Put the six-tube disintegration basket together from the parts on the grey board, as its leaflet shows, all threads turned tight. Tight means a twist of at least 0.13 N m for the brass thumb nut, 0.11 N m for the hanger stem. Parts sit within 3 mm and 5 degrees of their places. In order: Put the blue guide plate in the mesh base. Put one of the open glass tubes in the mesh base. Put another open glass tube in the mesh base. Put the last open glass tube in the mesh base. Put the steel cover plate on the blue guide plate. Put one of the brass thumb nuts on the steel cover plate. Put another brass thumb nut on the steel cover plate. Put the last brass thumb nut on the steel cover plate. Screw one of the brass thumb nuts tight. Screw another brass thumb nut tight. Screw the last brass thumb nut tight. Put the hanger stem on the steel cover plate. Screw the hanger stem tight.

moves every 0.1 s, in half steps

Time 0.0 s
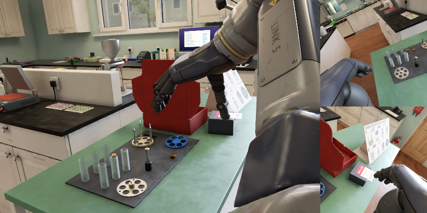C517 R562531467475597508531500595096t515488623i521606624m504606625r487607622l472604602e582529377 L515535367497595531591515462096t515512623i521394624m504394625r487393622l472396602e519533279

R504500500 L504498500
Lm500502500
Li498500500m500519499r500511501l500502501
Li496500500m500544485r500542494l502524507
Li495500500m502555462r502564467l506554496
Lm502542456r503552448l507562468
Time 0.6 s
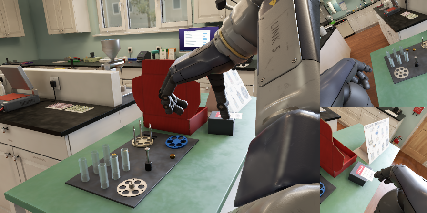C517 R562531467475597508531500595096t515488623i521606624m504606625r487607622l472604602e582529377 L515535367497595531591515462076t515512623i517395624m505447600r488449604l476436606e519533279

Li498500500m502519468r502525456l504538454
Ll502512462
Lm500501494r500500495l500500484
Lm500500496r500499495l501500495
R502500498500498502500
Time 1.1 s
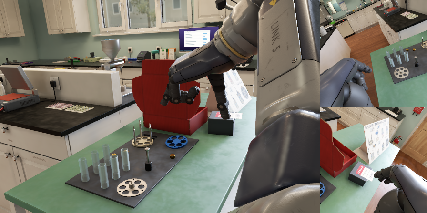C517 R562531467475597508531500595096t515488623i521606624m504606625r487607622l472604602e582529377 L515535367497595531591515462072t515512623i516395624m506457576r490460568l479461561e519533279

R495508490496494506500 Lm500500498
R486522477493486510500 Ll500500499
R475532459489476519500
R468538446488470527500e512520465
R470540436488466533500
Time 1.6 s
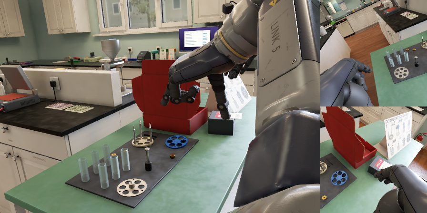C517 R554539456459591493510512599096t515488623i521606624m504606625r487607622l472604602e584532371 L515536367497595531591515462072t515512623i516395624m506457574r490460566l479461560e519533279

R473534430490464537500
R479524427494466538500
R492514430499468540500
R502502438503474540500
R511494449506480536500
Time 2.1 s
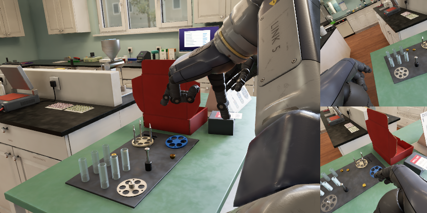C517 R550543437434571476476510597096t515488623i521606624m504606625r487607622l472604602e592538356 L515535367497595531591515462072t515512623i516395624m506457574r490460566l479461560e519533279

R516490461508484530500
R516488471506490524500
R515490481503494516500
R509494491503496508500e507500488
hold
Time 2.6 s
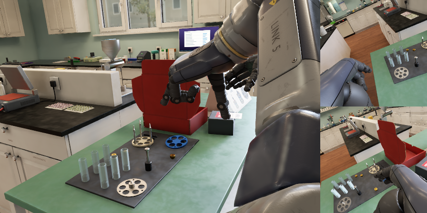C517 R552540431425561474468501595096t515488623i521606624m504606625r487607622l472604602e597542350 L515535367497595531591515462072t515512623i516395624m506457574r490460566l479461560e519533279

hold
hold
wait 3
R506498500
hold
R506498502
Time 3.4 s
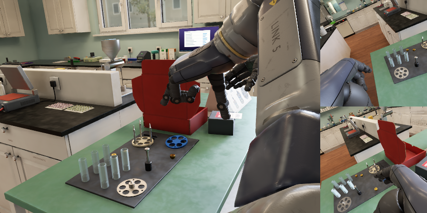C517 R552540431425561474468502595096t515488623i521606624m504606625r487607622l472604602e597542350 L515535367497595531591515462072t515512623i516395624m506457574r490460566l479461560e519533279

hold
hold
hold
Re501540516
Re503578540
Re505586552
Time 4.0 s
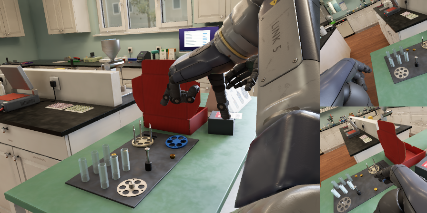C517 R553540431425561474468501595096t515488623i521606624m504606625r487607622l472604602e597550354 L515535367497595531591515462072t515512623i516395624m506457574r490460566l479461560e519533279

R502500502500500502500e512584557
Re514578563
R504498500e516570567
Re518560569
Re520552569
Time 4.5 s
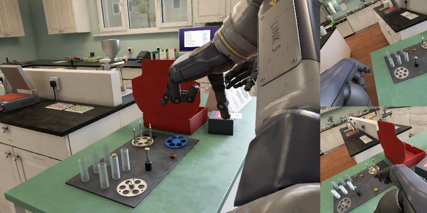C517 R553540431425561474468501595096t515488623i521606624m504606625r487607622l472604602e601570372 L515535367497595531591515462072t515512623i516395624m506457574r490460566l479461560e519533279

Re522546569
Re524540569
Re524534567
R504500500e524528565
Re526524564
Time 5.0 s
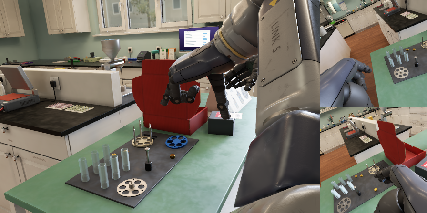C517 R553540431425560474468501595096t515488623i521606624m504606625r487607622l472604602e608581390 L515535367497595531591515462072t515512623i516395624m506457574r490460566l479461560e519534279

Re526518558
hold
Re505502514
R502498498500500500500
hold
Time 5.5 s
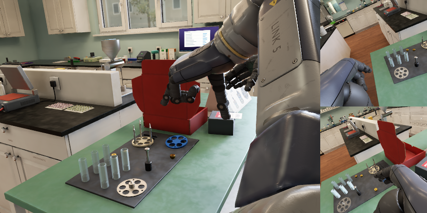C517 R553540431425560474468501595096t515488623i521606624m504606625r487607622l472604602e611583399 L516535367497595531591515462072t515512623i516395624m506457574r490460566l479461560e519534279

hold
B501499500
B506495499
B515489499
B524481498
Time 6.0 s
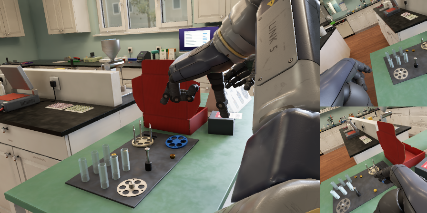C517 R552539434425561474468501595096t515488623i521606624m504606625r487607622l472604602e611583402 L515535370497595532591515462072t515512623i516395624m506457574r490460566l479461560e518533283

B533474497
B540469496
B545465496
B548462496
B550461495
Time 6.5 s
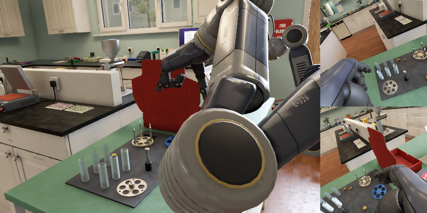C517 R550540465424561475470501595096t515488623i521606624m504606625r487607622l472604602e608583431 L512535401498595531591515461072t515512623i516395624m506457574r490460566l479461560e513533313

B550461495
B548462495
B545465496
B540469496
B533474497
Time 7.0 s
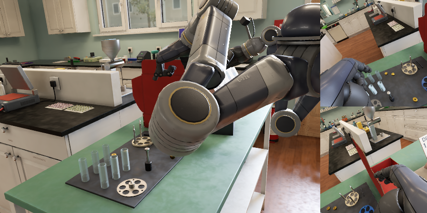C517 R548540496424561476471502596096t515488623i521606624m504606625r487607622l472604602e605583463 L509535433498595531590515459072t515512623i516395624m506457574r490460566l479461560e509534347

B525480498
B517487499
B508494499
hold
hold
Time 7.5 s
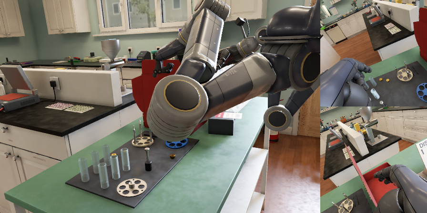C517 R547540509424560477472502596096t515488623i521606624m504606625r487607622l472604602e604583474 L508535447498595531590515459072t515512623i516395624m506457574r490460566l479461560e508533358

hold
hold
hold
R504500504
hold
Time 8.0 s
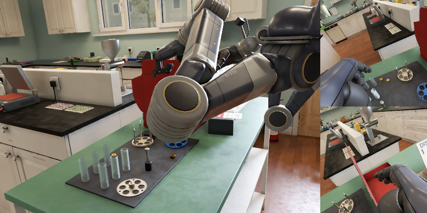C517 R547540509424561477472501596096t515488623i521606624m504606625r487607622l472604602e604583474 L508535446498595531590515459072t515512623i516395624m506457574r490460566l479461560e508533358

hold
hold
R507508486t500502501i500498501m500498500r500498500l500498501 L506512524498498500500t500498501i500502501
R512518471t500510501i500490501m500489500r500489500l500492504 L505528550496496498500t500490501i500510501
R515530459t500511501i500489501m500488500r500488500l500492504 L506542570496494496500t500488501i500511501
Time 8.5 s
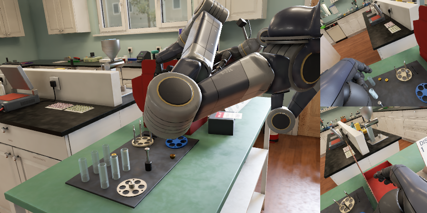C517 R548542505424561477472501596096t515491624i521602625m504603625r488603622l472602604e607585472 L508539451499595530590514460068t515510624i516398625m506457574r490460566l479461560e505532363

R517540449t500514500i500488500m500488500r500488500 L507554580496494496500t500487501i499513499
R515550445t500512500i500489500m500488500r500488500l501495503 L507562582496494496500i499513490
R509558447t500513500i500488500m500488500r500488500l501488503 L507568580496492496500i500514483e481506579
R501566456t500514500i500488500m500488500r500488500l500486503 L509574576494492496500t500499497i501509484e487510579
R494572468t500513500i500489500m500488500r500488500l500488501 L507578572494492496500t500495493i501503492e493518573
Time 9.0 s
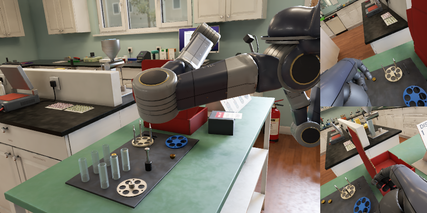C517 R550557492424561477472501596056t515512624i521582626m504583625r488583622l473585610e630596465 L509557473501597525593507465042t515496625i515421610m506457574r490460566l479461560e499533385

R487576481t500510500i500488500m500488500r500488500l500494499 L506582568496492496500t500490486i500501498
R481576491t500501500i500497500m500496500r500494500l500494499 L506586562496492496500t501488488i500502499
R478576499t500506499i500495499m500498499r500495500l500493500 L505592554494492496500t501488499i501508498m500500498r500499498l500499498e507536554
R474574506t500501500i500496500m500497500r500497500l500499500 L503594548494492496500t500501500i500499500m500499500r500499500l501500500e511536547
R475570510t500503500i500496500m500495500l500496500 L503598540496492496500t500501496i500499500e515542539
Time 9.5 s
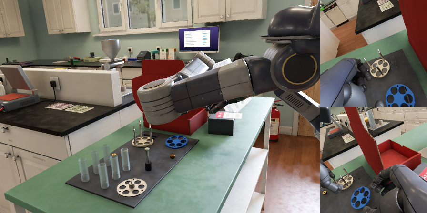C517 R544578490424561477472501596035t515522624i521571625m504573625r488571622l473574610e650598466 L510581489504598519596502472026t516482615i517426607m506457573r490459565l479461558e500542401

R477562510t500501500i500499500m500499500 L504600532496494496500t499502492i499496501m500500501r500500501l500500501e518546531
R480550507t501515497i500493498m500497499 L503600522496494494500t500500494e520544525
R486536505t500502500i500499500m500499500 L503594514496492496500t500500497e517538519
R494518502t500506499i500496500m500497500 L502576506496494498500e515530513
Rt499494502i500503501m500500501 L502552502498496498500e510522507
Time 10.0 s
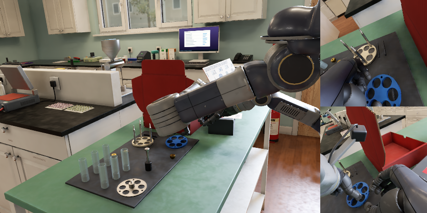C517 R539590492424561477472501596025t515528623i521567625m504569625r488570622l473572609e654598466 L510608495507599515597497478030t516484607i516422608m506456574r490459566l478461559e505553408

L502526500
Rt500496501
hold
Ri500501500
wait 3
R500500498
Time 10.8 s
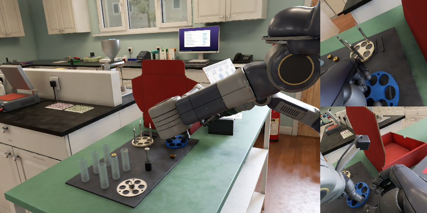C517 R539590492424561477472501596030t515525624i521569625m504569626r488570622l473572609e653598466 L510611495507599514598496479030t516484607i516422608m506456574r490459566l478461559e506554408

hold
hold
hold
L506506500t500496499i500505500
L508514499500502498500
L506514500t501495499i501505500
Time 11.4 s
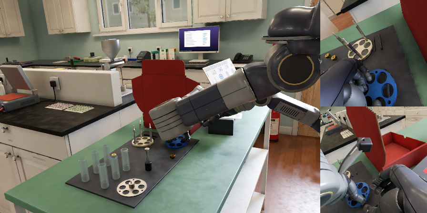C517 R539590492424561477472501596030t515525624i521569625m504569626r488570622l473572609e653598466 L511613495508599514597495478024t516481606i516427608m506456574r490459566l478461559e506555408

L502510500t501496500i501505500
Li501505500
Lt500498500i500505500
Lt500498500i500505500
Lt500497500i500505500
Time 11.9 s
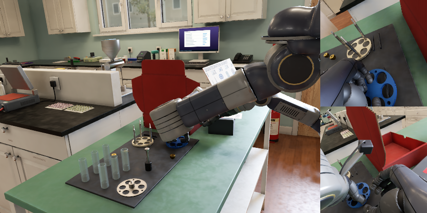C517 R539590492424561477472501596030t515525624i521569625m504569626r488570622l473572609e653598466 L511614495508599514597495478017t517477606i517433608m506457574r490459566l478461559e506556408

Lt500496500i500499500
Lt500500499i500501499
Lt500498499i501504498m500500499r500500498l501500499
L500498498t500496498i501507497m500500497r500500497l501500497
L502484498i501506498
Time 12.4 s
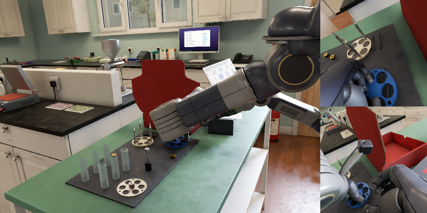C517 R539590492424561477472501596030t515525624i521569625m504569626r488570622l473572609e653598466 L511614495508599514597495478016t517476606i517433607m506457573r490459565l479461558e506556408

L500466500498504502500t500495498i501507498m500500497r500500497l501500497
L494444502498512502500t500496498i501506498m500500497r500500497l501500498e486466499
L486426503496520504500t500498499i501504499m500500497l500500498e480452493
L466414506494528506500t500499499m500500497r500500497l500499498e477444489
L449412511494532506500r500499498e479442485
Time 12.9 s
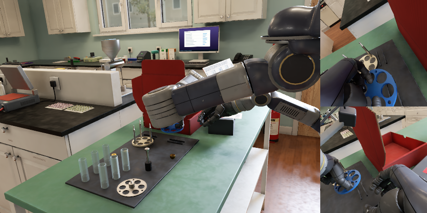C517 R539590492424561477472501596030t515525624i521569625m504569626r488570622l473572609e653598466 L507598496507599510593498464016t517475607i518433608m506456568r490460561l479460555e502546406

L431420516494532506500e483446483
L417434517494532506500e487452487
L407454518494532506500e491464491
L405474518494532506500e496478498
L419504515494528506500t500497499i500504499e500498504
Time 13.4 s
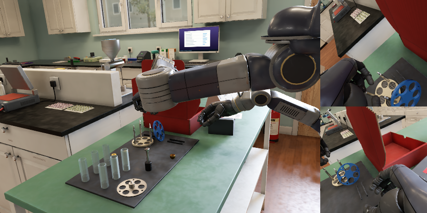C517 R539590492424561477472501596030t515525624i521569625m504569626r488570622l473572609e653598466 L483583501503600503578499437013t517475606i518437607m506457567r490459560l479460554e499534403

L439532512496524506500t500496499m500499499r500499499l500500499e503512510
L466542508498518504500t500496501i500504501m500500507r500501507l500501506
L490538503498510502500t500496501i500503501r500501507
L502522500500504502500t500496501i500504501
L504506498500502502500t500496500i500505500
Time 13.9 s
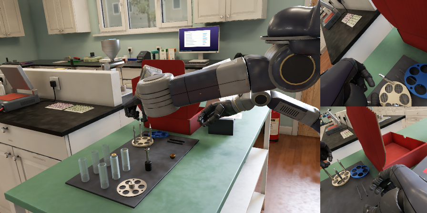C517 R539590492424561477472501596030t515525624i521569625m504569626r488570622l473572609e653598466 L474591502500600500568500427004t517468606i518442608m506457574r490460566l479461559e500538404

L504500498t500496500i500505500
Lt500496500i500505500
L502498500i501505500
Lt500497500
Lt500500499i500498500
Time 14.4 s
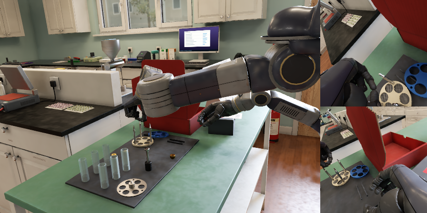C517 R539590492424561477472501596030t515525624i521569625m504569626r488570622l473572609e653598466 L474591502500600500568500427000t517463607i519448608m506457574r490460566l479461560e500538404

L513492509498510500500t500508501i498485500
L527482522496522500500t499517500i497477500
L536482534494530502500t497518501i497482499
L541486539494534502500i498487499
L543496541494536500500t498507500
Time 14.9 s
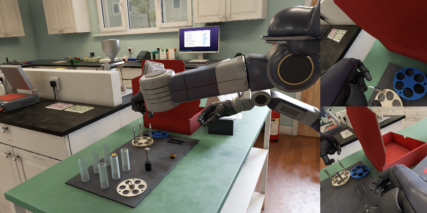C517 R539590492424561477472501596030t515525624i521569625m504569626r488570622l473572609e653598466 L482588510499600495548496412027t515482607i516424608m506457574r490460566l479461560e500536410

L540508537494536500500t500503500e510502537
L538522534494534500500e512506535
L532534528496534500500t501500500e512512535
L525546520494534500500t501500500e516524531
L517552515494534500500e518528531
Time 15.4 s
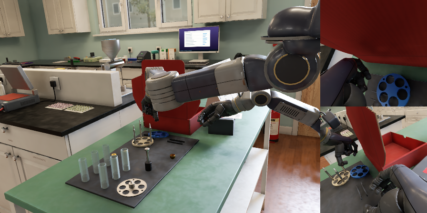C517 R539590492424561477472501596030t515525624i521569625m504569626r488570622l473572609e653598466 L489596518497599490520491402030t515484607i516422608m506457574r490460566l479461560e504539419

L513552511496536500500
L510554505496536502500
L508552501496530502500
L504544500496524500500
L502528500498516500500
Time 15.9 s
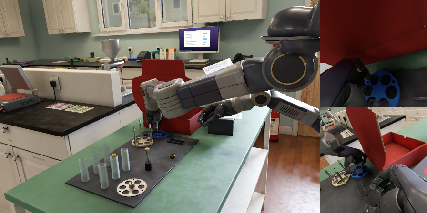C517 R539590492424561477472501596030t515525624i521569625m504569626r488570622l473572609e653598466 L491610519493599487490487401030t516484607i516422608m506457574r490460566l479461560e509547426

hold
hold
L502498498
Lt500499500i500502500
L502506498t501496499i501505500
L502514496498500502500
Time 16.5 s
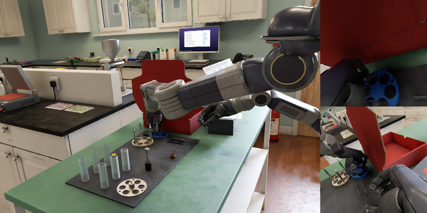C517 R539590492424561477472501596030t515525624i521569625m504569626r488570622l473572609e653598466 L491612520492599487488487402029t516484607i516423608m506457574r490460566l479461560e509548427

L502514494t501494499i501505500
L502510496i500505500
Lt500497500i500505500
L502502498i500505500
Lt500499500i500505500
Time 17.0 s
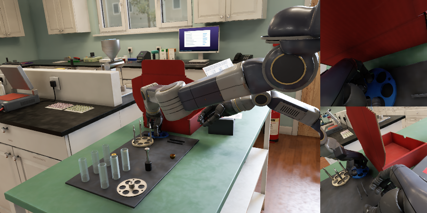C517 R539590492424561477472501596030t515525624i521569625m504569626r488570622l473572609e653598466 L491615519491599487488486402018t517477606i517431608m506457574r490460566l479461560e510549427

Lt500497500i500499500
Lt501496500i500499500
Lt500499500i500502499
Lt500498499i501506498m500500498r500500498l500500498
Lt500497499i501508498m500500497r500500497
L502498498t500496499m500500497l501500497
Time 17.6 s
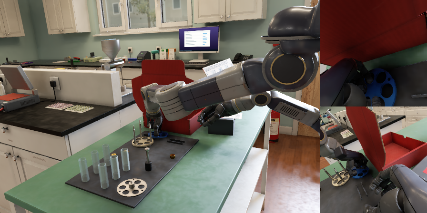C517 R539590492424561477472501596030t515525624i521569625m504569626r488570622l473572609e653598466 L491615519491599486488485402016t517476607i517433608m506456572r490460564l479461558e510549427

L502494498m500500497r500500497
L502490500i501506498m500500497r500500497l501499498
L502484502t500497498i501504498m500500497l500500498
L502482502t500499499i501503499m500500497r500500497l500500498
L504484500r500499498l500500498
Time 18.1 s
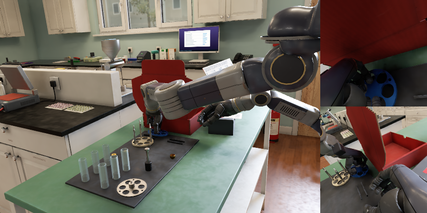C517 R539590492424561477472501596030t515525624i521569625m504569626r488570622l473572609e653598466 L491612519491599487488486402016t517476607i518433608m506456567r490460560l479460555e509548427

L504490500l500499499
Lt499498499
Lr499499500
hold
L502498498t500498498
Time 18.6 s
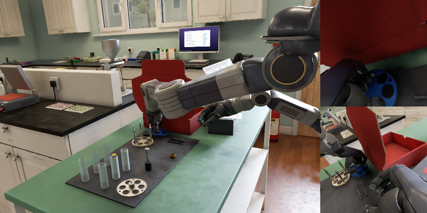C517 R539590492424561477472501596030t515525624i521569625m504569626r488570622l473572609e653598466 L491611520491599487488486402016t517475607i518433608m506456567r490459560l479459554e509547427

L502494498504500496500
L500486496507500490500t500499499i500503499
L500476496509500485500m500500501
L500466496511500485500e491494487
L500462494511492487500t500499499
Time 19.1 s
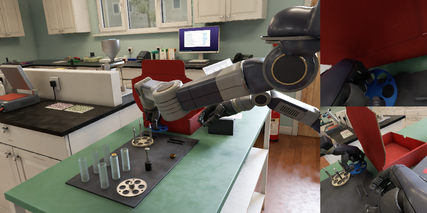C517 R539590492424561477472501596030t515525624i521569625m504569626r488570622l473572609e653598466 L491605519502600494487495401016t517476607i517433608m506456567r490459560l479459554e508547424

L498460494511480487500
L500458496509470489500
L500458496506464494500t500498499i501504499
L502460496502464498500m500499499
L502460496500464500500t500497498i501505498m500499498r500499499l500500499
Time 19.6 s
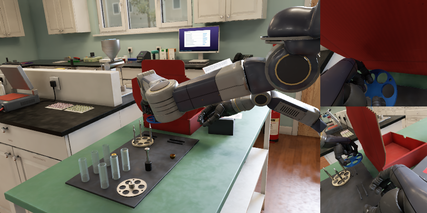C517 R539590492424561477472501596030t515525624i521569625m504569626r488570622l473572609e653598466 L491596519509600502514501401016t517475607i518433608m506456567r490459560l479459554e504545415

L500460494500462500500r500499498
L497460492500462500500t500496498i501506498m500500497l500499498e487462491
L493464488500462500500r500499498e490466495
L489470487500462500500i501506497r500499498l500499498e494476494
L487478483498462500500m500499499e496482496
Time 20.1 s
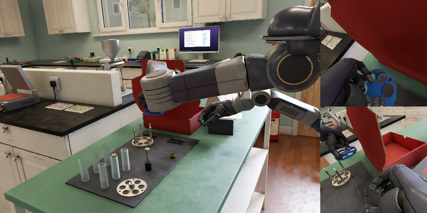C517 R539590492424561477472501596030t515525624i521569625m504569626r488570622l473572609e653598466 L488585516507600505551501414016t517475607i518433608m506456564r490457557l478458551e501537412

L485484481498462500500e498486496
L483490481500462500500t499498498i500505498e498488498
L483494479500462500500t499499499i500503499m500500501r500500501l501500501e498490498
L483498479500462500500m500501502r500501502l501501502e500496502
L483498479500462500500m500501503r500501503e500494504
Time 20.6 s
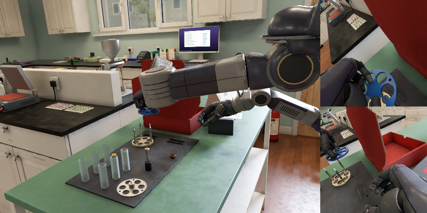C517 R539590492424561477472501596030t515525624i521569625m504569626r488570622l473572609e653598466 L483584511505600507577501436016t517475607i517433608m506455564r490457557l478458552e500534411

L485500479500464500500m500501503r500501502l500501502e500494506
L483498479500464500500e501494510
L483498479498462500500i501504499
L483498479498462500500
L485502481500462500500
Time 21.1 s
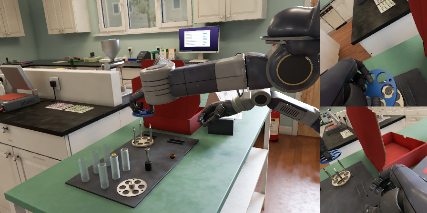C517 R539590492424561477472501596030t515525624i521569625m504569626r488570622l473572609e653598466 L477584505502600509595500470016t517475607i518433608m506456567r490458559l478459554e500533413

L487506481500462500500i500503499
L491508485500464500500
L495508492500464500500r500500501e510502531
L498512494498462500500l501500501e512498537
L500514496498462500500m500500501
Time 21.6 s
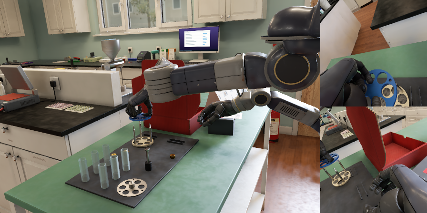C517 R539590492424561477472501596030t515525624i521569625m504569626r488570622l473572609e653598466 L475587502500600509600500506016t517475607i517433608m506456567r490458560l479459554e502534419

L502514498500468502500
L502514498500476502500
L502510498500486500500
Lt500498498m500500499r500500499l500500499
L502498498i501504498
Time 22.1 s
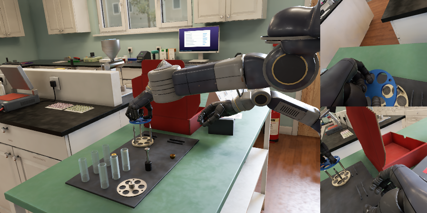C517 R539590492424561477472501596030t515525624i521569625m504569626r488570622l473572609e653598466 L474590502498600509598500522016t517475607i517433608m506456567r490458560l479459554e505535424

hold
Lm500500499
L504504500502500502500r500500499
L506512498508500501500l500500499
L506512498m500500499
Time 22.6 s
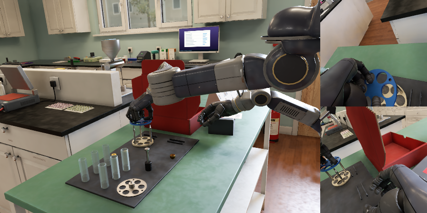C517 R539590492424561477472501596030t515525624i521569625m504569626r488570622l473572609e653598466 L475591502497599511598500521016t517475607i517433608m506456566r490458559l478459553e504537423

L502506498504502500500
L502504500
L502504500
L504506500
L504508498
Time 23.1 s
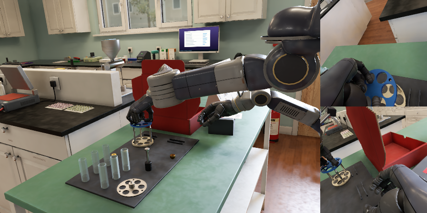C517 R539590492424561477472501596030t515525624i521569625m504569626r488570622l473572609e653598466 L475593502498599513598500521016t517475607i517433608m506456565r490458558l478459553e504538422

L502508498
L502508498
L502508500
L502508500
L502506498
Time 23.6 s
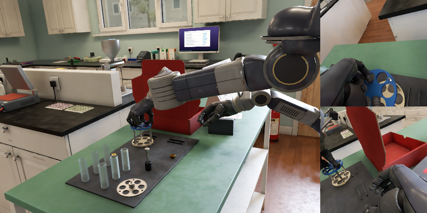C517 R539590492424561477472501596030t515525624i521569625m504569626r488570622l473572609e653598466 L475596502498599513598500521016t517475607i517433608m506456565r490458558l478459553e505540422

L502504498
hold
hold
L502498498500506500500e496490496
L502498496500516500500e491490485
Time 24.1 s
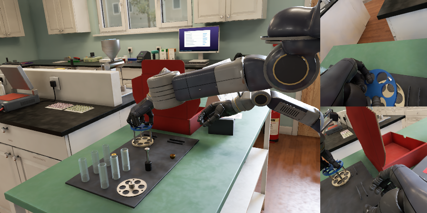C517 R539590492424561477472501596030t515525624i521569625m504569626r488570622l473572609e653598466 L475597502498599513599500517016t518475607i517433608m506456565r490458558l478459553e504539421

L502498494500524500500
L499498492500530500500
L499498492500532500500t498498499r500499499
L499498492500530500500
L502498494500526500500t498497498m500499499
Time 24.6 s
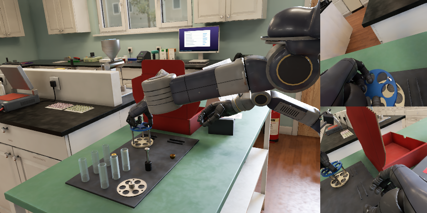C517 R539590492424561477472501596030t515525624i521569625m504569626r488570622l473572609e653598466 L475597500502599513599500490016t517475607i517433608m506456565r490457558l478459553e501539412

L502498496502522500500i501505499l500499499
Lr499500499
L502498498500500500500t499497498i501506498m500500499
L502498500m500500498r500500499
Ll500500499
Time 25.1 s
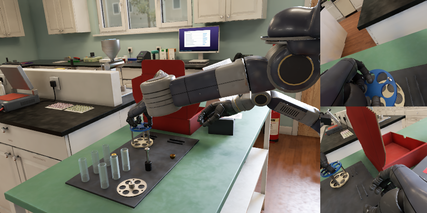C517 R539590492424561477472501596030t515525624i521569625m504569626r488570622l473572609e653598466 L475597500503599513599499484016t517475607i517432608m506455563r490457557l478458552e501540409

Lt499499498i501504498m501500500l501500500
Lt499500499i500504499m500501502r500500501l501501501
Li500503499
Lt500499500i500501500m499500500l499500500
Lt501500500i500499500m500499498r500500499
Lt500502500i500497500l500499499
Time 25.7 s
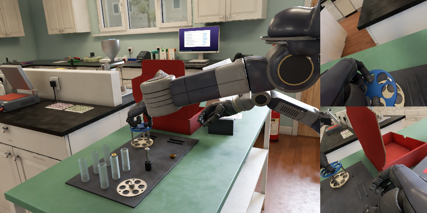C517 R539590492424561477472501596030t515525624i521569625m504569626r488570622l473572609e653598466 L475597500503599513599499484017t517476607i517432608m506455564r490458558l477459552e501540409

hold
hold
R498498500 L502494498t500499500i500499500m500501505r500501504l500500502
R480498503500502502500 L500474494500502502500m500502507l501502505
R458500507500504502500 L491454487498502502500m500501508l500501503e493474488
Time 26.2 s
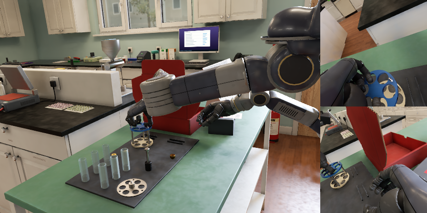C517 R538590492424560477472501596030t515525624i521569625m504569626r488570622l473572609e651599466 L475596499503599513599500483019t517477607i517430608m506456565r490458559l478459552e501539409

R436502508498504502500 L471454460496506502500i500500499m500500506r500502504l501502505e488468467
R421500511498506504500 L449464431494508502500m500500504l501501504e488478437
R415500513498508504500 L440476416494510502500m500500503r500502503l501501504e491486424
R417500513500508504500 L438484414492510505500r500500502e497490422
R431500512500506502500 L438494414492510505500e501494428
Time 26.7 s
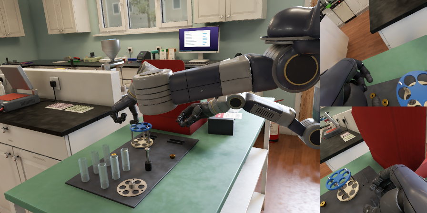C517 R515591495421558481478502597030t515525624i521569625m504569626r488570622l473572609e631596464 L461586481500600507597502476018t517476607i517430607m506457574r490461564l479461559e498533392

R450498509500504502500 L438502416492512505500r500499501e506498432
R476498506 L443514419492510505500r500499501e508506441
R496498502500502502500 L449526427494508504500e511512449
L469534452496508502500e508516471
L486536477e505518490
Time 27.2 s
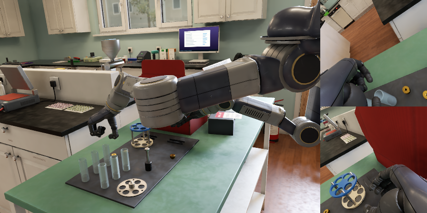C517 R508591497420557482480502598030t515525624i521569625m504569626r488570622l473572609e625594464 L446590462497600502595503467018t517476606i517430607m506456574r490460566l479461560e500535377

L497524492498502502500
L500506498
hold
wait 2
R502498500
L504504500t500495500i500505500
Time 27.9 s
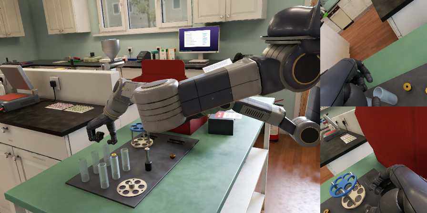C517 R508591496420557482480502598030t515525624i521569625m504569626r488570622l473572609e625594464 L445595460497600501594503466018t517476606i517430607m506456574r490460566l479461560e501536377

L508512499
L508514499t501496500
L506510500t501498500i501505500
hold
L502500500t500498500i501505500
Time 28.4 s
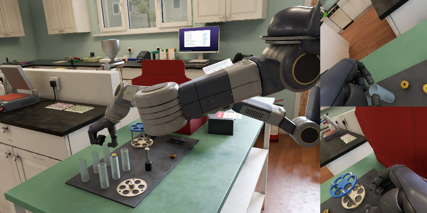C517 R508591497420557482480502598030t515525624i521569625m504569626r488570622l473572609e625594464 L446598460497600501594503466010t518472607i518436608m506457574r490460566l479461560e501538377

Lt500500499i500501499
Lt500498498i500503498m500500498r500500499l500500499
Lt500495497i500505497m500500497r500500497l500500497
Lm500500497l501500497
Lt500494498i501507497m500500497r500500497
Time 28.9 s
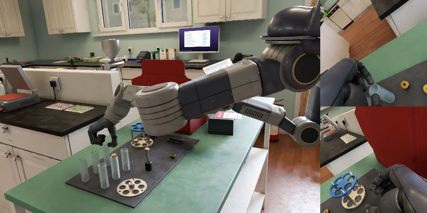C517 R508591497420557482480502598030t515525624i521569625m504569626r488570622l473572609e625594464 L446598460497600501594503466010t518471606i518436608m506456571r490460563l479461557e501538377

Lm500500497r500500497l501499497
L502490500m500500497
L502476500m500500497r500500497
L504456504t500496498i501506497m500500497r499500497l500500498
L511440509500502500500t500498499i501505498m500500497l500500498e494466502
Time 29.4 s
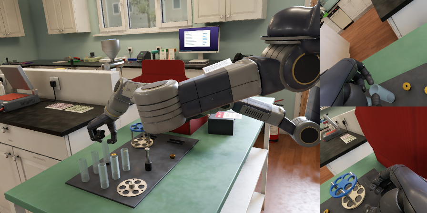C517 R507591497420557482480502598030t515525624i521569625m504569626r488570622l473572609e625594464 L446595460497600501594503466009t518471606i518436608m506456567r491460560l479460554e501536377

L520430529500506500500i501504498m500499498r499499499l500499499
L531432552500508500500m500499500r500498500l500499500
L543438571500510500500
L547446579500512500500l500500501e490468557
L549454583500512500500
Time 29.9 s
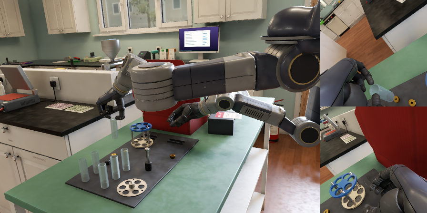C517 R508591497420557483480502598030t515525624i521569625m504569626r488570622l473572609e625595464 L454576475497600501591504458010t518471607i518436608m506455566r490458559l478459553e498527386

L551460583500510500500
L552466585500510500500
L552474587500510500500e503486578
L549486583500510500500e509486574
L545500571502508500500e510494561
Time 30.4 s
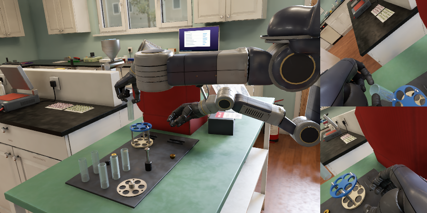C517 R508590497420557482480502598030t515525624i521569625m504569626r488570622l473572609e625594464 L467569499497600501586503449010t518471607i518436608m506455566r490458559l478459554e498522406

L531514550502506500500e507508546
L518522527500504500500
L509520509
L504510502502502502500
hold
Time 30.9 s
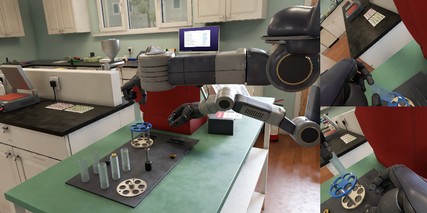C517 R508591497420557482480502598030t515525624i521569625m504569626r488570622l473572609e625594464 L471573506498600501585503447010t518471607i518436608m506455566r490458559l478459554e500524412

L504496498500500500500
hold
L502498500
L502502500
L504508498500500496500
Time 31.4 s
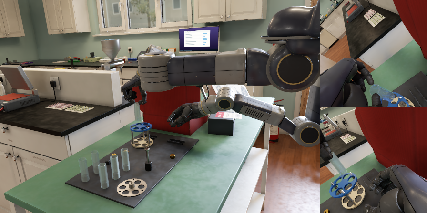C517 R508591497420557482480502598030t515525624i521569625m504569626r488570622l473572609e625594464 L471573506497600502584503446010t518471607i518436608m506455566r490458559l478459554e500525412

L504510498
L502512498
L502512498
L504510500
L504506500
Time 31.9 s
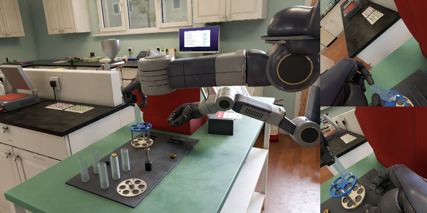C517 R508591497420557482480502598030t515525624i521569625m504569626r488570622l473572609e625594464 L471577506499600502584501446010t518471607i518436608m506455566r490458559l478459554e500527411

L504504500
L502504500
hold
L504498500
hold
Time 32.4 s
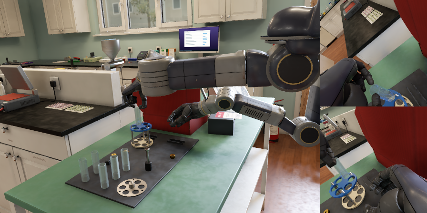C517 R508591497420557482480502598030t515525624i521569625m504569626r488570622l473572609e625594464 L472578506499600502584502446010t518471607i518436608m506455566r490458559l478459554e500527411

hold
hold
L502508500
L502518500498500498500
L504526500
L504532500500500500500t498498499m500501501r500500501
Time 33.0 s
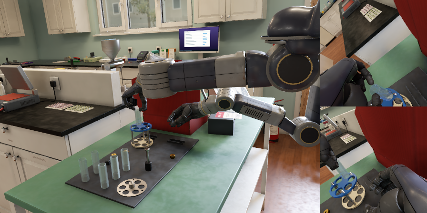C517 R508591497420557482480502598030t515525624i521569625m504569626r488570622l473572609e625594464 L472582506500600501584500446010t518471607i518436608m506455566r490458559l478459554e500529412

L502538498e502518500
L502540498e502514502
L502536498
L504532500
L504526500
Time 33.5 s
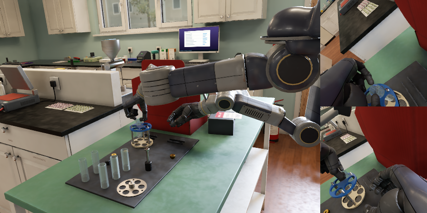C517 R508591497420557482480502598030t515525624i521569625m504569626r488570622l473572609e625594464 L471591506500600501584500446010t517471607i518436608m506456567r490458560l478459554e500534412

L504518500
L504510500
L502506500
hold
hold
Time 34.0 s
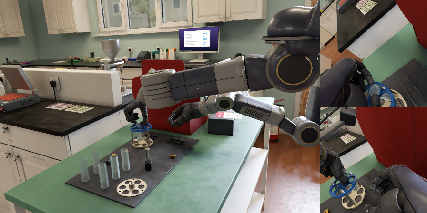C517 R508591497420557482480502598030t515525624i521569625m504569626r488570622l473572609e625594464 L472596506500600501584501446010t517471607i518436608m506456567r490458560l478459554e501536412

hold
Lt500499499i500502499
Lt499500500i500501500
Lt500502500i500498500
Lt500504501i500497500
Lt500505500i500494500m500500501r500500501l500500501
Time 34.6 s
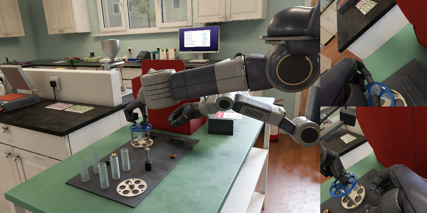C517 R508591497420557482480502598030t515525624i521569625m504569626r488570622l473572609e625594464 L471596506500600501584501446013t517474607i518434608m506456567r490458560l478459554e501536412

Li499495500m500500504r500500502l500501502
Lm500500505r500500503l500501504
Lm500500505
L504488496m500500504r500500502l501501503
L503466488500498500500r500500502l501500502
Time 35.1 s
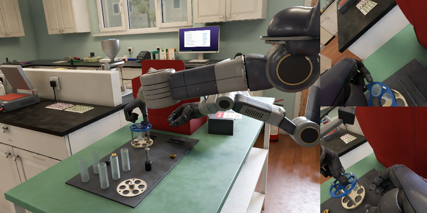C517 R508591497420557482480502598030t515525624i521569625m504569626r488570622l473572609e625594464 L472594505500600501585500447018t517476607i517430608m506457573r490458563l479461558e501536412

L498452466500494502500
L494454434500492502500r500501501l500500501e486474445
L490464412500492500500r500501501e487478423
L488478403500490500500e493488416
L487488399498490500500r500501501e499494416
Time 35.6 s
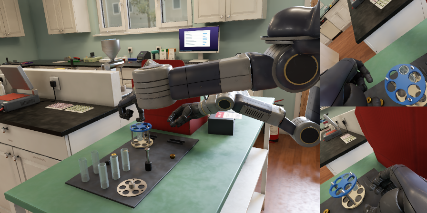C517 R508591496420557482480502598030t515525624i521569625m504569626r488570622l473572609e625594464 L469585485499600502589502454018t516476607i517430608m506457574r490459565l479461560e498530395

L487494399498490500500e505496416
L489502398500490500500e512504411
L489508398500490502500e518506413
L490518404498490502500e523512420
L490528412498490500500e526518430
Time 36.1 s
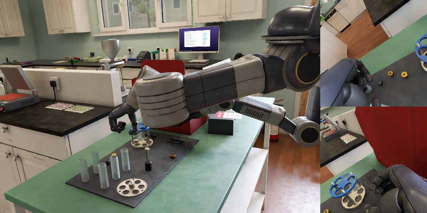C517 R508590496420557482480502598030t515525624i521569625m504569626r488570622l473572609e625594464 L465587457497600501593503463018t516476607i517430608m506457574r490460566l479461560e502531370

L494536432500492500500e523516446
L498538462500494500500
L501528484
L502512496
hold
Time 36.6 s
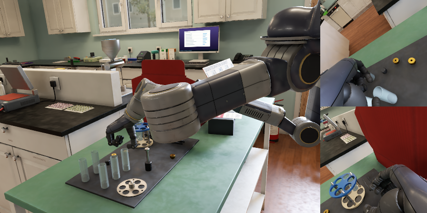C517 R508591497420557482480502598030t515525624i521569625m504569626r488570622l473572609e625594464 L464595450498600501594503466018t516476607i517430608m506457574r490460566l479461560e506535362

hold
hold
L504508500t501495499i501505500
L506516500500498502500
L506514500i501505500
L504508500t500498500i500505500
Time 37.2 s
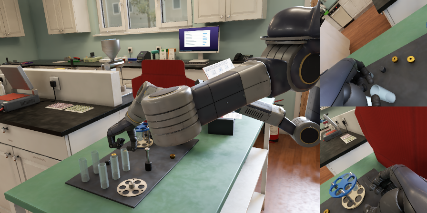C517 R508591497420557482480502598030t515525624i521569625m504569626r488570622l473572609e625594464 L464597449497600501594503467011t517472606i518435608m506457574r490460566l479461560e506537363

Li500505500
Lt500498500i500503500
Lt500500499i500501499
Lt501497498i501503498m500500498r500500498l500500498
Lt500495498i501506497m500500497r500500497l501500497
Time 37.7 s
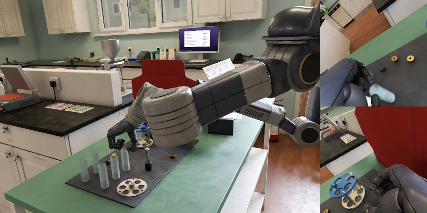C517 R508591497420557482480502598030t515525624i521569625m504569626r488570622l473572609e625594464 L464598449497600501594503467010t517472606i518437608m506456574r490460565l479461559e506538363

Lm500500497
Lt500494498i501508497m500500497r500500497l501499497
L504496500m500500497r500500497
L502484500m500500497l500500498
L502468502m500500497r500500497l500500498
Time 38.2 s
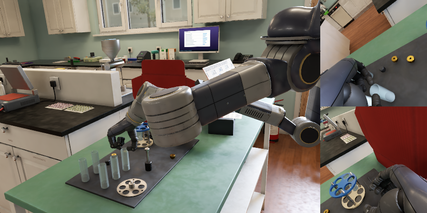C517 R508591497420557482480502598030t515525624i521569625m504569626r488570622l473572609e625594464 L464597449497600501594503467009t518471607i518437608m506456568r490460561l479460555e506537362

L505448508500502500500e492470506
L505436518500504500500m500500497r500499497l500499498e489458511
L505432544500506500500
L506434568498508500500m500500497l500499498
L507442584500508500500m500499498r499499499
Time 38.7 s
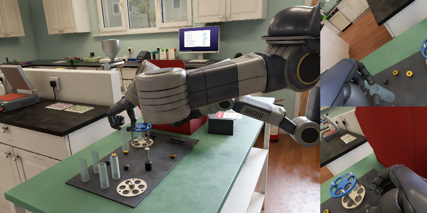C517 R508591496420557483480502598030t515525624i521569625m504569626r488570622l473572609e625594464 L465582456497600501593503463009t518471607i518437609m506456565r490459557l479459553e502528370

L508450592500508502500
L508456594500510502500e481476585
L510460596500510500500m500499499r500499499l500499499e486478589
L510470598500508500500e494486593
L508480596502508502500e500492592
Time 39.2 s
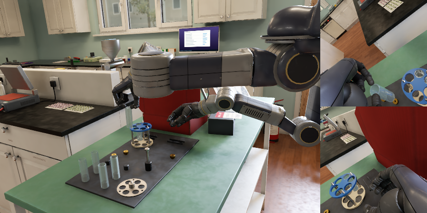C517 R508590497420557483480502598030t515525624i521569625m504569626r488570622l473572609e625594464 L466570485497600500589502455010t518471607i518437609m506455563r490458556l478458551e498522393

L507494586502508502500e505496578
L506506570500506500500
L505516542
L505524518502502502500
L504516504502502502500
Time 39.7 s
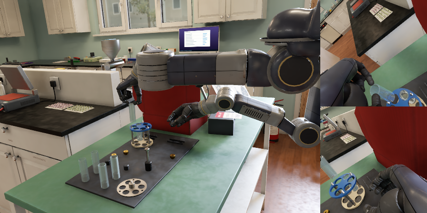C517 R508591497420557482480502598030t515525624i521569625m504569626r488570622l473572609e624595464 L467572501497600501587503451010t518471607i518437609m506455562r490458556l478458551e499524408

hold
hold
hold
hold
hold
L504504496502500498500
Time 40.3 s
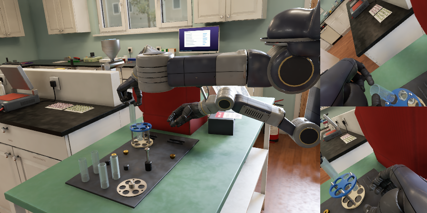C517 R508591497420557482480502598030t515525624i521569625m504569626r488570622l473572609e625595464 L467573501497600501587503450010t518471607i518437609m506455562r490458556l478458551e499524408

L504510494502500496500
L502512496t499494496r500499500
L502510498
L502510500
L504508500
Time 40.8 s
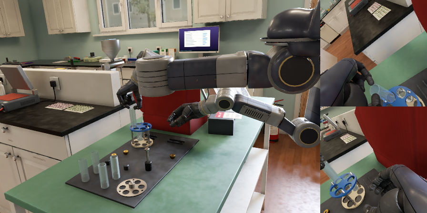C517 R508591497420557482480502598030t515525624i521569625m504569626r488570622l473572609e625595464 L467577500499600502587502450010t518471607i518437609m506455562r490457556l478458551e499526407

L504506500
L504504500
hold
hold
L502498500t499495498
L502490498
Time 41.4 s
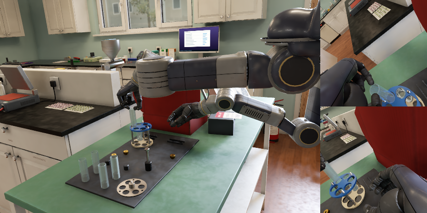C517 R508591497420557482480502598030t515525624i521569625m504569626r488570622l473572609e625595464 L467577500499600502587502450010t517471607i517436609m506455562r490457556l478458551e499527407

L504478500
L504472500
L504480500t499496497
L504494500t499498498i501505497m500500501
Lt499499498m500501502r500501501l501501502
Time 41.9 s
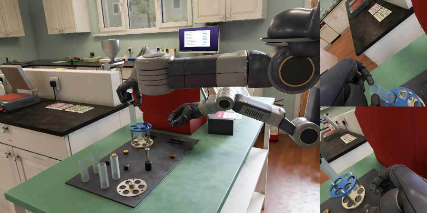C517 R508591497420557482480502598030t515525624i521569625m504569626r488570622l473572609e624595464 L467573500499600502587502450010t517471607i518437609m506455562r490457556l478458551e499525407

Lm500501503r500501502
Li501505498m500501503r500501503l501501502
Ll500501502
hold
hold
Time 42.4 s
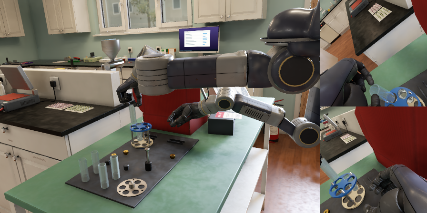C517 R508591497420557482480502598030t515525624i521569625m504569626r488570622l473572609e625595464 L467574500499600502587502450010t517471606i518437608m506456566r490458559l478460554e499525407

L502502500502500502500
L502506500e500498500
L502510500
L502510500500500502500
L504510500
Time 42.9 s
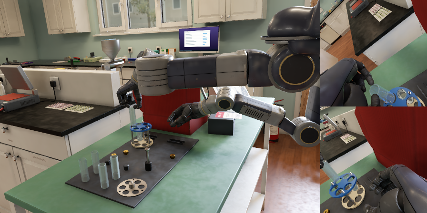C517 R508591497420557482480502598030t515525624i521569625m504569626r488570622l473572609e625594464 L467576500498600503587503450010t517471606i518437608m506456566r490458559l478460554e499526406

L504508500
L502508500
L502506500
hold
hold
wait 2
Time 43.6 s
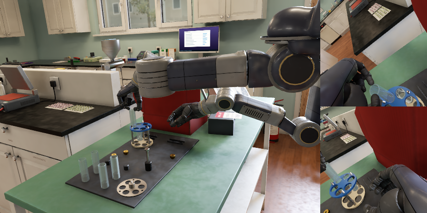C517 R508591497420557482480502598030t515525624i521569625m504569626r488570622l473572609e625594464 L467578500497600503587504450010t517471606i518437608m506456566r490458559l478460554e499527406

L504506500
L504516500502500502500
L504526500
L504532498
L504536500
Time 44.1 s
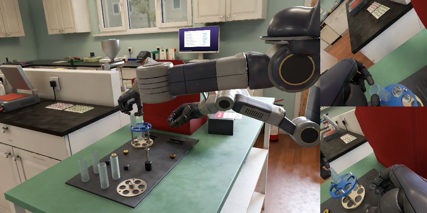C517 R508591497420557482480502598030t515525624i521569625m504569626r488570622l473572609e625594464 L467585500497600504587505450010t517471606i518437608m506456566r490458559l478460554e499530406

L504540500e502516506
L504538500
L502534500
L502526500
L504516500
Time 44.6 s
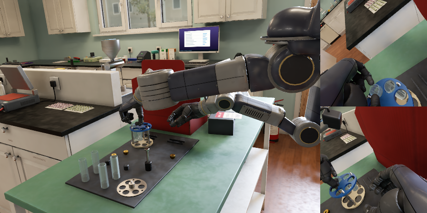C517 R508591497420557482480502598030t515525624i521569625m504569626r488570622l473572609e625595464 L467594500497600504587505450010t517471606i518437608m506456566r490458559l478460554e499535406

L504510500
L504506500
L502502500
L502500500
hold
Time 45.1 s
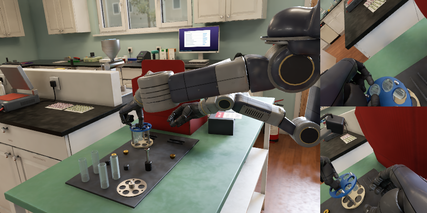C517 R508591497420557482480502598030t515525624i521569625m504569626r488570622l473572609e625595464 L467596500497600504587505450010t517471606i518437608m506456566r490458559l478460554e500536406

hold
Lt500499499i500503498
Lt500499500i500501500
Lt500501500i500499500
Lt500503500i500498500
Lt500505502i500496500
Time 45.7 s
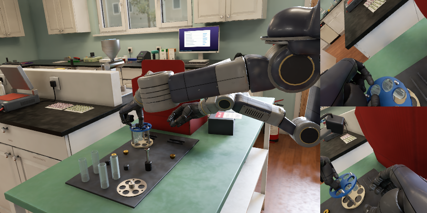C517 R508591497420557482480502598030t515525624i521569625m504569626r488570622l473572609e625595464 L467596500497600504587505450011t517472606i518436608m506456566r490458559l478460554e500536406

Lt499504500i499493500m500500503r500500502l500500502
Lt500503500i499495499m500501505l501502503
Lm500500506l501502503
L502494498m500500505r500500502l501501503
L499476492
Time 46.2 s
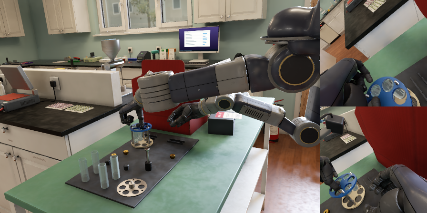C517 R508591497420557482480502598030t515525624i521569625m504569626r488570622l473572609e625595464 L467595500497600504587505450018t517476606i517430608m506456572r490458562l479462557e500536406

L493456480r500500502
L479452453500498500500m500500501r500500502l500500501e491474460
L465460428l500500501e492476438
L456472413500498500500e496488430
L452484409498496500500r500501501e501492426
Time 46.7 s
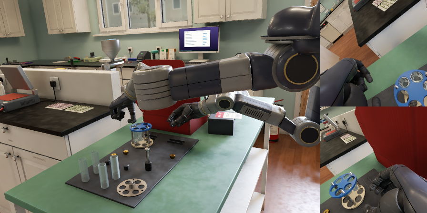C517 R508591497420557482480502598030t515525624i521569625m504569626r488570622l473572609e625594464 L459585486497600504587505452018t517476606i517430608m506456574r490458564l479461559e498531392

L452492409e506498430
L454498409498498500500e510504431
L454504409r500501501e512506437
L454512411500498500500e514508443
L454522415498496500500e515514453
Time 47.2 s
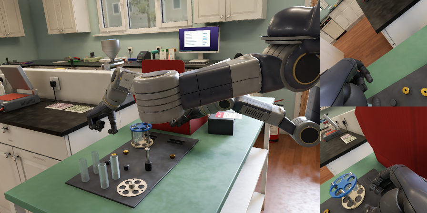C517 R508590497420557482480502598030t515525624i521569625m504569626r488570622l473572609e625594464 L445586460497600503588504454018t517476606i517430608m506456574r490460566l479461559e501531373

L461532424e516520461
L477538449500498500500e511520477
L490534475500498500500
L497520492
L502506498
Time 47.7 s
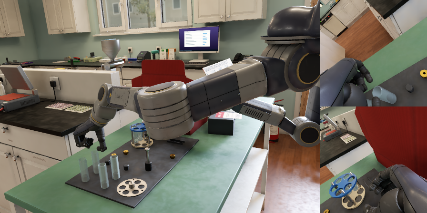C517 R508591497420557482480502598030t515525624i521569625m504569626r488570622l473572609e625594464 L439595448497600502589503455018t517476606i517430608m506456574r490460566l479461559e504536367

hold
hold
L502506500t501496500i501504500
L504514500t501495500i501505500
L504514500
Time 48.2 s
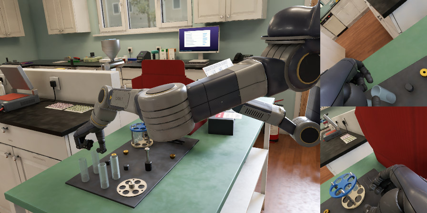C517 R508591497420557482480502598030t515525624i521569625m504569626r488570622l473572609e625594464 L439597448497600502589504455014t517474606i518433608m506456574r490460566l479461559e504537367

Li500505500
L502500500i500505500
Lt500499500i500505500
Lt500501500i500501500
Lt500498498i501502498m500500499r500500499l500499499
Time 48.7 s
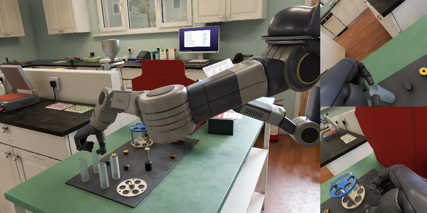C517 R508591497420557482480502598030t515525624i521569625m504569626r488570622l473572609e625594464 L439598448497600502589504455010t518472607i518437608m506456574r490460566l479461559e504538367

Lt500495497i501504497m500500497r500500497l501500498
Ll501500497
Lt500494498i501507497m500500497r500500497l501500497
L504496500m500500497r500500497
L504482500t500495498m500500497r500500497l500500498
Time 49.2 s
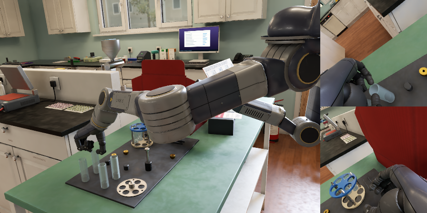C517 R508591497420557482480502598030t515525624i521569625m504569626r488570622l473572609e625594464 L439598448497600502589504455010t518471606i518436608m506456571r490460562l479461556e504538367

L502466502m500500497r500500497l500500498
L508448507
L519436517500502500500m500500497r500499497l500499498e492464505
L536434538498504500500e489458515
L552440559498506500500e486468531
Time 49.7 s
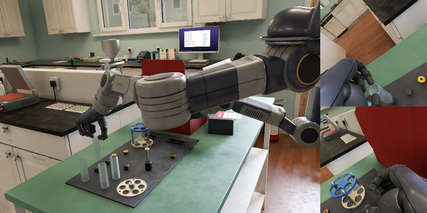C517 R508591496420557483480502598030t515525624i521569625m504569626r488570622l473572609e625595464 L443584452497600501589504454010t518471607i518436608m507456566r491459558l479460553e503530368

L561448570500506500500m500500497r499499499l500499499e486476537
L563454572500504500500e487474541
L567462574500504500500e485478553
L567464576500506500500m500499499r500499499l500499499e486480557
L569470578e490478561
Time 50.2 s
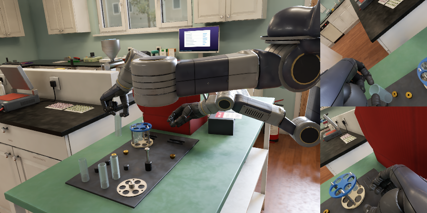C517 R508591497420557483480502598030t515525624i521569625m504569626r488570622l473572609e625594464 L458574471497600501587504450010t518471607i518436608m507456563r490459557l478459552e499523380

L569474578500504500500
L569480578500506500500
L567486576500506500500e498488570
L560498568500504500500
L550508555500504500500
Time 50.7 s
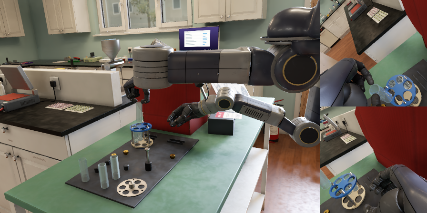C517 R508590497420557482480502598030t515525624i521569625m504569626r488570622l473572609e625595464 L477568494497600502584504446010t518471607i518436608m507455562r490458556l478458551e498520399

L534520534
L517524515
L506516504
L502504500
hold
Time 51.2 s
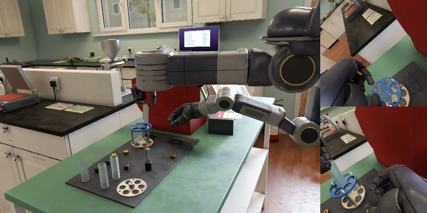C517 R508591497420557482480502598030t515525624i521569625m504569626r488570622l473572609e625595464 L481573499497600501583503445010t518471607i518436608m507455563r490458556l478458551e498522404

hold
L504496500504500498500
L502496498506500494500
L502496496508500494500
L502496498508500494500
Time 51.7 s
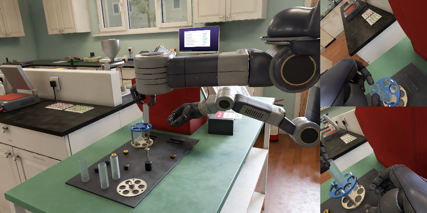C517 R508591497420557482480502598030t515525624i521569625m504569626r488570622l473572609e625595464 L481573498501600506584502445010t518471607i518436608m507455563r490458556l478458551e498524402

L504498498506500494500
L504498498506500494500
L504498500e500500494
L502500500
hold
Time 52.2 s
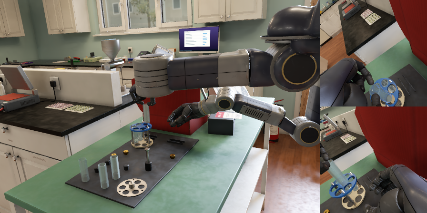C517 R508591497420557482480502598030t515525624i521569625m504569626r488570622l473572609e625594464 L481573498505599509584501445010t518471607i518436608m507455563r490458556l478458551e498525400

L504500500
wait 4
L504498500
hold
hold
L504504500
L504510500
L502514500
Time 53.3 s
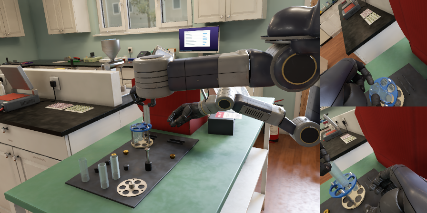C517 R508591497420557482480502598030t515525624i521569625m504569626r488570622l473572609e625594464 L482574498505599509584501445010t518471607i518436608m507455563r490458556l478458551e498526400

L502514500502500500500
L504510500
L504506498500500500500
L502506498
L502506500
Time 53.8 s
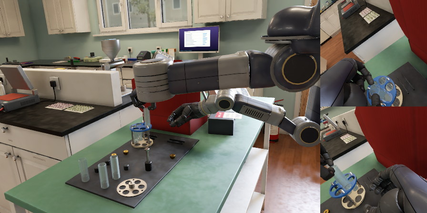C517 R508591497420557482480502598030t515525624i521569625m504569626r488570622l473572609e625594464 L482577498505599510584501445010t518471607i518436608m507455563r490458556l478458551e498528399

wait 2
L504498500
hold
L504500500
L502506500
L502516500
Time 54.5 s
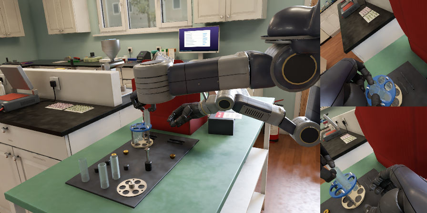C517 R508591497420557482480502598030t515525624i521569625m504569626r488570622l473572609e625594464 L482579498505599510584501445010t518471607i518436608m507455563r490458556l478458551e498528399

L502524500
L502532500e502514502
L502538500e502516502
L502540500e502520502
L504538500e502520502
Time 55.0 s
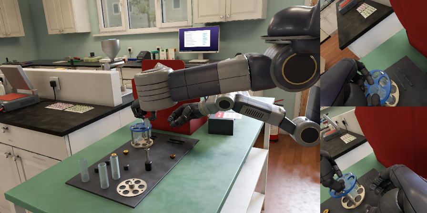C517 R508591497420557482480502598030t515525624i521569625m504569626r488570622l473572609e625594464 L482590498505599510584501445010t518471607i518436608m507455563r490458556l478458551e498533399

L504532500e502516502
L504524500
L504516500
L502510500
L502506500
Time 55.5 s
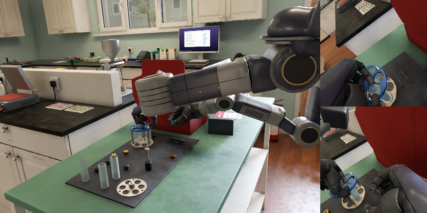C517 R508591497420557482480502598030t515525624i521569625m504569626r488570622l473572609e625595464 L482595498505599510584501445010t518471607i518436608m507455563r490458556l478458551e499536400

hold
L504500500
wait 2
Lt501496498i501505498r500499500
Lt500499499i500502499
L502498500t500501500i500499500r500501500
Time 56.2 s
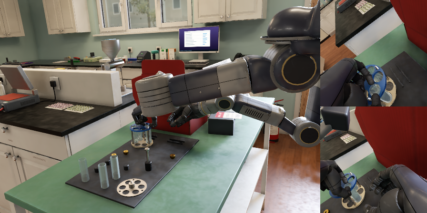C517 R508591497420557482480502598030t515525624i521569625m504569626r488570622l473572609e625595464 L482596498505599510584501445010t518471607i518436608m507455563r490458556l478458551e499537400

Lt500503500i500498500r500501500
Lt499504501i499496500
Lt499505500i499494500m500501504r500501502l500501501
Lt499503500m500502507r500501506l501502505
Lm500501509l500501504
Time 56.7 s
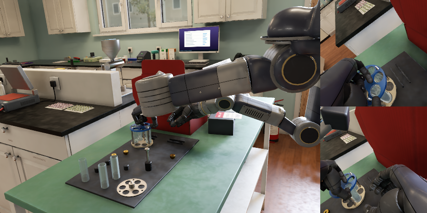C517 R508591497420557482480502598030t515525624i521569625m504569626r488570622l473572609e625595464 L482596498505599510584501445017t517476607i517431608m507456565r490459557l478459552e499537400

L502494498l500501503
L502478494m500499505r500500502l500500502
L497460482r500500502
L485454457498496502500l500500502e496476462
L473460430496494502500r500500502e496472442
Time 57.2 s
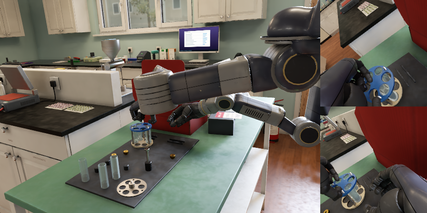C517 R508591497420557482480502598030t515525624i521569625m504569626r488570622l473572609e625594464 L480590495505599510584501446018t517477607i517430608m507456574r490459563l478460557e498533395

L469472416496494502500r500500502l500500502e501480428
L466482410496494504500e507488423
L466488412496496504500r500500501e511490423
L466496410496496502500e515490425
L466500410496494502500l501501501
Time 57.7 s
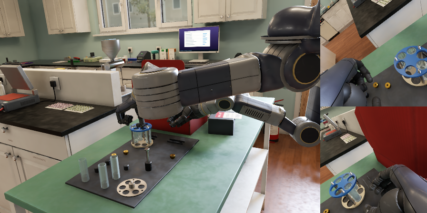C517 R508591497420557482480502598030t515525624i521569625m504569626r488570622l473572609e625594464 L470585469501600506587502450018t517477607i517430608m507456574r490459566l478460559e501529374

L466502410496494502500
L466508410496494502500
L466514412496494502500e528500440
L469522420496494504500e527502450
L473530430496496504500e525508458
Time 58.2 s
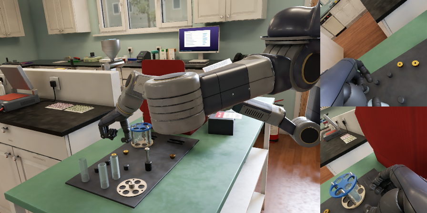C517 R508591496420557482480502598030t515525624i521569625m504569626r488570622l473572609e625594464 L460588445498600503590503456018t517477607i517430608m507456574r490460566l479461560e508530356

L483534453496498502500e518516473
L492532476e508522494
L499520492500498500500e502512500
hold
hold
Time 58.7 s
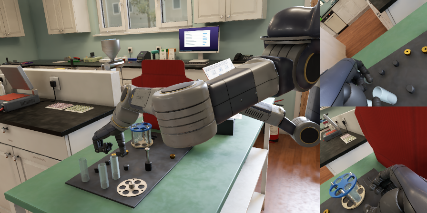C517 R508591497420557482480502598030t515525624i521569625m504569626r488570622l473572609e625594464 L457595438497600502590503457018t517477607i517430608m507456574r490460566l479461560e511533352

hold
hold
L504506500498500502500t501495500i501504500
L506516500i501505500
L506514500i500505500
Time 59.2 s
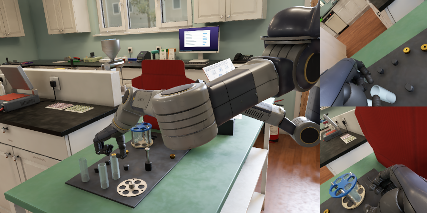C517 R508591497420557482480502598030t515525624i521569625m504569626r488570622l473572609e625594464 L457597438497600501590503457013t518473607i518434608m507456574r490460566l479461560e511534352

L504506500i500505500
Lt500499499i501505500
Lt500498500i501505500
Lt499500499i500501499
Lt500497498i500502498m500500498r500500498l500500498
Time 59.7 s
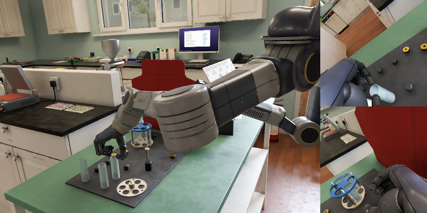C517 R508591497420557482480502598030t515525624i521569625m504569626r488570622l473572609e625594464 L457598438497600501590504457010t517472607i518437608m507456574r490460566l479461560e511535352

Lm500500497r500500497
Lt501495498i501505498m500500497l501500497
Li501507498m500500497r500500497
L504496500t500495498i501508497m500500497r500500497l501499497
L504484500m500500497
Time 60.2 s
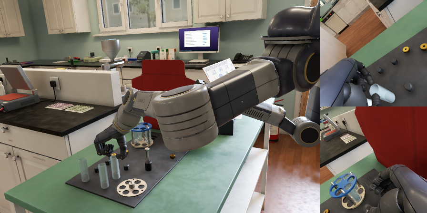C517 R508591497420557482480502598030t515525624i521569625m504569626r488570622l473572609e625594464 L458597438497600501590503457010t518471607i518437608m507456569r491460561l479461555e511535352

L502466502m500500497r500500497l500500498
L507446512500504500500m500500497l500500498
L514434525500508500500m500500497r499500497l500500498e489462511
L521434551500512500500e478458529
L531440576500516500500m500500497r500499498l500499498e469468550
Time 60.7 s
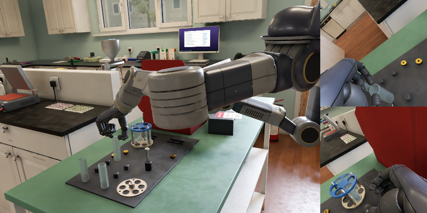C517 R508591496420557483480502598030t515525624i521569625m504569626r488570622l473572609e625594464 L460582446497600501587504451010t518471607i518437608m507456565r490460558l479460553e509527355

L536450592500518500500e468480558
L538458596500518500500e466480568
L538466596500516500500m500499499r499499499l500499499e471480574
L540470598500516500500e475484576
L540474598500518500500e479490580
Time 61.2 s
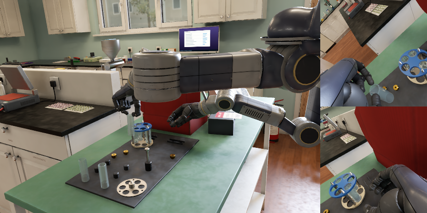C517 R508591497420557483480502598030t515525624i521569625m504569626r488570622l473572609e625595464 L470573473497600501578503437010t518471607i518437608m507455562r490458556l478459551e500521374

L538478598502518500500r500498499e483498583
L534486588502516500500e489498577
L531498574500514502500
L523508549500508502500
L514516525502504500500
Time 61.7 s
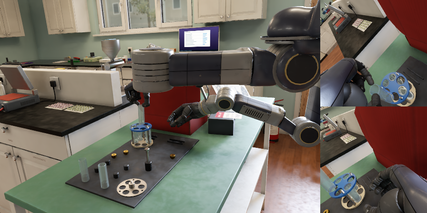C517 R508591497420557482480502598030t515525624i521569625m504569626r488570622l473572609e625594464 L477571492497600502570503428010t518471607i518437608m507455562r490457555l478459551e498521392

L507512510
hold
hold
hold
L500504498504502496500
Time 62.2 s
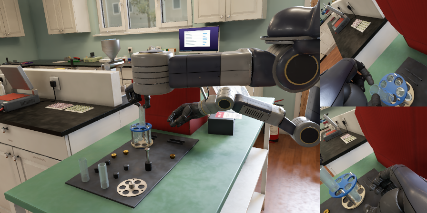C517 R508591497420557482480502598030t515525624i521569625m504569626r488570622l473572609e625594464 L478573493498600503569503428010t518471607i518437608m507455562r490457555l478459551e498522393

L498508496506502494500
L498510494504500494500
L500512498
L502510500
L504508500
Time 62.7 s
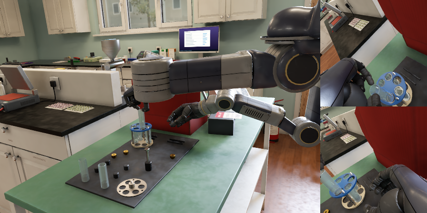C517 R508591497420557482480502598030t515525624i521569625m504569626r488570622l473572609e625594464 L477577493502600505569502427010t518471607i518437608m507455562r490457555l478459551e498525392

L504508500
L504506500
hold
hold
hold
L502506500
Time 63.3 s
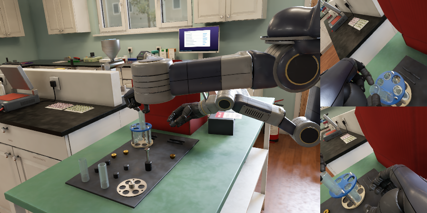C517 R508591497420557482480502598030t515525624i521569625m504569626r488570622l473572609e625594464 L477578493502600505569503427010t518471607i518437608m507455562r490457555l478459551e498526391

L502516500e500504502
L502526500e500506504
L502530500502500500500
L504538500
L502542500
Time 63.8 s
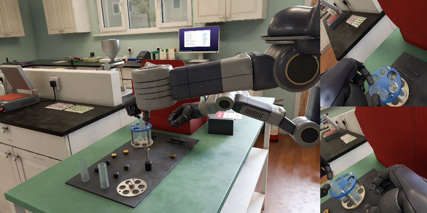C517 R508591497420557482480502598030t515525624i521569625m504569626r488570622l473572609e625594464 L477587493502600506569503427010t518471607i518437608m507455562r490457555l478459551e498530391

L502538500
L504532500
L504524500
L504518500
L502512500
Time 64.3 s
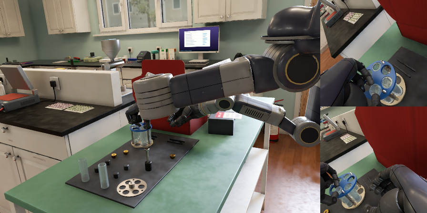C517 R508591497420557482480502598030t515525624i521569625m504569626r488570622l473572609e625594464 L477595493502600506569503427010t518471607i518437608m507455562r490457555l478459551e499535392

L502506500e499496508
Le498492506
hold
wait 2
Lt500496498i501506497
Lt500499499i500502499
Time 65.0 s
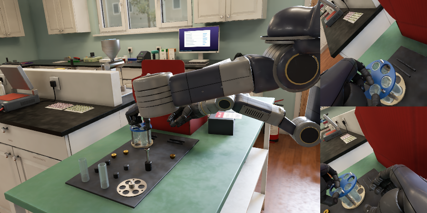C517 R508591497420557482480502598030t515525624i521569625m504569626r488570622l473572609e625594464 L477596493502600506569503427010t518471607i518437608m507455562r490457555l478459551e498535392

Lt500501500i500499500
Lt500503500i500498500
Lt500504501i500496500
Lt499505500i499494500m500501504r500501502l500501501
Lm500501506r500502506l500502505
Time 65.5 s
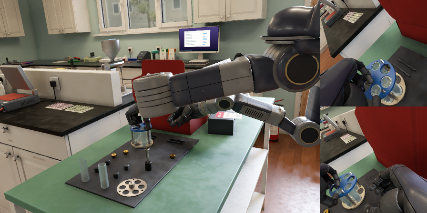C517 R508591497420557482480502598030t515525624i521569625m504569626r488570622l473572609e625594464 L477596493502600506569503427016t518475607i517433608m507455563r490457556l478459551e498535392

Lr500502504l500501504
L502496498t500500499m500500506r500503504l501501506
L497478492500496500500m500500506r500502504
L489458481498492500500l501501504
L469454458498490502500i500500499l500500502
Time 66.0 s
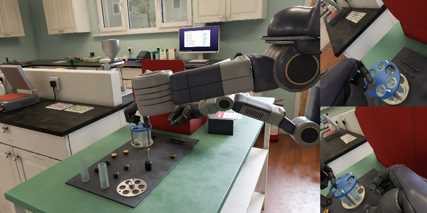C517 R508591497420557482480502598030t515525624i521569625m504569626r488570622l473572609e625594464 L476592492502600506570503429018t517477606i517430608m507456572r490461563l479461558e498532390

L452462435498486502500m500500501r500500502e503480450
L441474422498482502500l500500501e506482441
L439482418498482502500e508486443
L439490418498484500500r500499501e511496447
L437492418498484500500e511500455
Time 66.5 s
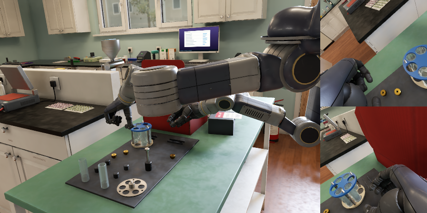C517 R508591496420557482480502598030t515525624i521569625m504569626r488570622l473572609e625594464 L459585470500600504581503441018t517476606i517430607m507456574r490461565l478461560e500529375

L437498418498482502500e513496455
L439502418498482502500e514502461
L439506418498482502500e512502467
L439514420498482502500e512506471
L441522424498484502500e509514481
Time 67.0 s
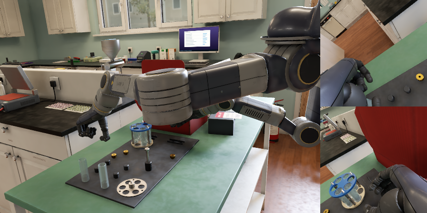C517 R508591497420557482480502598030t515525624i521569625m504569626r488570622l473572609e625595464 L443586449498600503589503454018t517476606i517430607m507456574r490460566l478461560e504529365

L447528431498486502500e507520488
L467536452498488502500e504520496
L484534477500492502500e502516500
L497520492e500510502
Le498506504
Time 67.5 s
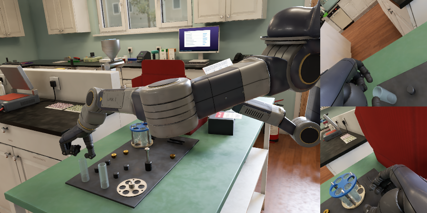C517 R508591497420557482480502598030t515525624i521569625m504569626r488570622l473572609e625595464 L432595436497600502593504464018t517476606i517430607m507456574r490460566l478461560e505533362

hold
L502496500
hold
Lt500496500i500504500
L504506502498500500500t500495500
L504514502i500505500
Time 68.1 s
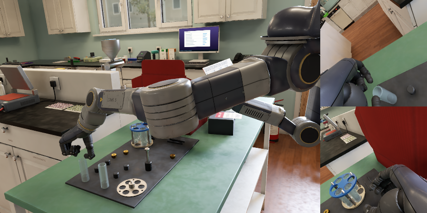C517 R508591497420557482480502598030t515525624i521569625m504569626r488570622l473572609e625594464 L432596436497600501593504464014t517474606i517433607m507456574r490460566l478461560e505533363

L504514500i500505500
L504506500t500498500
Li500505500
L502502500t500498501i500505500
Lt500497501i500499500
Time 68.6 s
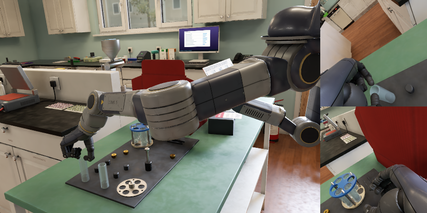C517 R508591497420557482480502598030t515525624i521569625m504569626r488570622l473572609e625594464 L432597436497600501593504464007t517470605i518439608m507456574r490460566l478461560e505534363

Lt501497501i500498500
Lt501497501
Lt501497501
Lt500497501
L502502500
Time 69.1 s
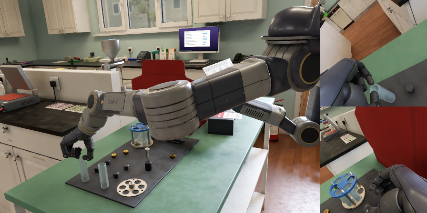C517 R508591497420557482480502598030t515525624i521569625m504569626r488570622l473572609e625594464 L432597436497600501593504464004t517465606i518436608m507456574r490460566l478461560e505534363

L502488500
L504470502
L511448509500506500500t500502500i500502500
L519434521500514500500t500500498i500504498m500500499r500500498l500500498e496468500
L533432544500522500500t500498500i500505500m500500501r500500501l501500500e494466506
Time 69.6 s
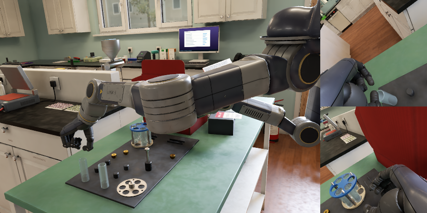C517 R507591497420557482480502598030t515525624i521569625m504569626r488570622l473572609e625594464 L434588438497600501591503459002t517465606i518438607m507456574r490460565l478461559e505530362

L546438567500530500500i500504500r500500501e491472517
L555448581500534500500i500504501r500500501l500500501e488482527
L558458584500534500500i500505500e486486533
L558462584500534500500t500499500e484486539
L560466584500534500500t500498500i501505500e485490543
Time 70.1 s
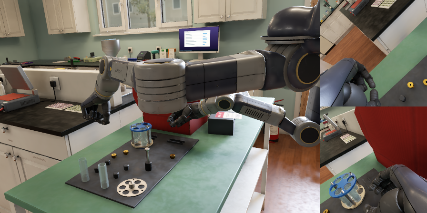C517 R508591497420557483480502598030t515525624i521569625m504569626r488570622l473572609e625595464 L448574460497600502574503433000t517462606i519445608m507456575r490460566l478461560e502524370

L560468586500532500500t500497500e485494549
L562476588500532500500t500496500i500503500e483500555
L562482588500534500500t500496500e486502559
L560488586500532500500t500498498i500503498m500500499e488504563
L553498577502528500500i501504498m500500497r500500498l501499498e492504559
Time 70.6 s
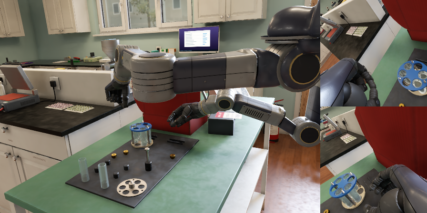C517 R508591497420557483480502598030t515525624i521569625m504569626r488570622l473572609e625594464 L463569484498600502550503413000t517459607i519447608m507456574r490460566l478461560e498523385

L544508563502524500500t501498498r500500497l501500497
L531518540500518500500m500500497r500500497l501500497
L517524519500512500500m500500497r500500497l500500498
L506516506m500500497r500499498l500499498
hold
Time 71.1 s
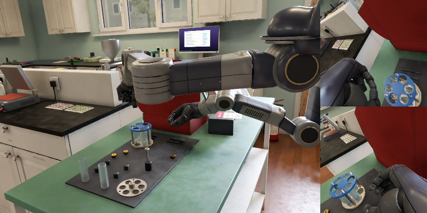C517 R508591497420557482480502598030t515525624i521569625m504569626r488570622l473572609e625594464 L470573494499600503536503407000t518460606i519449608m507456570r490460562l479460556e498526392

Lr500499499
Lt500498499
L502498498i500502499
L491500481500492500500t500503500i500496500m500500501r500500501l500500501
L477504459500484500500t499512501i498486500m500501503r500500502l500501502
L464508440500478500500t499517501i498484500m499500505r500502503l500501504e503500458
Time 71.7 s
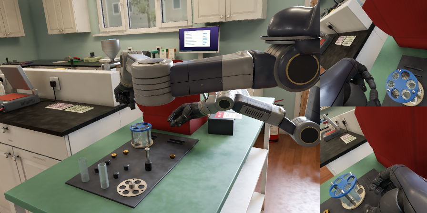C517 R508591497420557482480502598030t515525624i521569625m504569626r488570622l473572609e625594464 L468574491498600503540503409000t517461606i519447608m507456569r490459562l479460556e498527389

L455512427500472500500t499516500i497483500r500501503l500501503e507500447
L451514419500468500500t500509501e509498445
L451516419500468500500t500503500m500500501r500500502l500500501e511500447
L449516419500468500500r500500501e511506455
L451516421500468500500t500500499e511504459
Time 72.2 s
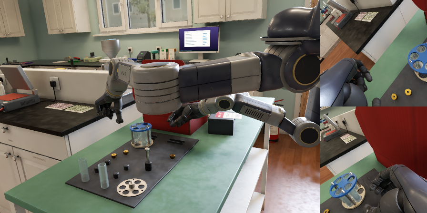C517 R508591496420557482480502598030t515525624i521569625m504569626r488570622l473572609e625594464 L454578470498600503564503423021t517478607i516427608m506456574r490460565l478461559e500527374

L451520419498468502500e512502463
L451522419498470502500e512510467
L451524421500468500500e512512471
L453530423500468500500e509512479
L455534429500470500500e507514486
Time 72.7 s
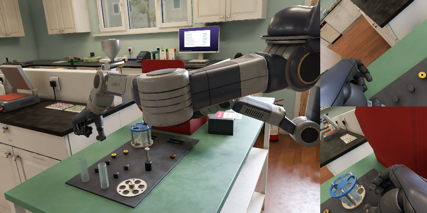C517 R508591497420557482480502598030t515525624i521569625m504569626r488570622l473572609e625594464 L439585446497600502586503449021t517478606i516427608m506456574r490460566l478461560e504529364

L460538436500472500500e507516488
L475540457498480502500
L491536481498488502500
L500518494500494502500
L504504500500498500500
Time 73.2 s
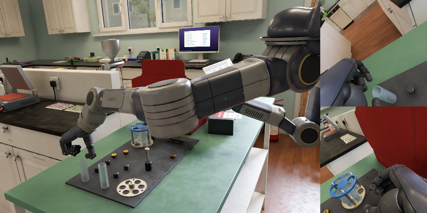C517 R508591497420557482480502598030t515525624i521569625m504569626r488570622l473572609e625595464 L432595436497600501593503463021t517478606i516427608m506456574r490460566l478461560e505533363

hold
hold
hold
L502498500
L502502500t501495500i501505500
L502512500
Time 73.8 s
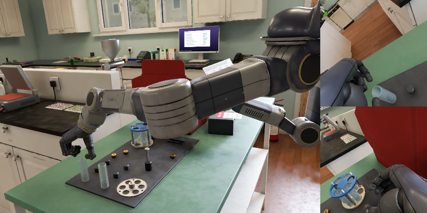C517 R508591497420557482480502598030t515525624i521569625m504569626r488570622l473572609e625595464 L432596436497600501593503464018t517476606i517430608m506456574r490460566l478461560e505533363

L504516500i501505500
L504510500t500498500i501505500
Li501505500
L502498500t500499500i500505500
Lt500497500i500505500
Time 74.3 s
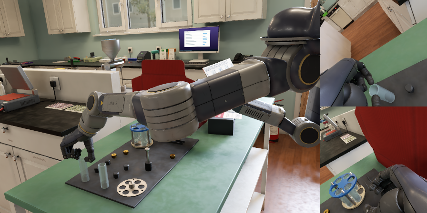C517 R508591497420557482480502598030t515525624i521569625m504569626r488570622l473572609e625595464 L432598436497600501593503464011t517473607i518437608m506456574r490460566l478461560e505535363

Lt500498500i500505500
Lt500499499i500502499
Lt500497498i501504497m500500498r500499498l501500498
Lm500500497r500500497
Lt500495498i501506497m500500497l501500497
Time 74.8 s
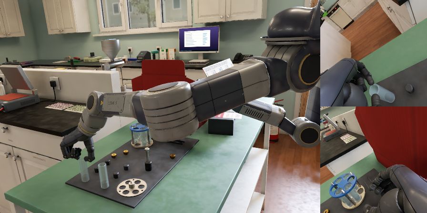C517 R508591497420557482480502598030t515525624i521569625m504569626r488570622l473572609e625595464 L432598436497600501593503464010t518471606i518437608m506456572r491460564l479461558e505535363

Li501507497m500500497r500500497
Lt500495498i501508497m500500497r500500497l500500498
L502492500t500494498m500500497l500500498
L502476500i502509496m500500497r500500497l500500498
L506456506500504502500m500500497l501499498
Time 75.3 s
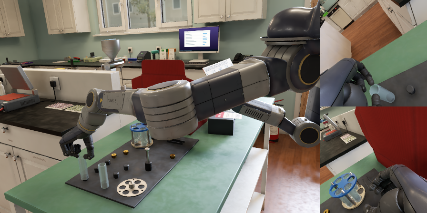C517 R507591497420557482480502598030t515525624i521569625m504569626r488570622l473572609e625595464 L432595436497600501593503463009t518471607i518437609m506456567r491460560l479461555e505534363

L513438515500510502500e496468500
L526432532500518500500t500494497m500500497r499499498l500499498e494464504
L542436557500526500500e491474515
L553446575500532500500e488480525
L557452583500534500500m500499499r500499499l500499499e486480531
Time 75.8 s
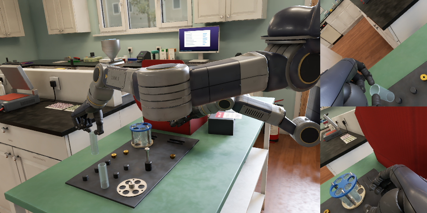C517 R508590497420557482480502598030t515525624i521569625m504569626r488570622l473572609e625594464 L441579450497600502582504444009t518471607i518437609m506456564r490460557l479459552e504526365

L558458584500534500500e486488535
L560464584500534500500e485490541
L560468584500534500500m500499499r500499499l500499499e483488547
L560472586500534500500e485496551
L562478588500532500500e486500557
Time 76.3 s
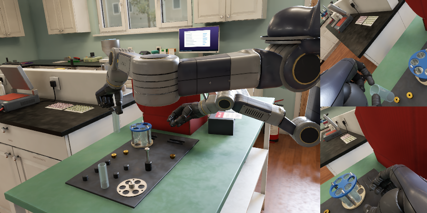C517 R508590497420557483480502598030t515525624i521569625m504569626r488570622l473572609e625594464 L455571472497600502562503422010t518471607i518437609m506455563r490458556l478458551e500523376

L562484588500532500500e488502561
L557492583502530500500e490504561
L551502571502528500500
L537514552500522500500
L522522529500514500500
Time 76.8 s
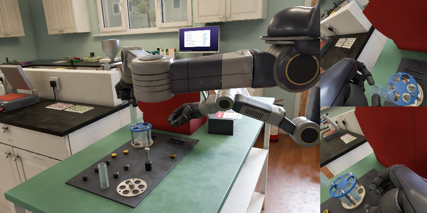C517 R508591497420557482480502598030t515525624i521569625m504569626r488570622l473572609e625594464 L469571493498600502538503408010t518471607i518437609m506455562r490458556l478458551e498525391

L511520511502508500500
hold
hold
L504498500
hold
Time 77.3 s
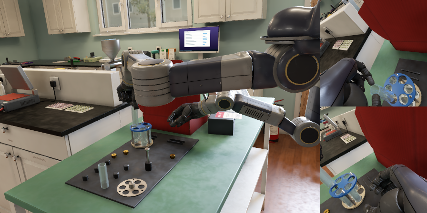C517 R508591497420557482480502598030t515525624i521569625m504569626r488570622l473572609e625594464 L470573494499600503536504407010t518471607i518437609m506455562r490458556l478458551e498527392

L502502500498500498500
L498506500498500496500
L498508500498500496500
L502510500
L504510500
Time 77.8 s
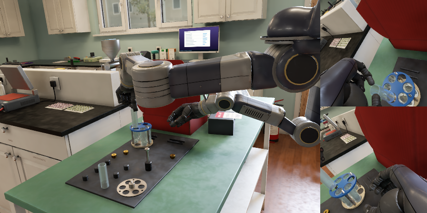C517 R508591497420557482480502598030t515525624i521569625m504569626r488570622l473572609e625594464 L469576494501600502536501407010t518471607i518437609m506455562r490458556l478458551e498528393

L504510500
L504508500
L502506500
L502502500
hold
L504498500
hold
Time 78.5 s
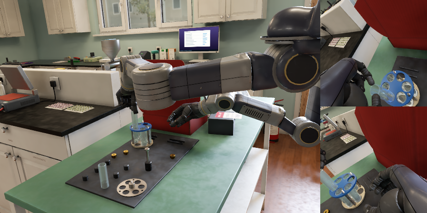C517 R508591497420557482480502598030t515525624i521569625m504569626r488570622l473572609e625594464 L469578494501600502536501407010t518471607i518437609m506455562r490458556l478458551e498530393

hold
L502506500
L502516500e500504504
L504526500e500506504
L504532500
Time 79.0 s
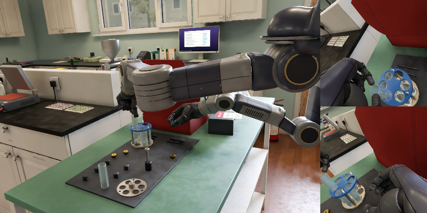C517 R508591497420557482480502598030t515525624i521569625m504569626r488570622l473572609e625594464 L469583494501600502536501407010t518471607i518437609m506455562r490458556l478458551e498531393

L504538500
L504540498
L504538498
L502534500
L502526500
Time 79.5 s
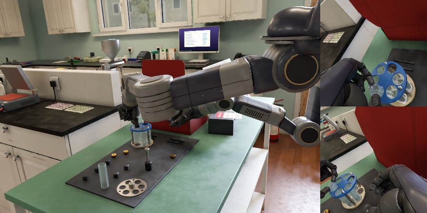C517 R508591497420557482480502598030t515525624i521569625m504569626r488570622l473572609e625594464 L469593494501600502536501407010t518471607i518437609m506455562r490458556l478458551e499537393

L504516500
L504510500
L504506500
L502502500
hold
hold
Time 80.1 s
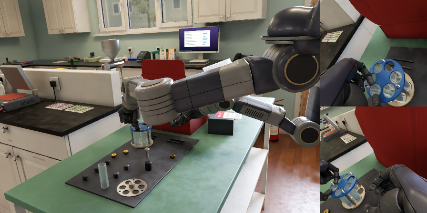C517 R508591497420557482480502598030t515525624i521569625m504569626r488570622l473572609e625594464 L469596494501600502536501407010t518471607i518437609m506455562r490458556l478458551e499539394

Lt499495497i501506497r500499500
Lt499498499i500502499
Lt500501500i500499500r500501500
Lt500503500i500498500r500501500
Lt500505501i500496500
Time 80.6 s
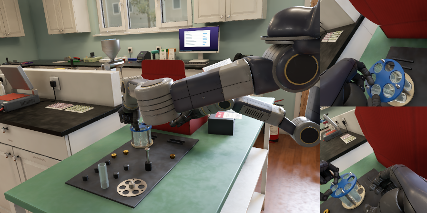C517 R508591497420557482480502598030t515525624i521569625m504569626r488570622l473572609e625594464 L469596494501600502536501407011t518472607i518437608m506455562r490458556l478458551e499539394

Lt500505500i500495500
Lt499508500i498490499m500501505r500501502l501502502
Lt499508500i498490499m500502507r500501506l500501503
Lt499504499i499495499m500501508r500501505l500501504
L504498500t500500499i499500500m500500506l500501503
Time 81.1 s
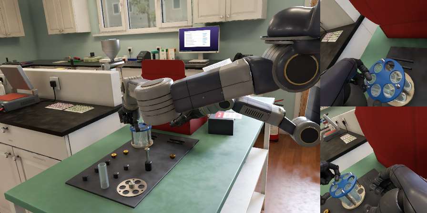C517 R508591497420557482480502598030t515525624i521569625m504569626r488570622l473572609e625594464 L469596494501600502536501407026t517482607i517425607m506456570r491460561l478459554e499539394

Lt500498499i500502500m500500505r500500505l501503504
Lt500497500l501502503
Li500501500l501500504
Ll500500502
L502494498500498500500l500500501
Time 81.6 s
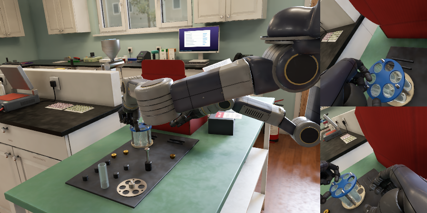C517 R508591497420557482480502598030t515525624i521569625m504569626r488570622l473572609e625594464 L469596494501600502536501407022t517479607i517427607m506456574r491460566l479461559e499539394

L501476490500494500500e496482496
L497458478500488500500e495470482
L489456449500478500500e497472458
L481462419500470500500e504474430
L476472405500468502500e509476421
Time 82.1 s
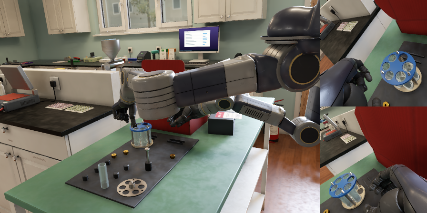C517 R508591497420557482480502598030t515525624i521569625m504569626r488570622l473572609e625594464 L466586480500600502553502416021t517478607i517428607m506456574r491460566l479461559e499532383

L476482401500468502500e513482427
L476490401500466500500e519488427
L476494401498466500500e522494434
L474498399498466500500e526494434
L474504399500466500500e528500440
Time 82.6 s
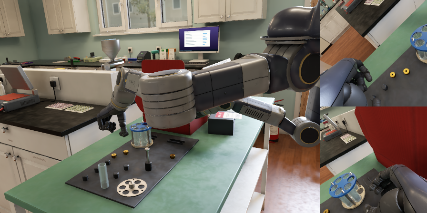C517 R508591497420557482480502598030t515525624i521569625m504569626r488570622l473572609e625595464 L459585455499600502576502435021t517478607i517428607m506456574r491460566l479461559e505529362

L476508401500466502500e530502444
L476514401498468502500e531506450
L476522407498468500500e531512454
L481530417500470500500e528516464
L488536445498478500500
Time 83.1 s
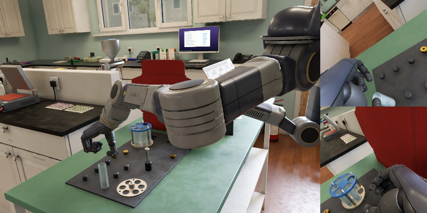C517 R508591497420557482480502598030t515525624i521569625m504569626r488570622l473572609e625594464 L451591428498600502593503463021t517478607i517428607m506456574r491460566l479461559e514531348

L494534472498486500500
L499520490500492502500
hold
hold
hold
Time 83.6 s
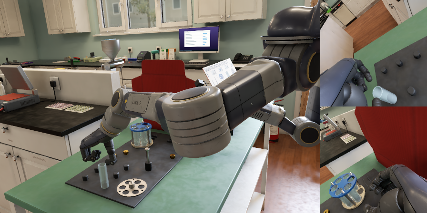C517 R508591497420557482480502598030t515525624i521569625m504569626r488570622l473572609e625594464 L450595426497600501595503468021t517478607i517428607m506456574r491460566l479461559e515535347

L504508500498500500500t500496500i500504500
L506516500t500495500i500505500
L506512502
L504506500i500505500
Li500505500
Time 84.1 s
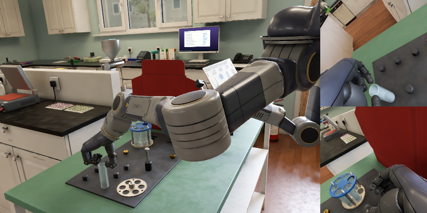C517 R508591497420557482480502598030t515525624i521569625m504569626r488570622l473572609e625594464 L451598426497600501595503468014t517474607i517433608m506456574r491460566l479461559e515536348

Lt501499500i501505500
Lt501497500i501505500
Lt501496500i501505500
Lt500499499i500501499
Lt500497498i500503498m500500498r499500499l500499499
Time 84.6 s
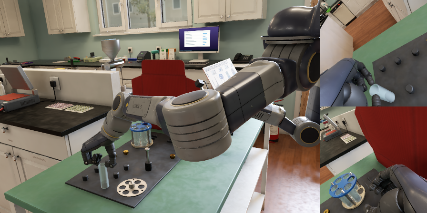C517 R508591497420557482480502598030t515525624i521569625m504569626r488570622l473572609e625594464 L451598425497600501595503468010t518472607i518437608m506457574r491460566l479461559e515536348

Lm500500497r500500497l500499498
Lt500496499i501505499m500500497l501500497
Li501506498m500500497r500500497l501500497
L502498500t500496498i501507497m500500497r500500497
L502486500t500495498i501507497m500500497l500500498
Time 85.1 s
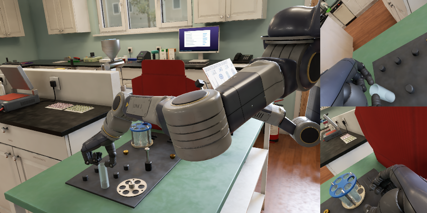C517 R508591497420557482480502598030t515525624i521569625m504569626r488570622l473572609e625594464 L451598425497600500595503468010t518471607i518437608m506456569r490460561l479461555e515536348

L502468502500502500500m500500497r500500497l500500498e496480500
L507448512500510500500e494468500
L512436523500518500500m500500497r500499497l500499498e492462503
L519442543500528500500e489466509
L524452563500534500500e481476521
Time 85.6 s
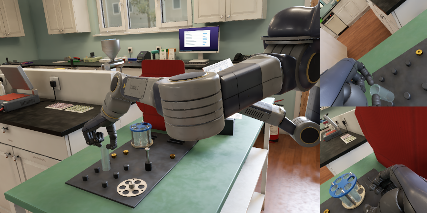C517 R508591497420557482480502598030t515525624i521569625m504569626r488570622l473572609e625594464 L453585431497600501589503455009t518471607i518437608m506456565r490459558l479460553e514528348

L529460572500536500500i501507497m500499498r499499498l500499499e478486529
L529466574500536500500e476486534
L529470574502536500500
L531472574502538500500
L531474576500538500500t499494497r500498499l500499499
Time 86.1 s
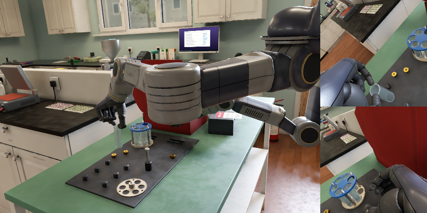C517 R508591497420557483480502598030t515525624i521569625m504569626r488570622l473572609e625594464 L461576454498600502565503424010t518471607i518437608m506455563r490458556l478459552e507525358

L531476576500536500500
L531478578502536500500e476500556
L531480578502536500500e478500558
L531480578500536500500e478502566
L531484578500536500500e481508571
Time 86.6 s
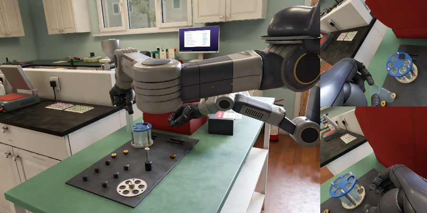C517 R508591497420557483480502598030t515525624i521569625m504569626r488570622l473572609e625594464 L468571475499600502536502407010t517471607i518437608m506455563r490457556l478458551e501525373

L531486578502536500500e485512571
L531490578502536500500e489510573
L531492578500536500500e491506583
L531494578500536500500
L531502574502536502500
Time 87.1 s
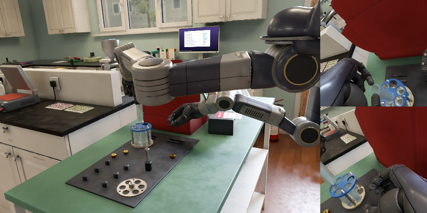C517 R508591497420557483480502598030t515525624i521569625m504569626r488570622l473572609e625595464 L476569497501600503501503400010t517471607i518437608m506455563r490457556l478458551e498527395

L528512564502532502500
L519518543500522500500
L511522521500514500500
L506514508t500496497
Lt500498498i501505497r500500501
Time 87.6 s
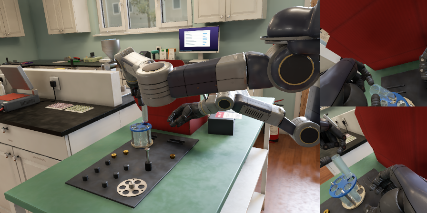C517 R508591497420557482480502598030t515525624i521569625m504569626r488570622l473572609e625595464 L479574506501600503485503401010t517471607i518437608m506455563r490457556l478458551e499531407

Li501504498m500500501r500501502l501501501
Lm500500502l501501502
Lm500500503r500501502l501501502
L500502500498502498500t499499499r500501502
L496506500
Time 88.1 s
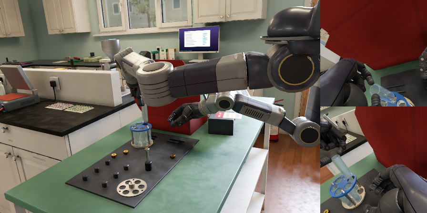C517 R508591497420557482480502598030t515525624i521569625m504569626r488570622l473572609e625595464 L479574506502600502485503401010t518471607i518437608m506455566r490458558l479459553e499532408

L498510500500500498500
L500512500
L502510500
L504506500
L504506500
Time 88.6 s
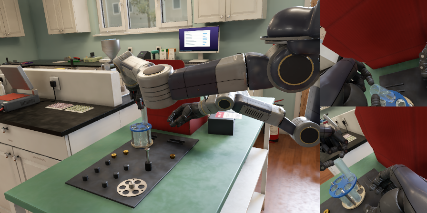C517 R508591497420557482480502598030t515525624i521569625m504569626r488570622l473572609e625595464 L478577506503600502485503401010t517471607i518437608m506455566r490458559l479459553e500533408

L502506500e500496504
hold
hold
hold
L504506500
L504516500498500502500
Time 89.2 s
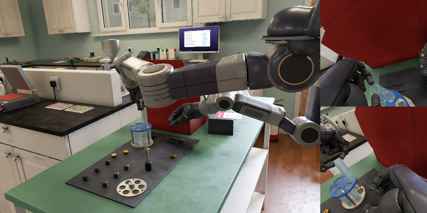C517 R508591497420557482480502598030t515525624i521569625m504569626r488570622l473572609e625594464 L478579506503600502485503401010t517471607i518437608m506455566r490458559l479459553e500533408

L504526500
L504532500
L504538500
L504540500
L504538500
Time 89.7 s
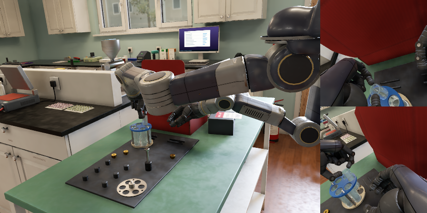C517 R508591497420557482480502598030t515525624i521569625m504569626r488570622l473572609e625594464 L478588506502600501485502401010t517471607i518437608m506455566r490458559l479459553e500538409

L504532500
L504524500
L504518500
L502510500
L502506500
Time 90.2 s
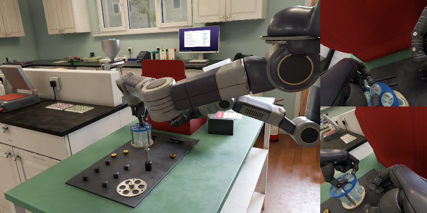C517 R508591497420557482480502598030t515525624i521569625m504569626r488570622l473572609e625594464 L478595506502600501485502401010t517471607i518437608m506455566r490458559l479459553e502542409

hold
hold
L504498498
hold
Lt500499499i500503498l500500501
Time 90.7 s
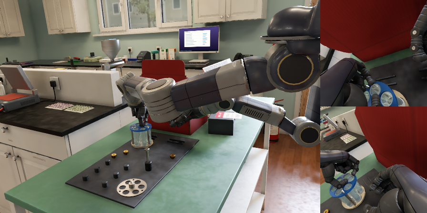C517 R508591497420557482480502598030t515525624i521569625m504569626r488570622l473572609e625594464 L478596506502600501485502401010t517471607i518437608m506455566r490458559l479459553e502543409

Li500501500
Lt500501500i500499500l500500499
Lt500503500i500498500l500500499
Lt500505501i500496500
Lt499504500i499494500m500501503r500500502l500500502
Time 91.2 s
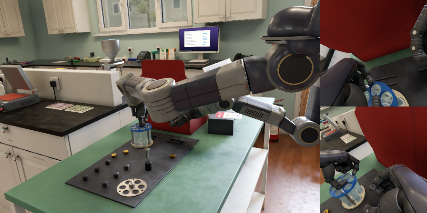C517 R508591497420557482480502598030t515525624i521569625m504569626r488570622l473572609e625594464 L478596506502600501485502401014t517474607i518435608m506455566r490458559l478459553e502543409

Lm500501505r500501504l500500503
Lt500501499m500500505r500501505l500501503
L502496498500498500500m500500505r500501504l500500503e498492502
L501480490502492498500e493488486
L501462480506484494500i500500499r500500502l500500502e492490464
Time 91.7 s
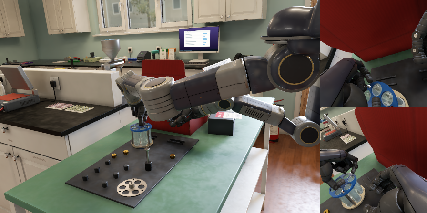C517 R508591497420557482480502598030t515525624i521569625m504569626r488570622l473572609e625594464 L478594505503600502488502401018t517476606i517430608m506456573r490460565l478460557e501541407

L497464460507476490500m500500501e492498440
L496476444509470487500e497508420
L498488434511468485500l501500501e502516414
L496492434511468485500e509516415
L496496436511468485500l501501501e515518419
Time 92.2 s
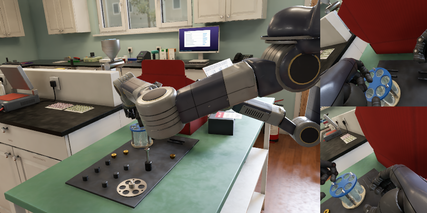C517 R508591496420557482480502598030t515525624i521569625m504569626r488570622l473572609e625594464 L477588489513598515519512403018t517476606i517430607m506456574r490460566l479460559e501543386

L498498436511468485500e519518423
L498498436511468485500
L498500434509468485500
L496502434509468485500
L498502434511468485500
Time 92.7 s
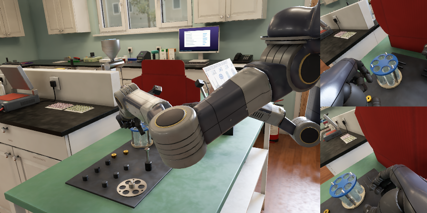C517 R508591497420557482480502598030t515525624i521569625m504569626r488570622l473572609e625594464 L476589472519593530550517415018t517476606i517430607m506456574r490460566l479461559e509548364

L498504436511468487500e542516437
L498504436509470487500e544514441
L498504434509470485500e547516445
L498506434511468485500e551518449
L498506436511468485500
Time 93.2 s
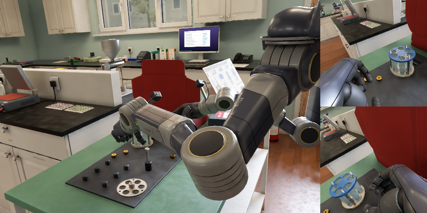C517 R508591497420557482480502598030t515525624i521569625m504569626r488570622l473572609e625595464 L474590454520586546576517437018t517476606i517430607m506456574r490460566l479461559e522553347

L498504436511468485500
L498506436509468485500
L498506436509468485500
L500508436509470487500e560512468
L500508438511470487500e552498469
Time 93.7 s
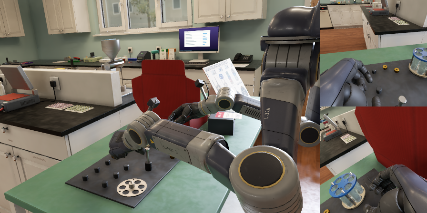C517 R508590497420557482480502598030t515525624i521569625m504569626r488570622l473572609e625594464 L473592437514579560593510464018t517476606i517430607m506456574r490460566l479461559e539558337

L498506444509472487500e517430455
L501506450507476488500e485370453
L499506450507476490500e480362467
L499506448509472489500e487382483
L501504454507476490500e492414495
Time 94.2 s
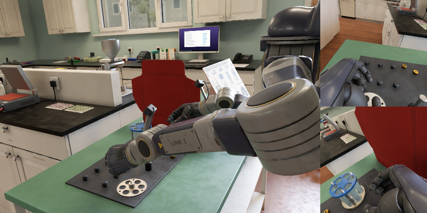C517 R508591497420557482480502598030t515525624i521569625m504569626r488570622l473572609e625594464 L472594422506572569599502489018t517476606i517430607m506456574r490460566l479461559e539530327

L502500476
hold
L502500502500500500500
hold
hold
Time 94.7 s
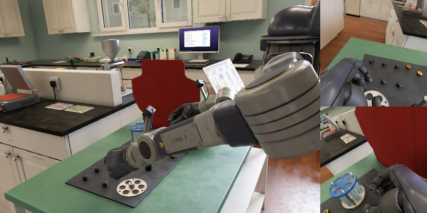C517 R508591497420557482480502598030t515525624i521569625m504569626r488570622l473572609e625594464 L472594421505571570600500492018t517476606i517430607m506456574r490460566l479461559e539525327

Lt500500501i500500502
Lt501503506i499494509
Lt502515516i498481516
Lt499527517i498470514
Lt499530510i500475507
Lt498521502
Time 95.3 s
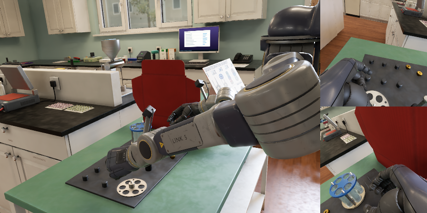C517 R508591497420557482480502598030t515525624i521569625m504569626r488570622l473572609e625594464 L472594421505571570600500492062t517505624i515399625m506456574r490460566l479461559e539525327

Lt498510499i500494499
Lt498504499i500496499
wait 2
L504502500t500493501i500506502
L504504500t500486501i500512502
L504506500t500485501
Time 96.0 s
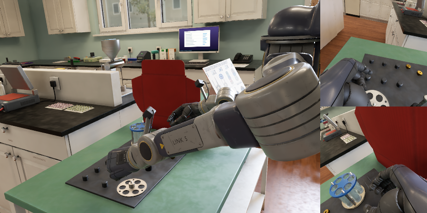C517 R508591497420557482480502598030t515525624i521569625m504569626r488570622l473572609e625594464 L472595421505571570600500492057t515502625i515403626m506456574r490460566l479461559e539526327

L502508502t500488500i500512500
L502510502t500488500i500510500
L504510502t500487500i500511500
L504510500t500489500i500511500
L502512498t500496500i500510500
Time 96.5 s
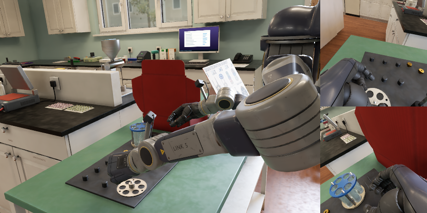C517 R508591497420557482480502598030t515525624i521569625m504569626r488570622l473572609e625594464 L472598421505571570600500492031t515484625i515420626m506456574r490460566l479461559e539529327

L502512500t500498500i500504500
L504512502t500502500
L504512502t500496499i500505499m500500499r500500499
L502510500t500498500i500502500m500500501r499500500
L502508500t500496500i500505500m500500499r500500499
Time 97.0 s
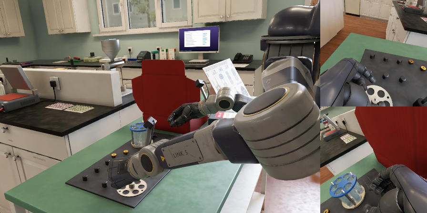C517 R508591497420557482480502598030t515525624i521569625m504569626r488570622l473572609e625594464 L472602421506571570600500492026t515482624i515425625m506456574r490460566l479461559e539532328

L504506500t499500500i500499500m500500501r500500501
L504506500t500501500
L502506500
L502504500
L504504500
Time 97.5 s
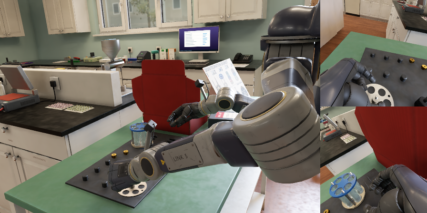C517 R508591497420557482480502598030t515525624i521569625m504569626r488570622l473572609e625594464 L472603421505571570600500492026t515482624i515425625m506456575r490460567l479461559e539533328

hold
hold
hold
L504510502t500495500i500504500
L504524504
L504528502t500495500i500504500
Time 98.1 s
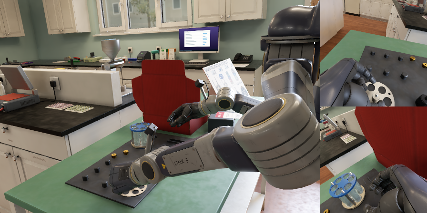C517 R508591497420557482480502598030t515525624i521569625m504569626r488570622l473572609e625594464 L472607421506571570600500492022t515479624i515427625m506456575r490460567l479461559e539536328

L504522502t500496500i500504500
L504516502t500496500i500504500
L504510498t500496500i500504500
L504504500t500496500i500505500
L502500500t500496500i500505500
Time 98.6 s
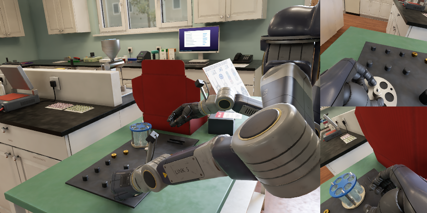C517 R508591497420557482480502598030t515525624i521569625m504569626r488570622l473572609e625594464 L473611421506571570600500492013t515473624i516433625m506456575r490460567l479461559e539539329

Lt500496500i500505500
Lt500496500i500505500
Lt499501500i500505500
Lt500497499i500503499m500500499r500500499
Lt500492498i501507498m500500498r500500498l500500499
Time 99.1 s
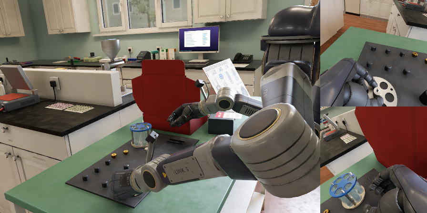C517 R508591497420557482480502598030t515525624i521569625m504569626r488570622l473572609e625594464 L472611421505571570600500492009t515472625i516439626m506456575r490460566l479461559e539539329

L504496500t500489498i501508498m500500497r500500497l500500497
L504482500t501491498i501506498m500500497r500500497
L502464502m500500497r500500497
L503444510i501506498m500500497r500500497l501499498
L503426522502502500500m500500497r500500497l501499498e496470496
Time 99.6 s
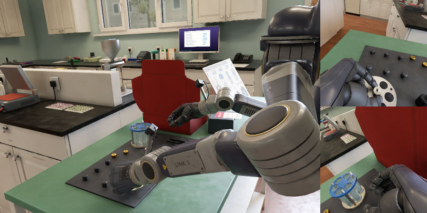C517 R507591497420557482480502598030t515525624i521569625m504569626r488570622l473572609e625594464 L472604422506571570600500492005t515469624i516440625m506456570r490460562l479461556e541538328

L505418544502504500500t501492498i501508498m500500497r500500497l501499498e484478503
L506420566500506500500t501491498i501510497m500500497r500500497l500500498e479510513
L505430582t501489497i502511496m500500497l500500498e468536526
L504442592500504500500t501488497i502512496m500500497r500499498l500500498e450540539
L504454600t502486496i502513496m500500497l500499498e437540554
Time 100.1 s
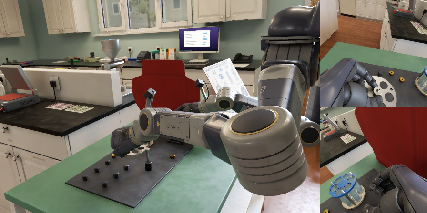C517 R508591497420557483480502598030t515525624i521569625m504569626r488570622l473572609e625594464 L473585440509571570599499488005t515469624i516441625m507456566r490460558l479460553e533541333

L507464604500504502500t502485496r500499498e432534564
L507474606i502514495m500499498r500499499e430528573
L507480606502502500500l500499499
L507486608502504500500t502486496r499499499
L505494608500504502500e444514594
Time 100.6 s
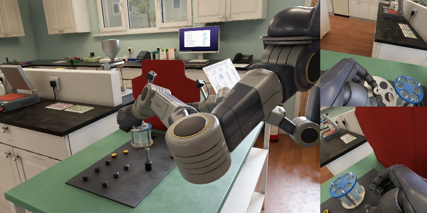C517 R508591497420557483480502598030t515525624i521569625m504569626r488570622l473572609e625595464 L474579467511571570599499485005t515468624i516441625m507455563r490459557l478458551e515549354

L507502608e450510597
L507510604500502500500
L506518592500504500500
L505526574
L505530544502502502500
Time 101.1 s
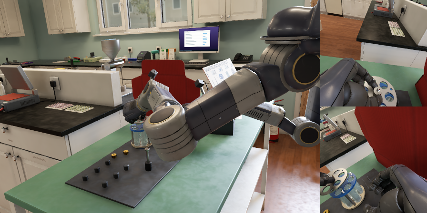C517 R508591497420557483480502598030t515525624i521569625m504569626r488570622l473572609e625594464 L474583496513571569598499482005t515468624i516441625m507455563r490458556l478458551e505552378

L503526518
L502516504
hold
hold
hold
L500498498500500498500
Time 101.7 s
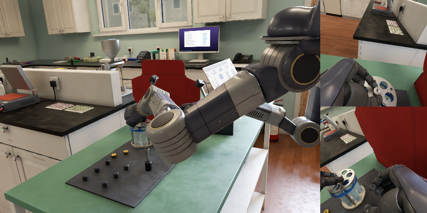C517 R508591497420557482480502598030t515525624i521569625m504569626r488570622l473572609e625594464 L475587499513571570598500481005t515468624i516441625m507455563r490458556l478458551e506555380

L500498496500498494500
L500500496e496490500
L502502498
L502502498
L502504500
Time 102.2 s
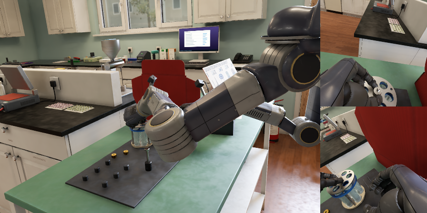C517 R508591497420557482480502598030t515525624i521569625m504569626r488570622l473572609e625594464 L474588498515570570598497482005t515468624i516441625m507455563r490458556l478458551e506554380

L502504500
L504506500
L504506500
L504506500
L504504500
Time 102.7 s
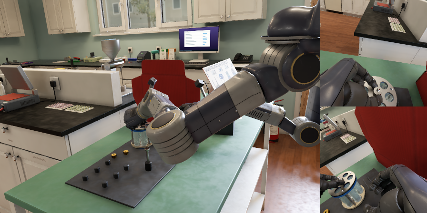C517 R508591497420557482480502598030t515525624i521569625m504569626r488570622l473572609e625594464 L474590499515570570598497482005t515468624i516441625m507455563r490458556l478458551e506556380

hold
L502498498
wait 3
Lt501493498i501507498
Lt499500500i500501500
Lt500502500i500498500
Lt500503500i500497500
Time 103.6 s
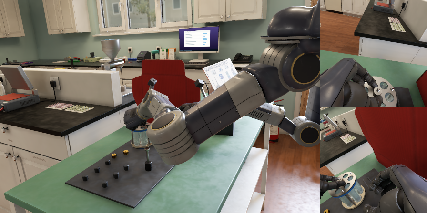C517 R508591497420557482480502598030t515525624i521569625m504569626r488570622l473572609e625594464 L474591498515570570598497482007t515469625i516440626m507455563r490458556l478458551e506556380

Lt500503500i499496500
Lt500507500i499492500m500500502r500501502l500501501
Lt500511500i499487500m500502506r501503503l501503503
Li500489500m500501504r500501506l500501504
Lm500501507l500501503
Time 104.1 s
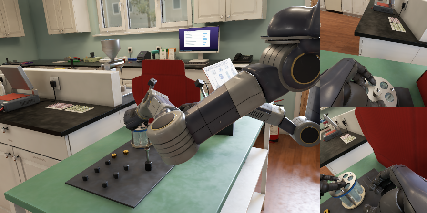C517 R508591497420557482480502598030t515525624i521569625m504569626r488570622l473572609e625594464 L474591498515570570598497482024t514480625i515427626m507456567r490460559l478460553e506556380

Lm500500506r500500504l501501506
Lr500500502
Lm500500503r500500502
L502486500500496500500r500500502
L502464496500490500500r500500502
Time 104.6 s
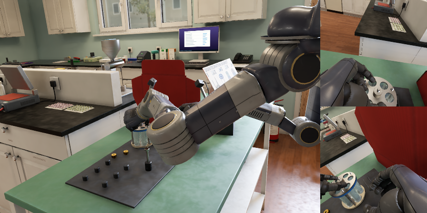C517 R508591497420557482480502598030t515525624i521569625m504569626r488570622l473572609e625594464 L474590498514570570598497483027t514482625i515424626m507457574r490460564l479461559e506556380

L495456480500480502500r500500502e496492498
L481468459498470502500
L471488448498466502500
L468512444500464502500
L471532448500462502500e522534493
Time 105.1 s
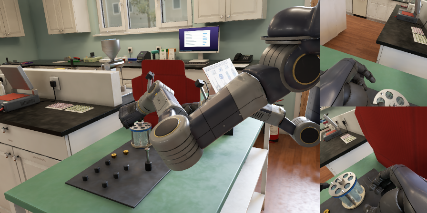C517 R508591497420557482480502598030t515525624i521569625m504569626r488570622l473572609e625594464 L467585487493571570599499511027t515483625i515424626m507457574r490460566l479461559e509559377

L477544453498464502500
L482552463498464502500
L488562471500464500500e523542523
L493560482500468502500e518534527
L497552490498474502500e514528529
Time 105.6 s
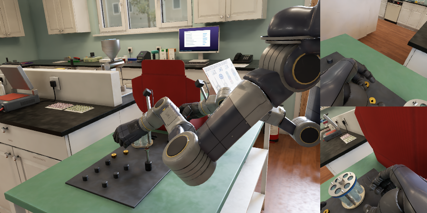C517 R508591497420557482480502598030t515525624i521569625m504569626r488570622l473572609e625594464 L461599478470571564590500543027t515483625i515424626m507457574r490460566l479461559e515569380

L504536496498484500500e510518523
L504514500
L502502500500498500500
hold
hold
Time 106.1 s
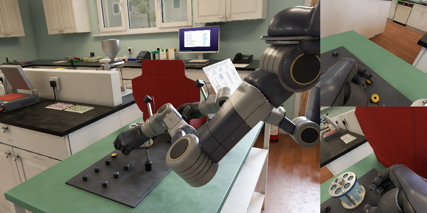C517 R508591497420557482480502598030t515525624i521569625m504569626r488570622l473572609e625594464 L460605477465571561587500550027t515483625i515424626m507457574r490460566l479461559e516572383

L504510500t500494500i500506500
L506522500
L506526500i500506500
L504522500t500495500i500506500
L504516500t500495500i500506500
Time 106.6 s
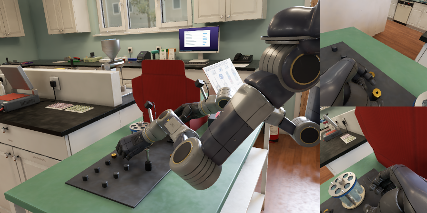C517 R508591497420557482480502598030t515525624i521569625m504569626r488570622l473572609e625594464 L461610477465571561587500550017t515476625i515431626m507457574r490460566l479461559e518574383

L504510500t500495500i500506500
L502506500t500495500i500506500
Lt500495500i500506500
Lt500495500i501506500
Lt500494500
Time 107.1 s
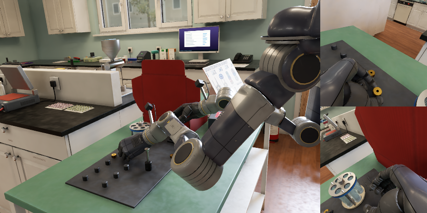C517 R508591497420557482480502598030t515525624i521569625m504569626r488570622l473572609e625594464 L461612477465571561587500549007t515470625i515439626m507457574r490460566l479461559e519575383

Lt500495498i501505498r500500499
Lt500492497i501508497m500500497r500500497l500499498
Lt500494498i501507498l500500497
L502496500t500495499i500504499m500500497r500500497e494494500
L504482500m500500497r500499497l500499498e492490499
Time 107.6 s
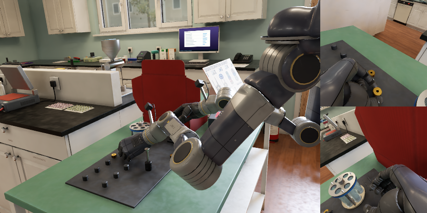C517 R508591497420557482480502598030t515525624i521569625m504569626r488570622l473572609e625594464 L461612477465571561587500550006t515470625i516440626m507456571r490460563l479461557e518574383

L504466500500502502500e490488497
L504446502500510502500m500500498l500499499e485480487
L510430507500518500500e481472481
L525416516500524500500e477468485
L540414528500526500500e475466492
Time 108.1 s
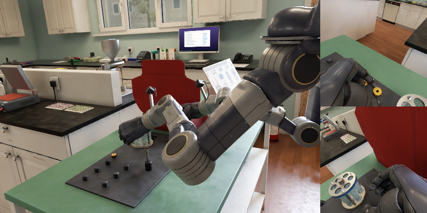C517 R508591497420557482480502598030t515525624i521569625m504569626r488570622l473572609e625594464 L464596479473571565592500539007t515470625i515440626m507456569r490459561l478460555e514568380

L557426538500528500500e476468504
L567444548500528500500e481474515
L567470548500526500500e487488521
L559494542500522500500e495498520
L540512528500514500500e501506512
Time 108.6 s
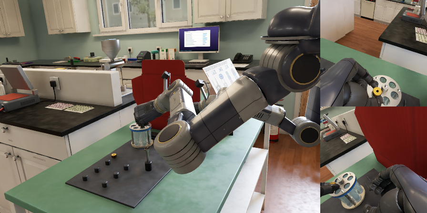C517 R508591497420557482480502598030t515525624i521569625m504569626r488570622l473572609e625594464 L480585491489571569599500516007t515470625i515440626m507456569r490459561l478460555e510563383

L521520513502510500500e506508502
L508516503
hold
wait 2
L500498500
L500500498498500500500
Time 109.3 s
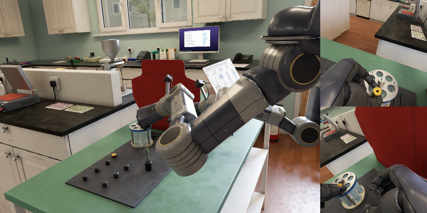C517 R508591497420557482480502598030t515525624i521569625m504569626r488570622l473572609e625594464 L482588493492571570599500511007t515470625i515440626m507456569r490459561l478460555e511564383

L500500498
L502502500
L502504500t502495499
L504504500
L502504500
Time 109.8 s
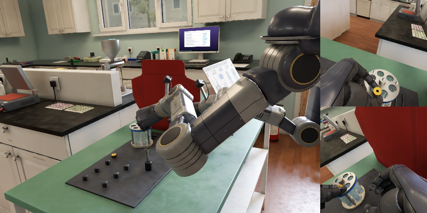C517 R508591497420557482480502598030t515525624i521569625m504569626r488570622l473572609e625594464 L482589493492571570599500511007t516470625i515440626m507456569r490459561l478460555e511565383

L502504500
hold
hold
hold
hold
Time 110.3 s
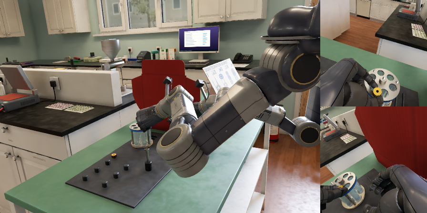C517 R508591497420557482480502598030t515525624i521569625m504569626r488570622l473572609e625594464 L482590493492571570599500511008t515471625i515440626m507456569r490459561l478460555e511565383

Lt500496499i500503499
Lt500498500i500501500
Lt500501500i500499500
Lt501502500i500498500
Lt501503500i500496500
Lt500504500i499495500
Lt500510500i500487500m500500502r500500502l500500502
Li499487499m500501503l500501503
Lt500506499m500501503l501501503
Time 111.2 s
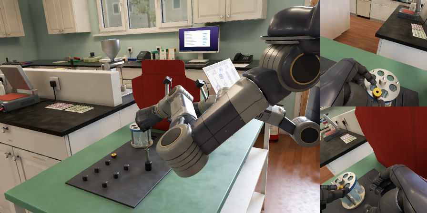C517 R508591497420557482480502598030t515525624i521569625m504569626r488570622l473572609e625594464 L482590493492571570599500511020t515479625i515431626m507456570r490459562l478460556e511565383

Li500496500m499500503r500500502l501501502
Lm499499503r500500502
Lr500500502l500500501
L506496498r500500502
L513482487500502500500
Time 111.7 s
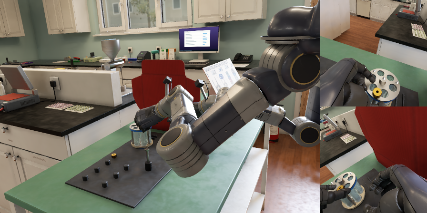C517 R508591497420557482480502598030t515525624i521569625m504569626r488570622l473572609e625594464 L482589493492571570599500511027t515482624i515424626m506456574r490459565l479461559e511565382

L522470475500504500500e498490474
L541482449500508502500e513498445
L560506428500512502500e535512418
L567526420500514500500e552518406
L565540422500514500500e562512404
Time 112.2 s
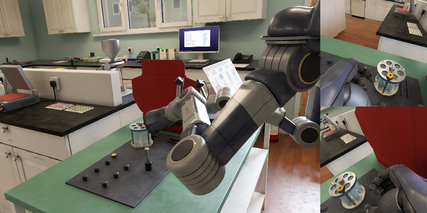C517 R508591496420557482480502598030t515525624i521569625m504569626r488570622l473572609e625594464 L494589478497571570600501503027t515482624i515424626m506456574r490459566l479461559e518566365

L560552430500514500500e566504410
L552560441500512498500e563498422
L536558462500510498500
L519546483
L508526494498504500500
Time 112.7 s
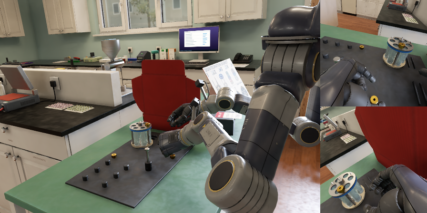C517 R508591497420557482480502598030t515525624i521569625m504569626r488570622l473572609e625594464 L506603464504571571600500494027t515482624i515424626m506456574r490459566l479461559e534568348

L502508498
hold
hold
hold
hold
L504512500502500500500t500495500i500505500
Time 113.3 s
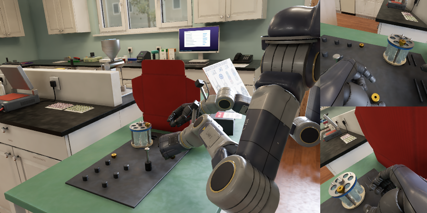C517 R508591497420557482480502598030t515525624i521569625m504569626r488570622l473572609e625594464 L505604464505571570600500493027t515482624i515424626m506456574r490459566l479461559e533568348

L504524500
L502526500i500505500
L504522500t500497500i500506500
L504516500t499497500i499506500
L502512500t499497500i499506500
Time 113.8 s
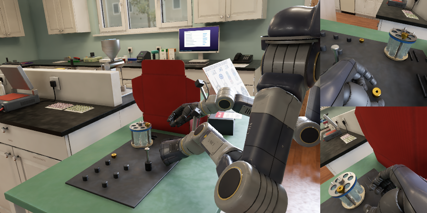C517 R508591497420557482480502598030t515525624i521569625m504569626r488570622l473572609e625594464 L506611464505571571600500492017t515477624i515432626m506456574r490459566l479461559e537571348

Lt500496500i500506500
Lt500496500i501507500
Lt500496500i501507500
Lt500496500i501507500
Lt500496500i501507499
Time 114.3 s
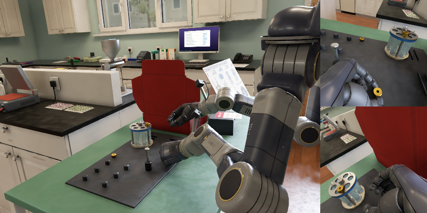C517 R508591497420557482480502598030t515525624i521569625m504569626r488570622l473572609e625594464 L506612464505571571600500493008t515472624i516440626m506456574r490459566l479461559e537571348

Lt500499500i500504499
Lt501494498i501507497m500500498r500500498l500500499
Lt501492498i501507497m500500497r500500497l501500497
L502486500t501490498i501508498
L500470502m500500497r500500497e480486501
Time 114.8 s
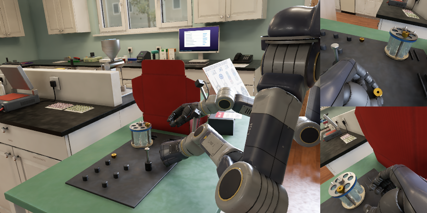C517 R508591497420557482480502598030t515525624i521569625m504569626r488570622l473572609e625594464 L506611464505571570600500493007t515472624i516442625m506456572r490459564l479461558e537571348

L494454506500502500500m500500497r500500497l500500498e464474504
L485442513500504500500t500493498i501510497m500500497l500500498e452466509
L468438526500506500500m500500497r500500497l500500498e437458522
L450438539500506500500e426450535
L439444550500506500500t501492498i501508497m500500497r500499498l500499498e425444543
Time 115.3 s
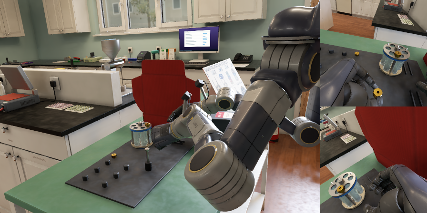C517 R508591497420557483480502598030t515525624i521569625m504569626r488570622l473572609e625594464 L498596470508571570599500489007t515472624i516443626m506456568r490459560l479461554e522560353

L433452554500508500500e431442549
L431460554500508502500e439442550
L429466555502506502500m500500498r499499499l500499499e447442551
L427472557502506500500e455448555
L427480555500506500500e462450559
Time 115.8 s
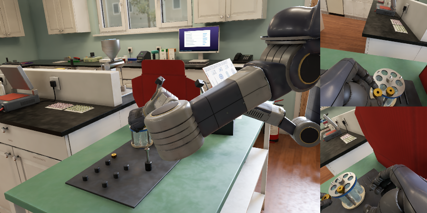C517 R508591497420557483480502598030t515525624i521569625m504569626r488570622l473572609e625594464 L478586485513571569598499482007t515472624i516443626m506456565r490458558l478459552e506544367

L435492548500506502500e470458556
L446502540500504502500
L465512524500502502500
L485518509500502502500
L496514500
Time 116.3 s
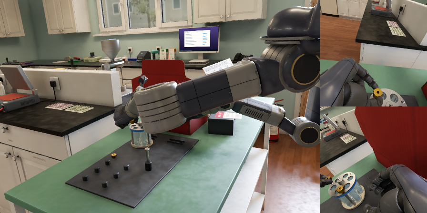C517 R508591497420557482480502598030t515525624i521569625m504569626r488570622l473572609e625595464 L466587495516571569597500477007t515472624i516443626m506456564r490458558l478459552e501538378

hold
hold
hold
L498500500
L496500500
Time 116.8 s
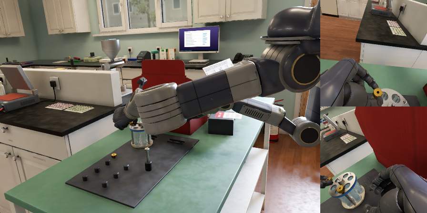C517 R508591497420557482480502598030t515525624i521569625m504569626r488570622l473572609e625595464 L465588495516571569597500477007t515472624i516443626m506456564r490458558l478459552e501538378

L498502500500500498500
L502502500
L502504500
L504504500
L504504500
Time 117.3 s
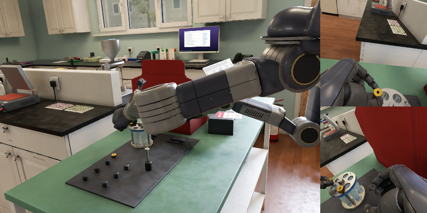C517 R508591497420557482480502598030t515525624i521569625m504569626r488570622l473572609e625595464 L464589495517571569597499477007t515472624i516443626m506456564r490458558l478459552e501538379

L502504500
L502502500
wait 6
Lt501495499i501503499
Lt499500500i500501500
Lt500502500i500498500
Lt500503500i499497500
L502500500t500504500i499496500
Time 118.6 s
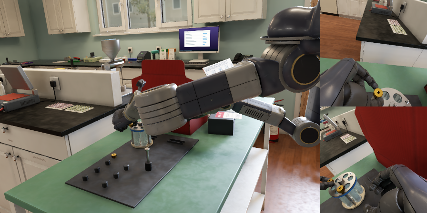C517 R508591497420557482480502598030t515525624i521569625m504569626r488570622l473572609e625595464 L464590495516571569597499477011t515474625i516441626m506456564r490458558l478459552e501539379

Lt500507500i499489500m500500502r500500502l500500502
Lt500511500i499484500r500500503
Lt500507500m500501507r500500504l501502505
Lt500502500r500500504
Lm500500506r500500502l501501504
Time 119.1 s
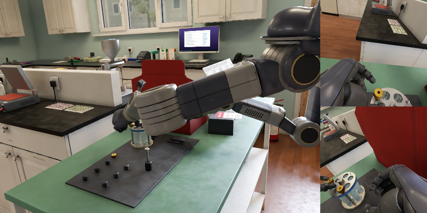C517 R508591497420557482480502598030t515525624i521569625m504569626r488570622l473572609e625595464 L464590495516571569597499477028t515484625i515425626m506457570r490458562l479461557e501539379

Lt500498500m500500502r500500502
Lm500500502r500500502l500500502
L500488496498500502500m500500502
L495474488496502502500r500501501
L484478471490506503500r500501501e492438495
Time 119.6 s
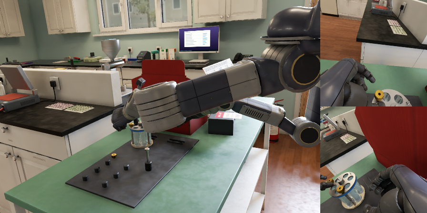C517 R508591497420557482480502598030t515525624i521569625m504569626r488570622l473572609e625595464 L464588494516571568597500477027t515482625i515424626m506457574r490458565l479461559e500536378

L469502450486510505500e494432492
L458522437484510505500r500501501
L458536435482512505500
L462544438482512507500
L467550448482512507500
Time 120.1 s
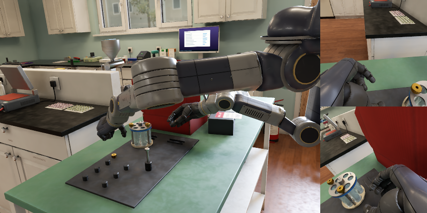C517 R508591497420557482480502598030t515525624i521569625m504569626r488570622l473572609e625594464 L452595477519582554594500467027t515482625i515424626m506457574r490460566l479461560e500526374

L477548461484510505500
L491540479490506503500
L497526492494502502500
L502510498
L504502500
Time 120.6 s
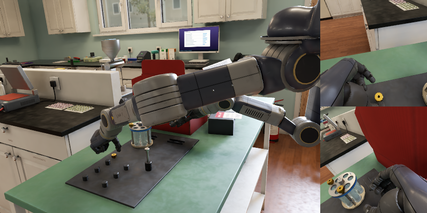C517 R508591497420557482480502598030t515525624i521569625m504569626r488570622l473572609e625594464 L449604471519587546593499462027t515482625i515424626m506457574r490460566l479461560e501533374

hold
hold
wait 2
L504496502
hold
hold
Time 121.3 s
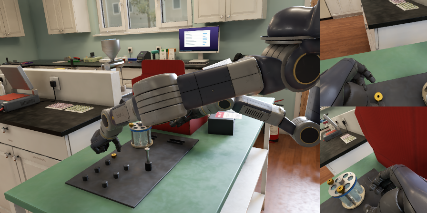C517 R508591497420557482480502598030t515525624i521569625m504569626r488570622l473572609e625594464 L449604472519587546593499463027t515482625i515424626m506457574r490460566l479461560e501533374

hold
L506510500500502500500t500494500i500507500e500504504
L506522500500502502500e500512506
L506524502i500507500
L504522500t500495500i500507500
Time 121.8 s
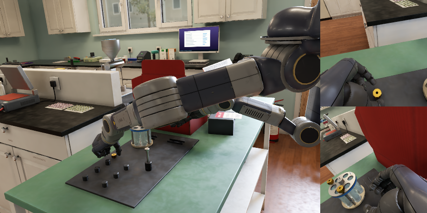C517 R508591497420557482480502598030t515525624i521569625m504569626r488570622l473572609e625594464 L449609472519587546592500462018t515477625i515431626m506457574r490460566l479461560e501535375

L502516500t500495500i501507500
L504510500t500495500i501507500
Lt500495500i501507500
Lt500495500i501507500
Lt500495500i501507500
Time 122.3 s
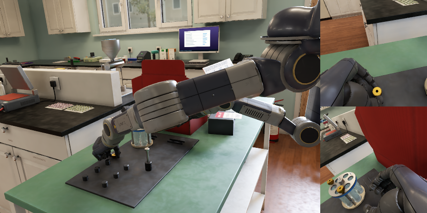C517 R508591497420557482480502598030t515525624i521569625m504569626r488570622l473572609e625594464 L449611472519587546592500462007t515470625i516440627m506456574r490460566l479461560e501537375

Lt500497499i500505498
Lt501493498i501508497m500500498r500500498l500500499
Lt501491497i501509496m500500497r500500497l501500497
Lt500489497
L504496500t500491498m500500497r500500497l501499497
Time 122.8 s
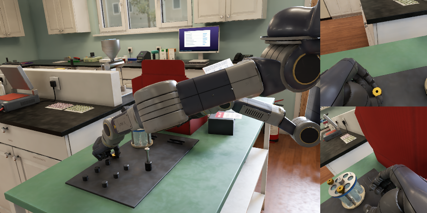C517 R508591497420557482480502598030t515525624i521569625m504569626r488570622l473572609e625594464 L449611472519587546592500462006t515470625i516441626m506456572r490460563l479461557e501537375

L504484500i501509498m500500497r500500497l501500497
L504468502
L506448506500498500500t502491498m500500497r500500497l500500498e494458500
L513432513500494500500
L524420529500494500500m500500497r500499498l500499499
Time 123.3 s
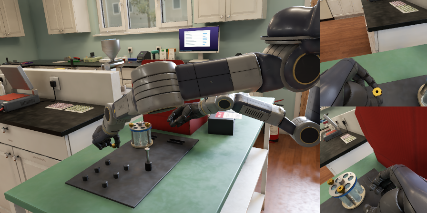C517 R508591497420557482480502598030t515525624i521569625m504569626r488570622l473572609e625594464 L451599474518587547593500465006t515470625i516441626m506456568r490460559l479460554e500527375

L537418544500492500500
L546424555500492500500m500500497r500499499l500499499
L550434565500492500500e497448544
L555446571500492500500e497460552
L559458574500492500500r500499499l500499499e496478562
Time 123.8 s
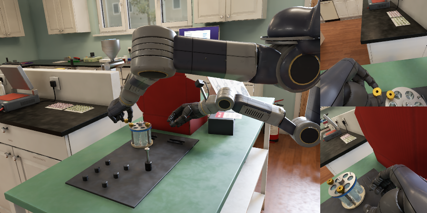C517 R508591497420557483480502598030t515525624i521569625m504569626r488570622l473572609e625595464 L463581491514587548596500471006t515470625i516441626m506456564r490459558l478459553e499511385

L561474578500492498500e496492568
L561490578500492500500e499502572
L550514565500492500500e500516566
L537532548500494500500
L522538525500496500500
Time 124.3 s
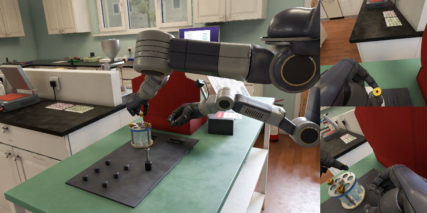C517 R508591497420557482480502598030t515525624i521569625m504569626r488570622l473572609e625595464 L476584508511587548598500478006t515470625i516441626m506456564r490458557l478458552e499513402

L510532507502496500500
L504518500
hold
hold
hold
L500498500
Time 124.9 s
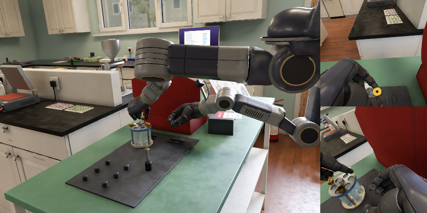C517 R508591497420557482480502598030t515525624i521569625m504569626r488570622l473572609e625595464 L476587509511587549598500479006t515470625i516441626m506456564r490458557l478458552e498517404

L496500500498500500500
L498502500
L502502500
L504504500
L504504500
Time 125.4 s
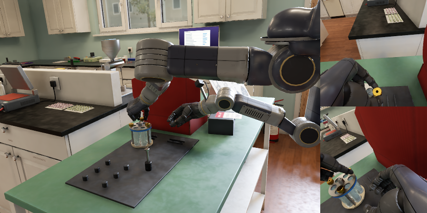C517 R508591497420557482480502598030t515525624i521569625m504569626r488570622l473572609e625595464 L475589509511587548598500479006t515470625i516441626m506456564r490458557l478458552e498518404

L502504500
L502502500
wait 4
L502500498
hold
hold
Rt500496500i500504500m500504500r500504500l500504500 Lt500493498i501506498
Rt500487500i500512500m500512500r500511500l500510500 Lt500498499i500502499
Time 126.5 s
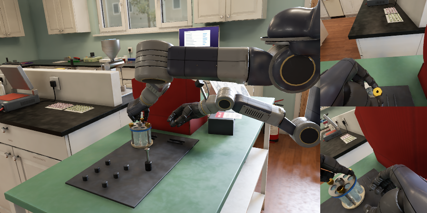C517 R508591497420557482480502598030t515525624i521569625m504569626r488570622l473572609e625595464 L475589509511587548598500479006t516470625i516442626m506456564r490458557l478458552e498519404

Rt500480500i500520500m500519500r500520500l500519499 Lt500501500i500499500
Rt500475500i500522500m500524500r500520501l500523496 Lt500502500i500498500
Rt500477499i500525498m500523500r500525500l500520493 Lt500503500i500497500
Rt500483498m500518499r500518499l500513494 Lt500504500i499495500
Rt500490498i500510499l500507496 Lt500510500i499487500m500501504r500500503l500500502
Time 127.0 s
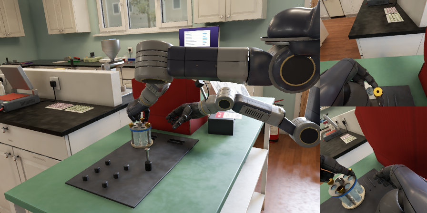C517 R508591497420557482480502598095t515493624i521603624m504602626r487603622l473600605e625595464 L475590508511587548598500479012t515474625i516438626m506456564r490458557l478458552e498519404

Rr500504499l499505497 Lt500510500i500485500m500500504r500501504l501502505
Rm500502500 Lt500506499i500489499m500500504l500501504
Rl500501500 Lm500500506
Rl500499501 Lm500500506r500500502l500500502
Rl500499501
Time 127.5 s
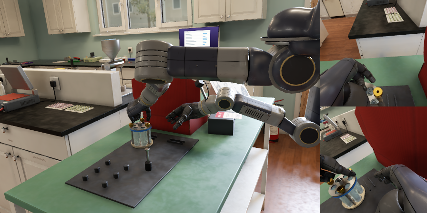C517 R508591497420557482480502598096t515488623i521606624m504607625r487607621l472604602e625595464 L475590509511587548598500479027t515482624i515424625m506457572r490459562l478460556e498519404

Rl500501500 Lr500500502
Lr500500502l500500501
Ll500500501
Lr500500502
hold
Lr500501501l501501501
L502496500500502502500
R496502502500500502500 L502486500494504504500e503480510
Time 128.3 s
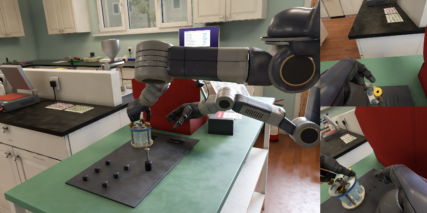C517 R508591497420557482480502598096t515488623i521606624m504607625r487607621l472603603e625595464 L475589509511587548598500479027t515482624i515424625m506456574r490460566l479461559e498518404

R490504505502498504500 L504474500486508507500
R487506509502498506500 L506472500479514509500
R485508509502498506500 L506480496475516512500
R479508511505496508500 L504482494473518514500
R475510512505496510500 L505484492473518514500
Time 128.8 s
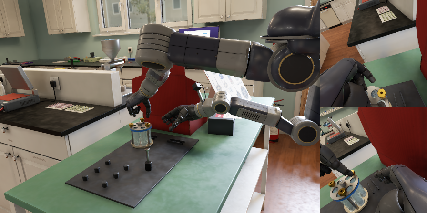C517 R502593499417553482477498597096t515488623i521606624m504607625r487607621l472604603e623594465 L475584507507595529594504466027t515482624i515424625m506456574r490460566l479461559e500509409

R473512512505496510500 L505484492473518514500e512472523
R471512514507496510500 L507486490473518514500
R473512514507496512500 L507488490473518514500
R475512514505496510500 L507490490475516512500
R477508512505498508500 L506492494484510507500
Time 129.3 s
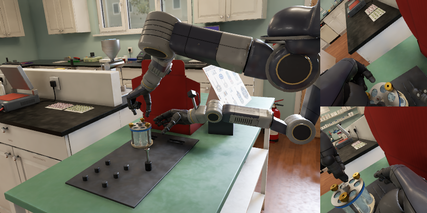C517 R494596502413546481474491596096t515488623i521606624m504607625r487607621l472604603e619592466 L476581503498600504586504450027t515482624i515424625m506456574r490460566l479461559e503503414

R481506509503498508500 L504496498
R486506505502498506500
R490504505502498504500
R496502502
R500500502500500502500
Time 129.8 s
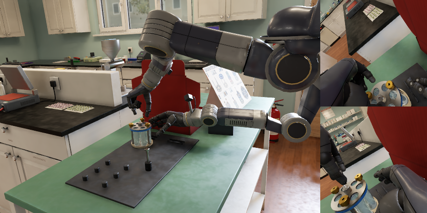C517 R489598504412543480472488595096t515488623i521606624m504607625r487607621l472604603e616591467 L476581503497600501586504448027t515482624i515424625m506456574r490460566l479461559e503503414

hold
hold
R504498500
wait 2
Lt499500501i500499501m500500501
Lt499507502i501491502m499499512
Lt499517502i504481502m498490532
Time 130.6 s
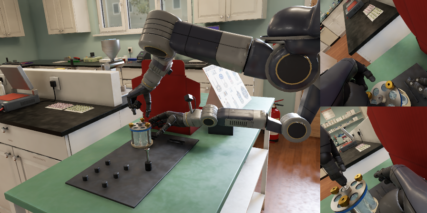C517 R489598504412542480473487595096t515488623i521606624m504607625r487607621l472604603e616591467 L476581503497600501586504448030t515484625i515421626m506457577r490460566l479461559e503503414

Lt500525499i506479499m499461546
Lt501522497i506483497m501441537
Lt501514497i505489497m502455519
Lm502474502
Lm500489500
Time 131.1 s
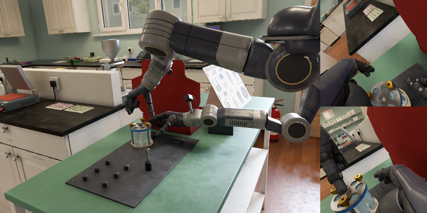C517 R489598504412542480473487595096t515488623i521606624m504607625r487607621l472604603e616591467 L476581503497600501586504448096t515512623i523397625m507399625r490460566l479461559e503503414

hold
hold
Lm500499500
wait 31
R486504501500492500500t500510501i500492501m500495500r500495500l500496502 L502498500500490500500t500491502i500504501m500504500
R468512500500484500500i500491501 L502496500500480500500t500483502i500512501m500512500
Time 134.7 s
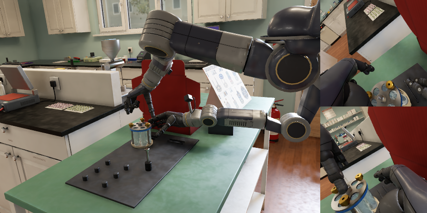C517 R488599504412542478470487595096t515490623i521604625m504606625r487606621l472603603e615590468 L476581503497600502587504451096t515511623i523397625m506394625r490460566l479461559e503503415

R460516499500480502500t500509501i500492501m500495500r500495500l500496502 L502498500500478502500
R462516496500480500500t500507500i500494500m500495500r500495500l500495502 L502498500500478502500t499489500m500511500e510496525
R474512498500486500500t500507500i500494500m500495500r500495500l500495502 L504498500500478500500t499492499i501506499m500512500
R486508499500492500500t500507500m500495500r500495500l499494502 L504496500500478500500t500490499i500509499m500512499
Rt499502500i500495500m500495500r500495500l499494501 L504498500500478500500t500489500i500510500m500512500
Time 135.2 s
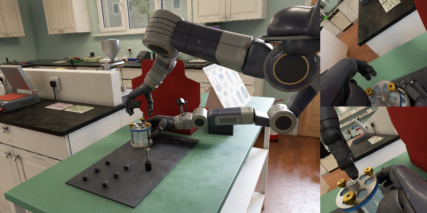C517 R479603503416542465457488589079t516501624i521592625m504597625r488597621l473589609e610586479 L476581503496600501595504471062t515490624i524413626m506414625r490460566l479461559e505502420

Ri500494500m500495500r500495500l499497500 L502500500498478500500t500489500i500511500m500512500
R500500502m500495500r500495500l499500499 L502500500498478500500t500490500i500512500m500512500
Ri500501500m500495500r500495500 L502498502500478500500t500491500i500512500m500512500
R502498500m500495500r500495500l499503498 L502498500500478502500t500492500m500505500
Ri500502500m500495500r500495500l499503498 L504498500500478502500t500498500i500506500m500505500e514502529
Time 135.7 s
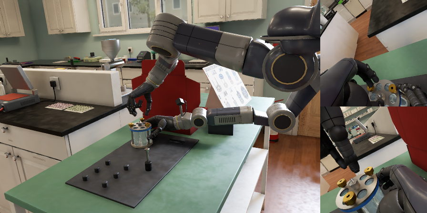C517 R479603503416542465457488589075t516499624i521590625m504589625r488589621l473583611e609586479 L476581503496600500600504492030t515476625i524430626m506431625r490460566l479461559e507504426

Rm500495500r500495500l499508498 L502498500500478500500i500501500m500501500
Rm500495500r500495500 L504498500500478500500t501495499i500504499m500505499
Rm500495500r500495500 L504500500500478500500t500498500i500502500m500501500
Rt500508501i500497500m500499500r500498500 L502500500500478500500t500494499i500504499m500503499
Rt500519501i500492501m500497500 L502500500500478500500t500501500i500499500m500499500
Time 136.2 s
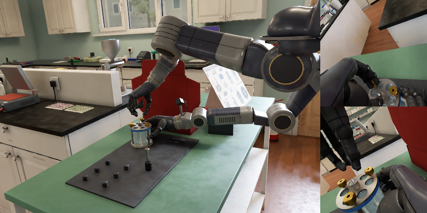C517 R479603503416542465457488589073t516499624i521590625m504585625r488582621l472590609e609586479 L476581503496600499599504513022t515472624i524434625m506435625r490460566l479461559e510506432

R502500498t501529499i500487500m500495499l500499500 L502498500500478500500t500501500i500499500
R502500494t501531498i500487500m500493499 L502500500500478500500
R501498488i500486500m500492499r500499500l500499500 L502502500500476502500
R501498480t500527498m500490498r500496500l500498501 L502502500500478502500
R500498472i500484499m500489498 L502502498498478500500
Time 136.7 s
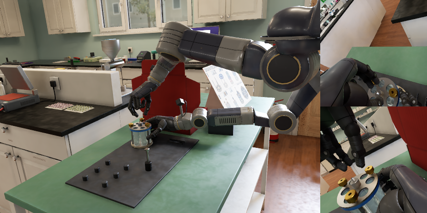C517 R479603502416542466457488590068t516505624i521589626m504588626r487584621l472589609e609586477 L476581504496600498594504534024t515472624i524433625m506434625r490460566l479461559e513509438

R500498468m500488498 L504502498500478500500
R500500472t500525498l500501500 L504502498500480500500
R501500480 L502504496500486500500
L502506498500492500500e511510517
R499502492 L502506498e509504511
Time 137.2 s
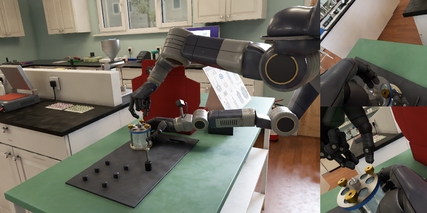C517 R479603498416542466457487590068t516505624i521589625m504587626r487583622l472588610e609587473 L476583503497600497587504548024t515473624i524433625m506434625r490460566l479461559e516513443

L502506498
hold
hold
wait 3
L502500496
hold
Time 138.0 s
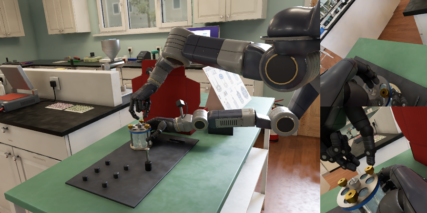C517 R479603498416542466457487589068t516505624i521589625m504587626r487583622l472588610e609587473 L476584503497600497587504549024t515473624i524433625m506434625r490460566l479461559e516513443

hold
hold
R502502496 L500508504
R502502500 L501518508
L502520506
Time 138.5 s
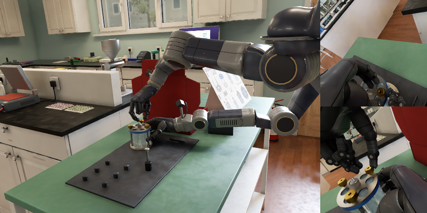C517 R479603498416542465457487589068t516505624i521588625m504587626r487583622l472588610e609587474 L476587504497600497587504549024t515473624i524433625m506434625r490460566l479461559e517515444

L502514502
L502508500
L502504498
Rt498525498i500485500r501496500
hold
L502498500
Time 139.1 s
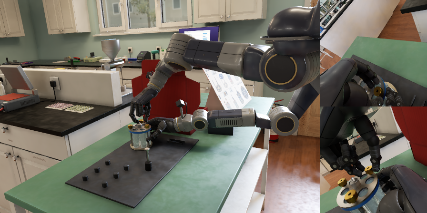C517 R479603498416542466457487589068t516505624i521589625m504587626r488583622l472588610e609587474 L475589504497600497587504549024t515473624i524433625m506434625r490460566l479461559e517517445

hold
Lt500497500i500504500m500503500
Lt500496500m500504500
Li500505500
Lt500497500i500505500m500504500
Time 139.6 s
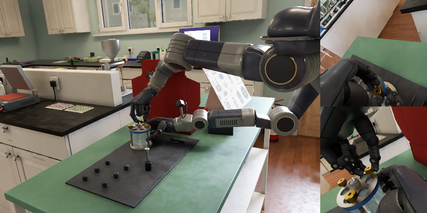C517 R479603498416542466457487589068t516505624i521589625m504587626r488583622l472588610e609587474 L476589505497600497587504549017t515470624i524438625m506438625r490460566l479461559e518517445

Lt500502500i500505500m500504500
Lt500502500i500505500m500504500
Li500500499m500504500
Lm500504500
Lm500504500
Li500499500m500504500
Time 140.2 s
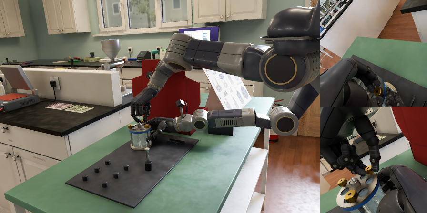C517 R479603498416542466457487589068t516505624i521589625m504587626r488583622l472588610e609587474 L475589505497600497587504549014t515471624i524439625m506444626r490460566l479461559e517517445

Lt500496499i500501500m500501499
Lt500492498i499503499m500502498r500499498l500500498
Lt501492498r500500497
Lt500496499i500501500m500501499l500500497
Lt501496499i500502500m500502499r500500497
Lt501495499m500503499r500500497l501499498
Lt501494499i499503499r500500497l501499498
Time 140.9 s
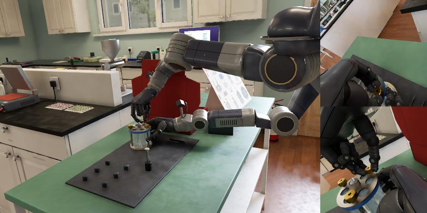C517 R479603498416542466457487589068t516505624i521589625m504587626r488583622l472588610e609587474 L476589505497600497587504549012t515469624i524440625m506444625r490460562l479461556e518517445

L502498498502506500500t501493499i499504499m500504499r500500497l501499498
Rt497525498i501485500 L502498500502538500500t501492498m500504498l500500498
L502498502500570500500i499505499m500505498r500499497l500500498e458464441
L502498500500590500500t500492498l500500498
L502498500500602500500t500492498e454464409
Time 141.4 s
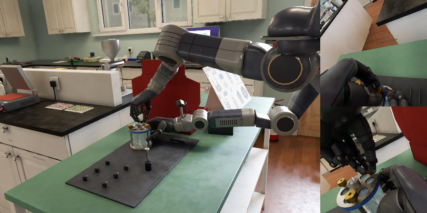C517 R479603498416542465457488589067t516505624i521587626m504587626r488583622l472588610e609587474 L475589505496600499600504504008t516467623i523441625m506445625r491459558l479460553e509510432

L504500500500604500500i500505498r499499499l500499499e460476408
L504500500502598498500t500489497m499505498l500499499e466492414
L504500500502590498500t500488496i499507497m499506497r499499499
L506500500502578500500r500498499l500499499e478522441
L506500500500564500500i498509497m500507497
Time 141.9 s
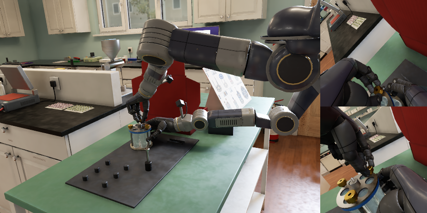C517 R479603498416542466457488589068t516504624i521587626m505587626r488583622l472588610e609587474 L475589505497600502571504430009t516466624i524439625m505445625r490458556l479459552e501508411

L504498502500558498500t501489497
L504498502502558498500
L504500500502558498500e488586475
L506500500500558498500e497598490
L506500500500558498500e505588510
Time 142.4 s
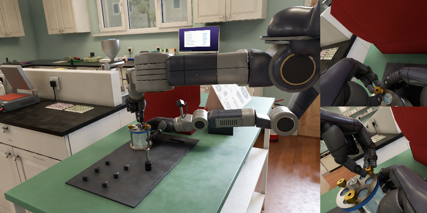C517 R479603498416542466457488589068t516504624i521587626m505587626r488582622l472588610e609587474 L475589505499600504517504402009t516467624i524440625m506445625r490457556l478458551e498526402

L506500500500562498500e512574531
L504500500498568500500
L504500498498574500500
L506500498500558500500
L506500498500528500500
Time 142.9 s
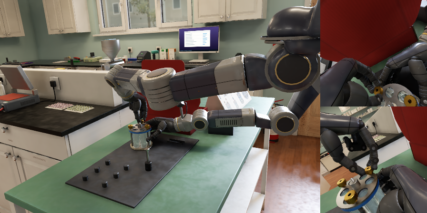C517 R479603498416542465457488589068t516504624i521587626m505586626r488582622l472588610e609587474 L475589505501600504459504409009t516467624i524440625m506445625r490457556l478458551e502537416

hold
hold
hold
L506498498498480500500t500494498i499504499m500503498
Rt498527498i500490500r500496500 L506494498498460500500t500501500i500499500m500499500
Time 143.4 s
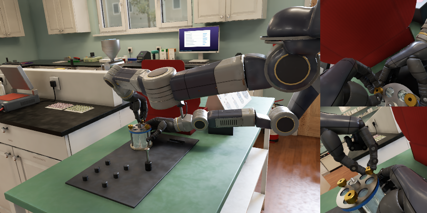C517 R479603498416542465457488589067t516504624i521586626m505586626r488582622l472588610e609587474 L475589505501600504461504408006t515465624i524442625m506445625r490457556l479458551e502537415

L506494496500442500500t500502500i500498500m500498500e484496439
L506496498500428500500t501503500i500497500m500498500
L506498500500426500500t501504500i500496500m500497499
Rt498526498i500487499 L506498500502430502500t501503500e490454475
L504498500502432502500t501501500i500499500
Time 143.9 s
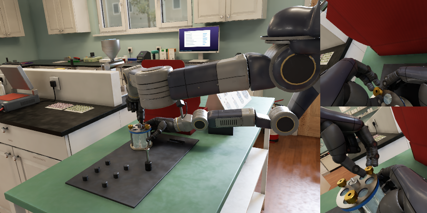C517 R479603498416542465457488589068t516504624i521587626m505587626r488582622l472588610e609587474 L475588505499600503521503402017t515470624i524437625m506440625r490457556l479458551e498531402

L504500500500434500500e499470510
L506500500500432500500e503512518
L504498502500428500500t500499500e508538530
L504498502500418500500
L504502500500408500500
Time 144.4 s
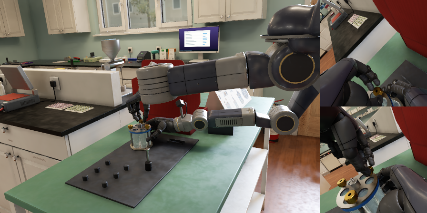C517 R479603498416542465457488589068t516504624i521587625m505587626r488582622l472588610e609586474 L476588505498600502578503438016t516470624i524437625m506439625r490457556l479458551e499531408

R502502500 L504500502500402502500m500501500e524498593
L502498502498400502500
L502498502498402500500e547500611
L504500502498404500500
L506500500498426500500t500501500i500499500m500496500r500501502l500501501
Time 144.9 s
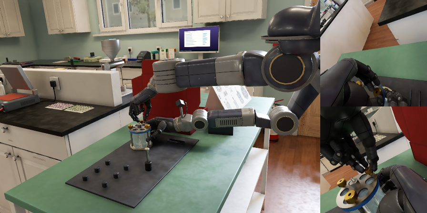C517 R479603498416542465457488589068t516504624i521587625m505587626r488582622l472588610e609586474 L475588505496600500599504517016t516469624i524437625m506440625r490457556l479458551e509531434

L508500497498464500500
Lm500496500l500501501
Lm500498500r500501502l500500502
Lt499501500r500501505l500501503
Li500499500m501500500r500501504
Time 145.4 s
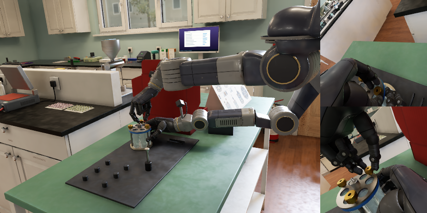C517 R479603498416542465457488589068t516504624i521587625m505587626r488582622l472588610e609586474 L476588505496600498591504540019t516470624i524436625m506435625r490458558l478459553e513532439

Lt499501501r500500504l501502503
L502500502r500500502l501502503
L500500502r500500502
Lr500500502l500500502
hold
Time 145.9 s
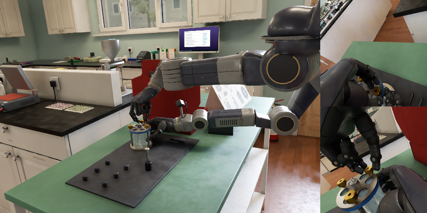C517 R479603498416542465457488589068t516504624i521587625m505587626r488582622l472588610e609586474 L476588505496600498591504540021t515471625i524435625m507435625r490459564l479462558e513532440

Ll500500501
Lt500495500i500503501m500503501r500501502l500499502
Lt500494500m500504501
L502502500t500494499i500504500m500505500r500501501
Lt500494500i500506500m500501500
L504502500502506500500t500499499i500506499m500500499
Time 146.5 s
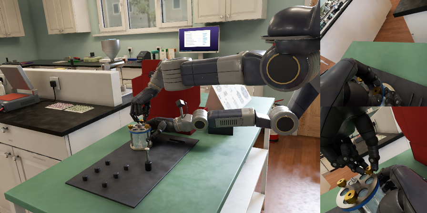C517 R479603498416542465457488589068t516504624i521587625m505587626r488582622l472588610e609586474 L476588505496600498591504540013t515467625i524439626m507438626r490460566l479461560e513532440

L502502498502540500500i500504500e467494458
L502502498500574500500t501494498i499502499m500506498r500500499l500500499
L502500496500594500500t501489497i498503499m499508498r500500497l500500497
L502500496500602500500t501484495i498505497m499509497l501500497e455502397
L502500496500606500500i499506498r500500497
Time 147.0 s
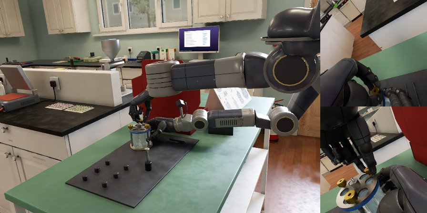C517 R479603498416542465457488589068t516504624i521587625m505587626r488582622l472588610e609587474 L476589505496600500599504483011t516466624i524441626m506439625r490460564l478461558e502531419

L502500498500606498500t499485495r500500497l501499498e476498411
L500498498500596498500i499506498r500500497l501500498
L500498500502580500500t498487496r500500497l500500498e493506458
L500498500502570500500r500500497l500500498
L500498500502568500500
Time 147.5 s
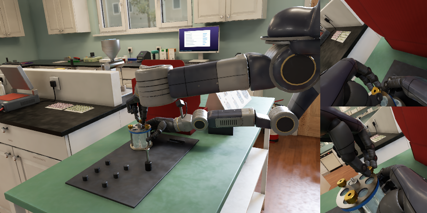C517 R479603498416542465457488589068t516504624i521587625m505587626r488582622l472588610e609587474 L476589505498600502550503413009t517465624i524442625m505439625r490460560l479460555e498532402

L498498500502570500500t498486495r500499497l500499498
L498498500500570500500
L498498502500570500500
L500498502500574500500t497486495r499499499l500499498
L500498502500576502500e519490581
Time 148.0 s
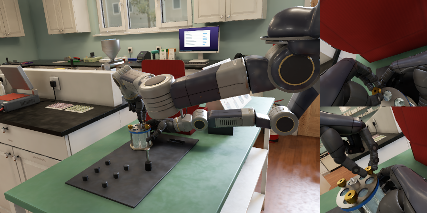C517 R478603498416542465457488589068t516504624i521587625m505587626r488582622l472588610e609587475 L475589505501600503479503402010t517466624i524442625m506440625r490459557l479459552e501540410

L502498502502554500500
L502498502502522500500t496485495m501506498r500498499
hold
hold
L502496502498482500500t497487496i499504499m500506498
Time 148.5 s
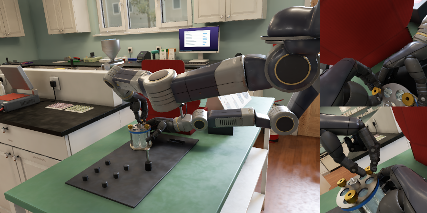C517 R478603498416542465457488589068t516504624i521587625m505587626r488582622l472588610e609586475 L475589505502600504456505410010t516466624i524442625m507439626r490457556l478458551e503538417

L502494502498460500500t499494498i500502499m500503499
L502494502498440500500t501500500i500499500m499500500
L502494502500428500500t501501500i500498500m500499500e486490443
L504496500500426502500t501502500i500497500m500497500
L506498500500428502500t500502500i500496500m500496500
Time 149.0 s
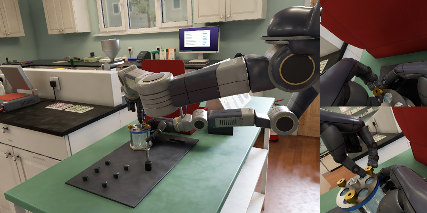C517 R478603498416542465457488589068t516504624i521587625m505587626r488582622l472588610e609586475 L475588505499600503509503400015t516469625i524440625m507438626r490457556l478458551e499537403

L506498500502430500500e495484492
L506498502502430500500i500497500r500501502l500501502e504520506
L506500500500424500500m500500499r500502506l500501503e512548527
L504500500500416500500r500501504l501502506e517546545
L502498502500408500500r500503504l500500504
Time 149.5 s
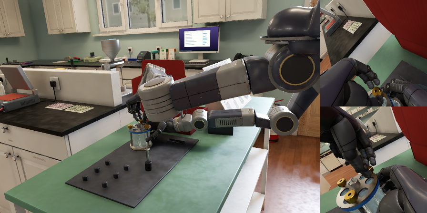C517 R478603498416542465457488589068t516504624i521587625m505587626r488582622l472588610e609587475 L476588505497600503572504431020t516471625i524436625m506435625r490459560l478460554e501542406

L502498502498402500500r500502504l500500502
L504500502498398500500l500500502e528488600
L504500500498398500500
L504500500498402500500r500500502e551484609
L504500498498410500500l500500501e557476603
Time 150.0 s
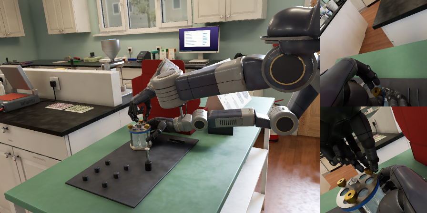C517 R478603498416542465457488589068t516504624i521587625m505587626r488582622l472588610e609587475 L475588506496600500600504508020t516471625i524436625m506435625r490461564l478460558e509539431

Rt499526498i502486500m499489498 L506498498498444500500r500499501l500500501
Lr500499501
hold
Ll501501501
hold
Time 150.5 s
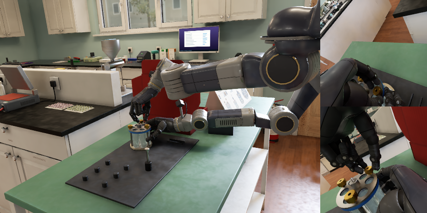C517 R478603498416542465457488589068t516504624i522588625m504587626r488582622l472588610e609587474 L476588506496600498592504540020t516471625i524436625m506435625r490460566l479461559e514537439

hold
L502500498t499493499i500504500m500505500
L502502498500498500500
L502502498i500504500m500505500
L504502500500506500500t500501500i499504500m500499500
L502502498500540500500t501496499i499502500m500503499r500500499
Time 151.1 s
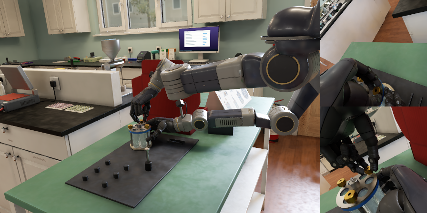C517 R479603498416542465457488589068t516504624i522588625m504587626r488582622l472588610e609587474 L476589506496600498594505535014t515467625i524439626m507437626r490460566l479461560e514537439

L502502498500576500500t501490497i499504499m499506498r500500497l500500498e451512421
L502500496500594498500t502485495i499505498m499508497
L504500496500602498500t501486495r500500497l501500497e457510397
L502500498500604500500t500486495i499506497m500507497r500500497
L502500498502602500500t499487496i499506498r500500497l501499497e478508413
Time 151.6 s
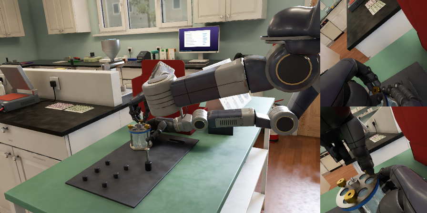C517 R479603498416542465457488589068t516504624i522588625m504587626r488582622l472588610e609587474 L476589505496600501584503446010t517465624i524440625m506439625r490460562l479461556e502540413

L502498500502594498500t498487496r500500497e486498433
L500498500500582500500
L500498500502576500500r500500497l500500498e498506476
L500498500502574500500
L500498500500574500500
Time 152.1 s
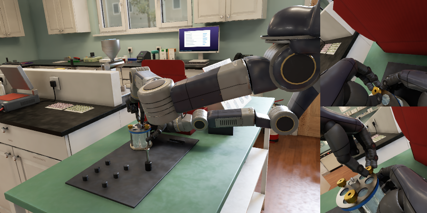C517 R478603498416542465457488589068t516504624i522588625m504587626r488582622l472588610e609586474 L475589505499600503524503403010t516465624i524441625m506440625r491460558l479460553e500541402

L500500500500574500500r499499498l500499498
L500500502500574500500
L500498502500574500500
L502498502500570500500t498486495r500498499l500499499
L504498502500546500500
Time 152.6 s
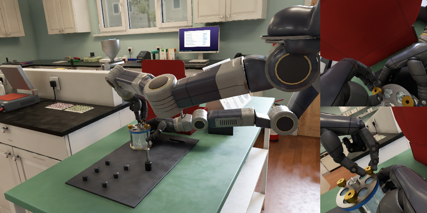C517 R478603498416542465457488589068t516505624i522588625m504587626r488582622l472588610e609586474 L475589505501600503463504407010t516466624i524441625m506440625r490459556l478459551e503542416

L504498502500518500500
Ri499488500m499488497
Lt498489496r500499500
L506498500498498500500t498491497i499502499m500504498
L506496502498484500500t500496499i500501499m500502499
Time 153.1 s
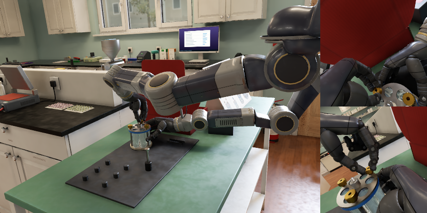C517 R479603498416542466457487589067t516505624i521587626m504588625r488582622l472588610e609586474 L475588505502600504458504409006t513463623i523443624m506441624r490457556l478458551e504541418

L506496502498464500500t501501500i500499500m500499500r500501501l501500501e489508459
L504506498498444500500t502508502i500494501m500494501r500502502l501501502
L506504498500428500500t502508501i500494501
L506504496500422500500e489494449
L508506495500424498500t502507501e494496470
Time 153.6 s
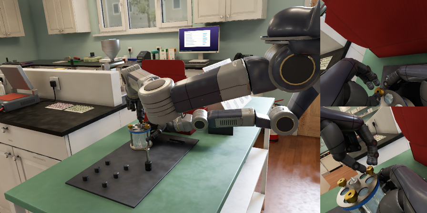C517 R479603498416542466457487589067t516505624i521587626m504588625r488582622l472588610e609587474 L475588506499600504509504400011t513464622i523438625m506437625r490459558l479459552e500542404

L508506497500426498500t502507502e506524494
L504500502500420500500t502504501e517548519
L502498502500412502500t500502501r500500502l500500502e525554541
L502498502498406502500i500499500m500499500r500501504l501502503
Rt497525498i500486500r501498500 L502498502498402502500l500501505
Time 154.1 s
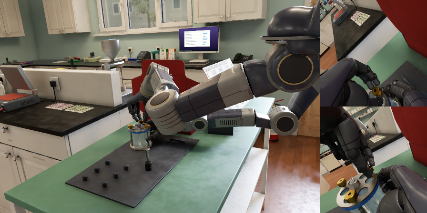C517 R479603498416542466457487589068t516505624i521588626m504588625r488581622l472588610e609587474 L476589506498600502582503443019t515471624i523437625m506436625r490459561l479461555e504551409

L500496500498400502500i500498500l500501504
L502496500498398502500i500499501r500500502e530480598
L502496500498400502500r500500502l500500502
L502496500498402502500m501500500e547460607
L504498500498422502500r500500502
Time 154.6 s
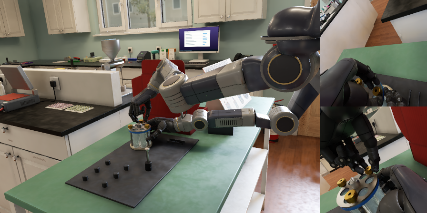C517 R479603498416542466457487589068t516505624i521588626m504588625r488582622l472588610e609587474 L475588506497600499595503531020t515471624i523435626m506435625r490460564l478461559e513545434

L504496500498460502500r500500502
hold
hold
L502496496500500502500
hold
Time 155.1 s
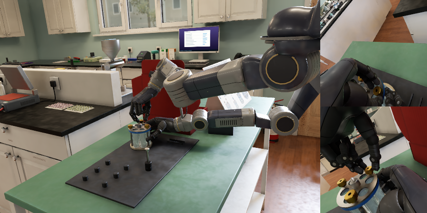C517 R479603498416542466457488589068t516505624i521588626m504588625r488582622l472588610e609587474 L476588506496600498591504540020t515471624i523436626m507435625r490460565l478461559e516543440

hold
L502500500
Lt500496500i500504500m500503501
L502500498t500495500i500506500m500504501
L502500498t500495500i500506500m500505500
L502502498t500495500i500502500m500506500
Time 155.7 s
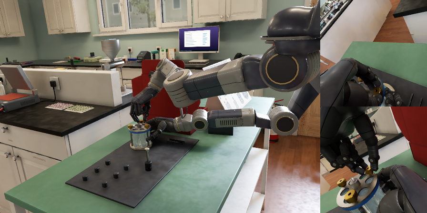C517 R479603498416542466457488589068t516505624i521588626m504588625r488582622l472588610e609587474 L475588506496600498591505540013t515467625i524439626m507439626r490460565l478461559e516543440

L502504500500504500500t500497499i500503499m500502499
L502502500500536498500t501492497i499506498m499504498r500500499l501500499
L502502498500572498500t501487495i499508497m499506496r500500497l501500497e455522423
Rt496525498m500487498r500496500 L502500496500592500500t501487495i499507497m499507496
L502500494500602500500t500488496i499505498m500506497r500500497
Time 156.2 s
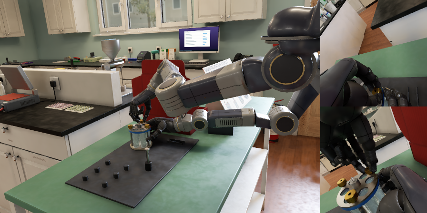C517 R479603498416542465457488589067t516505624i521587626m504588625r488582622l472588610e609587474 L476589506496600499600504496007t516464623i524444624m506441625r490460563l479461557e509547426

L502500496502608500500t500488497i499504499m500507498r500500497l500500498e467518398
Rt497525498r500498500 L502500498502608500500l501499498
L500502498500600500500t501488496r500500497l501499498e484500431
L500502500500588500500r499500497l500499498
L500502500502582498500e494496476
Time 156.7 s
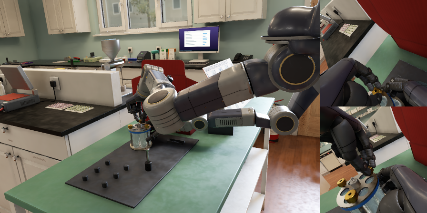C517 R479603498416542465457488589068t515505624i521588626m504588625r488581622l472588610e609586475 L476589505497600502555503416008t516465624i524444625m506440626r490460559l479460554e503549405

L500502500502580498500i499505498m500507497r500499498l500500498
L500502500500578500500
L500502500500578500500l500499498
L500502500500578500500t499486496r499499499
L500504502500576500500
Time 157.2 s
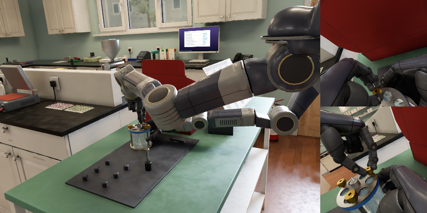C517 R479603498416542465457488589068t515505624i521588626m504588625r488581622l472588610e609586474 L475589505500600503483503401009t517466624i524443625m506440625r490459557l478459551e503547410

L502502502500562498500
L502500502502534498500r500499499
hold
Lt500487495i498506498m500506497r500499499
Lt500492497i499503499m500505498r500499500
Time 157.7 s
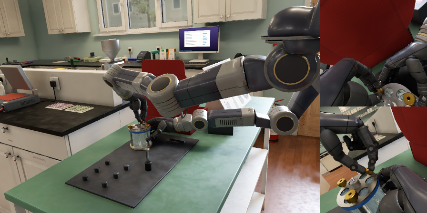C517 R479603498416542466457488589068t515505624i521588626m504588625r487581622l472588610e609586474 L475588505502600504456504410005t516463624i524445624m506442625r490457556l478459551e505543420

Lt500496499i500502500m500503499
L502504504t500499500i500501500m500501500r500501500
L500502504498492500500t500501500i500499500m500499500r500501500
L500500502498474500500t500501500i500497500m500497500
L502498500500454502500t500504500i500493500m500493500r500500501l500501501e487520449
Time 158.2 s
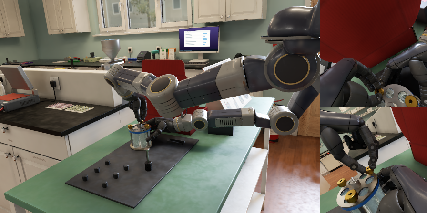C517 R478603498416542465457488589068t515505624i521587626m504588625r487581622l472588610e609586475 L475588506502600503460503408007t516465624i524444625m505442625r490458556l478459551e504544418

L502496498500434502500t499508500i501489500m500492500r500501504l500501503
L504498496500422500500t499509500i500491500r500501505l500501504
L506498500502418500500t499505500m501497500r500501505l500501505e502526462
L506498502502416500500r500501505e515546491
L506498502502412500500r500501505l501501504e531562520
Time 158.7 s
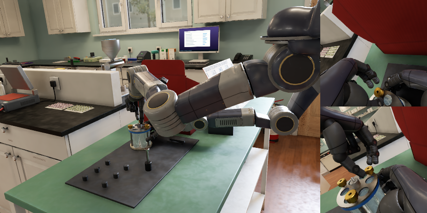C517 R478603498416542465457488589068t515505624i521587626m504588625r487581622l472588610e609587475 L475588506499600503526503403026t515474624i524432625m506433625r490459562l478460556e504552405

L504498500500406500500r500501503e531546540
L502498498500402500500r500500502l501500502
L502498500500398500500
L502498500498396500500
L504498500498396500500e526468599
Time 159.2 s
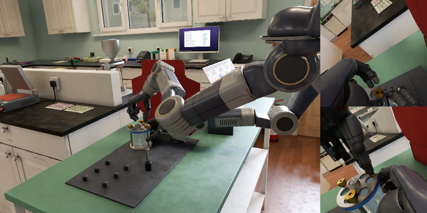C517 R478603498416542465457488589068t515505624i521587626m504588625r487581622l472588610e609586475 L475588506496600502596504471026t515474624i524432625m506433625r490460566l479461559e511557420

L504500500498400500500
L504498500498408500500
L506498498498416500500
L506498498498444500500
hold
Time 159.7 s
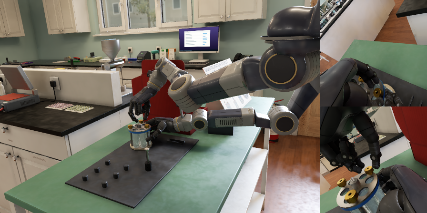C517 R478603498416542465457488589068t515505624i521587626m504588625r487581622l472588610e609587475 L475588506496600499588504547026t515474624i524432625m506433625r490460566l479461559e520547443

L504500496498496500500
hold
hold
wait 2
L502498498
L502498496
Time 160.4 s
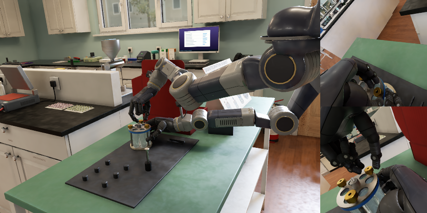C517 R478603498416542465457488589068t515505624i521587626m504588625r487581622l472588610e609587475 L475588505496600498588505548026t515474624i524432625m506433625r490460566l479461559e521546444

hold
hold
L504498498
hold
Lt500496500i500503500m500504500
L502502500
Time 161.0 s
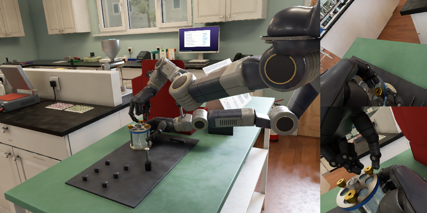C517 R478603498416542465457488589068t515505624i521588626m504588625r487581622l472588610e609587474 L475588505496600498588505548025t515473624i524433625m506434625r490460566l479461559e521547443

L502506500t500496500m500505500
Lt500496500i500503500m500505500
L502502498i500503500m500505500
L502502498t500497500i500503500m500505500
L502502498500514500500t500501500i500503501m500499500
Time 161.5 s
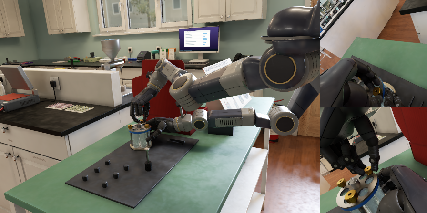C517 R479603498416542465457488589068t515505624i521588626m504588625r487581622l472588610e609587474 L475589505496600498588505548015t515469624i524438625m507440626r490460566l479461559e521547443

L502502498500546500500i500503501m500499500e469526450
L502500498500574500500i500504500
L502500496500590498500i500506500
L502498498500602498500
L502498500500608500500t500495499i499503499m500503499e470526404
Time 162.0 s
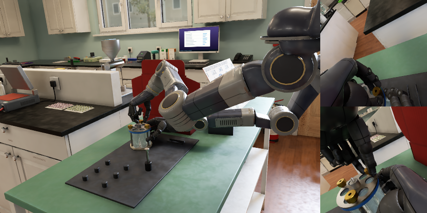C517 R478603498416542465457488589068t515505624i521588626m504588625r487581622l472588610e609587474 L475589505496600500598504480015t515470624i525442626m507439626r490460566l479461559e512557423

L502498500502610500500t501489497i498505497m500505497r500500497l500500498
L502498498502604498500t501485496i498507497m499507497
L500496498502594500500r500500497l501500497
L500498500502588500500r500500497e487484479
L500498502500586500500t500488496i498507497r500500497l501499498
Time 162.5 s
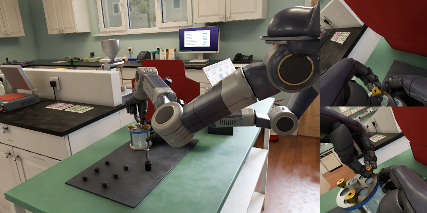C517 R478603498416542465457488589068t515505624i521588626m504588625r487581622l472588610e609587475 L475590505498600503541503409010t516467624i524442626m506441625r490460563l479461556e507558407

L500496500500584500500r500500497l500500498e487468519
L500498502500582498500r500500497l500500498
L498498502500578498500
L500496502502576498500t499488496i499507498r500499497l500499498
L502496502502554498500
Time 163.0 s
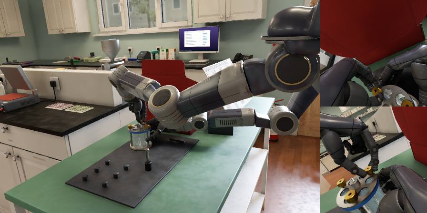C517 R478603498416542465457488589068t515505624i521588626m504588625r487581622l472588610e609586475 L475590505501600503466503406010t517467624i524442625m506442624r490460559l479460553e506548418

L504496502502522500500
Lt497487496r499499499l500499498
L502496502
hold
Lt498489497i499506498m500504499r500499499
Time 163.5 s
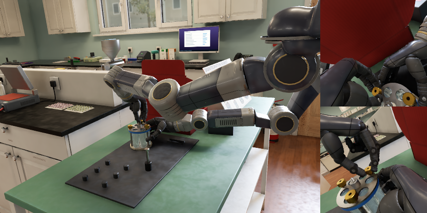C517 R478603498416542465457488589068t515505624i521588626m504588625r487581622l472588610e609586475 L475590505501600504457504410011t516468624i524442625m506442624r490459557l478459551e506546421

L502494500500486498500t499495498i500503499m500502499
L500490498500466498500t501500500i500499500m500499500r500501500
L500490498498440500500t500502500i500498500m500498500r500501501l500500501e495530446
L504492498500420500500t500503500i499497500m500497500e505548446
L508496499502412500500t500503500i499498500e524566470
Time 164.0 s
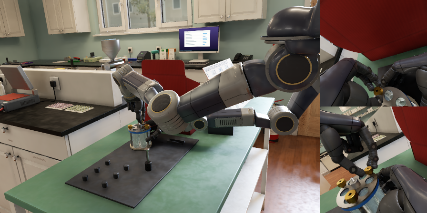C517 R478603498416542465457488589068t515505624i521588626m504588625r487581622l472588610e609587475 L474588505500600503489503401014t516469624i524440626m506440625r490459557l478459551e506554410

L504498500500408500500t500501500e534564498
L502498500500404500500t500499500
L504498500500404500500t500499500i500498500m500499500r500500501
L504498500498402500500
L504500502498400500500i500497500m500498500r500500502l500500501
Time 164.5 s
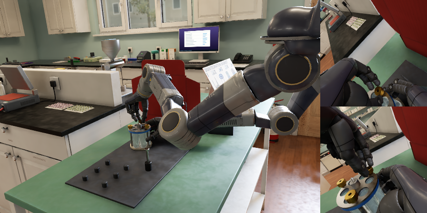C517 R478603498416542465457488589068t515505624i521588626m504588625r487581622l472588610e609587475 L474588504498600503577504436018t516470624i524437626m506437625r490459558l478459552e513564414

L504500502498398502500l501503503
L506500500498398502500t499501500r500499504l501502504e522466589
Rt498525498i499485499m501487498 L506498500498400500500r500499504l500501502
L504498500498406500500l500500502
L506500500498414500500r500500502l500500502
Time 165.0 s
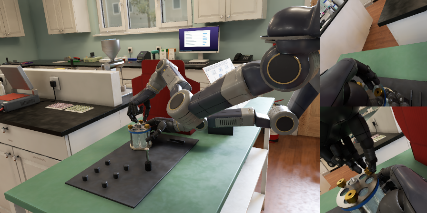C517 R478603498416542465457488589068t515505624i521588626m505588625r487581622l472588610e609586475 L474588505496600500597504524021t515472624i524435626m506436625r490458562l478461555e519556436

L506498500498442500500r500501501
L506498500498478500500r500501501l501500502
Lm501499500r500501501
Lr500500502l500500502
L504498498500500500500t500499500i500503499m500501500r500501502l500500502
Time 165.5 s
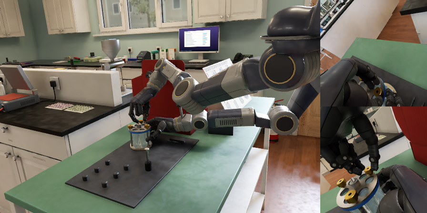C517 R478603498416542465457488589068t515505624i521587625m505588625r487581622l472588610e609586475 L475588505496600498588504548021t515472624i524435626m506435625r490459564l479461558e523550444

L504500498t500496500i500507499m500504500
L502504498
L502504498t500496500i500504500m500504500
Lt500501500i500499500m500505500
L502502498500526500500
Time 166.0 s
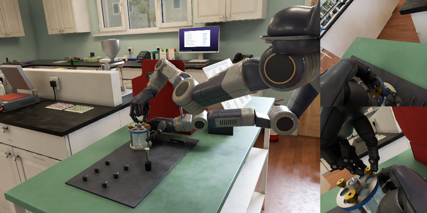C517 R478603498416542465457488589068t515505624i521587625m505588625r487581622l472588610e609586475 L475589505496600498588504548014t515469624i524440625m506441625r490460566l479461560e523551444

L502502498500560500500m500505500e468540440
L502500498500582500500t501495499i500502499m500501499
L502500498500596498500t501490498i499505499m500502498r500499498l500500498
L502500500500604498500t501488497i499506499m500502498r500500497l501500497
L502498500500608500500t500491498e477526415
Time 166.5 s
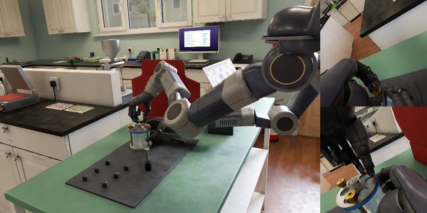C517 R478603498416542465457488589068t515505624i520588625m505588625r487581622l472588610e609586475 L475589505497600501596503472011t515468624i524440625m506443624r490460564l479461558e515563422

L502498500500608500500t500490497i499506498m500503499r500500497l501499497
L502498500500604500500t501489497i499507498r500500497
L502498500502598500500t501488496i499508497m500505498l500500498
L502498502502594500500r500500497l500500498
L502500502500594500500l500500498e476460508
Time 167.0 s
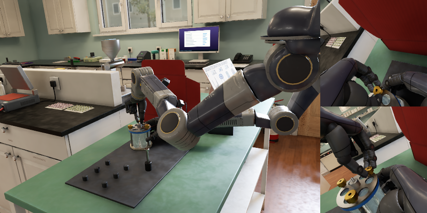C517 R478603498416542465457488589068t515505624i520587625m505588625r487581622l472588610e609586475 L474589505498600503540504408010t515467624i524440625m506443624r490460561l479460555e511563410

L504498500500590500500r500499497l500499498
L504498500500582500500
L504498500500578498500
L504498500500560500500t501489497m499504498r500499498l500499498
L506498500502528500500
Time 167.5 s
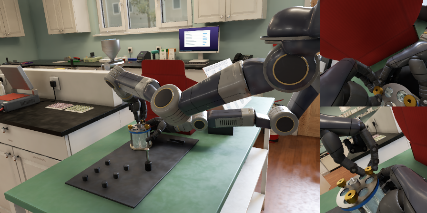C517 R478603498416542465457488589068t515505624i520587625m505587626r487581622l472588610e609587474 L474590505502600503460504409010t515467624i524440625m506444624r490459557l478459552e508549422

Lt501491498i498507498m500502499
Lt500493498i498506498r499498499
Lt501492497
L504496498498490500500t500496499i500503499m500501500r500499500
L506492498498472500500t500499500i501500500m499500500r501501500
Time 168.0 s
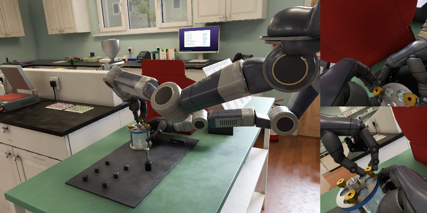C517 R478603498416542465457488589068t515504624i520587625m505587626r487581622l472588610e609587474 L475589505502600503460504408011t515468624i523440625m506443625r490457556l478458551e508549422

Ri500487500m499488498r501500500 L506492496500446502500t500501500i501499500m499499500
L508494497500422502500t501502500i500497500m500498499r500501500e515564451
L506496498500408500500t501503500i500497500m500498499e530568470
Ri500486500r501498500 L502496498502402500500
L502496500500400502500t501500500
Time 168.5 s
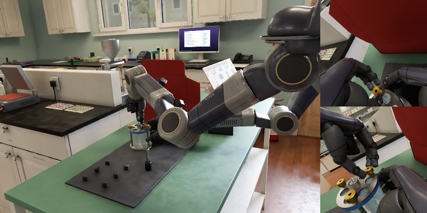C517 R478603498416542465457488589068t515505624i521587626m504587626r488581622l472588610e609586474 L475589504499600503530503405018t515471624i524437625m506439625r490458556l478458551e512564411

L502498500500398502500t500499500
L502498502500396502500
L504498502500396502500r500500501l500500501
L502496502500398502500m500498500r500501502
L502496500500398502500
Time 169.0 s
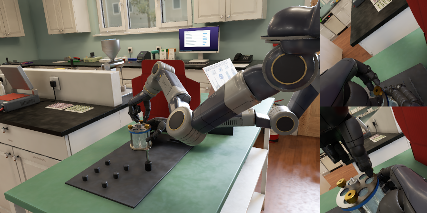C517 R478603498416542465457488589068t515505624i521587626m504587626r488581622l472588610e609586474 L475589504497600502592503462017t515470624i524436625m505439624r490458556l478459551e518565423

L502498500498398502500t500501500m500497501r500500503l500500501e522450591
L504498500498404502500i499499500m501498501r500500504l501503503
L502496500498416502500r500501503l500501503
L504496500498448502500m501499500r499500502l501502504
Lm500499500r499500502l501502503
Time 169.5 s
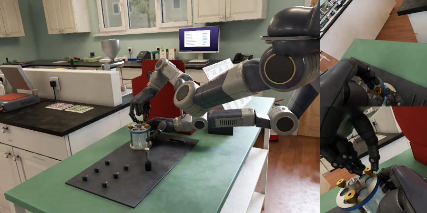C517 R478603498416542465457488589068t515504624i521587626m504587626r488581622l472588610e609587474 L475588505496600498588504547020t515471624i523435625m506436625r490460561l478460555e524552444

L502498498500496500500r500500502l501501503
Lr500500502
Lr500500502
L502500500500502500500t500497500i500503500m500503500r500500503l500499502
L502502498t500496500i500505500m500505500
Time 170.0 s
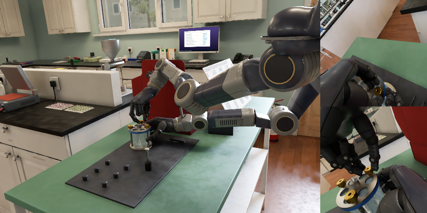C517 R478603498416542465457488589068t515504624i521587626m504587626r488581622l472588610e609587474 L475588505497600498588504548018t515470624i523437625m506437625r490460565l479461559e525552445

L502504498m500505500
Rr500499500 Lt500496500i500505500m500505500
L502502498500504500500t500501500i500499500m500505500
L502502498500534500500i500499500m500505500
L502502498500568500500t501495499i499504499m500502499
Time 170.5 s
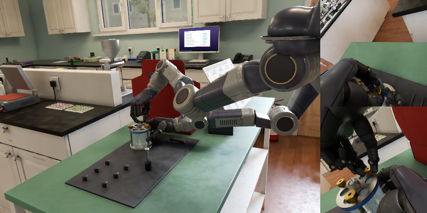C517 R479603498416542465457488589068t515504624i521587626m504587626r488581622l472588610e609587474 L475589504496600498595504532014t515470624i524438626m506443626r490460566l479461560e523555441

L502502498500588500500t501488497i499507498m500502498r500500497l500500498e469554416
L502500500500602500500t501483495i499509497m500504497
L502500500500608500500t501485495r500500497l501500497
L502498500500610500500r500500497e479526419
L502498502500608500500t501488497r500500497l501499498
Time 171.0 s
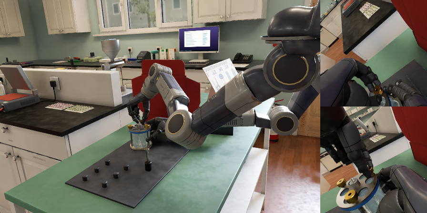C517 R478603498416542465457488589068t515505624i521587626m504587626r488581622l472588610e609587475 L475589504497600501579503438010t515466624i524439626m506443625r490460562l479461556e516567418

L504498502502604500500t501490497i498508498m500503499r500500497l500500498
L504498502502600498500t502488496i498509497m499504498r500500497l500500498
L504498502500598500500t502487496m499505498l500500498
L504500502500596500500r500499497l500499498e473452514
L504500500500588498500l500499498
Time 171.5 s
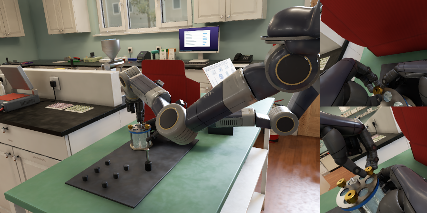C517 R479603498416542465457488589068t515504624i521587626m504587626r488581622l472588610e609587474 L474590505500600503498503400010t515466624i524440626m505444624r490459558l479460553e510561413

L504498500500580498500l500499498
L506498500502572500500
L508498499502546500500r499499499l500499499
hold
hold
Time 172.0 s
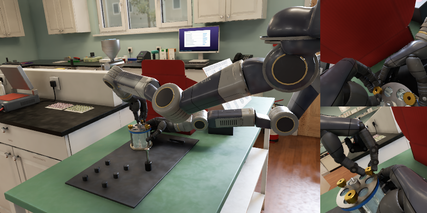C517 R479603498416542465457488589068t515504624i521587626m504587625r488581622l472588610e609587474 L475589505502600504457504410007t514464623i523441625m505444624r490458556l478458551e508550423

Lt502487496r500499499
L504498498498496500500t502491497i499506498
L504496498498480500500t501498500i500501500m500501500
L504494498500458502500t500501500i500498500m500499500r500501501
L504494498500432502500t501502500i500497500m500498500e505550446
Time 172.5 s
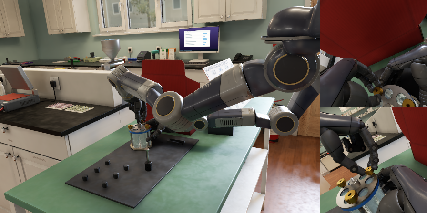C517 R479603498416542465457488589068t515504624i521586626m504587625r488581622l472588610e609587474 L475589505501600503478503402009t513466624i524440625m505443625r490458556l478458551e509554419

L506498500500412500500t501503500i500496500m500495500e517560455
L506498500500404500500m500495500r500500501l500501501
L504498500500402502500t501503500i500498500m500495500e526544492
L502498500500402502500
L502498502500400502500r500500502l500500502
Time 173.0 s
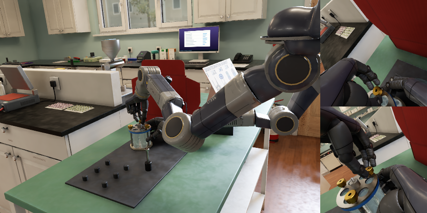C517 R479603498416542465457488589068t515504624i521586626m504587625r488581622l472588610e609587475 L475589505498600503556503417018t514469624i524436625m505436625r490458557l478459552e514567413

L502496500500398502500t500501500i500499500m501499500r500503504l501502503
L504496500500396502500r500501506l501501505
L502498500498396502500r500500503l501502503e517468579
L502498502498398502500r500499504l501500504
L502496500498404502500r500500502l500500502
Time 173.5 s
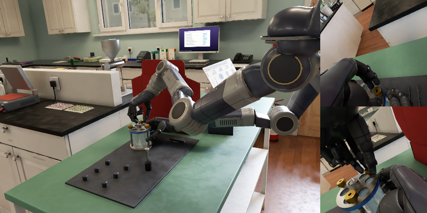C517 R478603498416542465457488589068t515504624i521587626m504587625r488581622l472588610e609587475 L475589505496600500600504509020t514470624i524435625m506436625r490459564l479461558e520562430

L504496500498410500500r500500502l500500502
L504496500498430500500r500500502
L506498498498464500500t501501500
Lr500500501
hold
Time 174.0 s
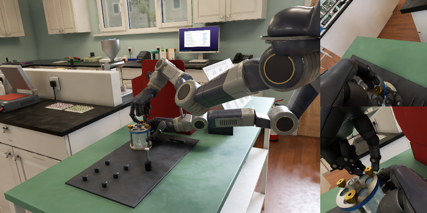C517 R478603498416542465457488589068t515504624i521587626m504587625r488581622l472588610e609587475 L476589504497600498587504548020t515471624i524435625m506436625r490460566l479461559e525552445

hold
L502500500t500497500i500504500m500504500
L502504500
L502504500i500505500m500504500
L502502498500506500500t500497501i499500500m500504500
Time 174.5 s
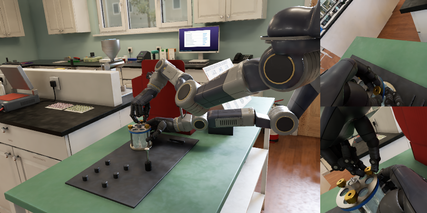C517 R478603498416542465457488589068t515504624i521587626m504587625r488581622l472588610e609587475 L475589505497600498588504548015t515469624i524438626m506439625r490460566l479461559e525552445

Rm501488499r499499500 L502500498500538500500m500504501
L502500498500570500500t500501500m500505500e469552430
L502500498502590500500t500497499i500504499m500501499
L502500500502602500500t500491497i500506499m500502498r500500497l500499498
L502500500500608500500t501485496i499508498m500503498l501500497e476536411
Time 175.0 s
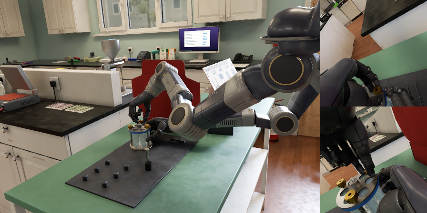C517 R478603498416542465457488589068t515504624i521587626m504587626r487581622l472588610e609587475 L475590504496600501596504474011t515467624i524438626m506442625r490460565l478461558e519565427

L504500502500610500500t501486496i499508498m500504498r500500497l501499497
L504498502500608500500t501492498i499506498m500502499r500500497l501499498
L502498502500604500500t501491497i499507498m500503498r500500497l501500498
L504500502500600500500t502489496i499508497m500504498r500500497l500500498
L504498502502598498500t502488496r500500497l500500498
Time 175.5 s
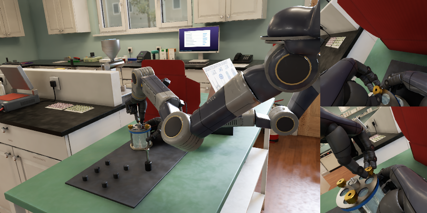C517 R479603498416542466457488590068t516504624i520587626m504587626r487581622l472588610e609587474 L475590505498600503531503405010t515466624i524439625m506442624r490460560l479460554e514566412

L504498502500596498500l500500498e473450514
L506498502500588500500r500499497l500499498
L506498500502582500500l500499498
L506498500502570498500
L508498499500540500500t503488496r499499499l500499499
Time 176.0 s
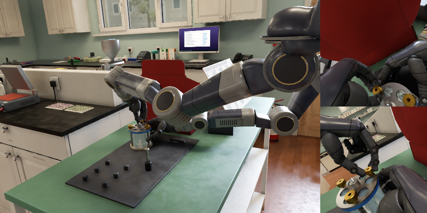C517 R479603498416542466457488590068t516504624i520587626m505587626r487581622l472588610e609587474 L475590505502600503459504409010t515466624i524439625m506443624r490459557l479459552e509551422

hold
Rt497526498i501487499m500489498r500501500 L508498499500502500500
Lr500499499
L506498500
Rr501498500
L506498500500494500500t502492498i499505499m500502500
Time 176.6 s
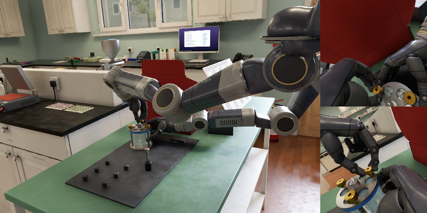C517 R479603498416542466457488590068t515504624i521587625m505587626r487581622l472588610e609587474 L475590505501600504457504410010t515466624i524439625m506443624r490458556l478458551e509550423

L508494497500476500500t500498500i500501500m500501500
Rr500499500 L508492497498454500500t500501500i500499500m500499500e499536458
L508494497498428500500t500502500i500497500m500498500e507550447
L508496499500410500500t501502499i500496499m500497499e524564460
L506496500502402500500i500498500e531560478
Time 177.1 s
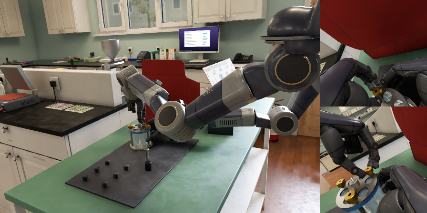C517 R479603498416542465457488589068t515504624i521587625m505587626r487581622l472588610e609587474 L475589505500600503506503400016t514469624i524437625m506439625r490458556l478458551e511561413

L502496498502400502500
L502496498500398502500
L504498500500396502500
L504498502500396502500m500502499
L502496500500396502500
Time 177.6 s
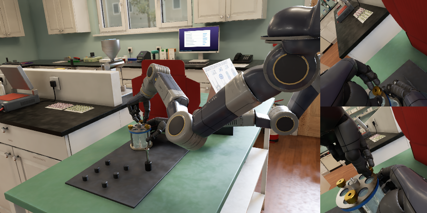C517 R479603498416542465457488589068t515504624i521587625m505587626r487581622l472588610e609586475 L476589505498600502585503447018t515470623i524436625m506438624r490458556l478458551e517568419

L502496500500394502500e517466579
L502496500500396504500
L502494500500402504500m500502500
L504494500500410502500
L504496500500436502500m500500501
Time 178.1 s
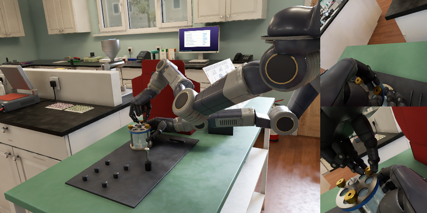C517 R479603498416542465457488589068t515504624i521587625m505587626r487581622l472588610e609586475 L475589505497600499593503537017t515470623i524436625m506440624r490458556l478458551e524556441

L504496500498472502500
hold
Lm500501499
Lt500502501m500501500r500501502l500501502
L502502498t500498501i500505500m500504500r500502510l501503508
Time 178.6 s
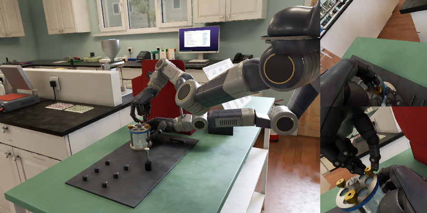C517 R479603498416542465457488589068t515504624i521587625m505587626r487581622l472588610e609586475 L476589505497600497588504548018t515470624i524436625m506439624r490458557l478459551e525552445

L502504498m500503501
L502504498t501495500i500502500m500499500
Lt500495500i499499500l500500502
L502502500502522500500t500498500
L502502500500558500500t500496499i499505499m500504499r500500499
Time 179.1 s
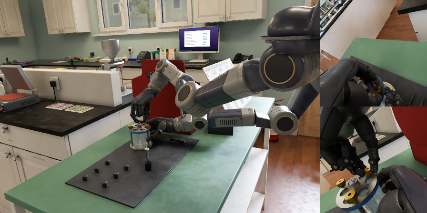C517 R479603498416542465457488589068t515504624i521587625m505587626r487581622l472588610e609586475 L476589505497600498589504546013t515467624i524437626m506439625r490460566l479461559e525555443

L500500496500584500500t501492497i499509498m499508498r500500497l500499498e467554420
L500500496500598500500t501488496i499510497m499510497l501500497
L502500498500606500500m500508497r500500497l501499497
L504500500500608500500t501486496r500500497l501499497e479530417
L504500500500608500500
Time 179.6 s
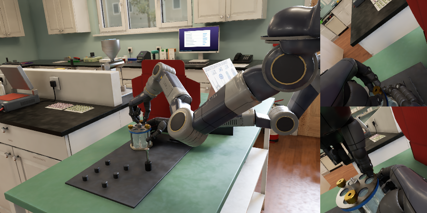C517 R479603498416542465457488589068t516504624i521587625m505587626r487581622l472588610e609587475 L475590505496600501588504453011t515467624i524440625m506442625r490460562l479460556e517567419

L502498500502606498500t500487496r500500497l500500498
L502500502502602498500m499507497l500500498
L504500502500598498500r500499497l500500498
L504500502500596498500
L502500502500592498500r500499498l500499498e476446528
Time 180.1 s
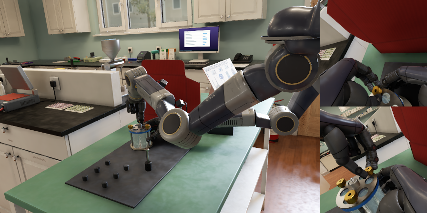C517 R479603498416542465457488590068t515504624i521587625m505587626r487581622l472588610e609587474 L475590505499600503521503402010t514466624i524440625m506441625r490459559l479460553e512563413

L504498502502584500500
L504498500502578500500r500499498
L504498502502552500500
L506498502502520500500
L506498500500504500500
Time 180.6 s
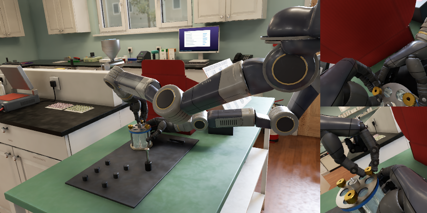C517 R479603498416542465457488589068t516504624i521587625m505587626r487581622l472588610e609587474 L475590505502600504457504410011t514467624i524441625m506442625r490458556l478459551e509550423

Li499505499m500506498r499499499l500499499
hold
L504498500t501488496m500505498
L504496498500484502500t500495499i500502499m500502499
L504492498500464502500t500501500i500500499m500500499r501501501l500501501
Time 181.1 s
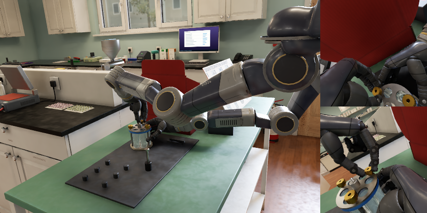C517 R479603498416542465457488589068t515504624i521587625m505587626r487581622l472588610e609587474 L475589505501600504464504407012t513468624i524441625m506441625r490457555l478458551e509552422

L504492498500438500500t500502500i500498500m500498500e503546448
L504494498500414500500t501503500i500496500m500497500e511554447
L506496498500404500500t501503500i500496500e526560468
L504498498500402502500t501502500m500499499
L502498500500400502500
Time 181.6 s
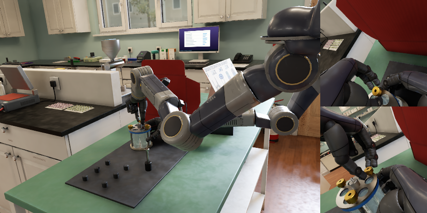C517 R479603498416542465457488589068t515504624i521587625m505587626r487581622l472588610e609587475 L476589504499600503536503407020t514472624i524437625m506437626r491458556l478459551e513566412

L502498500500398502500
L502498500500398502500
L502498500500398502500
L504498500498398502500
L504498500498396502500m500498500r499500503l501502502
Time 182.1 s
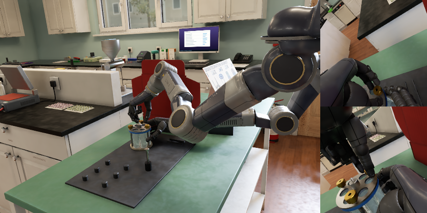C517 R479603498416542465457488589068t515504624i521587625m505587626r487581622l472588610e609587475 L475589504497600501597504477020t514472624i524436625m506437625r491458556l478459551e519566425

L502496500498402502500e522446591
L502496500498408500500l501501502
L502496500498424500500i500499500r500501503l500500503
Rt498526498i500487500m499488498r501500500 L506498500500458500500r500502503l500500503
Lr500502503l500500503
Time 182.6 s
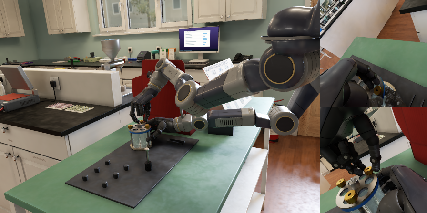C517 R479603498416542465457488589068t515504624i521587625m504587626r487581622l472588610e609587475 L476589505497600498588504548021t514472624i524436625m506436625r490459561l478461555e525553444

Lr500501503l501500504
Rr501498500 Lt501499500l501501502
Lt501495500i500504500m500504500r500499503l501500502
L502502500l500500501
L502504498t500495500
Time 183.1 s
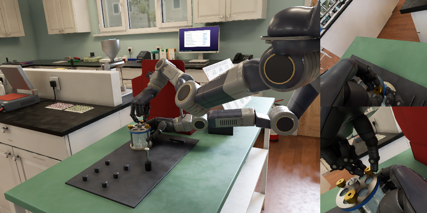C517 R479603498416542465457488589068t516504624i521587625m504587626r488581622l472588610e609587475 L476589504497600498588504548015t515468624i524438625m506439625r490460566l479461559e525553444

L502504498t500495500i500499500m500504500
L502504498500510500500t500501500m500504501
L502502500500544500500
L500500498500576500500t500496499i499502500m500500499
L502500498500594500500t501489497i499505499m500502498r500500498l501500499e470554414
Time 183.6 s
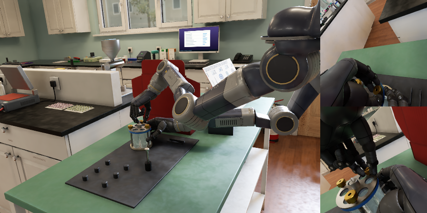C517 R479603498416542465457488589068t516504624i521587625m504587626r488581622l472588610e609587475 L475590504496600499599504510012t515467624i524437625m506442625r490460566l478461559e522561436

L502500500500604500500t501484495i499507498m500504497r500500497l501500497
L502500500500608500500i499507498m500505498
L502498500500608500500i499507498r500500497l501500497e479520425
L502498502502606500500r500500497l501500497
L502498502502604500500
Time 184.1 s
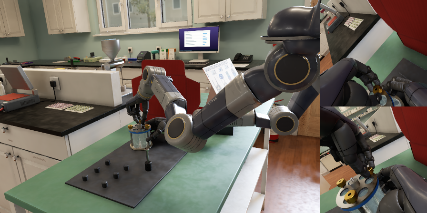C517 R479603498416542465457488589068t516504624i521587626m504587626r488581622l472588610e609587475 L475590504498600502561503421006t515462623i524440625m506443624r490460561l479461555e516568414

L504498502500600500500t502487496r500500497l500500498
L504498502500598500500r500499497l500500498
L504498504502594498500e471448520
L504498504502588498500r500499498l500499498
L506498502500582500500r500499498
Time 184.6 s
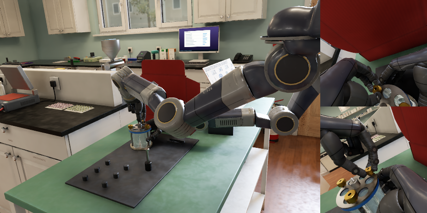C517 R479603498416542466457488590068t516504624i521587626m504587626r488581622l472588610e609587474 L475590504501600503478503403007t515463624i524439625m506443625r490459557l479460552e510558416

L508498503502564500500t501488496
L510498501502534500500r499499499l500499499
Rr499500500 L510498499
L508498499
hold
hold
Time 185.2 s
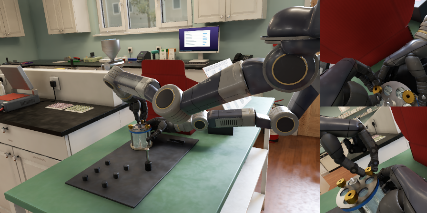C517 R479603498416542466457488590068t516504624i521587626m504587626r487581622l472588610e609587474 L475590505501600504457504410009t515464624i524438625m506442625r490458556l478459551e509550423

L508496501498480500500t501492498i499504499m500503499
L510492501498456500500t500499500i500501500m500501500
L508492499500432500500t500501500i500498500m500499500
L508496499502414500500t501502500i500497500m500497500
L508496499502404500500t502502499i500495500m500496499e526558472
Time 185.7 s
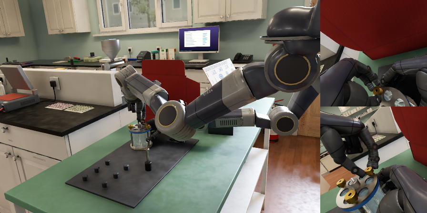C517 R479603498416542466457488590068t516504624i521587626m504587626r487581622l472588610e609587474 L475589505500600503503503400014t513468625i524437625m506440626r490458556l478459551e511561414

L506496500500400500500t502502499i500498500
L504498500500398502500
L504498500500396502500i500501500
L504496500500396502500t500502500m500499500r500501502l500501502
L502498500500396502500
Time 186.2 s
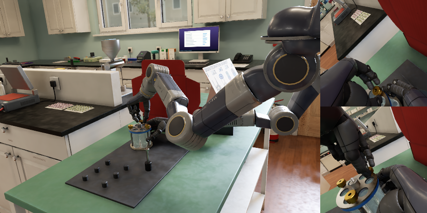C517 R479603498416542465457488589068t516504624i521587626m504587626r487581622l472588610e609587475 L476589505498600501583503444019t515470624i524435625m506437625r490458557l478459551e517568418

L502498500500394504500
L502496500500396504500r500501502l501501503e520456587
L502494500500402504500m500499501r501502503l501501504
L502494498500408502500t501500501r500501506l501500503
L504496498500428502500l500500502
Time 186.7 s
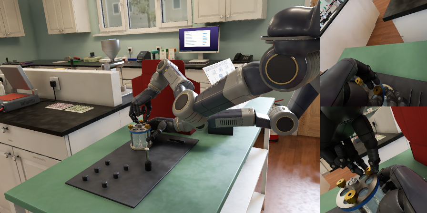C517 R479603498416542465457488589068t516504624i521587626m504587626r487581622l472588610e609587475 L476589505497600499597503525020t514471624i524435625m506436625r490460560l478461556e524557440

L504498498498464502500i499500500m501500500l500500502
Lr500500502
Ll501500502
Rt497525498r501499500
Lt500494500i500505500m500506500r500499501
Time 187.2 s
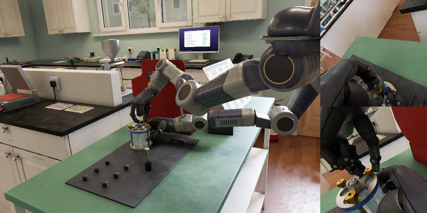C517 R479603498416542465457488589068t515504624i521587626m504587626r487581622l472588610e609587475 L476589505496600498588504548021t515471625i523435625m507435625r490460565l479461559e526553445

L502502498l500500501
L502504498t500494500i500505500m500506500
Lt500499500i500500499m500506500
L502504500500516500500t500496498i500503499m500502499
L502504500500552500500t501490497i499505499m499503498r500500498l500500498
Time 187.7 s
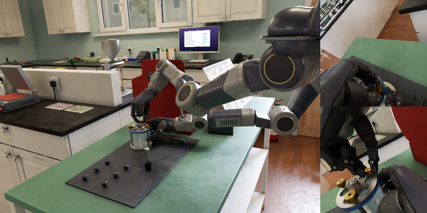C517 R479603498416542465457488589068t515504624i521587626m504587626r488581622l472588610e609587475 L476589505496600498590505544013t515467625i524438625m507442626r490460566l478461560e525554444

L502502498502580500500t501485495i499508498m499505497r500500497l501500497e469558422
L500500498502596500500t501484495i499508497m499506497
L502500500500606500500t501485495i499509497r500500497l501499497
L502500500500610500500m500505498r500500497
L502500502500612500500l501500498e479518425
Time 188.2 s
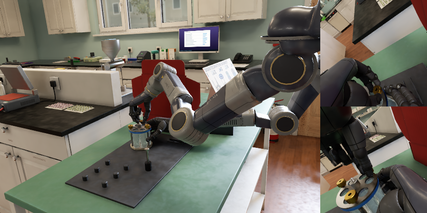C517 R479603498416542465457488589068t515504624i521587626m504587626r488581622l472588610e609587475 L476590505496600501594504467009t514465624i524438625m505442625r490460562l479460556e519568421

L504500502500608500500r500500497l500500498
L504500502502602500500
L502498502502600498500i499505498m500505497r500499497l500500498
L504498502500600498500
L504498502500596500500r500499498l500499498e471446524
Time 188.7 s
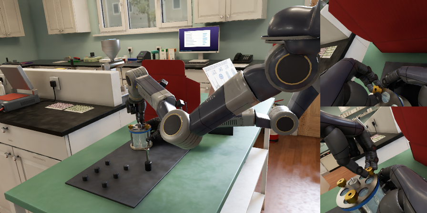C517 R479603498416542466457488590068t515504624i521587626m504587626r488581622l472588610e609586474 L475590505500600502514503401006t514463624i524440625m506443624r490459558l479460553e512564413

L506498502502588500500
L508500501502580500500
L508496503502556500500m500504498r499499499l500499499
hold
L508498499500506500500
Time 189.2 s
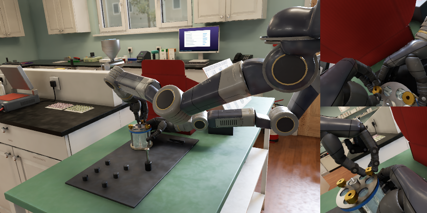C517 R479603498416542466457488590068t515504624i521587625m504587626r488581622l472588610e609587474 L475590505501600503458504409007t514464624i525440625m506444624r490458557l478459551e509551423

L508498499
hold
Lt502487496i498505499m500504499r500499499
L508496499500486500500t501494498i499502499m500502499
L508492499500466500500t500500499i500499500m500499500r500501500
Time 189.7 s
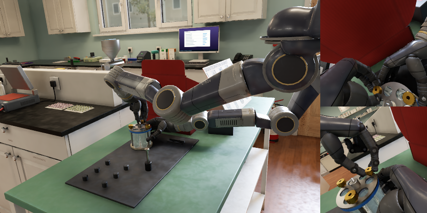C517 R479603498416542466457488590068t515504624i521587625m504587626r488581622l472588610e609587474 L475590505501600504461504408010t513465624i524439625m505442625r490457556l478458551e509552422

L508494499500440500500t500501500i501498500m500498500r500501501
L508494499500416500500t501502500i501497500m500497500
L508496497500404500500t502502500i500497500m500497499e524558466
L504496498500402500500i500499500e529548486
L502498498500400502500
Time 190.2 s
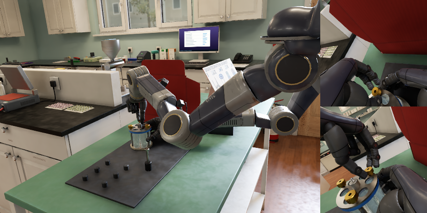C517 R479603498416542465457488589068t515504624i521587626m504587626r488581622l472588610e609587475 L476589505499600503533503406018t514469624i525436625m505437625r490458557l478458551e514566413

L502498500500398502500i500501500
Rm501488498r499499500 L504496500502396502500
L504496500502394502500
L502496500500394502500m500502500e515472573
L502496500498396504500
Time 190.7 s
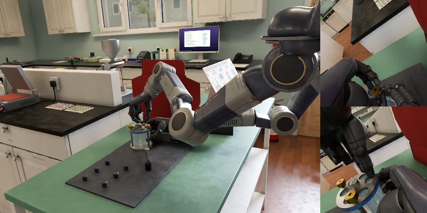C517 R479603498416542465457488589068t515504624i521587626m504587626r487581622l472588610e609587475 L476589505498600501597502474018t514470624i525437625m505437624r490458557l478458551e519566425

L502494500500400504500
L502494498500406504500
L502496498500418502500
L504496498500452502500
hold
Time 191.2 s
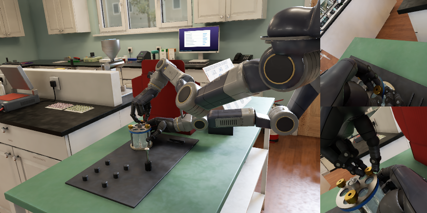C517 R479603498416542465457488589068t515504624i521587626m504587626r487581622l472588610e609587475 L476589505497600498589503546017t514470624i525436625m505439624r490458557l478458551e526554445

Lm500499500
hold
Lt501496500i499499500m501503501r500502510l501502509
L502500500m501503501
L502504500m501504500r500501508
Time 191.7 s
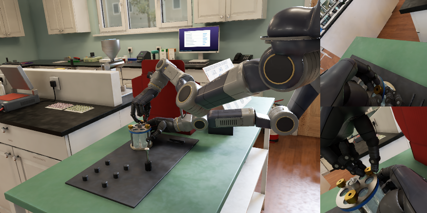C517 R479603498416542465457488589068t515504624i521587626m504587626r487581622l472588610e609587475 L476589505496600498588504548014t515467624i524435625m506440625r490460564l479461558e526553445

Lt500497500m500499500
L502504498500508500500t500501500m500501500
L500502498500540500500t501493498i499503499m500504498r500500499l500500499
L500500498500572500500t502487495i499507498m500509496r500500497l500500497e471550430
L500500498500592500500t502483494i499508498
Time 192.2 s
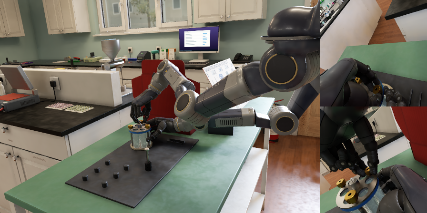C517 R479603498416542465457488589068t515504624i521587626m504587626r487581622l472588610e609586475 L476590505496600499598504521011t515465624i523436625m506442625r490460565l479461559e523560437

L500500500500604500500t501483494i499508498m499508497r500500497
L502498502502608500500r500500497l501499498e476538413
L502498502502610500500l501499498
L502498502500608500500i499508497m500507497r500500497l501499498
L502498502500604500500t502487495i499506498r500499497l500500498
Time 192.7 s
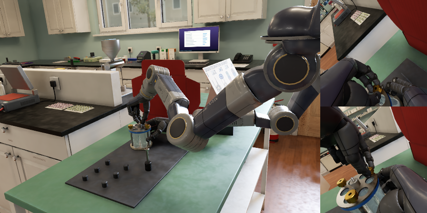C517 R479603498416542465457488589068t515505624i521587626m504588626r487581622l472588610e609586475 L476590504497600502576503435005t515461623i524438625m505444624r490460561l479460555e517569415

Ri499486500r501498500 L502498504502600500500t502488496l500500498
L504498504502600498500t502487495r500499497l500500498
L506498504500598498500t502486495i498507498m501506497l500499498e469446518
L508498503500590500500r500499498l500499498
L508500501500584498500i498508498
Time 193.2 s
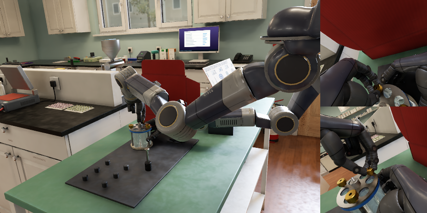C517 R479603499416542466457488590067t515505624i520585626m504587625r487581621l472588610e610587475 L475590505499600503486503401001t515459622i524438625m506449622r490459557l478459552e510558416

L510500501500566498500i499509497m500502499r500499499
Ri501490500r501498500 L512498501500534498500t502488495i499510497m500501500r500499499
Rt501527498i501490499m500491499r500498500 Li499509497m500501500
hold
Lt503489496
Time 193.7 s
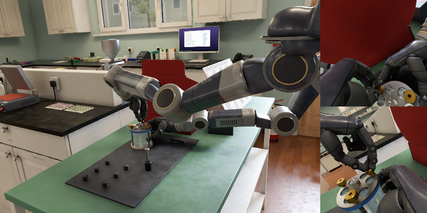C517 R479603498416542466457488590066t516505624i520585625m505588625r487581621l472588610e610587474 L475589505501600504457504410000t514457621i524441624m506451622r490457556l478458551e509550424

Rt500526498 L512506497t503491497i499505499m500499500r500500501
Ri500488500 L514504499t502500500i499500500m500493502r500501502l501501502
L516502499498490498500t501512502i500495501m501486503r500502506l501502506
L514500499498470498500t501517503i500492501r500503507l501502507
L512502497498446498500t502518503i501491501m501482504r500501507
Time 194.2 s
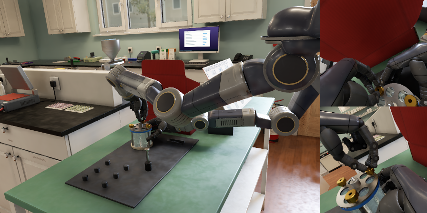C517 R479603498416542466457488590067t517505624i520587625m505588626r487581621l472588610e610587474 L475588506501600504467504406010t514464623i523437625m506443623r490460561l479461556e509553421

L512504497498420500500t502514502i500495501m501485503l500500503e530576466
L506500496500404500500t501505500i500499500m500494501r500500503e541576479
Rt498525498m500489499r501497500 L502498498500398500500t500499500m499500500l500500501
L502498498500400500500i500501500m500503500
L502498500500432502500
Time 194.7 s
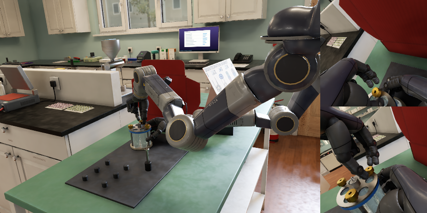C517 R479603498416542465457488589066t516506624i520586626m505588626r487582622l472588610e609587475 L476589505498600504550504413027t515475624i524432625m506432625r490460566l479461560e517570415

L502498500500472502500
hold
hold
L502504498t500499500i500501500m500501500
L502506498
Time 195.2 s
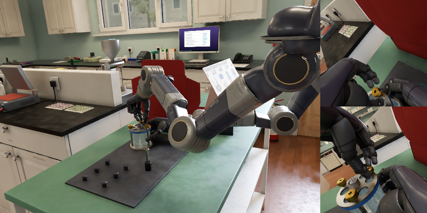C517 R479603498416543465457488589066t516506624i520586626m505588626r487582622l472588610e609587475 L476589505497600504560505420026t515474625i524433625m507433626r490460566l479461560e519571416

L502506498
L502504500
hold
hold
Rt497525497i500486499m500489498
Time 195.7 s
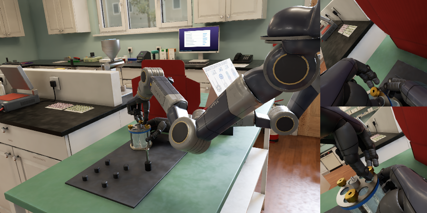C517 R478603498416543465456488589067t516506624i520587626m505588626r487582622l472588610e609586475 L476590505497600503560504420024t516473625i524434625m507434626r490460566l479461560e519571416

hold
Lt499495500i500504500m500505500
Li500505500m500506500
Lt500495500i500505500m500506500
Lt500495500i500505500m500501500
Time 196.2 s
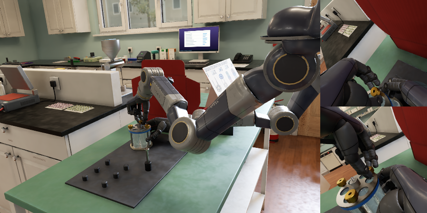C517 R478603498416543465457488589067t516505624i520587625m505587626r487581621l472588610e609586475 L476590505497600503560504420015t515469625i524438625m507438626r490460566l479461560e519571416

Lt500495500i500505500m500499499
Lt500495500i500505500
Lt500500499i500506500
Lt500500499i500506500
Lt500494499i500502499m500502500
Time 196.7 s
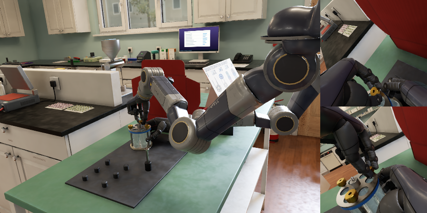C517 R478603498417543465457488589067t516505624i520586625m505587626r487581621l472588610e609586475 L476590505497600503560504420011t515467625i524444626m507437625r490460566l479461560e519571416

Lt501489497i499502498m499504499r500499498l500500498
Li499502498r500500497
Rt496526498r501498500 Lt501490497i499504498m500505498l501500497
Lt501491498i499503499r500500497
Lr500500497l501500497
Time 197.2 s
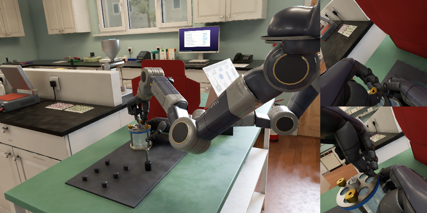C517 R478603498417543465457488589067t516506624i520587625m505588626r488581621l472588610e609586475 L476590505497600503560504420005t516463624i524446624m506438625r490460564l479461557e519571416

Lt500490497r500500497
Lt500492498i500501500
Lt499497499m500502500r500500501l500500501
Lt499501500i500499500m500500499
Lt499502500i500498500m500499500
Lt499502499i500497499m500498499l500500501
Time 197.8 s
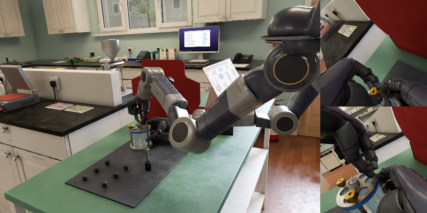C517 R478603498416542465457488589067t516505624i520587625m505588626r488581621l472588610e609586475 L476590505497600503560504420011t516466625i524444625m507436625r491460562l479461556e519571416

Lt500503500i500496500m500496500
Lt499510499i501487500m500491500r500500502l500500502
Lt499510500i500487501m500494500
Lt499506500i500491501m500499500r500500502l500500502
Lr500500502l500500502
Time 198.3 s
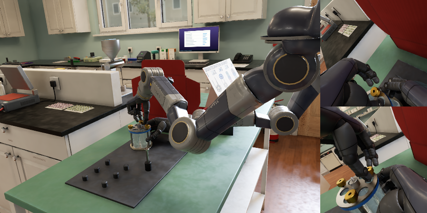C517 R478603498416542465457488589067t516505624i520587625m505588626r488581621l472588610e609586474 L476590505497600503560504420031t515476624i524431625m507429625r491460564l479461558e519571416

L504498500
L504492500
L504484500
hold
hold
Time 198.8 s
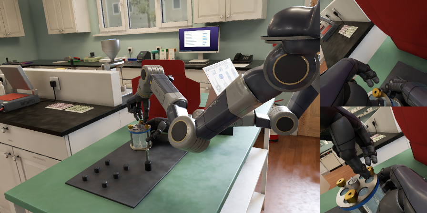C517 R478603498416542465457488589067t516505624i520587625m505588626r488581621l472588610e609586474 L476588505497600503560504420030t515475625i524431626m507431625r491460566l479461559e518570416

L502498500
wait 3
L500500498t500497500i500502500m500501500
L500502498t500492498i499504499m499503499r499499499l500500499
L500506498t500497500i500502500m500501500r499500500l500501500
L502508500t500495499i500503499m500503499l500500499
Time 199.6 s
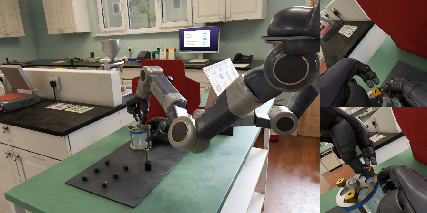C517 R478603498416542465457488589067t516505624i520587625m505588626r488581621l472588610e609586474 L476589505497600503560504420022t515470624i524434625m506432625r490460565l479461559e518571416

L502506500t500501500i500501500m500500501r500500501l500500501
L504504500t500502500i500500501m500501500
Li500499501
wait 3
Lt500497500i500506499m500503500
L502498500t500496500i500507499m500504500
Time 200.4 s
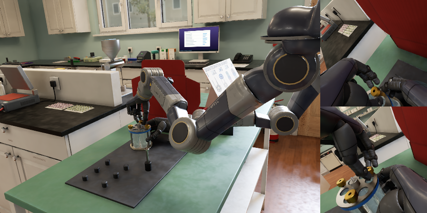C517 R478603498416542465457488589067t516505624i520587625m505588626r488581621l472588610e609586474 L476590505497600503560504420022t515472624i524435626m506434625r490460566l478461560e519571415

Lm500504500
Lt500497500i500505500m500504500
Lt500497500i500504500m500505500
Li500504500m500499500
Lt500501500i500501500m500501500
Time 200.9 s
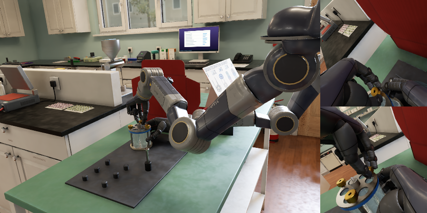C517 R478603498416542465457488589067t516505624i520587625m505588626r488581621l472588610e609586474 L476590505497600503560504420013t515468624i524443626m507437626r490460566l478461560e519571416

Lt500496499i499502499m500503499r500500499l501500499
Lt501493498i499503499m500506498r500500497l501500497
Lt501494498i499502499m500504498
Lt500494498i499503499m499504498r500500497l501500497
Lr500500497l501500497
hold
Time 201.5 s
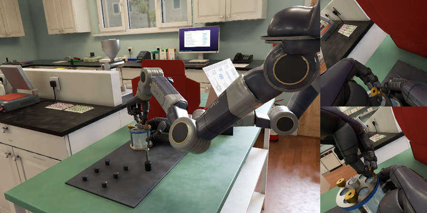C517 R478603498416542465457488589067t516505624i520587625m505588626r488581621l472588610e609586475 L476590505497600503560504420011t515467624i523443625m506438625r490460561l479461555e519571416

Lr500500497l500500498
Lr500499497l500500498
L502498500500504500500t501492498m500505498
L502498498500522500500t501487496i499506498m500507497r500499498l500499498
L500498498500540500500t501485496i499507498m500508497r500499498
L500496498500550500500
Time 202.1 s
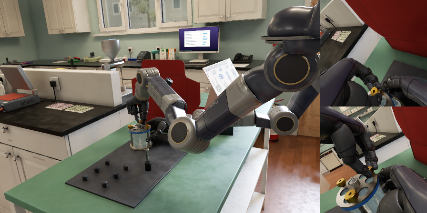C517 R478603498416542465457488589067t516505624i520587625m505588626r488581621l472588610e609586475 L476590505498600503546504411007t516465623i523445625m506440624r490459558l479460552e518570415

L500496498500552500500t500485495i499507497m500508497r500499499l500499499
L500498500500552500500t501483493i499508496m500508496r499499499
L500498500500550500500t500483493i499507497m500508496l500499499
L500496502500550500500i499504498m500508496r500499499
L500496502502548500500t497484494i499504499m499510496
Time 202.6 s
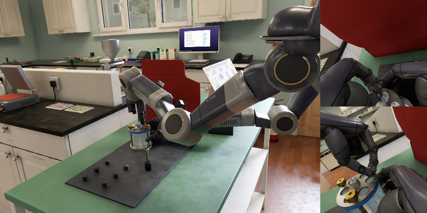C517 R478603498417543465456488589067t516506624i520587625m505588626r488582621l472588610e609586475 L476590505500600503499503400000t521460622i523449623m506443624r490458556l479459551e514564417

L502496502502530502500
Lt497485493i499506498
L500496502500502500500t496484493
hold
hold
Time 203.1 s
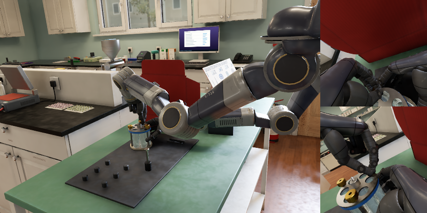C517 R478603498417543465456488589067t516506624i520587625m505588626r488582621l472588610e609586475 L476590505501600504485504401000t523458622i523452622m505443624r490457556l479459551e513561419

L500494500t496488495i499503499m500508497
L498492498500496502500t498497499i500501500m500503499
Rt496525498i500485500r500496500 L496488496500480502500t499503501i500499500m500499500
L496488496500460500500t499507501i500498499m500497499
L498492496500432500500t498508501i500497499m500497499e510528475
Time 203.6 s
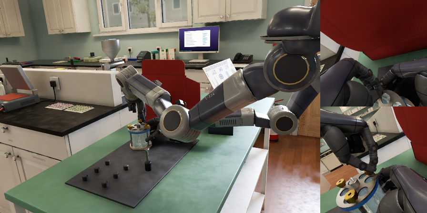C517 R478603498417542465456488589067t515505624i520587625m505588626r488582622l472588610e609586475 L475589505500600504500504400000t525457622i524447624m505441625r490457556l479459551e513563417

L500496496498408502500t498506501i500499499m500497500e517534479
Rr500498499 L502500498500400502500t495511502i501489501m501493501r500502504l500500503
L502500500500406502500t493512502i501486502m501494501r500501504l500501503
L502498500500442500500i499483502r500502507l500502506
L504498500500480500500t496505501i498490501m501498501l500501503
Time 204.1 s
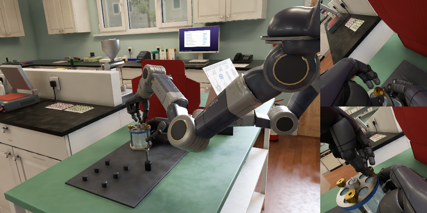C517 R478603498416542465456488589068t515505624i520588625m505588626r487582621l472588610e609587475 L475588505497600503568504427020t519470623i525436625m505434625r490459559l478459554e518570416

Lt498502501i499499501r500500504l500500503
L504498500i500503500r500500502l500500502
Lr500500502
Lt499500500
L502498502r500500502l500500501
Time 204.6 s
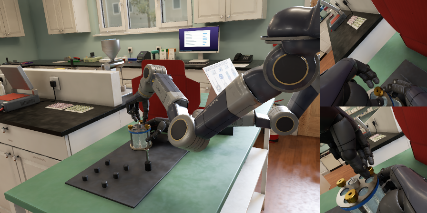C517 R478603498416542465457488589068t515505624i520588625m505588626r487582621l472588610e609587475 L475588505497600502571504430026t515474625i524433625m506433626r490460565l478460558e518570417

L504498502
L504498502
Ll501501501
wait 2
L502504500t500495500i500504500m500506500
L502508500
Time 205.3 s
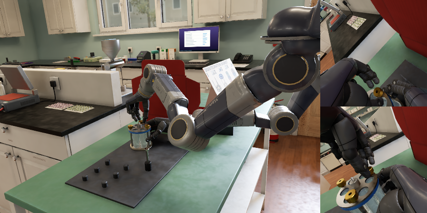C517 R478603498416542465457488589068t515505624i520588625m505588626r487582621l472588610e609587475 L475589505497600502571504430024t515473625i524433625m506434626r490459566l479461560e518570417

L502506500t500495500i500504500m500506500
Rt498525498r500497500 L502504500t500495500i500505500m500506500
Lt500500499m500506500
Li500505500m500503499
L502500500500502500500i500505500m500500499
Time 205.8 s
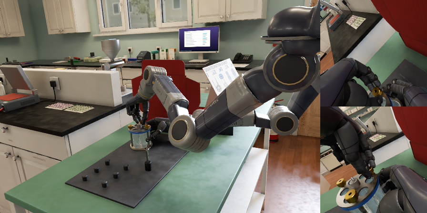C517 R478603498416542465457488589068t516505624i520587625m505588626r487581621l472588610e609587475 L475590505497600502571504430014t515470624i524440625m506441626r490459566l479461560e519570417

L504500500500504500500i500505500
L504498498500508500500t500497500i500501500m500503499
L504498498500510500500t501488497i499505498m500508497r500500497l500499498
L502498500500508500500t502482495i498508496m499511496l501500497
Lt502481494i498510496m499511495
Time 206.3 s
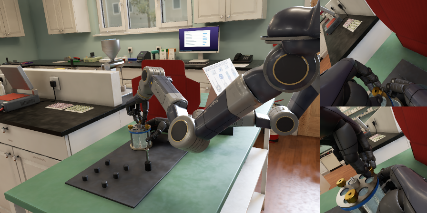C517 R478603498416542465457488589068t516505624i520587625m505588626r487581621l472588610e609587475 L475590505497600503567504426011t515468624i524442626m507442625r490459565l479461559e518570416

Lt501485495i498508497m499509496r500500497l501500497
Li498507497m500508496
L504498500500502502500r500500497l500500498
L502498500500514500500r500500497l500500498
L502498500500524500500
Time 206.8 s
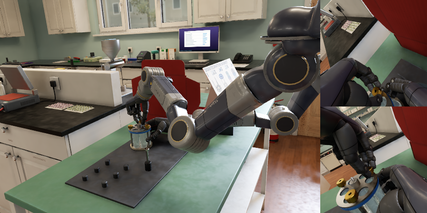C517 R479603498416542465457488589068t516505624i520587625m505588626r487581621l472588610e609587475 L475590505497600503562504422010t516468624i524442625m506443625r491460560l479461555e518570416

L502498500502516500500r499500497l500499498
hold
hold
L504498500500514500500t500485495m500507497r500499498l500499499
L504498500500526500500
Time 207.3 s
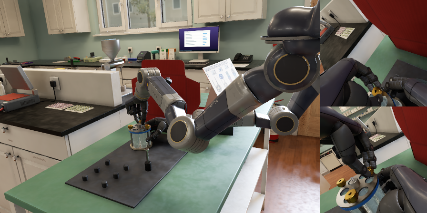C517 R478603498416542465457488589068t516505624i520587625m505588626r487581621l472588610e609587475 L475590505498600504553504415010t516468624i524442625m506443625r490460558l479460552e517570415

L502498500500518502500
Lr500498499l500499499
L504498500500502500500
hold
hold
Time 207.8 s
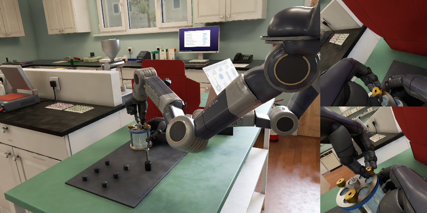C517 R478603498416542465457488589068t516505624i520587625m505588626r487581621l472588610e609587475 L475590505498600504546504411010t516468624i524442625m507443625r490457556l478458551e517570414

L502498500500514500500
L502498500500528500500t499486496
L502498500500520500500
hold
Rr501498500 L504498500500502500500
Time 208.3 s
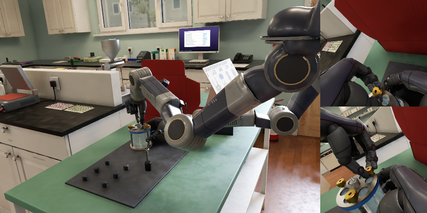C517 R478603498416542465457488589068t516505624i520587625m505588626r487581621l472588610e609587475 L475590505499600504534504406011t516468624i523442625m507443625r490457556l478458551e516568414

hold
hold
L502498500500514500500
L502498500500528500500
L502498500500520500500
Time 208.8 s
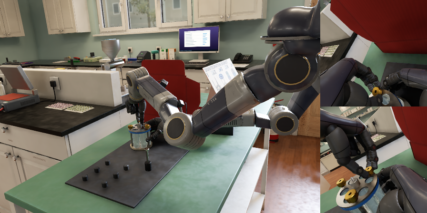C517 R478603498416542465457488589068t516505624i520587625m505588626r488581621l472588610e609587475 L475590505499600504523504403011t515468624i523442625m507443625r490457556l478458551e515567415

hold
L504498500500502500500t499485495i499507498m499507497
hold
hold
L502498500500520500500
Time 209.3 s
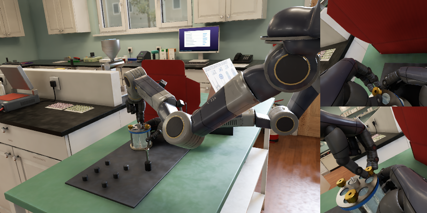C517 R478603498416542465457488589068t516505624i520587625m505588626r488581621l472588610e609587475 L475590505499600504520504402010t515468624i524442625m506442625r490457556l478458551e515566415

L502498500500538500500
L502498500502528502500
L502498500502510502500t500483494i498508497m500508496
L502498500500502500500t499485495i498507497m500507497
hold
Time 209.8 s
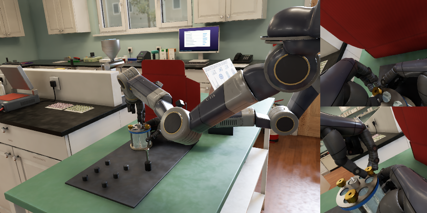C517 R478603498416542465457488589068t516505624i520587625m505588626r488581621l472588610e609587475 L475590505500600504501504400010t515468624i524442625m506442625r490457556l478458551e513564416

hold
hold
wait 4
L502498500500522500500
L502498500500540500500
L502498500500528500500t499484495m499508497
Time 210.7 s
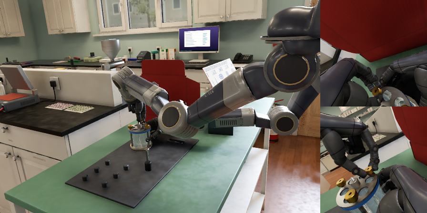C517 R478603498416542465457488589068t516505624i520587625m505588626r488581621l472588610e609587475 L475590505501600504483504401010t515468624i523442625m506442625r490457556l478458551e512561419

Lt500482493i499509497m499509496
Lt500479492i499510496m499510495
Lt500478492i498511496
L502498500500504500500t500479492
L502498500500522500500
L502498500500538500500
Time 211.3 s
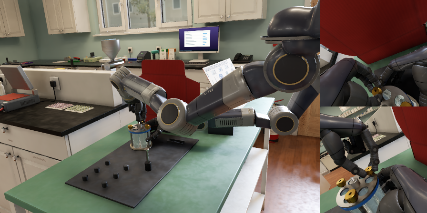C517 R478603498416542465457488589068t516505624i520587625m505588626r488582621l472588610e609587475 L475590505501600504479504402009t515467624i524442625m505443625r490457556l478458551e511558421

L502498502500528500500
hold
hold
L502494500500480502500t499484494i498508497m500507497e497512482
L502492500500456502500t500494498i499503499m500503499
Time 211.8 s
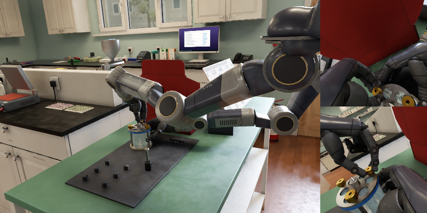C517 R478603498416542465457488589068t516505624i520587625m505588626r488582621l472588610e609587475 L475590505501600503469503405010t515467624i524442625m505443625r490457556l478458551e510555422

L504492498500430500500t500501500i500499500m500499500
L504494498500410500500t501502500i500498500m500498500e532564474
L504496500500400500500t501503500i500496500m500498499
L504498500502400500500t501503500m500498499
L504498500502434502500t500502500i500498500
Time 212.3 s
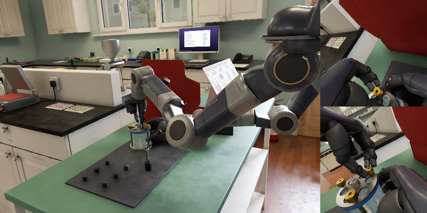C517 R478603498416542465457488589068t516505624i520587625m505588626r488582621l472588610e609586475 L475589505498600504548504413017t515471624i524438625m505440625r490457556l478458551e518570415

L502498500500474502500t500499500i500497500m500496500r500500503l500501503
Lt500499500r500501504
L504500500r500502507l501502506
Ri499484500m501489498 Lm501499500l500501503
Lr500501505l500500503
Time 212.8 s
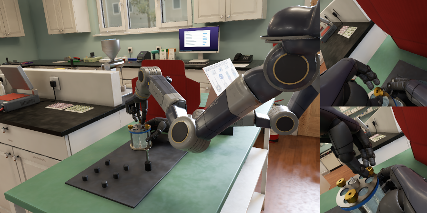C517 R478603498416542465457488589068t516505624i520587625m505588626r488581621l472588610e609586475 L475589505497600504558505419020t516471624i524435625m506436625r490459563l478460556e519571416

L504500500r500500502l500500502
Lr500500502
L504500500
Ll501500501
Lr500500501
hold
Lt499497500i500504500m500504500l500501501
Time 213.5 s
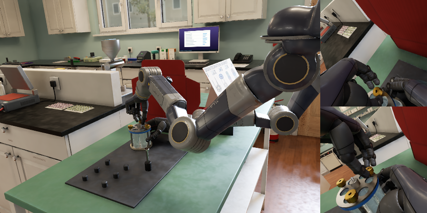C517 R478603498416542465457488589068t516505624i520587626m506588626r488581621l472588610e609586475 L475589505497600503558504419020t516471624i524435625m506436625r490460566l479460559e519571416

L504502500
L504504500i500504500m500504500
Lt500502500i500505500m500504500
Lm500499500
L502502500500502500500i500505500
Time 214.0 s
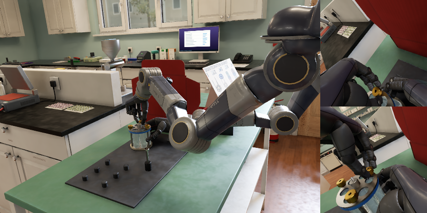C517 R478603498416542465457488589068t516505624i520587626m506588626r488581621l472588610e609586475 L475590505497600503558504418015t515471624i524441626m507439625r490460566l479461560e519571416

L502500500500508500500t501493499i499503499m500503499r500500499l500500499
L502498498500520500500t502484496i498506497m499508497r500500497l501500498
L502498498500524500500t502479494i498508496m499511496l501500497
L502498498500514500500t501486496i499507497m499508497r500500497
Lt501486496i499508497r500500497l501500497
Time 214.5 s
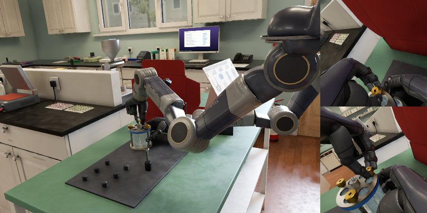C517 R478603498416542465457488589068t516505624i520587626m506588626r488581621l472588610e609586475 L475590505498600504546504411010t516467624i524442625m506441625r490460563l479461557e518570415

Lr500500497
Lr500500497l500499498
Lt500486495r500500497l500500498
hold
L502496500r500499497l500499498
hold
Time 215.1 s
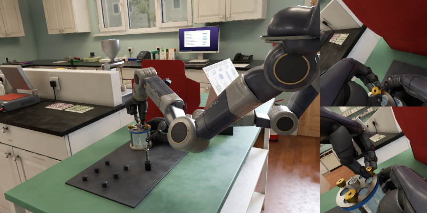C517 R478603498416542465457488589068t516505624i520587626m506588626r488581621l472588610e609586475 L475590505498600504546504411010t515467624i524442625m506441625r491460558l479461553e518570415

hold
L502496500500516500500r499499499l500499499
L502496500500528500500
L500496500500520500500
Lt499486495r500499499l500499499
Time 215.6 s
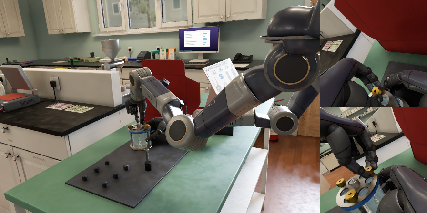C517 R478603498416542465457488589068t516505624i520587626m506588626r488581621l472588610e609586475 L475590505499600503534504406010t516467624i524442625m506442625r490458557l478459551e517569415

hold
Lt498483494i498509497m500507497r500499499
L502496500500504500500t499480493i498511496m500509496
L502496500500516500500t499478492
L502496500500526500500i498512496m500510496
L502496500502520502500
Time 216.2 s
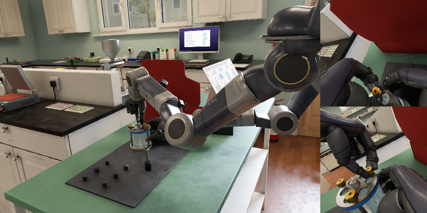C517 R478603498416542465457488589068t516505624i520587626m506588626r488581621l472588610e609586475 L475590505499600503523503403010t516467624i524443625m506442625r490457556l478458551e516567415

hold
hold
L504498500500516500500
L504498500498528500500
L502498500500520500500
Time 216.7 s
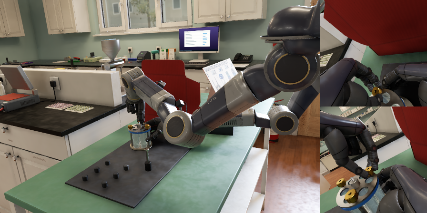C517 R478603498416542465457488589068t516505624i520587626m506588626r488581621l472588610e609586475 L475590505499600504509504401010t516467624i524443625m506442625r490457556l478458551e515566416

Rt499525498i501484500m499490498 L502496500500508500500t497484495i498507497m500507497
hold
Lt497482494i498508497m500508496
L504498500500504500500t498478492i498510496m499510495
L504498500500524500500t499477491i498511496
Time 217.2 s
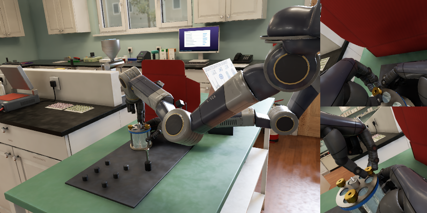C517 R478603498416542465457488589068t516505624i521587626m505588625r488581621l472588610e609586475 L475590505499600504505504400010t515468624i524443625m506442625r490457556l478458551e514565416

L502498500500544500500
L502498500500534500500
hold
hold
hold
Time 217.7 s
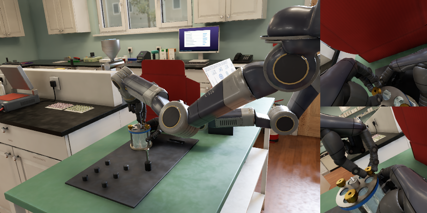C517 R478603498416542465457488589068t516505624i521588626m505588625r488581621l472588610e609586475 L475590505500600504483504401009t516467624i524443625m505442625r490457556l478458551e513561419

L502498502500524500500
L502498502500546500500
L504496502500534500500
hold
Lt497478491i497510496m500511494
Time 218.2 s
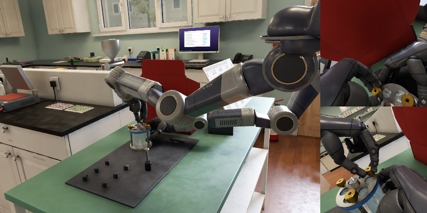C517 R478603498416542465457488589068t516505624i521588626m505588625r488581621l472588610e609586475 L475590505501600503462504408009t516467624i525443625m505442625r490457556l478458551e511554424

hold
L504496502500498500500t497483494i498507497m500508496
L504494502500482500500t499494498i500503499m500503499
L504492500500458500500t500501500i501499500m500499500
L502492498500430502500t500502500i500498500m500498500
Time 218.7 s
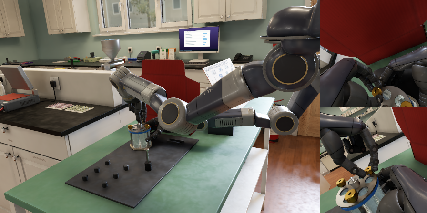C517 R478603498416542465457488589068t516505624i521588626m505588625r488581621l472588610e609586475 L475590505501600503477504403011t516469624i525443625m505441625r490457556l478458551e512559421

L504494498500408502500t500502500i500497500m500497500e519558459
L506498498500400500500t501503500i500496500m500496500
L504498500500400500500
L504498502500400500500t500501500
L506500502500402500500t500499500i500497500m500499500r500501502l500501501
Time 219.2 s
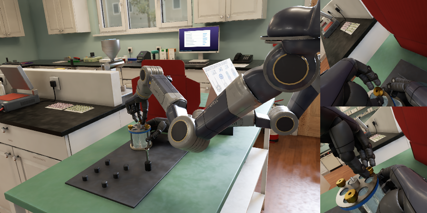C517 R478603498416542465457488589068t516505624i521588626m505588625r488581621l472588610e609586475 L475589505497600503570504428020t516472624i525438625m505437625r490457556l478458551e518570416

L504500500500436500500t499499500i499498500m500499500r500503503
Rt497525498i499484499m500489498 L504500500500476502500i499498500m501499500r500502506l501502505
L502500498m501499500r500501504l501501503
Lr500500503l501501506
Lt499497500i500503500m500504500r500500505l500501505
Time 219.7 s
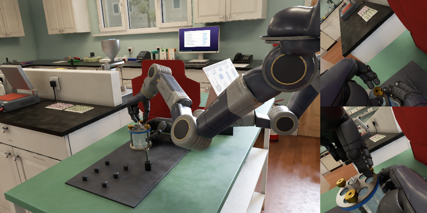C517 R478603498416542465457488589068t516505624i520587626m505588625r488581621l472588610e609586475 L475589505496600502582505444020t515471624i524435625m506436625r490460562l479460556e520571420

L504502500t500496500i500505500m500505500
L504504500t500496500i500505500m500505500
Lt500496500i500505500m500505500
L502502500t500498499i499502499m500502499
L502502500500504498500t501489497i499505498m500505497r500500499l501500499
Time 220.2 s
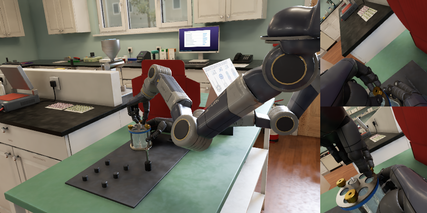C517 R478603498416542465457488589068t516505624i520587626m505588625r488581621l472588610e609586475 L475590505496600502582505443013t515468624i524440625m506441626r490460566l478461559e520571420

L504502500500510498500t502480493i498509496m500509495r500500497l501500497
L502500500500526500500t503477491i498511496m499511495
L502500500500544500500i498511496r500500497
L502500500500552500500r500500497l501499498
L502498502500548500500t501479492i498512496l501499498e485490483
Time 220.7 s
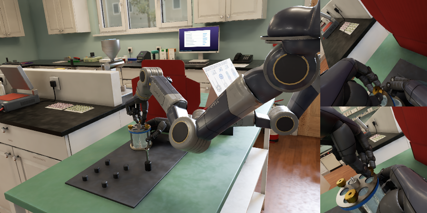C517 R478603498416542465457488589068t516505624i520587626m505588625r488581621l472588610e609586475 L475590505498600503558504419009t518466624i524440625m505443624r490460561l479460556e519571416

L504498502500530500500t499479492m501508497r500500497l500499498
L504498502
L504498502502502500500r500499497l500500498
hold
L504500502500504500500t498478492r500499498l500499498
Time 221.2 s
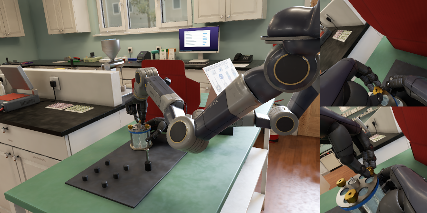C517 R478603498416542465457488589068t516505624i520587626m505588625r488581621l472588610e609587474 L475590505498600504551504414009t518466624i524440625m507443625r490459558l479460553e517570415

L504500502500524500500
L504500502500542500500
L504500500500534500500r499499499l500499499
hold
Lt497480492i498510496m499507496
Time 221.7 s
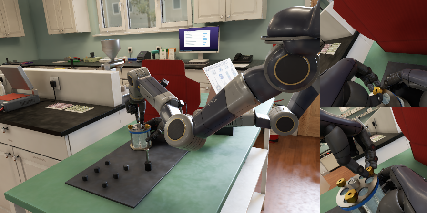C517 R478603498416542466457488589068t516505624i520587626m505588625r488581621l472588610e609587474 L475590505499600504530504405009t518466624i524441625m506443625r490458556l478458551e516568414

Lt497478491i497511496m499508496r500498499
L504500502500502500500
L504500502500524500500t497478491
Rt496525498m501490498r500499501 L504500502500544502500
L502498502500534502500
L502498500500514500500
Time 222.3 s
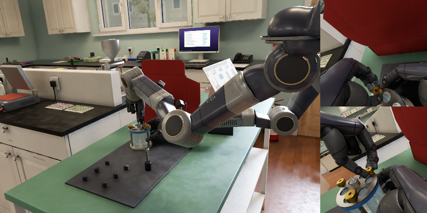C517 R478603498416542466457488590068t516505624i520587626m505588625r488581622l472588610e609587474 L475590505499600504509504400009t517466624i523440625m506443625r490457556l478458551e514565416

hold
Lt496479491i499512495
L504500502500502500500
L504500502500522500500
L504498502500544500500
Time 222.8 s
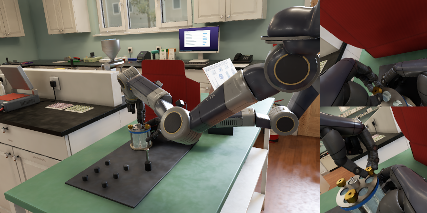C517 R479603498416542466457488590068t516505624i520587626m505588625r488581622l472588610e609587474 L475590505500600504501504400009t517466624i524441625m506443625r490457556l478458551e513564416

L502498502500536500500t495479492i498510497
hold
L504498500
hold
L504498500500498500500t496483494i498508497m500507497
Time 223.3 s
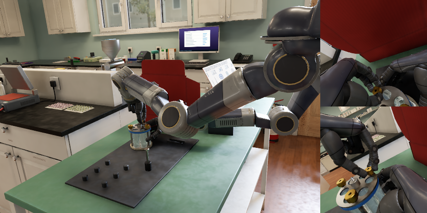C517 R479603498416542466457488590068t516505624i520587626m505588625r488581622l472588610e609587474 L475590505501600504486504401009t517466624i525441625m505443625r490457556l478458551e512561419

L504496500500486500500t498494498i499503499m500503499
L504494500500470502500t500501500i500499500m500499500
L504494500500446502500t500502500i500498500m500498500
L504496500500426500500t500503500i500497500m500497500
L504496500500416500500i500497500m500497500e517526489
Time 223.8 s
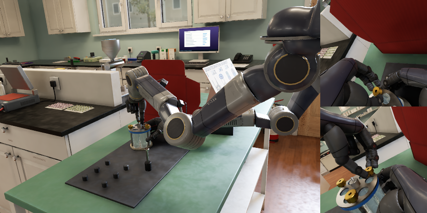C517 R478603498416542465457488589068t516505624i520587626m505588625r488581622l472588610e609587474 L475589505499600504524504403015t517469624i525439625m505440625r490457556l478458551e515567415

L502498500500414500500t500502500
L502498498500414500500t500501500m500499499
L504498500500420502500t499501500i500499500m500498500r500501502l500500502
L502498500500448502500i499499500m501498500r500502506l501502505
L502498500500480502500i499499500r500502504l501503505
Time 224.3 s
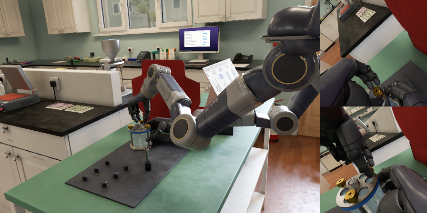C517 R479603498416542465457488589068t516505624i520587626m505588625r488581622l472588610e609586475 L475589505497600503581504442019t516471624i524436625m505437625r490458558l478459553e520570419

Lt499500500m501499500r500502506l501502505
L502500498498500500500m500499500r500501505l500500503
Ll500500502
Lt499498500i500503500m500503500r500500503l500500502
L504500500t499496500i500505500m500505500
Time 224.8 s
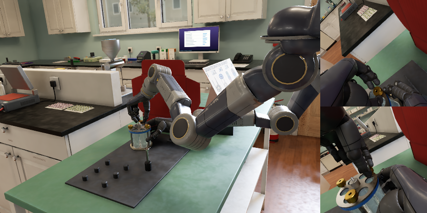C517 R478603498416542465457488589068t516505624i520587626m505588625r488581622l472588610e609586475 L475589505496600502582504443018t515470624i524437625m506437625r490460566l478461559e520570419

L502504500
L502504500t500497500i500505500m500505500
Lt500502500i500499500m500505500
L502502500t501497499i499502499m500501499
L504502500500502498500t502485495i498508497m500506497r500500498l501500498
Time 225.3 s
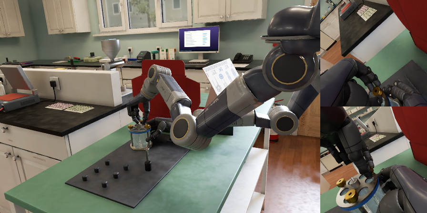C517 R479603498416542465457488589068t516505624i520587626m505588625r488581622l472588610e609586475 L475590505497600502582504443013t515469624i524440625m506441625r490460566l478461559e520570419

Ri501485500m499490498r500499499 L504500500500510498500t503474490i498513495m499510494r500500497
L502500498500518500500t502479493i498511496m499509496l501500497
L502498500500534502500r500500497
L502498500500546500500r500500497l500500498
L502498500500532500500r500500497l500500498
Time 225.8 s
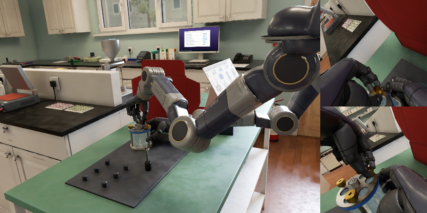C517 R479603498416542465457488589068t516505624i520588626m505588625r488581621l472588610e609586475 L475590505498600502564503423009t517466624i523440625m505443624r490460562l479460556e519571416

Li499511496m501506497r500500497l500500498
Lt500480492i498513496m501507497r500500497l500499498
Lt499477491i498514495m500508496l500499498
L504498502500504500500t500473488i497516494m499510495r500499498l500499498
L504498502500520500500r500499498l500499498
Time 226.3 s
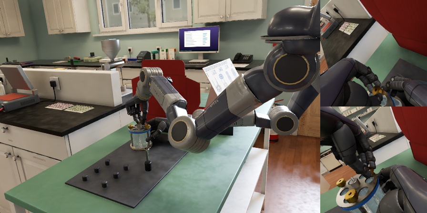C517 R479603498416542465457488589068t516505624i520588626m505588625r488581621l472588610e609586474 L475590505498600502560503420008t517466623i524440625m505444624r490459558l478459553e518570416

L502498502500536500500t499473488
L502498502502530500500r500499499e488490493
hold
hold
Lt497473488m501508496r499499499
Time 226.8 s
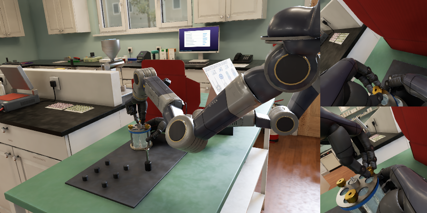C517 R479603498416542465457488590068t516505624i520588626m505588625r488581621l472588610e609587474 L475590505498600503546504411008t518466623i524440625m505445624r490458557l478459551e517569414

L504498502500502500500
L504498502500520500500
L504498502500538500500
L504498502500530500500t496473488i497517493m500507496r500499499
hold
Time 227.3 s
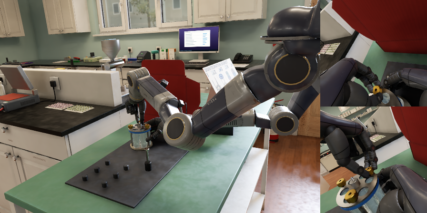C517 R479603498416542466457488590068t516505624i520588626m505588625r488581621l472588610e609587474 L475590505499600504529504404008t518466624i524440625m505445624r490457556l478459551e515567414

hold
L504498500500522500500t495473488
L504498502500540500500
L504498502500530500500
Lt494474488i497515494m500509496
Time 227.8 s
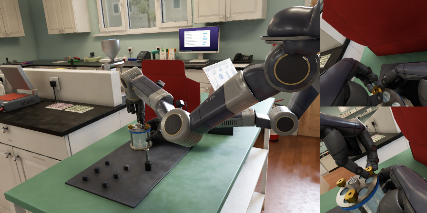C517 R479603498416542466457488590068t516505624i520588626m505588625r488581621l472588610e609587474 L475590505500600504509504401008t518465623i524442625m505443624r490457556l478459551e514565415

L502498500
hold
L502498500500502502500
L502498500500518502500t493474488
L502498500500532500500
L502498502500524500500
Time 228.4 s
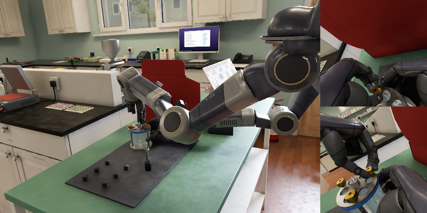C517 R479603498416542466457488590068t516505624i520588626m505588625r488582621l472588610e609587474 L475590505501600504497504400008t518465623i525442625m505443624r490457556l478459551e513563417

Lt492474488m501510495
hold
hold
L504498500498520500500t491474488m500509496
L504498500498536500500
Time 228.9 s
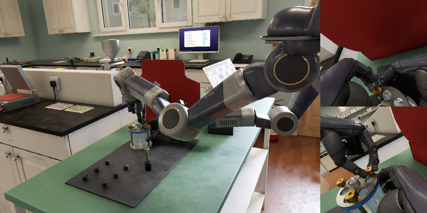C517 R479603498416542466457488590068t516505624i520588626m505588625r488582621l472588610e609587474 L475590505501600504492504400008t518465623i525442625m506443624r490457556l478459551e512561418

L504498500500526500500
Lt502479491i496516493
L504500496t514487495i497513495m499510495
Lt513489496
hold
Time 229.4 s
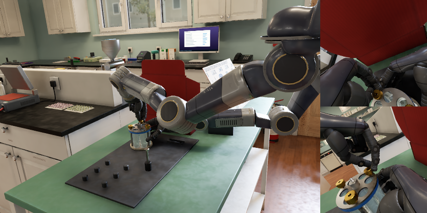C517 R478603498416542465457487589068t515505624i521587626m505588625r488581621l472588610e609587474 L475590506501600504476504403000t505448616i524449623m508444624r490457556l478459551e511557421

Lt511489496
Lt509497500i498504498m498509495r500501502l500500501
Rt499525497i499485499m500490498r500498501 Lt505511505i500494501m498500498r500502507l501503503
Lt503522507i500487502m499493500r500502506l501502505
Lt503523507i501486502m499493500r500501508
Lt504524507l500500503
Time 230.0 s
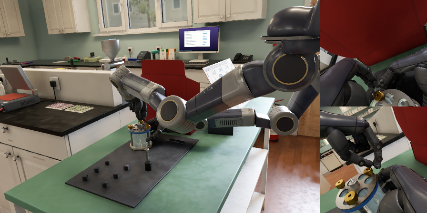C517 R478603497416542465456487589068t514504624i521586626m505587625r488581622l472588610e609587474 L475589507501600505476505403000t507451618i524439625m507437625r490459563l479461556e511557421

Rt500526498i499487500r500501500 Lt506526507m499497500r500501503
Lt508529507i500499500r500500501l500500502
Lt510532508
Rt501526498i499487499r500498500 Lt512534507l500500502
L501510484t514536507
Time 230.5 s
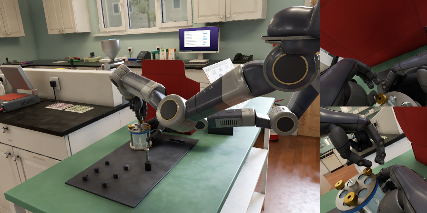C517 R478602497416542465456486589068t514504624i521586626m506587625r488582622l472588610e609587474 L475588507501600505476505403007t509457619i524435625m506435625r490460566l478461558e511557421

L501496482t516538506
L501482480496492498500t517539505
Rt503527499i498491500m499492500r500501500 L496482474496460498500t516536503
Ri498493500r499499500 L492486470496428498500t515532501l501500500e505542452
Rt505530498i499492499r498497499 L492488470496412498500
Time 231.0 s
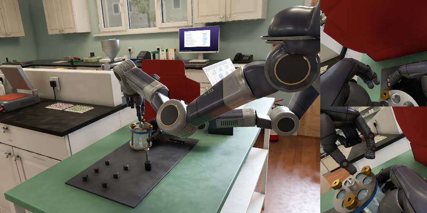C517 R479603497416542466456486589068t514503624i521584626m505587625r488581622l472588610e610587474 L474583505500600503495503400034t520484626i524435625m506434625r490460566l478461559e511560416

Rt495525498i501486499m500489499r500498499 L493482482500410500500t495490500
Rt493524498i501484499 L493482484500412502500t490477500
Rt492524498m501488499 L493488480500412502500t489477499
L491498479500412502500t494487498
Rt492526498i501486499r500499500 L489504479498410502500t497494499
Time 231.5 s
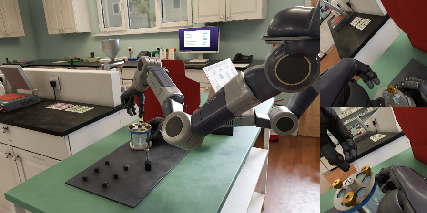C517 R478603497417543465456488589067t516504624i521586626m504588625r488581621l472588610e609587475 L471580498498600503576503435024t517474624i524435625m506434625r490460566l479461559e515567414

L489508479498410500500e508490538
Rt492526497 L489508479498412502500t499499500e507482542
L489508481498412502500e507476554
L491506485498412502500e510468563
Rt492526497i500487499 L493506488498412502500e515458571
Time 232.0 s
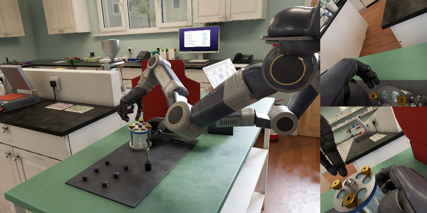C517 R478603497417542465457489589067t514504624i521585626m504587625r488580621l472588610e609587475 L467583493497600499599503513022t515472624i524435625m506434625r490460566l479461559e517562427

L495504490498412502500
L497504490500420500500
L497504492500428500500
Rt491526497i500488499m501490498r500501500 L500502494498446500500
L502500496498474502500
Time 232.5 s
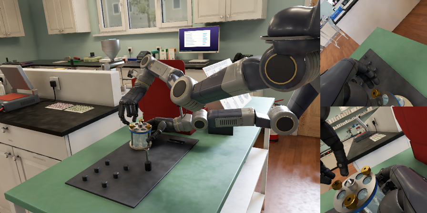C517 R478603497417542465457489589067t513504624i521585626m505587625r488580621l472588610e609586475 L466584491498600497567504574022t515472624i524435625m506434625r490460566l479461559e522547444

hold
hold
hold
R502502504t493519499i501494500m501492500
R500502504504498502500t496514500i501496500m501494500l500502499
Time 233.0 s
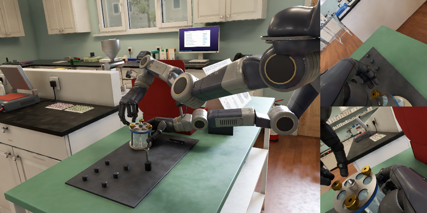C517 R478603497417542465456489589068t511504624i521585625m505587625r488581621l472588610e609586475 L466584491497600496565505576022t515472624i524435625m506434625r490460566l479461559e522546445

Rt497511500i501498500m501495500 L504498500
R500502504t498509500i500499500
R498500502502498502500t498507500i500499500m500496500
Rt498506500i500499500
R500498500502498502500t499505501i500499500
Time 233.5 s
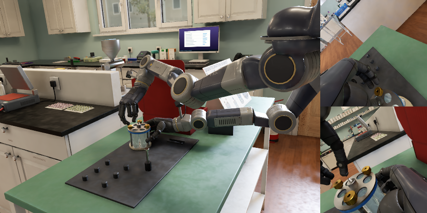C517 R478603498417542463455489589070t513503624i522587625m505588625r488581621l473587610e609586477 L466584491497600496565505576022t515472624i524435625m506434625r490460566l479461559e522547445

Ri500499500m500497500
R502496498t499504500
Rt499504500
hold
hold
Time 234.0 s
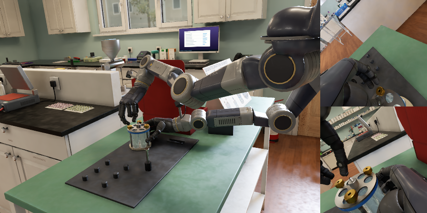C517 R477603498417542463454488588071t514503624i522588625m505588626r488581621l473587610e609586478 L466584491497600496565505576022t515472624i524435625m506434625r490460566l479461559e522547445

Rt498505500i500496500
Rt498513500i500491500m500493499
Rt498522499i500486500m500491499r500499500l500503499
Rt498527498i500484499m501489498
Rt498527498i500484499m501488498r500497500
R502500500r500497500
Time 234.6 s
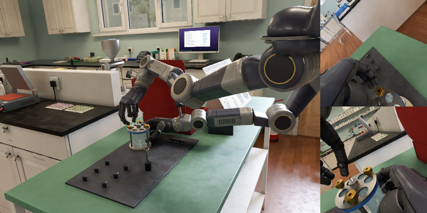C517 R477603498417542463454488588068t512504624i522586625m505587625r488580621l473587610e609586478 L466584491497600496565505576022t515472624i524435625m506434625r490460566l479461559e522547445

R502502500
hold
hold
R502502500 L500504494t500498500i500501500m500501500
R502502500500500500500t497527497 L497510492502500500500t501493498i499503499m500503499r500500498l500500499
R502502500500500498500 L498512494t500498500i500501500m500501500r500501500l500500501
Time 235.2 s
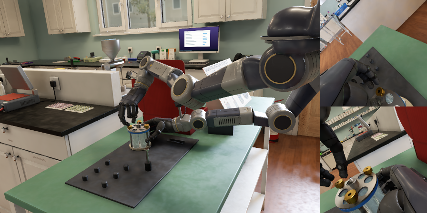C517 R477603498417542462454489588068t513504624i522586625m505587625r487580621l473588610e608585478 L466586490497600497565504576019t515470624i524436625m506435625r490460566l479461559e522548444

R502502500500500498500 L500512496t500502500r500500501
R502502500 L502510498i500499501m500499501r500500501l500500501
R502502500500500500500t496527497i499484499 L504508498t500502501
L504504498
hold
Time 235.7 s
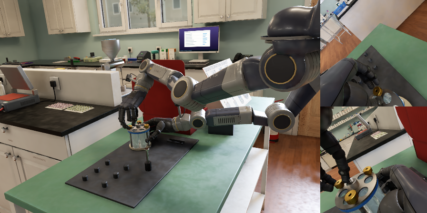C517 R477603498418543462454491588068t512504624i522586625m505587625r487580621l473588610e608585479 L465588490498600497565504576021t515471624i524435626m506435625r490460566l479461560e522549444

hold
hold
Rt495527497m501488498 L502500498t500494500i500506500m500505500
L502502498
L504504498t500494500i500506500m500506500
L504502498500506500500t500500499i500502500m500506500
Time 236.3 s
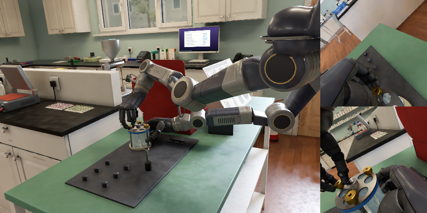C517 R477603498418543462454491588068t512504624i522586625m505587625r487580621l473588610e608585479 L465589490497600497565504576013t515468625i524440626m506440626r490460566l479461560e522549444

L502502498500530498500t500495499i500503499m500502499
L502502498500554498500t500490497i499506498m500503498r500500498l500500498
L502502498500568500500t501484495i499508497m500505497r500500497l501500497
L502502498500584500500t501483494m500506497r500500497e483560419
L502500498500600500500r500500497l501499497
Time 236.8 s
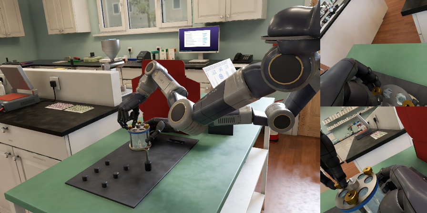C517 R477603498418543462454491588068t512504624i522586625m505587625r487580621l473588610e608585479 L465589490497600498594503534010t516467624i524442625m507441625r490460563l479461557e519563429

Rt494527497r501497500 L502500498502608500500r500500497
L500500498502612500500t500485495r500500497l500500498e490536410
L500500500500612500500r500500497l500500498
L500500500502610502500
L500500500502608500500r500499497l500499498
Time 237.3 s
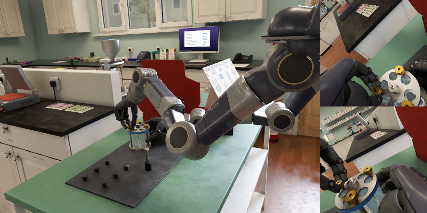C517 R477603498418543462454491588068t511504624i522586625m506587625r488580622l473588609e608585479 L465589490498600501577503436010t516467624i524442625m507441625r490460559l479460554e516571407

L500500500502604500500
L500500502504602500500
L500500502504600500500i498507498r500499499l500499498
L500500502502594500500
L502500502502582500500
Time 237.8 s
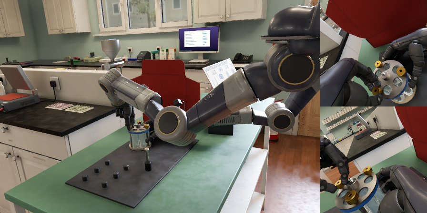C517 R477603498418543462454491589068t511504624i522586625m506587625r488580622l473588609e608585479 L465589490501600503486503401010t516467624i524441626m507441625r490459557l478459551e509561408

L502500502502572500500r499499499
L502498504502562500500
L504498504502536500500
hold
Rt493527497
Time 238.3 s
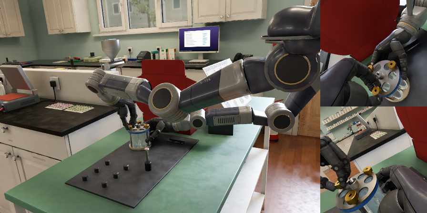C517 R477603498418543462454491589068t511504624i522586625m506587625r488580622l473588609e608585479 L465589490503600504452504412010t516467624i524441626m507441625r490458556l478458551e506548419

hold
L504498502500496502500t500489497i499505498m499504498
L504496502500480502500t500497499i500502499m500501499
L502494502500458500500t500501500i500499500m500499500e503542460
L502494502500434500500t500502500i500498500m501498500
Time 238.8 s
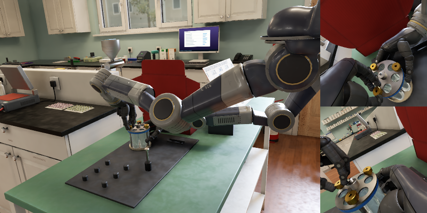C517 R477603498418543462454491589068t511504624i522586625m506587625r488580622l473588609e608585479 L465589490501600503474503404014t515469625i525440626m507441625r490458556l478458551e507554413

L504494500500418500500t500503500i500496500m500496500
L506496500500408500500t501503500i500496500m500496500
L506498500500402500500m500497500
L504498500500398500500t500500499i500497500r500501501l500501501
L504498500500398500500t500499500i499498500r500502503l501502503
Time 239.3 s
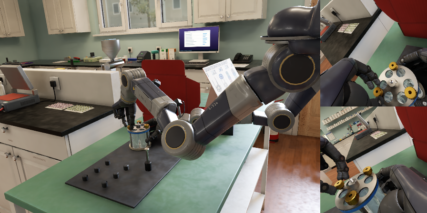C517 R477603498418543462454491588067t510504624i522586625m506587625r488581622l473588609e608585479 L465588490498600503560504420021t516472624i525435626m507436625r490458557l478459551e514569404

L504500502500398500500t499499500i499499500m500499501r500501506l501502505e512506533
L504500502498396500500r500501505
L502498500498396500500
L504498500498396500500r500500502l500500502
L504498500496396500500r500500502
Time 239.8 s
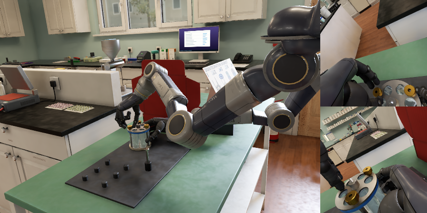C517 R477603498418543462454491588067t510504624i522586625m506587625r488581622l473588609e608585479 L465588490497600501600503495021t515471625i524435626m507435626r490460562l479461556e517567418

L504498500496398500500r500500502l500500502e508442598
L504498500498408500500r500500502
L504498500498420500500r500500502l500500502
L504498500498430498500
L506498500498456500500l501500501
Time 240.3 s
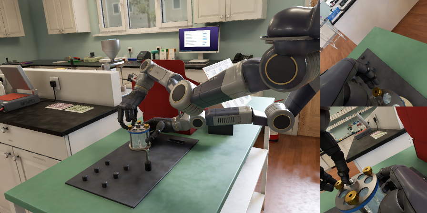C517 R477603498418543462454491588067t510504624i522586625m506587625r488580622l473588609e608585479 L465588490498600497568504573021t515471625i524435626m507435626r490460566l478461559e521551441

hold
hold
hold
L502500496t500496500i500504500m500504500
L504502496t500494500i500506500m500506500
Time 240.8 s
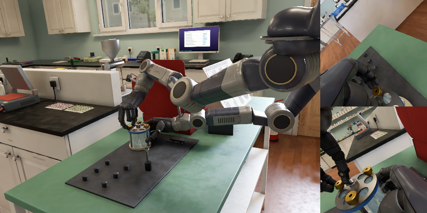C517 R477603498418543462454491588067t510504624i522586625m506587625r488580622l473588609e608585479 L465589490498600497566504575018t515470625i524437626m507437626r490460566l479461559e522549443

Rt495527497 L504504498i500506500m500506500
L502502498500504500500t500500499i500506500m499506500
L502502498502530500500t500496499i500502499m499502499
L502502498502558500500t501490497i499504498m499504497r500500498l500500499
L502500498500574500500t501484495i499505497m500505496r500500497l500500497e481556429
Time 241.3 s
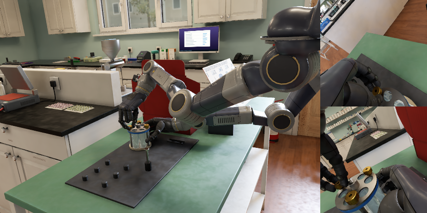C517 R477603498418543462454491588067t510504624i522586625m506587625r488580622l473588609e608585479 L465589490497600498585503552011t516468624i524441625m506441625r490460565l479461559e520557436

L502500498500590500500t501484495i499507498
L502500498500602500500m500505498r500500497l501500497
L500498498500608500500t500486496r500500497l501499498e488544407
L500498498500610500500l501499498
L500500500502610500500m500506498r500500497l500500498
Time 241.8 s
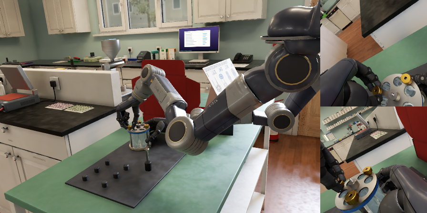C517 R477603498418543462454491588067t510504624i522586625m506587625r488580622l473588609e608585479 L465589489497600501591503458010t516466624i524441626m506441625r490460561l479460555e516570412

L500500500502610500500e488504441
L500498500502606500500r500499497l500500498
L500500500502602500500
L500500502504600500500
L502500502502598500500i498507497r500499498l500499499
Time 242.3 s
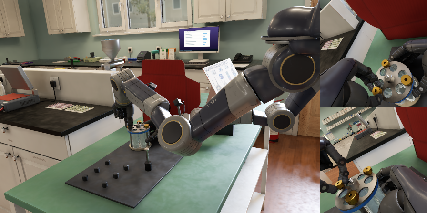C517 R477603498418543462454491588067t510504624i522586625m506587625r488580622l473588609e608585479 L465589489500600503516503401010t516467624i524441626m506441625r490459558l479460552e511566404

L502500502502590500500
Rt496527498 L502498502502578500500
L502498502502570500500m500505498r500499499l500499499
L502498502502556500500
L504498502500530500500
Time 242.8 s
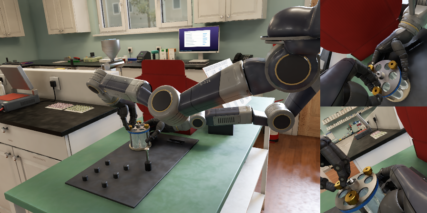C517 R477603498418543462454491588068t511504624i522586625m506587625r488580622l473588609e608585479 L465589490503600504453504412011t516467624i524441625m507442625r490458556l478458551e506549417

hold
hold
L502496500500480500500t500488496i499505498m500504498
L502492500500456500500t500495498i500502499m500502499
L502492498500434502500t500501500i500499500m500499500e510560439
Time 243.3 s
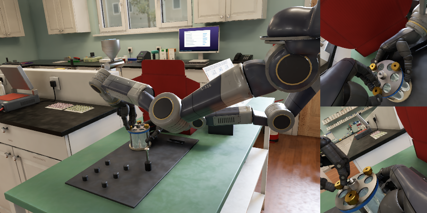C517 R477603498418543462454491589068t511504624i522586625m506587625r488580622l473588609e608585479 L465589490502600503466504406011t515467624i524441625m507441625r490458556l478458551e506553413

L504494500500420502500t501502500i500498500m500499500
L504494500500410500500t501503500i500497500m500497500
L504496500500404500500t501503500i500497500m500496500
L504498500500402500500m500497500
L504500500500400500500t500501500m500497500r500500503l500501503
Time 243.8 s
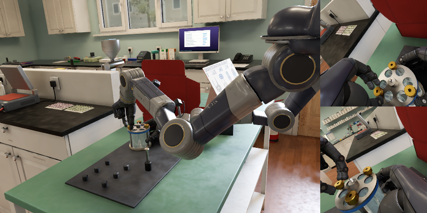C517 R477603498418543462454491588068t511504624i522586625m506587625r488580622l473588609e608585479 L465588489499600503557503418020t516472624i524436625m507437625r490458556l478458551e513568402

L504500500500398500500i500499500r500501503
L504500500498396500500r500502507l501502506
L504500500498396500500t499500500r500500504l500501503e502482566
L502500500498396500500r500501503l500500503
L502498500496396500500r500500502l500500502
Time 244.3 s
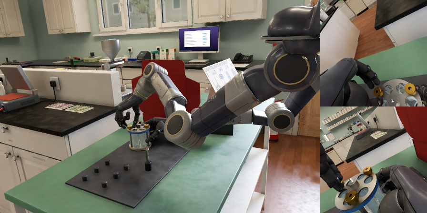C517 R477603498418543462454491588068t511504624i522586625m506587625r488580622l473588609e608585479 L465589489497600501600503501021t515472624i524436625m507435625r490459562l478460557e516567416

L504498500496398500500
L506498500498404500500r500500502
L504498500498416500500r500500502l501500501
L504498500498426498500
L506498498498452498500
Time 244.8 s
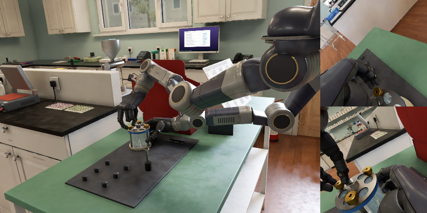C517 R477603498418543462454491588068t511504624i522586625m506587625r488580622l473588609e608585479 L465588490498600498569503572021t515472624i524436625m507435625r490459565l479460559e520552440

L506498498498482500500r500500501l500501501
hold
hold
L502502500t500497500i500502500m499503500
L502504500t500495500i500504500m499505500
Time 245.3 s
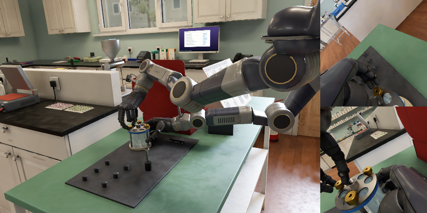C517 R477603498418543462454491588068t511504624i522586625m506587625r488580622l473588609e608585479 L465589490498600497566504575019t515470624i524437625m506436625r490460566l479461560e521549443

L504502500t500495500i500504500m500505500
L504502498500506502500t500495500i500505500m500505500
Rt497528497m500488497r500497499 L502502498500530502500t500501500i500505500m500505500e486532465
L500500498500558500500t500497499i499501500m500502499
L502500498500574498500t501490497i499502499m500503498r500500498l500499498
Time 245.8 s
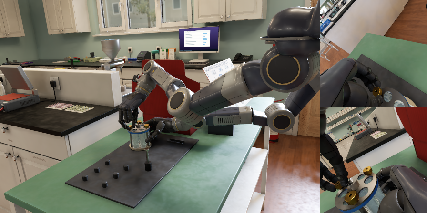C517 R477603498418543462454491588068t511504624i522586625m505587625r488580621l473588609e608585479 L465589490497600498586504552013t515469625i524441626m506441625r490460566l479461560e519556435

L502500498500588498500t501484495i498504498m500503497r500500497l501500497
L502500498502602500500t501484495i499506498m500505498l501499497
L502500498502608500500r500500497l501499497e488544403
L500498498500610500500i499507498m500506498r500500497
L500500500500610500500t500486496l500500498
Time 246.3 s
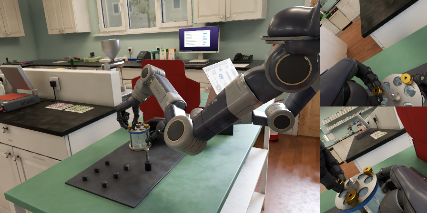C517 R477603498418543462454491588068t511504624i522586625m505587625r488580621l473588609e608585479 L465589489497600500594503467011t516466624i524440625m507441625r491459562l479460555e515569411

L500500500502608500500r499500497l500500498e488502439
L500498500502604500500
L500500500502602500500r500499497l500499498
L500500502502600500500
L500500502502598498500e467446520
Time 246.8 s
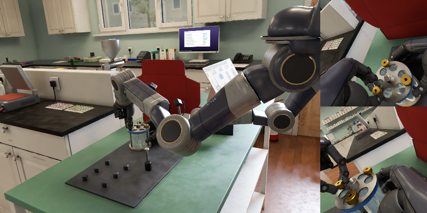C517 R477603498418543462454491588068t511504624i522586625m505587625r488580621l473588609e608585479 L465590490499600503515503401011t515467624i524441625m507441625r490459558l479459552e511565403

L502500502502590498500r500499498l500499498
L502498502502578498500
L502498502500572500500
L504498502502556500500t500485495r499499499
L504498502502528500500
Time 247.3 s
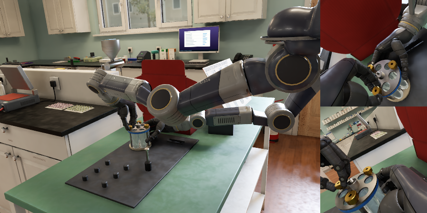C517 R477603498418543462454491588068t511504624i522585625m505587624r488580621l473588609e608585479 L465589490502600504453504412011t515467624i524441625m507442625r490458556l478458551e505549416

hold
hold
L504496500498480500500t499488496i499505498m499504498
Rt495528498i499485500r500497500 L504492500498458500500t500496499i500502499m500502499
L502492500500436500500t501501500i500499500m500499500e512556439
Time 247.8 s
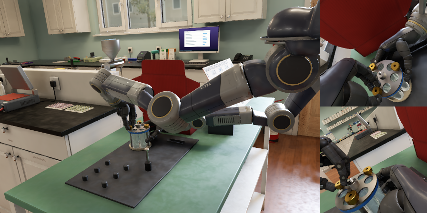C517 R477603498418543462454491588068t511504624i522586626m505587624r487580621l473588609e608585479 L465589490502600503472503404012t514468625i524441625m506441625r490457556l478458551e506552412

L502494500502418500500t501502500i500498500m500499500e516558437
L504494498500410500500t501503500i500496500m500497500
L506496500500406500500t501503500i500496500m500496500
L504498502500402500500
L504500500500402500500t500501500m500497500r500500503l500502504
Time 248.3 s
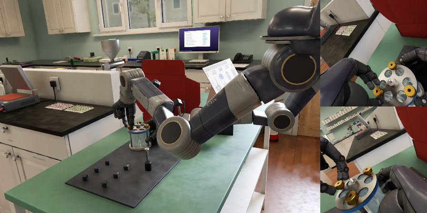C517 R477603498418543462454491588068t511504624i521586626m505587624r487580621l473588609e608585479 L465588490498600503556504417021t515472625i524436625m506437625r490457556l478458551e511566400

L504500500500402500500r500501503l500501503
L504500500498398500500r500502507l501502506
L504500500498396500500r500501504l501500503e504484568
L502498500498396500500r500500504l500500503
L502498500498396500500t500499500r500500502l500500502
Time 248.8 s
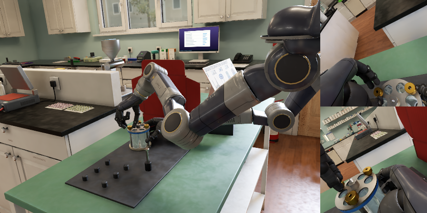C517 R477603498418543462454491588068t511504624i521586626m505587624r487580621l473588609e608585479 L465588489496600501600504499022t515472625i524435625m506435625r490459563l478460557e514565414

L504500502498396500500r500500502
L506500500498404500500r500500502
L506498500498416498500r500500502l501500501
L504498500498424498500
L506498500498448498500r500501501
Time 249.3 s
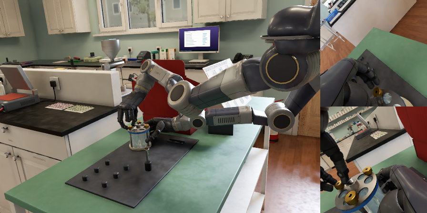C517 R477603498418543462454491588068t511504624i521586626m505587624r487580621l473588609e608585479 L465588490497600498573503568021t515471625i524435625m506435625r490459565l479460559e519551439

L506498498498480500500l500501501
hold
L502498496500500500500
L502500498t500498500i500502500m500502500
Lt500494500i500505500m500505500
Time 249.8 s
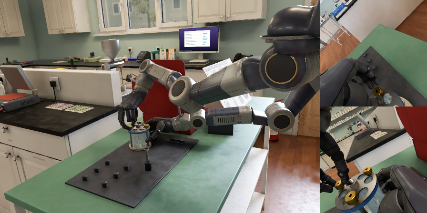C517 R477603498418543462454491588068t511504624i521586626m505587624r487580621l473588609e608585479 L465589489498600497566504575019t515470625i524436625m506436625r490460566l478461560e520549442

L504504500i500505500
Lt500499500i500506500m500505500
L502504498m500501500
L500504498500522500500t500493498i499503499m500502499e486518477
L502502498500552500500t501486496i499503498m500504498r500500497l501499498
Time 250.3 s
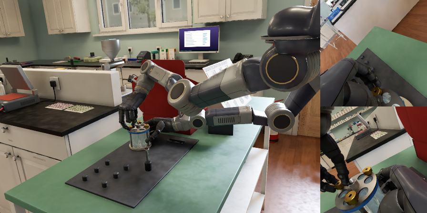C517 R477603498418543462454491588068t511504624i521586626m505587624r487580621l473588609e608585479 L465590490497600497575504566012t515468625i524441626m506440625r490460566l478461560e519551440

L504500498500570500500t502482494i498505497m499506497
L502500498500584500500t501484495r500500497l501499497
L500500498500598500500i499507498r500500497l501500497e480550405
L500498496500606500500
L500498498500610500500r500500497l500500498
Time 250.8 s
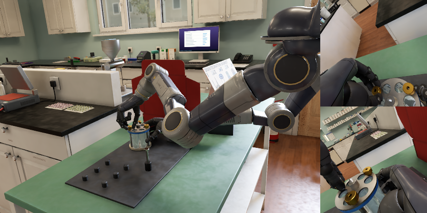C517 R477603498418543462454491588068t511504624i521586626m505587624r487580621l473588609e608585479 L465590489497600500599503484010t516466624i524440625m506441625r490460561l479460555e514565416

L500500498502608500500e493520418
L500500500502606500500t500485495r500499497l500500498
L498498500502602500500
L498498500502598500500r500499497l500499498
L498498500502596500500
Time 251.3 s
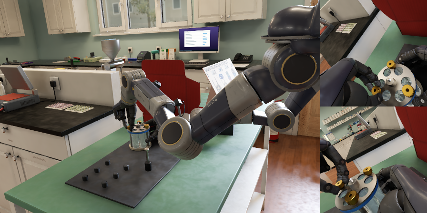C517 R477603498418543462454491588068t511504624i521586626m505587624r487580621l473588609e608585479 L465590489499600502550502414010t516466624i524441625m505441625r490459558l479460553e512566401

L500498502502596500500e473458510
L500500502502594500500t499486496r500499499l500499499
L500498502502584500500
L500498504502572500500
L500498504502566500500r499498499
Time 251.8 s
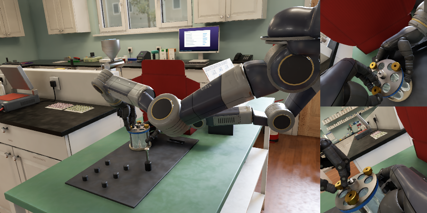C517 R477603498418543462454491588068t511504624i521586626m505587624r487580621l473588609e608585479 L465590489501600503466503406010t516466625i524441625m505441624r490458556l478458551e505553409

L502498504502546498500
Rt494528497i499484499r500498500 L504498504502520500500
hold
L502498502500500500500t498485495
hold
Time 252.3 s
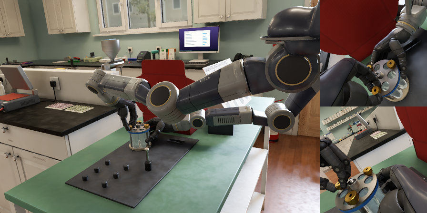C517 R477603498418543462454491589068t510504624i521586626m505587624r487580621l473588609e608585479 L465590489502600503452504412010t516466625i524441625m505441625r490457556l478458551e505547416

L504498504
hold
Lt498487496m500504499
L502496504500486500500t499494498i499503499m500502499
L502492502500466500500t500501500i500499500m500500499e500528462
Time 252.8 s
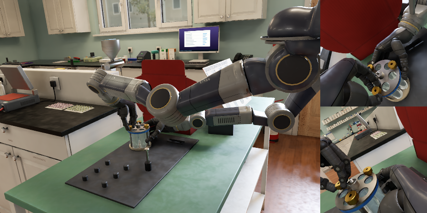C517 R477603498418543462454491589068t510504624i521586626m505587624r487580621l473588609e608585479 L465590490502600503456504410011t515466625i524441625m505441625r490457556l478458551e505548415

L502492502500444500500t500502500i500498500m500498500e504544442
L502494500500422500500t500502500i500497500m500497500
L506496500500412500500t500503500i500496500m500496501e525564450
L506496500502406500500m500498500
L504496502500402500500m500499500r500501502l500500501e527544488
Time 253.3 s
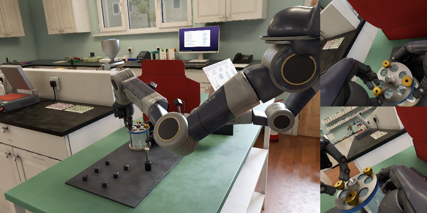C517 R477603498418543462454491588068t510504624i521586626m505587624r487580621l473588609e608585479 L465589490499600504526504404019t515471625i524436625m506437625r490457556l478458551e509563400

L504498502500402500500m500499500l500500503
L504500502500402500500r500502506l501502505
L504500500498400500500i499500500r500501503l501501503
L504500500498398500500m501499500r501503504l501502504
L504498502498398500500r501502504e503476578
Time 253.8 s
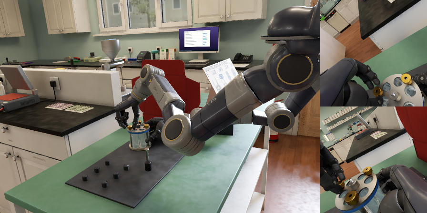C517 R477603498418543462454491588068t510504624i521586626m505587624r487580621l473588609e608585479 L465589489497600502596503474021t515471625i524435625m506436625r490460562l478460557e514568409

L502498500498396500500l501501503
L502498500498396500500r500500502l500500502
L506498502496400500500r499499501
L506498502496412498500r499499501l500500501
L504498500498422498500r500499501
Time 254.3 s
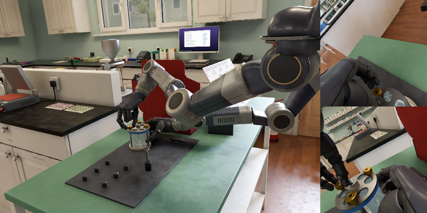C517 R477603498418543462454491588068t510504624i521586626m505587624r487580621l473588609e608585479 L465589490497600498580503560021t515472625i523435625m506435625r490460565l479461560e518556433

L506498498498440500500
L506498498498470500500r500500501
L504498498
hold
hold
L504500500t500493499i500505500m500504500
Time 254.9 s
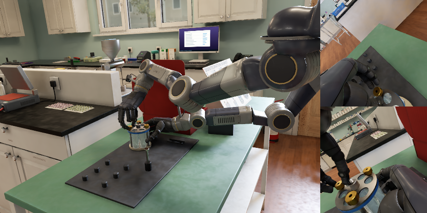C517 R477603498418543462454491588068t510504624i521586626m505587624r487580621l473588609e608585479 L465589489498600497566504575021t515472625i523435625m506435625r490460566l479461560e521548442

L504504500
Li500505500m500504501
L502502498500506502500t500501500i500501500m500505500
L502502498500530502500t500499500i500502500m500501500e486530465
L502502498500558500500t501494498i499504498m500502498r500500499l500500499
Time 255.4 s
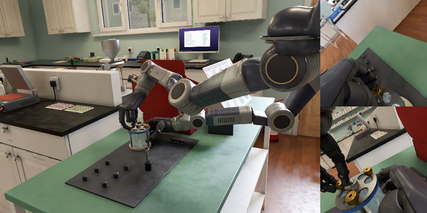C517 R477603498418543462454491588068t510504624i521586626m505587624r487580621l473588609e608585479 L465589490497600497573504568014t515469625i524439626m507440626r490460566l479461560e519552439

L502500498500574498500t501487496i499506498m500503498r500500497l501500497
L502500498500588500500t501484495i499507497m499505497
L502500498502600500500i499507498r500500497e480548401
L500498498502608500500t501486496r500500497l501500497
L500498498500608500500
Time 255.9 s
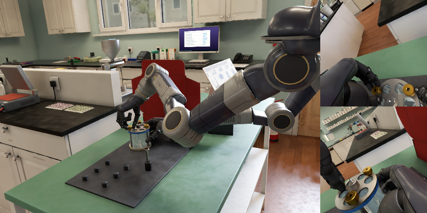C517 R477603498418543462454491588068t510504624i521586626m505587624r487580621l473588609e608585479 L465590490497600500600503498011t516466624i524440625m506441624r490460563l479461557e514566414

L500498500500606500500t500487496m500504499r500500497
L500498500502604500500r500499497l500500498e488502439
L500498500502600500500
L498498500502598500500
L498498502502596500500r500499498l500499498
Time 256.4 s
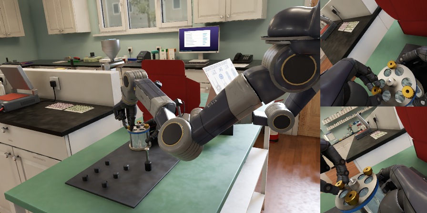C517 R477603498418543462454491588068t510504624i521586626m505587624r487580621l473588609e608585479 L465590489498600502545503411011t515466624i524440625m506440625r490460559l479461553e511566400

L500500502502594498500e473452518
L500498502502590498500
L500498502502580498500r499499499l500499499
L500498504500572500500
L502498504500562500500
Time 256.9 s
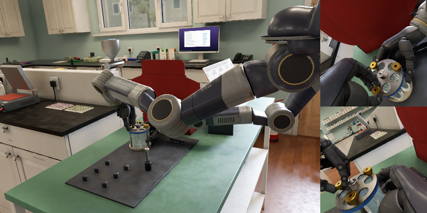C517 R477603498418543462454491589068t510504624i521586626m505587624r487580621l473588609e608585479 L465590489501600503467503406011t516466624i524440625m506441625r490458556l478459551e505552411

L504498504502536498500r500498499l500499500
L504498502502512498500
L504498502
hold
L504496502498494500500t499490497i499505498m500503499
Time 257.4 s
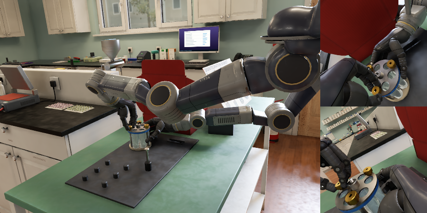C517 R477603498418543462454491589068t510504624i521586626m505587624r487580621l473588609e608585479 L465590490502600504452505413011t516466624i524440625m506441625r490457556l478458551e505547416

L504494502498478500500t500497500i500501500m500501500
L504492502500458500500t500501500i500499500m500499500
L502492500500434500500t500502500i500497500m500498500e506550437
L504494500500418500500t501502500i500496500m500496500
L506498500502410500500t501502500e525560456
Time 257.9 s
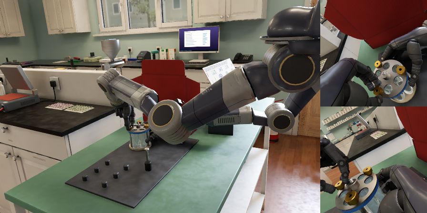C517 R477603498418543462454491588068t510504624i521586626m505587624r487580621l473588609e608585479 L465589490500600503497503400016t515469625i524438625m506439625r490457556l478458551e506558403

L506498502502404500500m500498500
L504498502500402500500i500499500m500499500r500501502l500501501e526540498
L504498500500402500500r500502503l501502502
L504498500500402500500t499500500r500501503l501502503
L502498502498400500500m500499500r500503504l501502503
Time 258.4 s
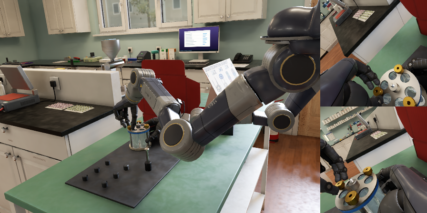C517 R477603498418543462454491588068t510504624i521586626m505587624r487580621l473588609e608585479 L465589489498600503572504431020t516471625i524436626m506436625r490458558l478460553e513568403

L504500502498396500500r500501506l500501505
L504498500498396500500e503470584
L504498500498396500500r500500504l500500503
L502498500498396500500l501500502
L504498500498404498500m501500500r500500502
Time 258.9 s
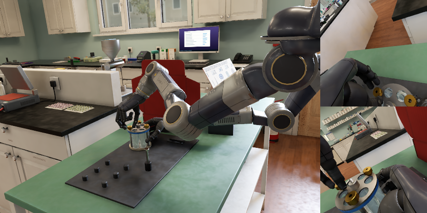C517 R477603498418543462454491588068t510504624i521586626m505587624r487580621l473588609e608585479 L465589490496600501598504520020t515471625i524436626m506435625r490460565l478461558e516561425

L506498500498416498500r500500501
L506498500498426500500
L506498500498452500500
L506498500498482500500
Rt496528497m501489498r500499500
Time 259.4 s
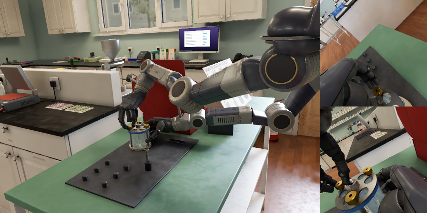C517 R477603498418543462454491588068t510504624i521586626m505587624r487580621l473588609e608585479 L465589490497600497566504575020t515471625i524436626m507435625r490460566l479461559e521549442

L502498498
Lt500496500i500503500m500502500
L502500498t500494500i500506500m500505500
L502502498t500494500
L502504498t500499500i500506500m500505500
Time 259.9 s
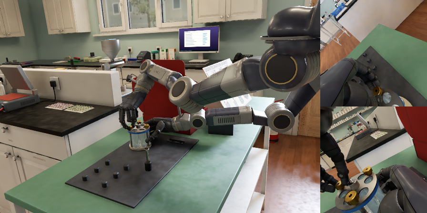C517 R477603498418543462454491588068t510504624i521586626m505587624r487580621l473588609e608585479 L465589490497600497566504575014t515468625i524440626m507439625r490460566l479461559e521549442

L502504498500502500500t501496499i499502500m500501500
L502504498500524498500t501490497i499504499m499503499r500500499l500499499
L502502498500554498500t502484495i498505498m499504498r500500497l500500497e478546443
L502502498500570500500t502483494i499507497m499506497l501500497
L502502496500586500500r500500497l501500497
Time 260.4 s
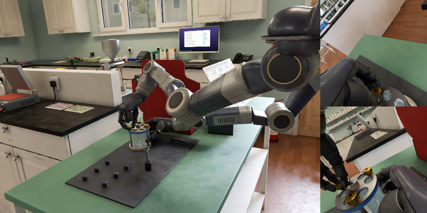C517 R477603498418543462454491588068t510504624i521586626m505587624r487580621l473588609e608585479 L465589490497600498584504555011t515467625i524441626m506440625r490460564l479461557e517557432

L500502496500602500500t501485495m500505498r500500497l501499498e480554401
L500500498500608500500t500485495l500500498
L500500498502610500500r500500497l500500498
L500500500502612500500e493520416
L500500500502610500500m500504498r500499497l500499498
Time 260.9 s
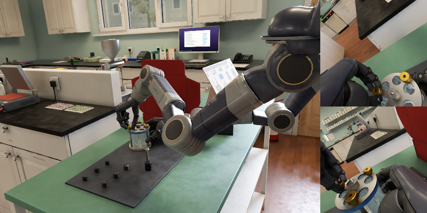C517 R477603498418543462454491588068t510504624i521586626m505587624r487580621l473588609e608585479 L465590489498600501588503452010t515467624i524441625m506441625r490460560l479461554e514568407

L500500500502606500500
L500500500502604502500
L500500502502602502500r499499498l500499499
L500500502502600500500e469450516
L500500502502594498500
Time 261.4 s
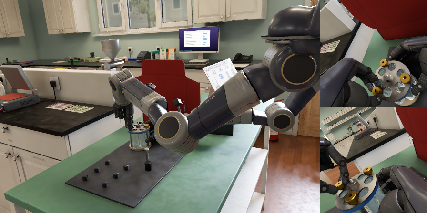C517 R477603498418543462454491588068t510504624i521586626m505587624r487580621l473588609e608585479 L465590489500600502510502401010t515466624i524441625m506441624r490458557l478459552e508561402

L502500502502580500500
L502500502502570500500t499485495i498508497r500498499l500499499
L502500504502562500500
L504498504502538500500
hold
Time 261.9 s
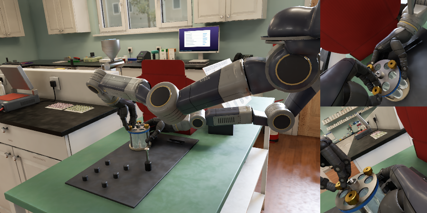C517 R477603498418543462454491588068t510504624i521586626m505587624r487580621l473588609e608585479 L465590490502600503453504412010t515466624i524441625m506441624r490457556l478458551e505547416

hold
L504498502500498500500t500486496m500504499
L504496502500480500500t500493498i499504499m500502499
L502492502500460502500t501500500i500499500m500500499e501538452
L502494500500438502500t500501500i500498500m500499500e506550437
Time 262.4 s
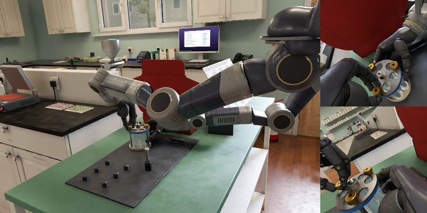C517 R477603498418543462454491589068t510504624i521586626m505587624r487580621l473588609e608585479 L465589490502600503466503406012t514467624i524440626m506440624r490457556l478458551e505551411

L504494500500420500500t500502500i500497500m500497500
L506496500502410500500t500503500i500497500m500496501e525562454
L506498502502404500500m500498500e531558478
L504498502500402500500i500498500
L502498500500402500500m500499500r500502504l501502503
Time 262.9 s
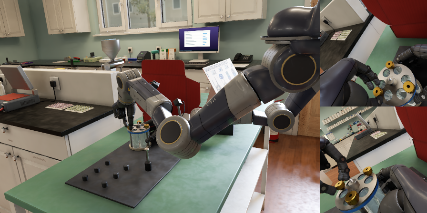C517 R477603498418543462454491588068t510504624i521586626m505587624r487580621l473588609e608585479 L465589490499600503548503413019t514471625i524436626m506437624r490457556l478458551e511566400

L504500500500402500500r500501503l500501503
L504500500498400500500r500502507l501502506
L504500500498398500500m500499501r500500504l500501503
L504498500498396500500r500500504
L504500500498396500500r500500502l500500502e506460594
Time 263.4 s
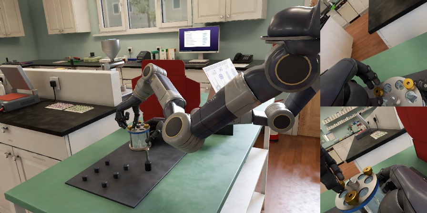C517 R477603498418543462454491588068t510504624i521586626m505587624r487580621l473588609e608585479 L465589489497600502598504479020t514471625i524435626m506436625r490459562l478460556e515566415

L504500502496396500500r500500502
L504498500496402500500
L504498500498414498500r500500501l501500502
L504498500498424498500r500501501
L506498500498450500500
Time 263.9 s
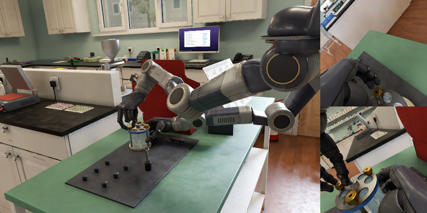C517 R477603498418543462454491588068t510504624i521586626m505587624r487580621l473588609e608585479 L465589490498600498573503569021t514471625i524435626m506435626r490459565l479460559e519551439

L506498498498480500500r500501501
hold
L502498498500500500500
Lt501497500i499502500m500502500
L504500500t501494500i499506500m500506500
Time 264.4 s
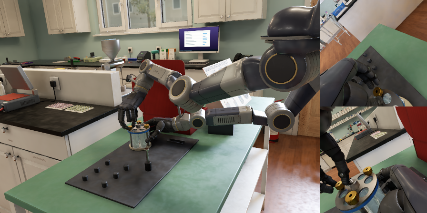C517 R477603498418543462454491588068t510504624i521586626m505587624r487580621l473588609e608585479 L465589489498600497566504575020t515471625i524436626m506436626r490460566l479460559e521548442

L504502500
L504504498t500499500i500506500m500506500
L502504498500502500500t500497499i500502499m500501499
L502502498500522500500t501491497i500504498m500503498r500500499
L502502500500552500500t501485496i499506498m500504498r500500497l500500497e478546443
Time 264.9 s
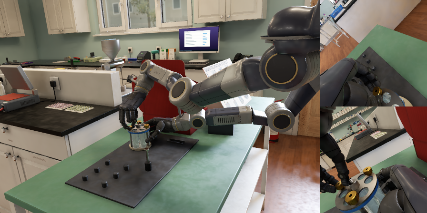C517 R477603498418543462454491588068t510504624i521586626m505587624r487580621l473588609e608585479 L465589490498600497571504570012t515468625i524440626m506441625r490460566l479460559e520551440

L502502498500568500500t501483495i499508498m500506498
L500500496502584500500r500500497
L500500498502600500500t501485495m500506497r500500497l501499498
L500500498500606500500i498507497l501499498
L500500500500610500500r500500497l501499498e488532409
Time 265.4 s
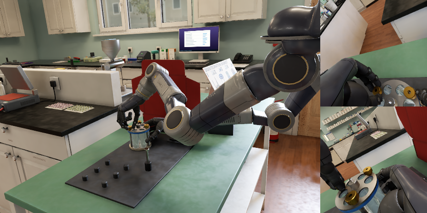C517 R477603498418543462454491588068t510504624i521586626m505587624r487580621l473588609e608585479 L465590489497600500600503504010t515466624i525441626m506442625r490460561l479460556e515566416

L500500500500610500500m500505498r500500497l500500498
L500500500502610500500
L500500502502608500500r500499497l500500498e487492451
Rt497528497r500498500 L500500502502602500500
L500500502502600500500
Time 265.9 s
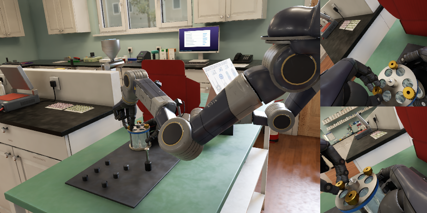C517 R477603498418543462454491589068t510504624i521586626m505587624r487580621l473588609e608585479 L465590489498600502555503417010t515466624i524440625m506442625r490459558l479459553e511566401

L502500502502600500500r500499499l500499499e473454516
L502500502502594500500
L502500502502582500500
L502500502502572500500r499498499
L504500504500562500500
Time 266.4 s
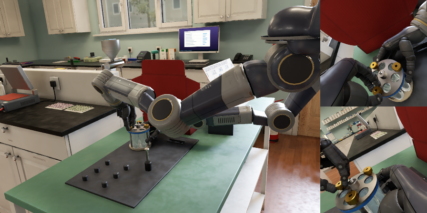C517 R477603498418543462454491588068t510504624i521586626m505587624r487580621l473588609e608585479 L465590490502600504467504406010t516466624i524440625m506442625r490458556l478458551e505552411

L504498502500538500500
hold
hold
L504498502500496502500m500504499
R502504500 L504496502500480502500t500493498i499503499m500502499
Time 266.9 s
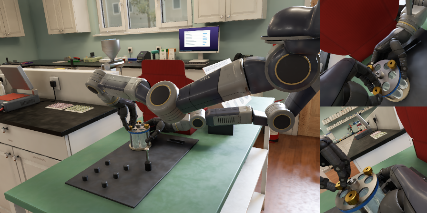C517 R477603498418543462454491589068t510504624i521586626m505587624r487580621l473588609e608585479 L465590490502600504452504412010t516467624i524441625m506442625r490457556l478458551e505547416

L504494500500460500500t500501500i500499500m500500499
L504494500498436500500t500501500i500498500m500498500e506550437
L502494500500418500500t501502500i500497500m500497500
L506496500502410500500t501503500i500496500m500496500e525560452
L504498500500406500500i500497500e533558478
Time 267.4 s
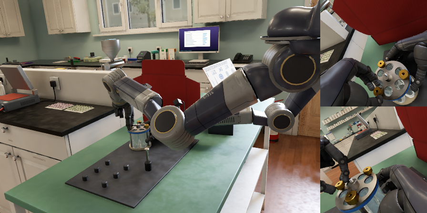C517 R477603498418543462454491588068t510504624i521586626m505587624r487580622l473588609e608585479 L465589490500600504513504401017t516470625i524437625m506439625r490457556l478458551e508561401

L502498500500402500500
L502498500500400500500m500498500r500501502l500501503
L502498500500400502500t499499499r500502506
L502500500498400502500r500502504l501503504
L504500500498398500500r501503504l501501504
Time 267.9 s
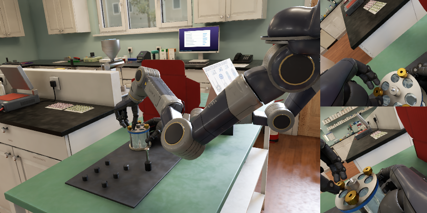C517 R477603498418543462454491588068t510504624i521586626m505587624r487580622l473588609e608585479 L465589490497600503583504444020t515471624i524436625m506436625r490459559l478459554e514568406

L502498500498396500500r500502504l500500503e503472582
L502500500498396500500l500500503
L502498498498396500500r500500502
L504498498498402500500r500499502
L504498500496414498500l501500501
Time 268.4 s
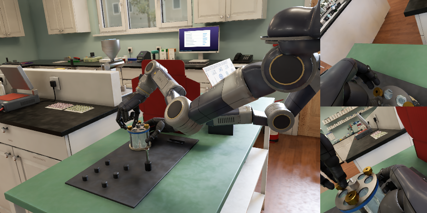C517 R477603498418543462454491588068t510504624i521586626m505587624r487580622l473588609e608585479 L465589490496600500593503536020t515471624i524436625m506436625r490461564l478461558e517559430

L504498500498424498500
L506498500498450500500
L506498498498480500500r500500501
hold
hold
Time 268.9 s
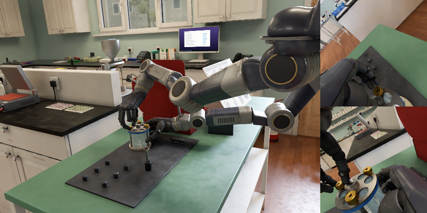C517 R477603498418543462454491588068t510504624i521586626m505587624r487580622l473588609e608585479 L465589490498600497566504575020t515471624i524436625m506436625r490460566l479461559e521549442

L502502500i500501500m500501500
L502506500t500497500i500505500m500504500
L502504500
L502502498500506500500i500505500m500504500
L500500498500532500500t500497501i499500500m500504501e486528465
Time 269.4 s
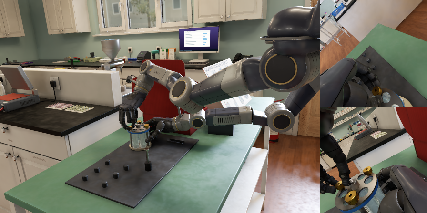C517 R477603498418543462454491588068t510504624i521586626m505587624r487580622l473588609e608585479 L465590490498600497568504573014t515469624i524439626m506439625r490460566l479461559e521550442

L500500498500558500500t500502501m500504501
L502500498500572500500t500498499i500502499m500500499
L502500498502588500500t501492497i500506499m500501498r500499498l500500499e478556411
L502500500502602500500t501486495i499508498m500503497r500500497l500500497
L502500498500608500500t501486496m500505498
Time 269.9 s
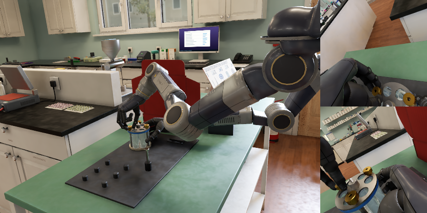C517 R477603498418543462454491588068t510504624i521586626m505587624r487580622l473588609e608585479 L465590490497600500600503508012t516468624i524441625m506441624r490460565l479461558e515564420

L502498498500608500500i499507498m500505498r500500497e490528410
L500498500502606500500r500500497l501499498
L500500500502604500500t500488496l501499498
L500498500502602500500r500500497l501499498
L500498500502600500500l500500498
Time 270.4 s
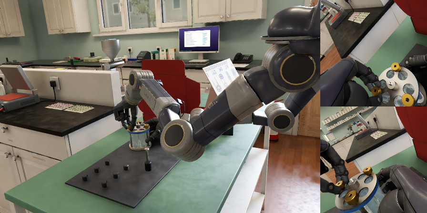C517 R477603498418543462454491588068t510504624i521586626m505587624r487580622l473588609e608585479 L465590490497600502567503426010t516467624i524442625m506441624r490460561l479460555e513568402

L500498500502600500500
L500500502500600500500r500499497l500500498e467444520
L500500502500592498500
L500498502502578498500
L500498502502568500500r499499499l500499499
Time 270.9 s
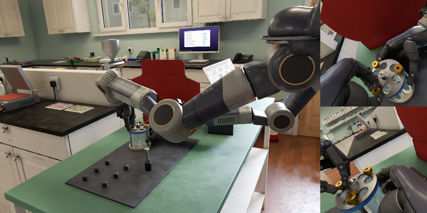C517 R477603498418543462454491588068t510504624i521586626m505587624r487580622l473588609e608585479 L465590490501600503484503401010t516467624i524442625m506442624r490459557l479460552e506555408

Rt495528497m500488498 L502498502500558500500
L502496502500532498500
Lt499488496i498507497r500498499l500499499
L504498502
L504498502500500500500
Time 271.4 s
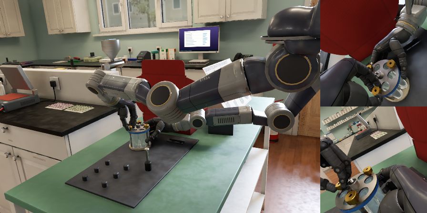C517 R477603498418543462454491588068t510504624i521586626m505587624r487580622l473588609e608585479 L465590490502600504452504412010t516467624i524442625m506442624r490458556l478458551e505547416

hold
hold
L502494502498480500500t499492498i499505499m500503499
L502492500498456500500t500498500i500501500m500501500
L502492500500434500500t500501500i500499500m500499500e506552435
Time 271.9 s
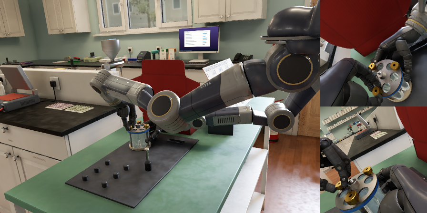C517 R477603498418543462454491588068t510504624i521586626m505587624r487580622l473588609e608585479 L465590490501600503472503404012t516469624i525441626m506441625r490457556l478458551e505552411

L502492500500418500500t501502500i500498500m500498500
L506496500502410500500t501502499i500497499m500497499e525560456
L506498500502406500500e533558480
L504498502500402500500t500501500
L504498500500402500500t499500501i500497501m500498501r500502504l500502503
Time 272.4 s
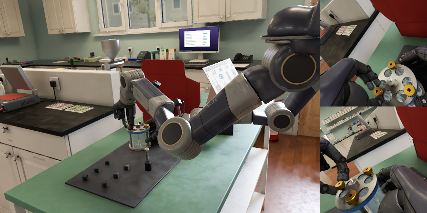C517 R477603498418543462454491588068t510504624i521586626m505587624r487580622l473588609e608585479 L465589490498600503556504417018t516471624i525438625m506438624r490457556l478458551e512566401

L504498500500402500500i499497501m500497501r500501503l500501503
L504498502498400500500r500502507l500501503
L504500502498398500500t499500500r500500504l501502504
L504498500498396500500r500500504e503474582
L504498500498396500500r500500502l501501503
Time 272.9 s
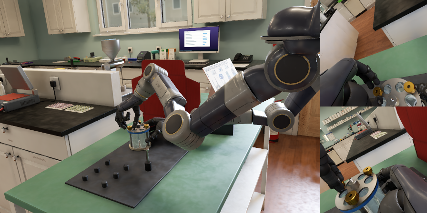C517 R477603498418543462454491588068t510504624i521586626m505587624r487580622l473588609e608585479 L465589490497600501599504489020t515471624i524435626m506435625r490459563l479461556e515566415

L502498500498396500500r500500502
L504498502498402500500l500500502
L506498502498414498500r500500502
L506498500498424498500r500501501l500500502
L506498498498450500500r500501501
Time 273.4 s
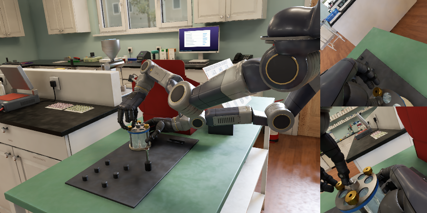C517 R477603498418543462454491588068t510504624i521586626m505587624r487580622l473588609e608585479 L465589490497600498570504572021t515471624i524435626m506435625r490459566l478461559e520552439

L506498500498480500500
hold
L502498498
Lt500498500i500503500m500501501
L502500498t500495500i500506500m500504500
L502504498i500506500m500505500
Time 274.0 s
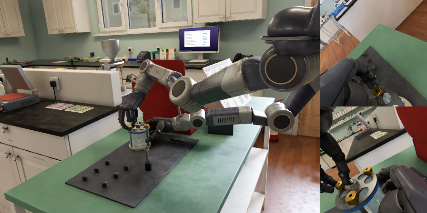C517 R477603498418543462454491588068t510504624i521586626m505587624r487580622l473588609e608585479 L465589490498600497566504575017t515469624i524438626m506437625r490460566l478461560e521549442

Lt500495500i500506500m500505500
L504502498t500501500i500503500m500505500
L502502498500522500500t501497499i500503499m500501499e488520475
L502502498500552500500t501492497i499505498m500502498r500500499l501500499
L502502498500570500500t501485496i499507498m500504498r500500497l501500497
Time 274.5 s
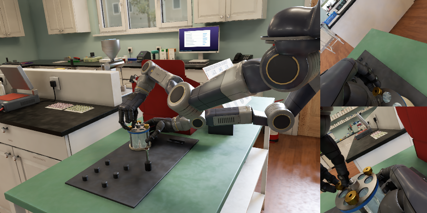C517 R477603498418543462454491588068t510504624i521586626m505587624r487580622l473588609e608585479 L465590490497600497575504566013t515469625i524441626m506441625r490460566l478461560e518554436

L502502498500584500500t501484495i498507497m500505498
L502500498500598500500i498508497r500500497l501500497e482552403
L500500498500608500500r500500497l501500497
L500500498500610500500
L500500498502608500500r500500497l500500498e493522418
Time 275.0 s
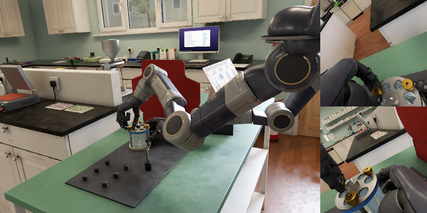C517 R477603498418543462454491588068t510504624i521586626m505587624r487580622l473588609e608585479 L465590490497600500596503473011t515467624i524441626m507441625r490460561l479461555e515568412

L500500500502606500500r500500497l500500498
L500500500502604500500
L500500500502602500500
L500500500502600500500r500499498l500499499
L500500502500600500500e469450514
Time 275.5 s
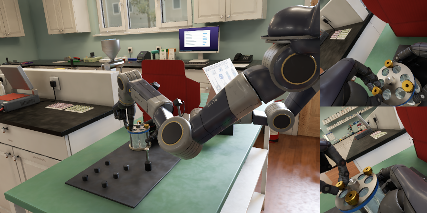C517 R477603498418543462454491588068t510504624i521586626m505587624r487580622l473588609e608585479 L465590490499600503532503405010t515467624i524441626m507441625r491460558l479461553e511565401

L500500502500596500500
L500500502502582500500r499499499l500499499
L500500502502572500500
L502500502502564500500
L502498502502542500500t500486495r500498499l500499499
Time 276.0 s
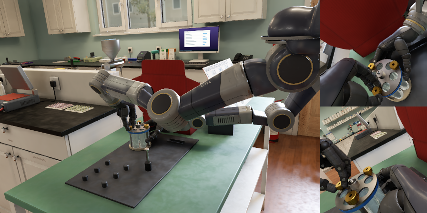C517 R477603498418543462454491588068t510504624i521586626m505587624r487580622l473588609e608585479 L465590490501600503463503407010t516467624i524441626m507441624r490459557l478459551e505549414

hold
hold
hold
L502496502500480500500t500492498i499505499m500502499
L502492502500458500500t500499500i500501500m500501500e501538454
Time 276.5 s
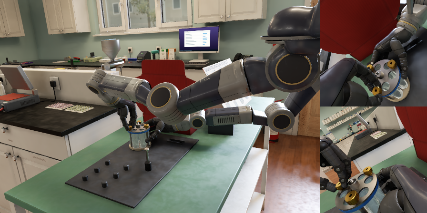C517 R477603498418543462454491588068t510504624i521586626m505587624r487580622l473588609e608585479 L465590490502600504457504410011t515467624i524441626m507441625r490457556l478458551e505549414

L502494500500436500500t500501500i500498500m500499500e506552437
L502494500500418500500t500502500i500497500m500498500
L506496500500410500500t501503500i500496500m500496500e525560456
L506498500500406500500e533556480
L504498500502402500500t500501500i500497500r500501501l500501501
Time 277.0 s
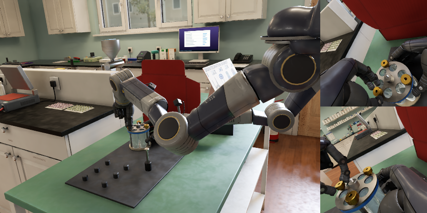C517 R477603498418543462454491588068t510504624i521586626m505587624r487580622l473588609e608585479 L465589490499600503531503405019t516471624i524437626m507437625r490457556l478458551e510564401

L502498500502402500500m500498500r500501502l501503503
L504498502500400500500r500502506l500501504
L504500502498398500500r500501504l500501503
L504500502498398500500i500500499r500503504l501501506e504486568
L502498500498398500500r500501505l501501504
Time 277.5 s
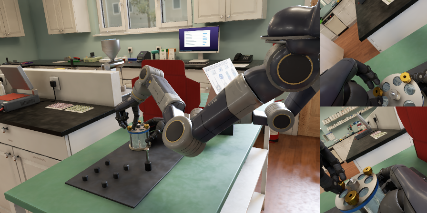C517 R477603498418543462454491588068t510504624i521586626m505587624r487580622l473588609e608585479 L465589490497600502595504470021t515471624i524435626m507435625r490459561l478461555e514568410

L502498500498396500500l501500504
L504500500498396500500r500499503
L506500500498402498500l500500501e514440597
L506498500498414498500
L504496500498424500500
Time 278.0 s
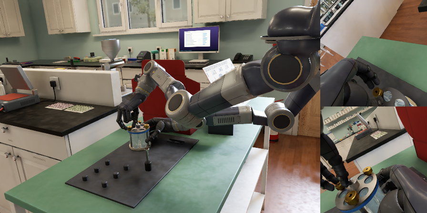C517 R477603498418543462454491588068t510504624i521586626m505587624r487580622l473588609e608585479 L465589490497600499586503551021t515471624i524435625m507435625r490460565l479461559e518555434

L506498500498450500500
L506498500498480500500
Rt494528497r501498500
hold
Lt500498500m500501500
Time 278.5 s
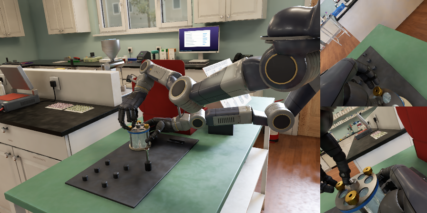C517 R477603498418543462454491588068t510504624i521586626m505587624r487580622l473588609e608585479 L465589490497600497566504575021t515471624i524435625m507435625r490460566l479461559e521549442

L502500498t500495500i500504500m500504500
L502502498
L502504498t500495500i500504500m500504500
L502504498t500501500i500504500m500505500
L502502498500522500500i500504500m499500500
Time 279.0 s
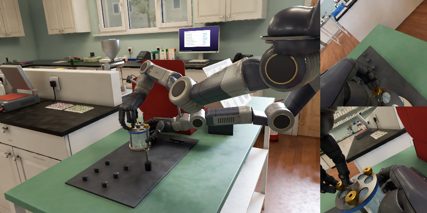C517 R477603498418543462454491588068t510504624i521586626m505587624r487580622l473588609e608585479 L465590490497600497567504574014t515468625i524440625m507440625r490460566l479461559e521549442

L502502498500552498500i499505500
L502502498500568498500t500493498i499500499m500502499
L502500498502584500500t501487497i499502499m500505499r500500498l500500498e479556415
L502500498502598500500t501483495i499504498m500507498r500500497l501500497
L502498496500606500500i499505498m500507497
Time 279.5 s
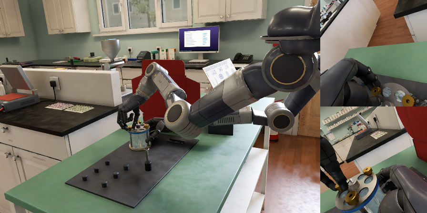C517 R477603498418543462454491588068t510504624i521586626m505587624r487580622l473588609e608585479 L465590490497600499597503524012t516467624i524441625m506440625r490460565l478461558e516564422

L500498498500608500500i499506498r500500497l501499497e490534408
L500498498502610500500t499486496r500500497
L500498498502610500500l500500498
Rt496528497 L500498500502606500500m499507497r500500497l500500498e485490451
L498498500502602500500
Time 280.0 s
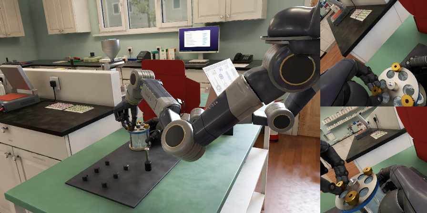C517 R477603498418543462454491588068t510504624i521586626m505587624r487580622l473588609e608585479 L465590489498600502563503423011t516467624i524441625m506441625r490460560l479460554e513568402

L498498500502600500500i499505498r500499497l500499498
L500498502502598500500e471452518
L500498502502594500500t500488496i499506498l500499498
L502498504502582498500r499499499
L502496504502570498500
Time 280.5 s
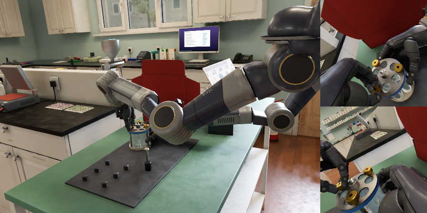C517 R477603498418543462454491589067t510504624i521585626m505587624r488580622l473588609e608585479 L465591489501600503480503402003t516462623i524442625m506445623r490459557l479459552e506556407

L502496504502562500500
L504496504502538500500r500498499l500499499
L506496504500514500500
L506496502
hold
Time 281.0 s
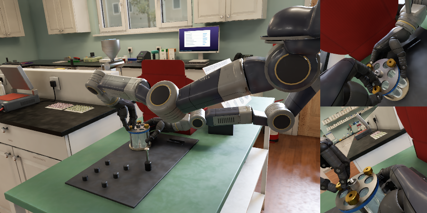C517 R477603498418543462454491589068t510504624i521586626m505587624r488580622l473588609e608585479 L464590490502600503452504412006t517464624i525440625m505445624r490457556l478458551e505546417

L506496502500496500500t499490497i498506498m500502499
L506494502500480500500t500496499i499503499m500501500
L506492500500462500500t500499500i500500499m500499500
L504492500500438500500t500500499i500498500m500498500e506550437
L504494500500418500500t500501499i500497500m500497499
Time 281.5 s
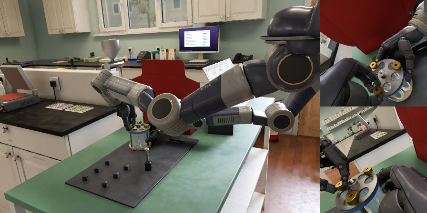C517 R477603498418543462454491588068t510504624i521586626m505587624r488580622l473588609e608585479 L464590490501600503478503402012t516468625i525438625m505443624r490457556l478458550e506555408

L506496500500408500500t501502499i500496500m500497499
Rt497528498i500485499 L504498500500404500500m500497500
L504498500500404500500i500499500m500498500
L504498500500404500500m500499500
L502498502500404500500t499501500m500498500r500502502l500501502
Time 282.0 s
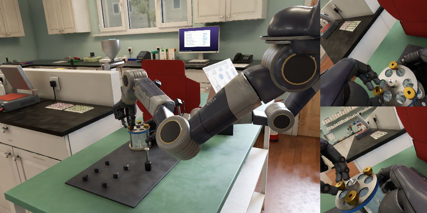C517 R477603498418543462454491588068t510504624i521586626m505587624r488580622l473588609e608585479 L465589489498600503562503422017t517469624i525435625m505439624r490456556l478458550e511566400

L502500502500404502500i499500500m501498501r500501504l500501503
L502500500498404502500m501498501
L502498498498408500500r500500504l501503503e502478570
L502498498498440500500t499501501m500499501r500500503l501502503
L502498498498476500500m500499501l501501503
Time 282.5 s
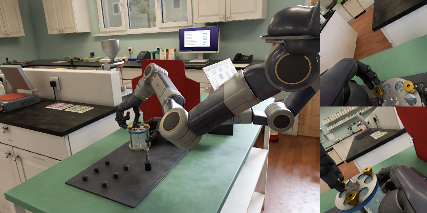C517 R477603498418543462454491588068t510504624i521586626m505587624r488580622l473588609e608585479 L465589490496600502599504487019t516470624i524435625m506437625r490458560l479461554e513564413

Lr500500502l500500502
Lt499500500m500499500r500500502l500500502
L502500500r500500502
Ll500500502
Lr500501501
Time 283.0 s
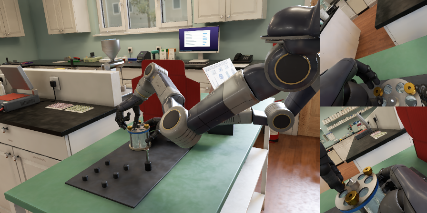C517 R477603498418543462454491588068t510504624i521585626m505587624r488580622l473588609e608585479 L465589489497600501600504492021t515471625i524435625m506435625r490458564l478461559e513564414

Rt498529498i499485499r499497499 L502500500r500501501l500500502
hold
L502500500r500501501
hold
Lr500501501
Rr500499500 L502500500t500494500i500505500m500505500
L504502500
L504504500t500497500i500505500m500505500
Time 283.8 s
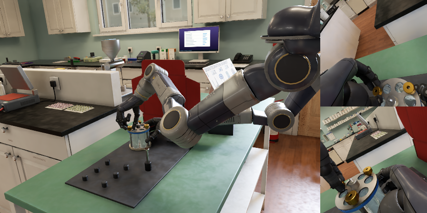C517 R477603498418543462454491588068t510504624i521586626m505587624r487580621l473588609e608585479 L465590490497600501600503492014t515468625i524439625m506439625r490460566l478461560e513564414

Lt500500499i500505500m500505500
L502502500t500497499i499501500m500501500
L502502500t501486496i499505498m500504498r500500499l501500499
L502502500498504500500t503474491i498509496m500509495r500500497l501500497
L502500500500514500500t504467486i497514494m499513493
L500500498500526502500m499513493r500500497l501500497
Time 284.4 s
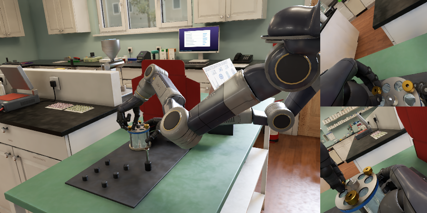C517 R477603498418543462454491588068t510504624i521586626m505587624r487580621l473588609e608585479 L465590490497600500599503489010t514466624i524441625m506441625r490460564l479461558e513565413

L500498500500538502500i497514494r500500497l501499497
L500498500500548500500m500512494
L500498500500550500500i498515494r500500497l500500498
L500498500502550500500m500511495r500500497l500500498e494502464
L500498502502552500500
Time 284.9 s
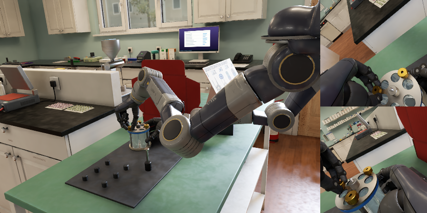C517 R477603498418543462454491588068t511504624i521586626m505587624r487580621l473588609e608585479 L465590489497600502585503448008t516465624i525440625m506443624r490460559l479461554e512567404

L500498502500542502500
L502498502500522502500t501470487r500499498l500499498
Rt496528497r501498500 L502498502
hold
Lr499499499l500499499
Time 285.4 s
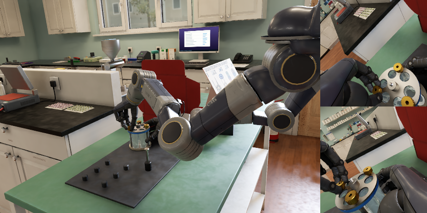C517 R477603498418543462454491588068t511504624i521586626m505587624r487580621l473588609e608585479 L465590489497600502574504432008t517465624i525440625m506443624r490459557l479460551e512567401

L502498502502512500500
L502498502500538500500
L502498502500546500500t500471487m500510495r500498499l500499500
L502498504502526500500
hold
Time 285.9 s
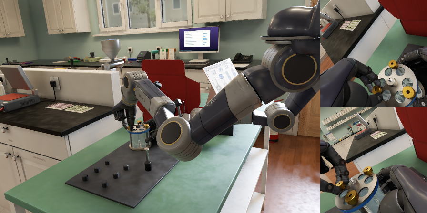C517 R477603498418543462454491589068t511504624i521586626m505587624r487580621l473588609e608585479 L465590489498600503555504417008t517465624i525440625m506443624r490457556l478458551e511566399

hold
L502498502500520500500
L502498502500536500500
L502498504500526502500
hold
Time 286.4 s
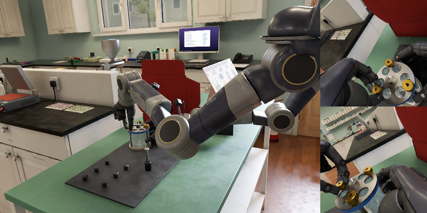C517 R477603498418543462455491589068t511504624i521586626m505587624r487580621l473588609e608585479 L465590489498600503540504409008t517465624i525440625m506443624r490457556l478458551e510564399

L504498502t498471487i496516494
hold
L504498502500504500500
L504500502500526500500
L504500502500544500500e487478509
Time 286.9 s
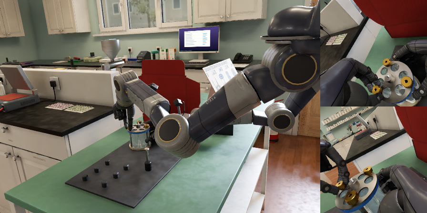C517 R477603498418543462455491589068t511504624i521586626m505587624r487580621l473588609e608585479 L465590489499600504528504404008t516465624i524440625m506443624r490457556l478458551e510564399

L504500504500532500500
L504500502500512500500
hold
Rt495528497
L504500502500504500500
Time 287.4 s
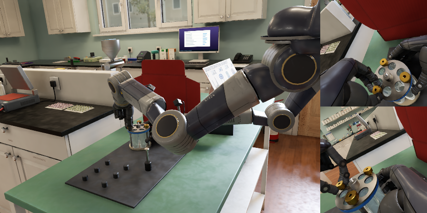C517 R477603498418543462455491589068t511504624i521586626m505587624r487580621l473588609e608585479 L465590490499600504518504402008t516465624i524440625m506443624r490457556l478458551e508562400

L504500502500526500500
L504500502500544500500t497471487i497517493m500509496
L504500502500532500500
L506500502500512500500
L506500502
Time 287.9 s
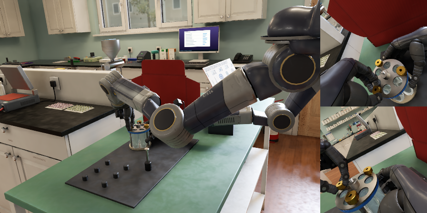C517 R477603498418543462455491589068t510504624i521586626m505587624r487580621l473588609e608585479 L465590490500600504496504400008t516465624i524440625m506443624r490457556l478458551e507558403

hold
L506500502500506500500
L504500502498526500500
L504500502498544500500t496472487
L506500502500534500500
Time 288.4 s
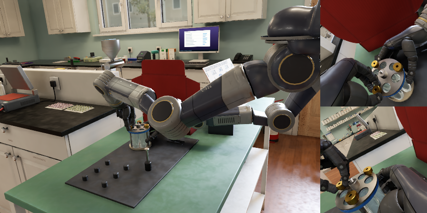C517 R477603498418543462455491589068t510504624i521586626m505587624r487580621l473588609e608585479 L465590490501600504479504402008t516465624i524440625m506443624r490457556l478458551e506554407

hold
hold
hold
L506496500500482500500t497485495i498509497m500505498
L506492500498460500500t501500500i500501500m500501500
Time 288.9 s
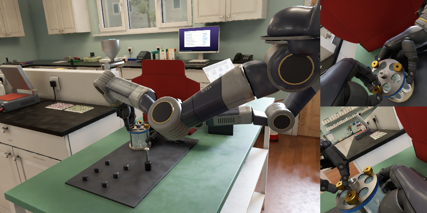C517 R477603498418543462455491589068t510504624i521586626m505587624r487580621l473588609e608585479 L465590490501600504483504402009t515466624i524440625m505443625r490457556l478458551e506555407

L506492500498434500500t500501500i500498500m500499500e509534455
L504494500500414500500t501502500i500497500m500497500
L504496498500406502500t501502499i500496500m500496499
L504496500500404502500t501503499i500496500m500495499r500501502l500501501
L502498500500402502500t500503500i500498500m500496500r500504503l501502505
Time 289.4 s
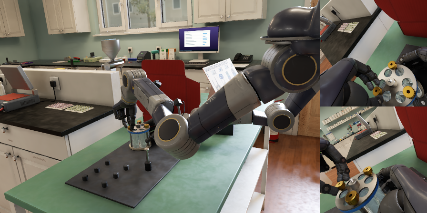C517 R477603498418543462454491588068t510504624i521586626m505587624r487580621l473588609e608585479 L465589490498600503560503420019t516470624i524435625m505437624r490458557l478458551e509564399

L502498500500404502500t499502500m501497501r500501505l500501503
L502496500502434502500r500501504l501502506
L502496500500472502500r500498505
L500498498r500501505
Lr500501504l500500502
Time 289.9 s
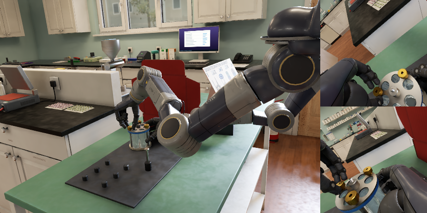C517 R477603498418543462454491588068t510504624i521586626m505587624r487580621l473588609e608585479 L465589490497600502586504449021t515472624i524435625m506435625r490459564l479461558e511565404

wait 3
L504498498
hold
hold
L502498500
hold
L502500500t500496500i500505500m500505500
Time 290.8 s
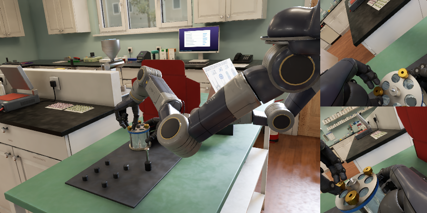C517 R477603498418543462454491588068t510504624i521586626m505587624r487580621l473588609e608585479 L465589489497600502586504449021t515472624i524435625m506435625r490460566l478461559e511566404

L502504500
L502506500i500506500m500505500
Li500506500m500505500
L502502500t500501500i499501500m500505500
Lt500492498i499504498m500504498
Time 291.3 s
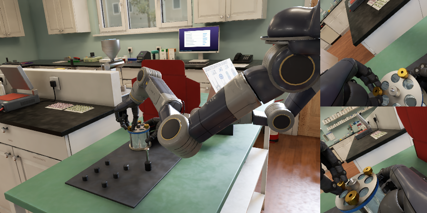C517 R477603498418543462454491588068t510504624i521586626m505587624r487580621l473588609e608585479 L465590490496600502586504449013t515469624i524441626m506442626r490460566l478461559e511566404

L504502500500504500500t502480493i498509496m499508495r500499498l501500498
L504500500500512500500t503470488i497515494m499512493r500500497
L502498500500524500500t503476491i498512496m499510495l501499497e495494484
L502498500500538500500t502481493i498510496m500508496r500500497
L502498500500546500500i498511496r500500497l501500498
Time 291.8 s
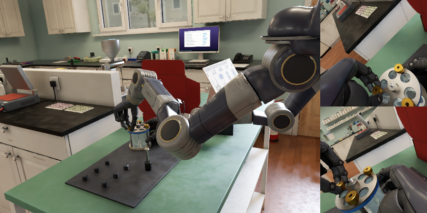C517 R477603498418543462454491588068t510504624i521586626m505587624r487580621l473588609e608585479 L465590489497600502572504431009t517466624i525441625m506443624r490460562l479460556e511565401

L502498502502550500500m500507497l500500498
L502498502502542500500t499480492i497513495r500500497l500500498
L504498500500522500500t498478491m499508496l500500498
Lt497477491i497514495m500509496r500499497l500499498
Lt497474489i497516494m500510495l500499498
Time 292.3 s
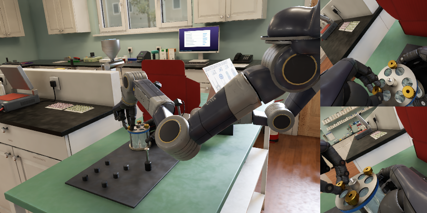C517 R477603498418543462454491589068t510504624i521586626m505587624r487580621l473588609e608585479 L465590490498600503554504416008t519466623i525441625m506443624r490459558l479460553e510565398

hold
Lt498484494i497510496m500507497
Lt500497499i499501499m500501499r500500501l500501501
Lt500501500i499498500m500499500
Lt500502500i500497500m500497500
Lt499503500i500497500m500496500
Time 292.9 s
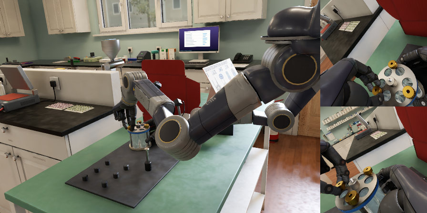C517 R477603498418543462454491588068t510504624i521586626m505587624r487580621l473588609e608585479 L465590489498600503554504416012t520468624i525439626m506442625r491459558l478460553e510565398

Lt499503500i500497500
Lt499503500m500497500
Lt500501500m500499500
L502490500t499500500i500498500m500498500r500501502l500500501
L502470500t498500501i499498500m500498501l500500502
L508454501500486500500t497501501i499499500m500497501
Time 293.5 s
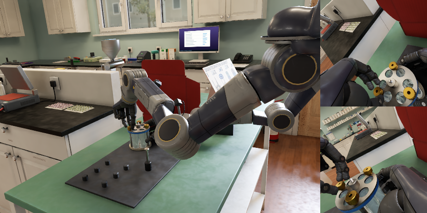C517 R477603498418543462454491588068t510504624i521586626m505587624r487580621l473588609e608585479 L465589490498600503554504416019t518471624i525435625m506437624r491460559l478460553e509563399

L526452500500450500500r500500502
L540462501500420500500l500500502
L548484503500410500500t499500500r500500502
L550506503498408500500m501500500r500500502
L548520501498406500500l501500502
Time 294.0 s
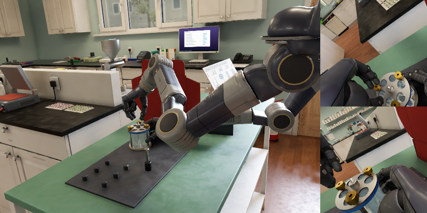C517 R477603498418543462454491588068t510504624i521586626m505587624r487580621l473588609e608585479 L475581490497600502595503469022t515472625i524435625m506435625r491460562l478460556e511563409

L544526501498406500500r499500504l501501503
L534526502498406500500r500500502e528486586
L524520500498420500500r500500502
L514508499498458502500
L506502498498488500500
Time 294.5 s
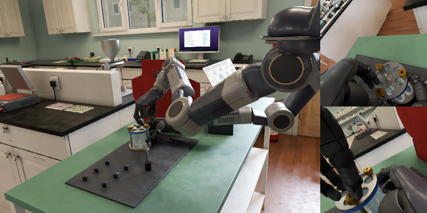C517 R477603498418543462454491588068t510504624i521586626m505587624r487580621l473588609e608585479 L482586490496600499592504539022t515472625i524435625m507435625r490460566l479461559e517561428

Rt497529497i500485499r499498500
hold
L502502500t500494500i500505500m500505500
L502508502
L502514500500498500500i500506500m500505500
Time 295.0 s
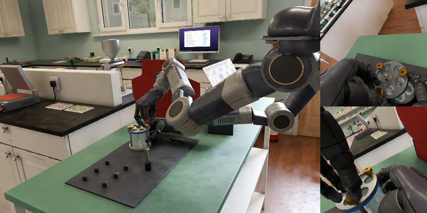C517 R477603498418543462454491588068t510504624i521586626m505587624r486580621l473588609e608585479 L482587490497600498592504540017t515469625i524437626m507437626r490460566l479461559e517562428

L502512500t500495500i500506500m500506500
L502510500t500500499i500501500
Lt500493498i499502499m499502499
L502506500500518500500t501487496i499504498m499503497r500499498l500499498
L502504500500560500500t502482494i499507497m499505496r500500497l501500497
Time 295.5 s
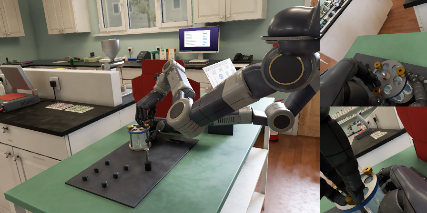C517 R477603498418543462454491588068t510504624i521586626m505587624r486580621l473588609e608585479 L482589490496600499593504536011t515467625i524440626m506441625r490460565l479461559e518563427

L500502498500596500500t502484495m500506497l501500497e478530409
L500502496500610500500r500500497l501500498
L500502498500612500500r500500497l500500498
L500502500500612500500l500500498e490510410
L502502500500610500500r500500497l500500498
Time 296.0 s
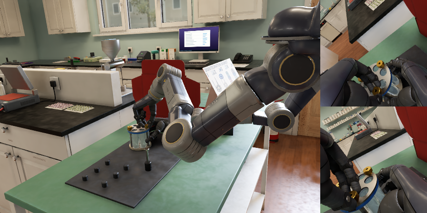C517 R477603498418543462454491588068t510504624i521586626m505587624r486580621l473588610e608585479 L482589490497600501587503452010t515467624i524441625m506441624r491460561l479461555e514569402

L502502500502608500500
L500502500502604500500r499499497l500499498
L502502502502602500500
L502502502502602498500
L502502502502604498500i498507498r500499499l500499499
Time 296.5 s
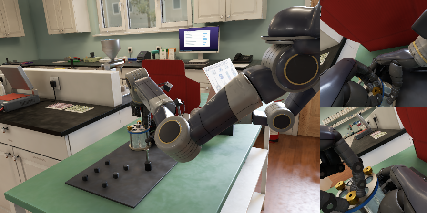C517 R477603498418543462454491588068t510504624i521586626m505587624r486580621l473588610e608585479 L482589490500600503498503400010t516466624i524441625m506441625r490460557l479460552e509563397

L502502502502604500500
L504500504502596500500
L504502504502586500500t500485495m500505498r500499499l500499499
L504502502500576500500
L506500502500548498500
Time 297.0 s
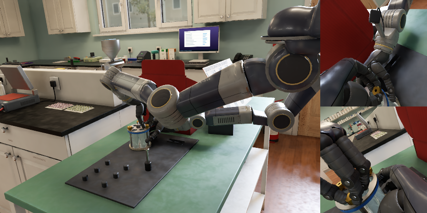C517 R477603498418543462454491588068t510504624i521586626m505587624r486580621l473588610e608585479 L482589490503600502424503436010t516466624i524440625m506441624r490458556l478458551e505547417

L506500502500520498500r500498499
hold
hold
L504498502500480502500t500488496i499506498m500504499
L504494502500456502500t500495499i500502500m500501500e492534442
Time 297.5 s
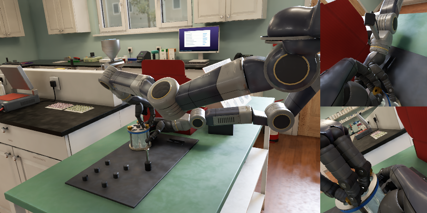C517 R477603498418543462454491588068t510504624i521586626m505587624r486580621l473588610e608585479 L482589491503600502422503438011t515467624i524441625m506441625r490457555l478458551e505547418

L504496500502432500500t500501500i500499500m500499500r500501500
L504496500502412500500t501502500i500498500m500498499
L504496498500404500500t501503500i500496500m500497500
L504498498500402500500i500496500m500497500e520548437
L504498500502402500500
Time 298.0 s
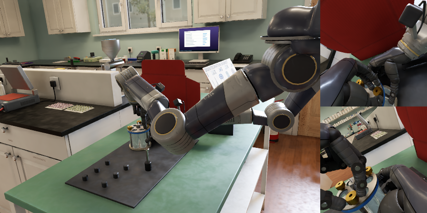C517 R477603498418543462454491588068t510504624i521586626m505587624r486580621l473588610e608585480 L482589490501600503481503402017t515470625i524438626m507438625r490457556l478458551e508561397

L504498500502402500500m500498500r500500503l500501501
L504498500500400500500r500501503l501502505
L504498500500400500500t499500500r500502507l500501503
L504500502500400500500r499501505l501502505e505504546
L504500502498398500500l500501504
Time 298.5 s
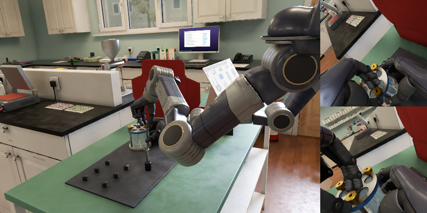C517 R477603498418543462454491588068t510504624i521586626m505587625r487580621l472588610e608585479 L482588490498600503575504434020t515471625i524436626m507436625r490459562l478460555e512568398

Rt496528497i499484499m500489498r501499500 L502498500498396500500m500499501r500500504l501501504
L502500500498394500500r500501503e508480594
L504500500496394500500m500499500r500500502
L504498500496396500500r500500501l500500501
Rm501488498r501497500 L506498500498424500500
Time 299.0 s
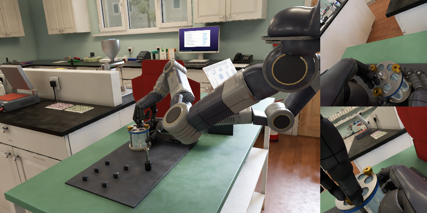C517 R477603498418543462454491588068t510504624i521586626m505587624r487580622l473588609e608585479 L482588490496600500599504517020t515471625i524436626m507435625r490460565l478461559e516563423

L506500498498466500500
hold
hold
Lt500498500i500502500l501500500
L502502500t500494500i500506500m500505500
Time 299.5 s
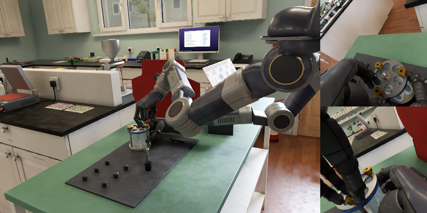C517 R477603498418543462454491588068t510504624i521586626m506587625r487580622l473588609e608585479 L482588490496600499591504540020t515471625i524436626m507435625r490460566l478461560e517562427

L502504500498498498500
Lt500497500i499506500m500505500
L502502498500508500500t500500499i499501499m500505500
L502502498500548500500t500497499i499503499m499500500e485514453
L500502498500588500500t501491498i499505499m500502499r500500499l500500499
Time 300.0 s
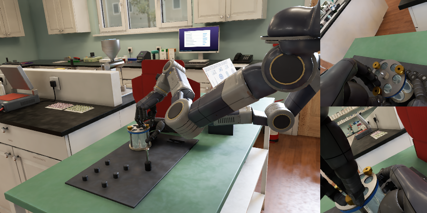C517 R477603498418543462454491588068t510504624i521586626m506587625r487580622l473588609e608585479 L482589490497600498596504526013t515469625i524440626m506441626r490460566l479461560e516563423

L502502498502606498500t501485496i499507498m500503498r500500497l500500497e480526399
L502500498502610498500t501482494i499509497m500505497
Rt497528497r500498500 L502500500500610500500t501484495r500500497
L500500500502610500500m499506498r500500497l501499498e491504422
L500500500502606500500l501499498
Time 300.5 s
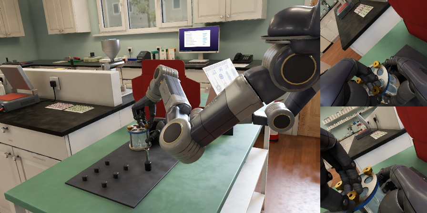C517 R477603498418543462454491588068t510504624i521586626m506587625r487580622l473588609e608585479 L482589490498600501572502431010t514466624i525441626m506440625r490460562l479461556e512567398

L500500500502598500500r500500497l501499498
L500500502502596498500r500500497l500500498
L500500502502596498500
L500500502502598500500r500499497l500500498
L502500502502602500500
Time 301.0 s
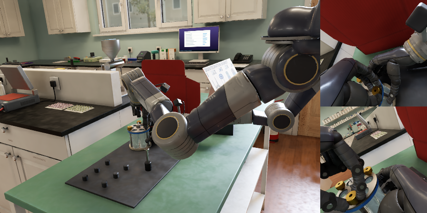C517 R477603498418543462454491588068t510504624i521586626m506587625r487580622l473588609e608585479 L482589490500600503488503401010t515466624i525441626m506441625r490460558l479460553e508561397

L502500504502600498500
L502500504502590498500r499499499l500499499
Rt498528498r499498500 L504500504500580498500
L506498502500562500500
L506498502500532500500t500485495r500499499l500499499
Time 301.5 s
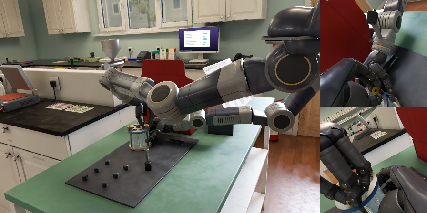C517 R477603498418543462454491588068t510504624i521586626m506587624r487580622l473588609e608585479 L482589490503600502421504439010t515466625i525441626m506441625r490458557l478459552e505546418

hold
hold
L506496502498480500500t500487496i498507498m500504498e494508476
L504492502498456500500t500495499i499503499m500501499
L504494500500432500500t501500500i500499500m500499500
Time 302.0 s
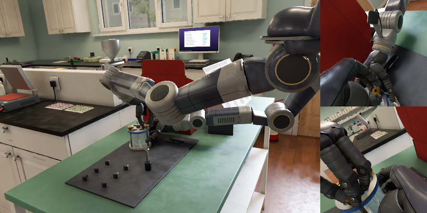C517 R477603498418543462454491588068t510504624i521586626m506587624r486580622l473588610e608585479 L482589490503600502429503430011t514467625i524441626m506441625r490458556l478458551e504548413

L504494500500412500500t501502500i500497500m500498500
L504494500500402500500t502503500i500496500m500497500
L504496500500402500500t501503500i500496500m500496500
L504498500500404500500t501503500i500497500e517532453
L504498500500404500500t500501500i500497500r500501502l501502502
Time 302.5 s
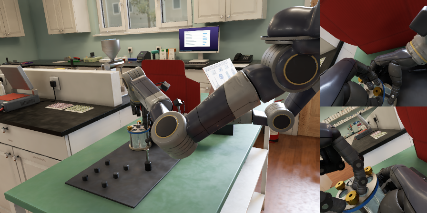C517 R477603498418543462454491588068t510504624i521586626m506587624r486580622l473588610e608585479 L482589490500600503509503400020t515471625i524436626m506437625r490458556l478458551e508562394

L506500500500404500500r500502506l500501502
L504500500500402502500r500501505l501502505
L504500502500400502500i499500500r500501503l500501503
L504500500498398500500m501499500r500500502l501502504e502498566
Rr501499500 L502500498498396500500r500500504l501501504
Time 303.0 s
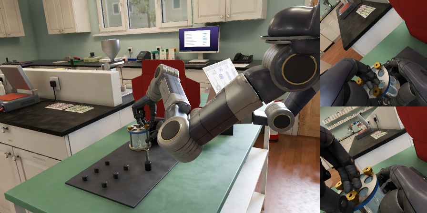C517 R477603498418543462454491588067t511504624i521586626m506587624r486580622l473588610e608585479 L482589490497600502586503448021t515472625i524435626m506436625r490460561l478461556e511566401

L500498500498396500500r500500502l501500502
L502500500498396500500r500500502l500500502e515474603
L504500500496394500500r500500502
L506498500496418500500
L506498500498462500500
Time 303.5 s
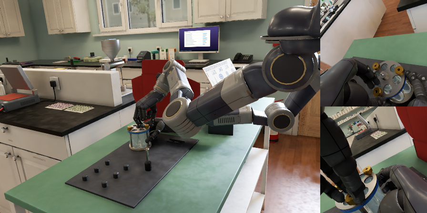C517 R477603498418543462454491588068t511504624i521586626m506587624r487580622l473588609e608585479 L482588490496600499593504537021t515472625i523435626m507435625r490460566l478461559e515560426

L504498498498490498500
hold
hold
L502504500t500493499i500506499m500505500
L502506500
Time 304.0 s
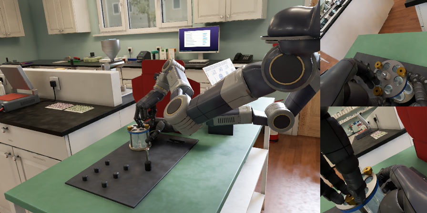C517 R477603498418543462454491588068t511504624i521586626m506587624r487580622l473588609e608585479 L482588490497600498591503541021t515471625i523435626m507435625r490460566l478461559e516560427

L502506498t500494500i500505500m500505500
L502502498500508502500t500501500i500499500m500505500
L502502498500546500500t501496498i500501499m500502499e483512455
L502502498500588500500t501490496i499504498m499503498r500500497l501499498
L502500498500606500500t501484495i499506498m499504497
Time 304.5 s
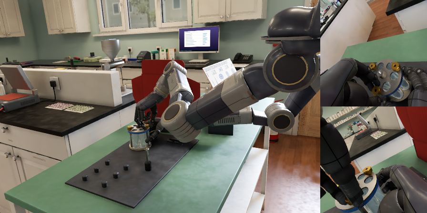C517 R477603498418543462454491588068t511504624i521586626m506587624r487580622l473588609e608585479 L482590490497600499598504517013t516468624i524439625m507441625r490460566l478461559e513563417

L500500500500610498500t500486496r500500497l501499497e486518399
L500500500502610498500r500500497
Rr500497499 L500498500502610500500r500500497l500500498e491500418
L500498502502604500500r500500497l500500498
L500498502502598498500t500488496r500500497l500500498
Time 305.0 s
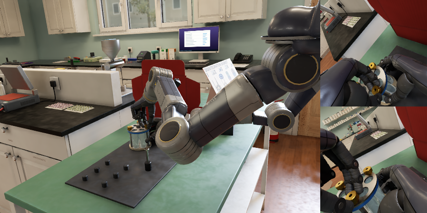C517 R477603498418543462454491588068t511504624i521586626m506587624r487580622l473588609e608585479 L482590490498600501557502418011t515466624i524439625m506440624r490460561l479460555e510565394

L502498502502596498500
L502498502502596500500r500499497l500499498
L502500502502598500500
L502500504502600498500
L504498504502598498500r499499499l500499498
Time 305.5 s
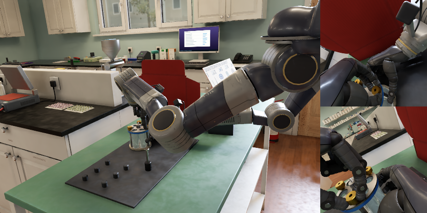C517 R477603498418543462454491588068t511504624i521586626m506587624r487580621l473588609e608585479 L482590490502600502470503405011t515466624i523439625m506441624r490459557l478459552e506557400

L504498504502588500500
L504498504500580500500
L506498502500566500500t500487496r500499499
L506498502500536500500
hold
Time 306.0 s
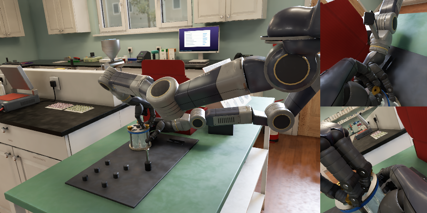C517 R477603498418543462454491588068t511504624i521586626m506587624r487580621l473588609e608585479 L482590490504600502419504442011t515466624i523440625m506441624r490457556l478458551e505544419

hold
L506494500500480500500t499489497m500503500e494512472
L506492502500456502500t500495499i500502500m500501500
L506494500498432502500t501500500i500499500m500500499
L504494500500412500500t501501500i500497500m500498499e504554412
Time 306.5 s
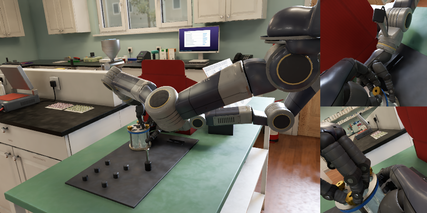C517 R477603498418543462454491588068t511504624i521586626m506587624r487580621l473588609e608585479 L482589490503600502433503425012t514468624i524440625m506441625r490457556l478458551e504551408

L504496498500402500500t502502500i500497500m500497500
L506498498500402500500
L504498500500402502500t501500499e528552464
L502498500500404502500
L502500500500404500500t500501500m500499500r500502502l500501501
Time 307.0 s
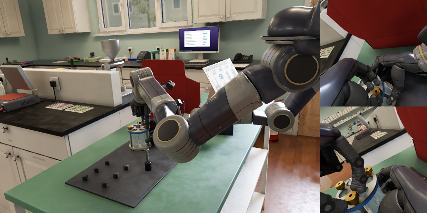C517 R477603498418543462454491588068t511504624i521586626m506587624r487580621l473588609e608585479 L482589490499600503527503404017t515470624i524437625m506438624r490457556l478458551e509564393

Ri500485500m500488498r499498500 L502500500500402500500
L502500500498400502500i500499500m500499500r500501504l500501503
L502500500498398502500m500498500r500501504
Ri500484499r500500501 L502500500498396500500m500498501r500502504l501501505e503486580
L502500498498394500500i500499501r500500505e500470590
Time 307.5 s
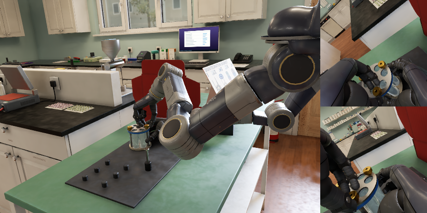C517 R477603498418543462454491588068t511504624i522586626m506587624r486580622l473588610e608585479 L482589490498600502594503466020t515471624i524436625m506436625r490460561l478460554e512566406

L502500498496394502500
Rr501499499 L502500500496396500500r500499503l500500502e519468605
L506498500496420500500r500500502l500500502
L506496498496460500500
hold
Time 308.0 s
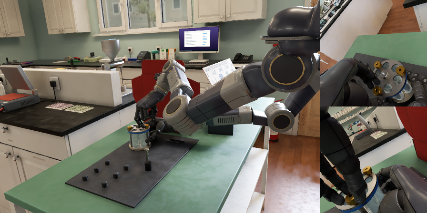C517 R477603498418543462454491588068t511504624i522586626m506587624r487580621l473588609e608585479 L482588490497600498591504541021t515471624i524435626m506435625r490460566l478461558e515559427

Ll501500501
hold
L502502500t500495500i500506500m501505500
L500504500
L500506500i500507500m500505500
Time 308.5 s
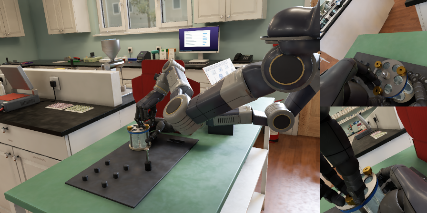C517 R477603498418543462454491588068t511504624i522586626m506587624r487580621l473588609e608585479 L482589490497600498591504541014t515468624i524439626m507439625r490460566l479461559e515559427

Lt500501500i500501499m500506500
L502502498500526500500t500499500i500502499m500501500
L502502498502570500500t501493498i499505498m500502498
L502502498502600500500t501487496i499508498m500503497r500500497l500500497e476524401
L502500498500610500500t501484495i498509497m499506497
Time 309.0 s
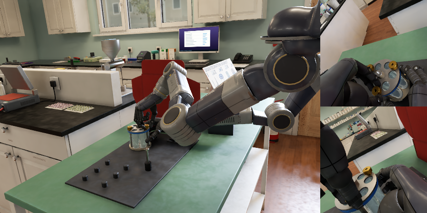C517 R477603498418543462454491588068t511504624i522586626m506587624r487580621l473588609e608585479 L482590490497600500600503497011t515468624i524441626m506441625r490460565l479461559e512564414

L502500500500610500500r500500497
L500498500502610500500r500500497l501500498e490506412
L500498500502608500500m500505498r500500497l501499498
L500498500502602500500l500499498
Rr500498500 L500498500502596498500r500500497l500500498
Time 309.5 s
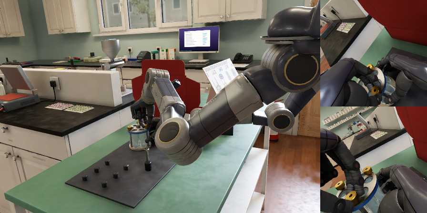C517 R477603498418543462454491588067t511504624i522585626m506587624r487580621l473588609e608585479 L482590490498600502549503413008t515466624i524442625m506442624r490460561l479460555e510564393

L500498502500594498500l500500498
L500498502500596500500m500505498r500499497l500500498
L500498502502598500500l500499498
L502498502502598498500
L502498502502592498500
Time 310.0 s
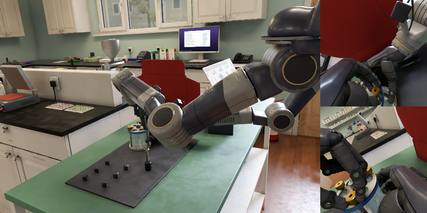C517 R477603498418543462454491588068t511504624i522586626m506587624r487580621l473588609e608585479 L482590490501600503461503408010t516467624i524441625m506442624r490459557l479459552e505556401

L502498502500584498500r499499499l500499499
L504498502500578500500
L504498502500552500500
Lr500498499
hold
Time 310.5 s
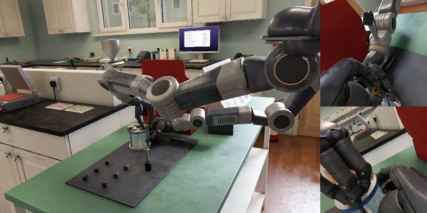C517 R477603498418543462454491588068t511504624i522586626m506587624r487580621l473588609e608585479 L482590490504600502419504442010t516467624i524441625m506442624r490458556l478458551e505544419

hold
L504494502498480500500t500488496i499508498m500504498e496508476
L504492502498458500500t500495498i499503499m500502499
L504492500500432500500t500501500i500499500m500499500r500501500
L504494498500412502500t501501500i500497500m500498500e504556408
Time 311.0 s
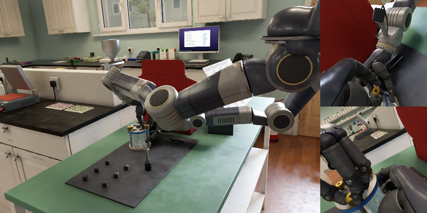C517 R477603498418543462454491588068t511504624i522586626m506587624r487580621l473588609e608585479 L482589491503600502440503420012t515469624i524441626m506441625r490457556l478458551e504551408

L504494498500404502500t501502500i500496500m500497500
L506498500502402500500t501503500i500497500m500496500
L506498500502402500500e528550462
L504498500500404500500t500501500i500498500r500500503l500501501
L504498500500404500500m500498501r500501504l501502505
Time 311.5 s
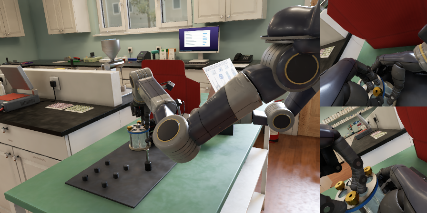C517 R477603498418543462454491588068t511504624i522586626m506587624r487580621l473588609e608585479 L482589490499600503527503404020t516472624i524436626m506437625r490458556l478458551e509563393

L504500500500404500500t499500500r500502508l500501504
L504500502500400500500l501502504
L504500502498398500500l501502503
Rt499528498i498484499r500499500 L500502496496396500500r500500503l501501504e501486582
L500502496498394500500l501500502e498470590
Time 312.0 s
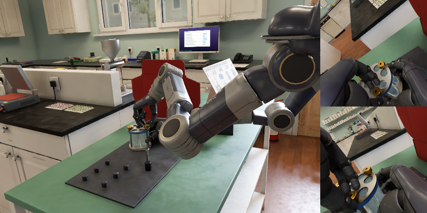C517 R477604498418543462454491588068t511504624i522585626m506587624r487580621l473588610e608585479 L482589490497600502594503466021t515472624i524435626m506435626r490460564l479462558e512566406

L502498500498394500500r500500502
L504498502498396500500l500500501
L506500502496420500500
L506498500496462500500
L504498498498490500500
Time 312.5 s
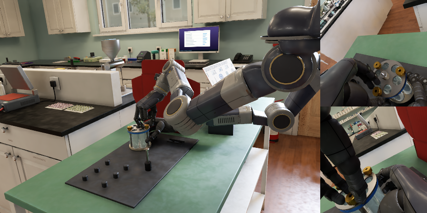C517 R477603498418543462454491588068t511504624i521586626m506587624r487580621l473588610e608585479 L482589490496600498592504539021t515472624i524435626m506435626r490460566l478461560e516560427

hold
hold
L504502498t500495500i499506500m500506500
L504504498
L502504498t500495500i500506500m500506500
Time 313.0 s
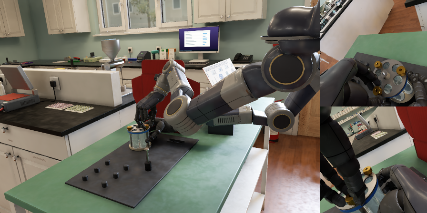C517 R477603498418543462454491588068t511504624i521586626m506587624r487580621l473588610e608585479 L482589490496600498591504540016t515470624i524438626m506438626r490460566l478461560e516560427

L502504500500508500500i500501499m500506499e494498492
L502502500500546498500t500499499i500503499m500501499e483508455
L500500498500588498500t501493498i499505498m500502498r500500499l500499499
L500500498502606500500t501489497i499508498m500504498r500500497l501500497e479526397
L502500500502610500500t501488496l501499497
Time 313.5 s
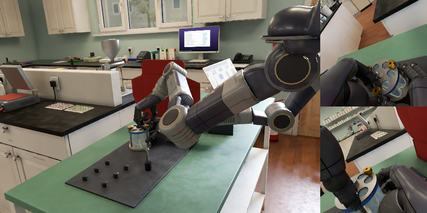C517 R477603498418543462454491588068t511504624i521586626m506587624r487580621l473588610e608585479 L482590490497600499600503497012t516468624i524440625m506442625r490460566l478461559e512564411

L502500500500610500500t500487496m500505498r500500497e490510406
L502500500500610500500t500486496i498508498r500500497l501499497
Rt497528497 L502500502502604498500t501486496i498509497m500506497r500500497
L502498502502598498500r500500497
L500498502502594498500m500505498r500500497l500500498
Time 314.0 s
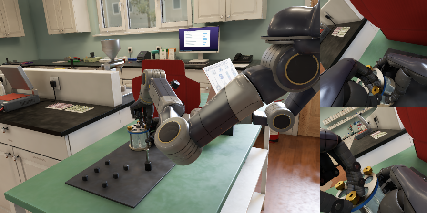C517 R477603498418543462454491588067t511504624i521586626m506587624r487580621l473588610e608585479 L482590490499600502542503409008t515465624i524441626m506443624r490460561l480460554e509564393

L502498502502594500500t502487496l500500498
L502498502502594500500r500499497l500500498
L504498502502596500500
L504498502502598500500
L504498502500590500500r499499499l500499499
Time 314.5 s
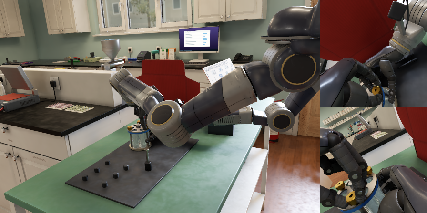C517 R477603498418543462454491588068t510504624i521586626m506587624r487580621l473588610e608585479 L482590490502600503454503411009t515466624i525441626m506443625r491459557l479460552e505555403

L504500502500580500500
L506498500500568500500
L506498500500538500500r500498499l500499499
L506498500500512500500
hold
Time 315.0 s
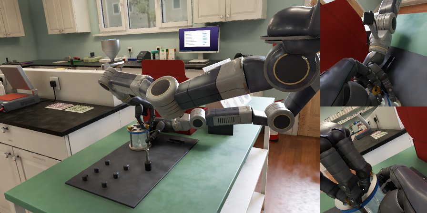C517 R477603498418543462454491588068t510504624i521585626m506587624r487580621l473588610e608585479 L482590490504600502419504442009t515467624i525441626m506443625r490458556l478458551e505544419

hold
L504496500498480502500t501490497i499505498m500503499e494510472
L504492500498456502500t500498500i500501500m500501500
L504494498500430500500t500501500i500499500m500499500
L502494496500410500500t501502500i500497500m500498499
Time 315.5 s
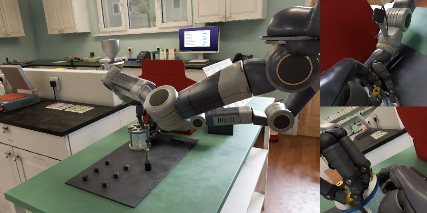C517 R477603498418543462454491588068t510504624i521585626m506587624r487580621l473588610e608585479 L482589491503600502439503421012t513469625i525441626m506442625r490457556l478458551e504551408

L502496496500402502500t501503500i500496500m500496500e510548411
L504498498500400502500t501503500i500495500m500497500e518546431
L504498500502402500500m500497500e528552462
L502498502502404502500i500498500
L502498500500404502500i499499500m500498500r500502502l500501502
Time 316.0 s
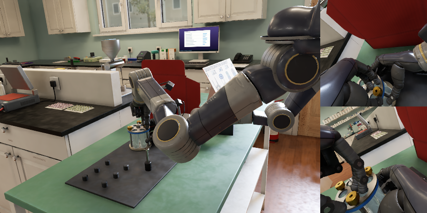C517 R477603498418543462454491588068t510504624i521585626m506587624r487580621l473588610e608585479 L482589490500600503527503404021t515472625i525435626m506437625r490457556l478458551e509564393

L504498500500402502500t500499500r500501504l500501503
L502498500500400502500m500499500r500503504l501502506
L502500500498398500500m500499500r500501506l501501505
Rt499528498i500484499 L498500498498394500500r500501506l501501505e501486580
L502500500498396502500r500500503l500500502e500472588
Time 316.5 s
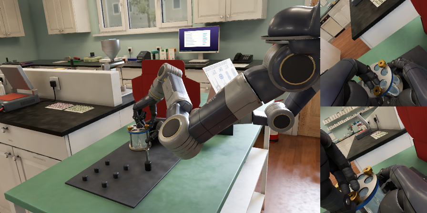C517 R477603498418543462454491588067t510504624i521585626m506587624r487580621l473588610e608585479 L482589490498600501594503467021t515471625i524435626m506436625r490460563l479460557e512566406

L504498500498396502500r500500502l500500502
L504498502498396500500r500500501e519468605
L506498502498420500500
L504496500498462500500r500500501l501501501
L502498498498490500500
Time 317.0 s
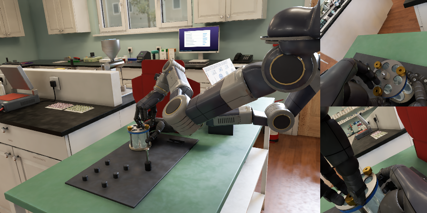C517 R477604498418543462454491588068t511503624i522585626m506587624r487580621l473588610e608585479 L482589490497600498591504540021t515471625i524435626m506435625r490460565l479461559e515559426

hold
hold
L504502500t500494500i500506500m500505500
L504504500
L502504500t500494500i500507500m500505500
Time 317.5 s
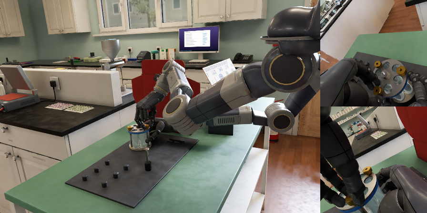C517 R477604498418543462454491588068t511503624i522585626m506587624r487580621l473588610e608585479 L482589490497600498591504541016t515469625i524437626m506438625r490460566l479461560e515559427

L502504500500508500500t500499499i500502499m500505500
L500504500500548500500m500505500
L500502498500588500500t501494498i499505498m500501499e476524413
L502500498502608500500t502487497i499507499m500501499r500500498l500499498
L502500500502612500500t502481495i498509498m500503498r500500497l500500497e485518395
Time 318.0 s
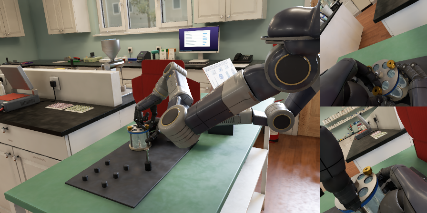C517 R477604498418543462454491588068t511503624i522585626m506587624r487580621l473588610e608585479 L482590490496600500599504486011t515468624i524441626m506442625r490460566l479461559e512564411

L502500500500610500500t501482495m500505498
L502500502500610500500r500500497l501500497
L502500502502606498500t501484495i498509497r500500497e492492440
L502500502502600498500l501499498
L502500502502594500500r500500497l500500498
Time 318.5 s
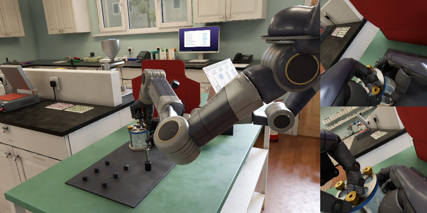C517 R477604498418543462454491588068t511503624i522585626m506587624r487580621l473588610e608585479 L482590490499600502541503409010t514466625i524441626m506442625r491460561l479461555e509563392

L502500502502592500500
L502500502502594498500r499500497l500500498
L502500502500598498500
L504500502500598500500
L504500502502590500500r500499499l500499499
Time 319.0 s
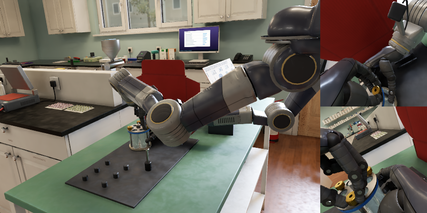C517 R477604498418543462454491588068t511503624i522585626m506587624r487580621l473588610e608585479 L482590490502600503454503411010t514466625i524441626m506442625r490460558l479460553e505554403

L504500502502584500500
L506500502500568500500
L506498502500536500500r500499499l500499499
hold
hold
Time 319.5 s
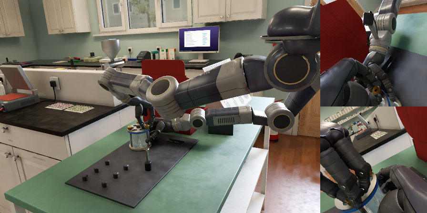C517 R477604498418543462454491588068t511503624i522585626m506587624r487580621l473588610e608585479 L482590490504600503419505442010t514467625i524441626m506442625r490459557l478459551e505544419

L506496500498480502500t502486496i499508498m500504498r500499500
L506494500498456502500t501494498i499503499m500502499e488528443
L504494498498432500500t500501500i500499500m500499500r500501500
L504494498500412500500t501502500i499498500m500498500r500501500
L504494498500402502500t501502500i500496500m500497500
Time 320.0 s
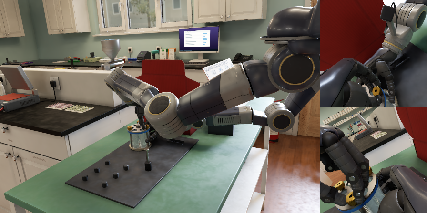C517 R477604498418543462454491588068t511503624i522585626m506587624r487580621l473588610e608585479 L482589490502600503455503411014t513469625i524440626m506440625r490459556l478459551e504553402

L504496498500402502500t501503500i500496500m500496500
L504498500502404500500t501503500i500495500m500495500r500501502l500501503e526548462
L504500500502404500500i500497500r500501506
L502500500500404500500t501500499i500499499m500498500r500500505l501502504
L502498500500402500500r500500503l501501504
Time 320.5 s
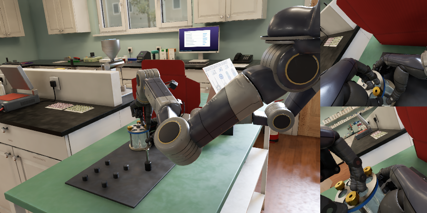C517 R477604498418543462454491588068t511503624i522585626m506587624r487580621l473588610e608585479 L482589490499600504535504406022t515472625i524434626m506435625r490460560l478460554e510564393

L502500500498400500500r500500502l500500503
L502500500498398500500r500500504l500500504
L500502496496394500500e503488582
L495504492496392500500e500472590
L500502498498394500500e508468600
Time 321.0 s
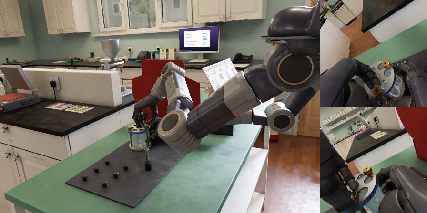C517 R477604498418543462454491588068t511503624i522585626m506587624r487579621l473588610e608585479 L482589490497600501599503485021t515471624i524435625m506435625r491460566l478461559e511564410

L504500500498394500500
L506498500496418500500
L506498500496462500500
L502498498498490500500
hold
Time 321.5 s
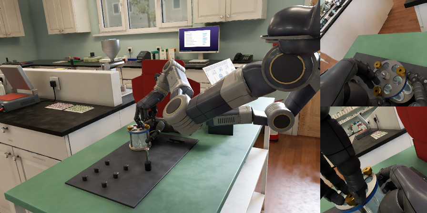C517 R477604498418543462454491588068t511503624i522585626m506587624r487579621l473588609e608585479 L482589490496600499591504541021t515471624i524435625m506435625r491460566l479461559e515559426

hold
L504502498498500500500t500496500i500504500m500505500
L504504498
L502504500i500504500m500505500
L502504500500508500500t500499500i500505500m500505500
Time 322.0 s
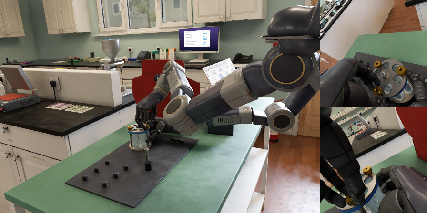C517 R477604498418543462454491588068t511503624i522585626m506587624r487579621l473588609e608585479 L482589490496600498591504541015t515469624i524438625m506439625r491460566l479461559e515560426

L500502500500546498500t500502500m500505500
L500500498500588498500t500499500i499501500m500501500e475520415
L502500498500606500500t501493498i499501499m500501499r500500499l500500499
L504500500502610500500t501487496i499503498m500502498r500500497l501500497e483518397
L504500500502610498500t501487496i499505498m500503498
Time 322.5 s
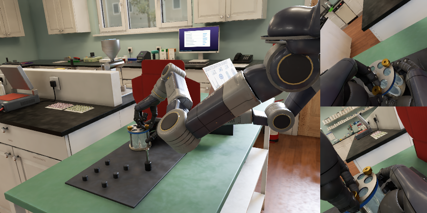C517 R477604498418543462454491588068t511503624i522585626m506587624r487580621l473588609e608585479 L482590490497600500594503466012t516467624i524439625m506442625r491460565l479461558e511564405

L502498500502610500500i499507498m500504498r500500497
L502498502502604500500t500489497m500505498r500500497l500500498e490490441
L504498504502600500500t500487496l501499498
L504498504500596498500t497501501i499503500m501500501r499500499l501500500
L502498502500594498500m501503501r499500505l500501504
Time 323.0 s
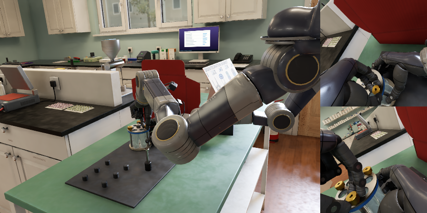C517 R477604498418543462454491588068t510503624i522585626m506587624r487580621l473588610e608585479 L482590490499600502525503403011t516466624i524439626m506443625r491460561l479460555e508562392

L504498502502594500500t499497499i499503499m500501499l500501504
L504500502502596500500t501489497i499505498m500503498r500499501l500500501
L506500500500598498500t502484495i499507497m500504497r500500497l501500497
L506498502500592498500r500500497l501499497
L506498502502584500500t502487496m500505498r500500497l501499497
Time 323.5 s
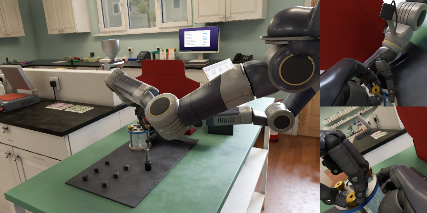C517 R477603498418543462454491588068t510503624i522585626m506587624r487580621l473588609e608585479 L482590490503600502440503420010t515467624i524440625m506443624r490460562l479461556e504551408

L506498500502568500500r500500497l501499498
L506498500500536500500l500500498
Lt502486495r500499497l500500498
hold
Lm500503498r500499498l500499498
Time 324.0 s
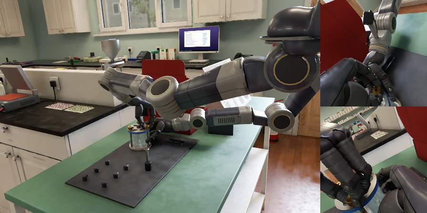C517 R477603498418543462454491588068t510503624i522585626m506587624r487580621l473588609e608585479 L482590490504600502419505442010t516467624i524440625m506444624r490459558l479460553e505544419

L504496498498492500500t501491498i499504499m500502499l500500499
Rt500528498i498485499 L504492498498474500500t500499500i500501500m500501500r500501501l500500501e494512464
L504492498498452502500t500501500i500499500m500499500
L504494496500424502500t501502500i500497500m500498500
L504496496500406502500t501503500i500496500m500497500
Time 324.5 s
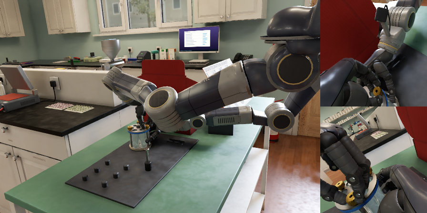C517 R477603498418543462454491588068t510503624i521585626m506587624r487580621l473588609e608585479 L482589490503600502443503418014t515470624i524439625m506442625r490460559l478460553e504551406

L504496498500400502500e513548417
L504498500500400502500t500501500m500499499e520546441
L504498500502402502500e526548466
L502496500502404502500m500500499
L502496500500404502500
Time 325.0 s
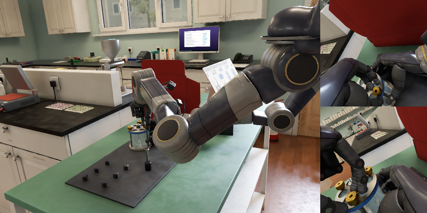C517 R477603498418543462454491588068t510503624i521585626m506587624r487580621l473588609e608585479 L482589490500600503524503403019t516471624i524436625m506439625r490460559l478460554e509563393

L502498500500402502500
L504498502500400502500m500498500r500500501l500501501
L504500500500398502500
L504500500498396502500m500497501r500500502l501500502e501482584
L502498500498396502500l500499503e500468594
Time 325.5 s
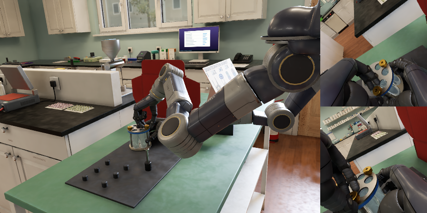C517 R477603498418543462454490588068t511503624i521585626m506587624r487580621l473588609e608585479 L482589490497600501596503472020t516471624i524436625m506437624r490460560l478461555e511565407

L502496502498396502500r500500502l500500503
L504498500498398500500m500499500r500500502
L506498500498430500500t499500500r500500502l500500502
Lr500500502
Lr500500502l501500501
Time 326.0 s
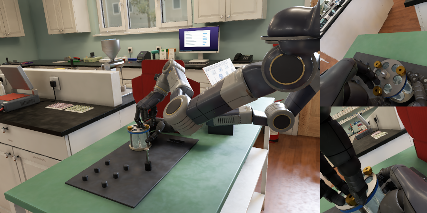C517 R477603498418543462454491588068t511503624i521585626m506587624r487580621l473588609e608585479 L482589490497600498591504540021t515471624i524436625m506435625r490460563l478460558e515560426

Lr500500502
Lt500497500i499503500m500502500r500499502l501501501
L502500500t500495500i499505500m500504500
L500502500t500495500i500505500m500504500
L500504500500498500500t500495500i500505500m500505500
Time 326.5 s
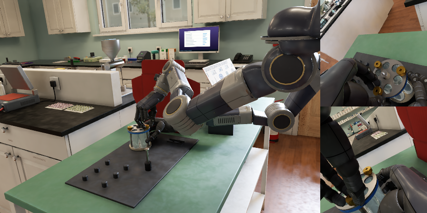C517 R477603498418543462454491588068t511503624i521585626m506587624r487580621l473588609e608585479 L482589490497600498591504540015t515469625i523439626m506438625r491460566l479461560e515560426

L502504498500502500500t500500499i500500499m500505500e496496498
L502502498500538500500m500505500e486506463
L500502498500582500500t501495499i499504499m500500499
L502502498500604500500t501488498i499507499m500501499r500500498l500500498e478524399
L502500500500610500500t501485497i499507499m500501499r500500497
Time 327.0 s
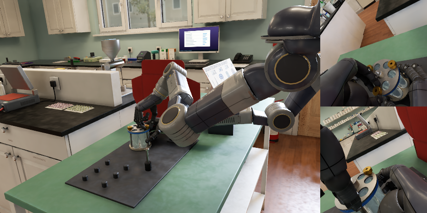C517 R477603498418543462454490588068t511503624i521585626m506587624r487580621l473588609e608585479 L482590490496600500600504491012t515468625i524440626m506442625r491460565l479461559e511563412

L502500500500610498500t501485496i499508498m500504499l501500497
L502500502502610498500t501485495i499509497m500505498r499500497e493504414
L502500502502604500500t501485495i498510497r499500497l501499497
L502500502502596500500
L500498502502592498500m499505498r500500497l500500498
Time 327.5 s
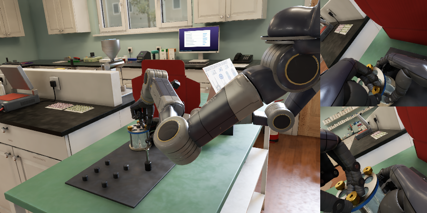C517 R477604498418543462454490588067t511504624i521585626m506586624r487580621l473588609e608585479 L482590490498600502554503416008t514465624i524441626m506443625r490460561l479461556e509563392

L502498502502592498500t503486495r500499497l500500498
L502500502502594500500
L502500502500596500500r500499498l500499498
L504498502500598500500
L504498502502594500500
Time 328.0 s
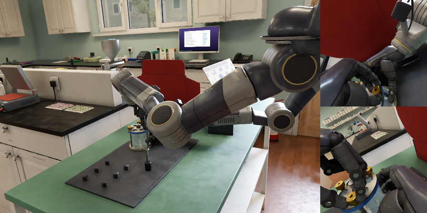C517 R477603498418543462454490588068t511503624i521585626m506587624r487580621l473588609e608585479 L482590490502600502459503409009t515466624i524440626m505443624r490459558l479460552e505555402

Rt498528498i500485499 L504500502502586500500t501485495m501504498r500499498l500499499
L506500502500574500500
L506498500500546500500
hold
hold
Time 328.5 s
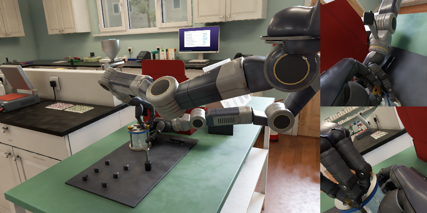C517 R477604498418543462454491588068t510503624i521585626m506586624r487580621l473588609e608585479 L482590490504600502419505442010t515467624i524441626m506443624r490458556l478459551e505544419

hold
L504496500498480502500t501492498i499504499m500502499e494508472
L504492500498456502500t501500500i500501500m500501500
L504494498500430502500t500502500i500498500m500499500
L504494498500412500500t501502500i500497500m500498500
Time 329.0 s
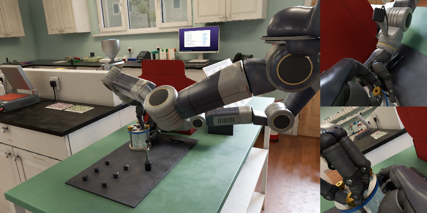C517 R477604498418543462454491588068t510503624i521585626m506586624r487580621l473588609e608585479 L482590490502600502440503420013t513469625i524440626m506442625r490458556l478459551e504550407

L502496496500402500500t501503500i500496500m500496500e511548415
L504498498500400502500t501503500i500496500m500496500e520550437
L504498500502402502500t500502500m500497499
L502498502502404502500e521536483
L502498500500404500500i500499500m500499500r500500503l500501502
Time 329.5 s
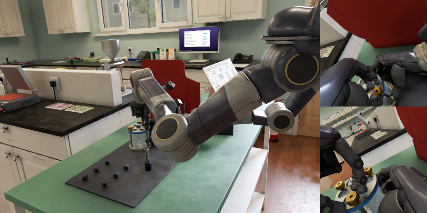C517 R477604498418543462454491588068t510503624i521585626m506587624r487580621l473588609e608585479 L482589490499600503527503404021t514472625i524435626m506437624r490458556l478459551e509563392

L502500500500404500500t501499500m500499501r500501503l500502505
L502500500500400502500r500502507l500501504
L504500500498398502500i500500499l501501505
L500502496498396500500r500501505l502500504e503486582
L496502494498392500500r500500504e500470590
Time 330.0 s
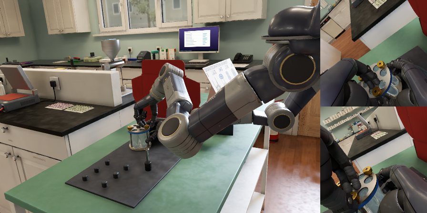C517 R477604498418543462454491588068t511503624i522585626m506586624r487580621l473588610e608585479 L482589490497600501594504466021t515471625i524435625m507436625r490460563l478461558e511565405

L500500498498394500500r500500502
L504498500498396500500r500500501l500500501
L506498502498420500500e519472583
L506498500498462500500
L502498498498490500500
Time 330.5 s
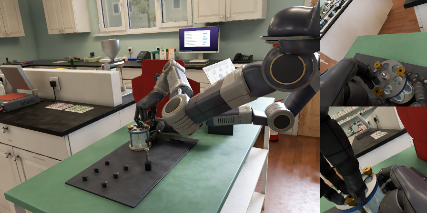C517 R477604498418543462454491588068t511503624i521585626m506586624r487580621l473588610e608585479 L482589490496600499591504540021t515471625i524435625m507436625r490460566l479461560e514559426

L502500498
hold
Lt500494500i500504500m500505500
L502504500500500498500
L502506500t500494500i500504500m500505500
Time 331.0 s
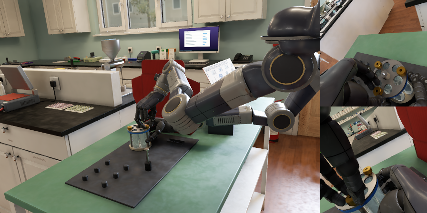C517 R477604498418543462454491588068t511503624i521585626m506586624r487580621l473588610e608585479 L482589490496600498591504541017t515469625i524437625m507438625r490460566l479461560e515559426

Lt500500499i500504500m500505500
L502502498500524500500i500504500m500501500
L500502498500570500500t500492498i499501500m500502499
L502502500500600500500t501485497i499502499m499503498r500500498l500500498e476524403
L502500500500608500500t501481495i498505498m499506497r500500497l501500497
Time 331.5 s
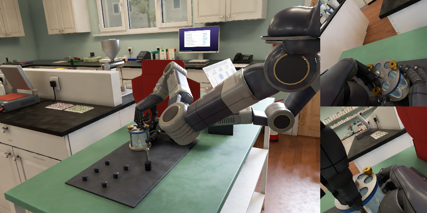C517 R477604498418543462454491588068t511503624i521585626m506587624r487580621l473588610e608585479 L482590490497600499600503507012t515468624i524440626m506441625r490460566l479461560e512563414

L500500500502610500500t501484495
L500500500502610498500r500500497l501499497e492506408
L500498502502606500500i499507498r500500497
L500500502502600500500t500486495l500500498
L502500504502594498500t500483495m501507497r499500497l500500498
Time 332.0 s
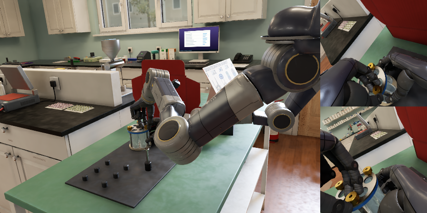C517 R477604498418543462454491588068t511503624i521585626m506587624r487580621l473588610e608585479 L482590489498600502551503414010t517465624i524438626m505443625r491460561l478460555e509563392

L504500504502592498500l500500498
L504500504502592500500r500499497l500499498
L504500504500596500500t502485495i499507498l501499498
L504500504500600498500
L506500502502596498500r500499499l500499498
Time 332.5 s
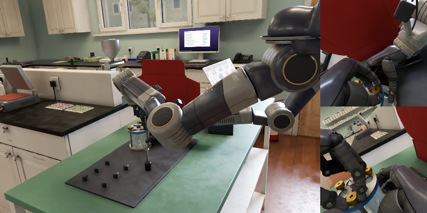C517 R477604498418543462454491588068t510503624i521585626m506587624r487580621l473588610e608585479 L481590490502600502465503407009t517465625i524439626m506443624r490459557l479459552e505555400

Rt500528498m499489498r500498500 L506500502502588500500
L506500502500582500500
L506498502500556500500t500486495i498507497r499499499
Rt506529498i499488499m499490500r500499500
L508496499498506500500t499487496i499506498r499499499
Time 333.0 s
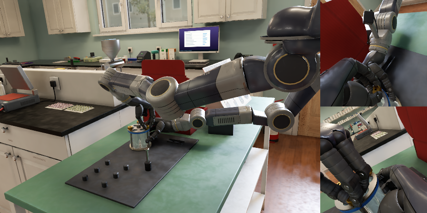C517 R477604498418543462454491588067t511504624i521585626m505586624r487580621l473588609e608585479 L482590491504600503419504441003t517462624i523441625m506446623r490458556l478458551e505544419

L508496497498502500500m500503499
Lt500488496i499505499m500503499
Lt501494498i499502499m500501499
Rt503528498 L506498500t501499500i499500500m500500499
Lt501500499i500499499m500498499
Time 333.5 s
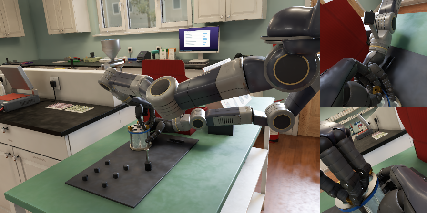C517 R477604498418543462454490588067t512504624i521586625m505587625r487580622l473588609e608585479 L482590491504600502419504442007t516465625i523440625m506445624r489457556l478458551e505544419

Lt501501499i500497500m500497500
Lt501501499i500496500m500496500
Lt500502499i500495500m500493501r500501502l500501501
Rt501528498r501498500 Lt499502499i500498500m501492501r501502506l501502505
Lt499502499r500501504l500502504
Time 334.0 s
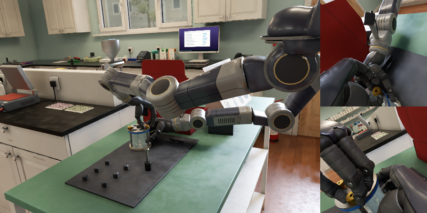C517 R477604498418543462454490588068t512504624i521586625m505587625r487580622l473588609e608585479 L482590491504600502419504442018t516470624i523435625m506439624r490458557l478459551e505544419

L502498498500484500500t499502500m501498501r501502504l500500505e494506476
L502494498500462500500t499501501r500501505l500501504
L504494496498438502500t500500501l501501504
L504494498498418502500
L502496498500408500500t500499500r500500502
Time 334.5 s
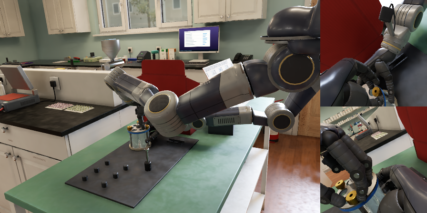C517 R477604498418543462454490588068t512504624i521586625m505587625r488580622l473588609e608585479 L482589490502600502451502413021t515472625i523435625m507436625r490460565l479461559e504553404

Rt500528498 L504498500502406500500l500500501
L506498502502406500500e523548456
L504498500500406500500
L504498500500406500500
L504498500500404502500
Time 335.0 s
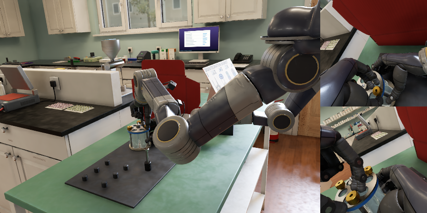C517 R477604498418543462454490588068t512504624i521586625m504587625r488580622l473588609e608585479 L482589490500600503529503404021t515472624i523435625m507436625r490460566l478461560e509564392

Rt499528497i500486499m500489498 L504500500498400500500
L504500502498396500500
L502500500498390500500e505492586
L500502500498386500500e502474598
L500498500498384502500
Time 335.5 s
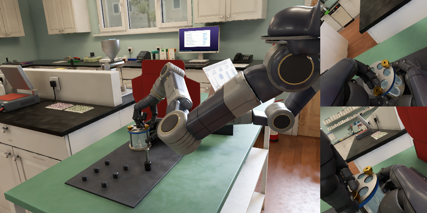C517 R477604498418543462454490588067t511504624i522586625m505587625r488580622l473588609e608585479 L482589490497600501598503482021t515472624i523435625m507436625r490460566l478461560e511564409

L504496500496402502500e516470597
L506498500496448500500
L504498500
hold
hold
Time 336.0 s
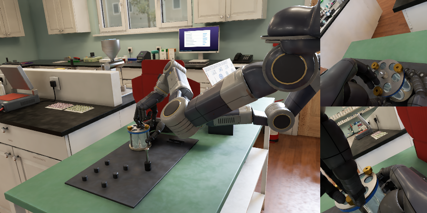C517 R477604498418543462454490588068t511504624i522586625m505587625r488580622l473588609e608585479 L482589490497600499596504527021t515472624i523435625m507436625r490460566l478461560e514560422

L502502500500500500500t500495500i500504500m500505500
Rt498528498i500487500m500489499 L502504500
L502504498t500495500i500504500m500505500
L502502498500502500500t500499500i500504500m500505500
L502502500500512500500t500494498i500502500m499503499
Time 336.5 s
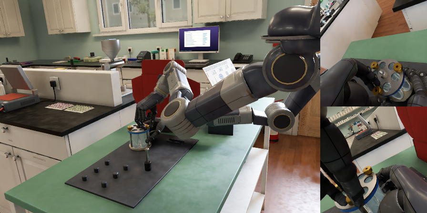C517 R477604498418543462454490588068t511504624i522586626m505587625r488580622l473588609e608585479 L482590490497600499596504526013t515468625i524439625m507441626r490460566l478461560e514560422

L502502500500526500500t501483494i499506498m499507497r500499498l501499498
L502502500500554500500t503473489i498511496m499510494r500500497
L500500500500578500500t503473489i498512495m500511494r500500497l501500497e483514425
L500498500500588500500t503473489i498513495m500511495r500500497l501500497
L500500500502592500500r500500497e489508417
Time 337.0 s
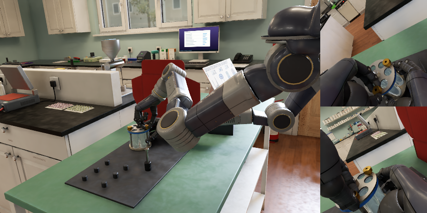C517 R477604498418543462454490588068t511504624i522586626m505587625r488580622l473588609e608585479 L482590490497600500598503480009t515466624i524440625m506443624r490460563l479461557e511564407

L500500502502594500500r500500497l500500498
L502498502502592500500r500500497l500500498
L502498502502592498500
L502500502502586500500t503474489m499511495r500500497l500499498
L502498502502552502500
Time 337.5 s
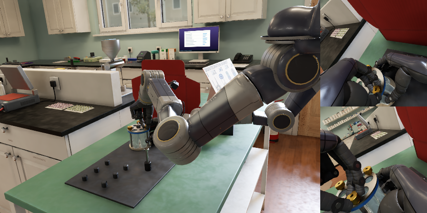C517 R477604498418543462454490588068t511504624i522586626m505587625r488580622l473588609e608585479 L482590490499600503541503409006t515464624i524440625m506445624r491460559l479460554e509563392

hold
L504498504500502500500i497514495r499499499l500499498
hold
Ri499486499m500488498r500496499 L504498502500506500500e496492500
L504500502500530500500r500498499l500499499e492486503
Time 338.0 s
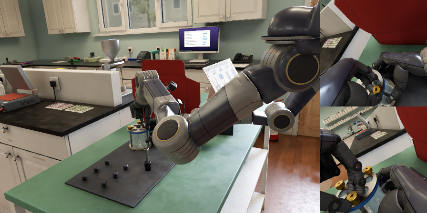C517 R477604498418543462454491588068t510504624i522586626m505587625r488581622l473588609e608585480 L482590490499600504532504405008t516465624i525439625m506444624r490459557l478459551e508562391

L504500502500554500500
L504500502500566500500
L506500502500564500500
L506498502500540500500
hold
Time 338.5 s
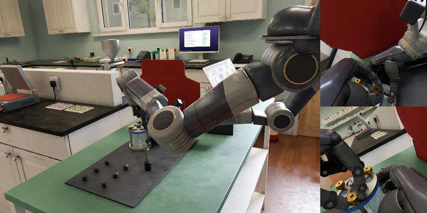C517 R477604498418543462454491588068t510504624i522586625m505587625r488580621l473588609e608585480 L481590490501600504483504402008t516465624i525439625m506444624r490458556l478458551e506558395

hold
hold
L506500502500530500500
L506500502500558500500
Rt501528497 L506500502498568500500
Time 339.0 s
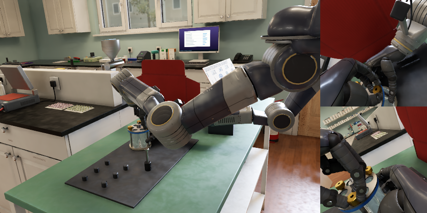C517 R477603498418543462454490588068t510504624i522586625m505587625r488580621l473588609e608585480 L481590490502600504462504408008t516465624i525439625m506444624r490458556l478458551e505555400

L506500502498564500500
L506500500500540500500
L506500498500516500500
Lt501473488r500499500
hold
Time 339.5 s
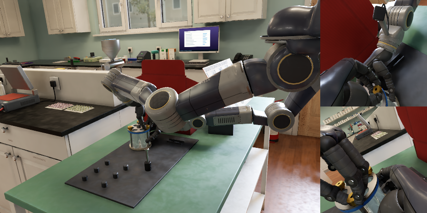C517 R477603498418543462454490588068t510504624i522586625m505587625r488580621l473588609e608585479 L481590490503600504435504424008t516465624i525439625m506444624r490458556l478458551e504550409

L506500500t501479492i497511496m500507496
Lt501493498i499504499m500503499
Lt501501500i500499500m500499500r500501500
Lt501502500i500498500m500498500
Lt500502500i500496500m500497500
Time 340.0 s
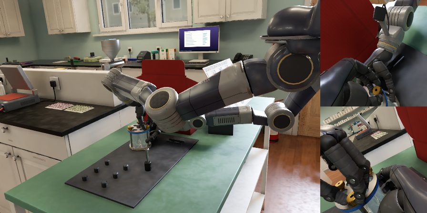C517 R477604498418543462454490588068t510504624i522586625m505587625r488580621l473588609e608585479 L482590491503600503435504424013t516468624i525438625m506443625r490458556l478458551e504550410

Rt501529498r500497500 Lt500503500i500495500m500495500
Lt500503499i500497500m500493500r500501504l500502504
Lt500503500i499500500m500493501r500501505
L502498498498496500500t500501500m500497501
L502494498500482500500l501502503e497504480
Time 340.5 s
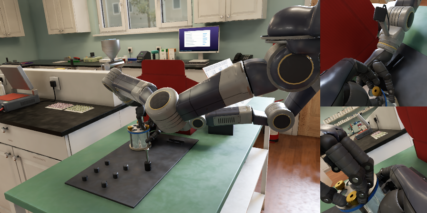C517 R477604498418543462454490588068t511504624i522586625m505587625r487580621l473588610e608585479 L482590490503600503436504424022t515472624i524435625m506435625r490459560l478460554e504550409

L502492500500462500500r500500502l501502503
L502496498500436500500
L502498498498416500500r500500502
L504498498500408500500r500500502l501500502e512532439
L504498500500408502500
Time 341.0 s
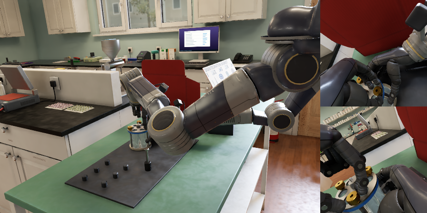C517 R477604498418543462454490588068t511504624i522586625m505587625r487580621l473588610e608585480 L482589490501600503493503400021t515471624i524435625m506435626r490459563l479462558e506558394

L504498500500410500500r500500502
L504498500500410500500l500499501
L504500500500408500500
L504498502500412502500r500501501
Rr500498500 L502498500500442502500
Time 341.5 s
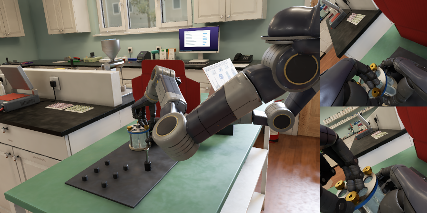C517 R477604498418543462454490588068t511503624i522586625m505587625r488580621l473588610e608585480 L483589490498600503570504429021t515471624i524435625m506435626r491459565l478461559e508562395

L496500496500476500500
hold
Lm500499500
L500502498498500500500t500497500i500503500m500503500
L500506498t500495500i500505500m500504500
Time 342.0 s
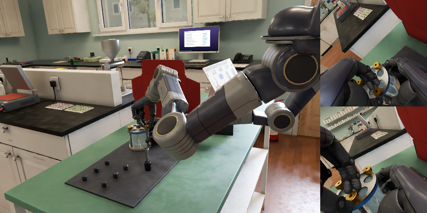C517 R477604498418543462454490588068t512504624i522586625m505587625r487580621l473588610e608585479 L482589490497600502577504437018t515470624i524437625m506438625r490460566l479461559e509562397

L500510496i500505500m500504500e498496498
Rt498528498 Lt500496500i500505500m500505500
L502504498t500495500i500501500m500505500
L502504500500506500500t500499500m500505500
L502500500500514500500t500498499i500502499m500501500
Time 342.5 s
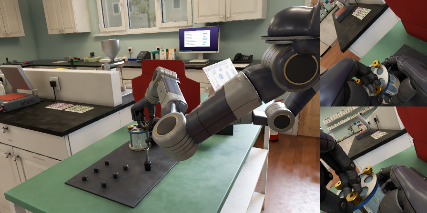C517 R477604498418543462454490588067t511504624i522586625m505587625r487580621l473588610e608585479 L482590489497600502575504434012t515468625i524438626m506444626r490460566l479461559e509562395

L502500500500532500500t501488496i498509497m500503498r500500499l500500499
L502500500500552500500t503476491i497514495m499508495r500500497l500500497
L504500502500562500500t503476491i497514496m499510495
L502498502500562500500t503480493m500507497r500500497
L502498502500540500500i498515495r500500497l501499498
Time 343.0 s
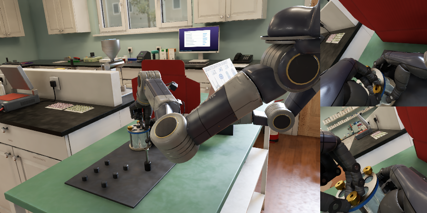C517 R477604498418543462454490588067t511504624i522586625m505587625r487580621l473588610e608585479 L481590489498600503536503407006t514464624i524439626m506447624r491460562l479461557e508561390

L504498502m500504497l501499498
Lt504477491i497517494m499506497r500500497l501499498
Lm499505498r499500497l500500498
Lt504485494i498511496m500503499r500500498
L504498500500500500500t502496499i500504499m500499500r500500501l499500500
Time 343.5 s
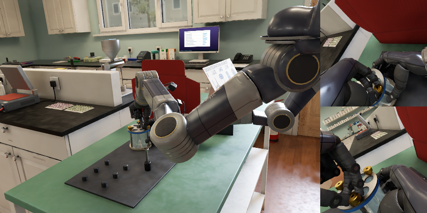C517 R477604498418543462454490588066t510505624i522586625m505587625r487580621l473588609e608585479 L481590490499600503534503406000t511457622i524441626m505453621r490460559l479460554e508561390

Lt500505502i500499500m500496501l500500501
Lt501506502i500498500m500495501
Lt502507501i499497500m501495501
Lt502506500i500497499m501494500
Lt503508500i499496499m501487502r500500502l500500502
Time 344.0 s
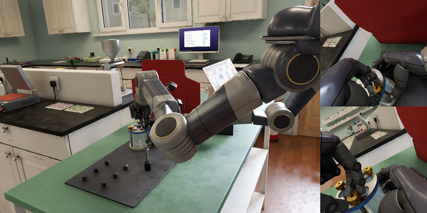C517 R477604498418543462454491588067t510505624i522586625m505587625r487580621l473588609e608585479 L481590489499600503534503406009t512466623i524436626m506447621r490460560l479460555e508561390

Lt503507501m501485504l501501503
Lt502504501i500499500m500485504r500500502
L502500500i500501500m500493503r500500502l500501502
Lm500500501r500500502l500500502
Lm500503500r500500502
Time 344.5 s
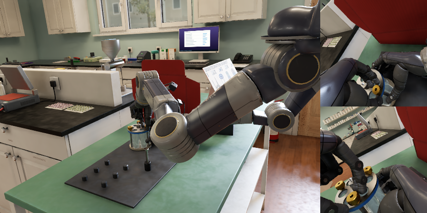C517 R477604498418543462454491588068t510504624i522586625m505587625r487580621l473588610e608585480 L482590490499600503534503406023t515471624i524434625m506432626r491460564l479461558e508561390

L502498500500502500500r499500502
L502496500500510500500l500500501
L504496502500522500500e492488503
L504496502500530500500m500501500
L502494502500532500500
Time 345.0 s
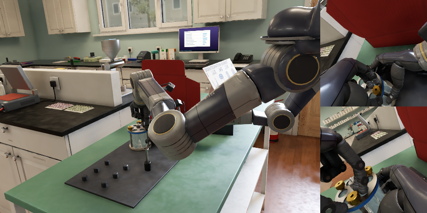C517 R477604498418543462454490588067t510504624i522586625m505587625r487580621l473588610e608585479 L482590490500600503516503401021t515471624i524435625m506435626r490460566l479461560e507559390

L502496502500522500500
hold
hold
L504500498t500497500i500504500m500504500
L504502498502500500500t500496500i500505500m500506500
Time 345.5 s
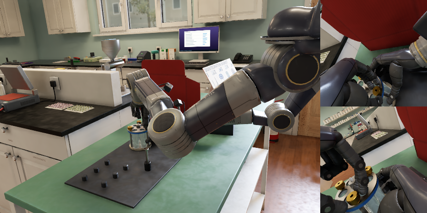C517 R477604498418543462454491588068t510504624i522586625m505587625r487580621l473588610e608585479 L482590490500600503510503401018t515470624i524437626m506437626r490460566l478461560e506558391

Lt500496500i500505500
Lt500496500i500506500m500506500
Lt500499500i500501500m500502499
L504500500500502500500t501488496i499506497m500507496r500499499l500500499
L504502500500510500500t503477491i498511496m499511494r500500497l501500497
L502500500500520500500t504470487i497515494m499515492
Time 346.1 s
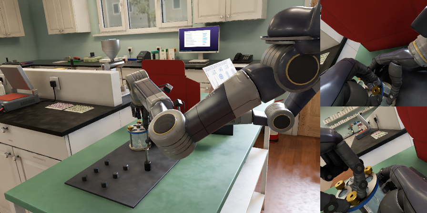C517 R477604498418543462454490588068t510504624i522586625m505587625r487580621l473588610e608585479 L482590490500600504507504400010t515466624i524440625m506441625r490460564l478461559e507559391

Rt501529497m500488497 L502498500498536500500r500500497l501499497
L504500500498544500500i497516494m499515493r500500497l501499497
L504498500500530500500
L504498500502512500500r500499497l500500498
hold
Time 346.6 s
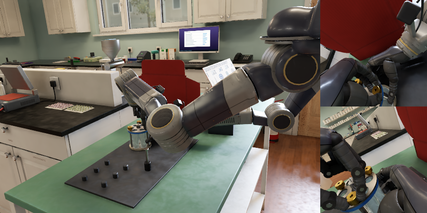C517 R477604498418543462454490588068t511504624i522586625m505587624r487580621l473588610e608585479 L482590490501600504480504402008t516465624i524440625m505443625r490460560l479460554e505557395

Lt502472487m500512494r500499497l500500498
L504498500500504500500
L504498502498524500500
L506498502500542500500r500499499l500499498e490474535
L506498502500532500500
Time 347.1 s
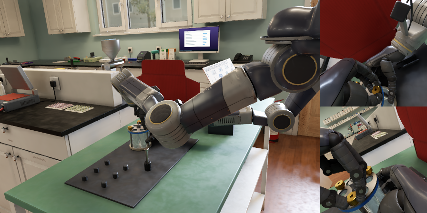C517 R477604498418543462454490588068t510504624i522586625m505587624r487580621l473588610e608585479 L482590490502600504464504407008t516465624i524440626m505443625r490459557l478460552e504554399

L506498502500512500500
L506498500t501472488i497516493r500499499l500499499
hold
L504498500500504500500
L504498500500526500500
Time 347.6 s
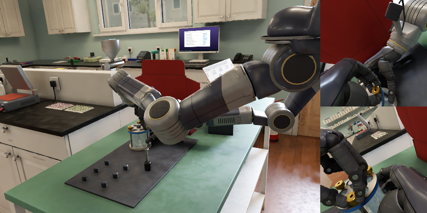C517 R477604498418543462454490588068t511504624i522585625m505587624r487580621l473588610e608585479 L482590490502600504457504410008t515465624i524441625m505443625r490458556l478458551e504553400

L506498500500544500500
L506498502500532500500
hold
hold
L506498500498526502500
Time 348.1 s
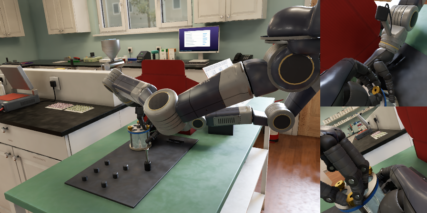C517 R477604498418543462454490588068t511503624i522585625m505587624r487580621l473588610e608585479 L482590490503600504439505421008t515466624i524441625m505443625r490458556l478458550e504550407

L506498500498546502500
L506498502500534500500
L506498500
Lt501471487m500510495r499499500
hold
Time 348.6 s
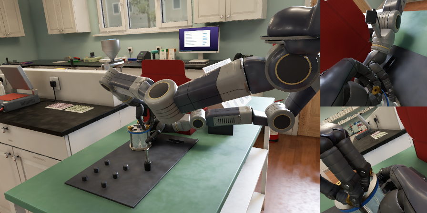C517 R477604498418543462454490588068t511503624i522585625m505586624r487580621l473588610e608585479 L482590490503600503423504436008t515466624i524441625m505444625r490457556l478458550e504545415

Lt500478491i497512495m500508496
Lt500492498i499504499m500503499r501500500
Lt500501500i500499500m500499500r501501500
Lt500502500i501498500m500498500
Lt500502500i500496500m500497500
Lt500503500i500495500m500496500
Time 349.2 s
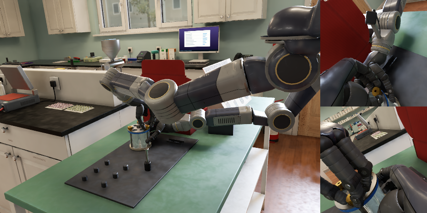C517 R477604498418543462454490588068t511503624i522585625m505587624r487580621l473588610e608585479 L482590490503600503423504437015t515470624i524439625m505441625r491458556l478458550e504545415

Lt500507500i500492500m500489500r500501504l501502502
Lt500507500i500494500m501491500l501502505
Lt500504500r499501505l501502507
Lr499501506l501500506
Ll501500504
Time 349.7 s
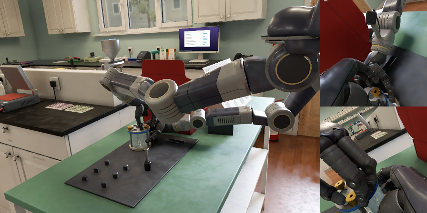C517 R477604498418543462454490588068t511504624i522586625m505587624r487580621l473588610e608585479 L482590490503600503423504436031t515477624i524431625m506431625r490459562l478461557e504545415

L502496500500496500500r500500504l501500502
L502490500500490500500r500500502
Rt499528498i499487500 L502482498500478500500
L504476500500466500500e493508458
L504472500496458502500
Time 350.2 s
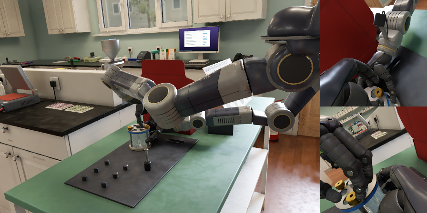C517 R477604498418543462454490588068t511504624i522586626m505587624r487580621l473588610e608585479 L482587490503600503434504425030t515476624i524431625m506431625r490460566l479461559e503547409

L504474502494458504500
L502484502496474504500
L502494502
hold
L502498500500500500500
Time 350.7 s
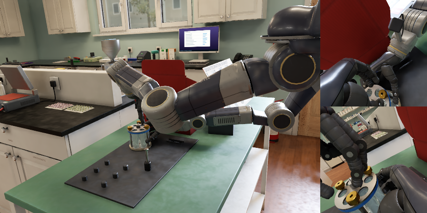C517 R477604498418543462454490588068t511504624i522586626m505587624r487580621l473588610e608585479 L482583490500600500451500413030t515476624i524431625m506431625r490460566l479461559e502548404

hold
Lt500503501i499494502m500504498
Lt500514502i497482503m499516487
Lt500526501i497471501m499523470
Lt500530498i494472497m500520459
Lt500523496i494481495m501508467
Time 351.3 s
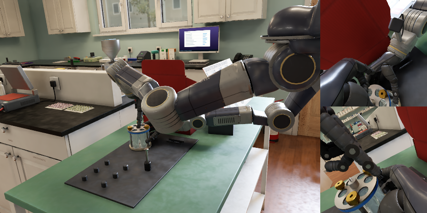C517 R477604498418543462454490588068t511504624i522586626m505587624r487580621l473588610e608585479 L482583490500600500451500413061t515504625i519401626m505456588r490460566l479461559e502547404

Lm501501481
Li497495498m501501492
Lm500501496
hold
L504500500500494500500t501490502i500505501
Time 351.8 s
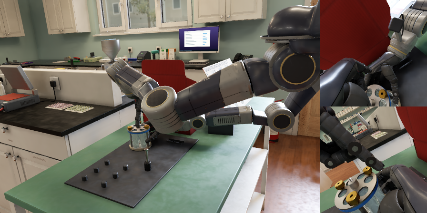C517 R477604498418543462454490588068t511504624i522586626m505587624r487580621l473588610e608585479 L482583490500600500451500413070t515512623i515396624m506456575r490460566l479461559e502547404

Rt498529497 L502500500500468500500t500482502i500512501
L500500498498440500500t500483501i500512500
L502498498500428500500t500488500i500507499e503518452
L504498500500426502500t500488500i500508499
L504498500500424500500t500485500i500512500
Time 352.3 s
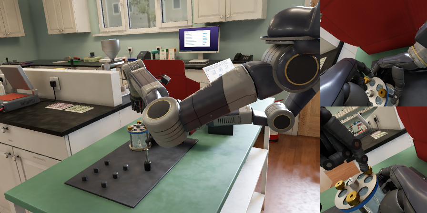C517 R477604498418543462454491588068t510504624i522586626m505587624r487580621l473588610e608585479 L482583490500600499508499400039t515489624i515413625m506456575r490460566l479461559e503552393

L502498500502424498500t500486500i500512500
L500498500503426492500t500490500i500512500
L500498498507426486500t500492500i500512500e504510500
L500500496515424481500t500499499i500504499m500500499
L500500494521424479500t501488497i501514497m500500497r500500498l500500499
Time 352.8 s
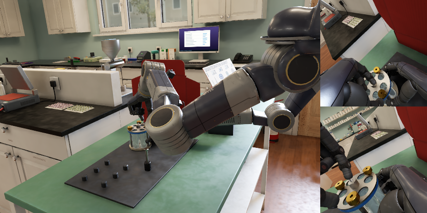C517 R477604498418543462454491588068t510504624i522586626m505587624r487580621l473588610e608585479 L482583490508599508566501425017t515475624i515429625m506456574r490460566l479461559e505556391

L501500492525426478500t501500500i500502500m501500500r500500501l500500501e520536499
L503502492529426482500t501489498i501512498m500500499r500500499l500500499e524540498
L505502492533424486500t499504501i499497501m500500502r500500501l500500501e532550500
L507502492537424490500t500494499i500506499m499500500r500500499l500500499e539556508
L508504494538426496500t499506502i499495502m500500501r500500501l500500501e543556515
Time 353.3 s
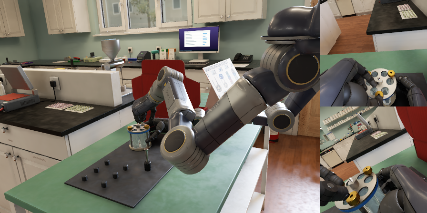C517 R477604498418543462454491588068t510504624i522586626m505587624r487580621l473588610e608585479 L482584488502588547600500495007t515469623i516437624m506457574r490460565l478461559e513569390

L510504495538426502500t500504501e544552527
L514506497537426508500e543544539
L514508499535430510500e539536544
L510512499531456512500e535532518
L506516498527484514500e537530484
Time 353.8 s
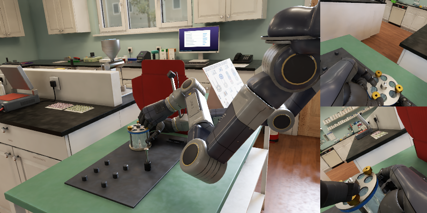C517 R477604498418543462454491588068t510504624i522586626m505587624r487580621l473588610e608585479 L483585488465568565588500548014t515474624i515433626m506456574r490460566l478461560e524581397

L502516496523498513500
L504516498519502511500
L504516500
L504514502502500502500
Rm499489499r501498500 L502512502
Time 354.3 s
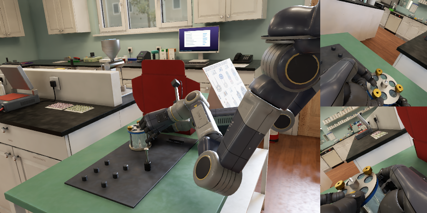C517 R477604498418543462454491588068t510504624i522586626m505587624r487580621l473588610e608585479 L483589488461558572588500548014t515474624i515433626m506456574r490460566l478461560e532586391

L502508500
L502504500
hold
L502500500
hold
Lt500496500i500505500
L502500502t500495500i500506500
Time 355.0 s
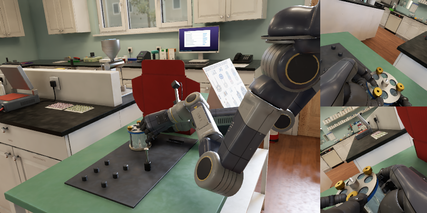C517 R477604498418543462454490588068t510504624i521586626m504587624r488580622l473588610e608585479 L483590488461558572588500548014t515474624i515433626m506456574r490460566l478461560e533587391

L500502504t500495500i501506500
L500502504t500496500i501507500
L502502502502500500500t500496499i501506498
Lt501485495i502517493m500500498r500500497l501500498
Lt503474489i505527487m500500497
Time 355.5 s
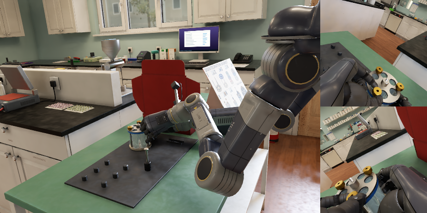C517 R477604498418543462454490588068t510504624i521586626m504587624r488580622l473588610e608585479 L482591489461557572588500548006t515469624i515440625m506456574r490460566l478461559e533587391

L502500500500506500500t503470488i506529486r500500497l501500497
L500500500500512500500t504471488i506529486m500500497r500500497l501500497
L498500500500520500500m500500497r500500497
L498500500500524500500t503478492i504522491m500500497r500500497l501500498e496494466
L498500498500526500500t502480493i504521492m500500497r500500497l500500498
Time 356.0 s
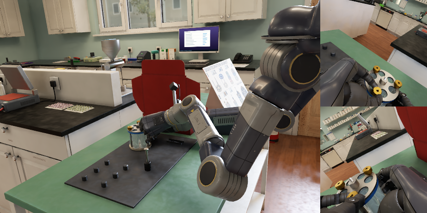C517 R477604498418543462454490588068t510504624i521586626m504587624r488580622l473588610e608585479 L482591489471557577594499535004t516468624i516441625m507456569r490460561l479461555e533587386

L498498500500526502500t502479492i504521491m500500497l500500498
L500498500500516502500t501478492i503522491m500500497r500499497l500500498
Lt501476491i502524490m500500497l500499498
Lt502473489i503526488m500500497
Lt502471487i504529486r499499499
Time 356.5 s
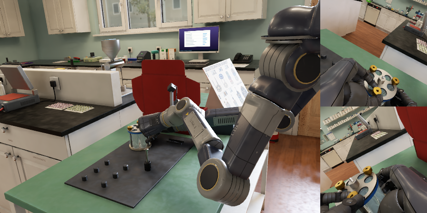C517 R477604498418543462454490588068t510504624i521586626m504587624r488580622l473588610e608585479 L482591489480557580597500524004t516468624i516441625m507456564r490459557l479460552e533586381

L502500500500502500500m500499498l500499499
L500500500500514500500i506528486r500499499
L498498500498526500500
L498498500498532500500
L498500500500530498500r499499499l500499499e463462460
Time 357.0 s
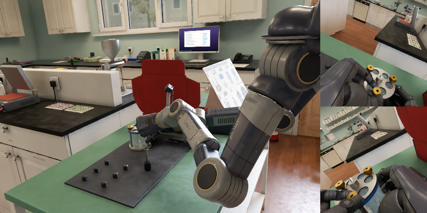C517 R477604498418543462454490588068t510504624i521586626m504587624r488580622l473588609e608585479 L482591489493558581600500508005t517468624i516441625m507455563r490458557l478459551e530582376

L500498500502520498500
L502498500500508500500
hold
hold
L502498500500514500500
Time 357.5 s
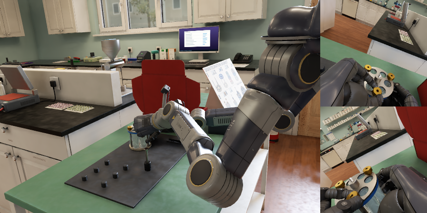C517 R477604498418543462454490588068t510504624i521586626m504587624r488580622l473588609e608585479 L482591489501558582600500499005t517468624i516442625m507455563r489458556l478458550e527578372

L500500502500528500500
L500500502500532500500
L500498500500530500500
L500498500500520500500
hold
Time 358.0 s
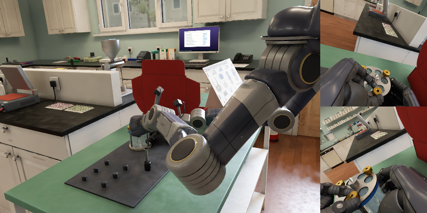C517 R477604498418543462454490588068t510504624i521586626m504587624r488580622l473588609e608585479 L481591489519558580597500477005t517468624i516442625m507455563r489458556l478458550e516564366

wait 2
Lt500484495i503514495
Lt500501500i500501500
Lt500502500i500499500
Lt500502500i499498500
Lt500503500i500497500
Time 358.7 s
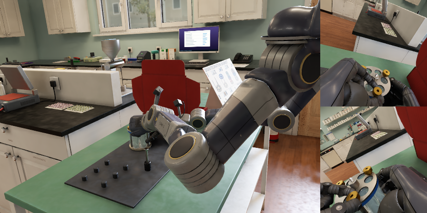C517 R477604498418543462454490588068t510504624i521586626m504587624r488580622l473588609e608585479 L481591489520557579597500475008t518471624i516440625m507455563r489458556l478458550e516563366

Lt499507500i499492500m500500502r500501502l500501501
Lt499510500i500486500m500503504r500502506l501502505
Lt498508500m500500505r500501505l500502504
Li500494500m500500506r500501506l501502506
Lt499501500m500500506r500500505l502501504
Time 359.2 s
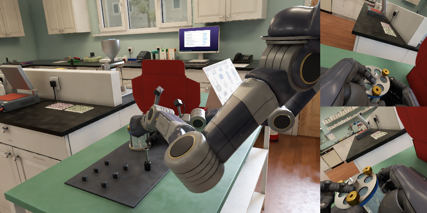C517 R477604498418543462454491588069t510504624i521587626m504587624r488580622l473588609e608585479 L482591489521557579597500475023t516480624i515429625m507456567r490459561l477460555e516563366

Lm500500506l502500504
Rt500529498i499485499m501488498r500497499
L500496500m499499503l501500501
L500492500
L500482502492502503500e478468503
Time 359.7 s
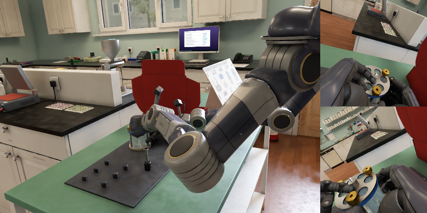C517 R477604498418543462454491588069t510503624i521586626m505587624r488580621l473588609e608585479 L482591489521558579597500475023t516481624i516428625m507457573r490459566l478461559e515563365

L500472504478506507500e455432513
L500468506461516513500m500500501e440406530
L503468510447532519500e435376550
L503470512440548528500e442356566
L503476514438562538500
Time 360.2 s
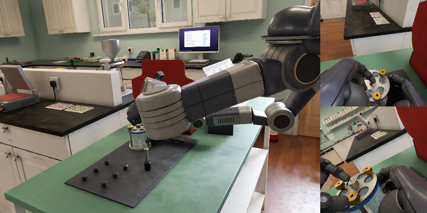C517 R477604498418543462454490588067t511504624i521586626m505587624r488580621l473588609e608585479 L481585489524586545588501453024t516481624i515426625m506457574r490459566l478461559e501534375

L507484514445572544500
L511490511455578545500
L508494507470562536500
L504498502487530517500e499486516
L502498498496508504500
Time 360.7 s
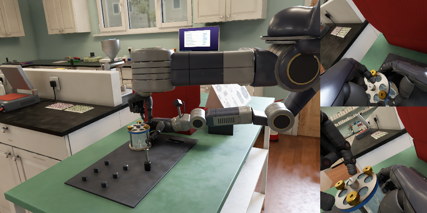C517 R477604498418543462454490588068t510504624i521586626m505587624r488580621l473588609e608585479 L482583491505600503550500414024t516481624i515426625m506457574r490459566l478461559e498520388

hold
hold
L502500502t499501500i500498500
Lt499507501i501491501m499499509
Lt499518501i503481501m498486534
Lt500524500i506477500m499463547
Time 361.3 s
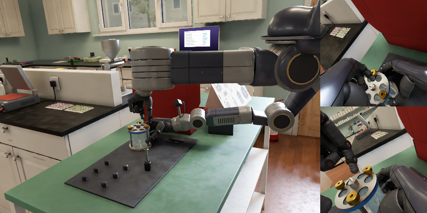C517 R477604498418543462454490588068t510504624i521586626m505587624r488580621l473588609e608585479 L482583490505600502549499413031t515484625i516420626m506457580r490459566l478461559e498520388

Lt501523498i505479498m499442539
Lt501516497i505487498m502456518
Lt500508498i503493498m502471503
Lm501488499
hold
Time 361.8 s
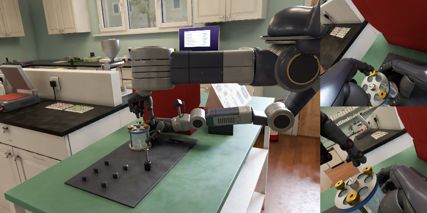C517 R477604498418543462454490588068t510504624i521586626m505587624r488580621l473588609e608585479 L482583490505600502549500413096t515512623i523396625m506398626r490459566l478461559e498520388

hold
L506498498503504508500t500487501i501506500m500509500
L508498497503506514500t500483501i501510500m500512500
L506498498501508510500t500485501m500512500
L502498500500508504500t500487500i500509499m500512500
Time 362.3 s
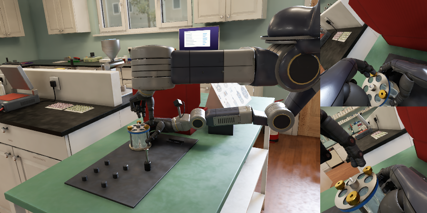C517 R477604498418543462454490588068t510504624i521586626m505587624r488580621l473588609e608585479 L482583490499600503546503412079t515499624i524406626m506403625r490459566l478461559e498519387

L500500500500510500500t500486500i500511500m500512500
L502500500500512500500t500487500i500512500m500512500
L502498500500512500500t500489500i500512500m500512500
L502498500500512500500t500491500i500512500m500512500
L502498500500512500500t500491500i500512500m500512500
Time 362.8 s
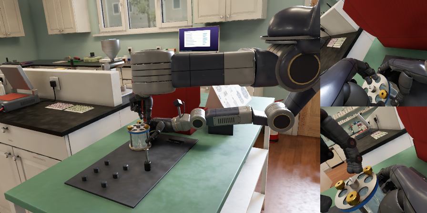C517 R477604498418543462454490588068t510504624i521586626m505587624r488580621l473588609e608585479 L482583490499600503536504407041t515480624i524424625m506423625r490459566l478461559e498521386

L504498500502512500500t500492500i500511500m500512500
L504498500502514500500t501495499i499504499m500504499
L502500500500514500500t500499500i500503500m500502500e498504502
L502502500500514500500t500497499i500503499m500502499
L502502500500512502500t501486496i499509498m500508498r500500498l500499498
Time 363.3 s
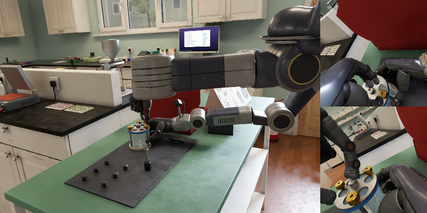C517 R477604498418543462454490588068t510504624i521586626m505587624r488580621l473588609e608585479 L482583490499600504523504403024t515473624i524434625m506433625r490459566l478461559e498524386

L502504500500512500500t500498500i500501500m500501500r500501500l501500500
L502506500500512500500t501490498i499504499m500504499r500500499l501500499
L504508500500510500500t499507502i501496501m500497501r500500501l500500501
Ri500486499r499497500 L504506500500510500500r500500501l500500501
L504506500500508500500
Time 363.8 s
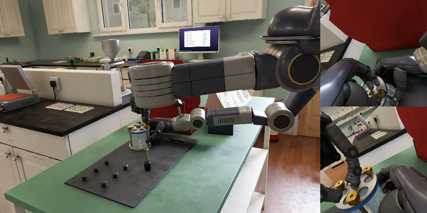C517 R477604498418543462454490588068t510504624i521586626m505587624r487580621l473588609e608585479 L482585490500600504513504401017t515468623i524437625m506436624r490460565l479461559e498528386

L502508500500506500500t500503501
Rr500499500 L502508500
L502508500m500500501
L502508500
L504508500
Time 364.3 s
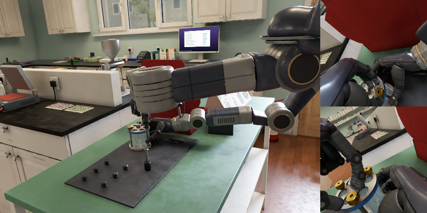C517 R477604498418543462454491588068t511504624i522586626m505587624r487580621l473588609e608585479 L482587490500600504510504401021t515471624i524436625m506435625r490460566l479461560e498530386

L504506500
L502506500
L502504500
L502504500
hold
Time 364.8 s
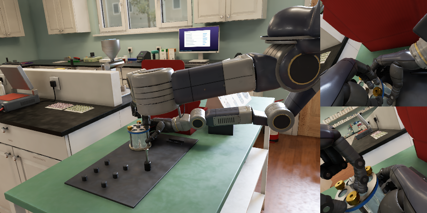C517 R477604498418543462454491588068t511504624i522586626m505587624r487580621l473588609e608585479 L482589490500600504510504401021t515471624i524436625m506435626r490460566l479461560e498531386

hold
hold
L502500500498502502500t500495500i500503501m500506500
L502502500
Lt500495500i500505500m500506500
L502502500t500500499i500507500m500506500
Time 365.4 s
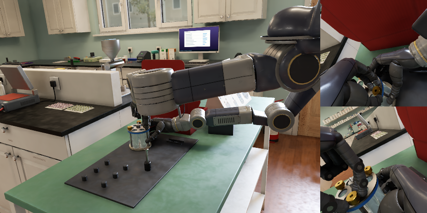C517 R477604498418543462454491588068t511504624i522586626m505587624r487580621l473588609e608585479 L482590490499600503509504400014t515468625i524438626m506440626r490460566l479461560e498531386

Lt500501500m500501500
Lt501492498i499504499m500503498
Lt502478493i498507496m500508495r500500498l500500498
L504500500500502500500t504468487i497513494m499514493r500500497l501500497
L504498500500512500500t503475490i498511495m500511495
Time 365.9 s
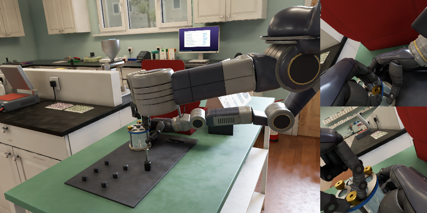C517 R477604498418543462454491588068t511504624i522586626m505587624r487580621l473588609e608585479 L482590490499600503509504400009t515466624i524441625m506442625r490460564l479461558e498532386

L504498502500522500500t503478492r500500497l501499497
L504498502500532500500t503478491m500510495r500500497
L504498502500536500500t502476490i497513495l500500498e501518522
L506498502500524500500t502473488i496515494m499511494r500500497l500500498
Rm499488498r501498500 Lt501470486i496516493m500512494l500500498
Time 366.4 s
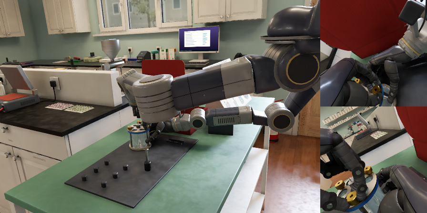C517 R477604498418543462454491588068t511504624i522586625m505587624r487580621l473588609e608585479 L481590490500600503485503401008t517465624i525440625m505444624r490460561l479461555e499536390

Li497517493r500499497l500499498
Ll500499498
L504498502500504500500r500499498
L506498502500514500500
L506498502500526498500t500471486r500499499l500499499
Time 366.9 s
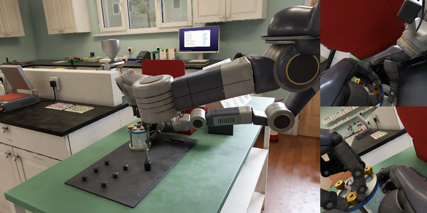C517 R477604498418543462454490588068t510504624i522586625m505587624r487580621l473588609e608585479 L481590490500600503479503402008t518465624i526440625m506444624r490459557l478459552e499537391

L506498502500532498500
L506498502500530500500
L508498501500520500500t497471487m499509496r499499499
hold
Lt495471487m500508496r499499499
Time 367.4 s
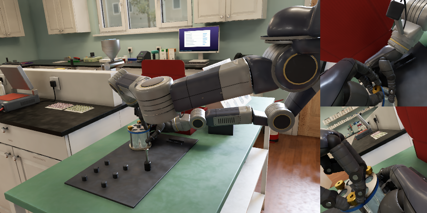C517 R477604498418543462454490588068t510504624i522586625m505587624r487580621l473588609e608585479 L482590490501600503460504408006t520464624i526440625m505446624r490458556l478458551e499539396

hold
L506498502500502500500
L506498502500514500500t494472487r500499500e499494518
L506498502500526500500
L506498502500532500500
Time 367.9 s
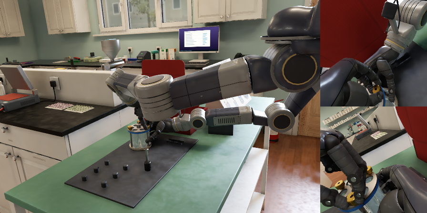C517 R477604498418543462454490588068t510504624i522586625m505587624r487580621l473588609e608585479 L481590490502600503451504413006t520464624i526440625m505445624r490457556l478458551e499538399

L508498501500530500500
L508496501500520500500
Lt492472487i495518493
hold
hold
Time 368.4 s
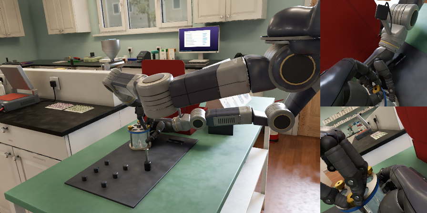C517 R477604498418543462454490588068t510504624i522585625m505587624r487580621l473588609e608585479 L481590490502600504439504421006t520464624i526440625m505446624r490457556l478458551e500538403

L508498499498514500500
L508498499498528500500
L506498502498534500500t491472486i494518492m500507496
L506498502500532500500t497473488i494519492m500506497
L506496498500520500500t513477490i495517494m499510495
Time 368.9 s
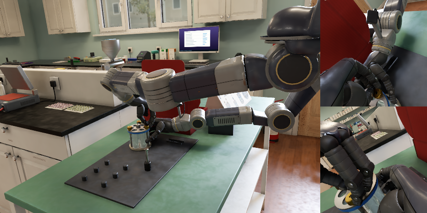C517 R477604498418543462454490588068t511503624i522585625m505586624r488580621l473588609e608585479 L483591491504600503422505438000t505449617i523447623m506444624r490457556l478458551e501537413

Lt513486494
Rt497529497i499488499m500489498r500499500
Lt512486494m502516492
hold
L502496498i498510495m500517491
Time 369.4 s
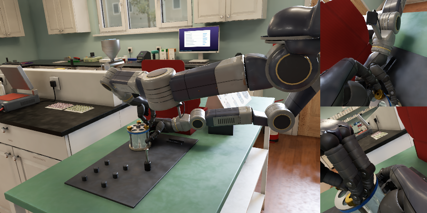C517 R477603497418543462454490588067t511503624i521585625m505586624r487580621l473588609e608585478 L483590491504600503421505439000t509447618i522448624m510443626r490457556l478458551e501537414

L508492499t509485493i498512495
L506484500m495518491
L502478500e498482502
L500478498t507487494i499505498
Ri500487500r500497500 L502482500t509486493
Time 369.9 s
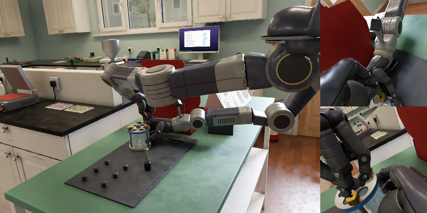C517 R477604497418543462454490588068t511504624i521585625m505587624r487580621l473588609e608585479 L484586491503600503421504438000t513444618i521456621m502450624r490457556l478458551e501534413

L504488500t507486492i499502499
Lt505488493i499505497
hold
Li499505498
L502498500498496500500t503493495i499503499m502505497r500500499l500499499
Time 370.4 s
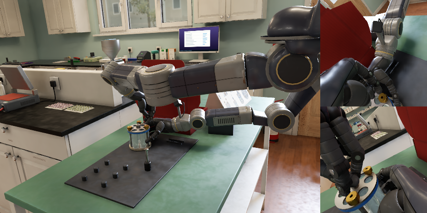C517 R477604498418543462454490588068t511504624i521586625m505587624r487580622l473588609e608585479 L484585491503600502422504438000t514442617i523455621m504458619r490457556l478458551e501533413

L496496500498480500500t502502500i500498501m501497501r500501501l500500501
L490492499500462500500t499517505i502489502m501486504r500502506l501502505
L486490497502448500500t497527507i503484503m501482505
L484492495500440502500t497529507i504483504m501476507r500502508l501502507e490498437
L482494497500432502500l500501504e494490432
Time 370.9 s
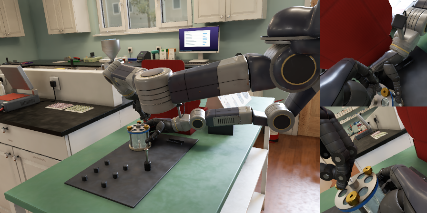C517 R477604498418543462454490588068t511504624i521586625m505587624r487580622l473588609e608585479 L479584491501600502456503410000t516444615i523452621m505455615r490459563l479461557e499534401

L480496497500426500500t496529508i505483506m500479509l500500503e496488440
L478498497502422500500t496528508m500481510r500500502e499482446
L478500497502420502500t495528507i505483507m500480510l500500501e497462460
L480500497500422500500t495519504i502492502m500486506
L480498497500426500500t499506501i499498500
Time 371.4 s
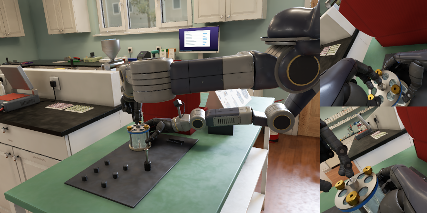C517 R477604498418543462454490588068t511504624i521586625m505587624r487580622l473588609e608585479 L472584490499600503527503404022t512472622i529434627m505435625r490460566l478461560e498525388

L480498499502428500500t501502501i498500499
L482500499502430500500t501500501i498500499m501500500e499476520
L484502499500432500500t502499501i498500499
Rt496529497m500489499r501498500 L482506499500432500500
L482508499500438502500i498500500
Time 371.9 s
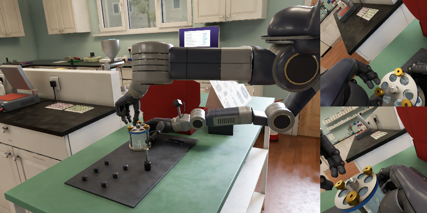C517 R477604498418543462454490588068t511504624i521586626m505587624r487580622l473588609e608585479 L467585489497600502580504440023t513472624i525435626m506434625r490460566l478461560e498518394

L486510499500448502500i499500500
L492510499500464500500
L498508498500482500500e501500520
L502506500t501500501i499500500m500501500
hold
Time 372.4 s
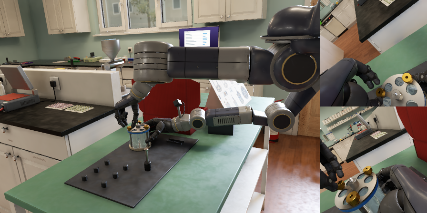C517 R477604498418543462454491588068t510504624i522586626m505587624r488580622l473588609e608585479 L465587489496600502591504459022t514472624i524435626m506435625r490460566l478461560e498518400

hold
Li500500499
hold
L504502500t501494500i500507500m500505500
L506512500i500504500
L506516500t500494500i500505500m500505500
L504510500t500500499i500504500m500505500
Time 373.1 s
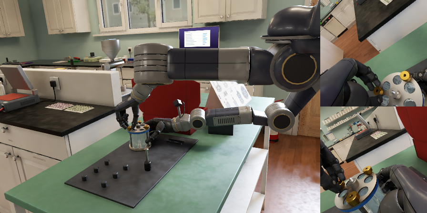C517 R477604498418543462454491588068t510504624i522586626m505587624r488580622l473588609e608585479 L465589489496600501591504459014t515468625i524439626m506439626r490460566l478461560e498519400

L502506500i500501500m500505500
Lt501492498i499504499m500503499
Lt502479494i498509496m500506496r500500497l501500498
Lt504469488i497515494m499511493
L504498500500508500500t505467485i497516493m499513492r500500497l501500497
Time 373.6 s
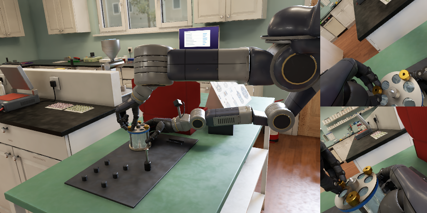C517 R477604498418543462454491588068t510504624i522586626m505587624r488580622l473588609e608585479 L465590489496600501591504459009t514465624i524440626m506442625r490460564l479461558e498520400

L502498502500520500500t504476490i498513495m500509495r500500497l501500497
L500498502500534500500t504479492m501508496r500500497
Re498500502 L502498500500544500500t504477491m500509496r500500497l500500498e498502472
L502498502500548500500t503474489i497515494m499510495r500500497l500500498
L504498502500550500500t501474489m499509496l500500498
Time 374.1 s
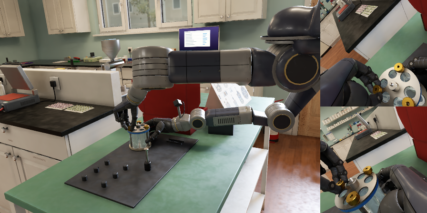C517 R477604498418543462454491588068t510504624i521586626m505587624r488580622l473588609e608585479 L465590489497600502576503435008t517465624i525439625m506444624r490460561l479461555e498521394

L502498502502540500500t500473488i496516494r500499497l500499498
Lt499470486i495518492m501509495l500499498
Rt498528497r500497499 L504498502i496519492
Li497520492m500508496r500499499l500499499
Lt497471486r500499499l500499499
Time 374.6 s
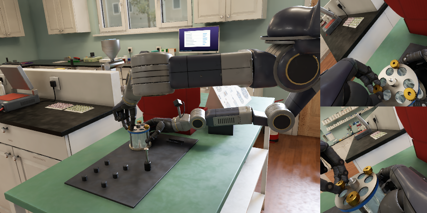C517 R477604498418543462455491589068t510504624i521586626m505587624r488580621l473588609e608585479 L465590489498600503560504420007t520464624i525438626m506445623r490459557l478460552e498523391

L504498502500508500500
L504498502500522500500
L502496502500522502500t496472487r500499499e500508498
L502496502500512502500
hold
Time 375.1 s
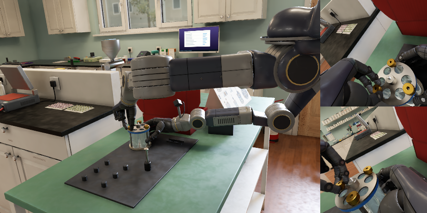C517 R477604498418543463455491589068t510504624i521586626m505587624r488581621l473588609e608585479 L465590489498600503549504413006t519463623i526439626m505446624r490458556l478459551e498524390

hold
L504498500500514500500t494473487m501508496r499499500l500499500
L504498500500526500500
L504498500500518500500
Li494521491m500506497
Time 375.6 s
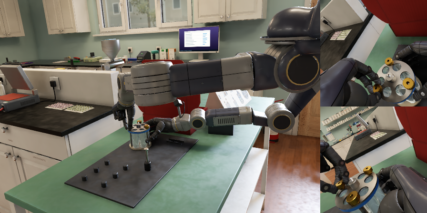C517 R477604498418543463455490589068t510504624i521586626m505587624r488580621l473588609e608585479 L464590489498600504539504408002t510460622i526438626m506448623r490457556l478458551e498528389

Lt505475489i494523490m500505498
Lt512477490i496517494m499508496
L504500498t512482492
Rt508528499m499490500r500500501 L502502494t509495498i500502499m500508495r500501502l501501502
L500502494t505512504i501491502m501500498r501502506l501503503
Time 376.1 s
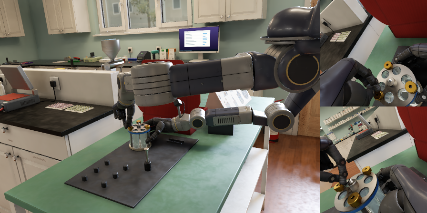C517 R477603497418543461453490588066t508505623i522585626m505587625r488579621l473588609e608585480 L465590490498600504538505408000t511445617i522451622m505442626r489457556l478458551e498528389

L500502494t503525507i502486503m501493499r500501507l501503508
L502500494t502527508i502486503m500494500r500502507
Lt503530508i501490502
L503504490t504531508r500501503
L505502492496500498500t505533507
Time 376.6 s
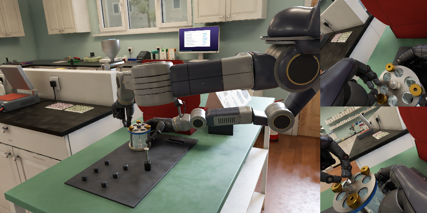C517 R477603497419543461452489587066t509505624i524586626m504585625r488579622l473588609e608585480 L464589490498600505538505408008t512458620i524435625m506435626r490460565l479461559e498528389

L508500494t506531506
Rt506530496i498487498m500493499r500496499 L510496495498498498500t508526503
Rt505517498i499499500m500498500r500497499 L514488503500494498500t509517502
Rt505509499i500504500m500501500r500498500 L515484509500486498500t508514501i501495502e499472508
Rt505511499i500498500m500494500r500499500 L512490507500488500500t505511501i501492502
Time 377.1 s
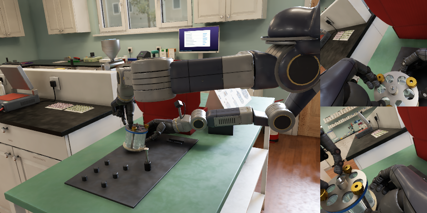C517 R478605497419544461453491588040t511519623i521573625m504576624r488576621l473588609e609585480 L464586490498600504543504410027t517481626i523441624m506435626r490460566l479461559e498524390

Rt505512499i500495499 L510496503t503507501i502490503
Rt505513498i500494499m500493500r500498500 Lt502504500i502490502
Rt505516498i500495500m500495500 Lt501502500i502492502
R502498500500500500500t506517497i500495500m500496500 L502498500500500500500t500501500
Rt506516497i500495500m500496500r500498500 Lt499501500i501495501
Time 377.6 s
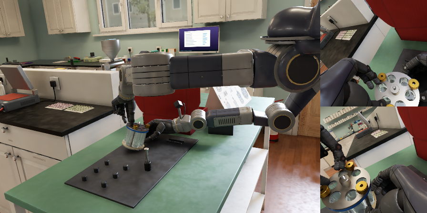C517 R478605497419544461453490588027t512526623i521568625m504567624r488575621l473588609e609585480 L464585490498600504544505410030t518479626i524433626m506435626r490460566l479461559e498523390

Rt504515496i500491498m500495499r500498500 Lt498499500
Rt503516496i500490497m500495499r500498500 Lt498498500i500498500
Rt503517496i500489497m500496499r500498500 Lt498497500i500500499
Rt503518495i499488497m500497499r500498500 Lt498496499
Rt503519495i499488497m500498500r500498500 Lt499495499i500502499
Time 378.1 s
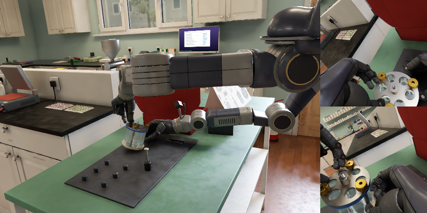C517 R478606497419545461453491588021t513528623i521567625m504561623r488572621l473588609e609586480 L464585490498600504544505411028t516476625i524431626m506435626r490460566l479461559e498523390

Rt503520494i499487497m500498500r500498500 Li500503500
Ri500486496m500498500r500498500
Rt502520494i500485496m500498500r500498500 Lt500498500i501503500
Rr500498500 Li501503500
Rm500499500r500498500
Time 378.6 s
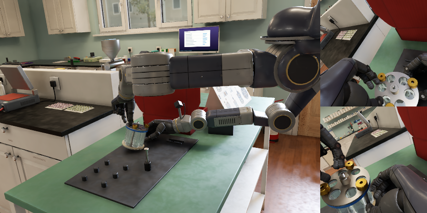C517 R478606497419545461453491588019t512529623i521567625m504558623r488569621l473588609e609586480 L464584490498600504545505411022t515472625i524434626m506435626r490460566l479461559e498523390

Rr500498500
Rr500498500 Li500502499
Rr500498500
Rr500498500 L506502500
Rr500498500
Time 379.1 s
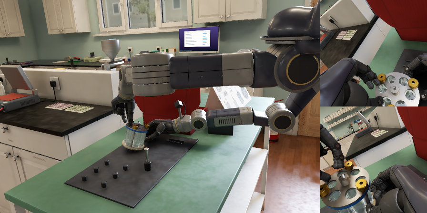C517 R478606497419545461453491588018t512529623i521566625m504557623r488565621l473588609e609586480 L464584490498600505545505411020t515471625i524436625m506435626r490460566l479461559e498523390

Rr500498500 Li501500500
Rr500498500
Rr500498499 Li501499501
Rr500498499
Li500499500
Rt502520494
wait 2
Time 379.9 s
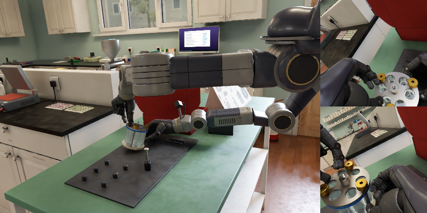C517 R478606497419545461453491588018t512529623i521566625m504557623r488562620l473588609e609586480 L464584490498600505545505411021t515471625i524435625m506435626r490460566l479461559e498523390

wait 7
Li501501501
hold
hold
Rt502519494
hold
Li501500500
Ri500485495 Li501500499
hold
Rt502519494 Li500499499
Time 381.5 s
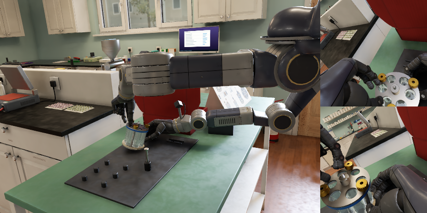C517 R478606497419545461453491588018t511529623i521566625m504557623r488562620l473588609e609586480 L464584490498600505545505411021t515471625i524436625m506435626r490460566l479461559e498523390

Ri500486496
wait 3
Li501499501
Rt501520494i499484495m500499500
hold
Rm500499500
Rt502520494
hold
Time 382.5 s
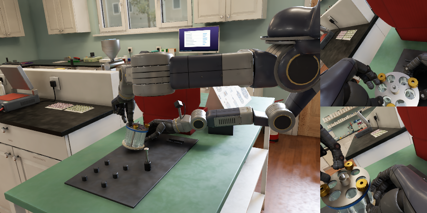C517 R478605497419544461453491588018t511529623i521566625m504556623r488562620l473588609e609586480 L464584490498600505545505411021t515471625i524435625m506435626r490460566l479461559e498523390

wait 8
Li500499501
Li500499500
Rt501520494
hold
hold
hold
Ri500484495
Li501499501
hold
hold
Li502499500
hold
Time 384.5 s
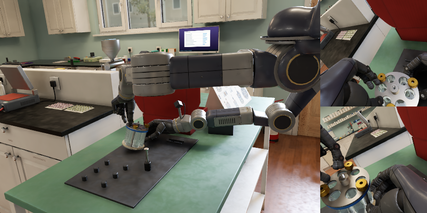C517 R478606497419545461453491588017t511529623i521566625m504556623r488562620l473588609e609586480 L464584490498600505545505411021t515471625i524435626m506435626r490460566l479461559e498523390

hold
Li501498500
hold
Li500498500
hold
hold
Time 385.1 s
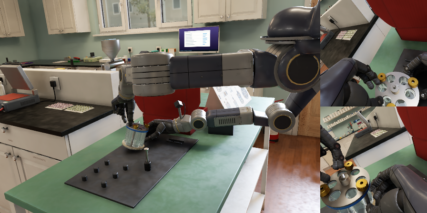C517 R478606497419545461453491588017t511529623i521566625m504556623r488562620l473588609e609586480 L464584490498600504545505411021t515471625i524435625m506435626r490460566l479461559e498523390

hold
Rt502520494
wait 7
Li500499501
hold
hold
hold
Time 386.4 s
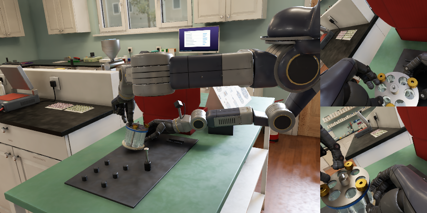C517 R478606497419545461453491588017t511529623i521566625m504556623r488562620l473588609e609586480 L464584490498600504545505411021t515471625i523435626m506435626r490460566l479461559e498523390

Li501499500
hold
hold
hold
Li501499500
hold
Ri499483495
hold
hold
hold
hold
Rt501520494
hold
hold
Li501499501
hold
hold
hold
Li501499500
hold
hold
Li501498500
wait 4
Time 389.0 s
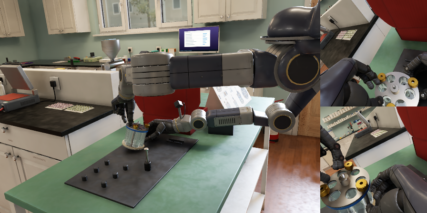C517 R478605497419544461453491588018t511529624i521566625m504556623r488562620l473588609e609586480 L464584490498600504545505411021t515471625i524435625m506435626r490460566l479461559e498523390

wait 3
Rt501519494
hold
hold
Rt501520494i499483494m500499500
hold
Li500499500
Ri500483494
hold
hold
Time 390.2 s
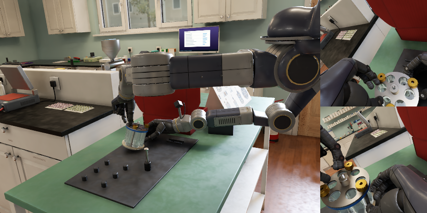C517 R478605497419544461453491588017t511528624i521565625m504555623r488562620l473588609e609586480 L464584490498600504545505411021t515471625i523435625m506435626r490460566l479461559e498523390

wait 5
Ri500483494 Li501499501
hold
hold
hold
hold
Li501498500
hold
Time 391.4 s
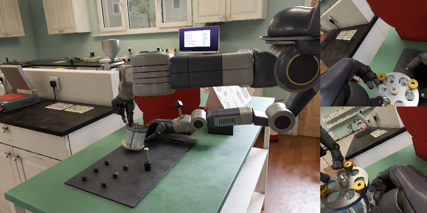C517 R478606497419545461453491588016t510529623i521565625m504555623r488562620l473588609e609586480 L464584490498600505545505411021t515471625i524435626m506435626r490460566l479461559e498523390

Rt508517495i499491498r500500501
Rt508517495
Rt508514497i499493499m500501501
Rt507507499i500495499m500502501
Rt507503500i500497499m500503501l499502499 Li501501500
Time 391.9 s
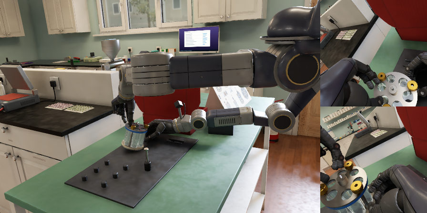C517 R478606498419545462453491588012t509533623i521563625m504556624r488562621l474588609e609586480 L464585490498600504545505411022t515471625i524433626m506435626r490460566l479461559e498523390

hold
Ri500497499 Li501502500
Rr499500500 Li500503499
hold
Li500503499
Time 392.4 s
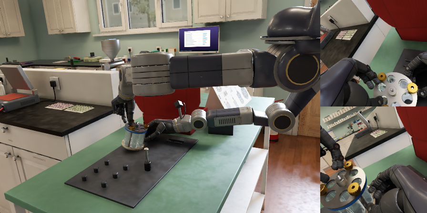C517 R478606498419545462453490588015t510531624i521563625m504558624r488562621l473587610e609586480 L464584490498600504545505411022t515471625i524434625m506435626r490460566l479461559e498523390

hold
Li500503500
hold
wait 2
Li501502499
hold
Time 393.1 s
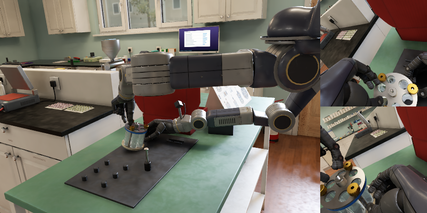C517 R478606498419545462453490588014t510531624i521562625m504558624r487562621l473587610e609586480 L464584490497600504545505411021t515471625i524435626m506435626r490460566l479461559e498523390

hold
hold
hold
hold
hold
Li500502500
hold
hold
hold
hold
hold
hold
hold
hold
Li500501499
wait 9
Li501502501
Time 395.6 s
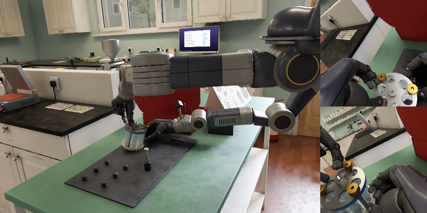C517 R478606498419545462453490588014t510531624i521562625m504558624r487562621l473587610e609586480 L464584490498600504545505411021t515471625i523435625m506435626r490460566l479461559e498523390

hold
hold
hold
Li500502499
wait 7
Li501501499
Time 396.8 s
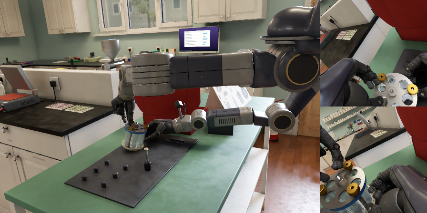C517 R478606498419545462453490588014t510531624i521562625m504558624r487562621l473588610e609586480 L464584490497600504545505411021t515471625i524435626m506435626r490460566l479461559e498523390

hold
hold
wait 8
Li500502501
hold
hold
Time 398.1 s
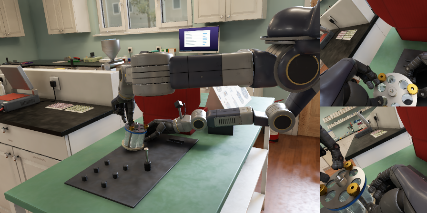C517 R478606498419545462453490588015t510531624i521562625m504558624r487562621l473588610e609586480 L464584490497600504545505411021t515471625i524435626m506435626r490460566l479461559e498523390

hold
Li500502499
hold
hold
hold
Li501501499
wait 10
Li501501501
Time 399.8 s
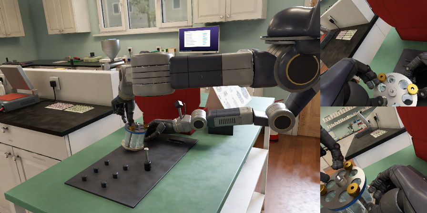C517 R478606498419545462453490588014t510531624i521562625m504558624r487562621l473588610e609586480 L464584490498600504545505411021t515471625i524435625m506435626r490460566l479461559e498523390

hold
hold
hold
Li500502499
hold
hold
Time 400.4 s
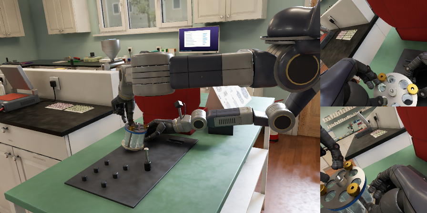C517 R478606498419545462453490588015t510531624i521562625m504558624r487562621l473588610e609586480 L464584490497600504545505411021t515471625i524435626m506435626r490460566l479461559e498523390

hold
hold
hold
hold
Rt505505499
hold
hold
Ri500497500
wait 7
Li500501499
hold
hold
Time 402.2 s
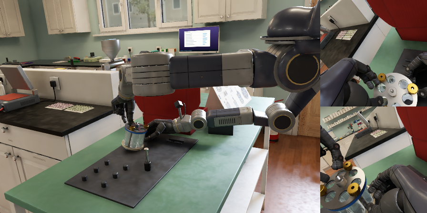C517 R478606498419545462453490588015t510531624i521562625m504558624r487562621l473588610e609586480 L464584490498600504545505411021t515471625i523435625m506435626r490460566l479461559e498523390

Li501501500
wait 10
Li501501501
Ri500497499
hold
hold
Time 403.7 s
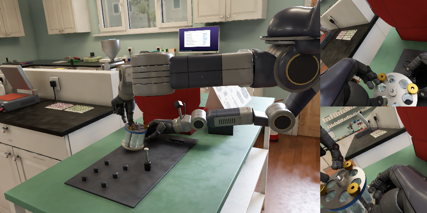C517 R478606498419545462453490588015t510531624i521562625m504558624r487562621l473588610e609586480 L464584490497600504545505411021t515471625i524435626m506435626r490460566l479461559e498523390

hold
Li500501499
hold
Li500501499
hold
hold
hold
hold
Rt506505499
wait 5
Rt505506499
hold
hold
hold
Li501501500
hold
hold
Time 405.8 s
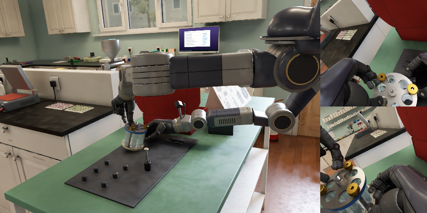C517 R478606498419545462453490588015t511531624i521562625m504558624r487562621l473588610e609586480 L464584490498600504545505411021t515471625i524435625m506435626r490460566l479461559e498523390

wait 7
Li500502500
hold
hold
hold
Rt505505499
Li501501499
hold
hold
hold
hold
Li500501500
hold
hold
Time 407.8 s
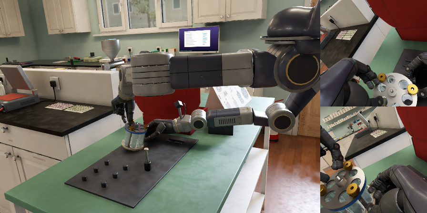C517 R478606498419545462453490588015t511531624i521562625m504558624r487562621l473588610e609586480 L464584490498600504545505411021t515471625i524435625m506435626r490460566l479461559e498523390

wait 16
Li501501501
Ri500497499
Rt504505499 Li501501500
hold
hold
hold
hold
hold
hold
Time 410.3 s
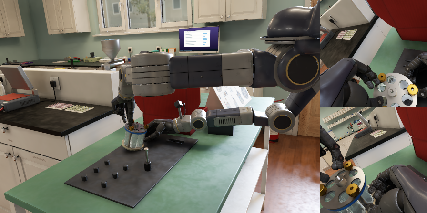C517 R478606498419545462453490588015t510530624i521562625m504558624r487562621l473588610e609586480 L464584490498600504545505411021t515471625i524435626m506435626r490460566l479461559e498523390

R498494496500500500500 L504502500
R498494496498500498500 L502502500i500501499
R496492498498500494500 L500504500
R496492498499500492500l500501500 L498506502
R494492498499500492500 L496506502
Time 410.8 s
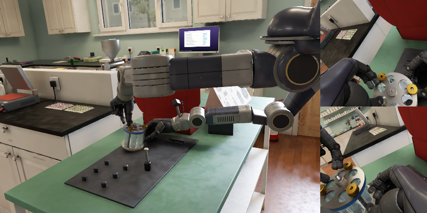C517 R477606498422549462453494588015t511530624i521562625m504558624r487562621l473588609e608585481 L463585491498600504545505411021t515471625i524434625m506435626r490460566l479461559e498524390

R494492496497498490500l500502499 L494506500
R494492496497498490500t505506499 L494506500i501502500
R494492498497500490500l500501500 L496506502
R494492498497500488500l500499500 L496506502
R494492496499500490500 L496506502i500503500
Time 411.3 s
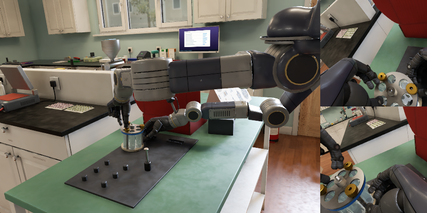C517 R476606498428557460452501588015t511530624i521561624m504558624r487562621l472589609e604582483 L459587491498600504545505411022t515471625i524434626m506435626r490460566l479461559e498526392

R494492496499500492500l500499500 L498506502
R496492498497500492500i500498500l500499500 L498504500
R494492496497500492500t504506499 L498504500i500503499
R494492498500500494500 L500504500
R496492498500500496500l500499500 L502502500
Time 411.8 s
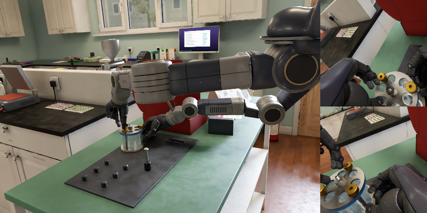C517 R475606498432562460453505588015t511530624i521562625m504558624r487562621l472587609e601579484 L457589491498600504545505411021t515471625i523435626m506435626r490460566l479461559e498527393

R498492498500500496500 L502502502i501503499
R498492496
Rm500499500 L506500500
hold
hold
Rl500499500 Li500501500
hold
Rt504507498
hold
hold
Rt504506499i499497499
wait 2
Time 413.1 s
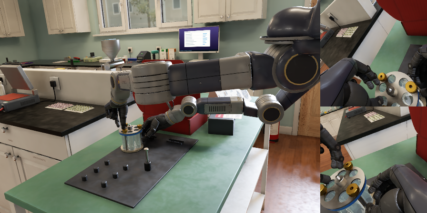C517 R475606498434563460453506588014t511530624i520561625m504557624r487562621l472585609e600578484 L457589491498600504545505411021t515471625i523435626m506435626r490460566l479461559e498528393

hold
hold
hold
Li500501500
hold
hold
hold
hold
hold
hold
Li501500500
hold
Li501500500
Li501500499
hold
hold
hold
Li500501500
hold
hold
hold
hold
Li500501501
hold
hold
hold
hold
hold
hold
hold
Li501500499
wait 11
Rt503505499i500498500 L506492502t500501500m500499500
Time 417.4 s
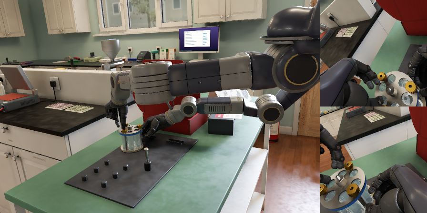C517 R475606498434563460453506588014t511530624i520561625m504557624r487562621l472585609e600578484 L457589491498600504545505411021t515471625i524435625m506435626r490460566l479461559e498528393

Rt501502500i500499500 L506484502500498500500
R502494500t500499500i500501500m500501500r500501500l500501500 L506482500500490500500
Rt500497500i500502500m500503500r500503500l500502500 L502486498500480500500i500499501e498472506
R504494500500500502500t500496500i500504500m500504500r500504500l500504500 L502488498500476500500
R506494500500500506500t500495500i500505500m500505500r500505500l501502500 L504488500500476500500
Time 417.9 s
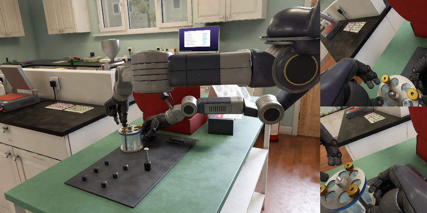C517 R475605498433562460452505588020t511528624i520565625m504561624r487565621l472589609e600578484 L457585491497600504557505418023t515472625i524434626m506434626r490460566l479461559e498522393

R506494502501500508500t502486500i500512500m500513500r500511500l501507498 L506488500500476500500
R506496502501500508500t503480500i500520500m500520501r500514501l501511495 L508488501498478500500
R504494500501498510500t503475500i500526500m500524501r500520501l500512495 L510490501498478500500
R504496498501498510500t502475500i500527500m500527501r500523500 L512492499500476502500
R504494498501500510500t502480499m500524501r501520500 L514496499500476500500
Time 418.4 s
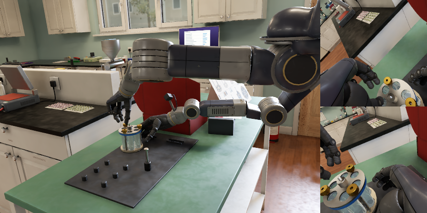C517 R476604498428557459451501587084t514496624i520598626m504592626r487592622l472601604e603581483 L459583491496600503574505433023t515472625i524434626m506434626r490460566l479461559e498516396

R504494498503500512500t501487499m500518500r500515499l499505497 L514498499500476500500e503482518
R504494498503498512500i501505499m500510499r500509499 L512496499500478500500
R506496498501498510500r500507499 L512496501500478500500
R504494498501500510500l500502499 L514498501500476500500
R504494498501500512500r500503500 L514500499498476500500
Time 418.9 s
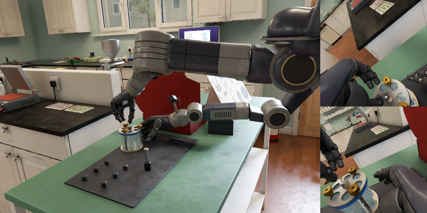C517 R476602497423550460451494587096t515488623i521606624m504606625r488606621l472603603e606583482 L462583491496600502587504451023t515472625i524434626m506434626r490460566l479461559e498513400

R504494498501498512500 L514500499498478500500
R504496500503500510500 L512498499500478500500
R502496498503500510500 L512500501500476500500
R502496496501498510500 L512502501500478500500
R504496500501500508500 L512506499500482500500e504500524
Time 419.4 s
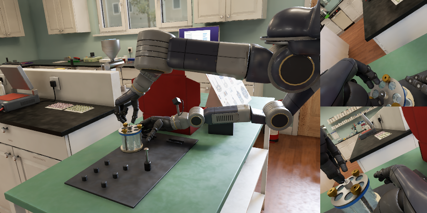C517 R475602497419543460451489586096t515488623i521606624m504607625r488607621l472604602e607584482 L464584491496600502595504469023t515472625i524434626m506434626r490460566l479461559e499513406

R504498500500500506500 L510506499498486500500e503500522
R504498498 L506502500e503500514
L504500500500498500500
hold
hold
hold
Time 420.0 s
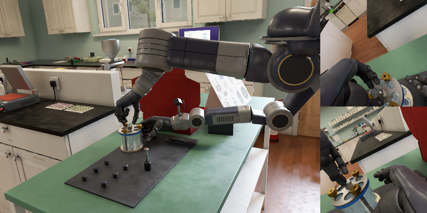C517 R476601497418541460451488586096t515488623i521606624m504607625r488607621l472604602e608584481 L465585491496600501597504475023t515472625i524434626m506434626r490460566l479461559e500512408

hold
R504496500
hold
hold
hold
L504508500
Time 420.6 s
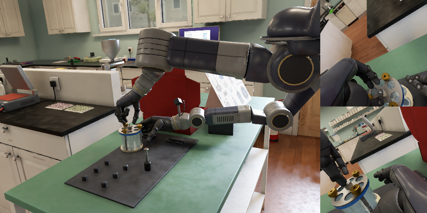C517 R476601497418541460451488586096t515488623i521606624m504607625r488607621l472604602e608585481 L465585491496600501597504475023t515472625i524434626m506434626r490460566l479461559e500512408

L504518500
L502522500500502500500
L502518500
L502512500
L502506500
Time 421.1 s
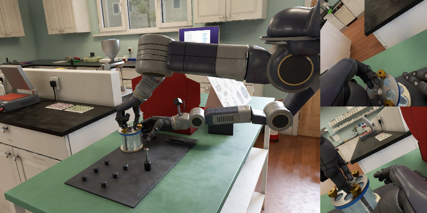C517 R476601497418541460451488586096t515488623i521606624m504607625r488607621l472604602e608585481 L465590491496600501597504475023t515472625i524434626m506434626r490460566l479461559e499515409

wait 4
L504498500
hold
Lt500494500i499506500m500505500
Li499507500
Lt500494500i500507500m500506500
Lt500500499i500507499m500506499
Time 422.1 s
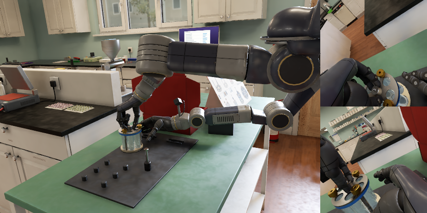C517 R476601497418541460451488586096t515488623i521606624m504607625r488607621l472604602e608585481 L465590491496600501597504475015t514469625i524440626m506439626r490460566l478461560e499515409

Li500508499m500506499
Lt501500499i499508499m501506499
Li499507499m501505500
Lm500505500
L506502500i499505499m500502500
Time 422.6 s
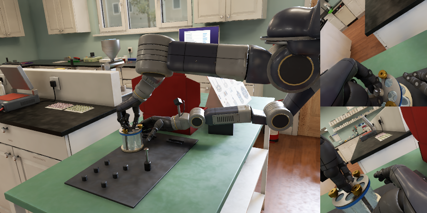C517 R476601497418541460451488586096t515488623i521606624m504607625r488607621l472604602e608585481 L465590491496600501597504475010t515470624i525445627m506446625r490460566l478461560e499515408

Lt501489497i497509497m500504498r500500499l501500499
Lt502479494i496514495m500507496r500500497l501500497
Lt503473490i495517493m499510494
Lr500500497
Lt502484494r500500497l501499498
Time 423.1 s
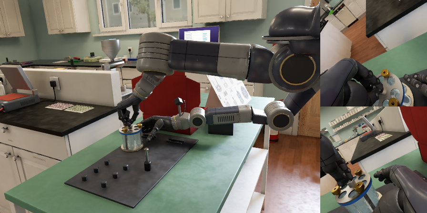C517 R476601497418541460451487586096t515488623i521606624m504607625r488607621l472604602e608584482 L465587492495600502597505475000t517450618i526450625m505457620r490460563l479461557e499514408

Lm500501500r500500497l501499498
Li497505498m500501500r500500497l501500498
Li498503499m500502501r500500497l500500498
Lt502500500r500500497l500500498
Lr500499497l500499498
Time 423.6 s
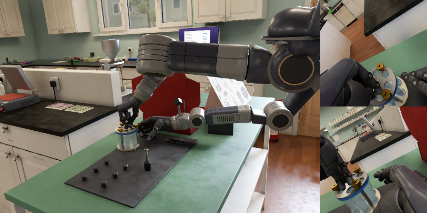C517 R476601497418541460451488586096t515488623i521606624m504607625r488607621l472604602e608584482 L465590492496600501597504474000t515442615i523457622m504459620r490460559l478460554e499515409

Li498504498l500499498
Lt503500500
L500496500t502502501i498502499m501500500r499499498l500499498
Lt502502502i499501498
Lt501500501i500502497m500501499r500499499l500499499
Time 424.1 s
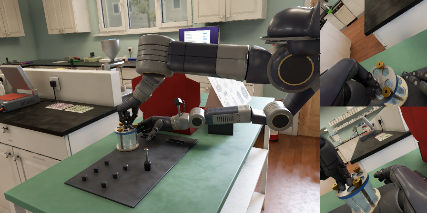C517 R476601497418541460451488586096t515488623i521606624m504607625r488607621l472604602e608585481 L465590491496600501597504475000t515443616i522458622m505460619r490459556l478459551e499516409

Li500502497m499500500r500498499
Lt499502502i501499500m499497502l500499499
Lt499507503i501497501m500495502r500499499
L502498500t500499499i500501499m500501499l501500500
Lt499499498i501502499m500501499
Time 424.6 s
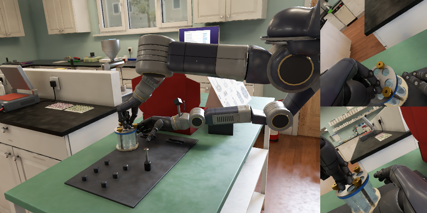C517 R476601497418541460451488586096t515488623i521606624m504607625r488607621l472604602e608585481 L465590491496600501597504475000t515445619i524456620m504457620r490457555l478458550e499516408

R504496500 L504492500t498506502i502499501m501498502r499499499l500499499
R506496500 L504486500t498506503m501498502l500499499
R508496501 L504480500t499499500i501502500m500501500r500500501l501500500
R510496503 L504476500t496505502i502500501m500498501r500499499l500500499
R512494505 L500476502t495513505i503496502m500494503l500499499
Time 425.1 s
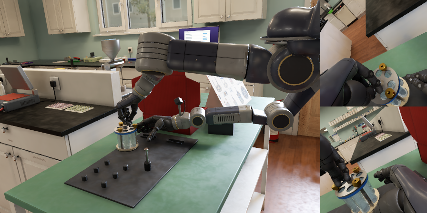C517 R477601498418541460451488586096t515488623i521606624m504607625r488607621l472604602e609585482 L465586491496600501597504475000t515444618i525455622m504458620r490456554l478457549e499514408

R512492503 L492476506500502500500t496517506i503495502m501492504r500500501l500500501
R512492503 L487482511r500501503l501502503
R510494503 L481492515500504500500r500502504l501502504
R508496503 L485498513i502497501r500502504l501502504
R508496501 L491498509t494515504m500493504r500501503
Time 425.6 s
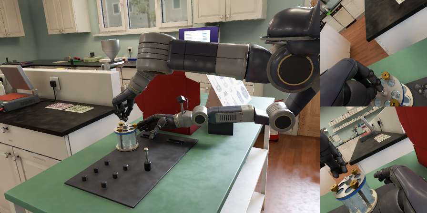C517 R479599499418541460451488586096t515488623i521606624m504607625r488607621l472604602e611586483 L460583494497600501596503472000t516446619i526453623m505457620r490458558l478459553e500514410

L496498504
Lt493515505i503497502r500500501l500500501
Lt493515505m499492505
hold
Lt493514504i503499501
Lt493520505i503494502m499486506r500501501l501500501
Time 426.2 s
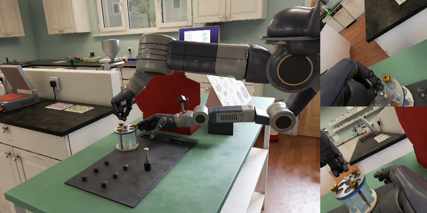C517 R479599499418541460451488586096t515488623i521606624m504607625r488607621l472604602e612586483 L460583495496600501596504472000t516448619i528451625m505458620r490458560l478460555e500515410

Lt492537507i505470504m500463510r500501503l501501502
Lt491550505i503453501m498444508r500501505l501502503
Lt499544500i500456498m500453502r500501505l500502503
Lt503529497i498473496m501474498r500501503l500500502
Lt504518496i498487496m502485496r500500502l500500501
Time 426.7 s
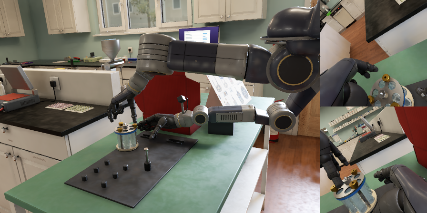C517 R479599499418541460451488586096t515488623i521606624m504607625r488607621l472604602e612586483 L460583495496600501596504472088t511504625i531400626m504401628r490460565l479462558e500515410

Lt502509498i496494498l500499501
Lt502504499i495497499m501495498l500500501
Li496496499
hold
L504508500500502502500t501500500i499497499e500502506
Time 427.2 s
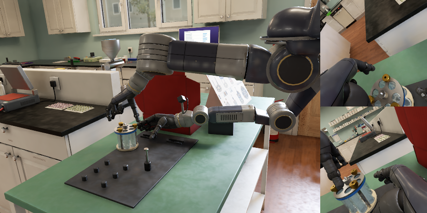C517 R479599499418541460451488586096t515488623i521606624m504607625r488607621l472604602e612586483 L460583495496600501596504472096t513512623i526395624m506393625r490460566l479461559e500515410

L506520498i499499500e500506504
L506530498i499500500e500514504
L504534500
L502530500t501500500i499500500m501501500
L502526500
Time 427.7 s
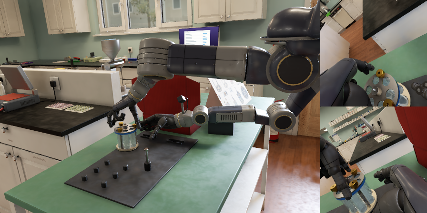C517 R479599499418541460451488586096t515488623i521606624m504607625r488607621l472604602e612586483 L460591495496600501596504472096t514512623i525394624m506393625r490460566l479461559e500518411

L504518500
L504510500
L502504500
hold
hold
hold
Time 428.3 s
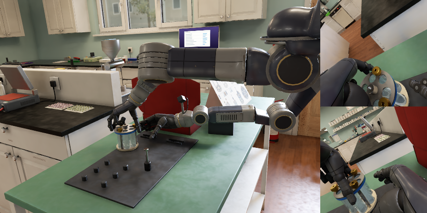C517 R479599499418541460451488586096t515488623i521606624m504607625r488607621l472604602e612586483 L460594495496600501596504471096t515512623i524394624m507394625r490460566l479461559e500520412

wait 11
Lt500490501i500504501m500505500
Li500505501
Lt500491501i500507501m500505500
Lt500493500i500506500m500505500
Lt500492501i500505500m500505500
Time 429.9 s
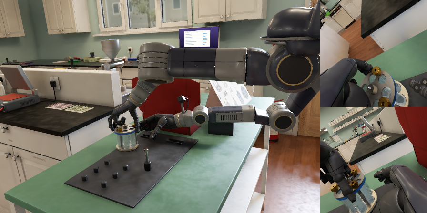C517 R479599499418541460451488586096t515488623i521606624m504607625r488607621l472604602e612586483 L460595495496600501596504472087t515503624i524401625m507400625r490460567l478461559e500520412

Li500506500m500505500
Lt500497500i500507500m500505500
Lm500506500
Lt499498500i500508500
L504496500i500503501m500506501
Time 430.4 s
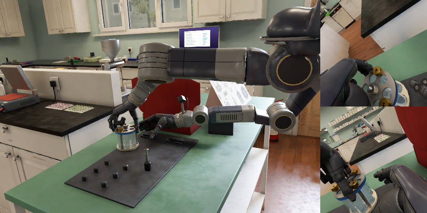C517 R479599499418541460451488586096t515488623i521606624m504607625r488607621l472604602e612586483 L460595495496600501596504472082t516502624i524406625m506404625r490460567l478461559e500520412

hold
Lm500505500
Li499501500
Lt501497501i499500500
Lm501505500
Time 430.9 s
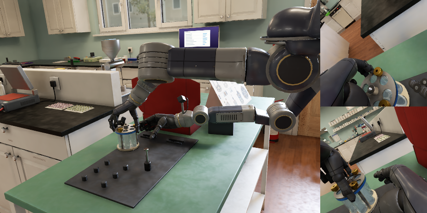C517 R480599499418541460451488586096t515488623i521606624m504607625r488607621l472604602e612586483 L460595495496600501596504471082t515503624i524406625m505406625r490460567l478461559e500520412

hold
Lt500497501
Lt500497501
Lt500497501i500501500m500505500
Lt500497501
Lt500498501
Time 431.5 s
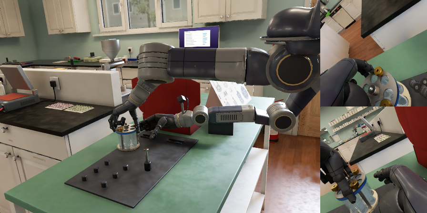C517 R479599499418541460451488586096t515488623i521606624m504607625r488607621l472604602e612586483 L460595495495600501596505472085t515507624i524405625m506408626r490460567l478461559e500520411

Lm501505500
Lt500498501
hold
Lt500499500
hold
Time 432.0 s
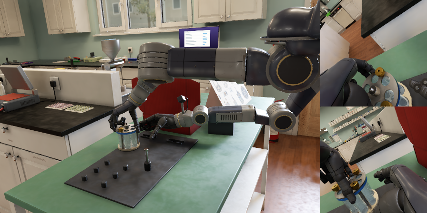C517 R479599499418541460451488586096t515488623i521606624m504607625r488607621l472604602e612586483 L460594495495600501596505472085t515508624i524405625m507409626r490460567l478461559e500520411

Lm500505499
Lm500505500
hold
Lm500505500
hold
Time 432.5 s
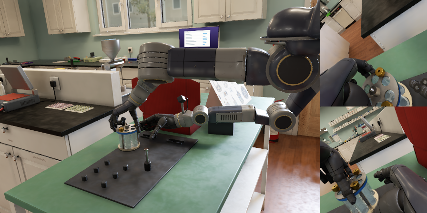C517 R479599499418541460451488586096t515488623i521606624m504607625r488607621l472604602e612586483 L460595495495600501596505472087t515510623i524405625m506410626r490460567l478461559e500520411

hold
Lm500505500
hold
hold
hold
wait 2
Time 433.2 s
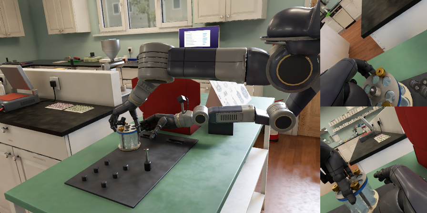C517 R479599499418541460451488586096t515488623i521606624m504607625r488607621l472604602e612586483 L460595495495600501596505472087t515510623i524405625m506411626r490460567l478461559e500520411

hold
Lm500505499
hold
hold
Lm500505500
hold
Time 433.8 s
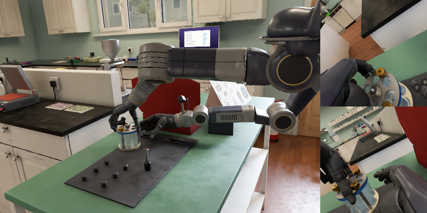C517 R479599499418541460451488586096t515488623i521606624m504607625r488607621l472604602e612586483 L460595495495600501596505472087t515510623i524405625m506412625r490460567l478461559e500520411

hold
hold
hold
Lm500505500
hold
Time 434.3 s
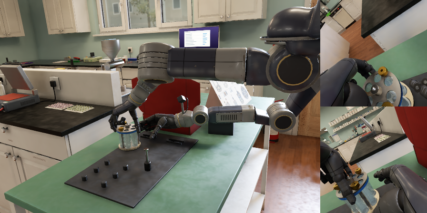C517 R479599499418541460451488586096t515488623i521606624m504607625r488607621l472604602e612586483 L460595494495600501596505472086t515510623i524405625m506413626r490460567l478461559e500520411

Lm500505500
hold
Lt500491502i500503500m501502499r500500499
Lt501484503i499507501m501506499r500500497l501499498
Lt501476503i499510501m500510498
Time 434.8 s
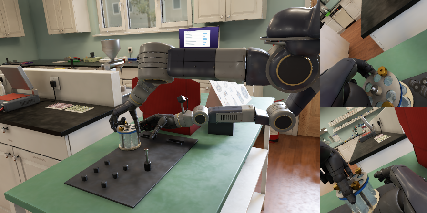C517 R479599499418541460451488586096t515488623i521606624m504607625r488607621l472604602e612586483 L460595495496600501596505471084t515508624i524406625m506413626r490460566l478461559e500520411

Lt502476503i499510501r500500497l501499497
Lr500500497
Lt501481501i500510500m501509499r500500497l501500498
L506494500m501507499r500500497l500500498
L506492502502502500500t502486500i499510500m501506499r500500497l500500498
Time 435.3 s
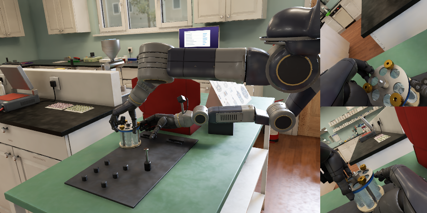C517 R479599499418541460451488586096t515488623i521606624m504607625r488607621l472604602e612587483 L459595494496600500596504472061t512492626i523411626m506421624r490460561l479460556e500520411

L506488502t504488499i500510500m501506499r500500497l500500498
L508488503t503490499i500510500m500505500r500499497l500499498
L510492503502506500500t502491498i500512499m500506499l501499498
L516496505500514500500t502487497i500517499m500511499l500499498
L524498504500526498500t501488497i501518499m500511499r499499499l500499498e497496484
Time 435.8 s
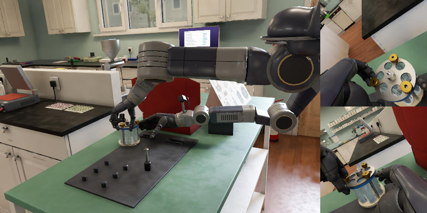C517 R480599500418541461452487587096t515488623i521608623m504607625r488607621l472604602e612587483 L459592493495600501595505468036t516476624i521419625m506430623r491459557l478459552e499519409

L533500508502536498500t500490497i502516498m500511499e496492474
L532510502500538498500t500493498i501515498m500509499r499499499
L526510504498526496500t500494499i500517498m500507499r500498499
Lt500495499i498516498m501505500
Lt500495499i498515497m501502501
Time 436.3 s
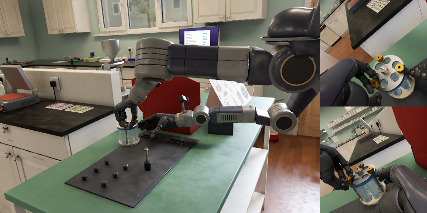C517 R480599500418541461452487587096t515488623i520608623m504607625r488607621l472604602e612587483 L463591494495600503585506448011t516464621i524428626m505448620r490457556l477458551e498517404

R502498500500500500500 L502498500500500500500t500495499i498516497m501501502
Lt500496499i498515497m500500502
Lt500496499i498513497m500501501
R502498498 L508504497t500495499i498512498m500503500
Lt501495499
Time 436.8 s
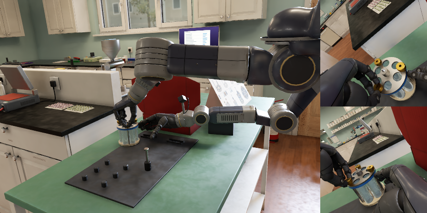C517 R480599500417541461453487587096t515488623i521606624m504607625r488607621l472604602e612587482 L462590494494600503586506449001t516460620i524435625m505451622r490457556l477458551e498517404

Lt501495499i498513497m500503500
Ri500499500 Lt500495499i498514496m500503499
Lt499495499
Li500507498m500502499
Lt497512505i501496501m501493504r499501502l501501502
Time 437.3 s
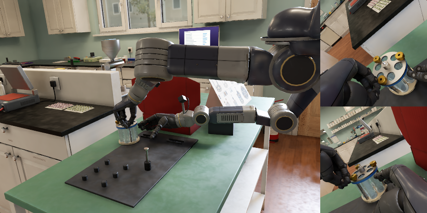C517 R480599500417541461453487587096t515488623i520604625m504607625r488607621l472604602e612587482 L462591494495600503586506449000t517455619i522446623m505456621r490457556l477458551e498517404

Lt498507505i502498503r500503510l501503509
Lm501494504r500503510
Lt499498501i501501501
Lt500495500i500504500
Lt500495500
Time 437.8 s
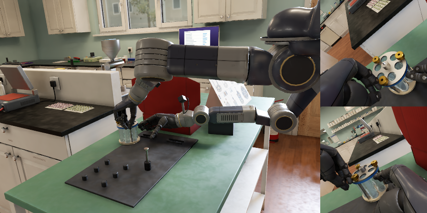C517 R480599500418541461452487587096t515488623i520601625m504607625r488607621l472604602e612587483 L463591494495600503585506448000t515460624i524447625m507449625r490460566l478461560e498517404

Lt500494498i499503499m499504498r500500499l501500499
Lt501487495i498507497m499507496r500500497l501500497
Lt502482492i497509496m499509495
Lr500500497l501500497
Lt500498499i499504499m500501500r500500497l501499497
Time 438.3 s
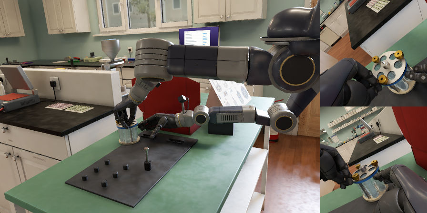C517 R480599500418541461452487587096t515488623i520601626m504607625r488607621l472604602e612587483 L463591494495600503585506448000t516446620i523452624m505456621r490460563l479461557e498517404

Lt500505501i500501500m500497502r500500497
Lt499508502i501499501m500495504r500500497l500499498
Lt499499498i499502500m500499501r500500497l500500498
Lt498504500i499500501m500498502r500500497l500500498
Lt499500499i498502500m500501500r500499498l500499498
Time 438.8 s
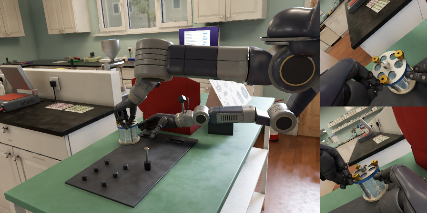C517 R480599500418541461452487587096t515488623i520601626m504607625r488607621l472604602e612587483 L463591494495600503585505448000t515449619i526450625m504454623r491460559l478460553e498517404

Lt499496497i498505498m500503498
Lt499494496m500504498l500499499
Lm500503498r499499499l500499499
Lr499499499
Lr499499499
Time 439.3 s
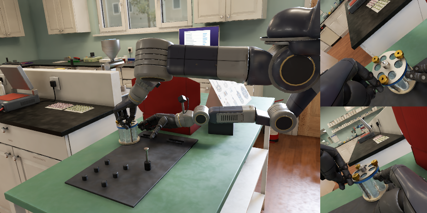C517 R480599500418541461452487587096t515488623i520601626m504607625r488607621l472604602e612587483 L463591494495600503585505448000t514443616i526453624m504456622r490458556l477458551e498517404

Lt500501500r500499499
Lr500498499
hold
Li499501499
Lt499502500
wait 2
Li498502500
hold
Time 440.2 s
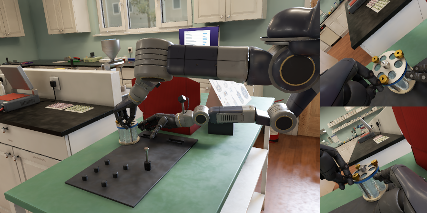C517 R480599500418541461452487587096t515488623i520601626m504607625r488607621l472604602e612587483 L463591494495600503585505448000t514444616i526453624m504456622r490457556l477458551e498517404

hold
hold
hold
Lm501501500
hold
hold
hold
Li498502499
Lt500501500
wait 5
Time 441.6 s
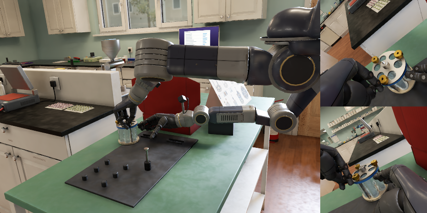C517 R480599500418541461452487587096t515488623i520602625m504607625r488607621l472604602e612587483 L463591494495600502585505448000t515444616i526453624m504457622r490457556l477458551e498517404

hold
Lm500500499
hold
hold
hold
Lm500500501
Lt500502500
hold
Lm501501499
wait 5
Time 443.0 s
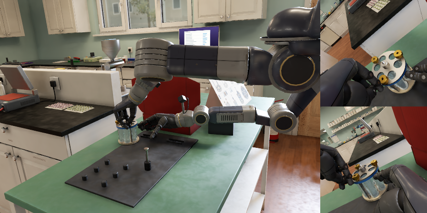C517 R480599500418541461452487587096t515488623i520602625m504607625r488607621l472604602e612587483 L463591494495600502585505448000t515445617i526453624m504456621r490457556l477458551e498517404

Lt499501500
Li499502499
hold
hold
hold
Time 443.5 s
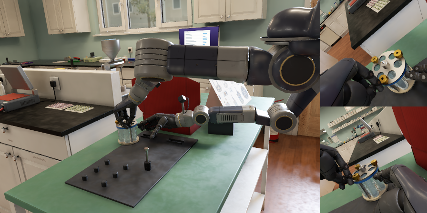C517 R480599500418541461452487587096t515488623i520602625m504607625r488607621l472604602e612587483 L463591494495600503585505448000t515445617i526453624m504456621r490457556l477458551e498517404

R508498499 L504488496
R510498501 L505478488t499507502i499498501m500497501r500501501l501500501
R506494506500506500500 L507470478500504500500t498525506i501484503m501482504r500502505l501501504
R499492508500514498500 L508470471500508500500t498538506i503469503m499468505r500501506l501502506
R493492510502520498500 L506476464500510500500t498540505i502472502m500467504r500502508l501502506
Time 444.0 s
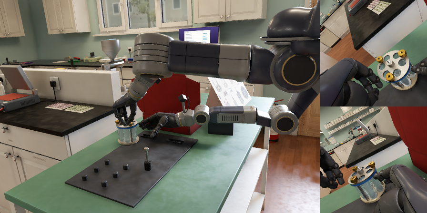C517 R480598501416542465457488589096t515488623i521602625m504607625r488607621l472604602e611588478 L463586490495600503584506446009t514464621i527438627m504440625r490458560l478460555e498514398

R489492517502526498500 L505484460500512500500t499526502i500482500m501480501l501501504e501484458
R489494519500528496500 L505488458500512498500i498491499m502490500
R489492519500528496500 L505490458498510498500t501504501i497495499r500500502l500500501
R489492517500528496500 L505488458498510500500t501500500l500500501
R489492515502526496500 L505488460500512500500t501499500i498500499m500500499
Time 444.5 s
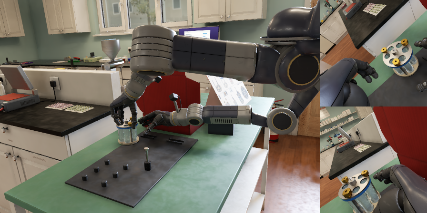C517 R476597507411545487480489597096t515488623i521602625m504607625r488607621l472604602e601581461 L464583478496600502578505437056t514489624i525418626m506418626r490460566l479461559e499510385

R491492515502522496500 L505488458500512498500
R495490512502518498500 L505488460500510498500t501499501
R499490510502512498500 L506490466500508500500e507514459
R500494506500508500500 L504492472500508500500t501499501i499500500m501500500e506520466
L503496484e503514482
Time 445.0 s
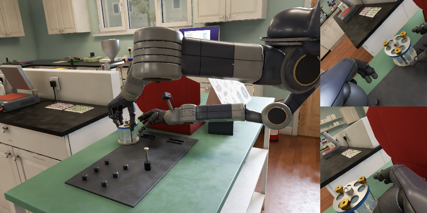C517 R474596510412547500493488599096t515488623i521602625m504607625r488607621l472604602e596577461 L465580469497600503572505431054t514488624i524419625m506419625r490460566l479461560e502512373

L502496496
hold
hold
hold
hold
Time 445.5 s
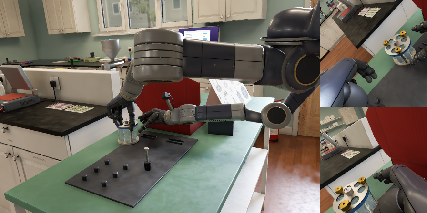C517 R474596510411546501494488599096t515488623i521603625m504607625r488607621l472604602e596577461 L465580468497600503571504430053t515487625i523419625m507419625r490460566l479461560e502512372

Re494508494 Le500508502
Re493518490 Le502514500
Re494520492 Le502516500
Re494514498 Le502512502
hold
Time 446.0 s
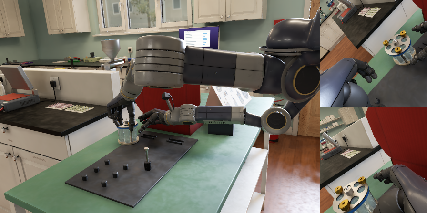C517 R474596510411546501494488599096t515488623i521603625m504607625r488607621l472604602e595581459 L465580468497600503571504430053t515487625i523419625m507419625r490460566l479461560e502515372

hold
hold
hold
R496504500
R486510501
R478514499
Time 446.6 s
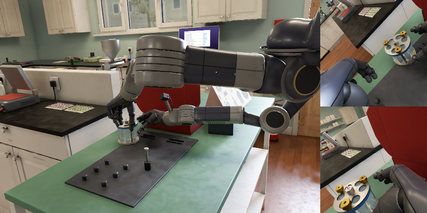C517 R473597510411546501494488599096t515488623i521603625m504607625r488607621l472604602e594580460 L465580468497600503571504430053t515487625i523419625m507419625r490460566l479461560e502515372

R476518500500500498500
R476518500
R478516499
R484512501
R490508501
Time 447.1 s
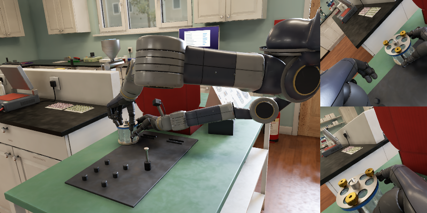C517 R465602510412547501494488599096t515488623i521603625m504607625r488607621l472604602e588572467 L465580468497600503571504430053t515487625i523419625m507419625r490460566l479461560e502515372

R496504500
R500500500
R502498500
hold
hold
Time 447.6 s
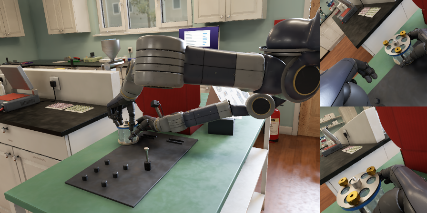C517 R463603510412547501494488599096t515488623i521603625m504607625r488607621l472604602e586570470 L465580468497600503571504430053t515487625i523419625m507419625r490460566l479461560e502515372

hold
hold
hold
R506498498
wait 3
R502494500t500509501i500496500m500495500r500495500l500497502
R500492500
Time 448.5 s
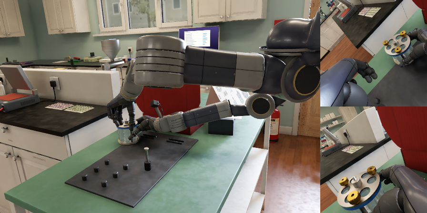C517 R463603510412547501494488599096t515491623i520600626m504604625r488604622l472603603e586569470 L465580468497600503571504430053t515487625i523419625m507419625r490460566l479461560e502515372

Rt500507501i500497500m500495500r500495500l500497502
Rt500503501i501505498m500495500r500495500l500496502
Rt500498501m500495500r500495500
Rm500495500r500495500l500497502
Rm500495500r500495500
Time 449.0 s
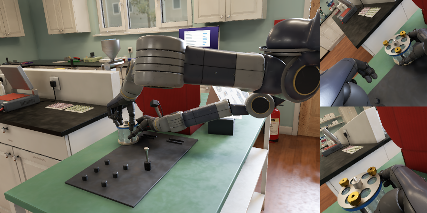C517 R463603510412547501494488599090t515493624i521600626m504596625r488597621l472598606e585569470 L465580468497600503571504430053t515487625i523419625m507419625r490460566l478461560e502515372

Rm500495500r500495500l500498501
Rm500495500r500495500l500495502
Rm500495500r500495500l500495502
Rm500495500r500495500
Rm500495500r500495500l500493501
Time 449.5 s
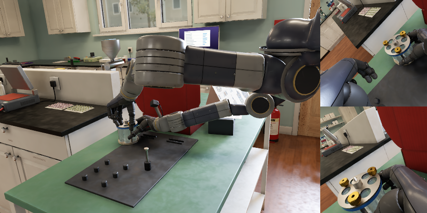C517 R463603510412547500494488599087t515492624i521600626m504589625r488589621l472591609e585569470 L465580468497600503571504430053t515487625i523419625m507419625r490460566l478461560e502515372

R504496500502498500500m500495500r500495500l500493501
Rm500495500r500495500l500494500
Rr500495500l500495500
Rm500495500r500495500l500495500
Rm500495500r500501500l500495500
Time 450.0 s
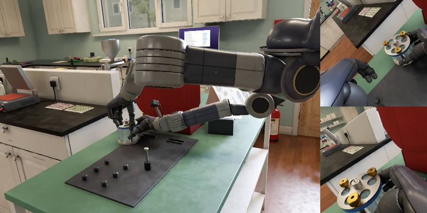C517 R463603510412547500494487599086t515492624i521600626m504586625r488583621l472581609e585569470 L465580468497600503571504430053t515487625i523419625m507419625r490460566l478461560e502515372

Rm500495500r500501500l500495500
Rt500504501i500503499m500499500r500506500l500505501
Rt500512502i500499500m500498499l500513499
Rt501520503i500494501m500495499
Rt501520502i500493502m500494499r500501500
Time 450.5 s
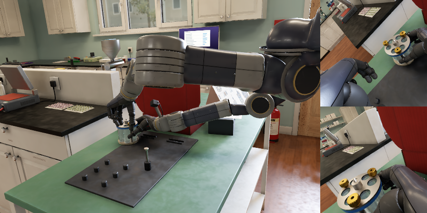C517 R463602510412547500494487599077t515499626i520597627m504584625r487589622l472590608e585569470 L465580468497600503571504430053t515487625i523419625m507419625r490460566l478461560e502515372

Rt501519501i500493501m500494499r500498500
Rt501519501i500494501m500493499r500497500
Rm500491499r500497500l500499501
Rt500517500m500489499
Ri501495501r500501500
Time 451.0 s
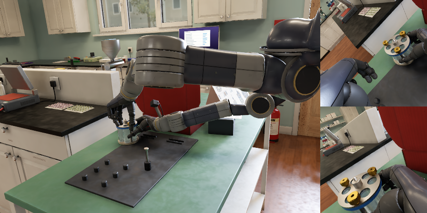C517 R463603510412547500493488599073t515502626i520595627m503586625r487586622l472590609e585569470 L465580468497600503571504430053t515487625i523419625m507419625r490460566l478461560e502515372

Rt499517500
Rm501489499r500499500
R506496498m501489499r500498500l500499500
hold
R508494495r500501500
R509494491500498500500
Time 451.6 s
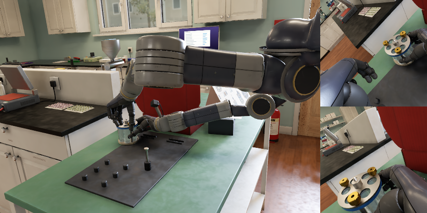C517 R463603510412548500493488599072t515503626i520594627m504586625r487586622l472589609e586570469 L464580468497600503571504430053t515487625i523419625m507419625r490460566l478461560e502515372

R513494487500494500500
R517494483500488500500m500488498r500499500
R519496483500486500500r500498500
R519496485500484502500
R519496489500484502500r500499500
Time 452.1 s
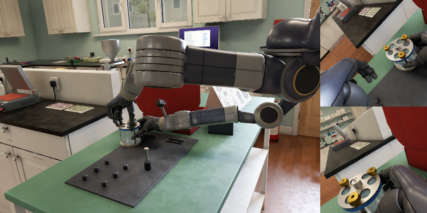C517 R466603505412547490483488598072t514503626i520594627m504586625r487586622l472589609e591577464 L465580468497600503571504430053t515487625i523419625m507419625r490460566l478461560e502515372

R517496489500486500500t500517500r500501500
R513494491502490500500e505506484
R510494495502494500500
Rr500499500
hold
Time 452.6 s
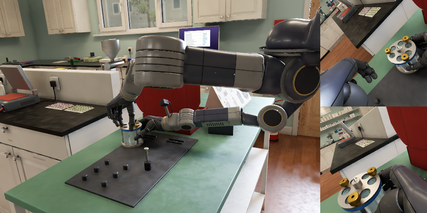C517 R468602504413547484475488596072t514503626i520594627m504586625r487586622l472589609e594580461 L465580468497600503571504430053t515487625i523419625m507419625r490460566l478461560e502515372

hold
R508498497500494500500
R512496493500490500500
R515496491500486500500
R517494487500482500500
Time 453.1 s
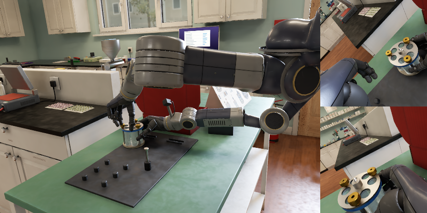C517 R470602502415547477468488594072t514503626i520594627m504586625r487586622l472589609e596582462 L465580468497600503571504430053t515487625i523419625m507419625r490460566l478461560e502515372

R519494485500480502500
R519496483500478502500
R517496483500480500500
R517498483500484500500
R513498485500488500500
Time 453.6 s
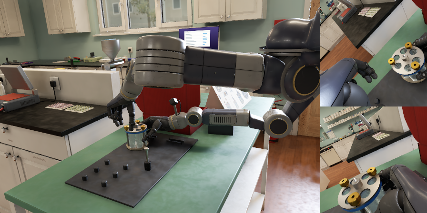C517 R474602497420547463452487587072t514503626i520594627m504586625r487586622l472589609e604589473 L465580468497600503571504430053t515487625i523419625m507419625r490460566l478461560e502515372

R509500491500492500500 L504498498
R508498495
hold
R504498498
hold
L506498498
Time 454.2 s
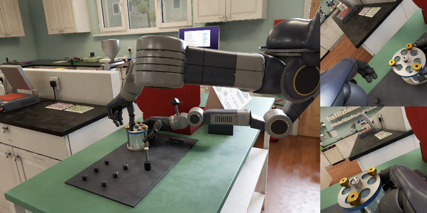C517 R475602496421547461450488586072t515504626i520594627m504586625r487586622l472589609e605589475 L465580468497600503571504430053t515487625i523419625m507419625r490460566l478461560e502515372

L517500485500490500500e501508492
R504500498 L532500470500478500500e505514478
L541502459500470500500e507506478
L545504455500466500500
R504502500 L545508455498466500500
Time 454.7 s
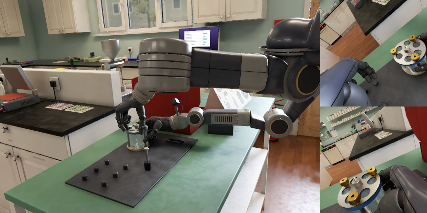C517 R475603496421547461450488586072t515504626i520595627m504586625r487586622l472589609e605589475 L474581458496600502586504449053t515487625i523419625m507419625r490460566l478461560e504516366

L545510455498466500500
L545516455500466500500e504498494
L541522457500466500500
L532528470498472500500
L521532483498480498500
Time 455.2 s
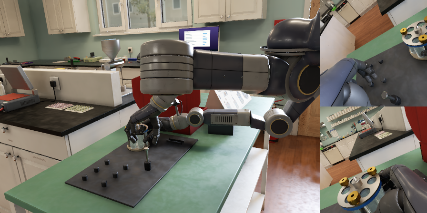C517 R475603496421547461450487586072t515504626i521595627m504586625r487586622l472589609e605589475 L484587448496600501597504476053t515487625i523419625m507419625r490460566l478461560e505517364

L510522493500488498500
L504506498500496500500
hold
hold
L504516504t500497500i500503500m500503500
L504534506t500495500i500505500m500505500e493518514
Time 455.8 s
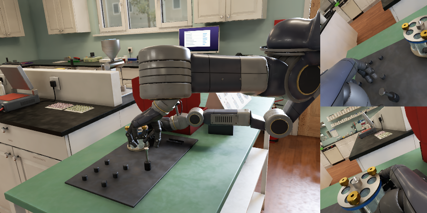C517 R475603496421547461450487586072t516504626i521595627m504586625r487586622l472589609e605589475 L484591447496600501598504480052t515487625i523419625m507419625r490460566l478461560e504520366

L504544506e491520517
L502548504t500496500i500505500m500505500
L502550502t500496500i500505500m500505500
L504546500t500496500i500505500
L504536500t500496500i500505500m500505500
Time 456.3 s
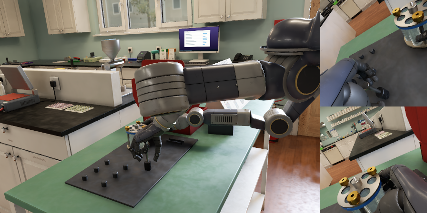C517 R475603496421547461450487586072t516504626i521595627m504586625r487586622l472589609e605589475 L484604448496600501598504480038t515480625i523428625m506427625r490460566l478461560e502528369

L504528500t500495500i500505500m500504500
Rt497517500 L502518500t500495500i500505500m500504500
L502508500t500495500i500505500m500505500
L502502500t500495500i500505500
Lt500495500i500505500m500505500
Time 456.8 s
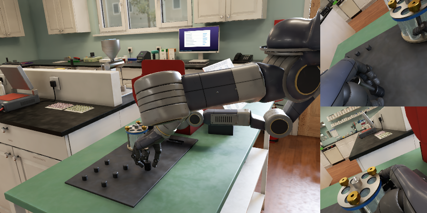C517 R475603496421547461450487586072t515504626i521595627m504586625r487586622l472589609e605589475 L484609448496600501598504480025t515474625i523434625m506433625r490460566l478461560e502531369

Lt500495500i500505500m500505500
Lt500495500i500506500m500505500
Lt500494500i500506500m500505500
Lt500493499i500507499m500506499
Lt500491499i500509499m500507499
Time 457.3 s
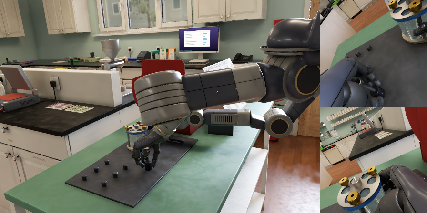C517 R475603496421547461450487586072t515504626i521595627m504586625r487586622l472589609e605589475 L484609448496600501598504480018t515471626i524439627m507438626r490460566l478461560e502531369

L504500500t500490499i499510499m500507499e498494504
L504488500i499510499m499508499
L504474502498498500500t500487498m499509498
L499456512500488500500t501484498m500510498
Re498500502 L494444528500478500500t501486497i498508497m500506497e487480543
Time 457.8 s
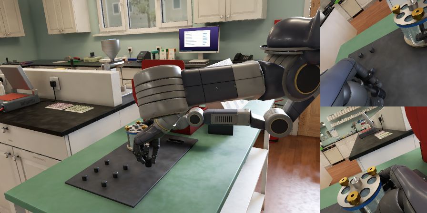C517 R475603496421547461450488586072t515504626i521595627m504586625r487586622l472589609e605589475 L484603449496600500599504483016t514473627i526443628m507440628r490460566l478461560e501528371

L489440549500470500500t502479495i497511497m499509496r500500498l501500499e483482573
L486442563500466500500t503473492i496513495m499513494r500500497l501500497e484484591
Re498498502 L485446571498466500500t504471492i496514495m499514494
L483450573498466500500r500500497
L483456575500466502500r499500497l501499498
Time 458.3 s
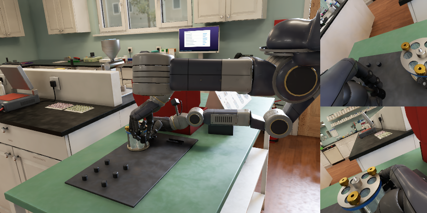C517 R475603496421547461450488586072t515504626i521594627m504585625r487586622l472589609e605589476 L479588466497600499599504515015t511472627i527444627m507440628r491460563l478461557e498523394

L485462577500466502500l501499498
L483464579500466502500r500500497l501499498
L481468579500468500500r500500497l500499498
L483476573500470502500l500499498
L486488563500474502500r500499497l500499498
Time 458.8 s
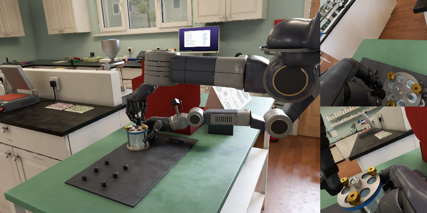C517 R475603496421547461450488586072t515504626i521594627m504585625r487586622l472589609e605589475 L474580488497600497589504545014t510471627i527445627m507439628r490460559l477459554e503524423

L491502543500480502500l501499498
L495512522502488502500e521504539
Lr499499499l501500498e507504516
L500500500
hold
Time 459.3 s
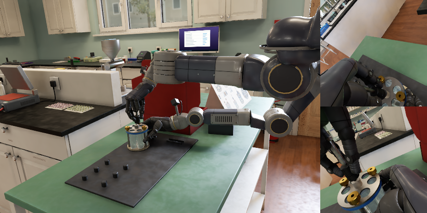C517 R475603496421547461450488586072t515504626i521595627m504586625r487586622l472589609e605588475 L472581494497600498584504553014t510472627i527445627m507439628r491460557l477458551e508525432

Li495512496r499498500
Rt496517500i501495501
L500496500496500500500
L498494502494500498500r499498500
L498494502494500498500
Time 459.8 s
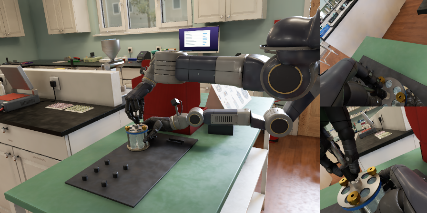C517 R475603496421547461450488586072t515504626i521595627m504586625r487586622l472589609e605589475 L471581494497600495585505553015t511472627i526445627m507439628r490459556l477458551e509525434

L500496502494500498500
L500500502496500498500r499498499
L502502500l501500500
L502504500
L502504498
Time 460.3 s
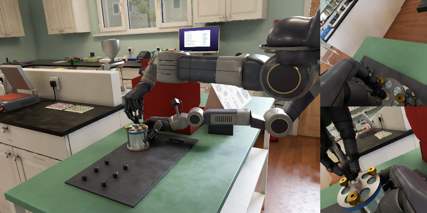C517 R475603496421547461450488586072t515504626i521595627m504586625r487586622l472589609e605589475 L471582494499600492585505553015t511472627i526445627m507439628r490458556l476458551e510526436

L504504500r500499500
L504502500
hold
hold
L504498500500526500500
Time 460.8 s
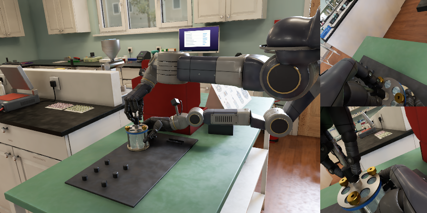C517 R475603496421547461450488586072t515503626i521595627m504585625r487586622l472589609e605589475 L471582494498600492586505551015t511471627i526444627m507439628r490457556l477458551e510526436

L504498500500556500500e468484446
L502498500500580500500
L504498500500596500500
L504500500500606500500e465490392
L504500500500608500500
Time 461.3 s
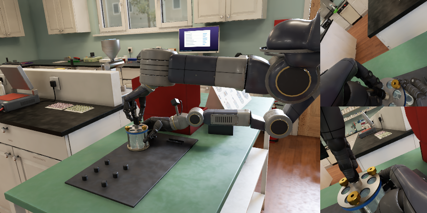C517 R475603496421547461450488586072t515504626i521595627m504586625r487586622l472589609e605590476 L471582495493600495595505468015t511472627i526444627m507439628r490457556l477458551e500522413

L504500500500600500500e482512407
L502500500502592498500e491504422
L502500500502584498500
L502500500502576500500
L502500500502570500500
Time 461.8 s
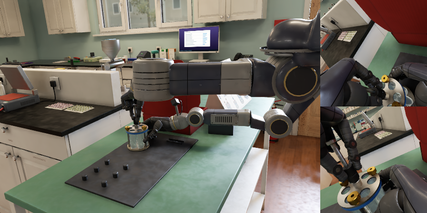C517 R475603496421547461450488586072t515504626i521595627m504586625r487586622l472589609e605590476 L472582495493600501542504409015t512472627i526445627m507439628r490457556l477458551e498526393

L502500500502570500500
L500500500500570500500e501550512
L500500500500572500500
L500500500500576500500
L500500500500582500500
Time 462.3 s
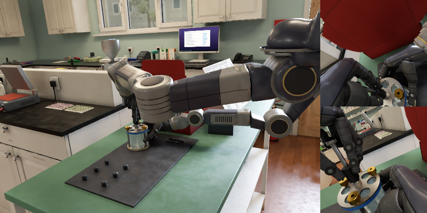C517 R475603496421547461450488586072t515504626i521595627m504586625r487586622l472589609e605589476 L472582494495600506474504404015t514472627i526444627m507439628r490457556l477458551e498538396

L502500500500574498500
R504502498500498500500 L502500502502542498500
Rt498517500i500495501m500488499
hold
hold
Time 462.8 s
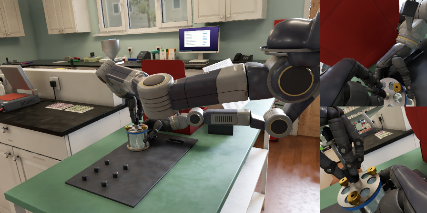C517 R475603497421547461450488586072t515504626i521595627m504586626r487586622l472589609e605589476 L472582494498600508449505414015t515472627i526444627m507440628r490457556l477458551e499539406

L498502502496478494500t502473492i496512496m499513494
L496502502491456491500t501482495i497501499m499507496r500501503l502502503
L496502500494436494500t501495497i498494499m500498497r500503507l502502505e493492454
L498502500498420498500t500501497i498489499m500494497r500502506l502503507
L500500498500416500500i498492498r499501506l502501506
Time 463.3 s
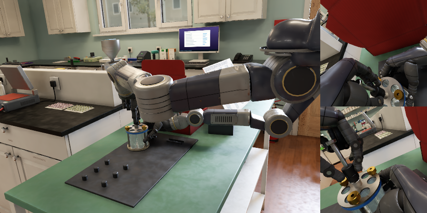C517 R475603497421547461450488586072t515504626i521595627m504586626r487586622l472589609e605589476 L471583494500600503500503400021t515472625i524436626m507436625r490459562l478461557e498538397

L502496500502420500500r500501505e496458466
L504498500500426500500t500501500r500501503
L504500500500428500500e498464504
L504500500500428500500
L506500500500428500500
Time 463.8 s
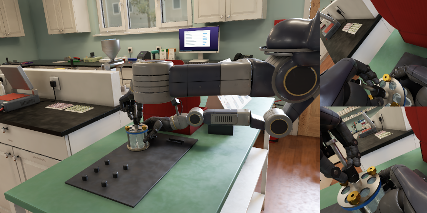C517 R475603497421547461450488586072t515504626i521595627m504586626r487586622l472589609e605589476 L471583494498600502564503423025t515473624i524433625m507433625r490460566l478461560e498527393

L504498500500422500500e503470550
L502498500500410500500
L502496500500402500500e514484591
L504498502500396502500
L504498502498392502500
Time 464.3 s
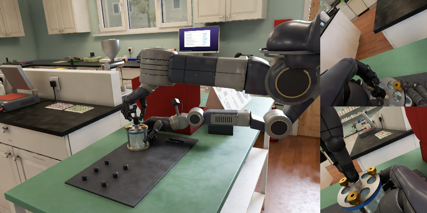C517 R475603497421547461450488586072t515504626i521595627m504586626r487586622l472589609e605590476 L471583494496600500600504502025t515473624i524433625m506433625r490460566l478461560e500522413

L504500500498390500500e544516619
L506500498500408498500
L508500497498450498500
R502500496
hold
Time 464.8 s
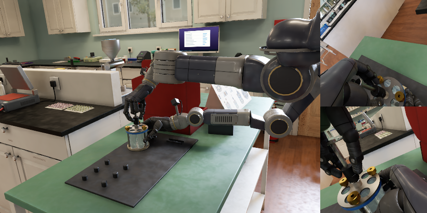C517 R475603497421547461450488586072t515504626i521595627m504586626r487586622l472589609e605589476 L472583494497600497585504552025t515473624i524433625m507433625r490460566l478461560e508525432

L504500498500500500500
hold
hold
L502500500t500494500i500505500m500504500
hold
L502502500i500505500m500504500
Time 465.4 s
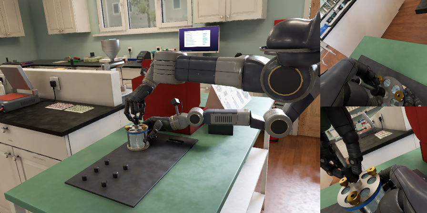C517 R475603497421547461450488586072t515504626i521595627m504586626r487586622l472589609e605589476 L472583494497600497585504552019t515470625i524436626m506437625r490460566l478461560e508525432

L502502500500508500500t500494500i500506500m500504501
L500502500500544500500m500505500
L500504500500582500500t500493499i500507499m500505500e463482416
L502504498502600500500t501490499i499509499m500507499
L502504500500604498500
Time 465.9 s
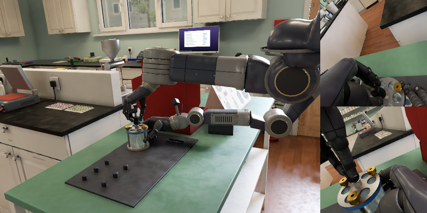C517 R475603497421547461450488586072t515504626i521595627m504586626r487586622l472589609e605590476 L471583494496600500600504494017t514472626i525440627m507439627r490460566l478461560e501522417

L502504500500604498500i499509499m500507499e478502399
Re498496496 L504506500500602500500t501486498i499510498m500508498
L504506500502592500500t501485498e491510426
L506506500502582498500t501484498m500509498
L506506500500576500500t501484496m499506497
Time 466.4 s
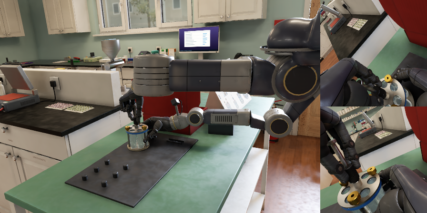C517 R475603496421547461450488586072t515504626i521595627m504586626r487586622l472589609e605589476 L471583494498600502560503420016t514472627i526441628m507440628r490460566l478461560e498524395

L504506500500572500500t502478494i496512496m499509496r500500498l501499498e499542478
L504506500502572500500t503472491i496515495m499512494r500500497l501500497
L504504500502574500500t503471492i496515495
L502504500500576500500m499512495r500500497l501500497
L502504502500578500500r499500497
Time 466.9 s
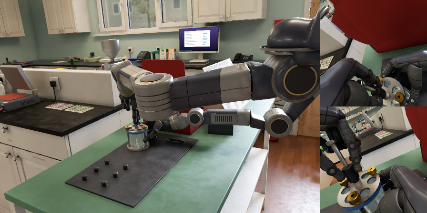C517 R475603496421547461450488586072t515504626i521595627m504586626r487586622l472589609e605589476 L471583495499600503503503400015t513472627i527442627m507440627r491460563l478461557e498536395

L502504500500576500500l501499498
L502504500500574500500r499500497l501499498
L500504500500570500500l501499498
L502504502500548500500r500499497l500499498
L502504502500520500500l500499498
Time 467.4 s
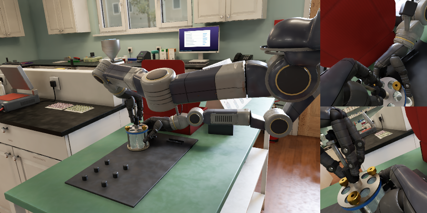C517 R475603496421547461450488586072t515504626i521595627m504586626r487586622l472589609e605589475 L471583495502600503443503418015t514472627i527442627m506441627r490460559l477459553e501537414

Lr500499498l500499498
Ll501499498
Lr499499499
L502502500500486500500t503476493i495512496m500509496r499499501l501500500
L502498500500464500500t502488496i497502498m500501498r500500505l502501503
Rt496516500i500495501m500487498r501499500 L502498500500440500500t502499497i497493498m500494498r500501506l501502505e485510423
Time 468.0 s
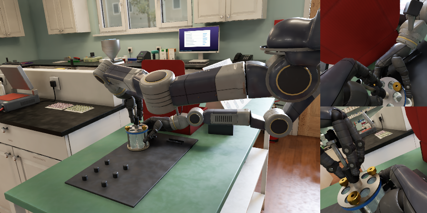C517 R475603496421547460450488586072t515504626i521595627m504586626r487586622l472589609e605589475 L471583495502600502449503414015t513471627i527442627m506441627r490459557l477458552e500538410

L502496500502422502500t502502498i498492499m500493499r500501506l501501505
L504494500502416502500i498494499r500500505l501501504e491486424
L506496500502420500500l502501503
L506498500502426500500m500499500
L506498500502428500500
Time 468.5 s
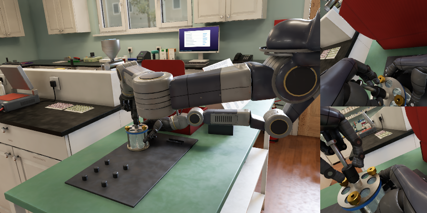C517 R475603496421547460450488586072t515504626i521595627m504586626r488586622l472589609e605589476 L471583494498600503524504403025t514474625i524433626m506434626r491460566l478461559e498533392

L504498500500426498500
L502498500500424498500
L504498500500422500500
L504498500500416500500
L502498500500406500500e509482580
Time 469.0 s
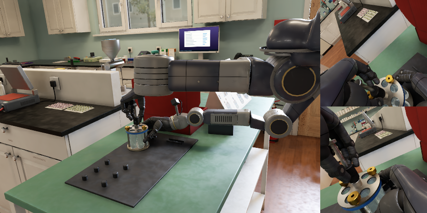C517 R475603496421547460450488586072t514504626i521595627m504586626r488586622l472589609e605589475 L471583494497600502583503444025t515473625i524433626m506433626r491460566l479461559e498524399

Rt498517500r500499500 L502498500500396502500
L504498502498392502500e527500614
L504498502498390500500
L504498500500392500500
L508500497498424498500e539516584
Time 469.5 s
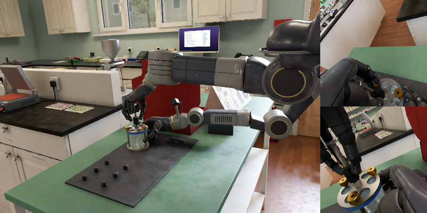C517 R475603496421547460450488586072t515504626i521595627m504586626r488586622l472589609e605590475 L471582495496600499595504530025t515473625i524433626m506433626r491460566l479461559e505525427

Re500492504 L508502495498468498500e521504541
hold
hold
hold
hold
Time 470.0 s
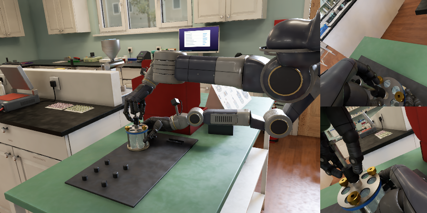C517 R475603496421547460450488586072t515504626i521595627m504586626r488586622l472589609e605589476 L471583494496600498585504552025t515473625i524433626m506433626r491460566l479461559e508525432

L504502500t500493500i500507500m500506500
L504502500
L504502500i500507500m500506500
L504502500500506500500t500493499i500508499m500506499
L502504500500544498500t500492499i499509499m500507499
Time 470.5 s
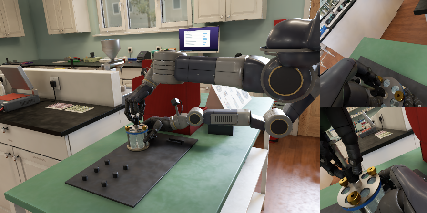C517 R475603496421547460450488586072t515504626i521595627m504586626r488586622l472589609e605589476 L472583494496600498588504547017t514471625i525439627m507437626r491460566l479461559e507525431

L502504500500582498500t500491499i499510499m500508499e463486416
L502504498502600500500t501490499i499510499
L504504498500604500500t502488498m500509498
L504506500500604498500t502486498m500510498e476506401
Re500492500 L504506500500602498500t501485498
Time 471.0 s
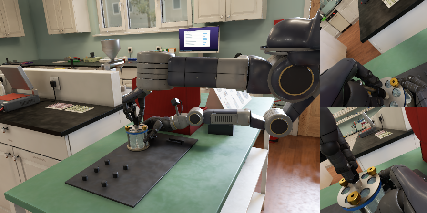C517 R475603496421547460450488586072t515504626i521595627m504586626r488586622l472589609e605589476 L471583494497600501590503457016t514473627i526442628m507440628r491460566l479461559e499523406

L506506500502592500500e493510424
L506506500502582500500t501484496i497509497m499509496e497512450
L504506502500576500500t502478494i496512496m498512495r499499498l500499498
L504506500500572500500t503472492i496515495m498515493r499500497l501500497
L504504498502572500500i496514495l501499497
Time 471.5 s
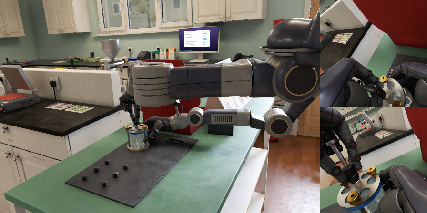C517 R475603496421547460450488586072t515504626i521595627m504586626r488586622l472589609e605589476 L471583495498600503537503407016t513473627i526443627m506441628r490460563l478461558e498528392

L502504498502574498500t504472492r500500497
L500504500500576498500r500500497l501499498
L500504500500578500500l501499498
L502504500502576500500r500500497l500499498
L502504500500572500500r500500497l500499498
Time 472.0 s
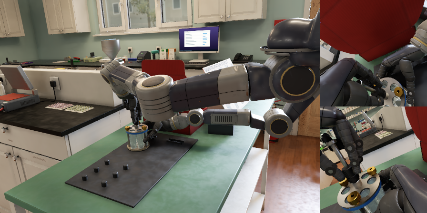C517 R475603496421547460450488586072t515504626i521595627m504586626r488586622l472589609e605589476 L472583494502600503468504405015t515472627i526443627m506442628r490460560l477459554e499539402

L502504500500570500500l500499498
L502504500502550500500r500499498l501499498
Ll501499498
hold
Rt499517500i500496501r499500500 Lr499499499
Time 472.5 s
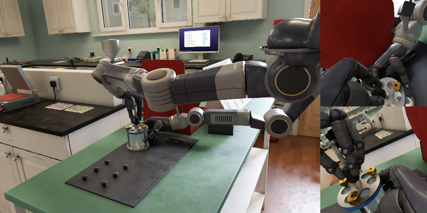C517 R475603496421547460450488586072t515504626i521595627m504586626r488586622l472589609e605589476 L472583494503600503442504418015t516472627i526442627m505442627r491460557l477458552e501537415

hold
L502500500498486500500t501476493i496511496m500510495r499499501l501501500
L502498500498464500500t500487496i497502498m501501497r500500505l501502503e489506451
L502498500500440502500t500498497i498491499m501493498r500500507l502503506
L502496500502422502500t500501497i499491498m501492498r500501506l501501505
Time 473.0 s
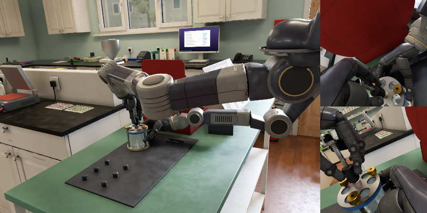C517 R475603496421547460450488586073t515504626i521596627m504586626r487586622l472589609e605589476 L471584494501600502473503404019t515472625i525438627m506438625r491460562l478460556e499539405

L504494500502416500500t500502498i498494498r499500505l501501504e493488424
L506496500502420500500i499497499l501500503
L506498500500426500500
L504498500500428500500
L502498500500426500500
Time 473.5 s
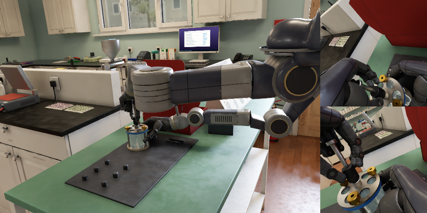C517 R475603496421547460450488586073t515504626i521596627m504586626r487586622l472589609e605589476 L471583494498600503544503410025t515474624i524433625m507433625r490460566l478461560e498531392

L504498500502426500500
L504498500502422500500
L502498500500414500500
L502498502500406500500e509482582
Re498498502 L502498502500398500500
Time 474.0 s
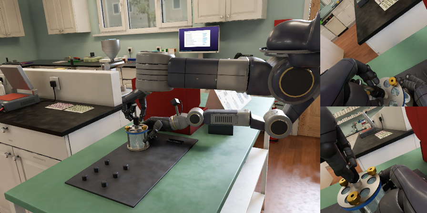C517 R475603496421547460450488586073t515504626i521596627m504586626r487586622l472589609e605590476 L471583494497600502592504460025t515474624i524433625m507433625r490460566l478461560e498523404

L504498500498392500500
L504498500498390500500
L506500500498392500500
L508500499498424498500
L508502497498468498500
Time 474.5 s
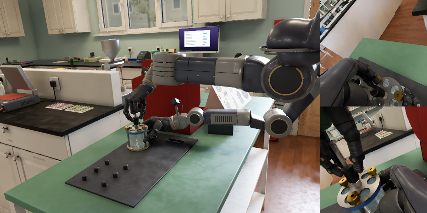C517 R475603496421547460450488586073t515504626i521596627m504585626r487586622l472589609e605589476 L472583495497600498586504551025t515474624i524433625m507433625r490460566l478461560e507526431

hold
hold
L504500498500500500500t500499500i500501500m500501500
L504502500t500496500i500504500m500504500e502498504
Re498498502 L502504500e502496504
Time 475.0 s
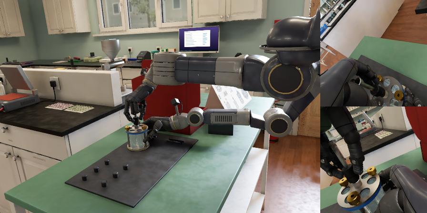C517 R475603496421547460450488586073t515504626i521596627m504586626r487586622l472589609e605589476 L472583494497600498585504552021t515472624i524435625m507435625r490460566l478461560e507526432

L502502498500506500500t500496500i500504500m500504500
L502500498500544500500t500497500i500504500m500505500
L500498498500582500500t500496500i500505500
L502500498500598498500i500506500m500505500e464484400
Re498498500 L502500500500602498500t500494500i500506500m500506500
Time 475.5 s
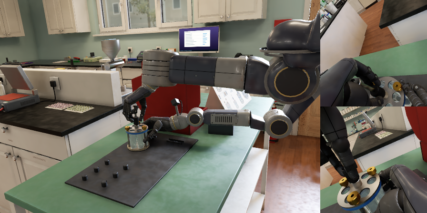C517 R475603496421547461450488586072t515504626i521596627m504586626r487586622l472589609e605590476 L471583494496600500600504493018t515472625i525439626m506439626r490460566l478461560e501523416

L504502500502602500500t500493499i499508499m500507499
L504502500502600500500t500492499i499509499m500507499
L504502500500592498500t500490499i499510499m500509499e493516426
L504504502500582498500m500509498e497516452
L504504502502576498500t500488499m500510498
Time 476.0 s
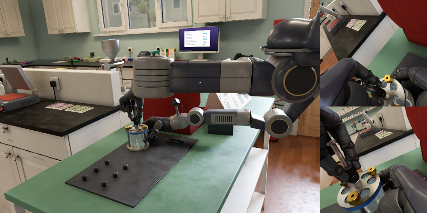C517 R475603496421547460450488586073t515503626i521596627m504585626r487586622l472589609e605589476 L471583494497600502559503419017t514473626i526442628m507440628r490460566l478461560e498525394

L504506500502572498500t500486498m499509497
L504506500500570500500t501485498
L504506500500572500500t501487497i497509497
L502506500500576498500t502480495i497511496m499512495r500500499l501500499
L502506500500578498500t502475493i496514496m499514494r500500497l501500497
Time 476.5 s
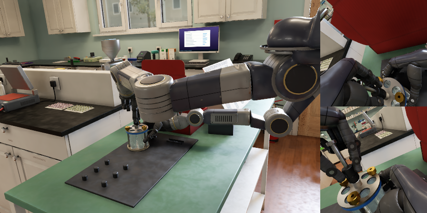C517 R475603496421547460450488586073t515503626i521596627m504585626r487586622l472589609e605589476 L471583494500600504493504400016t515473627i526442627m506442628r490460565l478461560e498537395

L502504500498574498500t502472492i496515495m499515493
L502506498498570498500r500500497
L502506498500568498500r500500497l501499498
L502504500500546498500l501499498
Rt497517500i501495501m500488498r501499500 L504504500r500500497l501499498
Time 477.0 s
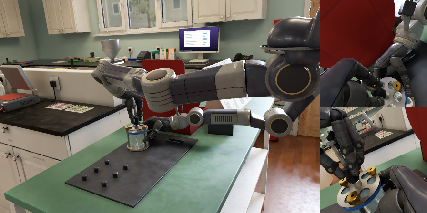C517 R475603496421547460450488586072t515504626i521596627m504585626r487586622l472589609e605588475 L471583495502600504442504418015t516473627i527443628m506443628r490460561l478460556e501537414

Lr500500497l501499498
Ll501499498
Lr500499498l501499498
L502502498498484498500t501477493i495510496m500510495r500499500l501500500
L502498498498462498500t500488496i497500498m500500497r500500504l501502503e491512446
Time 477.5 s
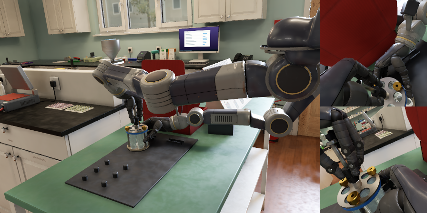C517 R475603496421547460450488586072t515504626i521595627m504585626r488585622l472589609e605589475 L471583494502600504446504416015t515473627i527443628m506443628r491460558l478459553e500538413

L504498498498438500500t500498497i498494498m500492497r499500507l501502506
L504496498500418500500t499501498i498489499m500492498r499500507e488502413
L506494500502414500500i498494499m500494499
L508496501502422498500e495470454
L506498502500426498500
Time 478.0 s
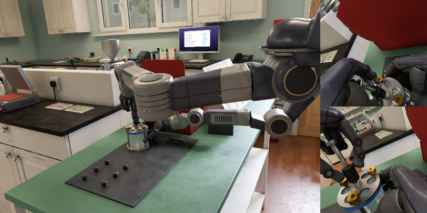C517 R475603496421547460450488586072t515504626i521595627m504585626r488585622l472589609e605589475 L471583494499600503519503402025t514473624i524433626m506433625r490460566l478461560e498536393

L504500500500428500500
L504500500500426500500e498468506
L504498500502426500500
L504498502500422500500
L504498502500414500500e504470562
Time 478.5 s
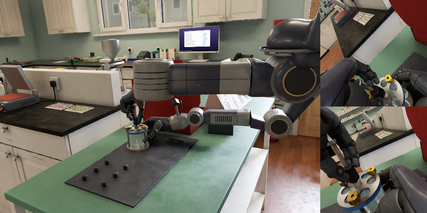C517 R475603496421547460450488586072t515504626i521595627m504585626r488585622l472589609e605589475 L472583494497600502579503439025t514473624i524433626m506433625r490460566l478461560e498526396

L504498502500404500500
L502498500498396500500
L502500500498392500500e527498616
L504500500498390500500
L506498500498394500500
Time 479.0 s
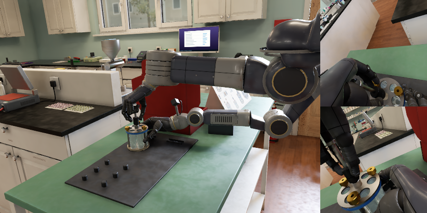C517 R475603496421547460450488586072t515504626i521595627m504585626r488585622l472589609e605590475 L471583494496600499595504532025t514473624i524433626m506433625r490460566l478461560e503524422

L508500499498428498500
L508500497498472500500
hold
hold
L502502500500500498500t501496500i500504500m500503500
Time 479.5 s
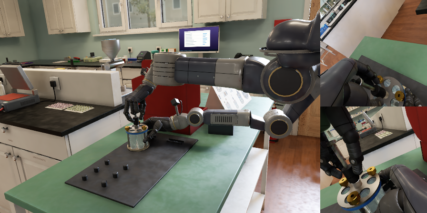C517 R475603496421547460450488586072t515504626i521595627m504585626r488585622l472589609e605590475 L472583494496600498585504552025t514473624i524433626m506433625r490460566l478461560e507526431

L502504500t501494500i500506500m500505500
L502504500i500506500m500505500
L502502498500508500500t500495500i500507500m500505500
L502502498500544500500t500494500i500508500m500506500e477492457
Re500494504 L502502498500582500500t500493499i500509499e463482418
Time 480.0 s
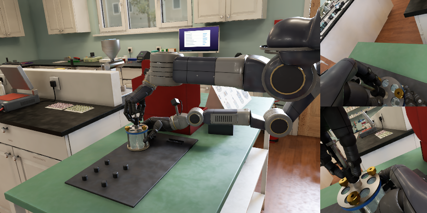C517 R475603496421547460450488586072t515504626i521595627m504585626r488585622l472589609e605589475 L471583494496600498595504532018t515471626i525439627m506438627r490460566l478461560e505526427

L502504498502600500500t500491499i499511498m500507499
L504504500500602498500t501489498m500508498e469500396
Re498498502 L504504500500604498500e478502401
L504506500500602500500t500487498i498509498m500509498
L506504500502592500500e493514426
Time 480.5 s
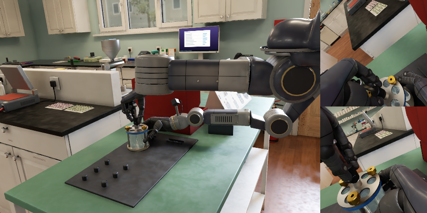C517 R475603496421547460450488586072t515504626i521595627m504586626r488585622l472589609e605589476 L471583494497600501585504448016t515472626i526441627m507440627r490460566l478461560e498525400

L504504500502582498500e497514450
Re498498500 L504506500500578500500t501485498m499510498
L504506500500574500500t501487497i497509497m499507497
L504506500500572498500t502480495i496512496m499510495r500499498l501500499
L502506500502572498500t503474493i496514496m499513494r500500497l501499497e503546510
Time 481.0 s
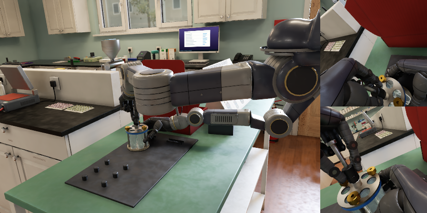C517 R475603496421547460450488586072t515503626i521595627m504585626r488585622l472589609e605589476 L471583494500600503523503403016t513473627i526442627m507441628r490460566l478460559e498533392

Rt498518500i499497500 L504504498502576500500t503472492i496515495m499514494
L502504498500580500500r500500497
L502504500500576500500r500500497l501499498
L502504500500572500500i495514495l501499498
L502504500500568500500r500500497l501499498
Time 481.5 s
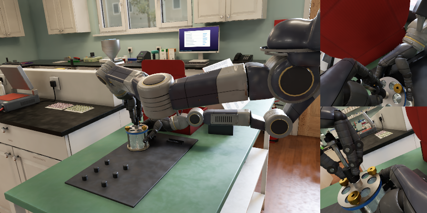C517 R475603496421547461450488586071t515504626i520594627m504586626r488586622l472589609e605589475 L471583494502600504454504411010t514469626i527443627m506443627r490460561l479459555e499539406

L504504500500546500500r500500497l500500498
L504504500500518500500l500500498
Lr500499497l500500498
hold
Lt501479494i496513496m500510496l500500499
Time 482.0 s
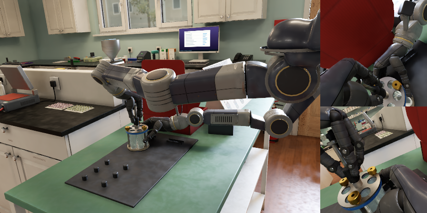C517 R475603496421547461450488586071t515504626i520594627m504586626r488586622l472589609e605589475 L471583494502600504442504418011t514469626i527443627m506443627r490459557l478459552e501537415

L502502500498484500500t500491498i498506498m500504498r500500501
L502500500498462500500t500501500i500499500m500499500r500501501l500500501
L502500498500438500500t500502500i500497500m499498500e487512419
L502500498500420500500t501502500i500496500m500497500
L504498498500416498500t501503500i500495500m500497500
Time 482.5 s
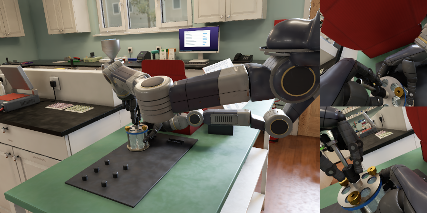C517 R475603496421547461450488586071t515504626i520594627m504586626r488586622l472589609e605589475 L471583494501600503482503402017t514472627i527440628m506440628r490460558l478459553e498539399

L506496500502420500500t501506498i499490499m500492498r500500503l500500502e495474450
Ri501497501m500486498r500498500l500499500 L506496500502426500500t501504498i498492498m500492498r500500504
L504498500500428500500t501501498i497496498m500495498r500501503l501502503
L502500500500426500500t500498499r500500502l501502503
L504498502500426500500i499501500m500501500r500499504l501501503
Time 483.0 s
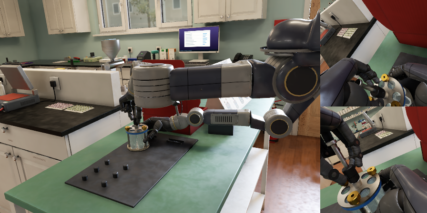C517 R475603496421547460450488585072t515504626i521595627m504586626r488585622l472588609e605590476 L471583494498600503557503418028t515475624i524432625m506432625r491461563l478460556e498529392

L504498500500422500500t500498500l501501503
L504498500500412500500
L502498500500404500500i500501500l501501501
L502498502500398500500e516492599
Re498496502 L502500502498392500500
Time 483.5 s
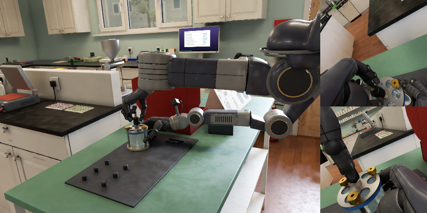C517 R475603496421547460450488585072t515504626i521595627m504586626r488585622l472588609e605590476 L471583494497600501600503491025t515474624i524433626m506433625r491460566l479461559e499524409

L504498500498390500500
L506498500498394500500
L508502497498428498500
L506502498498470498500r499500500
hold
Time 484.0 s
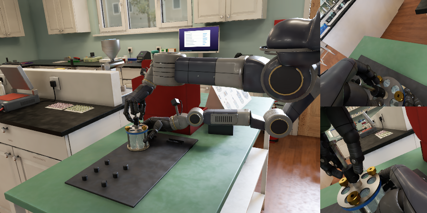C517 R475603496421547460450488585072t515504626i521595627m504586626r488585622l472588609e605589476 L472583494497600498585504553025t515474624i524433626m506433625r490460566l478461559e507527431

hold
L504502500t500497500i500503500m500503500
Lt500495500i500506500m500505500
L504502500t500495500i500506500m500506500
L504502500500508500500t500495500i500506500m500506500
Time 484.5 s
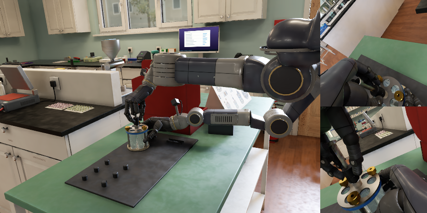C517 R475603496421547460450488586072t515504626i521595627m504586626r488585622l472588609e605589476 L472583494497600498585504552018t515471625i524437626m506437626r490460566l478461559e507527431

L502502500500544500500t500495500i499507500m500506500e479490459
R502500500 L502504500500582500500t500494499i499508499m500507499
L502504498500600498500t500492499i499510499m500508499
L504504500500604498500t500491499i499510499m500508499e469494394
L506504500500606498500t500490499i499510498m500508498
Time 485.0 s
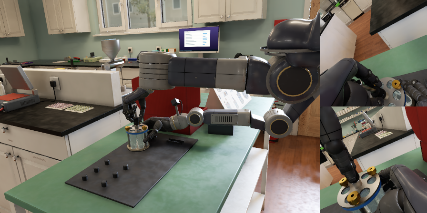C517 R475603496421547460450488586072t515504626i521595627m504586626r488585622l472588609e605590476 L471583494496600500597504475017t514473626i525441628m507440628r490460566l478461559e499524411

L506506500500604498500t501488499m500509498e486510407
L506506500502592500500t501487498
Re498496502 L506506500502582500500t501486498e497516446
L506506500502578498500m499507497
L506506500500574498500t501483496i497511497m499509496
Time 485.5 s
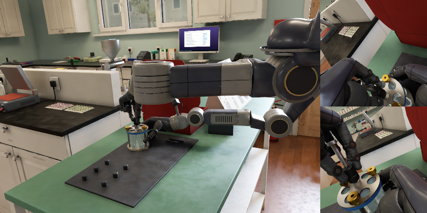C517 R475603496421547460450488586072t515504626i521595627m504585626r488585622l472588609e605589476 L471583494499600503548503412016t514472627i526442628m507440628r490460566l478461559e498527392

Ri499497500r501500500 L504506500500572500500t502477494i496513496m499513494r500500498l501499498
L504506498502574500500t503473492i495515495m499515493r500500497
L504506498502578500500l501499497e502540532
Rr500498500 L502504500500578500500i496514495r500500497
L502504500500576500500r500500497l501500498
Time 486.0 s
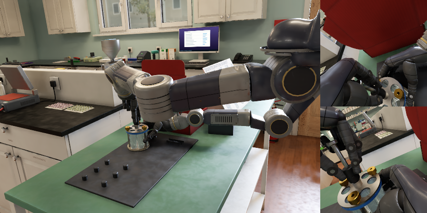C517 R475603496421547461450488586071t515504626i520594627m504586626r488586622l472588609e605589476 L472583494500600504486504401011t514469626i525444627m506443627r490460563l479460557e498538398

L502504500500572498500i496514495l501499498
L502504500500568498500r500500497l500499498
L504504500500546500500
L504504500500520500500m500512495r500499497l500500498
hold
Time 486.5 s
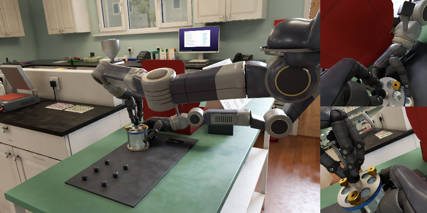C517 R475603496421547461450488586071t515504626i520594627m504586626r488585622l472588609e605589476 L472583494503600503442504419012t514470626i526444627m507443627r490460558l479459553e501537415

L502504498500500500500l500499498
hold
Lr500499499l500499498
Lt502479494i496512496m499511495
L502502500500482500500t501491498i498505499m499505498l501500500
L502500498498460500500t500501500i500499500m500499500r500501501l500500501
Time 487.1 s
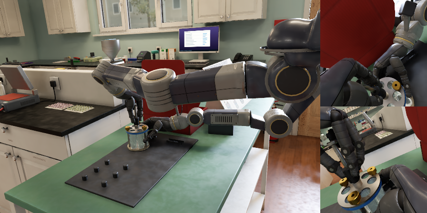C517 R475603496421547461450488586071t515504626i520594627m504586626r488585622l472588609e605589476 L472583494503600503443504418012t514470626i526444627m507443628r490459557l478458551e500538413

L502500498500438500500t500502500i500498500m500498500
L502500498500420500500t500503500i500494501m500497500e489504415
L502500498500416500500t501503500i500495500m500496500
L502498498500420502500t502505498i499493497m500492498r500500502l500500501
L504498500502426502500t501503498i499487497m500492497l501503503e496458468
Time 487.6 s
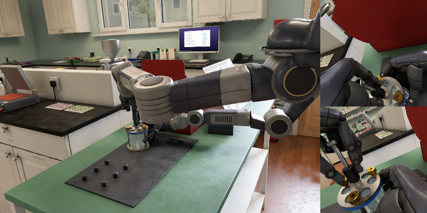C517 R475603496421547460450488586071t515504626i520594627m504586626r488585622l472588609e605589476 L471583494500600503512503401022t514475626i526440628m507437627r490460558l478458552e498537393

L504498500502428500500t501500498i498488497m499495498r500499505l500502503e497458488
L504498498500426500500t500498500i499494499m499499500r500500504
L504498500500426500500t500497500i499502500m500501500l500500502
L504498502500422500500r500500502
L504498502500414500500r500500502l501500502
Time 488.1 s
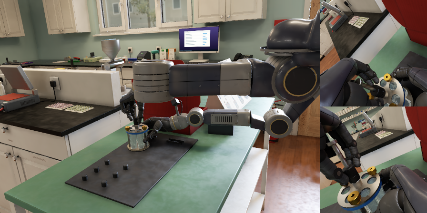C517 R475603496421547460450488586071t515504626i520594627m504586626r488585622l472588609e605590476 L472583494498600502574503432027t515474625i524432625m507432625r490460563l478461556e498526396

L502498502500406500500
L502500500500396500500r500500502l500500502e517488603
Ri501497501m499486497 L504500500498390500500l500500502
L504496502498388500500
L506498500498392500500e548514619
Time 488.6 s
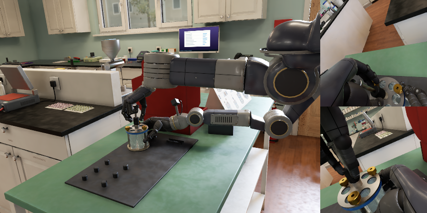C517 R475603496421547460450488586071t515504626i521594627m504585626r488585622l472588609e605590476 L471583494496600500597504523026t515474625i523433625m507433625r491460566l478461559e503526422

L508500497498430500500l501500501
L508502497498474498500
Rm500487497r500500501 L504502496
hold
Lt500496500i500503500m500503500
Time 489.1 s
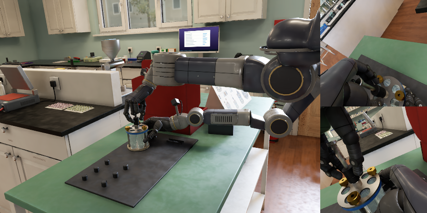C517 R475603496421547460450488585072t515503626i521594627m504585625r488586622l472588609e605589476 L472583493497600498585504552026t515474625i523433625m507433625r491460566l478461559e507526431

Rr500497500 L502500502t500494500i500504500m500505500
L502502502t500494500i500504500
Lt500494500i500504500m500505500
L502504498500504502500t501493499i500505500m500505500
Rr500499500 L502504500500538500500t501492499i500505500m500506500
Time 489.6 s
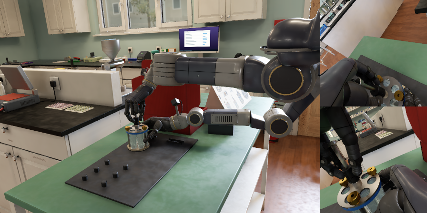C517 R475603496421547460450488585072t515503626i521594627m504585625r488585622l472588609e605589476 L472583494497600498586504551018t514470625i524437626m507437626r491460566l478461560e507527431

L502504500500580500500t501491499i500506500m499507500
L502504498500600500500i500508499m500507499e461486398
Re498500498 L502506500500604498500t501489499i499509499m500508499
L502506500500604498500t500487498i499510499m500509498
L504506500502604498500t500486498i499510499m500509498
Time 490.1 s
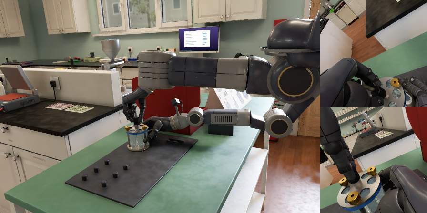C517 R475603496421547460450488585072t515504626i521595627m504585625r488585622l472588609e605589476 L471583494496600500597504477017t515472627i525440627m507440628r491460566l478461560e499524406

Re500500500 L506506500502594500500t501485497i498508498m499507497e491522422
Re498498500 L506508500500584500500t501479495i497511497m499511496r499500498l501500499e497514446
L504508500500578500500t502473492i496514495m499514494r499500497l501500497e498522462
L504506500502574498500t502471492m499515494
L504506500502572498500i496515495m499514494r500500497
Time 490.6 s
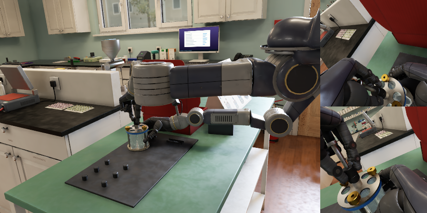C517 R475603496421547460450488586072t515503626i521595627m504585625r488585622l472588609e605589476 L471583494499600503543503410016t514472627i526441628m507440628r490460564l478460557e498529392

L504506500500574500500r500500497l501500498
L504506500500576500500l501499498
L502506500500578500500r500500497l501499498
L502506500500578500500r500500497l501499498
L502506500500574500500l500499498
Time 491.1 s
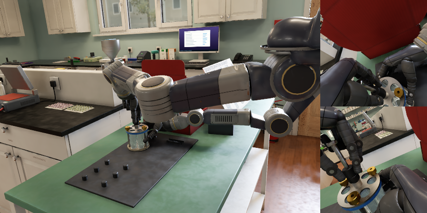C517 R475603496421547460450488586072t515504626i521595627m504585625r488585622l472588609e605589476 L471583494501600503481503402016t514471627i525441628m506441628r490460561l478460555e499539402

L502506500500570500500r500499497l500499498
L502504500502548500500l500499498
L504504500502520500500t502472491l501499498
L504504500500506500500r499499499
hold
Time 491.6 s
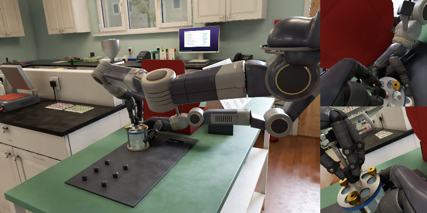C517 R475603496421547460450488586072t515504626i521595627m504585625r488585622l472588609e605589476 L472583494502600504442504418015t514472627i525441628m506441628r491460557l477458552e501537415

Lr499498499
hold
L502502500500484500500t502476493i497512496m500510495r500499501l501501500e493500478
L502498500500464500500t502488496i499500499m500501497r500501505l502502504
L502498498500440500500t502499497i499492499m500494498r500501507l501502505
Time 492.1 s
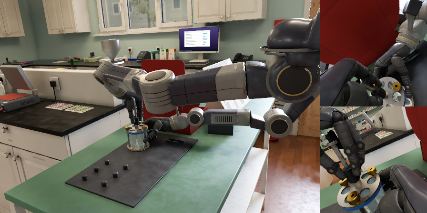C517 R475603496421547460450488586072t515504626i521595627m504585625r488585622l472588609e605589476 L471584494502600503453504412016t513472627i525440628m506441627r491459558l477459553e500538409

L502496498500422500500t502502498i498493498m500492498r500501507l502503506
L504494500500416500500r499500506l501501504e493484426
L508496499500420500500l501501503
L506498500502426500500
L504500500502428500500r500500501l501500500e497450488
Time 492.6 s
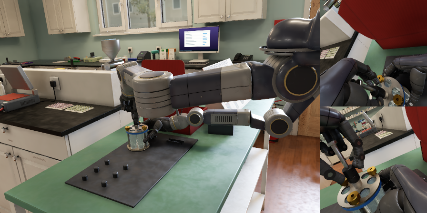C517 R475603496421547460450488586072t515503626i521595627m504585625r488585622l472588609e605589476 L472583494499600503524503403025t515473625i523434626m506433625r490460566l478461560e498533392

L502500500500428500500e499456508
L504498500500430500500
L504498500500428500500
L502498500500418500500e504472556
L502498502500408500500
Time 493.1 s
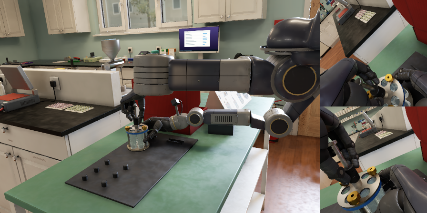C517 R475603496421547460450488586072t515503626i521595627m504585625r488585622l472588609e605589476 L472584494497600502576503435025t515473625i523433626m506433625r490460566l478461560e498523398

L502498502500400500500e514490597
Ri499497500m500487498r501498499 L502498500500392500500
L504498500498390500500e534510618
L506500500498390500500
L506500500498416500500
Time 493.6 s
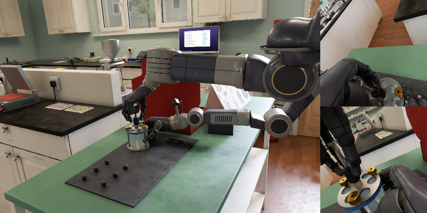C517 R475603496421547461450488586071t515504626i520594627m504585625r488585621l472588609e605589475 L471583494496600499593504536025t515474625i523433626m506433625r490460566l479461560e505524426

L508502499498460498500
hold
L504500496
L504500498
Lt500494500i500506500m500505500
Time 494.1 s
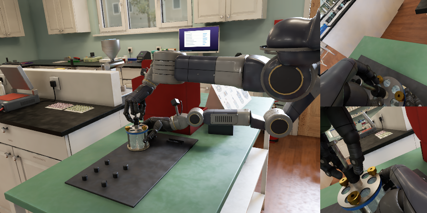C517 R475603496421547461450488586071t515504626i520594627m504585625r488585621l472588609e605589475 L472583494497600498585504552025t515474625i523433626m506433625r490460566l479461560e507525431

L504502500
L504504500t500494500i500506500m500505500
Lt500499500i500501500m500505500
L502502500500522500500m500505500e491492481
Rt496518500i501498501r500499500 L502502500500564500500t500496499i500504499m500501500
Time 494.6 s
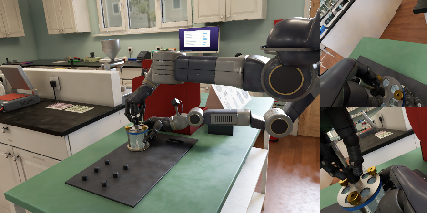C517 R475603496421547461450488586071t515504626i520594627m504585625r488585621l472588609e605589475 L472584494497600498586504550017t515470625i524437626m506439626r490460566l479461560e506525430

L502502498500594500500t501490497i499507498m500502498r500500498l500500499e462480410
L502500498500602500500t501486496i499508498m500503498r500500497l501500497
L502500500500602498500m500505498
L502500500500602498500t501484496i498509498m500506498r500500497l501499497e482504401
L502500500502596500500t500493500i499508499m501505500r500499502l501500502e489508421
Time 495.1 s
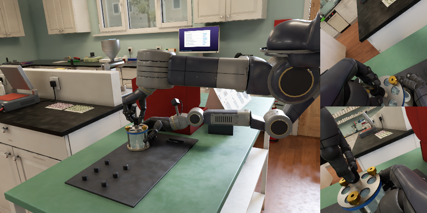C517 R475603496421547460450488586072t515504626i521595627m504586625r488586621l472588609e605590476 L472584494497600500593503464017t515470625i524438626m506438625r490461564l478461557e498522403

L502500502502584500500e494512442
L502500502502576498500t500492499i499510498m500506499
L502502502502572498500t501489499i499511499m500508499
L504502502502570500500t501488498
L504504500500570500500t502486498i499510498m500509498e500548504
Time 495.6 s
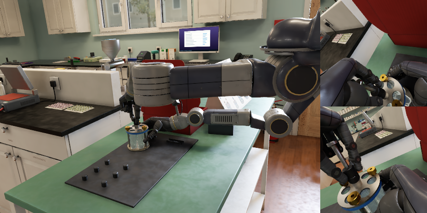C517 R475603496421547460450488586072t514504626i521595627m504585625r488586621l472588609e605589476 L471583494498600504536504407017t513472627i526441628m507440628r491460566l478461559e498530391

L504504500498574498500t502486497i498510497m500506497
L504504500500578498500t503480495i497512496m499509496r499500499
Rt498518500 L504504500500578498500t503475493i496514495m499512495r499500497l501500497
L502504500500574498500t503472492i495515495m499513494
L502504500498572498500r500500497
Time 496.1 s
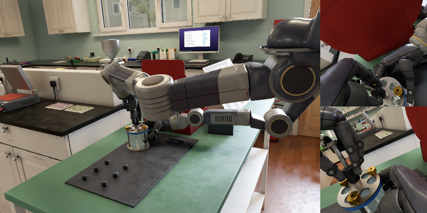C517 R475603496421547460450488586072t515504626i521595627m504586625r488586621l472588609e605589476 L471584494501600504473504404015t513472627i527442628m507440627r490460564l478461558e499539403

L504504500500560498500r500500497l501499498
L504504500500532500500l501499498
L504504500498510500500r500500497l501499498
Lr500500497l501499498
Ll501499498
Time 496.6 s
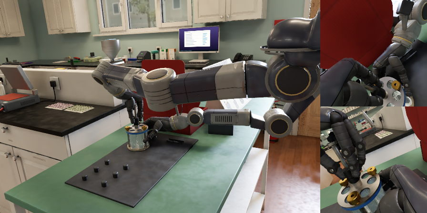C517 R475603496421547460450488586072t515504626i521595627m504586625r488586621l472588609e605589476 L472584494502600503442504419015t513471627i526441628m507440627r490460560l478460554e501537415

L504502500498492498500t503474492i496514495m499511495
L502500500498472498500t503483495i497507497m499505496r500500502l501501501
L502498498500450500500t502495497i498495499m500497498r500500505l501501504e486510431
L504496498500428500500t503502498i498490499m500493499r500500506l501501505
L504494500500416500500i498491499m500494499r499499505l501501505
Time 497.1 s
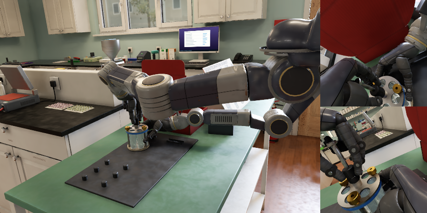C517 R475603496421547460450488586072t515504626i521595627m504585625r488586621l472588609e605590476 L471584494501600503466503406017t513471626i525438627m506438626r491460562l478461556e498539401

L506494502502418500500i499497499e494474440
L506496500502424500500
L506498500500428500500i500501499
L504500500500428500500l501500500e498464500
L504498500500428500500
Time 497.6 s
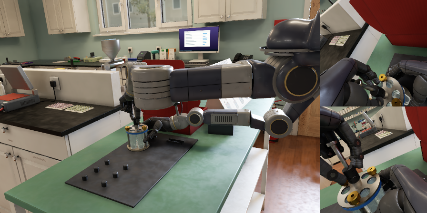C517 R475603496421547460450488586072t515504626i521595627m504585625r488586621l472588609e605589476 L472584494498600503545503411025t515473625i524433625m506433625r490460566l478461560e498529391

L504498502500428500500
L502498502500420500500e503466550
L502500500500410500500
L502498500500402500500
L502498502498394500500e521494607
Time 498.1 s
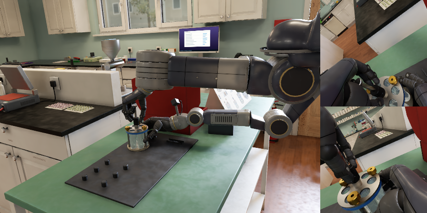C517 R475603496421547460450488586072t515504626i521595627m504585625r488586621l472588609e605590476 L472584494497600501595503469025t515473625i524433625m506433625r490460566l478461560e499522406

L504498502498388500500
L504498502498388502500
L508500499498406500500e545522603
L508502497498448498500e530510560
hold
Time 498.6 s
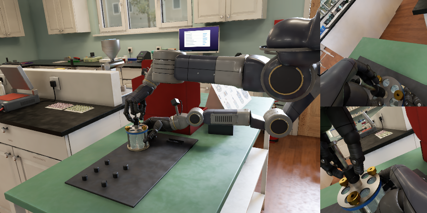C517 R475603496421547460450488586072t515504626i521595627m504585625r488586621l472588609e605589475 L472583494497600498586504551025t515473625i524433625m506433625r490460566l478461560e507525431

L504500496
L504500498500500500500
hold
Rt499518500i500496500r499499501
Lt500494500i500504500m500505500
L502500500
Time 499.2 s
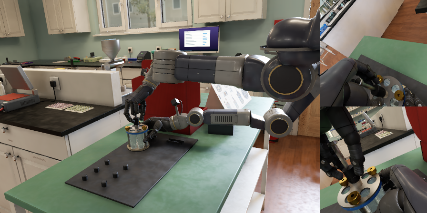C517 R475603496421547460450488586070t515504626i521594627m504586625r487586622l472588609e605589475 L472584494497600498585504552023t515473625i524434625m506434625r490460566l478461560e507525431

Rr500497500 L502502500i500505500
L502502500t500499500i500505500m500505500
L502502500500516500500i499500500m500505500
L500502500500556500500t500496499i499501500m500500499
L502500500500590500500t501490497i499503498m500501498r500500499l500500499e462482412
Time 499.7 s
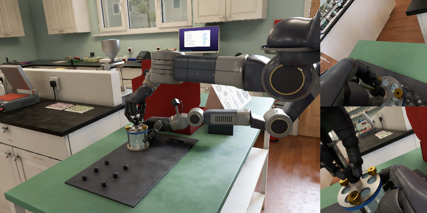C517 R475603496421547460450488586071t515504626i521594627m504586625r487585622l472588609e605589475 L472584494497600498594504535016t515470625i523437626m506440625r490460566l479461560e505524426

L502498500502600500500t501484495i499507498m500503498r500500497l501500497
L500498500502602500500t501484495m500506498e471496398
L500498500500604500500r500500497l501499497
L502498500500598500500r500500497l501499497e488506413
L500498502502586500500e494506438
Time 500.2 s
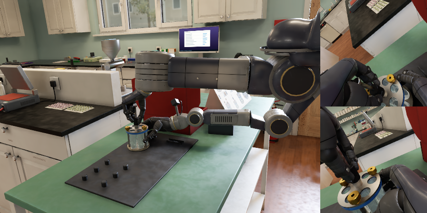C517 R475603496421547461450487586071t515504626i521594627m504586625r487585622l472588609e605590475 L472584494497600501587503451014t515468624i523438625m506439625r490460562l479461556e498523399

Rt497517500r501498500 L500498502502576500500t501486496i499507498r500500497l500500498
L502498502502572500500r500499497l500500498
L502498502502572500500
L502498502502572500500i499506498r500499498l500499498
L502498502500574500500
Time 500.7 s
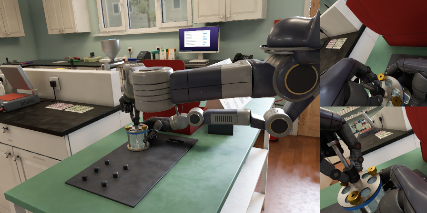C517 R475603496421547461450488586071t515504626i521594627m504586625r487586622l472588609e605589476 L471584494499600504527504404014t515468624i523439625m506440625r490459558l479460553e498532391

L502496502500578500500
L504498502500578500500r500499498l500499499
L504498502500576500500
L504498502500572500500
L504498502500564500500
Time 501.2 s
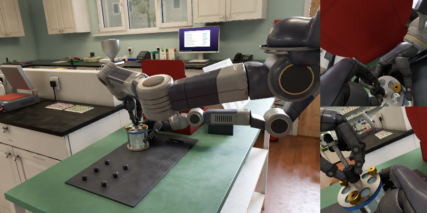C517 R475603496421547461450488586071t515504626i521594627m504586625r488586622l472588609e605589475 L471584494502600504458504410014t516468624i524438625m506440625r490458556l478458551e499539407

L506498502498540500500
L506498502498516500500
L506496500t499485495m500504498r499499500
hold
L506496500498496500500t499489497i499505499m500503499r500499500
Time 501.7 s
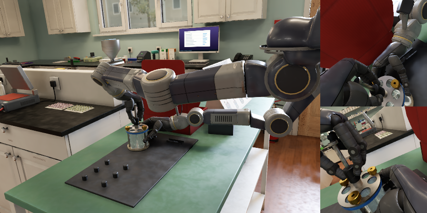C517 R475603496421547461450488586071t515504626i521594627m504586625r488586622l472588609e605589475 L471584494503600504442505419014t516468624i524438625m506440625r490457556l478458551e501537415

L506494500498478500500t500496499i500502499m500501499r501500500
L506492500498458500500t500501500i500499500m500499500e486504441
L504494498498436502500t501502500i500498500m500498500r500501500
L504494498500418500500t501502500i500496500m500497500
L506496498502416500500t501503500i500496500m500496500
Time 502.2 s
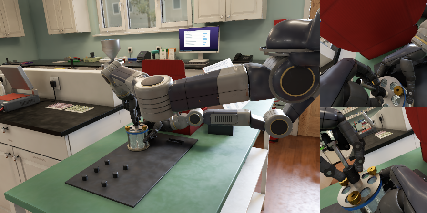C517 R475603496421547461450488586071t515504626i521594627m504586625r488586622l472588609e605589476 L471584494501600503477503403019t516471625i524437625m506438625r490458556l478458551e498538398

L506498500500422500500i500498500e495464458
L504498502500426500500i500499500r500501502l500501502
L504500500500428500500m500498500r500501503l500501503
L504500498500428500500t499500499r500501507l501503504e499466512
L504498500500428500500r500501506l501501505
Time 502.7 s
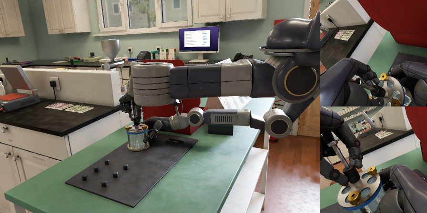C517 R475603496421547460450488586071t515504626i521594627m504586625r488586622l472588609e605589476 L471584494498600503547503412025t516474625i524434625m506434625r490459559l478459553e498528392

L502498500500424500500t499500500l500500503
L502498502500414500500r500500502l500500503e506472566
Re498504502 L504498502500404500500r500500502
L502496500498396502500
L502496500498390502500l500500501
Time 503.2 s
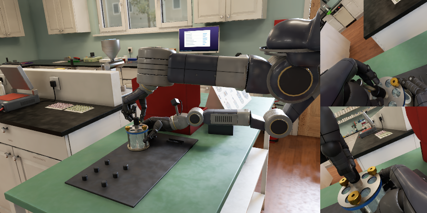C517 R475603496421547460450488586071t515504626i521594627m504586625r488586622l472588609e605589476 L471583494496600501599504483025t515474625i524434625m506433625r490460565l479461558e500521410

L504500500498390500500
L506500500498396500500r500500501e547522611
Re498498502 L508502497498434498500
L508500497498476498500
hold
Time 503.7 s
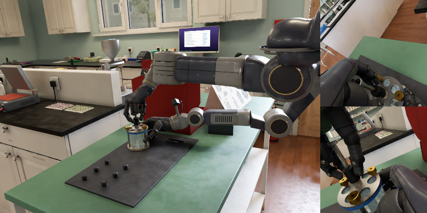C517 R475603496421547460450488586071t515504626i521594627m504586625r488586622l472588609e605589476 L472584494497600498586504551025t515474625i524434625m506433625r490460566l478461559e507526431

hold
L504502502500500500500t500496500i500503500m500502501
L504504502t500494500i500504500m500504501
L502504500i500504500m500504500e504496506
Re498498502 L502502500500506500500t500495500i500505500m500506500
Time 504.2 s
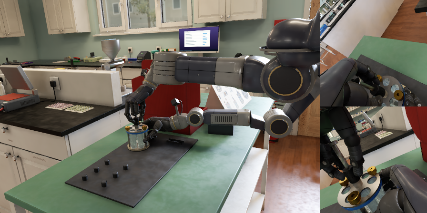C517 R475603496421547460450488586071t515504626i521594627m504586625r488586622l472588609e605590476 L472584494497600497585504552018t515470625i524437625m506436626r490460566l478461559e508525432

L502500500502542500500t500500499i500499500m500506500
L500500498502582500500t500498500i500501500m500501500
L502498496500600500500t501490497i499504499m500503498r500500499
L502498498500602500500t501480494i499508497m500505496r500500497l501500497e469494398
L502498500502602500500t501476491i498511496m500509495
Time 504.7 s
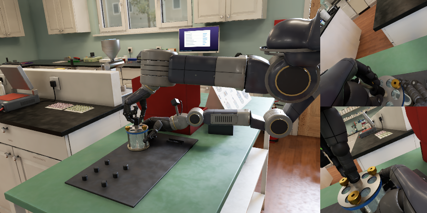C517 R475603496421547461450488586071t515505626i521594627m504586625r488586622l472588609e605589476 L472585494496600500599504484014t516468625i524438625m506439625r490460565l478461559e500523411

L502498502502600500500t501478492r500500497e486506407
L500496502502590500500r500500497l501499498e493500428
L500496502502580500500l501499498
L500498504502574500500r500500497l500500498
L502496502502572500500r500500497l500500498
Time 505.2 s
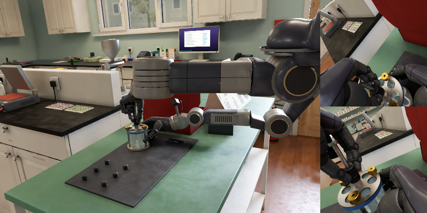C517 R475603496421547461450488586071t515505626i521594627m504586625r488586622l472588609e605589476 L472585494498600503555503416013t515467624i524438625m506439625r491460561l479460555e498526393

L502496502502572500500e500548496
L502496504500572500500r499499497l500499498
L502496504500576502500
L504496502502578500500
L504496502500576500500t500478492m499508497r500499499l500499499
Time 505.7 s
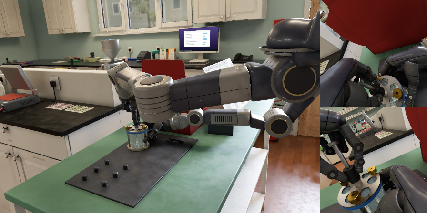C517 R475603497421547461450488586071t515505626i521594627m504586625r488586622l472588609e605589476 L471585494500600503495503400013t516467624i524438625m506439624r490459557l479459552e498538397

L504498504500572500500
L506498504500570500500
L506496502500550500500r500499499
hold
Rt496516500i500496501r501496499
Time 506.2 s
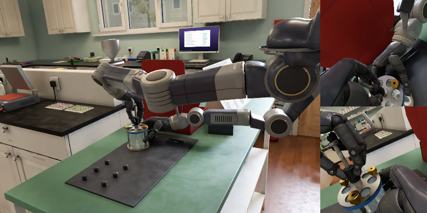C517 R475603497421547461450488586071t515505626i521594627m504586625r488586622l472588609e605589476 L471585494502600504443504418013t516467624i524438625m505440625r490458556l478458551e501538414

hold
Lt500481493i499509497m500507497r500499500
Rt497517500r500498500 L508498501498486498500t500495498i499504499m501501499r500500501l501500501
L510504503498466498500t502506502i499500500m501496501r500501504l501501503
L510506501498442498500t502509502i497498500m501491501r499501505l501501504e485510427
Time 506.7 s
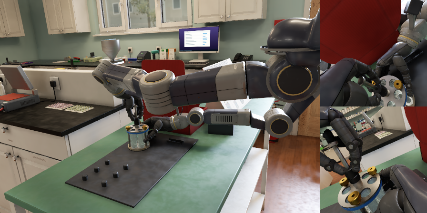C517 R476603497421547460450488586071t514504626i520594627m504586625r488586622l472588609e605589476 L471582495502600504453505412013t513467623i525435626m505442624r491458557l478459552e500538409

L508508499498422498500r499501505l501501504
L508504497498416500500t501503500i499498500r500501505l501501504
L506500498500422500500i500499500r500501504l501501504
L504498498502428500500r500500503e496460470
L504498498500430500500
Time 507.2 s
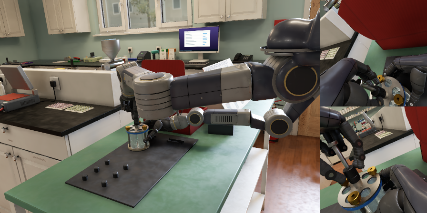C517 R475603497421547460450488586071t514504626i521594627m504586625r487586622l472588609e605589476 L471584494499600504524504403024t515473625i523433626m506433625r490460565l478461559e498534392

L504498500500428500500r500500501e498462504
L504500500500428500500
L504498500500426500500
L502498500500418500500e504468558
L502500502500408500500
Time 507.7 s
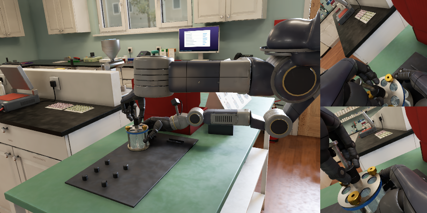C517 R475603496421547460450488586071t514504626i521594627m504586625r487586622l472588609e605590476 L472584494497600502581503441025t515473625i524433626m506433625r490460566l478461559e498524398

L502498502500398500500e514490597
L502498500500392500500
L504498500498390500500e536506620
L506500500498392500500
L506498500498416500500
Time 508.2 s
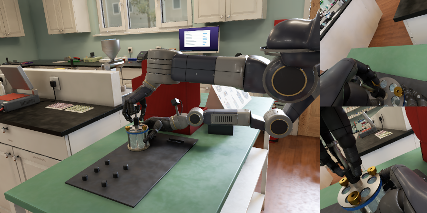C517 R475603496421547460450488586071t514504626i521594627m504586625r487586622l472588609e605590476 L471583494496600499593504536025t515473625i524433626m506433625r490460566l478461559e505524426

L508502497498460498500
hold
hold
hold
Lt500494500i500506500m501505500
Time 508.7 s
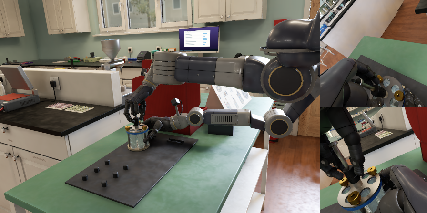C517 R475603496421547460450488586071t514504626i521594627m504586625r487585622l472588609e605590476 L472584494497600498585504552025t515473625i524433626m506433625r490460566l478461559e508526432

L502502500
L502504500500498500500i500506500
Lt500499500i500507500m500505500
Li500507499m500505500
L502504500500504500500i500508499m500505500
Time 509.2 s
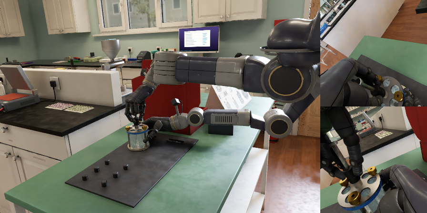C517 R475603496421547460450488586071t514504626i521594627m504586625r487585622l472588609e605589476 L472584494496600498585504553016t515470625i525440627m506439626r490460566l478461559e508526432

L504504500500520500500i499508499m500506500
Rt498517500i500497501 L504504500500540498500t501492498i498506498m500503498e482488467
Re498496500 L504504502500556498500t502479494i496512496m499509496r500499498l501500498
L504504502500564498500t503467487i495518492m499514492r500500497
Rt499518500r500499500 L502502502500568500500t504464486i495521492m499517492l501499497
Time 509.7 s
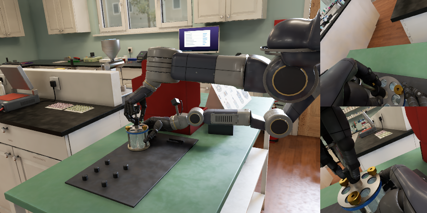C517 R475603496421547460450488586072t514503626i520596627m504586625r488585622l472588609e605589476 L472584494496600499599504516016t515471625i525439627m505440626r491460565l478460558e503522421

L504502500502564500500t500492499i499510498m501506499r500500502l501501502
L504502500502540500500
L504502502500516500500t501491499
Lt500489499m500507499
Lm500508499
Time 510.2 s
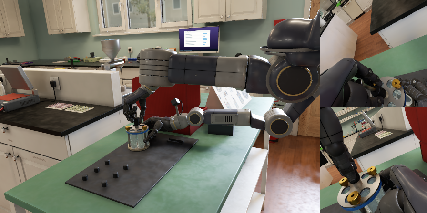C517 R475603496421547460450488586072t514503626i520596627m504586625r487585622l472588609e605589476 L471584494496600500599504485016t515472626i527440628m506441627r491460567l479461560e500522411

L506504502500504498500t500487499
L504504502500524498500t500485498
L504506502502544500500t501481495i496512496m500510495r499499499l500500499
L504506502502554500500t502469489i494518494m499516492r499500497l501500498e491508454
L506504502500552500500t504458482i493523491m498521489l501500497
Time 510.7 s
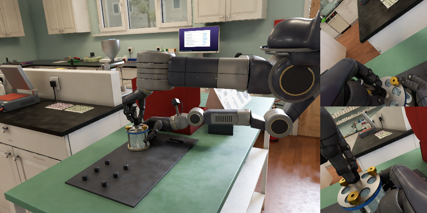C517 R475603496421547461450488586072t514504626i520596627m504586625r487585622l472588609e605589476 L471584494496600501591504459015t516472627i527440628m507442628r490460566l478461559e498523403

L506504504500532500500t503456481i493525491m498521489r500500497l501499497
Lr500500497
L506504504502504498500i491523491r500500497l501499498
Li495525490r500500497l501499498
Lr500500497l501499498
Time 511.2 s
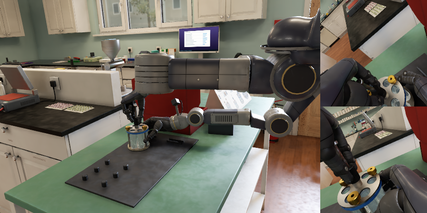C517 R475603496421547461450488586072t515503626i520596627m504585625r487585622l472588609e605589476 L471584494497600502584504447016t516471627i522439628m506442628r490460562l478460556e498524399

L508504501500504500500r500500497l501499498
L508504503500522500500i490522491l500499498
L506502504500542500500r500499498l500499498e498510476
L504502502500550500500l500499498
L502502502500548500500i494526490r499499499
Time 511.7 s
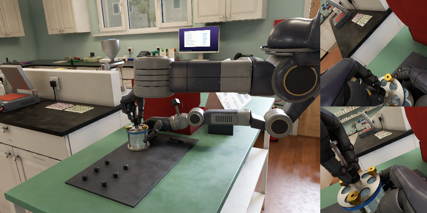C517 R475603497421547461450488586072t515503626i520596627m504586625r487585622l472588609e605589476 L472584494497600503568504427014t517470627i523438628m505443628r491460558l477458552e498526395

L502502502500530500500r499499499
Ll501500499
Lr500498499
L508502503
L508502503500504498500
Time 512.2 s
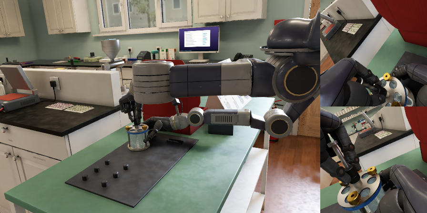C517 R475603497421547461450488586072t515503626i520596627m504585625r487585622l472588609e605589476 L471584494497600503558504419014t520470627i525439628m507443627r491459556l477458551e498527393

Re496498502 L506502504500524498500e500510498
L506500504500542498500
L506500504500532500500r499498499
hold
hold
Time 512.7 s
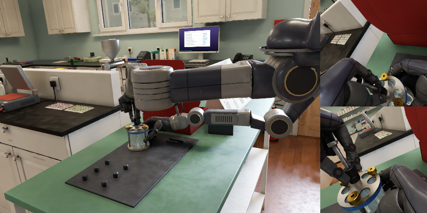C517 R475603497421547461450488586072t515503626i520595627m504585625r487585622l472588609e605590476 L471584494498600503540503409014t522471627i525438628m506445627r491458556l477458551e498530392

hold
L508498501502486498500t497461484i495524491m499515491r499499501
L510498501500470498500t495477491i497513495m499504495r499501504l502502503
L510498503500468500500t494495497i498498498m499492498r500502508l502502505e501472512
Rt498519500m500488499 L510498503502474500500t493502498i497494498m498489499r500501507l502503507
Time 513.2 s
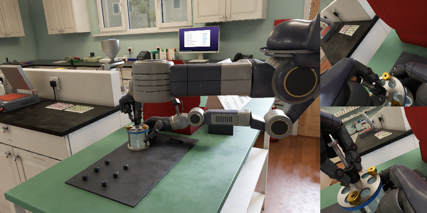C517 R475603497421547461450488586072t515503626i520595627m504585625r487585622l472588609e605590476 L471584494498600503557503418016t518470625i526436627m506441625r490459561l478460555e498527393

L506496504500482500500i498495498r500501506
L504494504500488500500r500500504l501500503
L502496500500478502500i499499499
L502496498500462502500
L502496498498436500500l501500500e501508548
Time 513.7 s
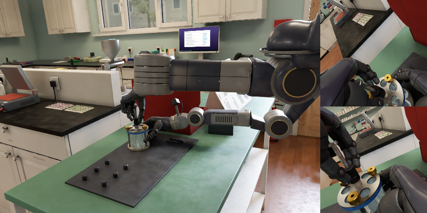C517 R475603497421547461450488586072t514503626i520595627m504585626r487585622l472588609e605590476 L472584494497600502577504436024t515473625i524433625m507433625r490459566l478461560e498524396

L502498500498414500500
L504500502500412500500
L504500500500426502500e515494575
L502498498498456502500
hold
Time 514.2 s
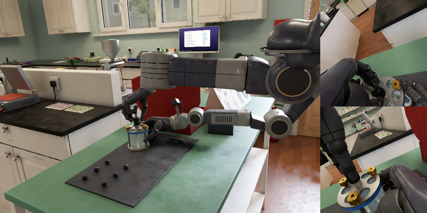C517 R475603497421547461450488586072t514503626i520595627m504585626r487585622l472588609e605590475 L472583494496600500600504491025t515473625i524433625m507433625r490459566l478461560e500524413

hold
L502500498500500500500
L502500500
Lt500495500i500503500m500505500
Lt500494500i500504500
L504500500t500494500m500505500
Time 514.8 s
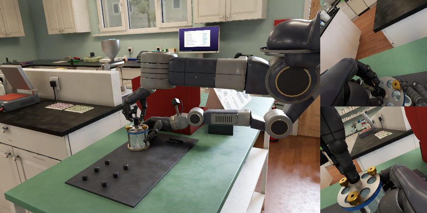C517 R475603497421547461450488586072t514503626i520595627m504585626r487585622l472588609e605590475 L472583494496600500600504492021t515471625i524435625m507436626r490459566l478461560e500524413

Lt500493499i500504500m500506499
Lt500492499i500504500m500506499
L502500500500500498500i500505500m500507499
Lt500491499i500506500m499507499
Lt500490499i499507500m499508499
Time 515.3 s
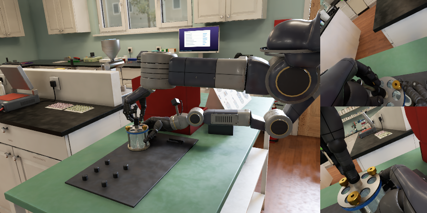C517 R475603497421547461450488586072t514503626i520595627m504585626r487585622l472588609e605590476 L472583494497600500600503492017t515470626i525438627m507438627r490459566l478461560e500524413

Lt500489498i499508499m499509498
Lt500487498i499510499m500510498
Lt500486498i499511498
L506504500500504500500m500511497
L506504500500518500500t501481495i497512496m499510495
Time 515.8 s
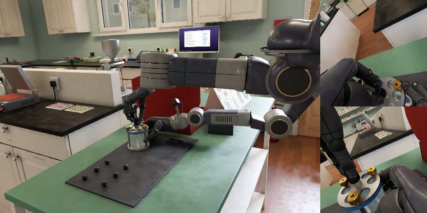C517 R475603497421547461450488586072t514503626i520595627m504585626r487585622l472588609e605590476 L472583494496600500599504490016t515471627i527440628m507439629r490459566l478461560e500524413

L504504500500534500500t502469490i495517494m499516492r500500497l501500498
L504504500500540500500t503458483i493523491m499521489
L504502500500540500500t503456481i493524491m499522489l501499497
L504502502502526500500r499500497l501499497
Li496526490r499500497
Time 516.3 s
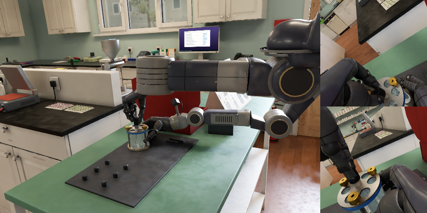C517 R475603496421547460450488586072t514503626i520595627m504585626r487585622l472588609e605590476 L472583494496600502592504462016t516470627i518438628m504440628r490460562l478460556e498526404

Rt499518500 Lr499500497l501499498
Lr500500497l501499498
L504502500500504500500l500499498
L504502500500520500500i492522491r500499497l500499498e499496486
Re498494500 L502502500500534500500l500499498
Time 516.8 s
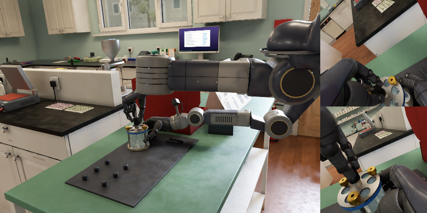C517 R475603496421547460450488586072t514503626i520595627m504585626r487585622l472588609e605590476 L472583494496600502588504453012t519469627i528442627m503441627r490459558l477459553e498525402

L502502500500526500500r500499498l501499498
hold
Lt500458481r499499499
Ll501500499
L502500502500498500500t500459482r499499499
L502500500500484500500t498469487i494515494m503515492r500500502l501501501
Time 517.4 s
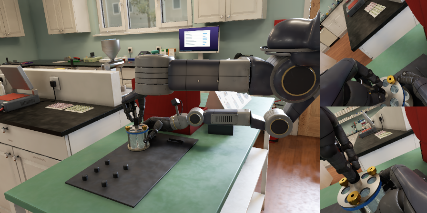C517 R475603496421547461450488586072t515503626i520595627m504585626r487585622l472588609e605589476 L472583494497600502585504447012t520468627i527442628m503441627r490459556l477458551e498525400

L502500500500468500500t496488495i497502497m503503496r500501505l501501504
L502500502500464500500t495502497i497493498m502495497r500500508l502503506
L502500502500466500500t496505498i497491499m502496498r500500507l502501505
L500498500500472500500i498495499r500500505l502501504
L502496500500480500500i499498500
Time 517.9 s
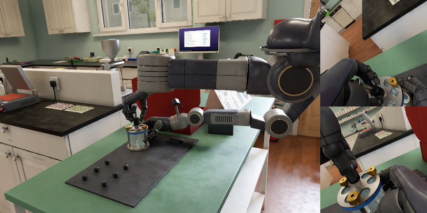C517 R475603496421547461450488586072t515503626i520595627m504585626r487585622l472588609e605589475 L472584494497600501596504472021t516470624i524434626m506435625r490459564l478460558e499525407

L504498500500490500500
L502500500
hold
hold
hold
L502500498498498502500t500495500i500506500m500505500
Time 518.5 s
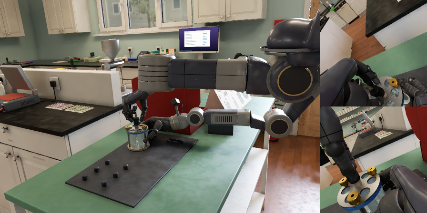C517 R475603496421547461450488586072t515503626i520595627m504585626r487585622l472588609e605589475 L472584494497600501598503478023t515472624i524434626m506434625r490459566l478461559e499525409

L502498496
Lm500505500
Lt500493498i499505498m500504498
Lt501482495i498511497m499510496r500500498l501500498
Lt500496499i499505499m500504499r499500500l501500500
Lt501487496i499509497m500508497r499500499l501500499
Lt502479493i498512496m500512495r500500497l501500497
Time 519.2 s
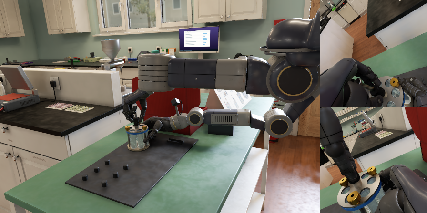C517 R475603496421547460450488586072t515503626i520595627m504585626r487585622l472588609e605589475 L472584494496600500598504479017t516470624i525438626m507437626r490460565l478461559e499525409

Lt501480493m499511495r500500497l501500497
Lt501481494i498511497r500500497
L502498500500504500500t501483495i498510497m499510496r500500497l501499498
L502498498500528500500l501499498
L502498498500548500500t501484495m500509496r500500497l501499498e493500456
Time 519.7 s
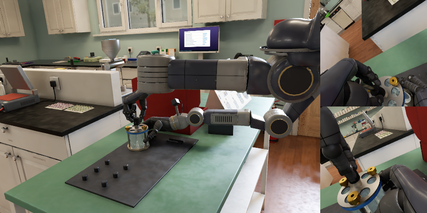C517 R475603496421547460450488586072t515503626i520595627m504585626r487585622l472588609e605589475 L472584494496600501594504465016t518469625i525438626m505439626r491460560l478460554e499525406

L502498500500534500500i498509497r499500497l500499498
L504498500500512500500t498485496m500507497l500499498
Lt497486496i498509497r499499498l500499498
Ll501499498
L504498500502504500500
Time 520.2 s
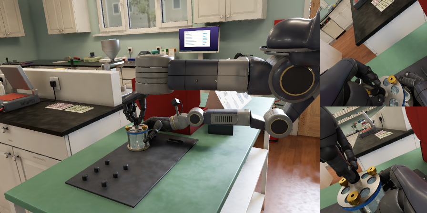C517 R475603496421547460450488586072t515503626i520595627m504585626r487585622l472588609e605589475 L472584494496600501590504456016t519470625i525438626m505439625r490460557l477458552e498525402

L504498500500520500500r500498499
L502498502500534500500
L502498502500526500500
hold
Lr499498500
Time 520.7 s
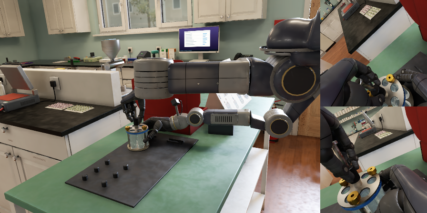C517 R475603496421547461450488586072t515503626i520595627m504585626r487585622l472588609e605589475 L471584494497600501581503441016t520470625i524437626m505440625r491459556l477458551e498526398

hold
L504498500502504500500m501506498
L504498500502518500500
L504498502500530500500
L504498502500522500500i498509497
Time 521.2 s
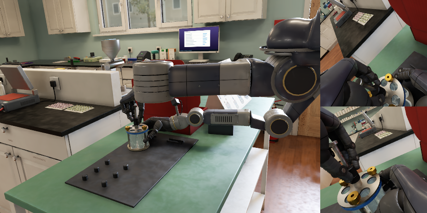C517 R475603496421547461450488586072t515503626i520595627m504585626r487585622l472588609e605589475 L471584494497600502573504432016t520470625i524438626m506440625r490458556l477458551e498527395

Lt495497499i499504499m501501499r500502510l502503508
Lt496492498i499506499m500503499r500502509l502503507
Lt496488497i499508498m500505498r500501504l502501503
L504500500500504500500t497485495i498509497m500507497r500500497l501499497
L504500500500518500500t498485496r500500497l501499497e501500492
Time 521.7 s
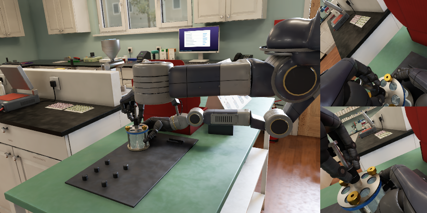C517 R475603496421547461450488586072t515503626i520595627m504585626r487585622l472588609e605589475 L471584494497600503570504428016t519470625i524438626m506439626r490459562l478460556e498528395

L504500500500530500500t498486496i498507497m500506497r499500497l501499498
L504498500500522500500i499508497r499500497l501499498
L504498502500508500500t497484495i499509497m500507497
L504498502t497482495i499511497m500508497r500499497l501499498
Lt497480494m500509497l500499498
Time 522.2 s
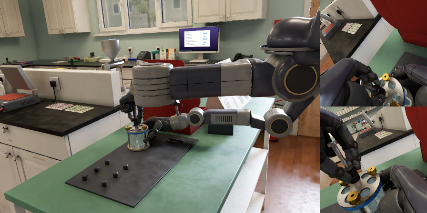C517 R475603496421547461450488586072t515503626i520595627m504585626r487585622l472588609e605589475 L471584494498600503559504419016t520470625i524438626m505439625r490459558l477459553e498529393

L504498500500498500500t495496500i499504500m501503500r500500508l502502507
L504500500500482500500t496491498i499505499m501504499r500501508l502502507
L504500500500466500500t498479493i498511496m500509496r500500505l502501504
L504500500500466500500t497492498i499505498m500504498r500500503l501500502
L504500500500476500500t499483495i498509497m500509496r500500499l501500499e501488518
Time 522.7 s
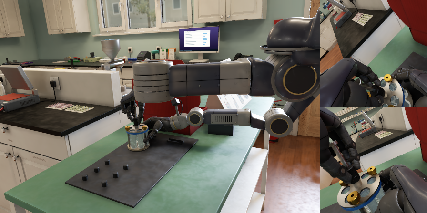C517 R475603496421547461450488586072t515503626i520595627m504585626r487585622l472588609e605589475 L472584494497600503574504433017t516470625i525439626m506438626r491460565l478461559e498527395

L502500500498488500500t501475491i497513495m500513494r499500497l501500497
Lt502472490i497514495m500515494r500500497l501499497
Lr500500497l501499498
Rt497519500m501487498r499499501 Lr500500497l501499498
Ll501499498
Lt502474490m499514494r499500497l501499498
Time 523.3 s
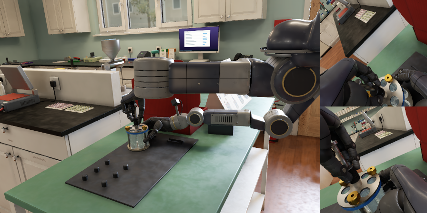C517 R475603496421547461450488586072t515503626i521595627m504585626r487585622l472588609e605590475 L472584494497600502576503435016t516470625i525439626m506438626r491460560l478460554e498526397

L502500498500504502500t502475491i497513496r499500497l500499498
L502500498500522502500m500513494l500499498
L502498498500536500500m500513494r500499498l500499498
L502498500502526500500t501476491
L502500500502510500500t499476492
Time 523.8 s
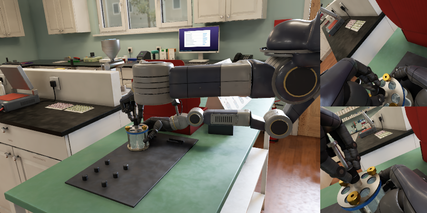C517 R475603496421547461450488586072t515503626i521595627m504585626r486585623l472588609e605590475 L472584494497600503563504423016t519469625i524438626m505438626r490459557l477458552e498528393

Lt499477492i498513496m500512495r499498499l501500499
hold
hold
hold
Rr501498500 L502500502500518500500t498478492m500511495r500498500
L502500502500534500500t498478493i497512496
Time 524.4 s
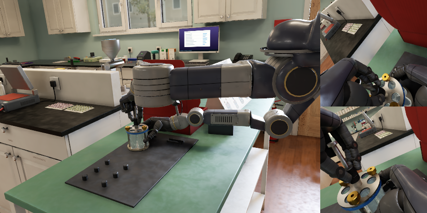C517 R475603496421547461450488586072t515503626i521595627m504585626r487585623l472588609e605590475 L471584494498600503556504417015t520469625i525439626m505439626r490458556l477458551e498529392

L504498500500524500500
hold
L504498502t496479493r499499500
Lt495494499i499505499m501502499r499502510l502503508
L504498500500504500500t496487497i498508498m501505498r499502508l502503507e500494500
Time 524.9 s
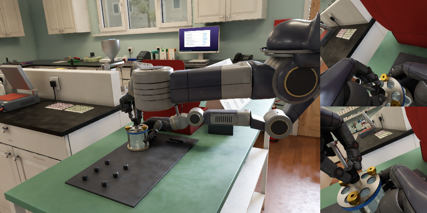C517 R475603496421547461450488586072t515503626i521595627m504585626r487585623l472588609e605590475 L472584494498600503550504413016t520470625i525439626m505439626r490459560l477460555e498531392

L504500500500518500500t497481494i497511497m501509497r500501504l502501503
L502500500500530500500t497480493i497511496m500510496r500500497l502499497
L502500500500522500500t495493498i499504498m501502499r500501503l501500502
Lt495488497i499507498m500504498r500501503l501500502
L504498500500502500500t495483495i498509497m500507497r499500500l501499500
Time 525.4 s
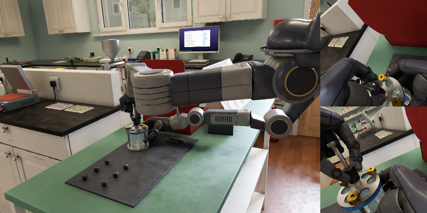C517 R475603496421547461450488586072t515503626i521595627m504585626r487585623l472588609e605590475 L472584494499600503536504407016t521469625i524439626m506438626r490460564l478461558e498532391

Lt496478493i498512496m500510496r500500497l501499497
hold
L502498500500504500500t497479493m500509496r500500497l501499498
L504498500500518500500l501499498
L504498502500530500500t497480493r500499497l501499498
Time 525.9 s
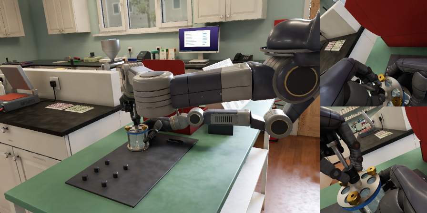C517 R475603496421547461450488586072t515503626i521595627m504585626r487585623l472588609e605590475 L472584494499600503527503404015t521469625i525439626m505439626r490459560l477460554e498534391

L504498502500522500500l501499498
Lr500499498l501499498
L504498500t496479493r499499498
Lt496478493m501509496l500500498
L502498500500498500500
L502498500500482500500t496484495i498507497m501506497r500500501l501501501
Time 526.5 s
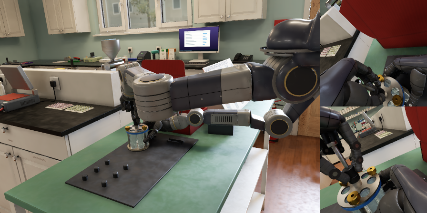C517 R475603496421547461450488586072t515503626i521595627m504585626r487585623l472588609e605590475 L472584494499600503521503402014t521469625i525440626m506438626r490459557l477458552e498536392

L502498500500462502500t495495498i498499499m500501499r500501505l502501504e498472500
L502498500500444502500t495503499i499494500m500497500r500501509l502502506
L502496498500432500500t497503499m500497500l502502506
Rt498519500m499487498e498500502 L500494498500422500500i500495500r500500505e500496532
Re500500502 L502494500500414500500i500498500l501500502e501520552
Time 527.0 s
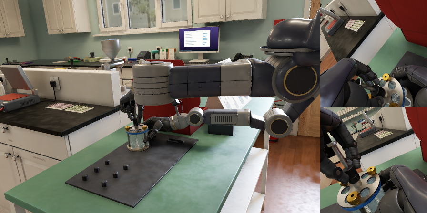C517 R475603496421547460450488586072t514503626i521595627m504585626r487585623l472588609e605589475 L472583494497600502569503428022t516472624i524435625m506434626r490460565l478461559e498529394

L504494502500404500500
L504492502500398502500
L506494502500424502500
L506498500498466500500
hold
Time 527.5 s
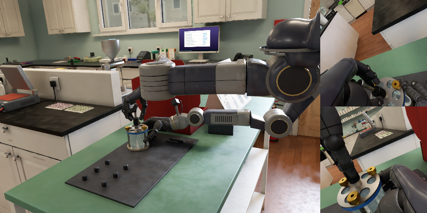C517 R475603496421547460450488585072t515503626i520595627m504585626r487585623l472588609e605589475 L472582494496600500599504489023t516472624i524434625m506434626r490460566l478461560e499530411

hold
L502500500500502500500t499499500i500502500m500502500
L502502500t499496500i500505500m500506500
L502504500i500505500
L502504500t500496500i500505500m500506500e500494502
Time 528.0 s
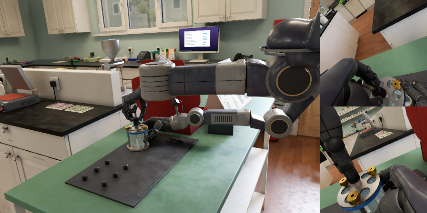C517 R475603496421547460450488586072t514503626i520595627m504585626r487585623l472588609e605589476 L472583494496600500599504489018t515470624i524437626m506437626r490460566l478461560e499530411

Lt500495500i500506499m500507499e500494502
L504506500i500507499m500507499
L504508500t500493500i499508500m500508499
Lt500492499i499507499
Lt500490499i499509499m500509498
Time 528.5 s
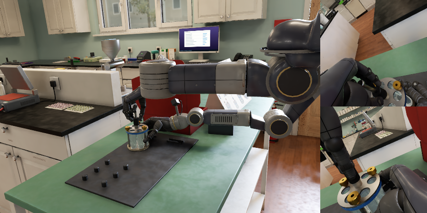C517 R475603496421547460450488586072t514503626i520595627m504585626r487585623l472588609e605590476 L471582494495600500599505489017t515472626i525440627m507440627r490460566l478461560e499529411

Lt500488498i499510498m500510498
hold
L508510499t500486498
L508510499500506498500m499509497
L508510499500526498500t500485498
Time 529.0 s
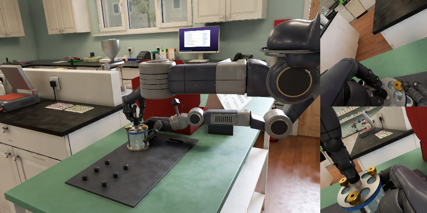C517 R475603496421547460450488586072t514503626i520595627m504585626r487585623l472588609e605590476 L471582493495600501599505488017t515472627i526441628m508440629r490460566l478461560e499529410

L508508499498548498500t501485497i497510497m499510496
L508508501498560498500t501474492i495516495m498515493r500500498l501500498
L506508502500558498500t501463486i494521492m498520490r500500497e495512448
L508508501502536500500t501456481i493525490m498523488l501499497e498506468
Re498496502 L508506501500514500500r500500497
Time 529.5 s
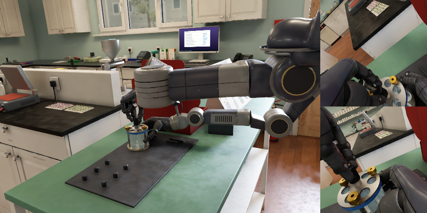C517 R475603496421547461450488586072t514503626i520595627m504585626r487585623l472588609e605588476 L471583493496600502585505448015t520472627i526440628m506443628r491460564l478461558e498531399

Lr500500497l501499498
Ll501499498
L508506501500506498500r499500497l501499498
L508506501500528498500r499500497l500499498e499502484
L506506502500548500500l500499498e500510470
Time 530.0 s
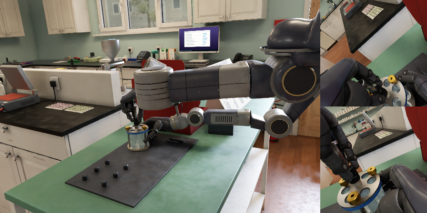C517 R475603496421547460450488586072t515503626i520595627m504585626r487585623l472588609e605590476 L471583493497600502579504439013t520471627i527441628m505445627r490460560l478459554e498532397

Re498496502 L506504502500536500500r500499497l500499498
Ll501499498
Lt498458482
L508504503r499499499l501500499
L508504501500506498500l501500499e500500500
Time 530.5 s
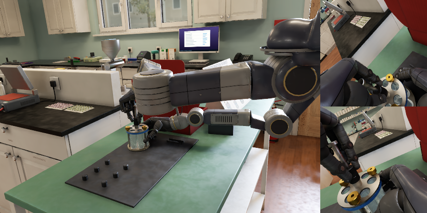C517 R475603496421547461450488586072t514503626i520595627m503585626r487585623l472588609e605589476 L471583493497600502569504428012t522471627i528440628m505446627r491459557l477458552e498533394

Rt499520500m500488498r501499499 L508504501500530498500r499499499e501508488
L508504503500550500500m500518489r500498499e501516486
L508504503502536500500e501516490
Le500508500
L510504503500504500500
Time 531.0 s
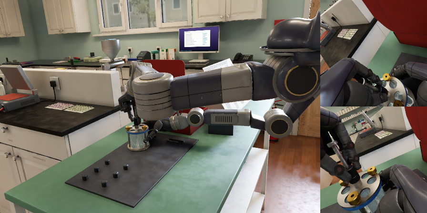C517 R475603496421547461450488586072t515503626i520595627m503585626r488585622l472588609e605589476 L471583493498600504550504414011t525470627i527439628m505448626r491458556l477458551e498535391

Lm500516491
L510502501500498500500t495459482m500515491
L510504501498472498500t494468487i493518493m501508494r499500502l501501501
L510504501498444498500t492487495i496505497m501495498r499501505l501501504
L510504503500432500500t491501498i496497498m501488500r499502509l502503506
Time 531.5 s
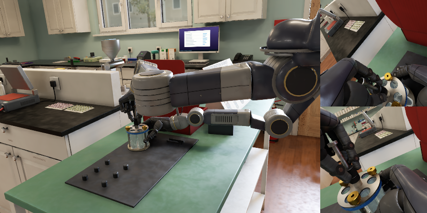C517 R475603496421547460450488586072t515503626i520595627m503585626r488585622l472588609e605590476 L471583493498600502567503426013t523469626i528437628m506445625r490459558l477459553e498533393

L508502505500434500500t492503498i496496498m500489500r500501508l501501505e501482550
L506500506500446500500i497498498l501501504e503486546
L504498504500456502500r500500503l501500502
L502500500500444500500
L504500498500432500500e511492571
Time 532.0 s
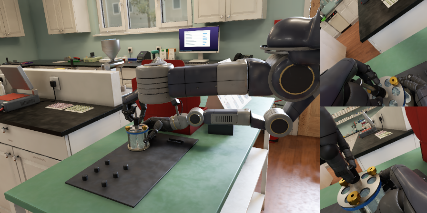C517 R475603496421547460450488586072t515503626i520595627m503585626r488585622l472588609e605589476 L472584494497600501596504471023t515472624i524434625m506434625r490460566l478461559e498530406

L504498500498454502500
L504496502498484502500
hold
hold
Lt500496500i499504500m500504500
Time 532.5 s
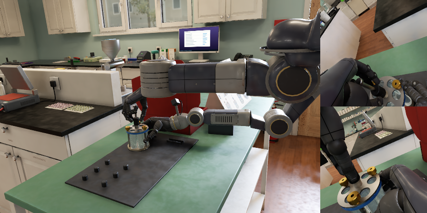C517 R475603496421547460450488586072t515503626i520595627m503585626r488585622l472588609e605590476 L472584494496600500600504492023t515472624i524434625m506434625r490460566l478461560e500529412

L502500500t500495500i499505500m500505500
Li500505500
Lt500496500i500506500m500505500
Lt500495500i500507500m500506500
Lt500494499i499508499
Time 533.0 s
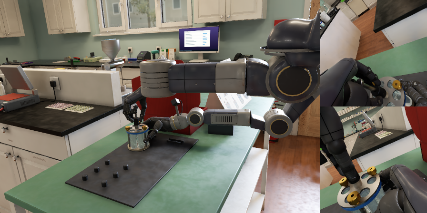C517 R475603496421547460450488586072t515503626i520595627m504585626r488585622l472588609e605590476 L472583494496600500600504492017t515471625i524438627m506439626r490460566l478461560e500529412

Lt500492499i499510499m500507499
Lt500491499i499511499m500508499
Li499511498m500508498
L506504500500500498500t500489499m500509498
L506504500t500487498
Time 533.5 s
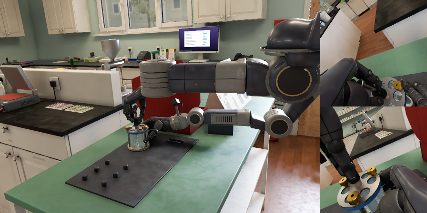C517 R475603496421547460450488586072t515503626i520595627m504585626r488585622l472588609e605590476 L471583494496600500600504492016t515472626i526440628m506441628r490460566l478461560e500529412

hold
Lt500485498
Lt501486497i497511497m500508496
Lt501483496i496512497m500510496r500500497l501500498
Lt501482495m500511495
Lr500500497l501499497
Li496512496r500500497l501499498
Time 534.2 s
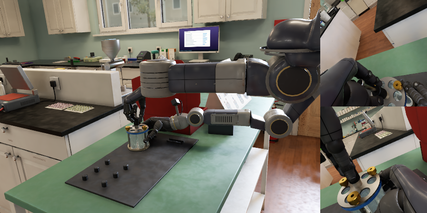C517 R475603496421547460450488586072t515503626i520595627m504585626r488585622l472588609e605590476 L471583493496600500600504492016t514472627i526440628m507441628r490460563l478460557e500529412

Lr500500497l501499498
Lm499510496l501500498
Lt501487496i497508497m499506496r500500499l501500500
Lt501495497i498497499m499499497r500500503l501501503
Lt501500498i498495498m500494498r499499505l501501504
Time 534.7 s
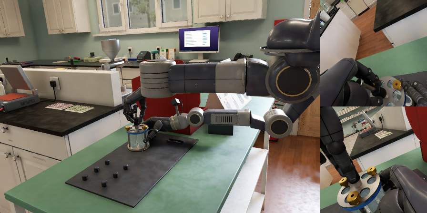C517 R475603496421547460450488586072t515503626i520595627m504585626r488585622l472588609e605590476 L472584493496600500600504492017t514471625i525438627m506440627r491460563l478460557e500529412

Li498495498m500494498l501501504
hold
Lt500501500
Lt500501500m500499500
Rt498520500i501496500m501488498r500500501
hold
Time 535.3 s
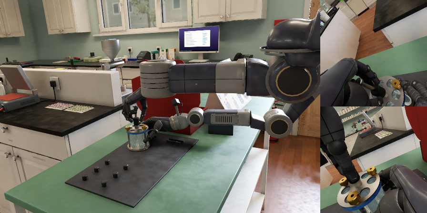C517 R475603496421547460450488586071t515504626i521594627m504585626r488586622l472588609e605590476 L472584494496600500600504492023t515472625i524434626m506434625r490460566l478461560e500529412

L502496500
Rt498518500m500487498r500497500 L502494500
L502490500
L502474500
L504458500
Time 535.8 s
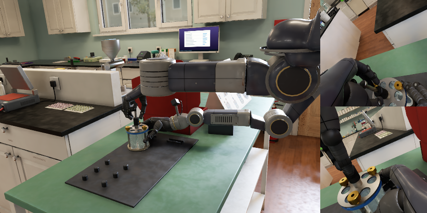C517 R475603496421547461450488586071t515504626i521594627m504586626r487586622l472588609e605590475 L472580494496600500600504492023t515472625i524434626m506434625r490460566l479461560e500528412

L504450500
L504450500
L502462502
L502478502
L502490500
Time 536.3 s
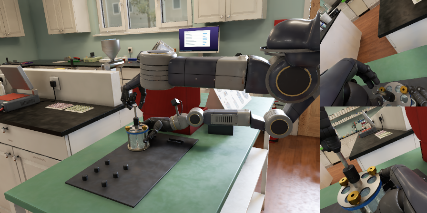C517 R475603496421547461450488586071t515504626i521594627m504586626r487586622l472588609e605590475 L472570494496600500600504492023t515472625i524434626m506434625r490460566l479461560e500524412

hold
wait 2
Lt500494500i500506500m500505500
hold
Li500506500m500505500
Lt500495500i500506500m500505500
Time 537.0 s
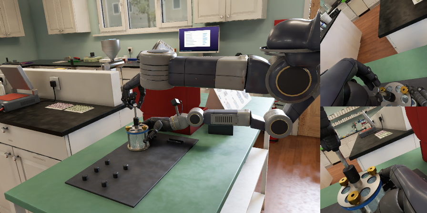C517 R475603496421547461450488586071t515504626i521594627m504586626r487586622l472588609e605590475 L472570494496600500600504492013t515467625i524439626m506439625r490460566l479461560e500523412

L502500500t500495500i500506500m500505500
Lt500500499i500501500m500505500
Lt500497499i499503499m500501500
L504500500t501486495i498508497m500505497r500500498l500500498
Lt503476491i498513495m499509495r500500497
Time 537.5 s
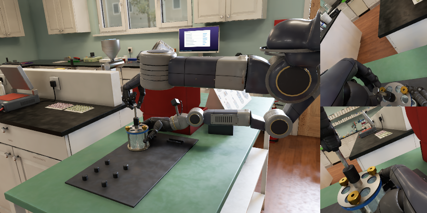C517 R475603496421547461450488586071t515504626i521594627m504586626r487586622l472588609e605590475 L472570494496600500600504492008t515465624i524442626m506443625r490460565l479461559e500523412

Lt502478492l501500497
Lr500500497l501499497
Lr500500497
L502498500500504500500l501500498e500494498
L502498500500512500500r500500497l500500498
L502498500500512502500
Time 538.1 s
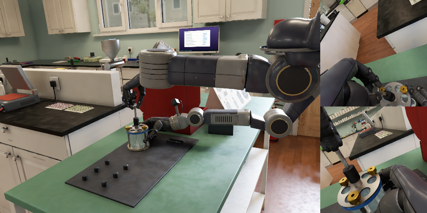C517 R475603496421547461450488586071t515504626i521594627m504586626r487586622l472588609e605589475 L472570494496600500599504488006t515464624i525443626m505443625r490460561l479460555e500523411

Lr500499497l500500498
L502498500500502500500
Lr500499498l500499498
Lt502479492i496512495r500499498
L502498500500512500500
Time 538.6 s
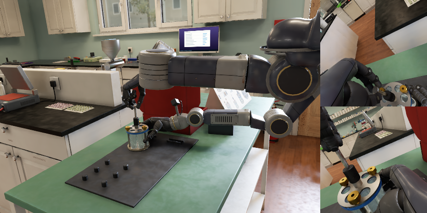C517 R475603496421547461450488586071t515504626i521594627m504586626r487586622l472588609e605589475 L472570494496600500599504485006t515464624i525443626m505443625r490459557l478459552e499523410

L502498500500536500500r500499499l500499499
L502498498500538500500i497513495m500509495r500499499
L502498498502520500500t502477490i498515494
Lt500475490i497516494
Lt500474488i497517493m500509495
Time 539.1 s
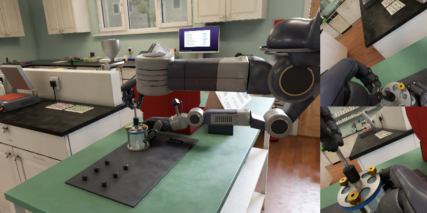C517 R475603496421547461450488586071t515504626i521594627m504586626r487586622l472588609e605589476 L472570494497600501593504465005t517464624i524442626m505445624r490458556l478458551e498525404

Lt500473488i496517493m500510495
Ri499497501 L502498502500512500500t499473488e500496494
L502498502500532500500
L502496500500534502500
L502496500500518502500
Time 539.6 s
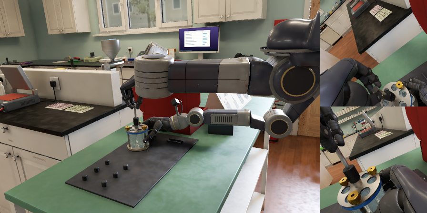C517 R475603496421547461450488586071t515504626i520594627m504586626r487586622l472588609e605590476 L472570493496600502585504448004t518463624i525442626m505446624r490458556l478458551e498525400

Lt498476490i496516494m500507497
Lt498474488i496517493m500508496
hold
L502498500500512500500t497474488i496518492
L502498500500532500500
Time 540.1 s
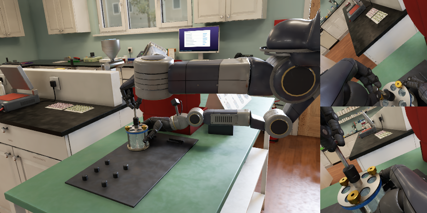C517 R475603496421547461450488586071t515504626i520595627m504586626r487586622l472588609e605590476 L472570494497600502581504442001t516461623i524443626m505447623r490457556l478458551e498526399

L502498500500534500500t502479491i497514495
L502496500502518500500t502477490i497515494m500508496
Rt496518500r501497499 Lt501475489i496518493m501509495r499499500
Lm501510495l501500500
Rr501498500 Lt496499501i496510499m502500502r500502510l502503508
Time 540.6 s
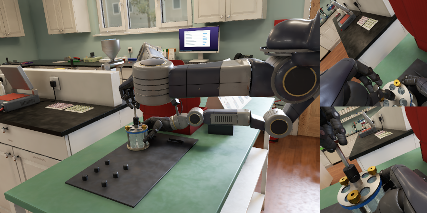C517 R475603497421547461450488586072t516504626i520595627m504586626r488585622l472588609e605589476 L472570494497600503574504432004t520462624i528439627m505445624r490457556l477458551e498528395

Rr500499500 L502498502500484500500t495510501i496496499m501489502r500502510l502504507e501486514
L504500502498454500500t495515500i498488499m501483501l502502506
L504502504500440500500i498491498l501499502
L504498504500444502500t499509500i498494498l501499501
L504498498498458502500i498498499
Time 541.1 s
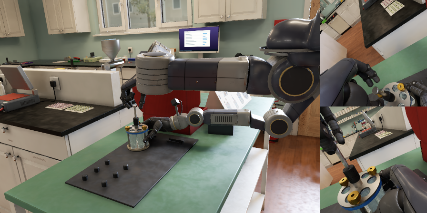C517 R475603496421547461450488586071t515504626i520595627m504586626r488586622l472588609e605589476 L472570494496600501594504467033t515477624i525429626m506429625r490459566l479461559e498524404

L504498498498476500500
L502492498502488500500e503490508
L502480496510492499500
L505474488518492499500
L507482478524490498500
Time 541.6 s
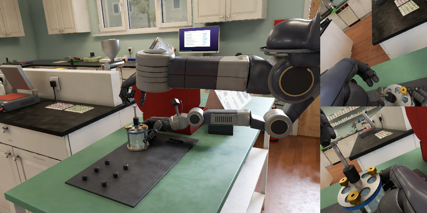C517 R475603496421547461450488586071t515504626i520595627m504586626r488586622l472588609e605590475 L472566492496599510598506479034t515478625i524429625m506429625r490459566l479461560e498523404

L510494471528488498500
L510500467532486498500
L510504465532486498500
L512504467530488498500
L510504475522490499500e503522456
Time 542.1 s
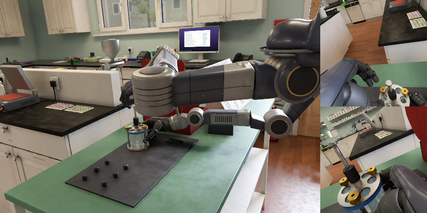C517 R475603496421547461450488586071t515504626i520595627m504586626r488586622l472588609e605590476 L474567485495592538600508494034t515478625i524429625m506429625r490459566l479461560e498531387

Re498496502
L502498498502498500500e500500498
Re498490502 Le500508502
L504500500
hold
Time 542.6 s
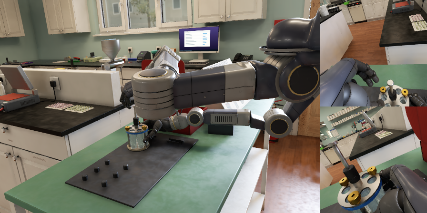C517 R475603496421547461450488586071t514504626i520595627m504586626r487586622l472588609e605589475 L474567484495591540600508496034t515478625i524429625m506429625r490460566l479461560e498532384

hold
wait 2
Ri501496501r501497500 Lt500503500i499495501m500504498
Lt500514501i497484502m499517487
Lt500525501i495476501m499526469
Lt501526499i494473497m500523460
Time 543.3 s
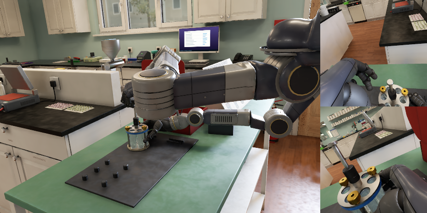C517 R475603496421547460450488586072t514504626i521596627m504586626r488585622l472588609e605589476 L474567484495592540600508496046t515491626i521413628m505446611r490460566l478461560e498532384

Lt500521497i494481496m501510468
Rr500498500 Lm501502480
hold
Lm500500495
hold
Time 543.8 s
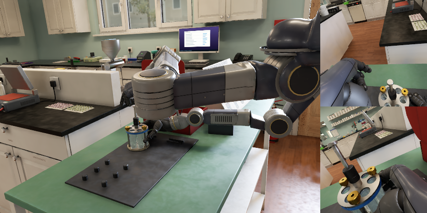C517 R475603496421547460450488586072t514504626i521595627m504586626r488585622l472588609e605589476 L474567484495592540600508496071t515512623i515394624m506457575r490460566l478461560e498532384

hold
L502506500508498501500t500492501i500510502
L502514498514494501500t500484501i500518502
Rt499519500 L502518498516492499500t500485501
L502518500516494499500t500488500i500512500
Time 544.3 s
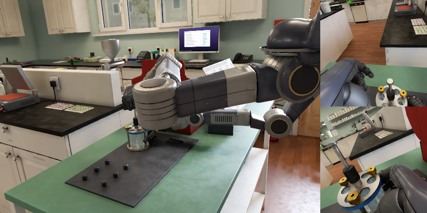C517 R475603496421547460450488586072t514504626i521595627m504586626r488585622l472588609e605589476 L474570484493587549600508501048t515497624i515412626m506457574r490460566l478461560e499537382

L502518500518494499500t500487500i500511500
L502518498518492499500t500486500i500511500e507528488
L502516498516492499500t500488500i500511500
L502516500516492499500t500491500i500505500
L502518502516494499500t501498500i500505500
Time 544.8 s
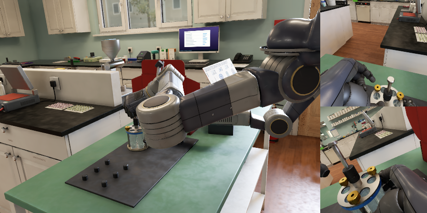C517 R475603496421547460450488586072t515504626i521595627m504586626r488585622l472588609e605589476 L474574485490579560599506508026t515481624i515423626m506457574r490460566l478461560e501545378

L502518502516494501500t500498500i499505500
L502516502516492501500i500503500
L502516502516492499500t501490498i501512498m500499499r500500498l501500498
L500516504518492499500t500497499i500504499m500499501r499500500l501500500
L500516506518492499500t501488497i501514497m500499499r500500498l501500499e512532499
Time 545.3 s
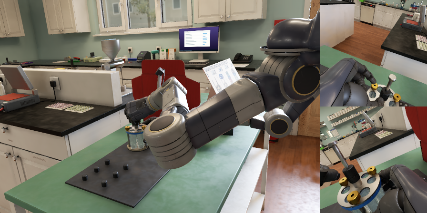C517 R475603496421547460450488586072t515504626i521595627m504586626r488585622l472588609e605589476 L473579486486569571599504516016t516474623i516428625m506457572r490460565l478461559e505556376

L501516508516494499500t499504501i499500501m500499502r500500501l501500501
L501514508516494499500t500496499i500507499m500499501r500500499l501500500
L501514510516492501500t500507502i499498501m500499503r500500501l501500501
L501514512516492501500t500504501
L499514516510496499500
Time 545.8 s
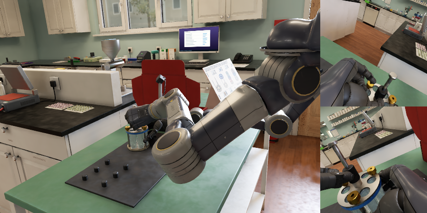C517 R475603496421547460450488586072t515504626i521595627m504586626r488585622l472588609e605589476 L473583489481557580597500523018t515476624i516428625m507458573r490460566l478461560e509565377

L497514520
L499510518
L501506514
L500502506
hold
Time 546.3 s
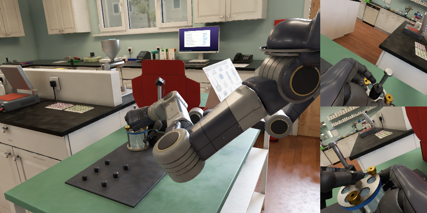C517 R475603496421547460450488586072t515504626i521595627m504586626r488585622l472588609e605589476 L472586493481556581597500523020t515477624i516427626m507457573r491460566l478461560e509567381

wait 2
Lt500495500i499504500
Li499505500
Lt500495500
Lt500496500i500507500
Lt500496500
Lt500496500i500507499
Li499508499
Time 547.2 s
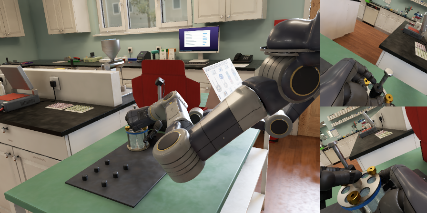C517 R475603496421547460450488586072t515504626i521595627m504586626r488585622l472588609e605589476 L472586493481556581597500523013t515471625i516428626m507458572r491460566l478461560e509567381

L502500500t500496500i499508499
Lt500495500
hold
Rt500518500 Lt500494499
Lt500492499
Li499502499
hold
Lt500492499
Lt500492499i499500500
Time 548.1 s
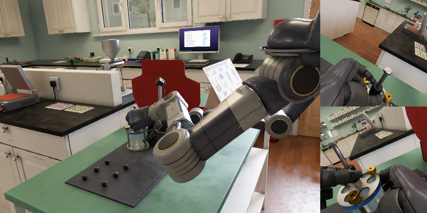C517 R475603496421547461450488586072t516504626i521595627m504586626r488585622l472588609e605589476 L472586493481556581597500523008t515467626i516429625m507458573r491460566l478461560e509567381

Lt500491499i499500500
hold
Lt501487496i500509498m499499500r500500499l501500499
Rt497518500r500499500 Lt500491498i499504500m499499501r499500500l501500500
Lt500493498i499504500
Lt500494498
Li499505500
Li499506499l501500500
Lt500494499
Lt500496499i499507500
Li499505500
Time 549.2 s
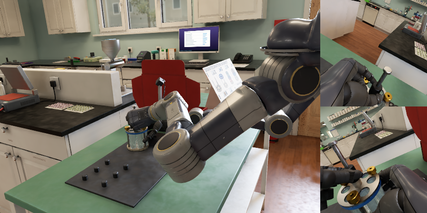C517 R475603496421547460450488586072t516504626i521596627m504586626r488586622l472588609e605589475 L472586493481556581597500523008t515466626i516429626m507458573r490460566l478461560e509567381

Li499506499
Li499509499
Li499508499
Li499506499
Li499508499
hold
Li499506499
Rt496518500r500498500 Li499507499
hold
hold
Lt501488497i500508498m500498502
Lt502478492i501519494m500498499r500500497l501500498
Lt500490498i499507499m499498502r500499500l501500500
Li499505500
Lt500491499
Li499507499
Li499509499
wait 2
Li499510499
Li499511499
hold
Li500513498
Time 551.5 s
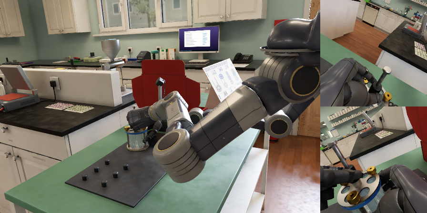C517 R475603496421547460450488586072t515504626i521595627m504586626r488585622l472588609e605589475 L472586493482556581597500523006t514466627i517431628m507459571r490460566l478461560e509567381

Li500514498
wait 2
L496498498500508500500i499515498e495486488
L496498498500518500500e492476476
L494498498500522502500
L494498496500520502500i500517498
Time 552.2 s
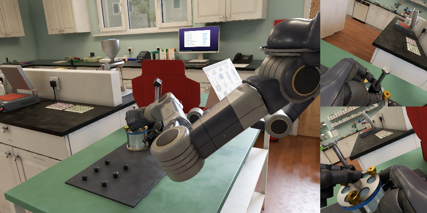C517 R475603496421547460450488586072t515504626i521595627m504586626r488585622l472588609e605589475 L472586493491556582599500511005t514465627i517431628m507460569r490460566l478461560e508564377

L496498496500512500500
Li500519497
Lt502480494i501528492m499496505r500500498l501500499
Lt503469488i503538486m500496502r500500497l501500497
Lt504463484i505539484m500500498
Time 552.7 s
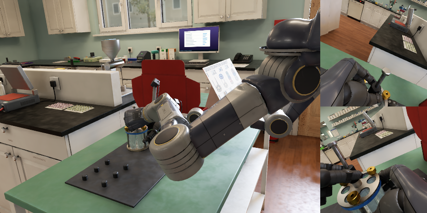C517 R475603496421547460449488585072t515504626i521595627m504586626r488585622l472588609e605589476 L472586493496556583600499506006t514466627i516435628m506456573r490460565l478461559e508562375

L500500494t503473489i503530488m500501498r500500499l501500499
L501500492498496502500t502494496i501509496m500501501r500500501l501500501
L502502494498490502500t500510498i499493498m500500503r500500502
L504498496500486500500t497511498i495491498m500499503r500500502l500500502
L504498496500484500500t498511499i497491499
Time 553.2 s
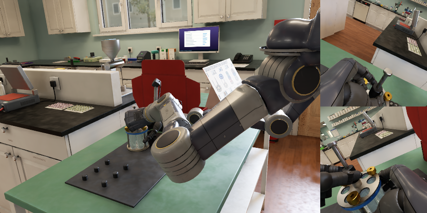C517 R475603496421547460450488585072t515503626i521595627m504585626r488585622l472588609e605589475 L471586492489556582599500513012t515473624i517435625m507456575r490460566l478461559e509564376

Rt497519499i500497500r500500501 L506498498500484500500t499504500i498496500
L506498500500488500500i498497500
Rr500499500 Lt500499500
Lt500499500
hold
Rt497518500r500497500
hold
L504498502
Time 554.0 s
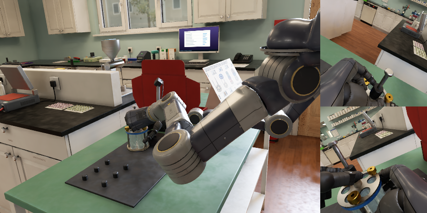C517 R475603496421547460450488586071t515504626i521594627m504585626r488585622l472588609e605589475 L472586492484556581598500520015t515475624i515432625m506456574r490460566l478461560e509567379

hold
hold
L502500502
hold
hold
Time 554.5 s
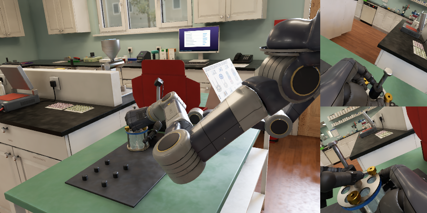C517 R475603496421547460450488586071t515504626i521594627m504585626r487585622l472588609e605589475 L472586493484556581598500520015t515475624i515432625m506456574r490460566l478461560e509567379

Rr501499500 L504498498e496492496
L504496496e498494494
L504496496e500498496
hold
Rr500497500
hold
Lt501493500i504506500
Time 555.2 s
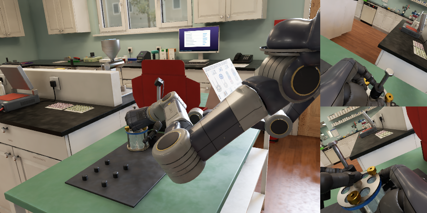C517 R475603496421547460450488586071t515504626i521594627m504585626r488585622l472588609e605589475 L472586492484556581598500520015t515475624i515432625m506456574r490460566l478461560e509566378

Lt502483498i504512497
Lt502482498i503512497
Lt502481496i502512496
Lt502477494i502512496
Lt502474491
Lt501474491
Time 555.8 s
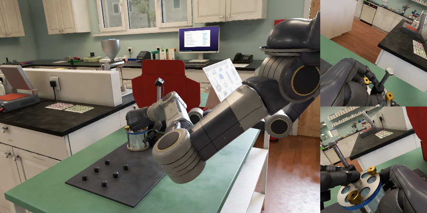C517 R475603496421547460450488585071t515505626i521594627m504586626r488585622l472588609e605589476 L472586492484556581598499520005t517465625i521434625m506456574r490460566l478461560e509566378

L498498500i500515495
L498498500500500502500
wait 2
L496498500500508502500
L496498500500518502500
L494498500500522502500
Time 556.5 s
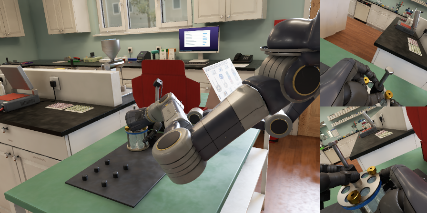C517 R475603496421547460450488586071t515505626i521594627m504586626r488585622l472588609e605589476 L472586492491556582599499511004t517464625i522433625m506456574r490460566l478461560e509565376

L494498500500522502500
L496498500500514502500
hold
hold
L498498500498510500500
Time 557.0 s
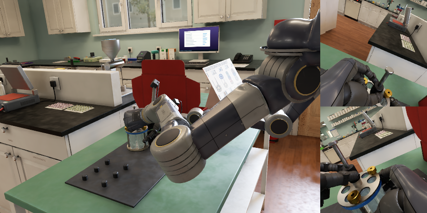C517 R475603496421547461450488586071t515505626i521594627m504586626r488585622l472588609e605589475 L472586492499556583600499502004t517464625i522434625m506456574r490460566l478461560e508562373

L496498500498518500500e485460487
L498498500500514502500
hold
hold
L498498502500510500500
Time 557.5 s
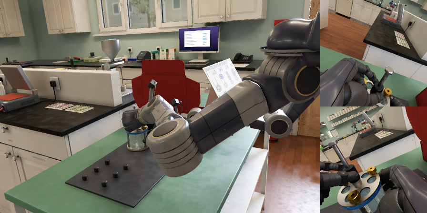C517 R475603496421547461450488586071t515505626i521594627m504586626r488585622l472588609e605589475 L472586492506556583600499493004t518464625i522434625m506456574r490460566l478461560e507557371

L498498502500518500500
L498498500500514502500
hold
hold
L500498502500516500500
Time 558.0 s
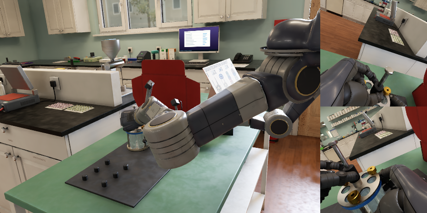C517 R475603496421547461450488586071t515505626i521594627m504586626r488586622l472588609e605589475 L472586492514556582599499484004t518464625i522434625m506456574r490460566l478461560e505552370

L496498502500526500500
L496496500500518502500
hold
hold
L500500500500516500500
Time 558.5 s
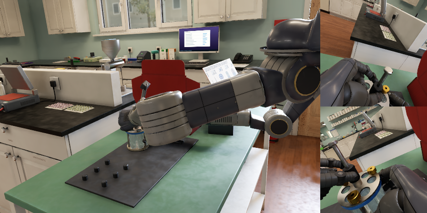C517 R475603496421547461450488586071t515505626i521594627m504586626r488586622l472588609e605589475 L472586492524556580596499472004t517464625i522434625m506456574r490460566l478461560e502541370

L498500500500526500500
L494496498500518502500
hold
hold
hold
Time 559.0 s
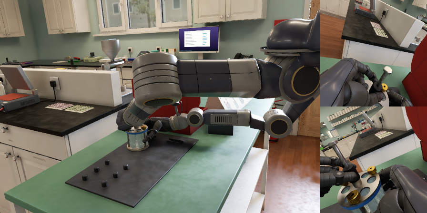C517 R475603496421547461450488586071t515505626i521594627m504586626r488586622l472588609e605589475 L471586492532556576592500461004t518464625i522434625m506456574r490460566l478461560e500524376

L498500500500512500500
L496498500498524500500
L496496500498518502500
hold
hold
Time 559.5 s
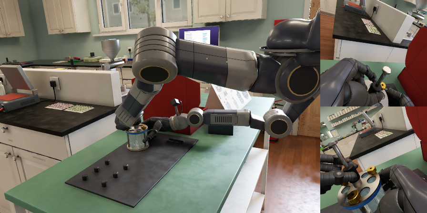C517 R475603496421547461450488586071t515505626i521594627m504586626r488586622l472588609e605589475 L472586493541556572587500451003t517463625i522435625m506456574r490460566l478461560e500513386

L496498494500500500500t497497498i500496500
Lt496513499i500494499
Lt497512499i499494499
Lt498514499i499493499
L504498500t498514499i500496501
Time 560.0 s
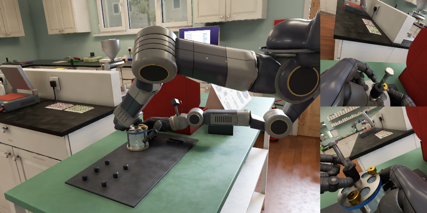C517 R475603496421547461450488586070t515505626i521594627m504586626r488586622l472588609e605589475 L470586492541556572587500451020t514477624i521427624m506456574r490460566l478461560e500513386

Lt497507500i500498501
Rt498517500i500496501m499486497 Lt497501500
hold
hold
L500492494502494500500
L495484488504486500500t500499500
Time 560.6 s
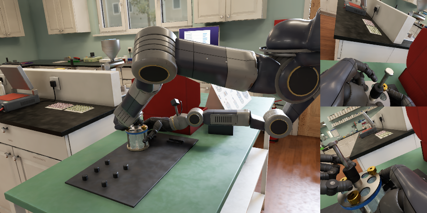C517 R475603496421547460450488586071t515505626i521594627m504586626r488586622l472588609e605589475 L470585492540556573588500452024t511480624i521426625m506456574r490460566l478461560e500513385

L497482480502476500500
L504484474500470498500
Re498496502 L512486475500466498500e524650406
L513486481500464502500e536672440
L509488489500464502500e541654479
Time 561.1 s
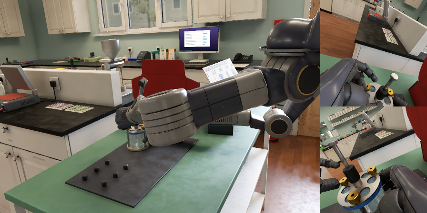C517 R475603496421547460450488585071t515505626i521595627m504586626r488586622l472588609e605589476 L470581486518555582598499479024t511480624i521426625m506456574r490460566l478461560e505543364

L512494495500466500500e535618508
L510498499500478500500e519564513
L506500502500492502500e505520508
hold
L504500500
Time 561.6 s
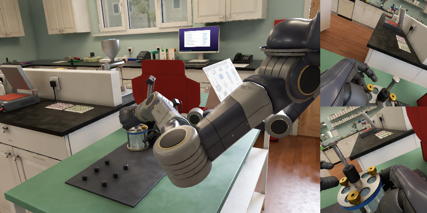C517 R475603496421547460450487586071t515504626i521594627m504586626r488585622l472588609e605589475 L471581486504555584600500495024t511480624i521426625m506456574r490460566l478461560e510559365

Lt500499500i500502500m500504500
Lm500500505
Lm499498507
Lt500499500m499497507
Lm499497507
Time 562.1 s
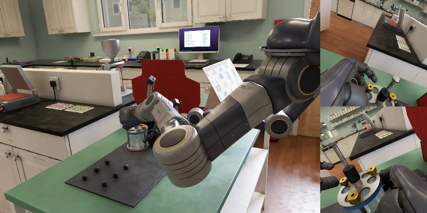C517 R475603496421547461450487586071t515504626i521594627m504586626r488585622l472588609e605589475 L471581486504555584600500495022t511479624i521428625m505456582r490460566l478461560e510559365

Lm500496507
Lm500496507
Lm500495507
Lm500495507
Lm500494507
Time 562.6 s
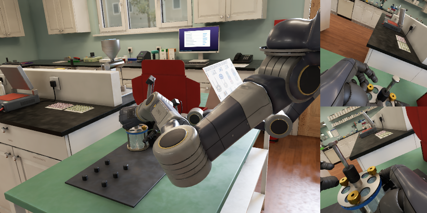C517 R475603496421547461450487586071t515504626i521594627m504586626r488585622l472588609e605589475 L471581486504555584600500495025t511478624i521428625m505449593r490460566l478461560e510559365

Lm500494507
Lm501495506
Lm500497505
L504498500500498500500m499498504
L508498499500488500500m499499504
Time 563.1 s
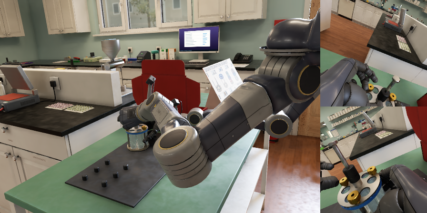C517 R475603496421547461450487586071t515504626i521594627m504586626r488585622l472588609e605589475 L471581485502555584600500497028t511478624i521428625m505443602r490460566l478461560e510559365

L514500501500478500500m499499504
L516500503500472500500m500499504
L516500505500468500500m500498504e507540544
Rt497518500m500486498 L515502509500468500500m500498504
L511504511500470502500m500498504
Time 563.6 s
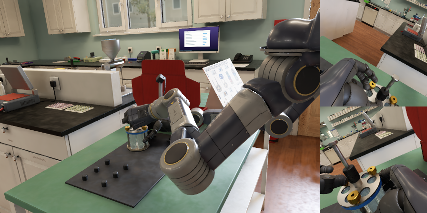C517 R475603496421547461450487586071t515504626i521594627m504586626r488585622l472588609e605589475 L473581487480555581597500524029t511478624i521428625m504440608r490460566l478461560e513570374

L508502507500482502500m500498504
L504500502500494500500m500498504
Lm500498503
L502498500m500498503
Lm500506501
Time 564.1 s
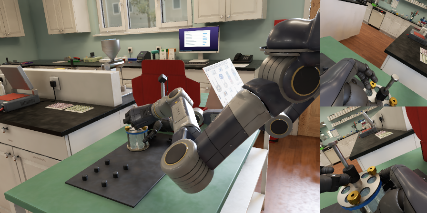C517 R475603496421547461450488586071t515504626i521594627m504586626r488585622l472588609e605589475 L473582487475555580596500530030t511478624i521428625m504437614r490460566l478461560e513573379

Lm500497504
Lm500495504
Lm500492504
Lm500495504
Lm500497503
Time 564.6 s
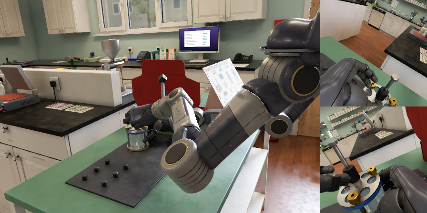C517 R475603496421547461450488586071t515504626i521594627m504586626r488585622l472588609e605589475 L473582487475555580596500530033t511478624i521428625m504432620r490460566l478461560e513572379

Lm500497503
Lm500497503
Lm500497503
Lm500497503
Lm500498502
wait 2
L501506512
L496514524
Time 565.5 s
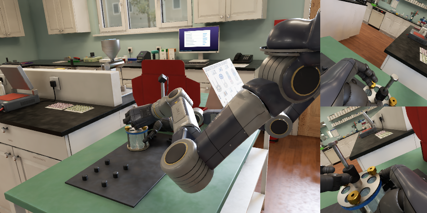C517 R475603496421547461450488586071t515504626i521594627m504586626r488585622l472588609e605589475 L473582487475555580596500530036t511478624i521428625m504426625r490460566l478461560e513573380

L496516524
L497512518
L501506510
L502502506e494494506
hold
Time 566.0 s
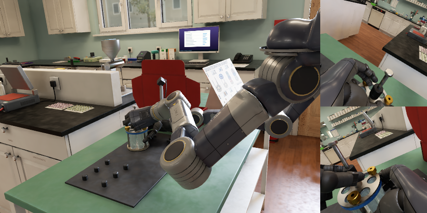C517 R475603496421547461450488586071t515504626i521594627m504586626r488585622l472588609e605589475 L472585493475555580596500529036t511478624i521428625m504426625r490460566l478461560e513573383

hold
L502498500
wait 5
L502498498
hold
hold
hold
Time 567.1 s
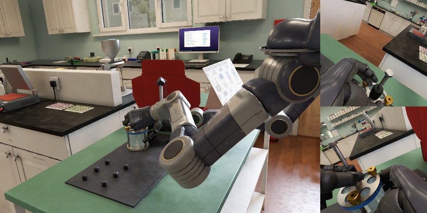C517 R475603496421547461450488586071t515504626i521594627m504585626r488585622l472588609e605589475 L472585492475555580596500530036t511478624i521428625m504426625r490460566l478461560e512573383

Lt501486501i500506501m499506501
Lt503480498i501513497m500512496
Lt503479497m500512496
Lt505474491i500512496m500512495
Lt505474491i499512496m500511494
Lt505474491m501511494
Lt505473490
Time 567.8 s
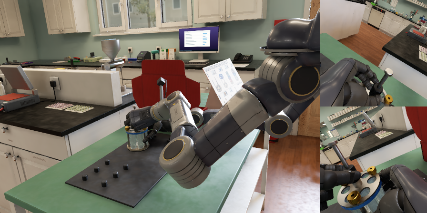C517 R475603496421547460450488586071t515504626i521594627m504586626r488585622l472588609e605589475 L472585493476555580596500529015t513466625i523436624m504437622r490460566l478461560e512573383

hold
L500496500
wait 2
L498496498500510502500
L498496498500520502500
L498496498500516500500
hold
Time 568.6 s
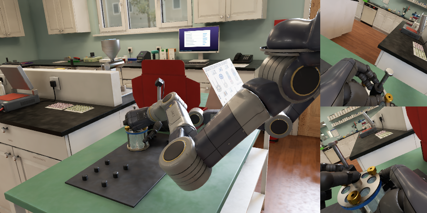C517 R475603496421547460450488586071t515504626i521594627m504586626r488585622l472588609e605589475 L472586492483555582598500521015t514467625i523436624m504438622r490460566l478461560e512571379

hold
hold
L500496500500512502500
L498496500500522502500
L498496500502516500500
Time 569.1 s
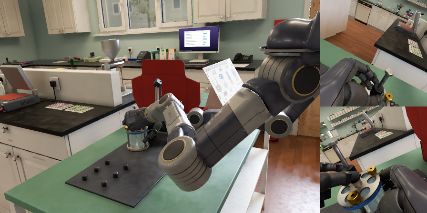C517 R475603496421547461450488586071t515504626i521594627m504586626r488585622l472588609e605589475 L472586492488555583599500514015t515467625i523436624m504438621r490460566l478461560e512570376

Rt496518500m501486497r500498500 Le494486492
hold
hold
L502494500500514502500
L500494500500524502500
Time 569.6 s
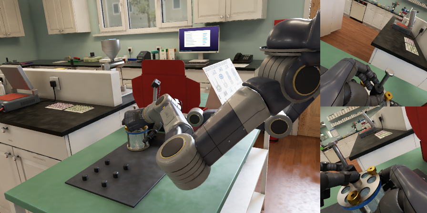C517 R475603496421547461450488586071t515504626i521594627m504586626r488585622l472588609e605589475 L471586492495555583600500506015t515468625i523437623m504438621r490460566l478461560e511567374

L500494500500516500500
hold
hold
L502496502502514500500
L500496502502524500500
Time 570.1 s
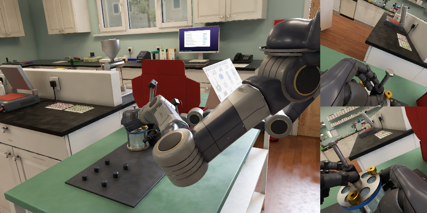C517 R475603496421547461450488586071t515504626i521594627m504586626r488585622l472588609e605589475 L471586493502555583600500498015t516468625i523437623m504439621r490460566l478461560e509562371

L500496500500516500500
hold
hold
L504498500
L504502500
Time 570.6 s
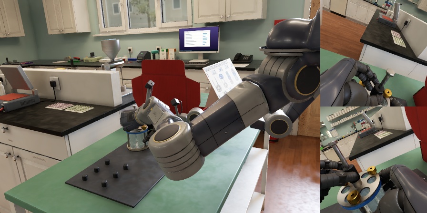C517 R475603496421547461450488586071t515504626i521594627m504586626r488585622l472588609e605589475 L471586492509555583599499489015t516468626i523437623m504439620r490460566l478461560e508558370

hold
L504502502
hold
L504502502500502500500
hold
hold
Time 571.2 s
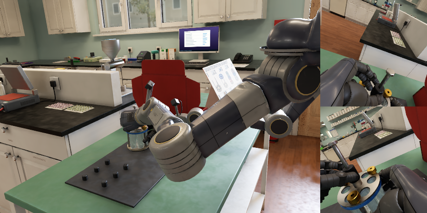C517 R475603496421547461450488586071t515504626i521594627m504586626r488586622l472588609e605589475 L471586492509555583599500489015t516468626i523437623m504439620r490460566l478461560e508559370

L504506502
L504508502
L504510502
hold
hold
L504512502
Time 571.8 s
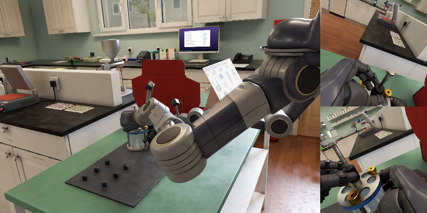C517 R475603496421547461450488586071t515505626i521595627m504586626r488586622l472588609e605589475 L471586492509554584599500489015t517468626i523437623m505439620r490460566l478461560e508560370

L504516502
hold
hold
L502518502
L502522502
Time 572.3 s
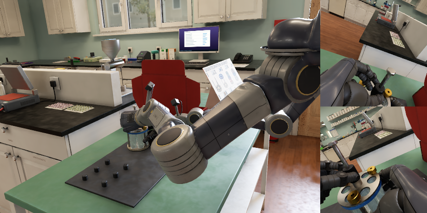C517 R475603496421547461450488586071t515505626i521595627m504586626r487586622l472588609e605589475 L471586492510554584599501488015t518468626i523437623m505439620r490460566l478461560e509560370

Rr501496500
hold
L502520502
hold
L504518502
L504506502e494490504
L502496502e490482503
L502494502
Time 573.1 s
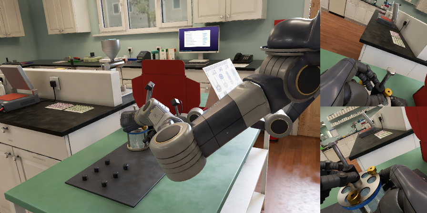C517 R475603496421547461450488586071t515505626i521595627m504586626r488586622l472588609e605589475 L471586492510555583599500488015t518468626i523437623m504439621r490460566l478461560e508558370

hold
hold
Lt497492497i500495499m500494499
Lt495515499i500494499m501494499
Li499494499m501494499
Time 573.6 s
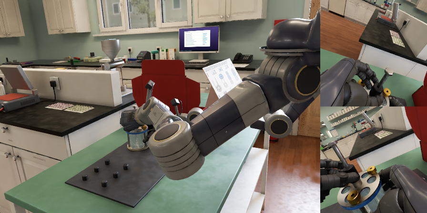C517 R475603496421547461450488586071t515505626i521595627m504586626r488586622l472588609e605589475 L471586493510555583599500488019t515469625i523433623m505435620r490460566l478461560e508558370

Lt499519500i499494499m501494498
Lt497515498i499489501m500490502
Lt498505499i500493502m499490503
Rt497517499r500497500 Lt498499500i500498502m499496503
Lt499496500i500500501m499499503
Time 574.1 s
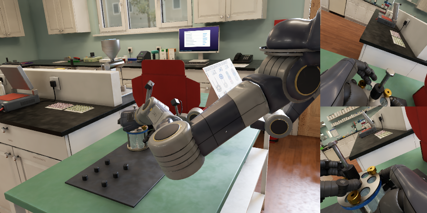C517 R475603496421547461450488586071t515505626i521595627m504586626r488586622l472588609e605589475 L471586492510555583599500488048t511487624i522424624m504424622r490460566l478461560e508558370

Lt499496500i499499501m500500502
Lm500499502
Lm500499502
hold
Rt498513500i500497500m500489498r500498500 L504498498
R504496498t499504500i500499500m500496499r500499500 L501492490
R504494498t500499500i500501500m500501500r500501500l500501500 L501484478
Rt500498500i500502500m500502500r500502500l500502500 L500474466
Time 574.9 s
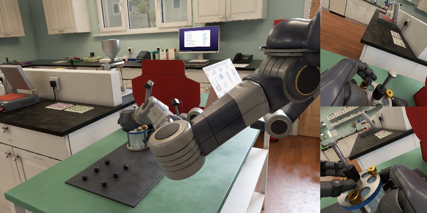C517 R475603496421547461450488586072t515504625i521595627m505587625r488586622l472588609e605589475 L471585490510555583599500488046t510484624i521422625m504423626r490460566l478461560e508557368

R504494500t500497500i500503499m500503500r500503500l501501500 L497468454500498500500
Rt500496501i500503500m500504500r500504500l500503499 L492466444498494500500e509466455
R502494500t500489499i500506499m500520500r500517500l500511495 L490466439498492500500e511460453
Rt500489498i500506499m500518500r500515500l500512495 L486468435498492500500e515458453
R504496502t500491498i500504499m500512499l500511495 L484470435496492500500e517458455
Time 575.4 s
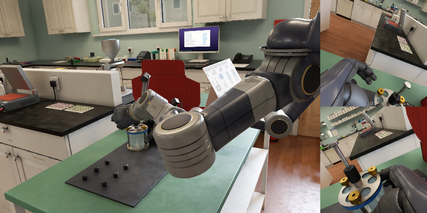C517 R475603496421547460450488586095t515493625i521603625m504605626r487602623l472599605e605589476 L467576475505556583600500494046t510484624i521422625m504423626r490460566l478461560e511547355

R514490505i500503499r500505499l500506497 L484472439496492500500e517460459
R527486510500502500500t500497499 L486476445498492500500e518462465
R539476516498506498500 L489478457498494502500
R551466515496512496500r500501500 L494482468498496502500
R558458498496516494500 L497490482
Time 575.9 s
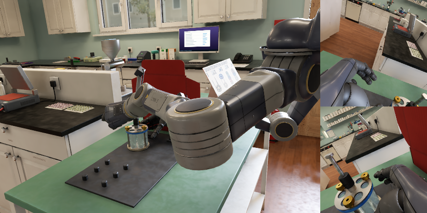C517 R481599499421548463453489587096t515488623i521606624m504607625r487606622l472604602e610593474 L463570462500558582600500500046t510484624i521422625m504423626r490460566l478461560e516538345

R559450482495520492500
R558448472495522492500
R558448466495524492500
R556448464495522492500
R550452465495520492500
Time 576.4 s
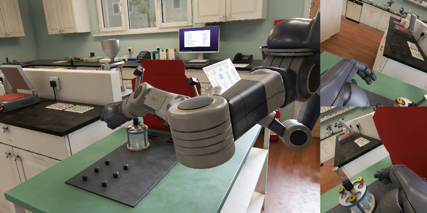C517 R498584493418553478472497596096t515488623i521606624m504607625r487607622l472605602e616597464 L463570460499558582600500501046t510484624i521422625m504423626r490460566l478461560e517538345

R540460471496516494500
R531470478496512496500
R517482487498506498500
hold
hold
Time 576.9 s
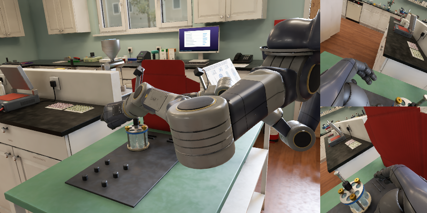C517 R505578488418555485482500598096t515488623i521606624m504607625r487607622l472605602e616596461 L463570460499558582600500501046t510484624i521422625m504423626r490460566l478461560e517538345

L504498500
hold
hold
R502500500
hold
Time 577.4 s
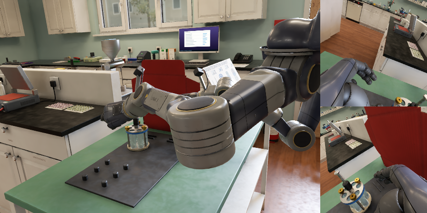C517 R505578488418555485482500598096t515488623i521606624m504607625r487607622l472605602e616596461 L463570460499558582600500501046t510484624i521422625m504423626r490460566l478461560e517538345

hold
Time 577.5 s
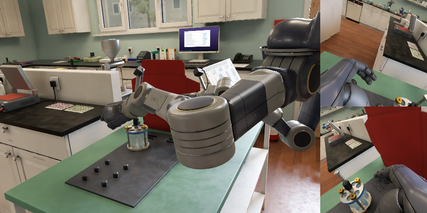C517 R505578488418555485482500598096t515488623i521606624m504607625r487607622l472605602e616596461 L463570460499558582600500501046t510484624i521422625m504423626r490460566l478461560e517538345

hold
hold
hold
hold
hold
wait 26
done
